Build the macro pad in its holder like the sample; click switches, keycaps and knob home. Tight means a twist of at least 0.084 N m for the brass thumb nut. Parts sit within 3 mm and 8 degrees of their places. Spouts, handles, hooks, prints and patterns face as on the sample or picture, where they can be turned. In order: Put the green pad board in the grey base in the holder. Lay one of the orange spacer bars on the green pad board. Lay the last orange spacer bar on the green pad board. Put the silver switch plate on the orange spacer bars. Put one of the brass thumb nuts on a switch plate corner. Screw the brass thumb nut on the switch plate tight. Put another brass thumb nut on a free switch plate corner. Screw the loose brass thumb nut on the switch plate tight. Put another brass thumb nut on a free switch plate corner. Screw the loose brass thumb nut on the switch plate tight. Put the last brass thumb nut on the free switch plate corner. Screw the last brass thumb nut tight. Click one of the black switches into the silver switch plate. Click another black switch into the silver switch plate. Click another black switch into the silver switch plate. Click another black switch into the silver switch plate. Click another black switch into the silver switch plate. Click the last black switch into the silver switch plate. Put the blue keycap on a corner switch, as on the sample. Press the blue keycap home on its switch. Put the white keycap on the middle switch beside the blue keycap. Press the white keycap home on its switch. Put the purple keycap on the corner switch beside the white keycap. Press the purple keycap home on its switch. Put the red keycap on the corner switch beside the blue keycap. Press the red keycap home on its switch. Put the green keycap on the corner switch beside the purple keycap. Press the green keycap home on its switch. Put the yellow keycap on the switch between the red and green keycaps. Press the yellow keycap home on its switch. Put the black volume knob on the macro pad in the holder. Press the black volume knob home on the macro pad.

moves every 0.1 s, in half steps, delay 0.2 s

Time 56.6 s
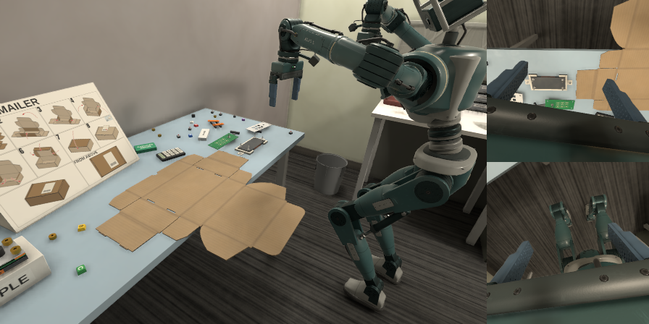C529 R621541534500600499571500571110e667499592 L534560470500600500428500430110e575520409

hold
B501501502
B505505506
B510509511
B515514517
B520519523
B524524529
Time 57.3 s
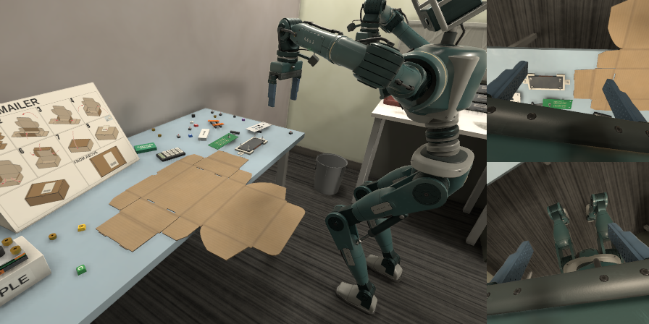C529 R618541533500600499570500572110e663499592 L532560468499600500429500429110e574520407

B528528533
B532531538
B534534541
B537537544
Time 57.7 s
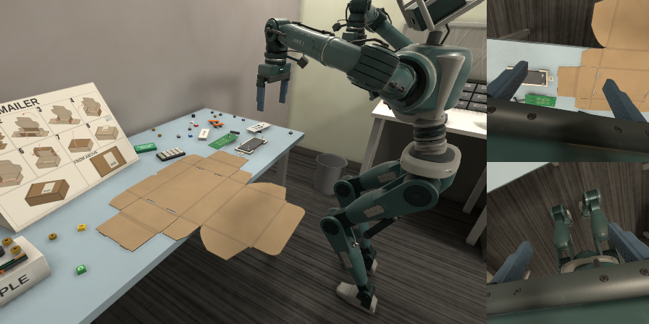C529 R601541528500600499564500577110e642499590 L521560457499600500435500424110e567520399

B539539546
B540540548
B540541549
B540541549
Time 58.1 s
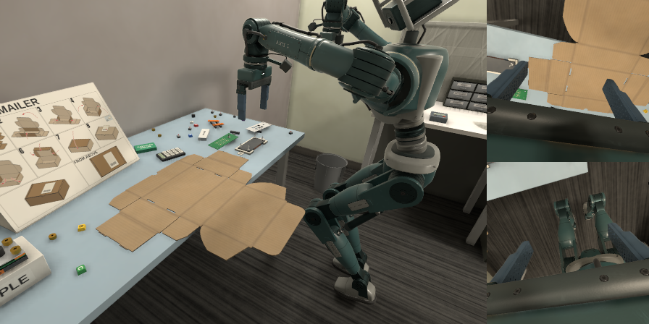C529 R576541518500600499554500584110e608499584 L505560437499600500445500416110e558520385

B540540549
B539539547
B537537544
B534535542
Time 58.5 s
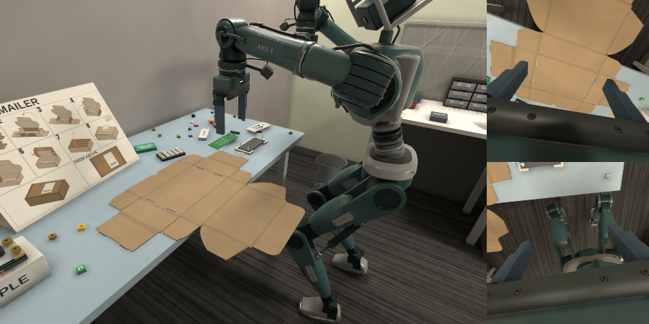C529 R549541502501600499541500591110e572499573 L491560412499600500458500409110e551520369

B532532539
B529528535
B525525530
B521520525
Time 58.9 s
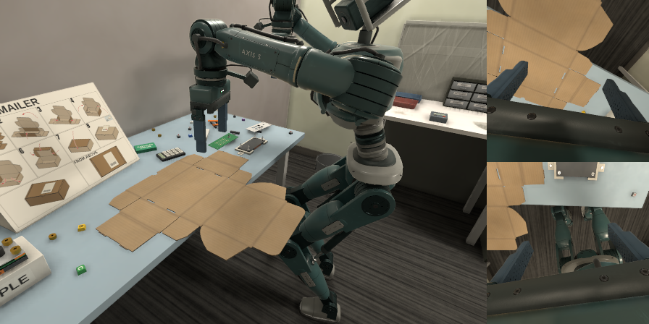C529 R530541488501600500531500595110e542499559 L482560391500600500468500405110e546520354

B516516519
B511511513
B506506507
hold
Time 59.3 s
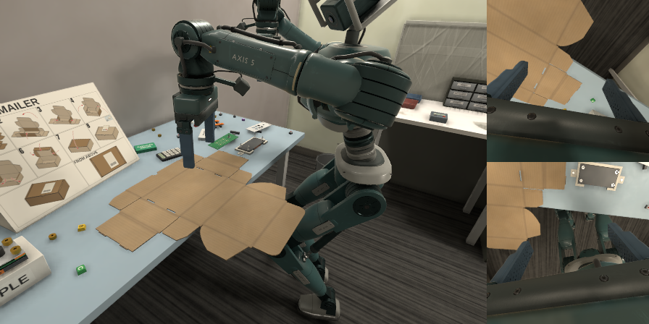C529 R516541474501600500522500598110e524499548 L477560374500600500477500403110e544520344

hold
hold
hold
hold
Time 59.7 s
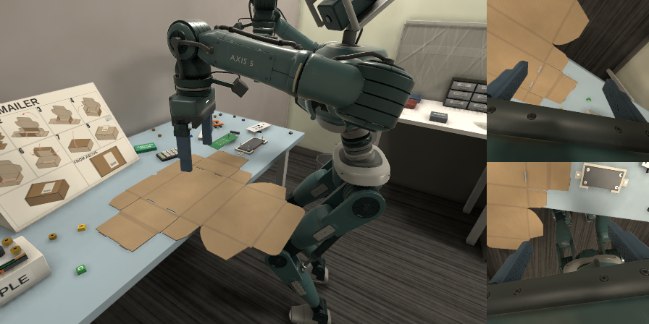C529 R514541473501600500521500598110e522499546 L476560372500600500478500402110e544520342

R492514509500492500500
R482532522503484499461
R467560541504470498500
R454582556504460498500
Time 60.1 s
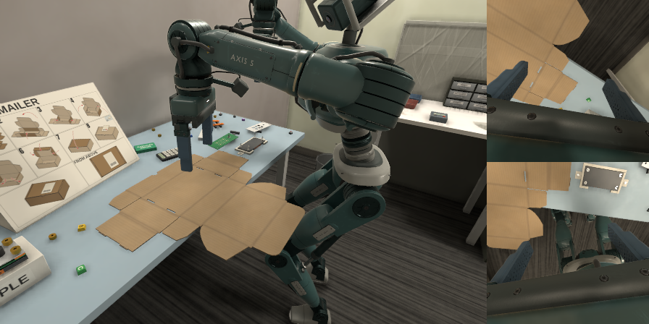C529 R514542473500600500519500598110e521500547 L476560372499600500478500402110e544520343

R448598564504452498500
R448604564504452498500
R449608563504452498500
R449608563505452496500e501566540
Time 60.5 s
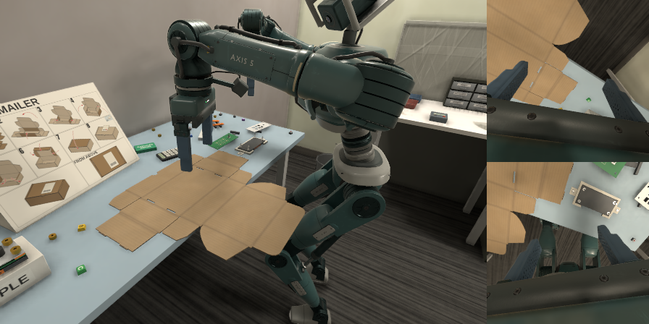C529 R505558483502600502493498600078e518512555 L476560372499600500478500402110e544520342

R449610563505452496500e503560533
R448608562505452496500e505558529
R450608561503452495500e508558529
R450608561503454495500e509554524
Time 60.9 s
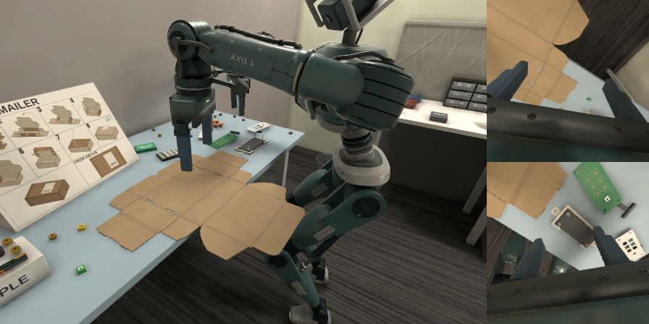C529 R496578495503600505463497593071e518527564 L476560372499600500478500402110e544520342

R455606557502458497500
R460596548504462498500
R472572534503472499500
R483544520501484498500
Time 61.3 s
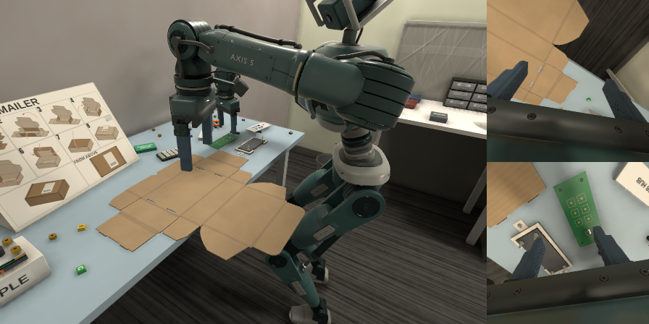C529 R484603509504600508432497574071e519539569 L476560372499600500478500402110e544520342

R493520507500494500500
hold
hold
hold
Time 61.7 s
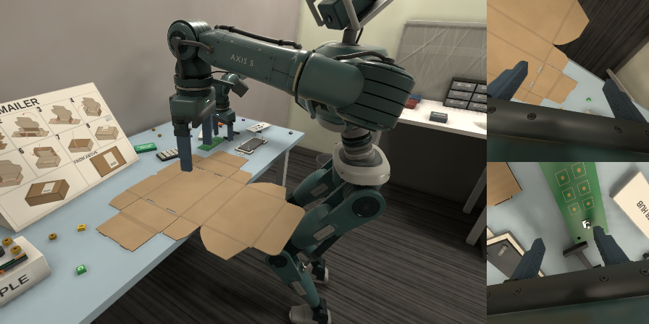C529 R480614514504599510423497564071e520544569 L476560372499600500478500402110e544520342

hold
hold
R487498494497496501500
R471496489493490500500
R452500479489484503500
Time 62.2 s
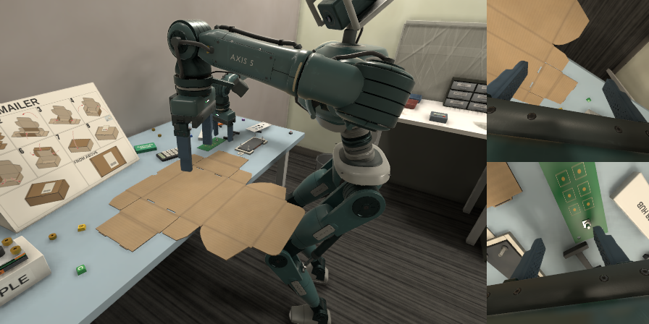C529 R480614513504599509423497563071e520544569 L476560372500600500478500402110e544520342

R440504475486480503500
R448506477488482504500
R465506485492488502500
R484504492496494502500
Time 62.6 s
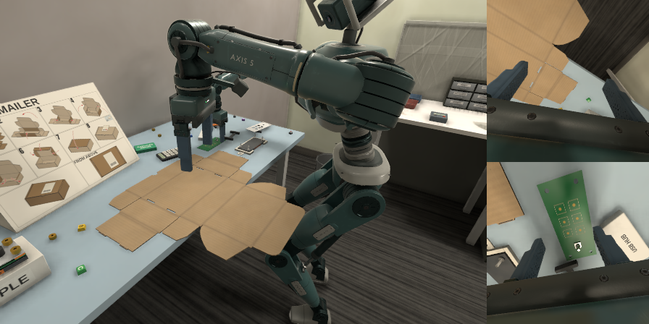C529 R470614509502600501416501554071e518546565 L476560372500600500478500402110e544520342

hold
hold
hold
hold
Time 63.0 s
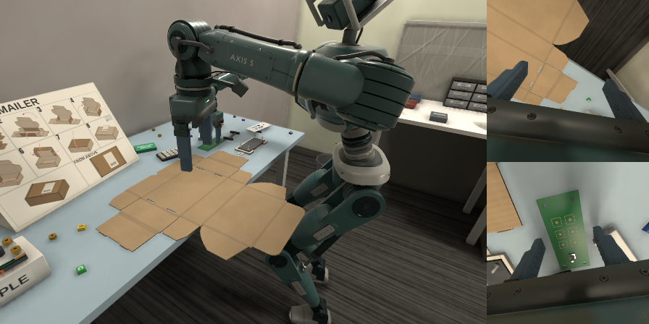C529 R467615508500600499414501550071e517547563 L476560372499600500478500402110e544520342

R501504498
R502510497500502500500
R500518496
R499520497
R499518497
R501512498
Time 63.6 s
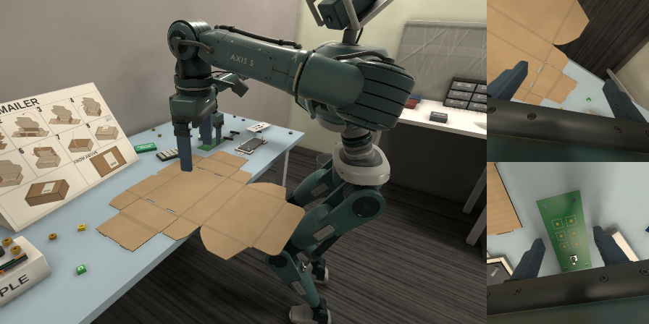C529 R467617507500600499414501551071e516548563 L476560372499600500478500402110e544520342

R501508498
R500502500
hold
R500500500500500500483
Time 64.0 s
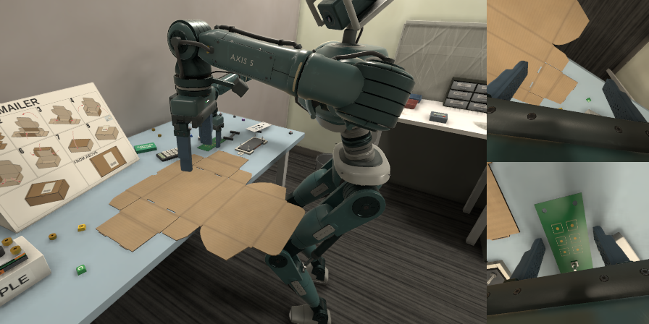C529 R467619507500600499414501551071e516550562 L476560372500600500478500402110e544520342

hold
hold
hold
hold
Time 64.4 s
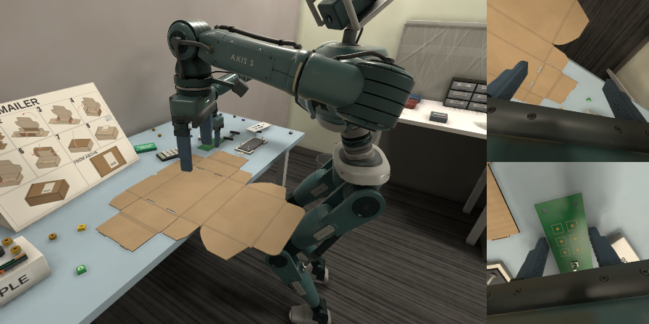C529 R467620507500600499414501551059e516550562 L476560372500600500478500402110e544520342

hold
R502488501e501488506
R505476503e500480507
R523460512
R549450523498502499500
R580452538498504499500
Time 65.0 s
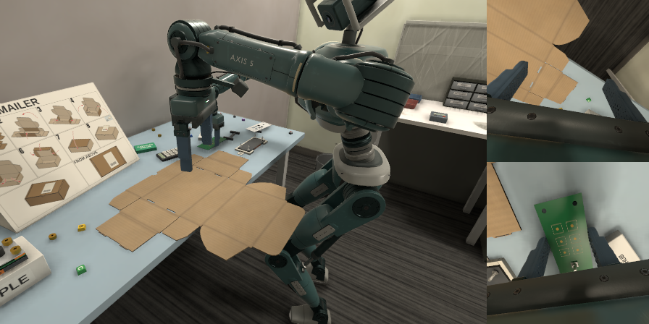C529 R467618507500600499414501551056e516548563 L476560372500600500478500402110e544520342

R604462548500504500500
R615478553500504500500e568480584
R612488551501504498500
R586498537
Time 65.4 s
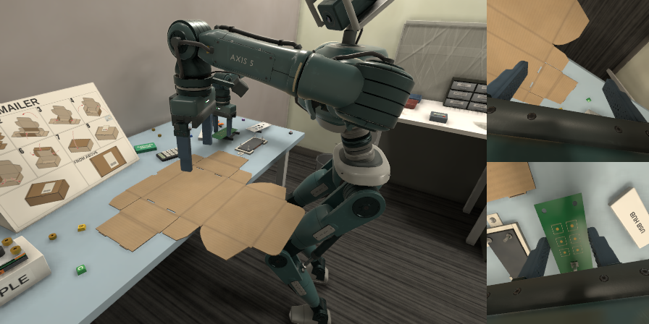C529 R480609513500600498415501553056e525543576 L476560372500600500478500402110e544520342

R555504525501502498500
R528504512
R511502505
hold
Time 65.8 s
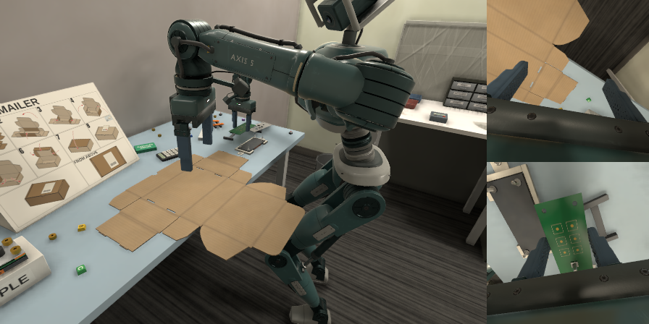C529 R500607522500600499416500555056e536541588 L476560372499600500478500402110e544520342

hold
R505502489
R510502473
R517504457
R523504444
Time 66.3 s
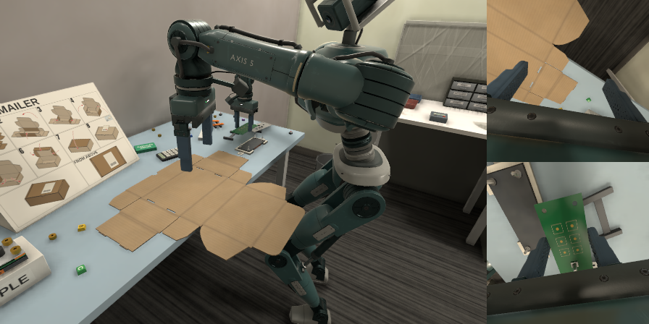C529 R502607522500600499416501555056e537541588 L476560372500600500478500402110e544520342

R526506436
R524506439
R520508453498500499500e472506469
R515510469e482502479
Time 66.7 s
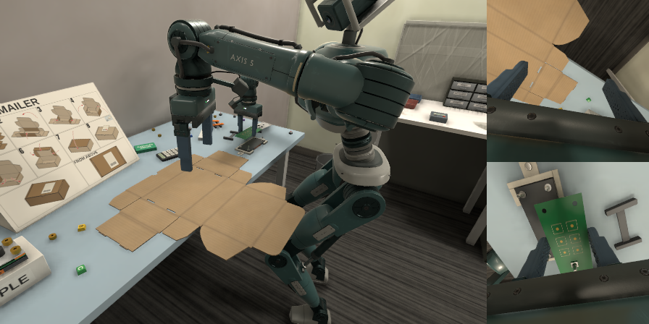C529 R507608511500600500416501555056e530543582 L476560372499600500478500402110e544520342

R507514485
R500514496
R500514500
R500516500
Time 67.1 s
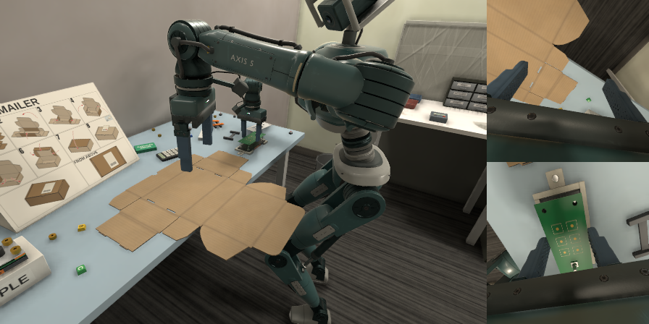C529 R510610504501600499416501555056e526544577 L476560372499600500478500402110e544520343

R500518500
R500518500
R500516500
R500510500
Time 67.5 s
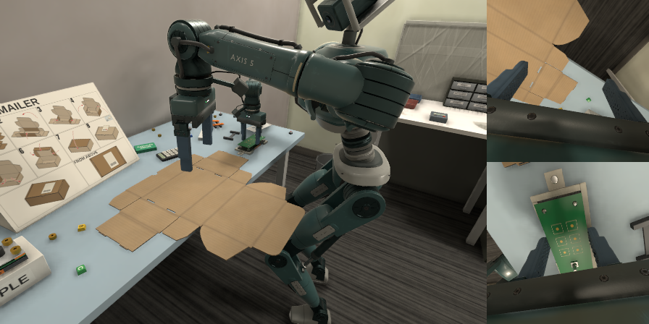C529 R510614504501600499417502555056e526546577 L476560372500600500478500402110e544520343

R500506500
hold
hold
R500500500500500500508
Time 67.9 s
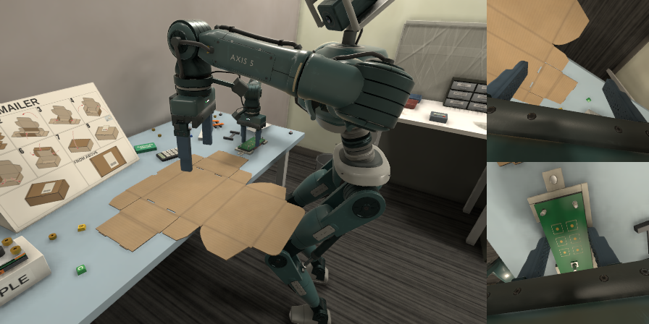C529 R510616504501600499416501555056e526547577 L476560372499600500478500402110e544520343

hold
hold
hold
hold
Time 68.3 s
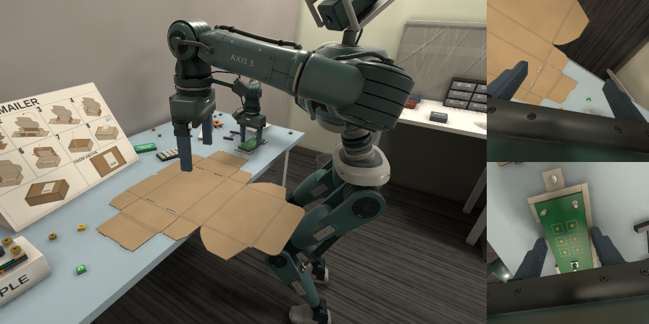C529 R510616504501600499416501555064e526547577 L476560372500600500478500402110e544520343

hold
R500492500
R498482503
R490468513500494500500
R481460526500486500504
R464466551500474500500
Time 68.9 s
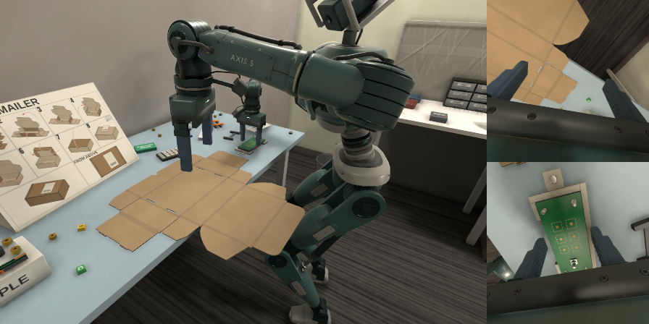C529 R509614505501600499416501555064e526546577 L476560372500600500478500402110e544520343

R448476572500462500500
R437488590500454500500
R433498597502448501500
R429506599502446501500e531494526
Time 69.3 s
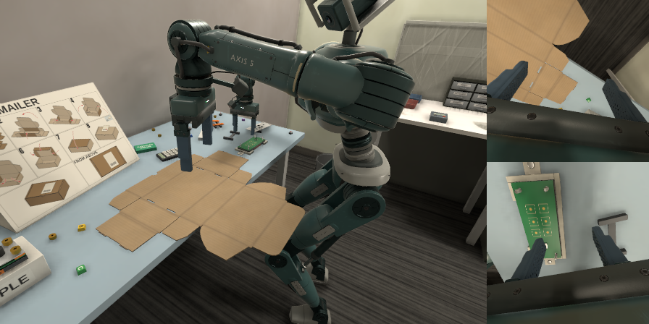C529 R503608514501600499408501539068e531542583 L476560372500600500478500402110e544520342

R429508599502446501500e525496520
R429510599502446501500e516500512
R432512599502448501500e511500509
R436516592502450501500
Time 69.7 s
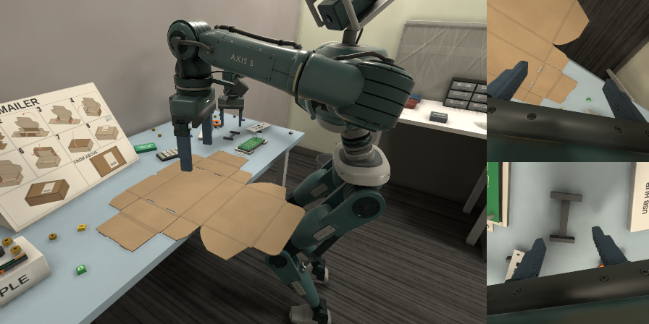C529 R486608537500600499400500498068e538541589 L476560372499600500478500402110e544520342

R442518582502454501500
R456518560502466501500
R471514539502478501500
R487506518
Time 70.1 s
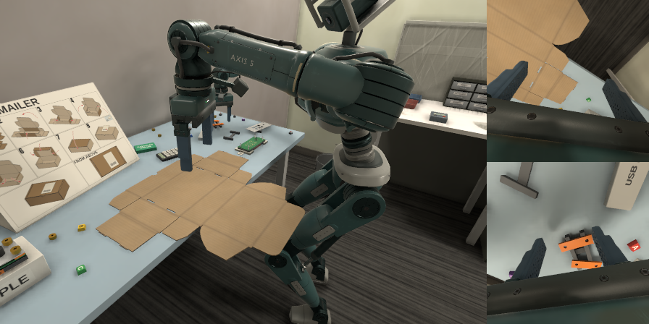C529 R473612555500600499406499466068e539542590 L476560372499600500478500402110e544520343

R497502505500496500500
hold
hold
R498504499
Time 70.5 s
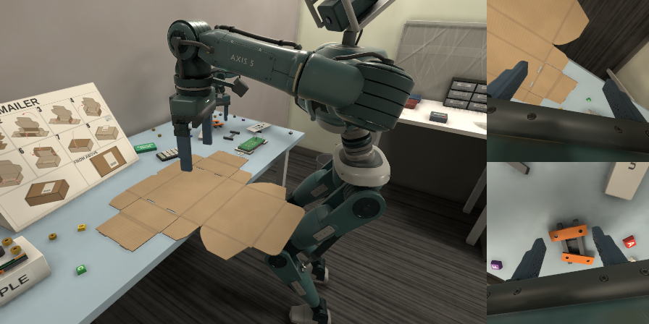C529 R471613559499600500409499459068e538543589 L476560372499600500478500402110e544520343

R498508499
R500514500
R501518498
R500516500
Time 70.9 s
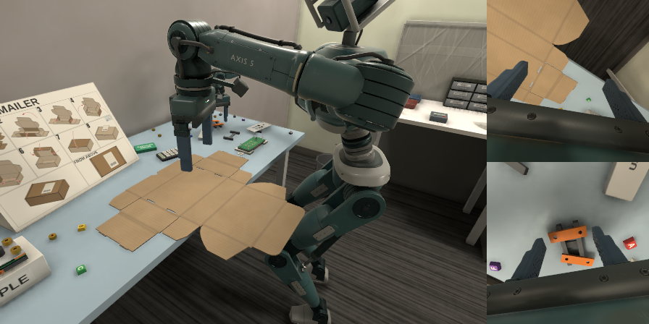C529 R471614559499600499409499459068e538543589 L476560372500600500478500402110e544520343

R500510500
R500506500
hold
hold
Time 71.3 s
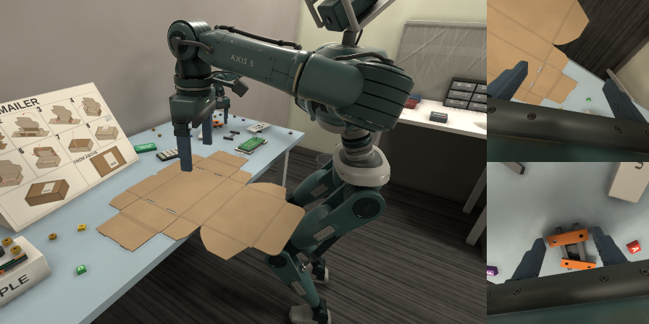C529 R471617559499600500409499459068e538545589 L476560372500600500478500402110e544520343

R500500500498500499486
hold
hold
hold
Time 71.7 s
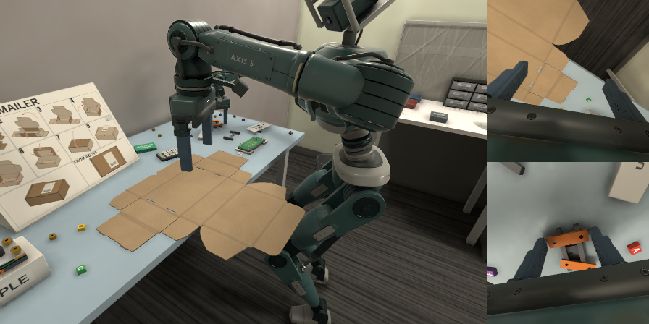C529 R471617559500600499409499459059e538545589 L476560372500600500478500402110e544520343

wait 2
R501490498
R503480495500502500500
R511470479500510500500
R522464457500520500500
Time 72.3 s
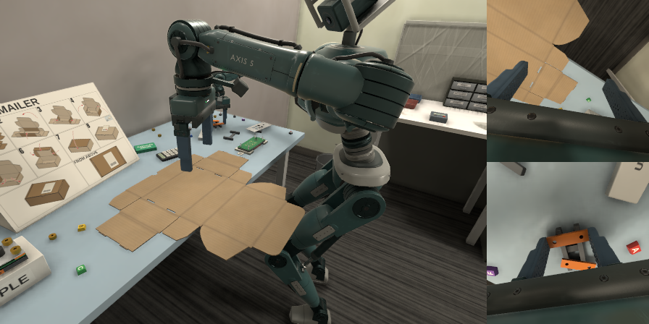C529 R471616558500600499409499459056e538545589 L476560372500600500478500402110e544520343

R534466430500532500500e498480499
R545476408500540500500e493480496
R554486394500546500500
R556492391500550500500
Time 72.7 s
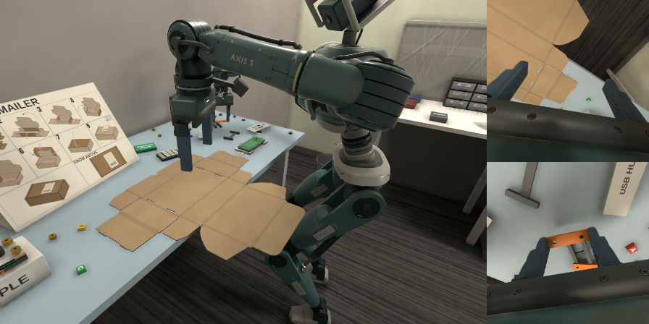C529 R475610550500600499404499472056e538542589 L476560372500600500478500402110e544520343

R556494391498550499500
R556498391498550499500
R557500389498550499500
R556502391498550499500e453504447
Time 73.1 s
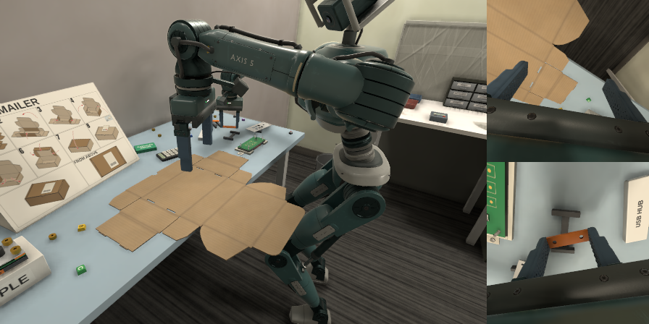C529 R488607525500600499400500510056e534540586 L476560372500600500478500402110e544520343

R553506396498548499500e452500442
R547510405500544500500e454506438
R537512429500534500500
R523508455498522499500
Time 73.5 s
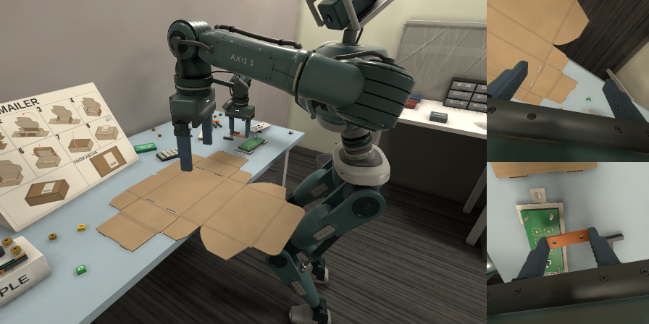C529 R499608503500600499410501543056e524541575 L476560372500600500478500402110e544520342

R511504479498510499500
hold
R500500500
hold
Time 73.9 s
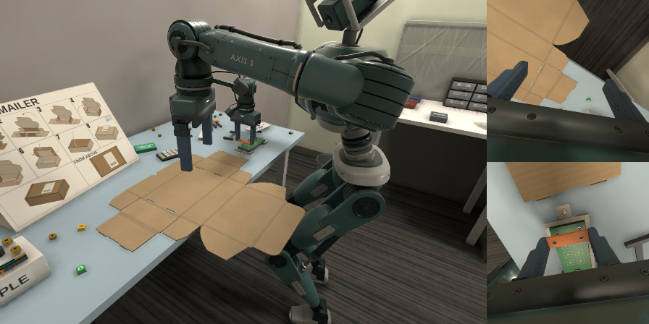C529 R504609495501600499416501555056e519543568 L476560372500600500478500402110e544520342

hold
hold
R500506500
R500510500500502500500
R500514500
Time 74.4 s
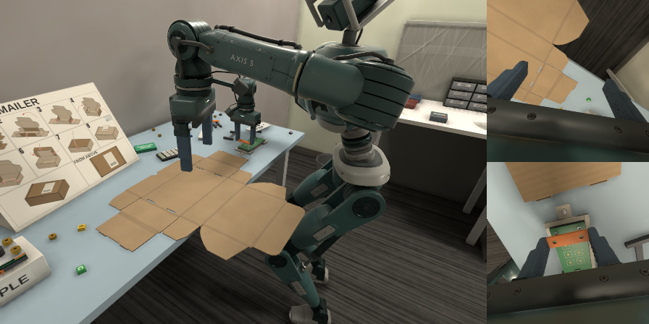C529 R504610495501600499416501554056e519543568 L476560372500600500478500402110e544520342

R500516500
R500518500
R500518500
R500522500
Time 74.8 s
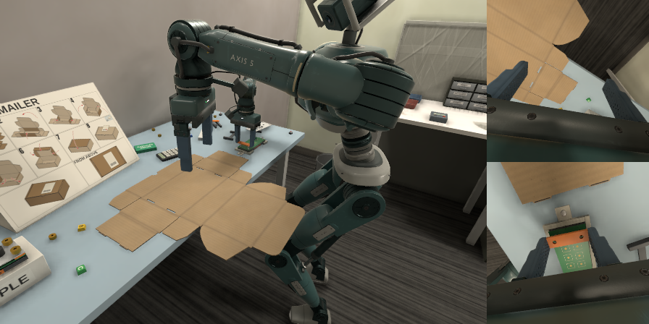C529 R504612495501600499417501555056e519545568 L476560372499600500478500402110e544520342

R500514500
hold
hold
hold
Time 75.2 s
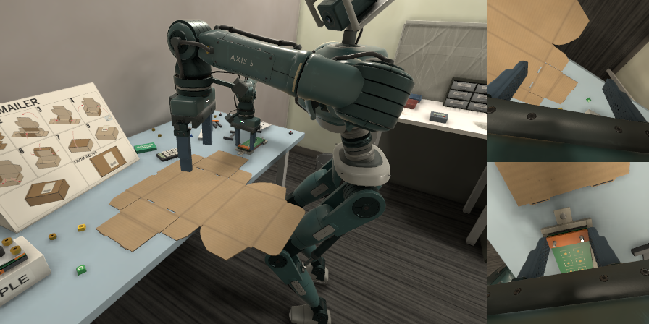C529 R504615495501600499417501555056e519547567 L476560372500600500478500402110e544520342

R500502500498500499507
hold
hold
R500502500500500500500
hold
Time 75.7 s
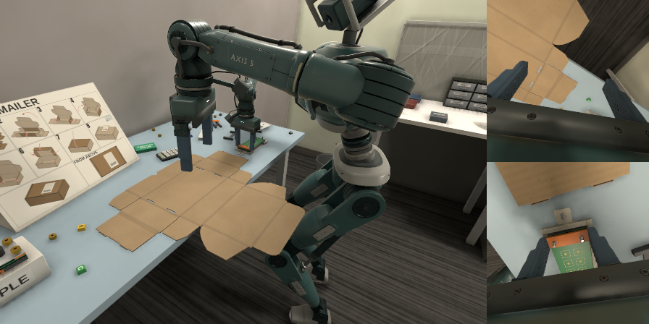C529 R504616495501600498417502555056e519547568 L476560372499600500478500402110e544520342

hold
hold
hold
hold
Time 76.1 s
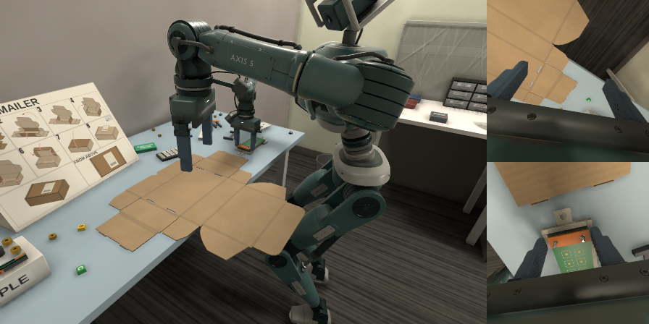C529 R504616495501600499417501555063e519547568 L476560372500600500478500402110e544520342

hold
R500490500
R498478503
R490466515500496500500
R482462533500492500504
R468466563500486500500
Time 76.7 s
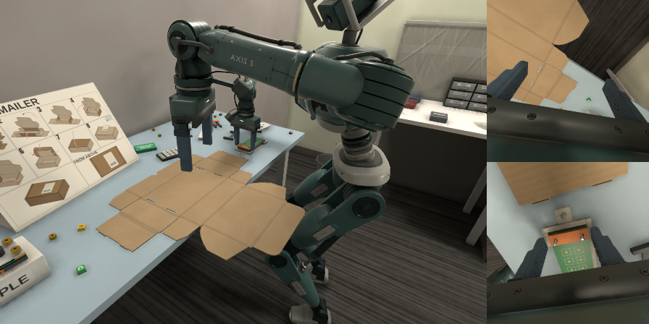C529 R503614495501600498417502555063e519546568 L476560372500600500478500402110e544520342

R454476589500482500500
R445490604500478500500
R441498610502476501500e546488552
R442504612502474501500e542490543
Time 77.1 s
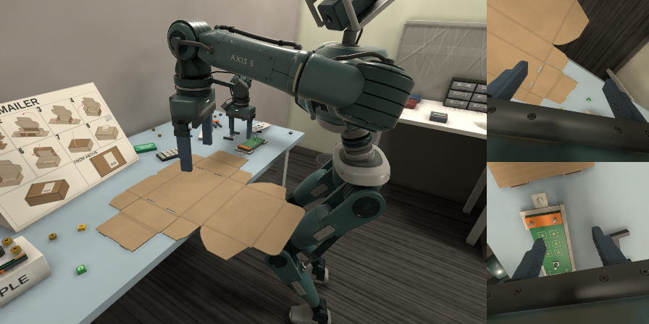C529 R497607507501600498412501547067e525542577 L476560372499600500478500402110e544520342

R441506614502474501500
R441508614500474500500
R441508614500474500500
R441510614502474501500
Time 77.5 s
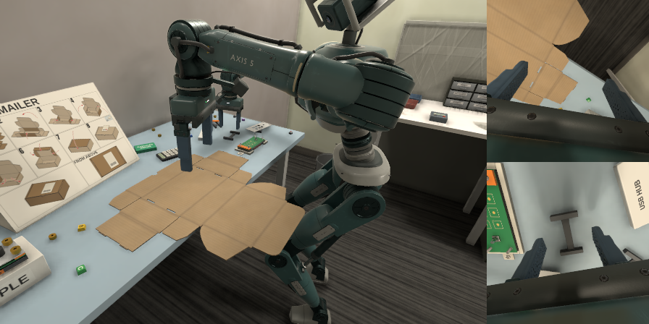C529 R487607527500600498406501533067e534540586 L476560372499600500478500402110e544520342

R443512611502474501500
R445516604502476501500
R450518596502478501500e493506493
R462516573502484501500
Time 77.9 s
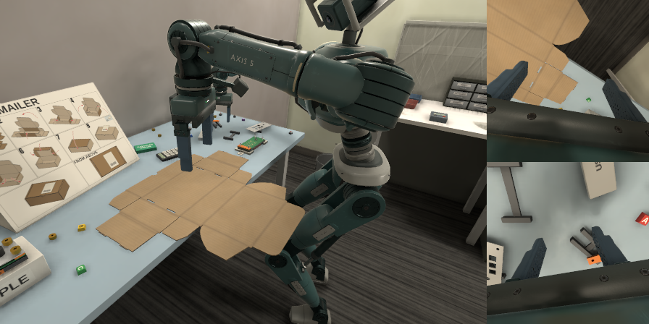C529 R473609554500600498401500513067e538542589 L476560372499600500478500402110e544520342

R474512545502488501500
R487508520
hold
hold
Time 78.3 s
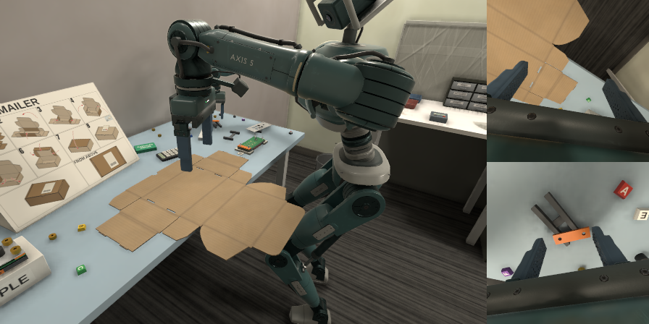C529 R465613569500600498400500501067e536544588 L476560372499600500478500402110e544520342

hold
R498508499
R498514499
R499520497
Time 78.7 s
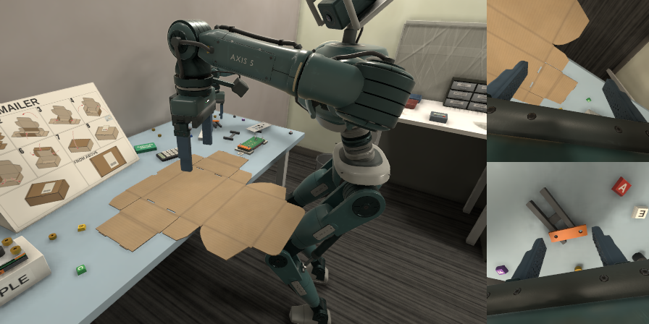C529 R464613570499600499400499500067e536544587 L476560372499600500478500402110e544520342

R501518498
R500512500
hold
hold
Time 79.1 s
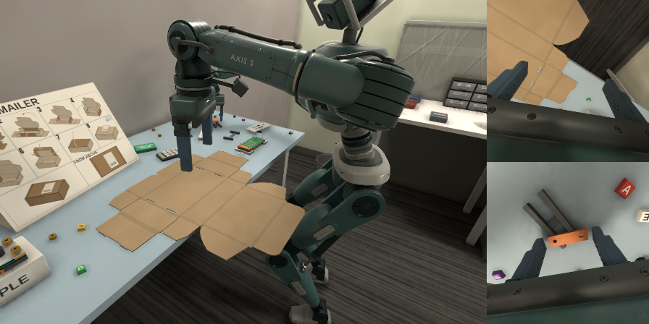C529 R464616570499600499400499500067e536546587 L476560372500600500478500402110e544520342

R501500498500500500487
hold
R500500500
hold
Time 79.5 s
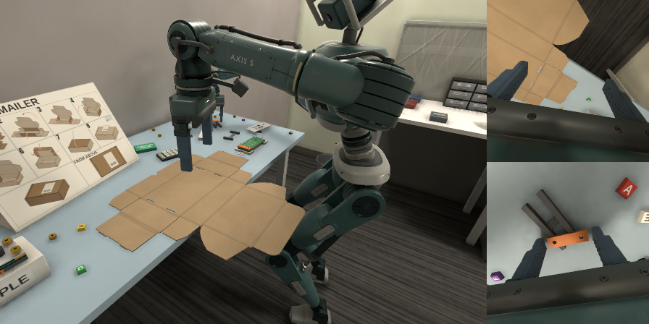C529 R464617570499600499400499500063e536546587 L476560372500600500478500402110e544520342

hold
hold
R501490498
R505480496500502500500
R521468482500506500500
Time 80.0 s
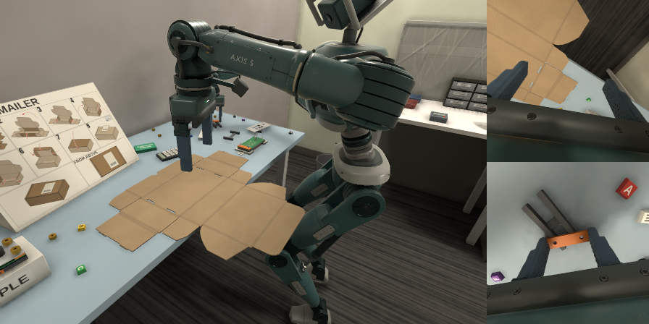C529 R464617570499600499400499501056e536546587 L476560372500600500478500402110e544520342

R538464465498512499500
R561468444500518500500e531476526
R579476426500524500500
R591486415498526499500
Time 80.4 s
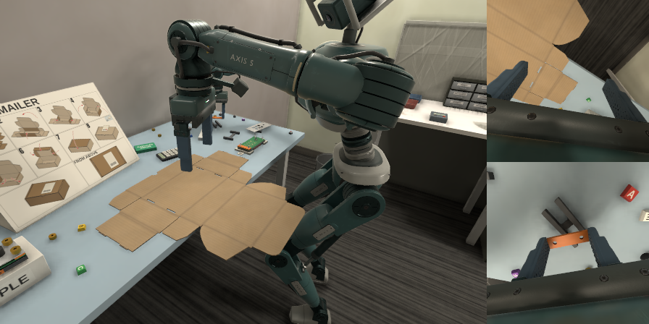C529 R469610565499600499400499506056e539543589 L476560372500600500478500402110e544520342

R592492413498528499500
R593498414498528499500
R594498413499528497500e507498504
R593498412499528497500e495496497
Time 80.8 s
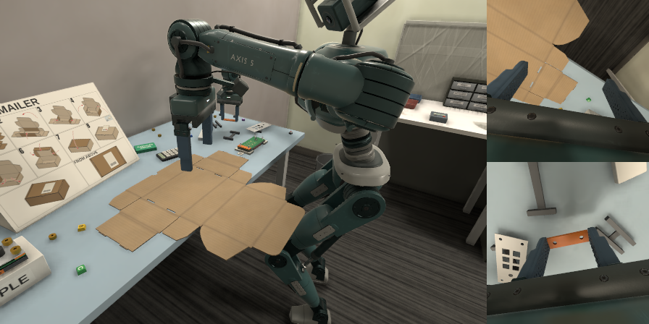C529 R488607547499600499403500525056e546541594 L476560372500600500478500402110e544520343

R594502410500528500500e485498490
R589508417500528500500
R580512425498526499500
R559510443498518499500
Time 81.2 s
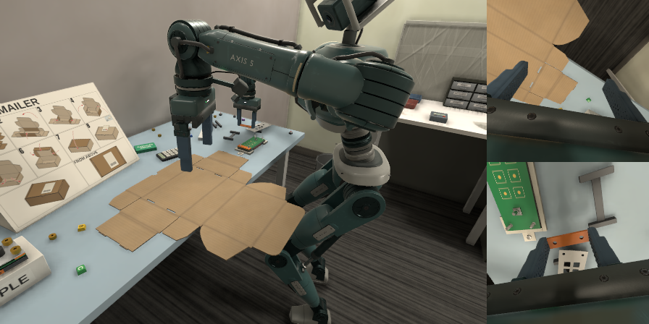C529 R508607529499600500410500544056e545540594 L476560372500600500478500402110e544520342

R538508462498512499500
R519506481
hold
hold
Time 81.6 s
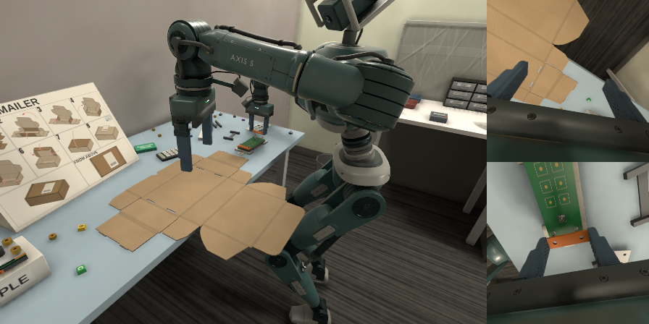C529 R519609519500600499416500555056e540543591 L476560372500600500478500402110e544520342

R500498500
R500500500
R500504500501500498500
R499510502
R498514499
R498516499500502500500
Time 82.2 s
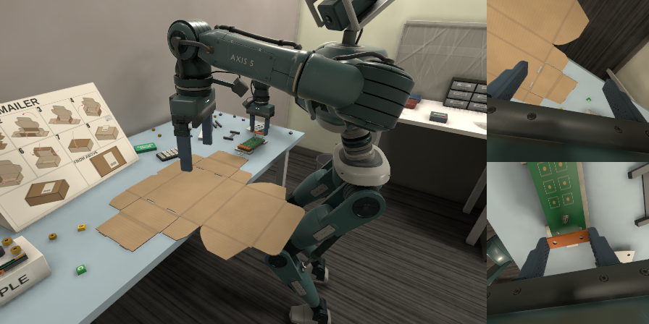C529 R519610519500600499416501555056e540543590 L476560372500600500478500402110e544520342

R500518500
R500518500
R500518500
R500512500
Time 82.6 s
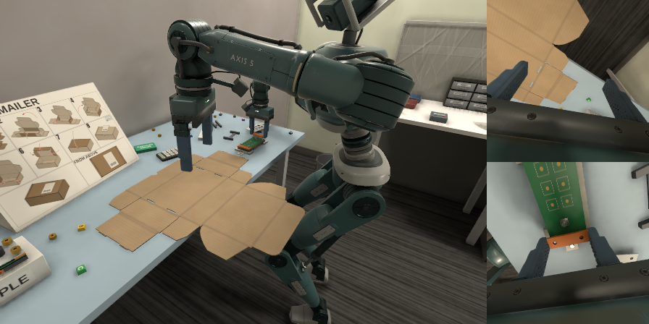C529 R519613519501600499417501555057e539545590 L476560372499600500478500402110e544520342

R500506500
hold
hold
R500500500500500500507
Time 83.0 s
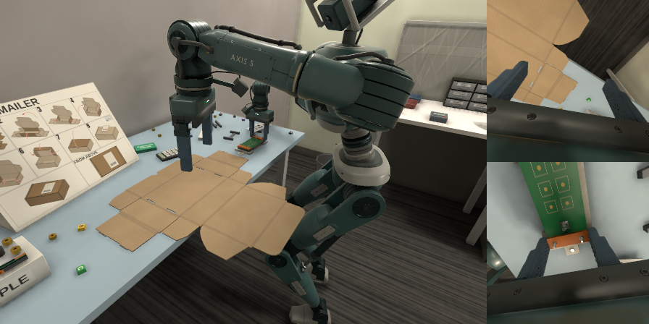C529 R519615519501600499417501556056e539547590 L476560372499600500478500402110e544520342

hold
hold
hold
hold
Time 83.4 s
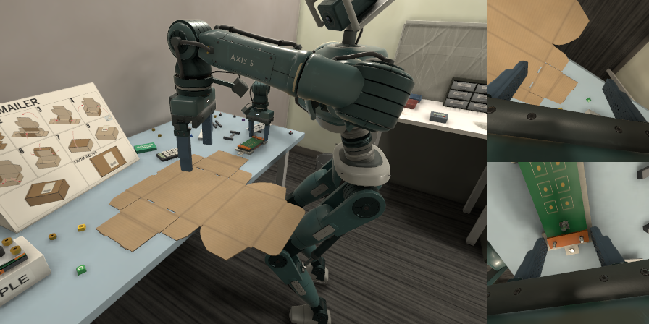C529 R519616519501600499417501556063e539547590 L476560372499600500478500402110e544520342

hold
R500492500
R499482502
R500470512
R502462527500502500507
R502466553500508500500
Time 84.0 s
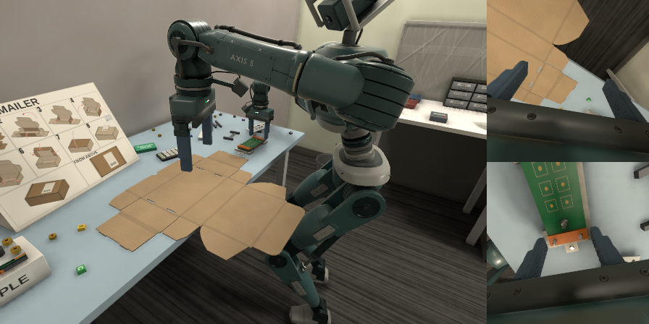C529 R519613519501600499417501556063e539546590 L476560372500600500478500402110e544520342

R504480578500510500500
R507498599500512500500e600484551
R509510607500514500500e609492544
R507520603500514500500
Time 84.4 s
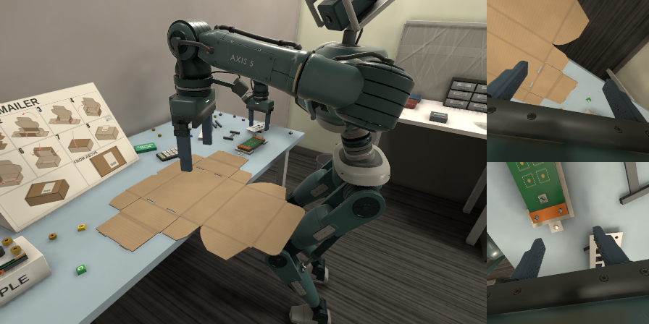C529 R519608529501600499419501559070e550542597 L476560372500600500478500402110e544520342

R507526591500512500500
R505522567502508501500
R504516543
R502508520
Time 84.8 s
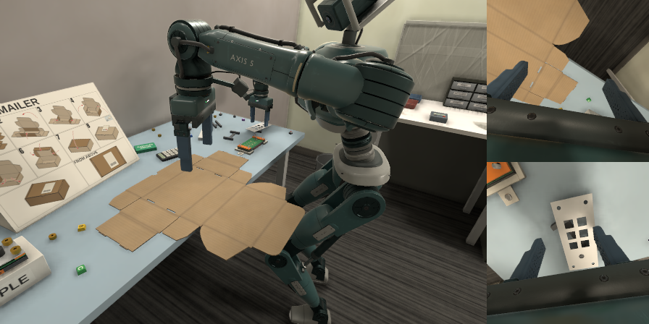C529 R521611549500600498425501566070e571542604 L476560372499600500478500402110e544520342

hold
R497500501500502500500
hold
R500500500
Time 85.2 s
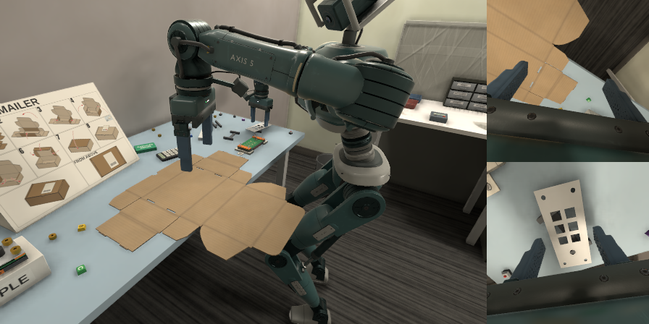C529 R521613555500600499426500567070e576542605 L476560372499600500478500402110e544520342

hold
R501504498
R500508500
R500516500
R500518500
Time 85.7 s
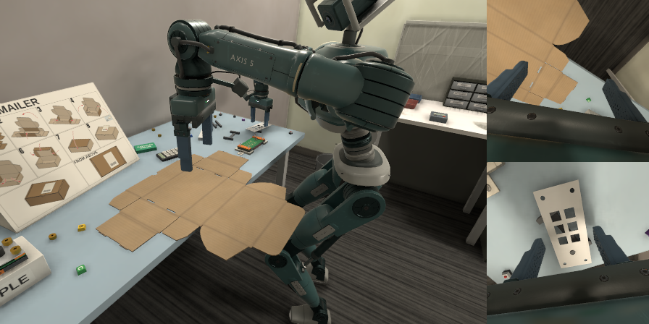C529 R521613555500600499427501568070e576542605 L476560372500600500478500402110e544520342

R501516498
R500512500
hold
hold
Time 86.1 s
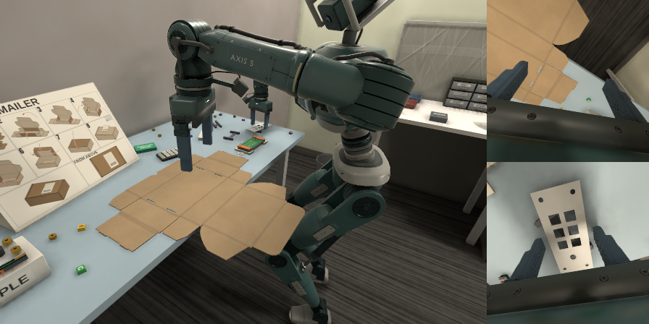C529 R521616555500600499427501568070e575543604 L476560372500600500478500402110e544520342

hold
R500500500500498500483
hold
R500500500500500500500
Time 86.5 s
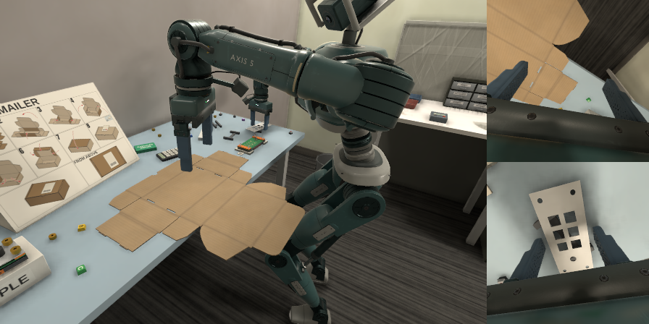C529 R521617555500600499427501568070e575543604 L476560372499600500478500402110e544520342

hold
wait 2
R499490497
R497478493
R486464477500496500500
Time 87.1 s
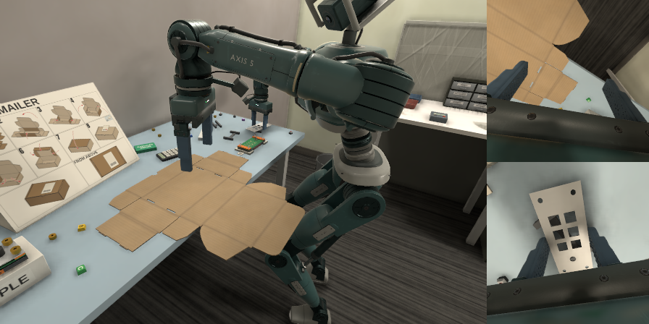C529 R521617555500600499426501568056e575543604 L476560372500600500478500402110e544520342

R474456458500492500500
R457460429500490500500e411484480
R447470408500488500500
R442484400501484498500
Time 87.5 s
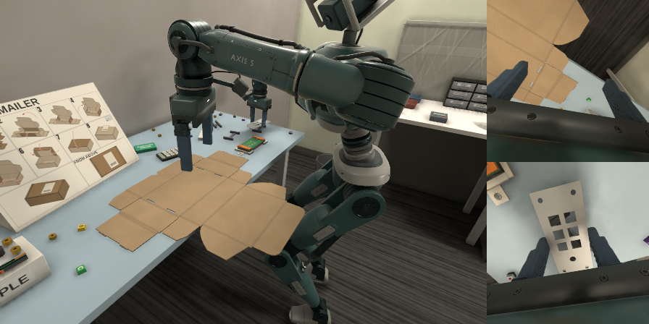C529 R518611551500600499425501566056e570542604 L476560372499600500478500402110e544520342

R446496405500484500500
R458504427500488500500
R475506454
R488504478
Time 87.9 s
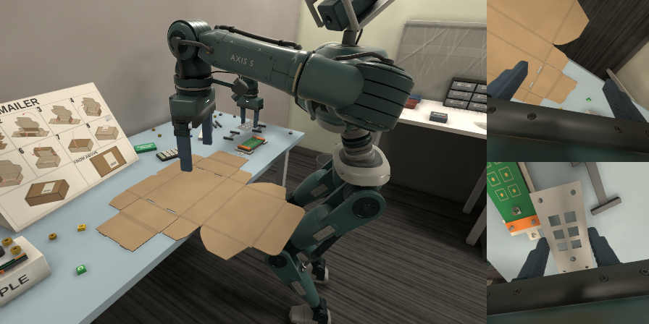C529 R507607531501600500418501558056e546541595 L476560372500600500478500402110e544520343

R494502494499498502500
hold
hold
hold
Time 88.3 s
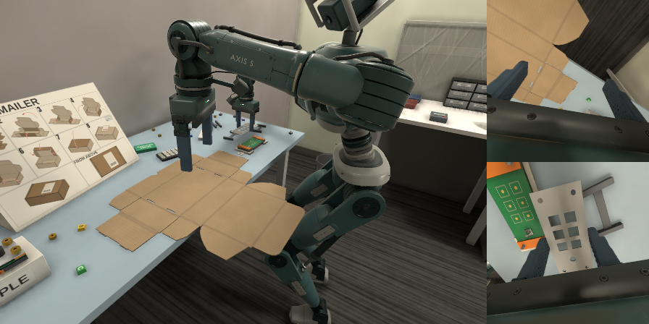C529 R504608525501600500417501555056e539541590 L476560372500600500478500402110e544520343

hold
R506500487
R513502471
R522502450
R525502438e460502466
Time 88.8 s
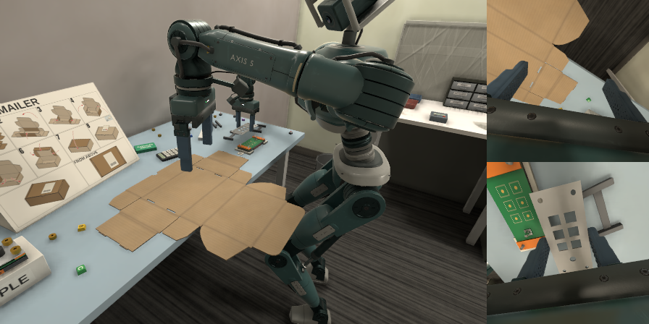C529 R504608525500600499416501555056e539542590 L476560372499600500478500402110e544520342

R527504434498500499500e458498462
R525506440e462502462
R519510458
R510514476
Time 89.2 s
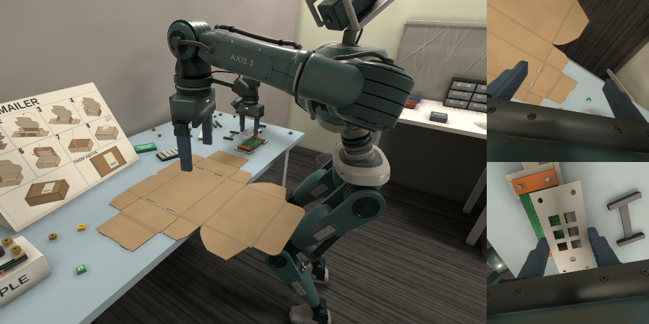C529 R508608514500600499416501555056e532542584 L476560372500600500478500402110e544520342

R503516492
R498514499
R500516500
R500518500
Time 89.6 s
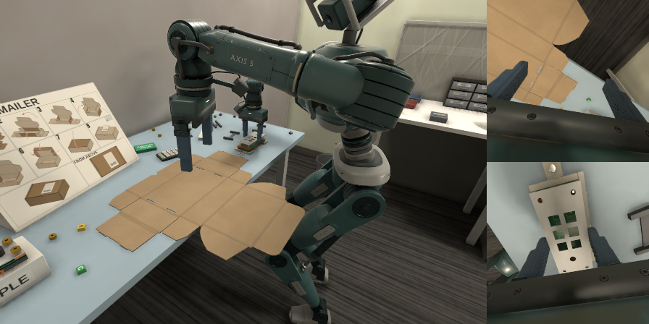C529 R511611507501600499416501555056e528544579 L476560372500600500478500402110e544520342

R500516500
R500512500
R500506500
hold
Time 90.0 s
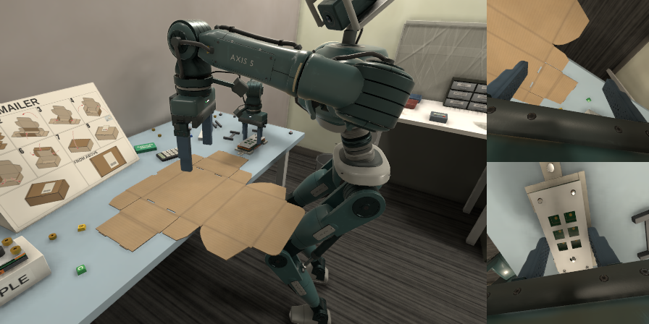C529 R511614507501600499416502555056e528546579 L476560372500600500478500402110e544520342

hold
R500500500500500500508
hold
hold
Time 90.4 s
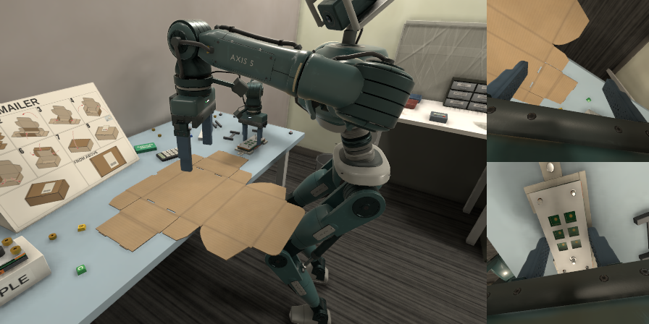C529 R511615507501600499416502555056e528546579 L476560372499600500478500402110e544520342

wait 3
R500490500
R498480503
R490468515
R481462535500498500460
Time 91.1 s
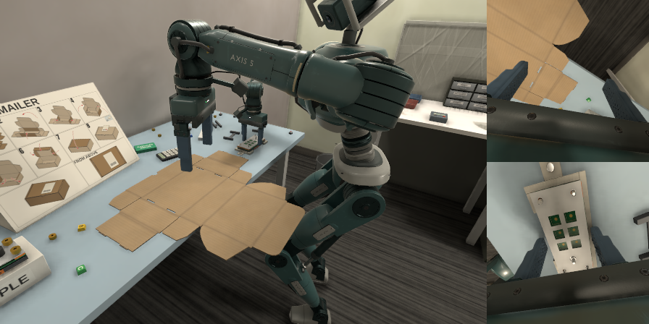C529 R511615507501600499416502555064e528546579 L476560372500600500478500402110e544520342

R465468563500496500500
R452478588500494500500
R443490603500492500500
R439498610500490500500
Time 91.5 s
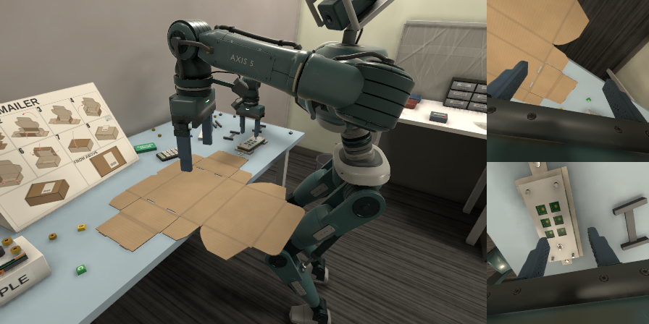C529 R507608514501600499416501554052e532542584 L476560372500600500478500402110e544520342

R438506612502490501500
R438508612502492501500e535494524
R438508612500492500500
R438508612500492500500
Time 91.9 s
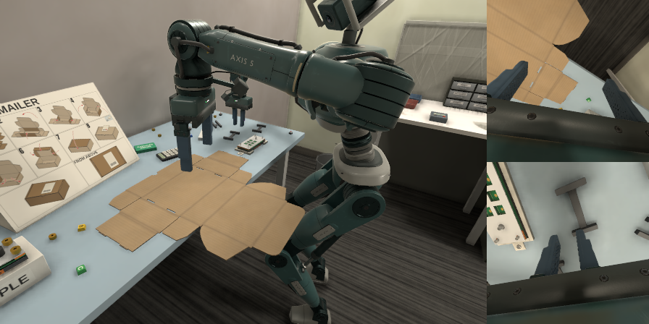C529 R495607536501600498412501548024e543541593 L476560372499600500478500402110e544520342

R439510613502490501500
R439510613502490501500
R439510610502490501500
R440514608502492501500
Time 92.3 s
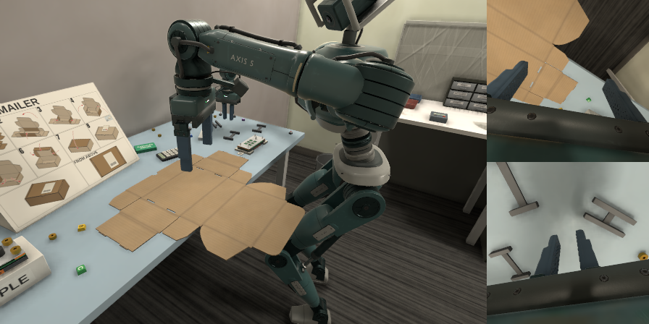C529 R482609559500600498410501543024e547541595 L476560372499600500478500402110e544520342

R442516601502492501500e470508479
R449518590502492501500e462508474
R462516566502494501500
R475514541502496501500
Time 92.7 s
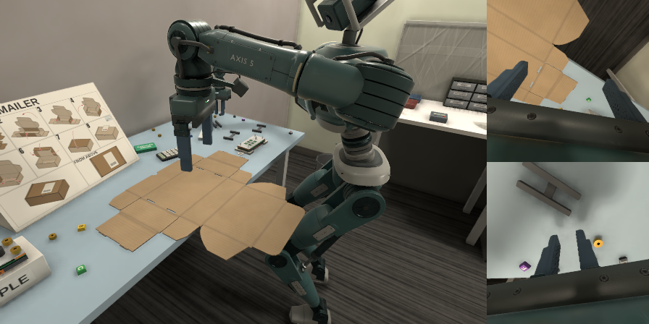C529 R469611582500600498407501538024e543543592 L476560372499600500478500402110e544520342

R488508516
R495502504
hold
hold
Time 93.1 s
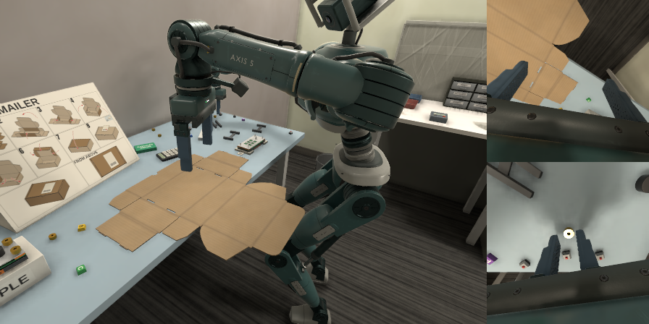C529 R464614592500600498406500535024e538545589 L476560372499600500478500402110e544520342

R499504497500504500500
R498510499500508500500
R498518499500510500500
R498522499500510500500
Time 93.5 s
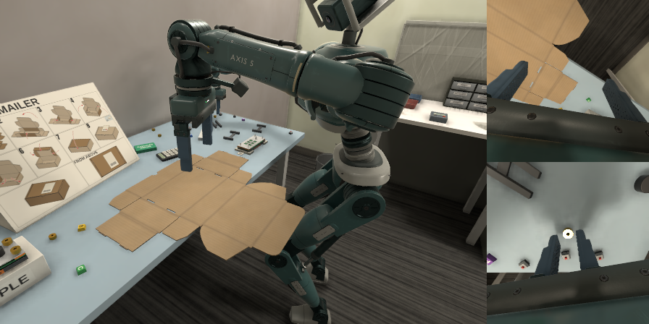C529 R464614592499600499406500535024e537545588 L476560372500600500478500402110e544520342

R500518500
R500512500
R500506500
hold
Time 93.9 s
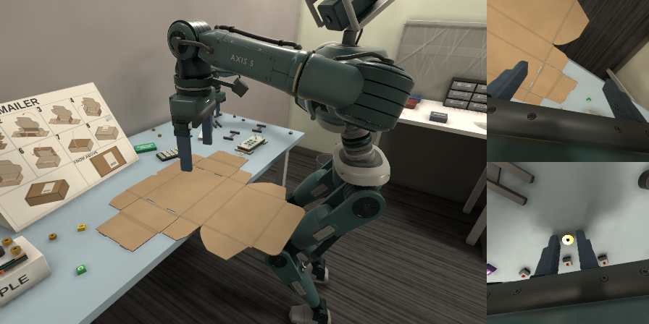C529 R463618592500600499409500541024e537547588 L476560372500600500478500402110e544520342

hold
R500500500500500500488
hold
hold
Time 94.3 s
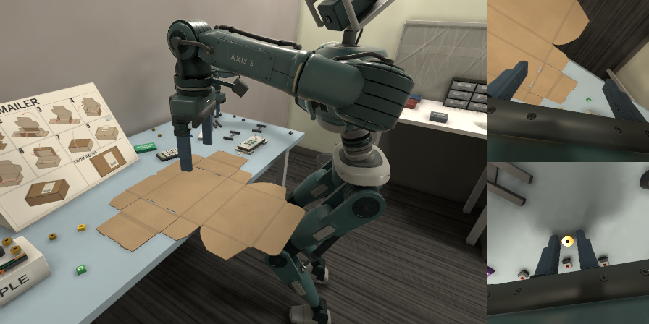C529 R463619592499600499409500541024e537548588 L476560372500600500478500402110e544520342

hold
hold
R500500500500500500497
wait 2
R501490498
R503480495500494500500
R511468479499478502500
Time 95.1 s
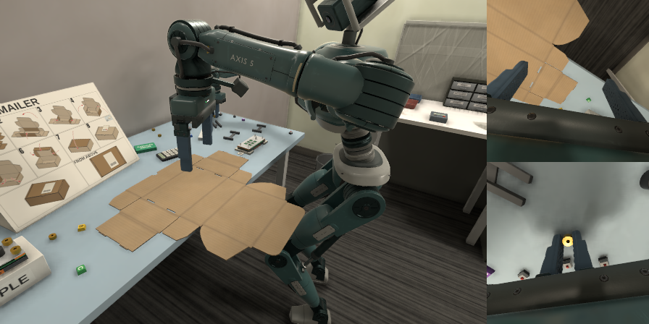C529 R463619592499600499409500541015e537548588 L476560372500600500478500402110e544520342

R520464456500458500500
R532468426500434500500e528476522
R540476405500414500500e522480518
R546484392498402499500e518484513
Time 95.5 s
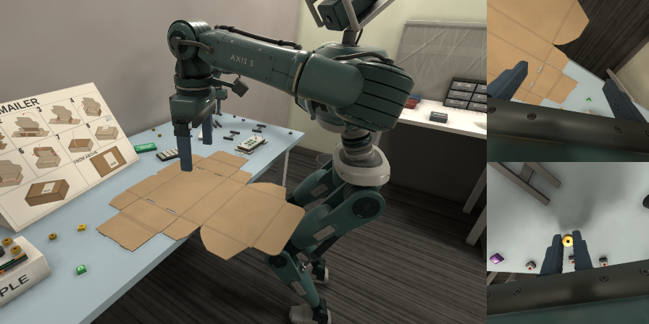C529 R466612586499600499402499522015e540545590 L476560372499600500478500402110e544520343

R549488391499398497500
R548492389500396500500
R547494390500398500500
R548496389498400499500
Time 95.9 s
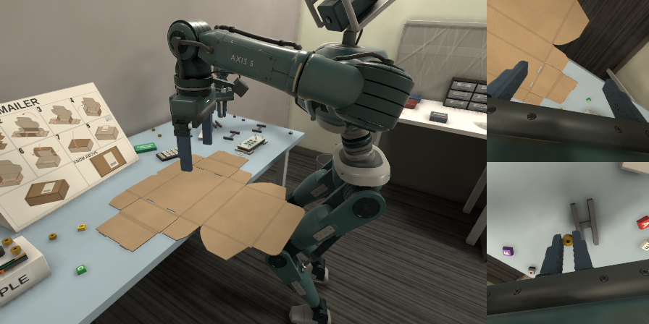C529 R476609564500600499412499453015e544541593 L476560372500600500478500402110e544520343

R548496389498398499500e476492485
R548496389498398499500
R547494390500400500500
R548494389500400500500
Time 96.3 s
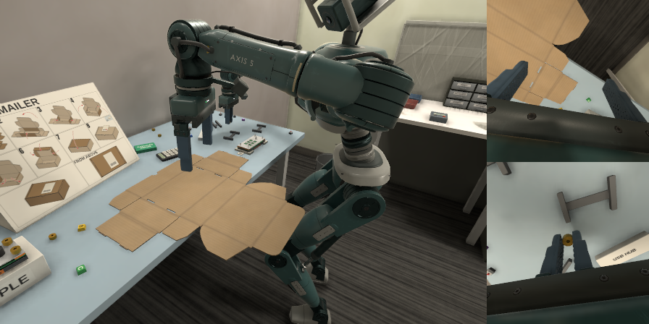C529 R486608541499600499467499406015e542541592 L476560372500600500478500402110e544520343

R548496389500398500500
R548498389499398497500e444496446
R547502390499400497500
R547506395500404500500
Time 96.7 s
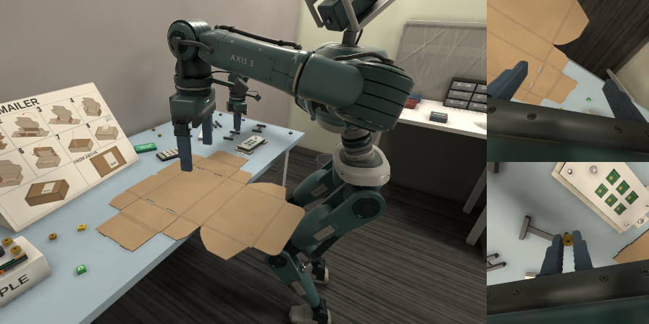C529 R496607517500600499538499408015e533541585 L476560372500600500478500402110e544520343

R544508403500410500500
R534506427498432499500
R520504453498456499500
R509502478497478501500
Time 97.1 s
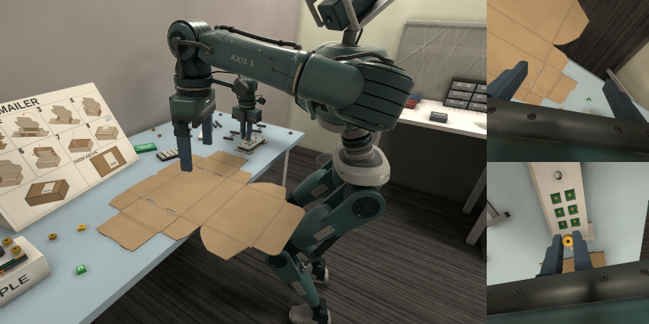C529 R506608496500600500588500452015e521541571 L476560372500600500478500402110e544520342

hold
hold
hold
R499506502500494500500
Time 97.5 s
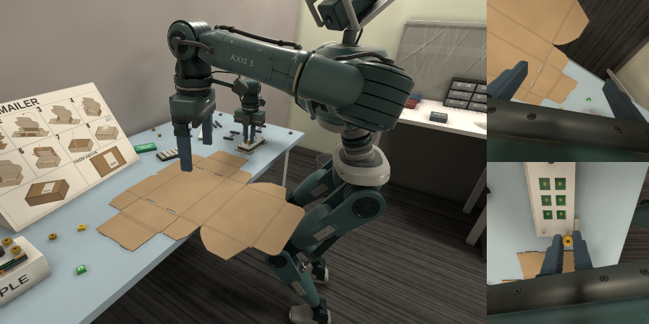C529 R508608492500600499594499465015e518542566 L476560372500600500478500402110e544520342

R499512502501488498500
R499516502501488498500
R500516500500492500500
R502514501
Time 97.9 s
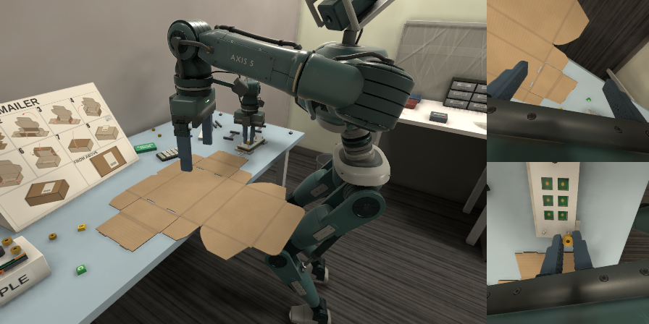C529 R507610492501600499595499469015e518542566 L476560372499600500478500402110e544520342

R502512501500498500500
hold
hold
R502508501
R502502501
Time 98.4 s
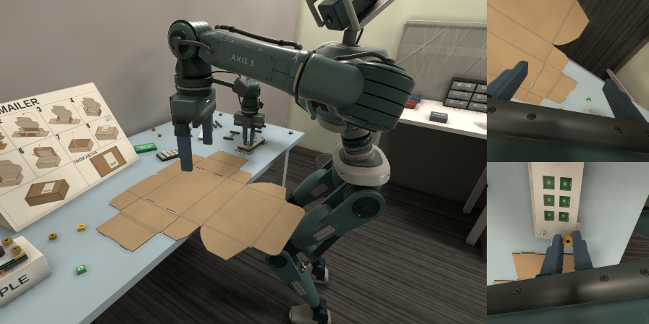C529 R507611492500600499596499472015e518543566 L476560372499600500478500402110e544520342

R502494501
R502484501
R500480500
R500486500
R500492500
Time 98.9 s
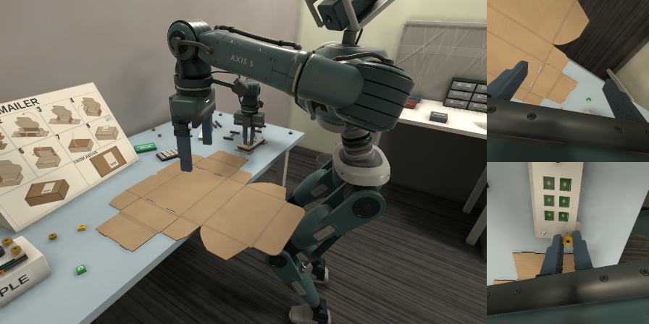C529 R507610493501600499596499473015e518543566 L476560372499600500478500402110e544520342

hold
hold
hold
R500508500
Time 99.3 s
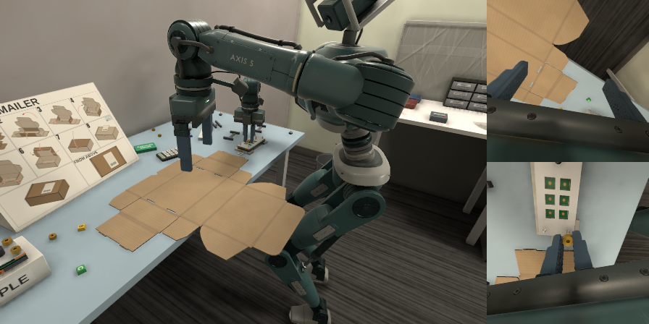C529 R507608493501600499596499472015e518541567 L476560372500600500478500402110e544520342

R500514500e498498496
R500518500e499504497
R500518500e499510497
R500516500e499508497
R500514500
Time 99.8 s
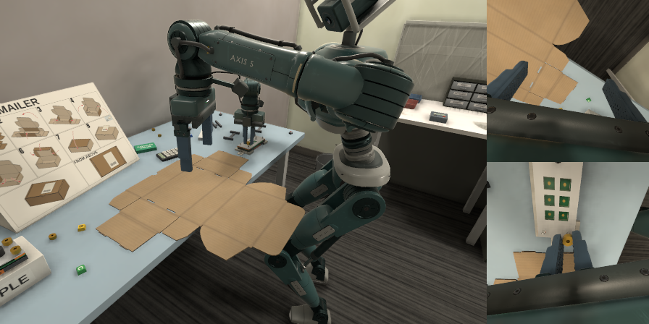C529 R507610493501600499596499472015e518542566 L476560372499600500478500402110e544520342

R498504499
R500502500
hold
hold
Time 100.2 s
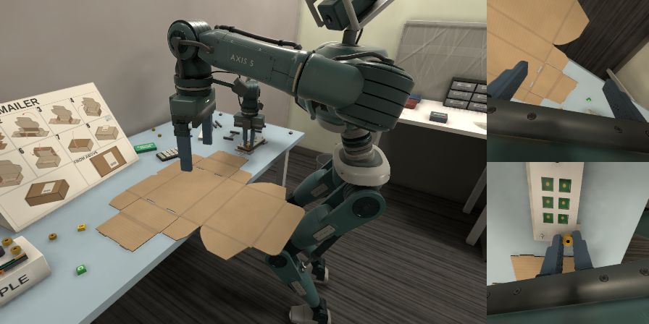C529 R507613493501600499596499472015e518543566 L476560372499600500478500402110e544520342

R500500500500530500500
R500500500500562500500
R500500500500590500500
R500500500500606500500
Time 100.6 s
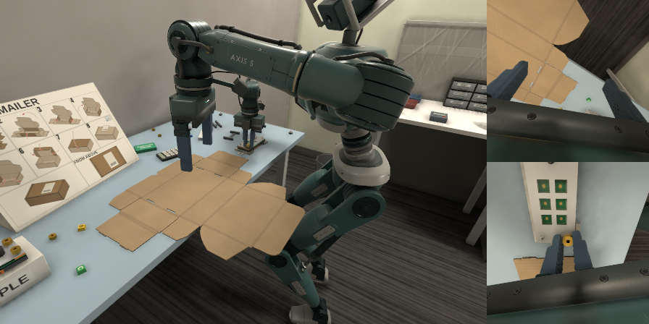C529 R507613493501600499591499459015e518543566 L476560372500600500478500402110e544520342

R500500500500614500500
R500500500500616500500e502508501
R499500502500614500500
R499502502500616500500
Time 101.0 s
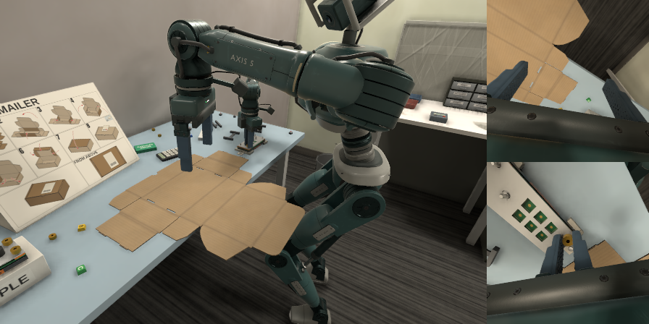C529 R508613492501600499539499408015e518546566 L476560372500600500478500402110e544520342

R499502502500614500500
R499502502500616500500e502508501
R499502502500616500500
R499502502501616498500
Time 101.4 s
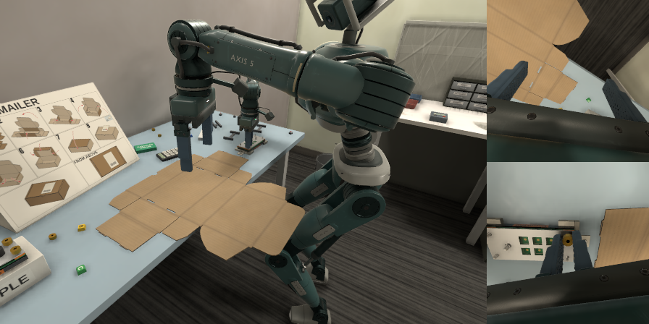C529 R508613492501600498469499405015e519549567 L476560372499600500478500402110e544520342

R499502502501614498500
R501502503500614500500
R501502503500616500500
R501502503501616498500e503514499
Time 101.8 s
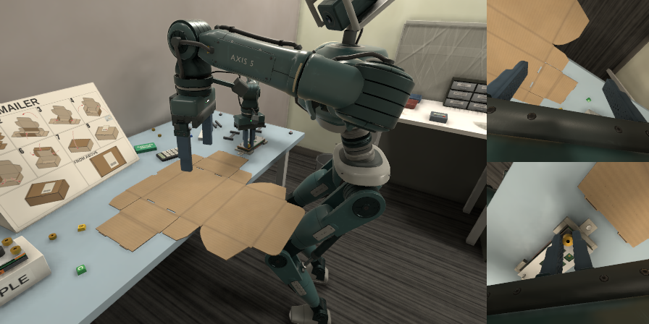C529 R507613492501600498405500468015e519551567 L476560372499600500478500402110e544520342

R501502503501614498500
R501502503501614498500
R502502501501616498500
R502502501501616498500
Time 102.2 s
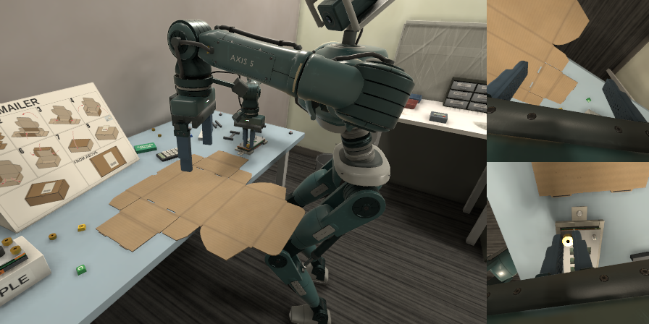C529 R507613492500600498412501548015e520555567 L476560372499600500478500402110e544520342

R502502501501616498500e504516500
R502502501500614500500
R503502499500614500500
R503502499499616497500
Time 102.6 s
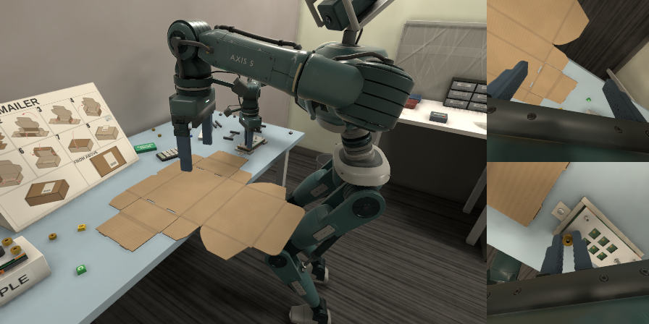C529 R507613492500600499476501597015e521559567 L476560372500600500478500402110e544520342

R503502499499616497500e506520499
R503502499500616500500
R503502499500614500500
R503502499500612500500
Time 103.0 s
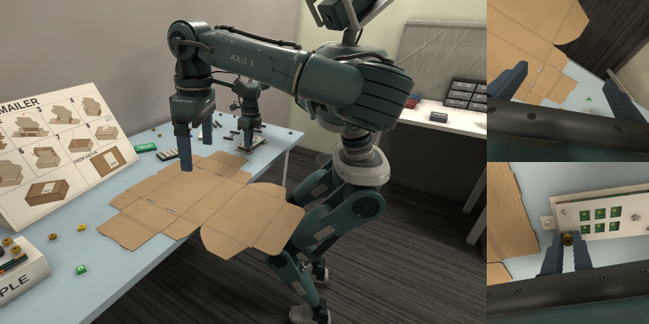C529 R507613493500600499555501584015e522563567 L476560372499600500478500402110e544520342

R501502498500598500500
R501502498500580500500e505514496
R501502498500546500500
R501502498500516500500
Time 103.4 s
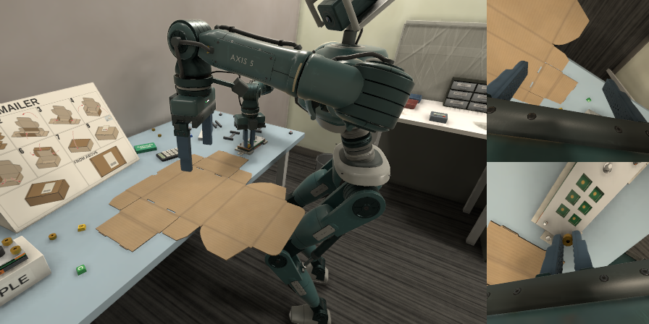C529 R507613493500600499597500524015e524568566 L476560372499600500478500402110e544520342

hold
hold
R501502498500470500505
R501502498500438500500
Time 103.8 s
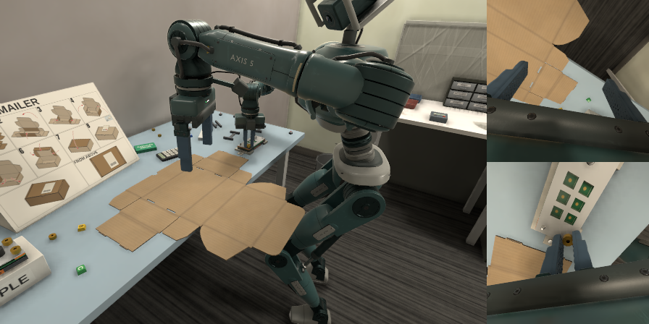C529 R507613493500600499599500510015e524569565 L476560372500600500478500402110e544520342

R501502498498410499500
R500500500498394499500
R500500500500386500500
R498500499500386500500e491472504
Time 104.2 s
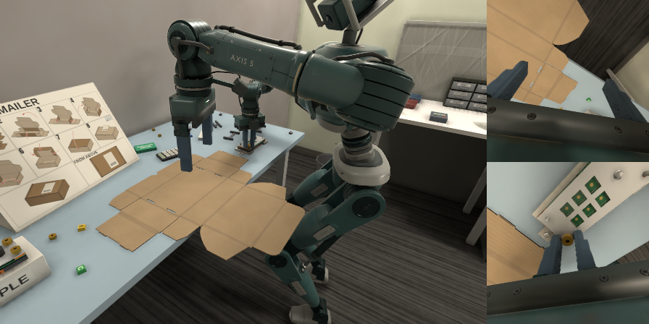C529 R508613493501600499584500554020e524567566 L476560372499600500478500402110e544520342

R500500500500386500500
R499498502500388500500
R500498500500388500500
R500500500500386500500
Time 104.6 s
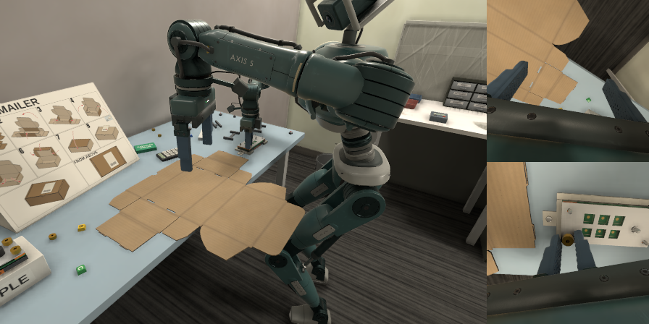C529 R507613493500600499528501596020e522562567 L476560372500600500478500402110e544520342

R500500500500386500500
R500500500500386500500
R500500500500386500500e493474500
R500500500500386500500
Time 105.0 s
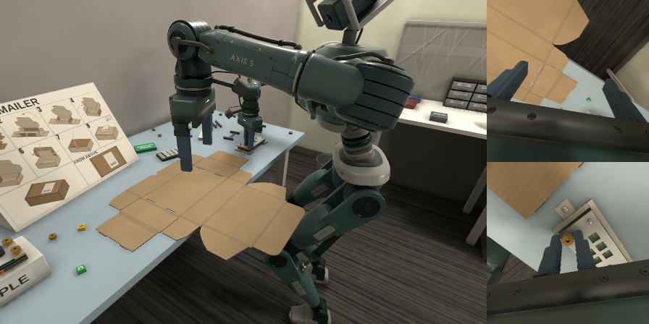C529 R507613493500600499450501586020e521558567 L476560372500600500478500402110e544520342

R500500500500388500500
R500500500500388500500
R500500500500386500500
R498500499500386500500
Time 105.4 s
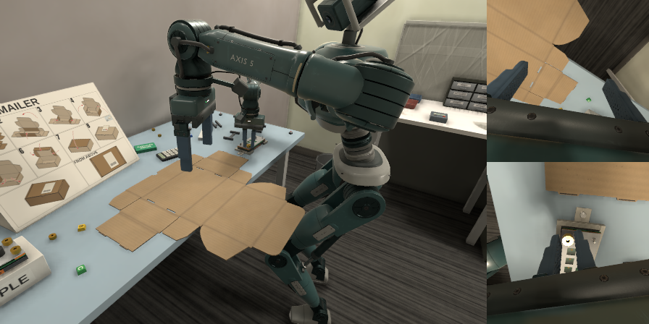C529 R508613493500600499403501522020e520554567 L476560372499600500478500402110e544520342

R500500500500386500500
R500500500500386500500
R500500500500388500500
R499500502500388500500e497480498
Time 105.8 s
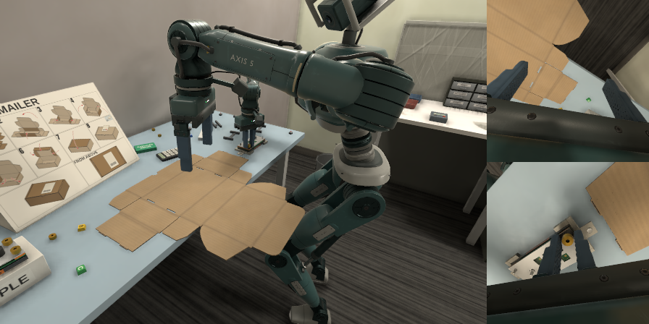C529 R507613492501600499417500444020e519551567 L476560372500600500478500402110e544520342

R499500502500386500500
R500500500500386500500
R500500500500386500500
R500498500500386500500
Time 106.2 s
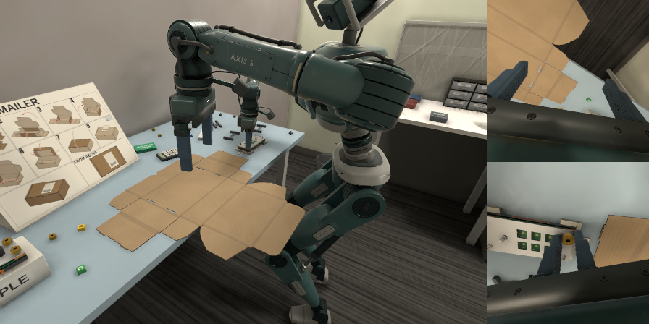C529 R507613493501600499494499400020e519548567 L476560372500600500478500402110e544520342

R500500500500388500500
R500500500500390500500
R500500500500402500500
R500500500500426500492
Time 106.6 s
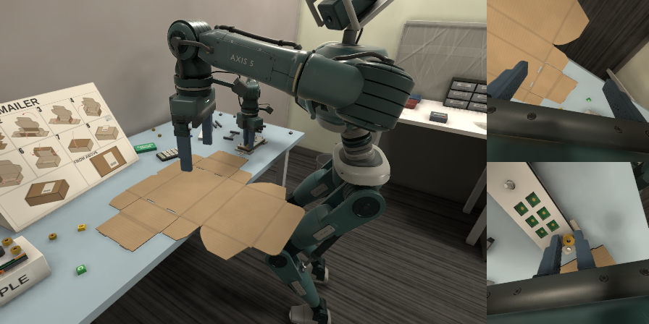C529 R507613493501600499568499427020e518545566 L476560372499600500478500402110e544520342

R500500500500484500500
R500500500500544500500e500500500
R500500500500586500500
R500500500500606500500
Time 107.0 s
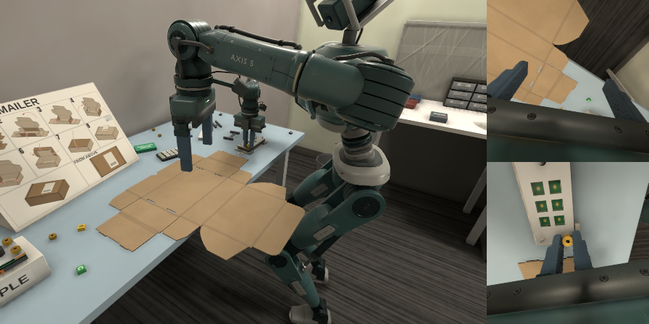C529 R507613493501600499588499452014e518544566 L476560372499600500478500402110e544520342

R500500500500614500500e502512501
R500500500500616500500
R500500500500614500500
R500500500500614500500e502508504
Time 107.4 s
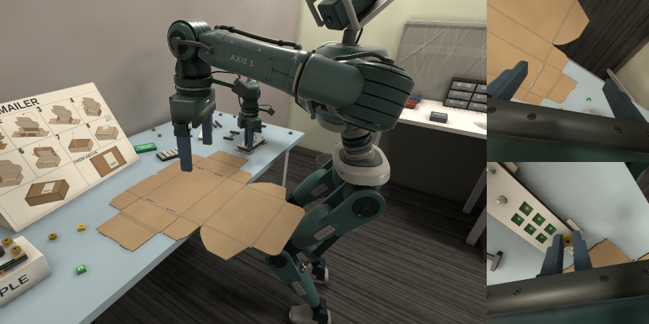C529 R508613493501600499541499409014e518546566 L476560372499600500478500402110e544520342

R500500500500614500500
R500500500500616500500
R500500500500616500500
R500500500500616500500
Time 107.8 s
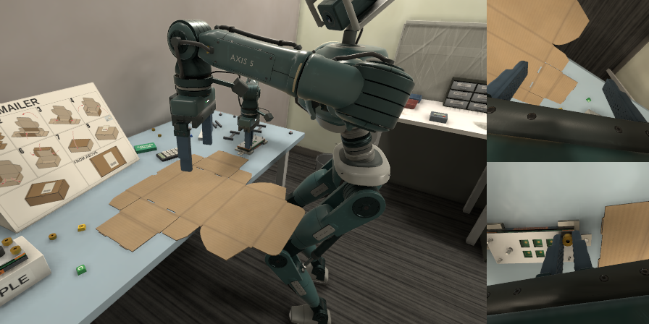C529 R507613492501600499452500412014e519548567 L476560372499600500478500402110e544520342

R500500500500614500500
R500500500500616500500e503512502
R500500500500616500500
R500502500500616500500
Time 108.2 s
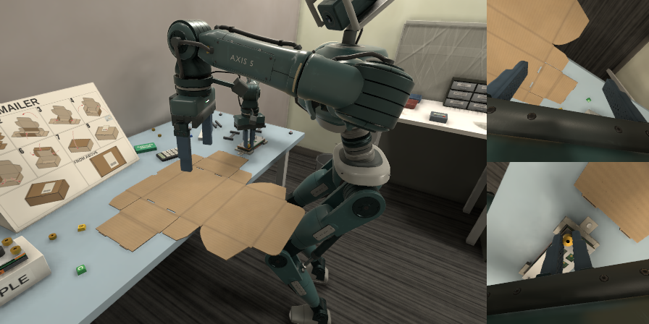C529 R507613492501600499406500466014e520552567 L476560372500600500478500402110e544520342

R500502500500614500500
R500502500500616500500e503514499
R502502501500616500500
R502502501500616500500
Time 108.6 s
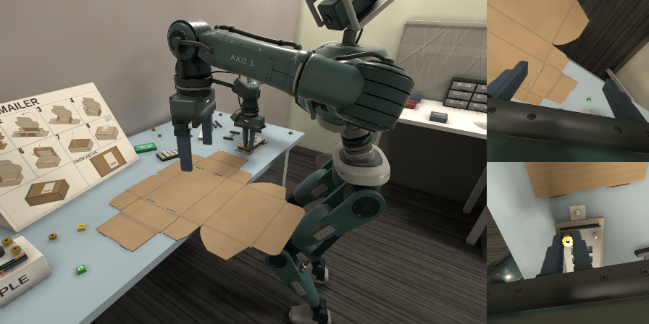C529 R507613492501600498416501555014e520556567 L476560372500600500478500402110e544520342

R502502501500614500500
R502502501501616498500
R503502499501616498500e504516498
R503502499500614500500
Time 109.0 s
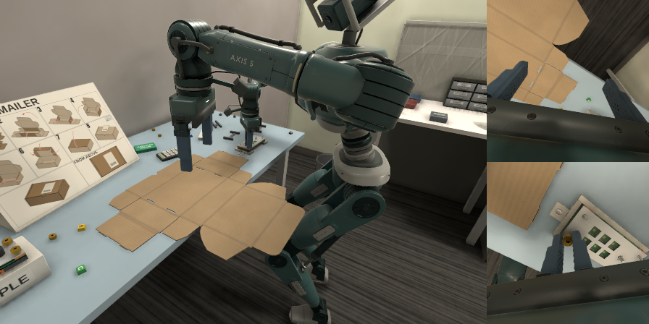C529 R507613493500600498484502599014e521559567 L476560372500600500478500402110e544520342

R503502499500614500500
R501502498500616500500
R501502498500616500500
R501502498500612500500e506522494
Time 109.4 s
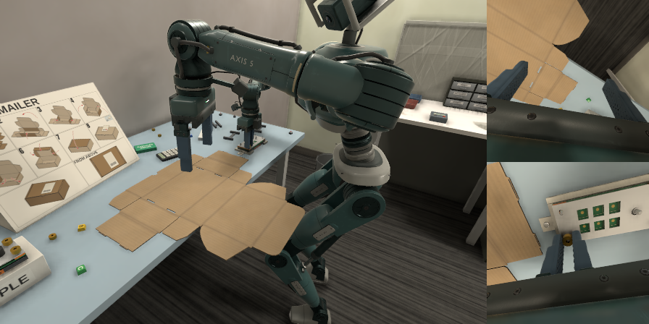C529 R507613493500600499553501585014e523564567 L476560372500600500478500402110e544520342

R501502498500598500500
R501502498500580500500
R501502498500548500500
hold
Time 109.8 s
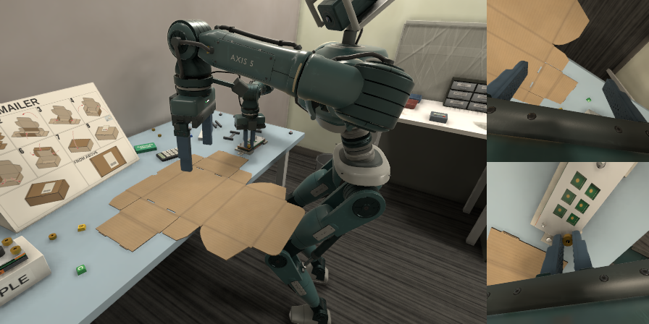C529 R507613493500600499599500515014e524568566 L476560372499600500478500402110e544520342

hold
hold
R501502498500468500506
R501502498500436500500
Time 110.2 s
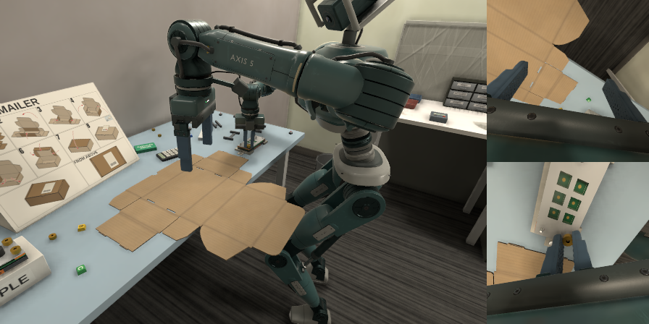C529 R507613493500600499600500501014e524570565 L476560372499600500478500402110e544520342

R498500499500408500500e491474506
R497498501500394500500
R499500502500386500500
R500500500498386499500
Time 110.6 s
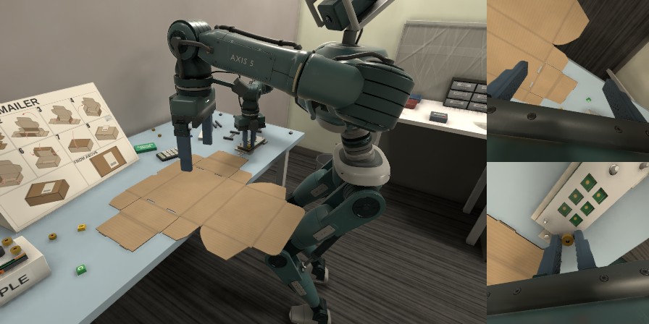C529 R507613492500600499592500538020e524568566 L476560372500600500478500402110e544520342

R500500500498386499500
R500498500500384500500
R500500500500384500500e492472502
R500500500500384500500
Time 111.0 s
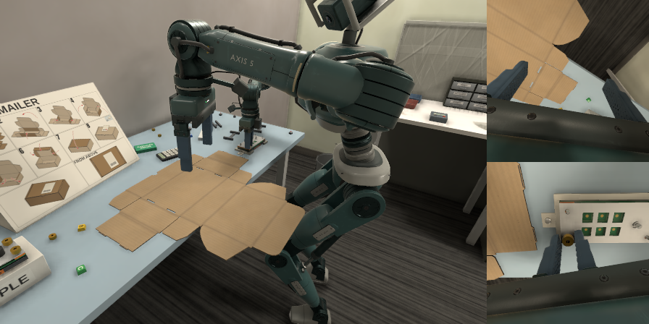C529 R507613493501600499525501597020e522563567 L476560372500600500478500402110e544520342

R500500500500386500500
R500500500500386500500
R500498500500386500500
R500500500500384500500
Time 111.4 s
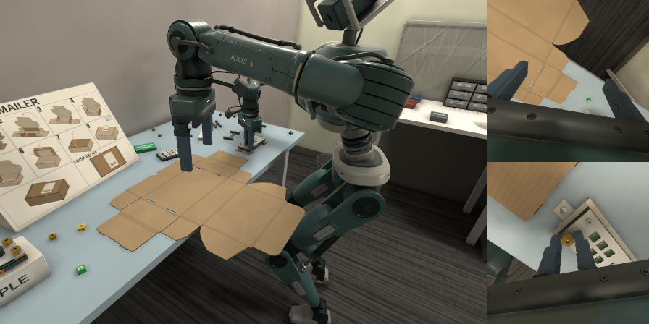C529 R507613493500600499446501584020e521558567 L476560372500600500478500402110e544520342

R500500500500384500500
R500500500500384500500
R499498502500386500500e496478500
R500498500500386500500
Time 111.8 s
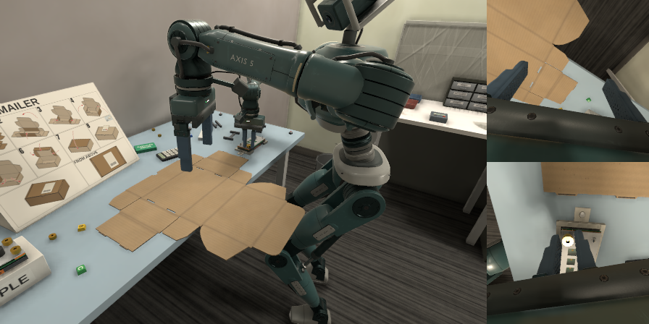C529 R507613493500600499401501517020e520555567 L476560372499600500478500402110e544520342

R500500500500384500500
R500500500500384500500
R498500499500384500500
R500500500500386500500
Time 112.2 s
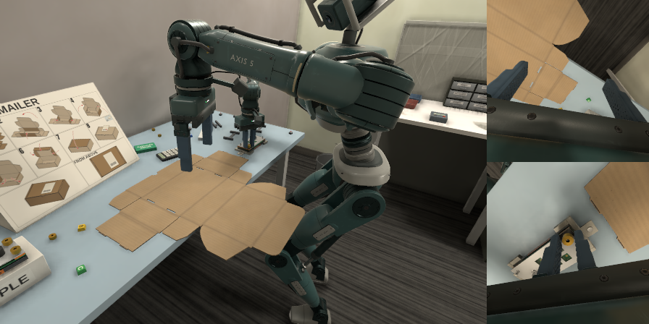C529 R507613493501600499421500439020e519551567 L476560372500600500478500402110e544520342

R500500500500386500500
R500500500500384500500e497482498
R500500500500384500500
R500498500500384500500
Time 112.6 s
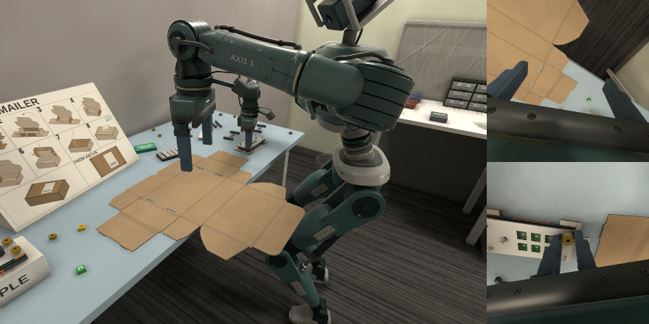C529 R507613493501600499491499400020e519548567 L476560372500600500478500402110e544520342

R500498500500384500500
R500500500500388500500
R500500500500402500500
R500500500500424500492
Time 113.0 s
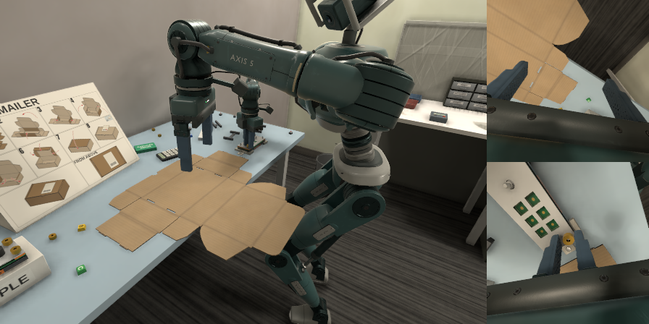C529 R507613493500600499567499426020e518545566 L476560372500600500478500402110e544520342

R500500500500484500500
R500500500500542500500e500500500
R499500502500586500500
R500500500500606500500
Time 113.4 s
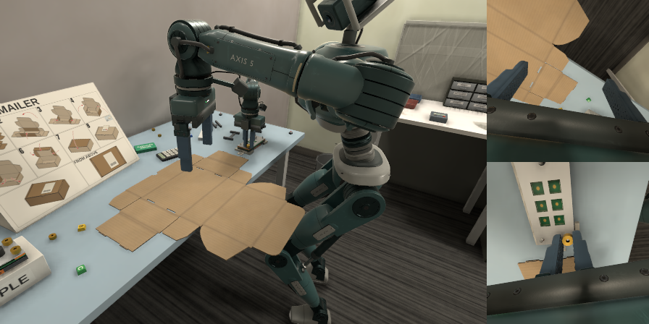C529 R508613492501600499588499452015e518544566 L476560372499600500478500402110e544520342

R500500500500614500500e502512501
R500500500500616500500
R500500500500616500500
R500500500500616500500e502510501
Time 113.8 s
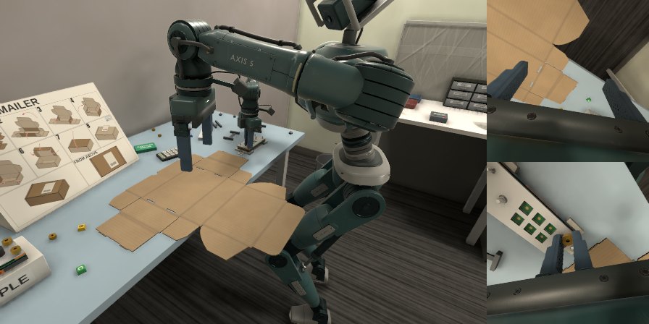C529 R507613493501600499532499405015e518546566 L476560372499600500478500402110e544520342

R500500500500616500500
R500500500500616500500
R500502500500614500500
R500502500500614500500e502510501
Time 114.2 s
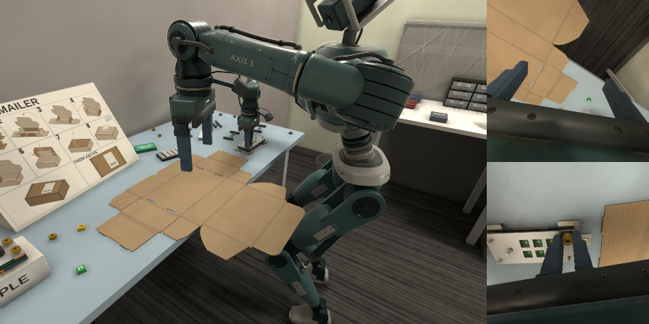C529 R507613493501600499461499408015e519548567 L476560372499600500478500402110e544520342

R500502500500616500500
R500502500500616500500
R500502500500616500500
R500502500500616500500
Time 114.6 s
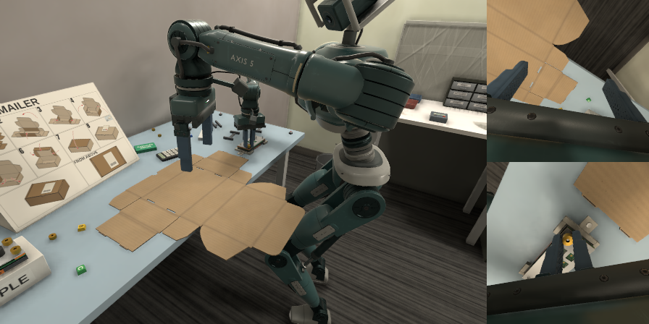C529 R507613493501600499403500476015e519551567 L476560372499600500478500402110e544520342

R500502500500616500500
R500502500500616500500e504516500
R500502500500614500500
R500502500500614500500
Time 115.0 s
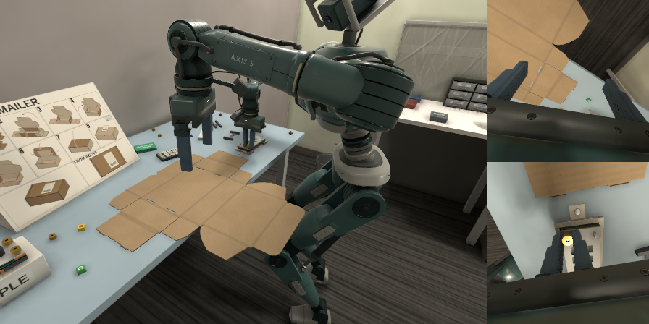C529 R507613493501600499412501547015e520556567 L476560372499600500478500402110e544520342

R500502500500616500500e504516500
R500502500500616500500
R501502498500614500500
R501502498500614500500
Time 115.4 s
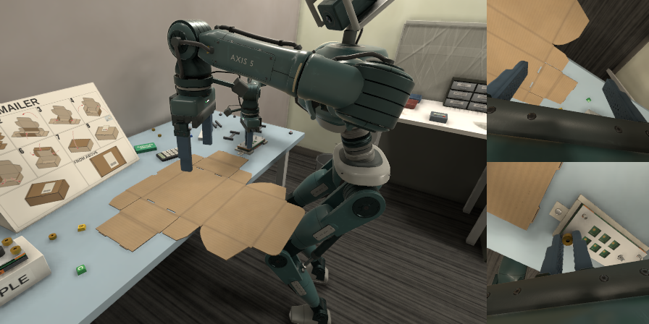C529 R507613493500600499485501599015e521559567 L476560372499600500478500402110e544520342

R501502498500614500500
R501502498500616500500e505520496
R501502498500616500500
R501502498500614500500
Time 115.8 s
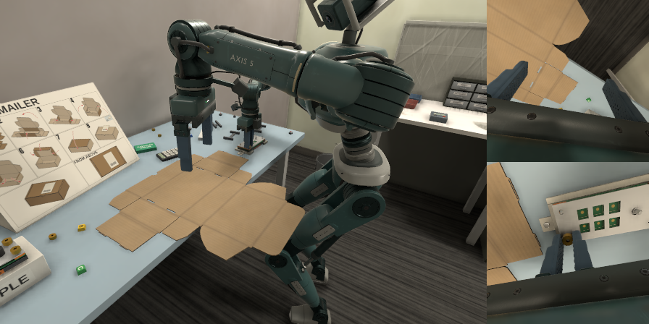C529 R507613493500600499554501584015e523564567 L476560372499600500478500402110e544520342

R503502499500598500500
R503502499500578500500
R501502498501546498500
hold
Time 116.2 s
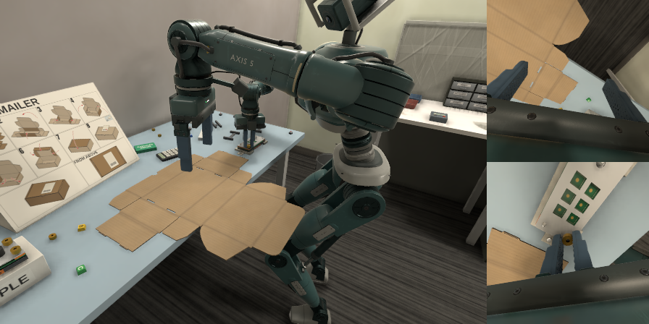C529 R507613493500600499599500515015e524568566 L476560372500600500478500402110e544520342

hold
hold
R501502498500470500505e496488502
R501502498500438500500
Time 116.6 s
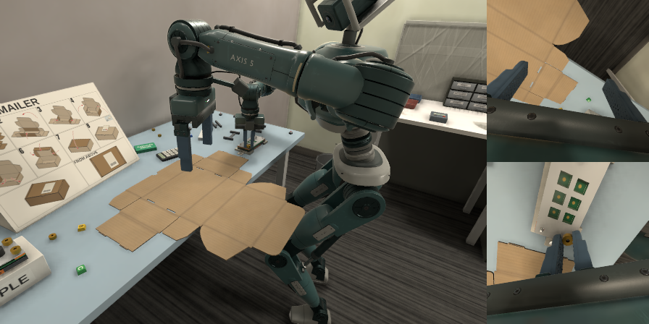C529 R507613493500600499600500501015e524570565 L476560372499600500478500402110e544520342

R500502500500408500500
R500500500498394499500
R500498500498386499500
R499498502500384500500e492474505
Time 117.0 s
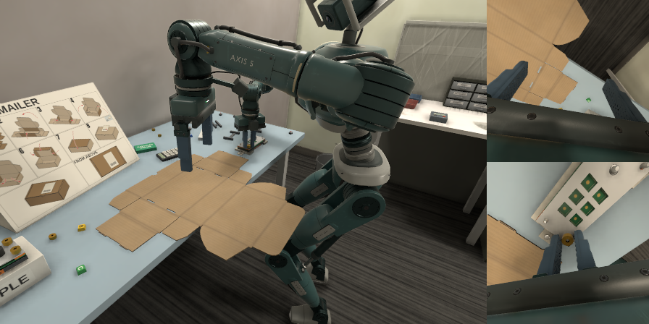C529 R507614492500600499588500547020e523567566 L476560372500600500478500402110e544520342

R499500502500384500500
R500500500500386500500
R500500500500386500500
R500500500500384500500e493474500
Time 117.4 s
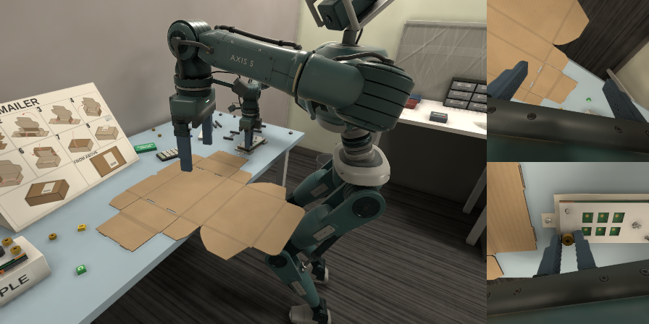C529 R507613493500600499535501594020e522562567 L476560372499600500478500402110e544520342

R500500500500384500500
R500500500500384500500
R500500500500386500500
R500500500500384500500
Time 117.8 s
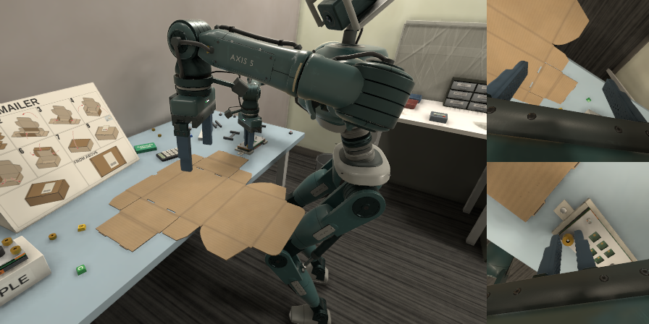C529 R507613493500600499455501589020e521557567 L476560372500600500478500402110e544520342

R500500500500386500500
R500500500500384500500
R500500500500386500500
R500500500500384500500e494476499
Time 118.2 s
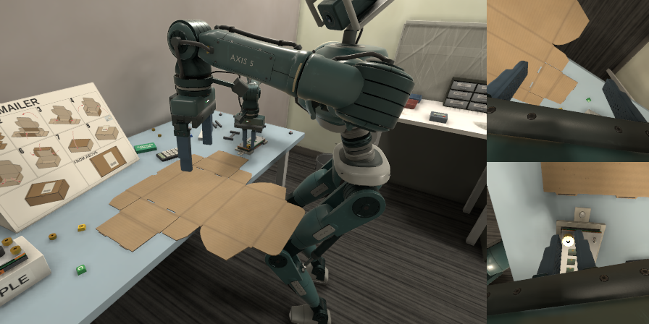C529 R507613493501600499402501517020e520554567 L476560372500600500478500402110e544520342

R500500500500384500500
R498498499500384500500
R500500500500384500500
R500500500500384500500
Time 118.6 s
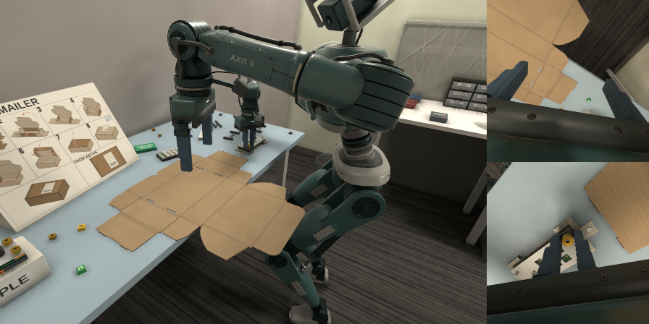C529 R507613492501600499415500448020e519550567 L476560372499600500478500402110e544520342

R500500500500384500500
R499500502500384500500
R499500502500386500500
R500500500500386500500e497480498
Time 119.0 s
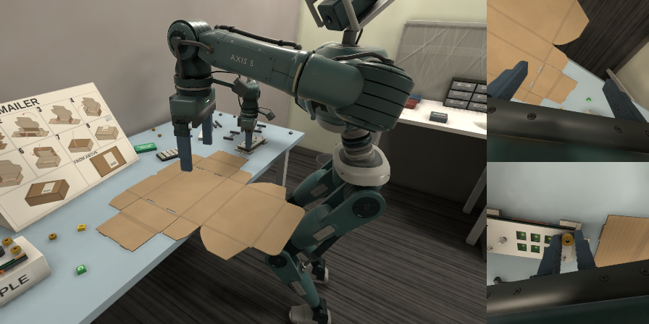C529 R507613492501600499492499400020e518548566 L476560372500600500478500402110e544520342

R501500498500386500500
R500500500500388500500
R500500500500400500500
R499500502500426500492
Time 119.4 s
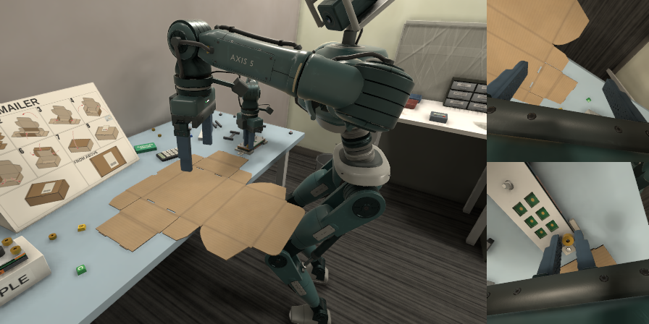C529 R507613492501600499567499426020e518544566 L476560372500600500478500402110e544520342

R500500500500484500500
R500500500500542500500
R500500500500584500500
R500500500500606500500e502510504
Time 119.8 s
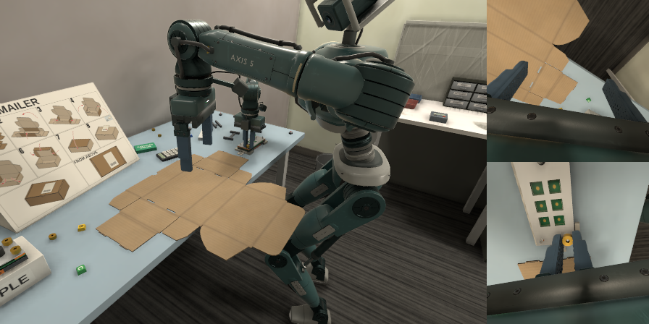C529 R507613492500600499588499452015e518543566 L476560372500600500478500402110e544520342

R500500500500614500500
R500500500500616500500
R500500500500616500500e502510504
R500500500500616500500
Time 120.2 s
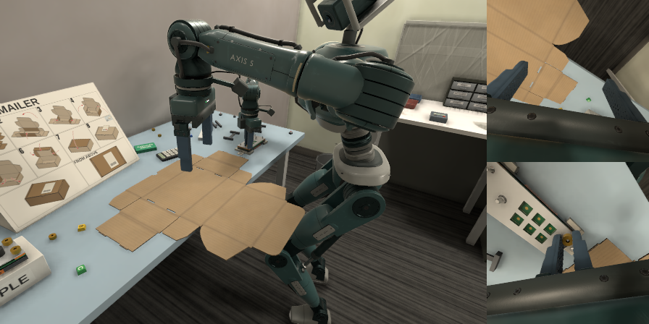C529 R507613492501600499532499405014e518546566 L476560372500600500478500402110e544520342

R500500500500614500500
R500500500500614500500
R500500500500616500500e503512502
R500500500500616500500
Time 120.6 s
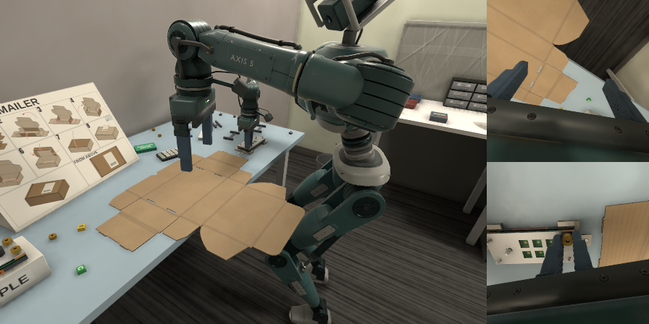C529 R507613493501600499452500412014e519549567 L476560372499600500478500402110e544520342

R500500500500616500500
R500500500500616500500
R500500500500614500500e503514502
R500500500500614500500
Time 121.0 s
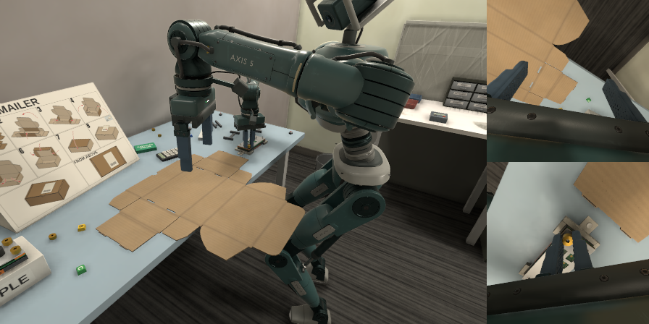C529 R507613493501600499406500467014e520552567 L476560372500600500478500402110e544520342

R500500500500614500500
R500500500500614500500e503512499
R500500500500616500500
R500500500500616500500
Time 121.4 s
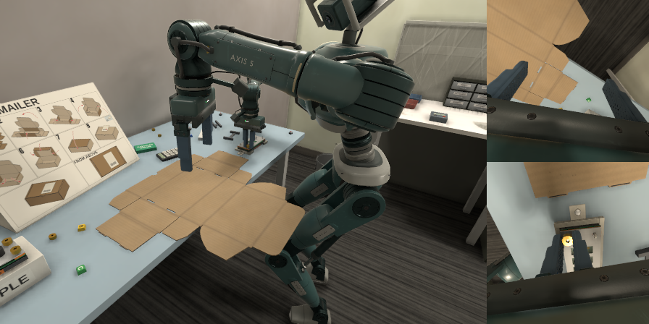C529 R507613493501600498411501546014e520555567 L476560372499600500478500402110e544520342

R500502500500614500500
R500502500500614500500
R500502500500616500500e505520496
R501502498501616498500
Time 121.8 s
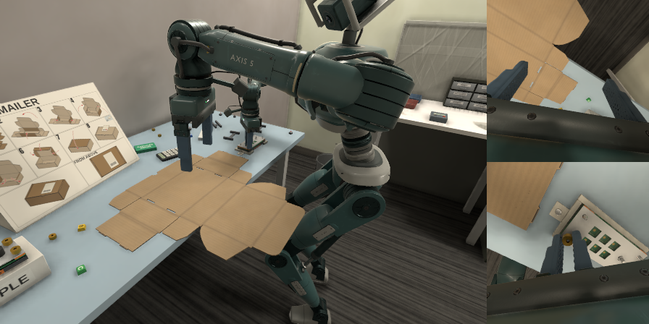C529 R507613493500600498484502599014e521559567 L476560372499600500478500402110e544520342

R501502498501616498500
R501502498500616500500e505520496
R501502498500616500500
R501502498500612500500
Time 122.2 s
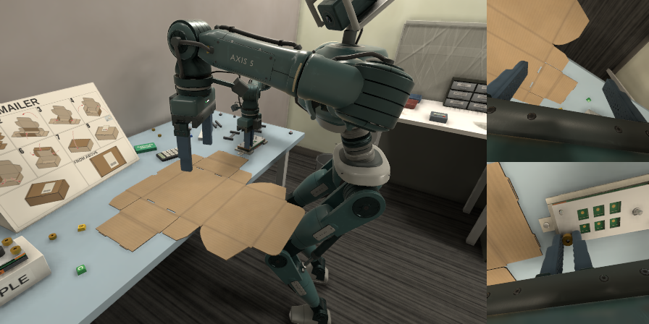C529 R507613493500600499562501578014e523564566 L476560372500600500478500402110e544520342

R501502498500598500500
R503502499500580500500
R503502499500548500500
hold
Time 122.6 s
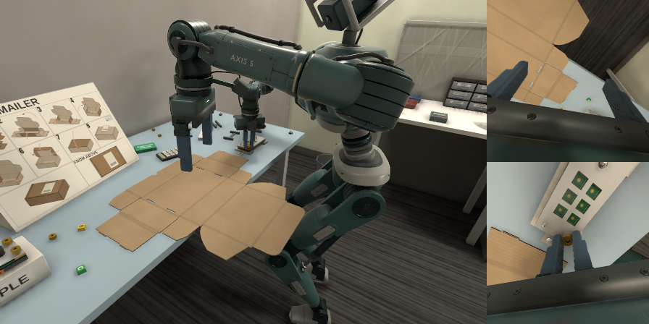C529 R507613493500600499597500523015e524568566 L476560372499600500478500402110e544520342

R502502501501504498500
hold
hold
R502502501500472500505e497488505
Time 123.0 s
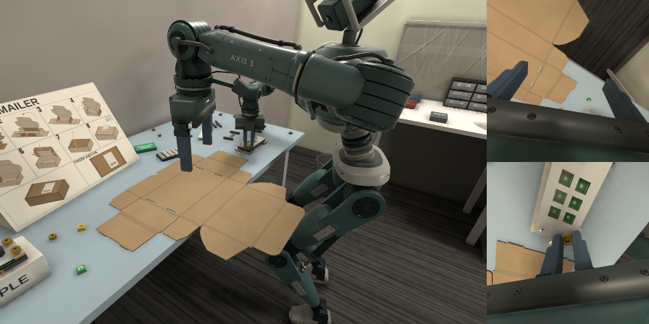C529 R507614492500600499600500502015e524570565 L476560372500600500478500402110e544520342

R502502501500440500500
R500500500498410499500
R500500500499394497500
R500500500500386500500
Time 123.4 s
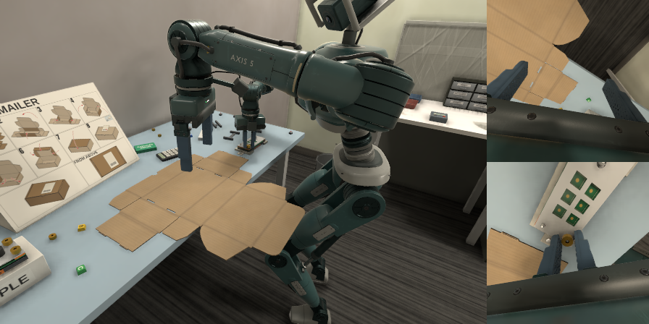C529 R507614493500600499596500529020e524568566 L476560372499600500478500402110e544520342

R500500500500384500500e491470504
R500498500500384500500
R499498502500384500500
R500500500500386500500
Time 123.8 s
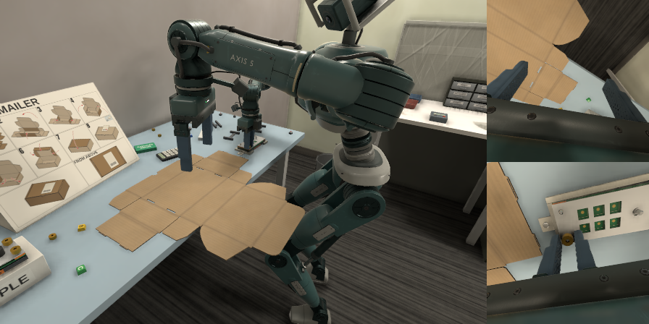C529 R507614493500600499544501590020e522563567 L476560372500600500478500402110e544520342

R500500500500386500500
R500500500500384500500
R500500500500384500500
R500500500500384500500
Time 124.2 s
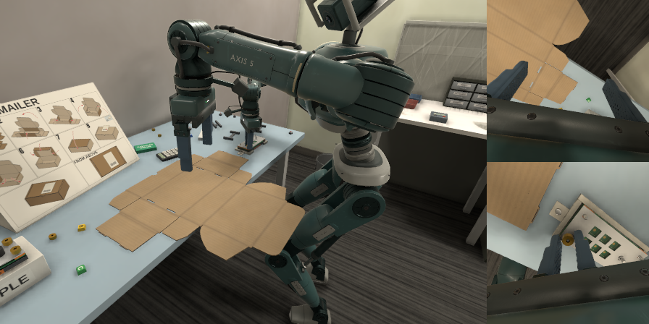C529 R508614493500600499465501594020e521559567 L476560372500600500478500402110e544520342

R500500500500384500500e494476499
R498498499500384500500
R500498500500384500500
R500500500500384500500
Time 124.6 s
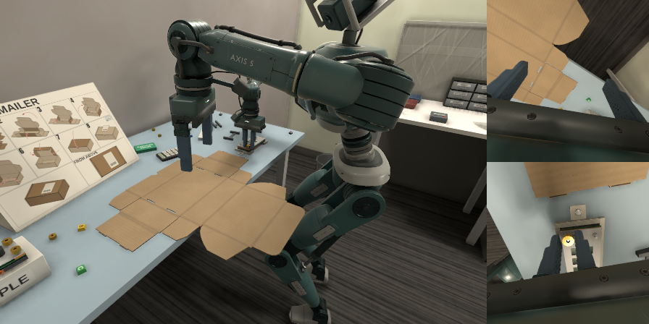C529 R507614493500600499411501546020e520555567 L476560372500600500478500402110e544520342

R500500500500386500500
R500500500500384500500
R500500500500384500500
R500500500500386500500e495478497
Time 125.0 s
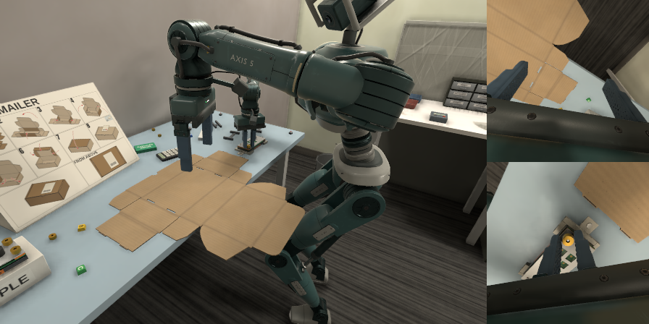C529 R507614493501600499406500466020e519551567 L476560372500600500478500402110e544520342

R500500500500384500500
R500498500500384500500
R500498500500386500500
R500500500500386500500
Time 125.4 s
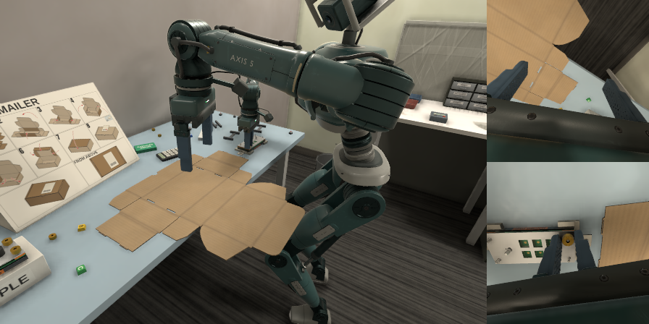C529 R507614492501600499462499408020e519548566 L476560372499600500478500402110e544520342

R500500500500386500500
R499500502500384500500
R500500500500388500500
R500500500500402500500
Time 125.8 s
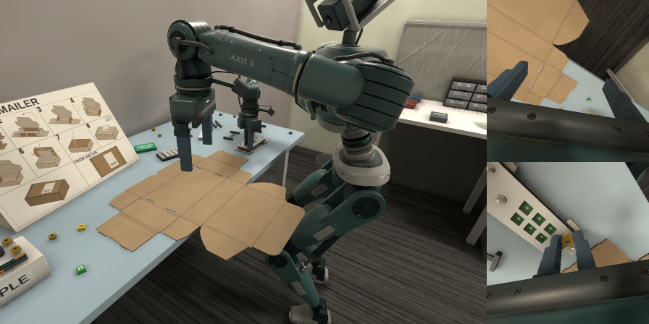C529 R507613493501600499551499414020e518545566 L476560372500600500478500402110e544520342

R500500500500426500490e498486499
R500500500500482500500
R500500500500538500500
R500500500500582500500
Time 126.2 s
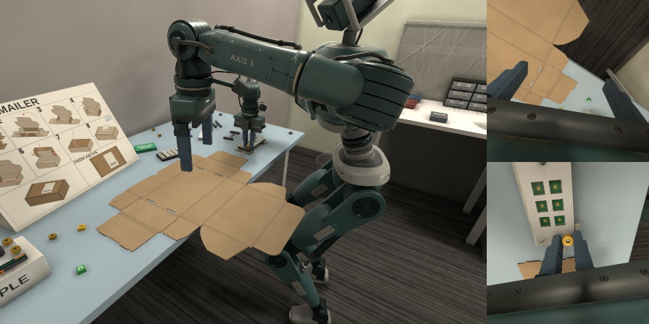C529 R507613493501600499590499457016e518543566 L476560372500600500478500402110e544520342

R500500500500602500500
R500500500500612500495
R500500500500614500500e502510504
R500500500500614500500
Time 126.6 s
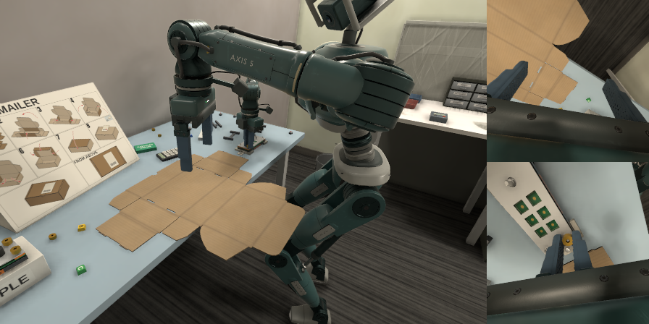C529 R508613493501600499563499422014e518545566 L476560372500600500478500402110e544520342

R500500500500614500500
R500500500500616500500e502508501
R500500500500616500504
R499500502500616500500
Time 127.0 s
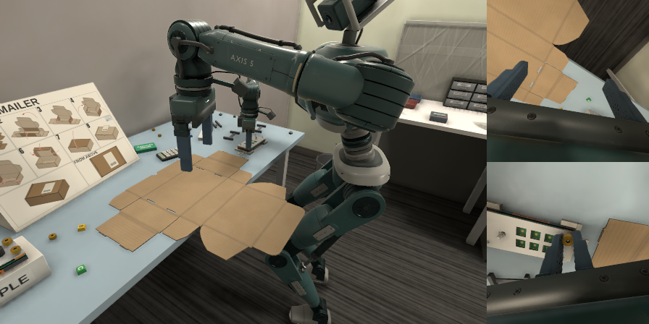C529 R508613492501600499480499402016e518547566 L476560372499600500478500402110e544520342

R499500502500614500500
R499500502500614500500
R500500500500614500500
R500500500500614500500e501508498
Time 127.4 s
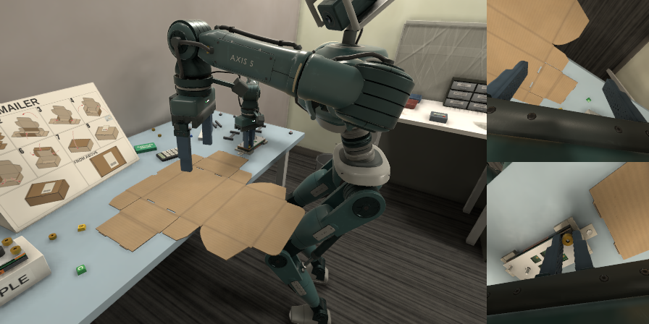C529 R507613492501600498416500446016e519550567 L476560372500600500478500402110e544520342

R500500500500614500500
R500500500500614500500
R500500500500616500500
R500500500500614500500
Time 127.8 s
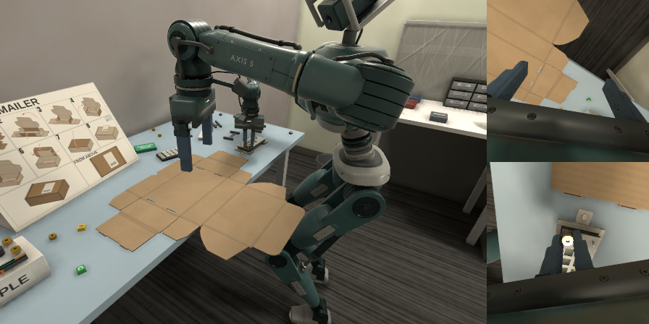C529 R507613493500600498402501522016e520552567 L476560372500600500478500402110e544520342

R500500500500612500500
R500500500500614500500e504516500
R500500500500616500500
R500500500500614500500
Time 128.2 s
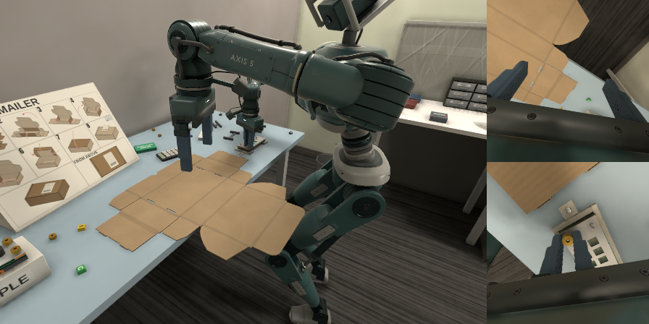C529 R507613493500600499446501584016e521557567 L476560372500600500478500402110e544520342

R500500500500612500500e504518498
R500500500500614500500
R500500500500616500500
R500500500500614500500
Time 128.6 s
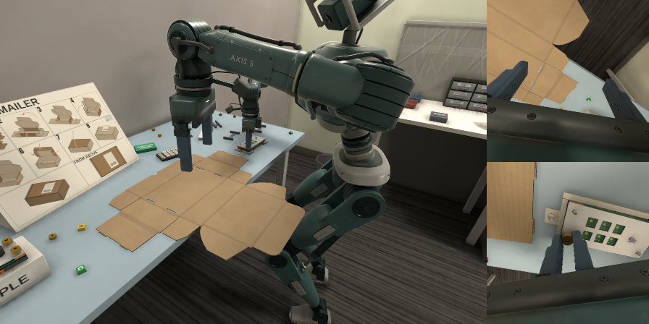C529 R507613493500600499512501599016e522560567 L476560372499600500478500402110e544520342

R500500500500612500500e507520497
R500502500500600500500
R500502500500582500500
R502502501500550500500
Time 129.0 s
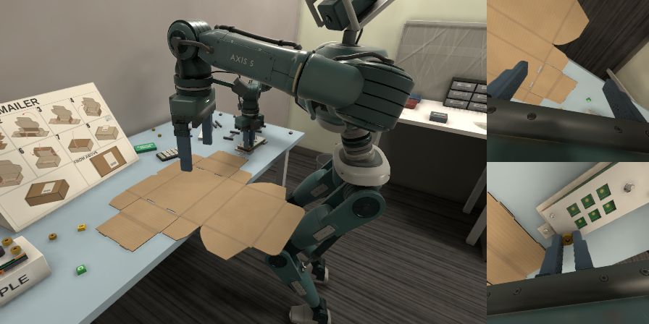C529 R507613492500600499579500561016e523565566 L476560372500600500478500402110e544520342

hold
R502502501500504500504
hold
hold
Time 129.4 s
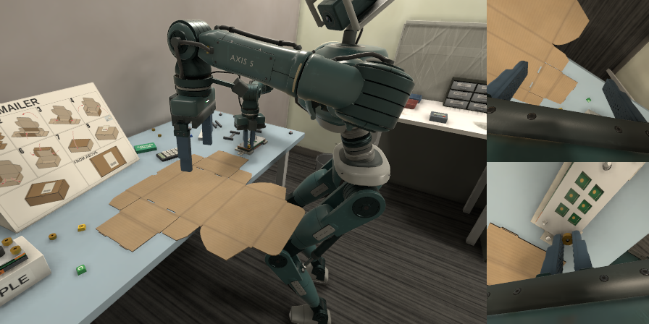C529 R507613492500600499596500528014e524567566 L476560372500600500478500402110e544520342

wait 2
R502502501500514500500
R502502501500530500500
R502500501501538498500e499502497
R502500501501538498500
R502502501501526498500
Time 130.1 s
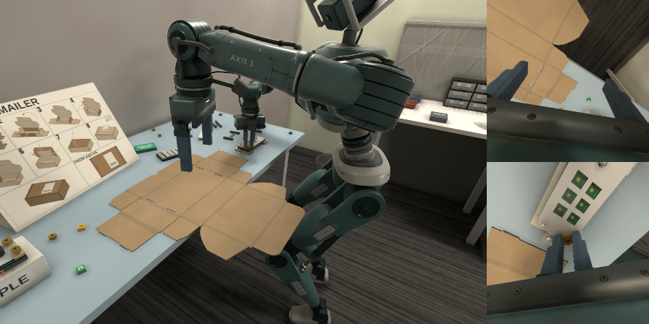C529 R507613492500600498598500519014e524568566 L476560372500600500478500402110e544520342

hold
hold
R502502501501506498510
R502502501500504500507
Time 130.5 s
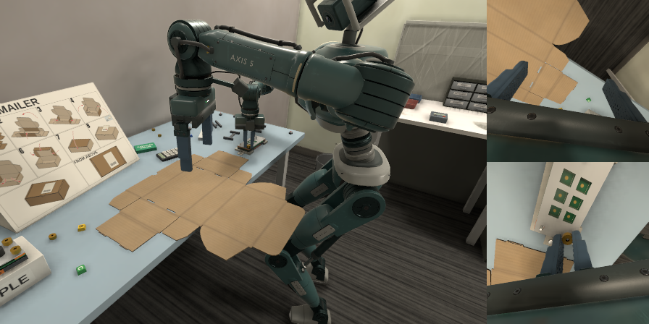C529 R507613492500600499600500504014e524568565 L476560372500600500478500402110e544520342

hold
R500498500500502500500
R500498500
hold
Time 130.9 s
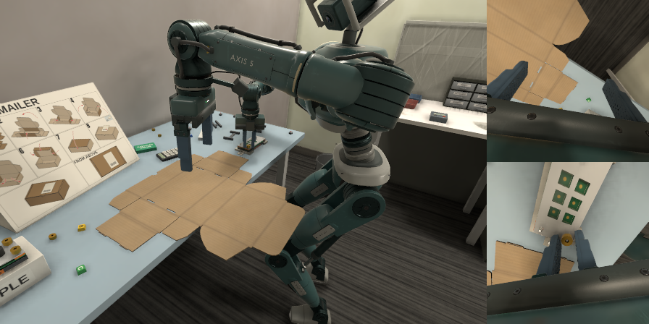C529 R507614493500600499600500502021e524569566 L476560372500600500478500402110e544520342

hold
R500490500
R500478500
R500462500
R500454500
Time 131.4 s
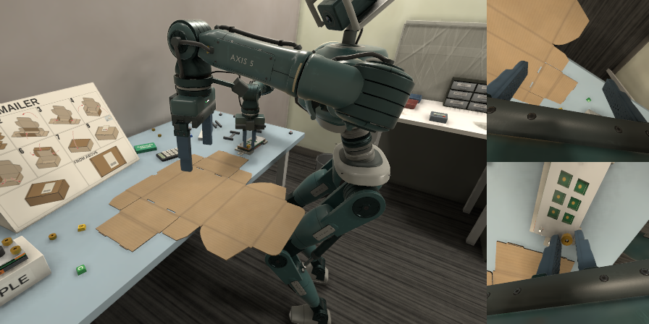C529 R507613493500600499600500502021e524568566 L476560372500600500478500402110e544520342

R498458499
R498470499
R500484500
hold
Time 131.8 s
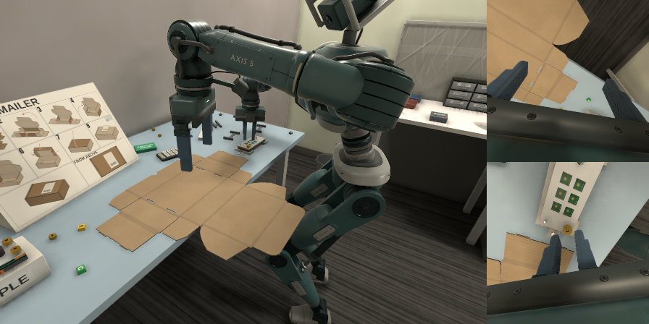C529 R507604493500600499600500502021e522565565 L476560372499600500478500402110e544520342

hold
hold
B500500497
B501501488
B502503475
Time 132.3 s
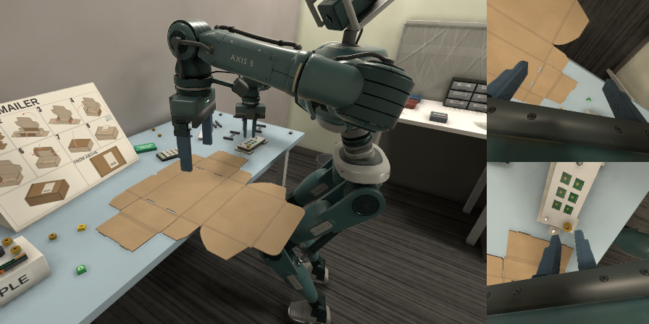C529 R507602493500600499600500502021e522564565 L476560372500600500478500402110e544520342

B503505461
B503506450
B504507440
B505508431
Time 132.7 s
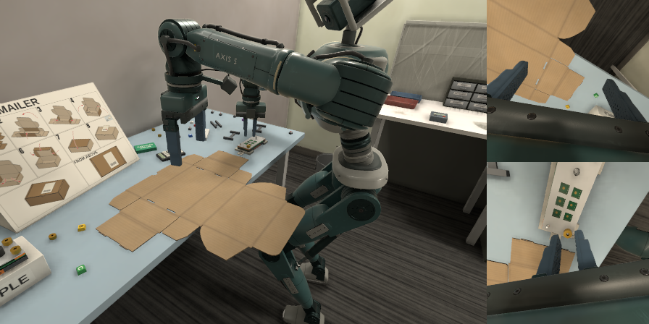C529 R508602497500600499600500495021e527564568 L469560378499600500472500404110e535520344

B506509425
B507509421
B507509421
B506509423
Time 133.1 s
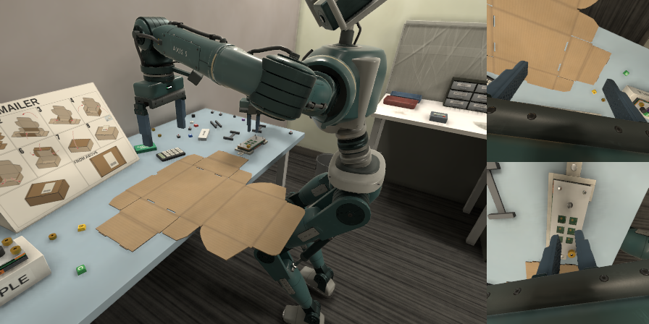C529 R512602508500600499597500476021e545564575 L451560400500600500454500411110e509520354

B505508427
B505508432
B505507441
B504506451
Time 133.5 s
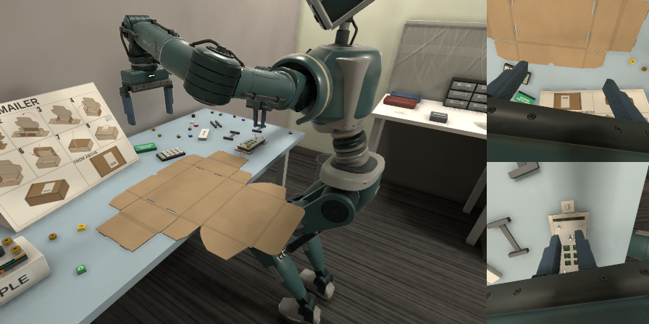C529 R518602519500600499590500457021e566564578 L437560425500600500437500422110e482520371

B503504463
B502503475
B501501489
hold
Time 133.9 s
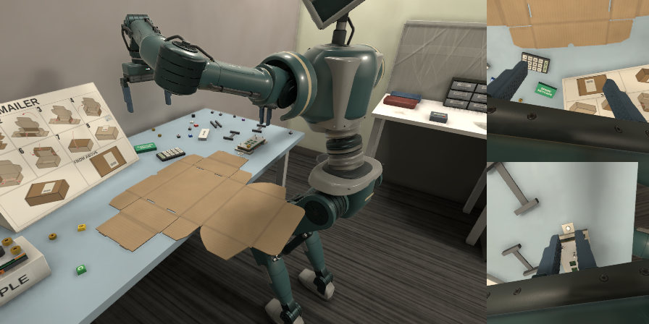C529 R526602528500600499582500442021e580564578 L429560449500600500425500434110e466520385

hold
hold
hold
R500490500
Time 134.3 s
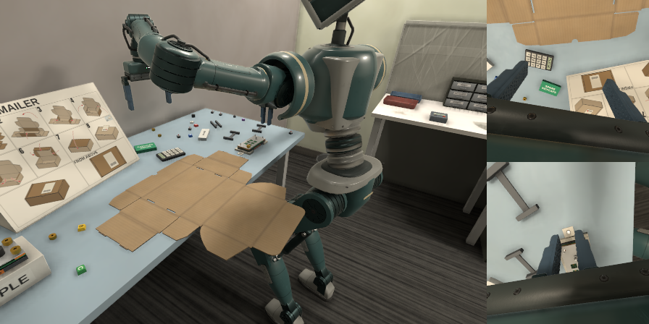C529 R527602529500600499581500441021e582564578 L429560452500600500423500436110e465520387

R503478502
R514466511e511462516
R530458523e529448525
R557460540e567438537
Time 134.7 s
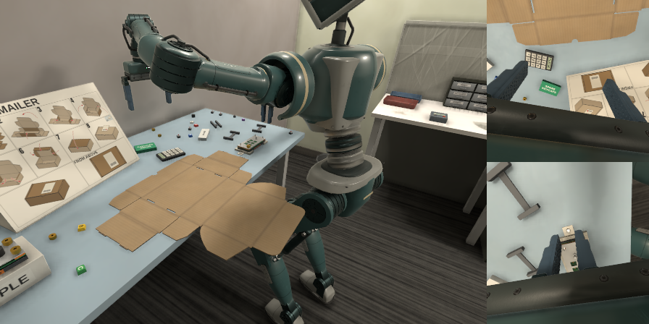C529 R527600529500600499581500441021e582563578 L428560452500600500423500436110e465520387

R581468555e602452537
R597476567e626466529
R602484571
R607490571
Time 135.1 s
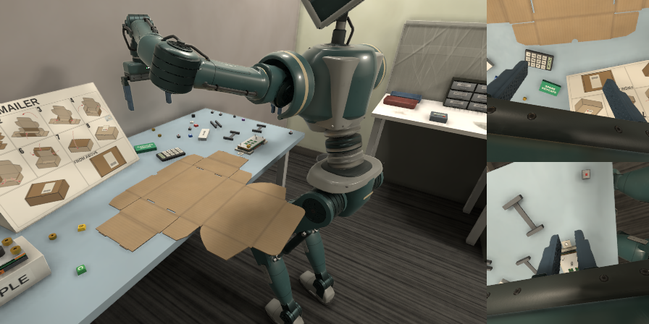C529 R540592538499600499581500441021e595552585 L428560452500600500423500436110e464520387

R608494572
R607494574
R606494573499500497509
R607494574
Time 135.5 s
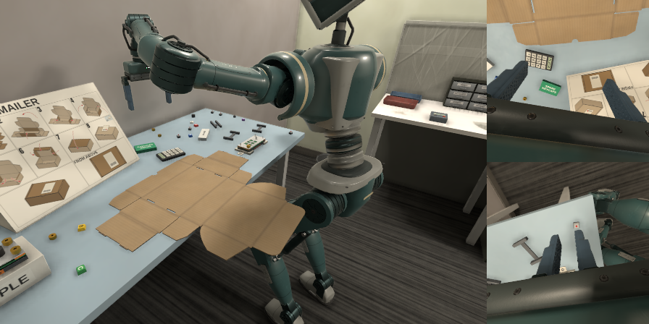C529 R562590553499600499581500441021e626548585 L428560452500600500423500436110e465520387

R609494575
R610498573
R608500572
R602504568
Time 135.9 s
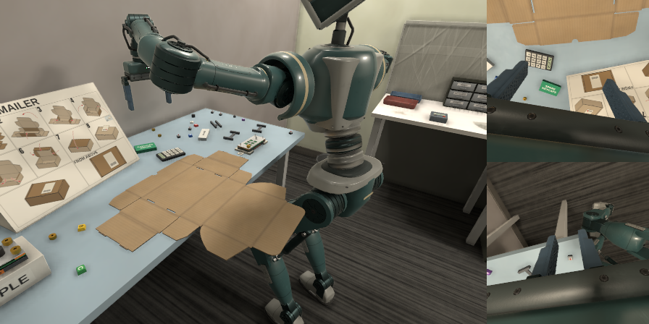C529 R582589566500600499581500441030e656542572 L428560452500600500423500436110e465520387

R593508563
R572508547
R547506531
R521504515e510502487
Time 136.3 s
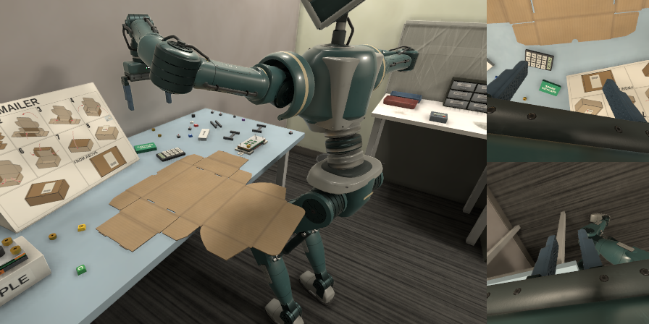C529 R605590581500600499581500441030e673535554 L428560452500600500423500436110e465520387

R507502504
hold
hold
hold
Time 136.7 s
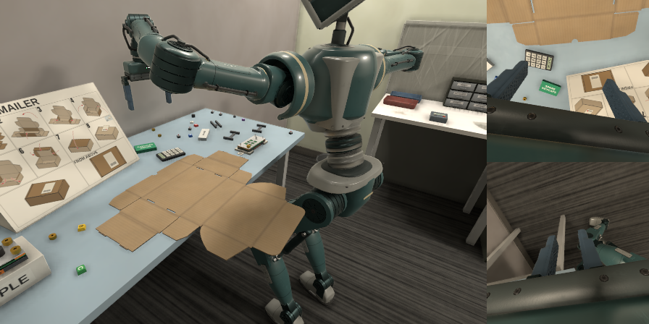C529 R609590584500600500581500441030e676535550 L428560452500600500423500436110e465520387

hold
L500502500
L500508500501498498500
L502516501502494497500
L503524502506492494500
L508532505507490493500
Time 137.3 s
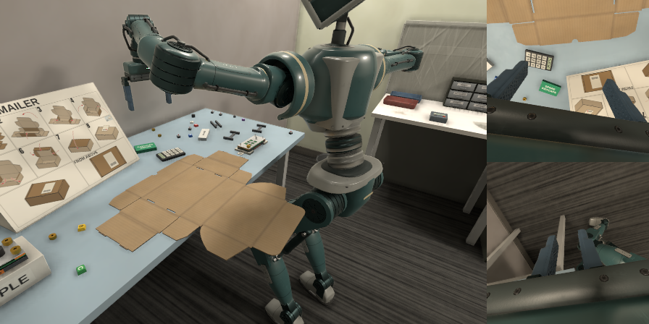C529 R609590584500600500581500441030e676535550 L428560452500600500423500436110e464521387

L511540512506488490500e492542497
L513546520507488488500e490548501
L517550529508488486500e484558507
L522552540508490486500e481560516
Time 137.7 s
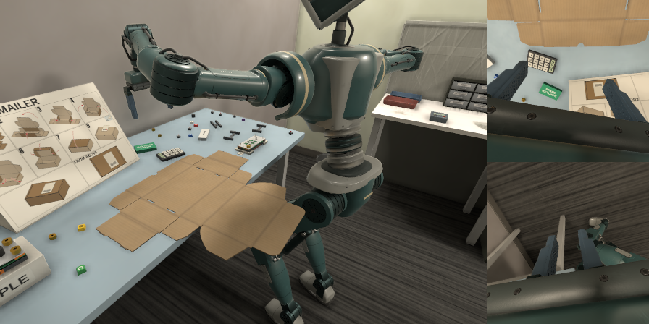C529 R609590584500600500581500441030e676535550 L430566452504600504428506431110e463527386

L529550556507492488500e475564525
L536550567506496487500e473562535
L541544577505498489500e470554548
L546538585504502490500e469546558
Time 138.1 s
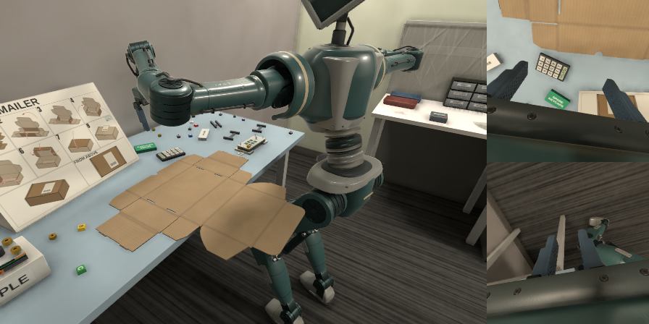C529 R609590584500600500581500441030e676535550 L433576459513599511435517426110e460540389

L550528590501504494500e468534563
L555520590499506497500e468522570
L557512590497508501500e468514581
L558506585496510502500e472506579
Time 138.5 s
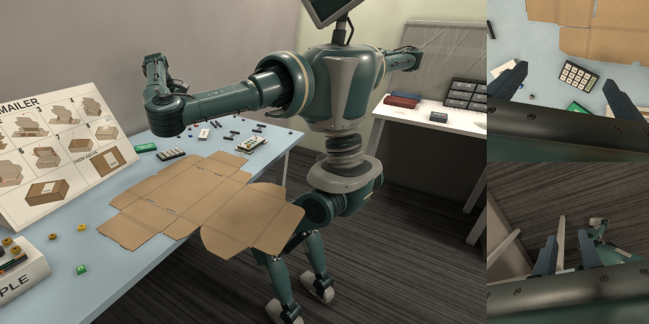C529 R609590584500600500581500441030e676535550 L444586478521597513437524426110e453550401

L556500577496512507500e475492581
L552498568494510510500e479482579
L545494556493508515500e483472572
L539494548495508516500e489470564
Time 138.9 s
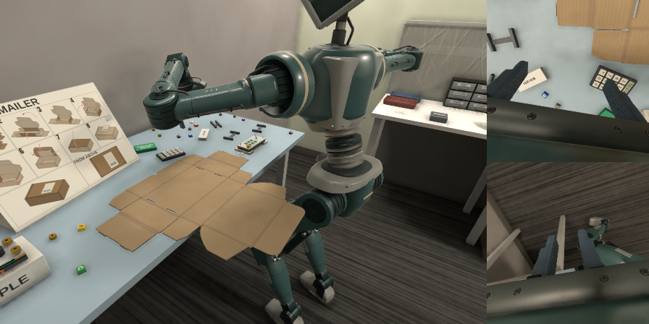C529 R609590584500600500581500441030e676534550 L454588494521597510432522430110e448551418

L532492539495508516500e493466561
L525494532495506516500e495468549
L520494524496504514500e498470541
L516494517497504512500e498472529
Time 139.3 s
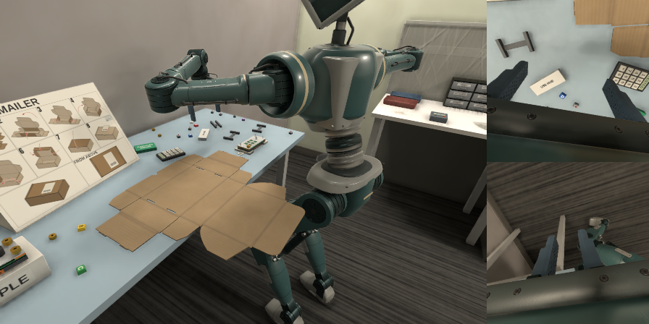C529 R609590584500600500581500441030e676535550 L464587505511599504426511433110e445545432

L510498511496502510500e501484522
L503496507e500492514
L501498503e500498504
Le500500500
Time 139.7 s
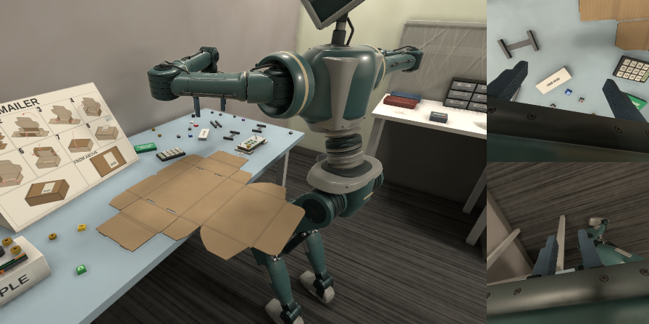C529 R609591584500600500581500441030e676535550 L468586510501600500423501436110e445539439

hold
hold
L483504504502506501500
L464510508504514500460
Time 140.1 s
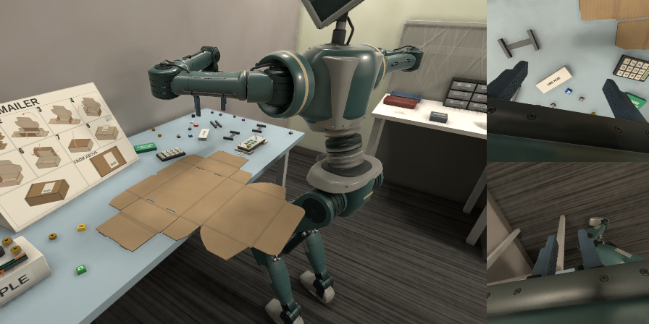C529 R609590584500600500581500441030e676534550 L468585511500600500424500436110e445539440

L436520516507524500460
L413530523511530502460
L398540528512536503460
L389548530512538503460
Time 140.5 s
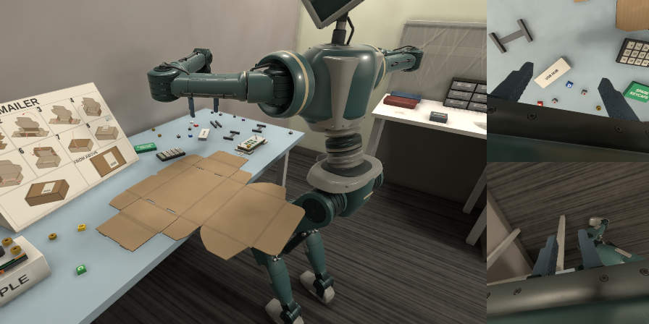C529 R609590584500600500581500441030e676534550 L459588513500600504416502445091e445540438

L387552531512540503460e501518506
L388554532514540504460e501514517
L389554530515540507465
L392556530514538508500
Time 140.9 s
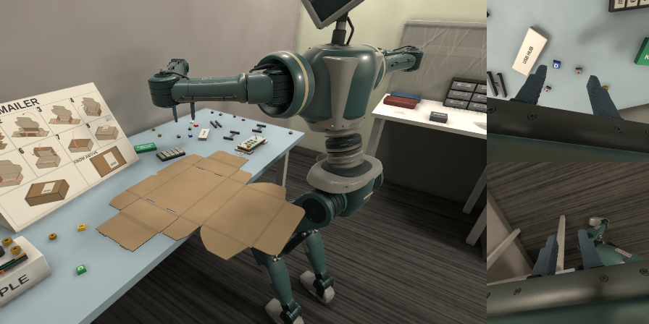C529 R609590584500600500581500441030e676534550 L436598519501599512405505470055e445545438

L402556529512534507500
L416554525510530506500
L442540518508522505500
L465528511506512506500
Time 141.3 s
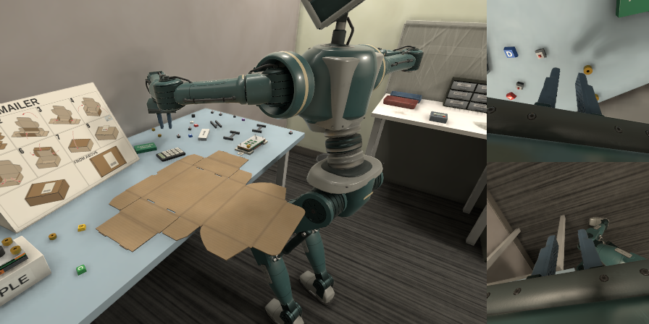C529 R609590584500600500581500441030e676535550 L415609525501598521400502496025e446549445

L484512507
hold
L499498502500500500500
hold
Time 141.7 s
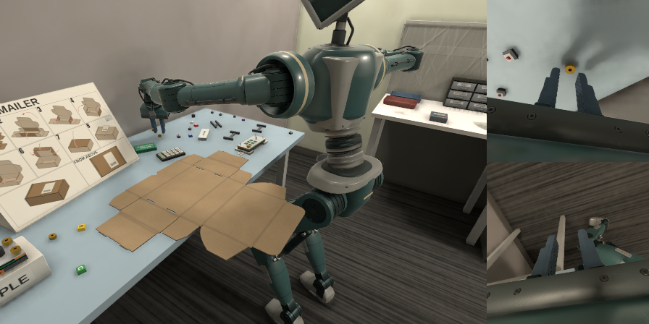C529 R609590584500600500581500441030e676535550 L408615527501597524400500504025e447553451

hold
L501504498
L499508497500502500500
L498516496
L499520497
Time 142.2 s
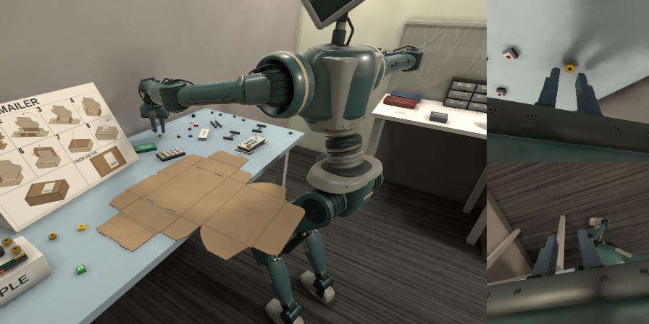C529 R609590584500600500581500441030e676535550 L408615527501597524400500504025e447553451

L500518500
L502514501
L501506503
hold
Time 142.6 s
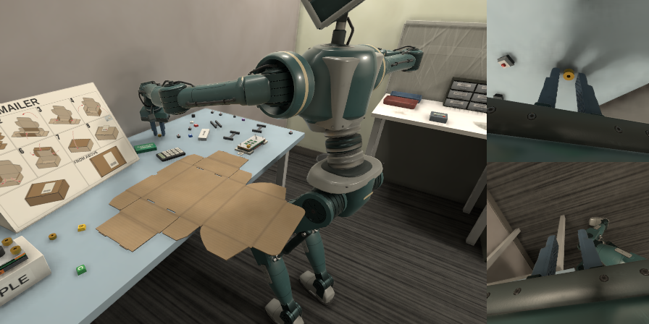C529 R609590584500600500581500441030e676535550 L408618527501597524400500505025e448554451

hold
L500500500500500500488
hold
hold
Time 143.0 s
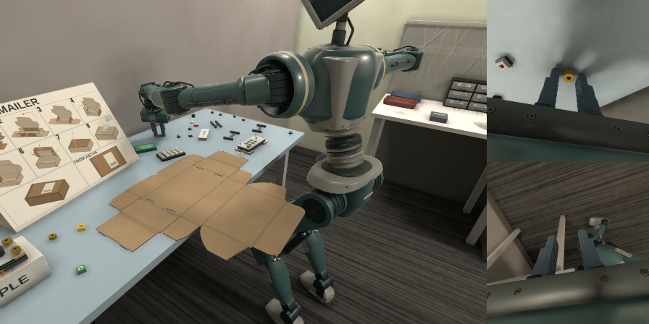C529 R609590584500600500581500441030e676535550 L408619527501597524400500505025e448555452

hold
hold
L500500500500500500497
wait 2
L499490497
L503480495
L520468494500494500500
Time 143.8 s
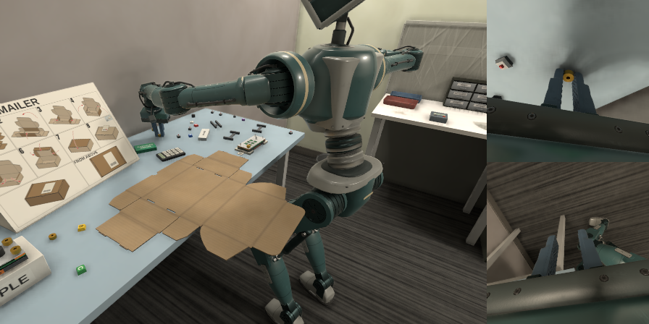C529 R609590584500600500581500441030e676535550 L408619527501597524400500505015e448555452

L546464491498484499500
L577470489497474498500e489478453
L602478491497466498500
L620486492497460498500
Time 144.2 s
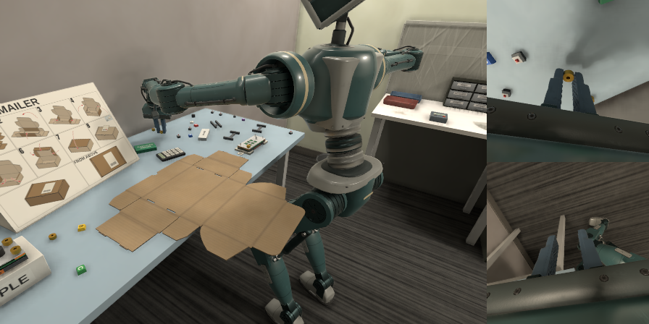C529 R609590584500600500581500441030e676535550 L412613526500597524400500500015e447552447

L627490492497458498500
L627492492497458498500
L627494492497456498500
L630496491498456499500
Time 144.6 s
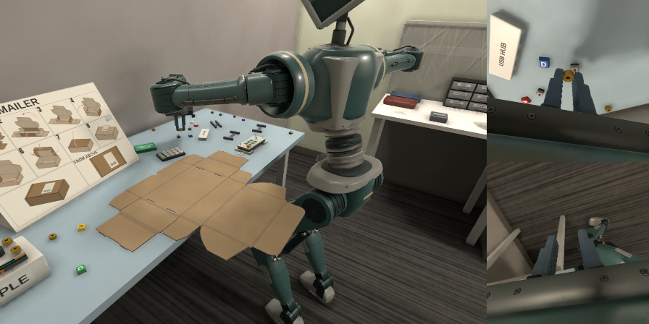C529 R609590584500600500581500441030e676535550 L436610524495598520404500473015e445550438

L630496491498456499500e502502534
L627496492500456500500
L626494494500456500500
L627494492500456500500
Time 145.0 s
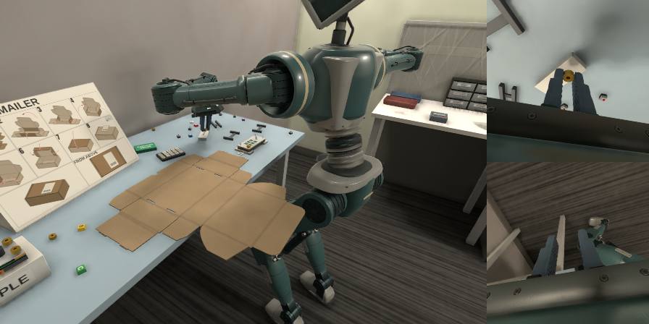C529 R609590584500600500581500441030e676535550 L462608521489598516416500445015e446551442

L627496492502456501500
L627500492502456501500
L627502492502456501500e548522608
L622504493502458504500e553510608
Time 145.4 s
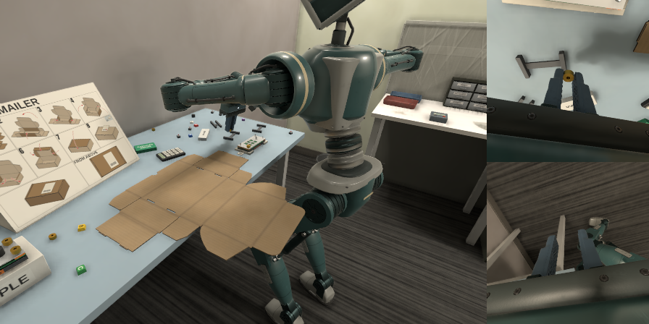C529 R609590584500600500581500441030e676535550 L489607520483598512437499422015e449554457

L610506493502462504500e558488604
L584506493503472502500e549478580
L553504495502482501500e535484550
L525504497502490501500e519498523
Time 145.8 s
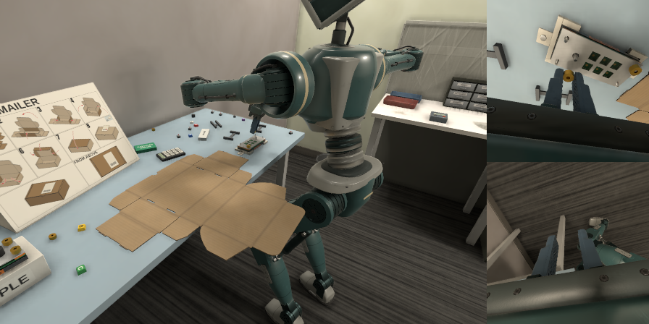C529 R609590584500600500581500441030e676535550 L514608518478597508462499407015e460556479

Le505500508
hold
L497500501499500497500
hold
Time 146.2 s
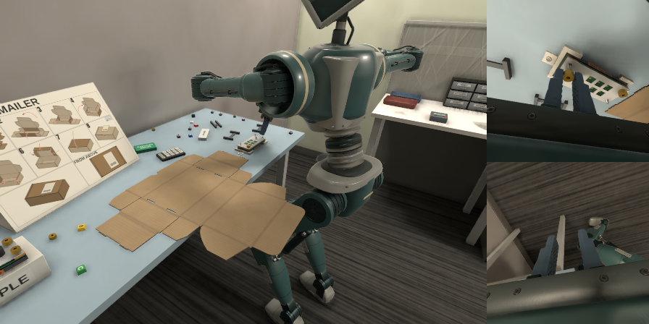C529 R609591584500600500581500441030e676534550 L522609517476597507471500404015e465554486

L500500500
L502500501500498500500
L503502499500488500500
L501506498500476500500
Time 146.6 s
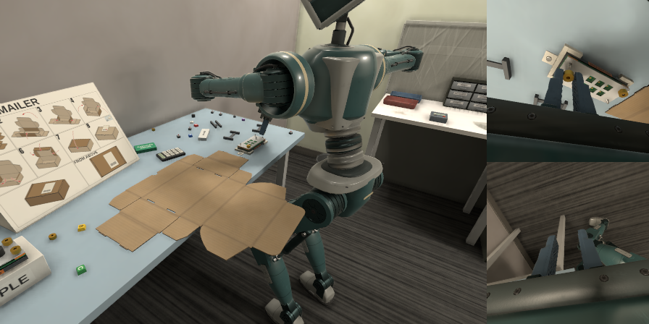C529 R609590584500600500581500441030e676535550 L521609517477597507471500404015e465554485

L501510498500468500500
L500510500500466500500
L500512500500476500500
L500512500
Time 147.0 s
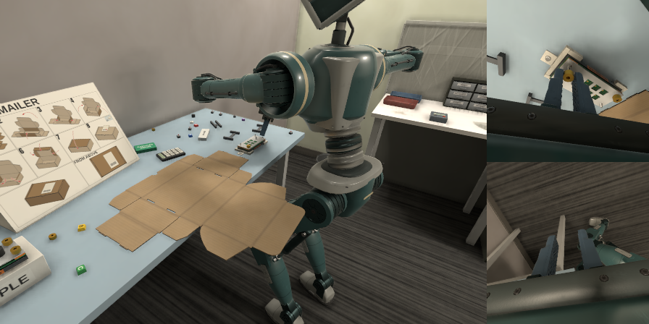C529 R609590584500600500581500441030e676535550 L522610517477597503485500401015e466556486

L500512500
L500508500
hold
hold
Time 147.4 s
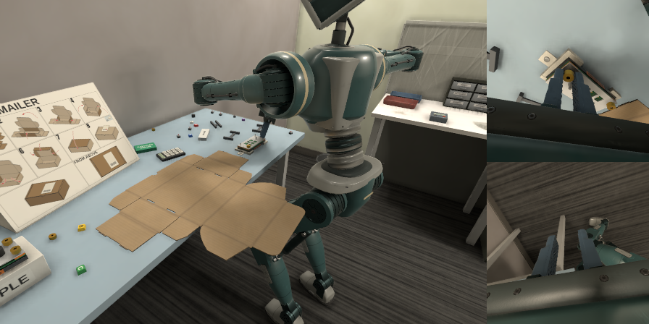C529 R609590584500600500581500441030e676535550 L522612517476597501496500400015e467558486

L501500498500500500507
hold
hold
hold
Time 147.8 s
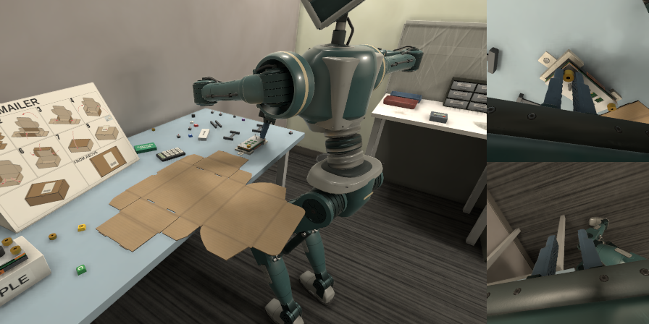C529 R609590584500600500581500441030e676535550 L522613517476597501496500400016e467559486

hold
L500500500500494496500
L500500500503488492500
L502500501502480485500
L502500501504474479500
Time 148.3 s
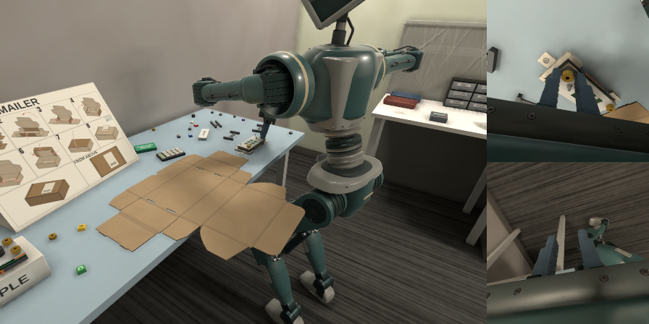C529 R609590584500600500581500441030e676535550 L522613517477597500497500400022e466559485

L502500501503468476500
L503500499503468476500e480514464
L503500499502476482500
L501500498500484488500
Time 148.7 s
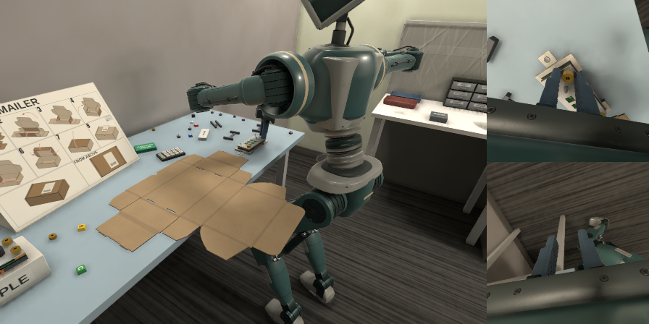C529 R609590584500600500581500441030e676535550 L522613517493600500518501402022e463562480

hold
L500500500
L500500500500500500500
L500500500500500500490
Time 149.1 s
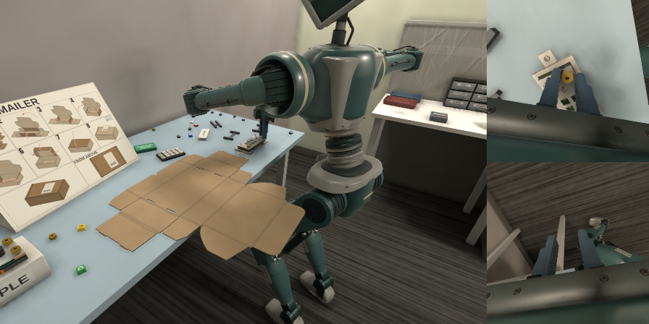C529 R609590584500600500581500441030e676535550 L522613517500600499528499404022e460564476

hold
hold
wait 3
L501502498500530500500
L501502498500562500500
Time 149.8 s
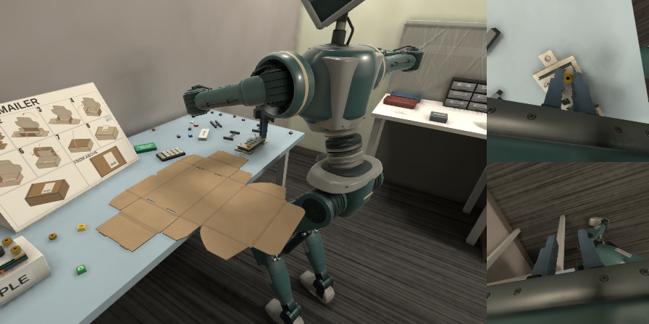C529 R609590584500600500581500441030e676535550 L522613517500600500528500404015e460564475

L501502498500588500500
L501502498498604499500
L501502498498614499500e494474506
L501502498500616500500
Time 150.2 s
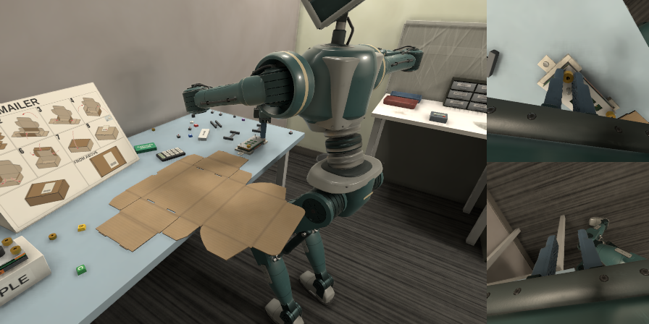C529 R609590584500600500581500441030e676535550 L522613517500600500491500400015e460562476

L501502498500616500500
L501502498500614500500
L499502497498614499500
L499502497498616499500e498478503
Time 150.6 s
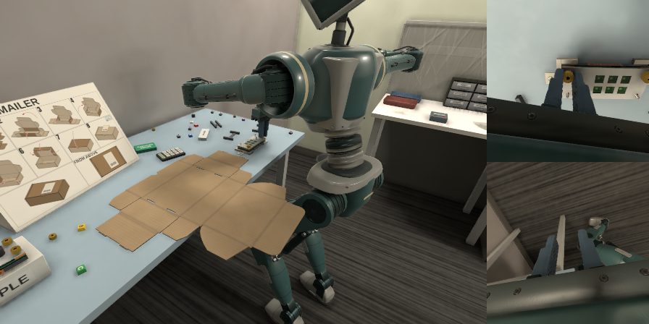C529 R609590584500600500581500441030e676535550 L522613517500600500428500430015e459557477

L499502497500616500500
R500500500 L499502497500614500500
L499502497499614502500
L499502497499614502500
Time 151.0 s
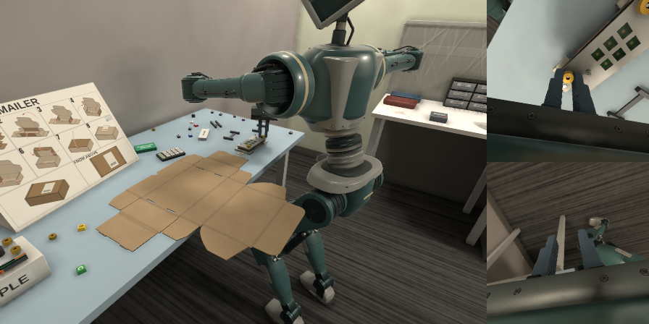C529 R609590584500600500581500441030e676535550 L522613517501600500401501515015e459553478

L499502497500614500500e500476504
L499502497500616500500
L497502498499614502500
L497502498499614502500
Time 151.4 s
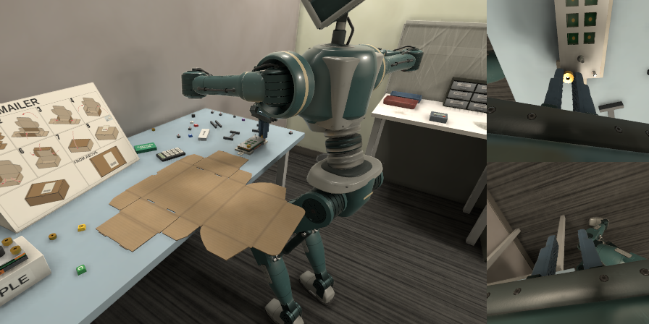C529 R609590584500600500581500441030e676535550 L523613517501600501443500582015e458549478

L497502498499614502500
L497500498499614502500
L498500499499614502500
L498500499500614500500
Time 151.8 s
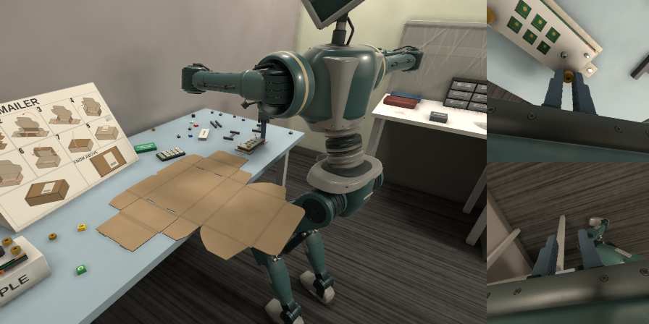C529 R609590584500600500581500441030e676535550 L523613517501600500511500599015e459546479

L498500499500614500500
L498500499500614500500e502484504
L498500499500614500500
L498500499500616500500
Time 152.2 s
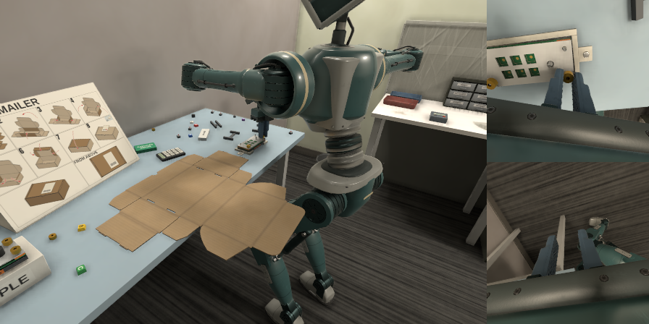C529 R609590584500600500581500441030e676535550 L523613517501600500586499551015e459544480

L498500499500616500500
L498500499500612500500
L500500500500596500500e504482505
L500500500500578500500
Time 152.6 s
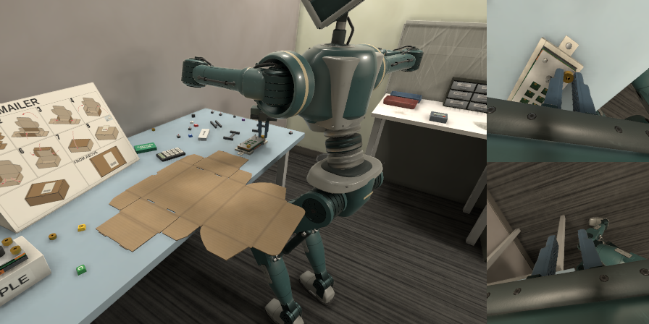C529 R609590584500600500581500441030e676534550 L523613517501600499596499471015e459541480

L500500500500546500500
L500500500500518500500
hold
hold
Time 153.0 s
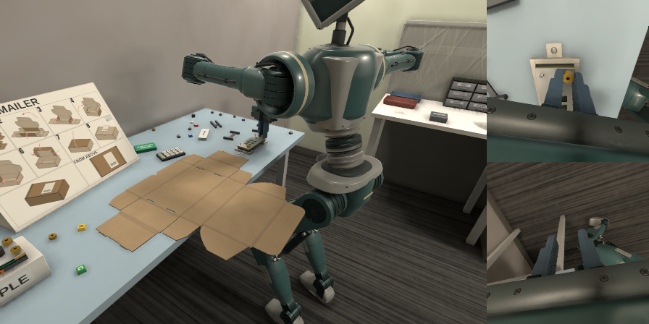C529 R609590584500600500581500441030e676535550 L522613517500600500567499425015e460538481

L500500500500470500506
L500500500500438500500
L500500500500412500500
L500500500500396500500
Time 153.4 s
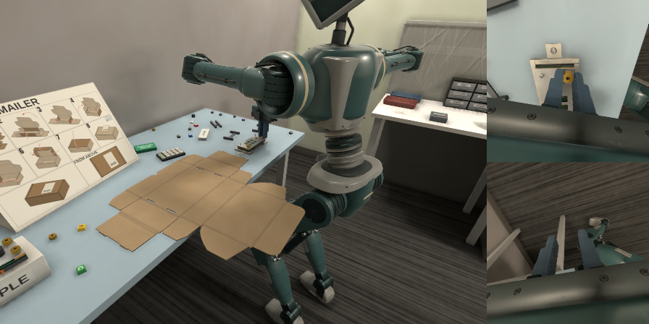C529 R609590584500600500581500441030e676535550 L522613517500600500571499429017e460538481

L500500500500388500500
L500500500500386500500e498510496
L500500500502386501500
L500500500501386503500
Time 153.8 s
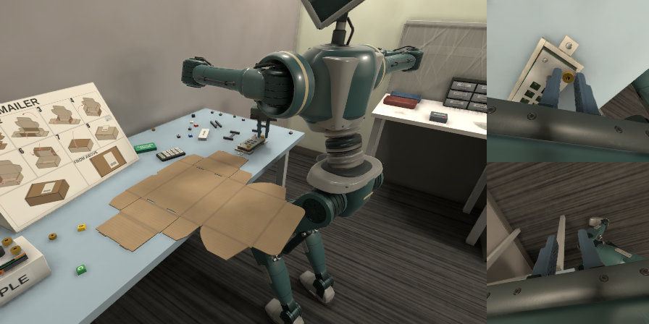C529 R609590584500600500581500441030e676535550 L522613517501600499600499492021e459541480

L500502500500386500500
L500500500500386500500e498512496
L500500500500386500500
L500500500500386500500
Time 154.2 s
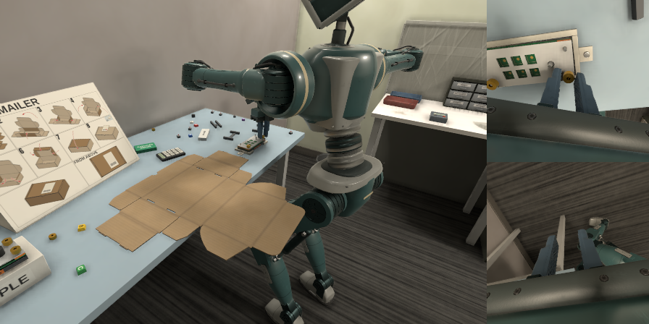C529 R609590584500600500581500441030e676534550 L522613517501600500574500567021e459544480

L500500500500386500500e499512497
L500500500500386500500
L500500500500386500500
L500500500500386500500
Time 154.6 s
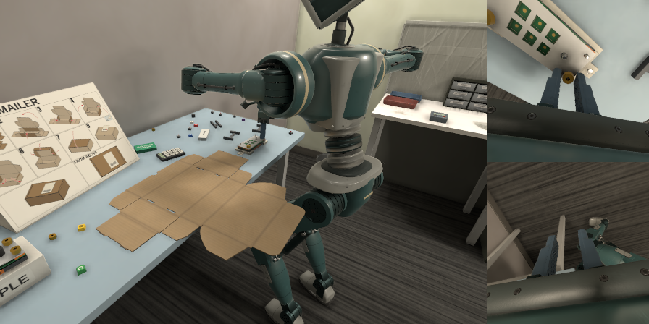C529 R609590584500600500581500441030e676534550 L522613517501600500502500600021e458547479

L500500500500386500500e501512498
L500500500500386500500
L499500502500386500500
L502500501500386500500
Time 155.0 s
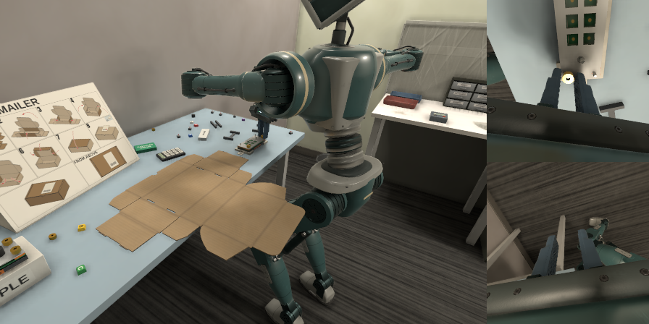C529 R609590584500600500581500441030e676535550 L522613517501600500429500570021e458550478

L500500500500386500500e502518497
L500500500500386500500
L500500500500386500500
R500500500 L500500500500386500500e500518496
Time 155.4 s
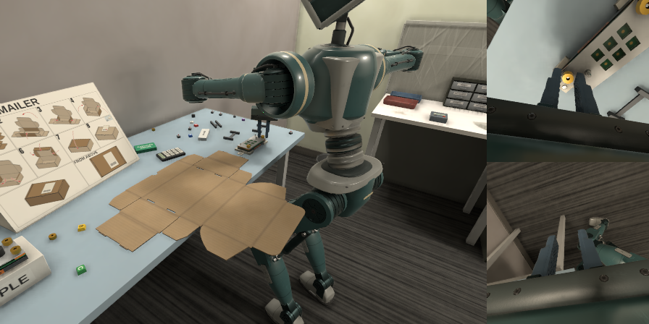C529 R609590584500600500581500441030e676535550 L522613517500600500400500496021e459554478

L500500500500386500500
L500500500500386500500
L502500501500386500500e506518499
L502500501500390500500
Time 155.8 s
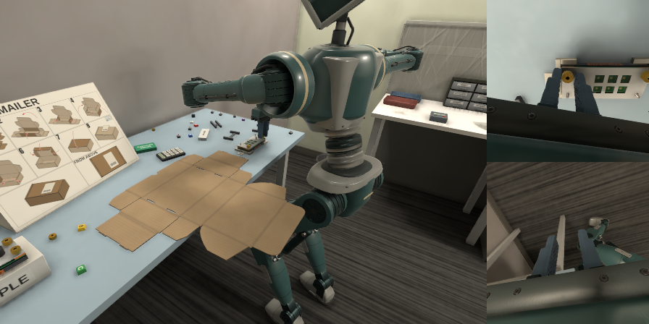C529 R609590584500600500581500441030e676535550 L522613517500600500435500424021e459558477

L501500498500402500500
L501500498500426500492
L500500500500484500500
L500500500500544500500
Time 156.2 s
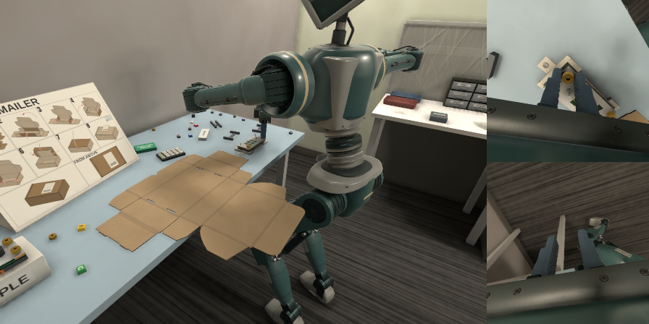C529 R609590584500600500581500441030e676535550 L522613517501600499507499400021e460562476

L500500500500586500500
L500500500500606500500e496474507
L500500500500614500500
L500500500500616500500
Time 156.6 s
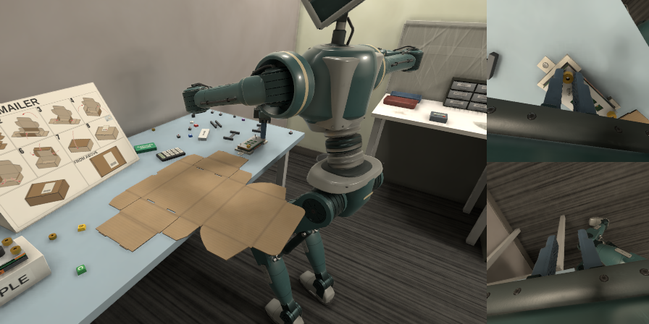C529 R609590584500600500581500441030e676535550 L522613517500600500489500401015e460562476

L500500500500614500500
L500500500500616500500
L500502500500616500500e497474505
L500502500500616500500
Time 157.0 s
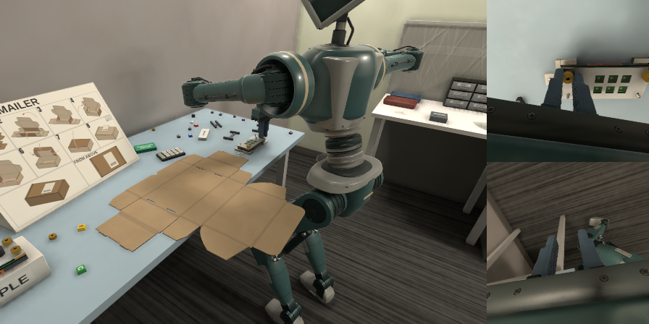C529 R609590584500600500581500441030e676535550 L522613517500600500426500432015e459557477

L500502500500616500500
L500502500500614500500
L500502500500614500500
L500502500500614500500
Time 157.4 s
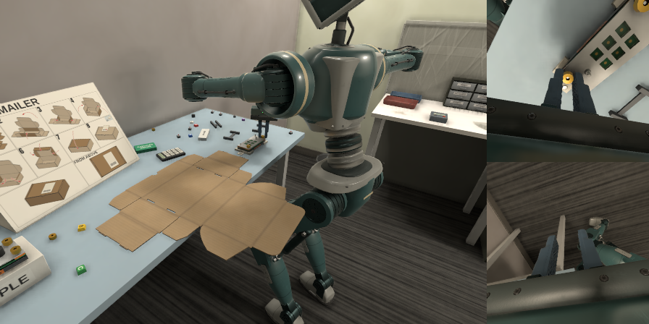C529 R609590584500600500581500441030e676534550 L522613517500600500402500519015e459552478

L500502500500614500500
L500502500500616500500e501480506
L500502500500616500500
L500502500500616500500
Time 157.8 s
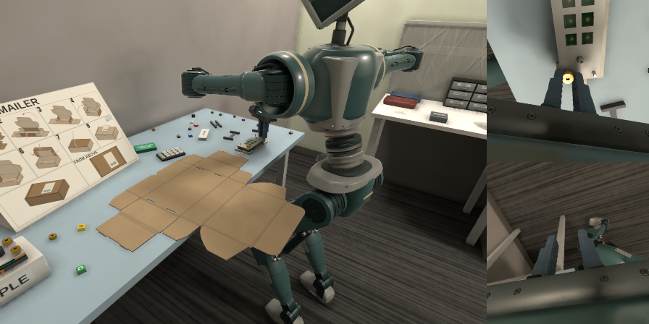C529 R609590584500600500581500441030e676534550 L522613517501600500447500585015e458549478

L500502500500616500500
L500502500500616500500
L500502500500616500500
L501502498500616500500
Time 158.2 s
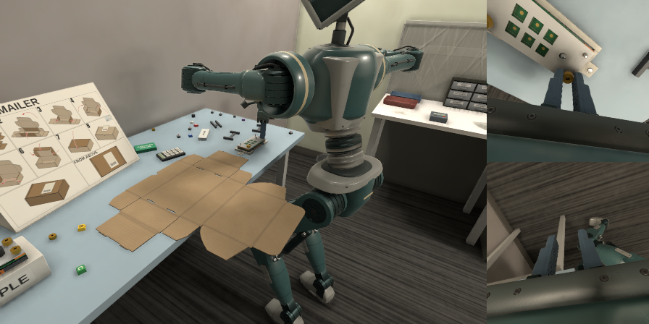C529 R609590584500600500581500441030e676535550 L522613517501600500527499596015e459545479

L501502498500614500500e505480508
Re500500500 L499502497499616502500
L499502497499616502500
L498502499498614499500
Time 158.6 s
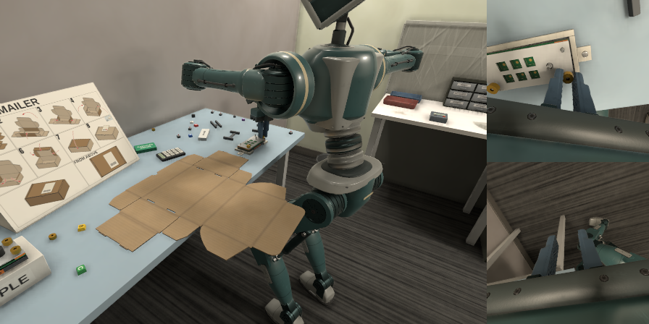C529 R609590584500600500581500441030e676535550 L522613517501600500589499546015e459542480

L498502499498614499500
L498502499500614500500
L498502499500600500500
L498502499500580500500
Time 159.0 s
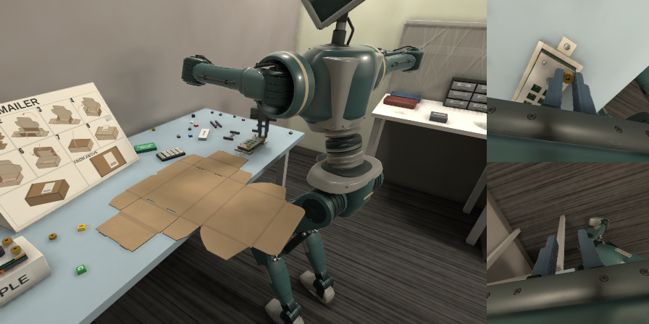C529 R609590584500600500581500441030e676535550 L523613517501600500597499475015e459539481

L498502499499546502500
hold
L498502499500502500500
hold
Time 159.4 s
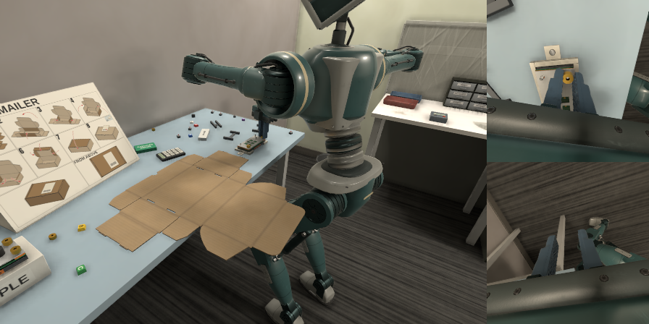C529 R609590584500600500581500441030e676535550 L523613517501600500560499420015e460538481

hold
L498502499499468502505
L498502499499436502500
L498502499500410500500
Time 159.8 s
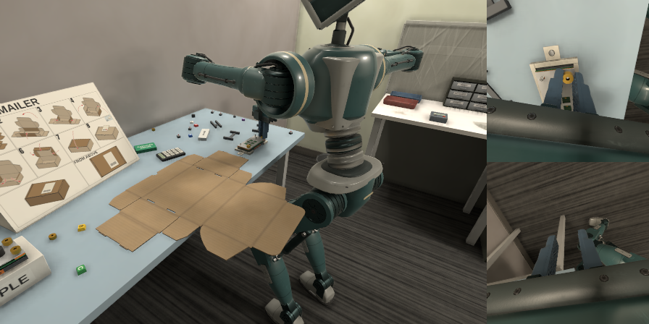C529 R609590584500600500581500441030e676535550 L523613517501600500559499419015e460538481

L500500500500394500500e497504498
L500500500500386500500
L500500500502386501500
L500500500502384501500
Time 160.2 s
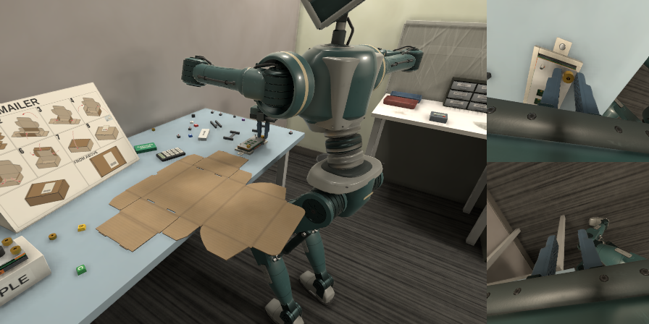C529 R609590584500600500581500441030e676535550 L522613517501600499594499466020e459540481

L500500500500384500500
L502500501500384500500
L500500500500384500500e499512497
L500500500500386500500
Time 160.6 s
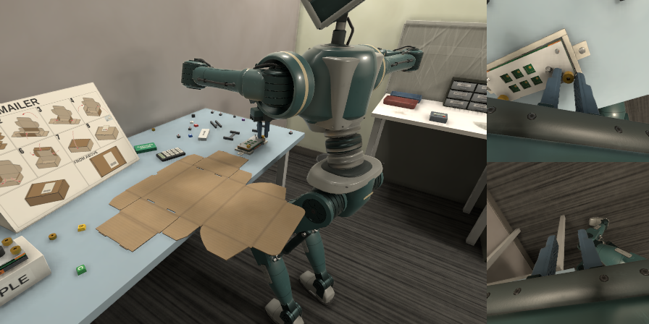C529 R609590584500600500581500441030e676535550 L522613517501600500589499545020e459543480

L500500500500386500500
L500500500500386500500e501514498
L500500500500384500500
L500500500500384500500
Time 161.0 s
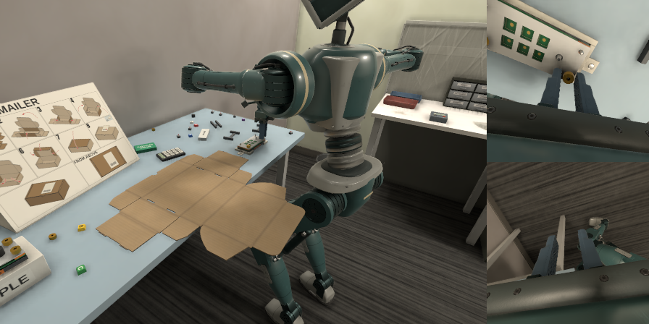C529 R609590584500600500581500441030e676534550 L522613517501600500527500596020e459546479

L500500500500384500500e503514499
L499500502500384500500
L502500501500386500500
L500500500500384500500
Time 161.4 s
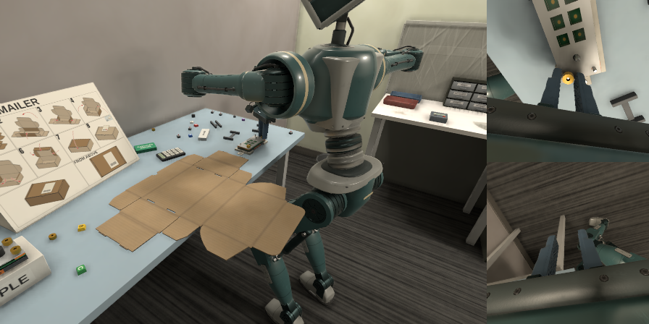C529 R609590584500600500581500441030e676535550 L522613517501600500447500585020e458549478

L500500500500386500500e503512499
L500500500500386500500
L500500500500384500500
L500500500500384500500
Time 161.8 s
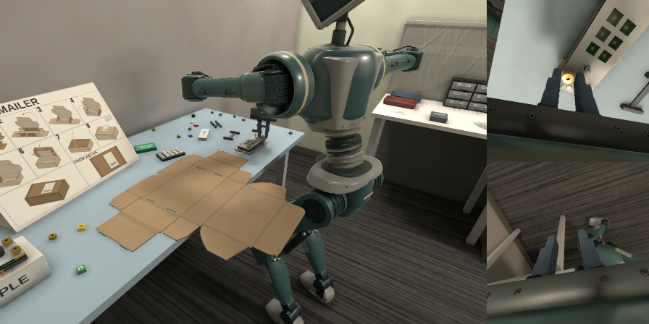C529 R609590584500600500581500441030e676535550 L522613517501600500402501519020e459553478

L500500500500384500500
L502500501500384500500e502518497
L500500500500384500500
L500500500500386500500
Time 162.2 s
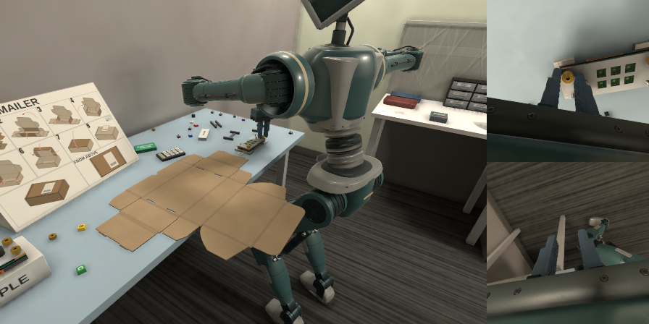C529 R609590584500600500581500441030e676535550 L522613517500600500420500440020e459557477

L500500500500388500500
L500500500500400500500e505518496
L500500500500426500492
L500500500500484500500
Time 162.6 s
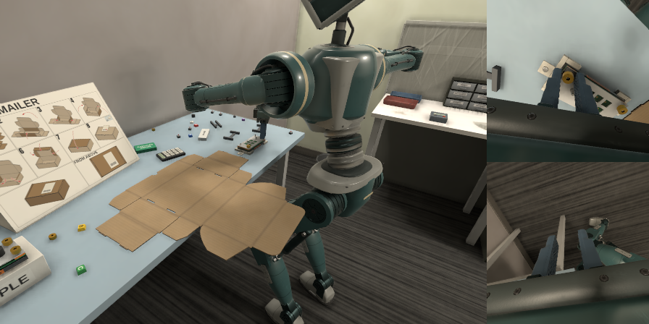C529 R609590584500600500581500441030e676535550 L522613517500600500489500401020e460562476

L500500500500542500500
L500500500500586500500
L500500500500606500500
L500500500500614500500e494474506
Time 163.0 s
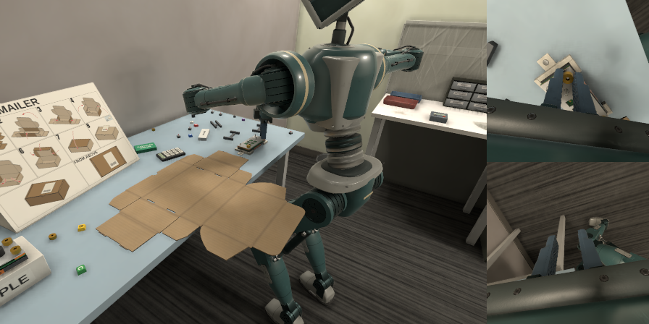C529 R609590584500600500581500441030e676534550 L522613517501600499506499400015e460562476

L500500500500616500500
L500502500500616500500
L500502500500616500500
L500502500500616500500e497476505
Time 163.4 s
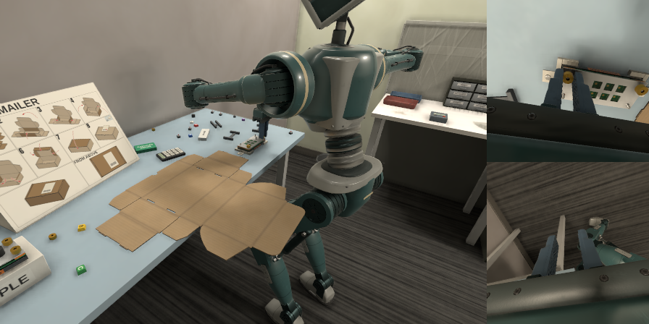C529 R609590584500600500581500441030e676534550 L522613517500600500434500425015e459558477

L500502500500614500500
L500502500500616500500
L500502500500616500500
L500502500500614500500
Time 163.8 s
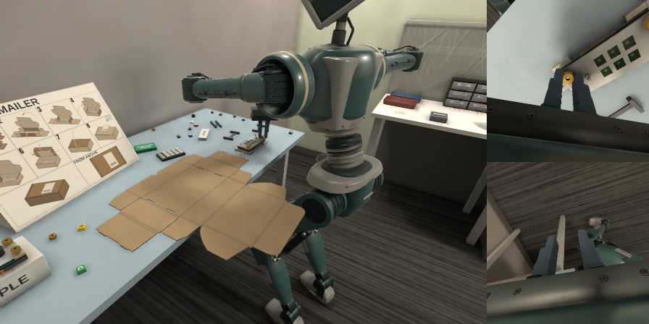C529 R609590584500600500581500441030e676535550 L522613517500600500400500498015e459553478

L500502500498614499500
L500502500498616499500e498478503
L500502500500616500500
L500502500500614500500
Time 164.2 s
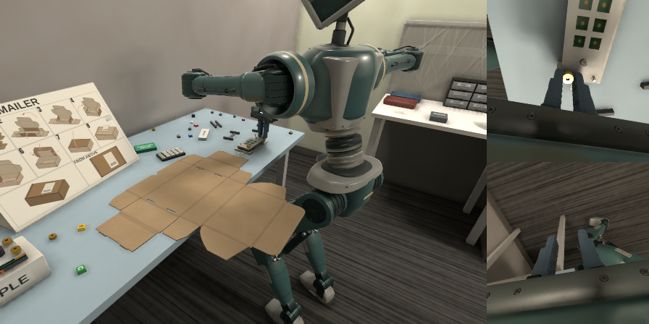C529 R609590584500600500581500441030e676535550 L522613517500600500424500564015e459550478

L500502500498616499500
L500502500500616500500
L500502500500616500500
L500502500500616500500
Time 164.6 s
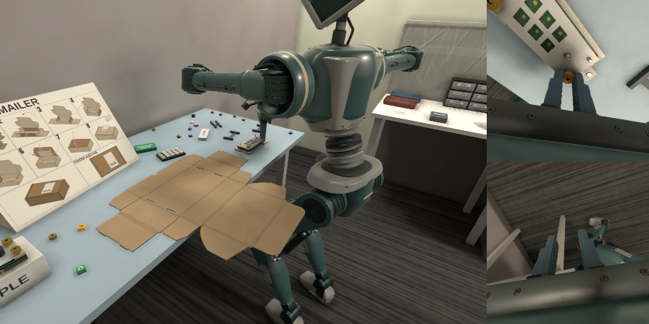C529 R609590584500600500581500441030e676535550 L522613517501600500507500600015e459546479

L501502498500614500500e502484504
Re500500500 L501502498500614500500
L498502499500616500500
L498502499498616499500
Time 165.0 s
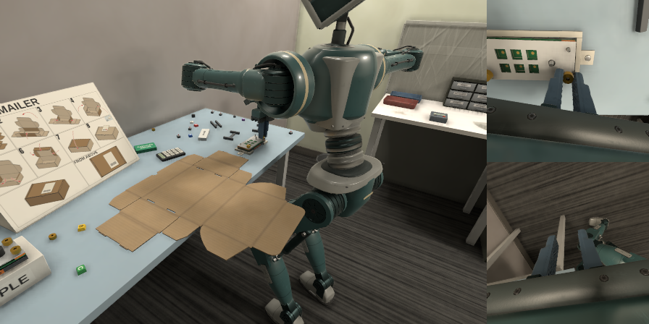C529 R609590584500600500581500441030e676534550 L522613517501600500571499570015e459543480

L498502499500614500500e504484505
L498502499500616500500
L498502499500612500500
L498502499499598502500
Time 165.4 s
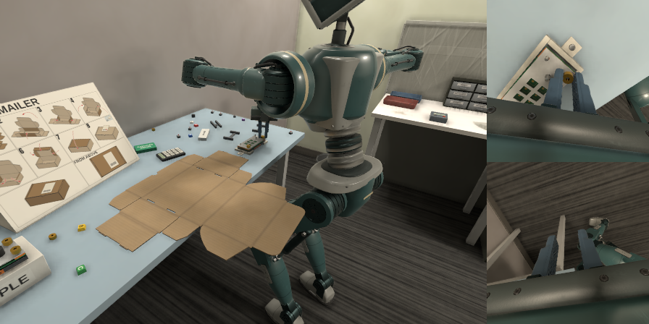C529 R609590584500600500581500441030e676535550 L523613517501600500599499485015e459540481

L498502499499580502500
L498502499500548500500
hold
hold
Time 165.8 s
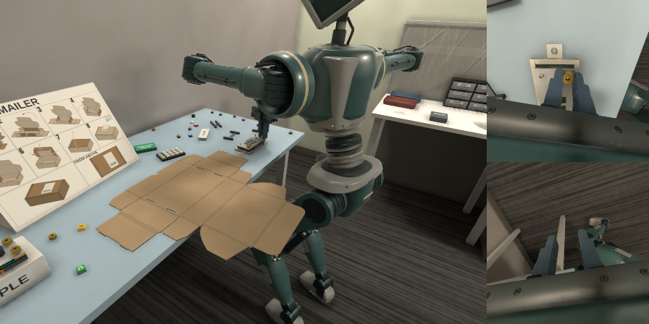C529 R609590584500600500581500441030e676534550 L523613517500600500565500424015e460538481

hold
L498502499499468502505
L498502499499436502500
L500502500500408500500e498508499
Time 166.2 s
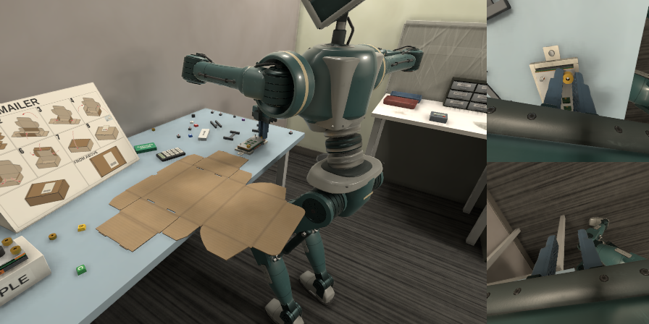C529 R609590584500600500581500441030e676534550 L523613517501600500559500419015e460538481

L500500500500394500500
L500500500500386500500
L500500500502384501500
L500500500502384501500e498510496
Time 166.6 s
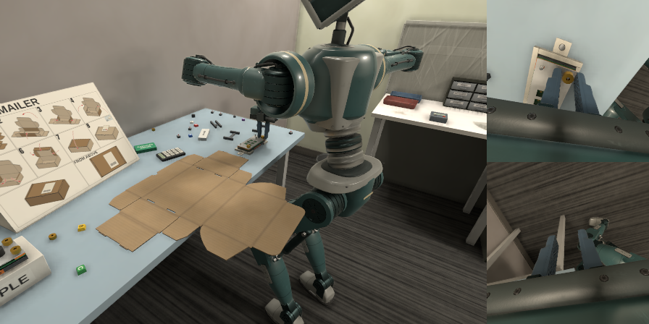C529 R609590584500600500581500441030e676535550 L522614517501600499594499465020e460540481

L500498500500386500500
L500500500500384500500
L500502500500384500500e499514497
L500500500500386500500
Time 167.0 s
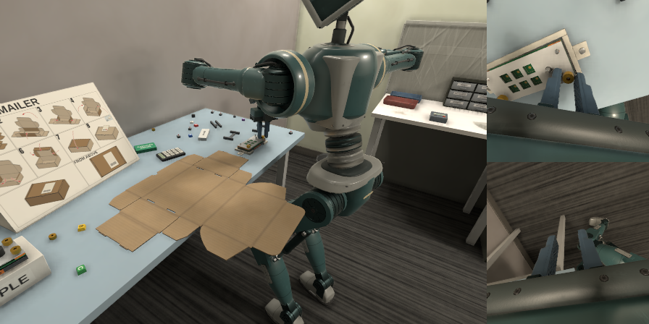C529 R609590584500600500581500441030e676534550 L522613517501600500589499546020e459542480

L502500501500386500500
L500500500500384500500e501514498
L500500500499384502500
L500500500500384500500
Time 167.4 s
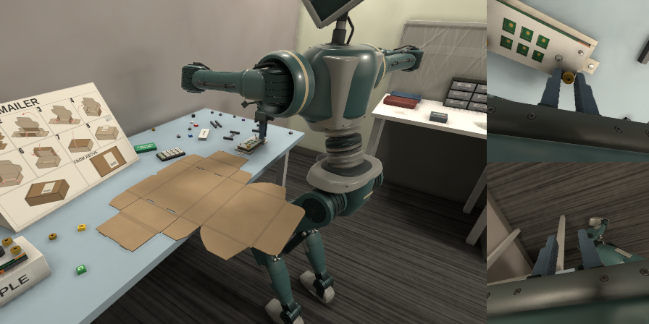C529 R609590584500600500581500441030e676534550 L522614517501600500527500596020e459546479

L500500500500386500500e501512498
L500500500500386500500
L502500501500384500500
L500500500500384500500
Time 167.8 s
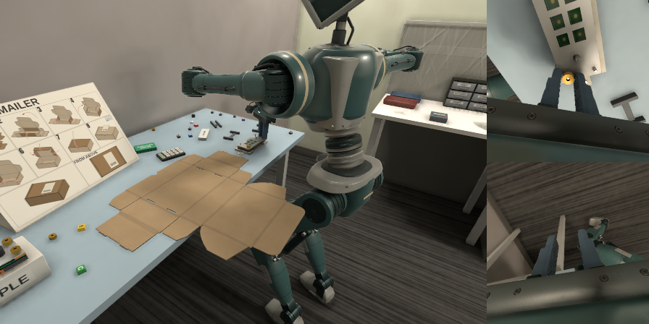C529 R609590584500600500581500441030e676535550 L522614517501600500456500590020e459549479

L498500499500384500500
L500500500500384500500e502518497
L500500500500384500500
L502500501500386500500
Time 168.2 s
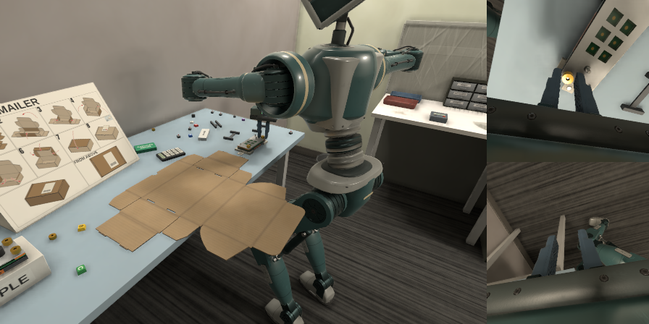C529 R609590584500600500581500441030e676535550 L522614517501600500404501529020e459553478

L500500500500386500500e502516497
L500500500500384500500
L500500500500384500500
L500500500500386500500
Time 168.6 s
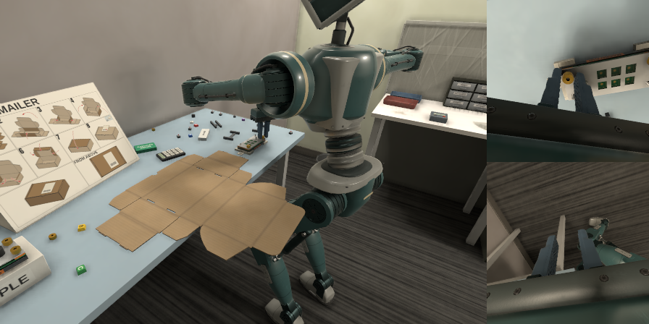C529 R609590584500600500581500441030e676535550 L522614517501600500419500441020e459557477

L500500500500388500500e503520495
L500500500500400500500
L500500500500426500492
L502500501500482500500
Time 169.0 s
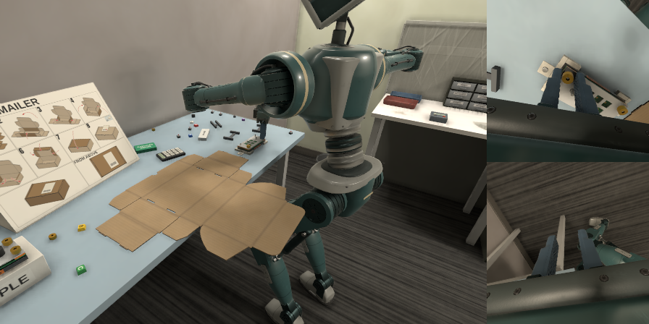C529 R609590584500600500581500441030e676535550 L522614517501600500489500401020e460561476

L500500500500542500500
L500500500500586500500
L500500500500606500500e496474507
L500500500500614500500
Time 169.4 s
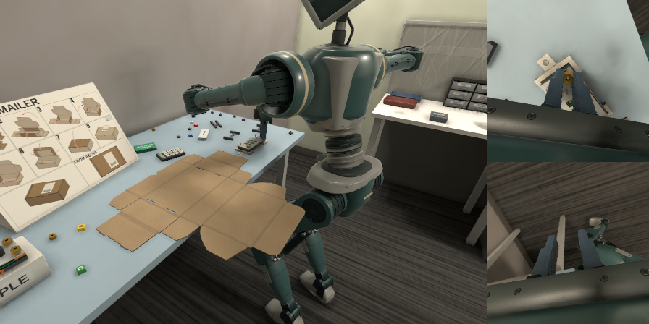C529 R609590584500600500581500441030e676535550 L522614517501600500506500400015e460563475

L500500500500616500500
L500500500500616500500
L500500500500616500500e499478506
L500500500500614500500
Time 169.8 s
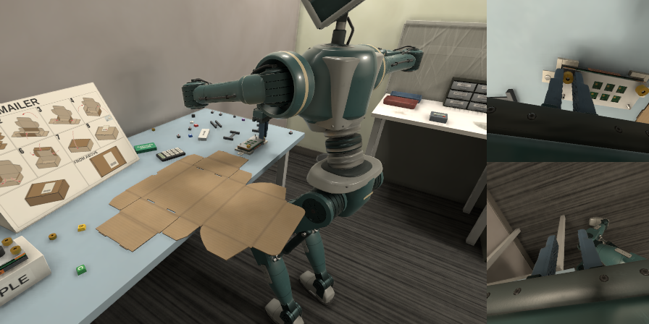C529 R609590584500600500581500441030e676535550 L522614517501600500434500425015e459558477

L500502500500616500500
L500502500500616500500e499476506
L500502500500616500500
L500502500500614500500
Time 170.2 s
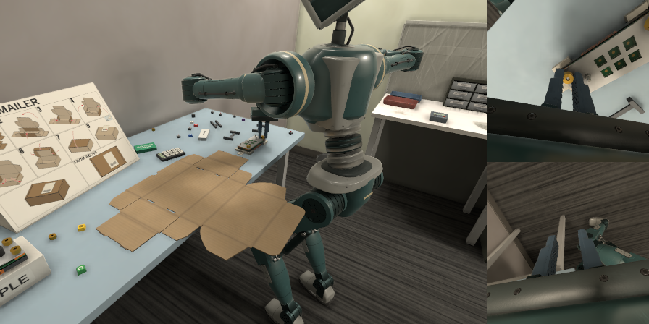C529 R609590584500600500581500441030e676535550 L522614517500600500401500487015e459554478

L500502500500616500500
L500502500500616500500
L500502500500614500500
L500502500500614500500
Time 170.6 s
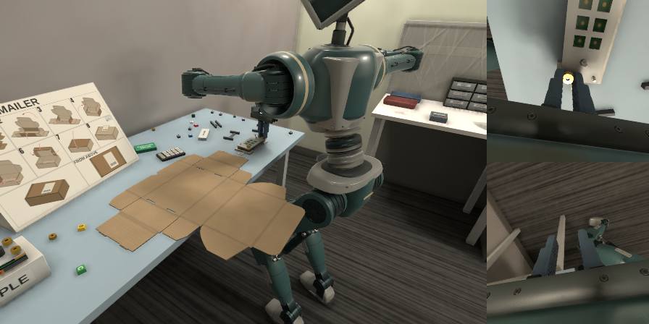C529 R609590584500600500581500441030e676535550 L522614517501600500431500572015e459549479

L500502500500616500500e501478506
L500502500500616500500
L500502500500616500500
L500502500500614500500
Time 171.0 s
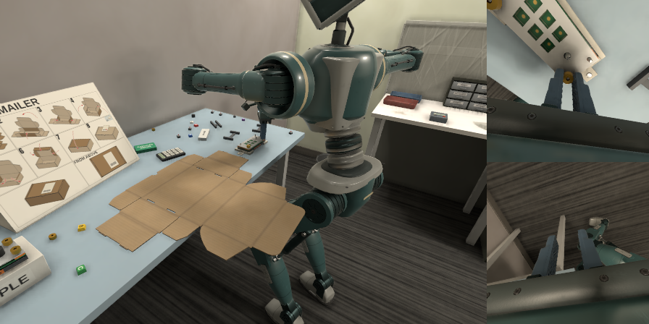C529 R609590584500600500581500441030e676535550 L522614517501600500506500600015e459546479

L500502500500614500500
L498502499500616500500
L498502499500616500500
L498502499500616500500
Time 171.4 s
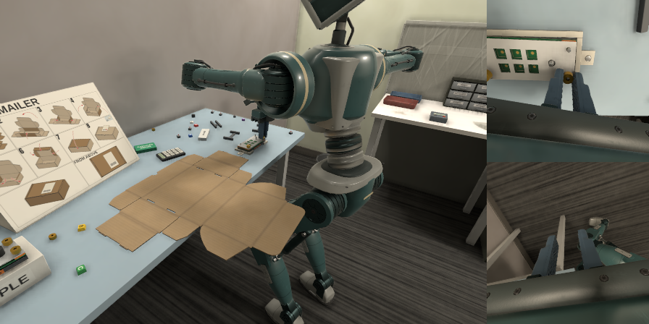C529 R609590584500600500581500441030e676535550 L522614517501600500578499563015e459543480

L498502499500616500500e503482507
L498502499500616500500
L498502499500612500500
L498502499499598502500
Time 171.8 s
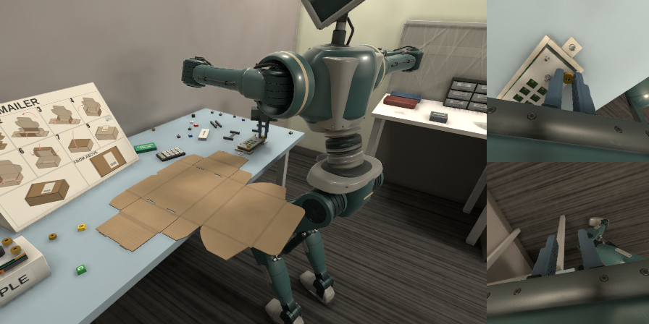C529 R609590584500600500581500441030e676535550 L523614517501600500599499485015e459540481

L498502499499580502500
L498502499500548500500
hold
hold
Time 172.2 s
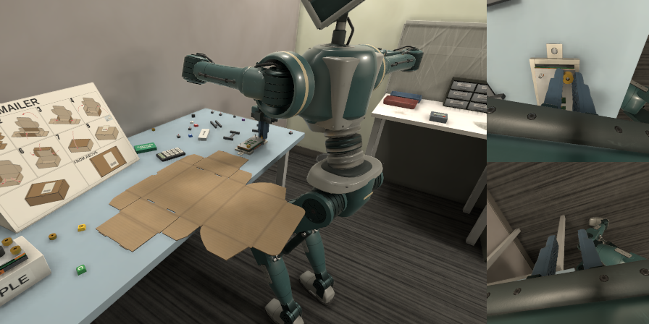C529 R609590584500600500581500441030e676535550 L523614517500600500571500429015e460538481

hold
L498502499499472502506
L498502499499438502500
L500502500500410500500
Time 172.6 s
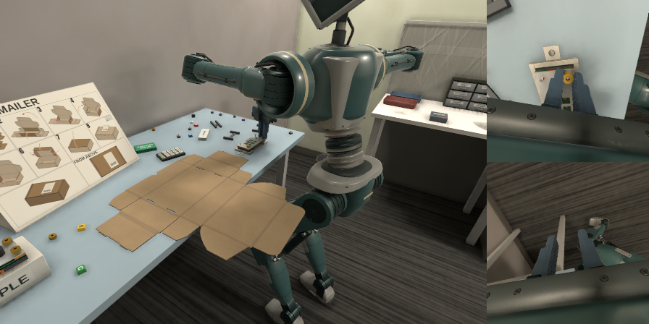C529 R609590584500600500581500441030e676535550 L523614517501600500560500420015e460538481

L500500500500394500500e497506498
L500498500500386500500
L502498501500386500500
L502500501502386501500
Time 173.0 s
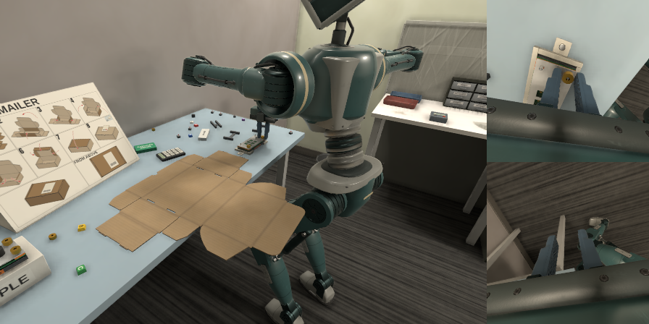C529 R609590584500600500581500441030e676535550 L522614517500600499590499456021e460540481

L499500502502386501500
L500500500500384500500e498510496
L500500500500384500500
L500500500500384500500
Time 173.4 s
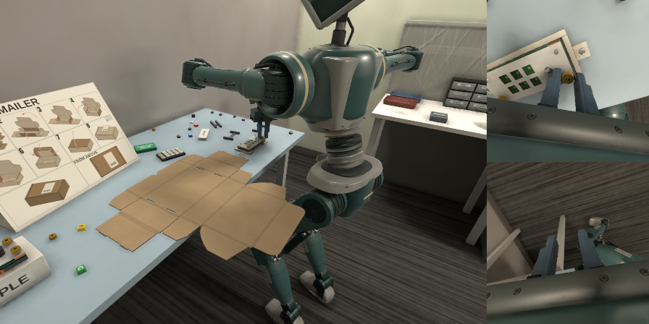C529 R609590584500600500581500441030e676535550 L522614517500600500593500536021e459543480

L500500500500384500500
L500500500500384500500e499512497
L500500500500386500500
L500500500500384500500
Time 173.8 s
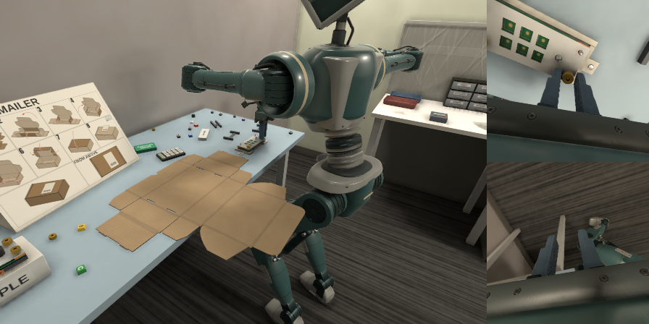C529 R609590584500600500581500441030e676535550 L522614517501600500526500596021e459546479

L500500500500384500500
L500500500500384500500e501512498
L500500500500384500500
L500500500500386500500
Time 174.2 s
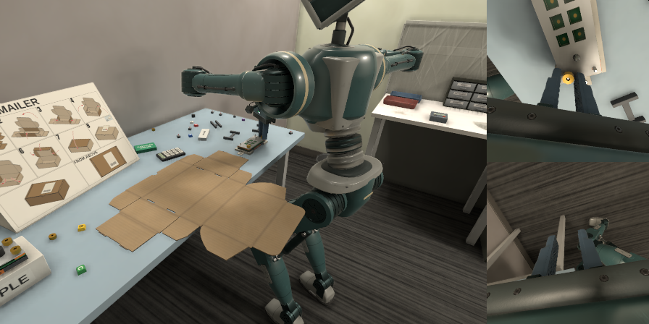C529 R609590584500600500581500441030e676535550 L522614517501600500447500585021e458549479

L500500500500386500500
L500500500500384500500
L500500500500384500500e502518497
L502500501500386500500
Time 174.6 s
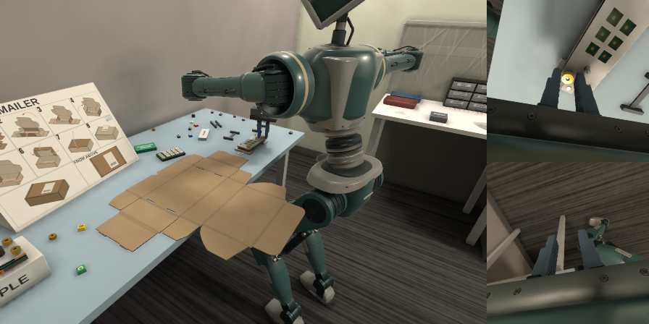C529 R609590584500600500581500441030e676535550 L522614517501600500404500529021e459552478

L502500501500386500500
L501500498500384500500e502518497
L500500500500384500500
L500500500500384500500
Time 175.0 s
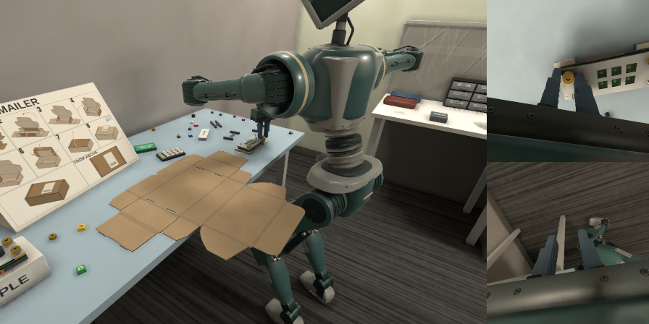C529 R609590584500600500581500441030e676535550 L522614517500600500420500441021e459557477

L500500500500388500500
L500500500500402500500e503518495
L500500500500424500490
L500500500500482500500
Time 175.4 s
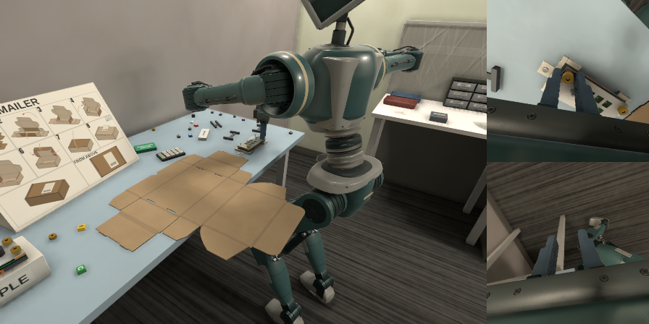C529 R609590584500600500581500441030e676535550 L522614517500600500489500401021e460561476

L500500500500538500500
L500500500500582500500
L500500500500602500500e496474507
L500500500500610500494
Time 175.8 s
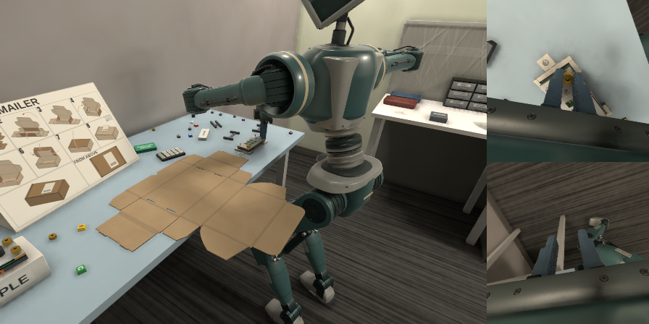C529 R609590584500600500581500441030e676535550 L522614517500600499508499400015e460562476

L499500502500612500500
L499500502500614500500
L499500502500614500500
L500500500500614500500
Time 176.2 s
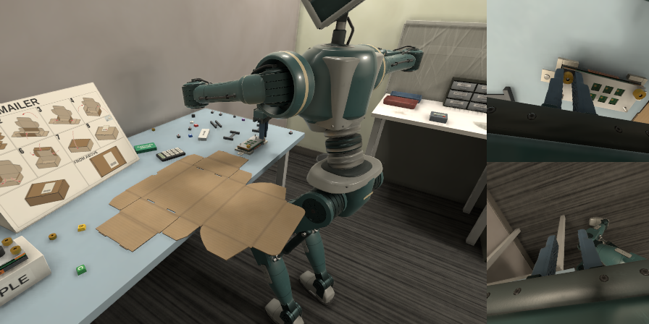C529 R609590584500600500581500441030e676535550 L522614517500600500439500421014e459558477

L500500500500616500500e497474505
L500500500500616500500
L500500500500616500504
L500500500500616500500
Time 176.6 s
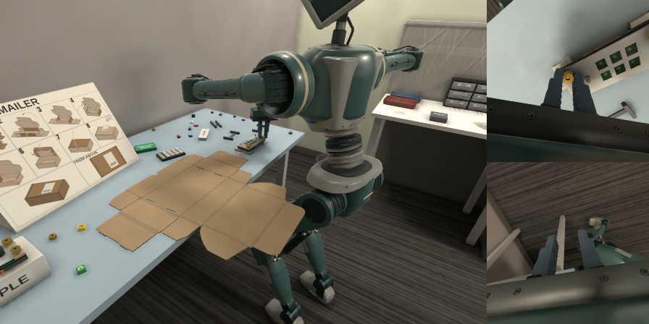C529 R609590584500600500581500441030e676535550 L522614517500600500403500477016e459554478

L500500500500614500500
L500500500499614502500
L498500499499614502500
L498500499500614500500e501476506
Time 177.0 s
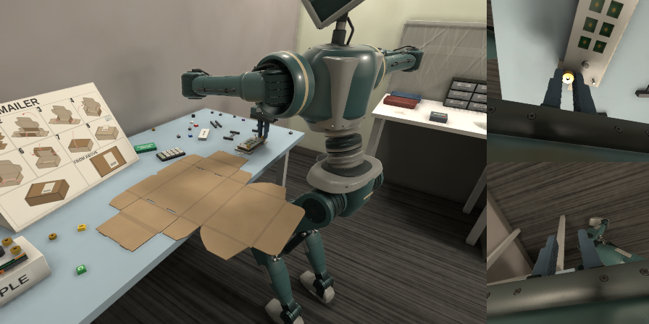C529 R609590584500600500581500441030e676535550 L522614517501600500422500562016e459550478

L500500500500614500500
L500500500500616500500
L500500500498616499500
L500500500500614500500
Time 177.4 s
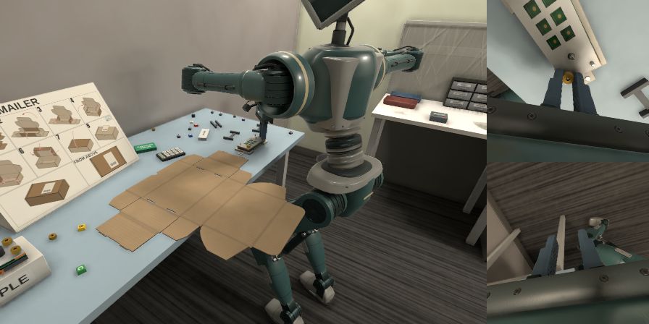C529 R609590584500600500581500441030e676535550 L522614517500600500489500599016e459546479

L500500500500614500500
L501500498498614499500
L500500500498614499500
L500500500500614500500e501484503
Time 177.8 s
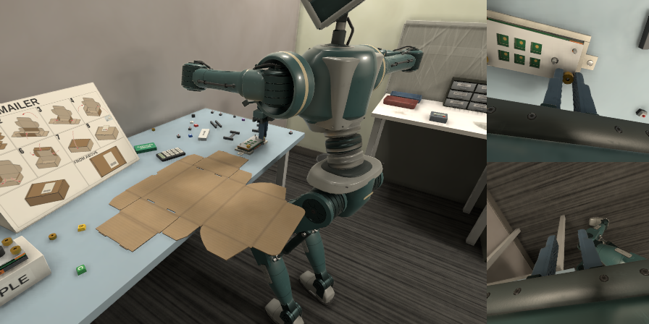C529 R609590584500600500581500441030e676535550 L522614517500600500563500578016e459544480

L500500500500614500500
L501500498500616500500
L498500499500614500500
L498500499500598500500
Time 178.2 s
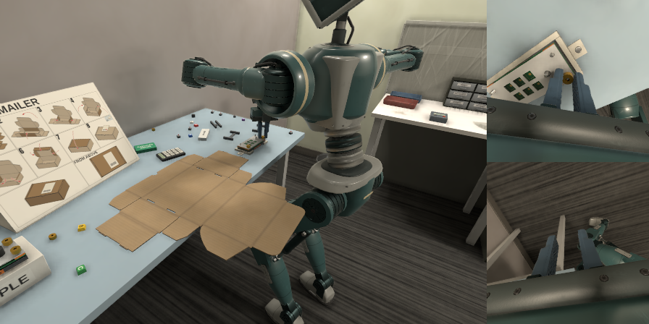C529 R609590584500600500581500441030e676534550 L522614517501600500599499510016e459541481

L498500499500578500500
L498500499500548500500
L500500500500522500500
hold
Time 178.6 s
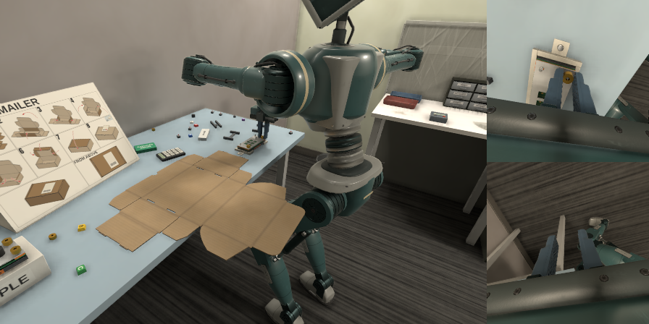C529 R609590584500600500581500441030e676534550 L522614517501600500584499446016e459539481

L500500500500504500504
L500500500500506500500
L500500500500518500500
L500500500500532500500
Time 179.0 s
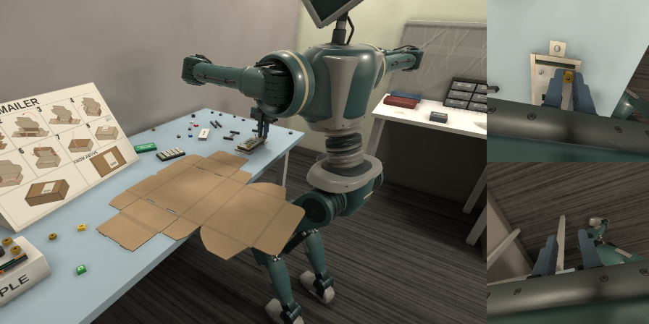C529 R609590584500600500581500441030e676534550 L522614517501600500579499439015e459539481

L500500500500538500500
L500500500500538500500
L500500500500526500500
hold
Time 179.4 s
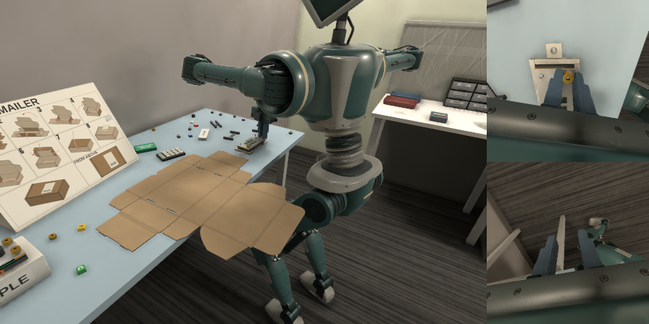C529 R609590584500600500581500441030e676534550 L522614517501600500566499425015e460539481

hold
L500500500500502500510
L500500500500502500507
hold
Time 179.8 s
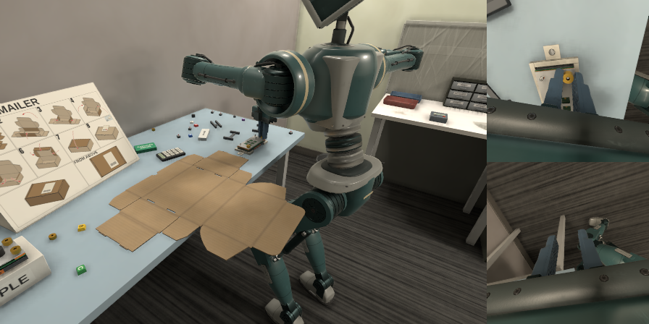C529 R609590584500600500581500441030e676534550 L522614517501600500560500420015e460539481

hold
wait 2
L500490500
L497478501500498500500e498480496
L486468503502486501500
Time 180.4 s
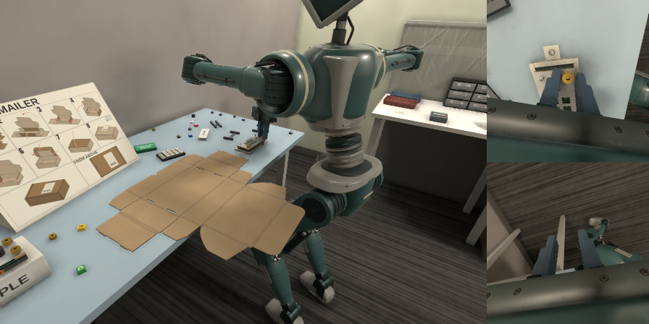C529 R609590584500600500581500441030e676534550 L522614517501600500560500420022e460539481

L472464506502470501503
L449470511505444503500
L428482514508420503500
L416492514511406502500
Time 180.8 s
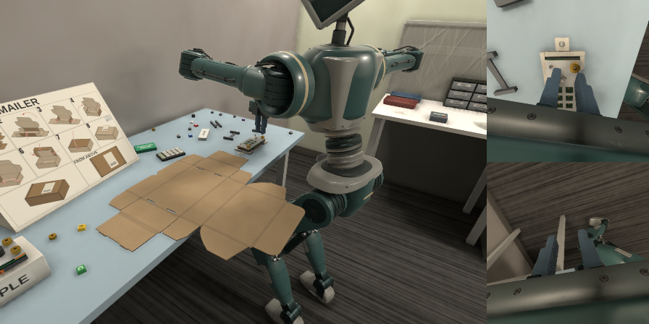C529 R609590584500600500581500441030e676535550 L518607518500600501571501430022e458534479

L411496515511402502500e474496446
L411498515512402500500e475496445
L411500518514402500500e477502446
L410504517517400496500e482510449
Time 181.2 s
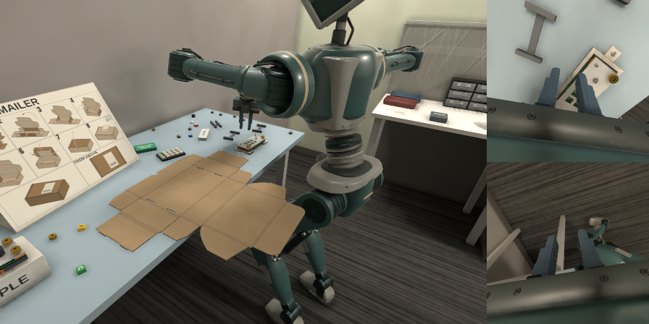C529 R609590584500600500581500441030e676535550 L501605521496600506599505490025e452533467

L410506517516400493500e484510450
L410506517516400493500
L410504517519400493500
L411504518520402491500
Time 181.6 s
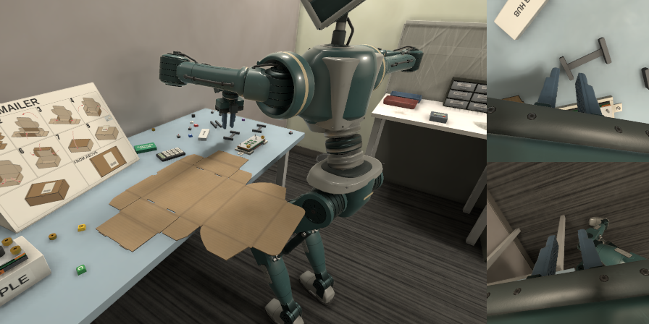C529 R609590584500600500581500441030e676535550 L482606525493599513581498558025e448534457

L410506517521400489500
L410506517522402488500e495510474
L410506517523402486500
L411504518524404484500
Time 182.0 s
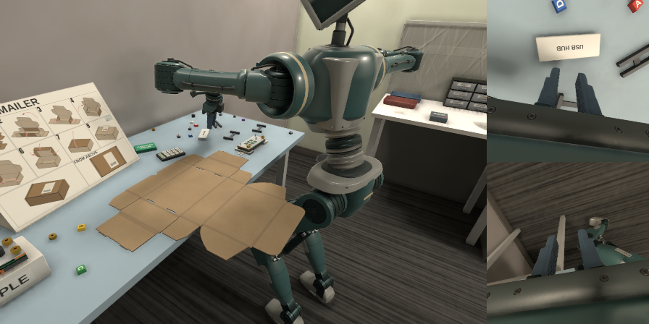C529 R609590584500600500581500441030e676535550 L463607528488597519522484596025e446538449

L412506516524404484500
L410504517525404483500
L410504517527404479500e500514493
L410506517528404477500e501512503
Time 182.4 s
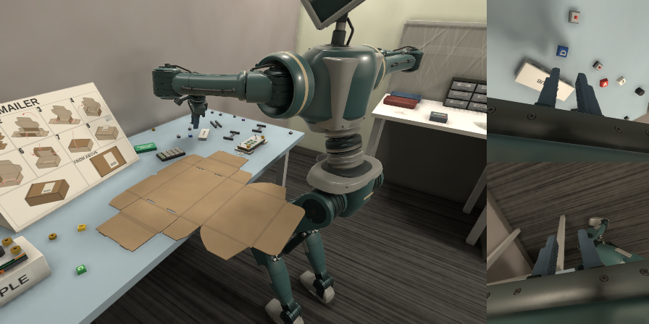C529 R609590584500600500581500441030e676535550 L444608532484595526454470583025e445541445

L410506517528406477500e501512506
L411508518529408476500
L411508518530408474500
L412510516531408472500
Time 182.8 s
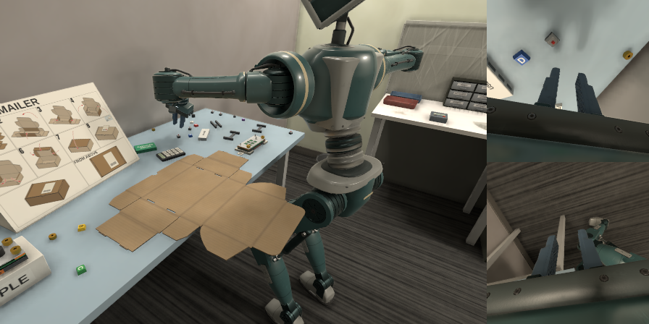C529 R609590584500600500581500441030e676535550 L425609535480593531409471528025e445544445

L412512516530412474500
L421514514528426477500
L432514514522446483500
L453512511512470491500
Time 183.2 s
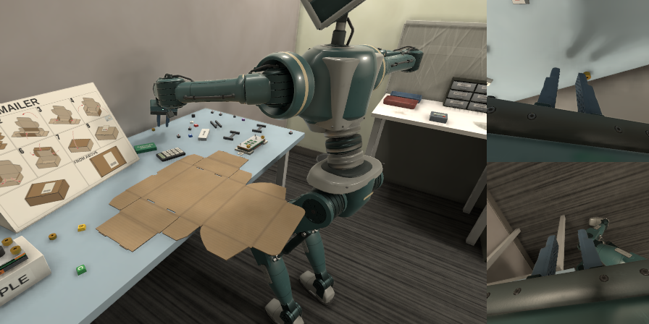C529 R609590584500600500581500441030e676535550 L409611538476590536406488468025e447549449

L471508508505486496500
L488502504
hold
L500500500
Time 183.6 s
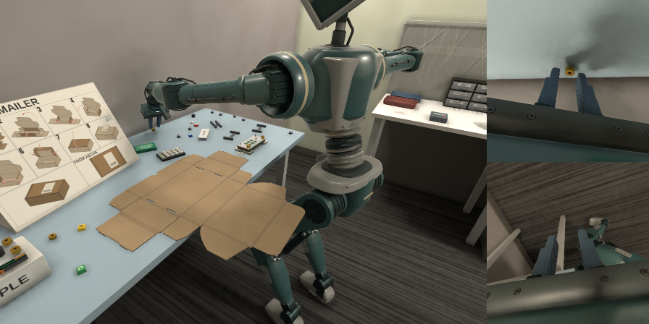C529 R609590584500600500581500441030e676535550 L398614541474589539418501443025e448553455

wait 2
L497504501
L493510503
L491516506
L493520507500498500500
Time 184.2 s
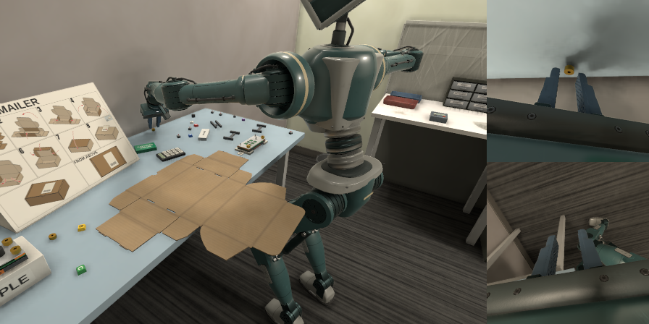C529 R609590584500600500581500441030e676535550 L397614541474588539417501444025e449553456

L496516507
L495512504
hold
L499502502
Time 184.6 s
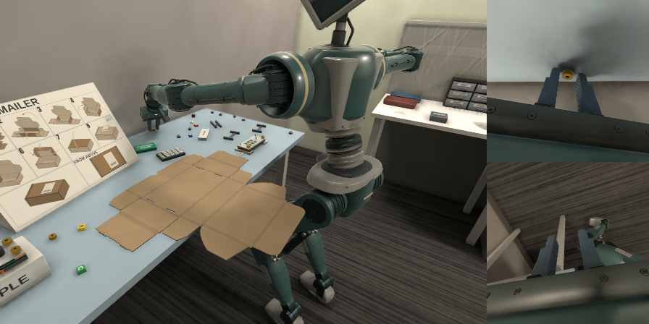C529 R609590584500600500581500441030e676535550 L396618542474589538418501443025e450555459

hold
L500500500500500500488
hold
hold
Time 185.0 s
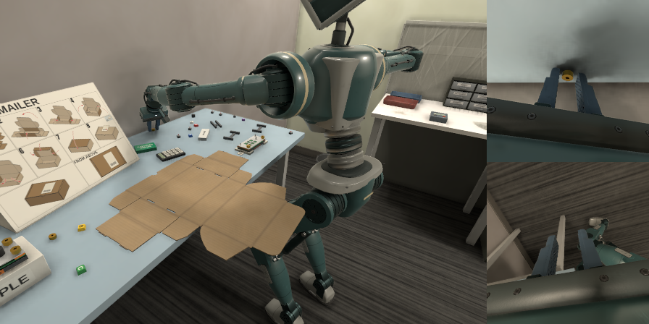C529 R609590584500600500581500441030e676535550 L395618543474588539418501443025e450555460

hold
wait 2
L502490497e496484491
L510480492e490482482
L528468489500498500500e485476463
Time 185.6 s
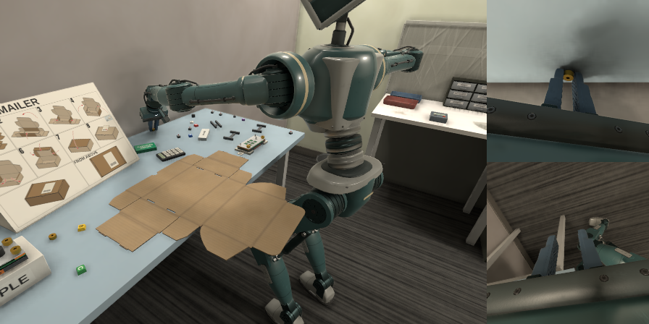C529 R609590584500600500581500441030e676535550 L395618543474588539418501443015e450555460

L551466487498496499500
L581468484498488499500
L607478484497482498500
L624486483498476496500
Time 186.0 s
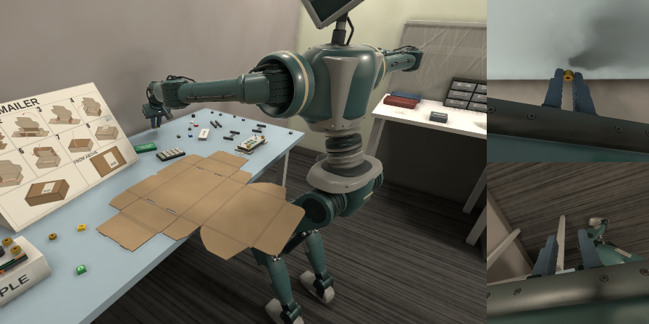C529 R609590584500600500581500441030e676535550 L401613540473589538419500442015e448551453

L629490481498474496500
L633494479499474497500e498490492
L635496480498474499500
L635496480498472499500
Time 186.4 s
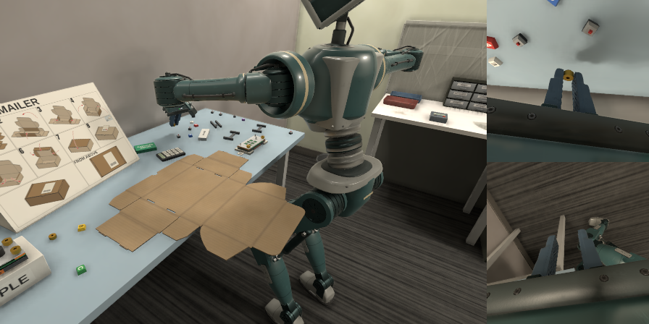C529 R609590584500600500581500441030e676535550 L425609536469590532429500430015e446547445

L635496480497472498500
L636496481499472497500e511506554
L636496481498472499500e515508566
L635496480500472500500e524512579
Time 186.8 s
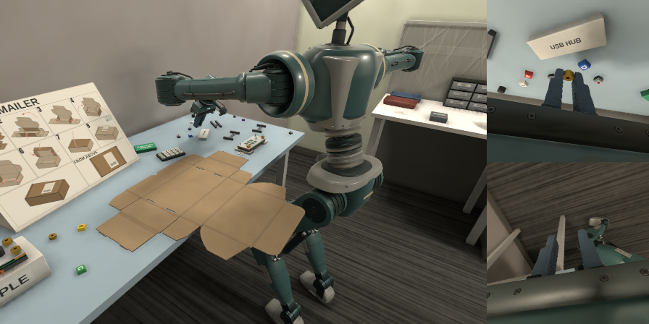C529 R609590584500600500581500441030e676534550 L453608532464590524444500417015e446547449

L635496480500472500500
L633496479499474502500e543514597
L634500482499474502500e555488609
L627504482501474503500e567460615
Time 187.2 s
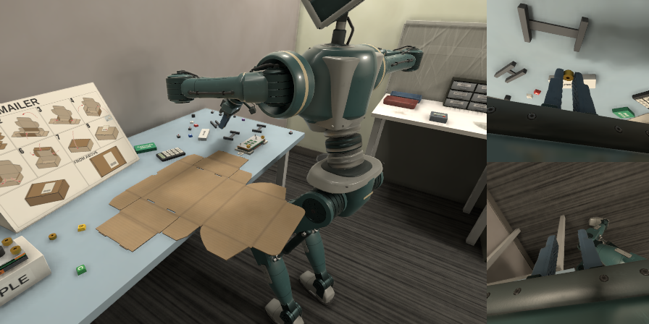C529 R609590584500600500581500441030e676534550 L477607528460590518459500409015e451550465

L612506483502476504500e574452605
L582508485501482503500e562468574
Re500496500 L550506491500488500500e544488544
L522506495e518500516
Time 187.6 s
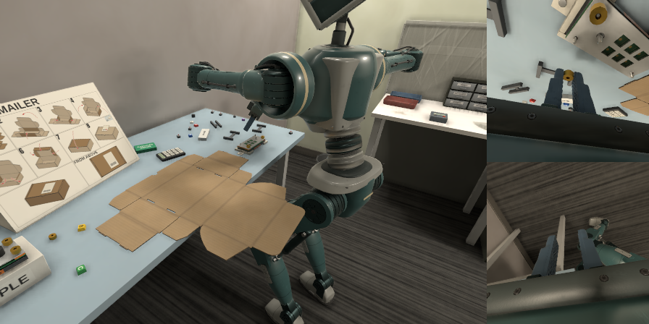C529 R609590584500600500581500441030e676535550 L504607524456589510476499403015e465545487

Re500506500 L507504500e504502505
hold
hold
hold
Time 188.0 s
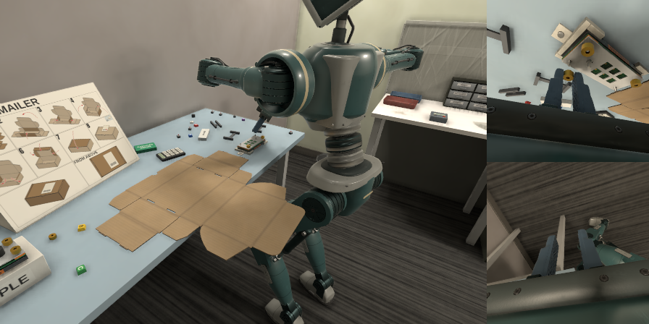C529 R609590584500600500581500441030e676534550 L514608522455589507483499401015e470543493

hold
L500502500500488500500
L501504498501476498500
L501508498501466498500e513494510
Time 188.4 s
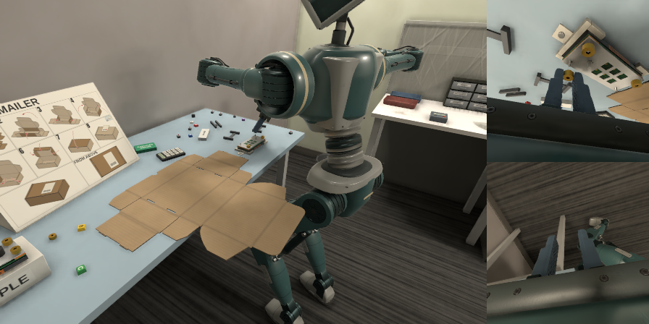C529 R609590584500600500581500441030e676535550 L514608522455589507483499401015e470543493

Re500500500 L499510497500466500500e513486513
L500512500502476501500e513494510
Re500508500 L501514498500490500500e507508504
L500510500
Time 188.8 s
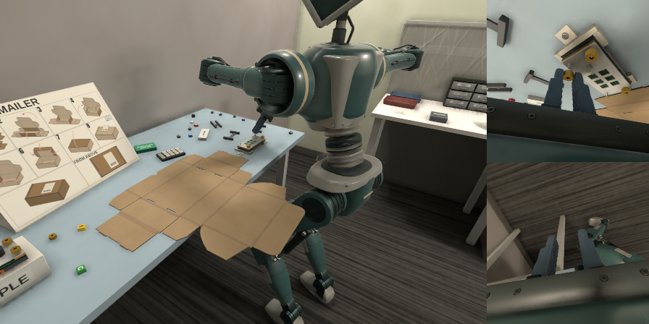C529 R609590584500600499581500441030e676534550 L514609522455589499501500400015e472542495

L500510500
hold
hold
hold
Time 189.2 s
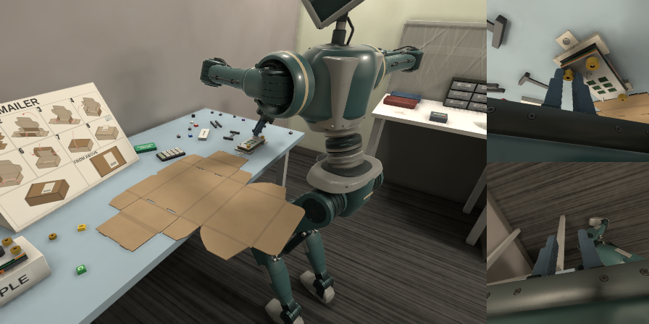C529 R609590584500600500581500441030e676535550 L514612522455589496509500400015e473543495

L498502499500500500507
hold
L500500500
hold
L500500500501498498500
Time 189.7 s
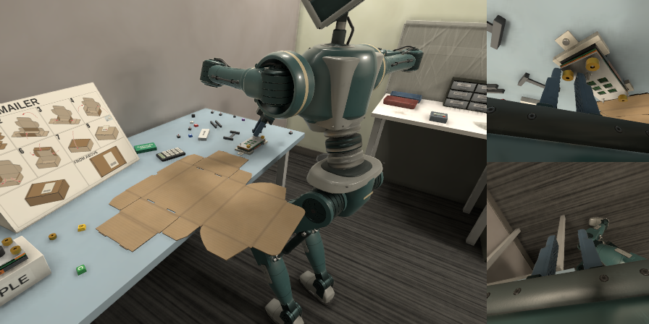C529 R609590584500600500581500441030e676535550 L514613522455589496509500400022e473544495

L500500500503496492500
L500500500505492484500
L502500501509486475500
L502502501510480469500
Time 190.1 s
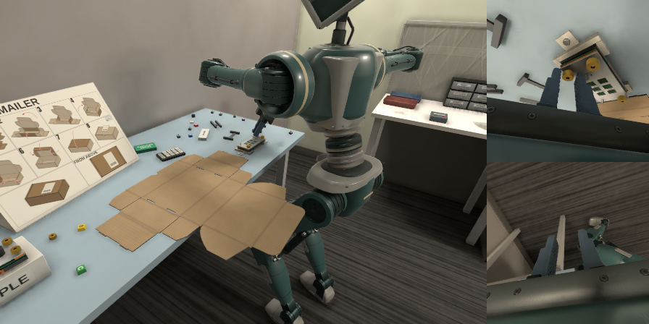C529 R609590584500600500581500441030e676535550 L514612522458591496510500401022e472544494

L502502501509478463500
L501502498509478463500
L501502498508478465500
L503502499505482470500
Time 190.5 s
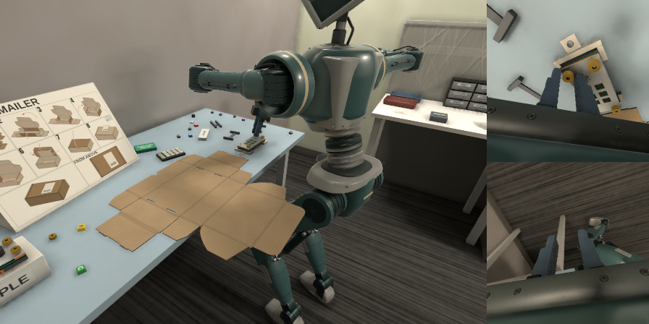C529 R609590584500600500581500441030e676535550 L514613522481598498525503403022e464547486

L502500501502488478500
L502500501500492488491
L500500500
hold
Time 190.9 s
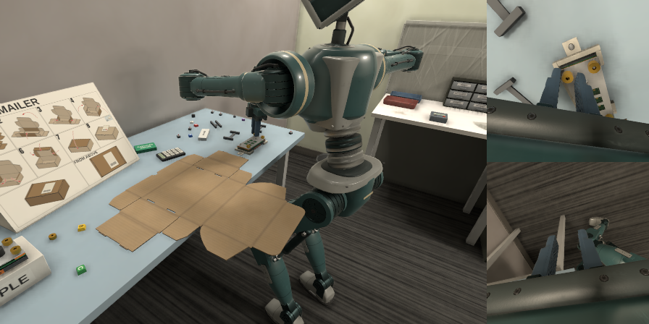C529 R609590584500600500581500441030e676535550 L514613522499600500536500407022e457551476

hold
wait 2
L500500500500530500500e499490502
L500500500500562500500
L500500500500590500500
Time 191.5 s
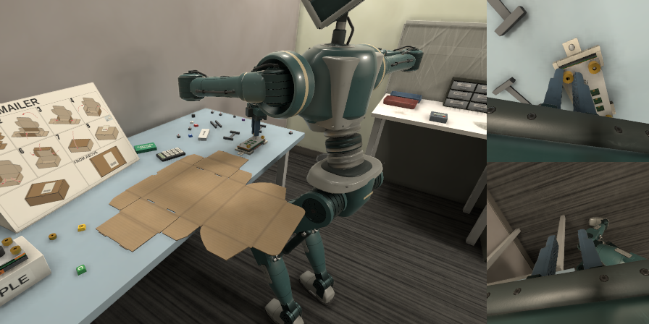C529 R609590584500600500581500441030e676535550 L514613522501600500536500407015e457551475

L500500500500604500500
L500500500500612500500e497486501
L500500500500614500500
L500500500500614500500
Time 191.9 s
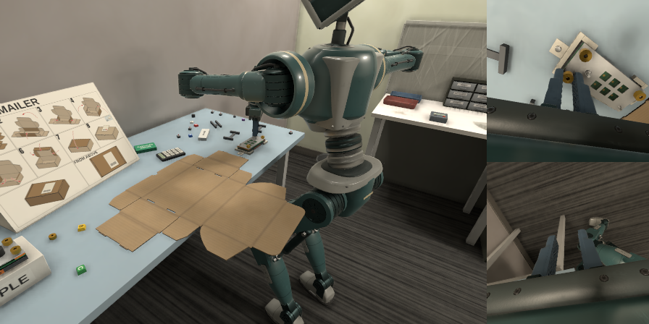C529 R609590584500600500581500441030e676535550 L514613522500600500471500404015e457549475

L500500500500614500500e499484502
L500500500500614500500
L498500499498614499500
L498500499498614499500
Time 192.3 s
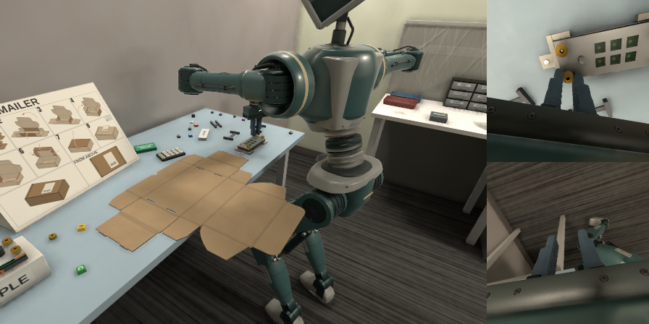C529 R609590584500600500581500441030e676535550 L514613522500600500415500447015e457546476

L498500499500614500500e501484503
L500500500500614500500
L500500500500614500500
L498500499500614500500
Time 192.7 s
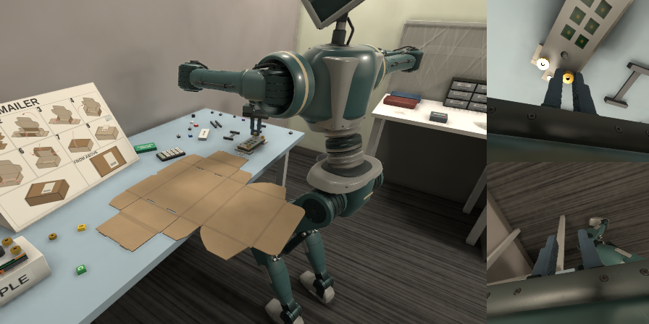C529 R609590584500600500581500441030e676535550 L514613522501600500403501526015e457544477

L498500499500614500500
L498500499500614500500e502486504
L498500499500614500500
L498500499500614500500
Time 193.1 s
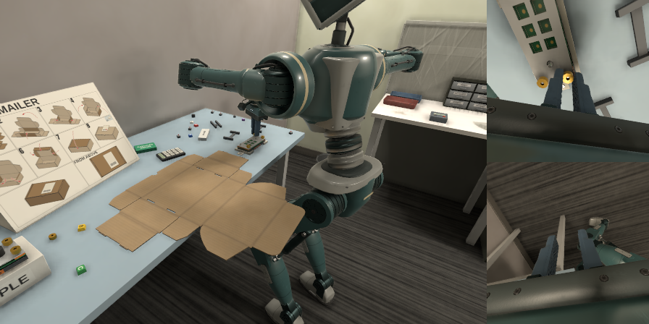C529 R609590584500600500581500441030e676535550 L514613522501600500453500588015e457542477

L498500499500614500500
L498500499500616500500
L498500499500614500500e504488505
L498500499500614500500
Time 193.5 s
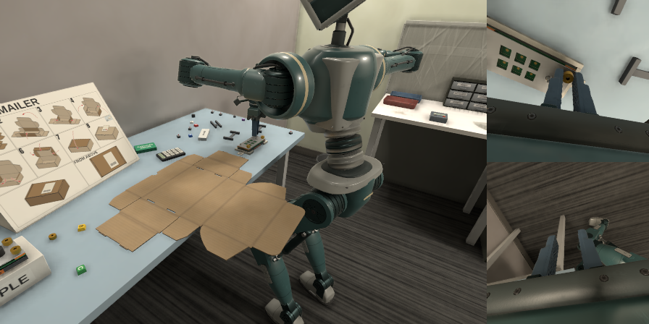C529 R609590584500600500581500441030e676535550 L514613522501600500532500595015e457540477

L498500499500614500500
L500500500500614500500
L500500500500614500500
L498500499500614500500e502490501
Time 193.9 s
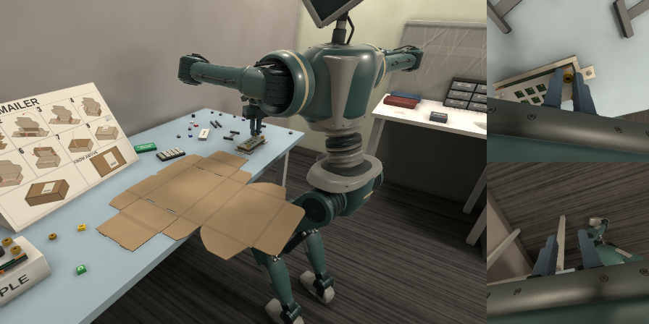C529 R609590584500600500581500441030e676534550 L514613522501600500595499532015e457538478

Re500504500 L498500499500612500500
L500500500500598500500
L500500500500578500500
L500500500500546500500
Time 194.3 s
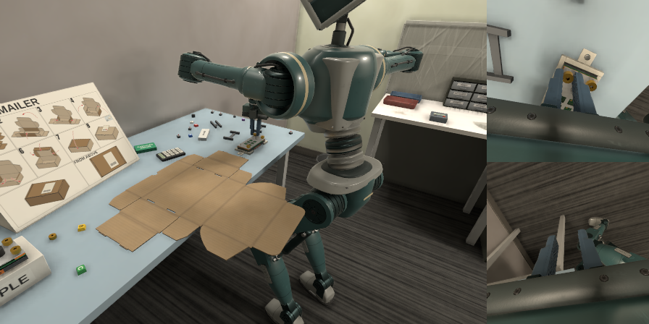C529 R609590584500600500581500441030e676535550 L514613522501600500589499454015e457537478

L500500500500518500500
hold
hold
L500500500500470500505
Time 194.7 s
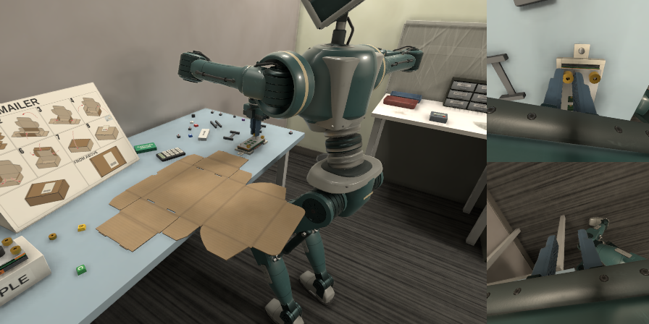C529 R609590584500600500581500441030e676535550 L514613522501600500572499431015e458536478

L500500500500438500500
L500500500500410500500
L500500500500396500500e502504501
L500500500500386500500
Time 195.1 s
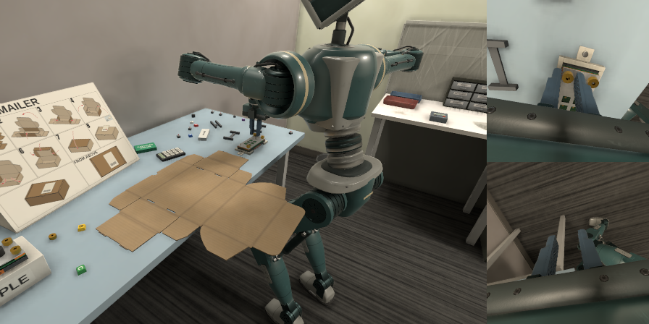C529 R609590584500600500581500441030e676535550 L514613522501600500585499447020e457537478

L501500498500384500500
L500500500500386500500e500502500
L500500500500386500500
L500500500500386500500
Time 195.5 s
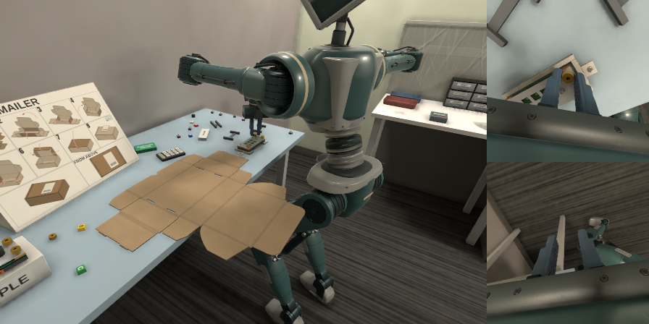C529 R609590584500600500581500441030e676535550 L514613522501600500595499532020e457538477

L501500498500386500500
L500500500499386502500e501506503
L499500502500384500500
L499500502500384500500
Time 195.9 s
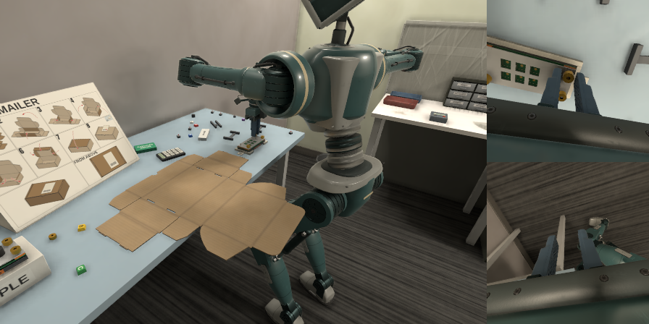C529 R609590584500600500581500441030e676535550 L514613522501600500541499591020e457540477

L500500500500384500500e500506500
L501500498500386500500
L500500500500386500500
L500500500500386500500
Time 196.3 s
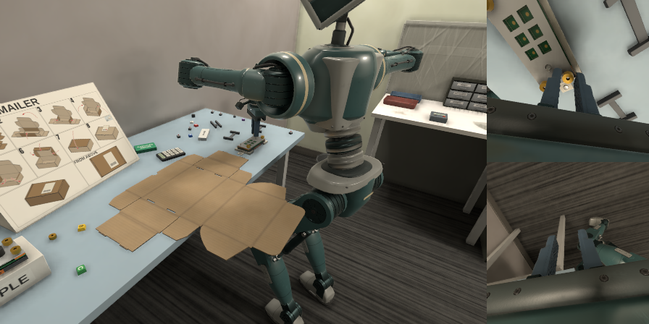C529 R609590584500600500581500441030e676535550 L514613522501600500461500592020e457541477

L500500500500384500500e502506501
L500500500500384500500
L500500500500386500500
L500500500500386500500
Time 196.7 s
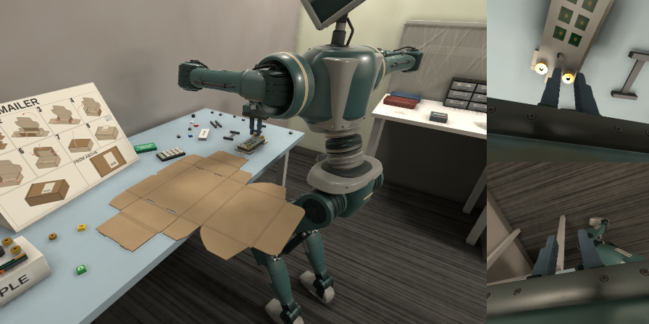C529 R609590584500600500581500441030e676535550 L514613522500600500406500533020e457543477

L500500500500386500500e498508496
L500500500500384500500
L500500500500386500500
L500500500500386500500
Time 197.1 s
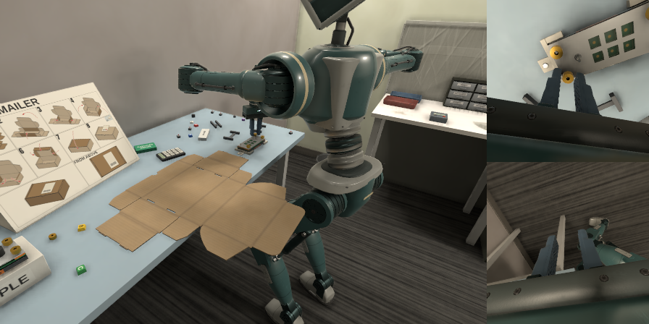C529 R609590584500600500581500441030e676535550 L514613522501600500411500454020e457545476

L500500500500384500500e499510497
L500500500500384500500
L502500501500388500500
L502500501500402500500
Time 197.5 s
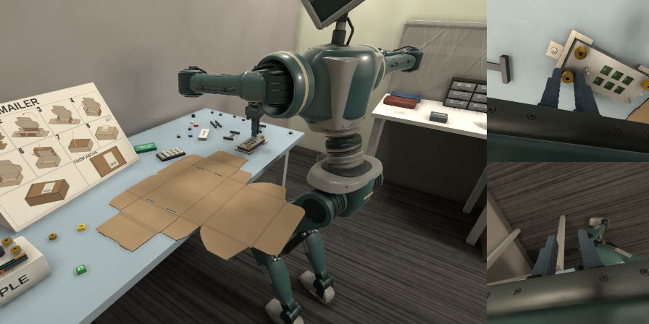C529 R609590584500600500581500441030e676535550 L514613522501600500474500403020e456548476

L500500500500426500492e499506497
L500500500500484500500
L500500500500542500500
L501500498500586500500
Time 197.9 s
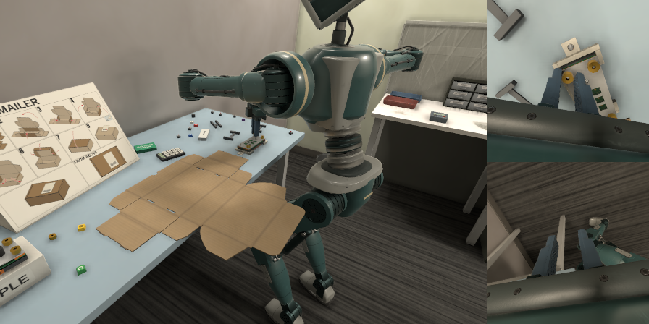C529 R609590584500600500581500441030e676535550 L514613522501600500534499406016e457550475

L500500500500606500500e497486501
L500500500500614500500
L500502500500614500500
L500502500500616500500e501484506
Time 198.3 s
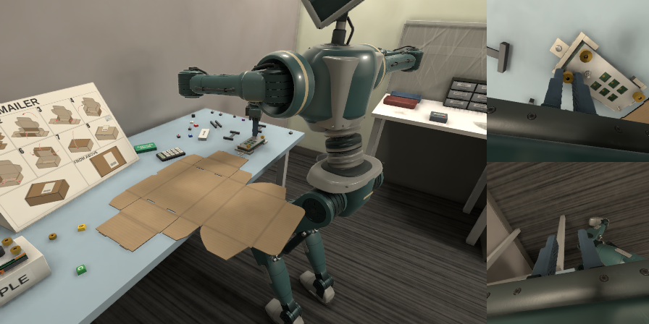C529 R609590584500600500581500441030e676535550 L514613522501600500483500401015e457549475

L500502500500616500500
L500502500500616500500
L500502500500614500500
L500502500500614500500e501484503
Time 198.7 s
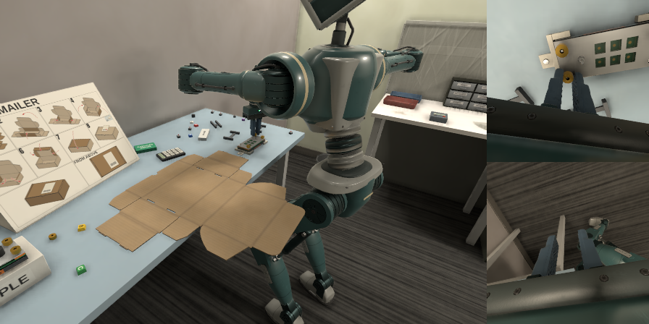C529 R609590584500600500581500441030e676535550 L514613522500600500411500455015e457546476

L500502500500614500500
L500502500498616499500
L500502500498616499500
L500502500500616500500
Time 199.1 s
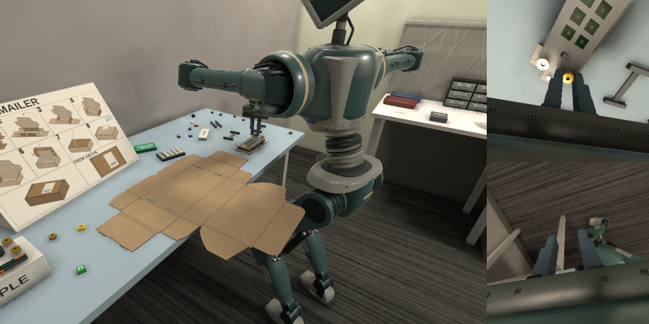C529 R609590584500600500581500441030e676535550 L514613522500600500406500534015e457543477

L500502500500616500500
L500502500500616500500e502488504
L500502500500616500500
L501502498498614499500
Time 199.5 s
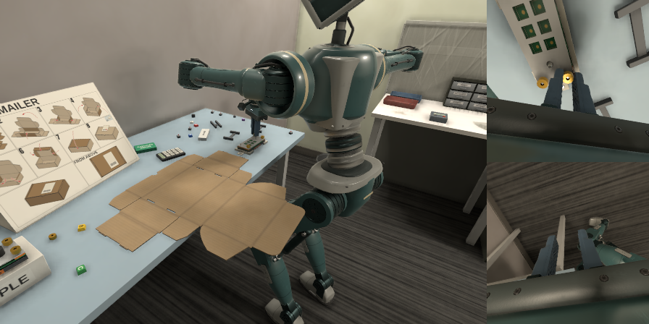C529 R609590584500600500581500441030e676535550 L514613522500600500463500593015e457542477

L501502498498614499500
L501502498500616500500e500490500
L501502498500616500500
L501502498500614500500
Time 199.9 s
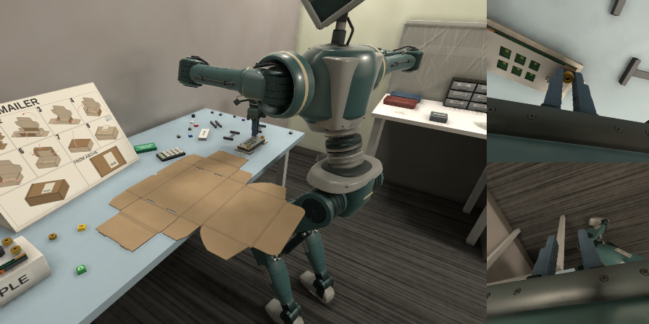C529 R609590584500600500581500441030e676535550 L514613522501600500533500595015e457540477

L501502498498616499500
L501502498498616499500e504490505
L501502498500616500500
L501502498500616500500
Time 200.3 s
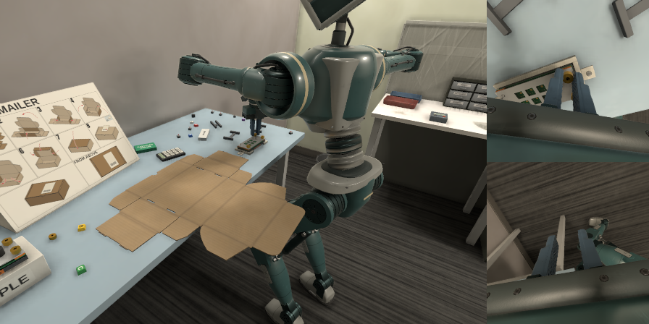C529 R609590584500600500581500441030e676535550 L514613522501600500595499530015e457538478

L499502497500612500500
L499502497500600500500
L499502497500580500500
L499502497499546502500
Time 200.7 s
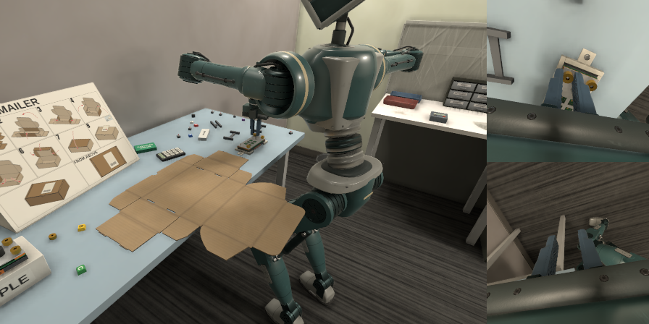C529 R609590584500600500581500441030e676535550 L514613522501600501588499452015e457537478

hold
hold
L498502499500500500500
hold
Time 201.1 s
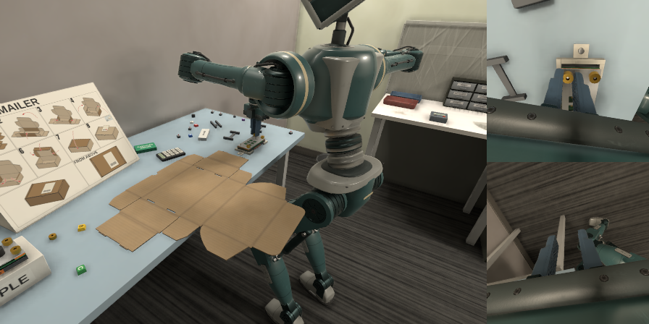C529 R609590584500600500581500441030e676535550 L514613522501600500570500429015e458537478

hold
L499502497500468500505e500496500
L499502497500436500500
L498502499500408500500
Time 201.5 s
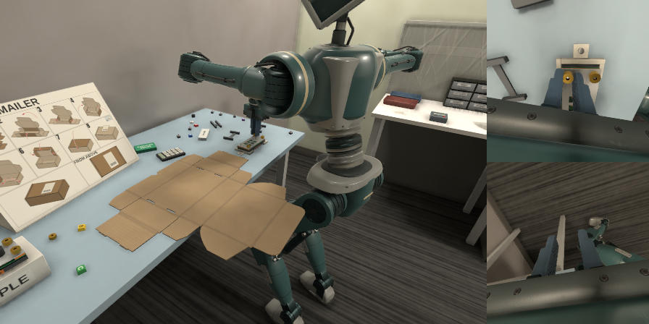C529 R609590584500600500581500441030e676535550 L514613522501600501571500430015e458537478

L499500502500394500500
L499500502500386500500e500500500
L502500501500384500500
L502498501500386500500
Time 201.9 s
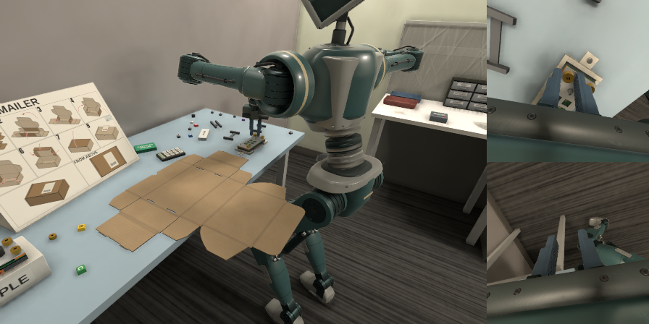C529 R609590584500600500581500441030e676535550 L514613522501600500599499489020e457538478

L500500500500386500500
L500500500500384500500
L500500500500384500500e500504500
L500500500500384500500
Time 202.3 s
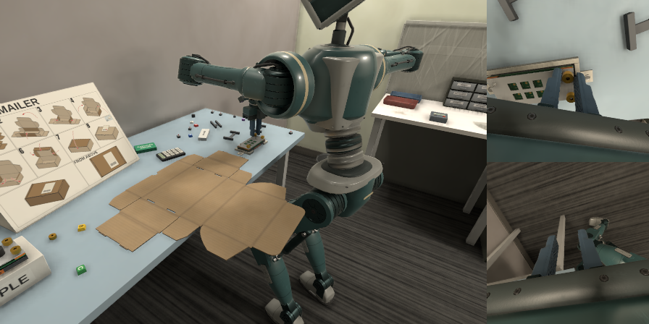C529 R609590584500600500581500441030e676535550 L514613522501600500582499558020e457539478

L500500500500386500500
L500500500500384500500e500506500
L500500500500384500500
L500500500500384500500
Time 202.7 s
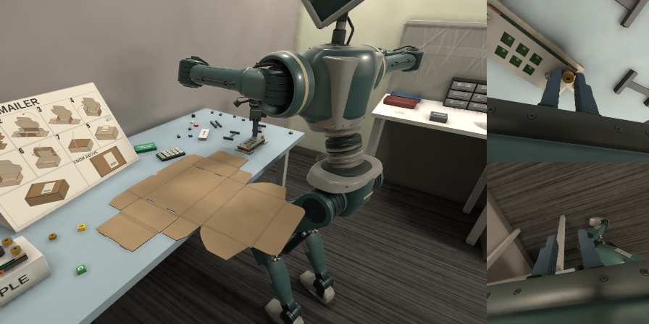C529 R609590584500600500581500441030e676535550 L514613522501600500503500600020e457540477

L500500500500386500500
L500500500500384500500e500506500
Re500498500 L500500500500384500500
L500500500500386500500
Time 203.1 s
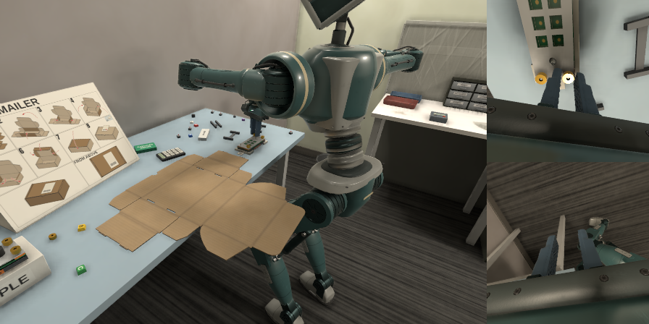C529 R609590584500600500581500441030e676535550 L514613522501600500436500577020e457542477

L500500500500384500500
L501502498500384500500
L500500500500386500500
L500500500500386500500e499512497
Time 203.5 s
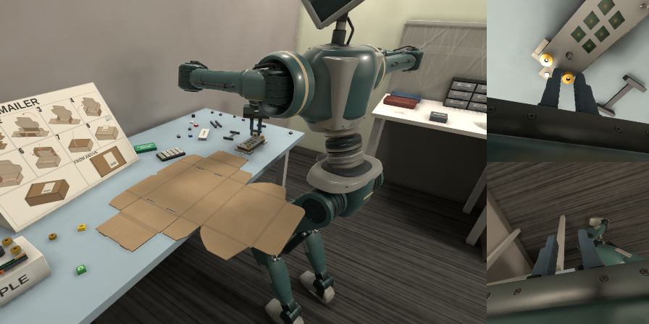C529 R609590584500600500581500441030e676535550 L514613522500600500400500494020e457544477

L500500500500384500500
L500500500500384500500
L500500500500384500500e499510497
L500500500500384500500
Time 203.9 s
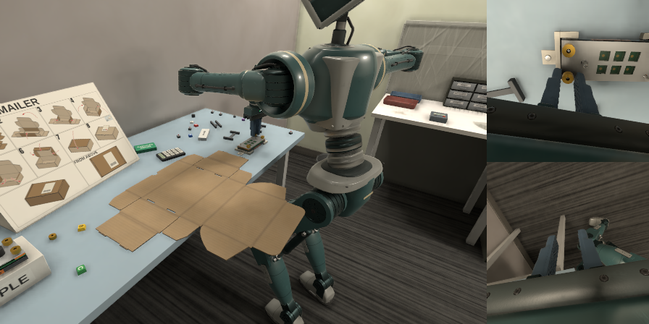C529 R609590584500600500581500441030e676535550 L514613522501600500437500423020e457547476

L502500501500388500500
L500500500500400500500
L500500500500426500493e499508497
L500500500500482500500
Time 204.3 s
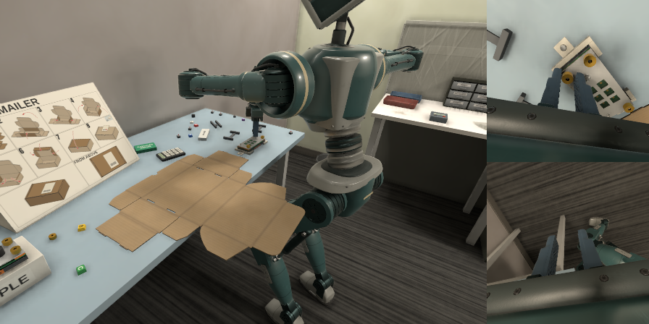C529 R609590584500600500581500441030e676535550 L514613522501600500512499401020e457550475

L500500500500542500500
L500500500500586500500
L500500500500606500500e500482504
L500500500500614500500
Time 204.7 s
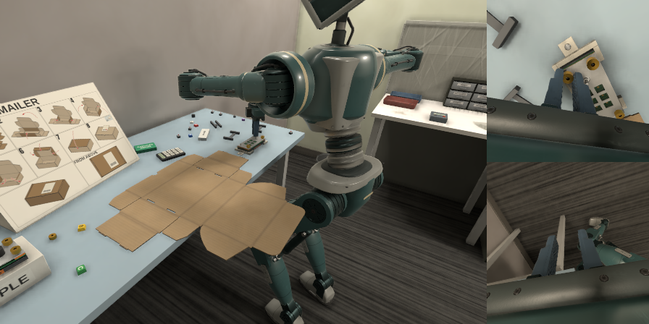C529 R609590584500600500581500441030e676535550 L514613522501600500512500401015e456550475

L500500500500616500500
L500500500500614500500
L500500500500614500500e499486502
L500500500500614500500
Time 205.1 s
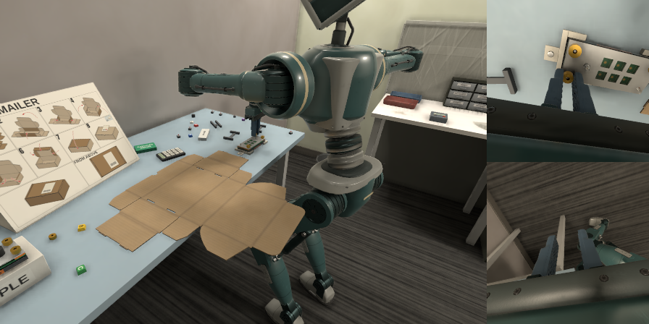C529 R609590584500600500581500441030e676535550 L514613522501600500436500423015e457547476

L500500500500616500500
L500500500500616500500e501486503
L500500500500616500500
L500500500500614500500
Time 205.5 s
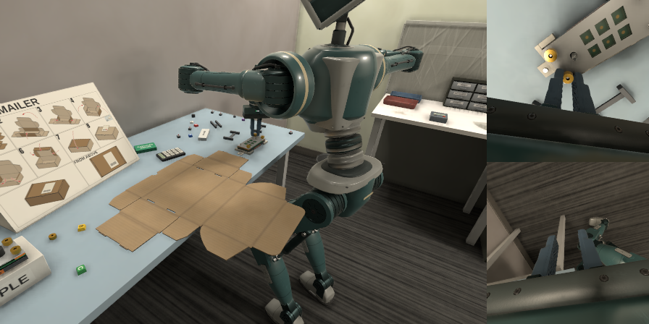C529 R609590584500600500581500441030e676535550 L514613522500600500401500484015e457545476

L500502500500616500500
L500502500500616500500e501484503
L500502500500616500500
L500502500498616499500
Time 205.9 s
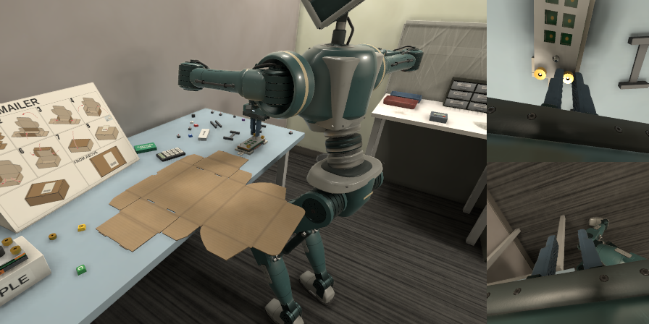C529 R609590584500600500581500441030e676535550 L514613522500600500428500569015e457543477

L500502500498616499500
L500502500500614500500
L500502500500616500500
L500502500500616500500e503488502
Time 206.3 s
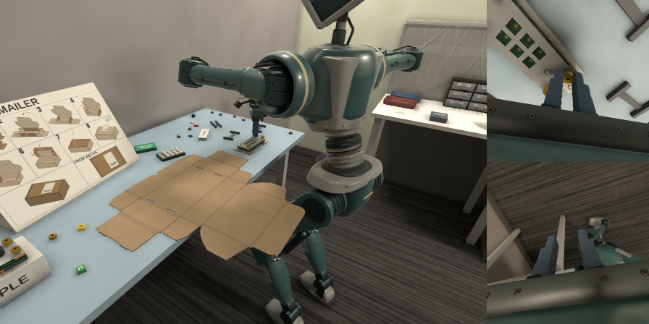C529 R609590584500600500581500441030e676535550 L514613522501600500503500600015e457541477

L500502500500616500500
L500502500500614500500
L500502500500616500500
L500502500500614500500
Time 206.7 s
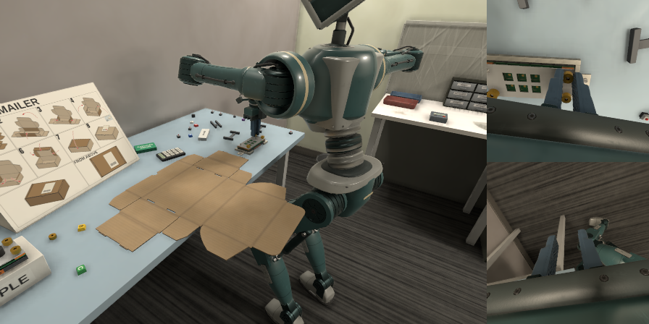C529 R609590584500600500581500441030e676535550 L514613522501600500576499566015e457539478

L500502500500616500500e500492500
Re500500500 L500502500500616500500
L500502500500612500500
L498502499500598500500
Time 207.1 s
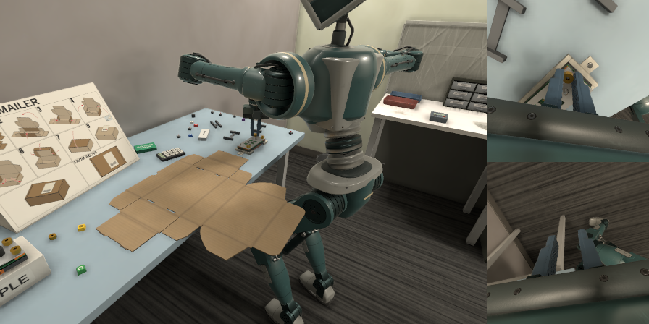C529 R609590584500600500581500441030e676535550 L514613522501600500599499489015e457537478

L498502499500580500500
L498502499500548500500
hold
hold
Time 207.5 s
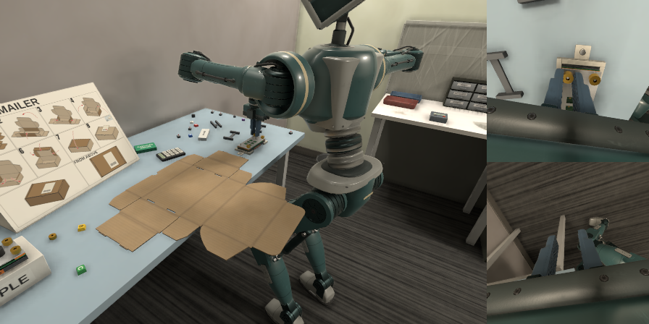C529 R609590584500600500581500441030e676535550 L514613522501600501572500431015e458536478

hold
L498502499498468499506
L500502500498436499500
L500502500500408500500e498500499
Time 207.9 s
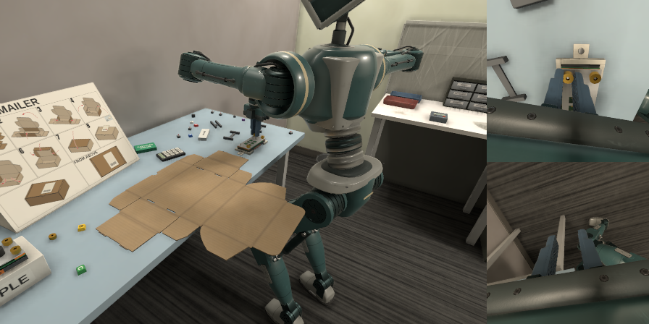C529 R609590584500600500581500441030e676535550 L514613522501600501571500430015e458536478

L500500500500394500500
L500498500500388500500
L500500500500384500500
L500500500500384500500e502506501
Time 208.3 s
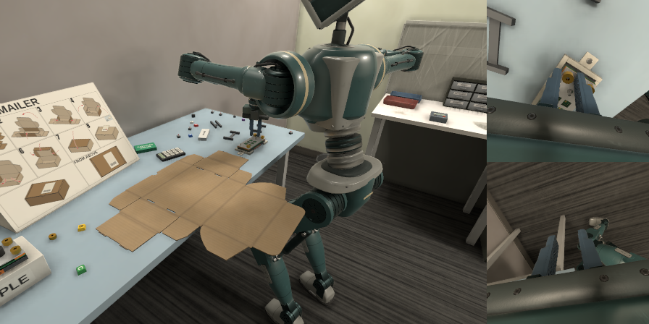C529 R609590584500600500581500441030e676535550 L514614522501600500599499489021e458537478

L500500500500386500500
L500498500500384500500
L500500500500384500500e502506501
L500500500500384500500
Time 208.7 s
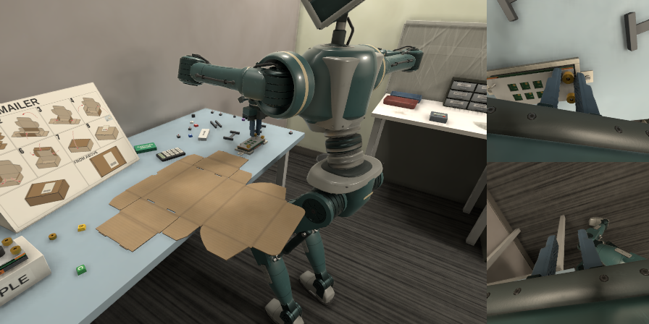C529 R609590584500600500581500441030e676535550 L514613522501600500575499566021e457539478

L500500500500384500500
L500500500500384500500e502508501
L500500500500384500500
L500500500500386500500
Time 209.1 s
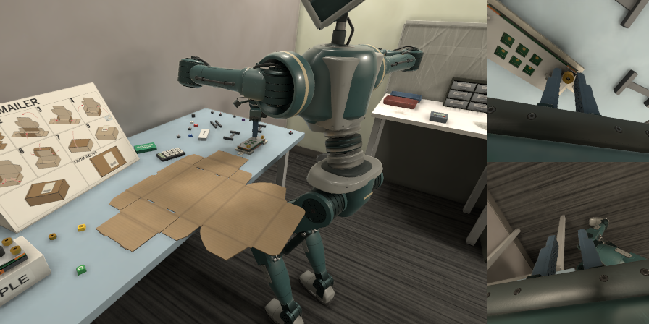C529 R609590584500600500581500441030e676535550 L514613522501600500502500600021e457540477

L500500500500386500500e500506500
L500500500500386500500
L500500500500386500500
L500500500500384500500
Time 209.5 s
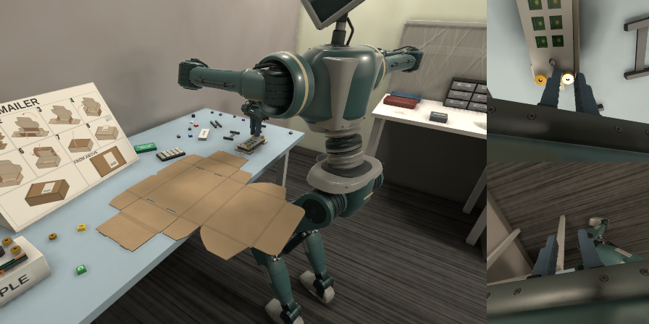C529 R609590584500600500581500441030e676535550 L514613522500600500428500570021e457542477

L500500500500384500500e498510496
L500500500500384500500
L500500500500386500500
L500502500500386500500e498510496
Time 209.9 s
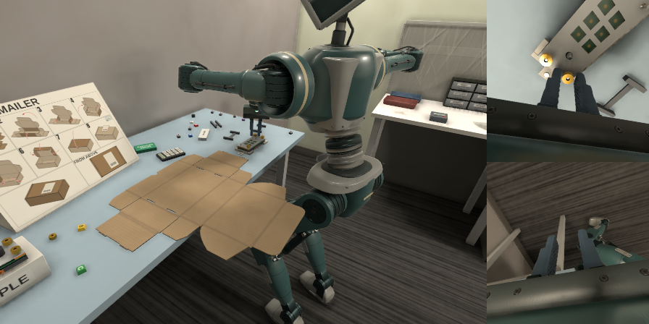C529 R609590584500600500581500441030e676535550 L514613522500600500400500504021e457544476

L500500500500384500500
L502500501500384500500
L502500501500384500500e499514497
L500500500500386500500
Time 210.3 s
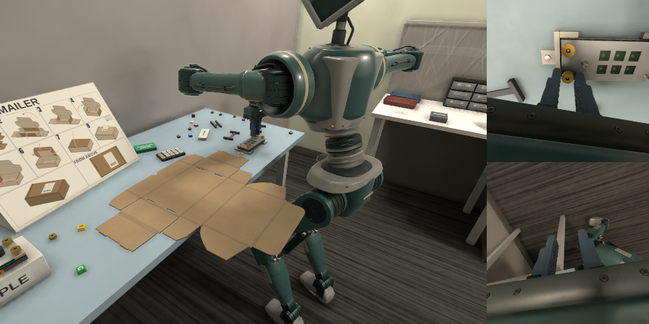C529 R609590584500600500581500441030e676535550 L514613522500600500429500430021e457547476

L500500500500386500500
L501500498500400500500e499508497
L500500500500426500492
L500500500502484501500
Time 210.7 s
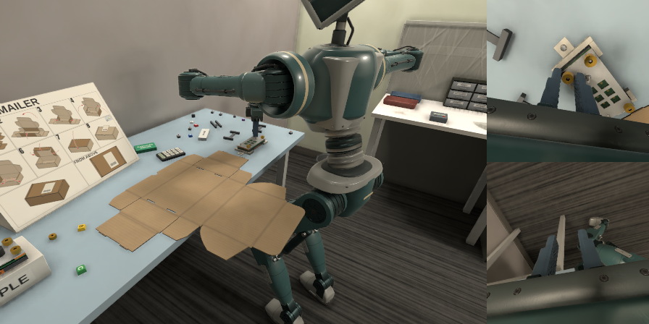C529 R609590584500600500581500441030e676535550 L514613522501600500513499401021e457550475

L500500500500542500500
L500500500500586500500
L500500500500606500497
L500500500500614500500e501482506
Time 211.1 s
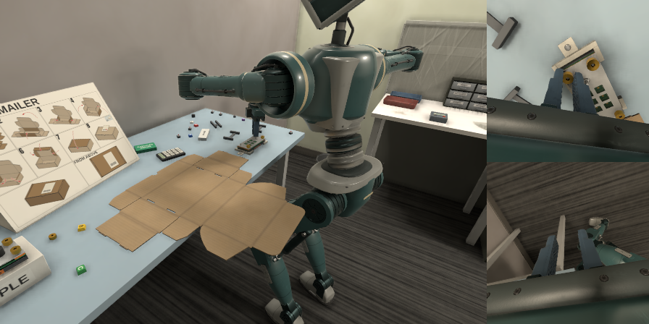C529 R609590584500600500581500441030e676535550 L514613522501600500513500401015e457550475

L500500500500614500500
L500502500500616500500
L500502500500616500500
L500502500500616500500e499486502
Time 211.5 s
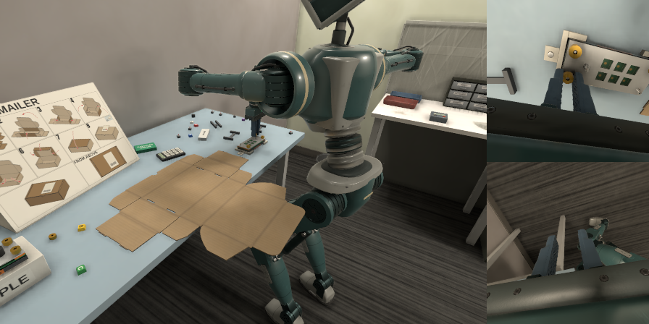C529 R609590584500600500581500441030e676535550 L514613522501600500445500416015e457547476

L500502500500614500500
L500502500500614500500
L500502500500616500500
L500502500500616500500e501486503
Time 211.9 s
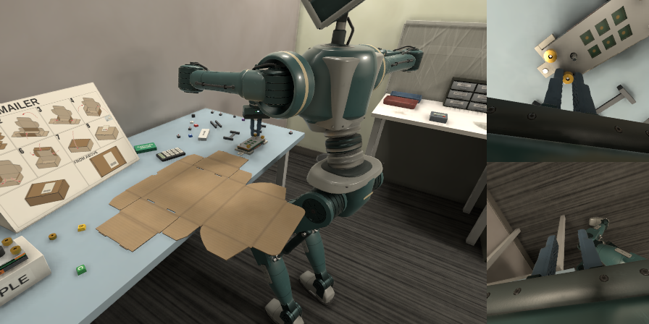C529 R609590584500600500581500441030e676535550 L514613522500600500400500494015e457545476

L500502500500616500500
L500502500500616500500
L500502500500616500500
L500502500500616500500e502488504
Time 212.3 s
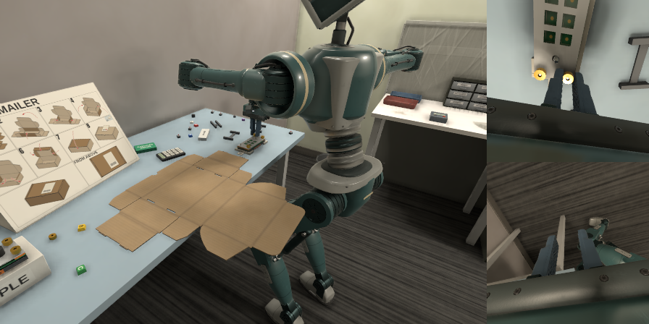C529 R609590584500600500581500441030e676535550 L514613522500600500428500570015e457542477

L500502500500616500500
L500502500500614500500
L500502500500614500500
L501502498500616500500
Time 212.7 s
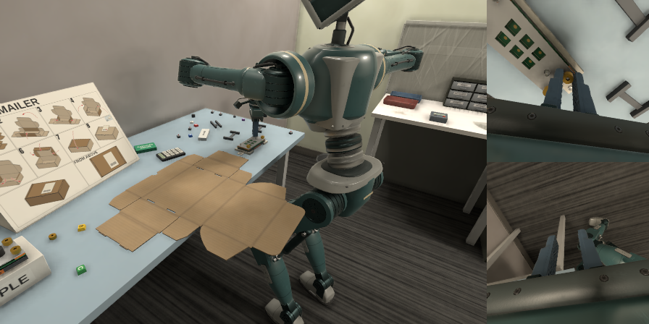C529 R609590584500600500581500441030e676535550 L514613522501600500503500600015e457540477

L501502498500614500500e504486505
L501502498500614500500
L501502498500616500500
L501502498500616500500
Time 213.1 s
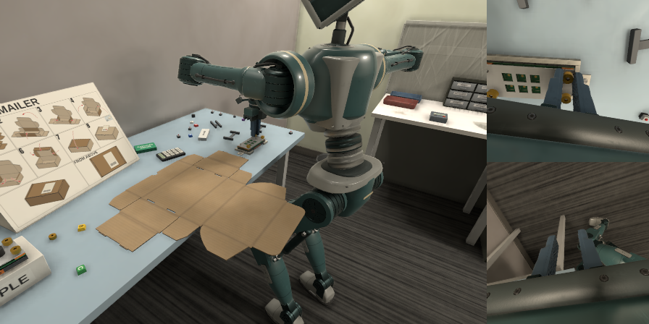C529 R609590584500600500581500441030e676534550 L514613522501600500568499574015e457539478

L499502497500616500500
L499502497500616500500
L499502497499614502500
L498502499499600502500e504490505
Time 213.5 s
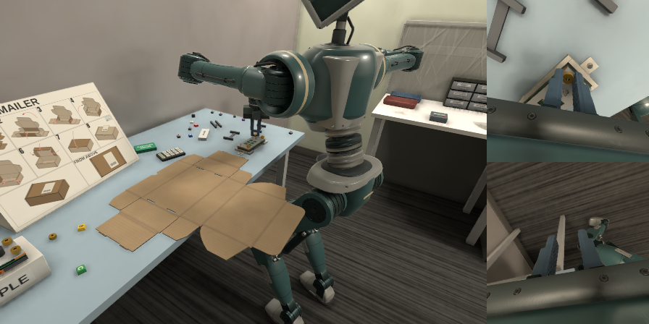C529 R609590584500600500581500441030e676534550 L514613522501600500599499489015e457537478

L498502499500578500500
L498502499500546500500
hold
hold
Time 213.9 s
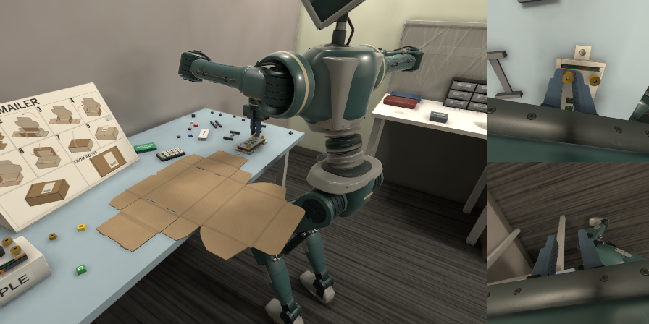C529 R609590584500600500581500441030e676535550 L514613522501600500573500432016e458536478

L500502500500502500500
hold
hold
L500502500500470500505
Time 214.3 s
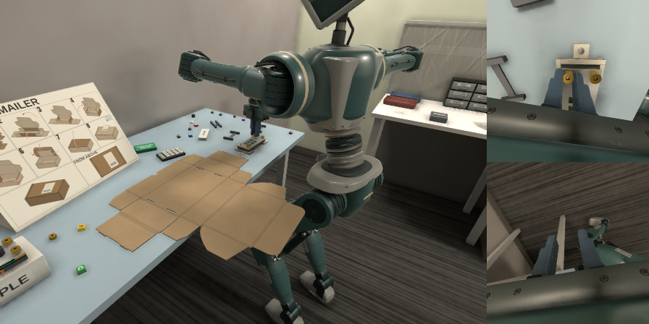C529 R609590584500600500581500441030e676535550 L514614522501600500570500429015e458536478

L500502500500436500500
L500502500500408500500
L500500500500394500500e500502500
L500500500500388500500
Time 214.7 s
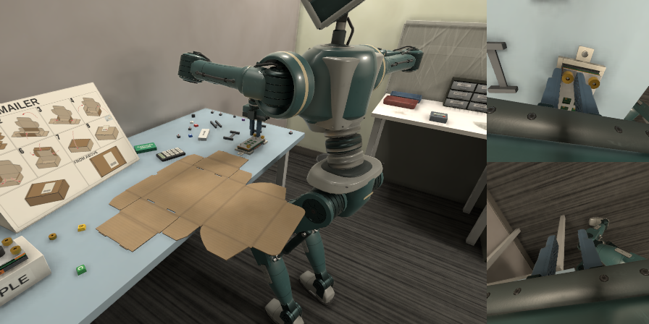C529 R609590584500600500581500441030e676535550 L514614522501600500588499452020e458537478

L500498500500386500500
L500500500500384500500e500504500
L500500500500384500500
L500500500500384500500
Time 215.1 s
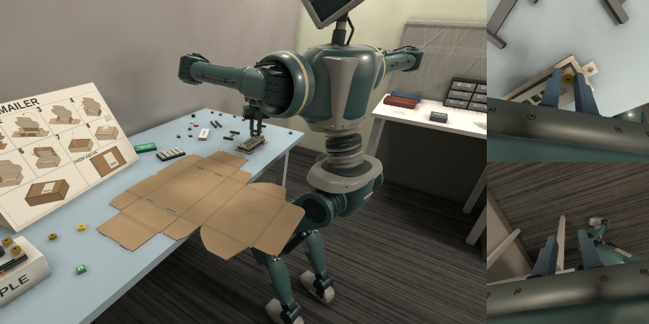C529 R609590584500600500581500441030e676535550 L514614522501600500595499530020e457538478

L500500500500384500500
L499500502500384500500e499506502
L500500500500386500500
L500500500500386500500
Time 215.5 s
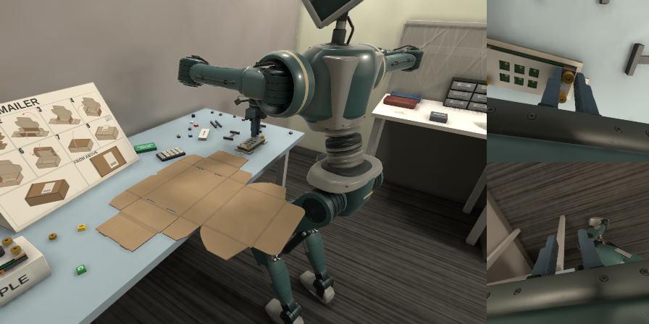C529 R609590584500600500581500441030e676534550 L514614522501600500542499591020e457540477

L500500500500386500500
L500500500500384500500e502508501
L500498500500384500500
L500500500500384500500
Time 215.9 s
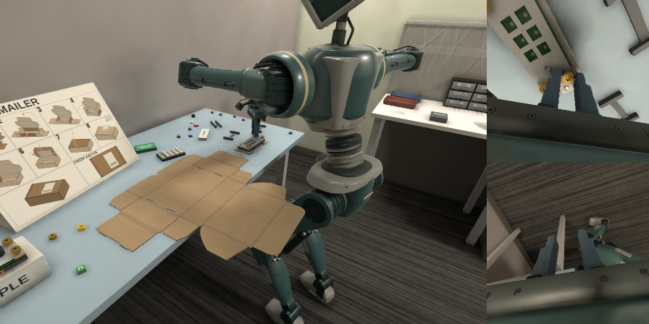C529 R609590584500600500581500441030e676535550 L514614522501600500463500593020e457542477

L500500500500386500500e500506500
L500500500500384500500
L500498500500386500500
L500500500500384500500
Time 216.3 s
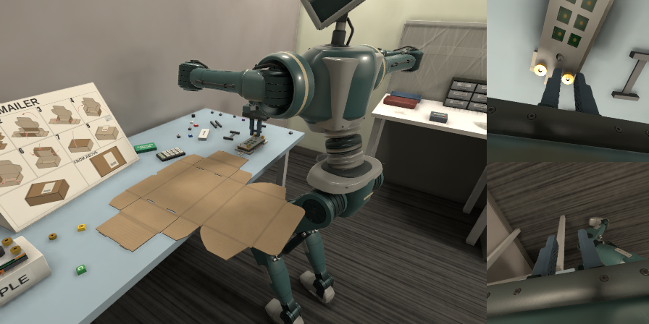C529 R609590584500600500581500441030e676535550 L514614522500600500406500535020e457543477

L500500500500384500500e499510497
L500500500500384500500
L500500500500386500500
L500502500500386500500e499512497
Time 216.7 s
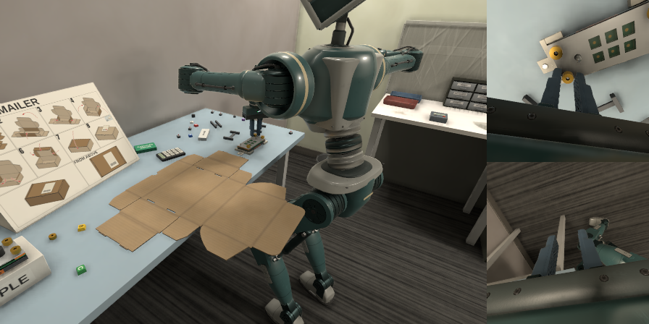C529 R609590584500600500581500441030e676535550 L514613522500600500411500454020e457545476

L500500500500384500500
L500500500500384500500
L500500500500388500500e499510497
L502500501500402500500
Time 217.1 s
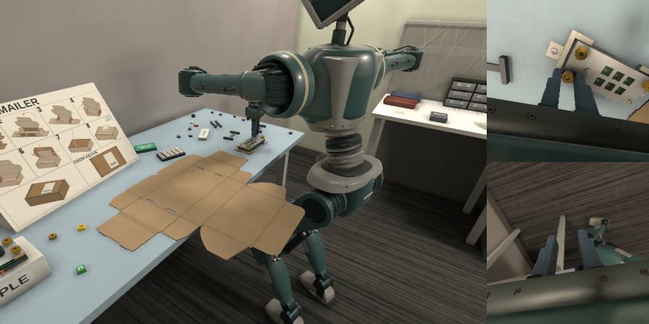C529 R609590584500600500581500441030e676535550 L514613522501600499474500404020e457548476

L502498501502426501490
L501500498500482500500
L500500500500540500500
L500500500500582500500
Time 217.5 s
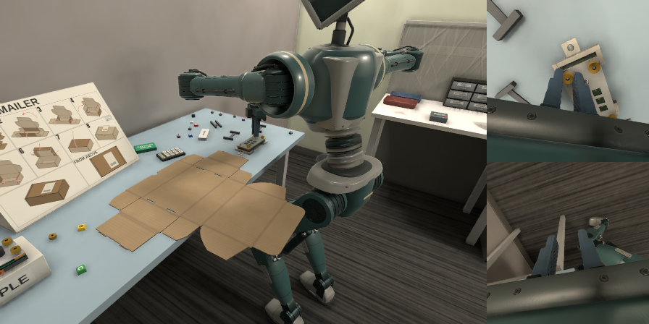C529 R609590584500600500581500441030e676535550 L514613522501600500534500406016e457550475

L500500500500602500500e497486501
L498500499500610500500
L498500499500612500500
L500500500500614500500e501482506
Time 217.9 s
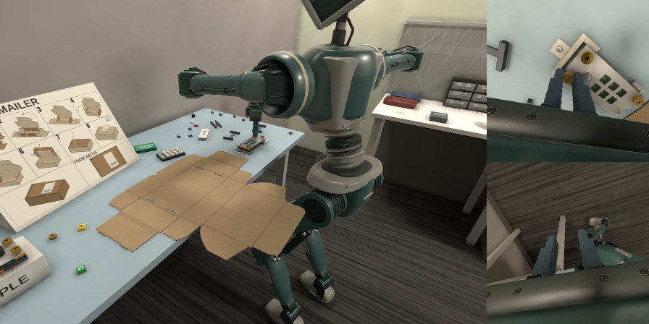C529 R609590584500600500581500441030e676535550 L514613522501600500477500403015e457549476

L500500500500614500500
L501500498500612500500
L499500497500614500500
L499500497500616500500e502484504
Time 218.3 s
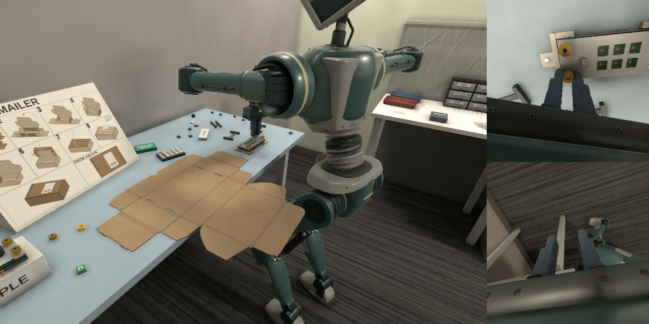C529 R609590584500600500581500441030e676535550 L514613522501600500415501447015e457546476

L499500497499614502500
L498500499499614502500
L497500501500614500500
L499500502500614500500
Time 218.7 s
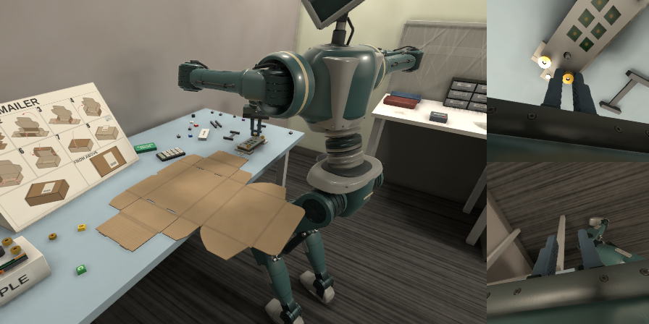C529 R609590584500600500581500441030e676535550 L515613522501600500403501523015e457543477

L500500500500616500500e501486503
L500500500500616500500
L500500500500614500500
L500500500500614500500
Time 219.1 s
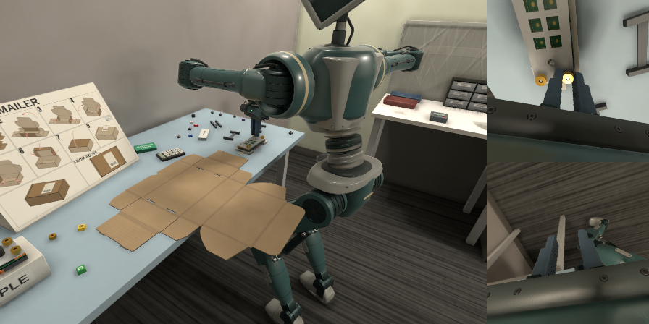C529 R609590584500600500581500441030e676535550 L514613522501600500440501580016e457542477

L500500500500614500500e501490503
L500500500500614500500
L500500500500616500500
L501500498500614500500e502492504
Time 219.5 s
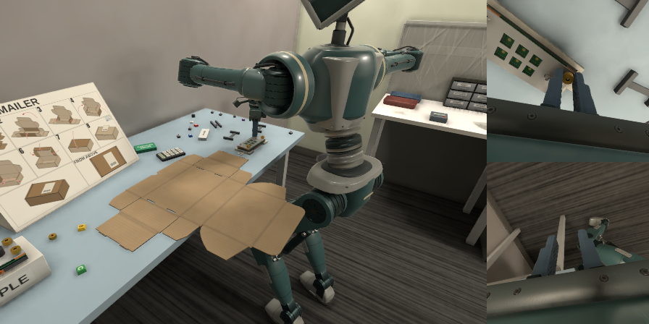C529 R609590584500600500581500441030e676535550 L514613522501600500514500599016e457540477

L501500498500614500500
L501500498500616500500
L499500497500616500500
L499500497500614500500e502490501
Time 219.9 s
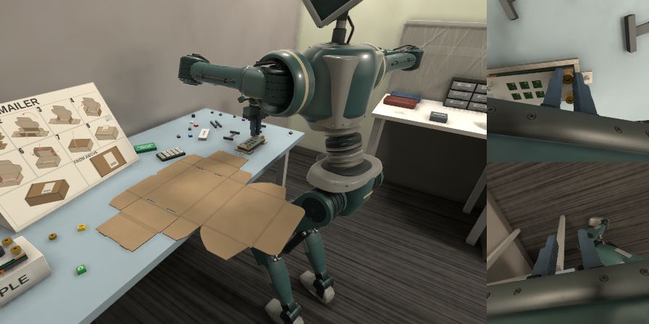C529 R609590584500600499581500441030e676534550 L514613522501600500586499551016e457538478

L498500499500612500500
L499500497499600502500
L497500498499580502500
L498500499500548500500
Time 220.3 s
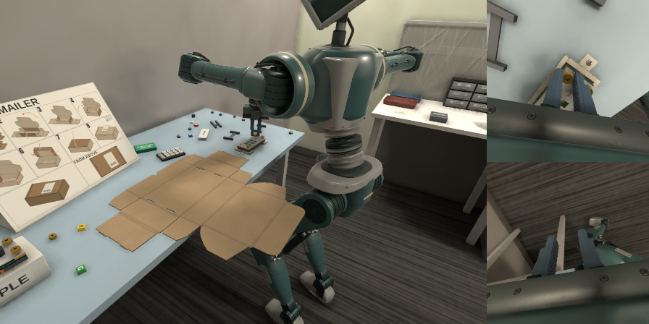C529 R609590584500600500581500441030e676535550 L515613522501600500597499476016e458537478

L497500501500520500500
hold
hold
L498500499500516500500
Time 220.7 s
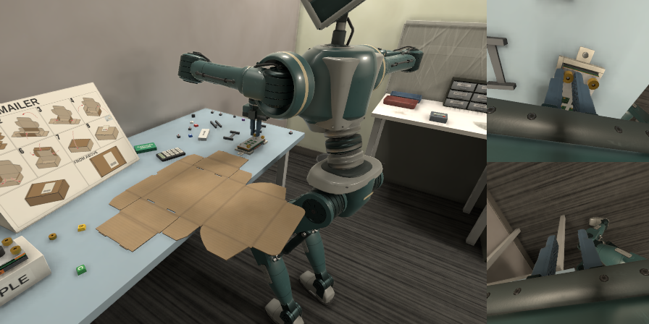C529 R609590584500600500581500441030e676535550 L515613522501600500587499450014e458537478

L498500499500530500500
L497500501500538500500e502492501
L499500502500538500500
L499500502499526502500
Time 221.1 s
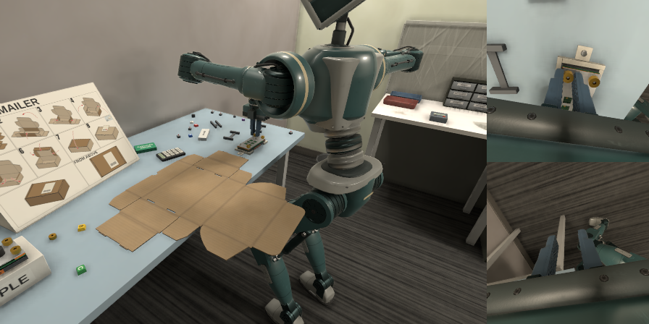C529 R609590584500600500581500441030e676535550 L514613522501600500580499440015e457537478

hold
L498500499500506500500
hold
hold
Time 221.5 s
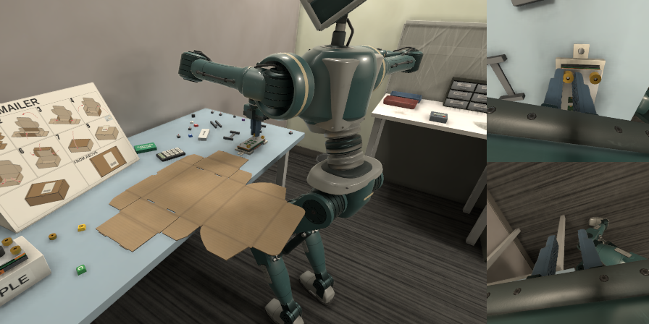C529 R609590584500600500581500441030e676536550 L515613522501600500572499430015e458536479

L500500500500504500510
L500500500500502500507
L500500500
hold
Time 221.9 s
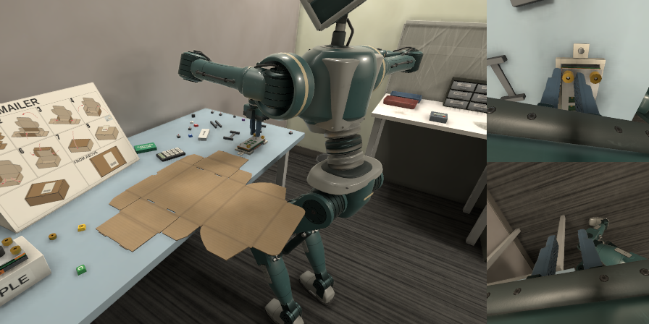C529 R609590584500600500581500441030e676536550 L514613522501600500571499429020e458536478

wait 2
L500490500
L497478498
L483466489500492500500
L463464477501482503503
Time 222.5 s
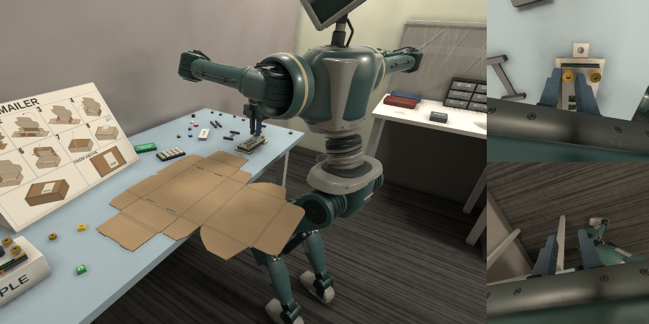C529 R609590584500600500581500441030e676536550 L514612522501600500570499429022e458536478

L433472456500468504500
L410482440500456504500e456482400
L393492429498448503500e460484383
L390496427500446504500e468492374
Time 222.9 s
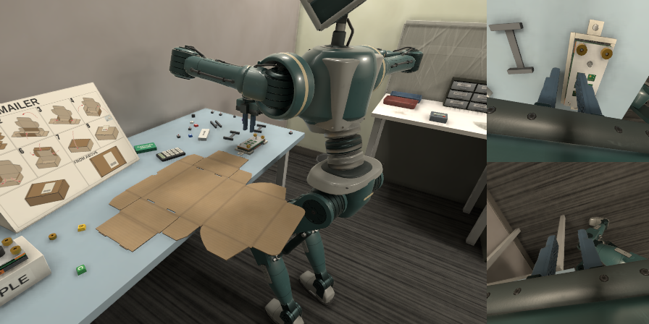C529 R609590584500600499581500441030e676536550 L504606516499600500581501442025e453531469

L389498429499448506500
L389498429499450506500
L398500422500452504500
L408500412501454506500
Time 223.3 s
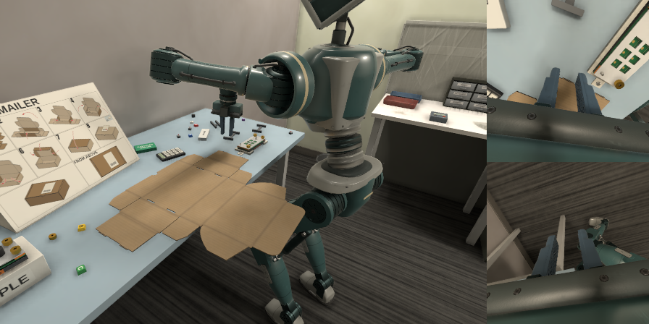C529 R609590584500600500581500441030e676535550 L484605503497600499596503472025e446530443

L421502399500456507500
L429502387500456507500
L434502383501456506500
L434502383501456506500
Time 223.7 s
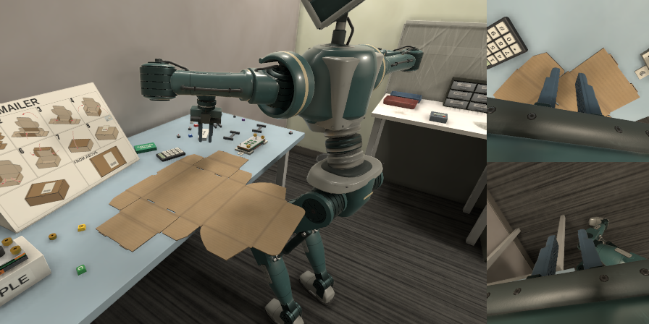C529 R609590584500600499581500441030e676535550 L463605482493600498599507509025e447534416

L435502384501456506500
L434502386503454507500
L433502385503452507500e585536412
L430502386503450507500e581540430
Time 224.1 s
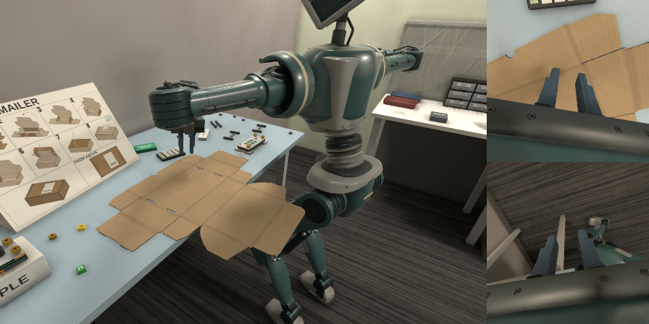C529 R609590584500600499581500441030e676535550 L449605457491600497591510540025e461541388

L429502387505448508500
L428504389505446508500
L426504388505446508500e547516473
L425502390505446508500e539518479
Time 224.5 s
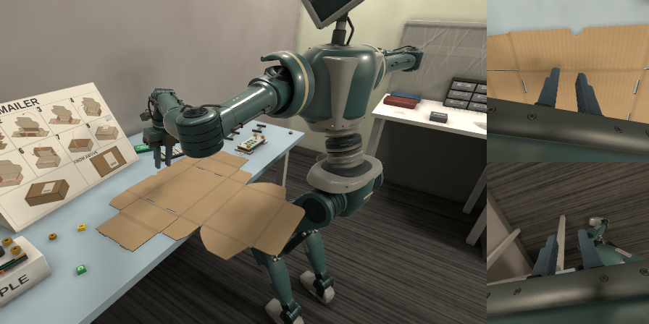C529 R609590584500600500581500441030e676535550 L434606434487599497570511571025e478548372

L423500389505444510500e526514488
L424502391506446509500e512510496
L418502393506448509500e499506502
L413502397506448509500e485506509
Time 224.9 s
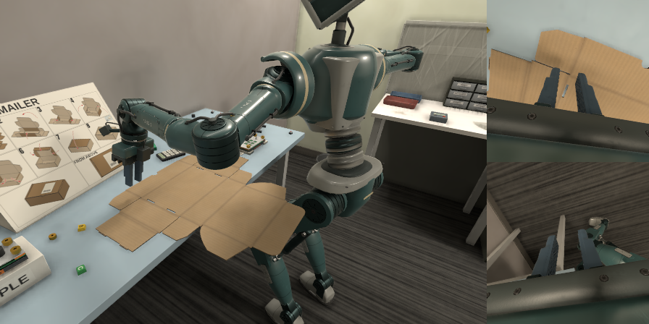C529 R609590584500600500581500441030e676535550 L418606410484599495536511593025e486551368

L411500400506448509500
L411500400508450510500
L414502404508452510500
L419506410506454509500e448486534
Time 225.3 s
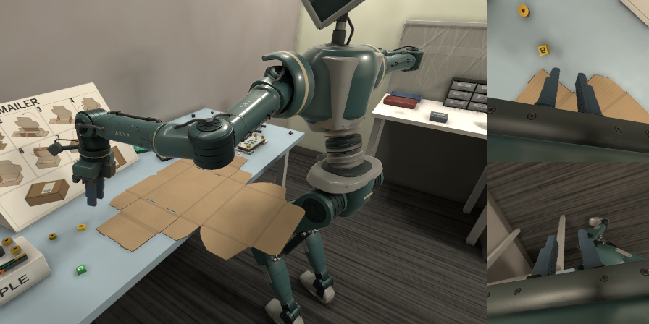C529 R609590584500600500581500441030e676535550 L401607389481598494499506600025e484552369

L436516432505466508500e454488533
L456526456503478507500e464492527
L478526479500488504500
L490520494
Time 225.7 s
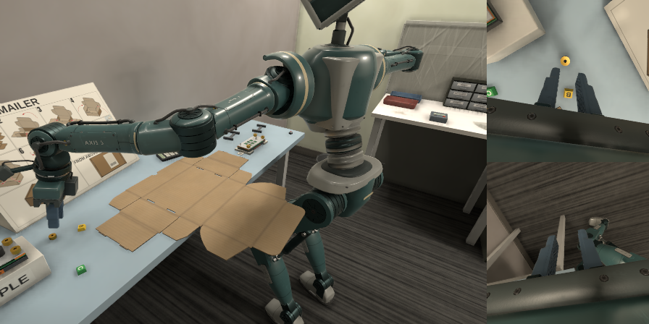C529 R609590584500600500581500441030e676535550 L387610372478597494470500595025e474549375

L496512500499500502500
hold
L499500502
hold
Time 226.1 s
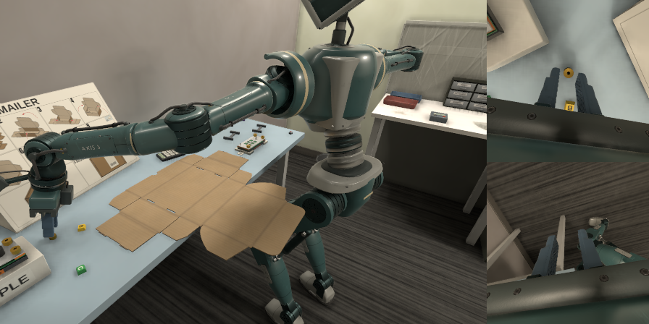C529 R609590584500600500581500441030e676535550 L385614370477597493467499594025e471549378

hold
L500506500
L499512502
L496518502
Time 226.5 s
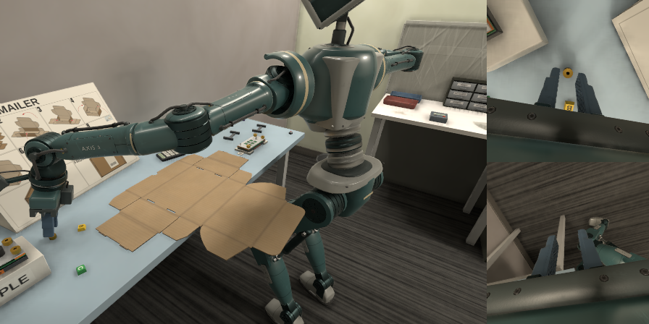C529 R609590584500600500581500441030e676535550 L385614370477597493467499594025e471549378

L494522501
L496520500
L497514498
hold
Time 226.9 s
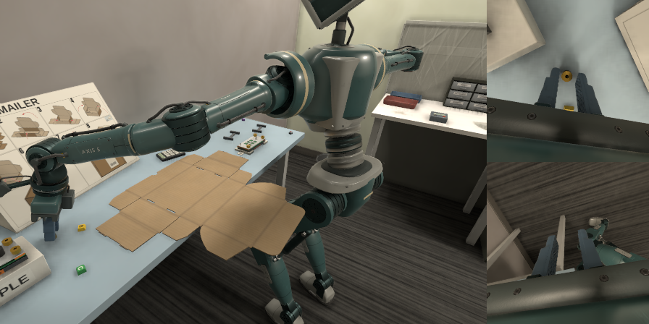C529 R609590584500600500581500441030e676535550 L384618370477597493467499594025e470548379

hold
hold
L500500500500500500488
hold
hold
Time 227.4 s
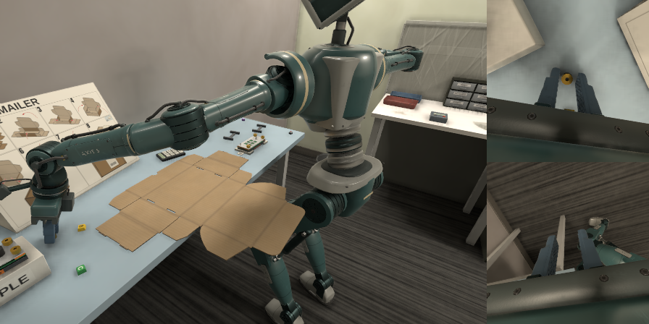C529 R609590584500600500581500441030e676535550 L384619370477597493467499594025e469548380

hold
hold
L500500500500500500497
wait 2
L502490501
L503478502
L507462504501498498500
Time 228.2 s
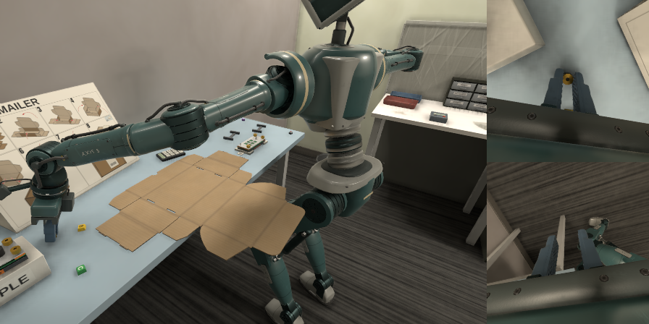C529 R609590584500600500581500441030e676535550 L384619370477597493467499594015e469548380

L514450511503494499500
L530454531504482498500
L548466551507470497500
L566482576510456495500e543522473
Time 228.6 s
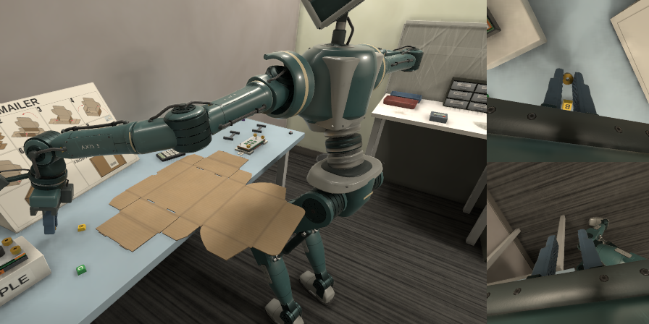C529 R609590584500600500581500441030e676535550 L385612371477597493465498594015e472548377

L580494592513446494500e544526475
L588500602513440494500e536520480
L589502603511438493500e527514486
L590504601510440492500e516512493
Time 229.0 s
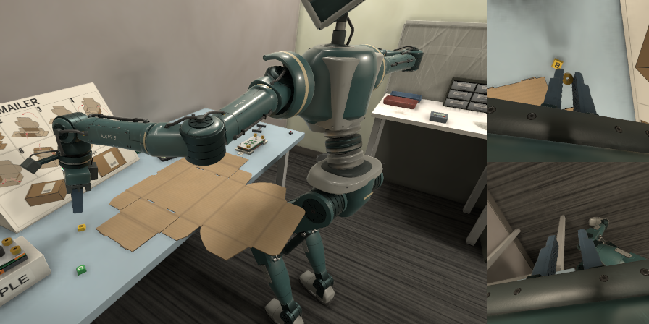C529 R609590584500600500581500441030e676535550 L398607385482598494440494580015e480552371

L589504603510438492500e508510498
L589502603508438491500e502510501
L591502604508438491500
L589502603507440493500
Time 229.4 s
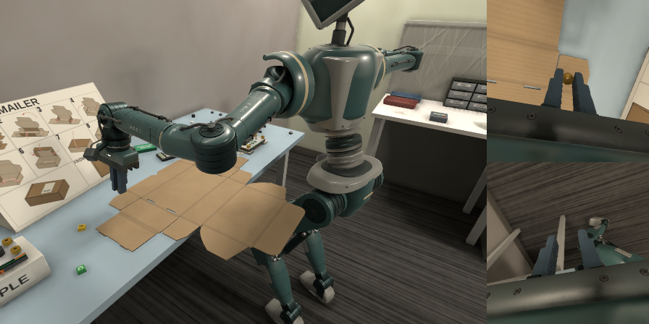C529 R609590584500600500581500441030e676535550 L414607403488599494414493551015e485555369

L588502604505438492500e472494515
L581502609504438490500e451476526
L569502613504440490500e435460537
L557502620502440489500e415444558
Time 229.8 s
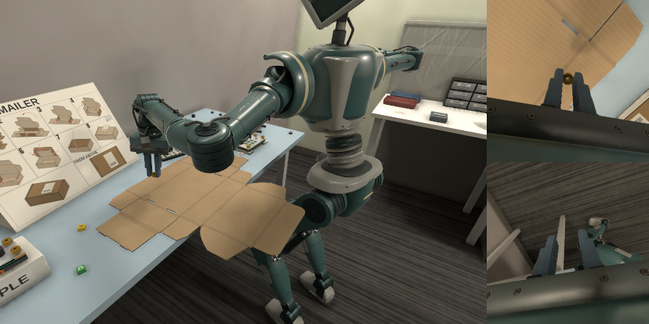C529 R609590584500600500581500441030e676535550 L435607427496600495400497504015e482555371

L548502624501438491500
L543502628499438490500
L544502626499440490500
L553500620496442491500
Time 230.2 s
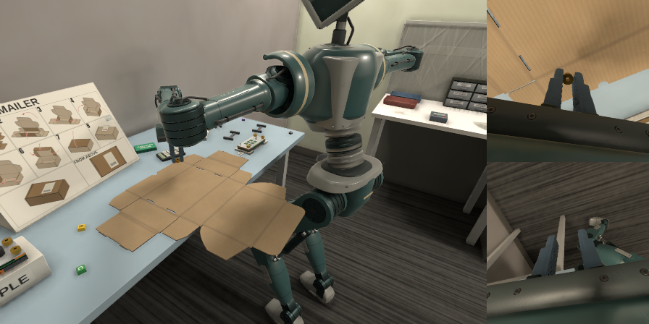C529 R609590584500600500581500441030e676534550 L446607448503600495406502466015e466544382

L565500611496444491500
L585502595496446491500
L601504579495446492500
L615506569495446492500
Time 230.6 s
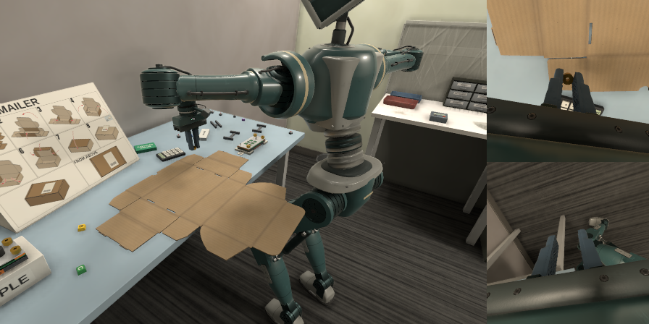C529 R609590584500600500581500441030e676534550 L456607473511599496428505431015e451534405

L619506562494446491500e481486594
L618506557492448490500e487486600
L607506552492452490500e496488601
L582506539495462492500
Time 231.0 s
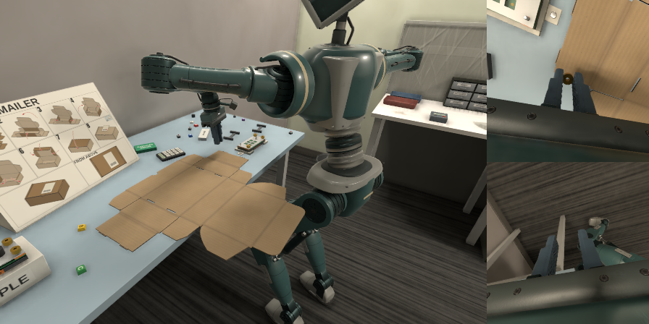C529 R609590584500600500581500441030e676534550 L480608490518598497464504407015e446530425

L554504527496474495500
L527502514
L510502506
L502500501
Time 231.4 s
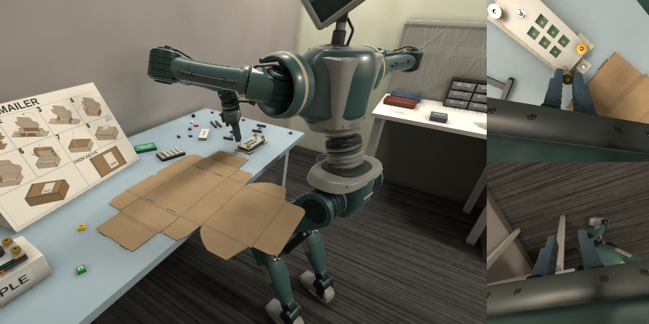C529 R609590584500600500581500441030e676535550 L498608498523597498491500400015e446529441

hold
L500500500500498500500
L500502500500488500500
L500506500500476500500
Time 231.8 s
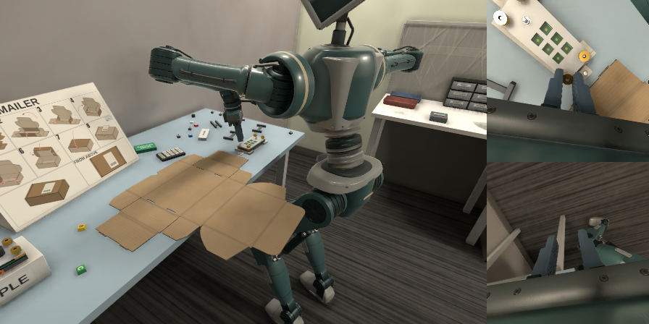C529 R609590584500600500581500441030e676535550 L499609499524597498492500400015e446529442

L502508501501468498500
L501510503501464498500
L500512500500476500500
L500514500500490500500
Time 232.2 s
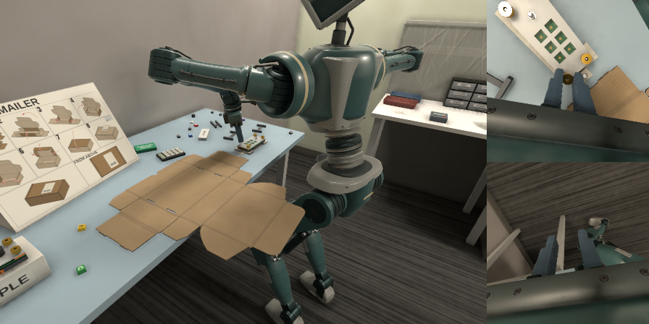C529 R609590584500600500581500441030e676535550 L499610499524597502507500400015e446530441

L500512500
L500508500
L500504500
L500502500
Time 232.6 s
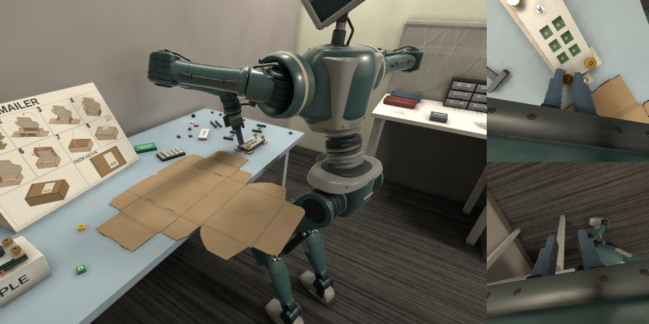C529 R609590584500600500581500441030e676535550 L499612499524597505518500402015e445531440

hold
hold
L500500500500500500507
hold
hold
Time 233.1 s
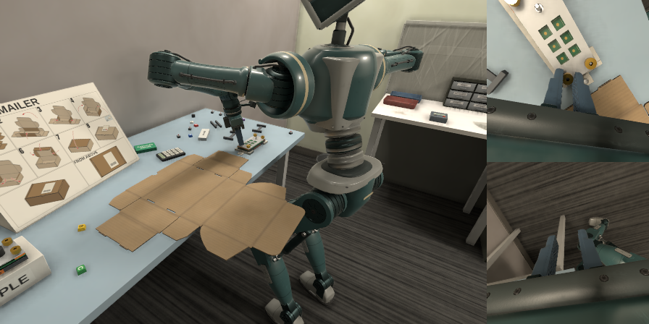C529 R609590584500600500581500441030e676535550 L499613499524597505518500402015e445531440

L500500500
L500500500499498502500
L500500500497494505500
L500500500495488511500
L497500501494482517500e507482535
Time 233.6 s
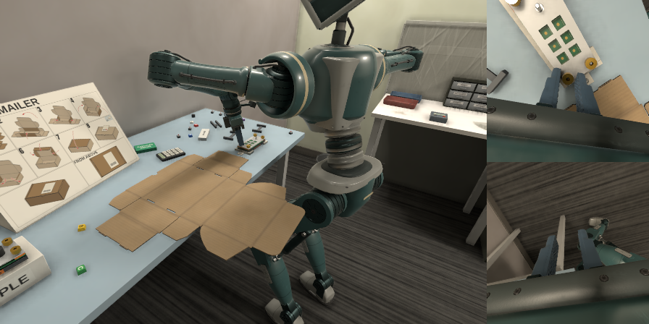C529 R609590584500600500581500441030e676535550 L499613499524597505518500402022e445531440

L497500501493476522500
L497498501492474524500
L498500499495476520500
L498500499498482515500
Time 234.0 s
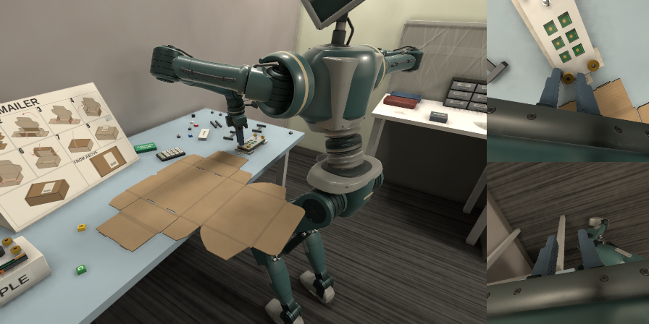C529 R609590584500600500581500441030e676535550 L499613499515599503528499404022e446528446

L498500499499490509500
hold
hold
hold
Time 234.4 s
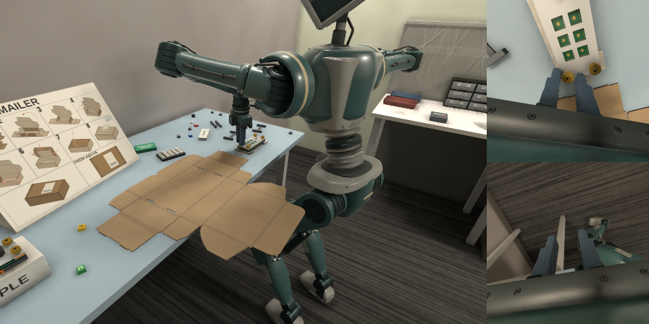C529 R609590584500600500581500441030e676535550 L499613499501600501543500410022e448527452

L500500500500500500490
hold
hold
hold
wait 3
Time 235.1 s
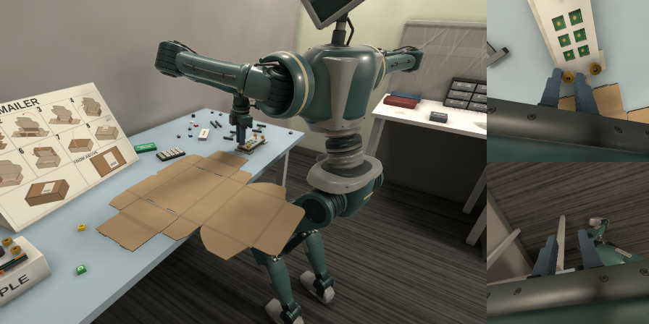C529 R609590584500600500581500441030e676535550 L499613499501600501543501410021e448526453

hold
L500500500500530500500
L500500500500562500500e502492504
L500500500500590500500
L500500500500604500500
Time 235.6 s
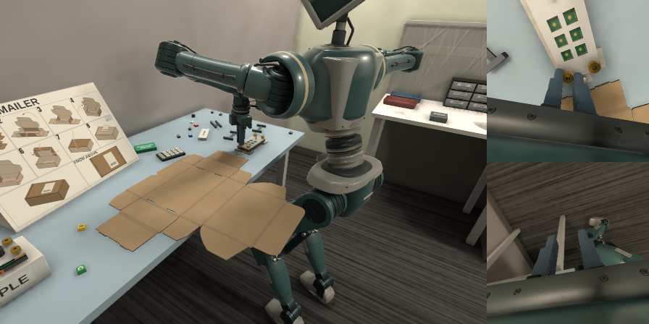C529 R609590584500600500581500441030e676535550 L499613499501600501536500407015e448526453

L500500500500612500500e506490509
L500500500500614500500
L500500500500614500500
L500500500500614500500e504490505
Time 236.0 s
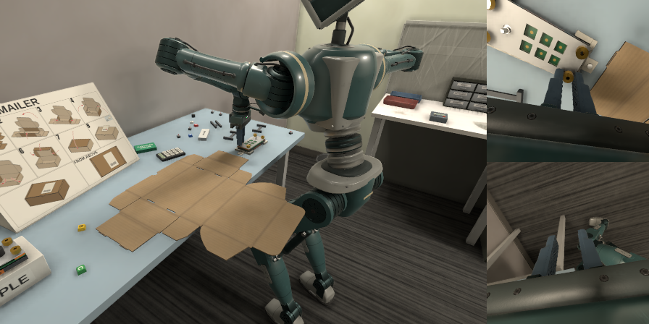C529 R609590584500600500581500441030e676535550 L499613499501600501457501410015e448524453

L500500500499616502500
L498500499499616502500
L498500499500614500500e502492501
L498500499500614500500
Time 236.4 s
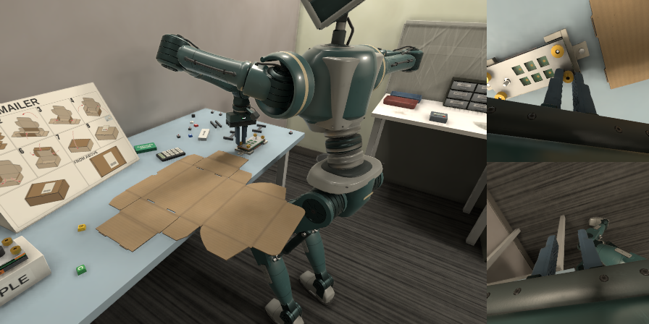C529 R609590584500600500581500441030e676535550 L499613499501600500408501460015e449522455

L498500499500614500500
L498500499500616500500
L498500499500614500500e498512496
L498500499500614500500
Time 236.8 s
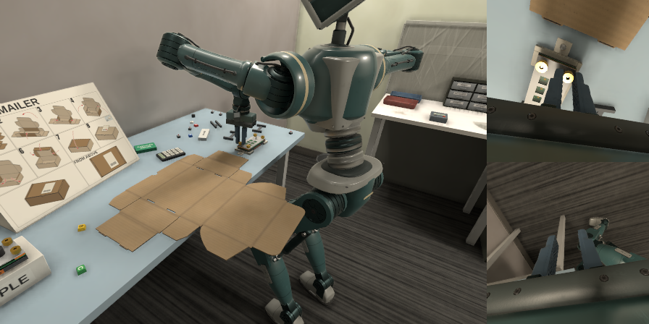C529 R609590584500600500581500441030e676535550 L499613499501600500413501549015e449521455

L498500499500614500500
L498500499499614502500
L497500501500614500500e504488505
L497500501500616500500
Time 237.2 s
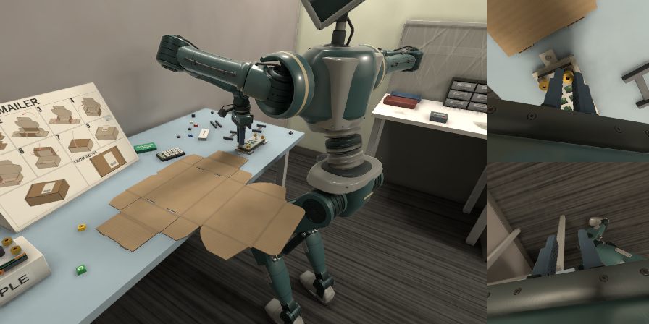C529 R609590584500600500581500441030e676535550 L499613499501600500477500597015e449523454

L497500501500614500500
L497500501502614501500e498506496
L497500501502616501500e498512496
L499500502502616501500
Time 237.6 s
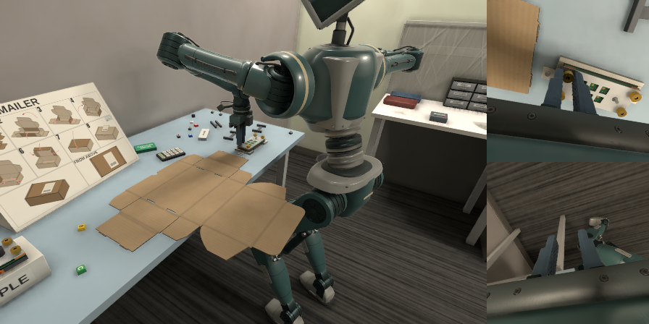C529 R609590584500600500581500441030e676535550 L499613499501600500547500589015e450521455

L499500502500614500500
L499500502500614500500
L499500502500614500500
L499500502500614500500e502490504
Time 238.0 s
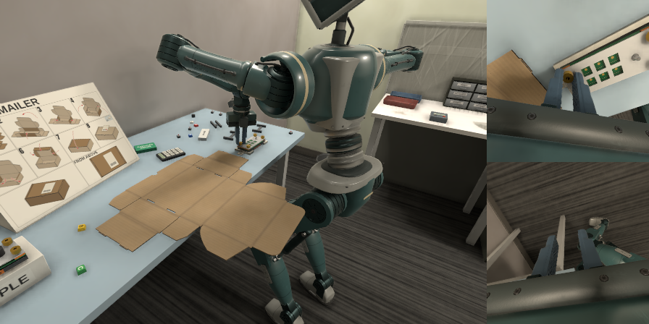C529 R609590584500600500581500441030e676535550 L499613499501600500599499516015e449522455

L499500502501600498500
L499500502501580498500
L499500502500546500500
hold
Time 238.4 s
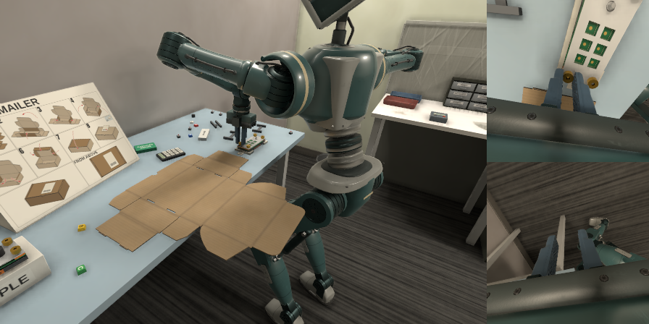C529 R609590584500600500581500441030e676535550 L499613499501600500583499444015e450521455

L499500502500502500500
hold
L499500502500494500505
L499500502500470500500
L500500500500440500500e498500496
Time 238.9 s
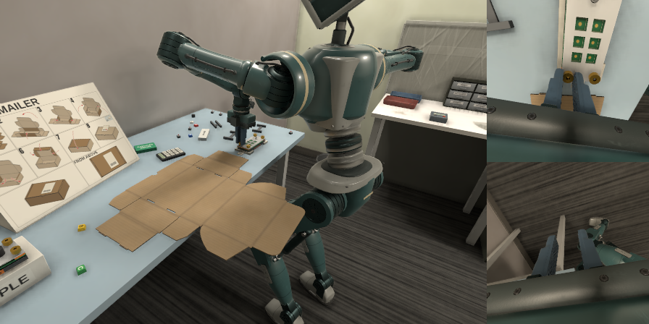C529 R609590584500600500581500441030e676535550 L499613499501600500575500433015e450521455

L501500498500412500500
L501500498500394500500
L500500500500388500500e496506495
L500500500500384500500
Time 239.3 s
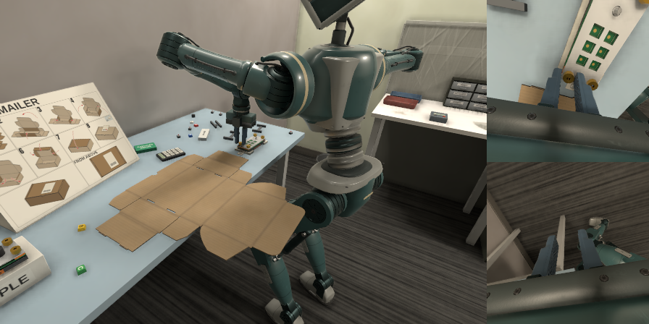C529 R609590584500600500581500441030e676535550 L499613499501600500594500466020e450521455

L500500500500386500500
L500500500500384500500e498506496
L500500500500384500500
L502500501499386502500
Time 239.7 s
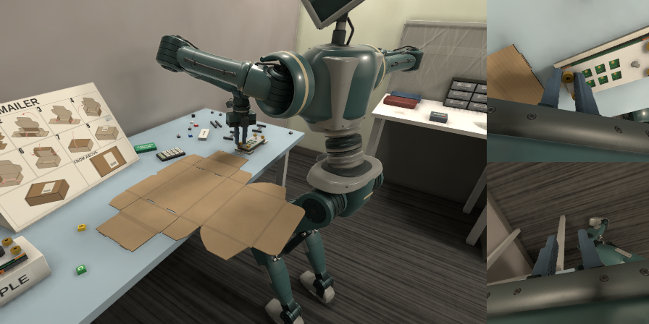C529 R609590584500600500581500441030e676535550 L499613499501600500593499536020e449523454

L500500500499386502500e499508502
L500500500500384500500
L500500500500384500500
L500500500500384500500e498508496
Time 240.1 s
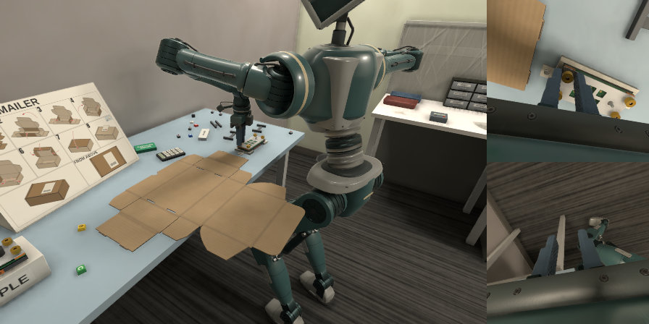C529 R609590584500600500581500441030e676535550 L499613499500600500527500596020e448525454

L500500500500384500500
L500500500500386500500
L500500500500386500500e498508496
L500500500500384500500
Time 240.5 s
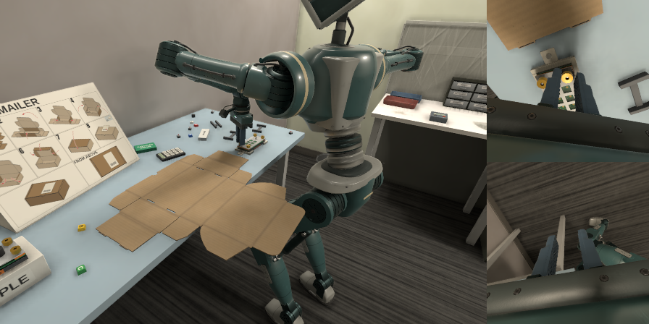C529 R609590584500600500581500441030e676535550 L499613499501600500447500585020e448527453

L500500500500386500500
L500502500500386500500e498508496
L500500500500384500500
L502500501500386500500
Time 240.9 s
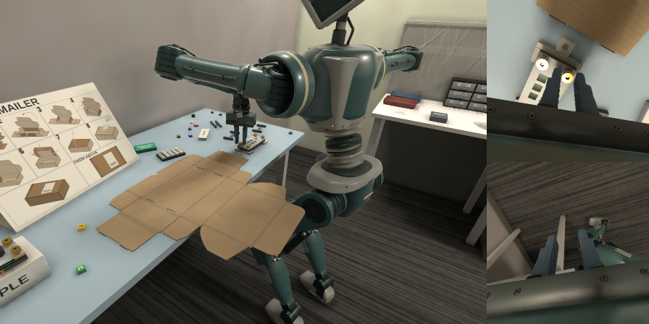C529 R609590584500600500581500441030e676535550 L499613499501600500402501520020e447529452

L500500500500384500500e498508496
L500500500500384500500
L500500500500386500500
L500500500500386500500e499512497
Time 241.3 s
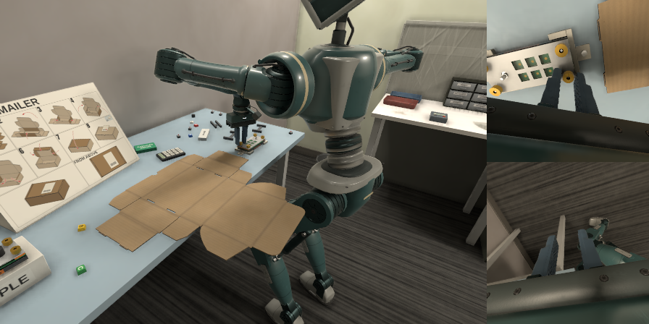C529 R609590584500600500581500441030e676535550 L499613499501600500419501441020e447531451

L500500500500384500500
L502498501500388500500e500506500
L500500500500402500500
L500502500500424500492
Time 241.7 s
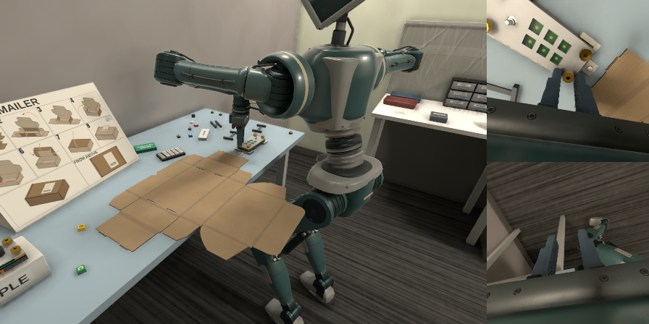C529 R609590584500600500581500441030e676535550 L499613499501600500489500401020e446533450

L500502500500482500500
L500500500500542500500
L500500500500586500500e503486507
L500500500500606500500
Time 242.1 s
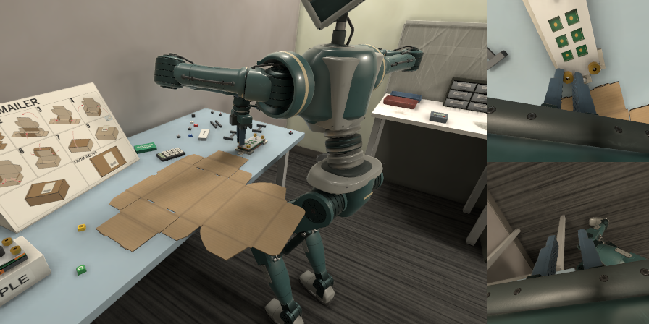C529 R609590584500600500581500441030e676535550 L499613499501600500539500408015e446535450

L500500500500614500500
L499500502500614500500
L499500502500614500500e501488503
L499500502500616500500
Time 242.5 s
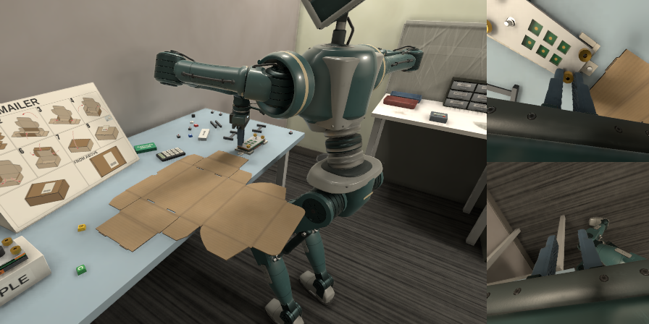C529 R609590584500600500581500441030e676535550 L499613499501600500478500402015e447533451

L499500502500616500500e503482507
L499500502500616500500
L499500502500616500500
L499500502500616500500
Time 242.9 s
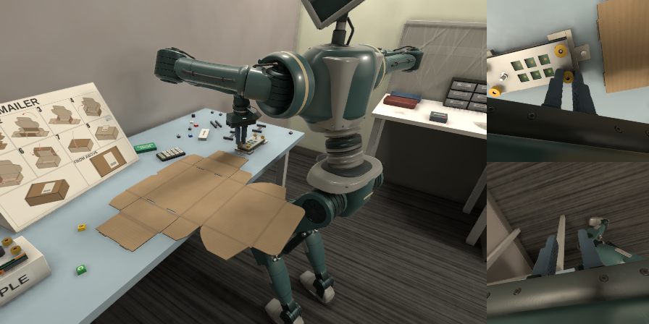C529 R609590584500600500581500441030e676535550 L499613498501600500409501459015e447530452

L499500502500614500500e502488504
L499500502500614500500
L499500502500616500500
L499500502500616500500e501488503
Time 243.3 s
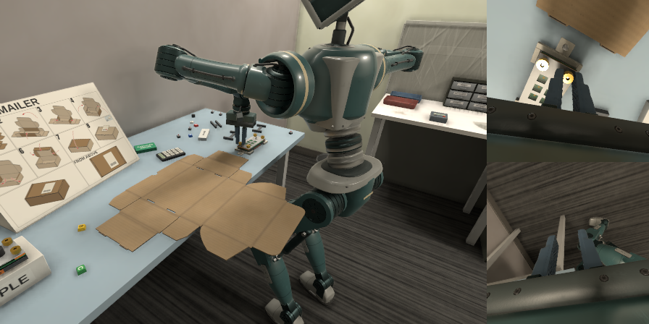C529 R609590584500600500581500441030e676535550 L499613498501600500408501539015e447528452

L500500500500616500500
L500500500500616500500
L500500500500614500500e504490505
L500500500500614500500
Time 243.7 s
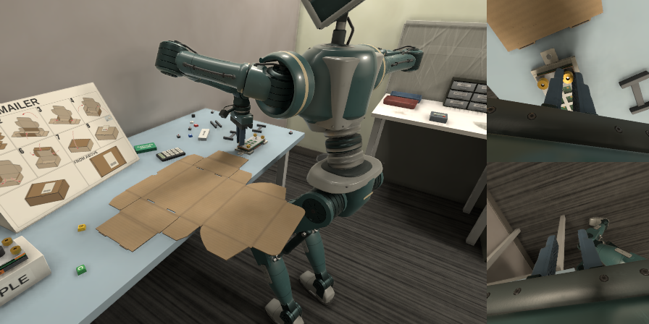C529 R609590584500600500581500441030e676535550 L499613499500600500467500594015e448526453

L500500500500616500500
L500500500500616500500
L500500500500614500500e504488505
L500500500500614500500
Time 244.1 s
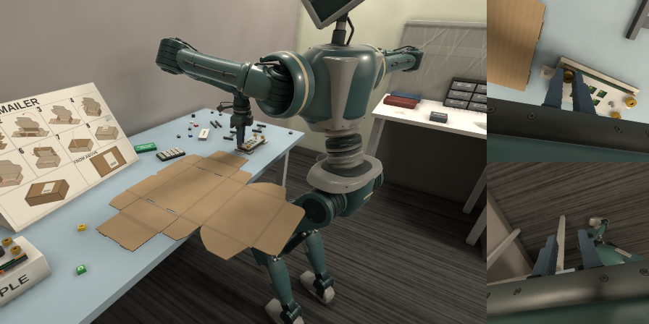C529 R609590584500600500581500441030e676535550 L499613499500600501547499588015e448525454

L500500500500616500500
L498500499500616500500
L498500499500614500500e505488503
L498500499500612500500
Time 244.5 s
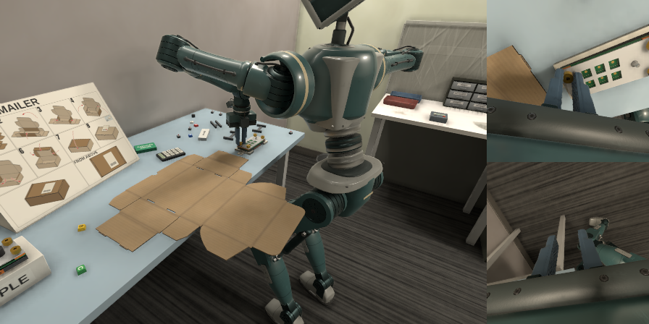C529 R609590584500600500581500441030e676535550 L499613499501600501597499525015e449523455

L498500499500600500500
L498500499500580500500
L498500499500546500500
hold
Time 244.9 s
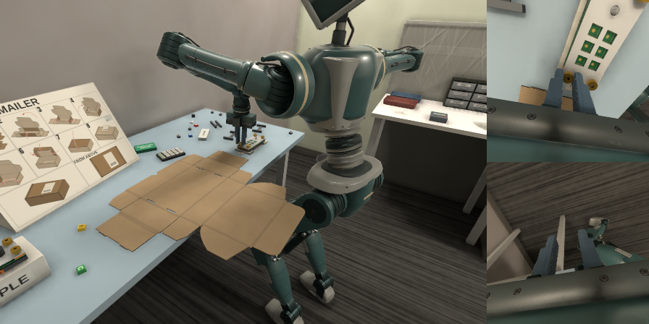C529 R609590584500600500581500441030e676535550 L499613499501600501586500449015e450521455

hold
hold
L498500499499470502506
L498500499499436502500e501500503
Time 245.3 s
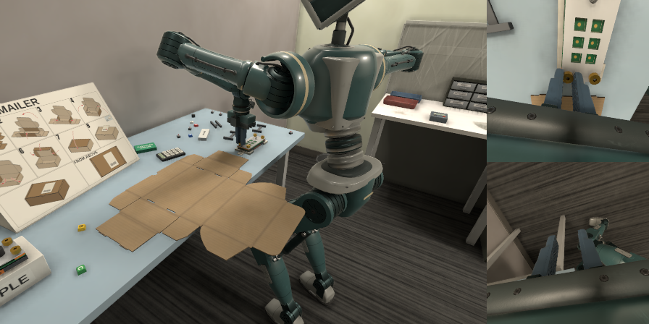C529 R609590584500600500581500441030e676535550 L499613499501600501574500432015e450521455

L500500500500408500500
L500500500501394498500
L500500500500388500500e498508499
L500500500500384500500
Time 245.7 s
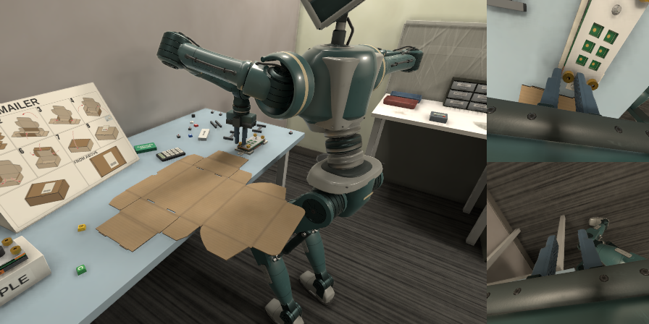C529 R609590584500600500581500441030e676535550 L499613499500600501594500465021e450521455

L502500501500384500500
L500500500500384500500e498508499
L500500500500386500500
L500500500500384500500
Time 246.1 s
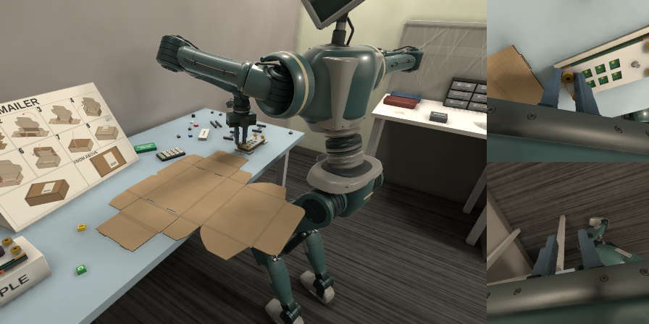C529 R609590584500600500581500441030e676535550 L499613499500600500589499545021e449523454

L500502500500384500500e496508495
L500500500500384500500
L500500500500384500500
L500500500500384500500e498508496
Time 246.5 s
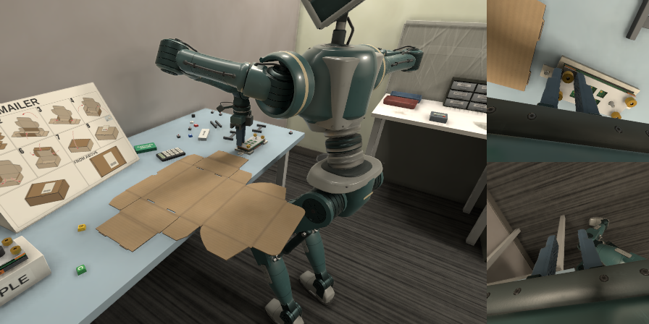C529 R609590584500600500581500441030e676535550 L499613499501600500537500593021e448525454

L500500500500384500500
L500500500500384500500
L500500500500384500500e498510496
L500500500500386500500
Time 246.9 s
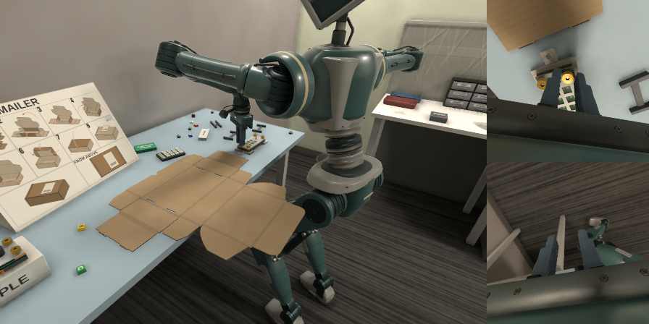C529 R609590584500600500581500441030e676535550 L499613499501600500448500586021e448527453

L500500500500386500500e498506496
L500500500500384500500
L500500500500386500500
L500500500500384500500e498510496
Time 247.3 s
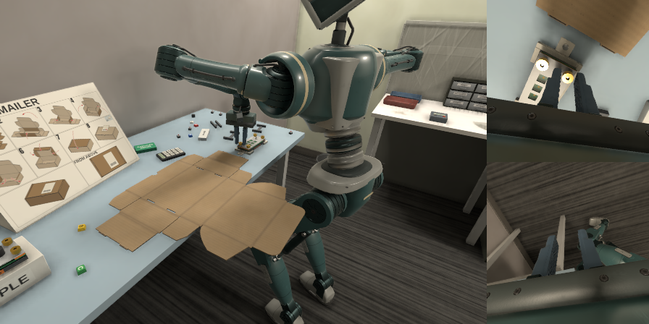C529 R609590584500600500581500441030e676535550 L499613499501600500405501530021e447529452

L500500500500384500500
L502500501500384500500e498504499
L500502500500384500500
L500500500500384500500
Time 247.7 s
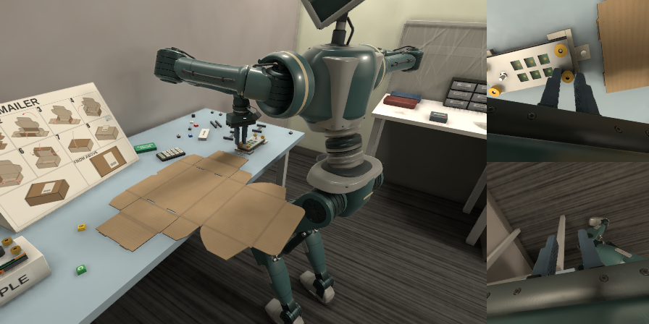C529 R609590584500600500581500441030e676535550 L499613499501600500419501441021e447531451

L500500500500384500500e497514493
L500500500500388500500
L500500500500402500500e499506497
L500500500500426500492
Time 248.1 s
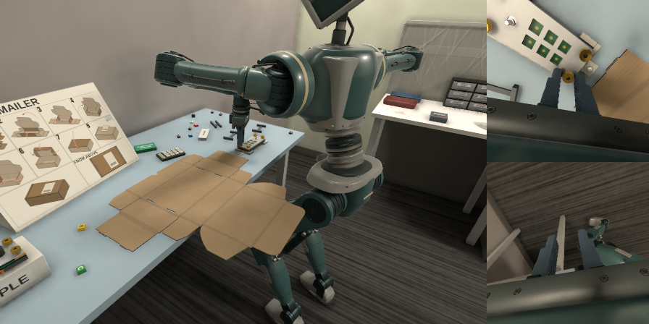C529 R609590584500600500581500441030e676535550 L499613499501600500489500401021e446534450

L502500501500484500500
L500500500500542500500
L500500500500586500500e501492503
L500500500500606500500
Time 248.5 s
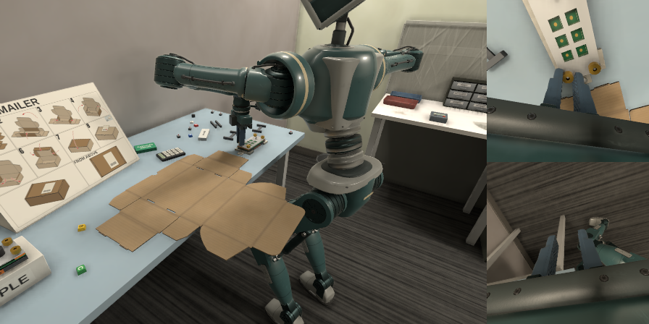C529 R609590584500600500581500441030e676535550 L499613499501600500536500407016e446535450

L500500500501614498500e502482504
L500500500500614500500
L500500500500616500500
L500500500500616500500
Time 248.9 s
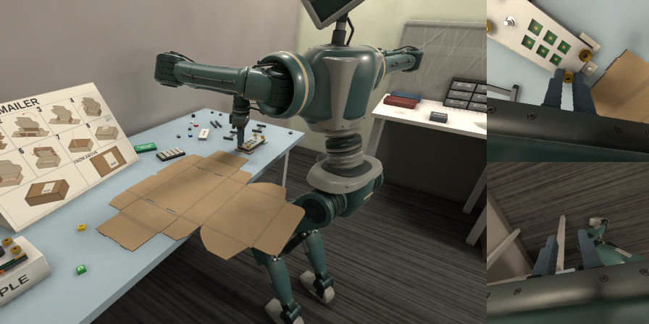C529 R609590584500600500581500441030e676535550 L499613499501600500469500405015e447533451

L500500500500616500500e502490504
L500500500500616500500
L500500500500614500500
L500500500500614500500e501486503
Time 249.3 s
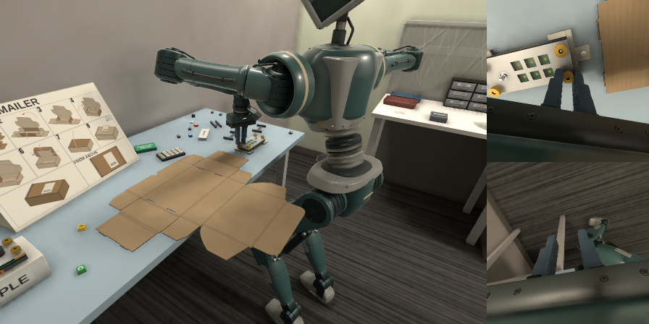C529 R609590584500600500581500441030e676535550 L499613499500600500409500459015e447531452

L500500500500614500500
L500500500500616500500
L500500500500616500500e502488504
L500500500500616500500
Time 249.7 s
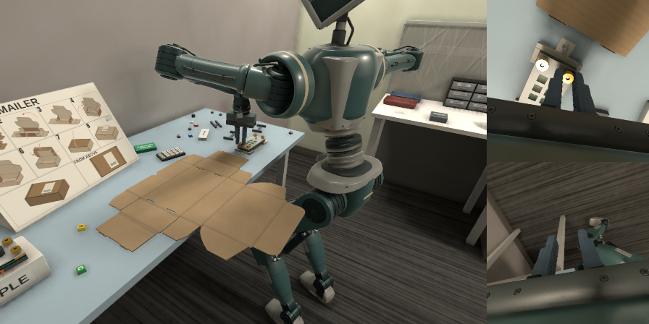C529 R609590584500600500581500441030e676535550 L499613499500600500408500539015e447528453

L500500500500616500500
L500500500500616500500
L500500500500616500500e504486505
L500500500500616500500
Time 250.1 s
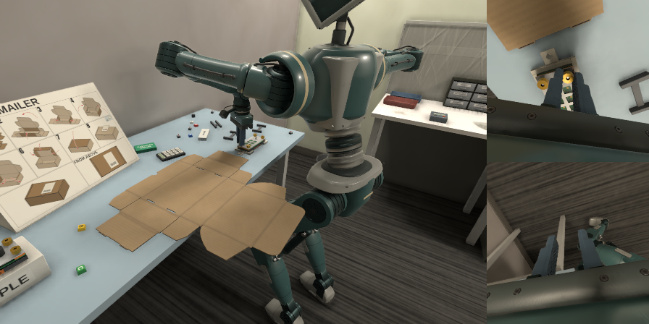C529 R609590584500600500581500441030e676535550 L499613499500600500457500590015e448527453

L500500500500614500500
L500500500500616500500
L500500500500614500500e504488505
L500500500500616500500
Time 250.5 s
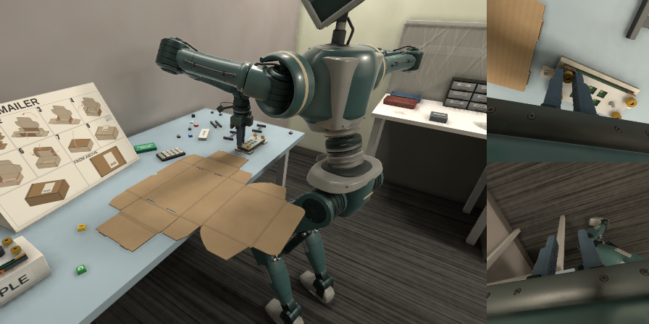C529 R609590584500600500581500441030e676535550 L499613499501600501538499593015e448524454

L500502500500616500500
L498502499500616500500
L498502499500614500500e506488506
L498502499500612500500
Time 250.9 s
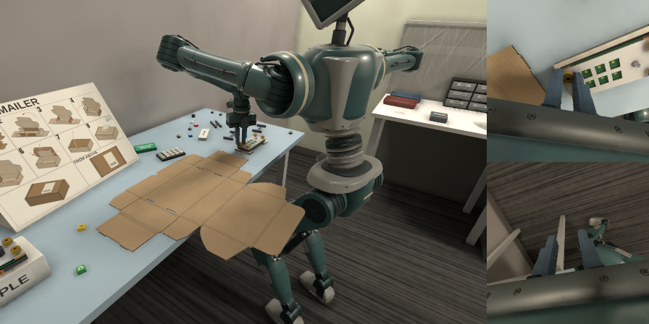C529 R609590584500600500581500441030e676535550 L499613499501600501594499535015e449523455

L497502501500600500500
L497502501500580500500
L498500499500546500500
L498500499500518500500
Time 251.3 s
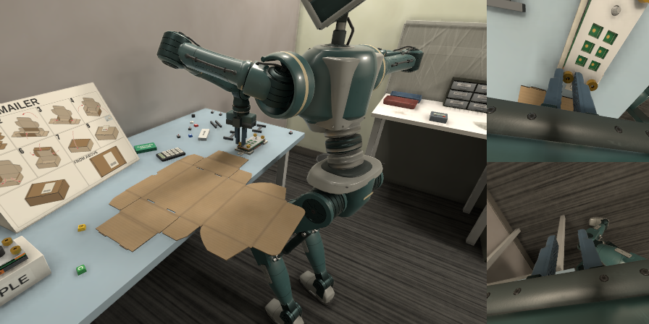C529 R609590584500600500581500441030e676535550 L499613499501600500586499450015e450521455

hold
hold
L497500501500468500505
L497500501500436500500e500502500
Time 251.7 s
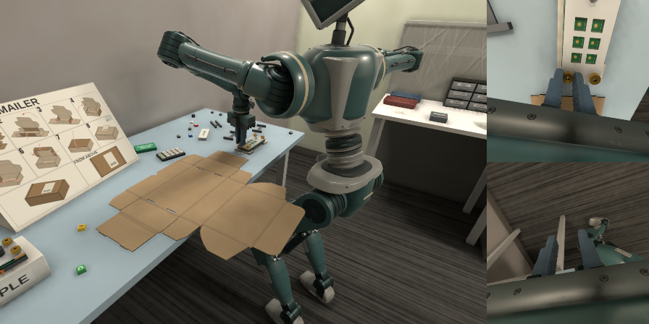C529 R609590584500600500581500441030e676535550 L499613499501600501574500432015e450520455

L500500500500408500500
L502500501500394500500
L502500501500386500500e498508499
L500500500500386500500
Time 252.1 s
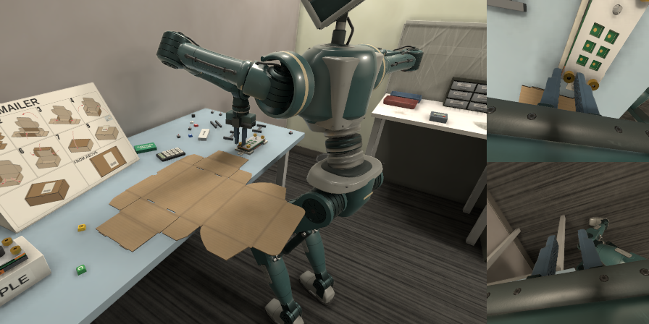C529 R609590584500600500581500441030e676535550 L498613499501600501594499465020e450521455

L500500500500386500500
L500500500500384500500e496508495
L500500500500384500500
L500500500499384502500
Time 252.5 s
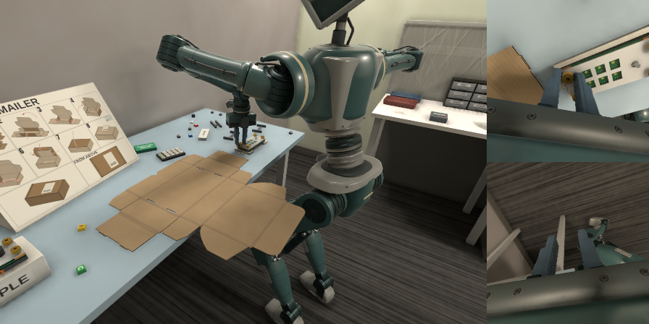C529 R609590584500600500581500441030e676535550 L499613499501600501590499544020e449523454

L500500500500386500500e498508499
L500500500500386500500
L500500500500384500500
L500500500500384500500e498508496
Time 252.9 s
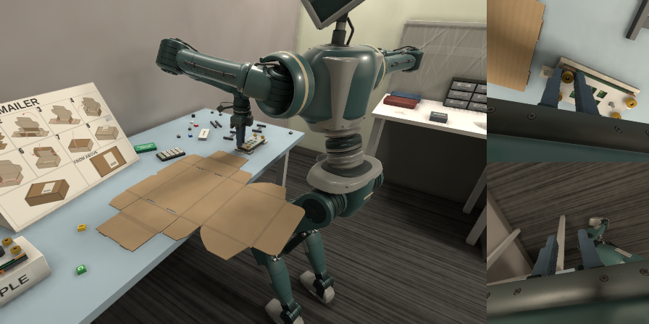C529 R609590584500600500581500441030e676535550 L499613499500600500528500596020e448525454

L500500500500384500500
L500500500500386500500
L500500500500386500500e496506495
L500500500500384500500
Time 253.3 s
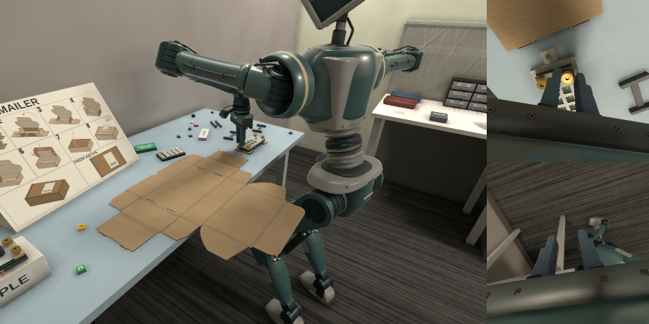C529 R609590584500600500581500441030e676535550 L499613499500600500448500585020e448527453

L500500500500384500500
L500500500500384500500e498510496
L500500500500386500500
L502500501500386500500
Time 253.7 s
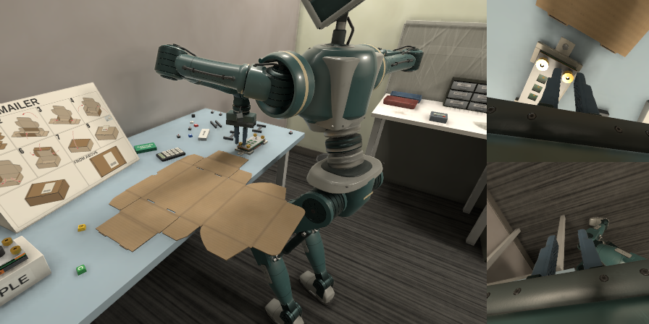C529 R609590584500600500581500441030e676535550 L499613499500600500402500520020e447529452

L500500500500384500500e499510497
L500500500500384500500
L500500500500384500500
L500500500500386500500e499508497
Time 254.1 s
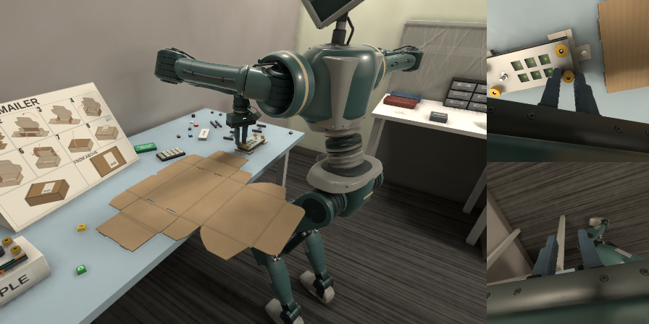C529 R609590584500600500581500441030e676535550 L499613499501600500413500450020e447531452

L500500500500386500500
L500498500500388500500
L500500500500400500500
L500500500500426500492e498504496
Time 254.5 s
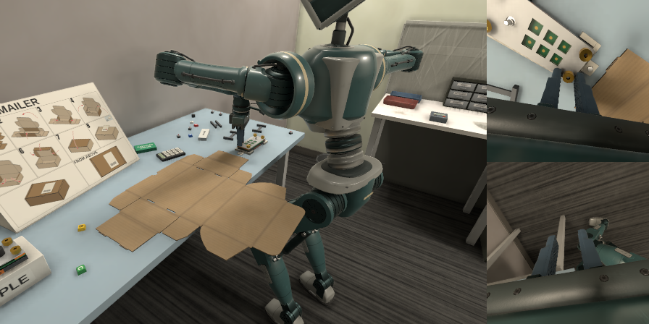C529 R609590584500600500581500441030e676535550 L499613499501600500488500401020e447533451

L500500500502484501500
L500500500502542501500
L500500500500584500500
L500500500500606500500e501486503
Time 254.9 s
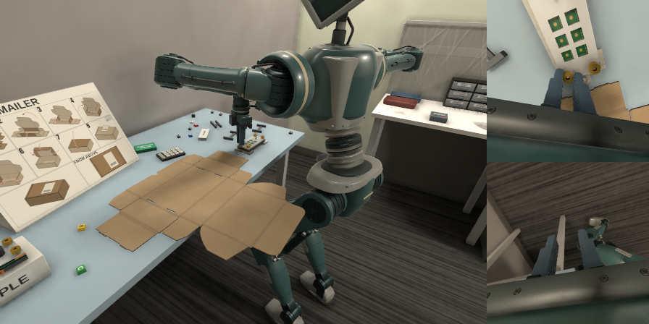C529 R609590584500600500581500441030e676534550 L499613499501600500536500407015e446535450

L500500500500614500500
L500500500500616500500
L500500500500614500500e501488503
L500500500500616500500
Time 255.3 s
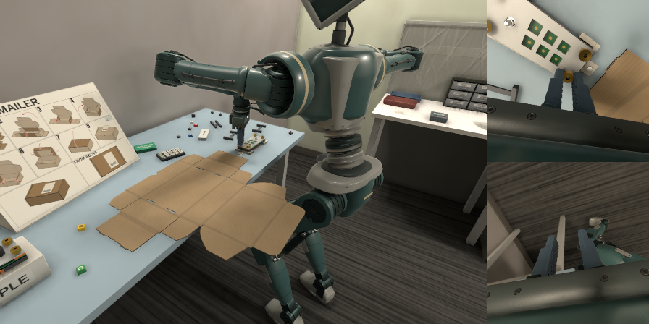C529 R609590584500600500581500441030e676535550 L499613499501600500468500405015e447533451

L500500500500616500500
L500500500500616500500e505488508
L500502500500616500500
L500502500500614500500
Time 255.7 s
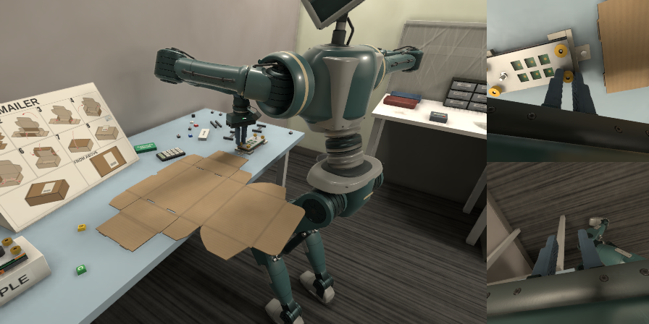C529 R609590584500600500581500441030e676535550 L499613499501600500409501459015e447531451

L500502500500616500500e503488507
L500502500500616500500
L500502500500614500500
L500502500500614500500
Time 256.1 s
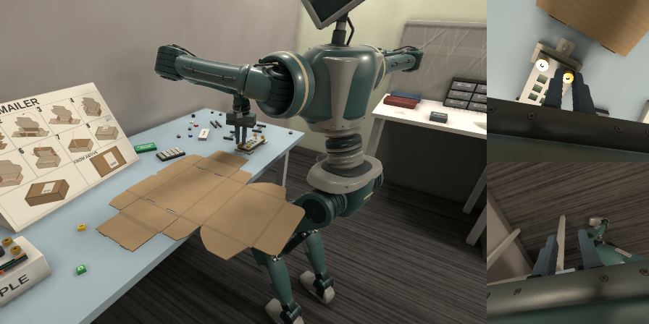C529 R609590584500600500581500441030e676535550 L499613499501600500408500540015e447528452

L500502500500616500500e505488508
L500502500500614500500
L500502500500616500500
L500502500500616500500
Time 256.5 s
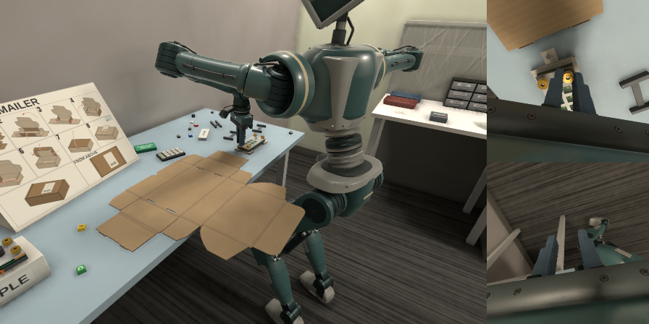C529 R609590584500600500581500441030e676534550 L499613499501600500457500590015e448526453

L499502502500616500500e505488508
L499502502500614500500
L497502501500614500500
L497502501500614500500
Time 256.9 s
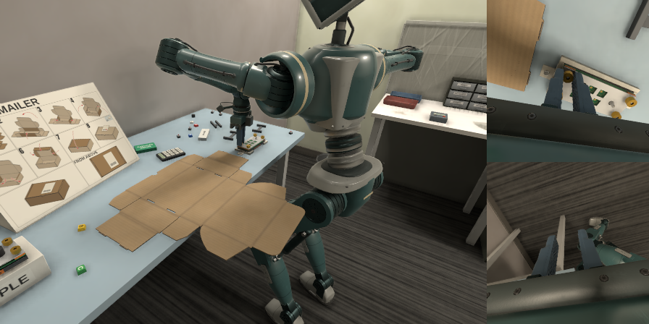C529 R609590584500600500581500441030e676535550 L499613499501600500547499588015e449524454

L499502502500616500500e505490508
L499502502500614500500
L499502502502614501500
L497502501502612501500
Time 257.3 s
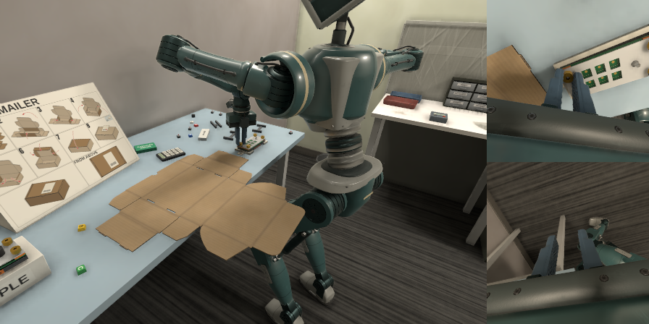C529 R609590584500600500581500441030e676535550 L499613499501600500597499525015e449522455

L497502501500600500500e504490505
L497502501500580500500
L498502499500548500500
hold
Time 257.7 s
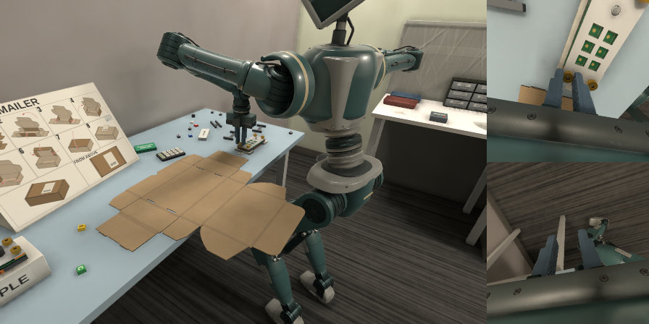C529 R609590584500600500581500441030e676535550 L499613499501600500587499450015e450521456

hold
hold
L497502501500472500505
L497502501500440500500
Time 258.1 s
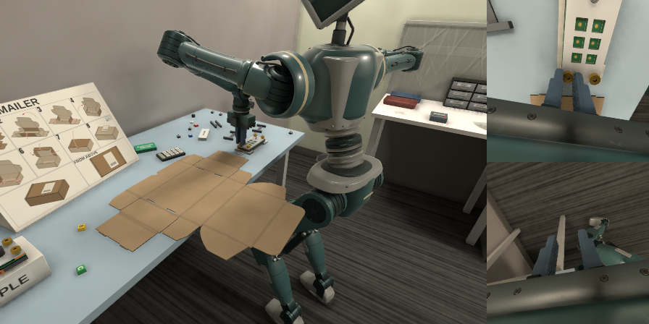C529 R609590584500600500581500441030e676535550 L499613499501600500574499433015e450520456

L500502500500410500500e500506500
L502500501499394502500
L500500500499386502500
L500500500500384500500
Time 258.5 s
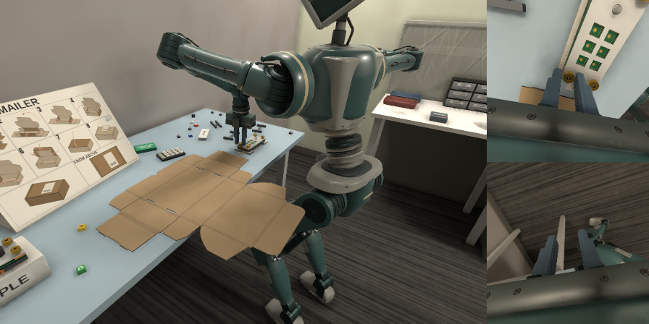C529 R609590584500600500581500441030e676535550 L498614499501600500594499465020e450521455

L500500500500384500500e496506495
L500500500500384500500
L500500500499386502500
L500500500500386500500e500508500
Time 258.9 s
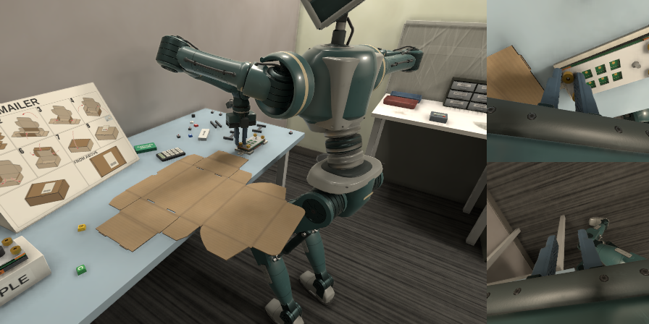C529 R609590584500600500581500441030e676535550 L499613499501600500589499545020e449523454

L500500500500384500500
L500500500500384500500
L500500500500384500500
L500500500500384500500e498508496
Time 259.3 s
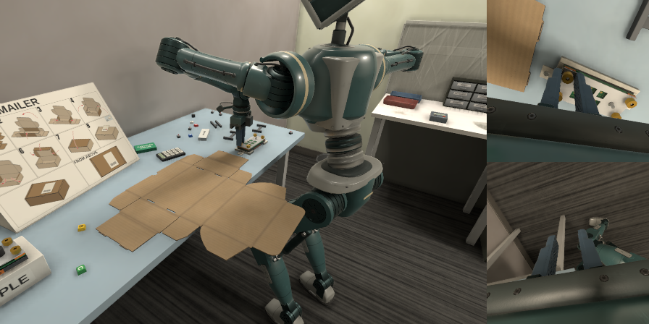C529 R609590584500600500581500441030e676535550 L499613499501600500538500593020e448525454

L500500500500386500500
L500500500499386502500
L500500500500384500500e498508496
L500500500500384500500
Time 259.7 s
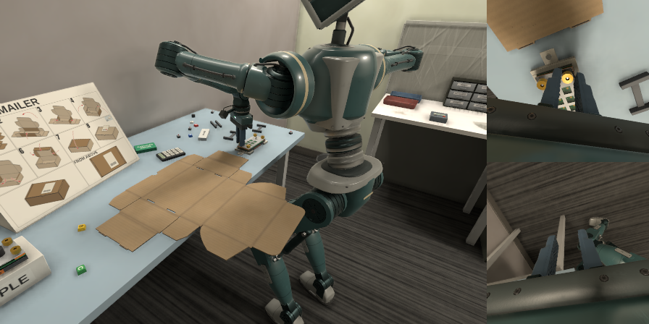C529 R609590584500600500581500441030e676535550 L499613499501600500448500586020e448527453

L500500500500386500500
L502502501500384500500e498510499
L500500500500384500500
L500500500500386500500
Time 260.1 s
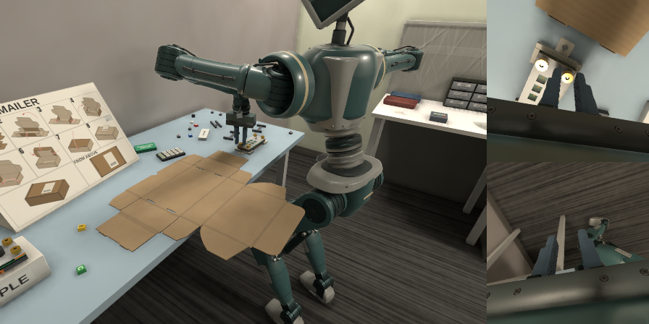C529 R609590584500600500581500441030e676535550 L499613499501600500402501520020e447529452

L501500498500384500500e499512497
L500500500500384500500
L500500500500386500500e499508497
L500500500500386500500
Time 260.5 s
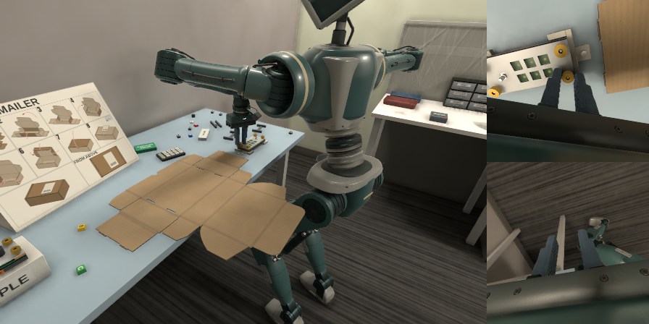C529 R609590584500600500581500441030e676535550 L499613499501600500419501441020e447532451

L500500500500384500500
L500500500500386500500e499508497
L500500500500400500500
L502500501500426500490
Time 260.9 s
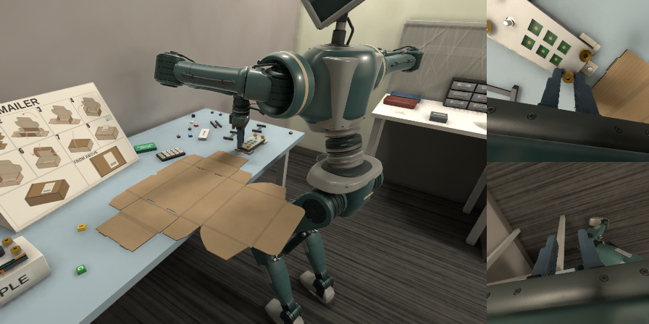C529 R609590584500600500581500441030e676535550 L499613499501600500489500401020e446534450

L500500500500482500500
L500500500500540500500
L500500500500582500500e499486502
L500500500500602500500
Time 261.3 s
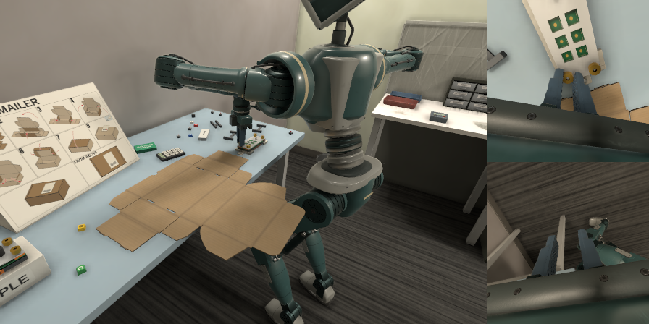C529 R609590584500600500581500441030e676535550 L499613499501600500537500407015e446535450

L500500500500610500500
L500500500500614500500
L500500500500614500500e503486507
L500500500500614500500
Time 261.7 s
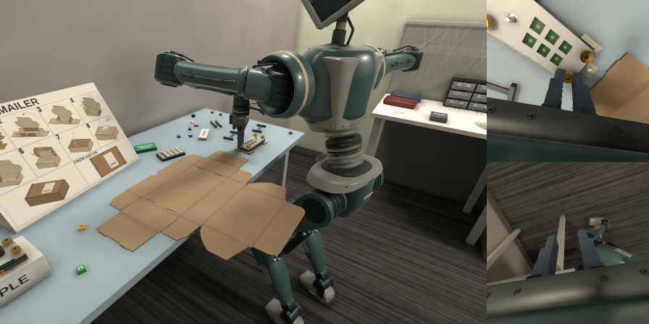C529 R609590584500600500581500441030e676535550 L499613499501600500474500404015e446533451

L500500500500616500500
L500500500500616500500e501486503
L500500500500614500500
L500500500500614500500
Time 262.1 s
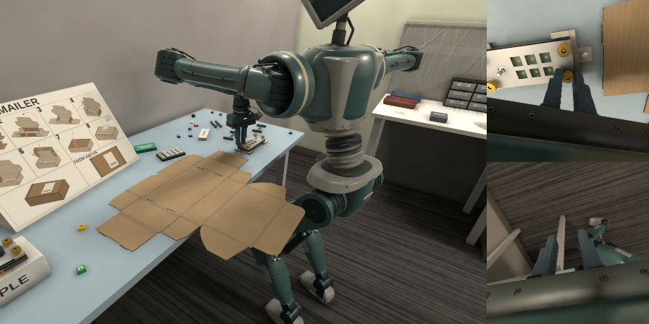C529 R609590584500600500581500441030e676535550 L499613499501600500413501451016e447531451

L500500500500614500500
L498500499500616500500e504488505
L498500499499614502500
L498500499499612502500
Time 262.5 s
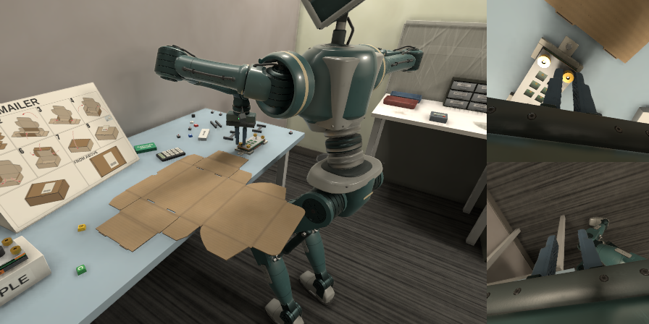C529 R609590584500600500581500441030e676535550 L499613499501600501404501528016e447529452

L498500499500616500500e504488505
L497500501500616500500
L499500502500616500500
L502500501500614500500e503488507
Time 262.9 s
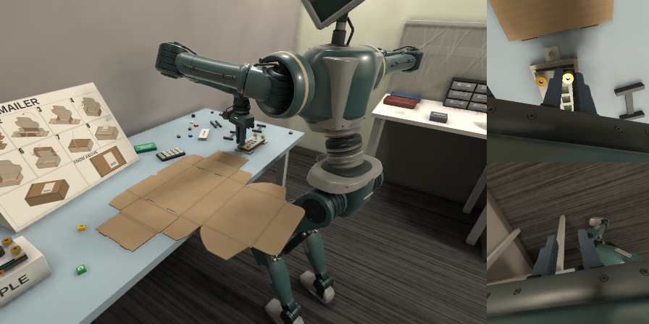C529 R609590584500600500581500441030e676535550 L499613499501600500452500588016e448527453

L500500500500614500500
L500500500500614500500
L500500500500616500500
L500500500500614500500e504488505
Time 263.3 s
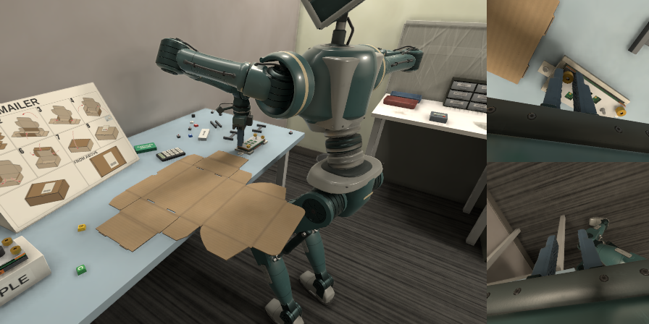C529 R609590584500600500581500441030e676535550 L499613499500600500528500596016e449525454

L501500498500614500500
L501500498500616500500
L499500497498616499500
L498500499498610499500e504488505
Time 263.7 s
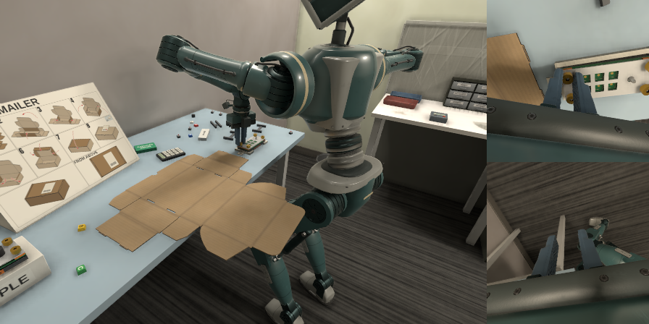C529 R609590584500600500581500441030e676535550 L499613499500600501583500556016e449523455

L498500499500598500500
L498500499500582500500
L498500499499550502500
L497500501499522502500
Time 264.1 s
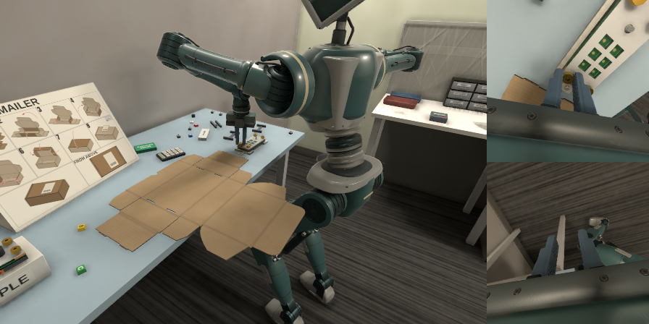C529 R609590584500600500581500441030e676534550 L499613499501600501598499482016e450521455

hold
hold
L498500499502516501500
L498500499502530501500
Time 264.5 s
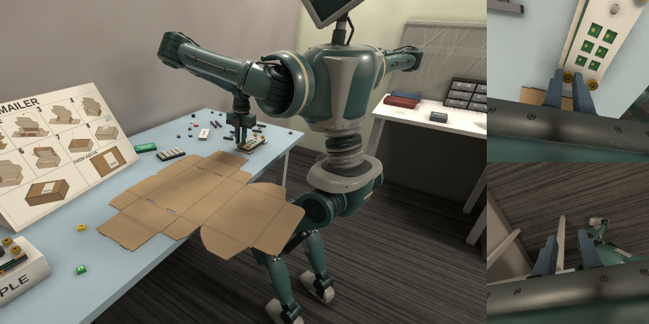C529 R609590584500600500581500441030e676534550 L499613499501600500589499454015e450521456

L497500501500536500500
L499500502500534500500
L499500502500524500500
hold
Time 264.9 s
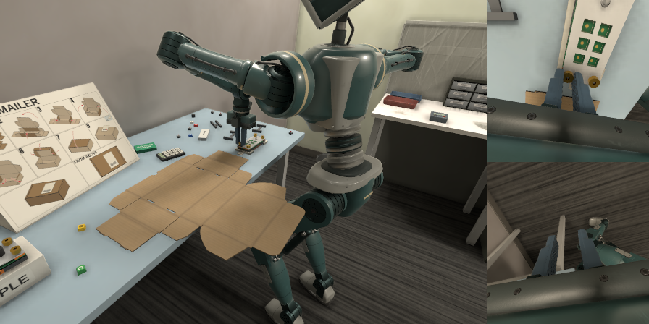C529 R609590584500600500581500441030e676534550 L499613499501600501582500443015e450521455

hold
hold
L498500499500502500510
L498500499500502500508
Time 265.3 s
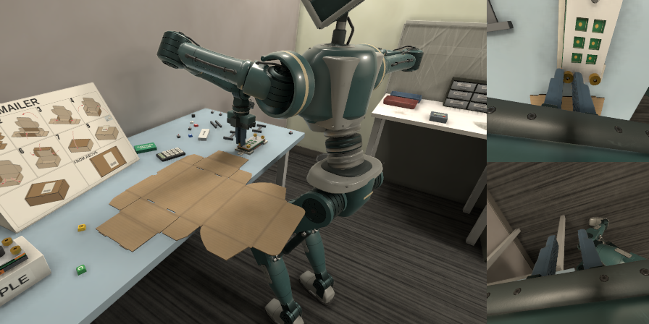C529 R609590584500600500581500441030e676534550 L499613499501600500575499433014e450521456

hold
hold
hold
hold
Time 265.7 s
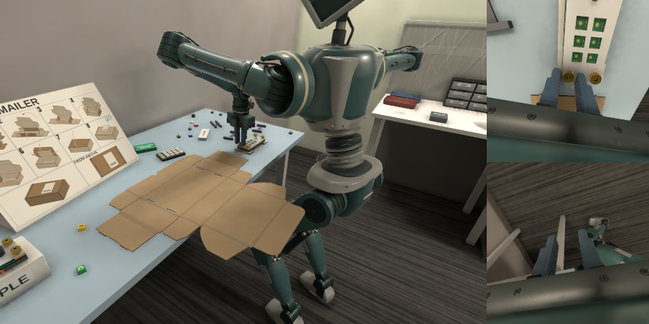C529 R609590584500600500581500441030e676534550 L499613498501600500574500433022e450521455

L501490503
L498478503500498500500
L482466506500490500500
L462462512500480500493
L432470526500464500500e489510453
L405482535500450500500e486532454
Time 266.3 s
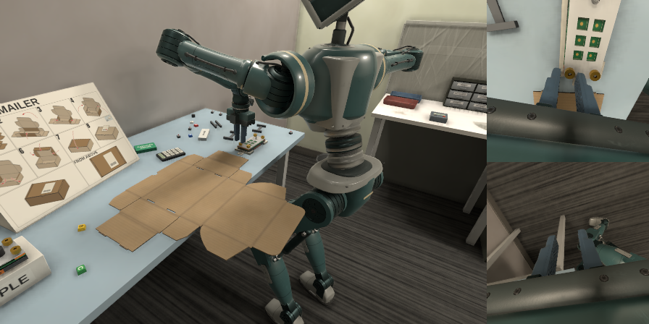C529 R609590584500600500581500441030e676534550 L497609499501600500576500435022e450518453

L388498541500440500500e489528465
L381506544499438502500e493518484
L378510544499436502500e497512501
L378512544500436500500e498514511
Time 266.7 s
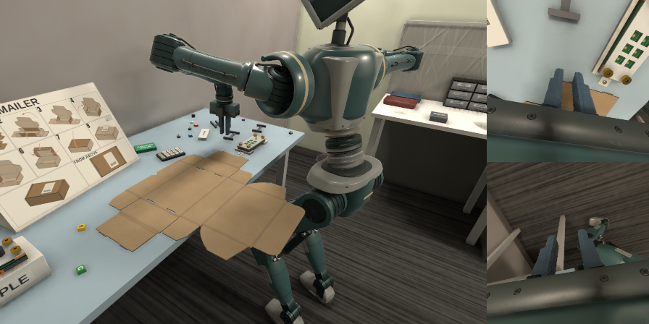C529 R609590584500600500581500441030e676535550 L479605506501600501593499463015e447522444

L378514544502436501500e497524520
L380516545501436503500e496540528
L386520542501438503500e499538535
L399524538501446503500e504530543
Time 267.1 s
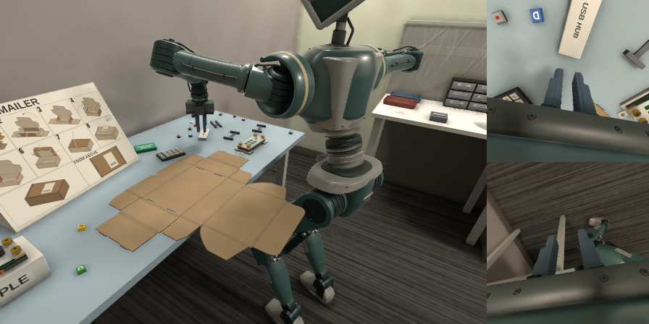C529 R609590584500600500581500441030e676535550 L454607515501600501600498508015e447526446

L422520531502458501500e506520539
L450516520502474501500
L476508511501488503500
L492502505499496502500
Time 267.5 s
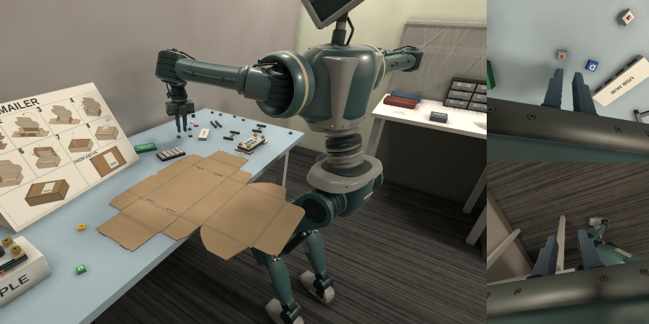C529 R609590584500600500581500441030e676535550 L433612523501600501589499546015e447532454

hold
hold
L501504498
L501508498
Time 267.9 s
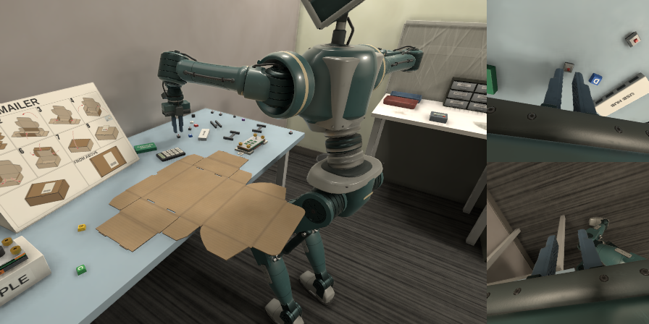C529 R609590584500600500581500441030e676535550 L430613525501600501586499551015e448533456

L501516498500502500500
L500518500
L500516500
L500510500
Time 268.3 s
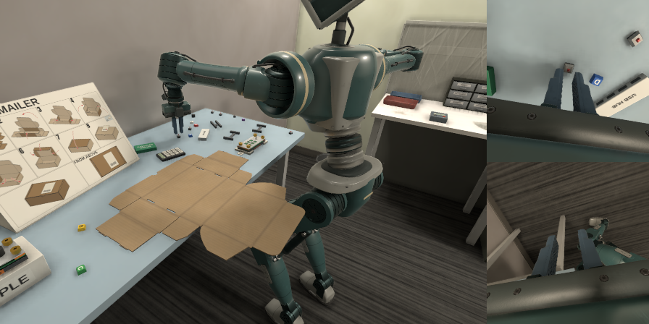C529 R609590584500600500581500441030e676535550 L430614524501600501586499551015e448534456

L500506500
hold
hold
L500500500500500500485
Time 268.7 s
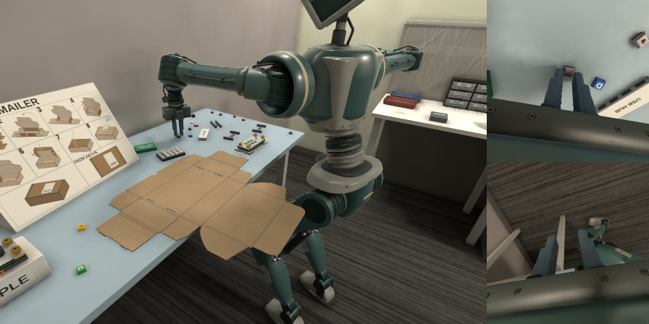C529 R609590584500600500581500441030e676535550 L430617524500600501586499550015e448536456

hold
hold
hold
hold
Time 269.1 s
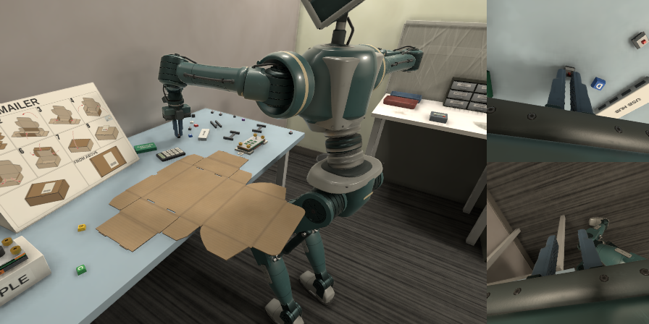C529 R609590584500600500581500441030e676535550 L430617524500600501586499550005e448536456

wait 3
L500492500
L504482500
L518468497502496501500
L538462493500494500500
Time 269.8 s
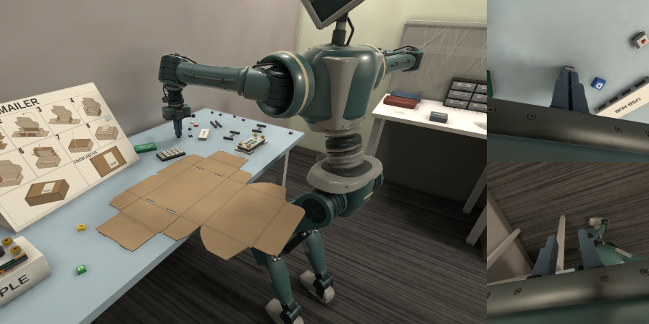C529 R609590584500600500581500441030e676535550 L430616524501600500586499550003e448535456

L566466489500490500500
L594476485500486500500e499468478
L612484483500482500500e502466482
L619488480499480497500e503474492
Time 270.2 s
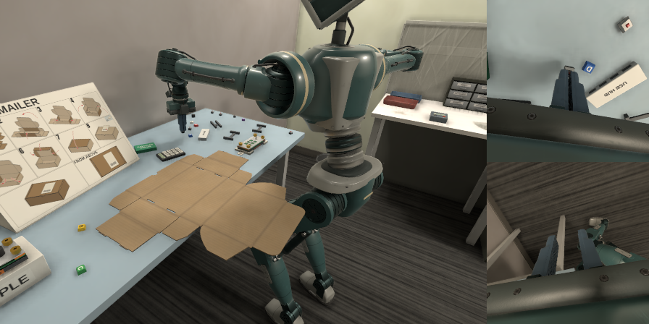C529 R609590584500600500581500441030e676535550 L437610523500600501584499554003e447531452

L619494480499480497500e503482499
L621496479498480499500e505482510
L623494480498482499500e508482521
L623494480498482499500e510482532
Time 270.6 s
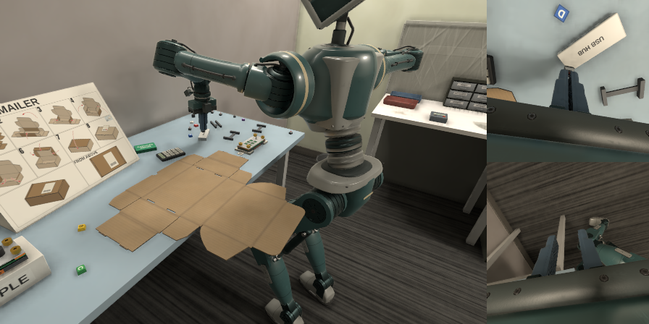C529 R609590584500600500581500441030e676535550 L462607519500600501576499565003e447525450

L620496481501480498500e516484543
L618500481501480498500
L615506482500480500500
L605508483498482499500
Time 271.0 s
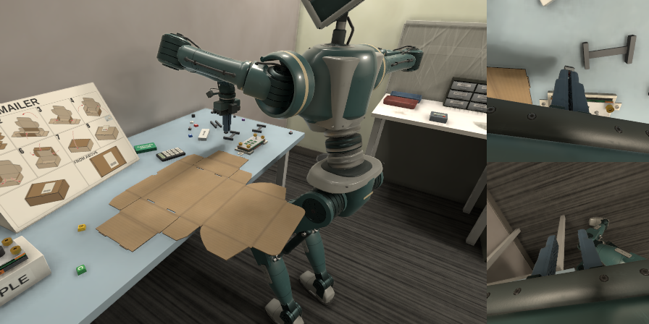C529 R609590584500600500581500441030e676535550 L487606514500600501567500574003e450521456

L577508486498488499500
L550506491501492498500
L524504496
hold
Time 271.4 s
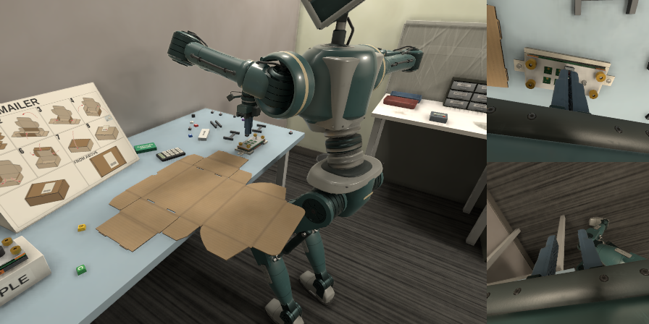C529 R609590584500600500581500441030e676535550 L508607511500600500558500581003e455521468

hold
L499500502
hold
hold
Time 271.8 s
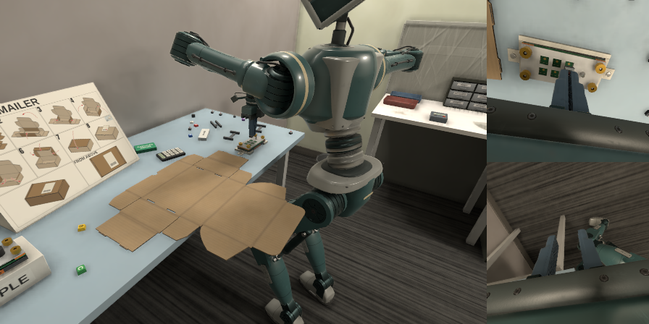C529 R609590584500600500581500441030e676535550 L511608510500600501557499582003e455521470

L500506500e502498504
L500512500499500497500e501502503
L502516501
L500518500501500498500
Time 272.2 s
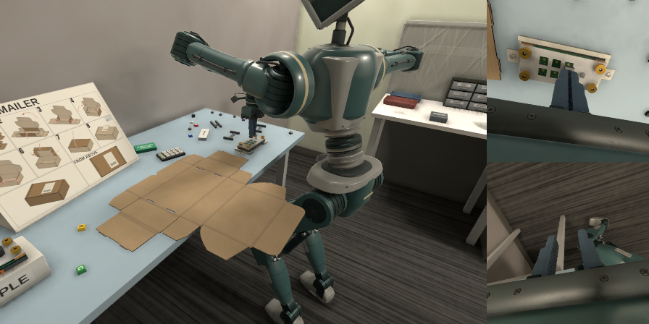C529 R609590584500600500581500441030e676535550 L511608510501600501557499582003e456521470

L500518500
L500518500
L500520500
L501522498
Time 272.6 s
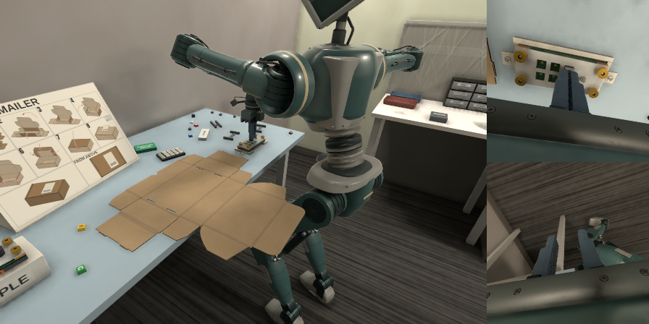C529 R609590584500600500581500441030e676534550 L511612510502600501556498583003e455523471

L501528498
L501532498
hold
L500530500498500496500
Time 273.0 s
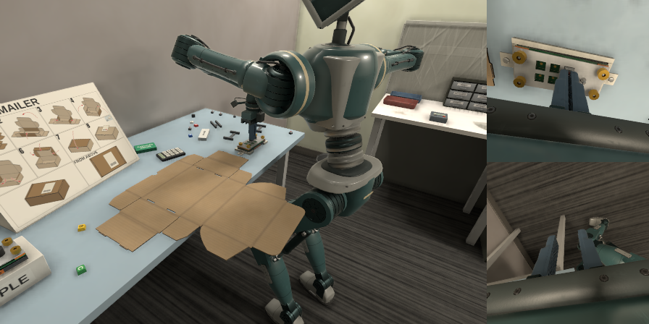C529 R609590584500600500581500441030e676534550 L511613510501600502556498583002e456524472

L500520500
L501510498
L501502498
L500496500
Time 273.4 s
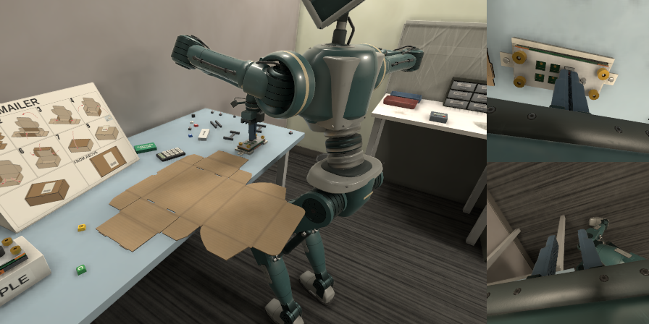C529 R609591584500600500581500441030e676534550 L511613510501600501556498583002e455524472

hold
hold
hold
hold
L501496498500500500510
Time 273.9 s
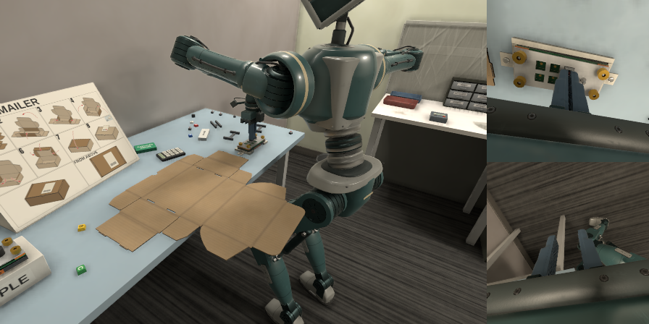C529 R609590584500600500581500441030e676535550 L511613510502600501556498583003e455524471

L501496498500500500509
hold
L500500500
hold
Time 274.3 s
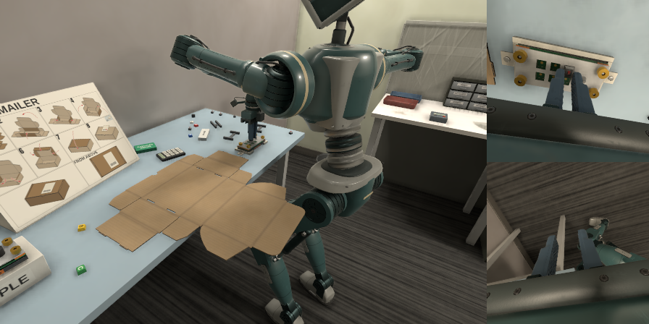C529 R609590584500600500581500441030e676534550 L511612510502600501556498583012e455524471

hold
R498500499
R486500496
R464502487499498502500
R440502475497496505500
R423500464495494504500
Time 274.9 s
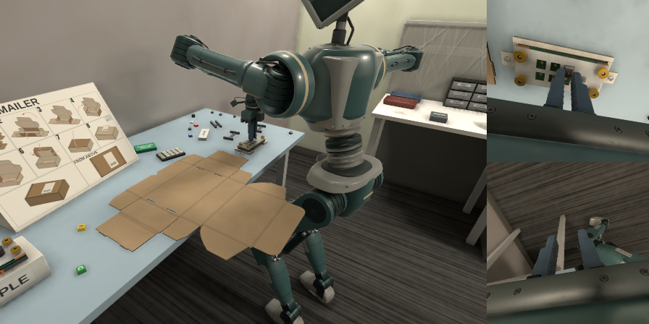C529 R608590584500600500581500441030e675535551 L511612510502600501556498583012e455524471

R411496454495492504500
R404492445496490502500
R406490435498490503500e426518570 Le502500501
R416486431500490500500e420506568
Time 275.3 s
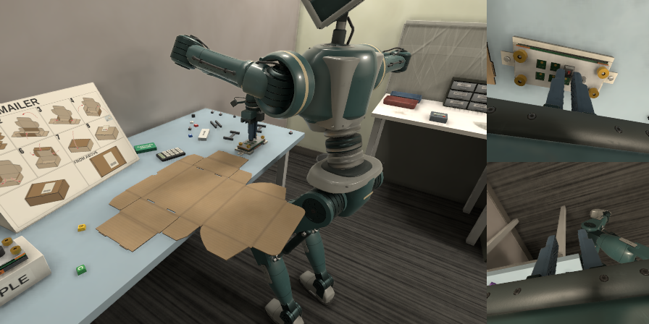C529 R596590578498600497583500444030e667538561 L511612510502600501556498583012e455524471

R427484431503488499500e416500559
R441486435504488498500e419498551
R456488442504492498500e428494540
R469490455504494498500e439490530
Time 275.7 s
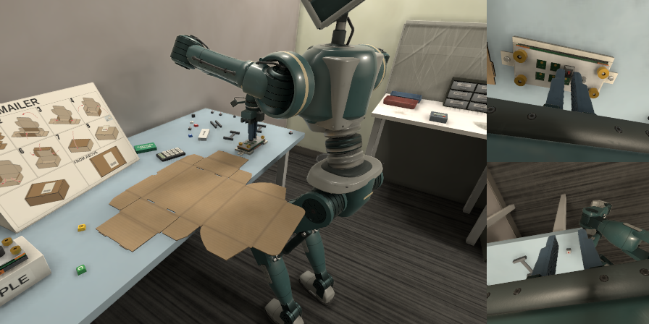C529 R577588565498600496586500450030e651541575 L511612510502600501556498583012e455524471

R480492468504494498500e456490517
R490496482
hold
hold
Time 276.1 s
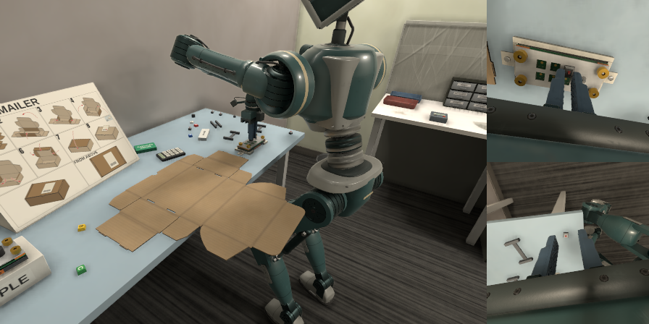C529 R568585553500600500590500456030e638539582 L511612510502600501556498583012e455524471

R500502500500498500500 L500498500
R494508499500490500500 L500490500
R488514497500476500485 L497478498
R480528495500456500500 L487464487500496500500
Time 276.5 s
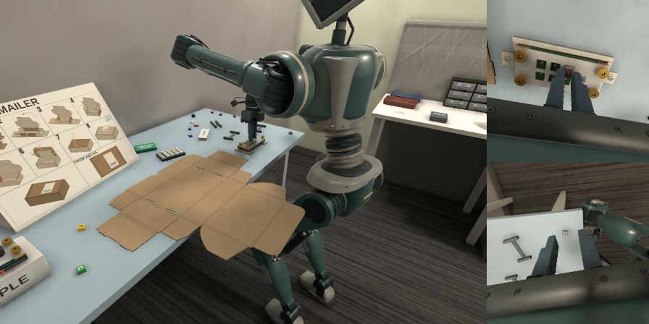C529 R568585553500600500590500456030e636539582 L511612510502600501556498583012e455524471

R475540491499438502500 L470454472498492499500
R473552486499428502500 L447452448498486499500e474470406
R477556481500424500500 L428456430499480502500e471476376
R480558476500422500500 L415464417499476502500e474492349
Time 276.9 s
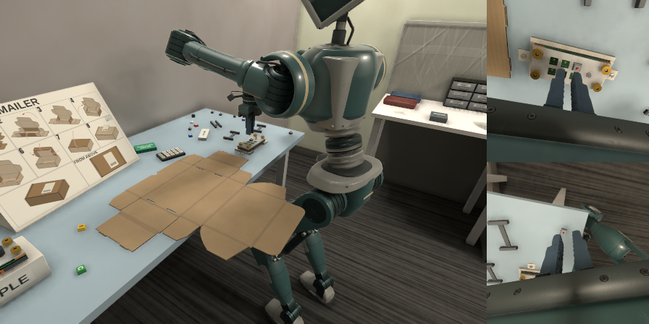C529 R564591552500600500599500484015e632541584 L508605508502600501554498584012e453520465

R483558475500422500500 L408470412497474501500e483510334
R484558476500424500500 L405476410497474501500
R485556479499428502500 L406480409499474502519e514560325
R488544485499446502500 L409480408499474502500e532576334
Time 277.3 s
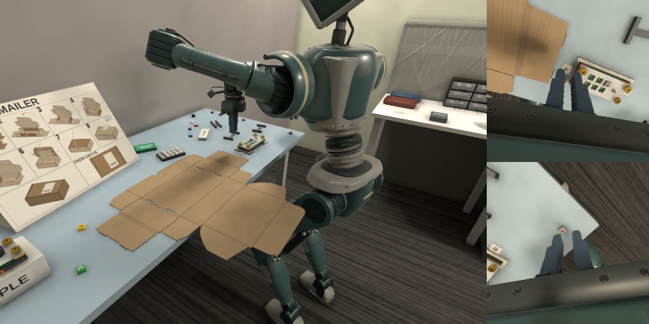C529 R559604546500600499589500545015e625547585 L489596489502600501538499593012e448518435

R492530490500466500500 L409480404496474502500
R496514495500482500500 L409482404496474502500
R498504499 L409484404498474503500
L412490407499474502500
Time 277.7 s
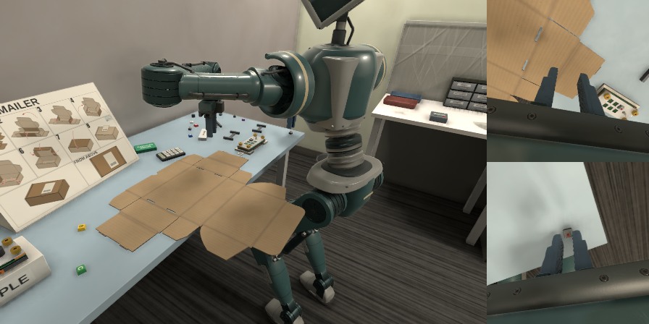C529 R557612544499600499570501571015e620552585 L472592473501600501522499597031e454532400

L417496413497476501500e560562438
R500500500 L435500434496482502500
L456500456496488502500
L478500479
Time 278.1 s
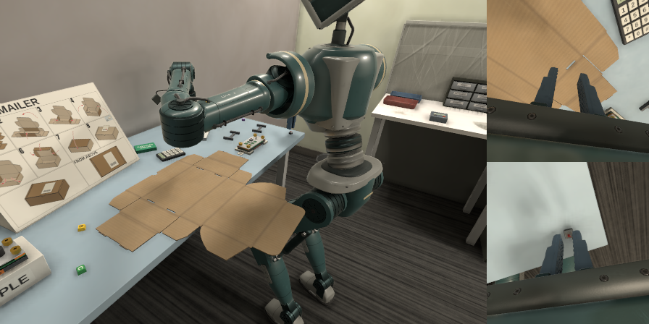C529 R557613543499600499568501574015e620552585 L455590454501600501505499600031e467547381

L491500492
hold
hold
R500504500
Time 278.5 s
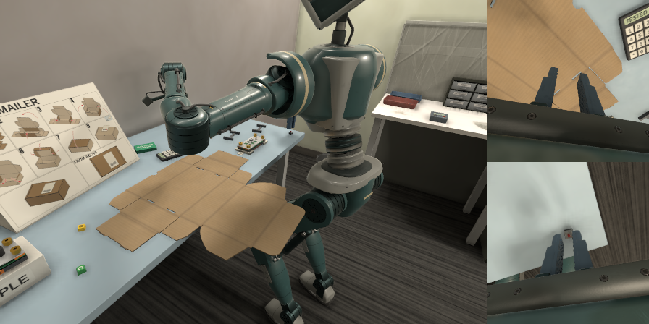C529 R557613543499600499568501573015e620552585 L449590448500600500499500600031e470549378

R499508502
R499514502e497498501
R500518500
R500516500
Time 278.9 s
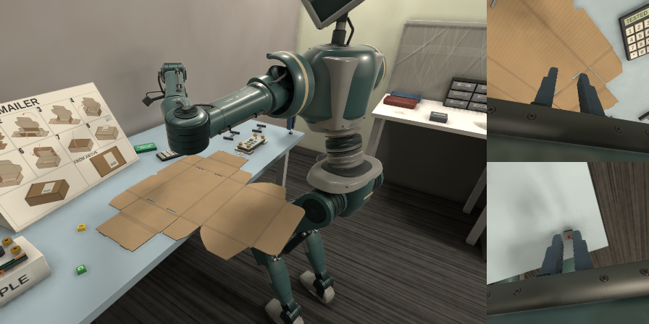C529 R557613544499600499568501573015e620553585 L449590448500600499499501600031e470549378

R500510500
hold
R500502500
R500500500500500500485
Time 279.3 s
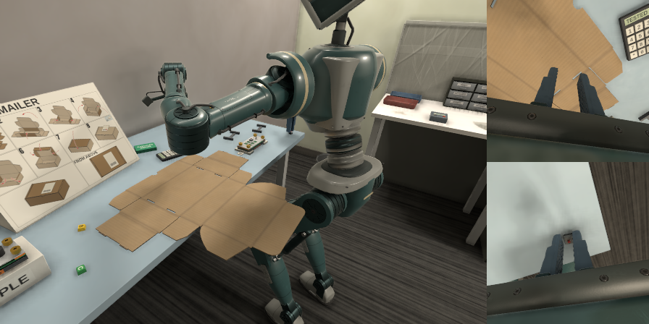C529 R557616544499600499568501573015e620553585 L449590448500600499499501600031e470550378

hold
R500500500
hold
hold
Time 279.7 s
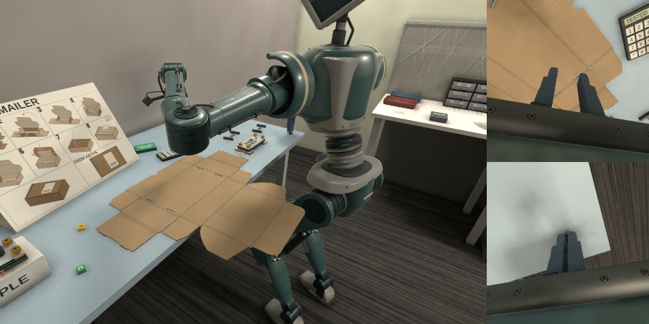C529 R557616544499600499568501573003e620553585 L449590448500600499499501600031e470550378

hold
R500492500
R497482498
R486468489
R469462474500498500500
R444464454500494500500
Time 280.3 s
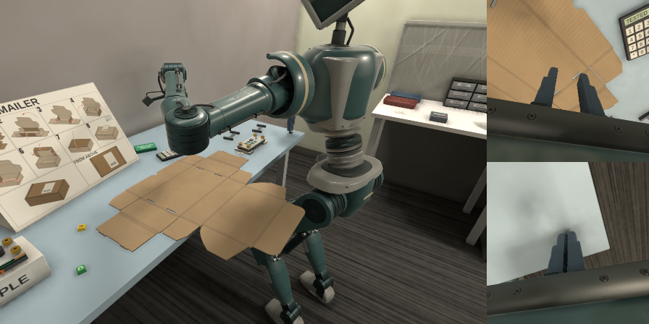C529 R557615544499600499568501573002e619553585 L449590448500600499499501600031e470550378

R425472439500492500500
R411480428500492500500
R407488423500492500500e363498471
R406492420500490500500
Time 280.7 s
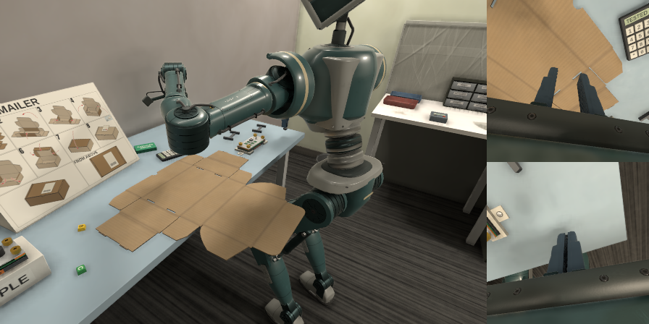C529 R546608535500600499565501576002e602552586 L449590448500600499499501600031e470550378

R408494421500490500500
R412500426499490502500
R420506432499492502500
R440508449499494502500
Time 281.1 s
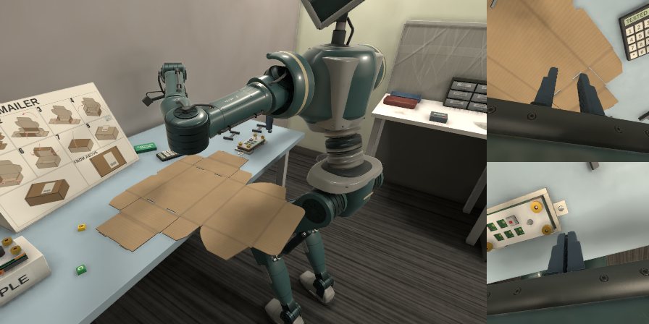C529 R527606519501600499560500580002e574552578 L449590448500600499499501600031e470549378

R462508470
R482506487
R495502497
hold
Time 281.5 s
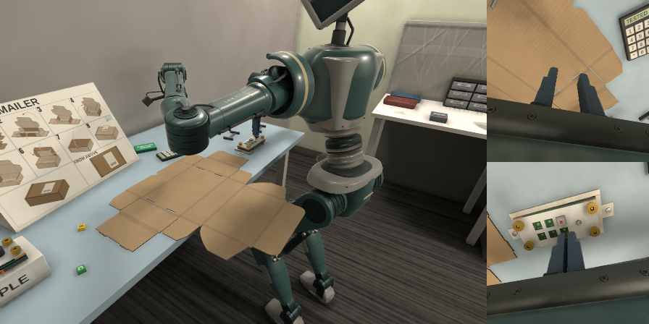C529 R515607509501600499557501582002e560553568 L449590448500600499499501600031e470549378

hold
R499506502502498501500
R499512502
R500518500
R500520500
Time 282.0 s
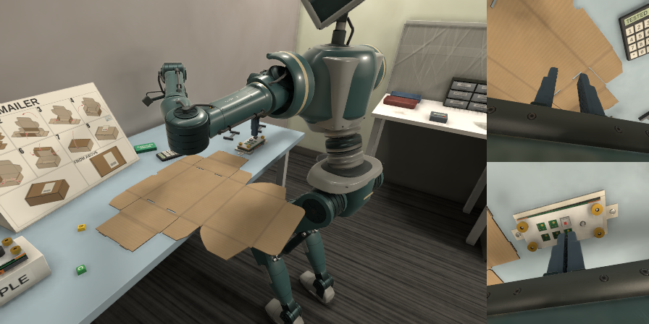C529 R513607508500600499556501583002e560554567 L449590448500600499499501600031e470549378

R500518500
R497516501
R500520500
R500522500
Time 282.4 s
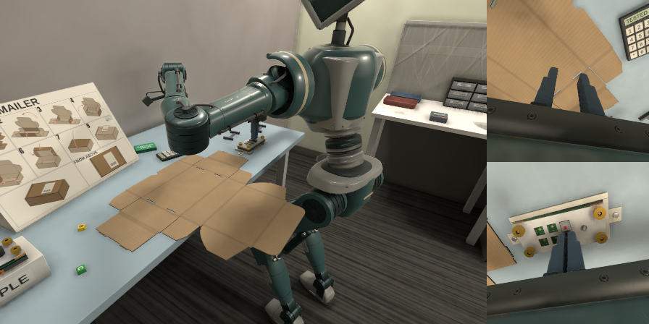C529 R513611508500600499556501583002e560556567 L449590448500600499499501600031e470549378

R500528500
R500532500
hold
R502530501
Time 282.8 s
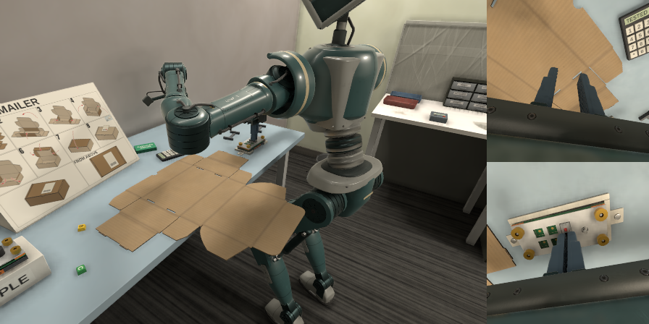C529 R513612508499600499556501583002e560556567 L449590448500600499499501600031e470549378

R502520501
R500510500
R500502500
R500496500
hold
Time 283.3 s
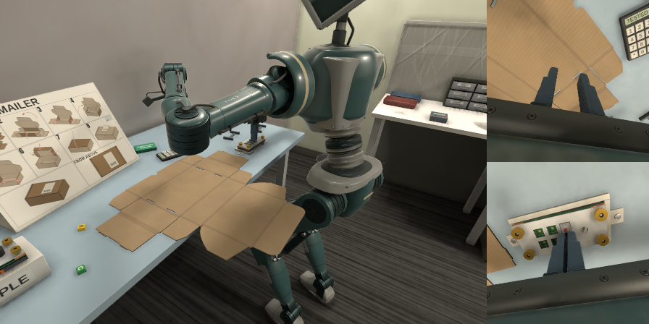C529 R513612508499600499556501583002e560556567 L449590448500600499499501600031e470550378

hold
R500496500500500500510
R500496500500500500509
hold
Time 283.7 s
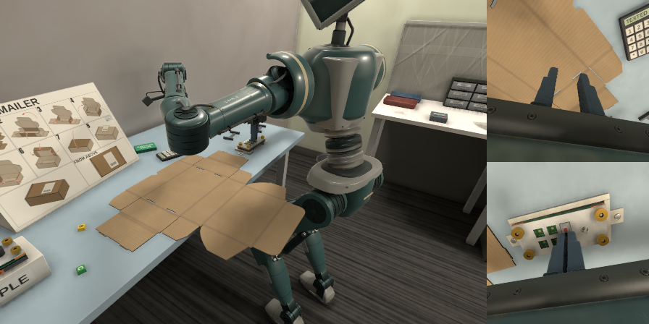C529 R513612508499600499556501583002e560556567 L449590448500600499499501600031e470550378

hold
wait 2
R500492500e497488501
R500480500
R500468500
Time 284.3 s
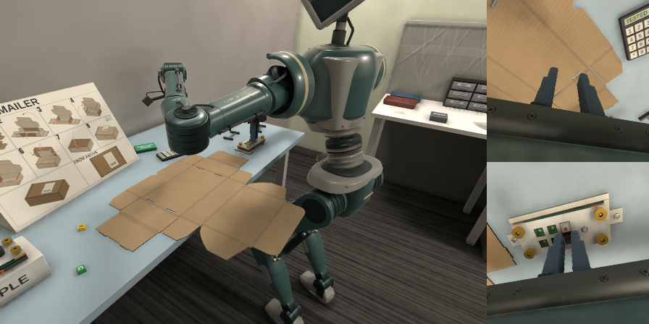C529 R513612508500600499556501583011e560556567 L449590448500600499499501600031e470549378

R500460500
R500464500
R500474500
R501488498
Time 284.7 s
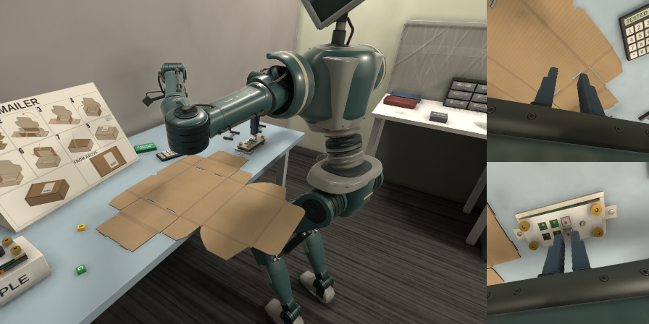C529 R513605508499600499556501583011e560552568 L449590448500600499499501600031e470549378

hold
hold
hold
B500500503
B499499510
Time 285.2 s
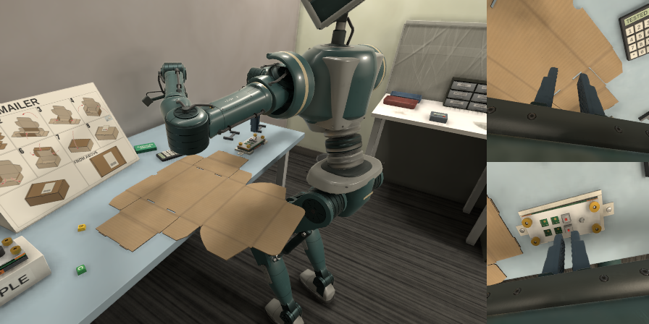C529 R513602508499600499556501583011e559551568 L449590448500600499499501600031e470549378

B499498520
B498497531
B497496541
B496495551
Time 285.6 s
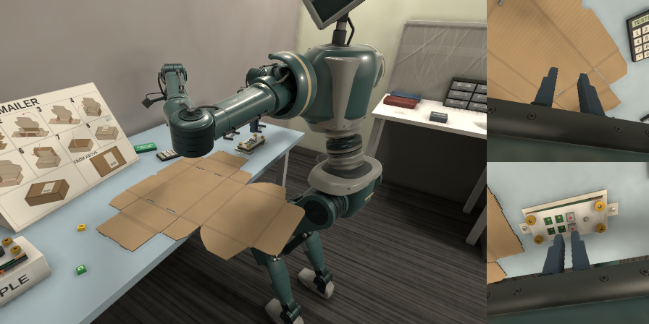C529 R512602506499600499553501585011e557551567 L450590444500600499495501600031e473549376

B496494559
B496494566
B496493572
B495492577
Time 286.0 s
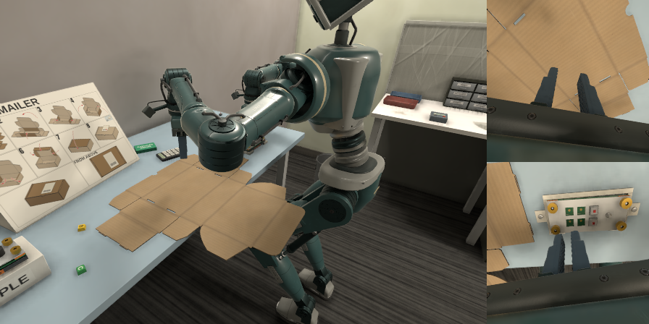C529 R509602496500600499539501592011e545551564 L457590425500600499480501598031e489549363

B495492580
B495492583
B495492583
B495492582
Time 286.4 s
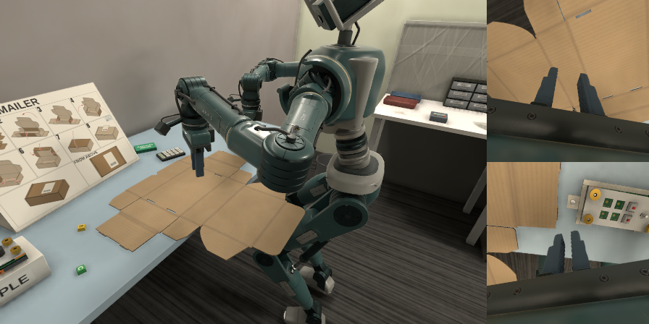C529 R507602481500600499517501598011e527551556 L472590400500600500459500591031e517550347

B495492580
B495493576
B495493571
B496494565
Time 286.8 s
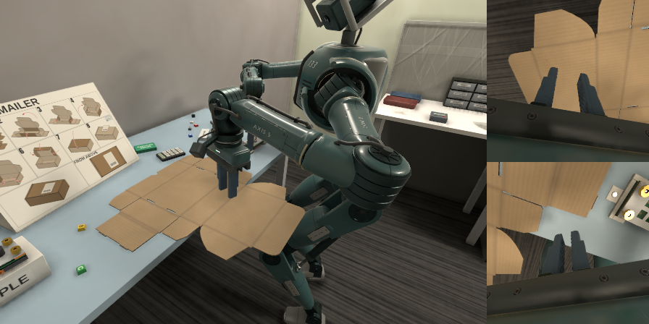C529 R508602465500600499494501600011e510551543 L494590379500600500438500579031e550550337

B497494557
B497495547
B497496538
B498498528
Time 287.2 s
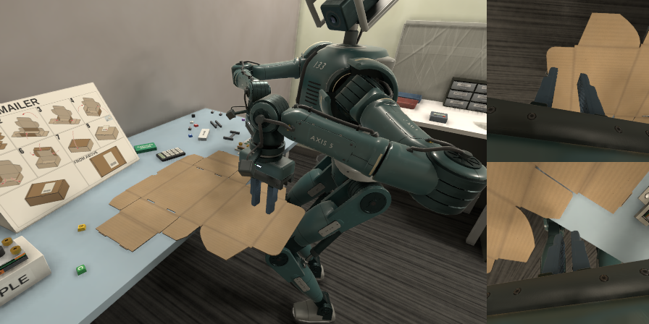C529 R512602454500600499476501597011e499551529 L513590366500600500425500566031e577550336

B499499517
hold
hold
R499500502 B500500500
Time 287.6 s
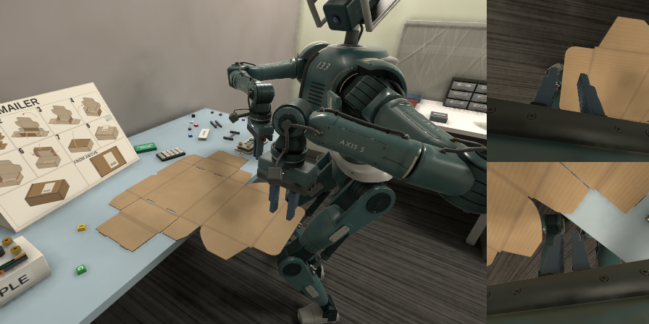C529 R514602449500600499469501595011e495551523 L522590362500600500421500561031e590550336

R490500513500502500500
R478498528500504500504
R456496555500506500500
R438496577500508500500
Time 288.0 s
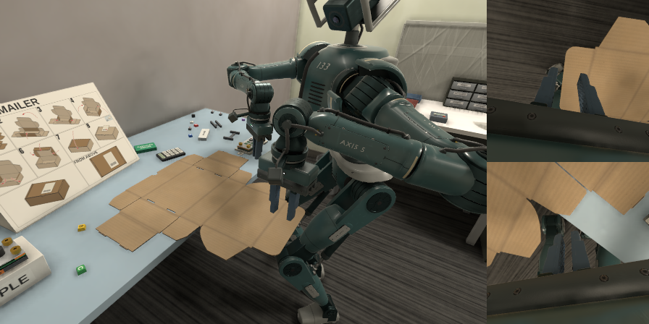C529 R513602451500600499470501595012e495551524 L522590362500600500421501561031e590549336

R426498593500510500500
R423502598500510500500
R422506600500510500500
R422508600500510500500
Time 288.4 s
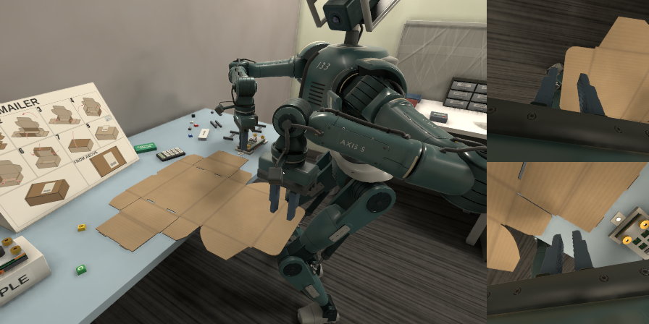C529 R502602465500600499475501597015e496550540 L522590362500600500421501561031e590549336

R422510600500510500500
R422510600503512499500e531488571
R424512599503512499500
R422510600500510500500
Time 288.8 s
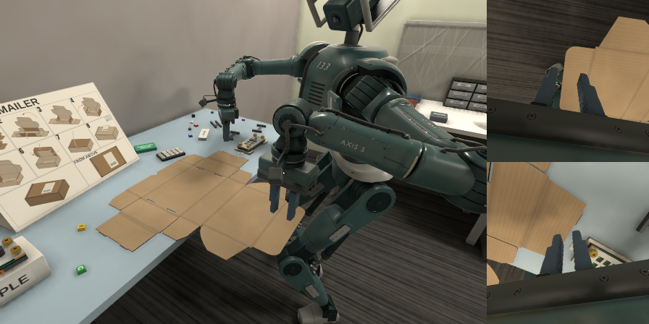C529 R483603488500600498483502598015e502550560 L522590362500600500421501561031e590549336

R421510601500510500500
R422510600502510501500
R422512600502512501500
R423512598500512500500
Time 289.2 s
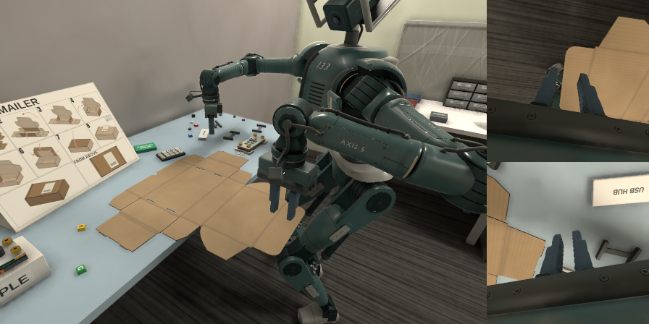C529 R467605509500600498491502600015e508549571 L522590362500600500420501561031e590550336

R423516598500510500500
R423518598502510501500e502496501
R428520594501510503500
R433518585501510503500
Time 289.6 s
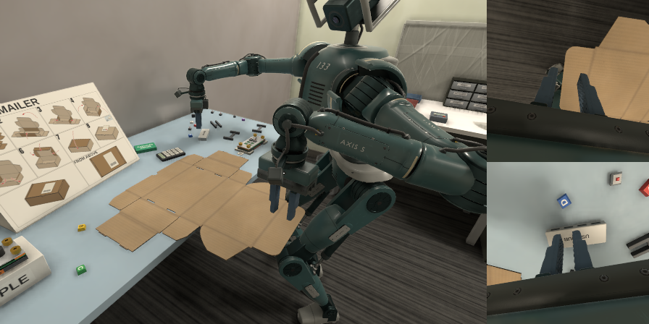C529 R453608527501600498498502600015e511549575 L522590362500600500421501561031e590550336

R449516563500506500500
R467512538500504500500
R485506517
R495502504
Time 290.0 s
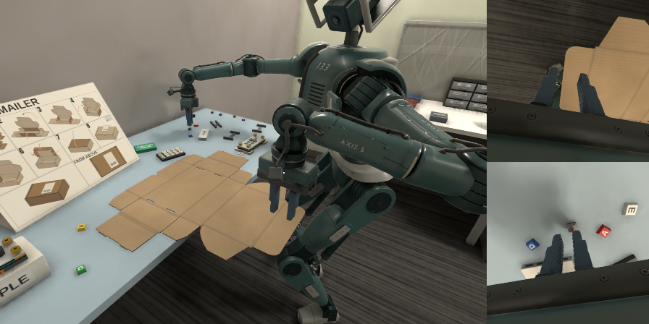C529 R439612545500600498504502600015e509550572 L522590362500600500421501561031e590550336

R498500499502500501500
hold
hold
R500502500
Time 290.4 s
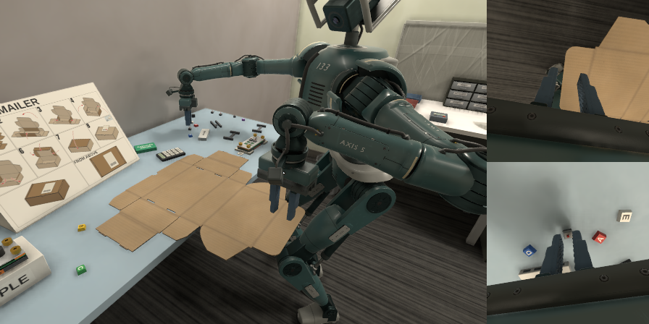C529 R437613547500600498505502600015e508550571 L522590362500600500421501561031e590550336

R500508500
R500514500
R498518499
R498516499
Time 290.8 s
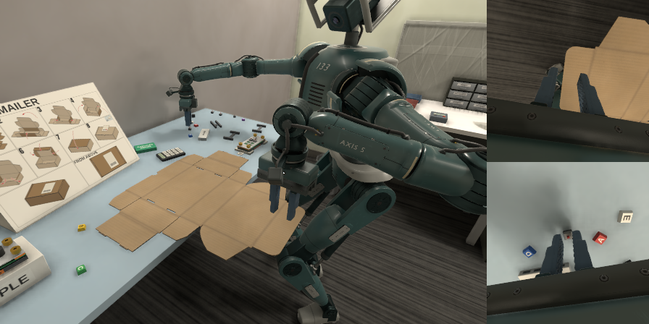C529 R437613547500600498505502600015e508550570 L522590362500600500421501561031e590550336

R498512499
hold
hold
R501500498500500500485
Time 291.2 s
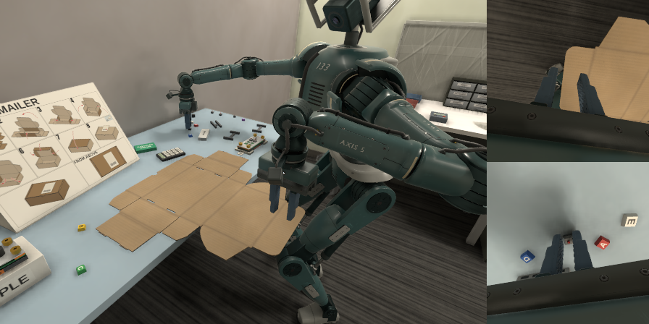C529 R437617547500600498505502600015e508552570 L522590362500600500421501561031e590550336

hold
hold
hold
hold
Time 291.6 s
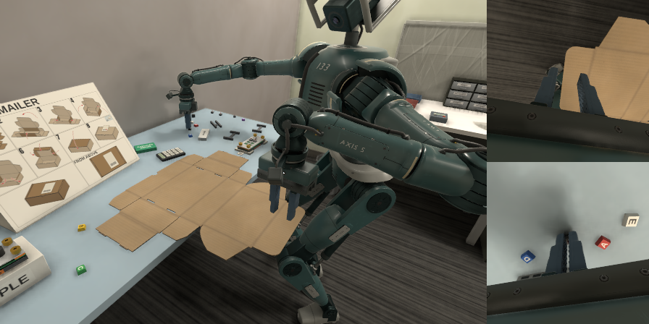C529 R437617547500600498505502600005e508552570 L522590362500600500421501561031e590550336

hold
R500492500
R503482499
R515468491500494500500
R533464481500486500500
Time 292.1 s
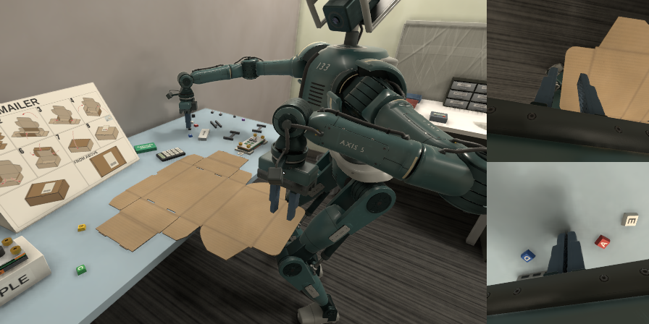C529 R437616547500600498505502600002e508552570 L522590362500600500421501561031e590550336

R559466466500474500500
R582474452500466500500e534486544
R597482443500460500500e536486544
R602490438499458497500e533488537
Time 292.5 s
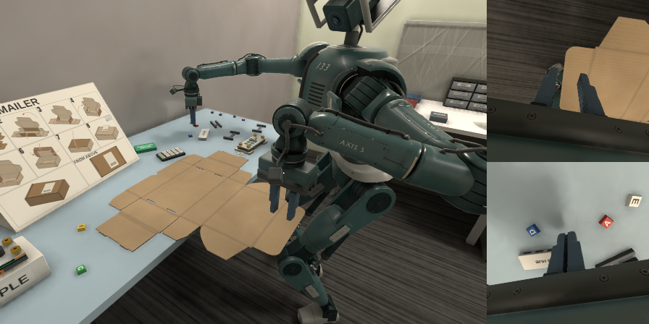C529 R443609543499600499495501600002e512549575 L522590362500600500421501561031e590550336

R605494438499456497500
R605494438499456497500
R606494436499456497500
R606496436499456497500
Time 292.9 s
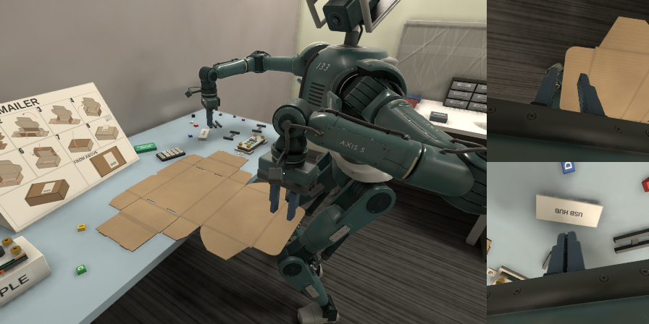C529 R467606529499600499462501593002e519547583 L522590362501600500421501561031e590550336

R606498436500454500500
R605502438500456500500
R599506439499458497500
R589508444499462497500e479508477
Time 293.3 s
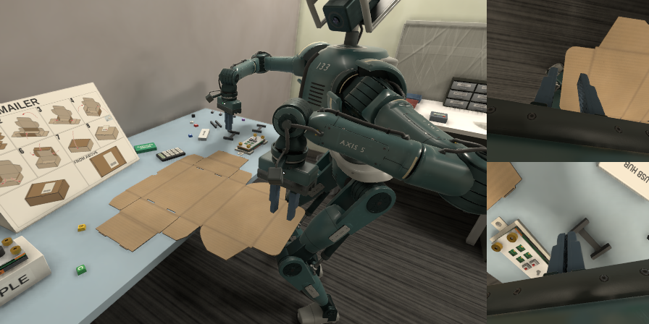C529 R489605516499600499435500576002e521548585 L522590362500600500421501561031e590550336

R568508460498472499500e482502479
R542506474500482500500
R519504488
R508502495
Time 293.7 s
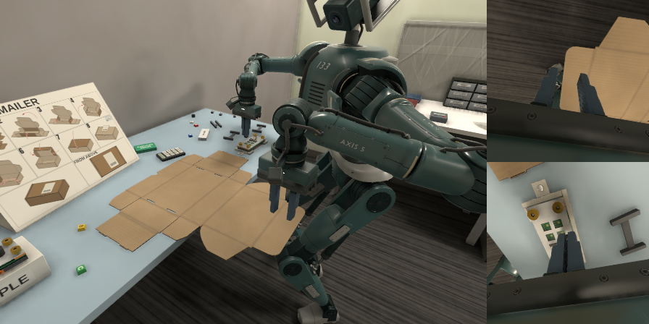C529 R505607506500600499419500558002e517549581 L522590362501600500421501561031e590549336

hold
hold
R498506499498498499500
R498512499
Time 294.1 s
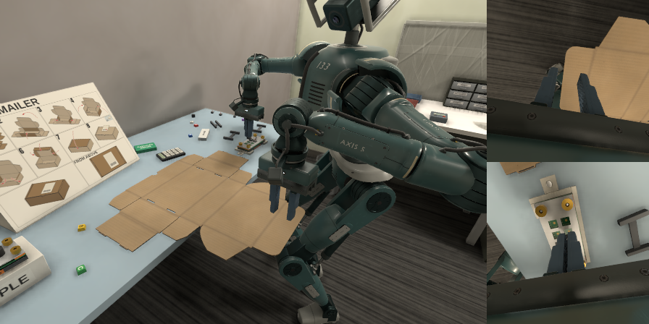C529 R507607505500600499418500557002e516549580 L522590362500600500421501561031e590549336

R500518500499500502500
R500518500
R500518500
R500518500
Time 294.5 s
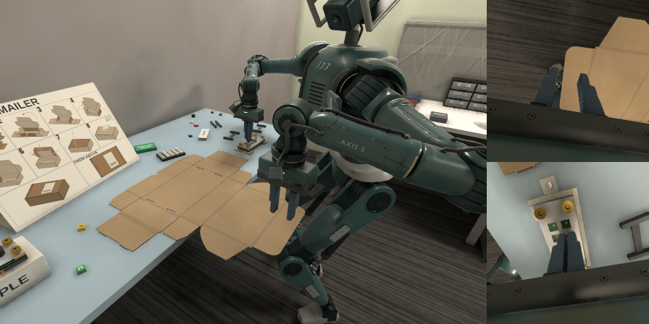C529 R507610505500600499417501556002e516551580 L522590362500600500421501561031e590549336

R500520500
R500522500
R500526500
R500532500
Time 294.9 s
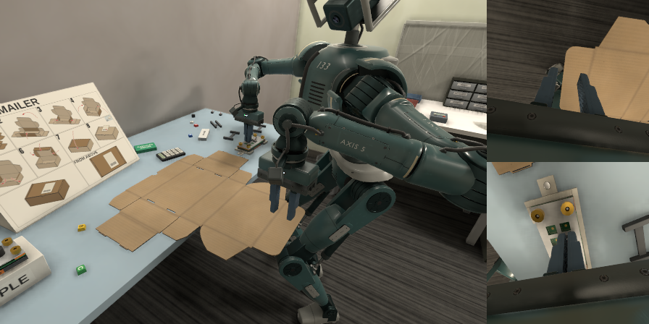C529 R507612505499600499417500556002e517552580 L522590362500600500421500561031e590549336

hold
R500528500
R500520500
R500508500
R500502500
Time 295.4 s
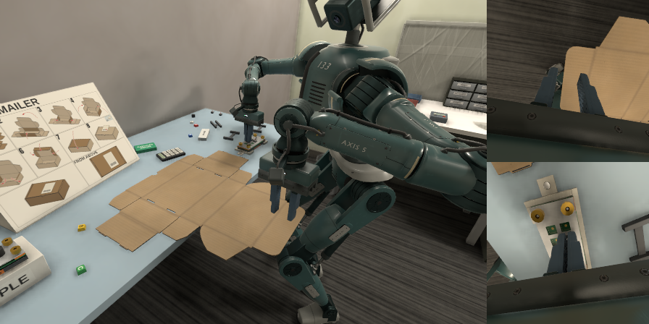C529 R507612505499600499417499556002e516552580 L522590362500600500421500561031e590549336

R500496500
R500494500
hold
hold
R500494500500500500510
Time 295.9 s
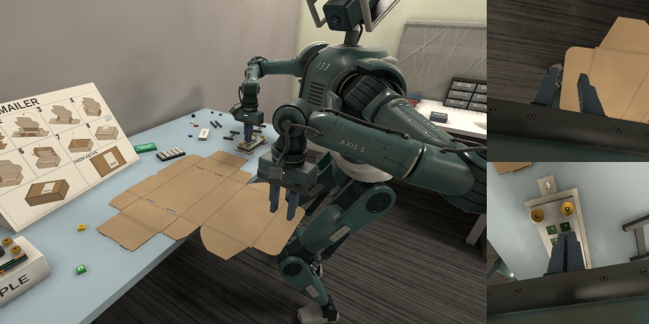C529 R507612505499600499417500556002e517552580 L522590362500600500420501561031e590550336

R500494500500500500509
hold
hold
hold
hold
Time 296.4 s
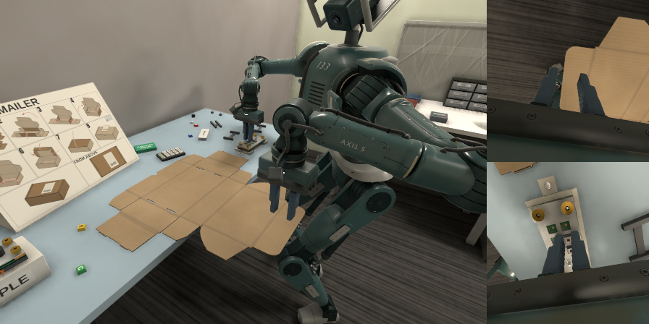C529 R507612505499600498417500556011e517552580 L522590362500600500421501561031e590549336

R500492500
R499480502
R494466517498498499500
R485462540500498500504
R472470572500496500500
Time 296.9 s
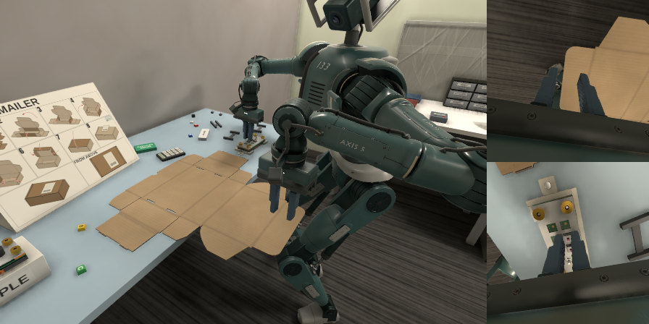C529 R507610505499600498417500556011e517551580 L522590362500600500421501561031e590549336

R462482599500494500500
R454494615500492500500
R453502621501492498500
R453508621501492498500
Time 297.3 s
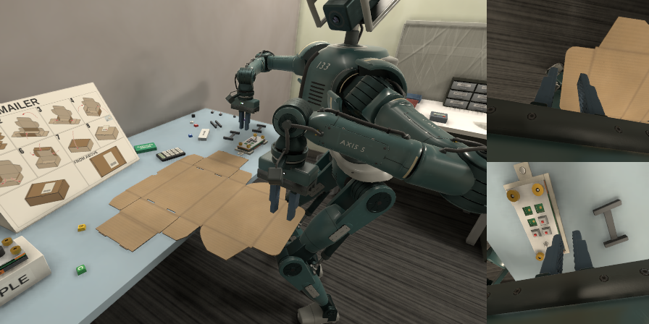C529 R502604519499600498416501554015e528546590 L522590362500600500421501561031e590549336

R453510621502492501500
R453512621502492501500
R453512621502492501500
R453512621502492501500
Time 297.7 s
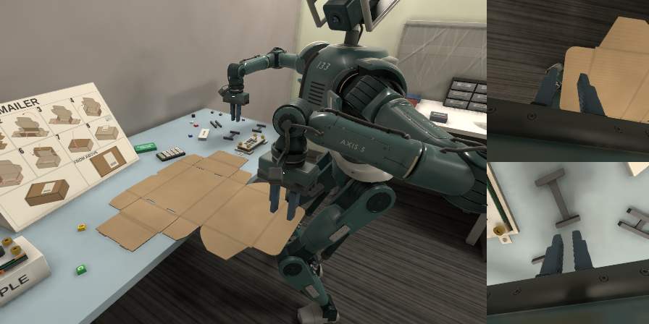C529 R492604544500600498413501549015e544544599 L522590362500600500421501561031e590549336

R452512623502490501500
R452514623500490500500
R454516620500492500500e489498498
R455520614502492501500e480498495
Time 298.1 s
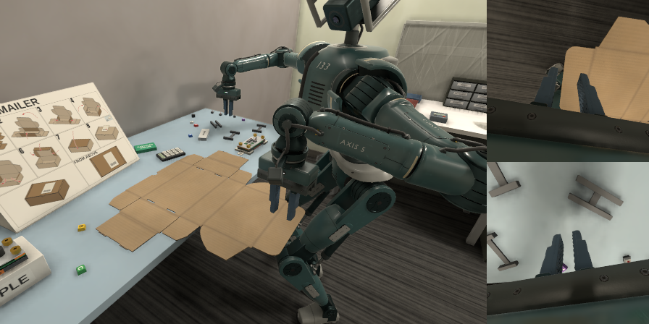C529 R482607569499600498410500544015e550543601 L522590362500600500421501561031e590549336

R457522603502492501500
R469520577
R478514550503496499500
R488506523
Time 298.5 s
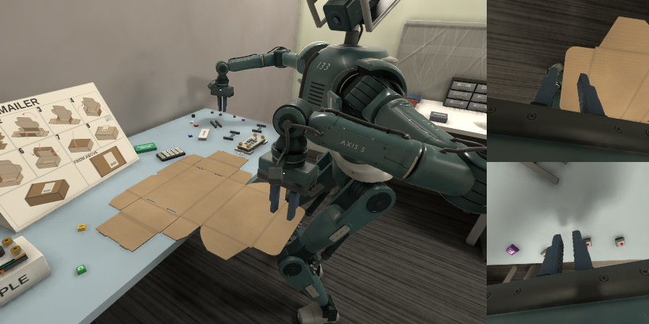C529 R472611593499600498408500539015e547544600 L522590362500600500421501561031e590550336

hold
hold
hold
hold
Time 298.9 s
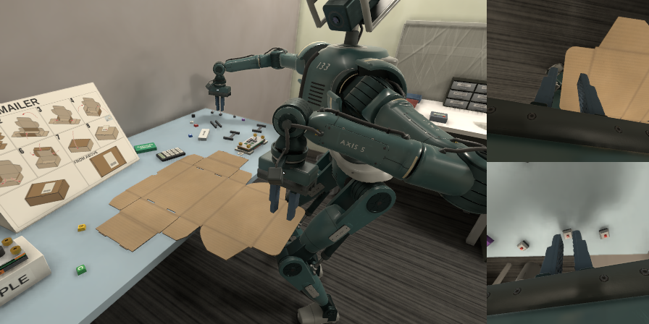C529 R470613600500600498407500537015e544545599 L522590362500600500421501561031e590550336

R500504500
R500508500
R500516500
R498518499499500502500
R500516500
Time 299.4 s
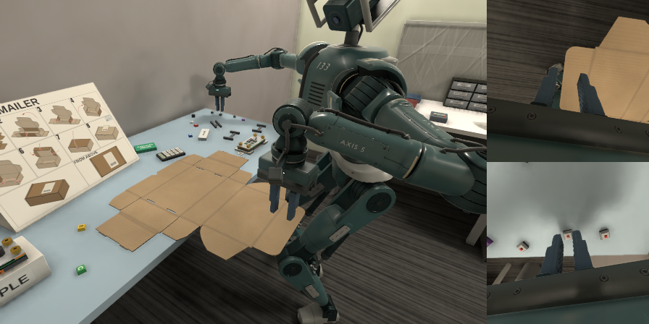C529 R470613600499600499407500537015e544545599 L522590362500600500421501561031e590550336

R500510500
R500506500
hold
hold
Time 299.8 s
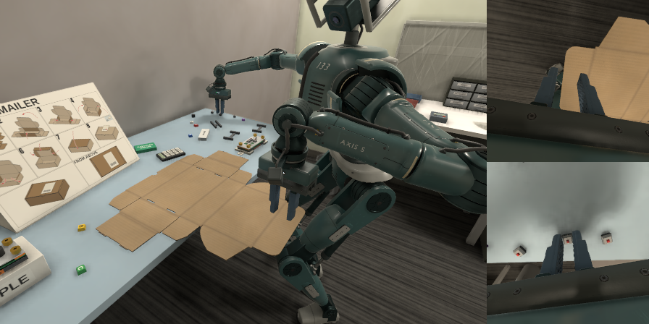C529 R469616600499600498407499537015e544546599 L522590362500600500421501561031e590550336

R500500500500500500485
hold
hold
hold
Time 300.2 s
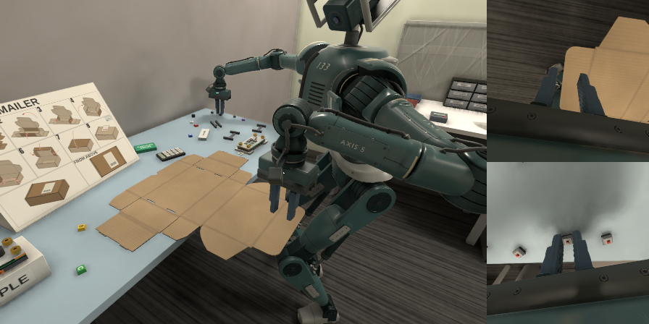C529 R469617600499600498407499537015e543546599 L522590362500600500421501561031e590550336

hold
hold
R503490499
R503480495
R509468478500502500500
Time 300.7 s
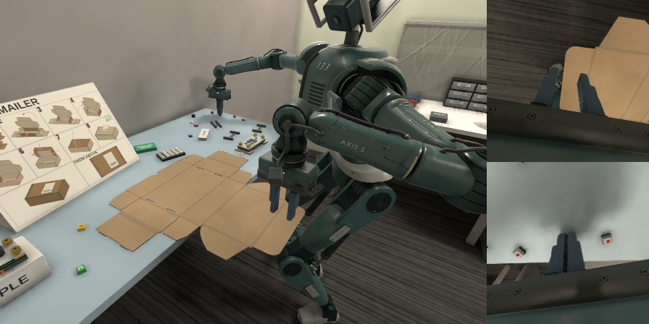C529 R469617600498600498407499537002e543546599 L522590362500600500421501561031e590550336

R520464453500504500500
R532468421500506500500
R543476397500506500500
R551486381499508497500
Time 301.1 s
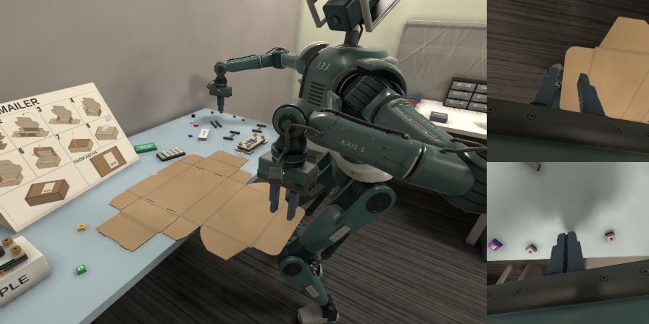C529 R472611595499600498408499538002e546544600 L522590362500600500421501561031e590550336

R551490376498508499500
R551494376498508499500
R551496376498508499500e483496497
R552496375498508499500
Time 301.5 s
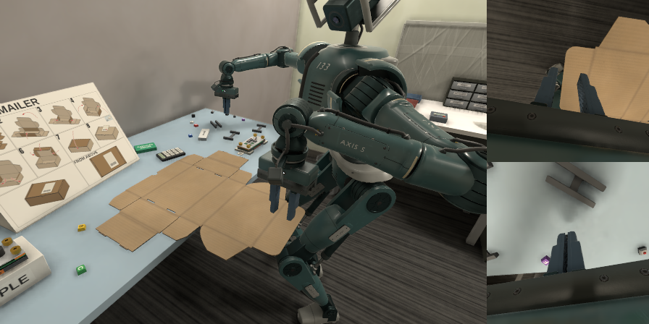C529 R481607572499600499410499543002e551543601 L522590362500600500420501561031e590550336

R552494375498508499500
R552496375498508499500
R551498376498506499500
R552500375498506499500
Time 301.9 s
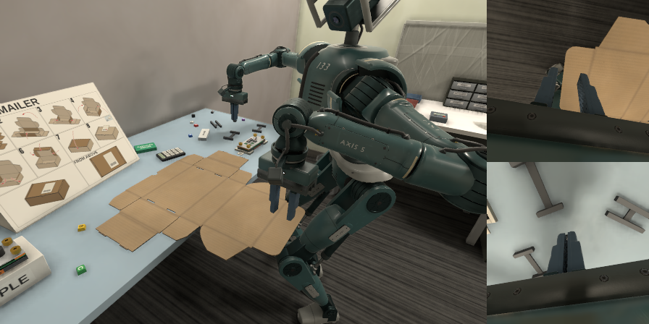C529 R492606546499600499412500548002e546543600 L522590362500600500421501561031e590550336

R551500376500508500500
R550504382500508500500e406516432
R546508392498508499500
R535508418498506499500
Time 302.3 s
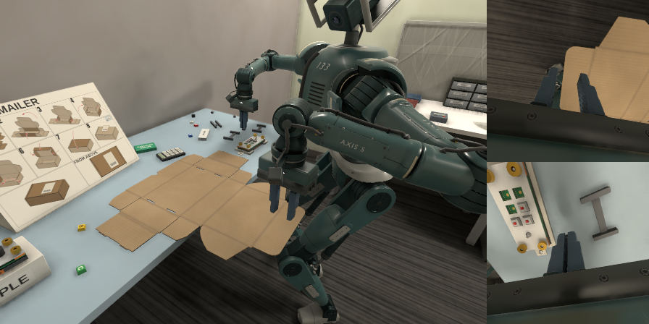C529 R503606521499600499415500552002e530547592 L522590362500600500421501561031e590550336

R524508447
R511504474500502500500
hold
hold
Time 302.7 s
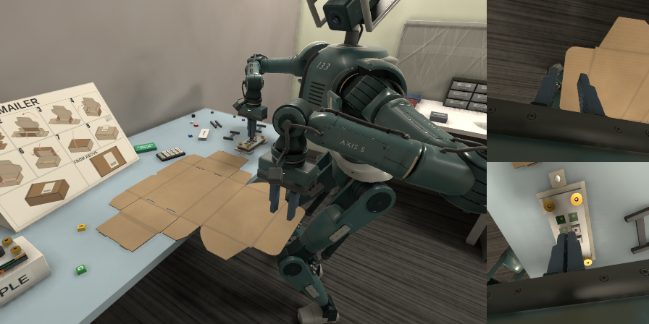C529 R511607503500600499417501556002e515550579 L522590362500600500421501561031e590549336

hold
hold
R500506500
R500512500498500499500
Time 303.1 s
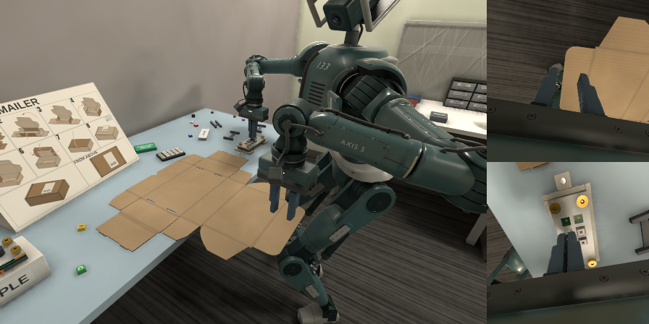C529 R511607502500600499417500556002e514551578 L522590362500600500421501561031e590549336

R500518500497500501500
R499520502
R499520502
R500518500
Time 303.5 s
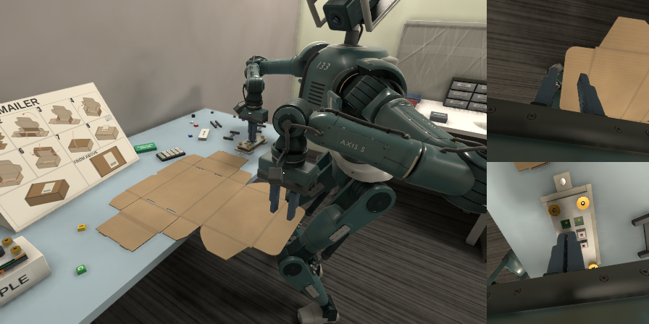C529 R511609502500600498417501556002e515552578 L522590362500600500421501561031e590549336

R500518500
R500522500
R500528500
R500532500
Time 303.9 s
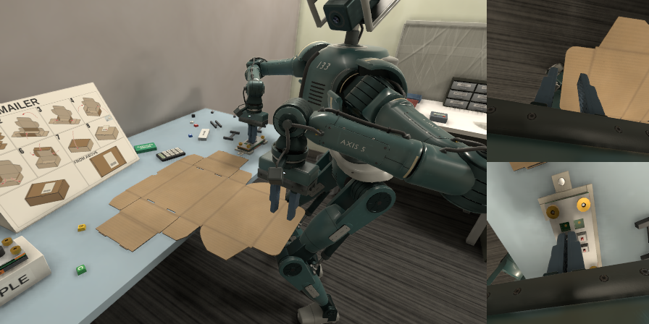C529 R511612502499600498417500556002e515553578 L522590362500600500421500561031e590549336

hold
R500530500
R500520500
R500510500
R500502500
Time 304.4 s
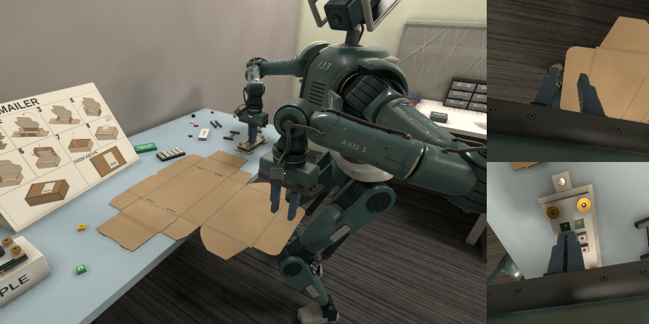C529 R511612502499600499417500556002e515553578 L522590362500600500421500561031e590549336

R500496500
hold
hold
hold
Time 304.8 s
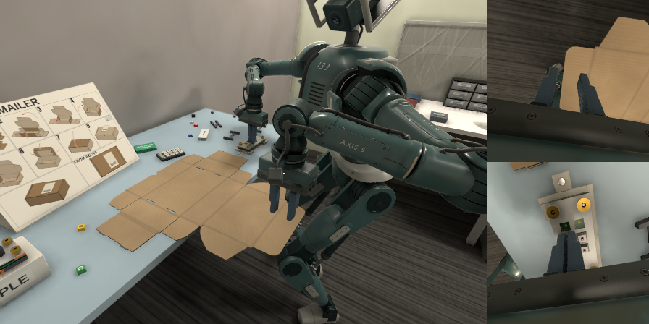C529 R511612502499600498417501556002e515554578 L522590362500600500420501561031e590550336

hold
R500496500500500500510
R500496500500500500509
hold
hold
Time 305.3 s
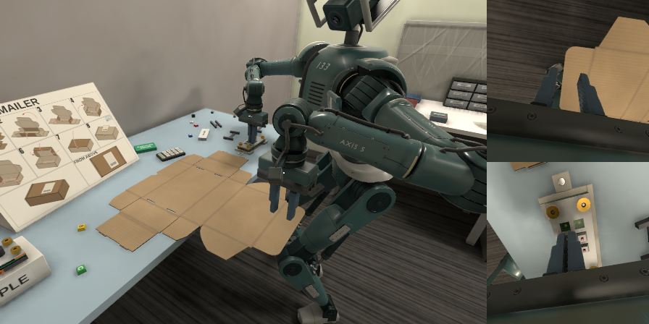C529 R511612502500600498417501556003e515554578 L522590362500600500421501561031e590549336

R500500500
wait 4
R500492500
R499480502
R493468515
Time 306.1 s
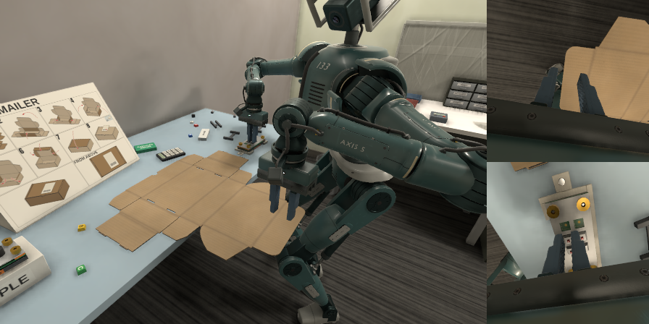C529 R511612502500600498417501556011e515553578 L522590362500600500421501561031e590549336

R484464533500498500504
R469470561500494500500
R456480586500492500500
R450490603500492500500
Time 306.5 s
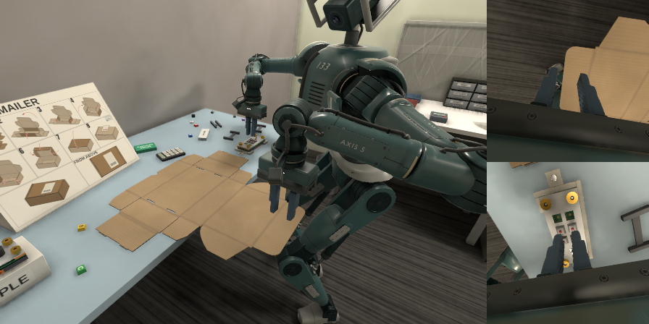C529 R510606505499600498417501556013e517550581 L522590362500600500421501561031e590549336

R446498610500490500500
R444504613501490498500
R446506613501490498500
R446508613502488501500
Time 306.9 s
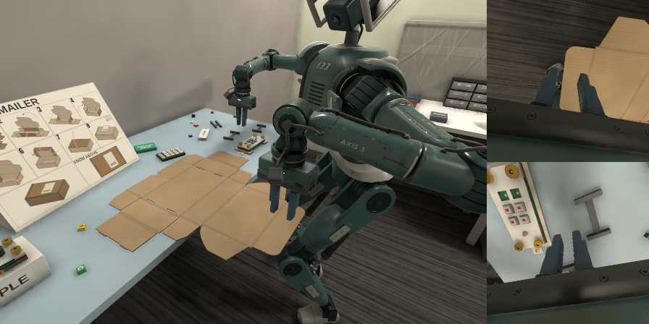C529 R498603528499600497413501550015e533546594 L522590362500600500421501561031e590549336

R446510613502488501500e539488517
R444510613502488501500e528486512
R445508612502490501500e517494506
R446508613502490501500
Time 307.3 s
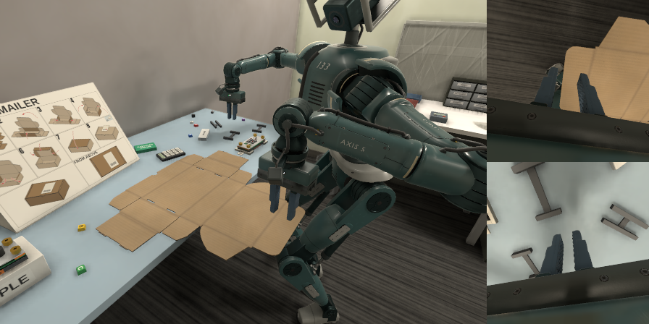C529 R487605552500600498410501543015e544544599 L522590362500600500421501561031e590549336

R446510613502488501500
R446510610502488501500
R445512607502490501500
R444516609502490501500
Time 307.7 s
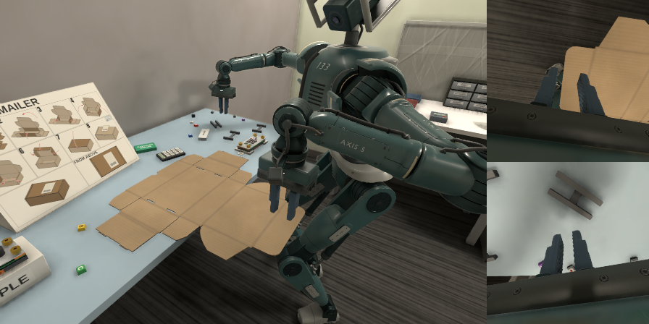C529 R475607575499600498407500536015e547543600 L522590362500600500421501561031e590550336

R445520607502490501500
R448520595502490501500
R452518581502492501500
R465512553e452504475
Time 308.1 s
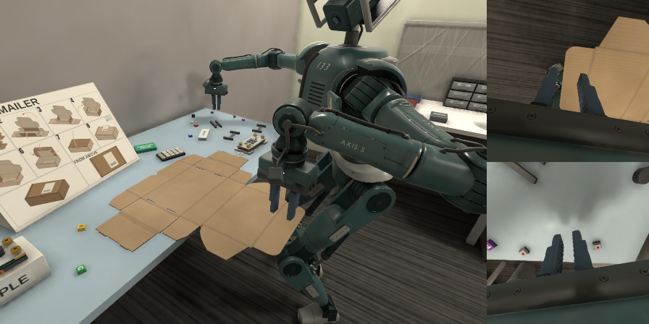C529 R464610598499600498404500530015e540545598 L522590362500600500421501561031e590550336

R477508530503498499500
R486502510
R494502501
hold
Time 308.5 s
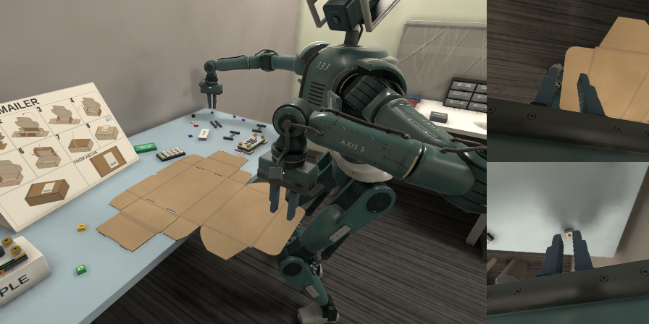C529 R458612608499600498404499527015e531546593 L522590362500600500421501561031e590550336

hold
R500504500
R500510500
R501516498
R501518498500498500500
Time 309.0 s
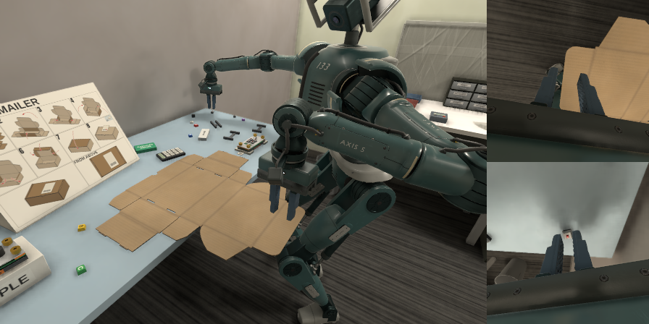C529 R457613608499600499404499527015e530547592 L522590362500600500421501561031e590550336

R501516498
R498510499
R498506499
R500502500
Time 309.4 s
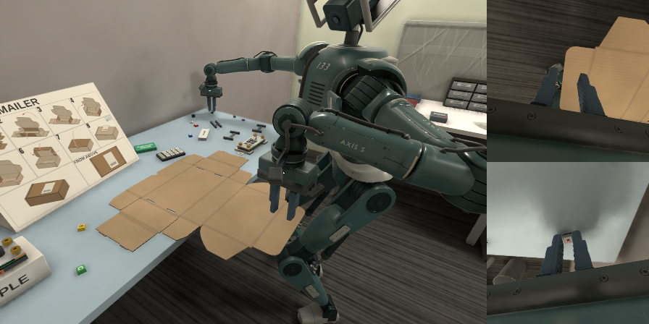C529 R458616608499600499403499526015e530548592 L522590362500600500421501561031e590550336

hold
R500500500500500500485
hold
R500500500
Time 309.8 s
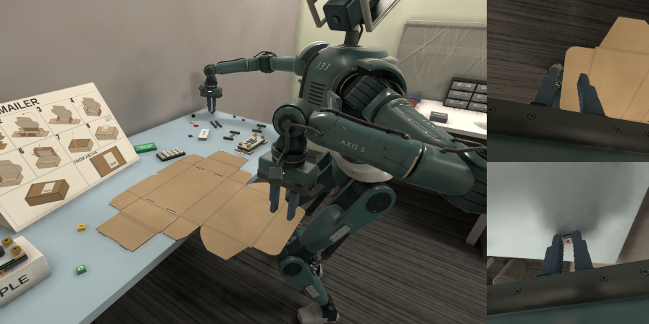C529 R457617608499600499403499526014e530548592 L522590362500600500421501561031e590550336

hold
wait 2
R501492498
R505480496
R512470481499502502500
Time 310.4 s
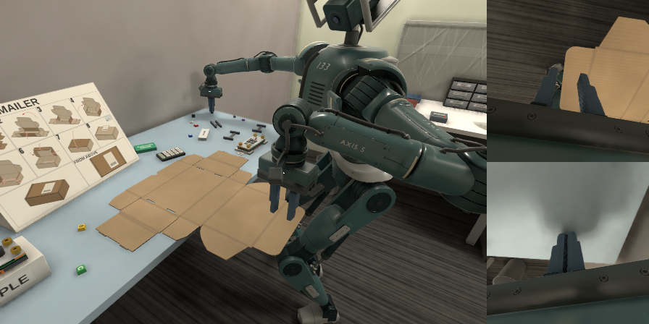C529 R457617608499600499403499526002e530548592 L522590362500600500421501561031e590550336

R522466464
R535470432498506499500
R544476407498508499500
R548482389498510499500
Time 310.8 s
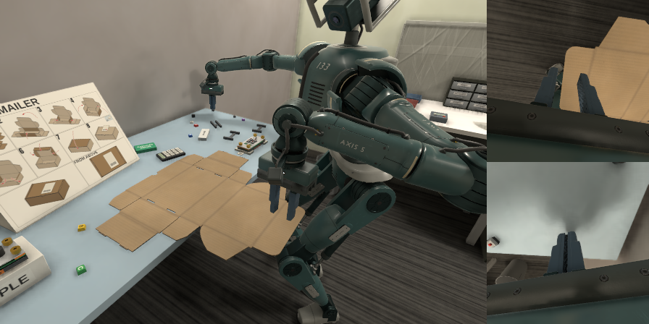C529 R460612604498600499404499527002e535546595 L522590362500600500421501561031e590550336

R550488382498510499500
R550492378498510499500e518490509
R551496376498512499500
R551496376498512499500
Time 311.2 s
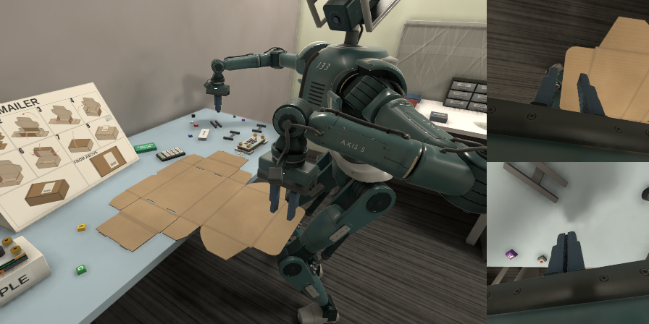C529 R468607586498600499405499532002e543544599 L522590362500600500421501561031e590550336

R551498376499510497500
R550496374498510499500
R551496376498512499500
R551496376498512499500
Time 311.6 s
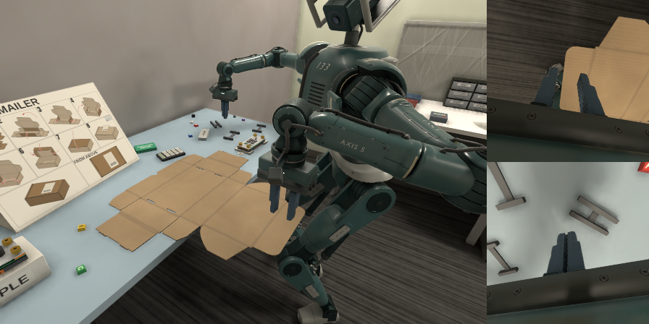C529 R480606557499600499408500540002e543544599 L522590362500600500421501561031e590550336

R549498375500510500500e437506465
R549500375500510500500e427508455
R550502378498512499500e423512445
R550508382498512499500e421518434
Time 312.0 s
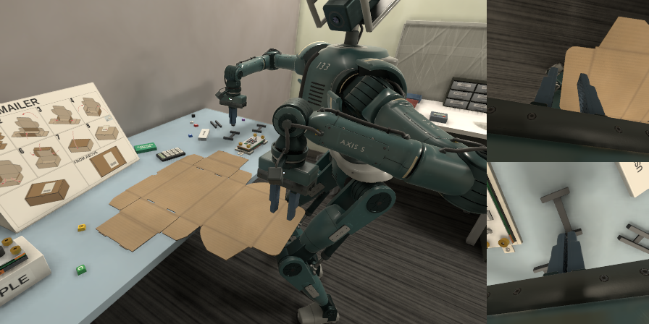C529 R491605532499600499412500547002e534545594 L522590362500600500421501561031e590550336

R545510394498510499500
R535508418498508499500
R523506448
R510504476500502500500
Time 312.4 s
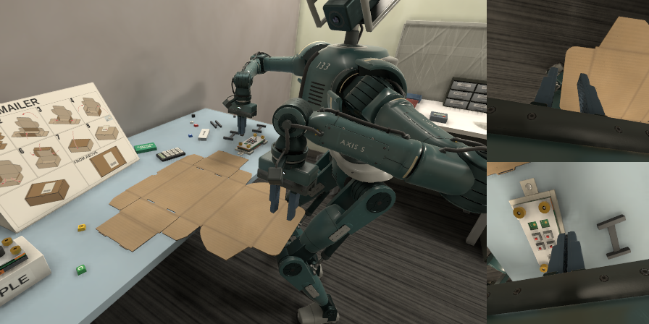C529 R501607508500600499416500554002e517549581 L522590362501600500421501561031e590550336

hold
R500500500
hold
hold
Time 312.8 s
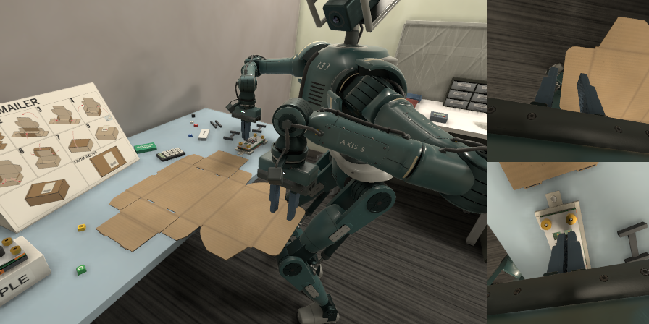C529 R504607501500600499417500556002e512550576 L522590362500600500421501561031e590549336

R500506500
R499512502498502499500
R499518502
R499518502
R500518500
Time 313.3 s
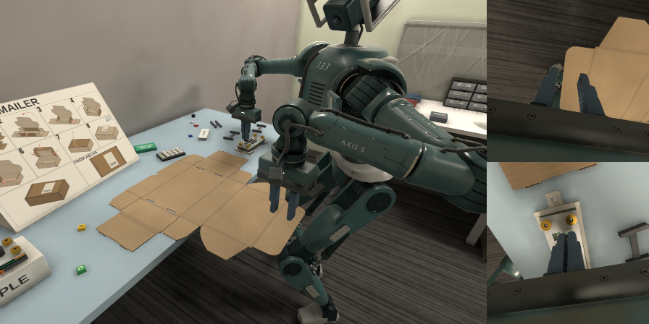C529 R504608501500600499417501556002e513551576 L522590362500600500421501561031e590549336

R500518500
R500520500
R500520500
R500528500
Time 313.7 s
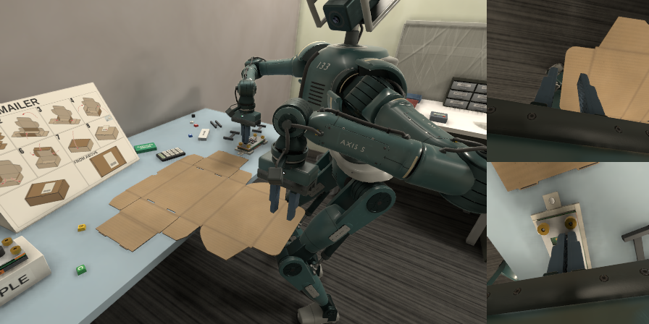C529 R504612501501600498417501556002e513553576 L522590362500600500421501561031e590549336

R500532500
hold
R500530500
R500520500
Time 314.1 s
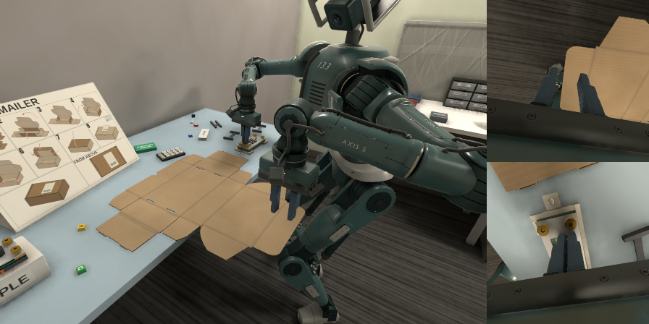C529 R504612501500600499417500556002e513553576 L522590362500600500421500561031e590549336

R500508500
R500502500
R500496500
R500494500
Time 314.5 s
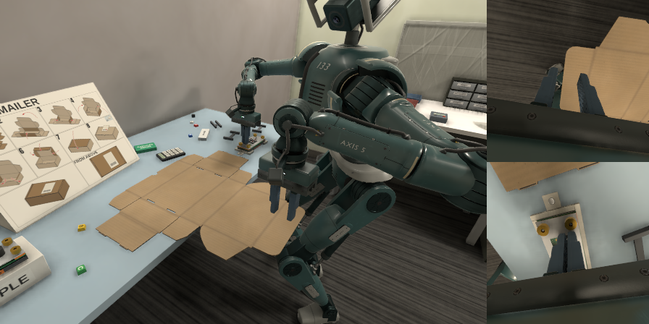C529 R504612501500600499417501556002e513553576 L522590362500600500420501561031e590550336

hold
hold
R500496500500500500510
R500496500500500500509
hold
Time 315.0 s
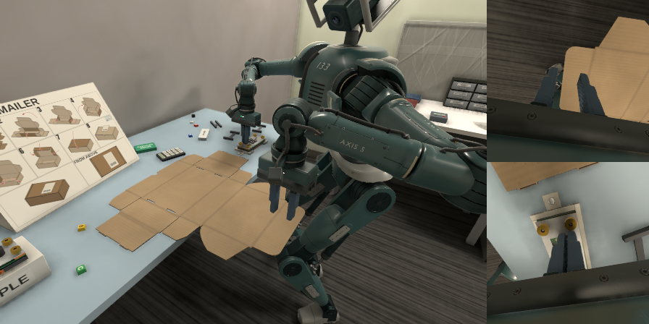C529 R504612501500600498417501556002e513553576 L522590362500600500420501561031e590550336

hold
hold
hold
R500492500
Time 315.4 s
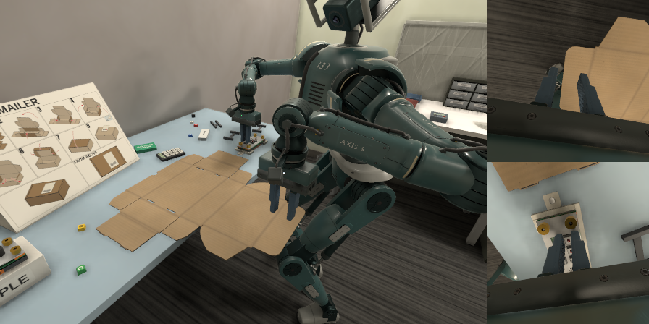C529 R504612501500600498417501556011e513553576 L522590362500600500421501561031e590549336

R499480502
R498468515500498500500
R495464535500494500504
R490470565500488500500
R485480592500482500500e572470570
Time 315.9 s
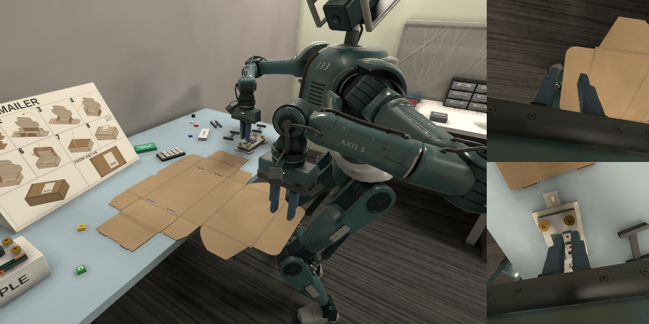C529 R504608502500600498417501556011e514551577 L522590362500600500421501561031e590549336

R484492610500480500500
R481500618500478500500
R481508622501478498500
R482510623501478498500
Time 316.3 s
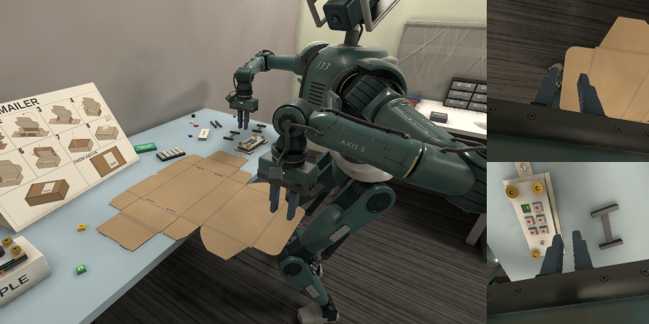C529 R501603519500600498411501546015e528546591 L522590362500600500421501561031e590549336

R482512623502476501500
R481510622502476501500
R481512622502476501500
R482512620502478501500
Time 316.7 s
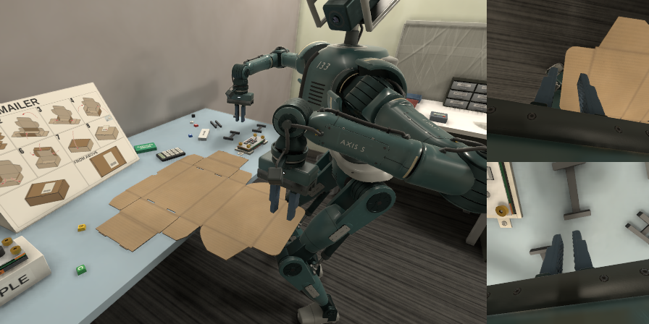C529 R497605545500600498405501532015e548543601 L522590362500600500421501561031e590549336

R482514620502478501500
R482516620500478500500
R483520614500478500500
R486522602502480501500
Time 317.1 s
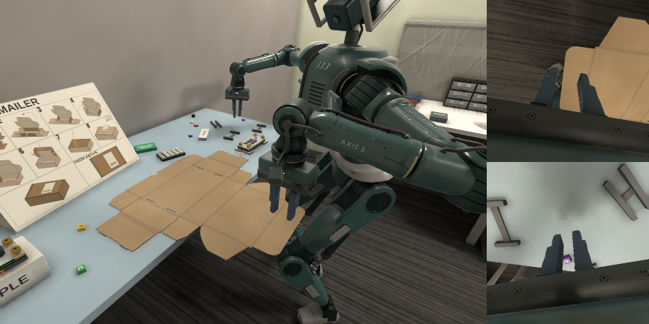C529 R493608570500600498401500516015e560541603 L522590362500600500421501561031e590549336

R490518576502484501500
R493512550502490501500
R495506523
hold
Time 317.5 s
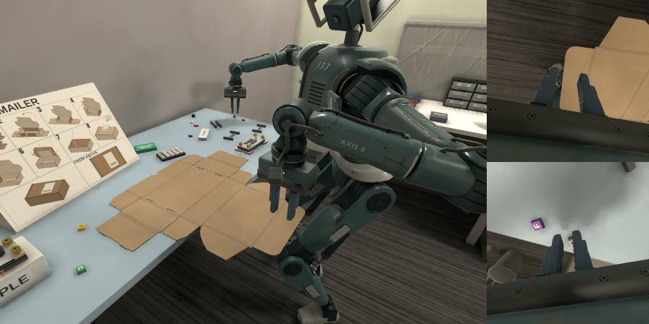C529 R490611589499600498400499504015e563541604 L522590362500600500421501561031e590549336

hold
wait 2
R500504500
R500508500500498500500
R500516500
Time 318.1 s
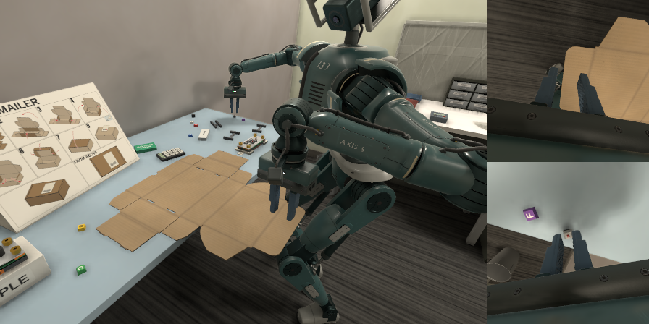C529 R490612594499600499400499501015e563541604 L522590362500600500421501561031e590549336

R498518499
R500516500
R500510500
R500506500
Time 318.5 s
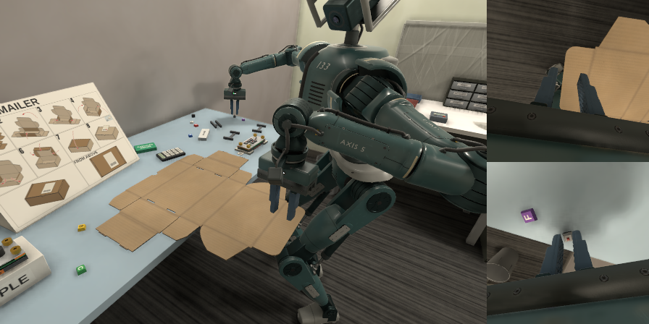C529 R489615594499600499400499500015e562541604 L522590362500600500421501561031e590549336

hold
hold
R500500500500500500485
hold
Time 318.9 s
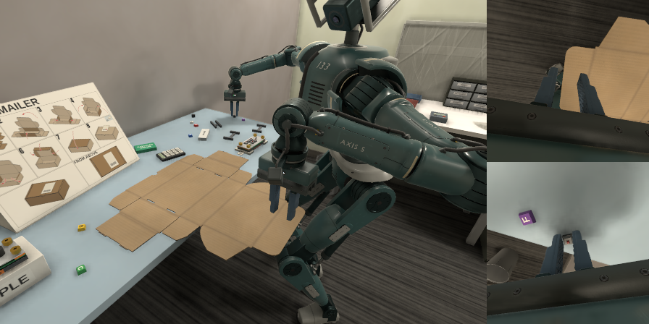C529 R489617594499600499400499500015e562542604 L522590362500600500421501561031e590549336

hold
hold
hold
hold
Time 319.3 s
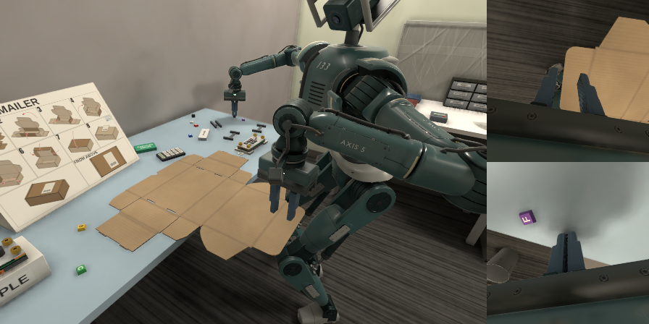C529 R489616593499600499400499500002e562542604 L522590362500600500421501561031e590549336

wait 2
R500494500
R502484497
R503470480500504500500
R509462459500508500500
R514466429500514500500
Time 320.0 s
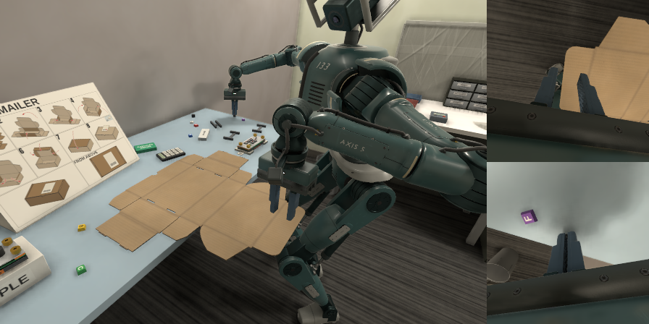C529 R489615593499600499400499500002e562541604 L522590362500600500421501561031e590549336

R518474403500518500500
R521484383499520497500
R522490377498520499500
R525494377498522499500
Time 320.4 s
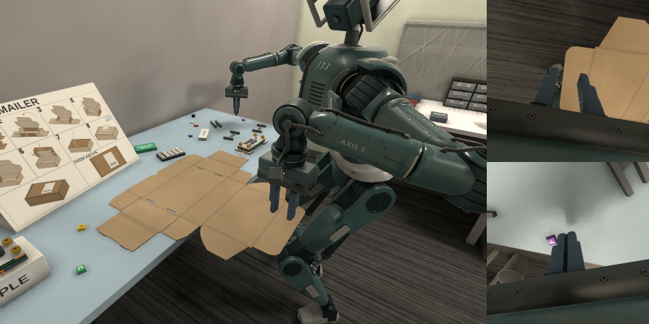C529 R493608577499600499401499511002e563541604 L522590362500600500421501561031e590549336

R525494377498522499500e445506490
R523494375500522500500e432508484
R522494377500522500500e422506478
R524496378498524499500
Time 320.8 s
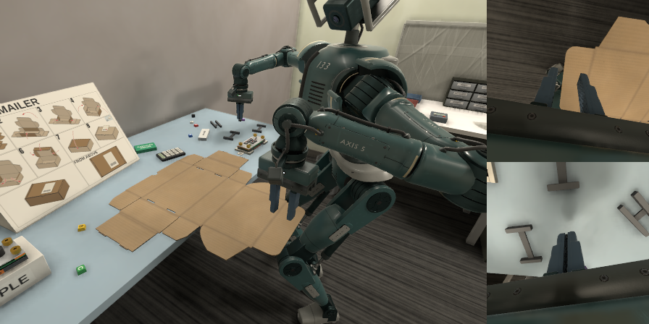C529 R498606551500600499403500526002e555542602 L522590362501600500421501561031e590549336

R523496375498524499500
R523500375498522499500
R524502378500522500500
R522504384500522500500
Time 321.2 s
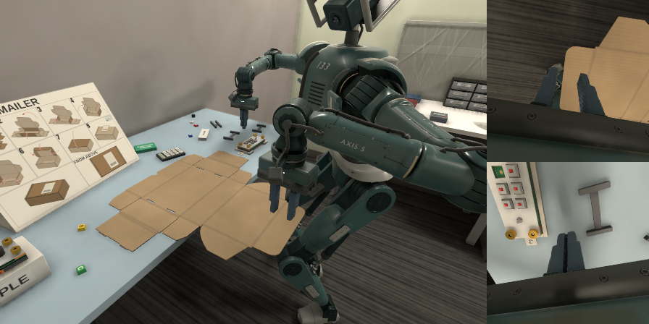C529 R502605529500600499408500539002e536545596 L522590362500600500421501561031e590549336

R522508396498520499500
R516508421498514499500e440512434
R510506450500510500500
R503502476
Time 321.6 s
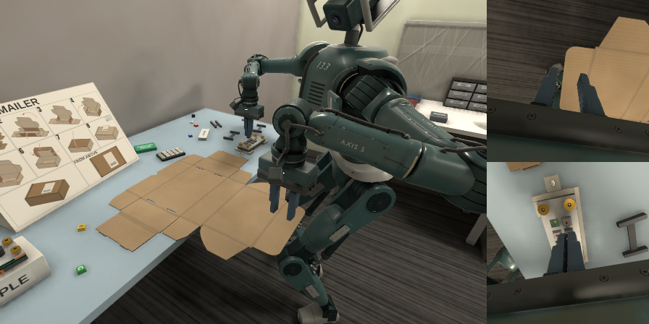C529 R508607503501600499415501553002e516550580 L522590362500600500421501561031e590549336

R503502492
hold
hold
R499506502497500501500
R499512502
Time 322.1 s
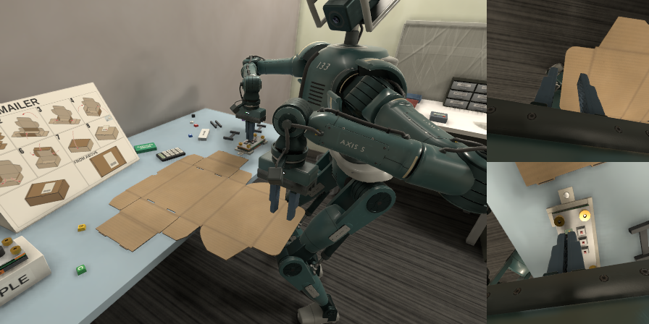C529 R508607498501600500417501556002e511551573 L522590362500600500421501561031e590550336

R499518502
R500518500499498502500
R500518500
R500518500
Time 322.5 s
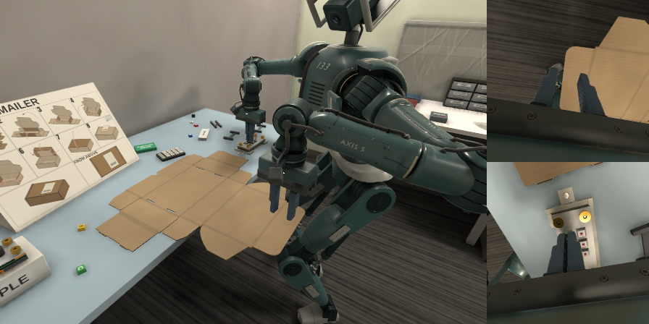C529 R508609498501600498417501556002e511552574 L522590362500600500421501561031e590550336

R500520500
R500522500
R500528500
R500532500
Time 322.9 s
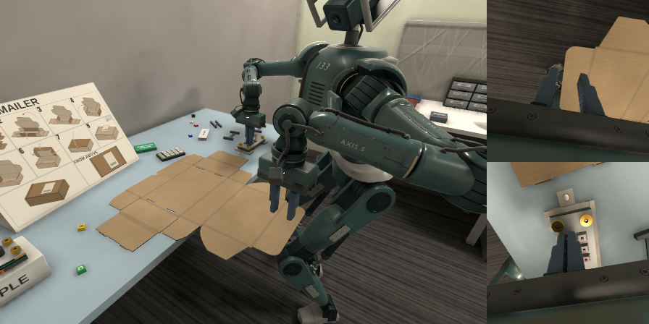C529 R508612498500600498417501555002e512554574 L522590362500600500421501561031e590549336

hold
R497502501500500500500
hold
hold
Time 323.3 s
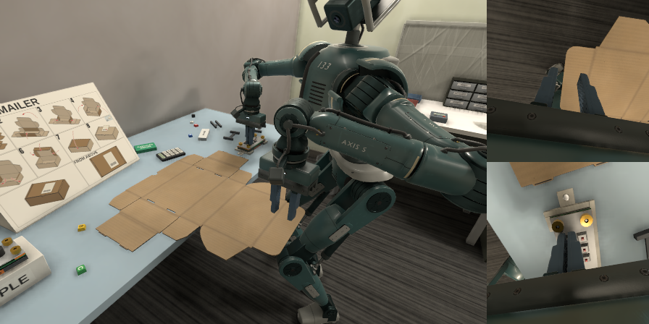C529 R508612498499600498417500555002e512554574 L522590362500600500421500561031e590549336

hold
hold
hold
R497498501
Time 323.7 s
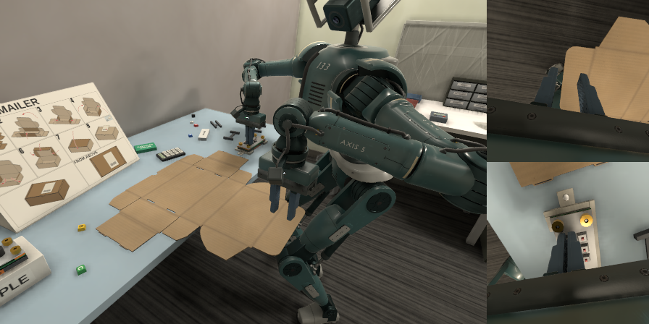C529 R508612498499600498417501555002e512554574 L522590362500600500420501561031e590550336

R497492501
R497484501
R498476499
R499470497500502500500
R499470497
R500476500
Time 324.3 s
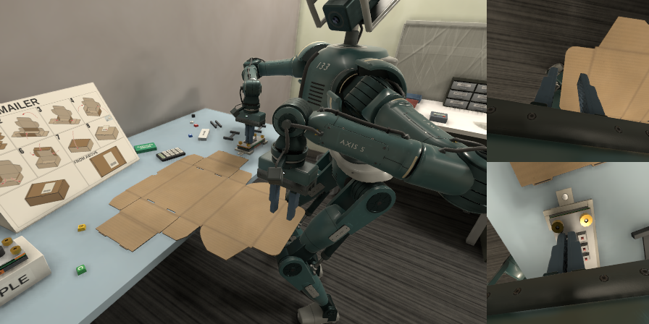C529 R508611499499600498417500555002e512553574 L522590362501600500421501561031e590550336

R502484501
R500484500
hold
R500490500503500499500
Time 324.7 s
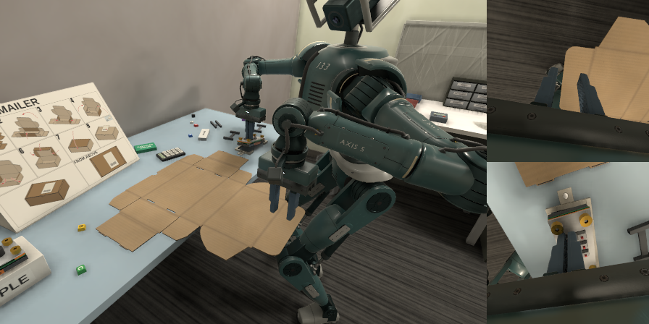C529 R508607498499600498417501556002e512551575 L522590362500600500421501561031e590550336

hold
hold
R500498500
R502502501
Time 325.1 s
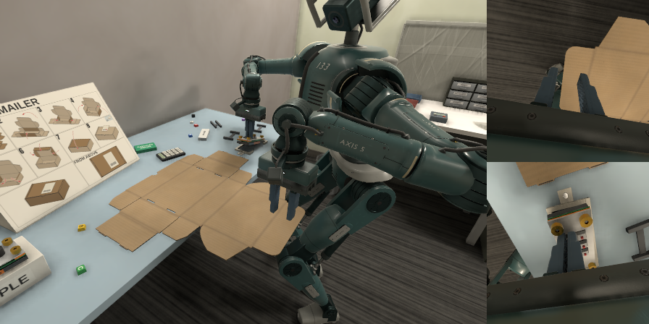C529 R508605498499600498417501556002e511551574 L522590362500600500421501561031e590550336

R502508501
R503512502
R503512502
R503512502
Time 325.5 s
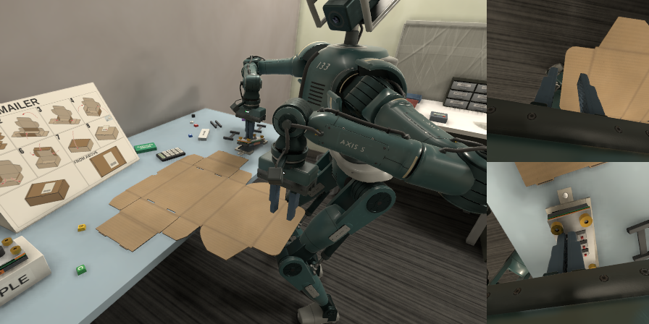C529 R508607498500600499417500556002e511551574 L522590362500600500421501561031e590550336

R502510501
R502508501
hold
hold
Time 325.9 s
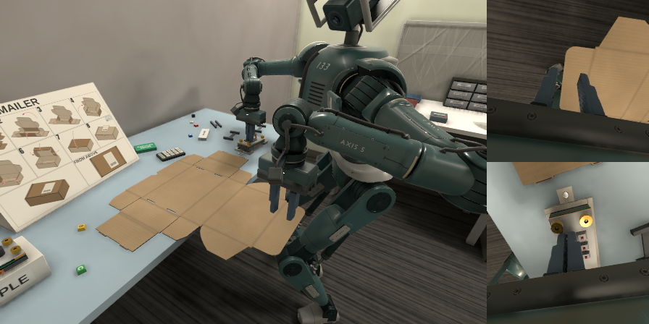C529 R509609499500600499417500556002e512553574 L522590362500600500421501561031e590550336

hold
hold
R500498500
R500502500
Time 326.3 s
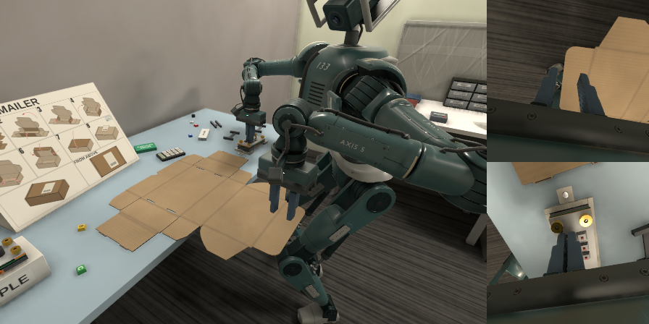C529 R509610499500600499417501556002e512553574 L522590362500600500421501561031e590550336

R500504500
R500504500
R500504500
R500502500
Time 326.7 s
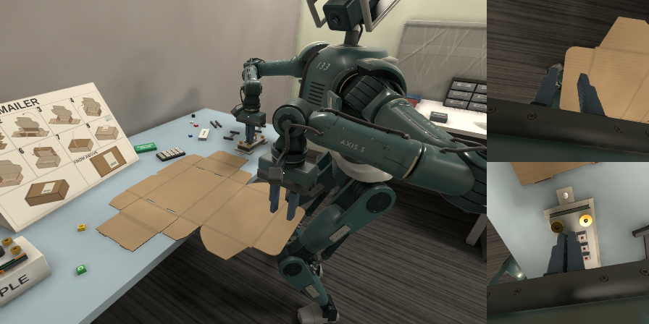C529 R509611499500600499417501556002e512554574 L522590362500600500421501561031e590550336

R500508500
hold
R500500500
hold
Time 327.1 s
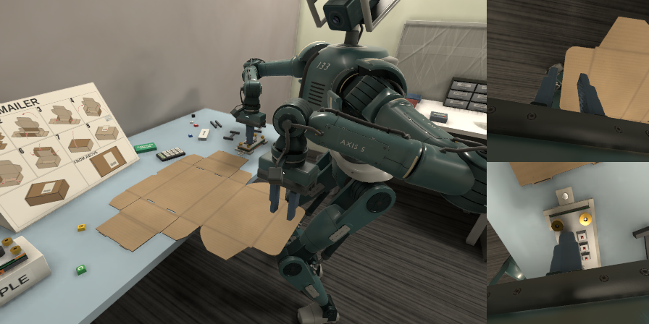C529 R508612499500600499417500556000e512554574 L522590362500600500421501561031e590549336

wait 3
R500490500
R497478501
R481466507500506500500
R461462518500510500525
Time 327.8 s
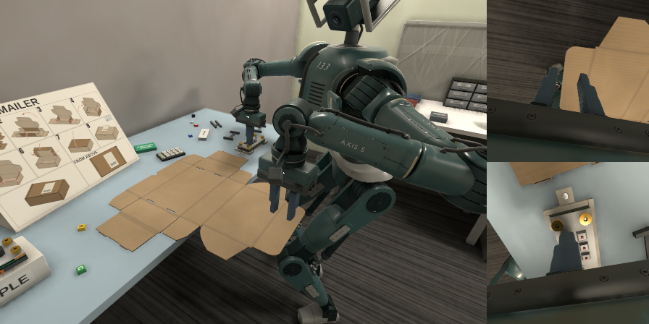C529 R508611499500600499417501556000e512554574 L522590362500600500421501561031e590550336

R431474532500518500500
R405488542500526500500
R389502549500530500500
R383510552500532500500
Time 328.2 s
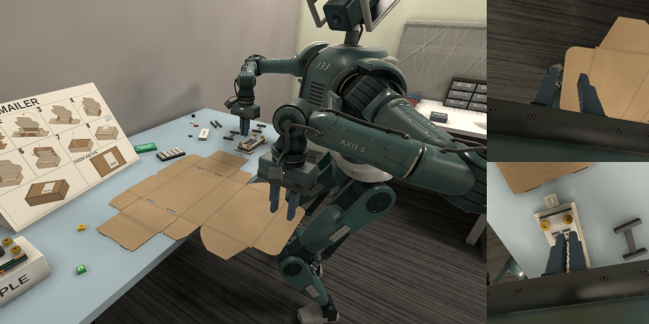C529 R501604502500600499421500561010e513550577 L522590362500600500421501561031e590550336

R382518554500532500500e496498495
R382520554500532500500e490498489
R381520551502532501500
R383522552502532501500
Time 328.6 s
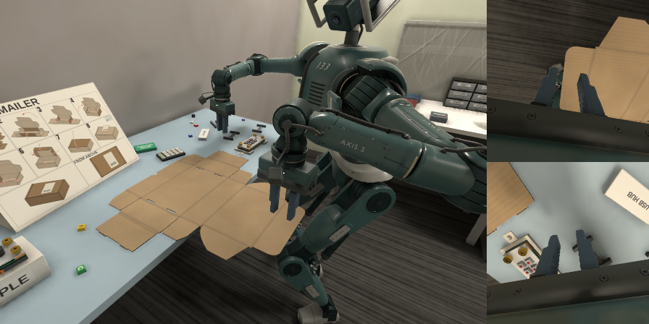C529 R477606513500600498437502578025e514549578 L522590362500600500421501561031e590550336

R391526547502528501500
R401528542499526502500
R430524529499518502500
R458518519502512501500
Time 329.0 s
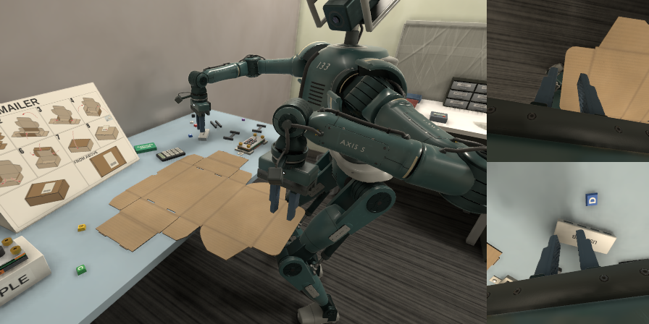C529 R455610522500600498454502589025e510551572 L522590362500600500421501561031e590550336

R480510506
hold
hold
hold
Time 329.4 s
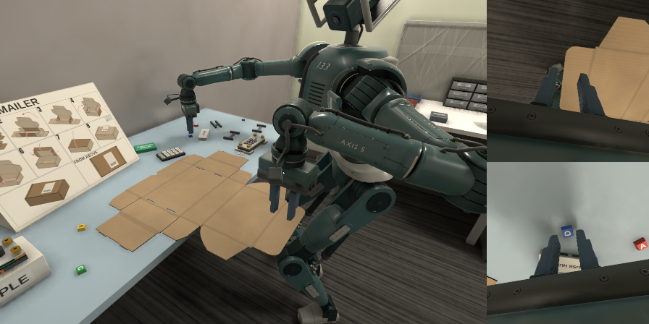C529 R442614528500600498465502594025e506552567 L522590362500600500421501561031e590550336

R500506500
R500512500
R501518498
R501522498
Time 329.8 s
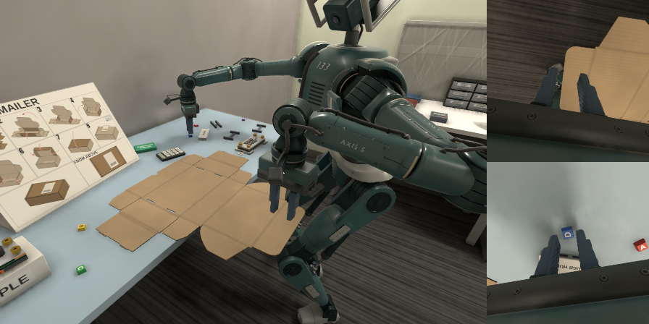C529 R442615528500600498465501594025e506553567 L522590362500600500421501561031e590550336

R500520500
R500514500
R500506500499500502500
hold
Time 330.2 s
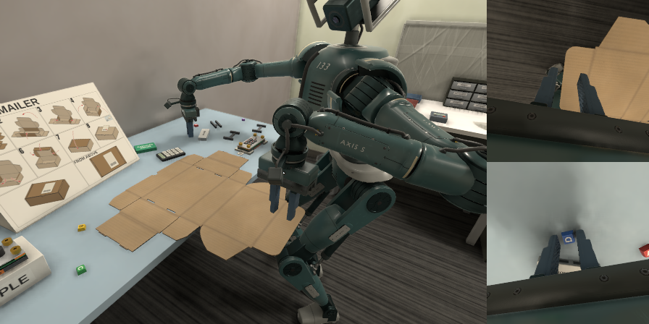C529 R442619528500600499465501594025e506554566 L522590362500600500421501561031e590550336

hold
R500500500500500500489
hold
hold
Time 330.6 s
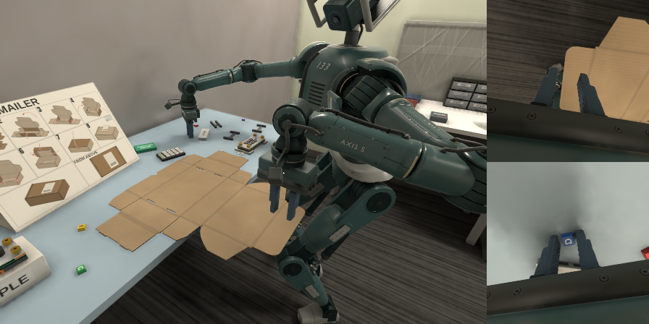C529 R442619528499600498465501594025e507555566 L522590362500600500421501561031e590550336

hold
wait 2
R500490500
R503480499500498500500e498486503
R509468496500486500500e501478510
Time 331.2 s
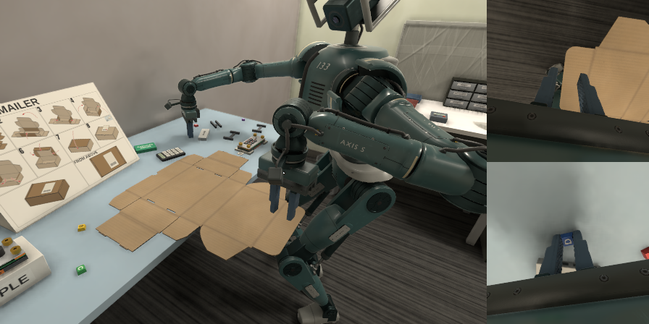C529 R442619528499600498465501594016e507555566 L522590362500600500421501561031e590550336

R519466493500470500500
R529472487500450500500
R539480482500436500500
R545486481500426500500
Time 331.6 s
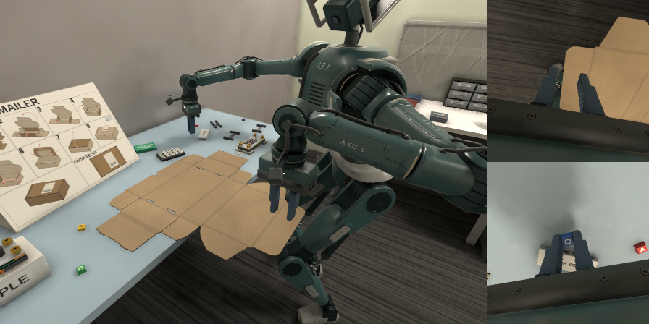C529 R445613527499600498452501587016e507551568 L522590362500600500421501561031e590550336

R548490480500424500500
R548492480501424498500
R548494480501424498500e511490516
R546494479500424500500
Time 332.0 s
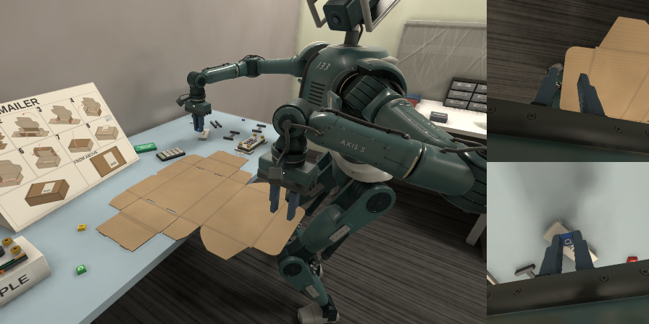C529 R454610523499600498414500551016e510550573 L522590362500600500421501561031e590550336

R545496481500424500500
R546496479501424498500
R548496480501424498500
R547496482498426499500
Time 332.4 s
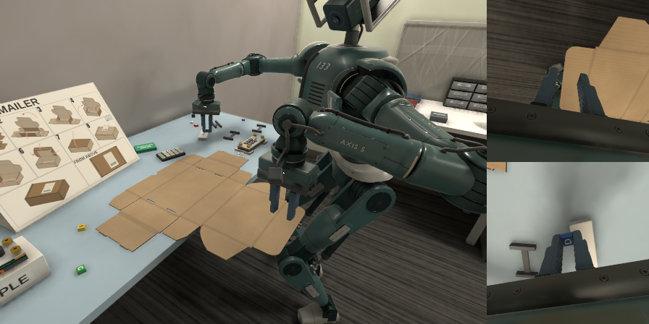C529 R464609518499600498400499498016e512549576 L522590362500600500421501561031e590550336

R547496482498424499500
R546496479500424500500e502490504
R546496479500424500500
R546496479500424500500
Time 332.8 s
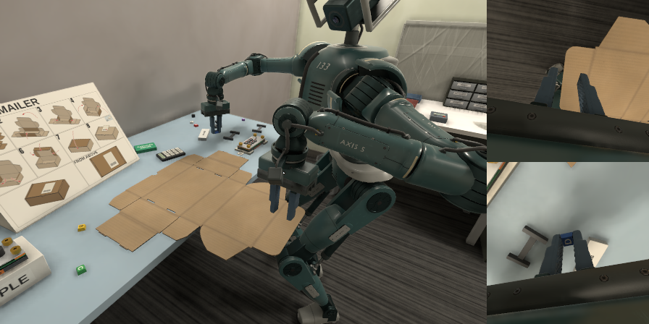C529 R473608515500600498412499452016e514549578 L522590362500600500421501561031e590550336

R548498480501424498500
R548498480501424498500
R546496479500424500500
R545496481500424500500
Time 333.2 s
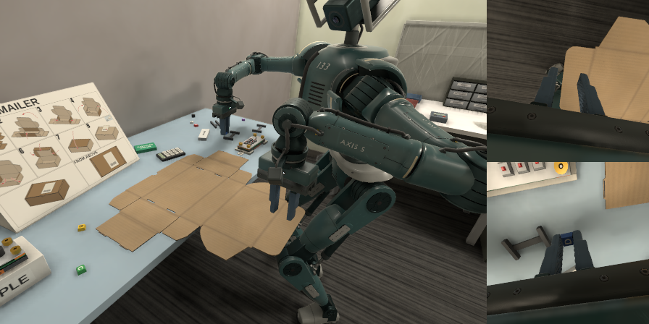C529 R484608510500600499457499410016e515548579 L522590362500600500421501561031e590549336

R545496481500424500500
R546498479500424500500e494494494
R548500480500424500500e494494494
R548502480501424498500e490494489
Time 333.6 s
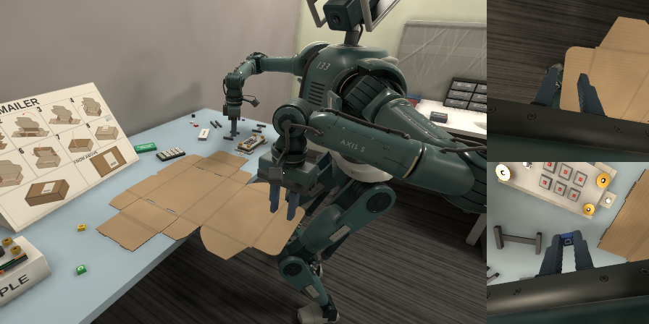C529 R493607506500600499510499401016e514548579 L522590362500600500421501561031e590549336

R548506480501426498500
R543506480498428499500
R541506483498432499500
R531504488500450500500
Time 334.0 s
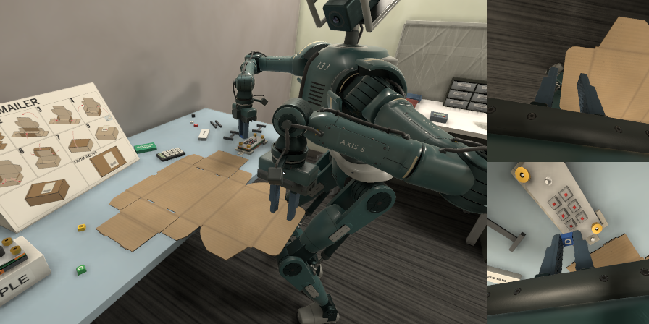C529 R503608502500600500560500420016e513547577 L522590362500600500421501561031e590550336

R521504492500468500500
R510502495501484498500
hold
R500500500500500500500
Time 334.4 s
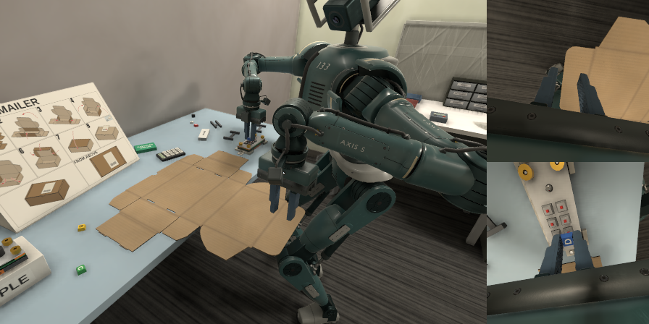C529 R509608500500600499582499443016e511548575 L522590362500600500421501561031e590550336

hold
hold
R500504500
R500508500
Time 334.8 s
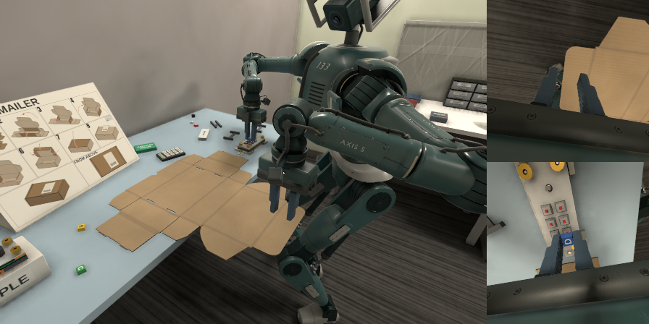C529 R509608499500600499584499445016e511548575 L522590362500600500421501561031e590550336

R499512502
R499514502
R500510500
R500506500
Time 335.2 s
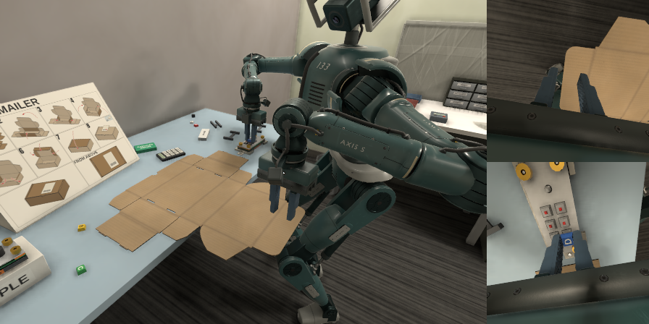C529 R509610500501600499583499445016e511548575 L522590362500600500421501561031e590550336

hold
hold
hold
R500500500500500500503
hold
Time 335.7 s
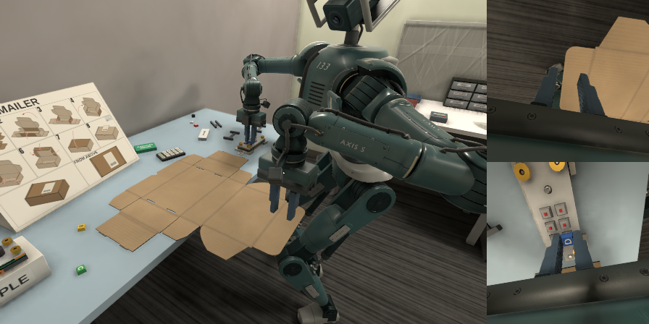C529 R509612500501600499583499445016e511549575 L522590362500600500421501561031e590550336

hold
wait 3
R501494498
R501488498
R498484499
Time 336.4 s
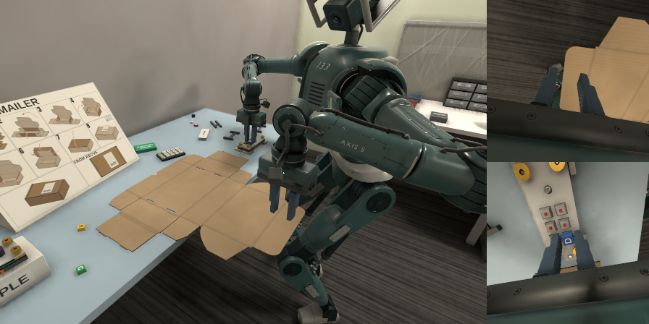C529 R509611500501600499583499445019e511549575 L522590362500600500421501561031e590550336

R498486499500500500487
hold
R500502500
R500510500
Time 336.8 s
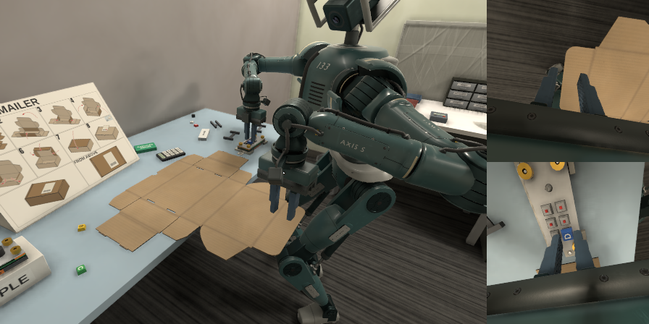C529 R509609499500600499583499445013e511548575 L522590362500600500421501561031e590550336

R500518500
R500522500
R502526501
R502530501
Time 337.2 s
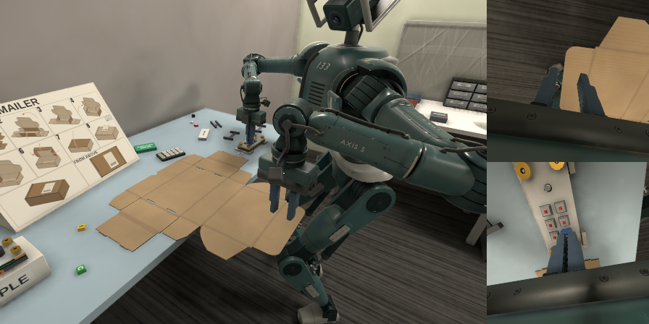C529 R509610499500600499583499445003e511549574 L522590362500600500421501561031e590550336

R502534501
hold
R501534503
hold
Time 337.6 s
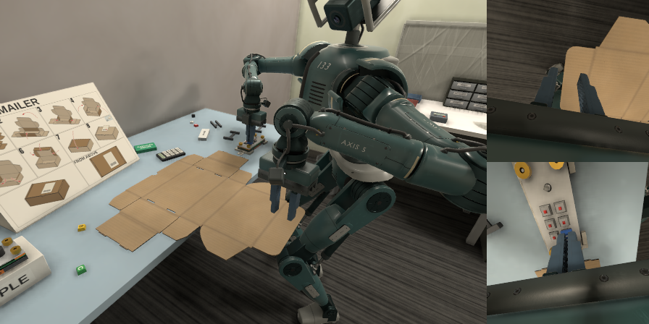C529 R509610499499600499584500445003e511549574 L522590362500600500421500561031e590549336

hold
R501524503
R501510503
R498490503499502497500
R496468507500508500522
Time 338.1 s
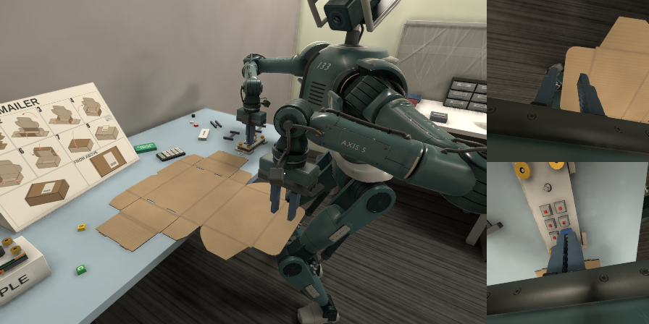C529 R509610499500600499584500445003e511549574 L522590362500600500420500561031e590550336

R487458513500524500500
R478464520500540500500
R468480529500556500500
R462492535500568500500e522486525
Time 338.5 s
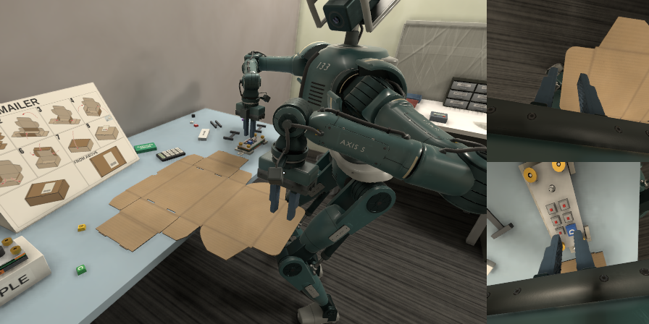C529 R507605501501600499577499436023e512547576 L522590362500600500420501561031e590550336

R459498540500574500500
R459498540500574500500
R460500538500572500500
R460502538500574500500
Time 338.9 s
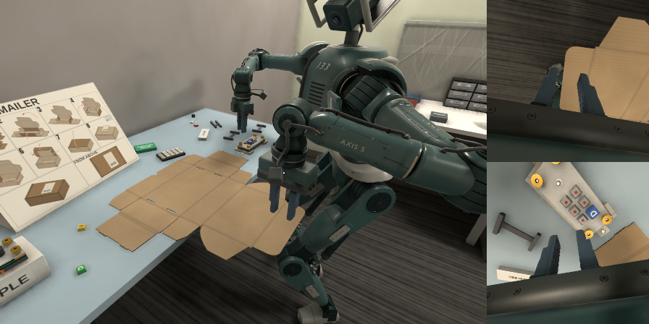C529 R499602509501600499537499407025e517544581 L522590362500600500421501561031e590550336

R460504538500574500500
R460506538502574501500
R460508541502574501500
R459508540500574500500
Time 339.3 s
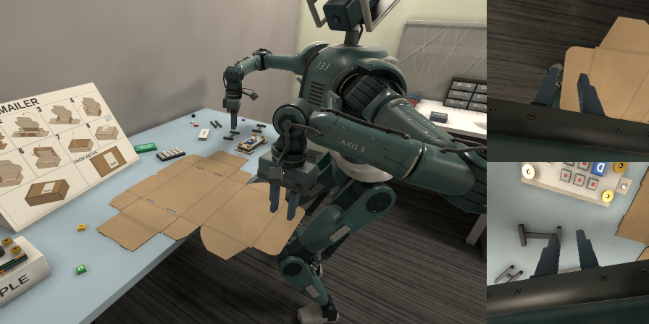C529 R492603516501600498492498400025e521544585 L522590362500600500421501561031e590550336

R459506540500574500500e511498509
R460506538500572500500e509496508
R460506538500574500500e507494507
R460508538500574500500e503502502
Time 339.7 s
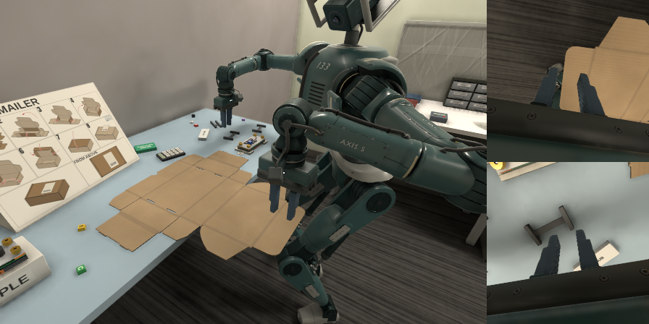C529 R482604525501600498436499423025e524545588 L522590362500600500421501561031e590549336

R460506538502574501500e502502501
R460506538502572501500
R460506538500572500500
R459508540500574500500
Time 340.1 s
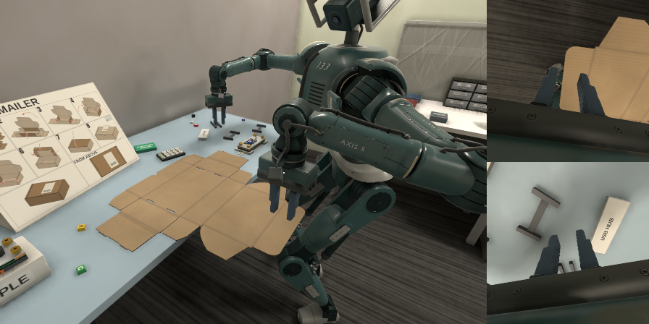C529 R474606533500600498406500466025e525545588 L522590362500600500420501561031e590550336

R460508538500574500500
R460506538502574501500
R460506538502574501500
R460506538500574500500e491500492
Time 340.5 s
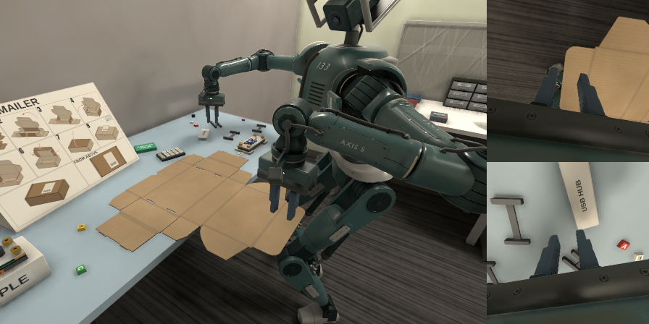C529 R465607541500600498402501519025e524546588 L522590362500600500421501561031e590550336

R460506538500574500500e489498491
R460506538500572500500e487498490
R459510540502574501500
R460510538502574501500
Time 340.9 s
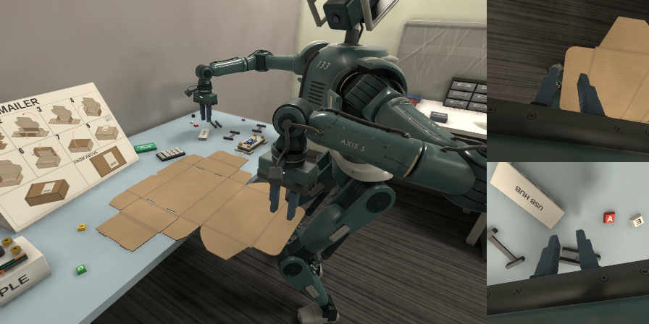C529 R457608549500600498425501566025e523546586 L522590362501600500421501561031e590549336

R460510538500574500500
R460512538500574500500
R460514538500574500500
R460514538502570501500
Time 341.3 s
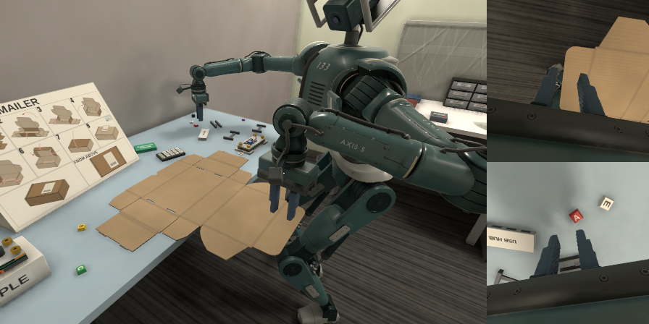C529 R448610557500600498469502595025e519547583 L522590362500600500421501561031e590550336

R462512538502560501500e478502475
R464512534501548503500e478502475
R471510527501528503500e479502477
R481508519500512500500
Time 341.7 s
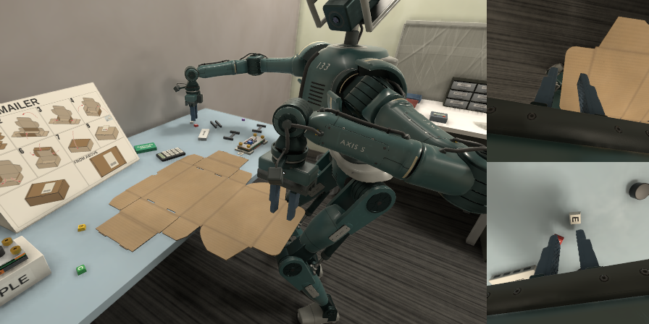C529 R440613565500600498516502599025e514549578 L522590362500600500421501561031e590550336

R492502509
hold
hold
hold
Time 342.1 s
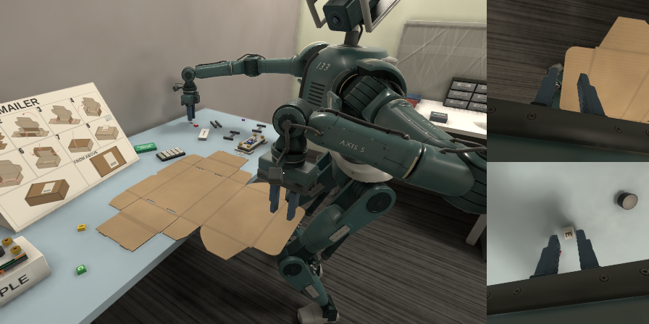C529 R436614569499600498526502597025e511550574 L522590362500600500421501561031e590550336

R499506502
R499510502
R500518500
R500522500
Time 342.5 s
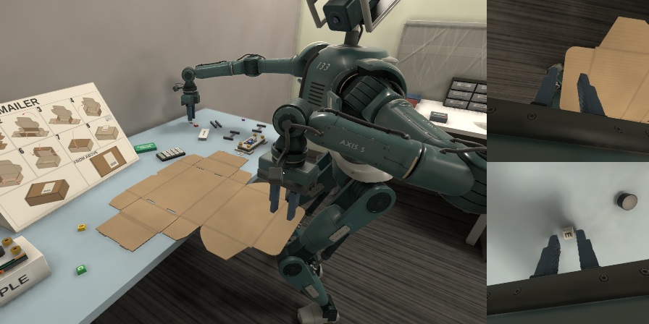C529 R436615569499600498525502597025e511550574 L522590362500600500421501561031e590550336

R500520500
R500514500
hold
R500502500
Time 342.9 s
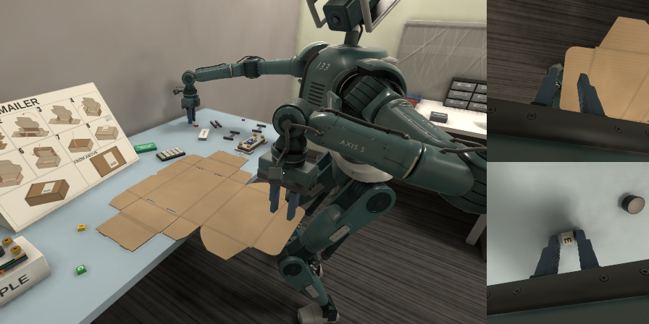C529 R436619569499600498525502597025e511551573 L522590362500600500421501561031e590550336

R500500500500502500489
hold
hold
hold
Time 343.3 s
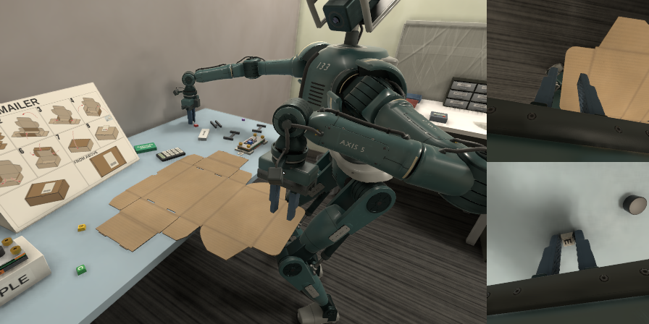C529 R436620569499600498526502597021e511552573 L522590362500600500421501561031e590550336

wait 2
R501490498
R504482498
R515470488502496501500
R530466474500490500500
R553468453500478500500
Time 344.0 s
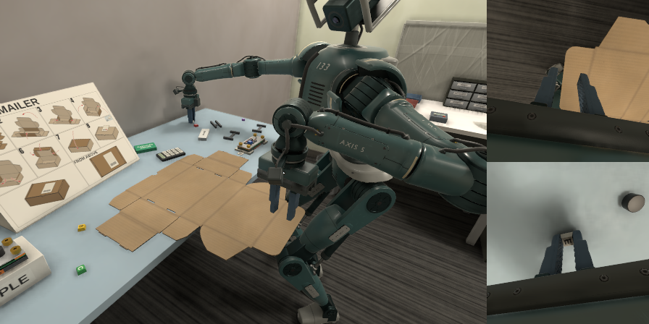C529 R437618569499600498526502597016e511551574 L522590362500600500421501561031e590550336

R573474435500468500500
R588480423500460500500
R593484419498456499500e539486536
R595490415498452499500
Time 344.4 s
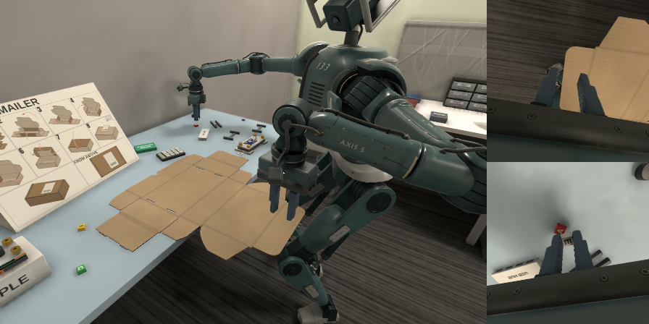C529 R447611560499600499512501599016e519548583 L522590362500600500421501561031e590550336

R595492415498452499500
R598496415499450497500
R598496415501450498500
R598496415501452498500
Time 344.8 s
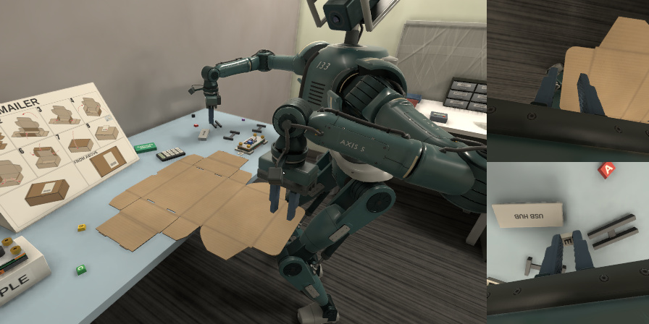C529 R464609545498600499483501599016e526546589 L522590362501600500421501561031e590549336

R599494413499452497500
R598496415499452497500e479502485
R597500416498452499500e469500474
R593504419498454499500
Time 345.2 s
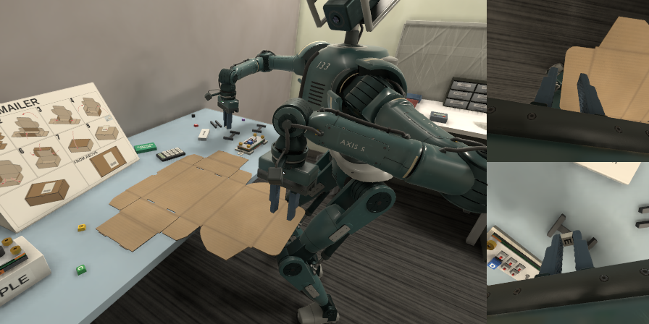C529 R487607525499600499447500585016e526547589 L522590362501600500421501561031e590549336

R584508425499456497500
R564508443501468498500
R542506463500480500500
R521502482500490500500
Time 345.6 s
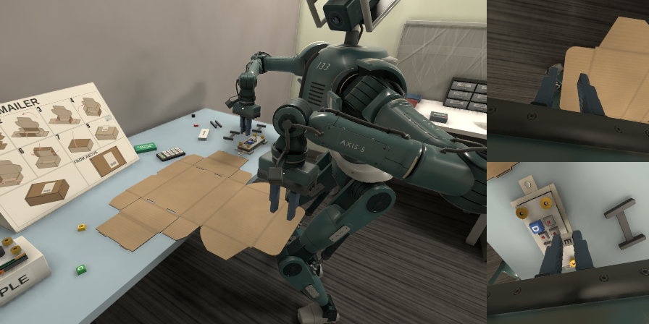C529 R506608509500600499422500563016e519548583 L522590362500600500420501561031e590550336

hold
hold
hold
hold
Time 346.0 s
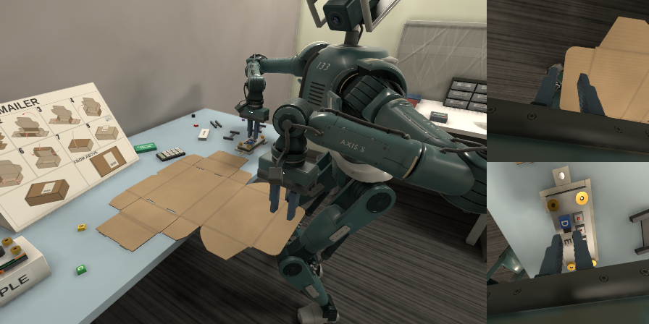C529 R512608504500600500416500555016e515550579 L522590362500600500421501561031e590550336

R500504500
R500510500498500499500
R500514500
R499514502
R498510499
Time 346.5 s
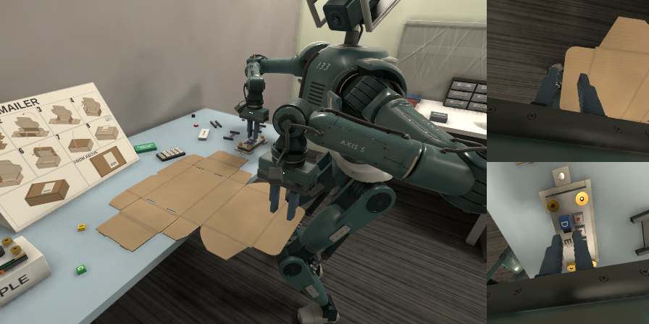C529 R512609504500600499416500555016e515550579 L522590362500600500421501561031e590550336

R500506500
hold
hold
hold
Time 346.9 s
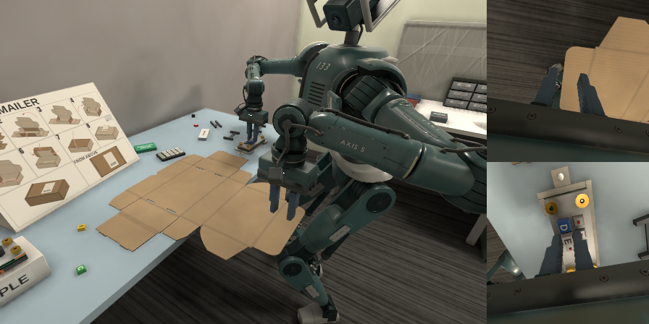C529 R512612504500600499416501555016e516551579 L522590362500600500421501561031e590550336

R500500500500500500503
hold
hold
hold
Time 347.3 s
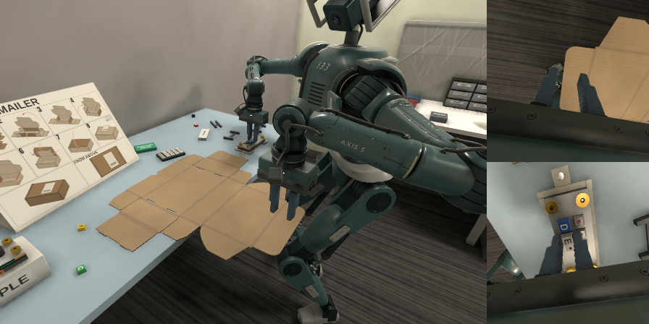C529 R512612504500600499416501555019e516551579 L522590362500600500421501561031e590550336

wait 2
R500494500
R500486500
R500484500
R500488500500500500487
hold
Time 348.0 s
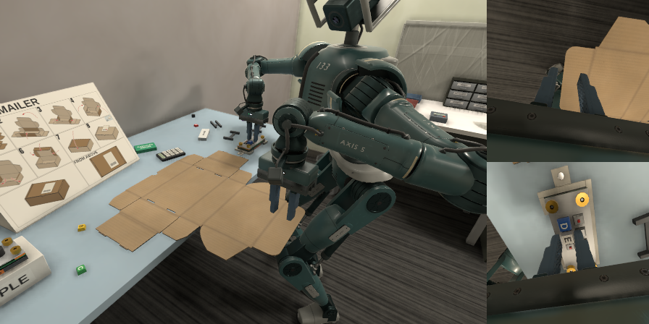C529 R512610504500600499416501555019e516551579 L522590362500600500421501561031e590550336

R500500500
R500510500
R500518500
R500522500
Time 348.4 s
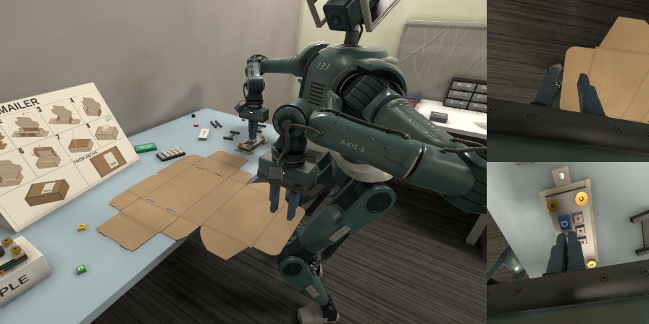C529 R512609504500600499416501555003e515550579 L522590362500600500421501561031e590550336

R500526500
R500530500
R500534500
hold
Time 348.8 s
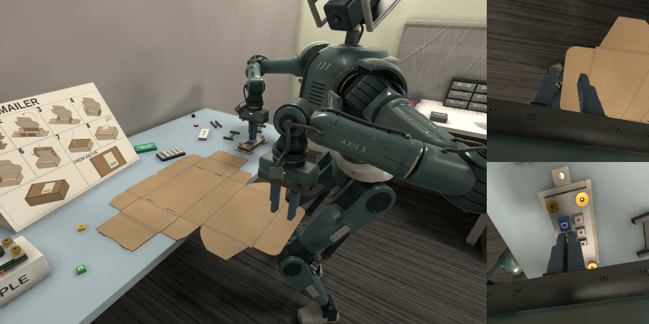C529 R512610504499600499416500555003e516551579 L522590362500600500421500561031e590549336

hold
R500522500
R499510502
R499488506
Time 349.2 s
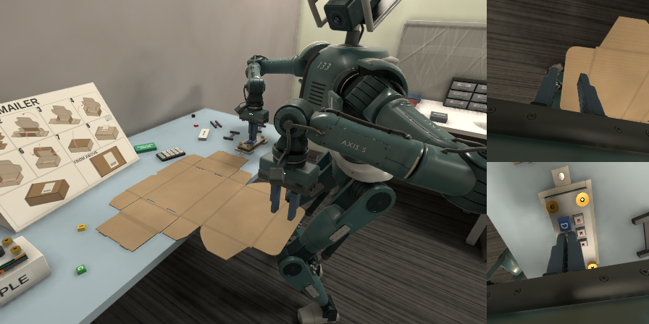C529 R512610504499600499416500555003e516551579 L522590362500600500421500561031e590550336

R497464520500496500522
R494456548500490500500
R489468578500484500500
R487486605500478500500
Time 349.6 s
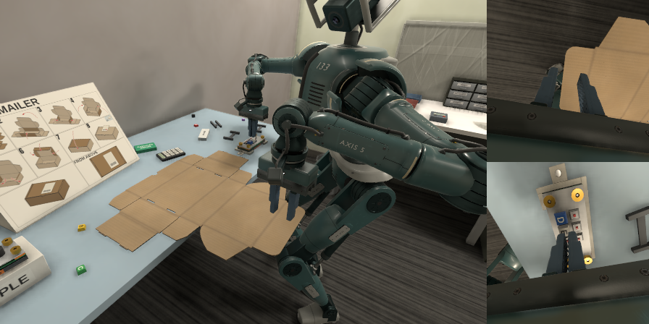C529 R511607505500600499416501554004e517549581 L522590362500600500420501561031e590550336

R485500623500474500500
R484512631500472500500
R483518633500470500500
R484518631502470501500
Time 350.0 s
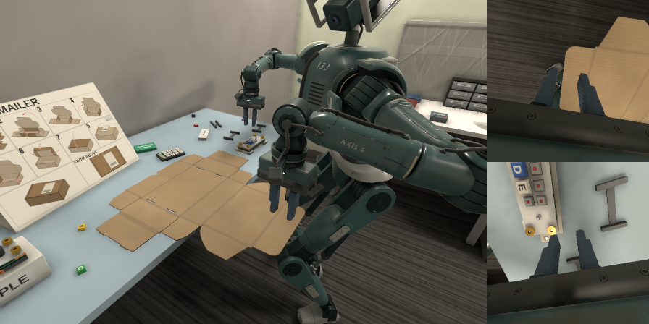C529 R508604529500600499408501539025e536545596 L522590362500600500421501561031e590550336

R484518631502472501500
R484520631502472501500
R484522629500470500500
R486526621500472500500
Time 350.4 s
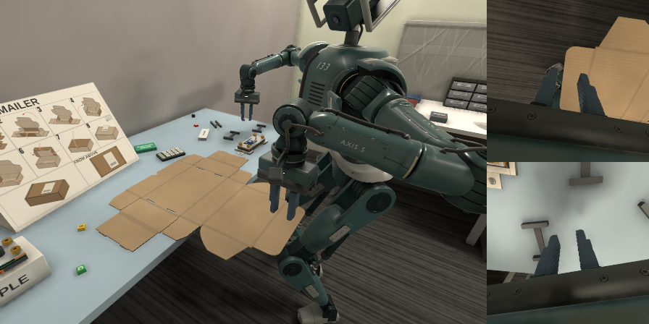C529 R505607556500600498402500520025e560541604 L522590362500600500421501561031e590550336

R487528608502476501500
R492524577502482501500
R495516546502488501500
R496508521
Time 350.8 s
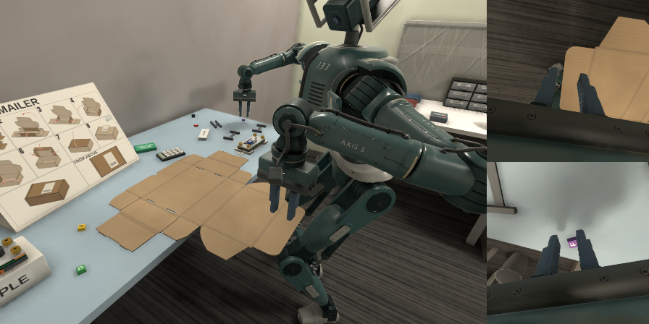C529 R502613580499600498400499502025e571539604 L522590362500600500421501561031e590550336

hold
hold
hold
hold
R500506500
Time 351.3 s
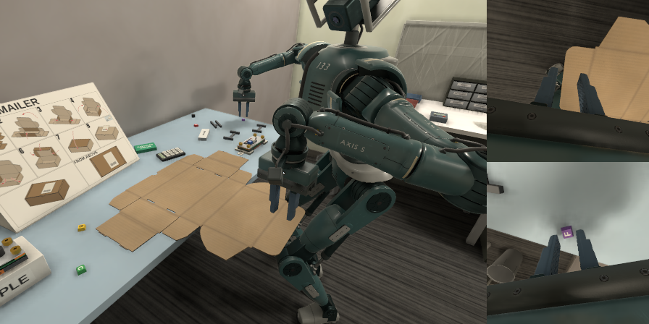C529 R501614584499600499400499498025e571539604 L522590362500600500421501561031e590550336

R500512500
R501518498
R501522498501498498500
R500520500
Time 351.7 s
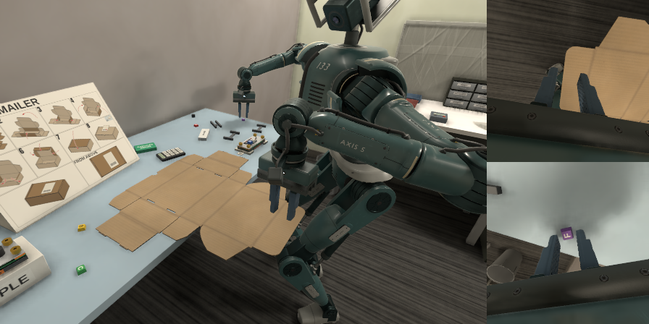C529 R501616584499600499400499498025e571539604 L522590362500600500421501561031e590550336

R500514500
R500506500
R500502500
hold
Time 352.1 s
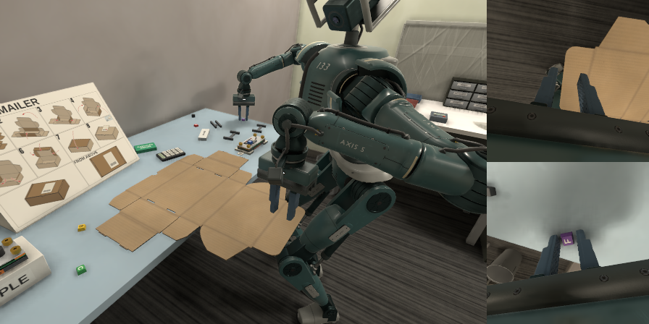C529 R501619584500600499400500497025e570539604 L522590362500600500421501561031e590550336

R500500500500500500489
hold
hold
hold
hold
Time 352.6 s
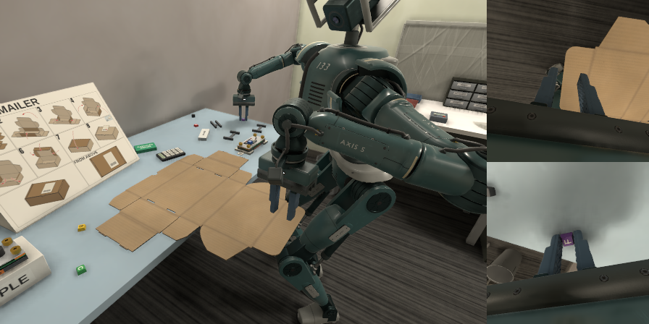C529 R501619584500600499400500497016e569539604 L522590362500600500421501561031e590550336

hold
R500490500
R501480498500498500500
R501470487500488500500
R504466472498474499500
R506468452498454499500
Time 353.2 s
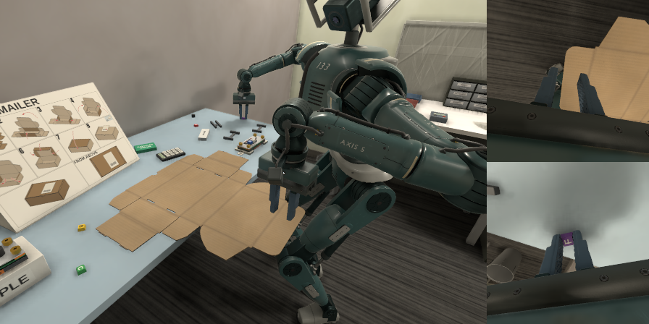C529 R502617584500600499400500496016e570539604 L522590362500600500421501561031e590550336

R511476436500440500500
R512484427500432500500
R514488424500428500500
R513492423500428500500
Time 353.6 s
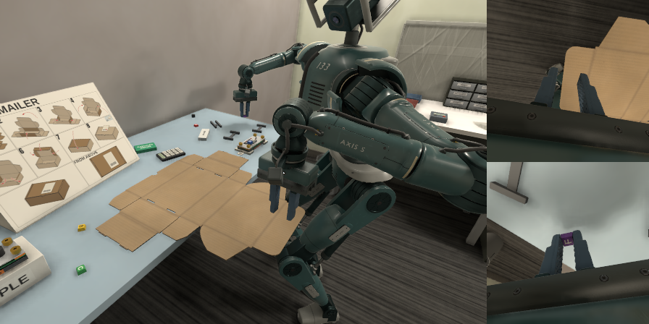C529 R503611573500600499408499462016e570539604 L522590362500600500421501561031e590550336

R513494423500428500500
R511496425498428499500
R513494423498426499500
R513494423500426500500e447506491 Le501500498
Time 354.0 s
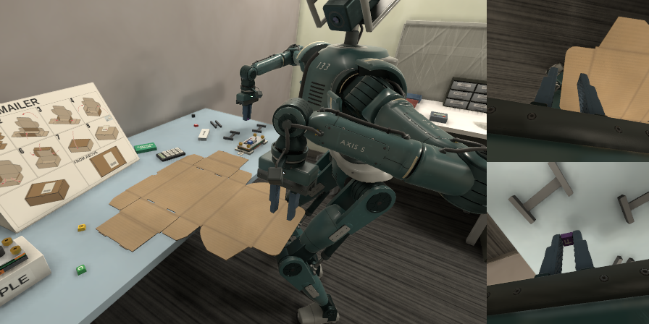C529 R506609557500600500439500421016e564541604 L522590362500600500421501561031e590550336

R510494424500428500500
R507494424500428500500
R510496424498428499500
R508496423498428499500
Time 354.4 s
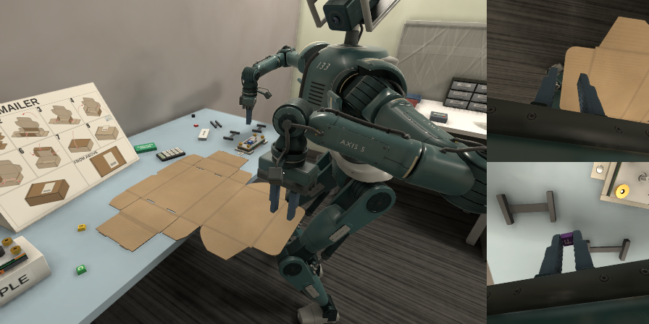C529 R508608541500600500488500401016e554542602 L522590362500600500421501561031e590550336

R508496423500428500500
R511500422500428500500
R514502424500428500500e423506454
R518506429500432500500
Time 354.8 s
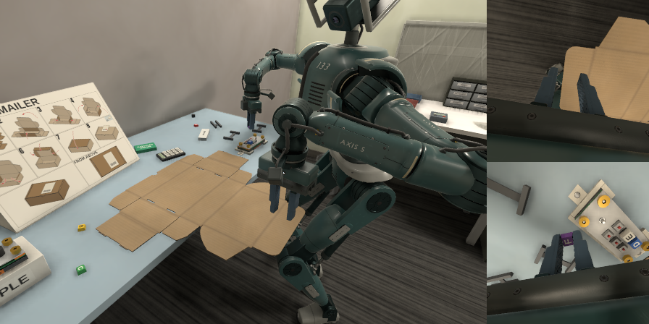C529 R510607525500600500540500408016e538545597 L522590362500600500421501561031e590550336

R518506433498438499500
R514506450498452499500
R508504468500468500500
R503502483500486500500
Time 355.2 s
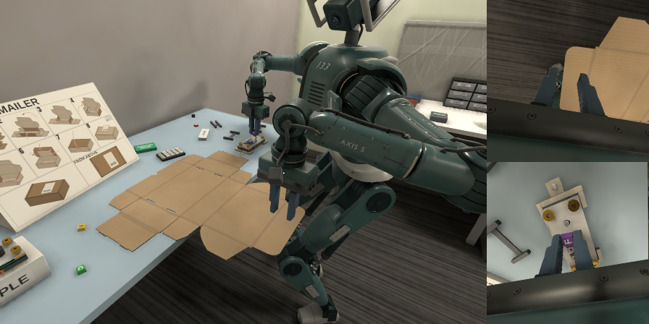C529 R513608512500600500575500433016e523547587 L522590362500600500421501561031e590549336

hold
R500500500
hold
hold
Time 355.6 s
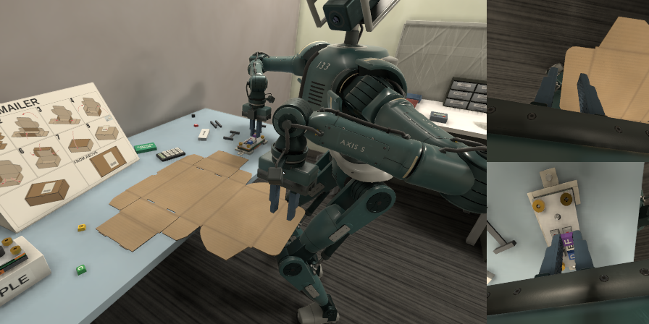C529 R514608508500600500584500445016e518548582 L522590362500600500421501561031e590549336

R500504500
R500510500
R500514500499500502500
R500514500
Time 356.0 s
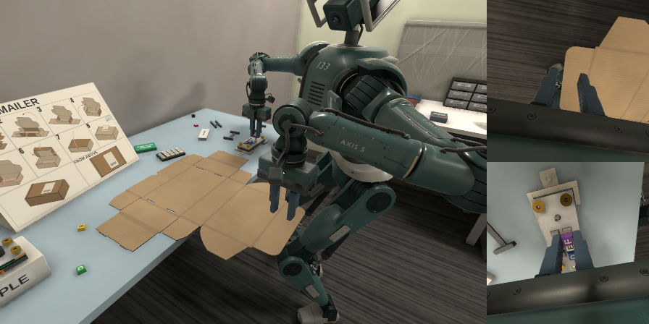C529 R515609508500600500583500445016e519548583 L522590362500600500421501561031e590549336

R501510503
R499506502
hold
hold
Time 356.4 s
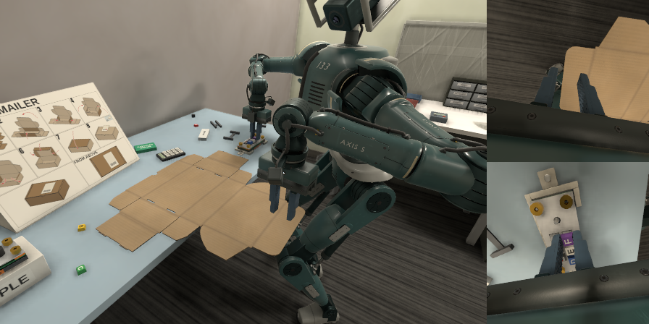C529 R515611508500600499583500445016e519549583 L522590362500600500421501561031e590549336

hold
R500500500498500499503
hold
hold
hold
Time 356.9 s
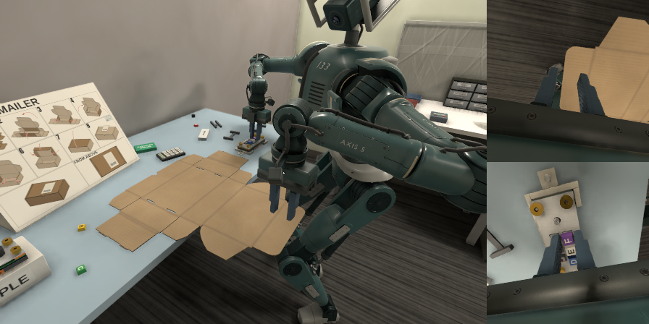C529 R514612508500600499583499445019e519549583 L522590362500600500421501561031e590549336

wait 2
R500494500
R500488500
R501484498
R501486498501498498487
hold
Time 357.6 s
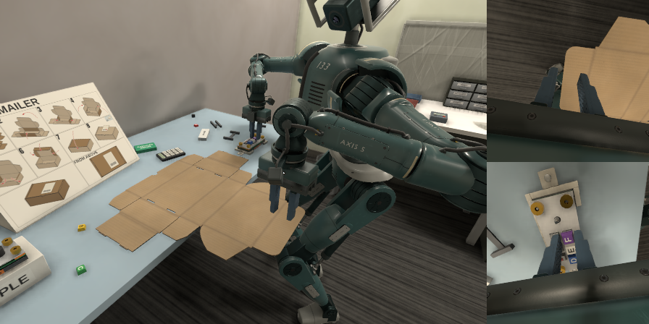C529 R514610508500600498583499445019e519549583 L522590362500600500421501561031e590549336

R497502501
R500510500
R502518501
R500522500
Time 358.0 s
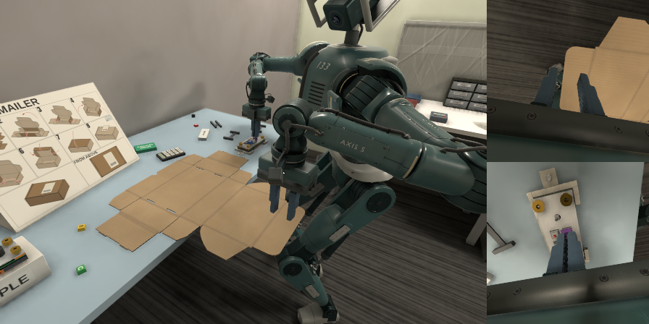C529 R515609508501600499584499446003e519548583 L522590362500600500421501561031e590549336

R500526500
R502530501
R502534501
hold
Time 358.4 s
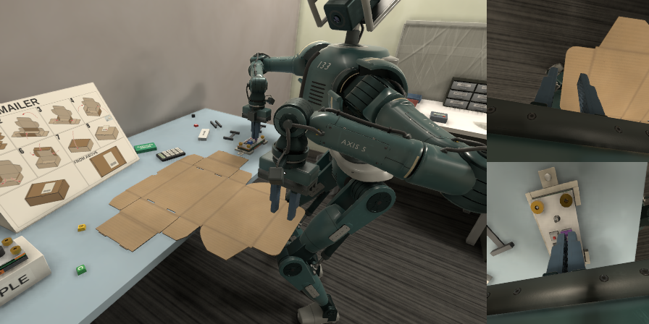C529 R515610508500600499584500446003e519549583 L522590362500600500421500561031e590549336

hold
R499522502
R499510502501502498500
R496486502500506500500
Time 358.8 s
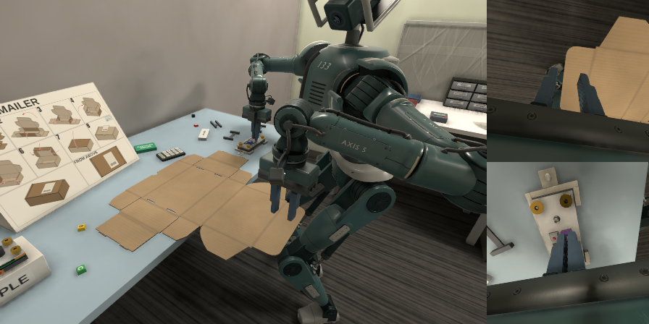C529 R515610508500600499584500446003e519549583 L522590362500600500421500561031e590549336

R491464506500512500522
R479458515498528499500
R466468524500546500500
R453482534500562500500
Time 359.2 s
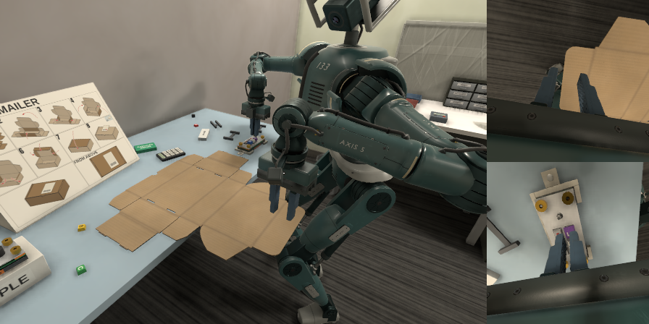C529 R514607508500600499582499442007e519548583 L522590362500600500421501561031e590550336

R447492540500572500500
R444500541500576500500e524490522
R444504541500576500500
R441506541502576501500
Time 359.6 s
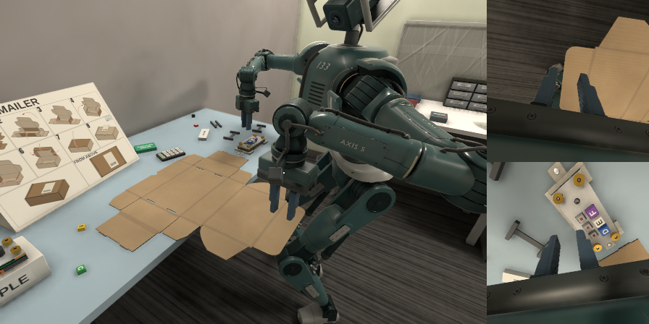C529 R504603516501600499545499411025e524545588 L522590362500600500421501561031e590549336

R443508542502578501500
R444508541500576500500
R444508541500576500500
R444510541500576500500
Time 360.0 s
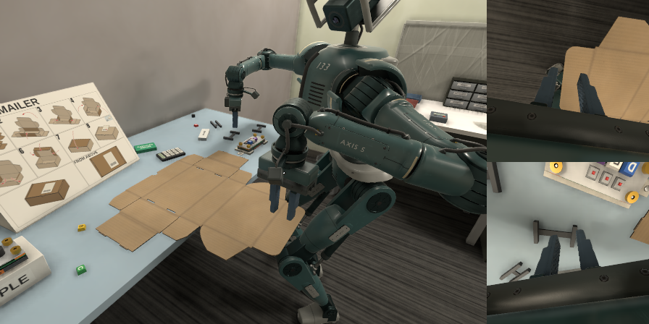C529 R492604524500600499491499400025e527545590 L522590362500600500420501561031e590550336

R443510542502578501500e498498499
R441510541502578501500e495496497
R442508540502578501500
R445510539500576500500
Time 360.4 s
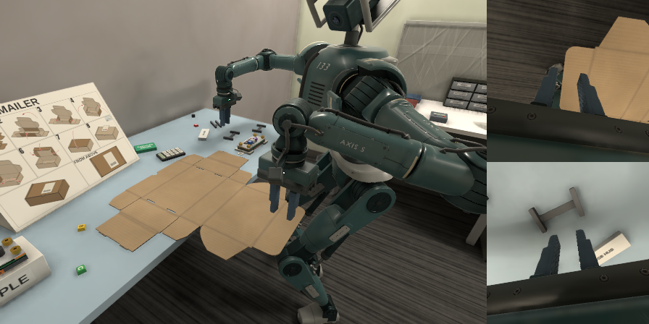C529 R480606533501600499439499420025e528545591 L522590362500600500421501561031e590550336

R444510541499576502500
R443508542501576503500
R444510541502576501500
R444510541500576500500
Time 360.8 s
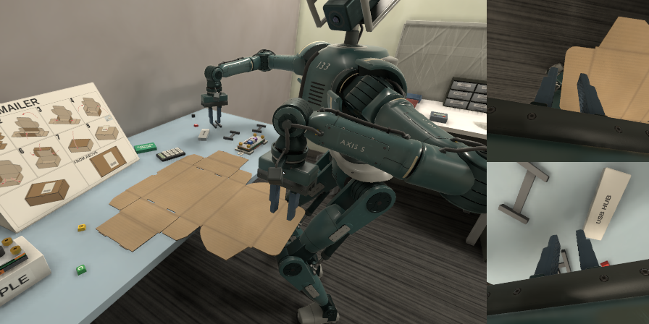C529 R469607540500600498409500458025e526546589 L522590362500600500421501561031e590549336

R442512540500578500500e480502483
R444512541502578501500e473498479
R444514541502576501500
R448516538500572500500
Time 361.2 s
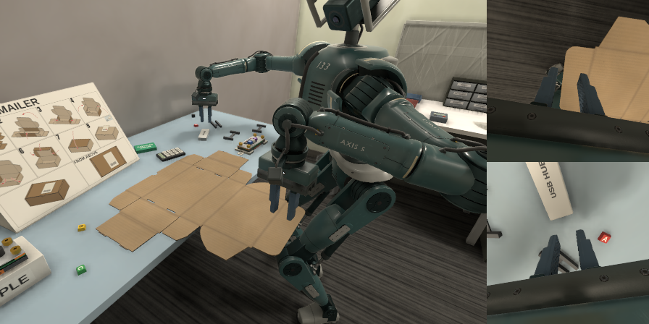C529 R457609549500600498401500513025e523547586 L522590362500600500421501561031e590549336

R453518534500564500500
R465516526502548501500
R479512515501528503500
R490506505499512502500
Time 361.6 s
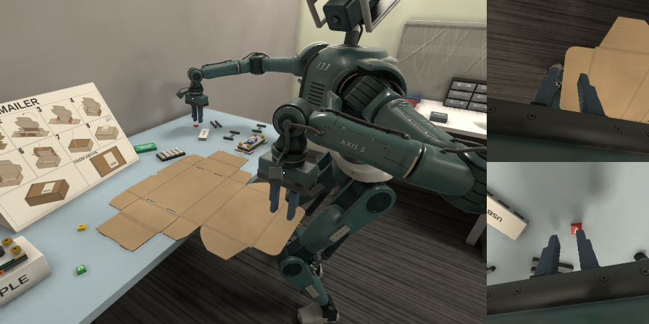C529 R445613558500600498423502564025e517549581 L522590362500600500420501561031e590550336

R496502502500504500500
hold
hold
R502504501
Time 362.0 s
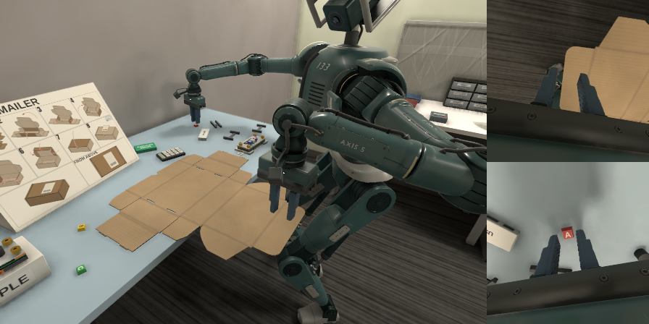C529 R443614559500600498429501571025e515550579 L522590362500600500421501561031e590550336

R502510501
R500518500
R500522500
R500520500
R500514500
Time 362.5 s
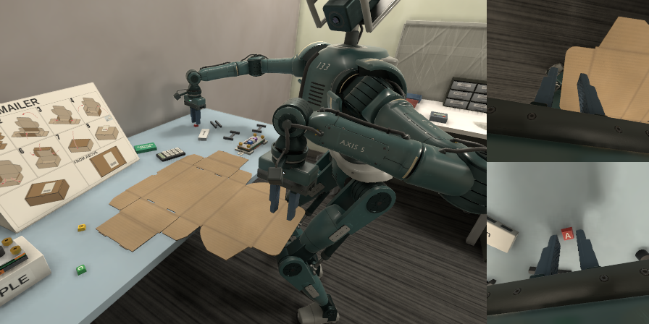C529 R443616559500600498429501570025e515550579 L522590362500600500421501561031e590550336

hold
hold
R500500500500500500489
hold
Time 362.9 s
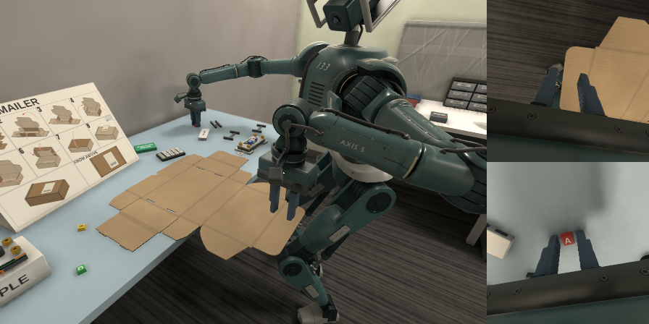C529 R443619559500600498429501570025e515552579 L522590362500600500421501561031e590550336

hold
hold
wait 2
R501490498
R502480497500502500500
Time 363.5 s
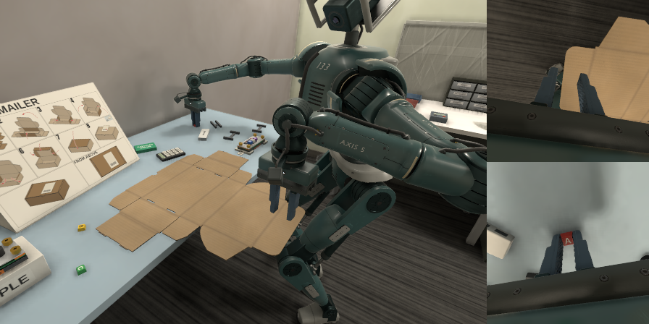C529 R443619559500600498429501570016e515552579 L522590362500600500421501561031e590550336

R515468488502510501500
R531464472500520500500
R554466451500534500500e527482529
R573472432500546500500e527482529
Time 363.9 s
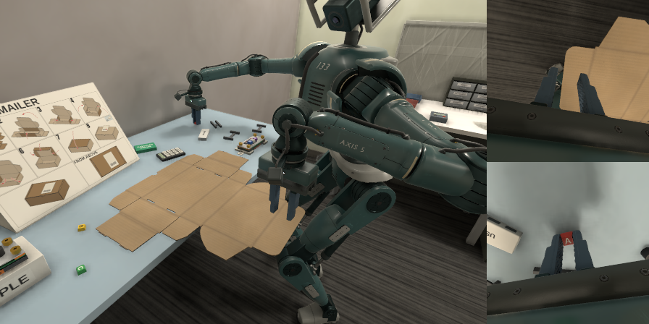C529 R445616558499600499431501572016e516550580 L522590362500600500421501561031e590550336

R585482421500554500500
R588488418498558499500
R589490417498558499500
R591492415499560497500
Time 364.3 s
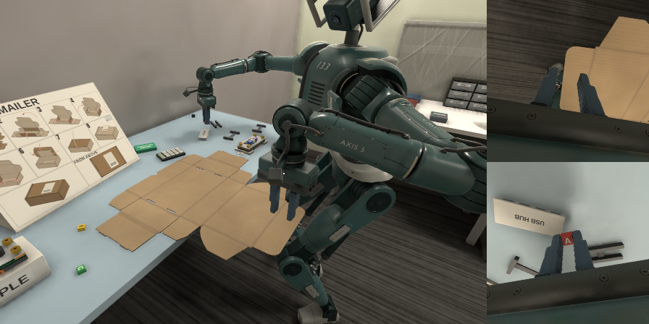C529 R458610545499600499455500590016e522547586 L522590362501600500421501561031e590549336

R592492413499560497500
R592494413498560499500e489500491
R592496413500558500500
R592498413500558500500
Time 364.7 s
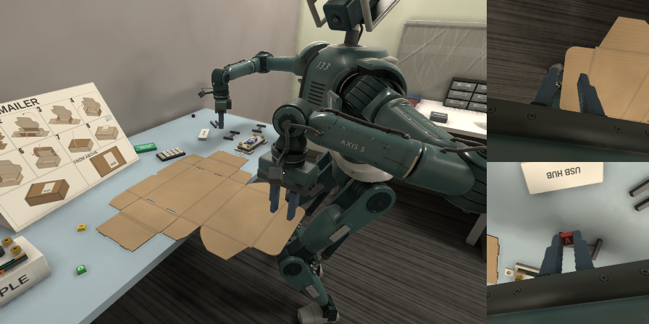C529 R480607526500600499501501600016e524548587 L522590362500600500421501561031e590549336

R588502418498556499500
R578506428498552499500
R557508446498538499500
R538506465499526497500
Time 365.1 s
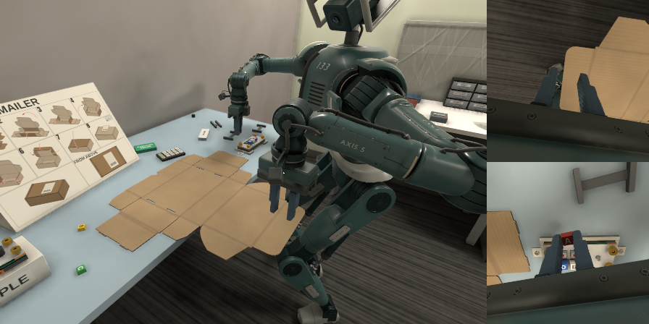C529 R498607509500600500541501591016e518550582 L522590362500600500421501561031e590550336

R519504484
R506500494500504500500
hold
hold
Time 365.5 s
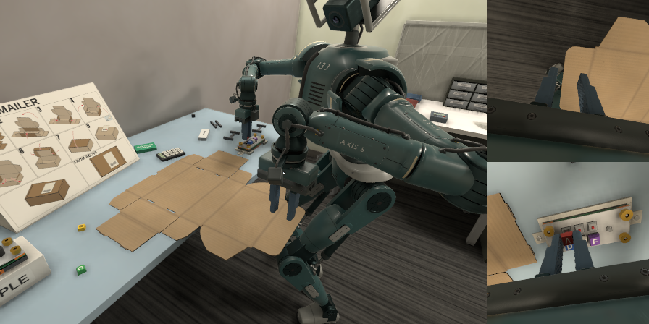C529 R505608502501600500555500584016e514553577 L522590362500600500421501561031e590550336

R498504499
R498510499
R500514500
R500514500
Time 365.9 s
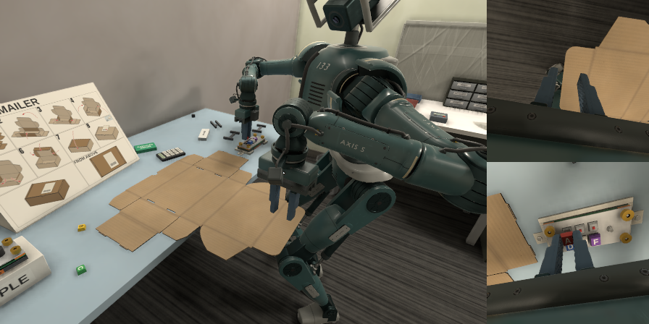C529 R505608502500600500555500584016e514553577 L522590362500600500421501561031e590550336

R500512500
hold
R500502500
hold
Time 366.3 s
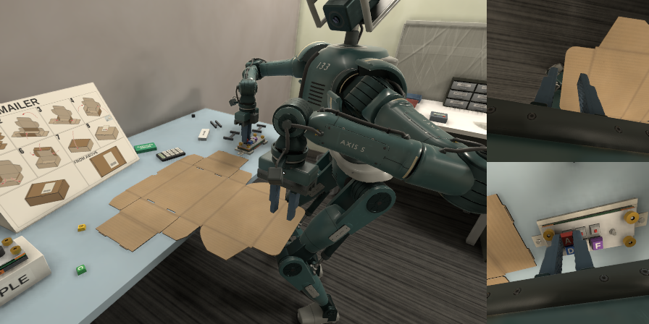C529 R505611502500600500555500584016e514554577 L522590362500600500421501561031e590550336

hold
R500500500500500500503
hold
hold
hold
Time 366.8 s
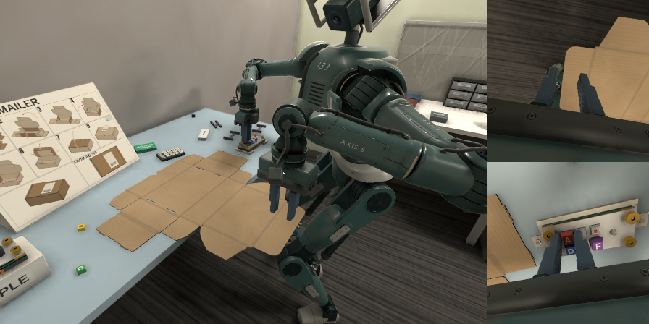C529 R505611502500600499555500584019e514554577 L522590362500600500421501561031e590550336

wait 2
R500494500
R500488500
R500484500
R500486500498500499487
R500494500
R500502500
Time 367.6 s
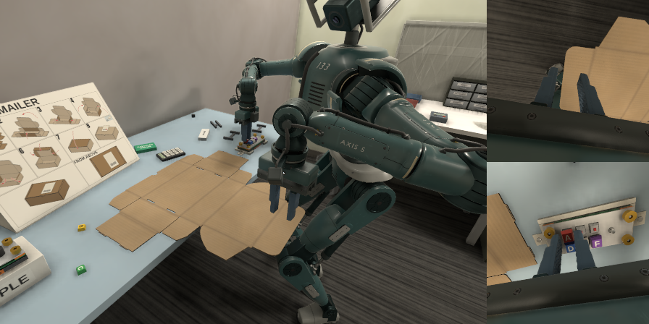C529 R505609502500600499554500584019e514553577 L522590362500600500421501561031e590550336

R500510500
R500518500
R500522500e500502500
R500526500
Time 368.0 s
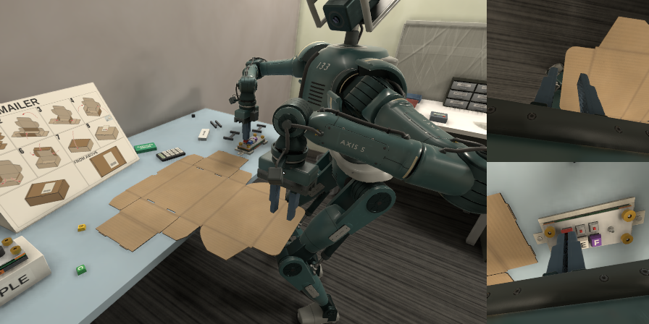C529 R505609502501600499555501584003e514553577 L522590362500600500421501561031e590550336

R502530501
R502534501
hold
hold
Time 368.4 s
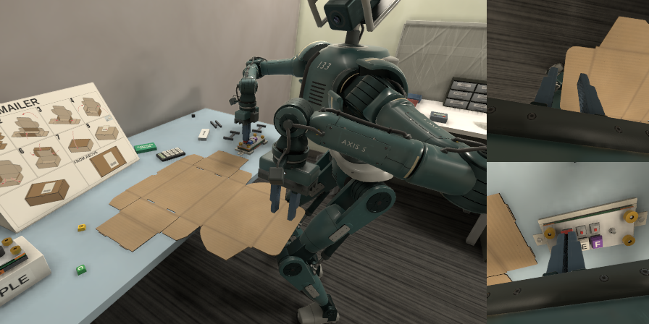C529 R505610502500600499554501584003e514553577 L522590362500600500421500561031e590549336

R501536503
R501538503
R502540501
R500540500
hold
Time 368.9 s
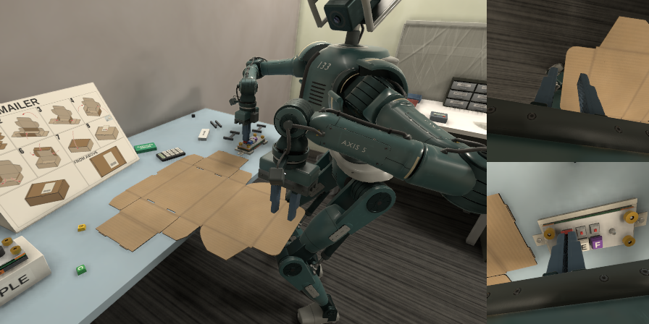C529 R505610502500600499554501584003e514553577 L522590362500600500421500561031e590550336

hold
R502534501
R502524501
R500504500
R500484500
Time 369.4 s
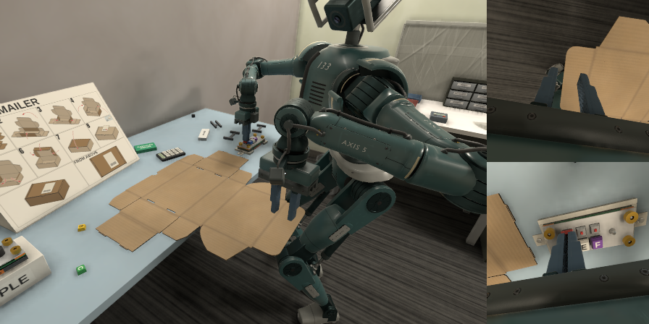C529 R505610502500600499554501584003e514553577 L522590362500600500421500561031e590550336

R500462500
R500450500
R500460500
R498476499
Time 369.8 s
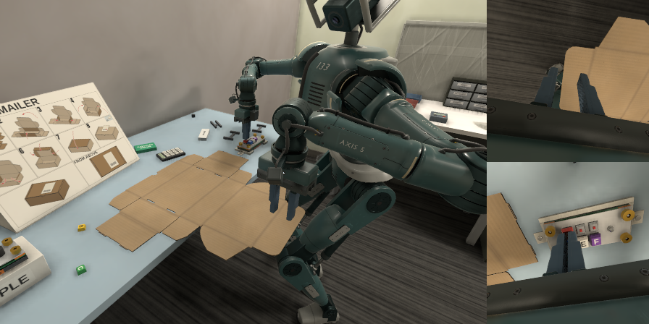C529 R505607502501600499554501584003e514552577 L522590362500600500420501561031e590550336

R500488500
hold
R500500500
hold
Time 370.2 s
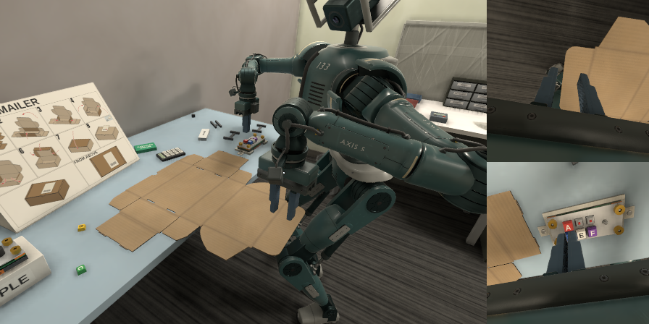C529 R505601502501600499554501584003e513549577 L522590362500600500421501561031e590550336

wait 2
B500500498
B501501495
B502502493
hold
B501501498
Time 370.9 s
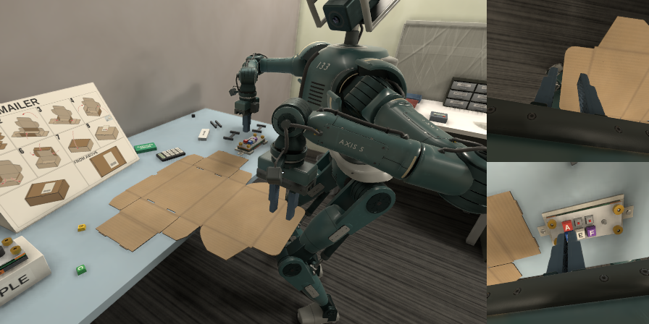C529 R505601503501600499555501584003e514549578 L521590362500600500421501561031e589550336

B500501498
B501501496
B502501494
B502502492
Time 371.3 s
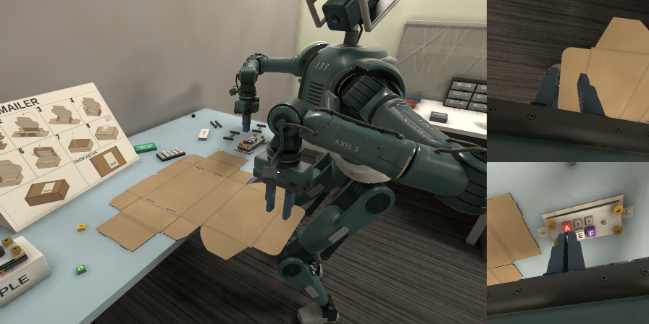C529 R505601503501600499556501583003e515549578 L519590363500600500421501562031e587550336

B502503490
B503503489
B503503488
B503504486
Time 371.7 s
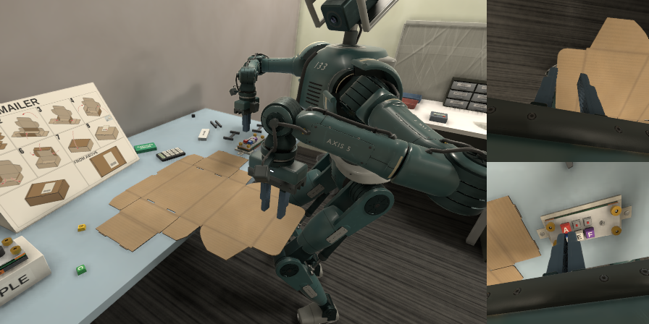C529 R505601504501600499558501582003e516549579 L516590363500600500423501564031e584550335

B504504485
B504504484
B504504484
B504505483
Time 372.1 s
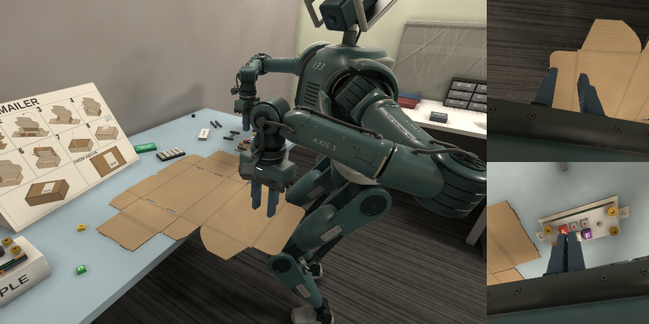C529 R505601505500600499561501579003e519549580 L511590364500600500425501567031e577550334

B505505482
B505505481
B505505482
B505505482
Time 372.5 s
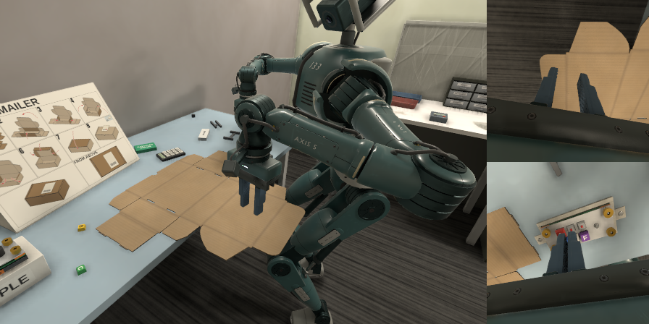C529 R505601507500600499565501576003e523549581 L504590366500600500429501570031e568550332

B505505482
B504505482
B504504483
B504504484
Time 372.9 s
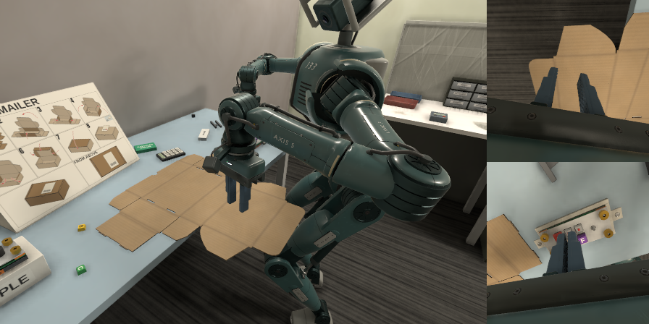C529 R505601510500600499569501573003e527549582 L496590369500600500433501574031e559550331

B504504484
B504504485
B503504487
B503503488
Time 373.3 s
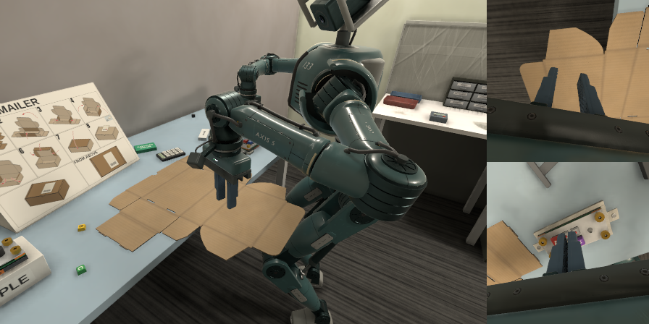C529 R505601512500600499572501569003e531549583 L490590372500600499436501577031e551550331

B503503490
B503502491
B502502493
B501502494
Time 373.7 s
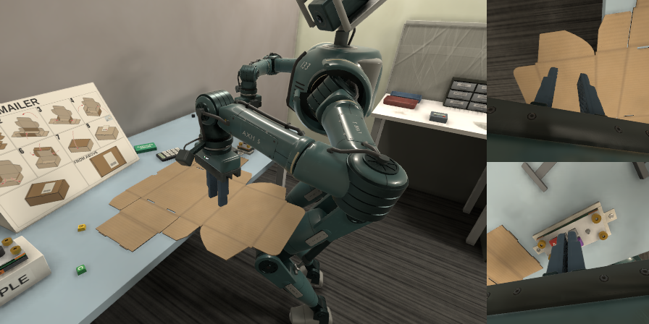C529 R506601513500600499575501567003e534549583 L485590374500600499439501579031e544550331

B501501496
hold
B500500499
hold
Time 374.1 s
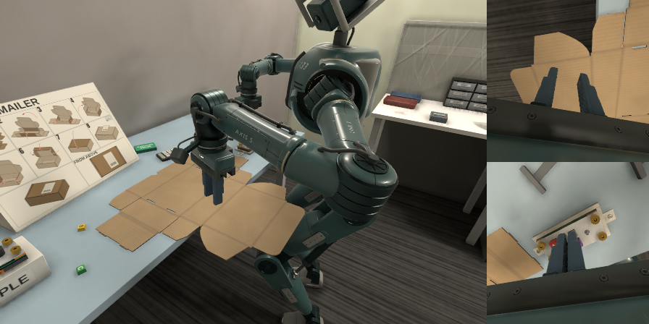C529 R506601514500600499576501565003e535549584 L483590375500600500441501580031e541550331

B500501498
hold
B501501497
B501501497
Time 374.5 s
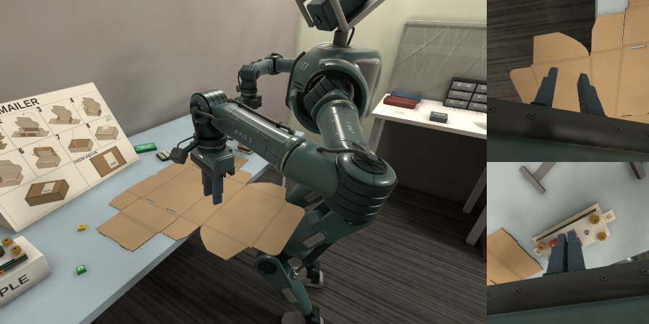C529 R506601514500600499576501565003e535549584 L483590375500600500441501581031e541550331

B501501496
B501501495
B501501494
B502502494
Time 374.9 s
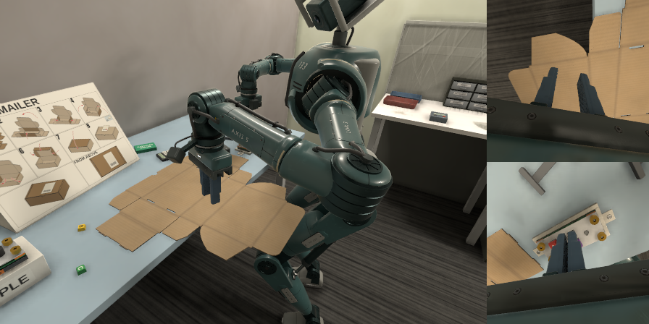C529 R506601514500600499576501565003e536549584 L482590375500600499441501581031e539550331

B502502494
B502502493
B502502492
B502502492
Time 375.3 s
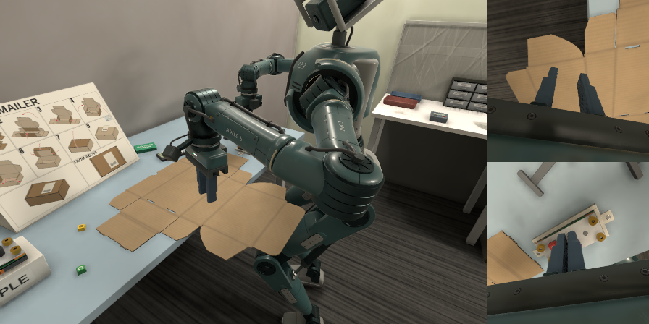C529 R506601515500600499578501563003e537549584 L479590376500600499443501582031e536550331

B502502492
B502502492
B502502491
B502503491
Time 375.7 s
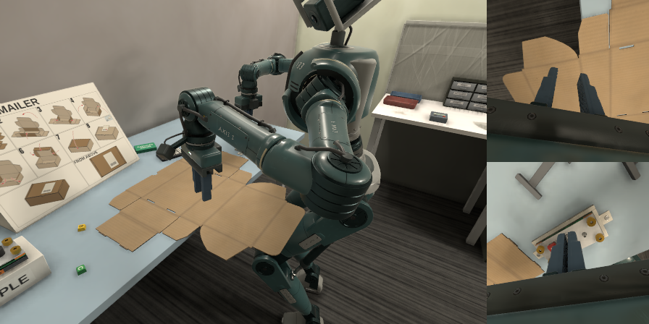C529 R506601516500600499579501561003e539549584 L476590378500600499445501583031e532550331

B502503491
B502503491
B503502491
B503502491
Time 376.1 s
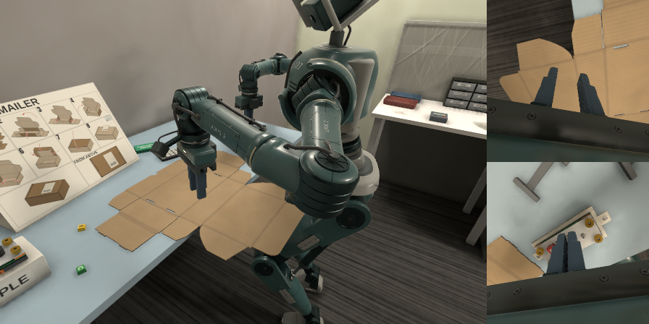C529 R507601517500600499581501559003e541549584 L473590380500600499447501585031e528550332

B502502491
B502503491
B502503491
B502502491
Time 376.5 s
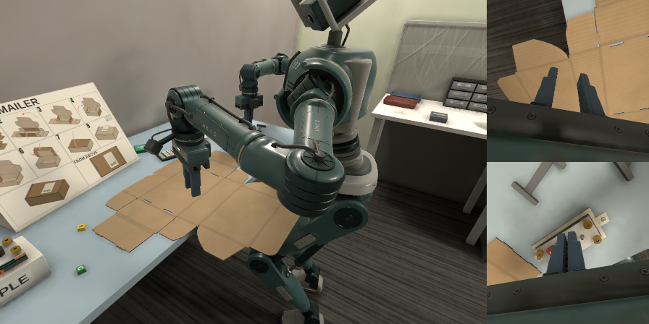C529 R507601518500600499582501557003e544549584 L470590382500600499449501586031e523550332

B502502491
B502502492
B502502493
B502502493
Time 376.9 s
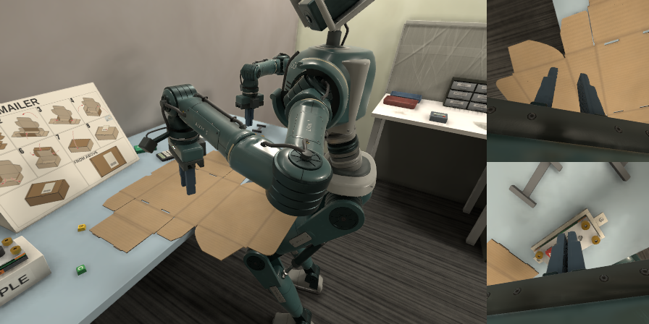C529 R508601519500600499584501555003e546549584 L467590384500600499452501588031e519550333

B502502493
B502502494
B501501495
B501501495
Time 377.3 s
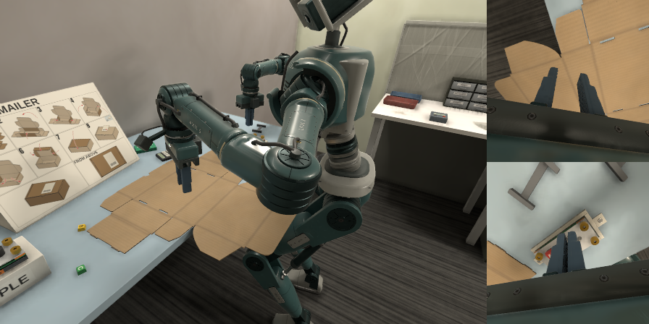C529 R508601520500600499585501553003e547549584 L464590386500600499453501589031e515550334

B501501496
B501501496
hold
B501501498
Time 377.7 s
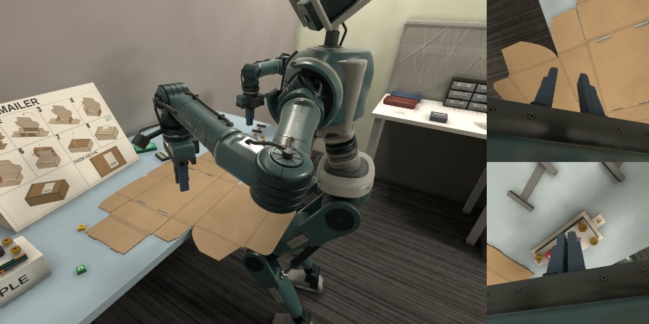C529 R508601520500600499585501552003e548549584 L462590387500600499455501589031e513550334

B501501498
hold
hold
hold
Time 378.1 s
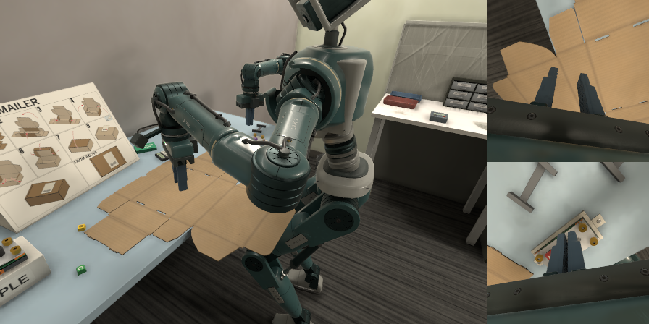C529 R508601521500600499586501551003e549549584 L461590387500600499455501589031e512550334

hold
R500490500 L487502490500498500500
R501480503 L473506476500496500495
R508466514 L449514457500494500500
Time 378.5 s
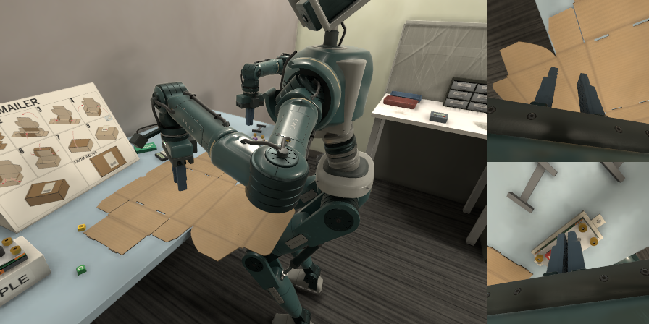C529 R508601521500600499586501551003e549549584 L461590387500600499455501589031e511550334

R519458530 L431522441500492500500
R535458557 L418532430500490500500
R549466580 L413538425501488503500
R562478597 L409542422499488502500
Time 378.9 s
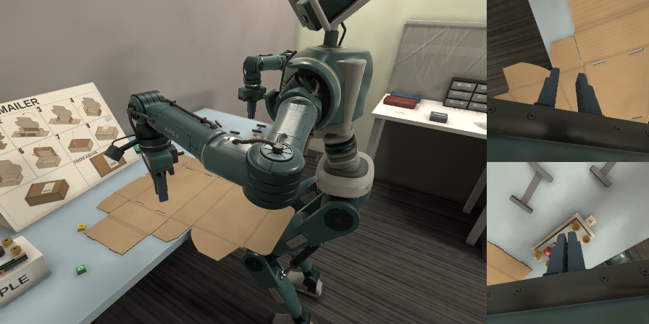C529 R511593525500600499586501551003e553546586 L450594378501600500451500587026e510548335

R565486604 L411544423499488502500
R567492608501500498500 L411548423499488502500
R567496608501500498527 L413548425501488503500
R568498606 L420548432501490503500
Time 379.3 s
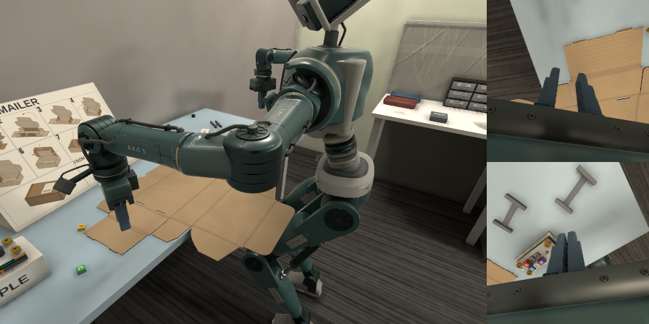C529 R523589545499600499586501551003e579542591 L431603362501600500443500582026e503543337

R567500605 L432546443499492502500
R563504600503500499500 L452536460499494502500
R558508592 L472524478e472506518
R545510568 L489512491e490508505
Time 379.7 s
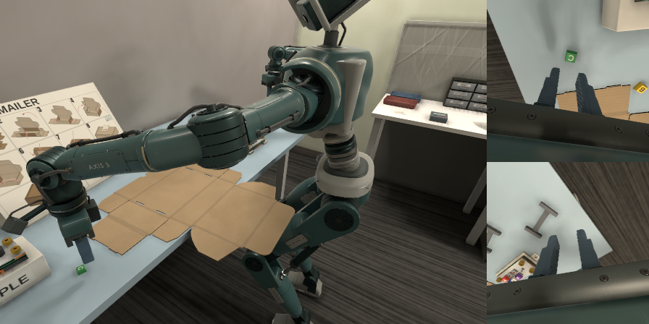C529 R537589567500600499586501551030e608539585 L416612349500600501438500578026e489538344

R529508544 L497504498e497504501
R512504522e513502494
hold
R500500500
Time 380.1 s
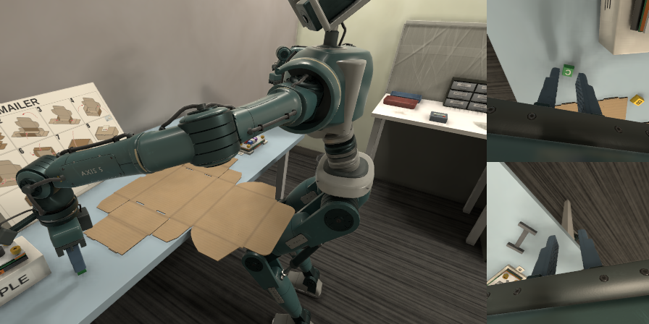C529 R545590579499600500586501551030e620536579 L413614347499600501437499578026e485539347

hold
hold
L500506500
L500512500
L500518500
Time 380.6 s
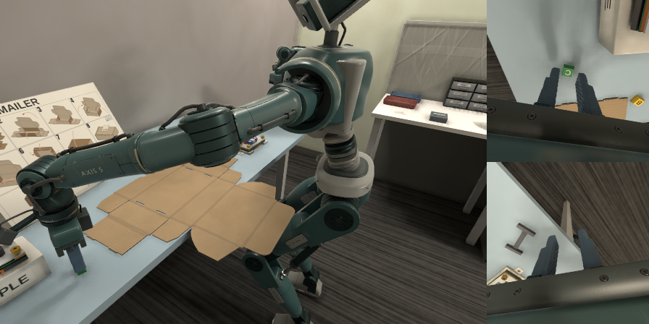C529 R546590580500600500586500551030e621537579 L413615347499600501437499578026e485539347

L500520500
L500518500
L500514500
hold
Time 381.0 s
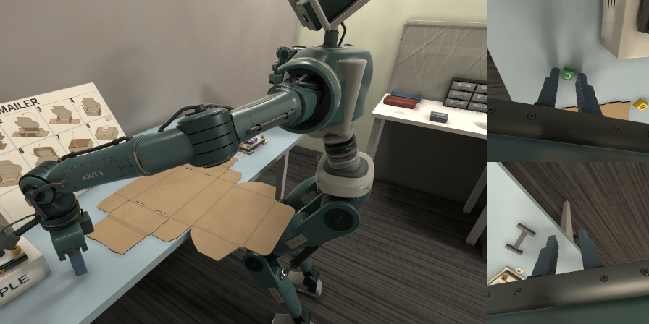C529 R546590580500600500586500551030e621537579 L413617347499600501437499578026e485539348

hold
hold
L500500500500500500489
hold
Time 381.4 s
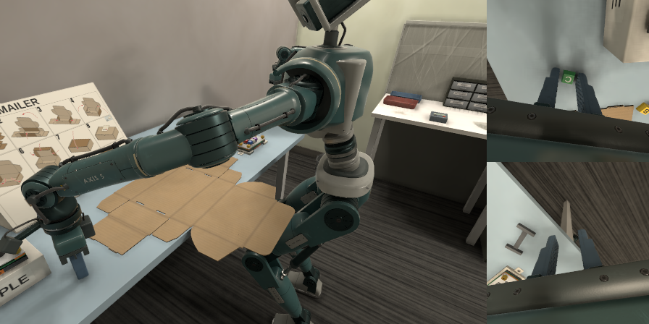C529 R545590580500600500586500551030e621537579 L413620347499600501437499578026e484540348

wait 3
L500500500500500500497
hold
hold
L499490502
L501478506500498500500
L512468522500492500500
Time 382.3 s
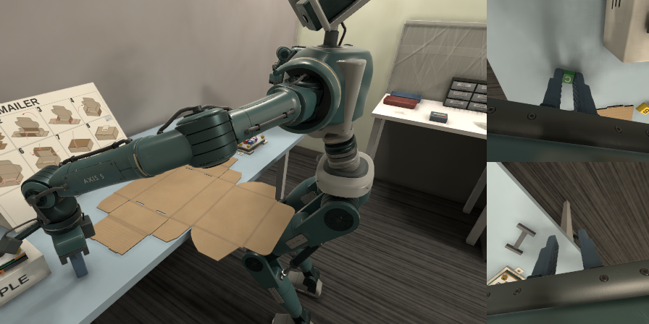C529 R545590580500600500586500551030e621537579 L413620347499600501437499578017e484540348

L525464544500484500500
L542472573500476500500
L557482597500468500500
L565488611501464498500
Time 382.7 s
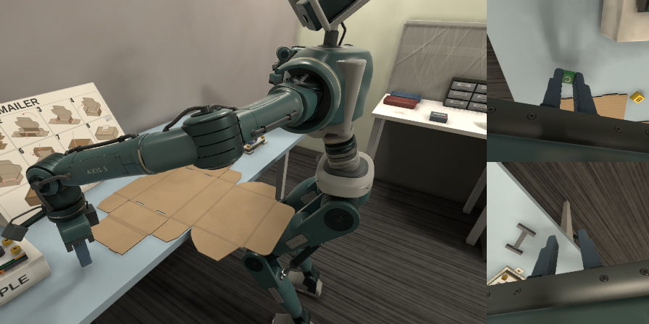C529 R545590580500600500586500551030e621537579 L416614352499600501433499574017e488539345

L566490617501462498500
L566494617501462498500
L565494618501462498500
L564496620501460498500
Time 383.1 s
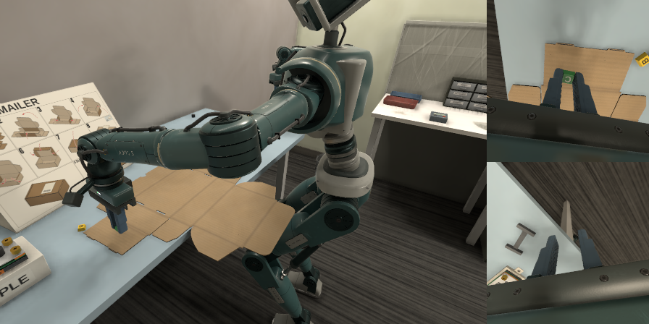C529 R546590580500600500586500551030e621537579 L427611370499600500419499558017e494540341

L559496621501460498500
Re501500498 L558498623501460498500e451482533
L556498622501460498500e440478543
L556496622502460501500e434476558
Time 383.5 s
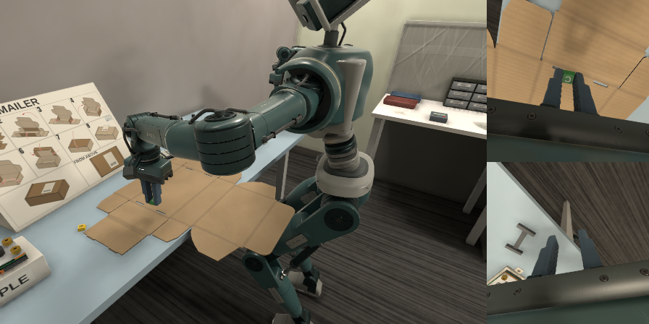C529 R545590580500600500586500551030e621537579 L442609398500600500405500531017e491539343

L558496623502460501500e429478569
L561496618501462498500e429480576
L565496616501462498500e430482586
L570498614501462498500e432486602
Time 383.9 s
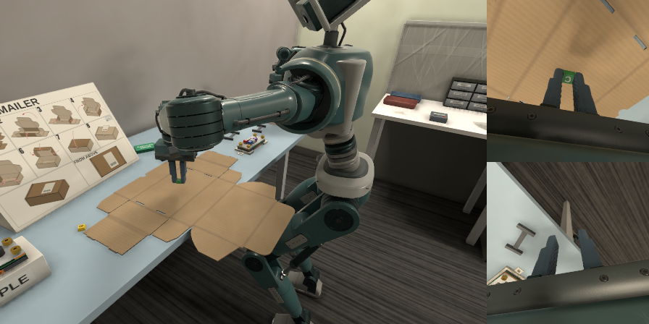C529 R546591580500600500586500551030e621538579 L454609423499600500400499503017e477534355

L571496613500462500500e438488607
L574496612503462499500e448492618
L572496611503462499500e458494629
L574496612501462498500e466498634
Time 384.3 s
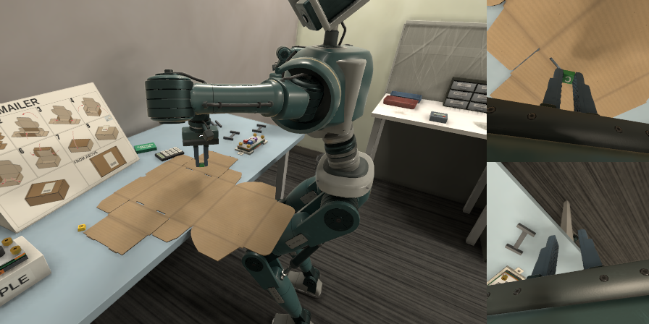C529 R545590580500600500586500551030e621537579 L468608447500600500403500477017e463531376

L575496610500460500500e480500643
L575500610502460501500e494504642
L572502611502460501500e506508638
L569502613503462499500e518514634
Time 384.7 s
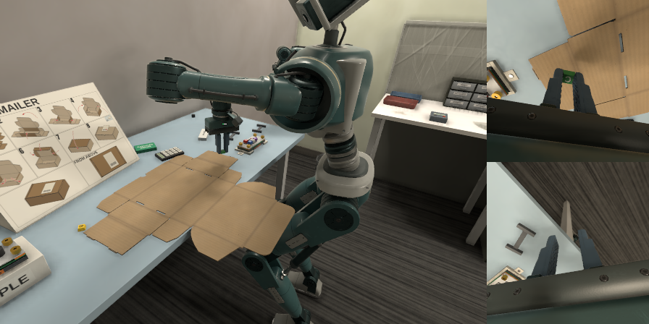C529 R545590580500600500586500551030e621537579 L484607470500600500413500451017e456530404

L567504615501462498500e531514632
L565506611501464498500
L559506602502466501500
L543504579502474501500
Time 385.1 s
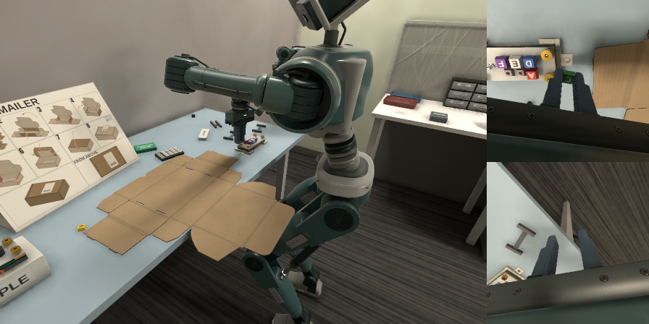C529 R545590580500600500586500551030e621537579 L499607493500600500429500429017e460532433

L527504552502482501500
L510502525503490499500
hold
hold
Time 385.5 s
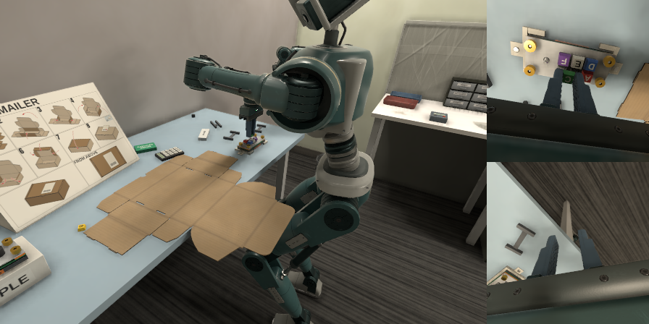C529 R546590580500600500586500551030e621537579 L509609510500600500444500417017e468536450

L500500500
hold
L500504500
L497508501
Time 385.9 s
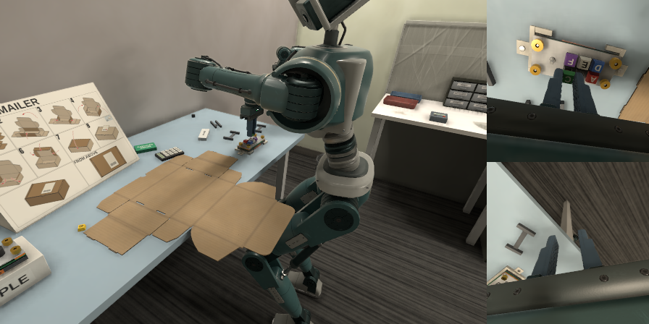C529 R545590580500600500586500551030e621537579 L510609511501600501446501416017e468536451

L499512502
L500514500
L500512500
hold
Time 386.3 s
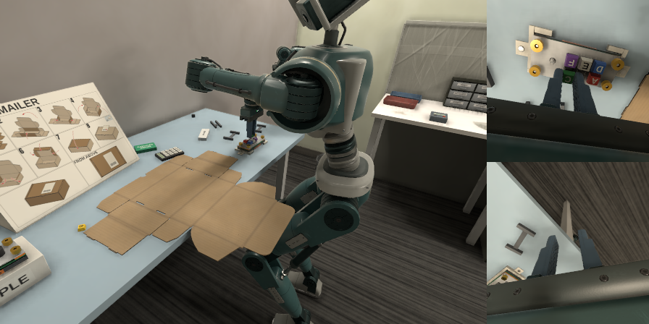C529 R545590580500600500586500551030e621537579 L510610511501600501446501416017e468537451

L500502500499502502500
hold
hold
hold
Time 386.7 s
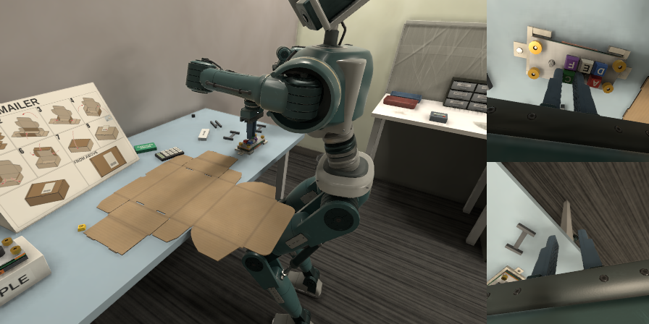C529 R545590580500600500586500551030e621537579 L510612511500600500445500417017e469538451

L500500500500500500503
hold
hold
hold
hold
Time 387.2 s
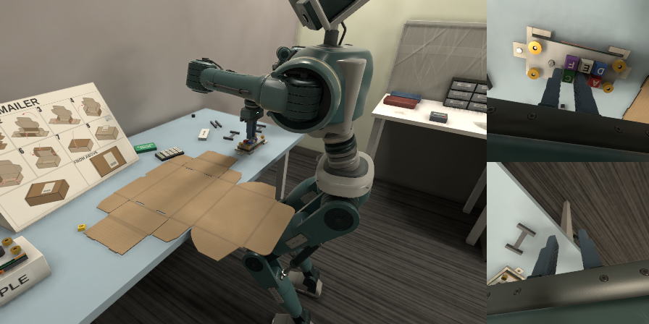C529 R545590580500600500586500551030e621537579 L509612511500600500445500417020e469537452

hold
L500494500
L500488500
L500486500501498498500
L500488500499498497488
hold
L500500500
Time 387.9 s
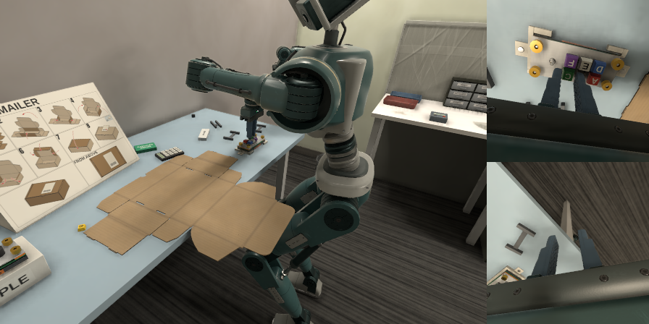C529 R545590580500600500586500551030e621537579 L510610511500600500445500417020e469537451

L500510500e500500500
L500518500e500502500
L500520500
L498526499
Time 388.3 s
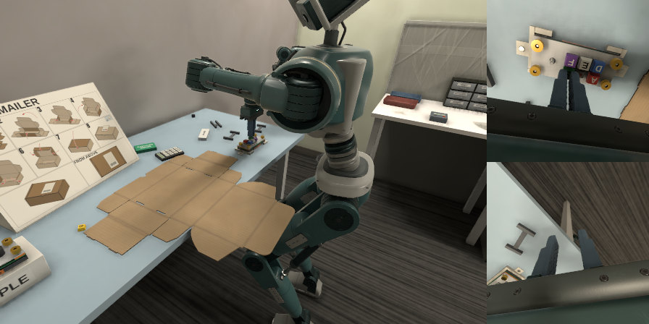C529 R545590580500600500586500551030e621537579 L510609511501600500446501416005e468537451

L498530499
L498534499
L498536499
hold
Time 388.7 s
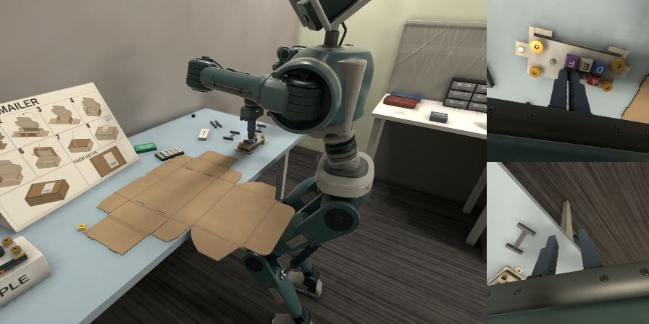C529 R546590580499600500586500551030e621538579 L510610511501600501446501416005e469536451

hold
R485502505500498500497 L498524499
R469504504501494503497 L498510499
R446506507501488506500 L496490495500498500500
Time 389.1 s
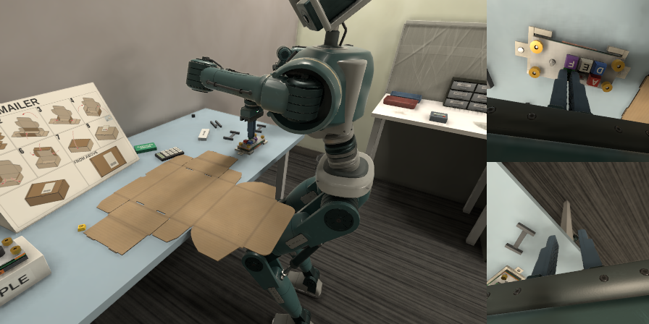C529 R546590580499600500586500551030e621538579 L510611511501600501446501416005e469537451

R432506507502484508500 L489468488500494500518
R418506508501482510500 L471458468500482500500
R413508507503480511500 L452466444500470500500e465470431
R412510509504480512500 L434482421500458500500e459472406
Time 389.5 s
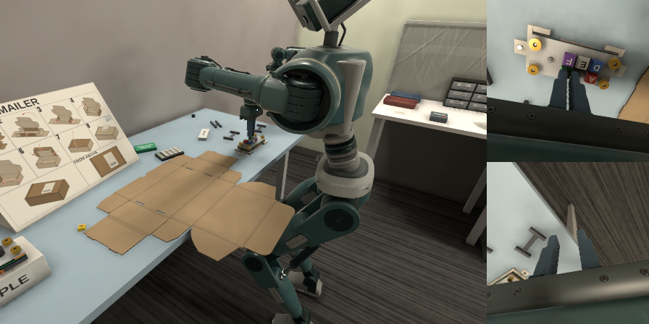C529 R536591581496600501582503558027e613539583 L509608510501600500447501415010e468535450

R412510509504480512500 L423492408500450500500
R412508509504480512500 L419498400500446500500
R411508506504480512500 L417500399500444500500
R413510507505480510500 L417504399500446500500
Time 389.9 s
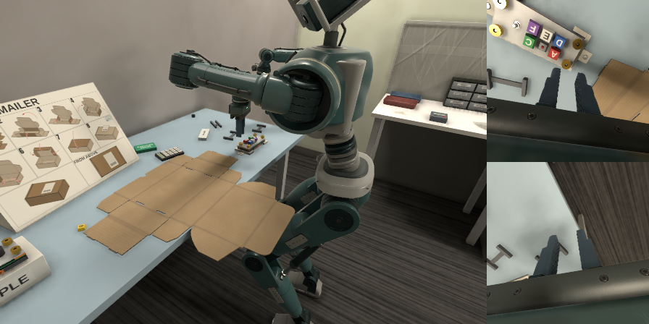C529 R520593583489599502573507567027e599541588 L498603498501600501468501405023e460530432

R415510508505480510500 L416506401498446499500e497498376
R414508510507480511500 L417508402498446499500e508496380
R412508509507480511500 L416508401499446502500
R413508507507480511500e436508498 L419510400499446502500
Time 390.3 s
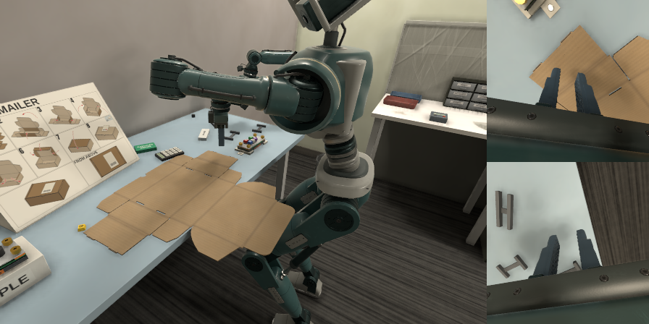C529 R500595585480598502561510579027e585543591 L478603475501600501512501401023e456530405

R413508507507480511500e435504495 L416508401499446502500
R414508510507480511500e439504493 L416510401498446499500
R414508510507482511500 L417510402498446499500
R415508508507482511500 L416508401500446500500
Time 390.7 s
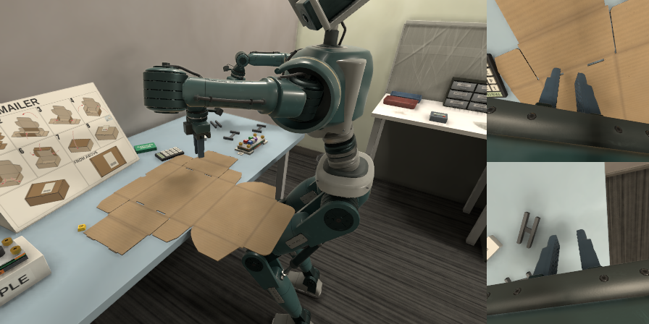C529 R483596586473596503549511586027e571545590 L463605456500600501545501411023e461531381

R423508506508482510500 L419508400499446502500
R443506505507488507500 L417510399499446502500
R463502503504492505500 L417510402499446502500e529506461
R482502503 L417508402500446500500e521502473
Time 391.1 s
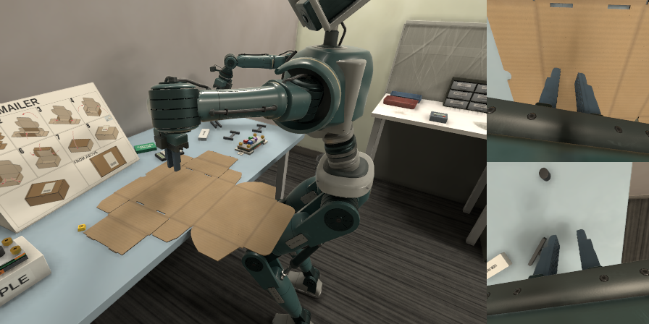C529 R464598588465593504535509593027e558547588 L443607433500600501579501439023e469534365

L416506401500446500500
R500500500502500501500 L416510401499446502500
L417512402497446501500
L416512401499446502500
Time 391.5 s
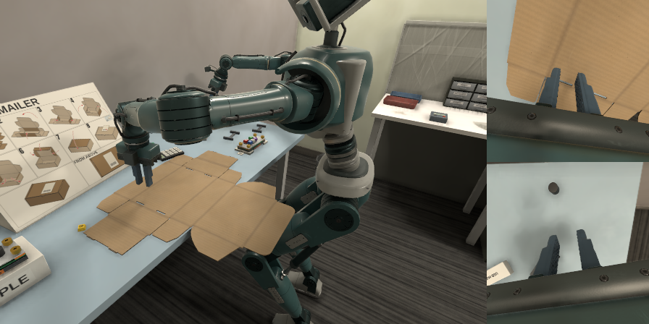C529 R458599589463593504531508595027e554548586 L425609413500600502597500474023e474535358

L417514402499448502500
L424516410499452502500e478504528
L433516423500456500500
L451512446499470502500
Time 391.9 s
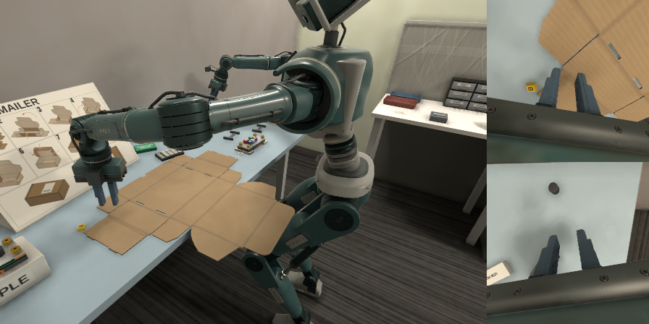C529 R459599589462592505531508595027e554548586 L408611392500600501599500513023e473538359

L472512469499482502500
L486506489
hold
L499500502
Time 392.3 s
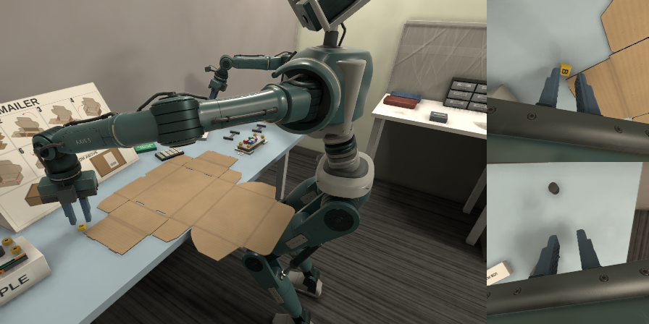C529 R459599589462593505531508595027e554548586 L398614379500600501593500536023e469540365

hold
L500502500
L500506500
L500512500
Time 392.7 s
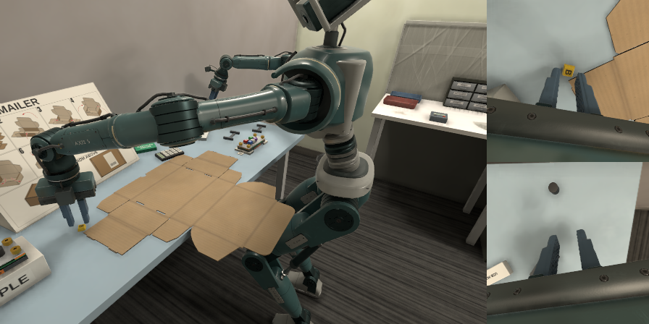C529 R459599589462592505531508595027e554548586 L397615379499600501593500537023e468540365

L500518500
L497520501
L494516499
L488508497
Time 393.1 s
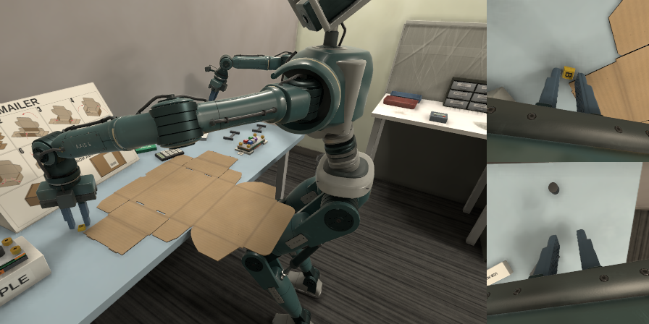C529 R459599589462592505531508595027e554548586 L397618379499600501593500536023e468541366

L487502494
L487500494
hold
hold
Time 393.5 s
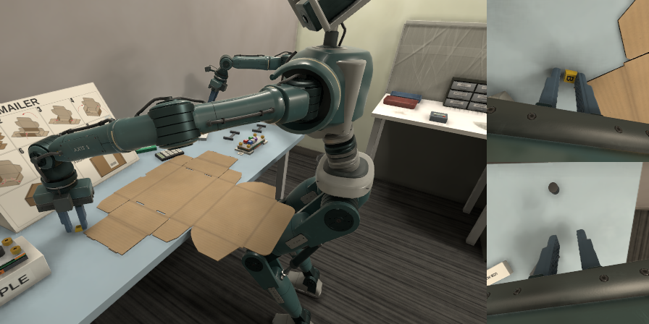C529 R459599589462593505531508595027e554548586 L395619378499600501593500537023e467543368

L502500501
L504500500
hold
hold
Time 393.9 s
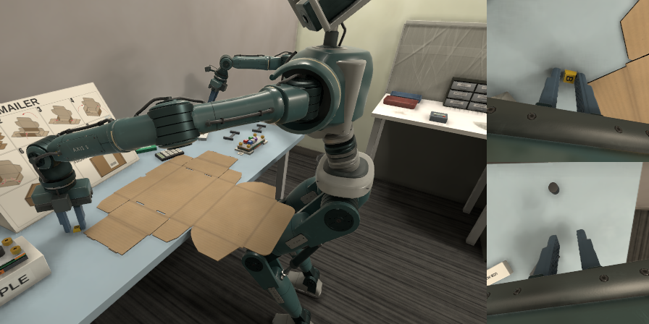C529 R459599589462593505531508595027e554548586 L394619378499600501593500536023e466543369

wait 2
L499502502
L501504503499500497500
hold
L500502500
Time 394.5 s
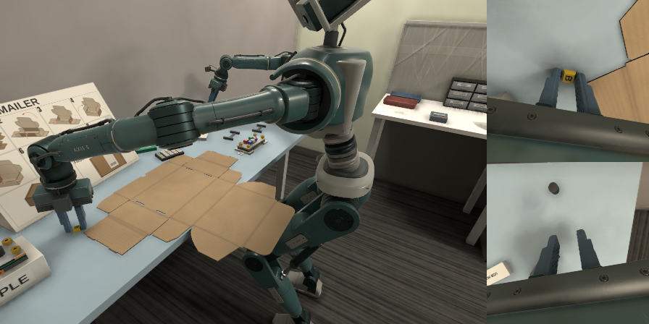C529 R459599589462592505531508595027e554548586 L395619378499600501593500536023e466543369

hold
L500500500500500500491
hold
hold
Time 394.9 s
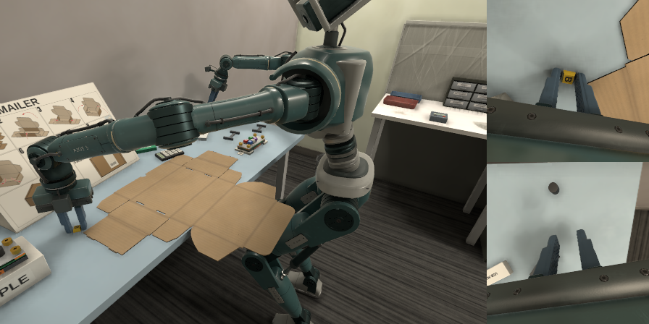C529 R459599589462592505531508595027e554548586 L395620378500600501593499536023e466543370

hold
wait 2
L500490500
L500478500
L500458500
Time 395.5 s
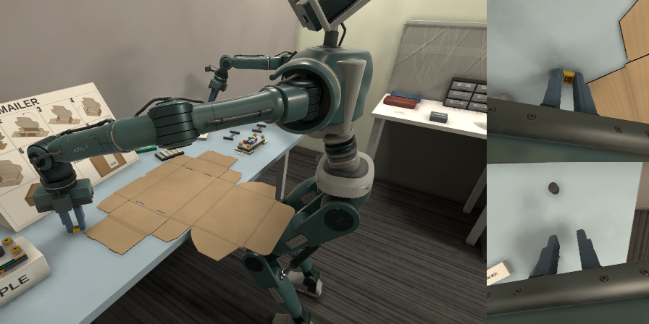C529 R459599589462593505531508595027e554548586 L395619378500600501593499536017e466543370

L502444501500502500500
L509440508500510500500
L518448521498520499500
L534466540498536496500e515478479
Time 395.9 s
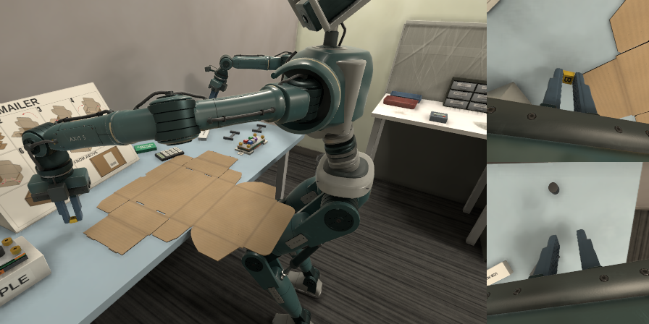C529 R459599589462593505531508595027e554548586 L395612378500600501593499536017e467540368

L552484560499554494500e516482477
L565496573500566493500e515488479
L569502578498572492500e510492487
L569504583499574490500e501496498
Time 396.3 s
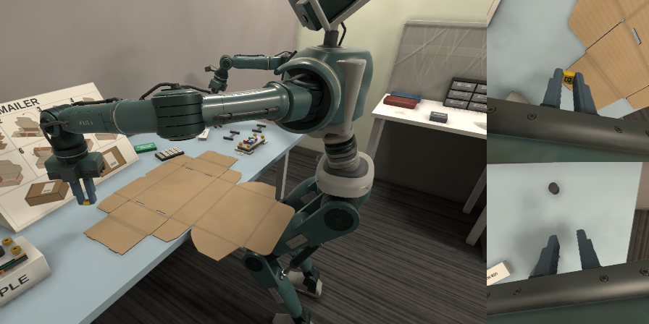C529 R459599589462592505531508595027e554548586 L403604388502600499600498506017e470535363

L569504583501574491500e499496502
L570502584502574489500e496494507
L571504579502572489500
L570502581503572488500
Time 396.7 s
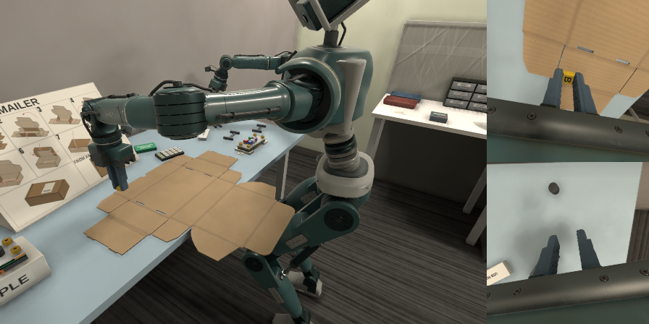C529 R459599589462592505531508595027e554548586 L416604403506600496591493460017e471534361

L568502580503572488500
L569502583506572487500
L570504584506574487500e476494539
L570504581506572487500e474492545
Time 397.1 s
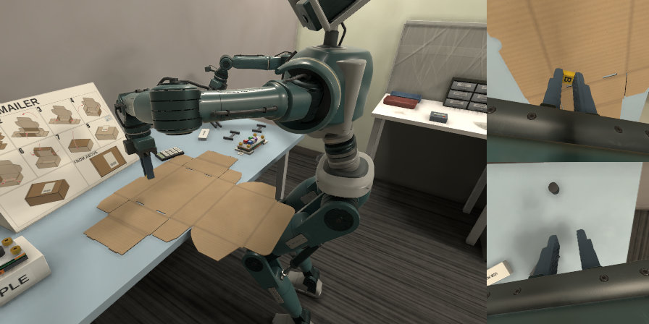C529 R459599589462593505531508595027e554548586 L433605422511599493552488416017e469534365

L570502581506572487500e473496551
L568502580508572486500e474500552
L570502581510572485500
L570502581510572485500
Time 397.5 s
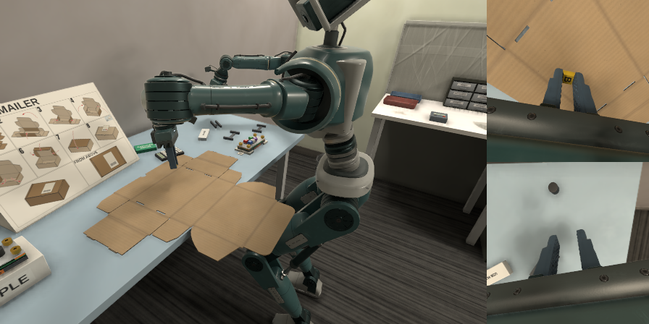C529 R459599589462593505531508595027e554548586 L447605439515598490501489401017e464533375

L569502583510572485500
L569502583511570483500
L571504582513570482500e483508584
L570502581513572482500
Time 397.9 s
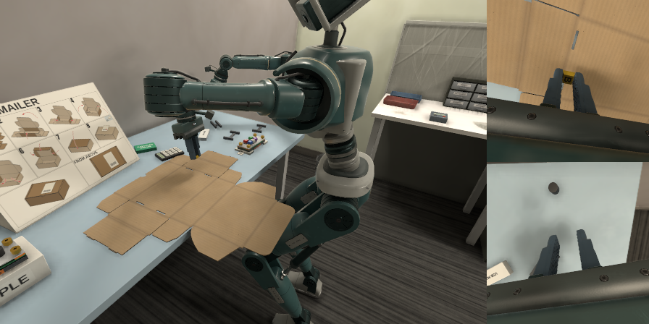C529 R459599589462593505531508595027e554548586 L462606456519597487450498413017e458534388

L570502581513572482500
L569502583515570483500
L569504583515568483500
L569502583516570482500
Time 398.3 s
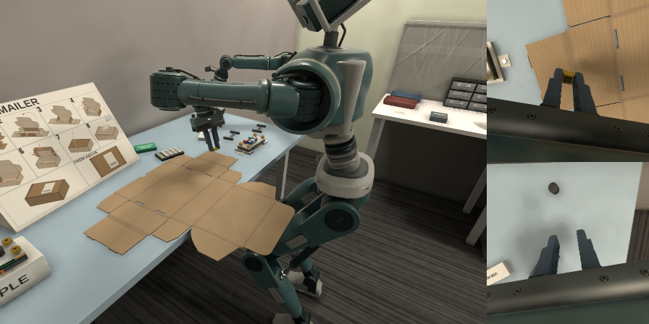C529 R459599589462592505531508595027e554548586 L477606473524596485415514450017e456536406

L570504581517570480500e516522592
L570504581517568480500e521520588
Re500498500 L568504580519568481500e527522590
L566504576519564481500
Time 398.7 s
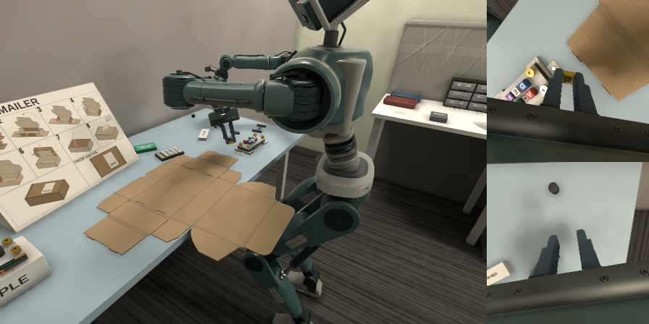C529 R459598589462593505531508595027e554548586 L491607490529594482404529499017e457542425

L558502569518558483500
L542508550513542487500
L525506532507526493500
L510502514504512498500
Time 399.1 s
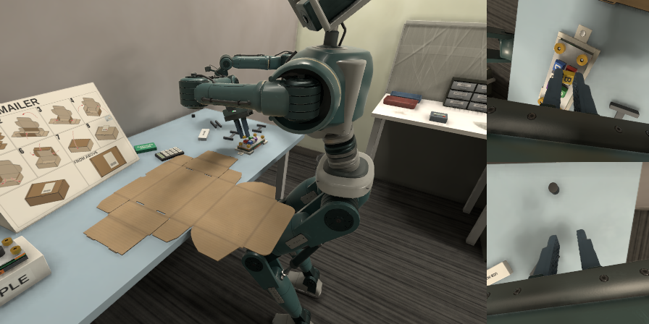C529 R459599589462592505531508595027e554547586 L505608505533592480418538543017e464547443

L504500505503504499500
hold
hold
L499504497502500501500
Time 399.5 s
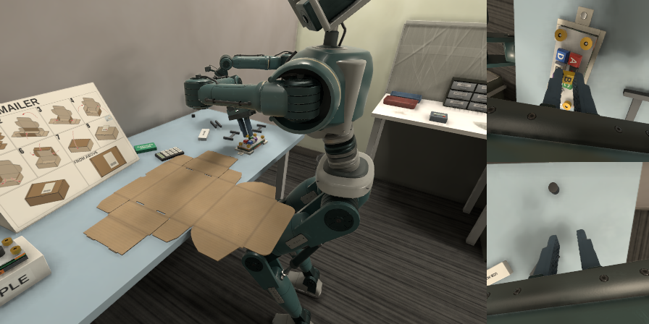C529 R459599589462593505531508595027e554547586 L507608507533592480423539551017e467549448

L499508497502500504500
L499512497502498504500
L498514499502498504500
L498512499
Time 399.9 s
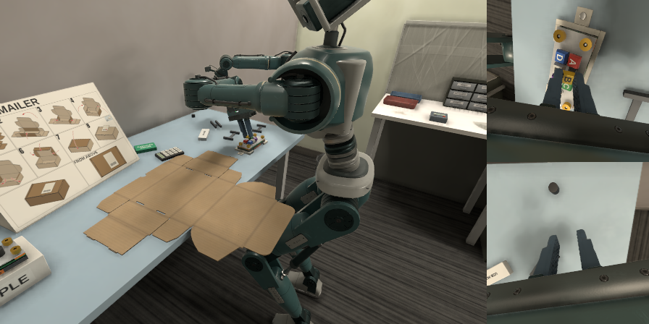C529 R459599589462593505531508595027e554547586 L507609507532593481423537551017e467549447

L498508499502500501500
hold
hold
hold
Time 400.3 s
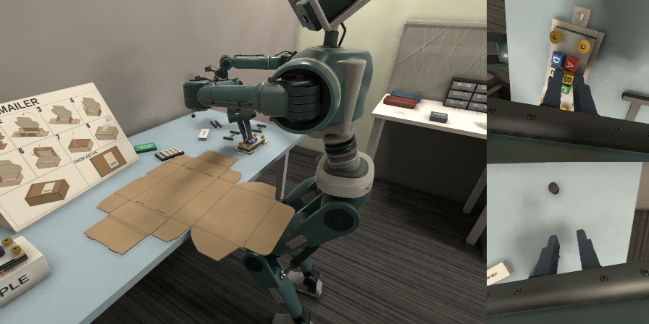C529 R459599589462593505531508595027e554547586 L506612507531594482422535551017e466550446

L500500500500500500503
hold
hold
hold
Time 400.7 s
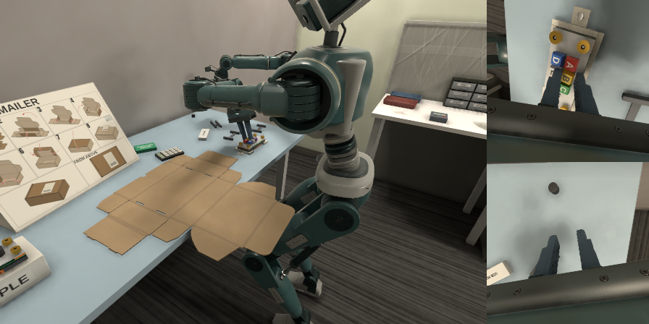C529 R459599589462593505531508595027e554547586 L506612507531594482422535551020e466550446

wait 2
L499492502
L496486502501500503500
L495482504507500511500
L498484503514500523500e495466497
L503492499522500537500e495454497
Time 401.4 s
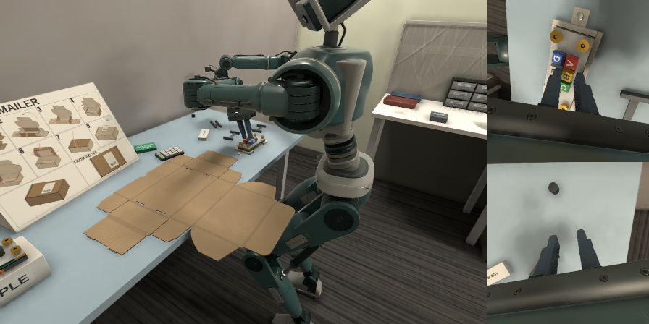C529 R459599589462593505531508595027e554547586 L506610507530594483421535551020e466549446

L507502497526500542488e497452501
L507504497519502530500
L503502499508500514500
L500510500502500504500
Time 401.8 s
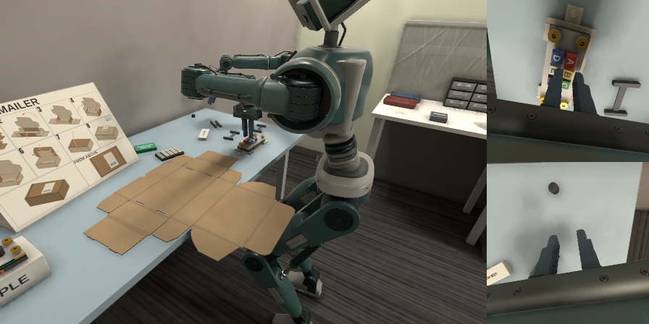C529 R459599589462593505531508595027e554547586 L506609507507600496416508554016e465541446

L499516502
L500522500
L500524500
L500530500
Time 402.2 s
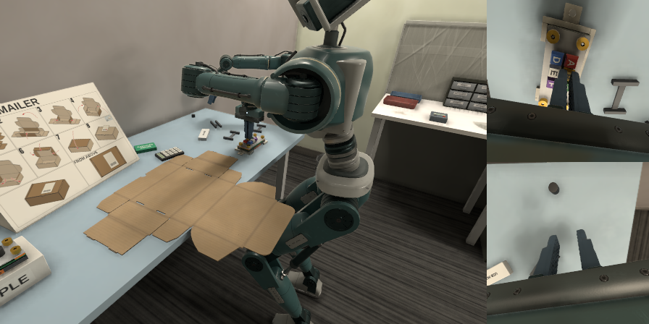C529 R459598589462592505531508595027e554547586 L507610507501600500416500555005e466540446

L498534499
hold
hold
L500534500
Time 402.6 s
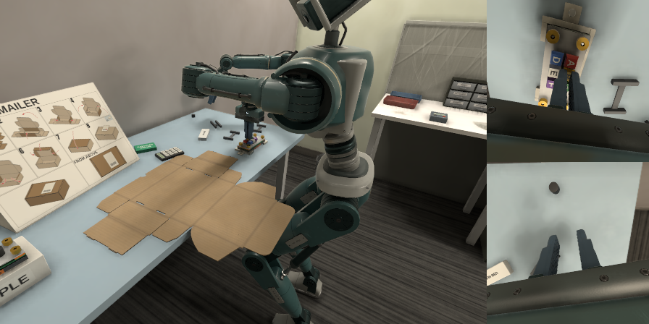C529 R459598588462592505531508595027e554547586 L507610507500600501416500555005e466540446

L500538500
L500540500
hold
L500542500
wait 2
R485508505499498502500 L500530500
R470514507502494504500 L498518499
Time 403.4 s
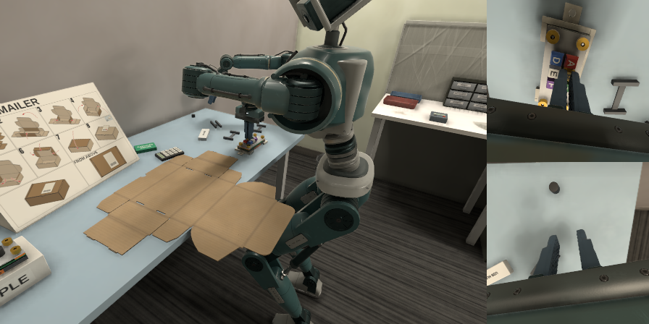C529 R459598588462592505531508595027e554547586 L507611507500600501416500555005e466540447

R446528507506490506500 L498494496
R430538506507486507500 L496468488
R423548506509484508500 L486450465
R428550507509484508500 L476448436
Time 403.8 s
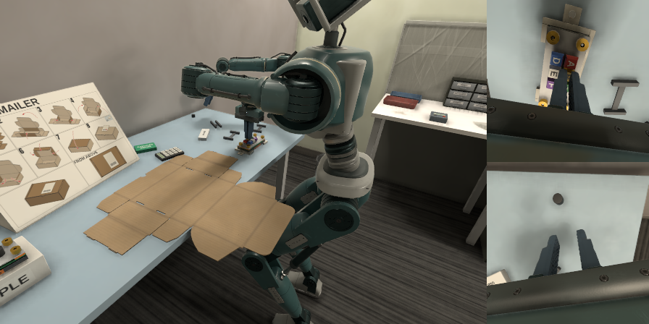C529 R451602590459591505526507596027e550549585 L506609507501600500416501555005e465540446

R446542504507488507500 L465460408
R467530503506492506500 L455468390e467472386
R485514502 L444476385e474476368
L431480391e485482361
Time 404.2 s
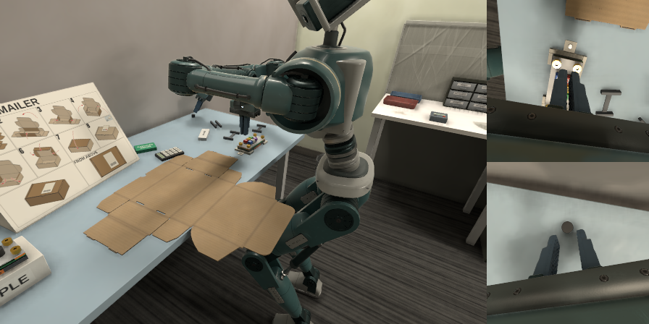C529 R438611591454589505516503599027e538554577 L501600492501600501416500555005e460535433

L417484399
L405486406
L404488408
L411488405497500501525
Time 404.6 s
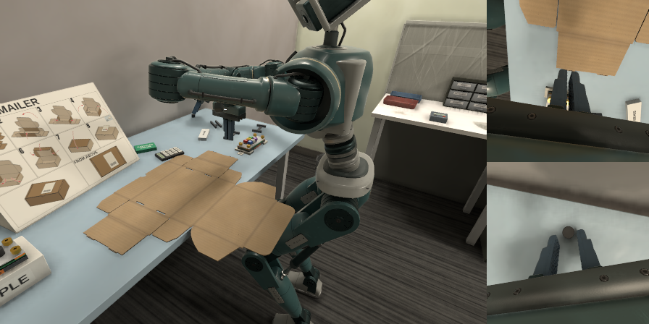C529 R437612591453588506515502599027e536556576 L485595470501600501416500555005e456531405

L423488396
L436490387e554504383
L443490380e566504386
L447490377e575510391
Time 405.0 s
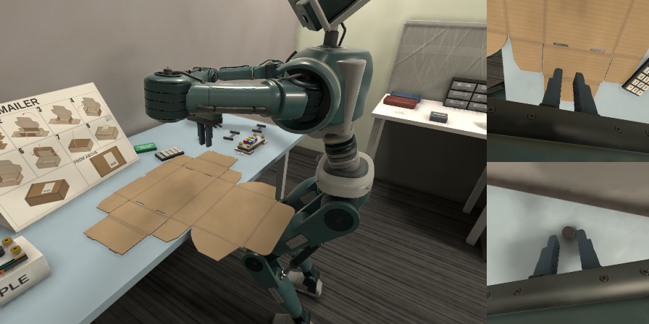C529 R437612591453588506515502599027e536555576 L468593449501600500416500555022e462532378

L458490378
L473490377
L493494375
L511496373
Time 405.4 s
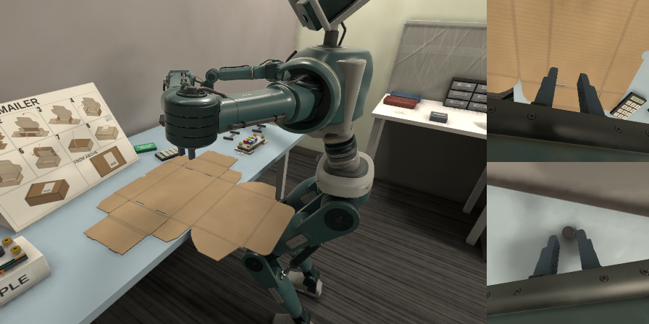C529 R437612591453588506515502599027e536555576 L458591424500600501416500555030e477534354

L520498376
L522500384
L517502412
L513502442e554518484
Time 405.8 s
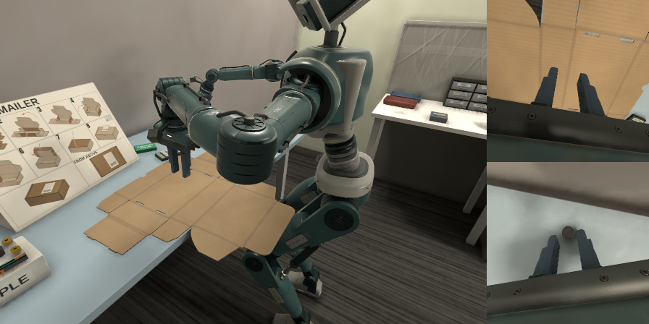C529 R437612591453588506515502599027e536555576 L460590398500600500416500555030e500540338

L505502473
L501500491
hold
hold
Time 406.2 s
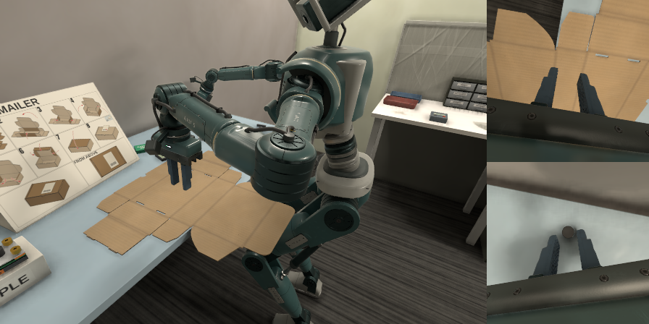C529 R437612591453588506515502599027e536556576 L462590387500600500416500555030e513544333

R497506501
R493512503
R489520503
R487522502
R490518501
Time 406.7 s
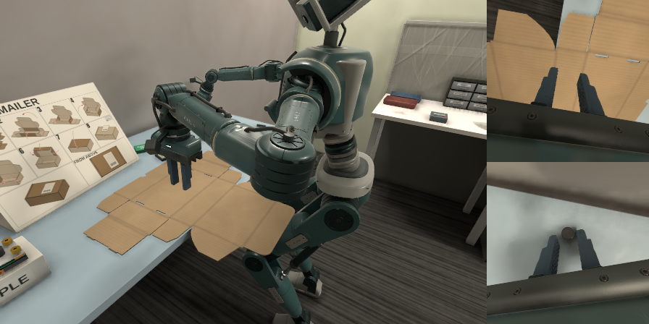C529 R436614591453588506515502599027e535556575 L462590387500600500416500555030e513544333

R493512500
hold
R500504500
hold
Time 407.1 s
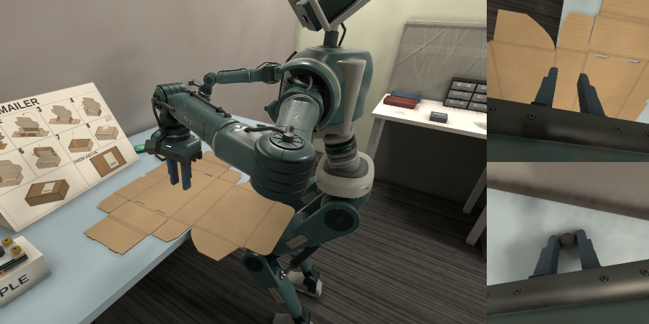C529 R434617592453588506515502599027e532558573 L462590387500600500416500555030e513544333

R500502500500500500489
hold
R500500500
hold
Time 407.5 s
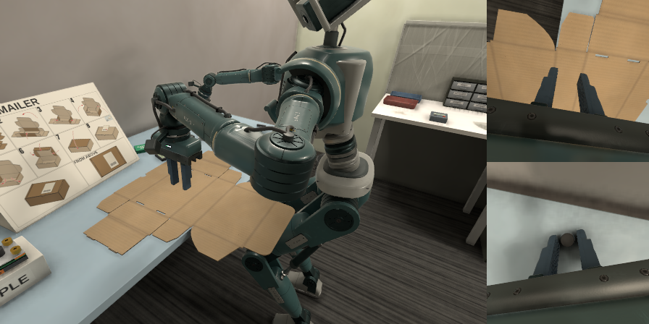C529 R434618592453588506515502599027e532558573 L462590387500600500416500555030e513544333

hold
hold
R503490499
R508480498
R520468491501496498500
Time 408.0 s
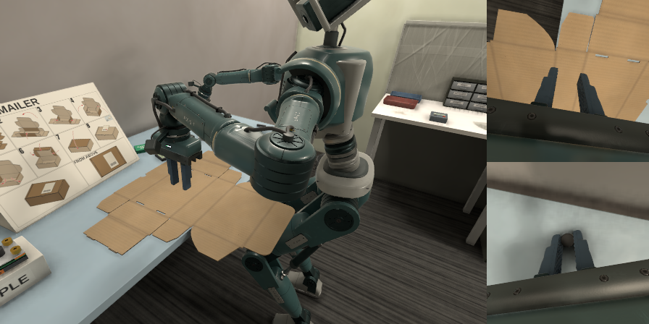C529 R434618592453588506515502599017e532558573 L462590387500600500416500555030e513544333

R534462476499490497500e538476533
R555466454500480496500e556476542
R574480433500472493500e570482543
R587490417500466493500
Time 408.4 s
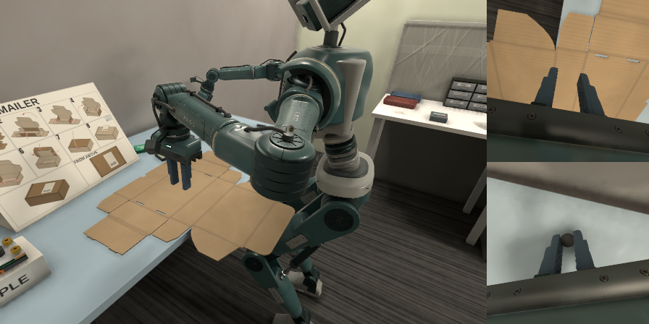C529 R439611588454589504511501599017e537555577 L462590387500600500416500555030e513543333

R591494411500462493500
R594496405500460493500
R596496406499460494500
R596496406498458496500
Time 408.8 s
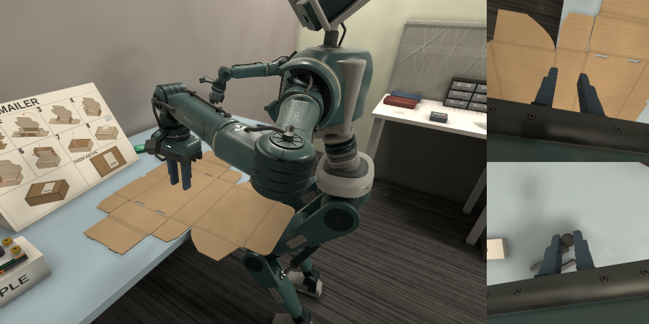C529 R457608571458591494486500599017e552552585 L462590387500600500416500555030e513543333

R596494406499458497500e553486514
R594494405498460499500
R594494405497460498500
R594496405496458500500
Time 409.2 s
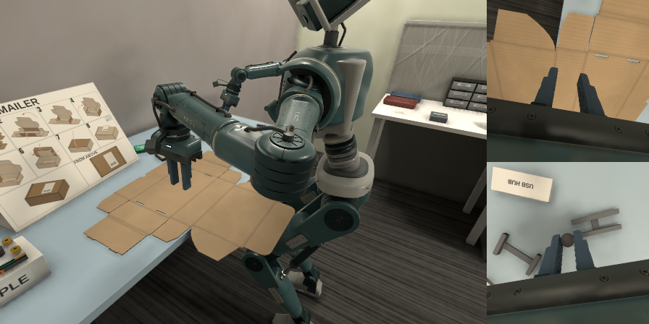C529 R475607554463591484462500592017e565551589 L462590387500600500416500555030e513543333

R594494405496458502500
R596496406495460504500
R592496409495460504500
R584502418495464504500
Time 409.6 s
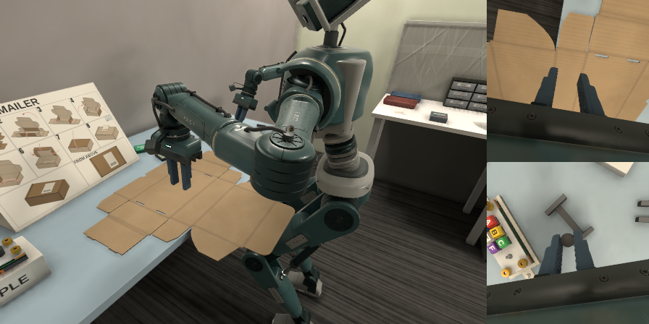C529 R497606532469591471434501575017e575550590 L462590387500600500416500555030e513543333

R569506430495470504500
R548508452496480502500
R526508474497490501500
R511506490
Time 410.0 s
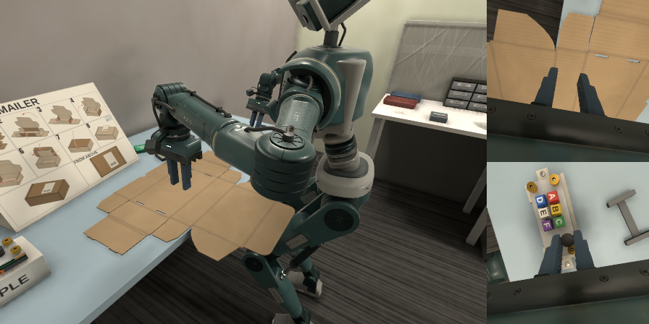C529 R513606516474589462418500558017e580551590 L462590387500600500416500555030e513543333

R502504497498498499500
hold
hold
R499504502
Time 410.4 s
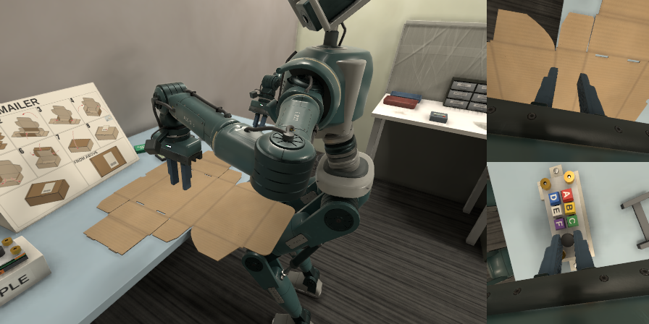C529 R515607514475588460416501555017e581552590 L462590387500600500416500555030e513543333

R499510502502500501500
R498514499e496498502
R498514499
R499512502
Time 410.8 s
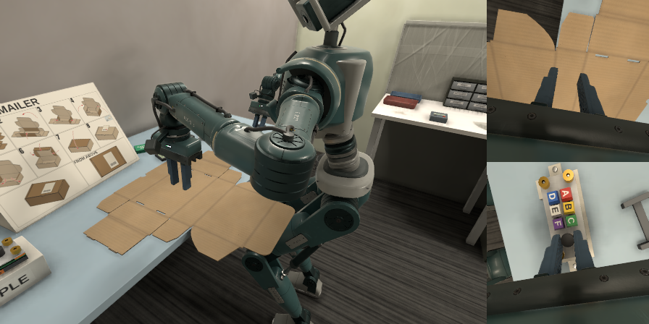C529 R515609514475588461416500555017e581552590 L462590387500600500416500555030e513543333

R500510500
R500506500
hold
hold
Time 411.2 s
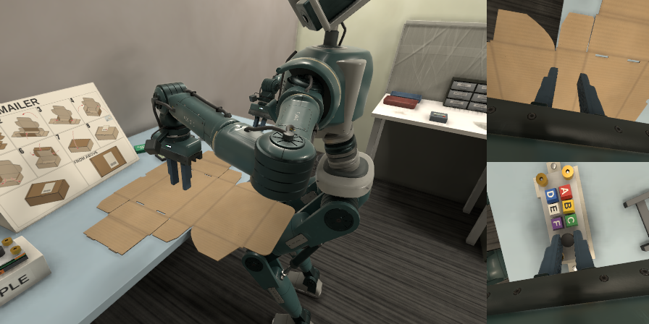C529 R515611514475588461416500555017e580552590 L462590387500600500416500555030e513543333

R500500500500500500506
hold
hold
hold
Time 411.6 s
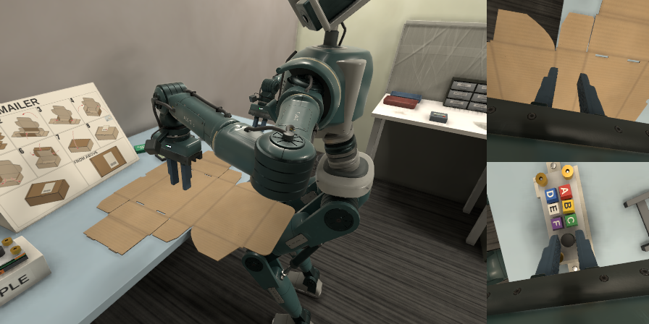C529 R515611514475588461416500555023e580552590 L462590387500600500416500555030e513543333

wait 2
R502494504
R503486507
R505478508504500498500
R505478508512500491500
R502490501532500480500
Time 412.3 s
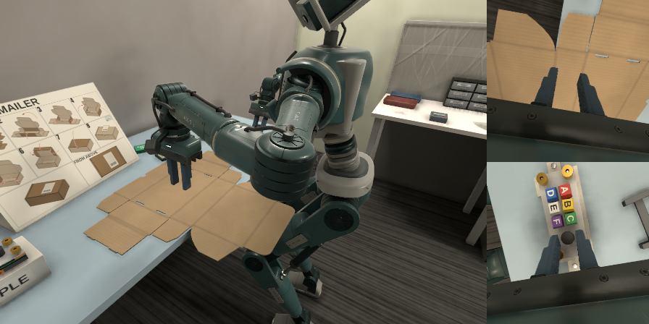C529 R516609515475589461417500555023e581552590 L462590387500600500416500555030e513543333

R498500496548500469500
R494504494551500468500
R496504495542500474483
R499504497526500485500
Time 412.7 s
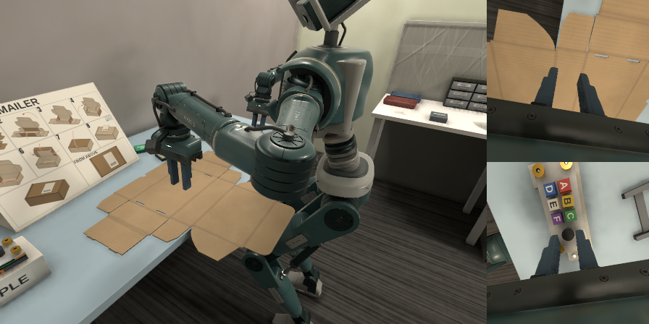C529 R516608515490598484416501555023e565552589 L462590387500600500416500555030e513543333

R500506500
R502514501
R500520500500500500500
R500524500
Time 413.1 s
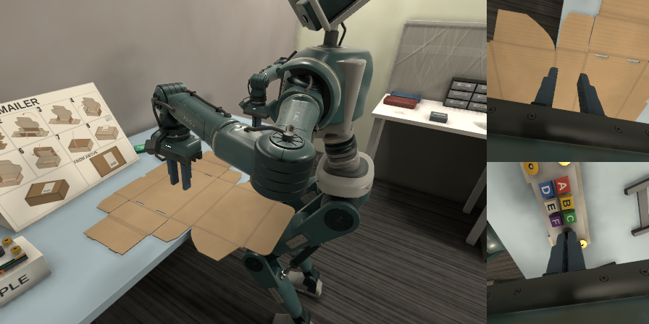C529 R515609515500600499417500555003e547553583 L462590387500600500416500555030e513543333

R500530500e501510498
R500536500e501510498
R500540500
hold
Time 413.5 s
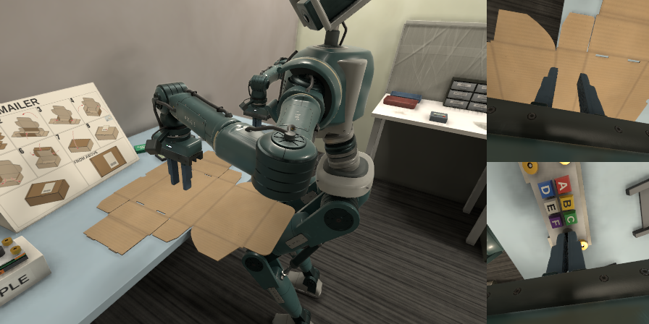C529 R516610514499600500416499555003e548553583 L462590387500600500416500555030e513543333

hold
R500530500
R500518500
R500494500
R502468497498500499540
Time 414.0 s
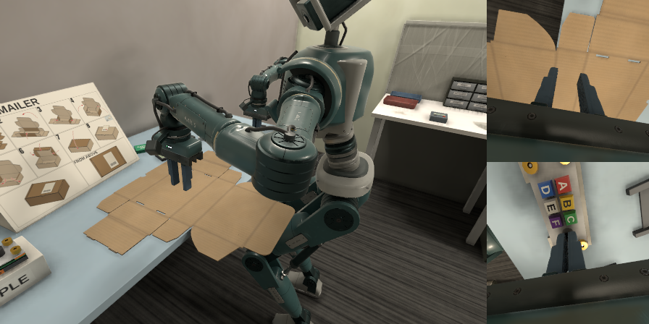C529 R516610514499600500416499555003e547553583 L462590387500600500416500555030e513543333

R509448494500500500540
R516444489500500500540
R520450487500500500540
R522454483499500502540
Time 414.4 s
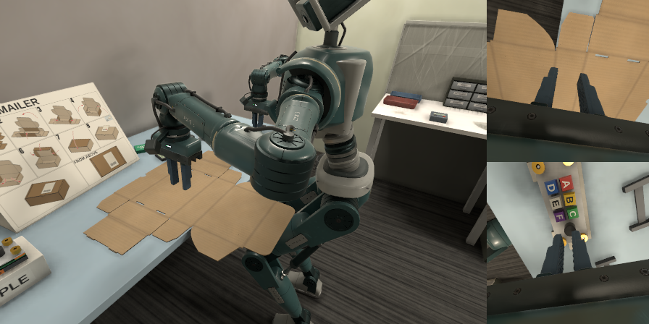C529 R517603514500600500417500555018e546550583 L462590387500600500416500555030e513543333

R522460483500500500540
R518470486498500499539
R510484492
hold
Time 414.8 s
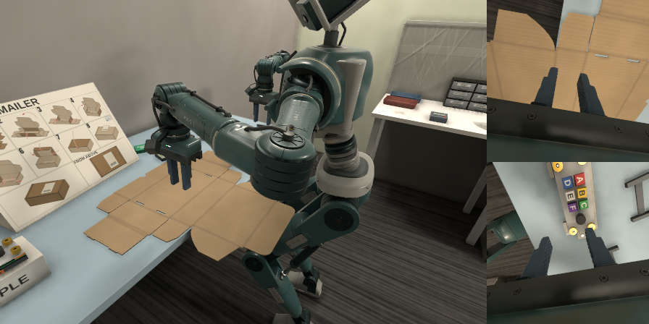C529 R522594511500600500416500555054e544546582 L462590387500600500416500555030e513543333

hold
hold
hold
hold
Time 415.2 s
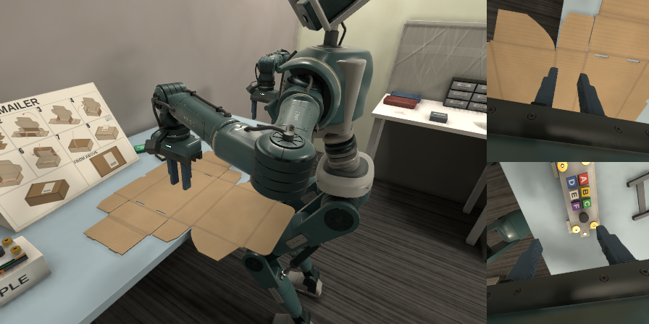C529 R522593510500600499416500555079e544545582 L462590387500600500416500555030e513543333

hold
hold
hold
hold
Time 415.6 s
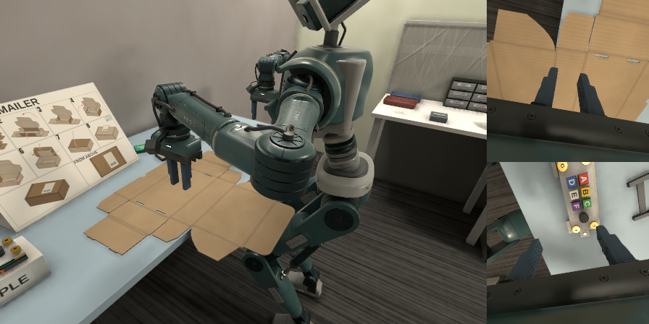C529 R522593510500600499416501555079e544545582 L462590387500600500416500555030e513543333

hold
hold
hold
hold
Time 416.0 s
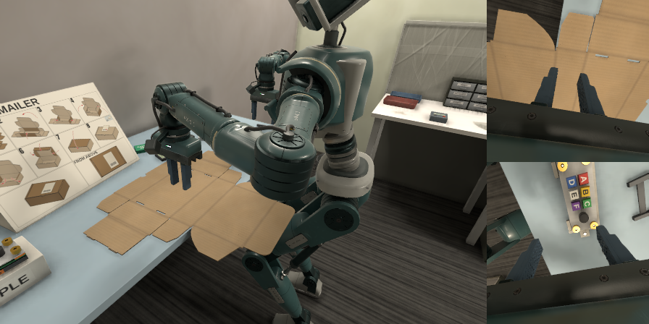C529 R522593510500600499416501555079e544545582 L462590387500600500416500555030e513543333

done
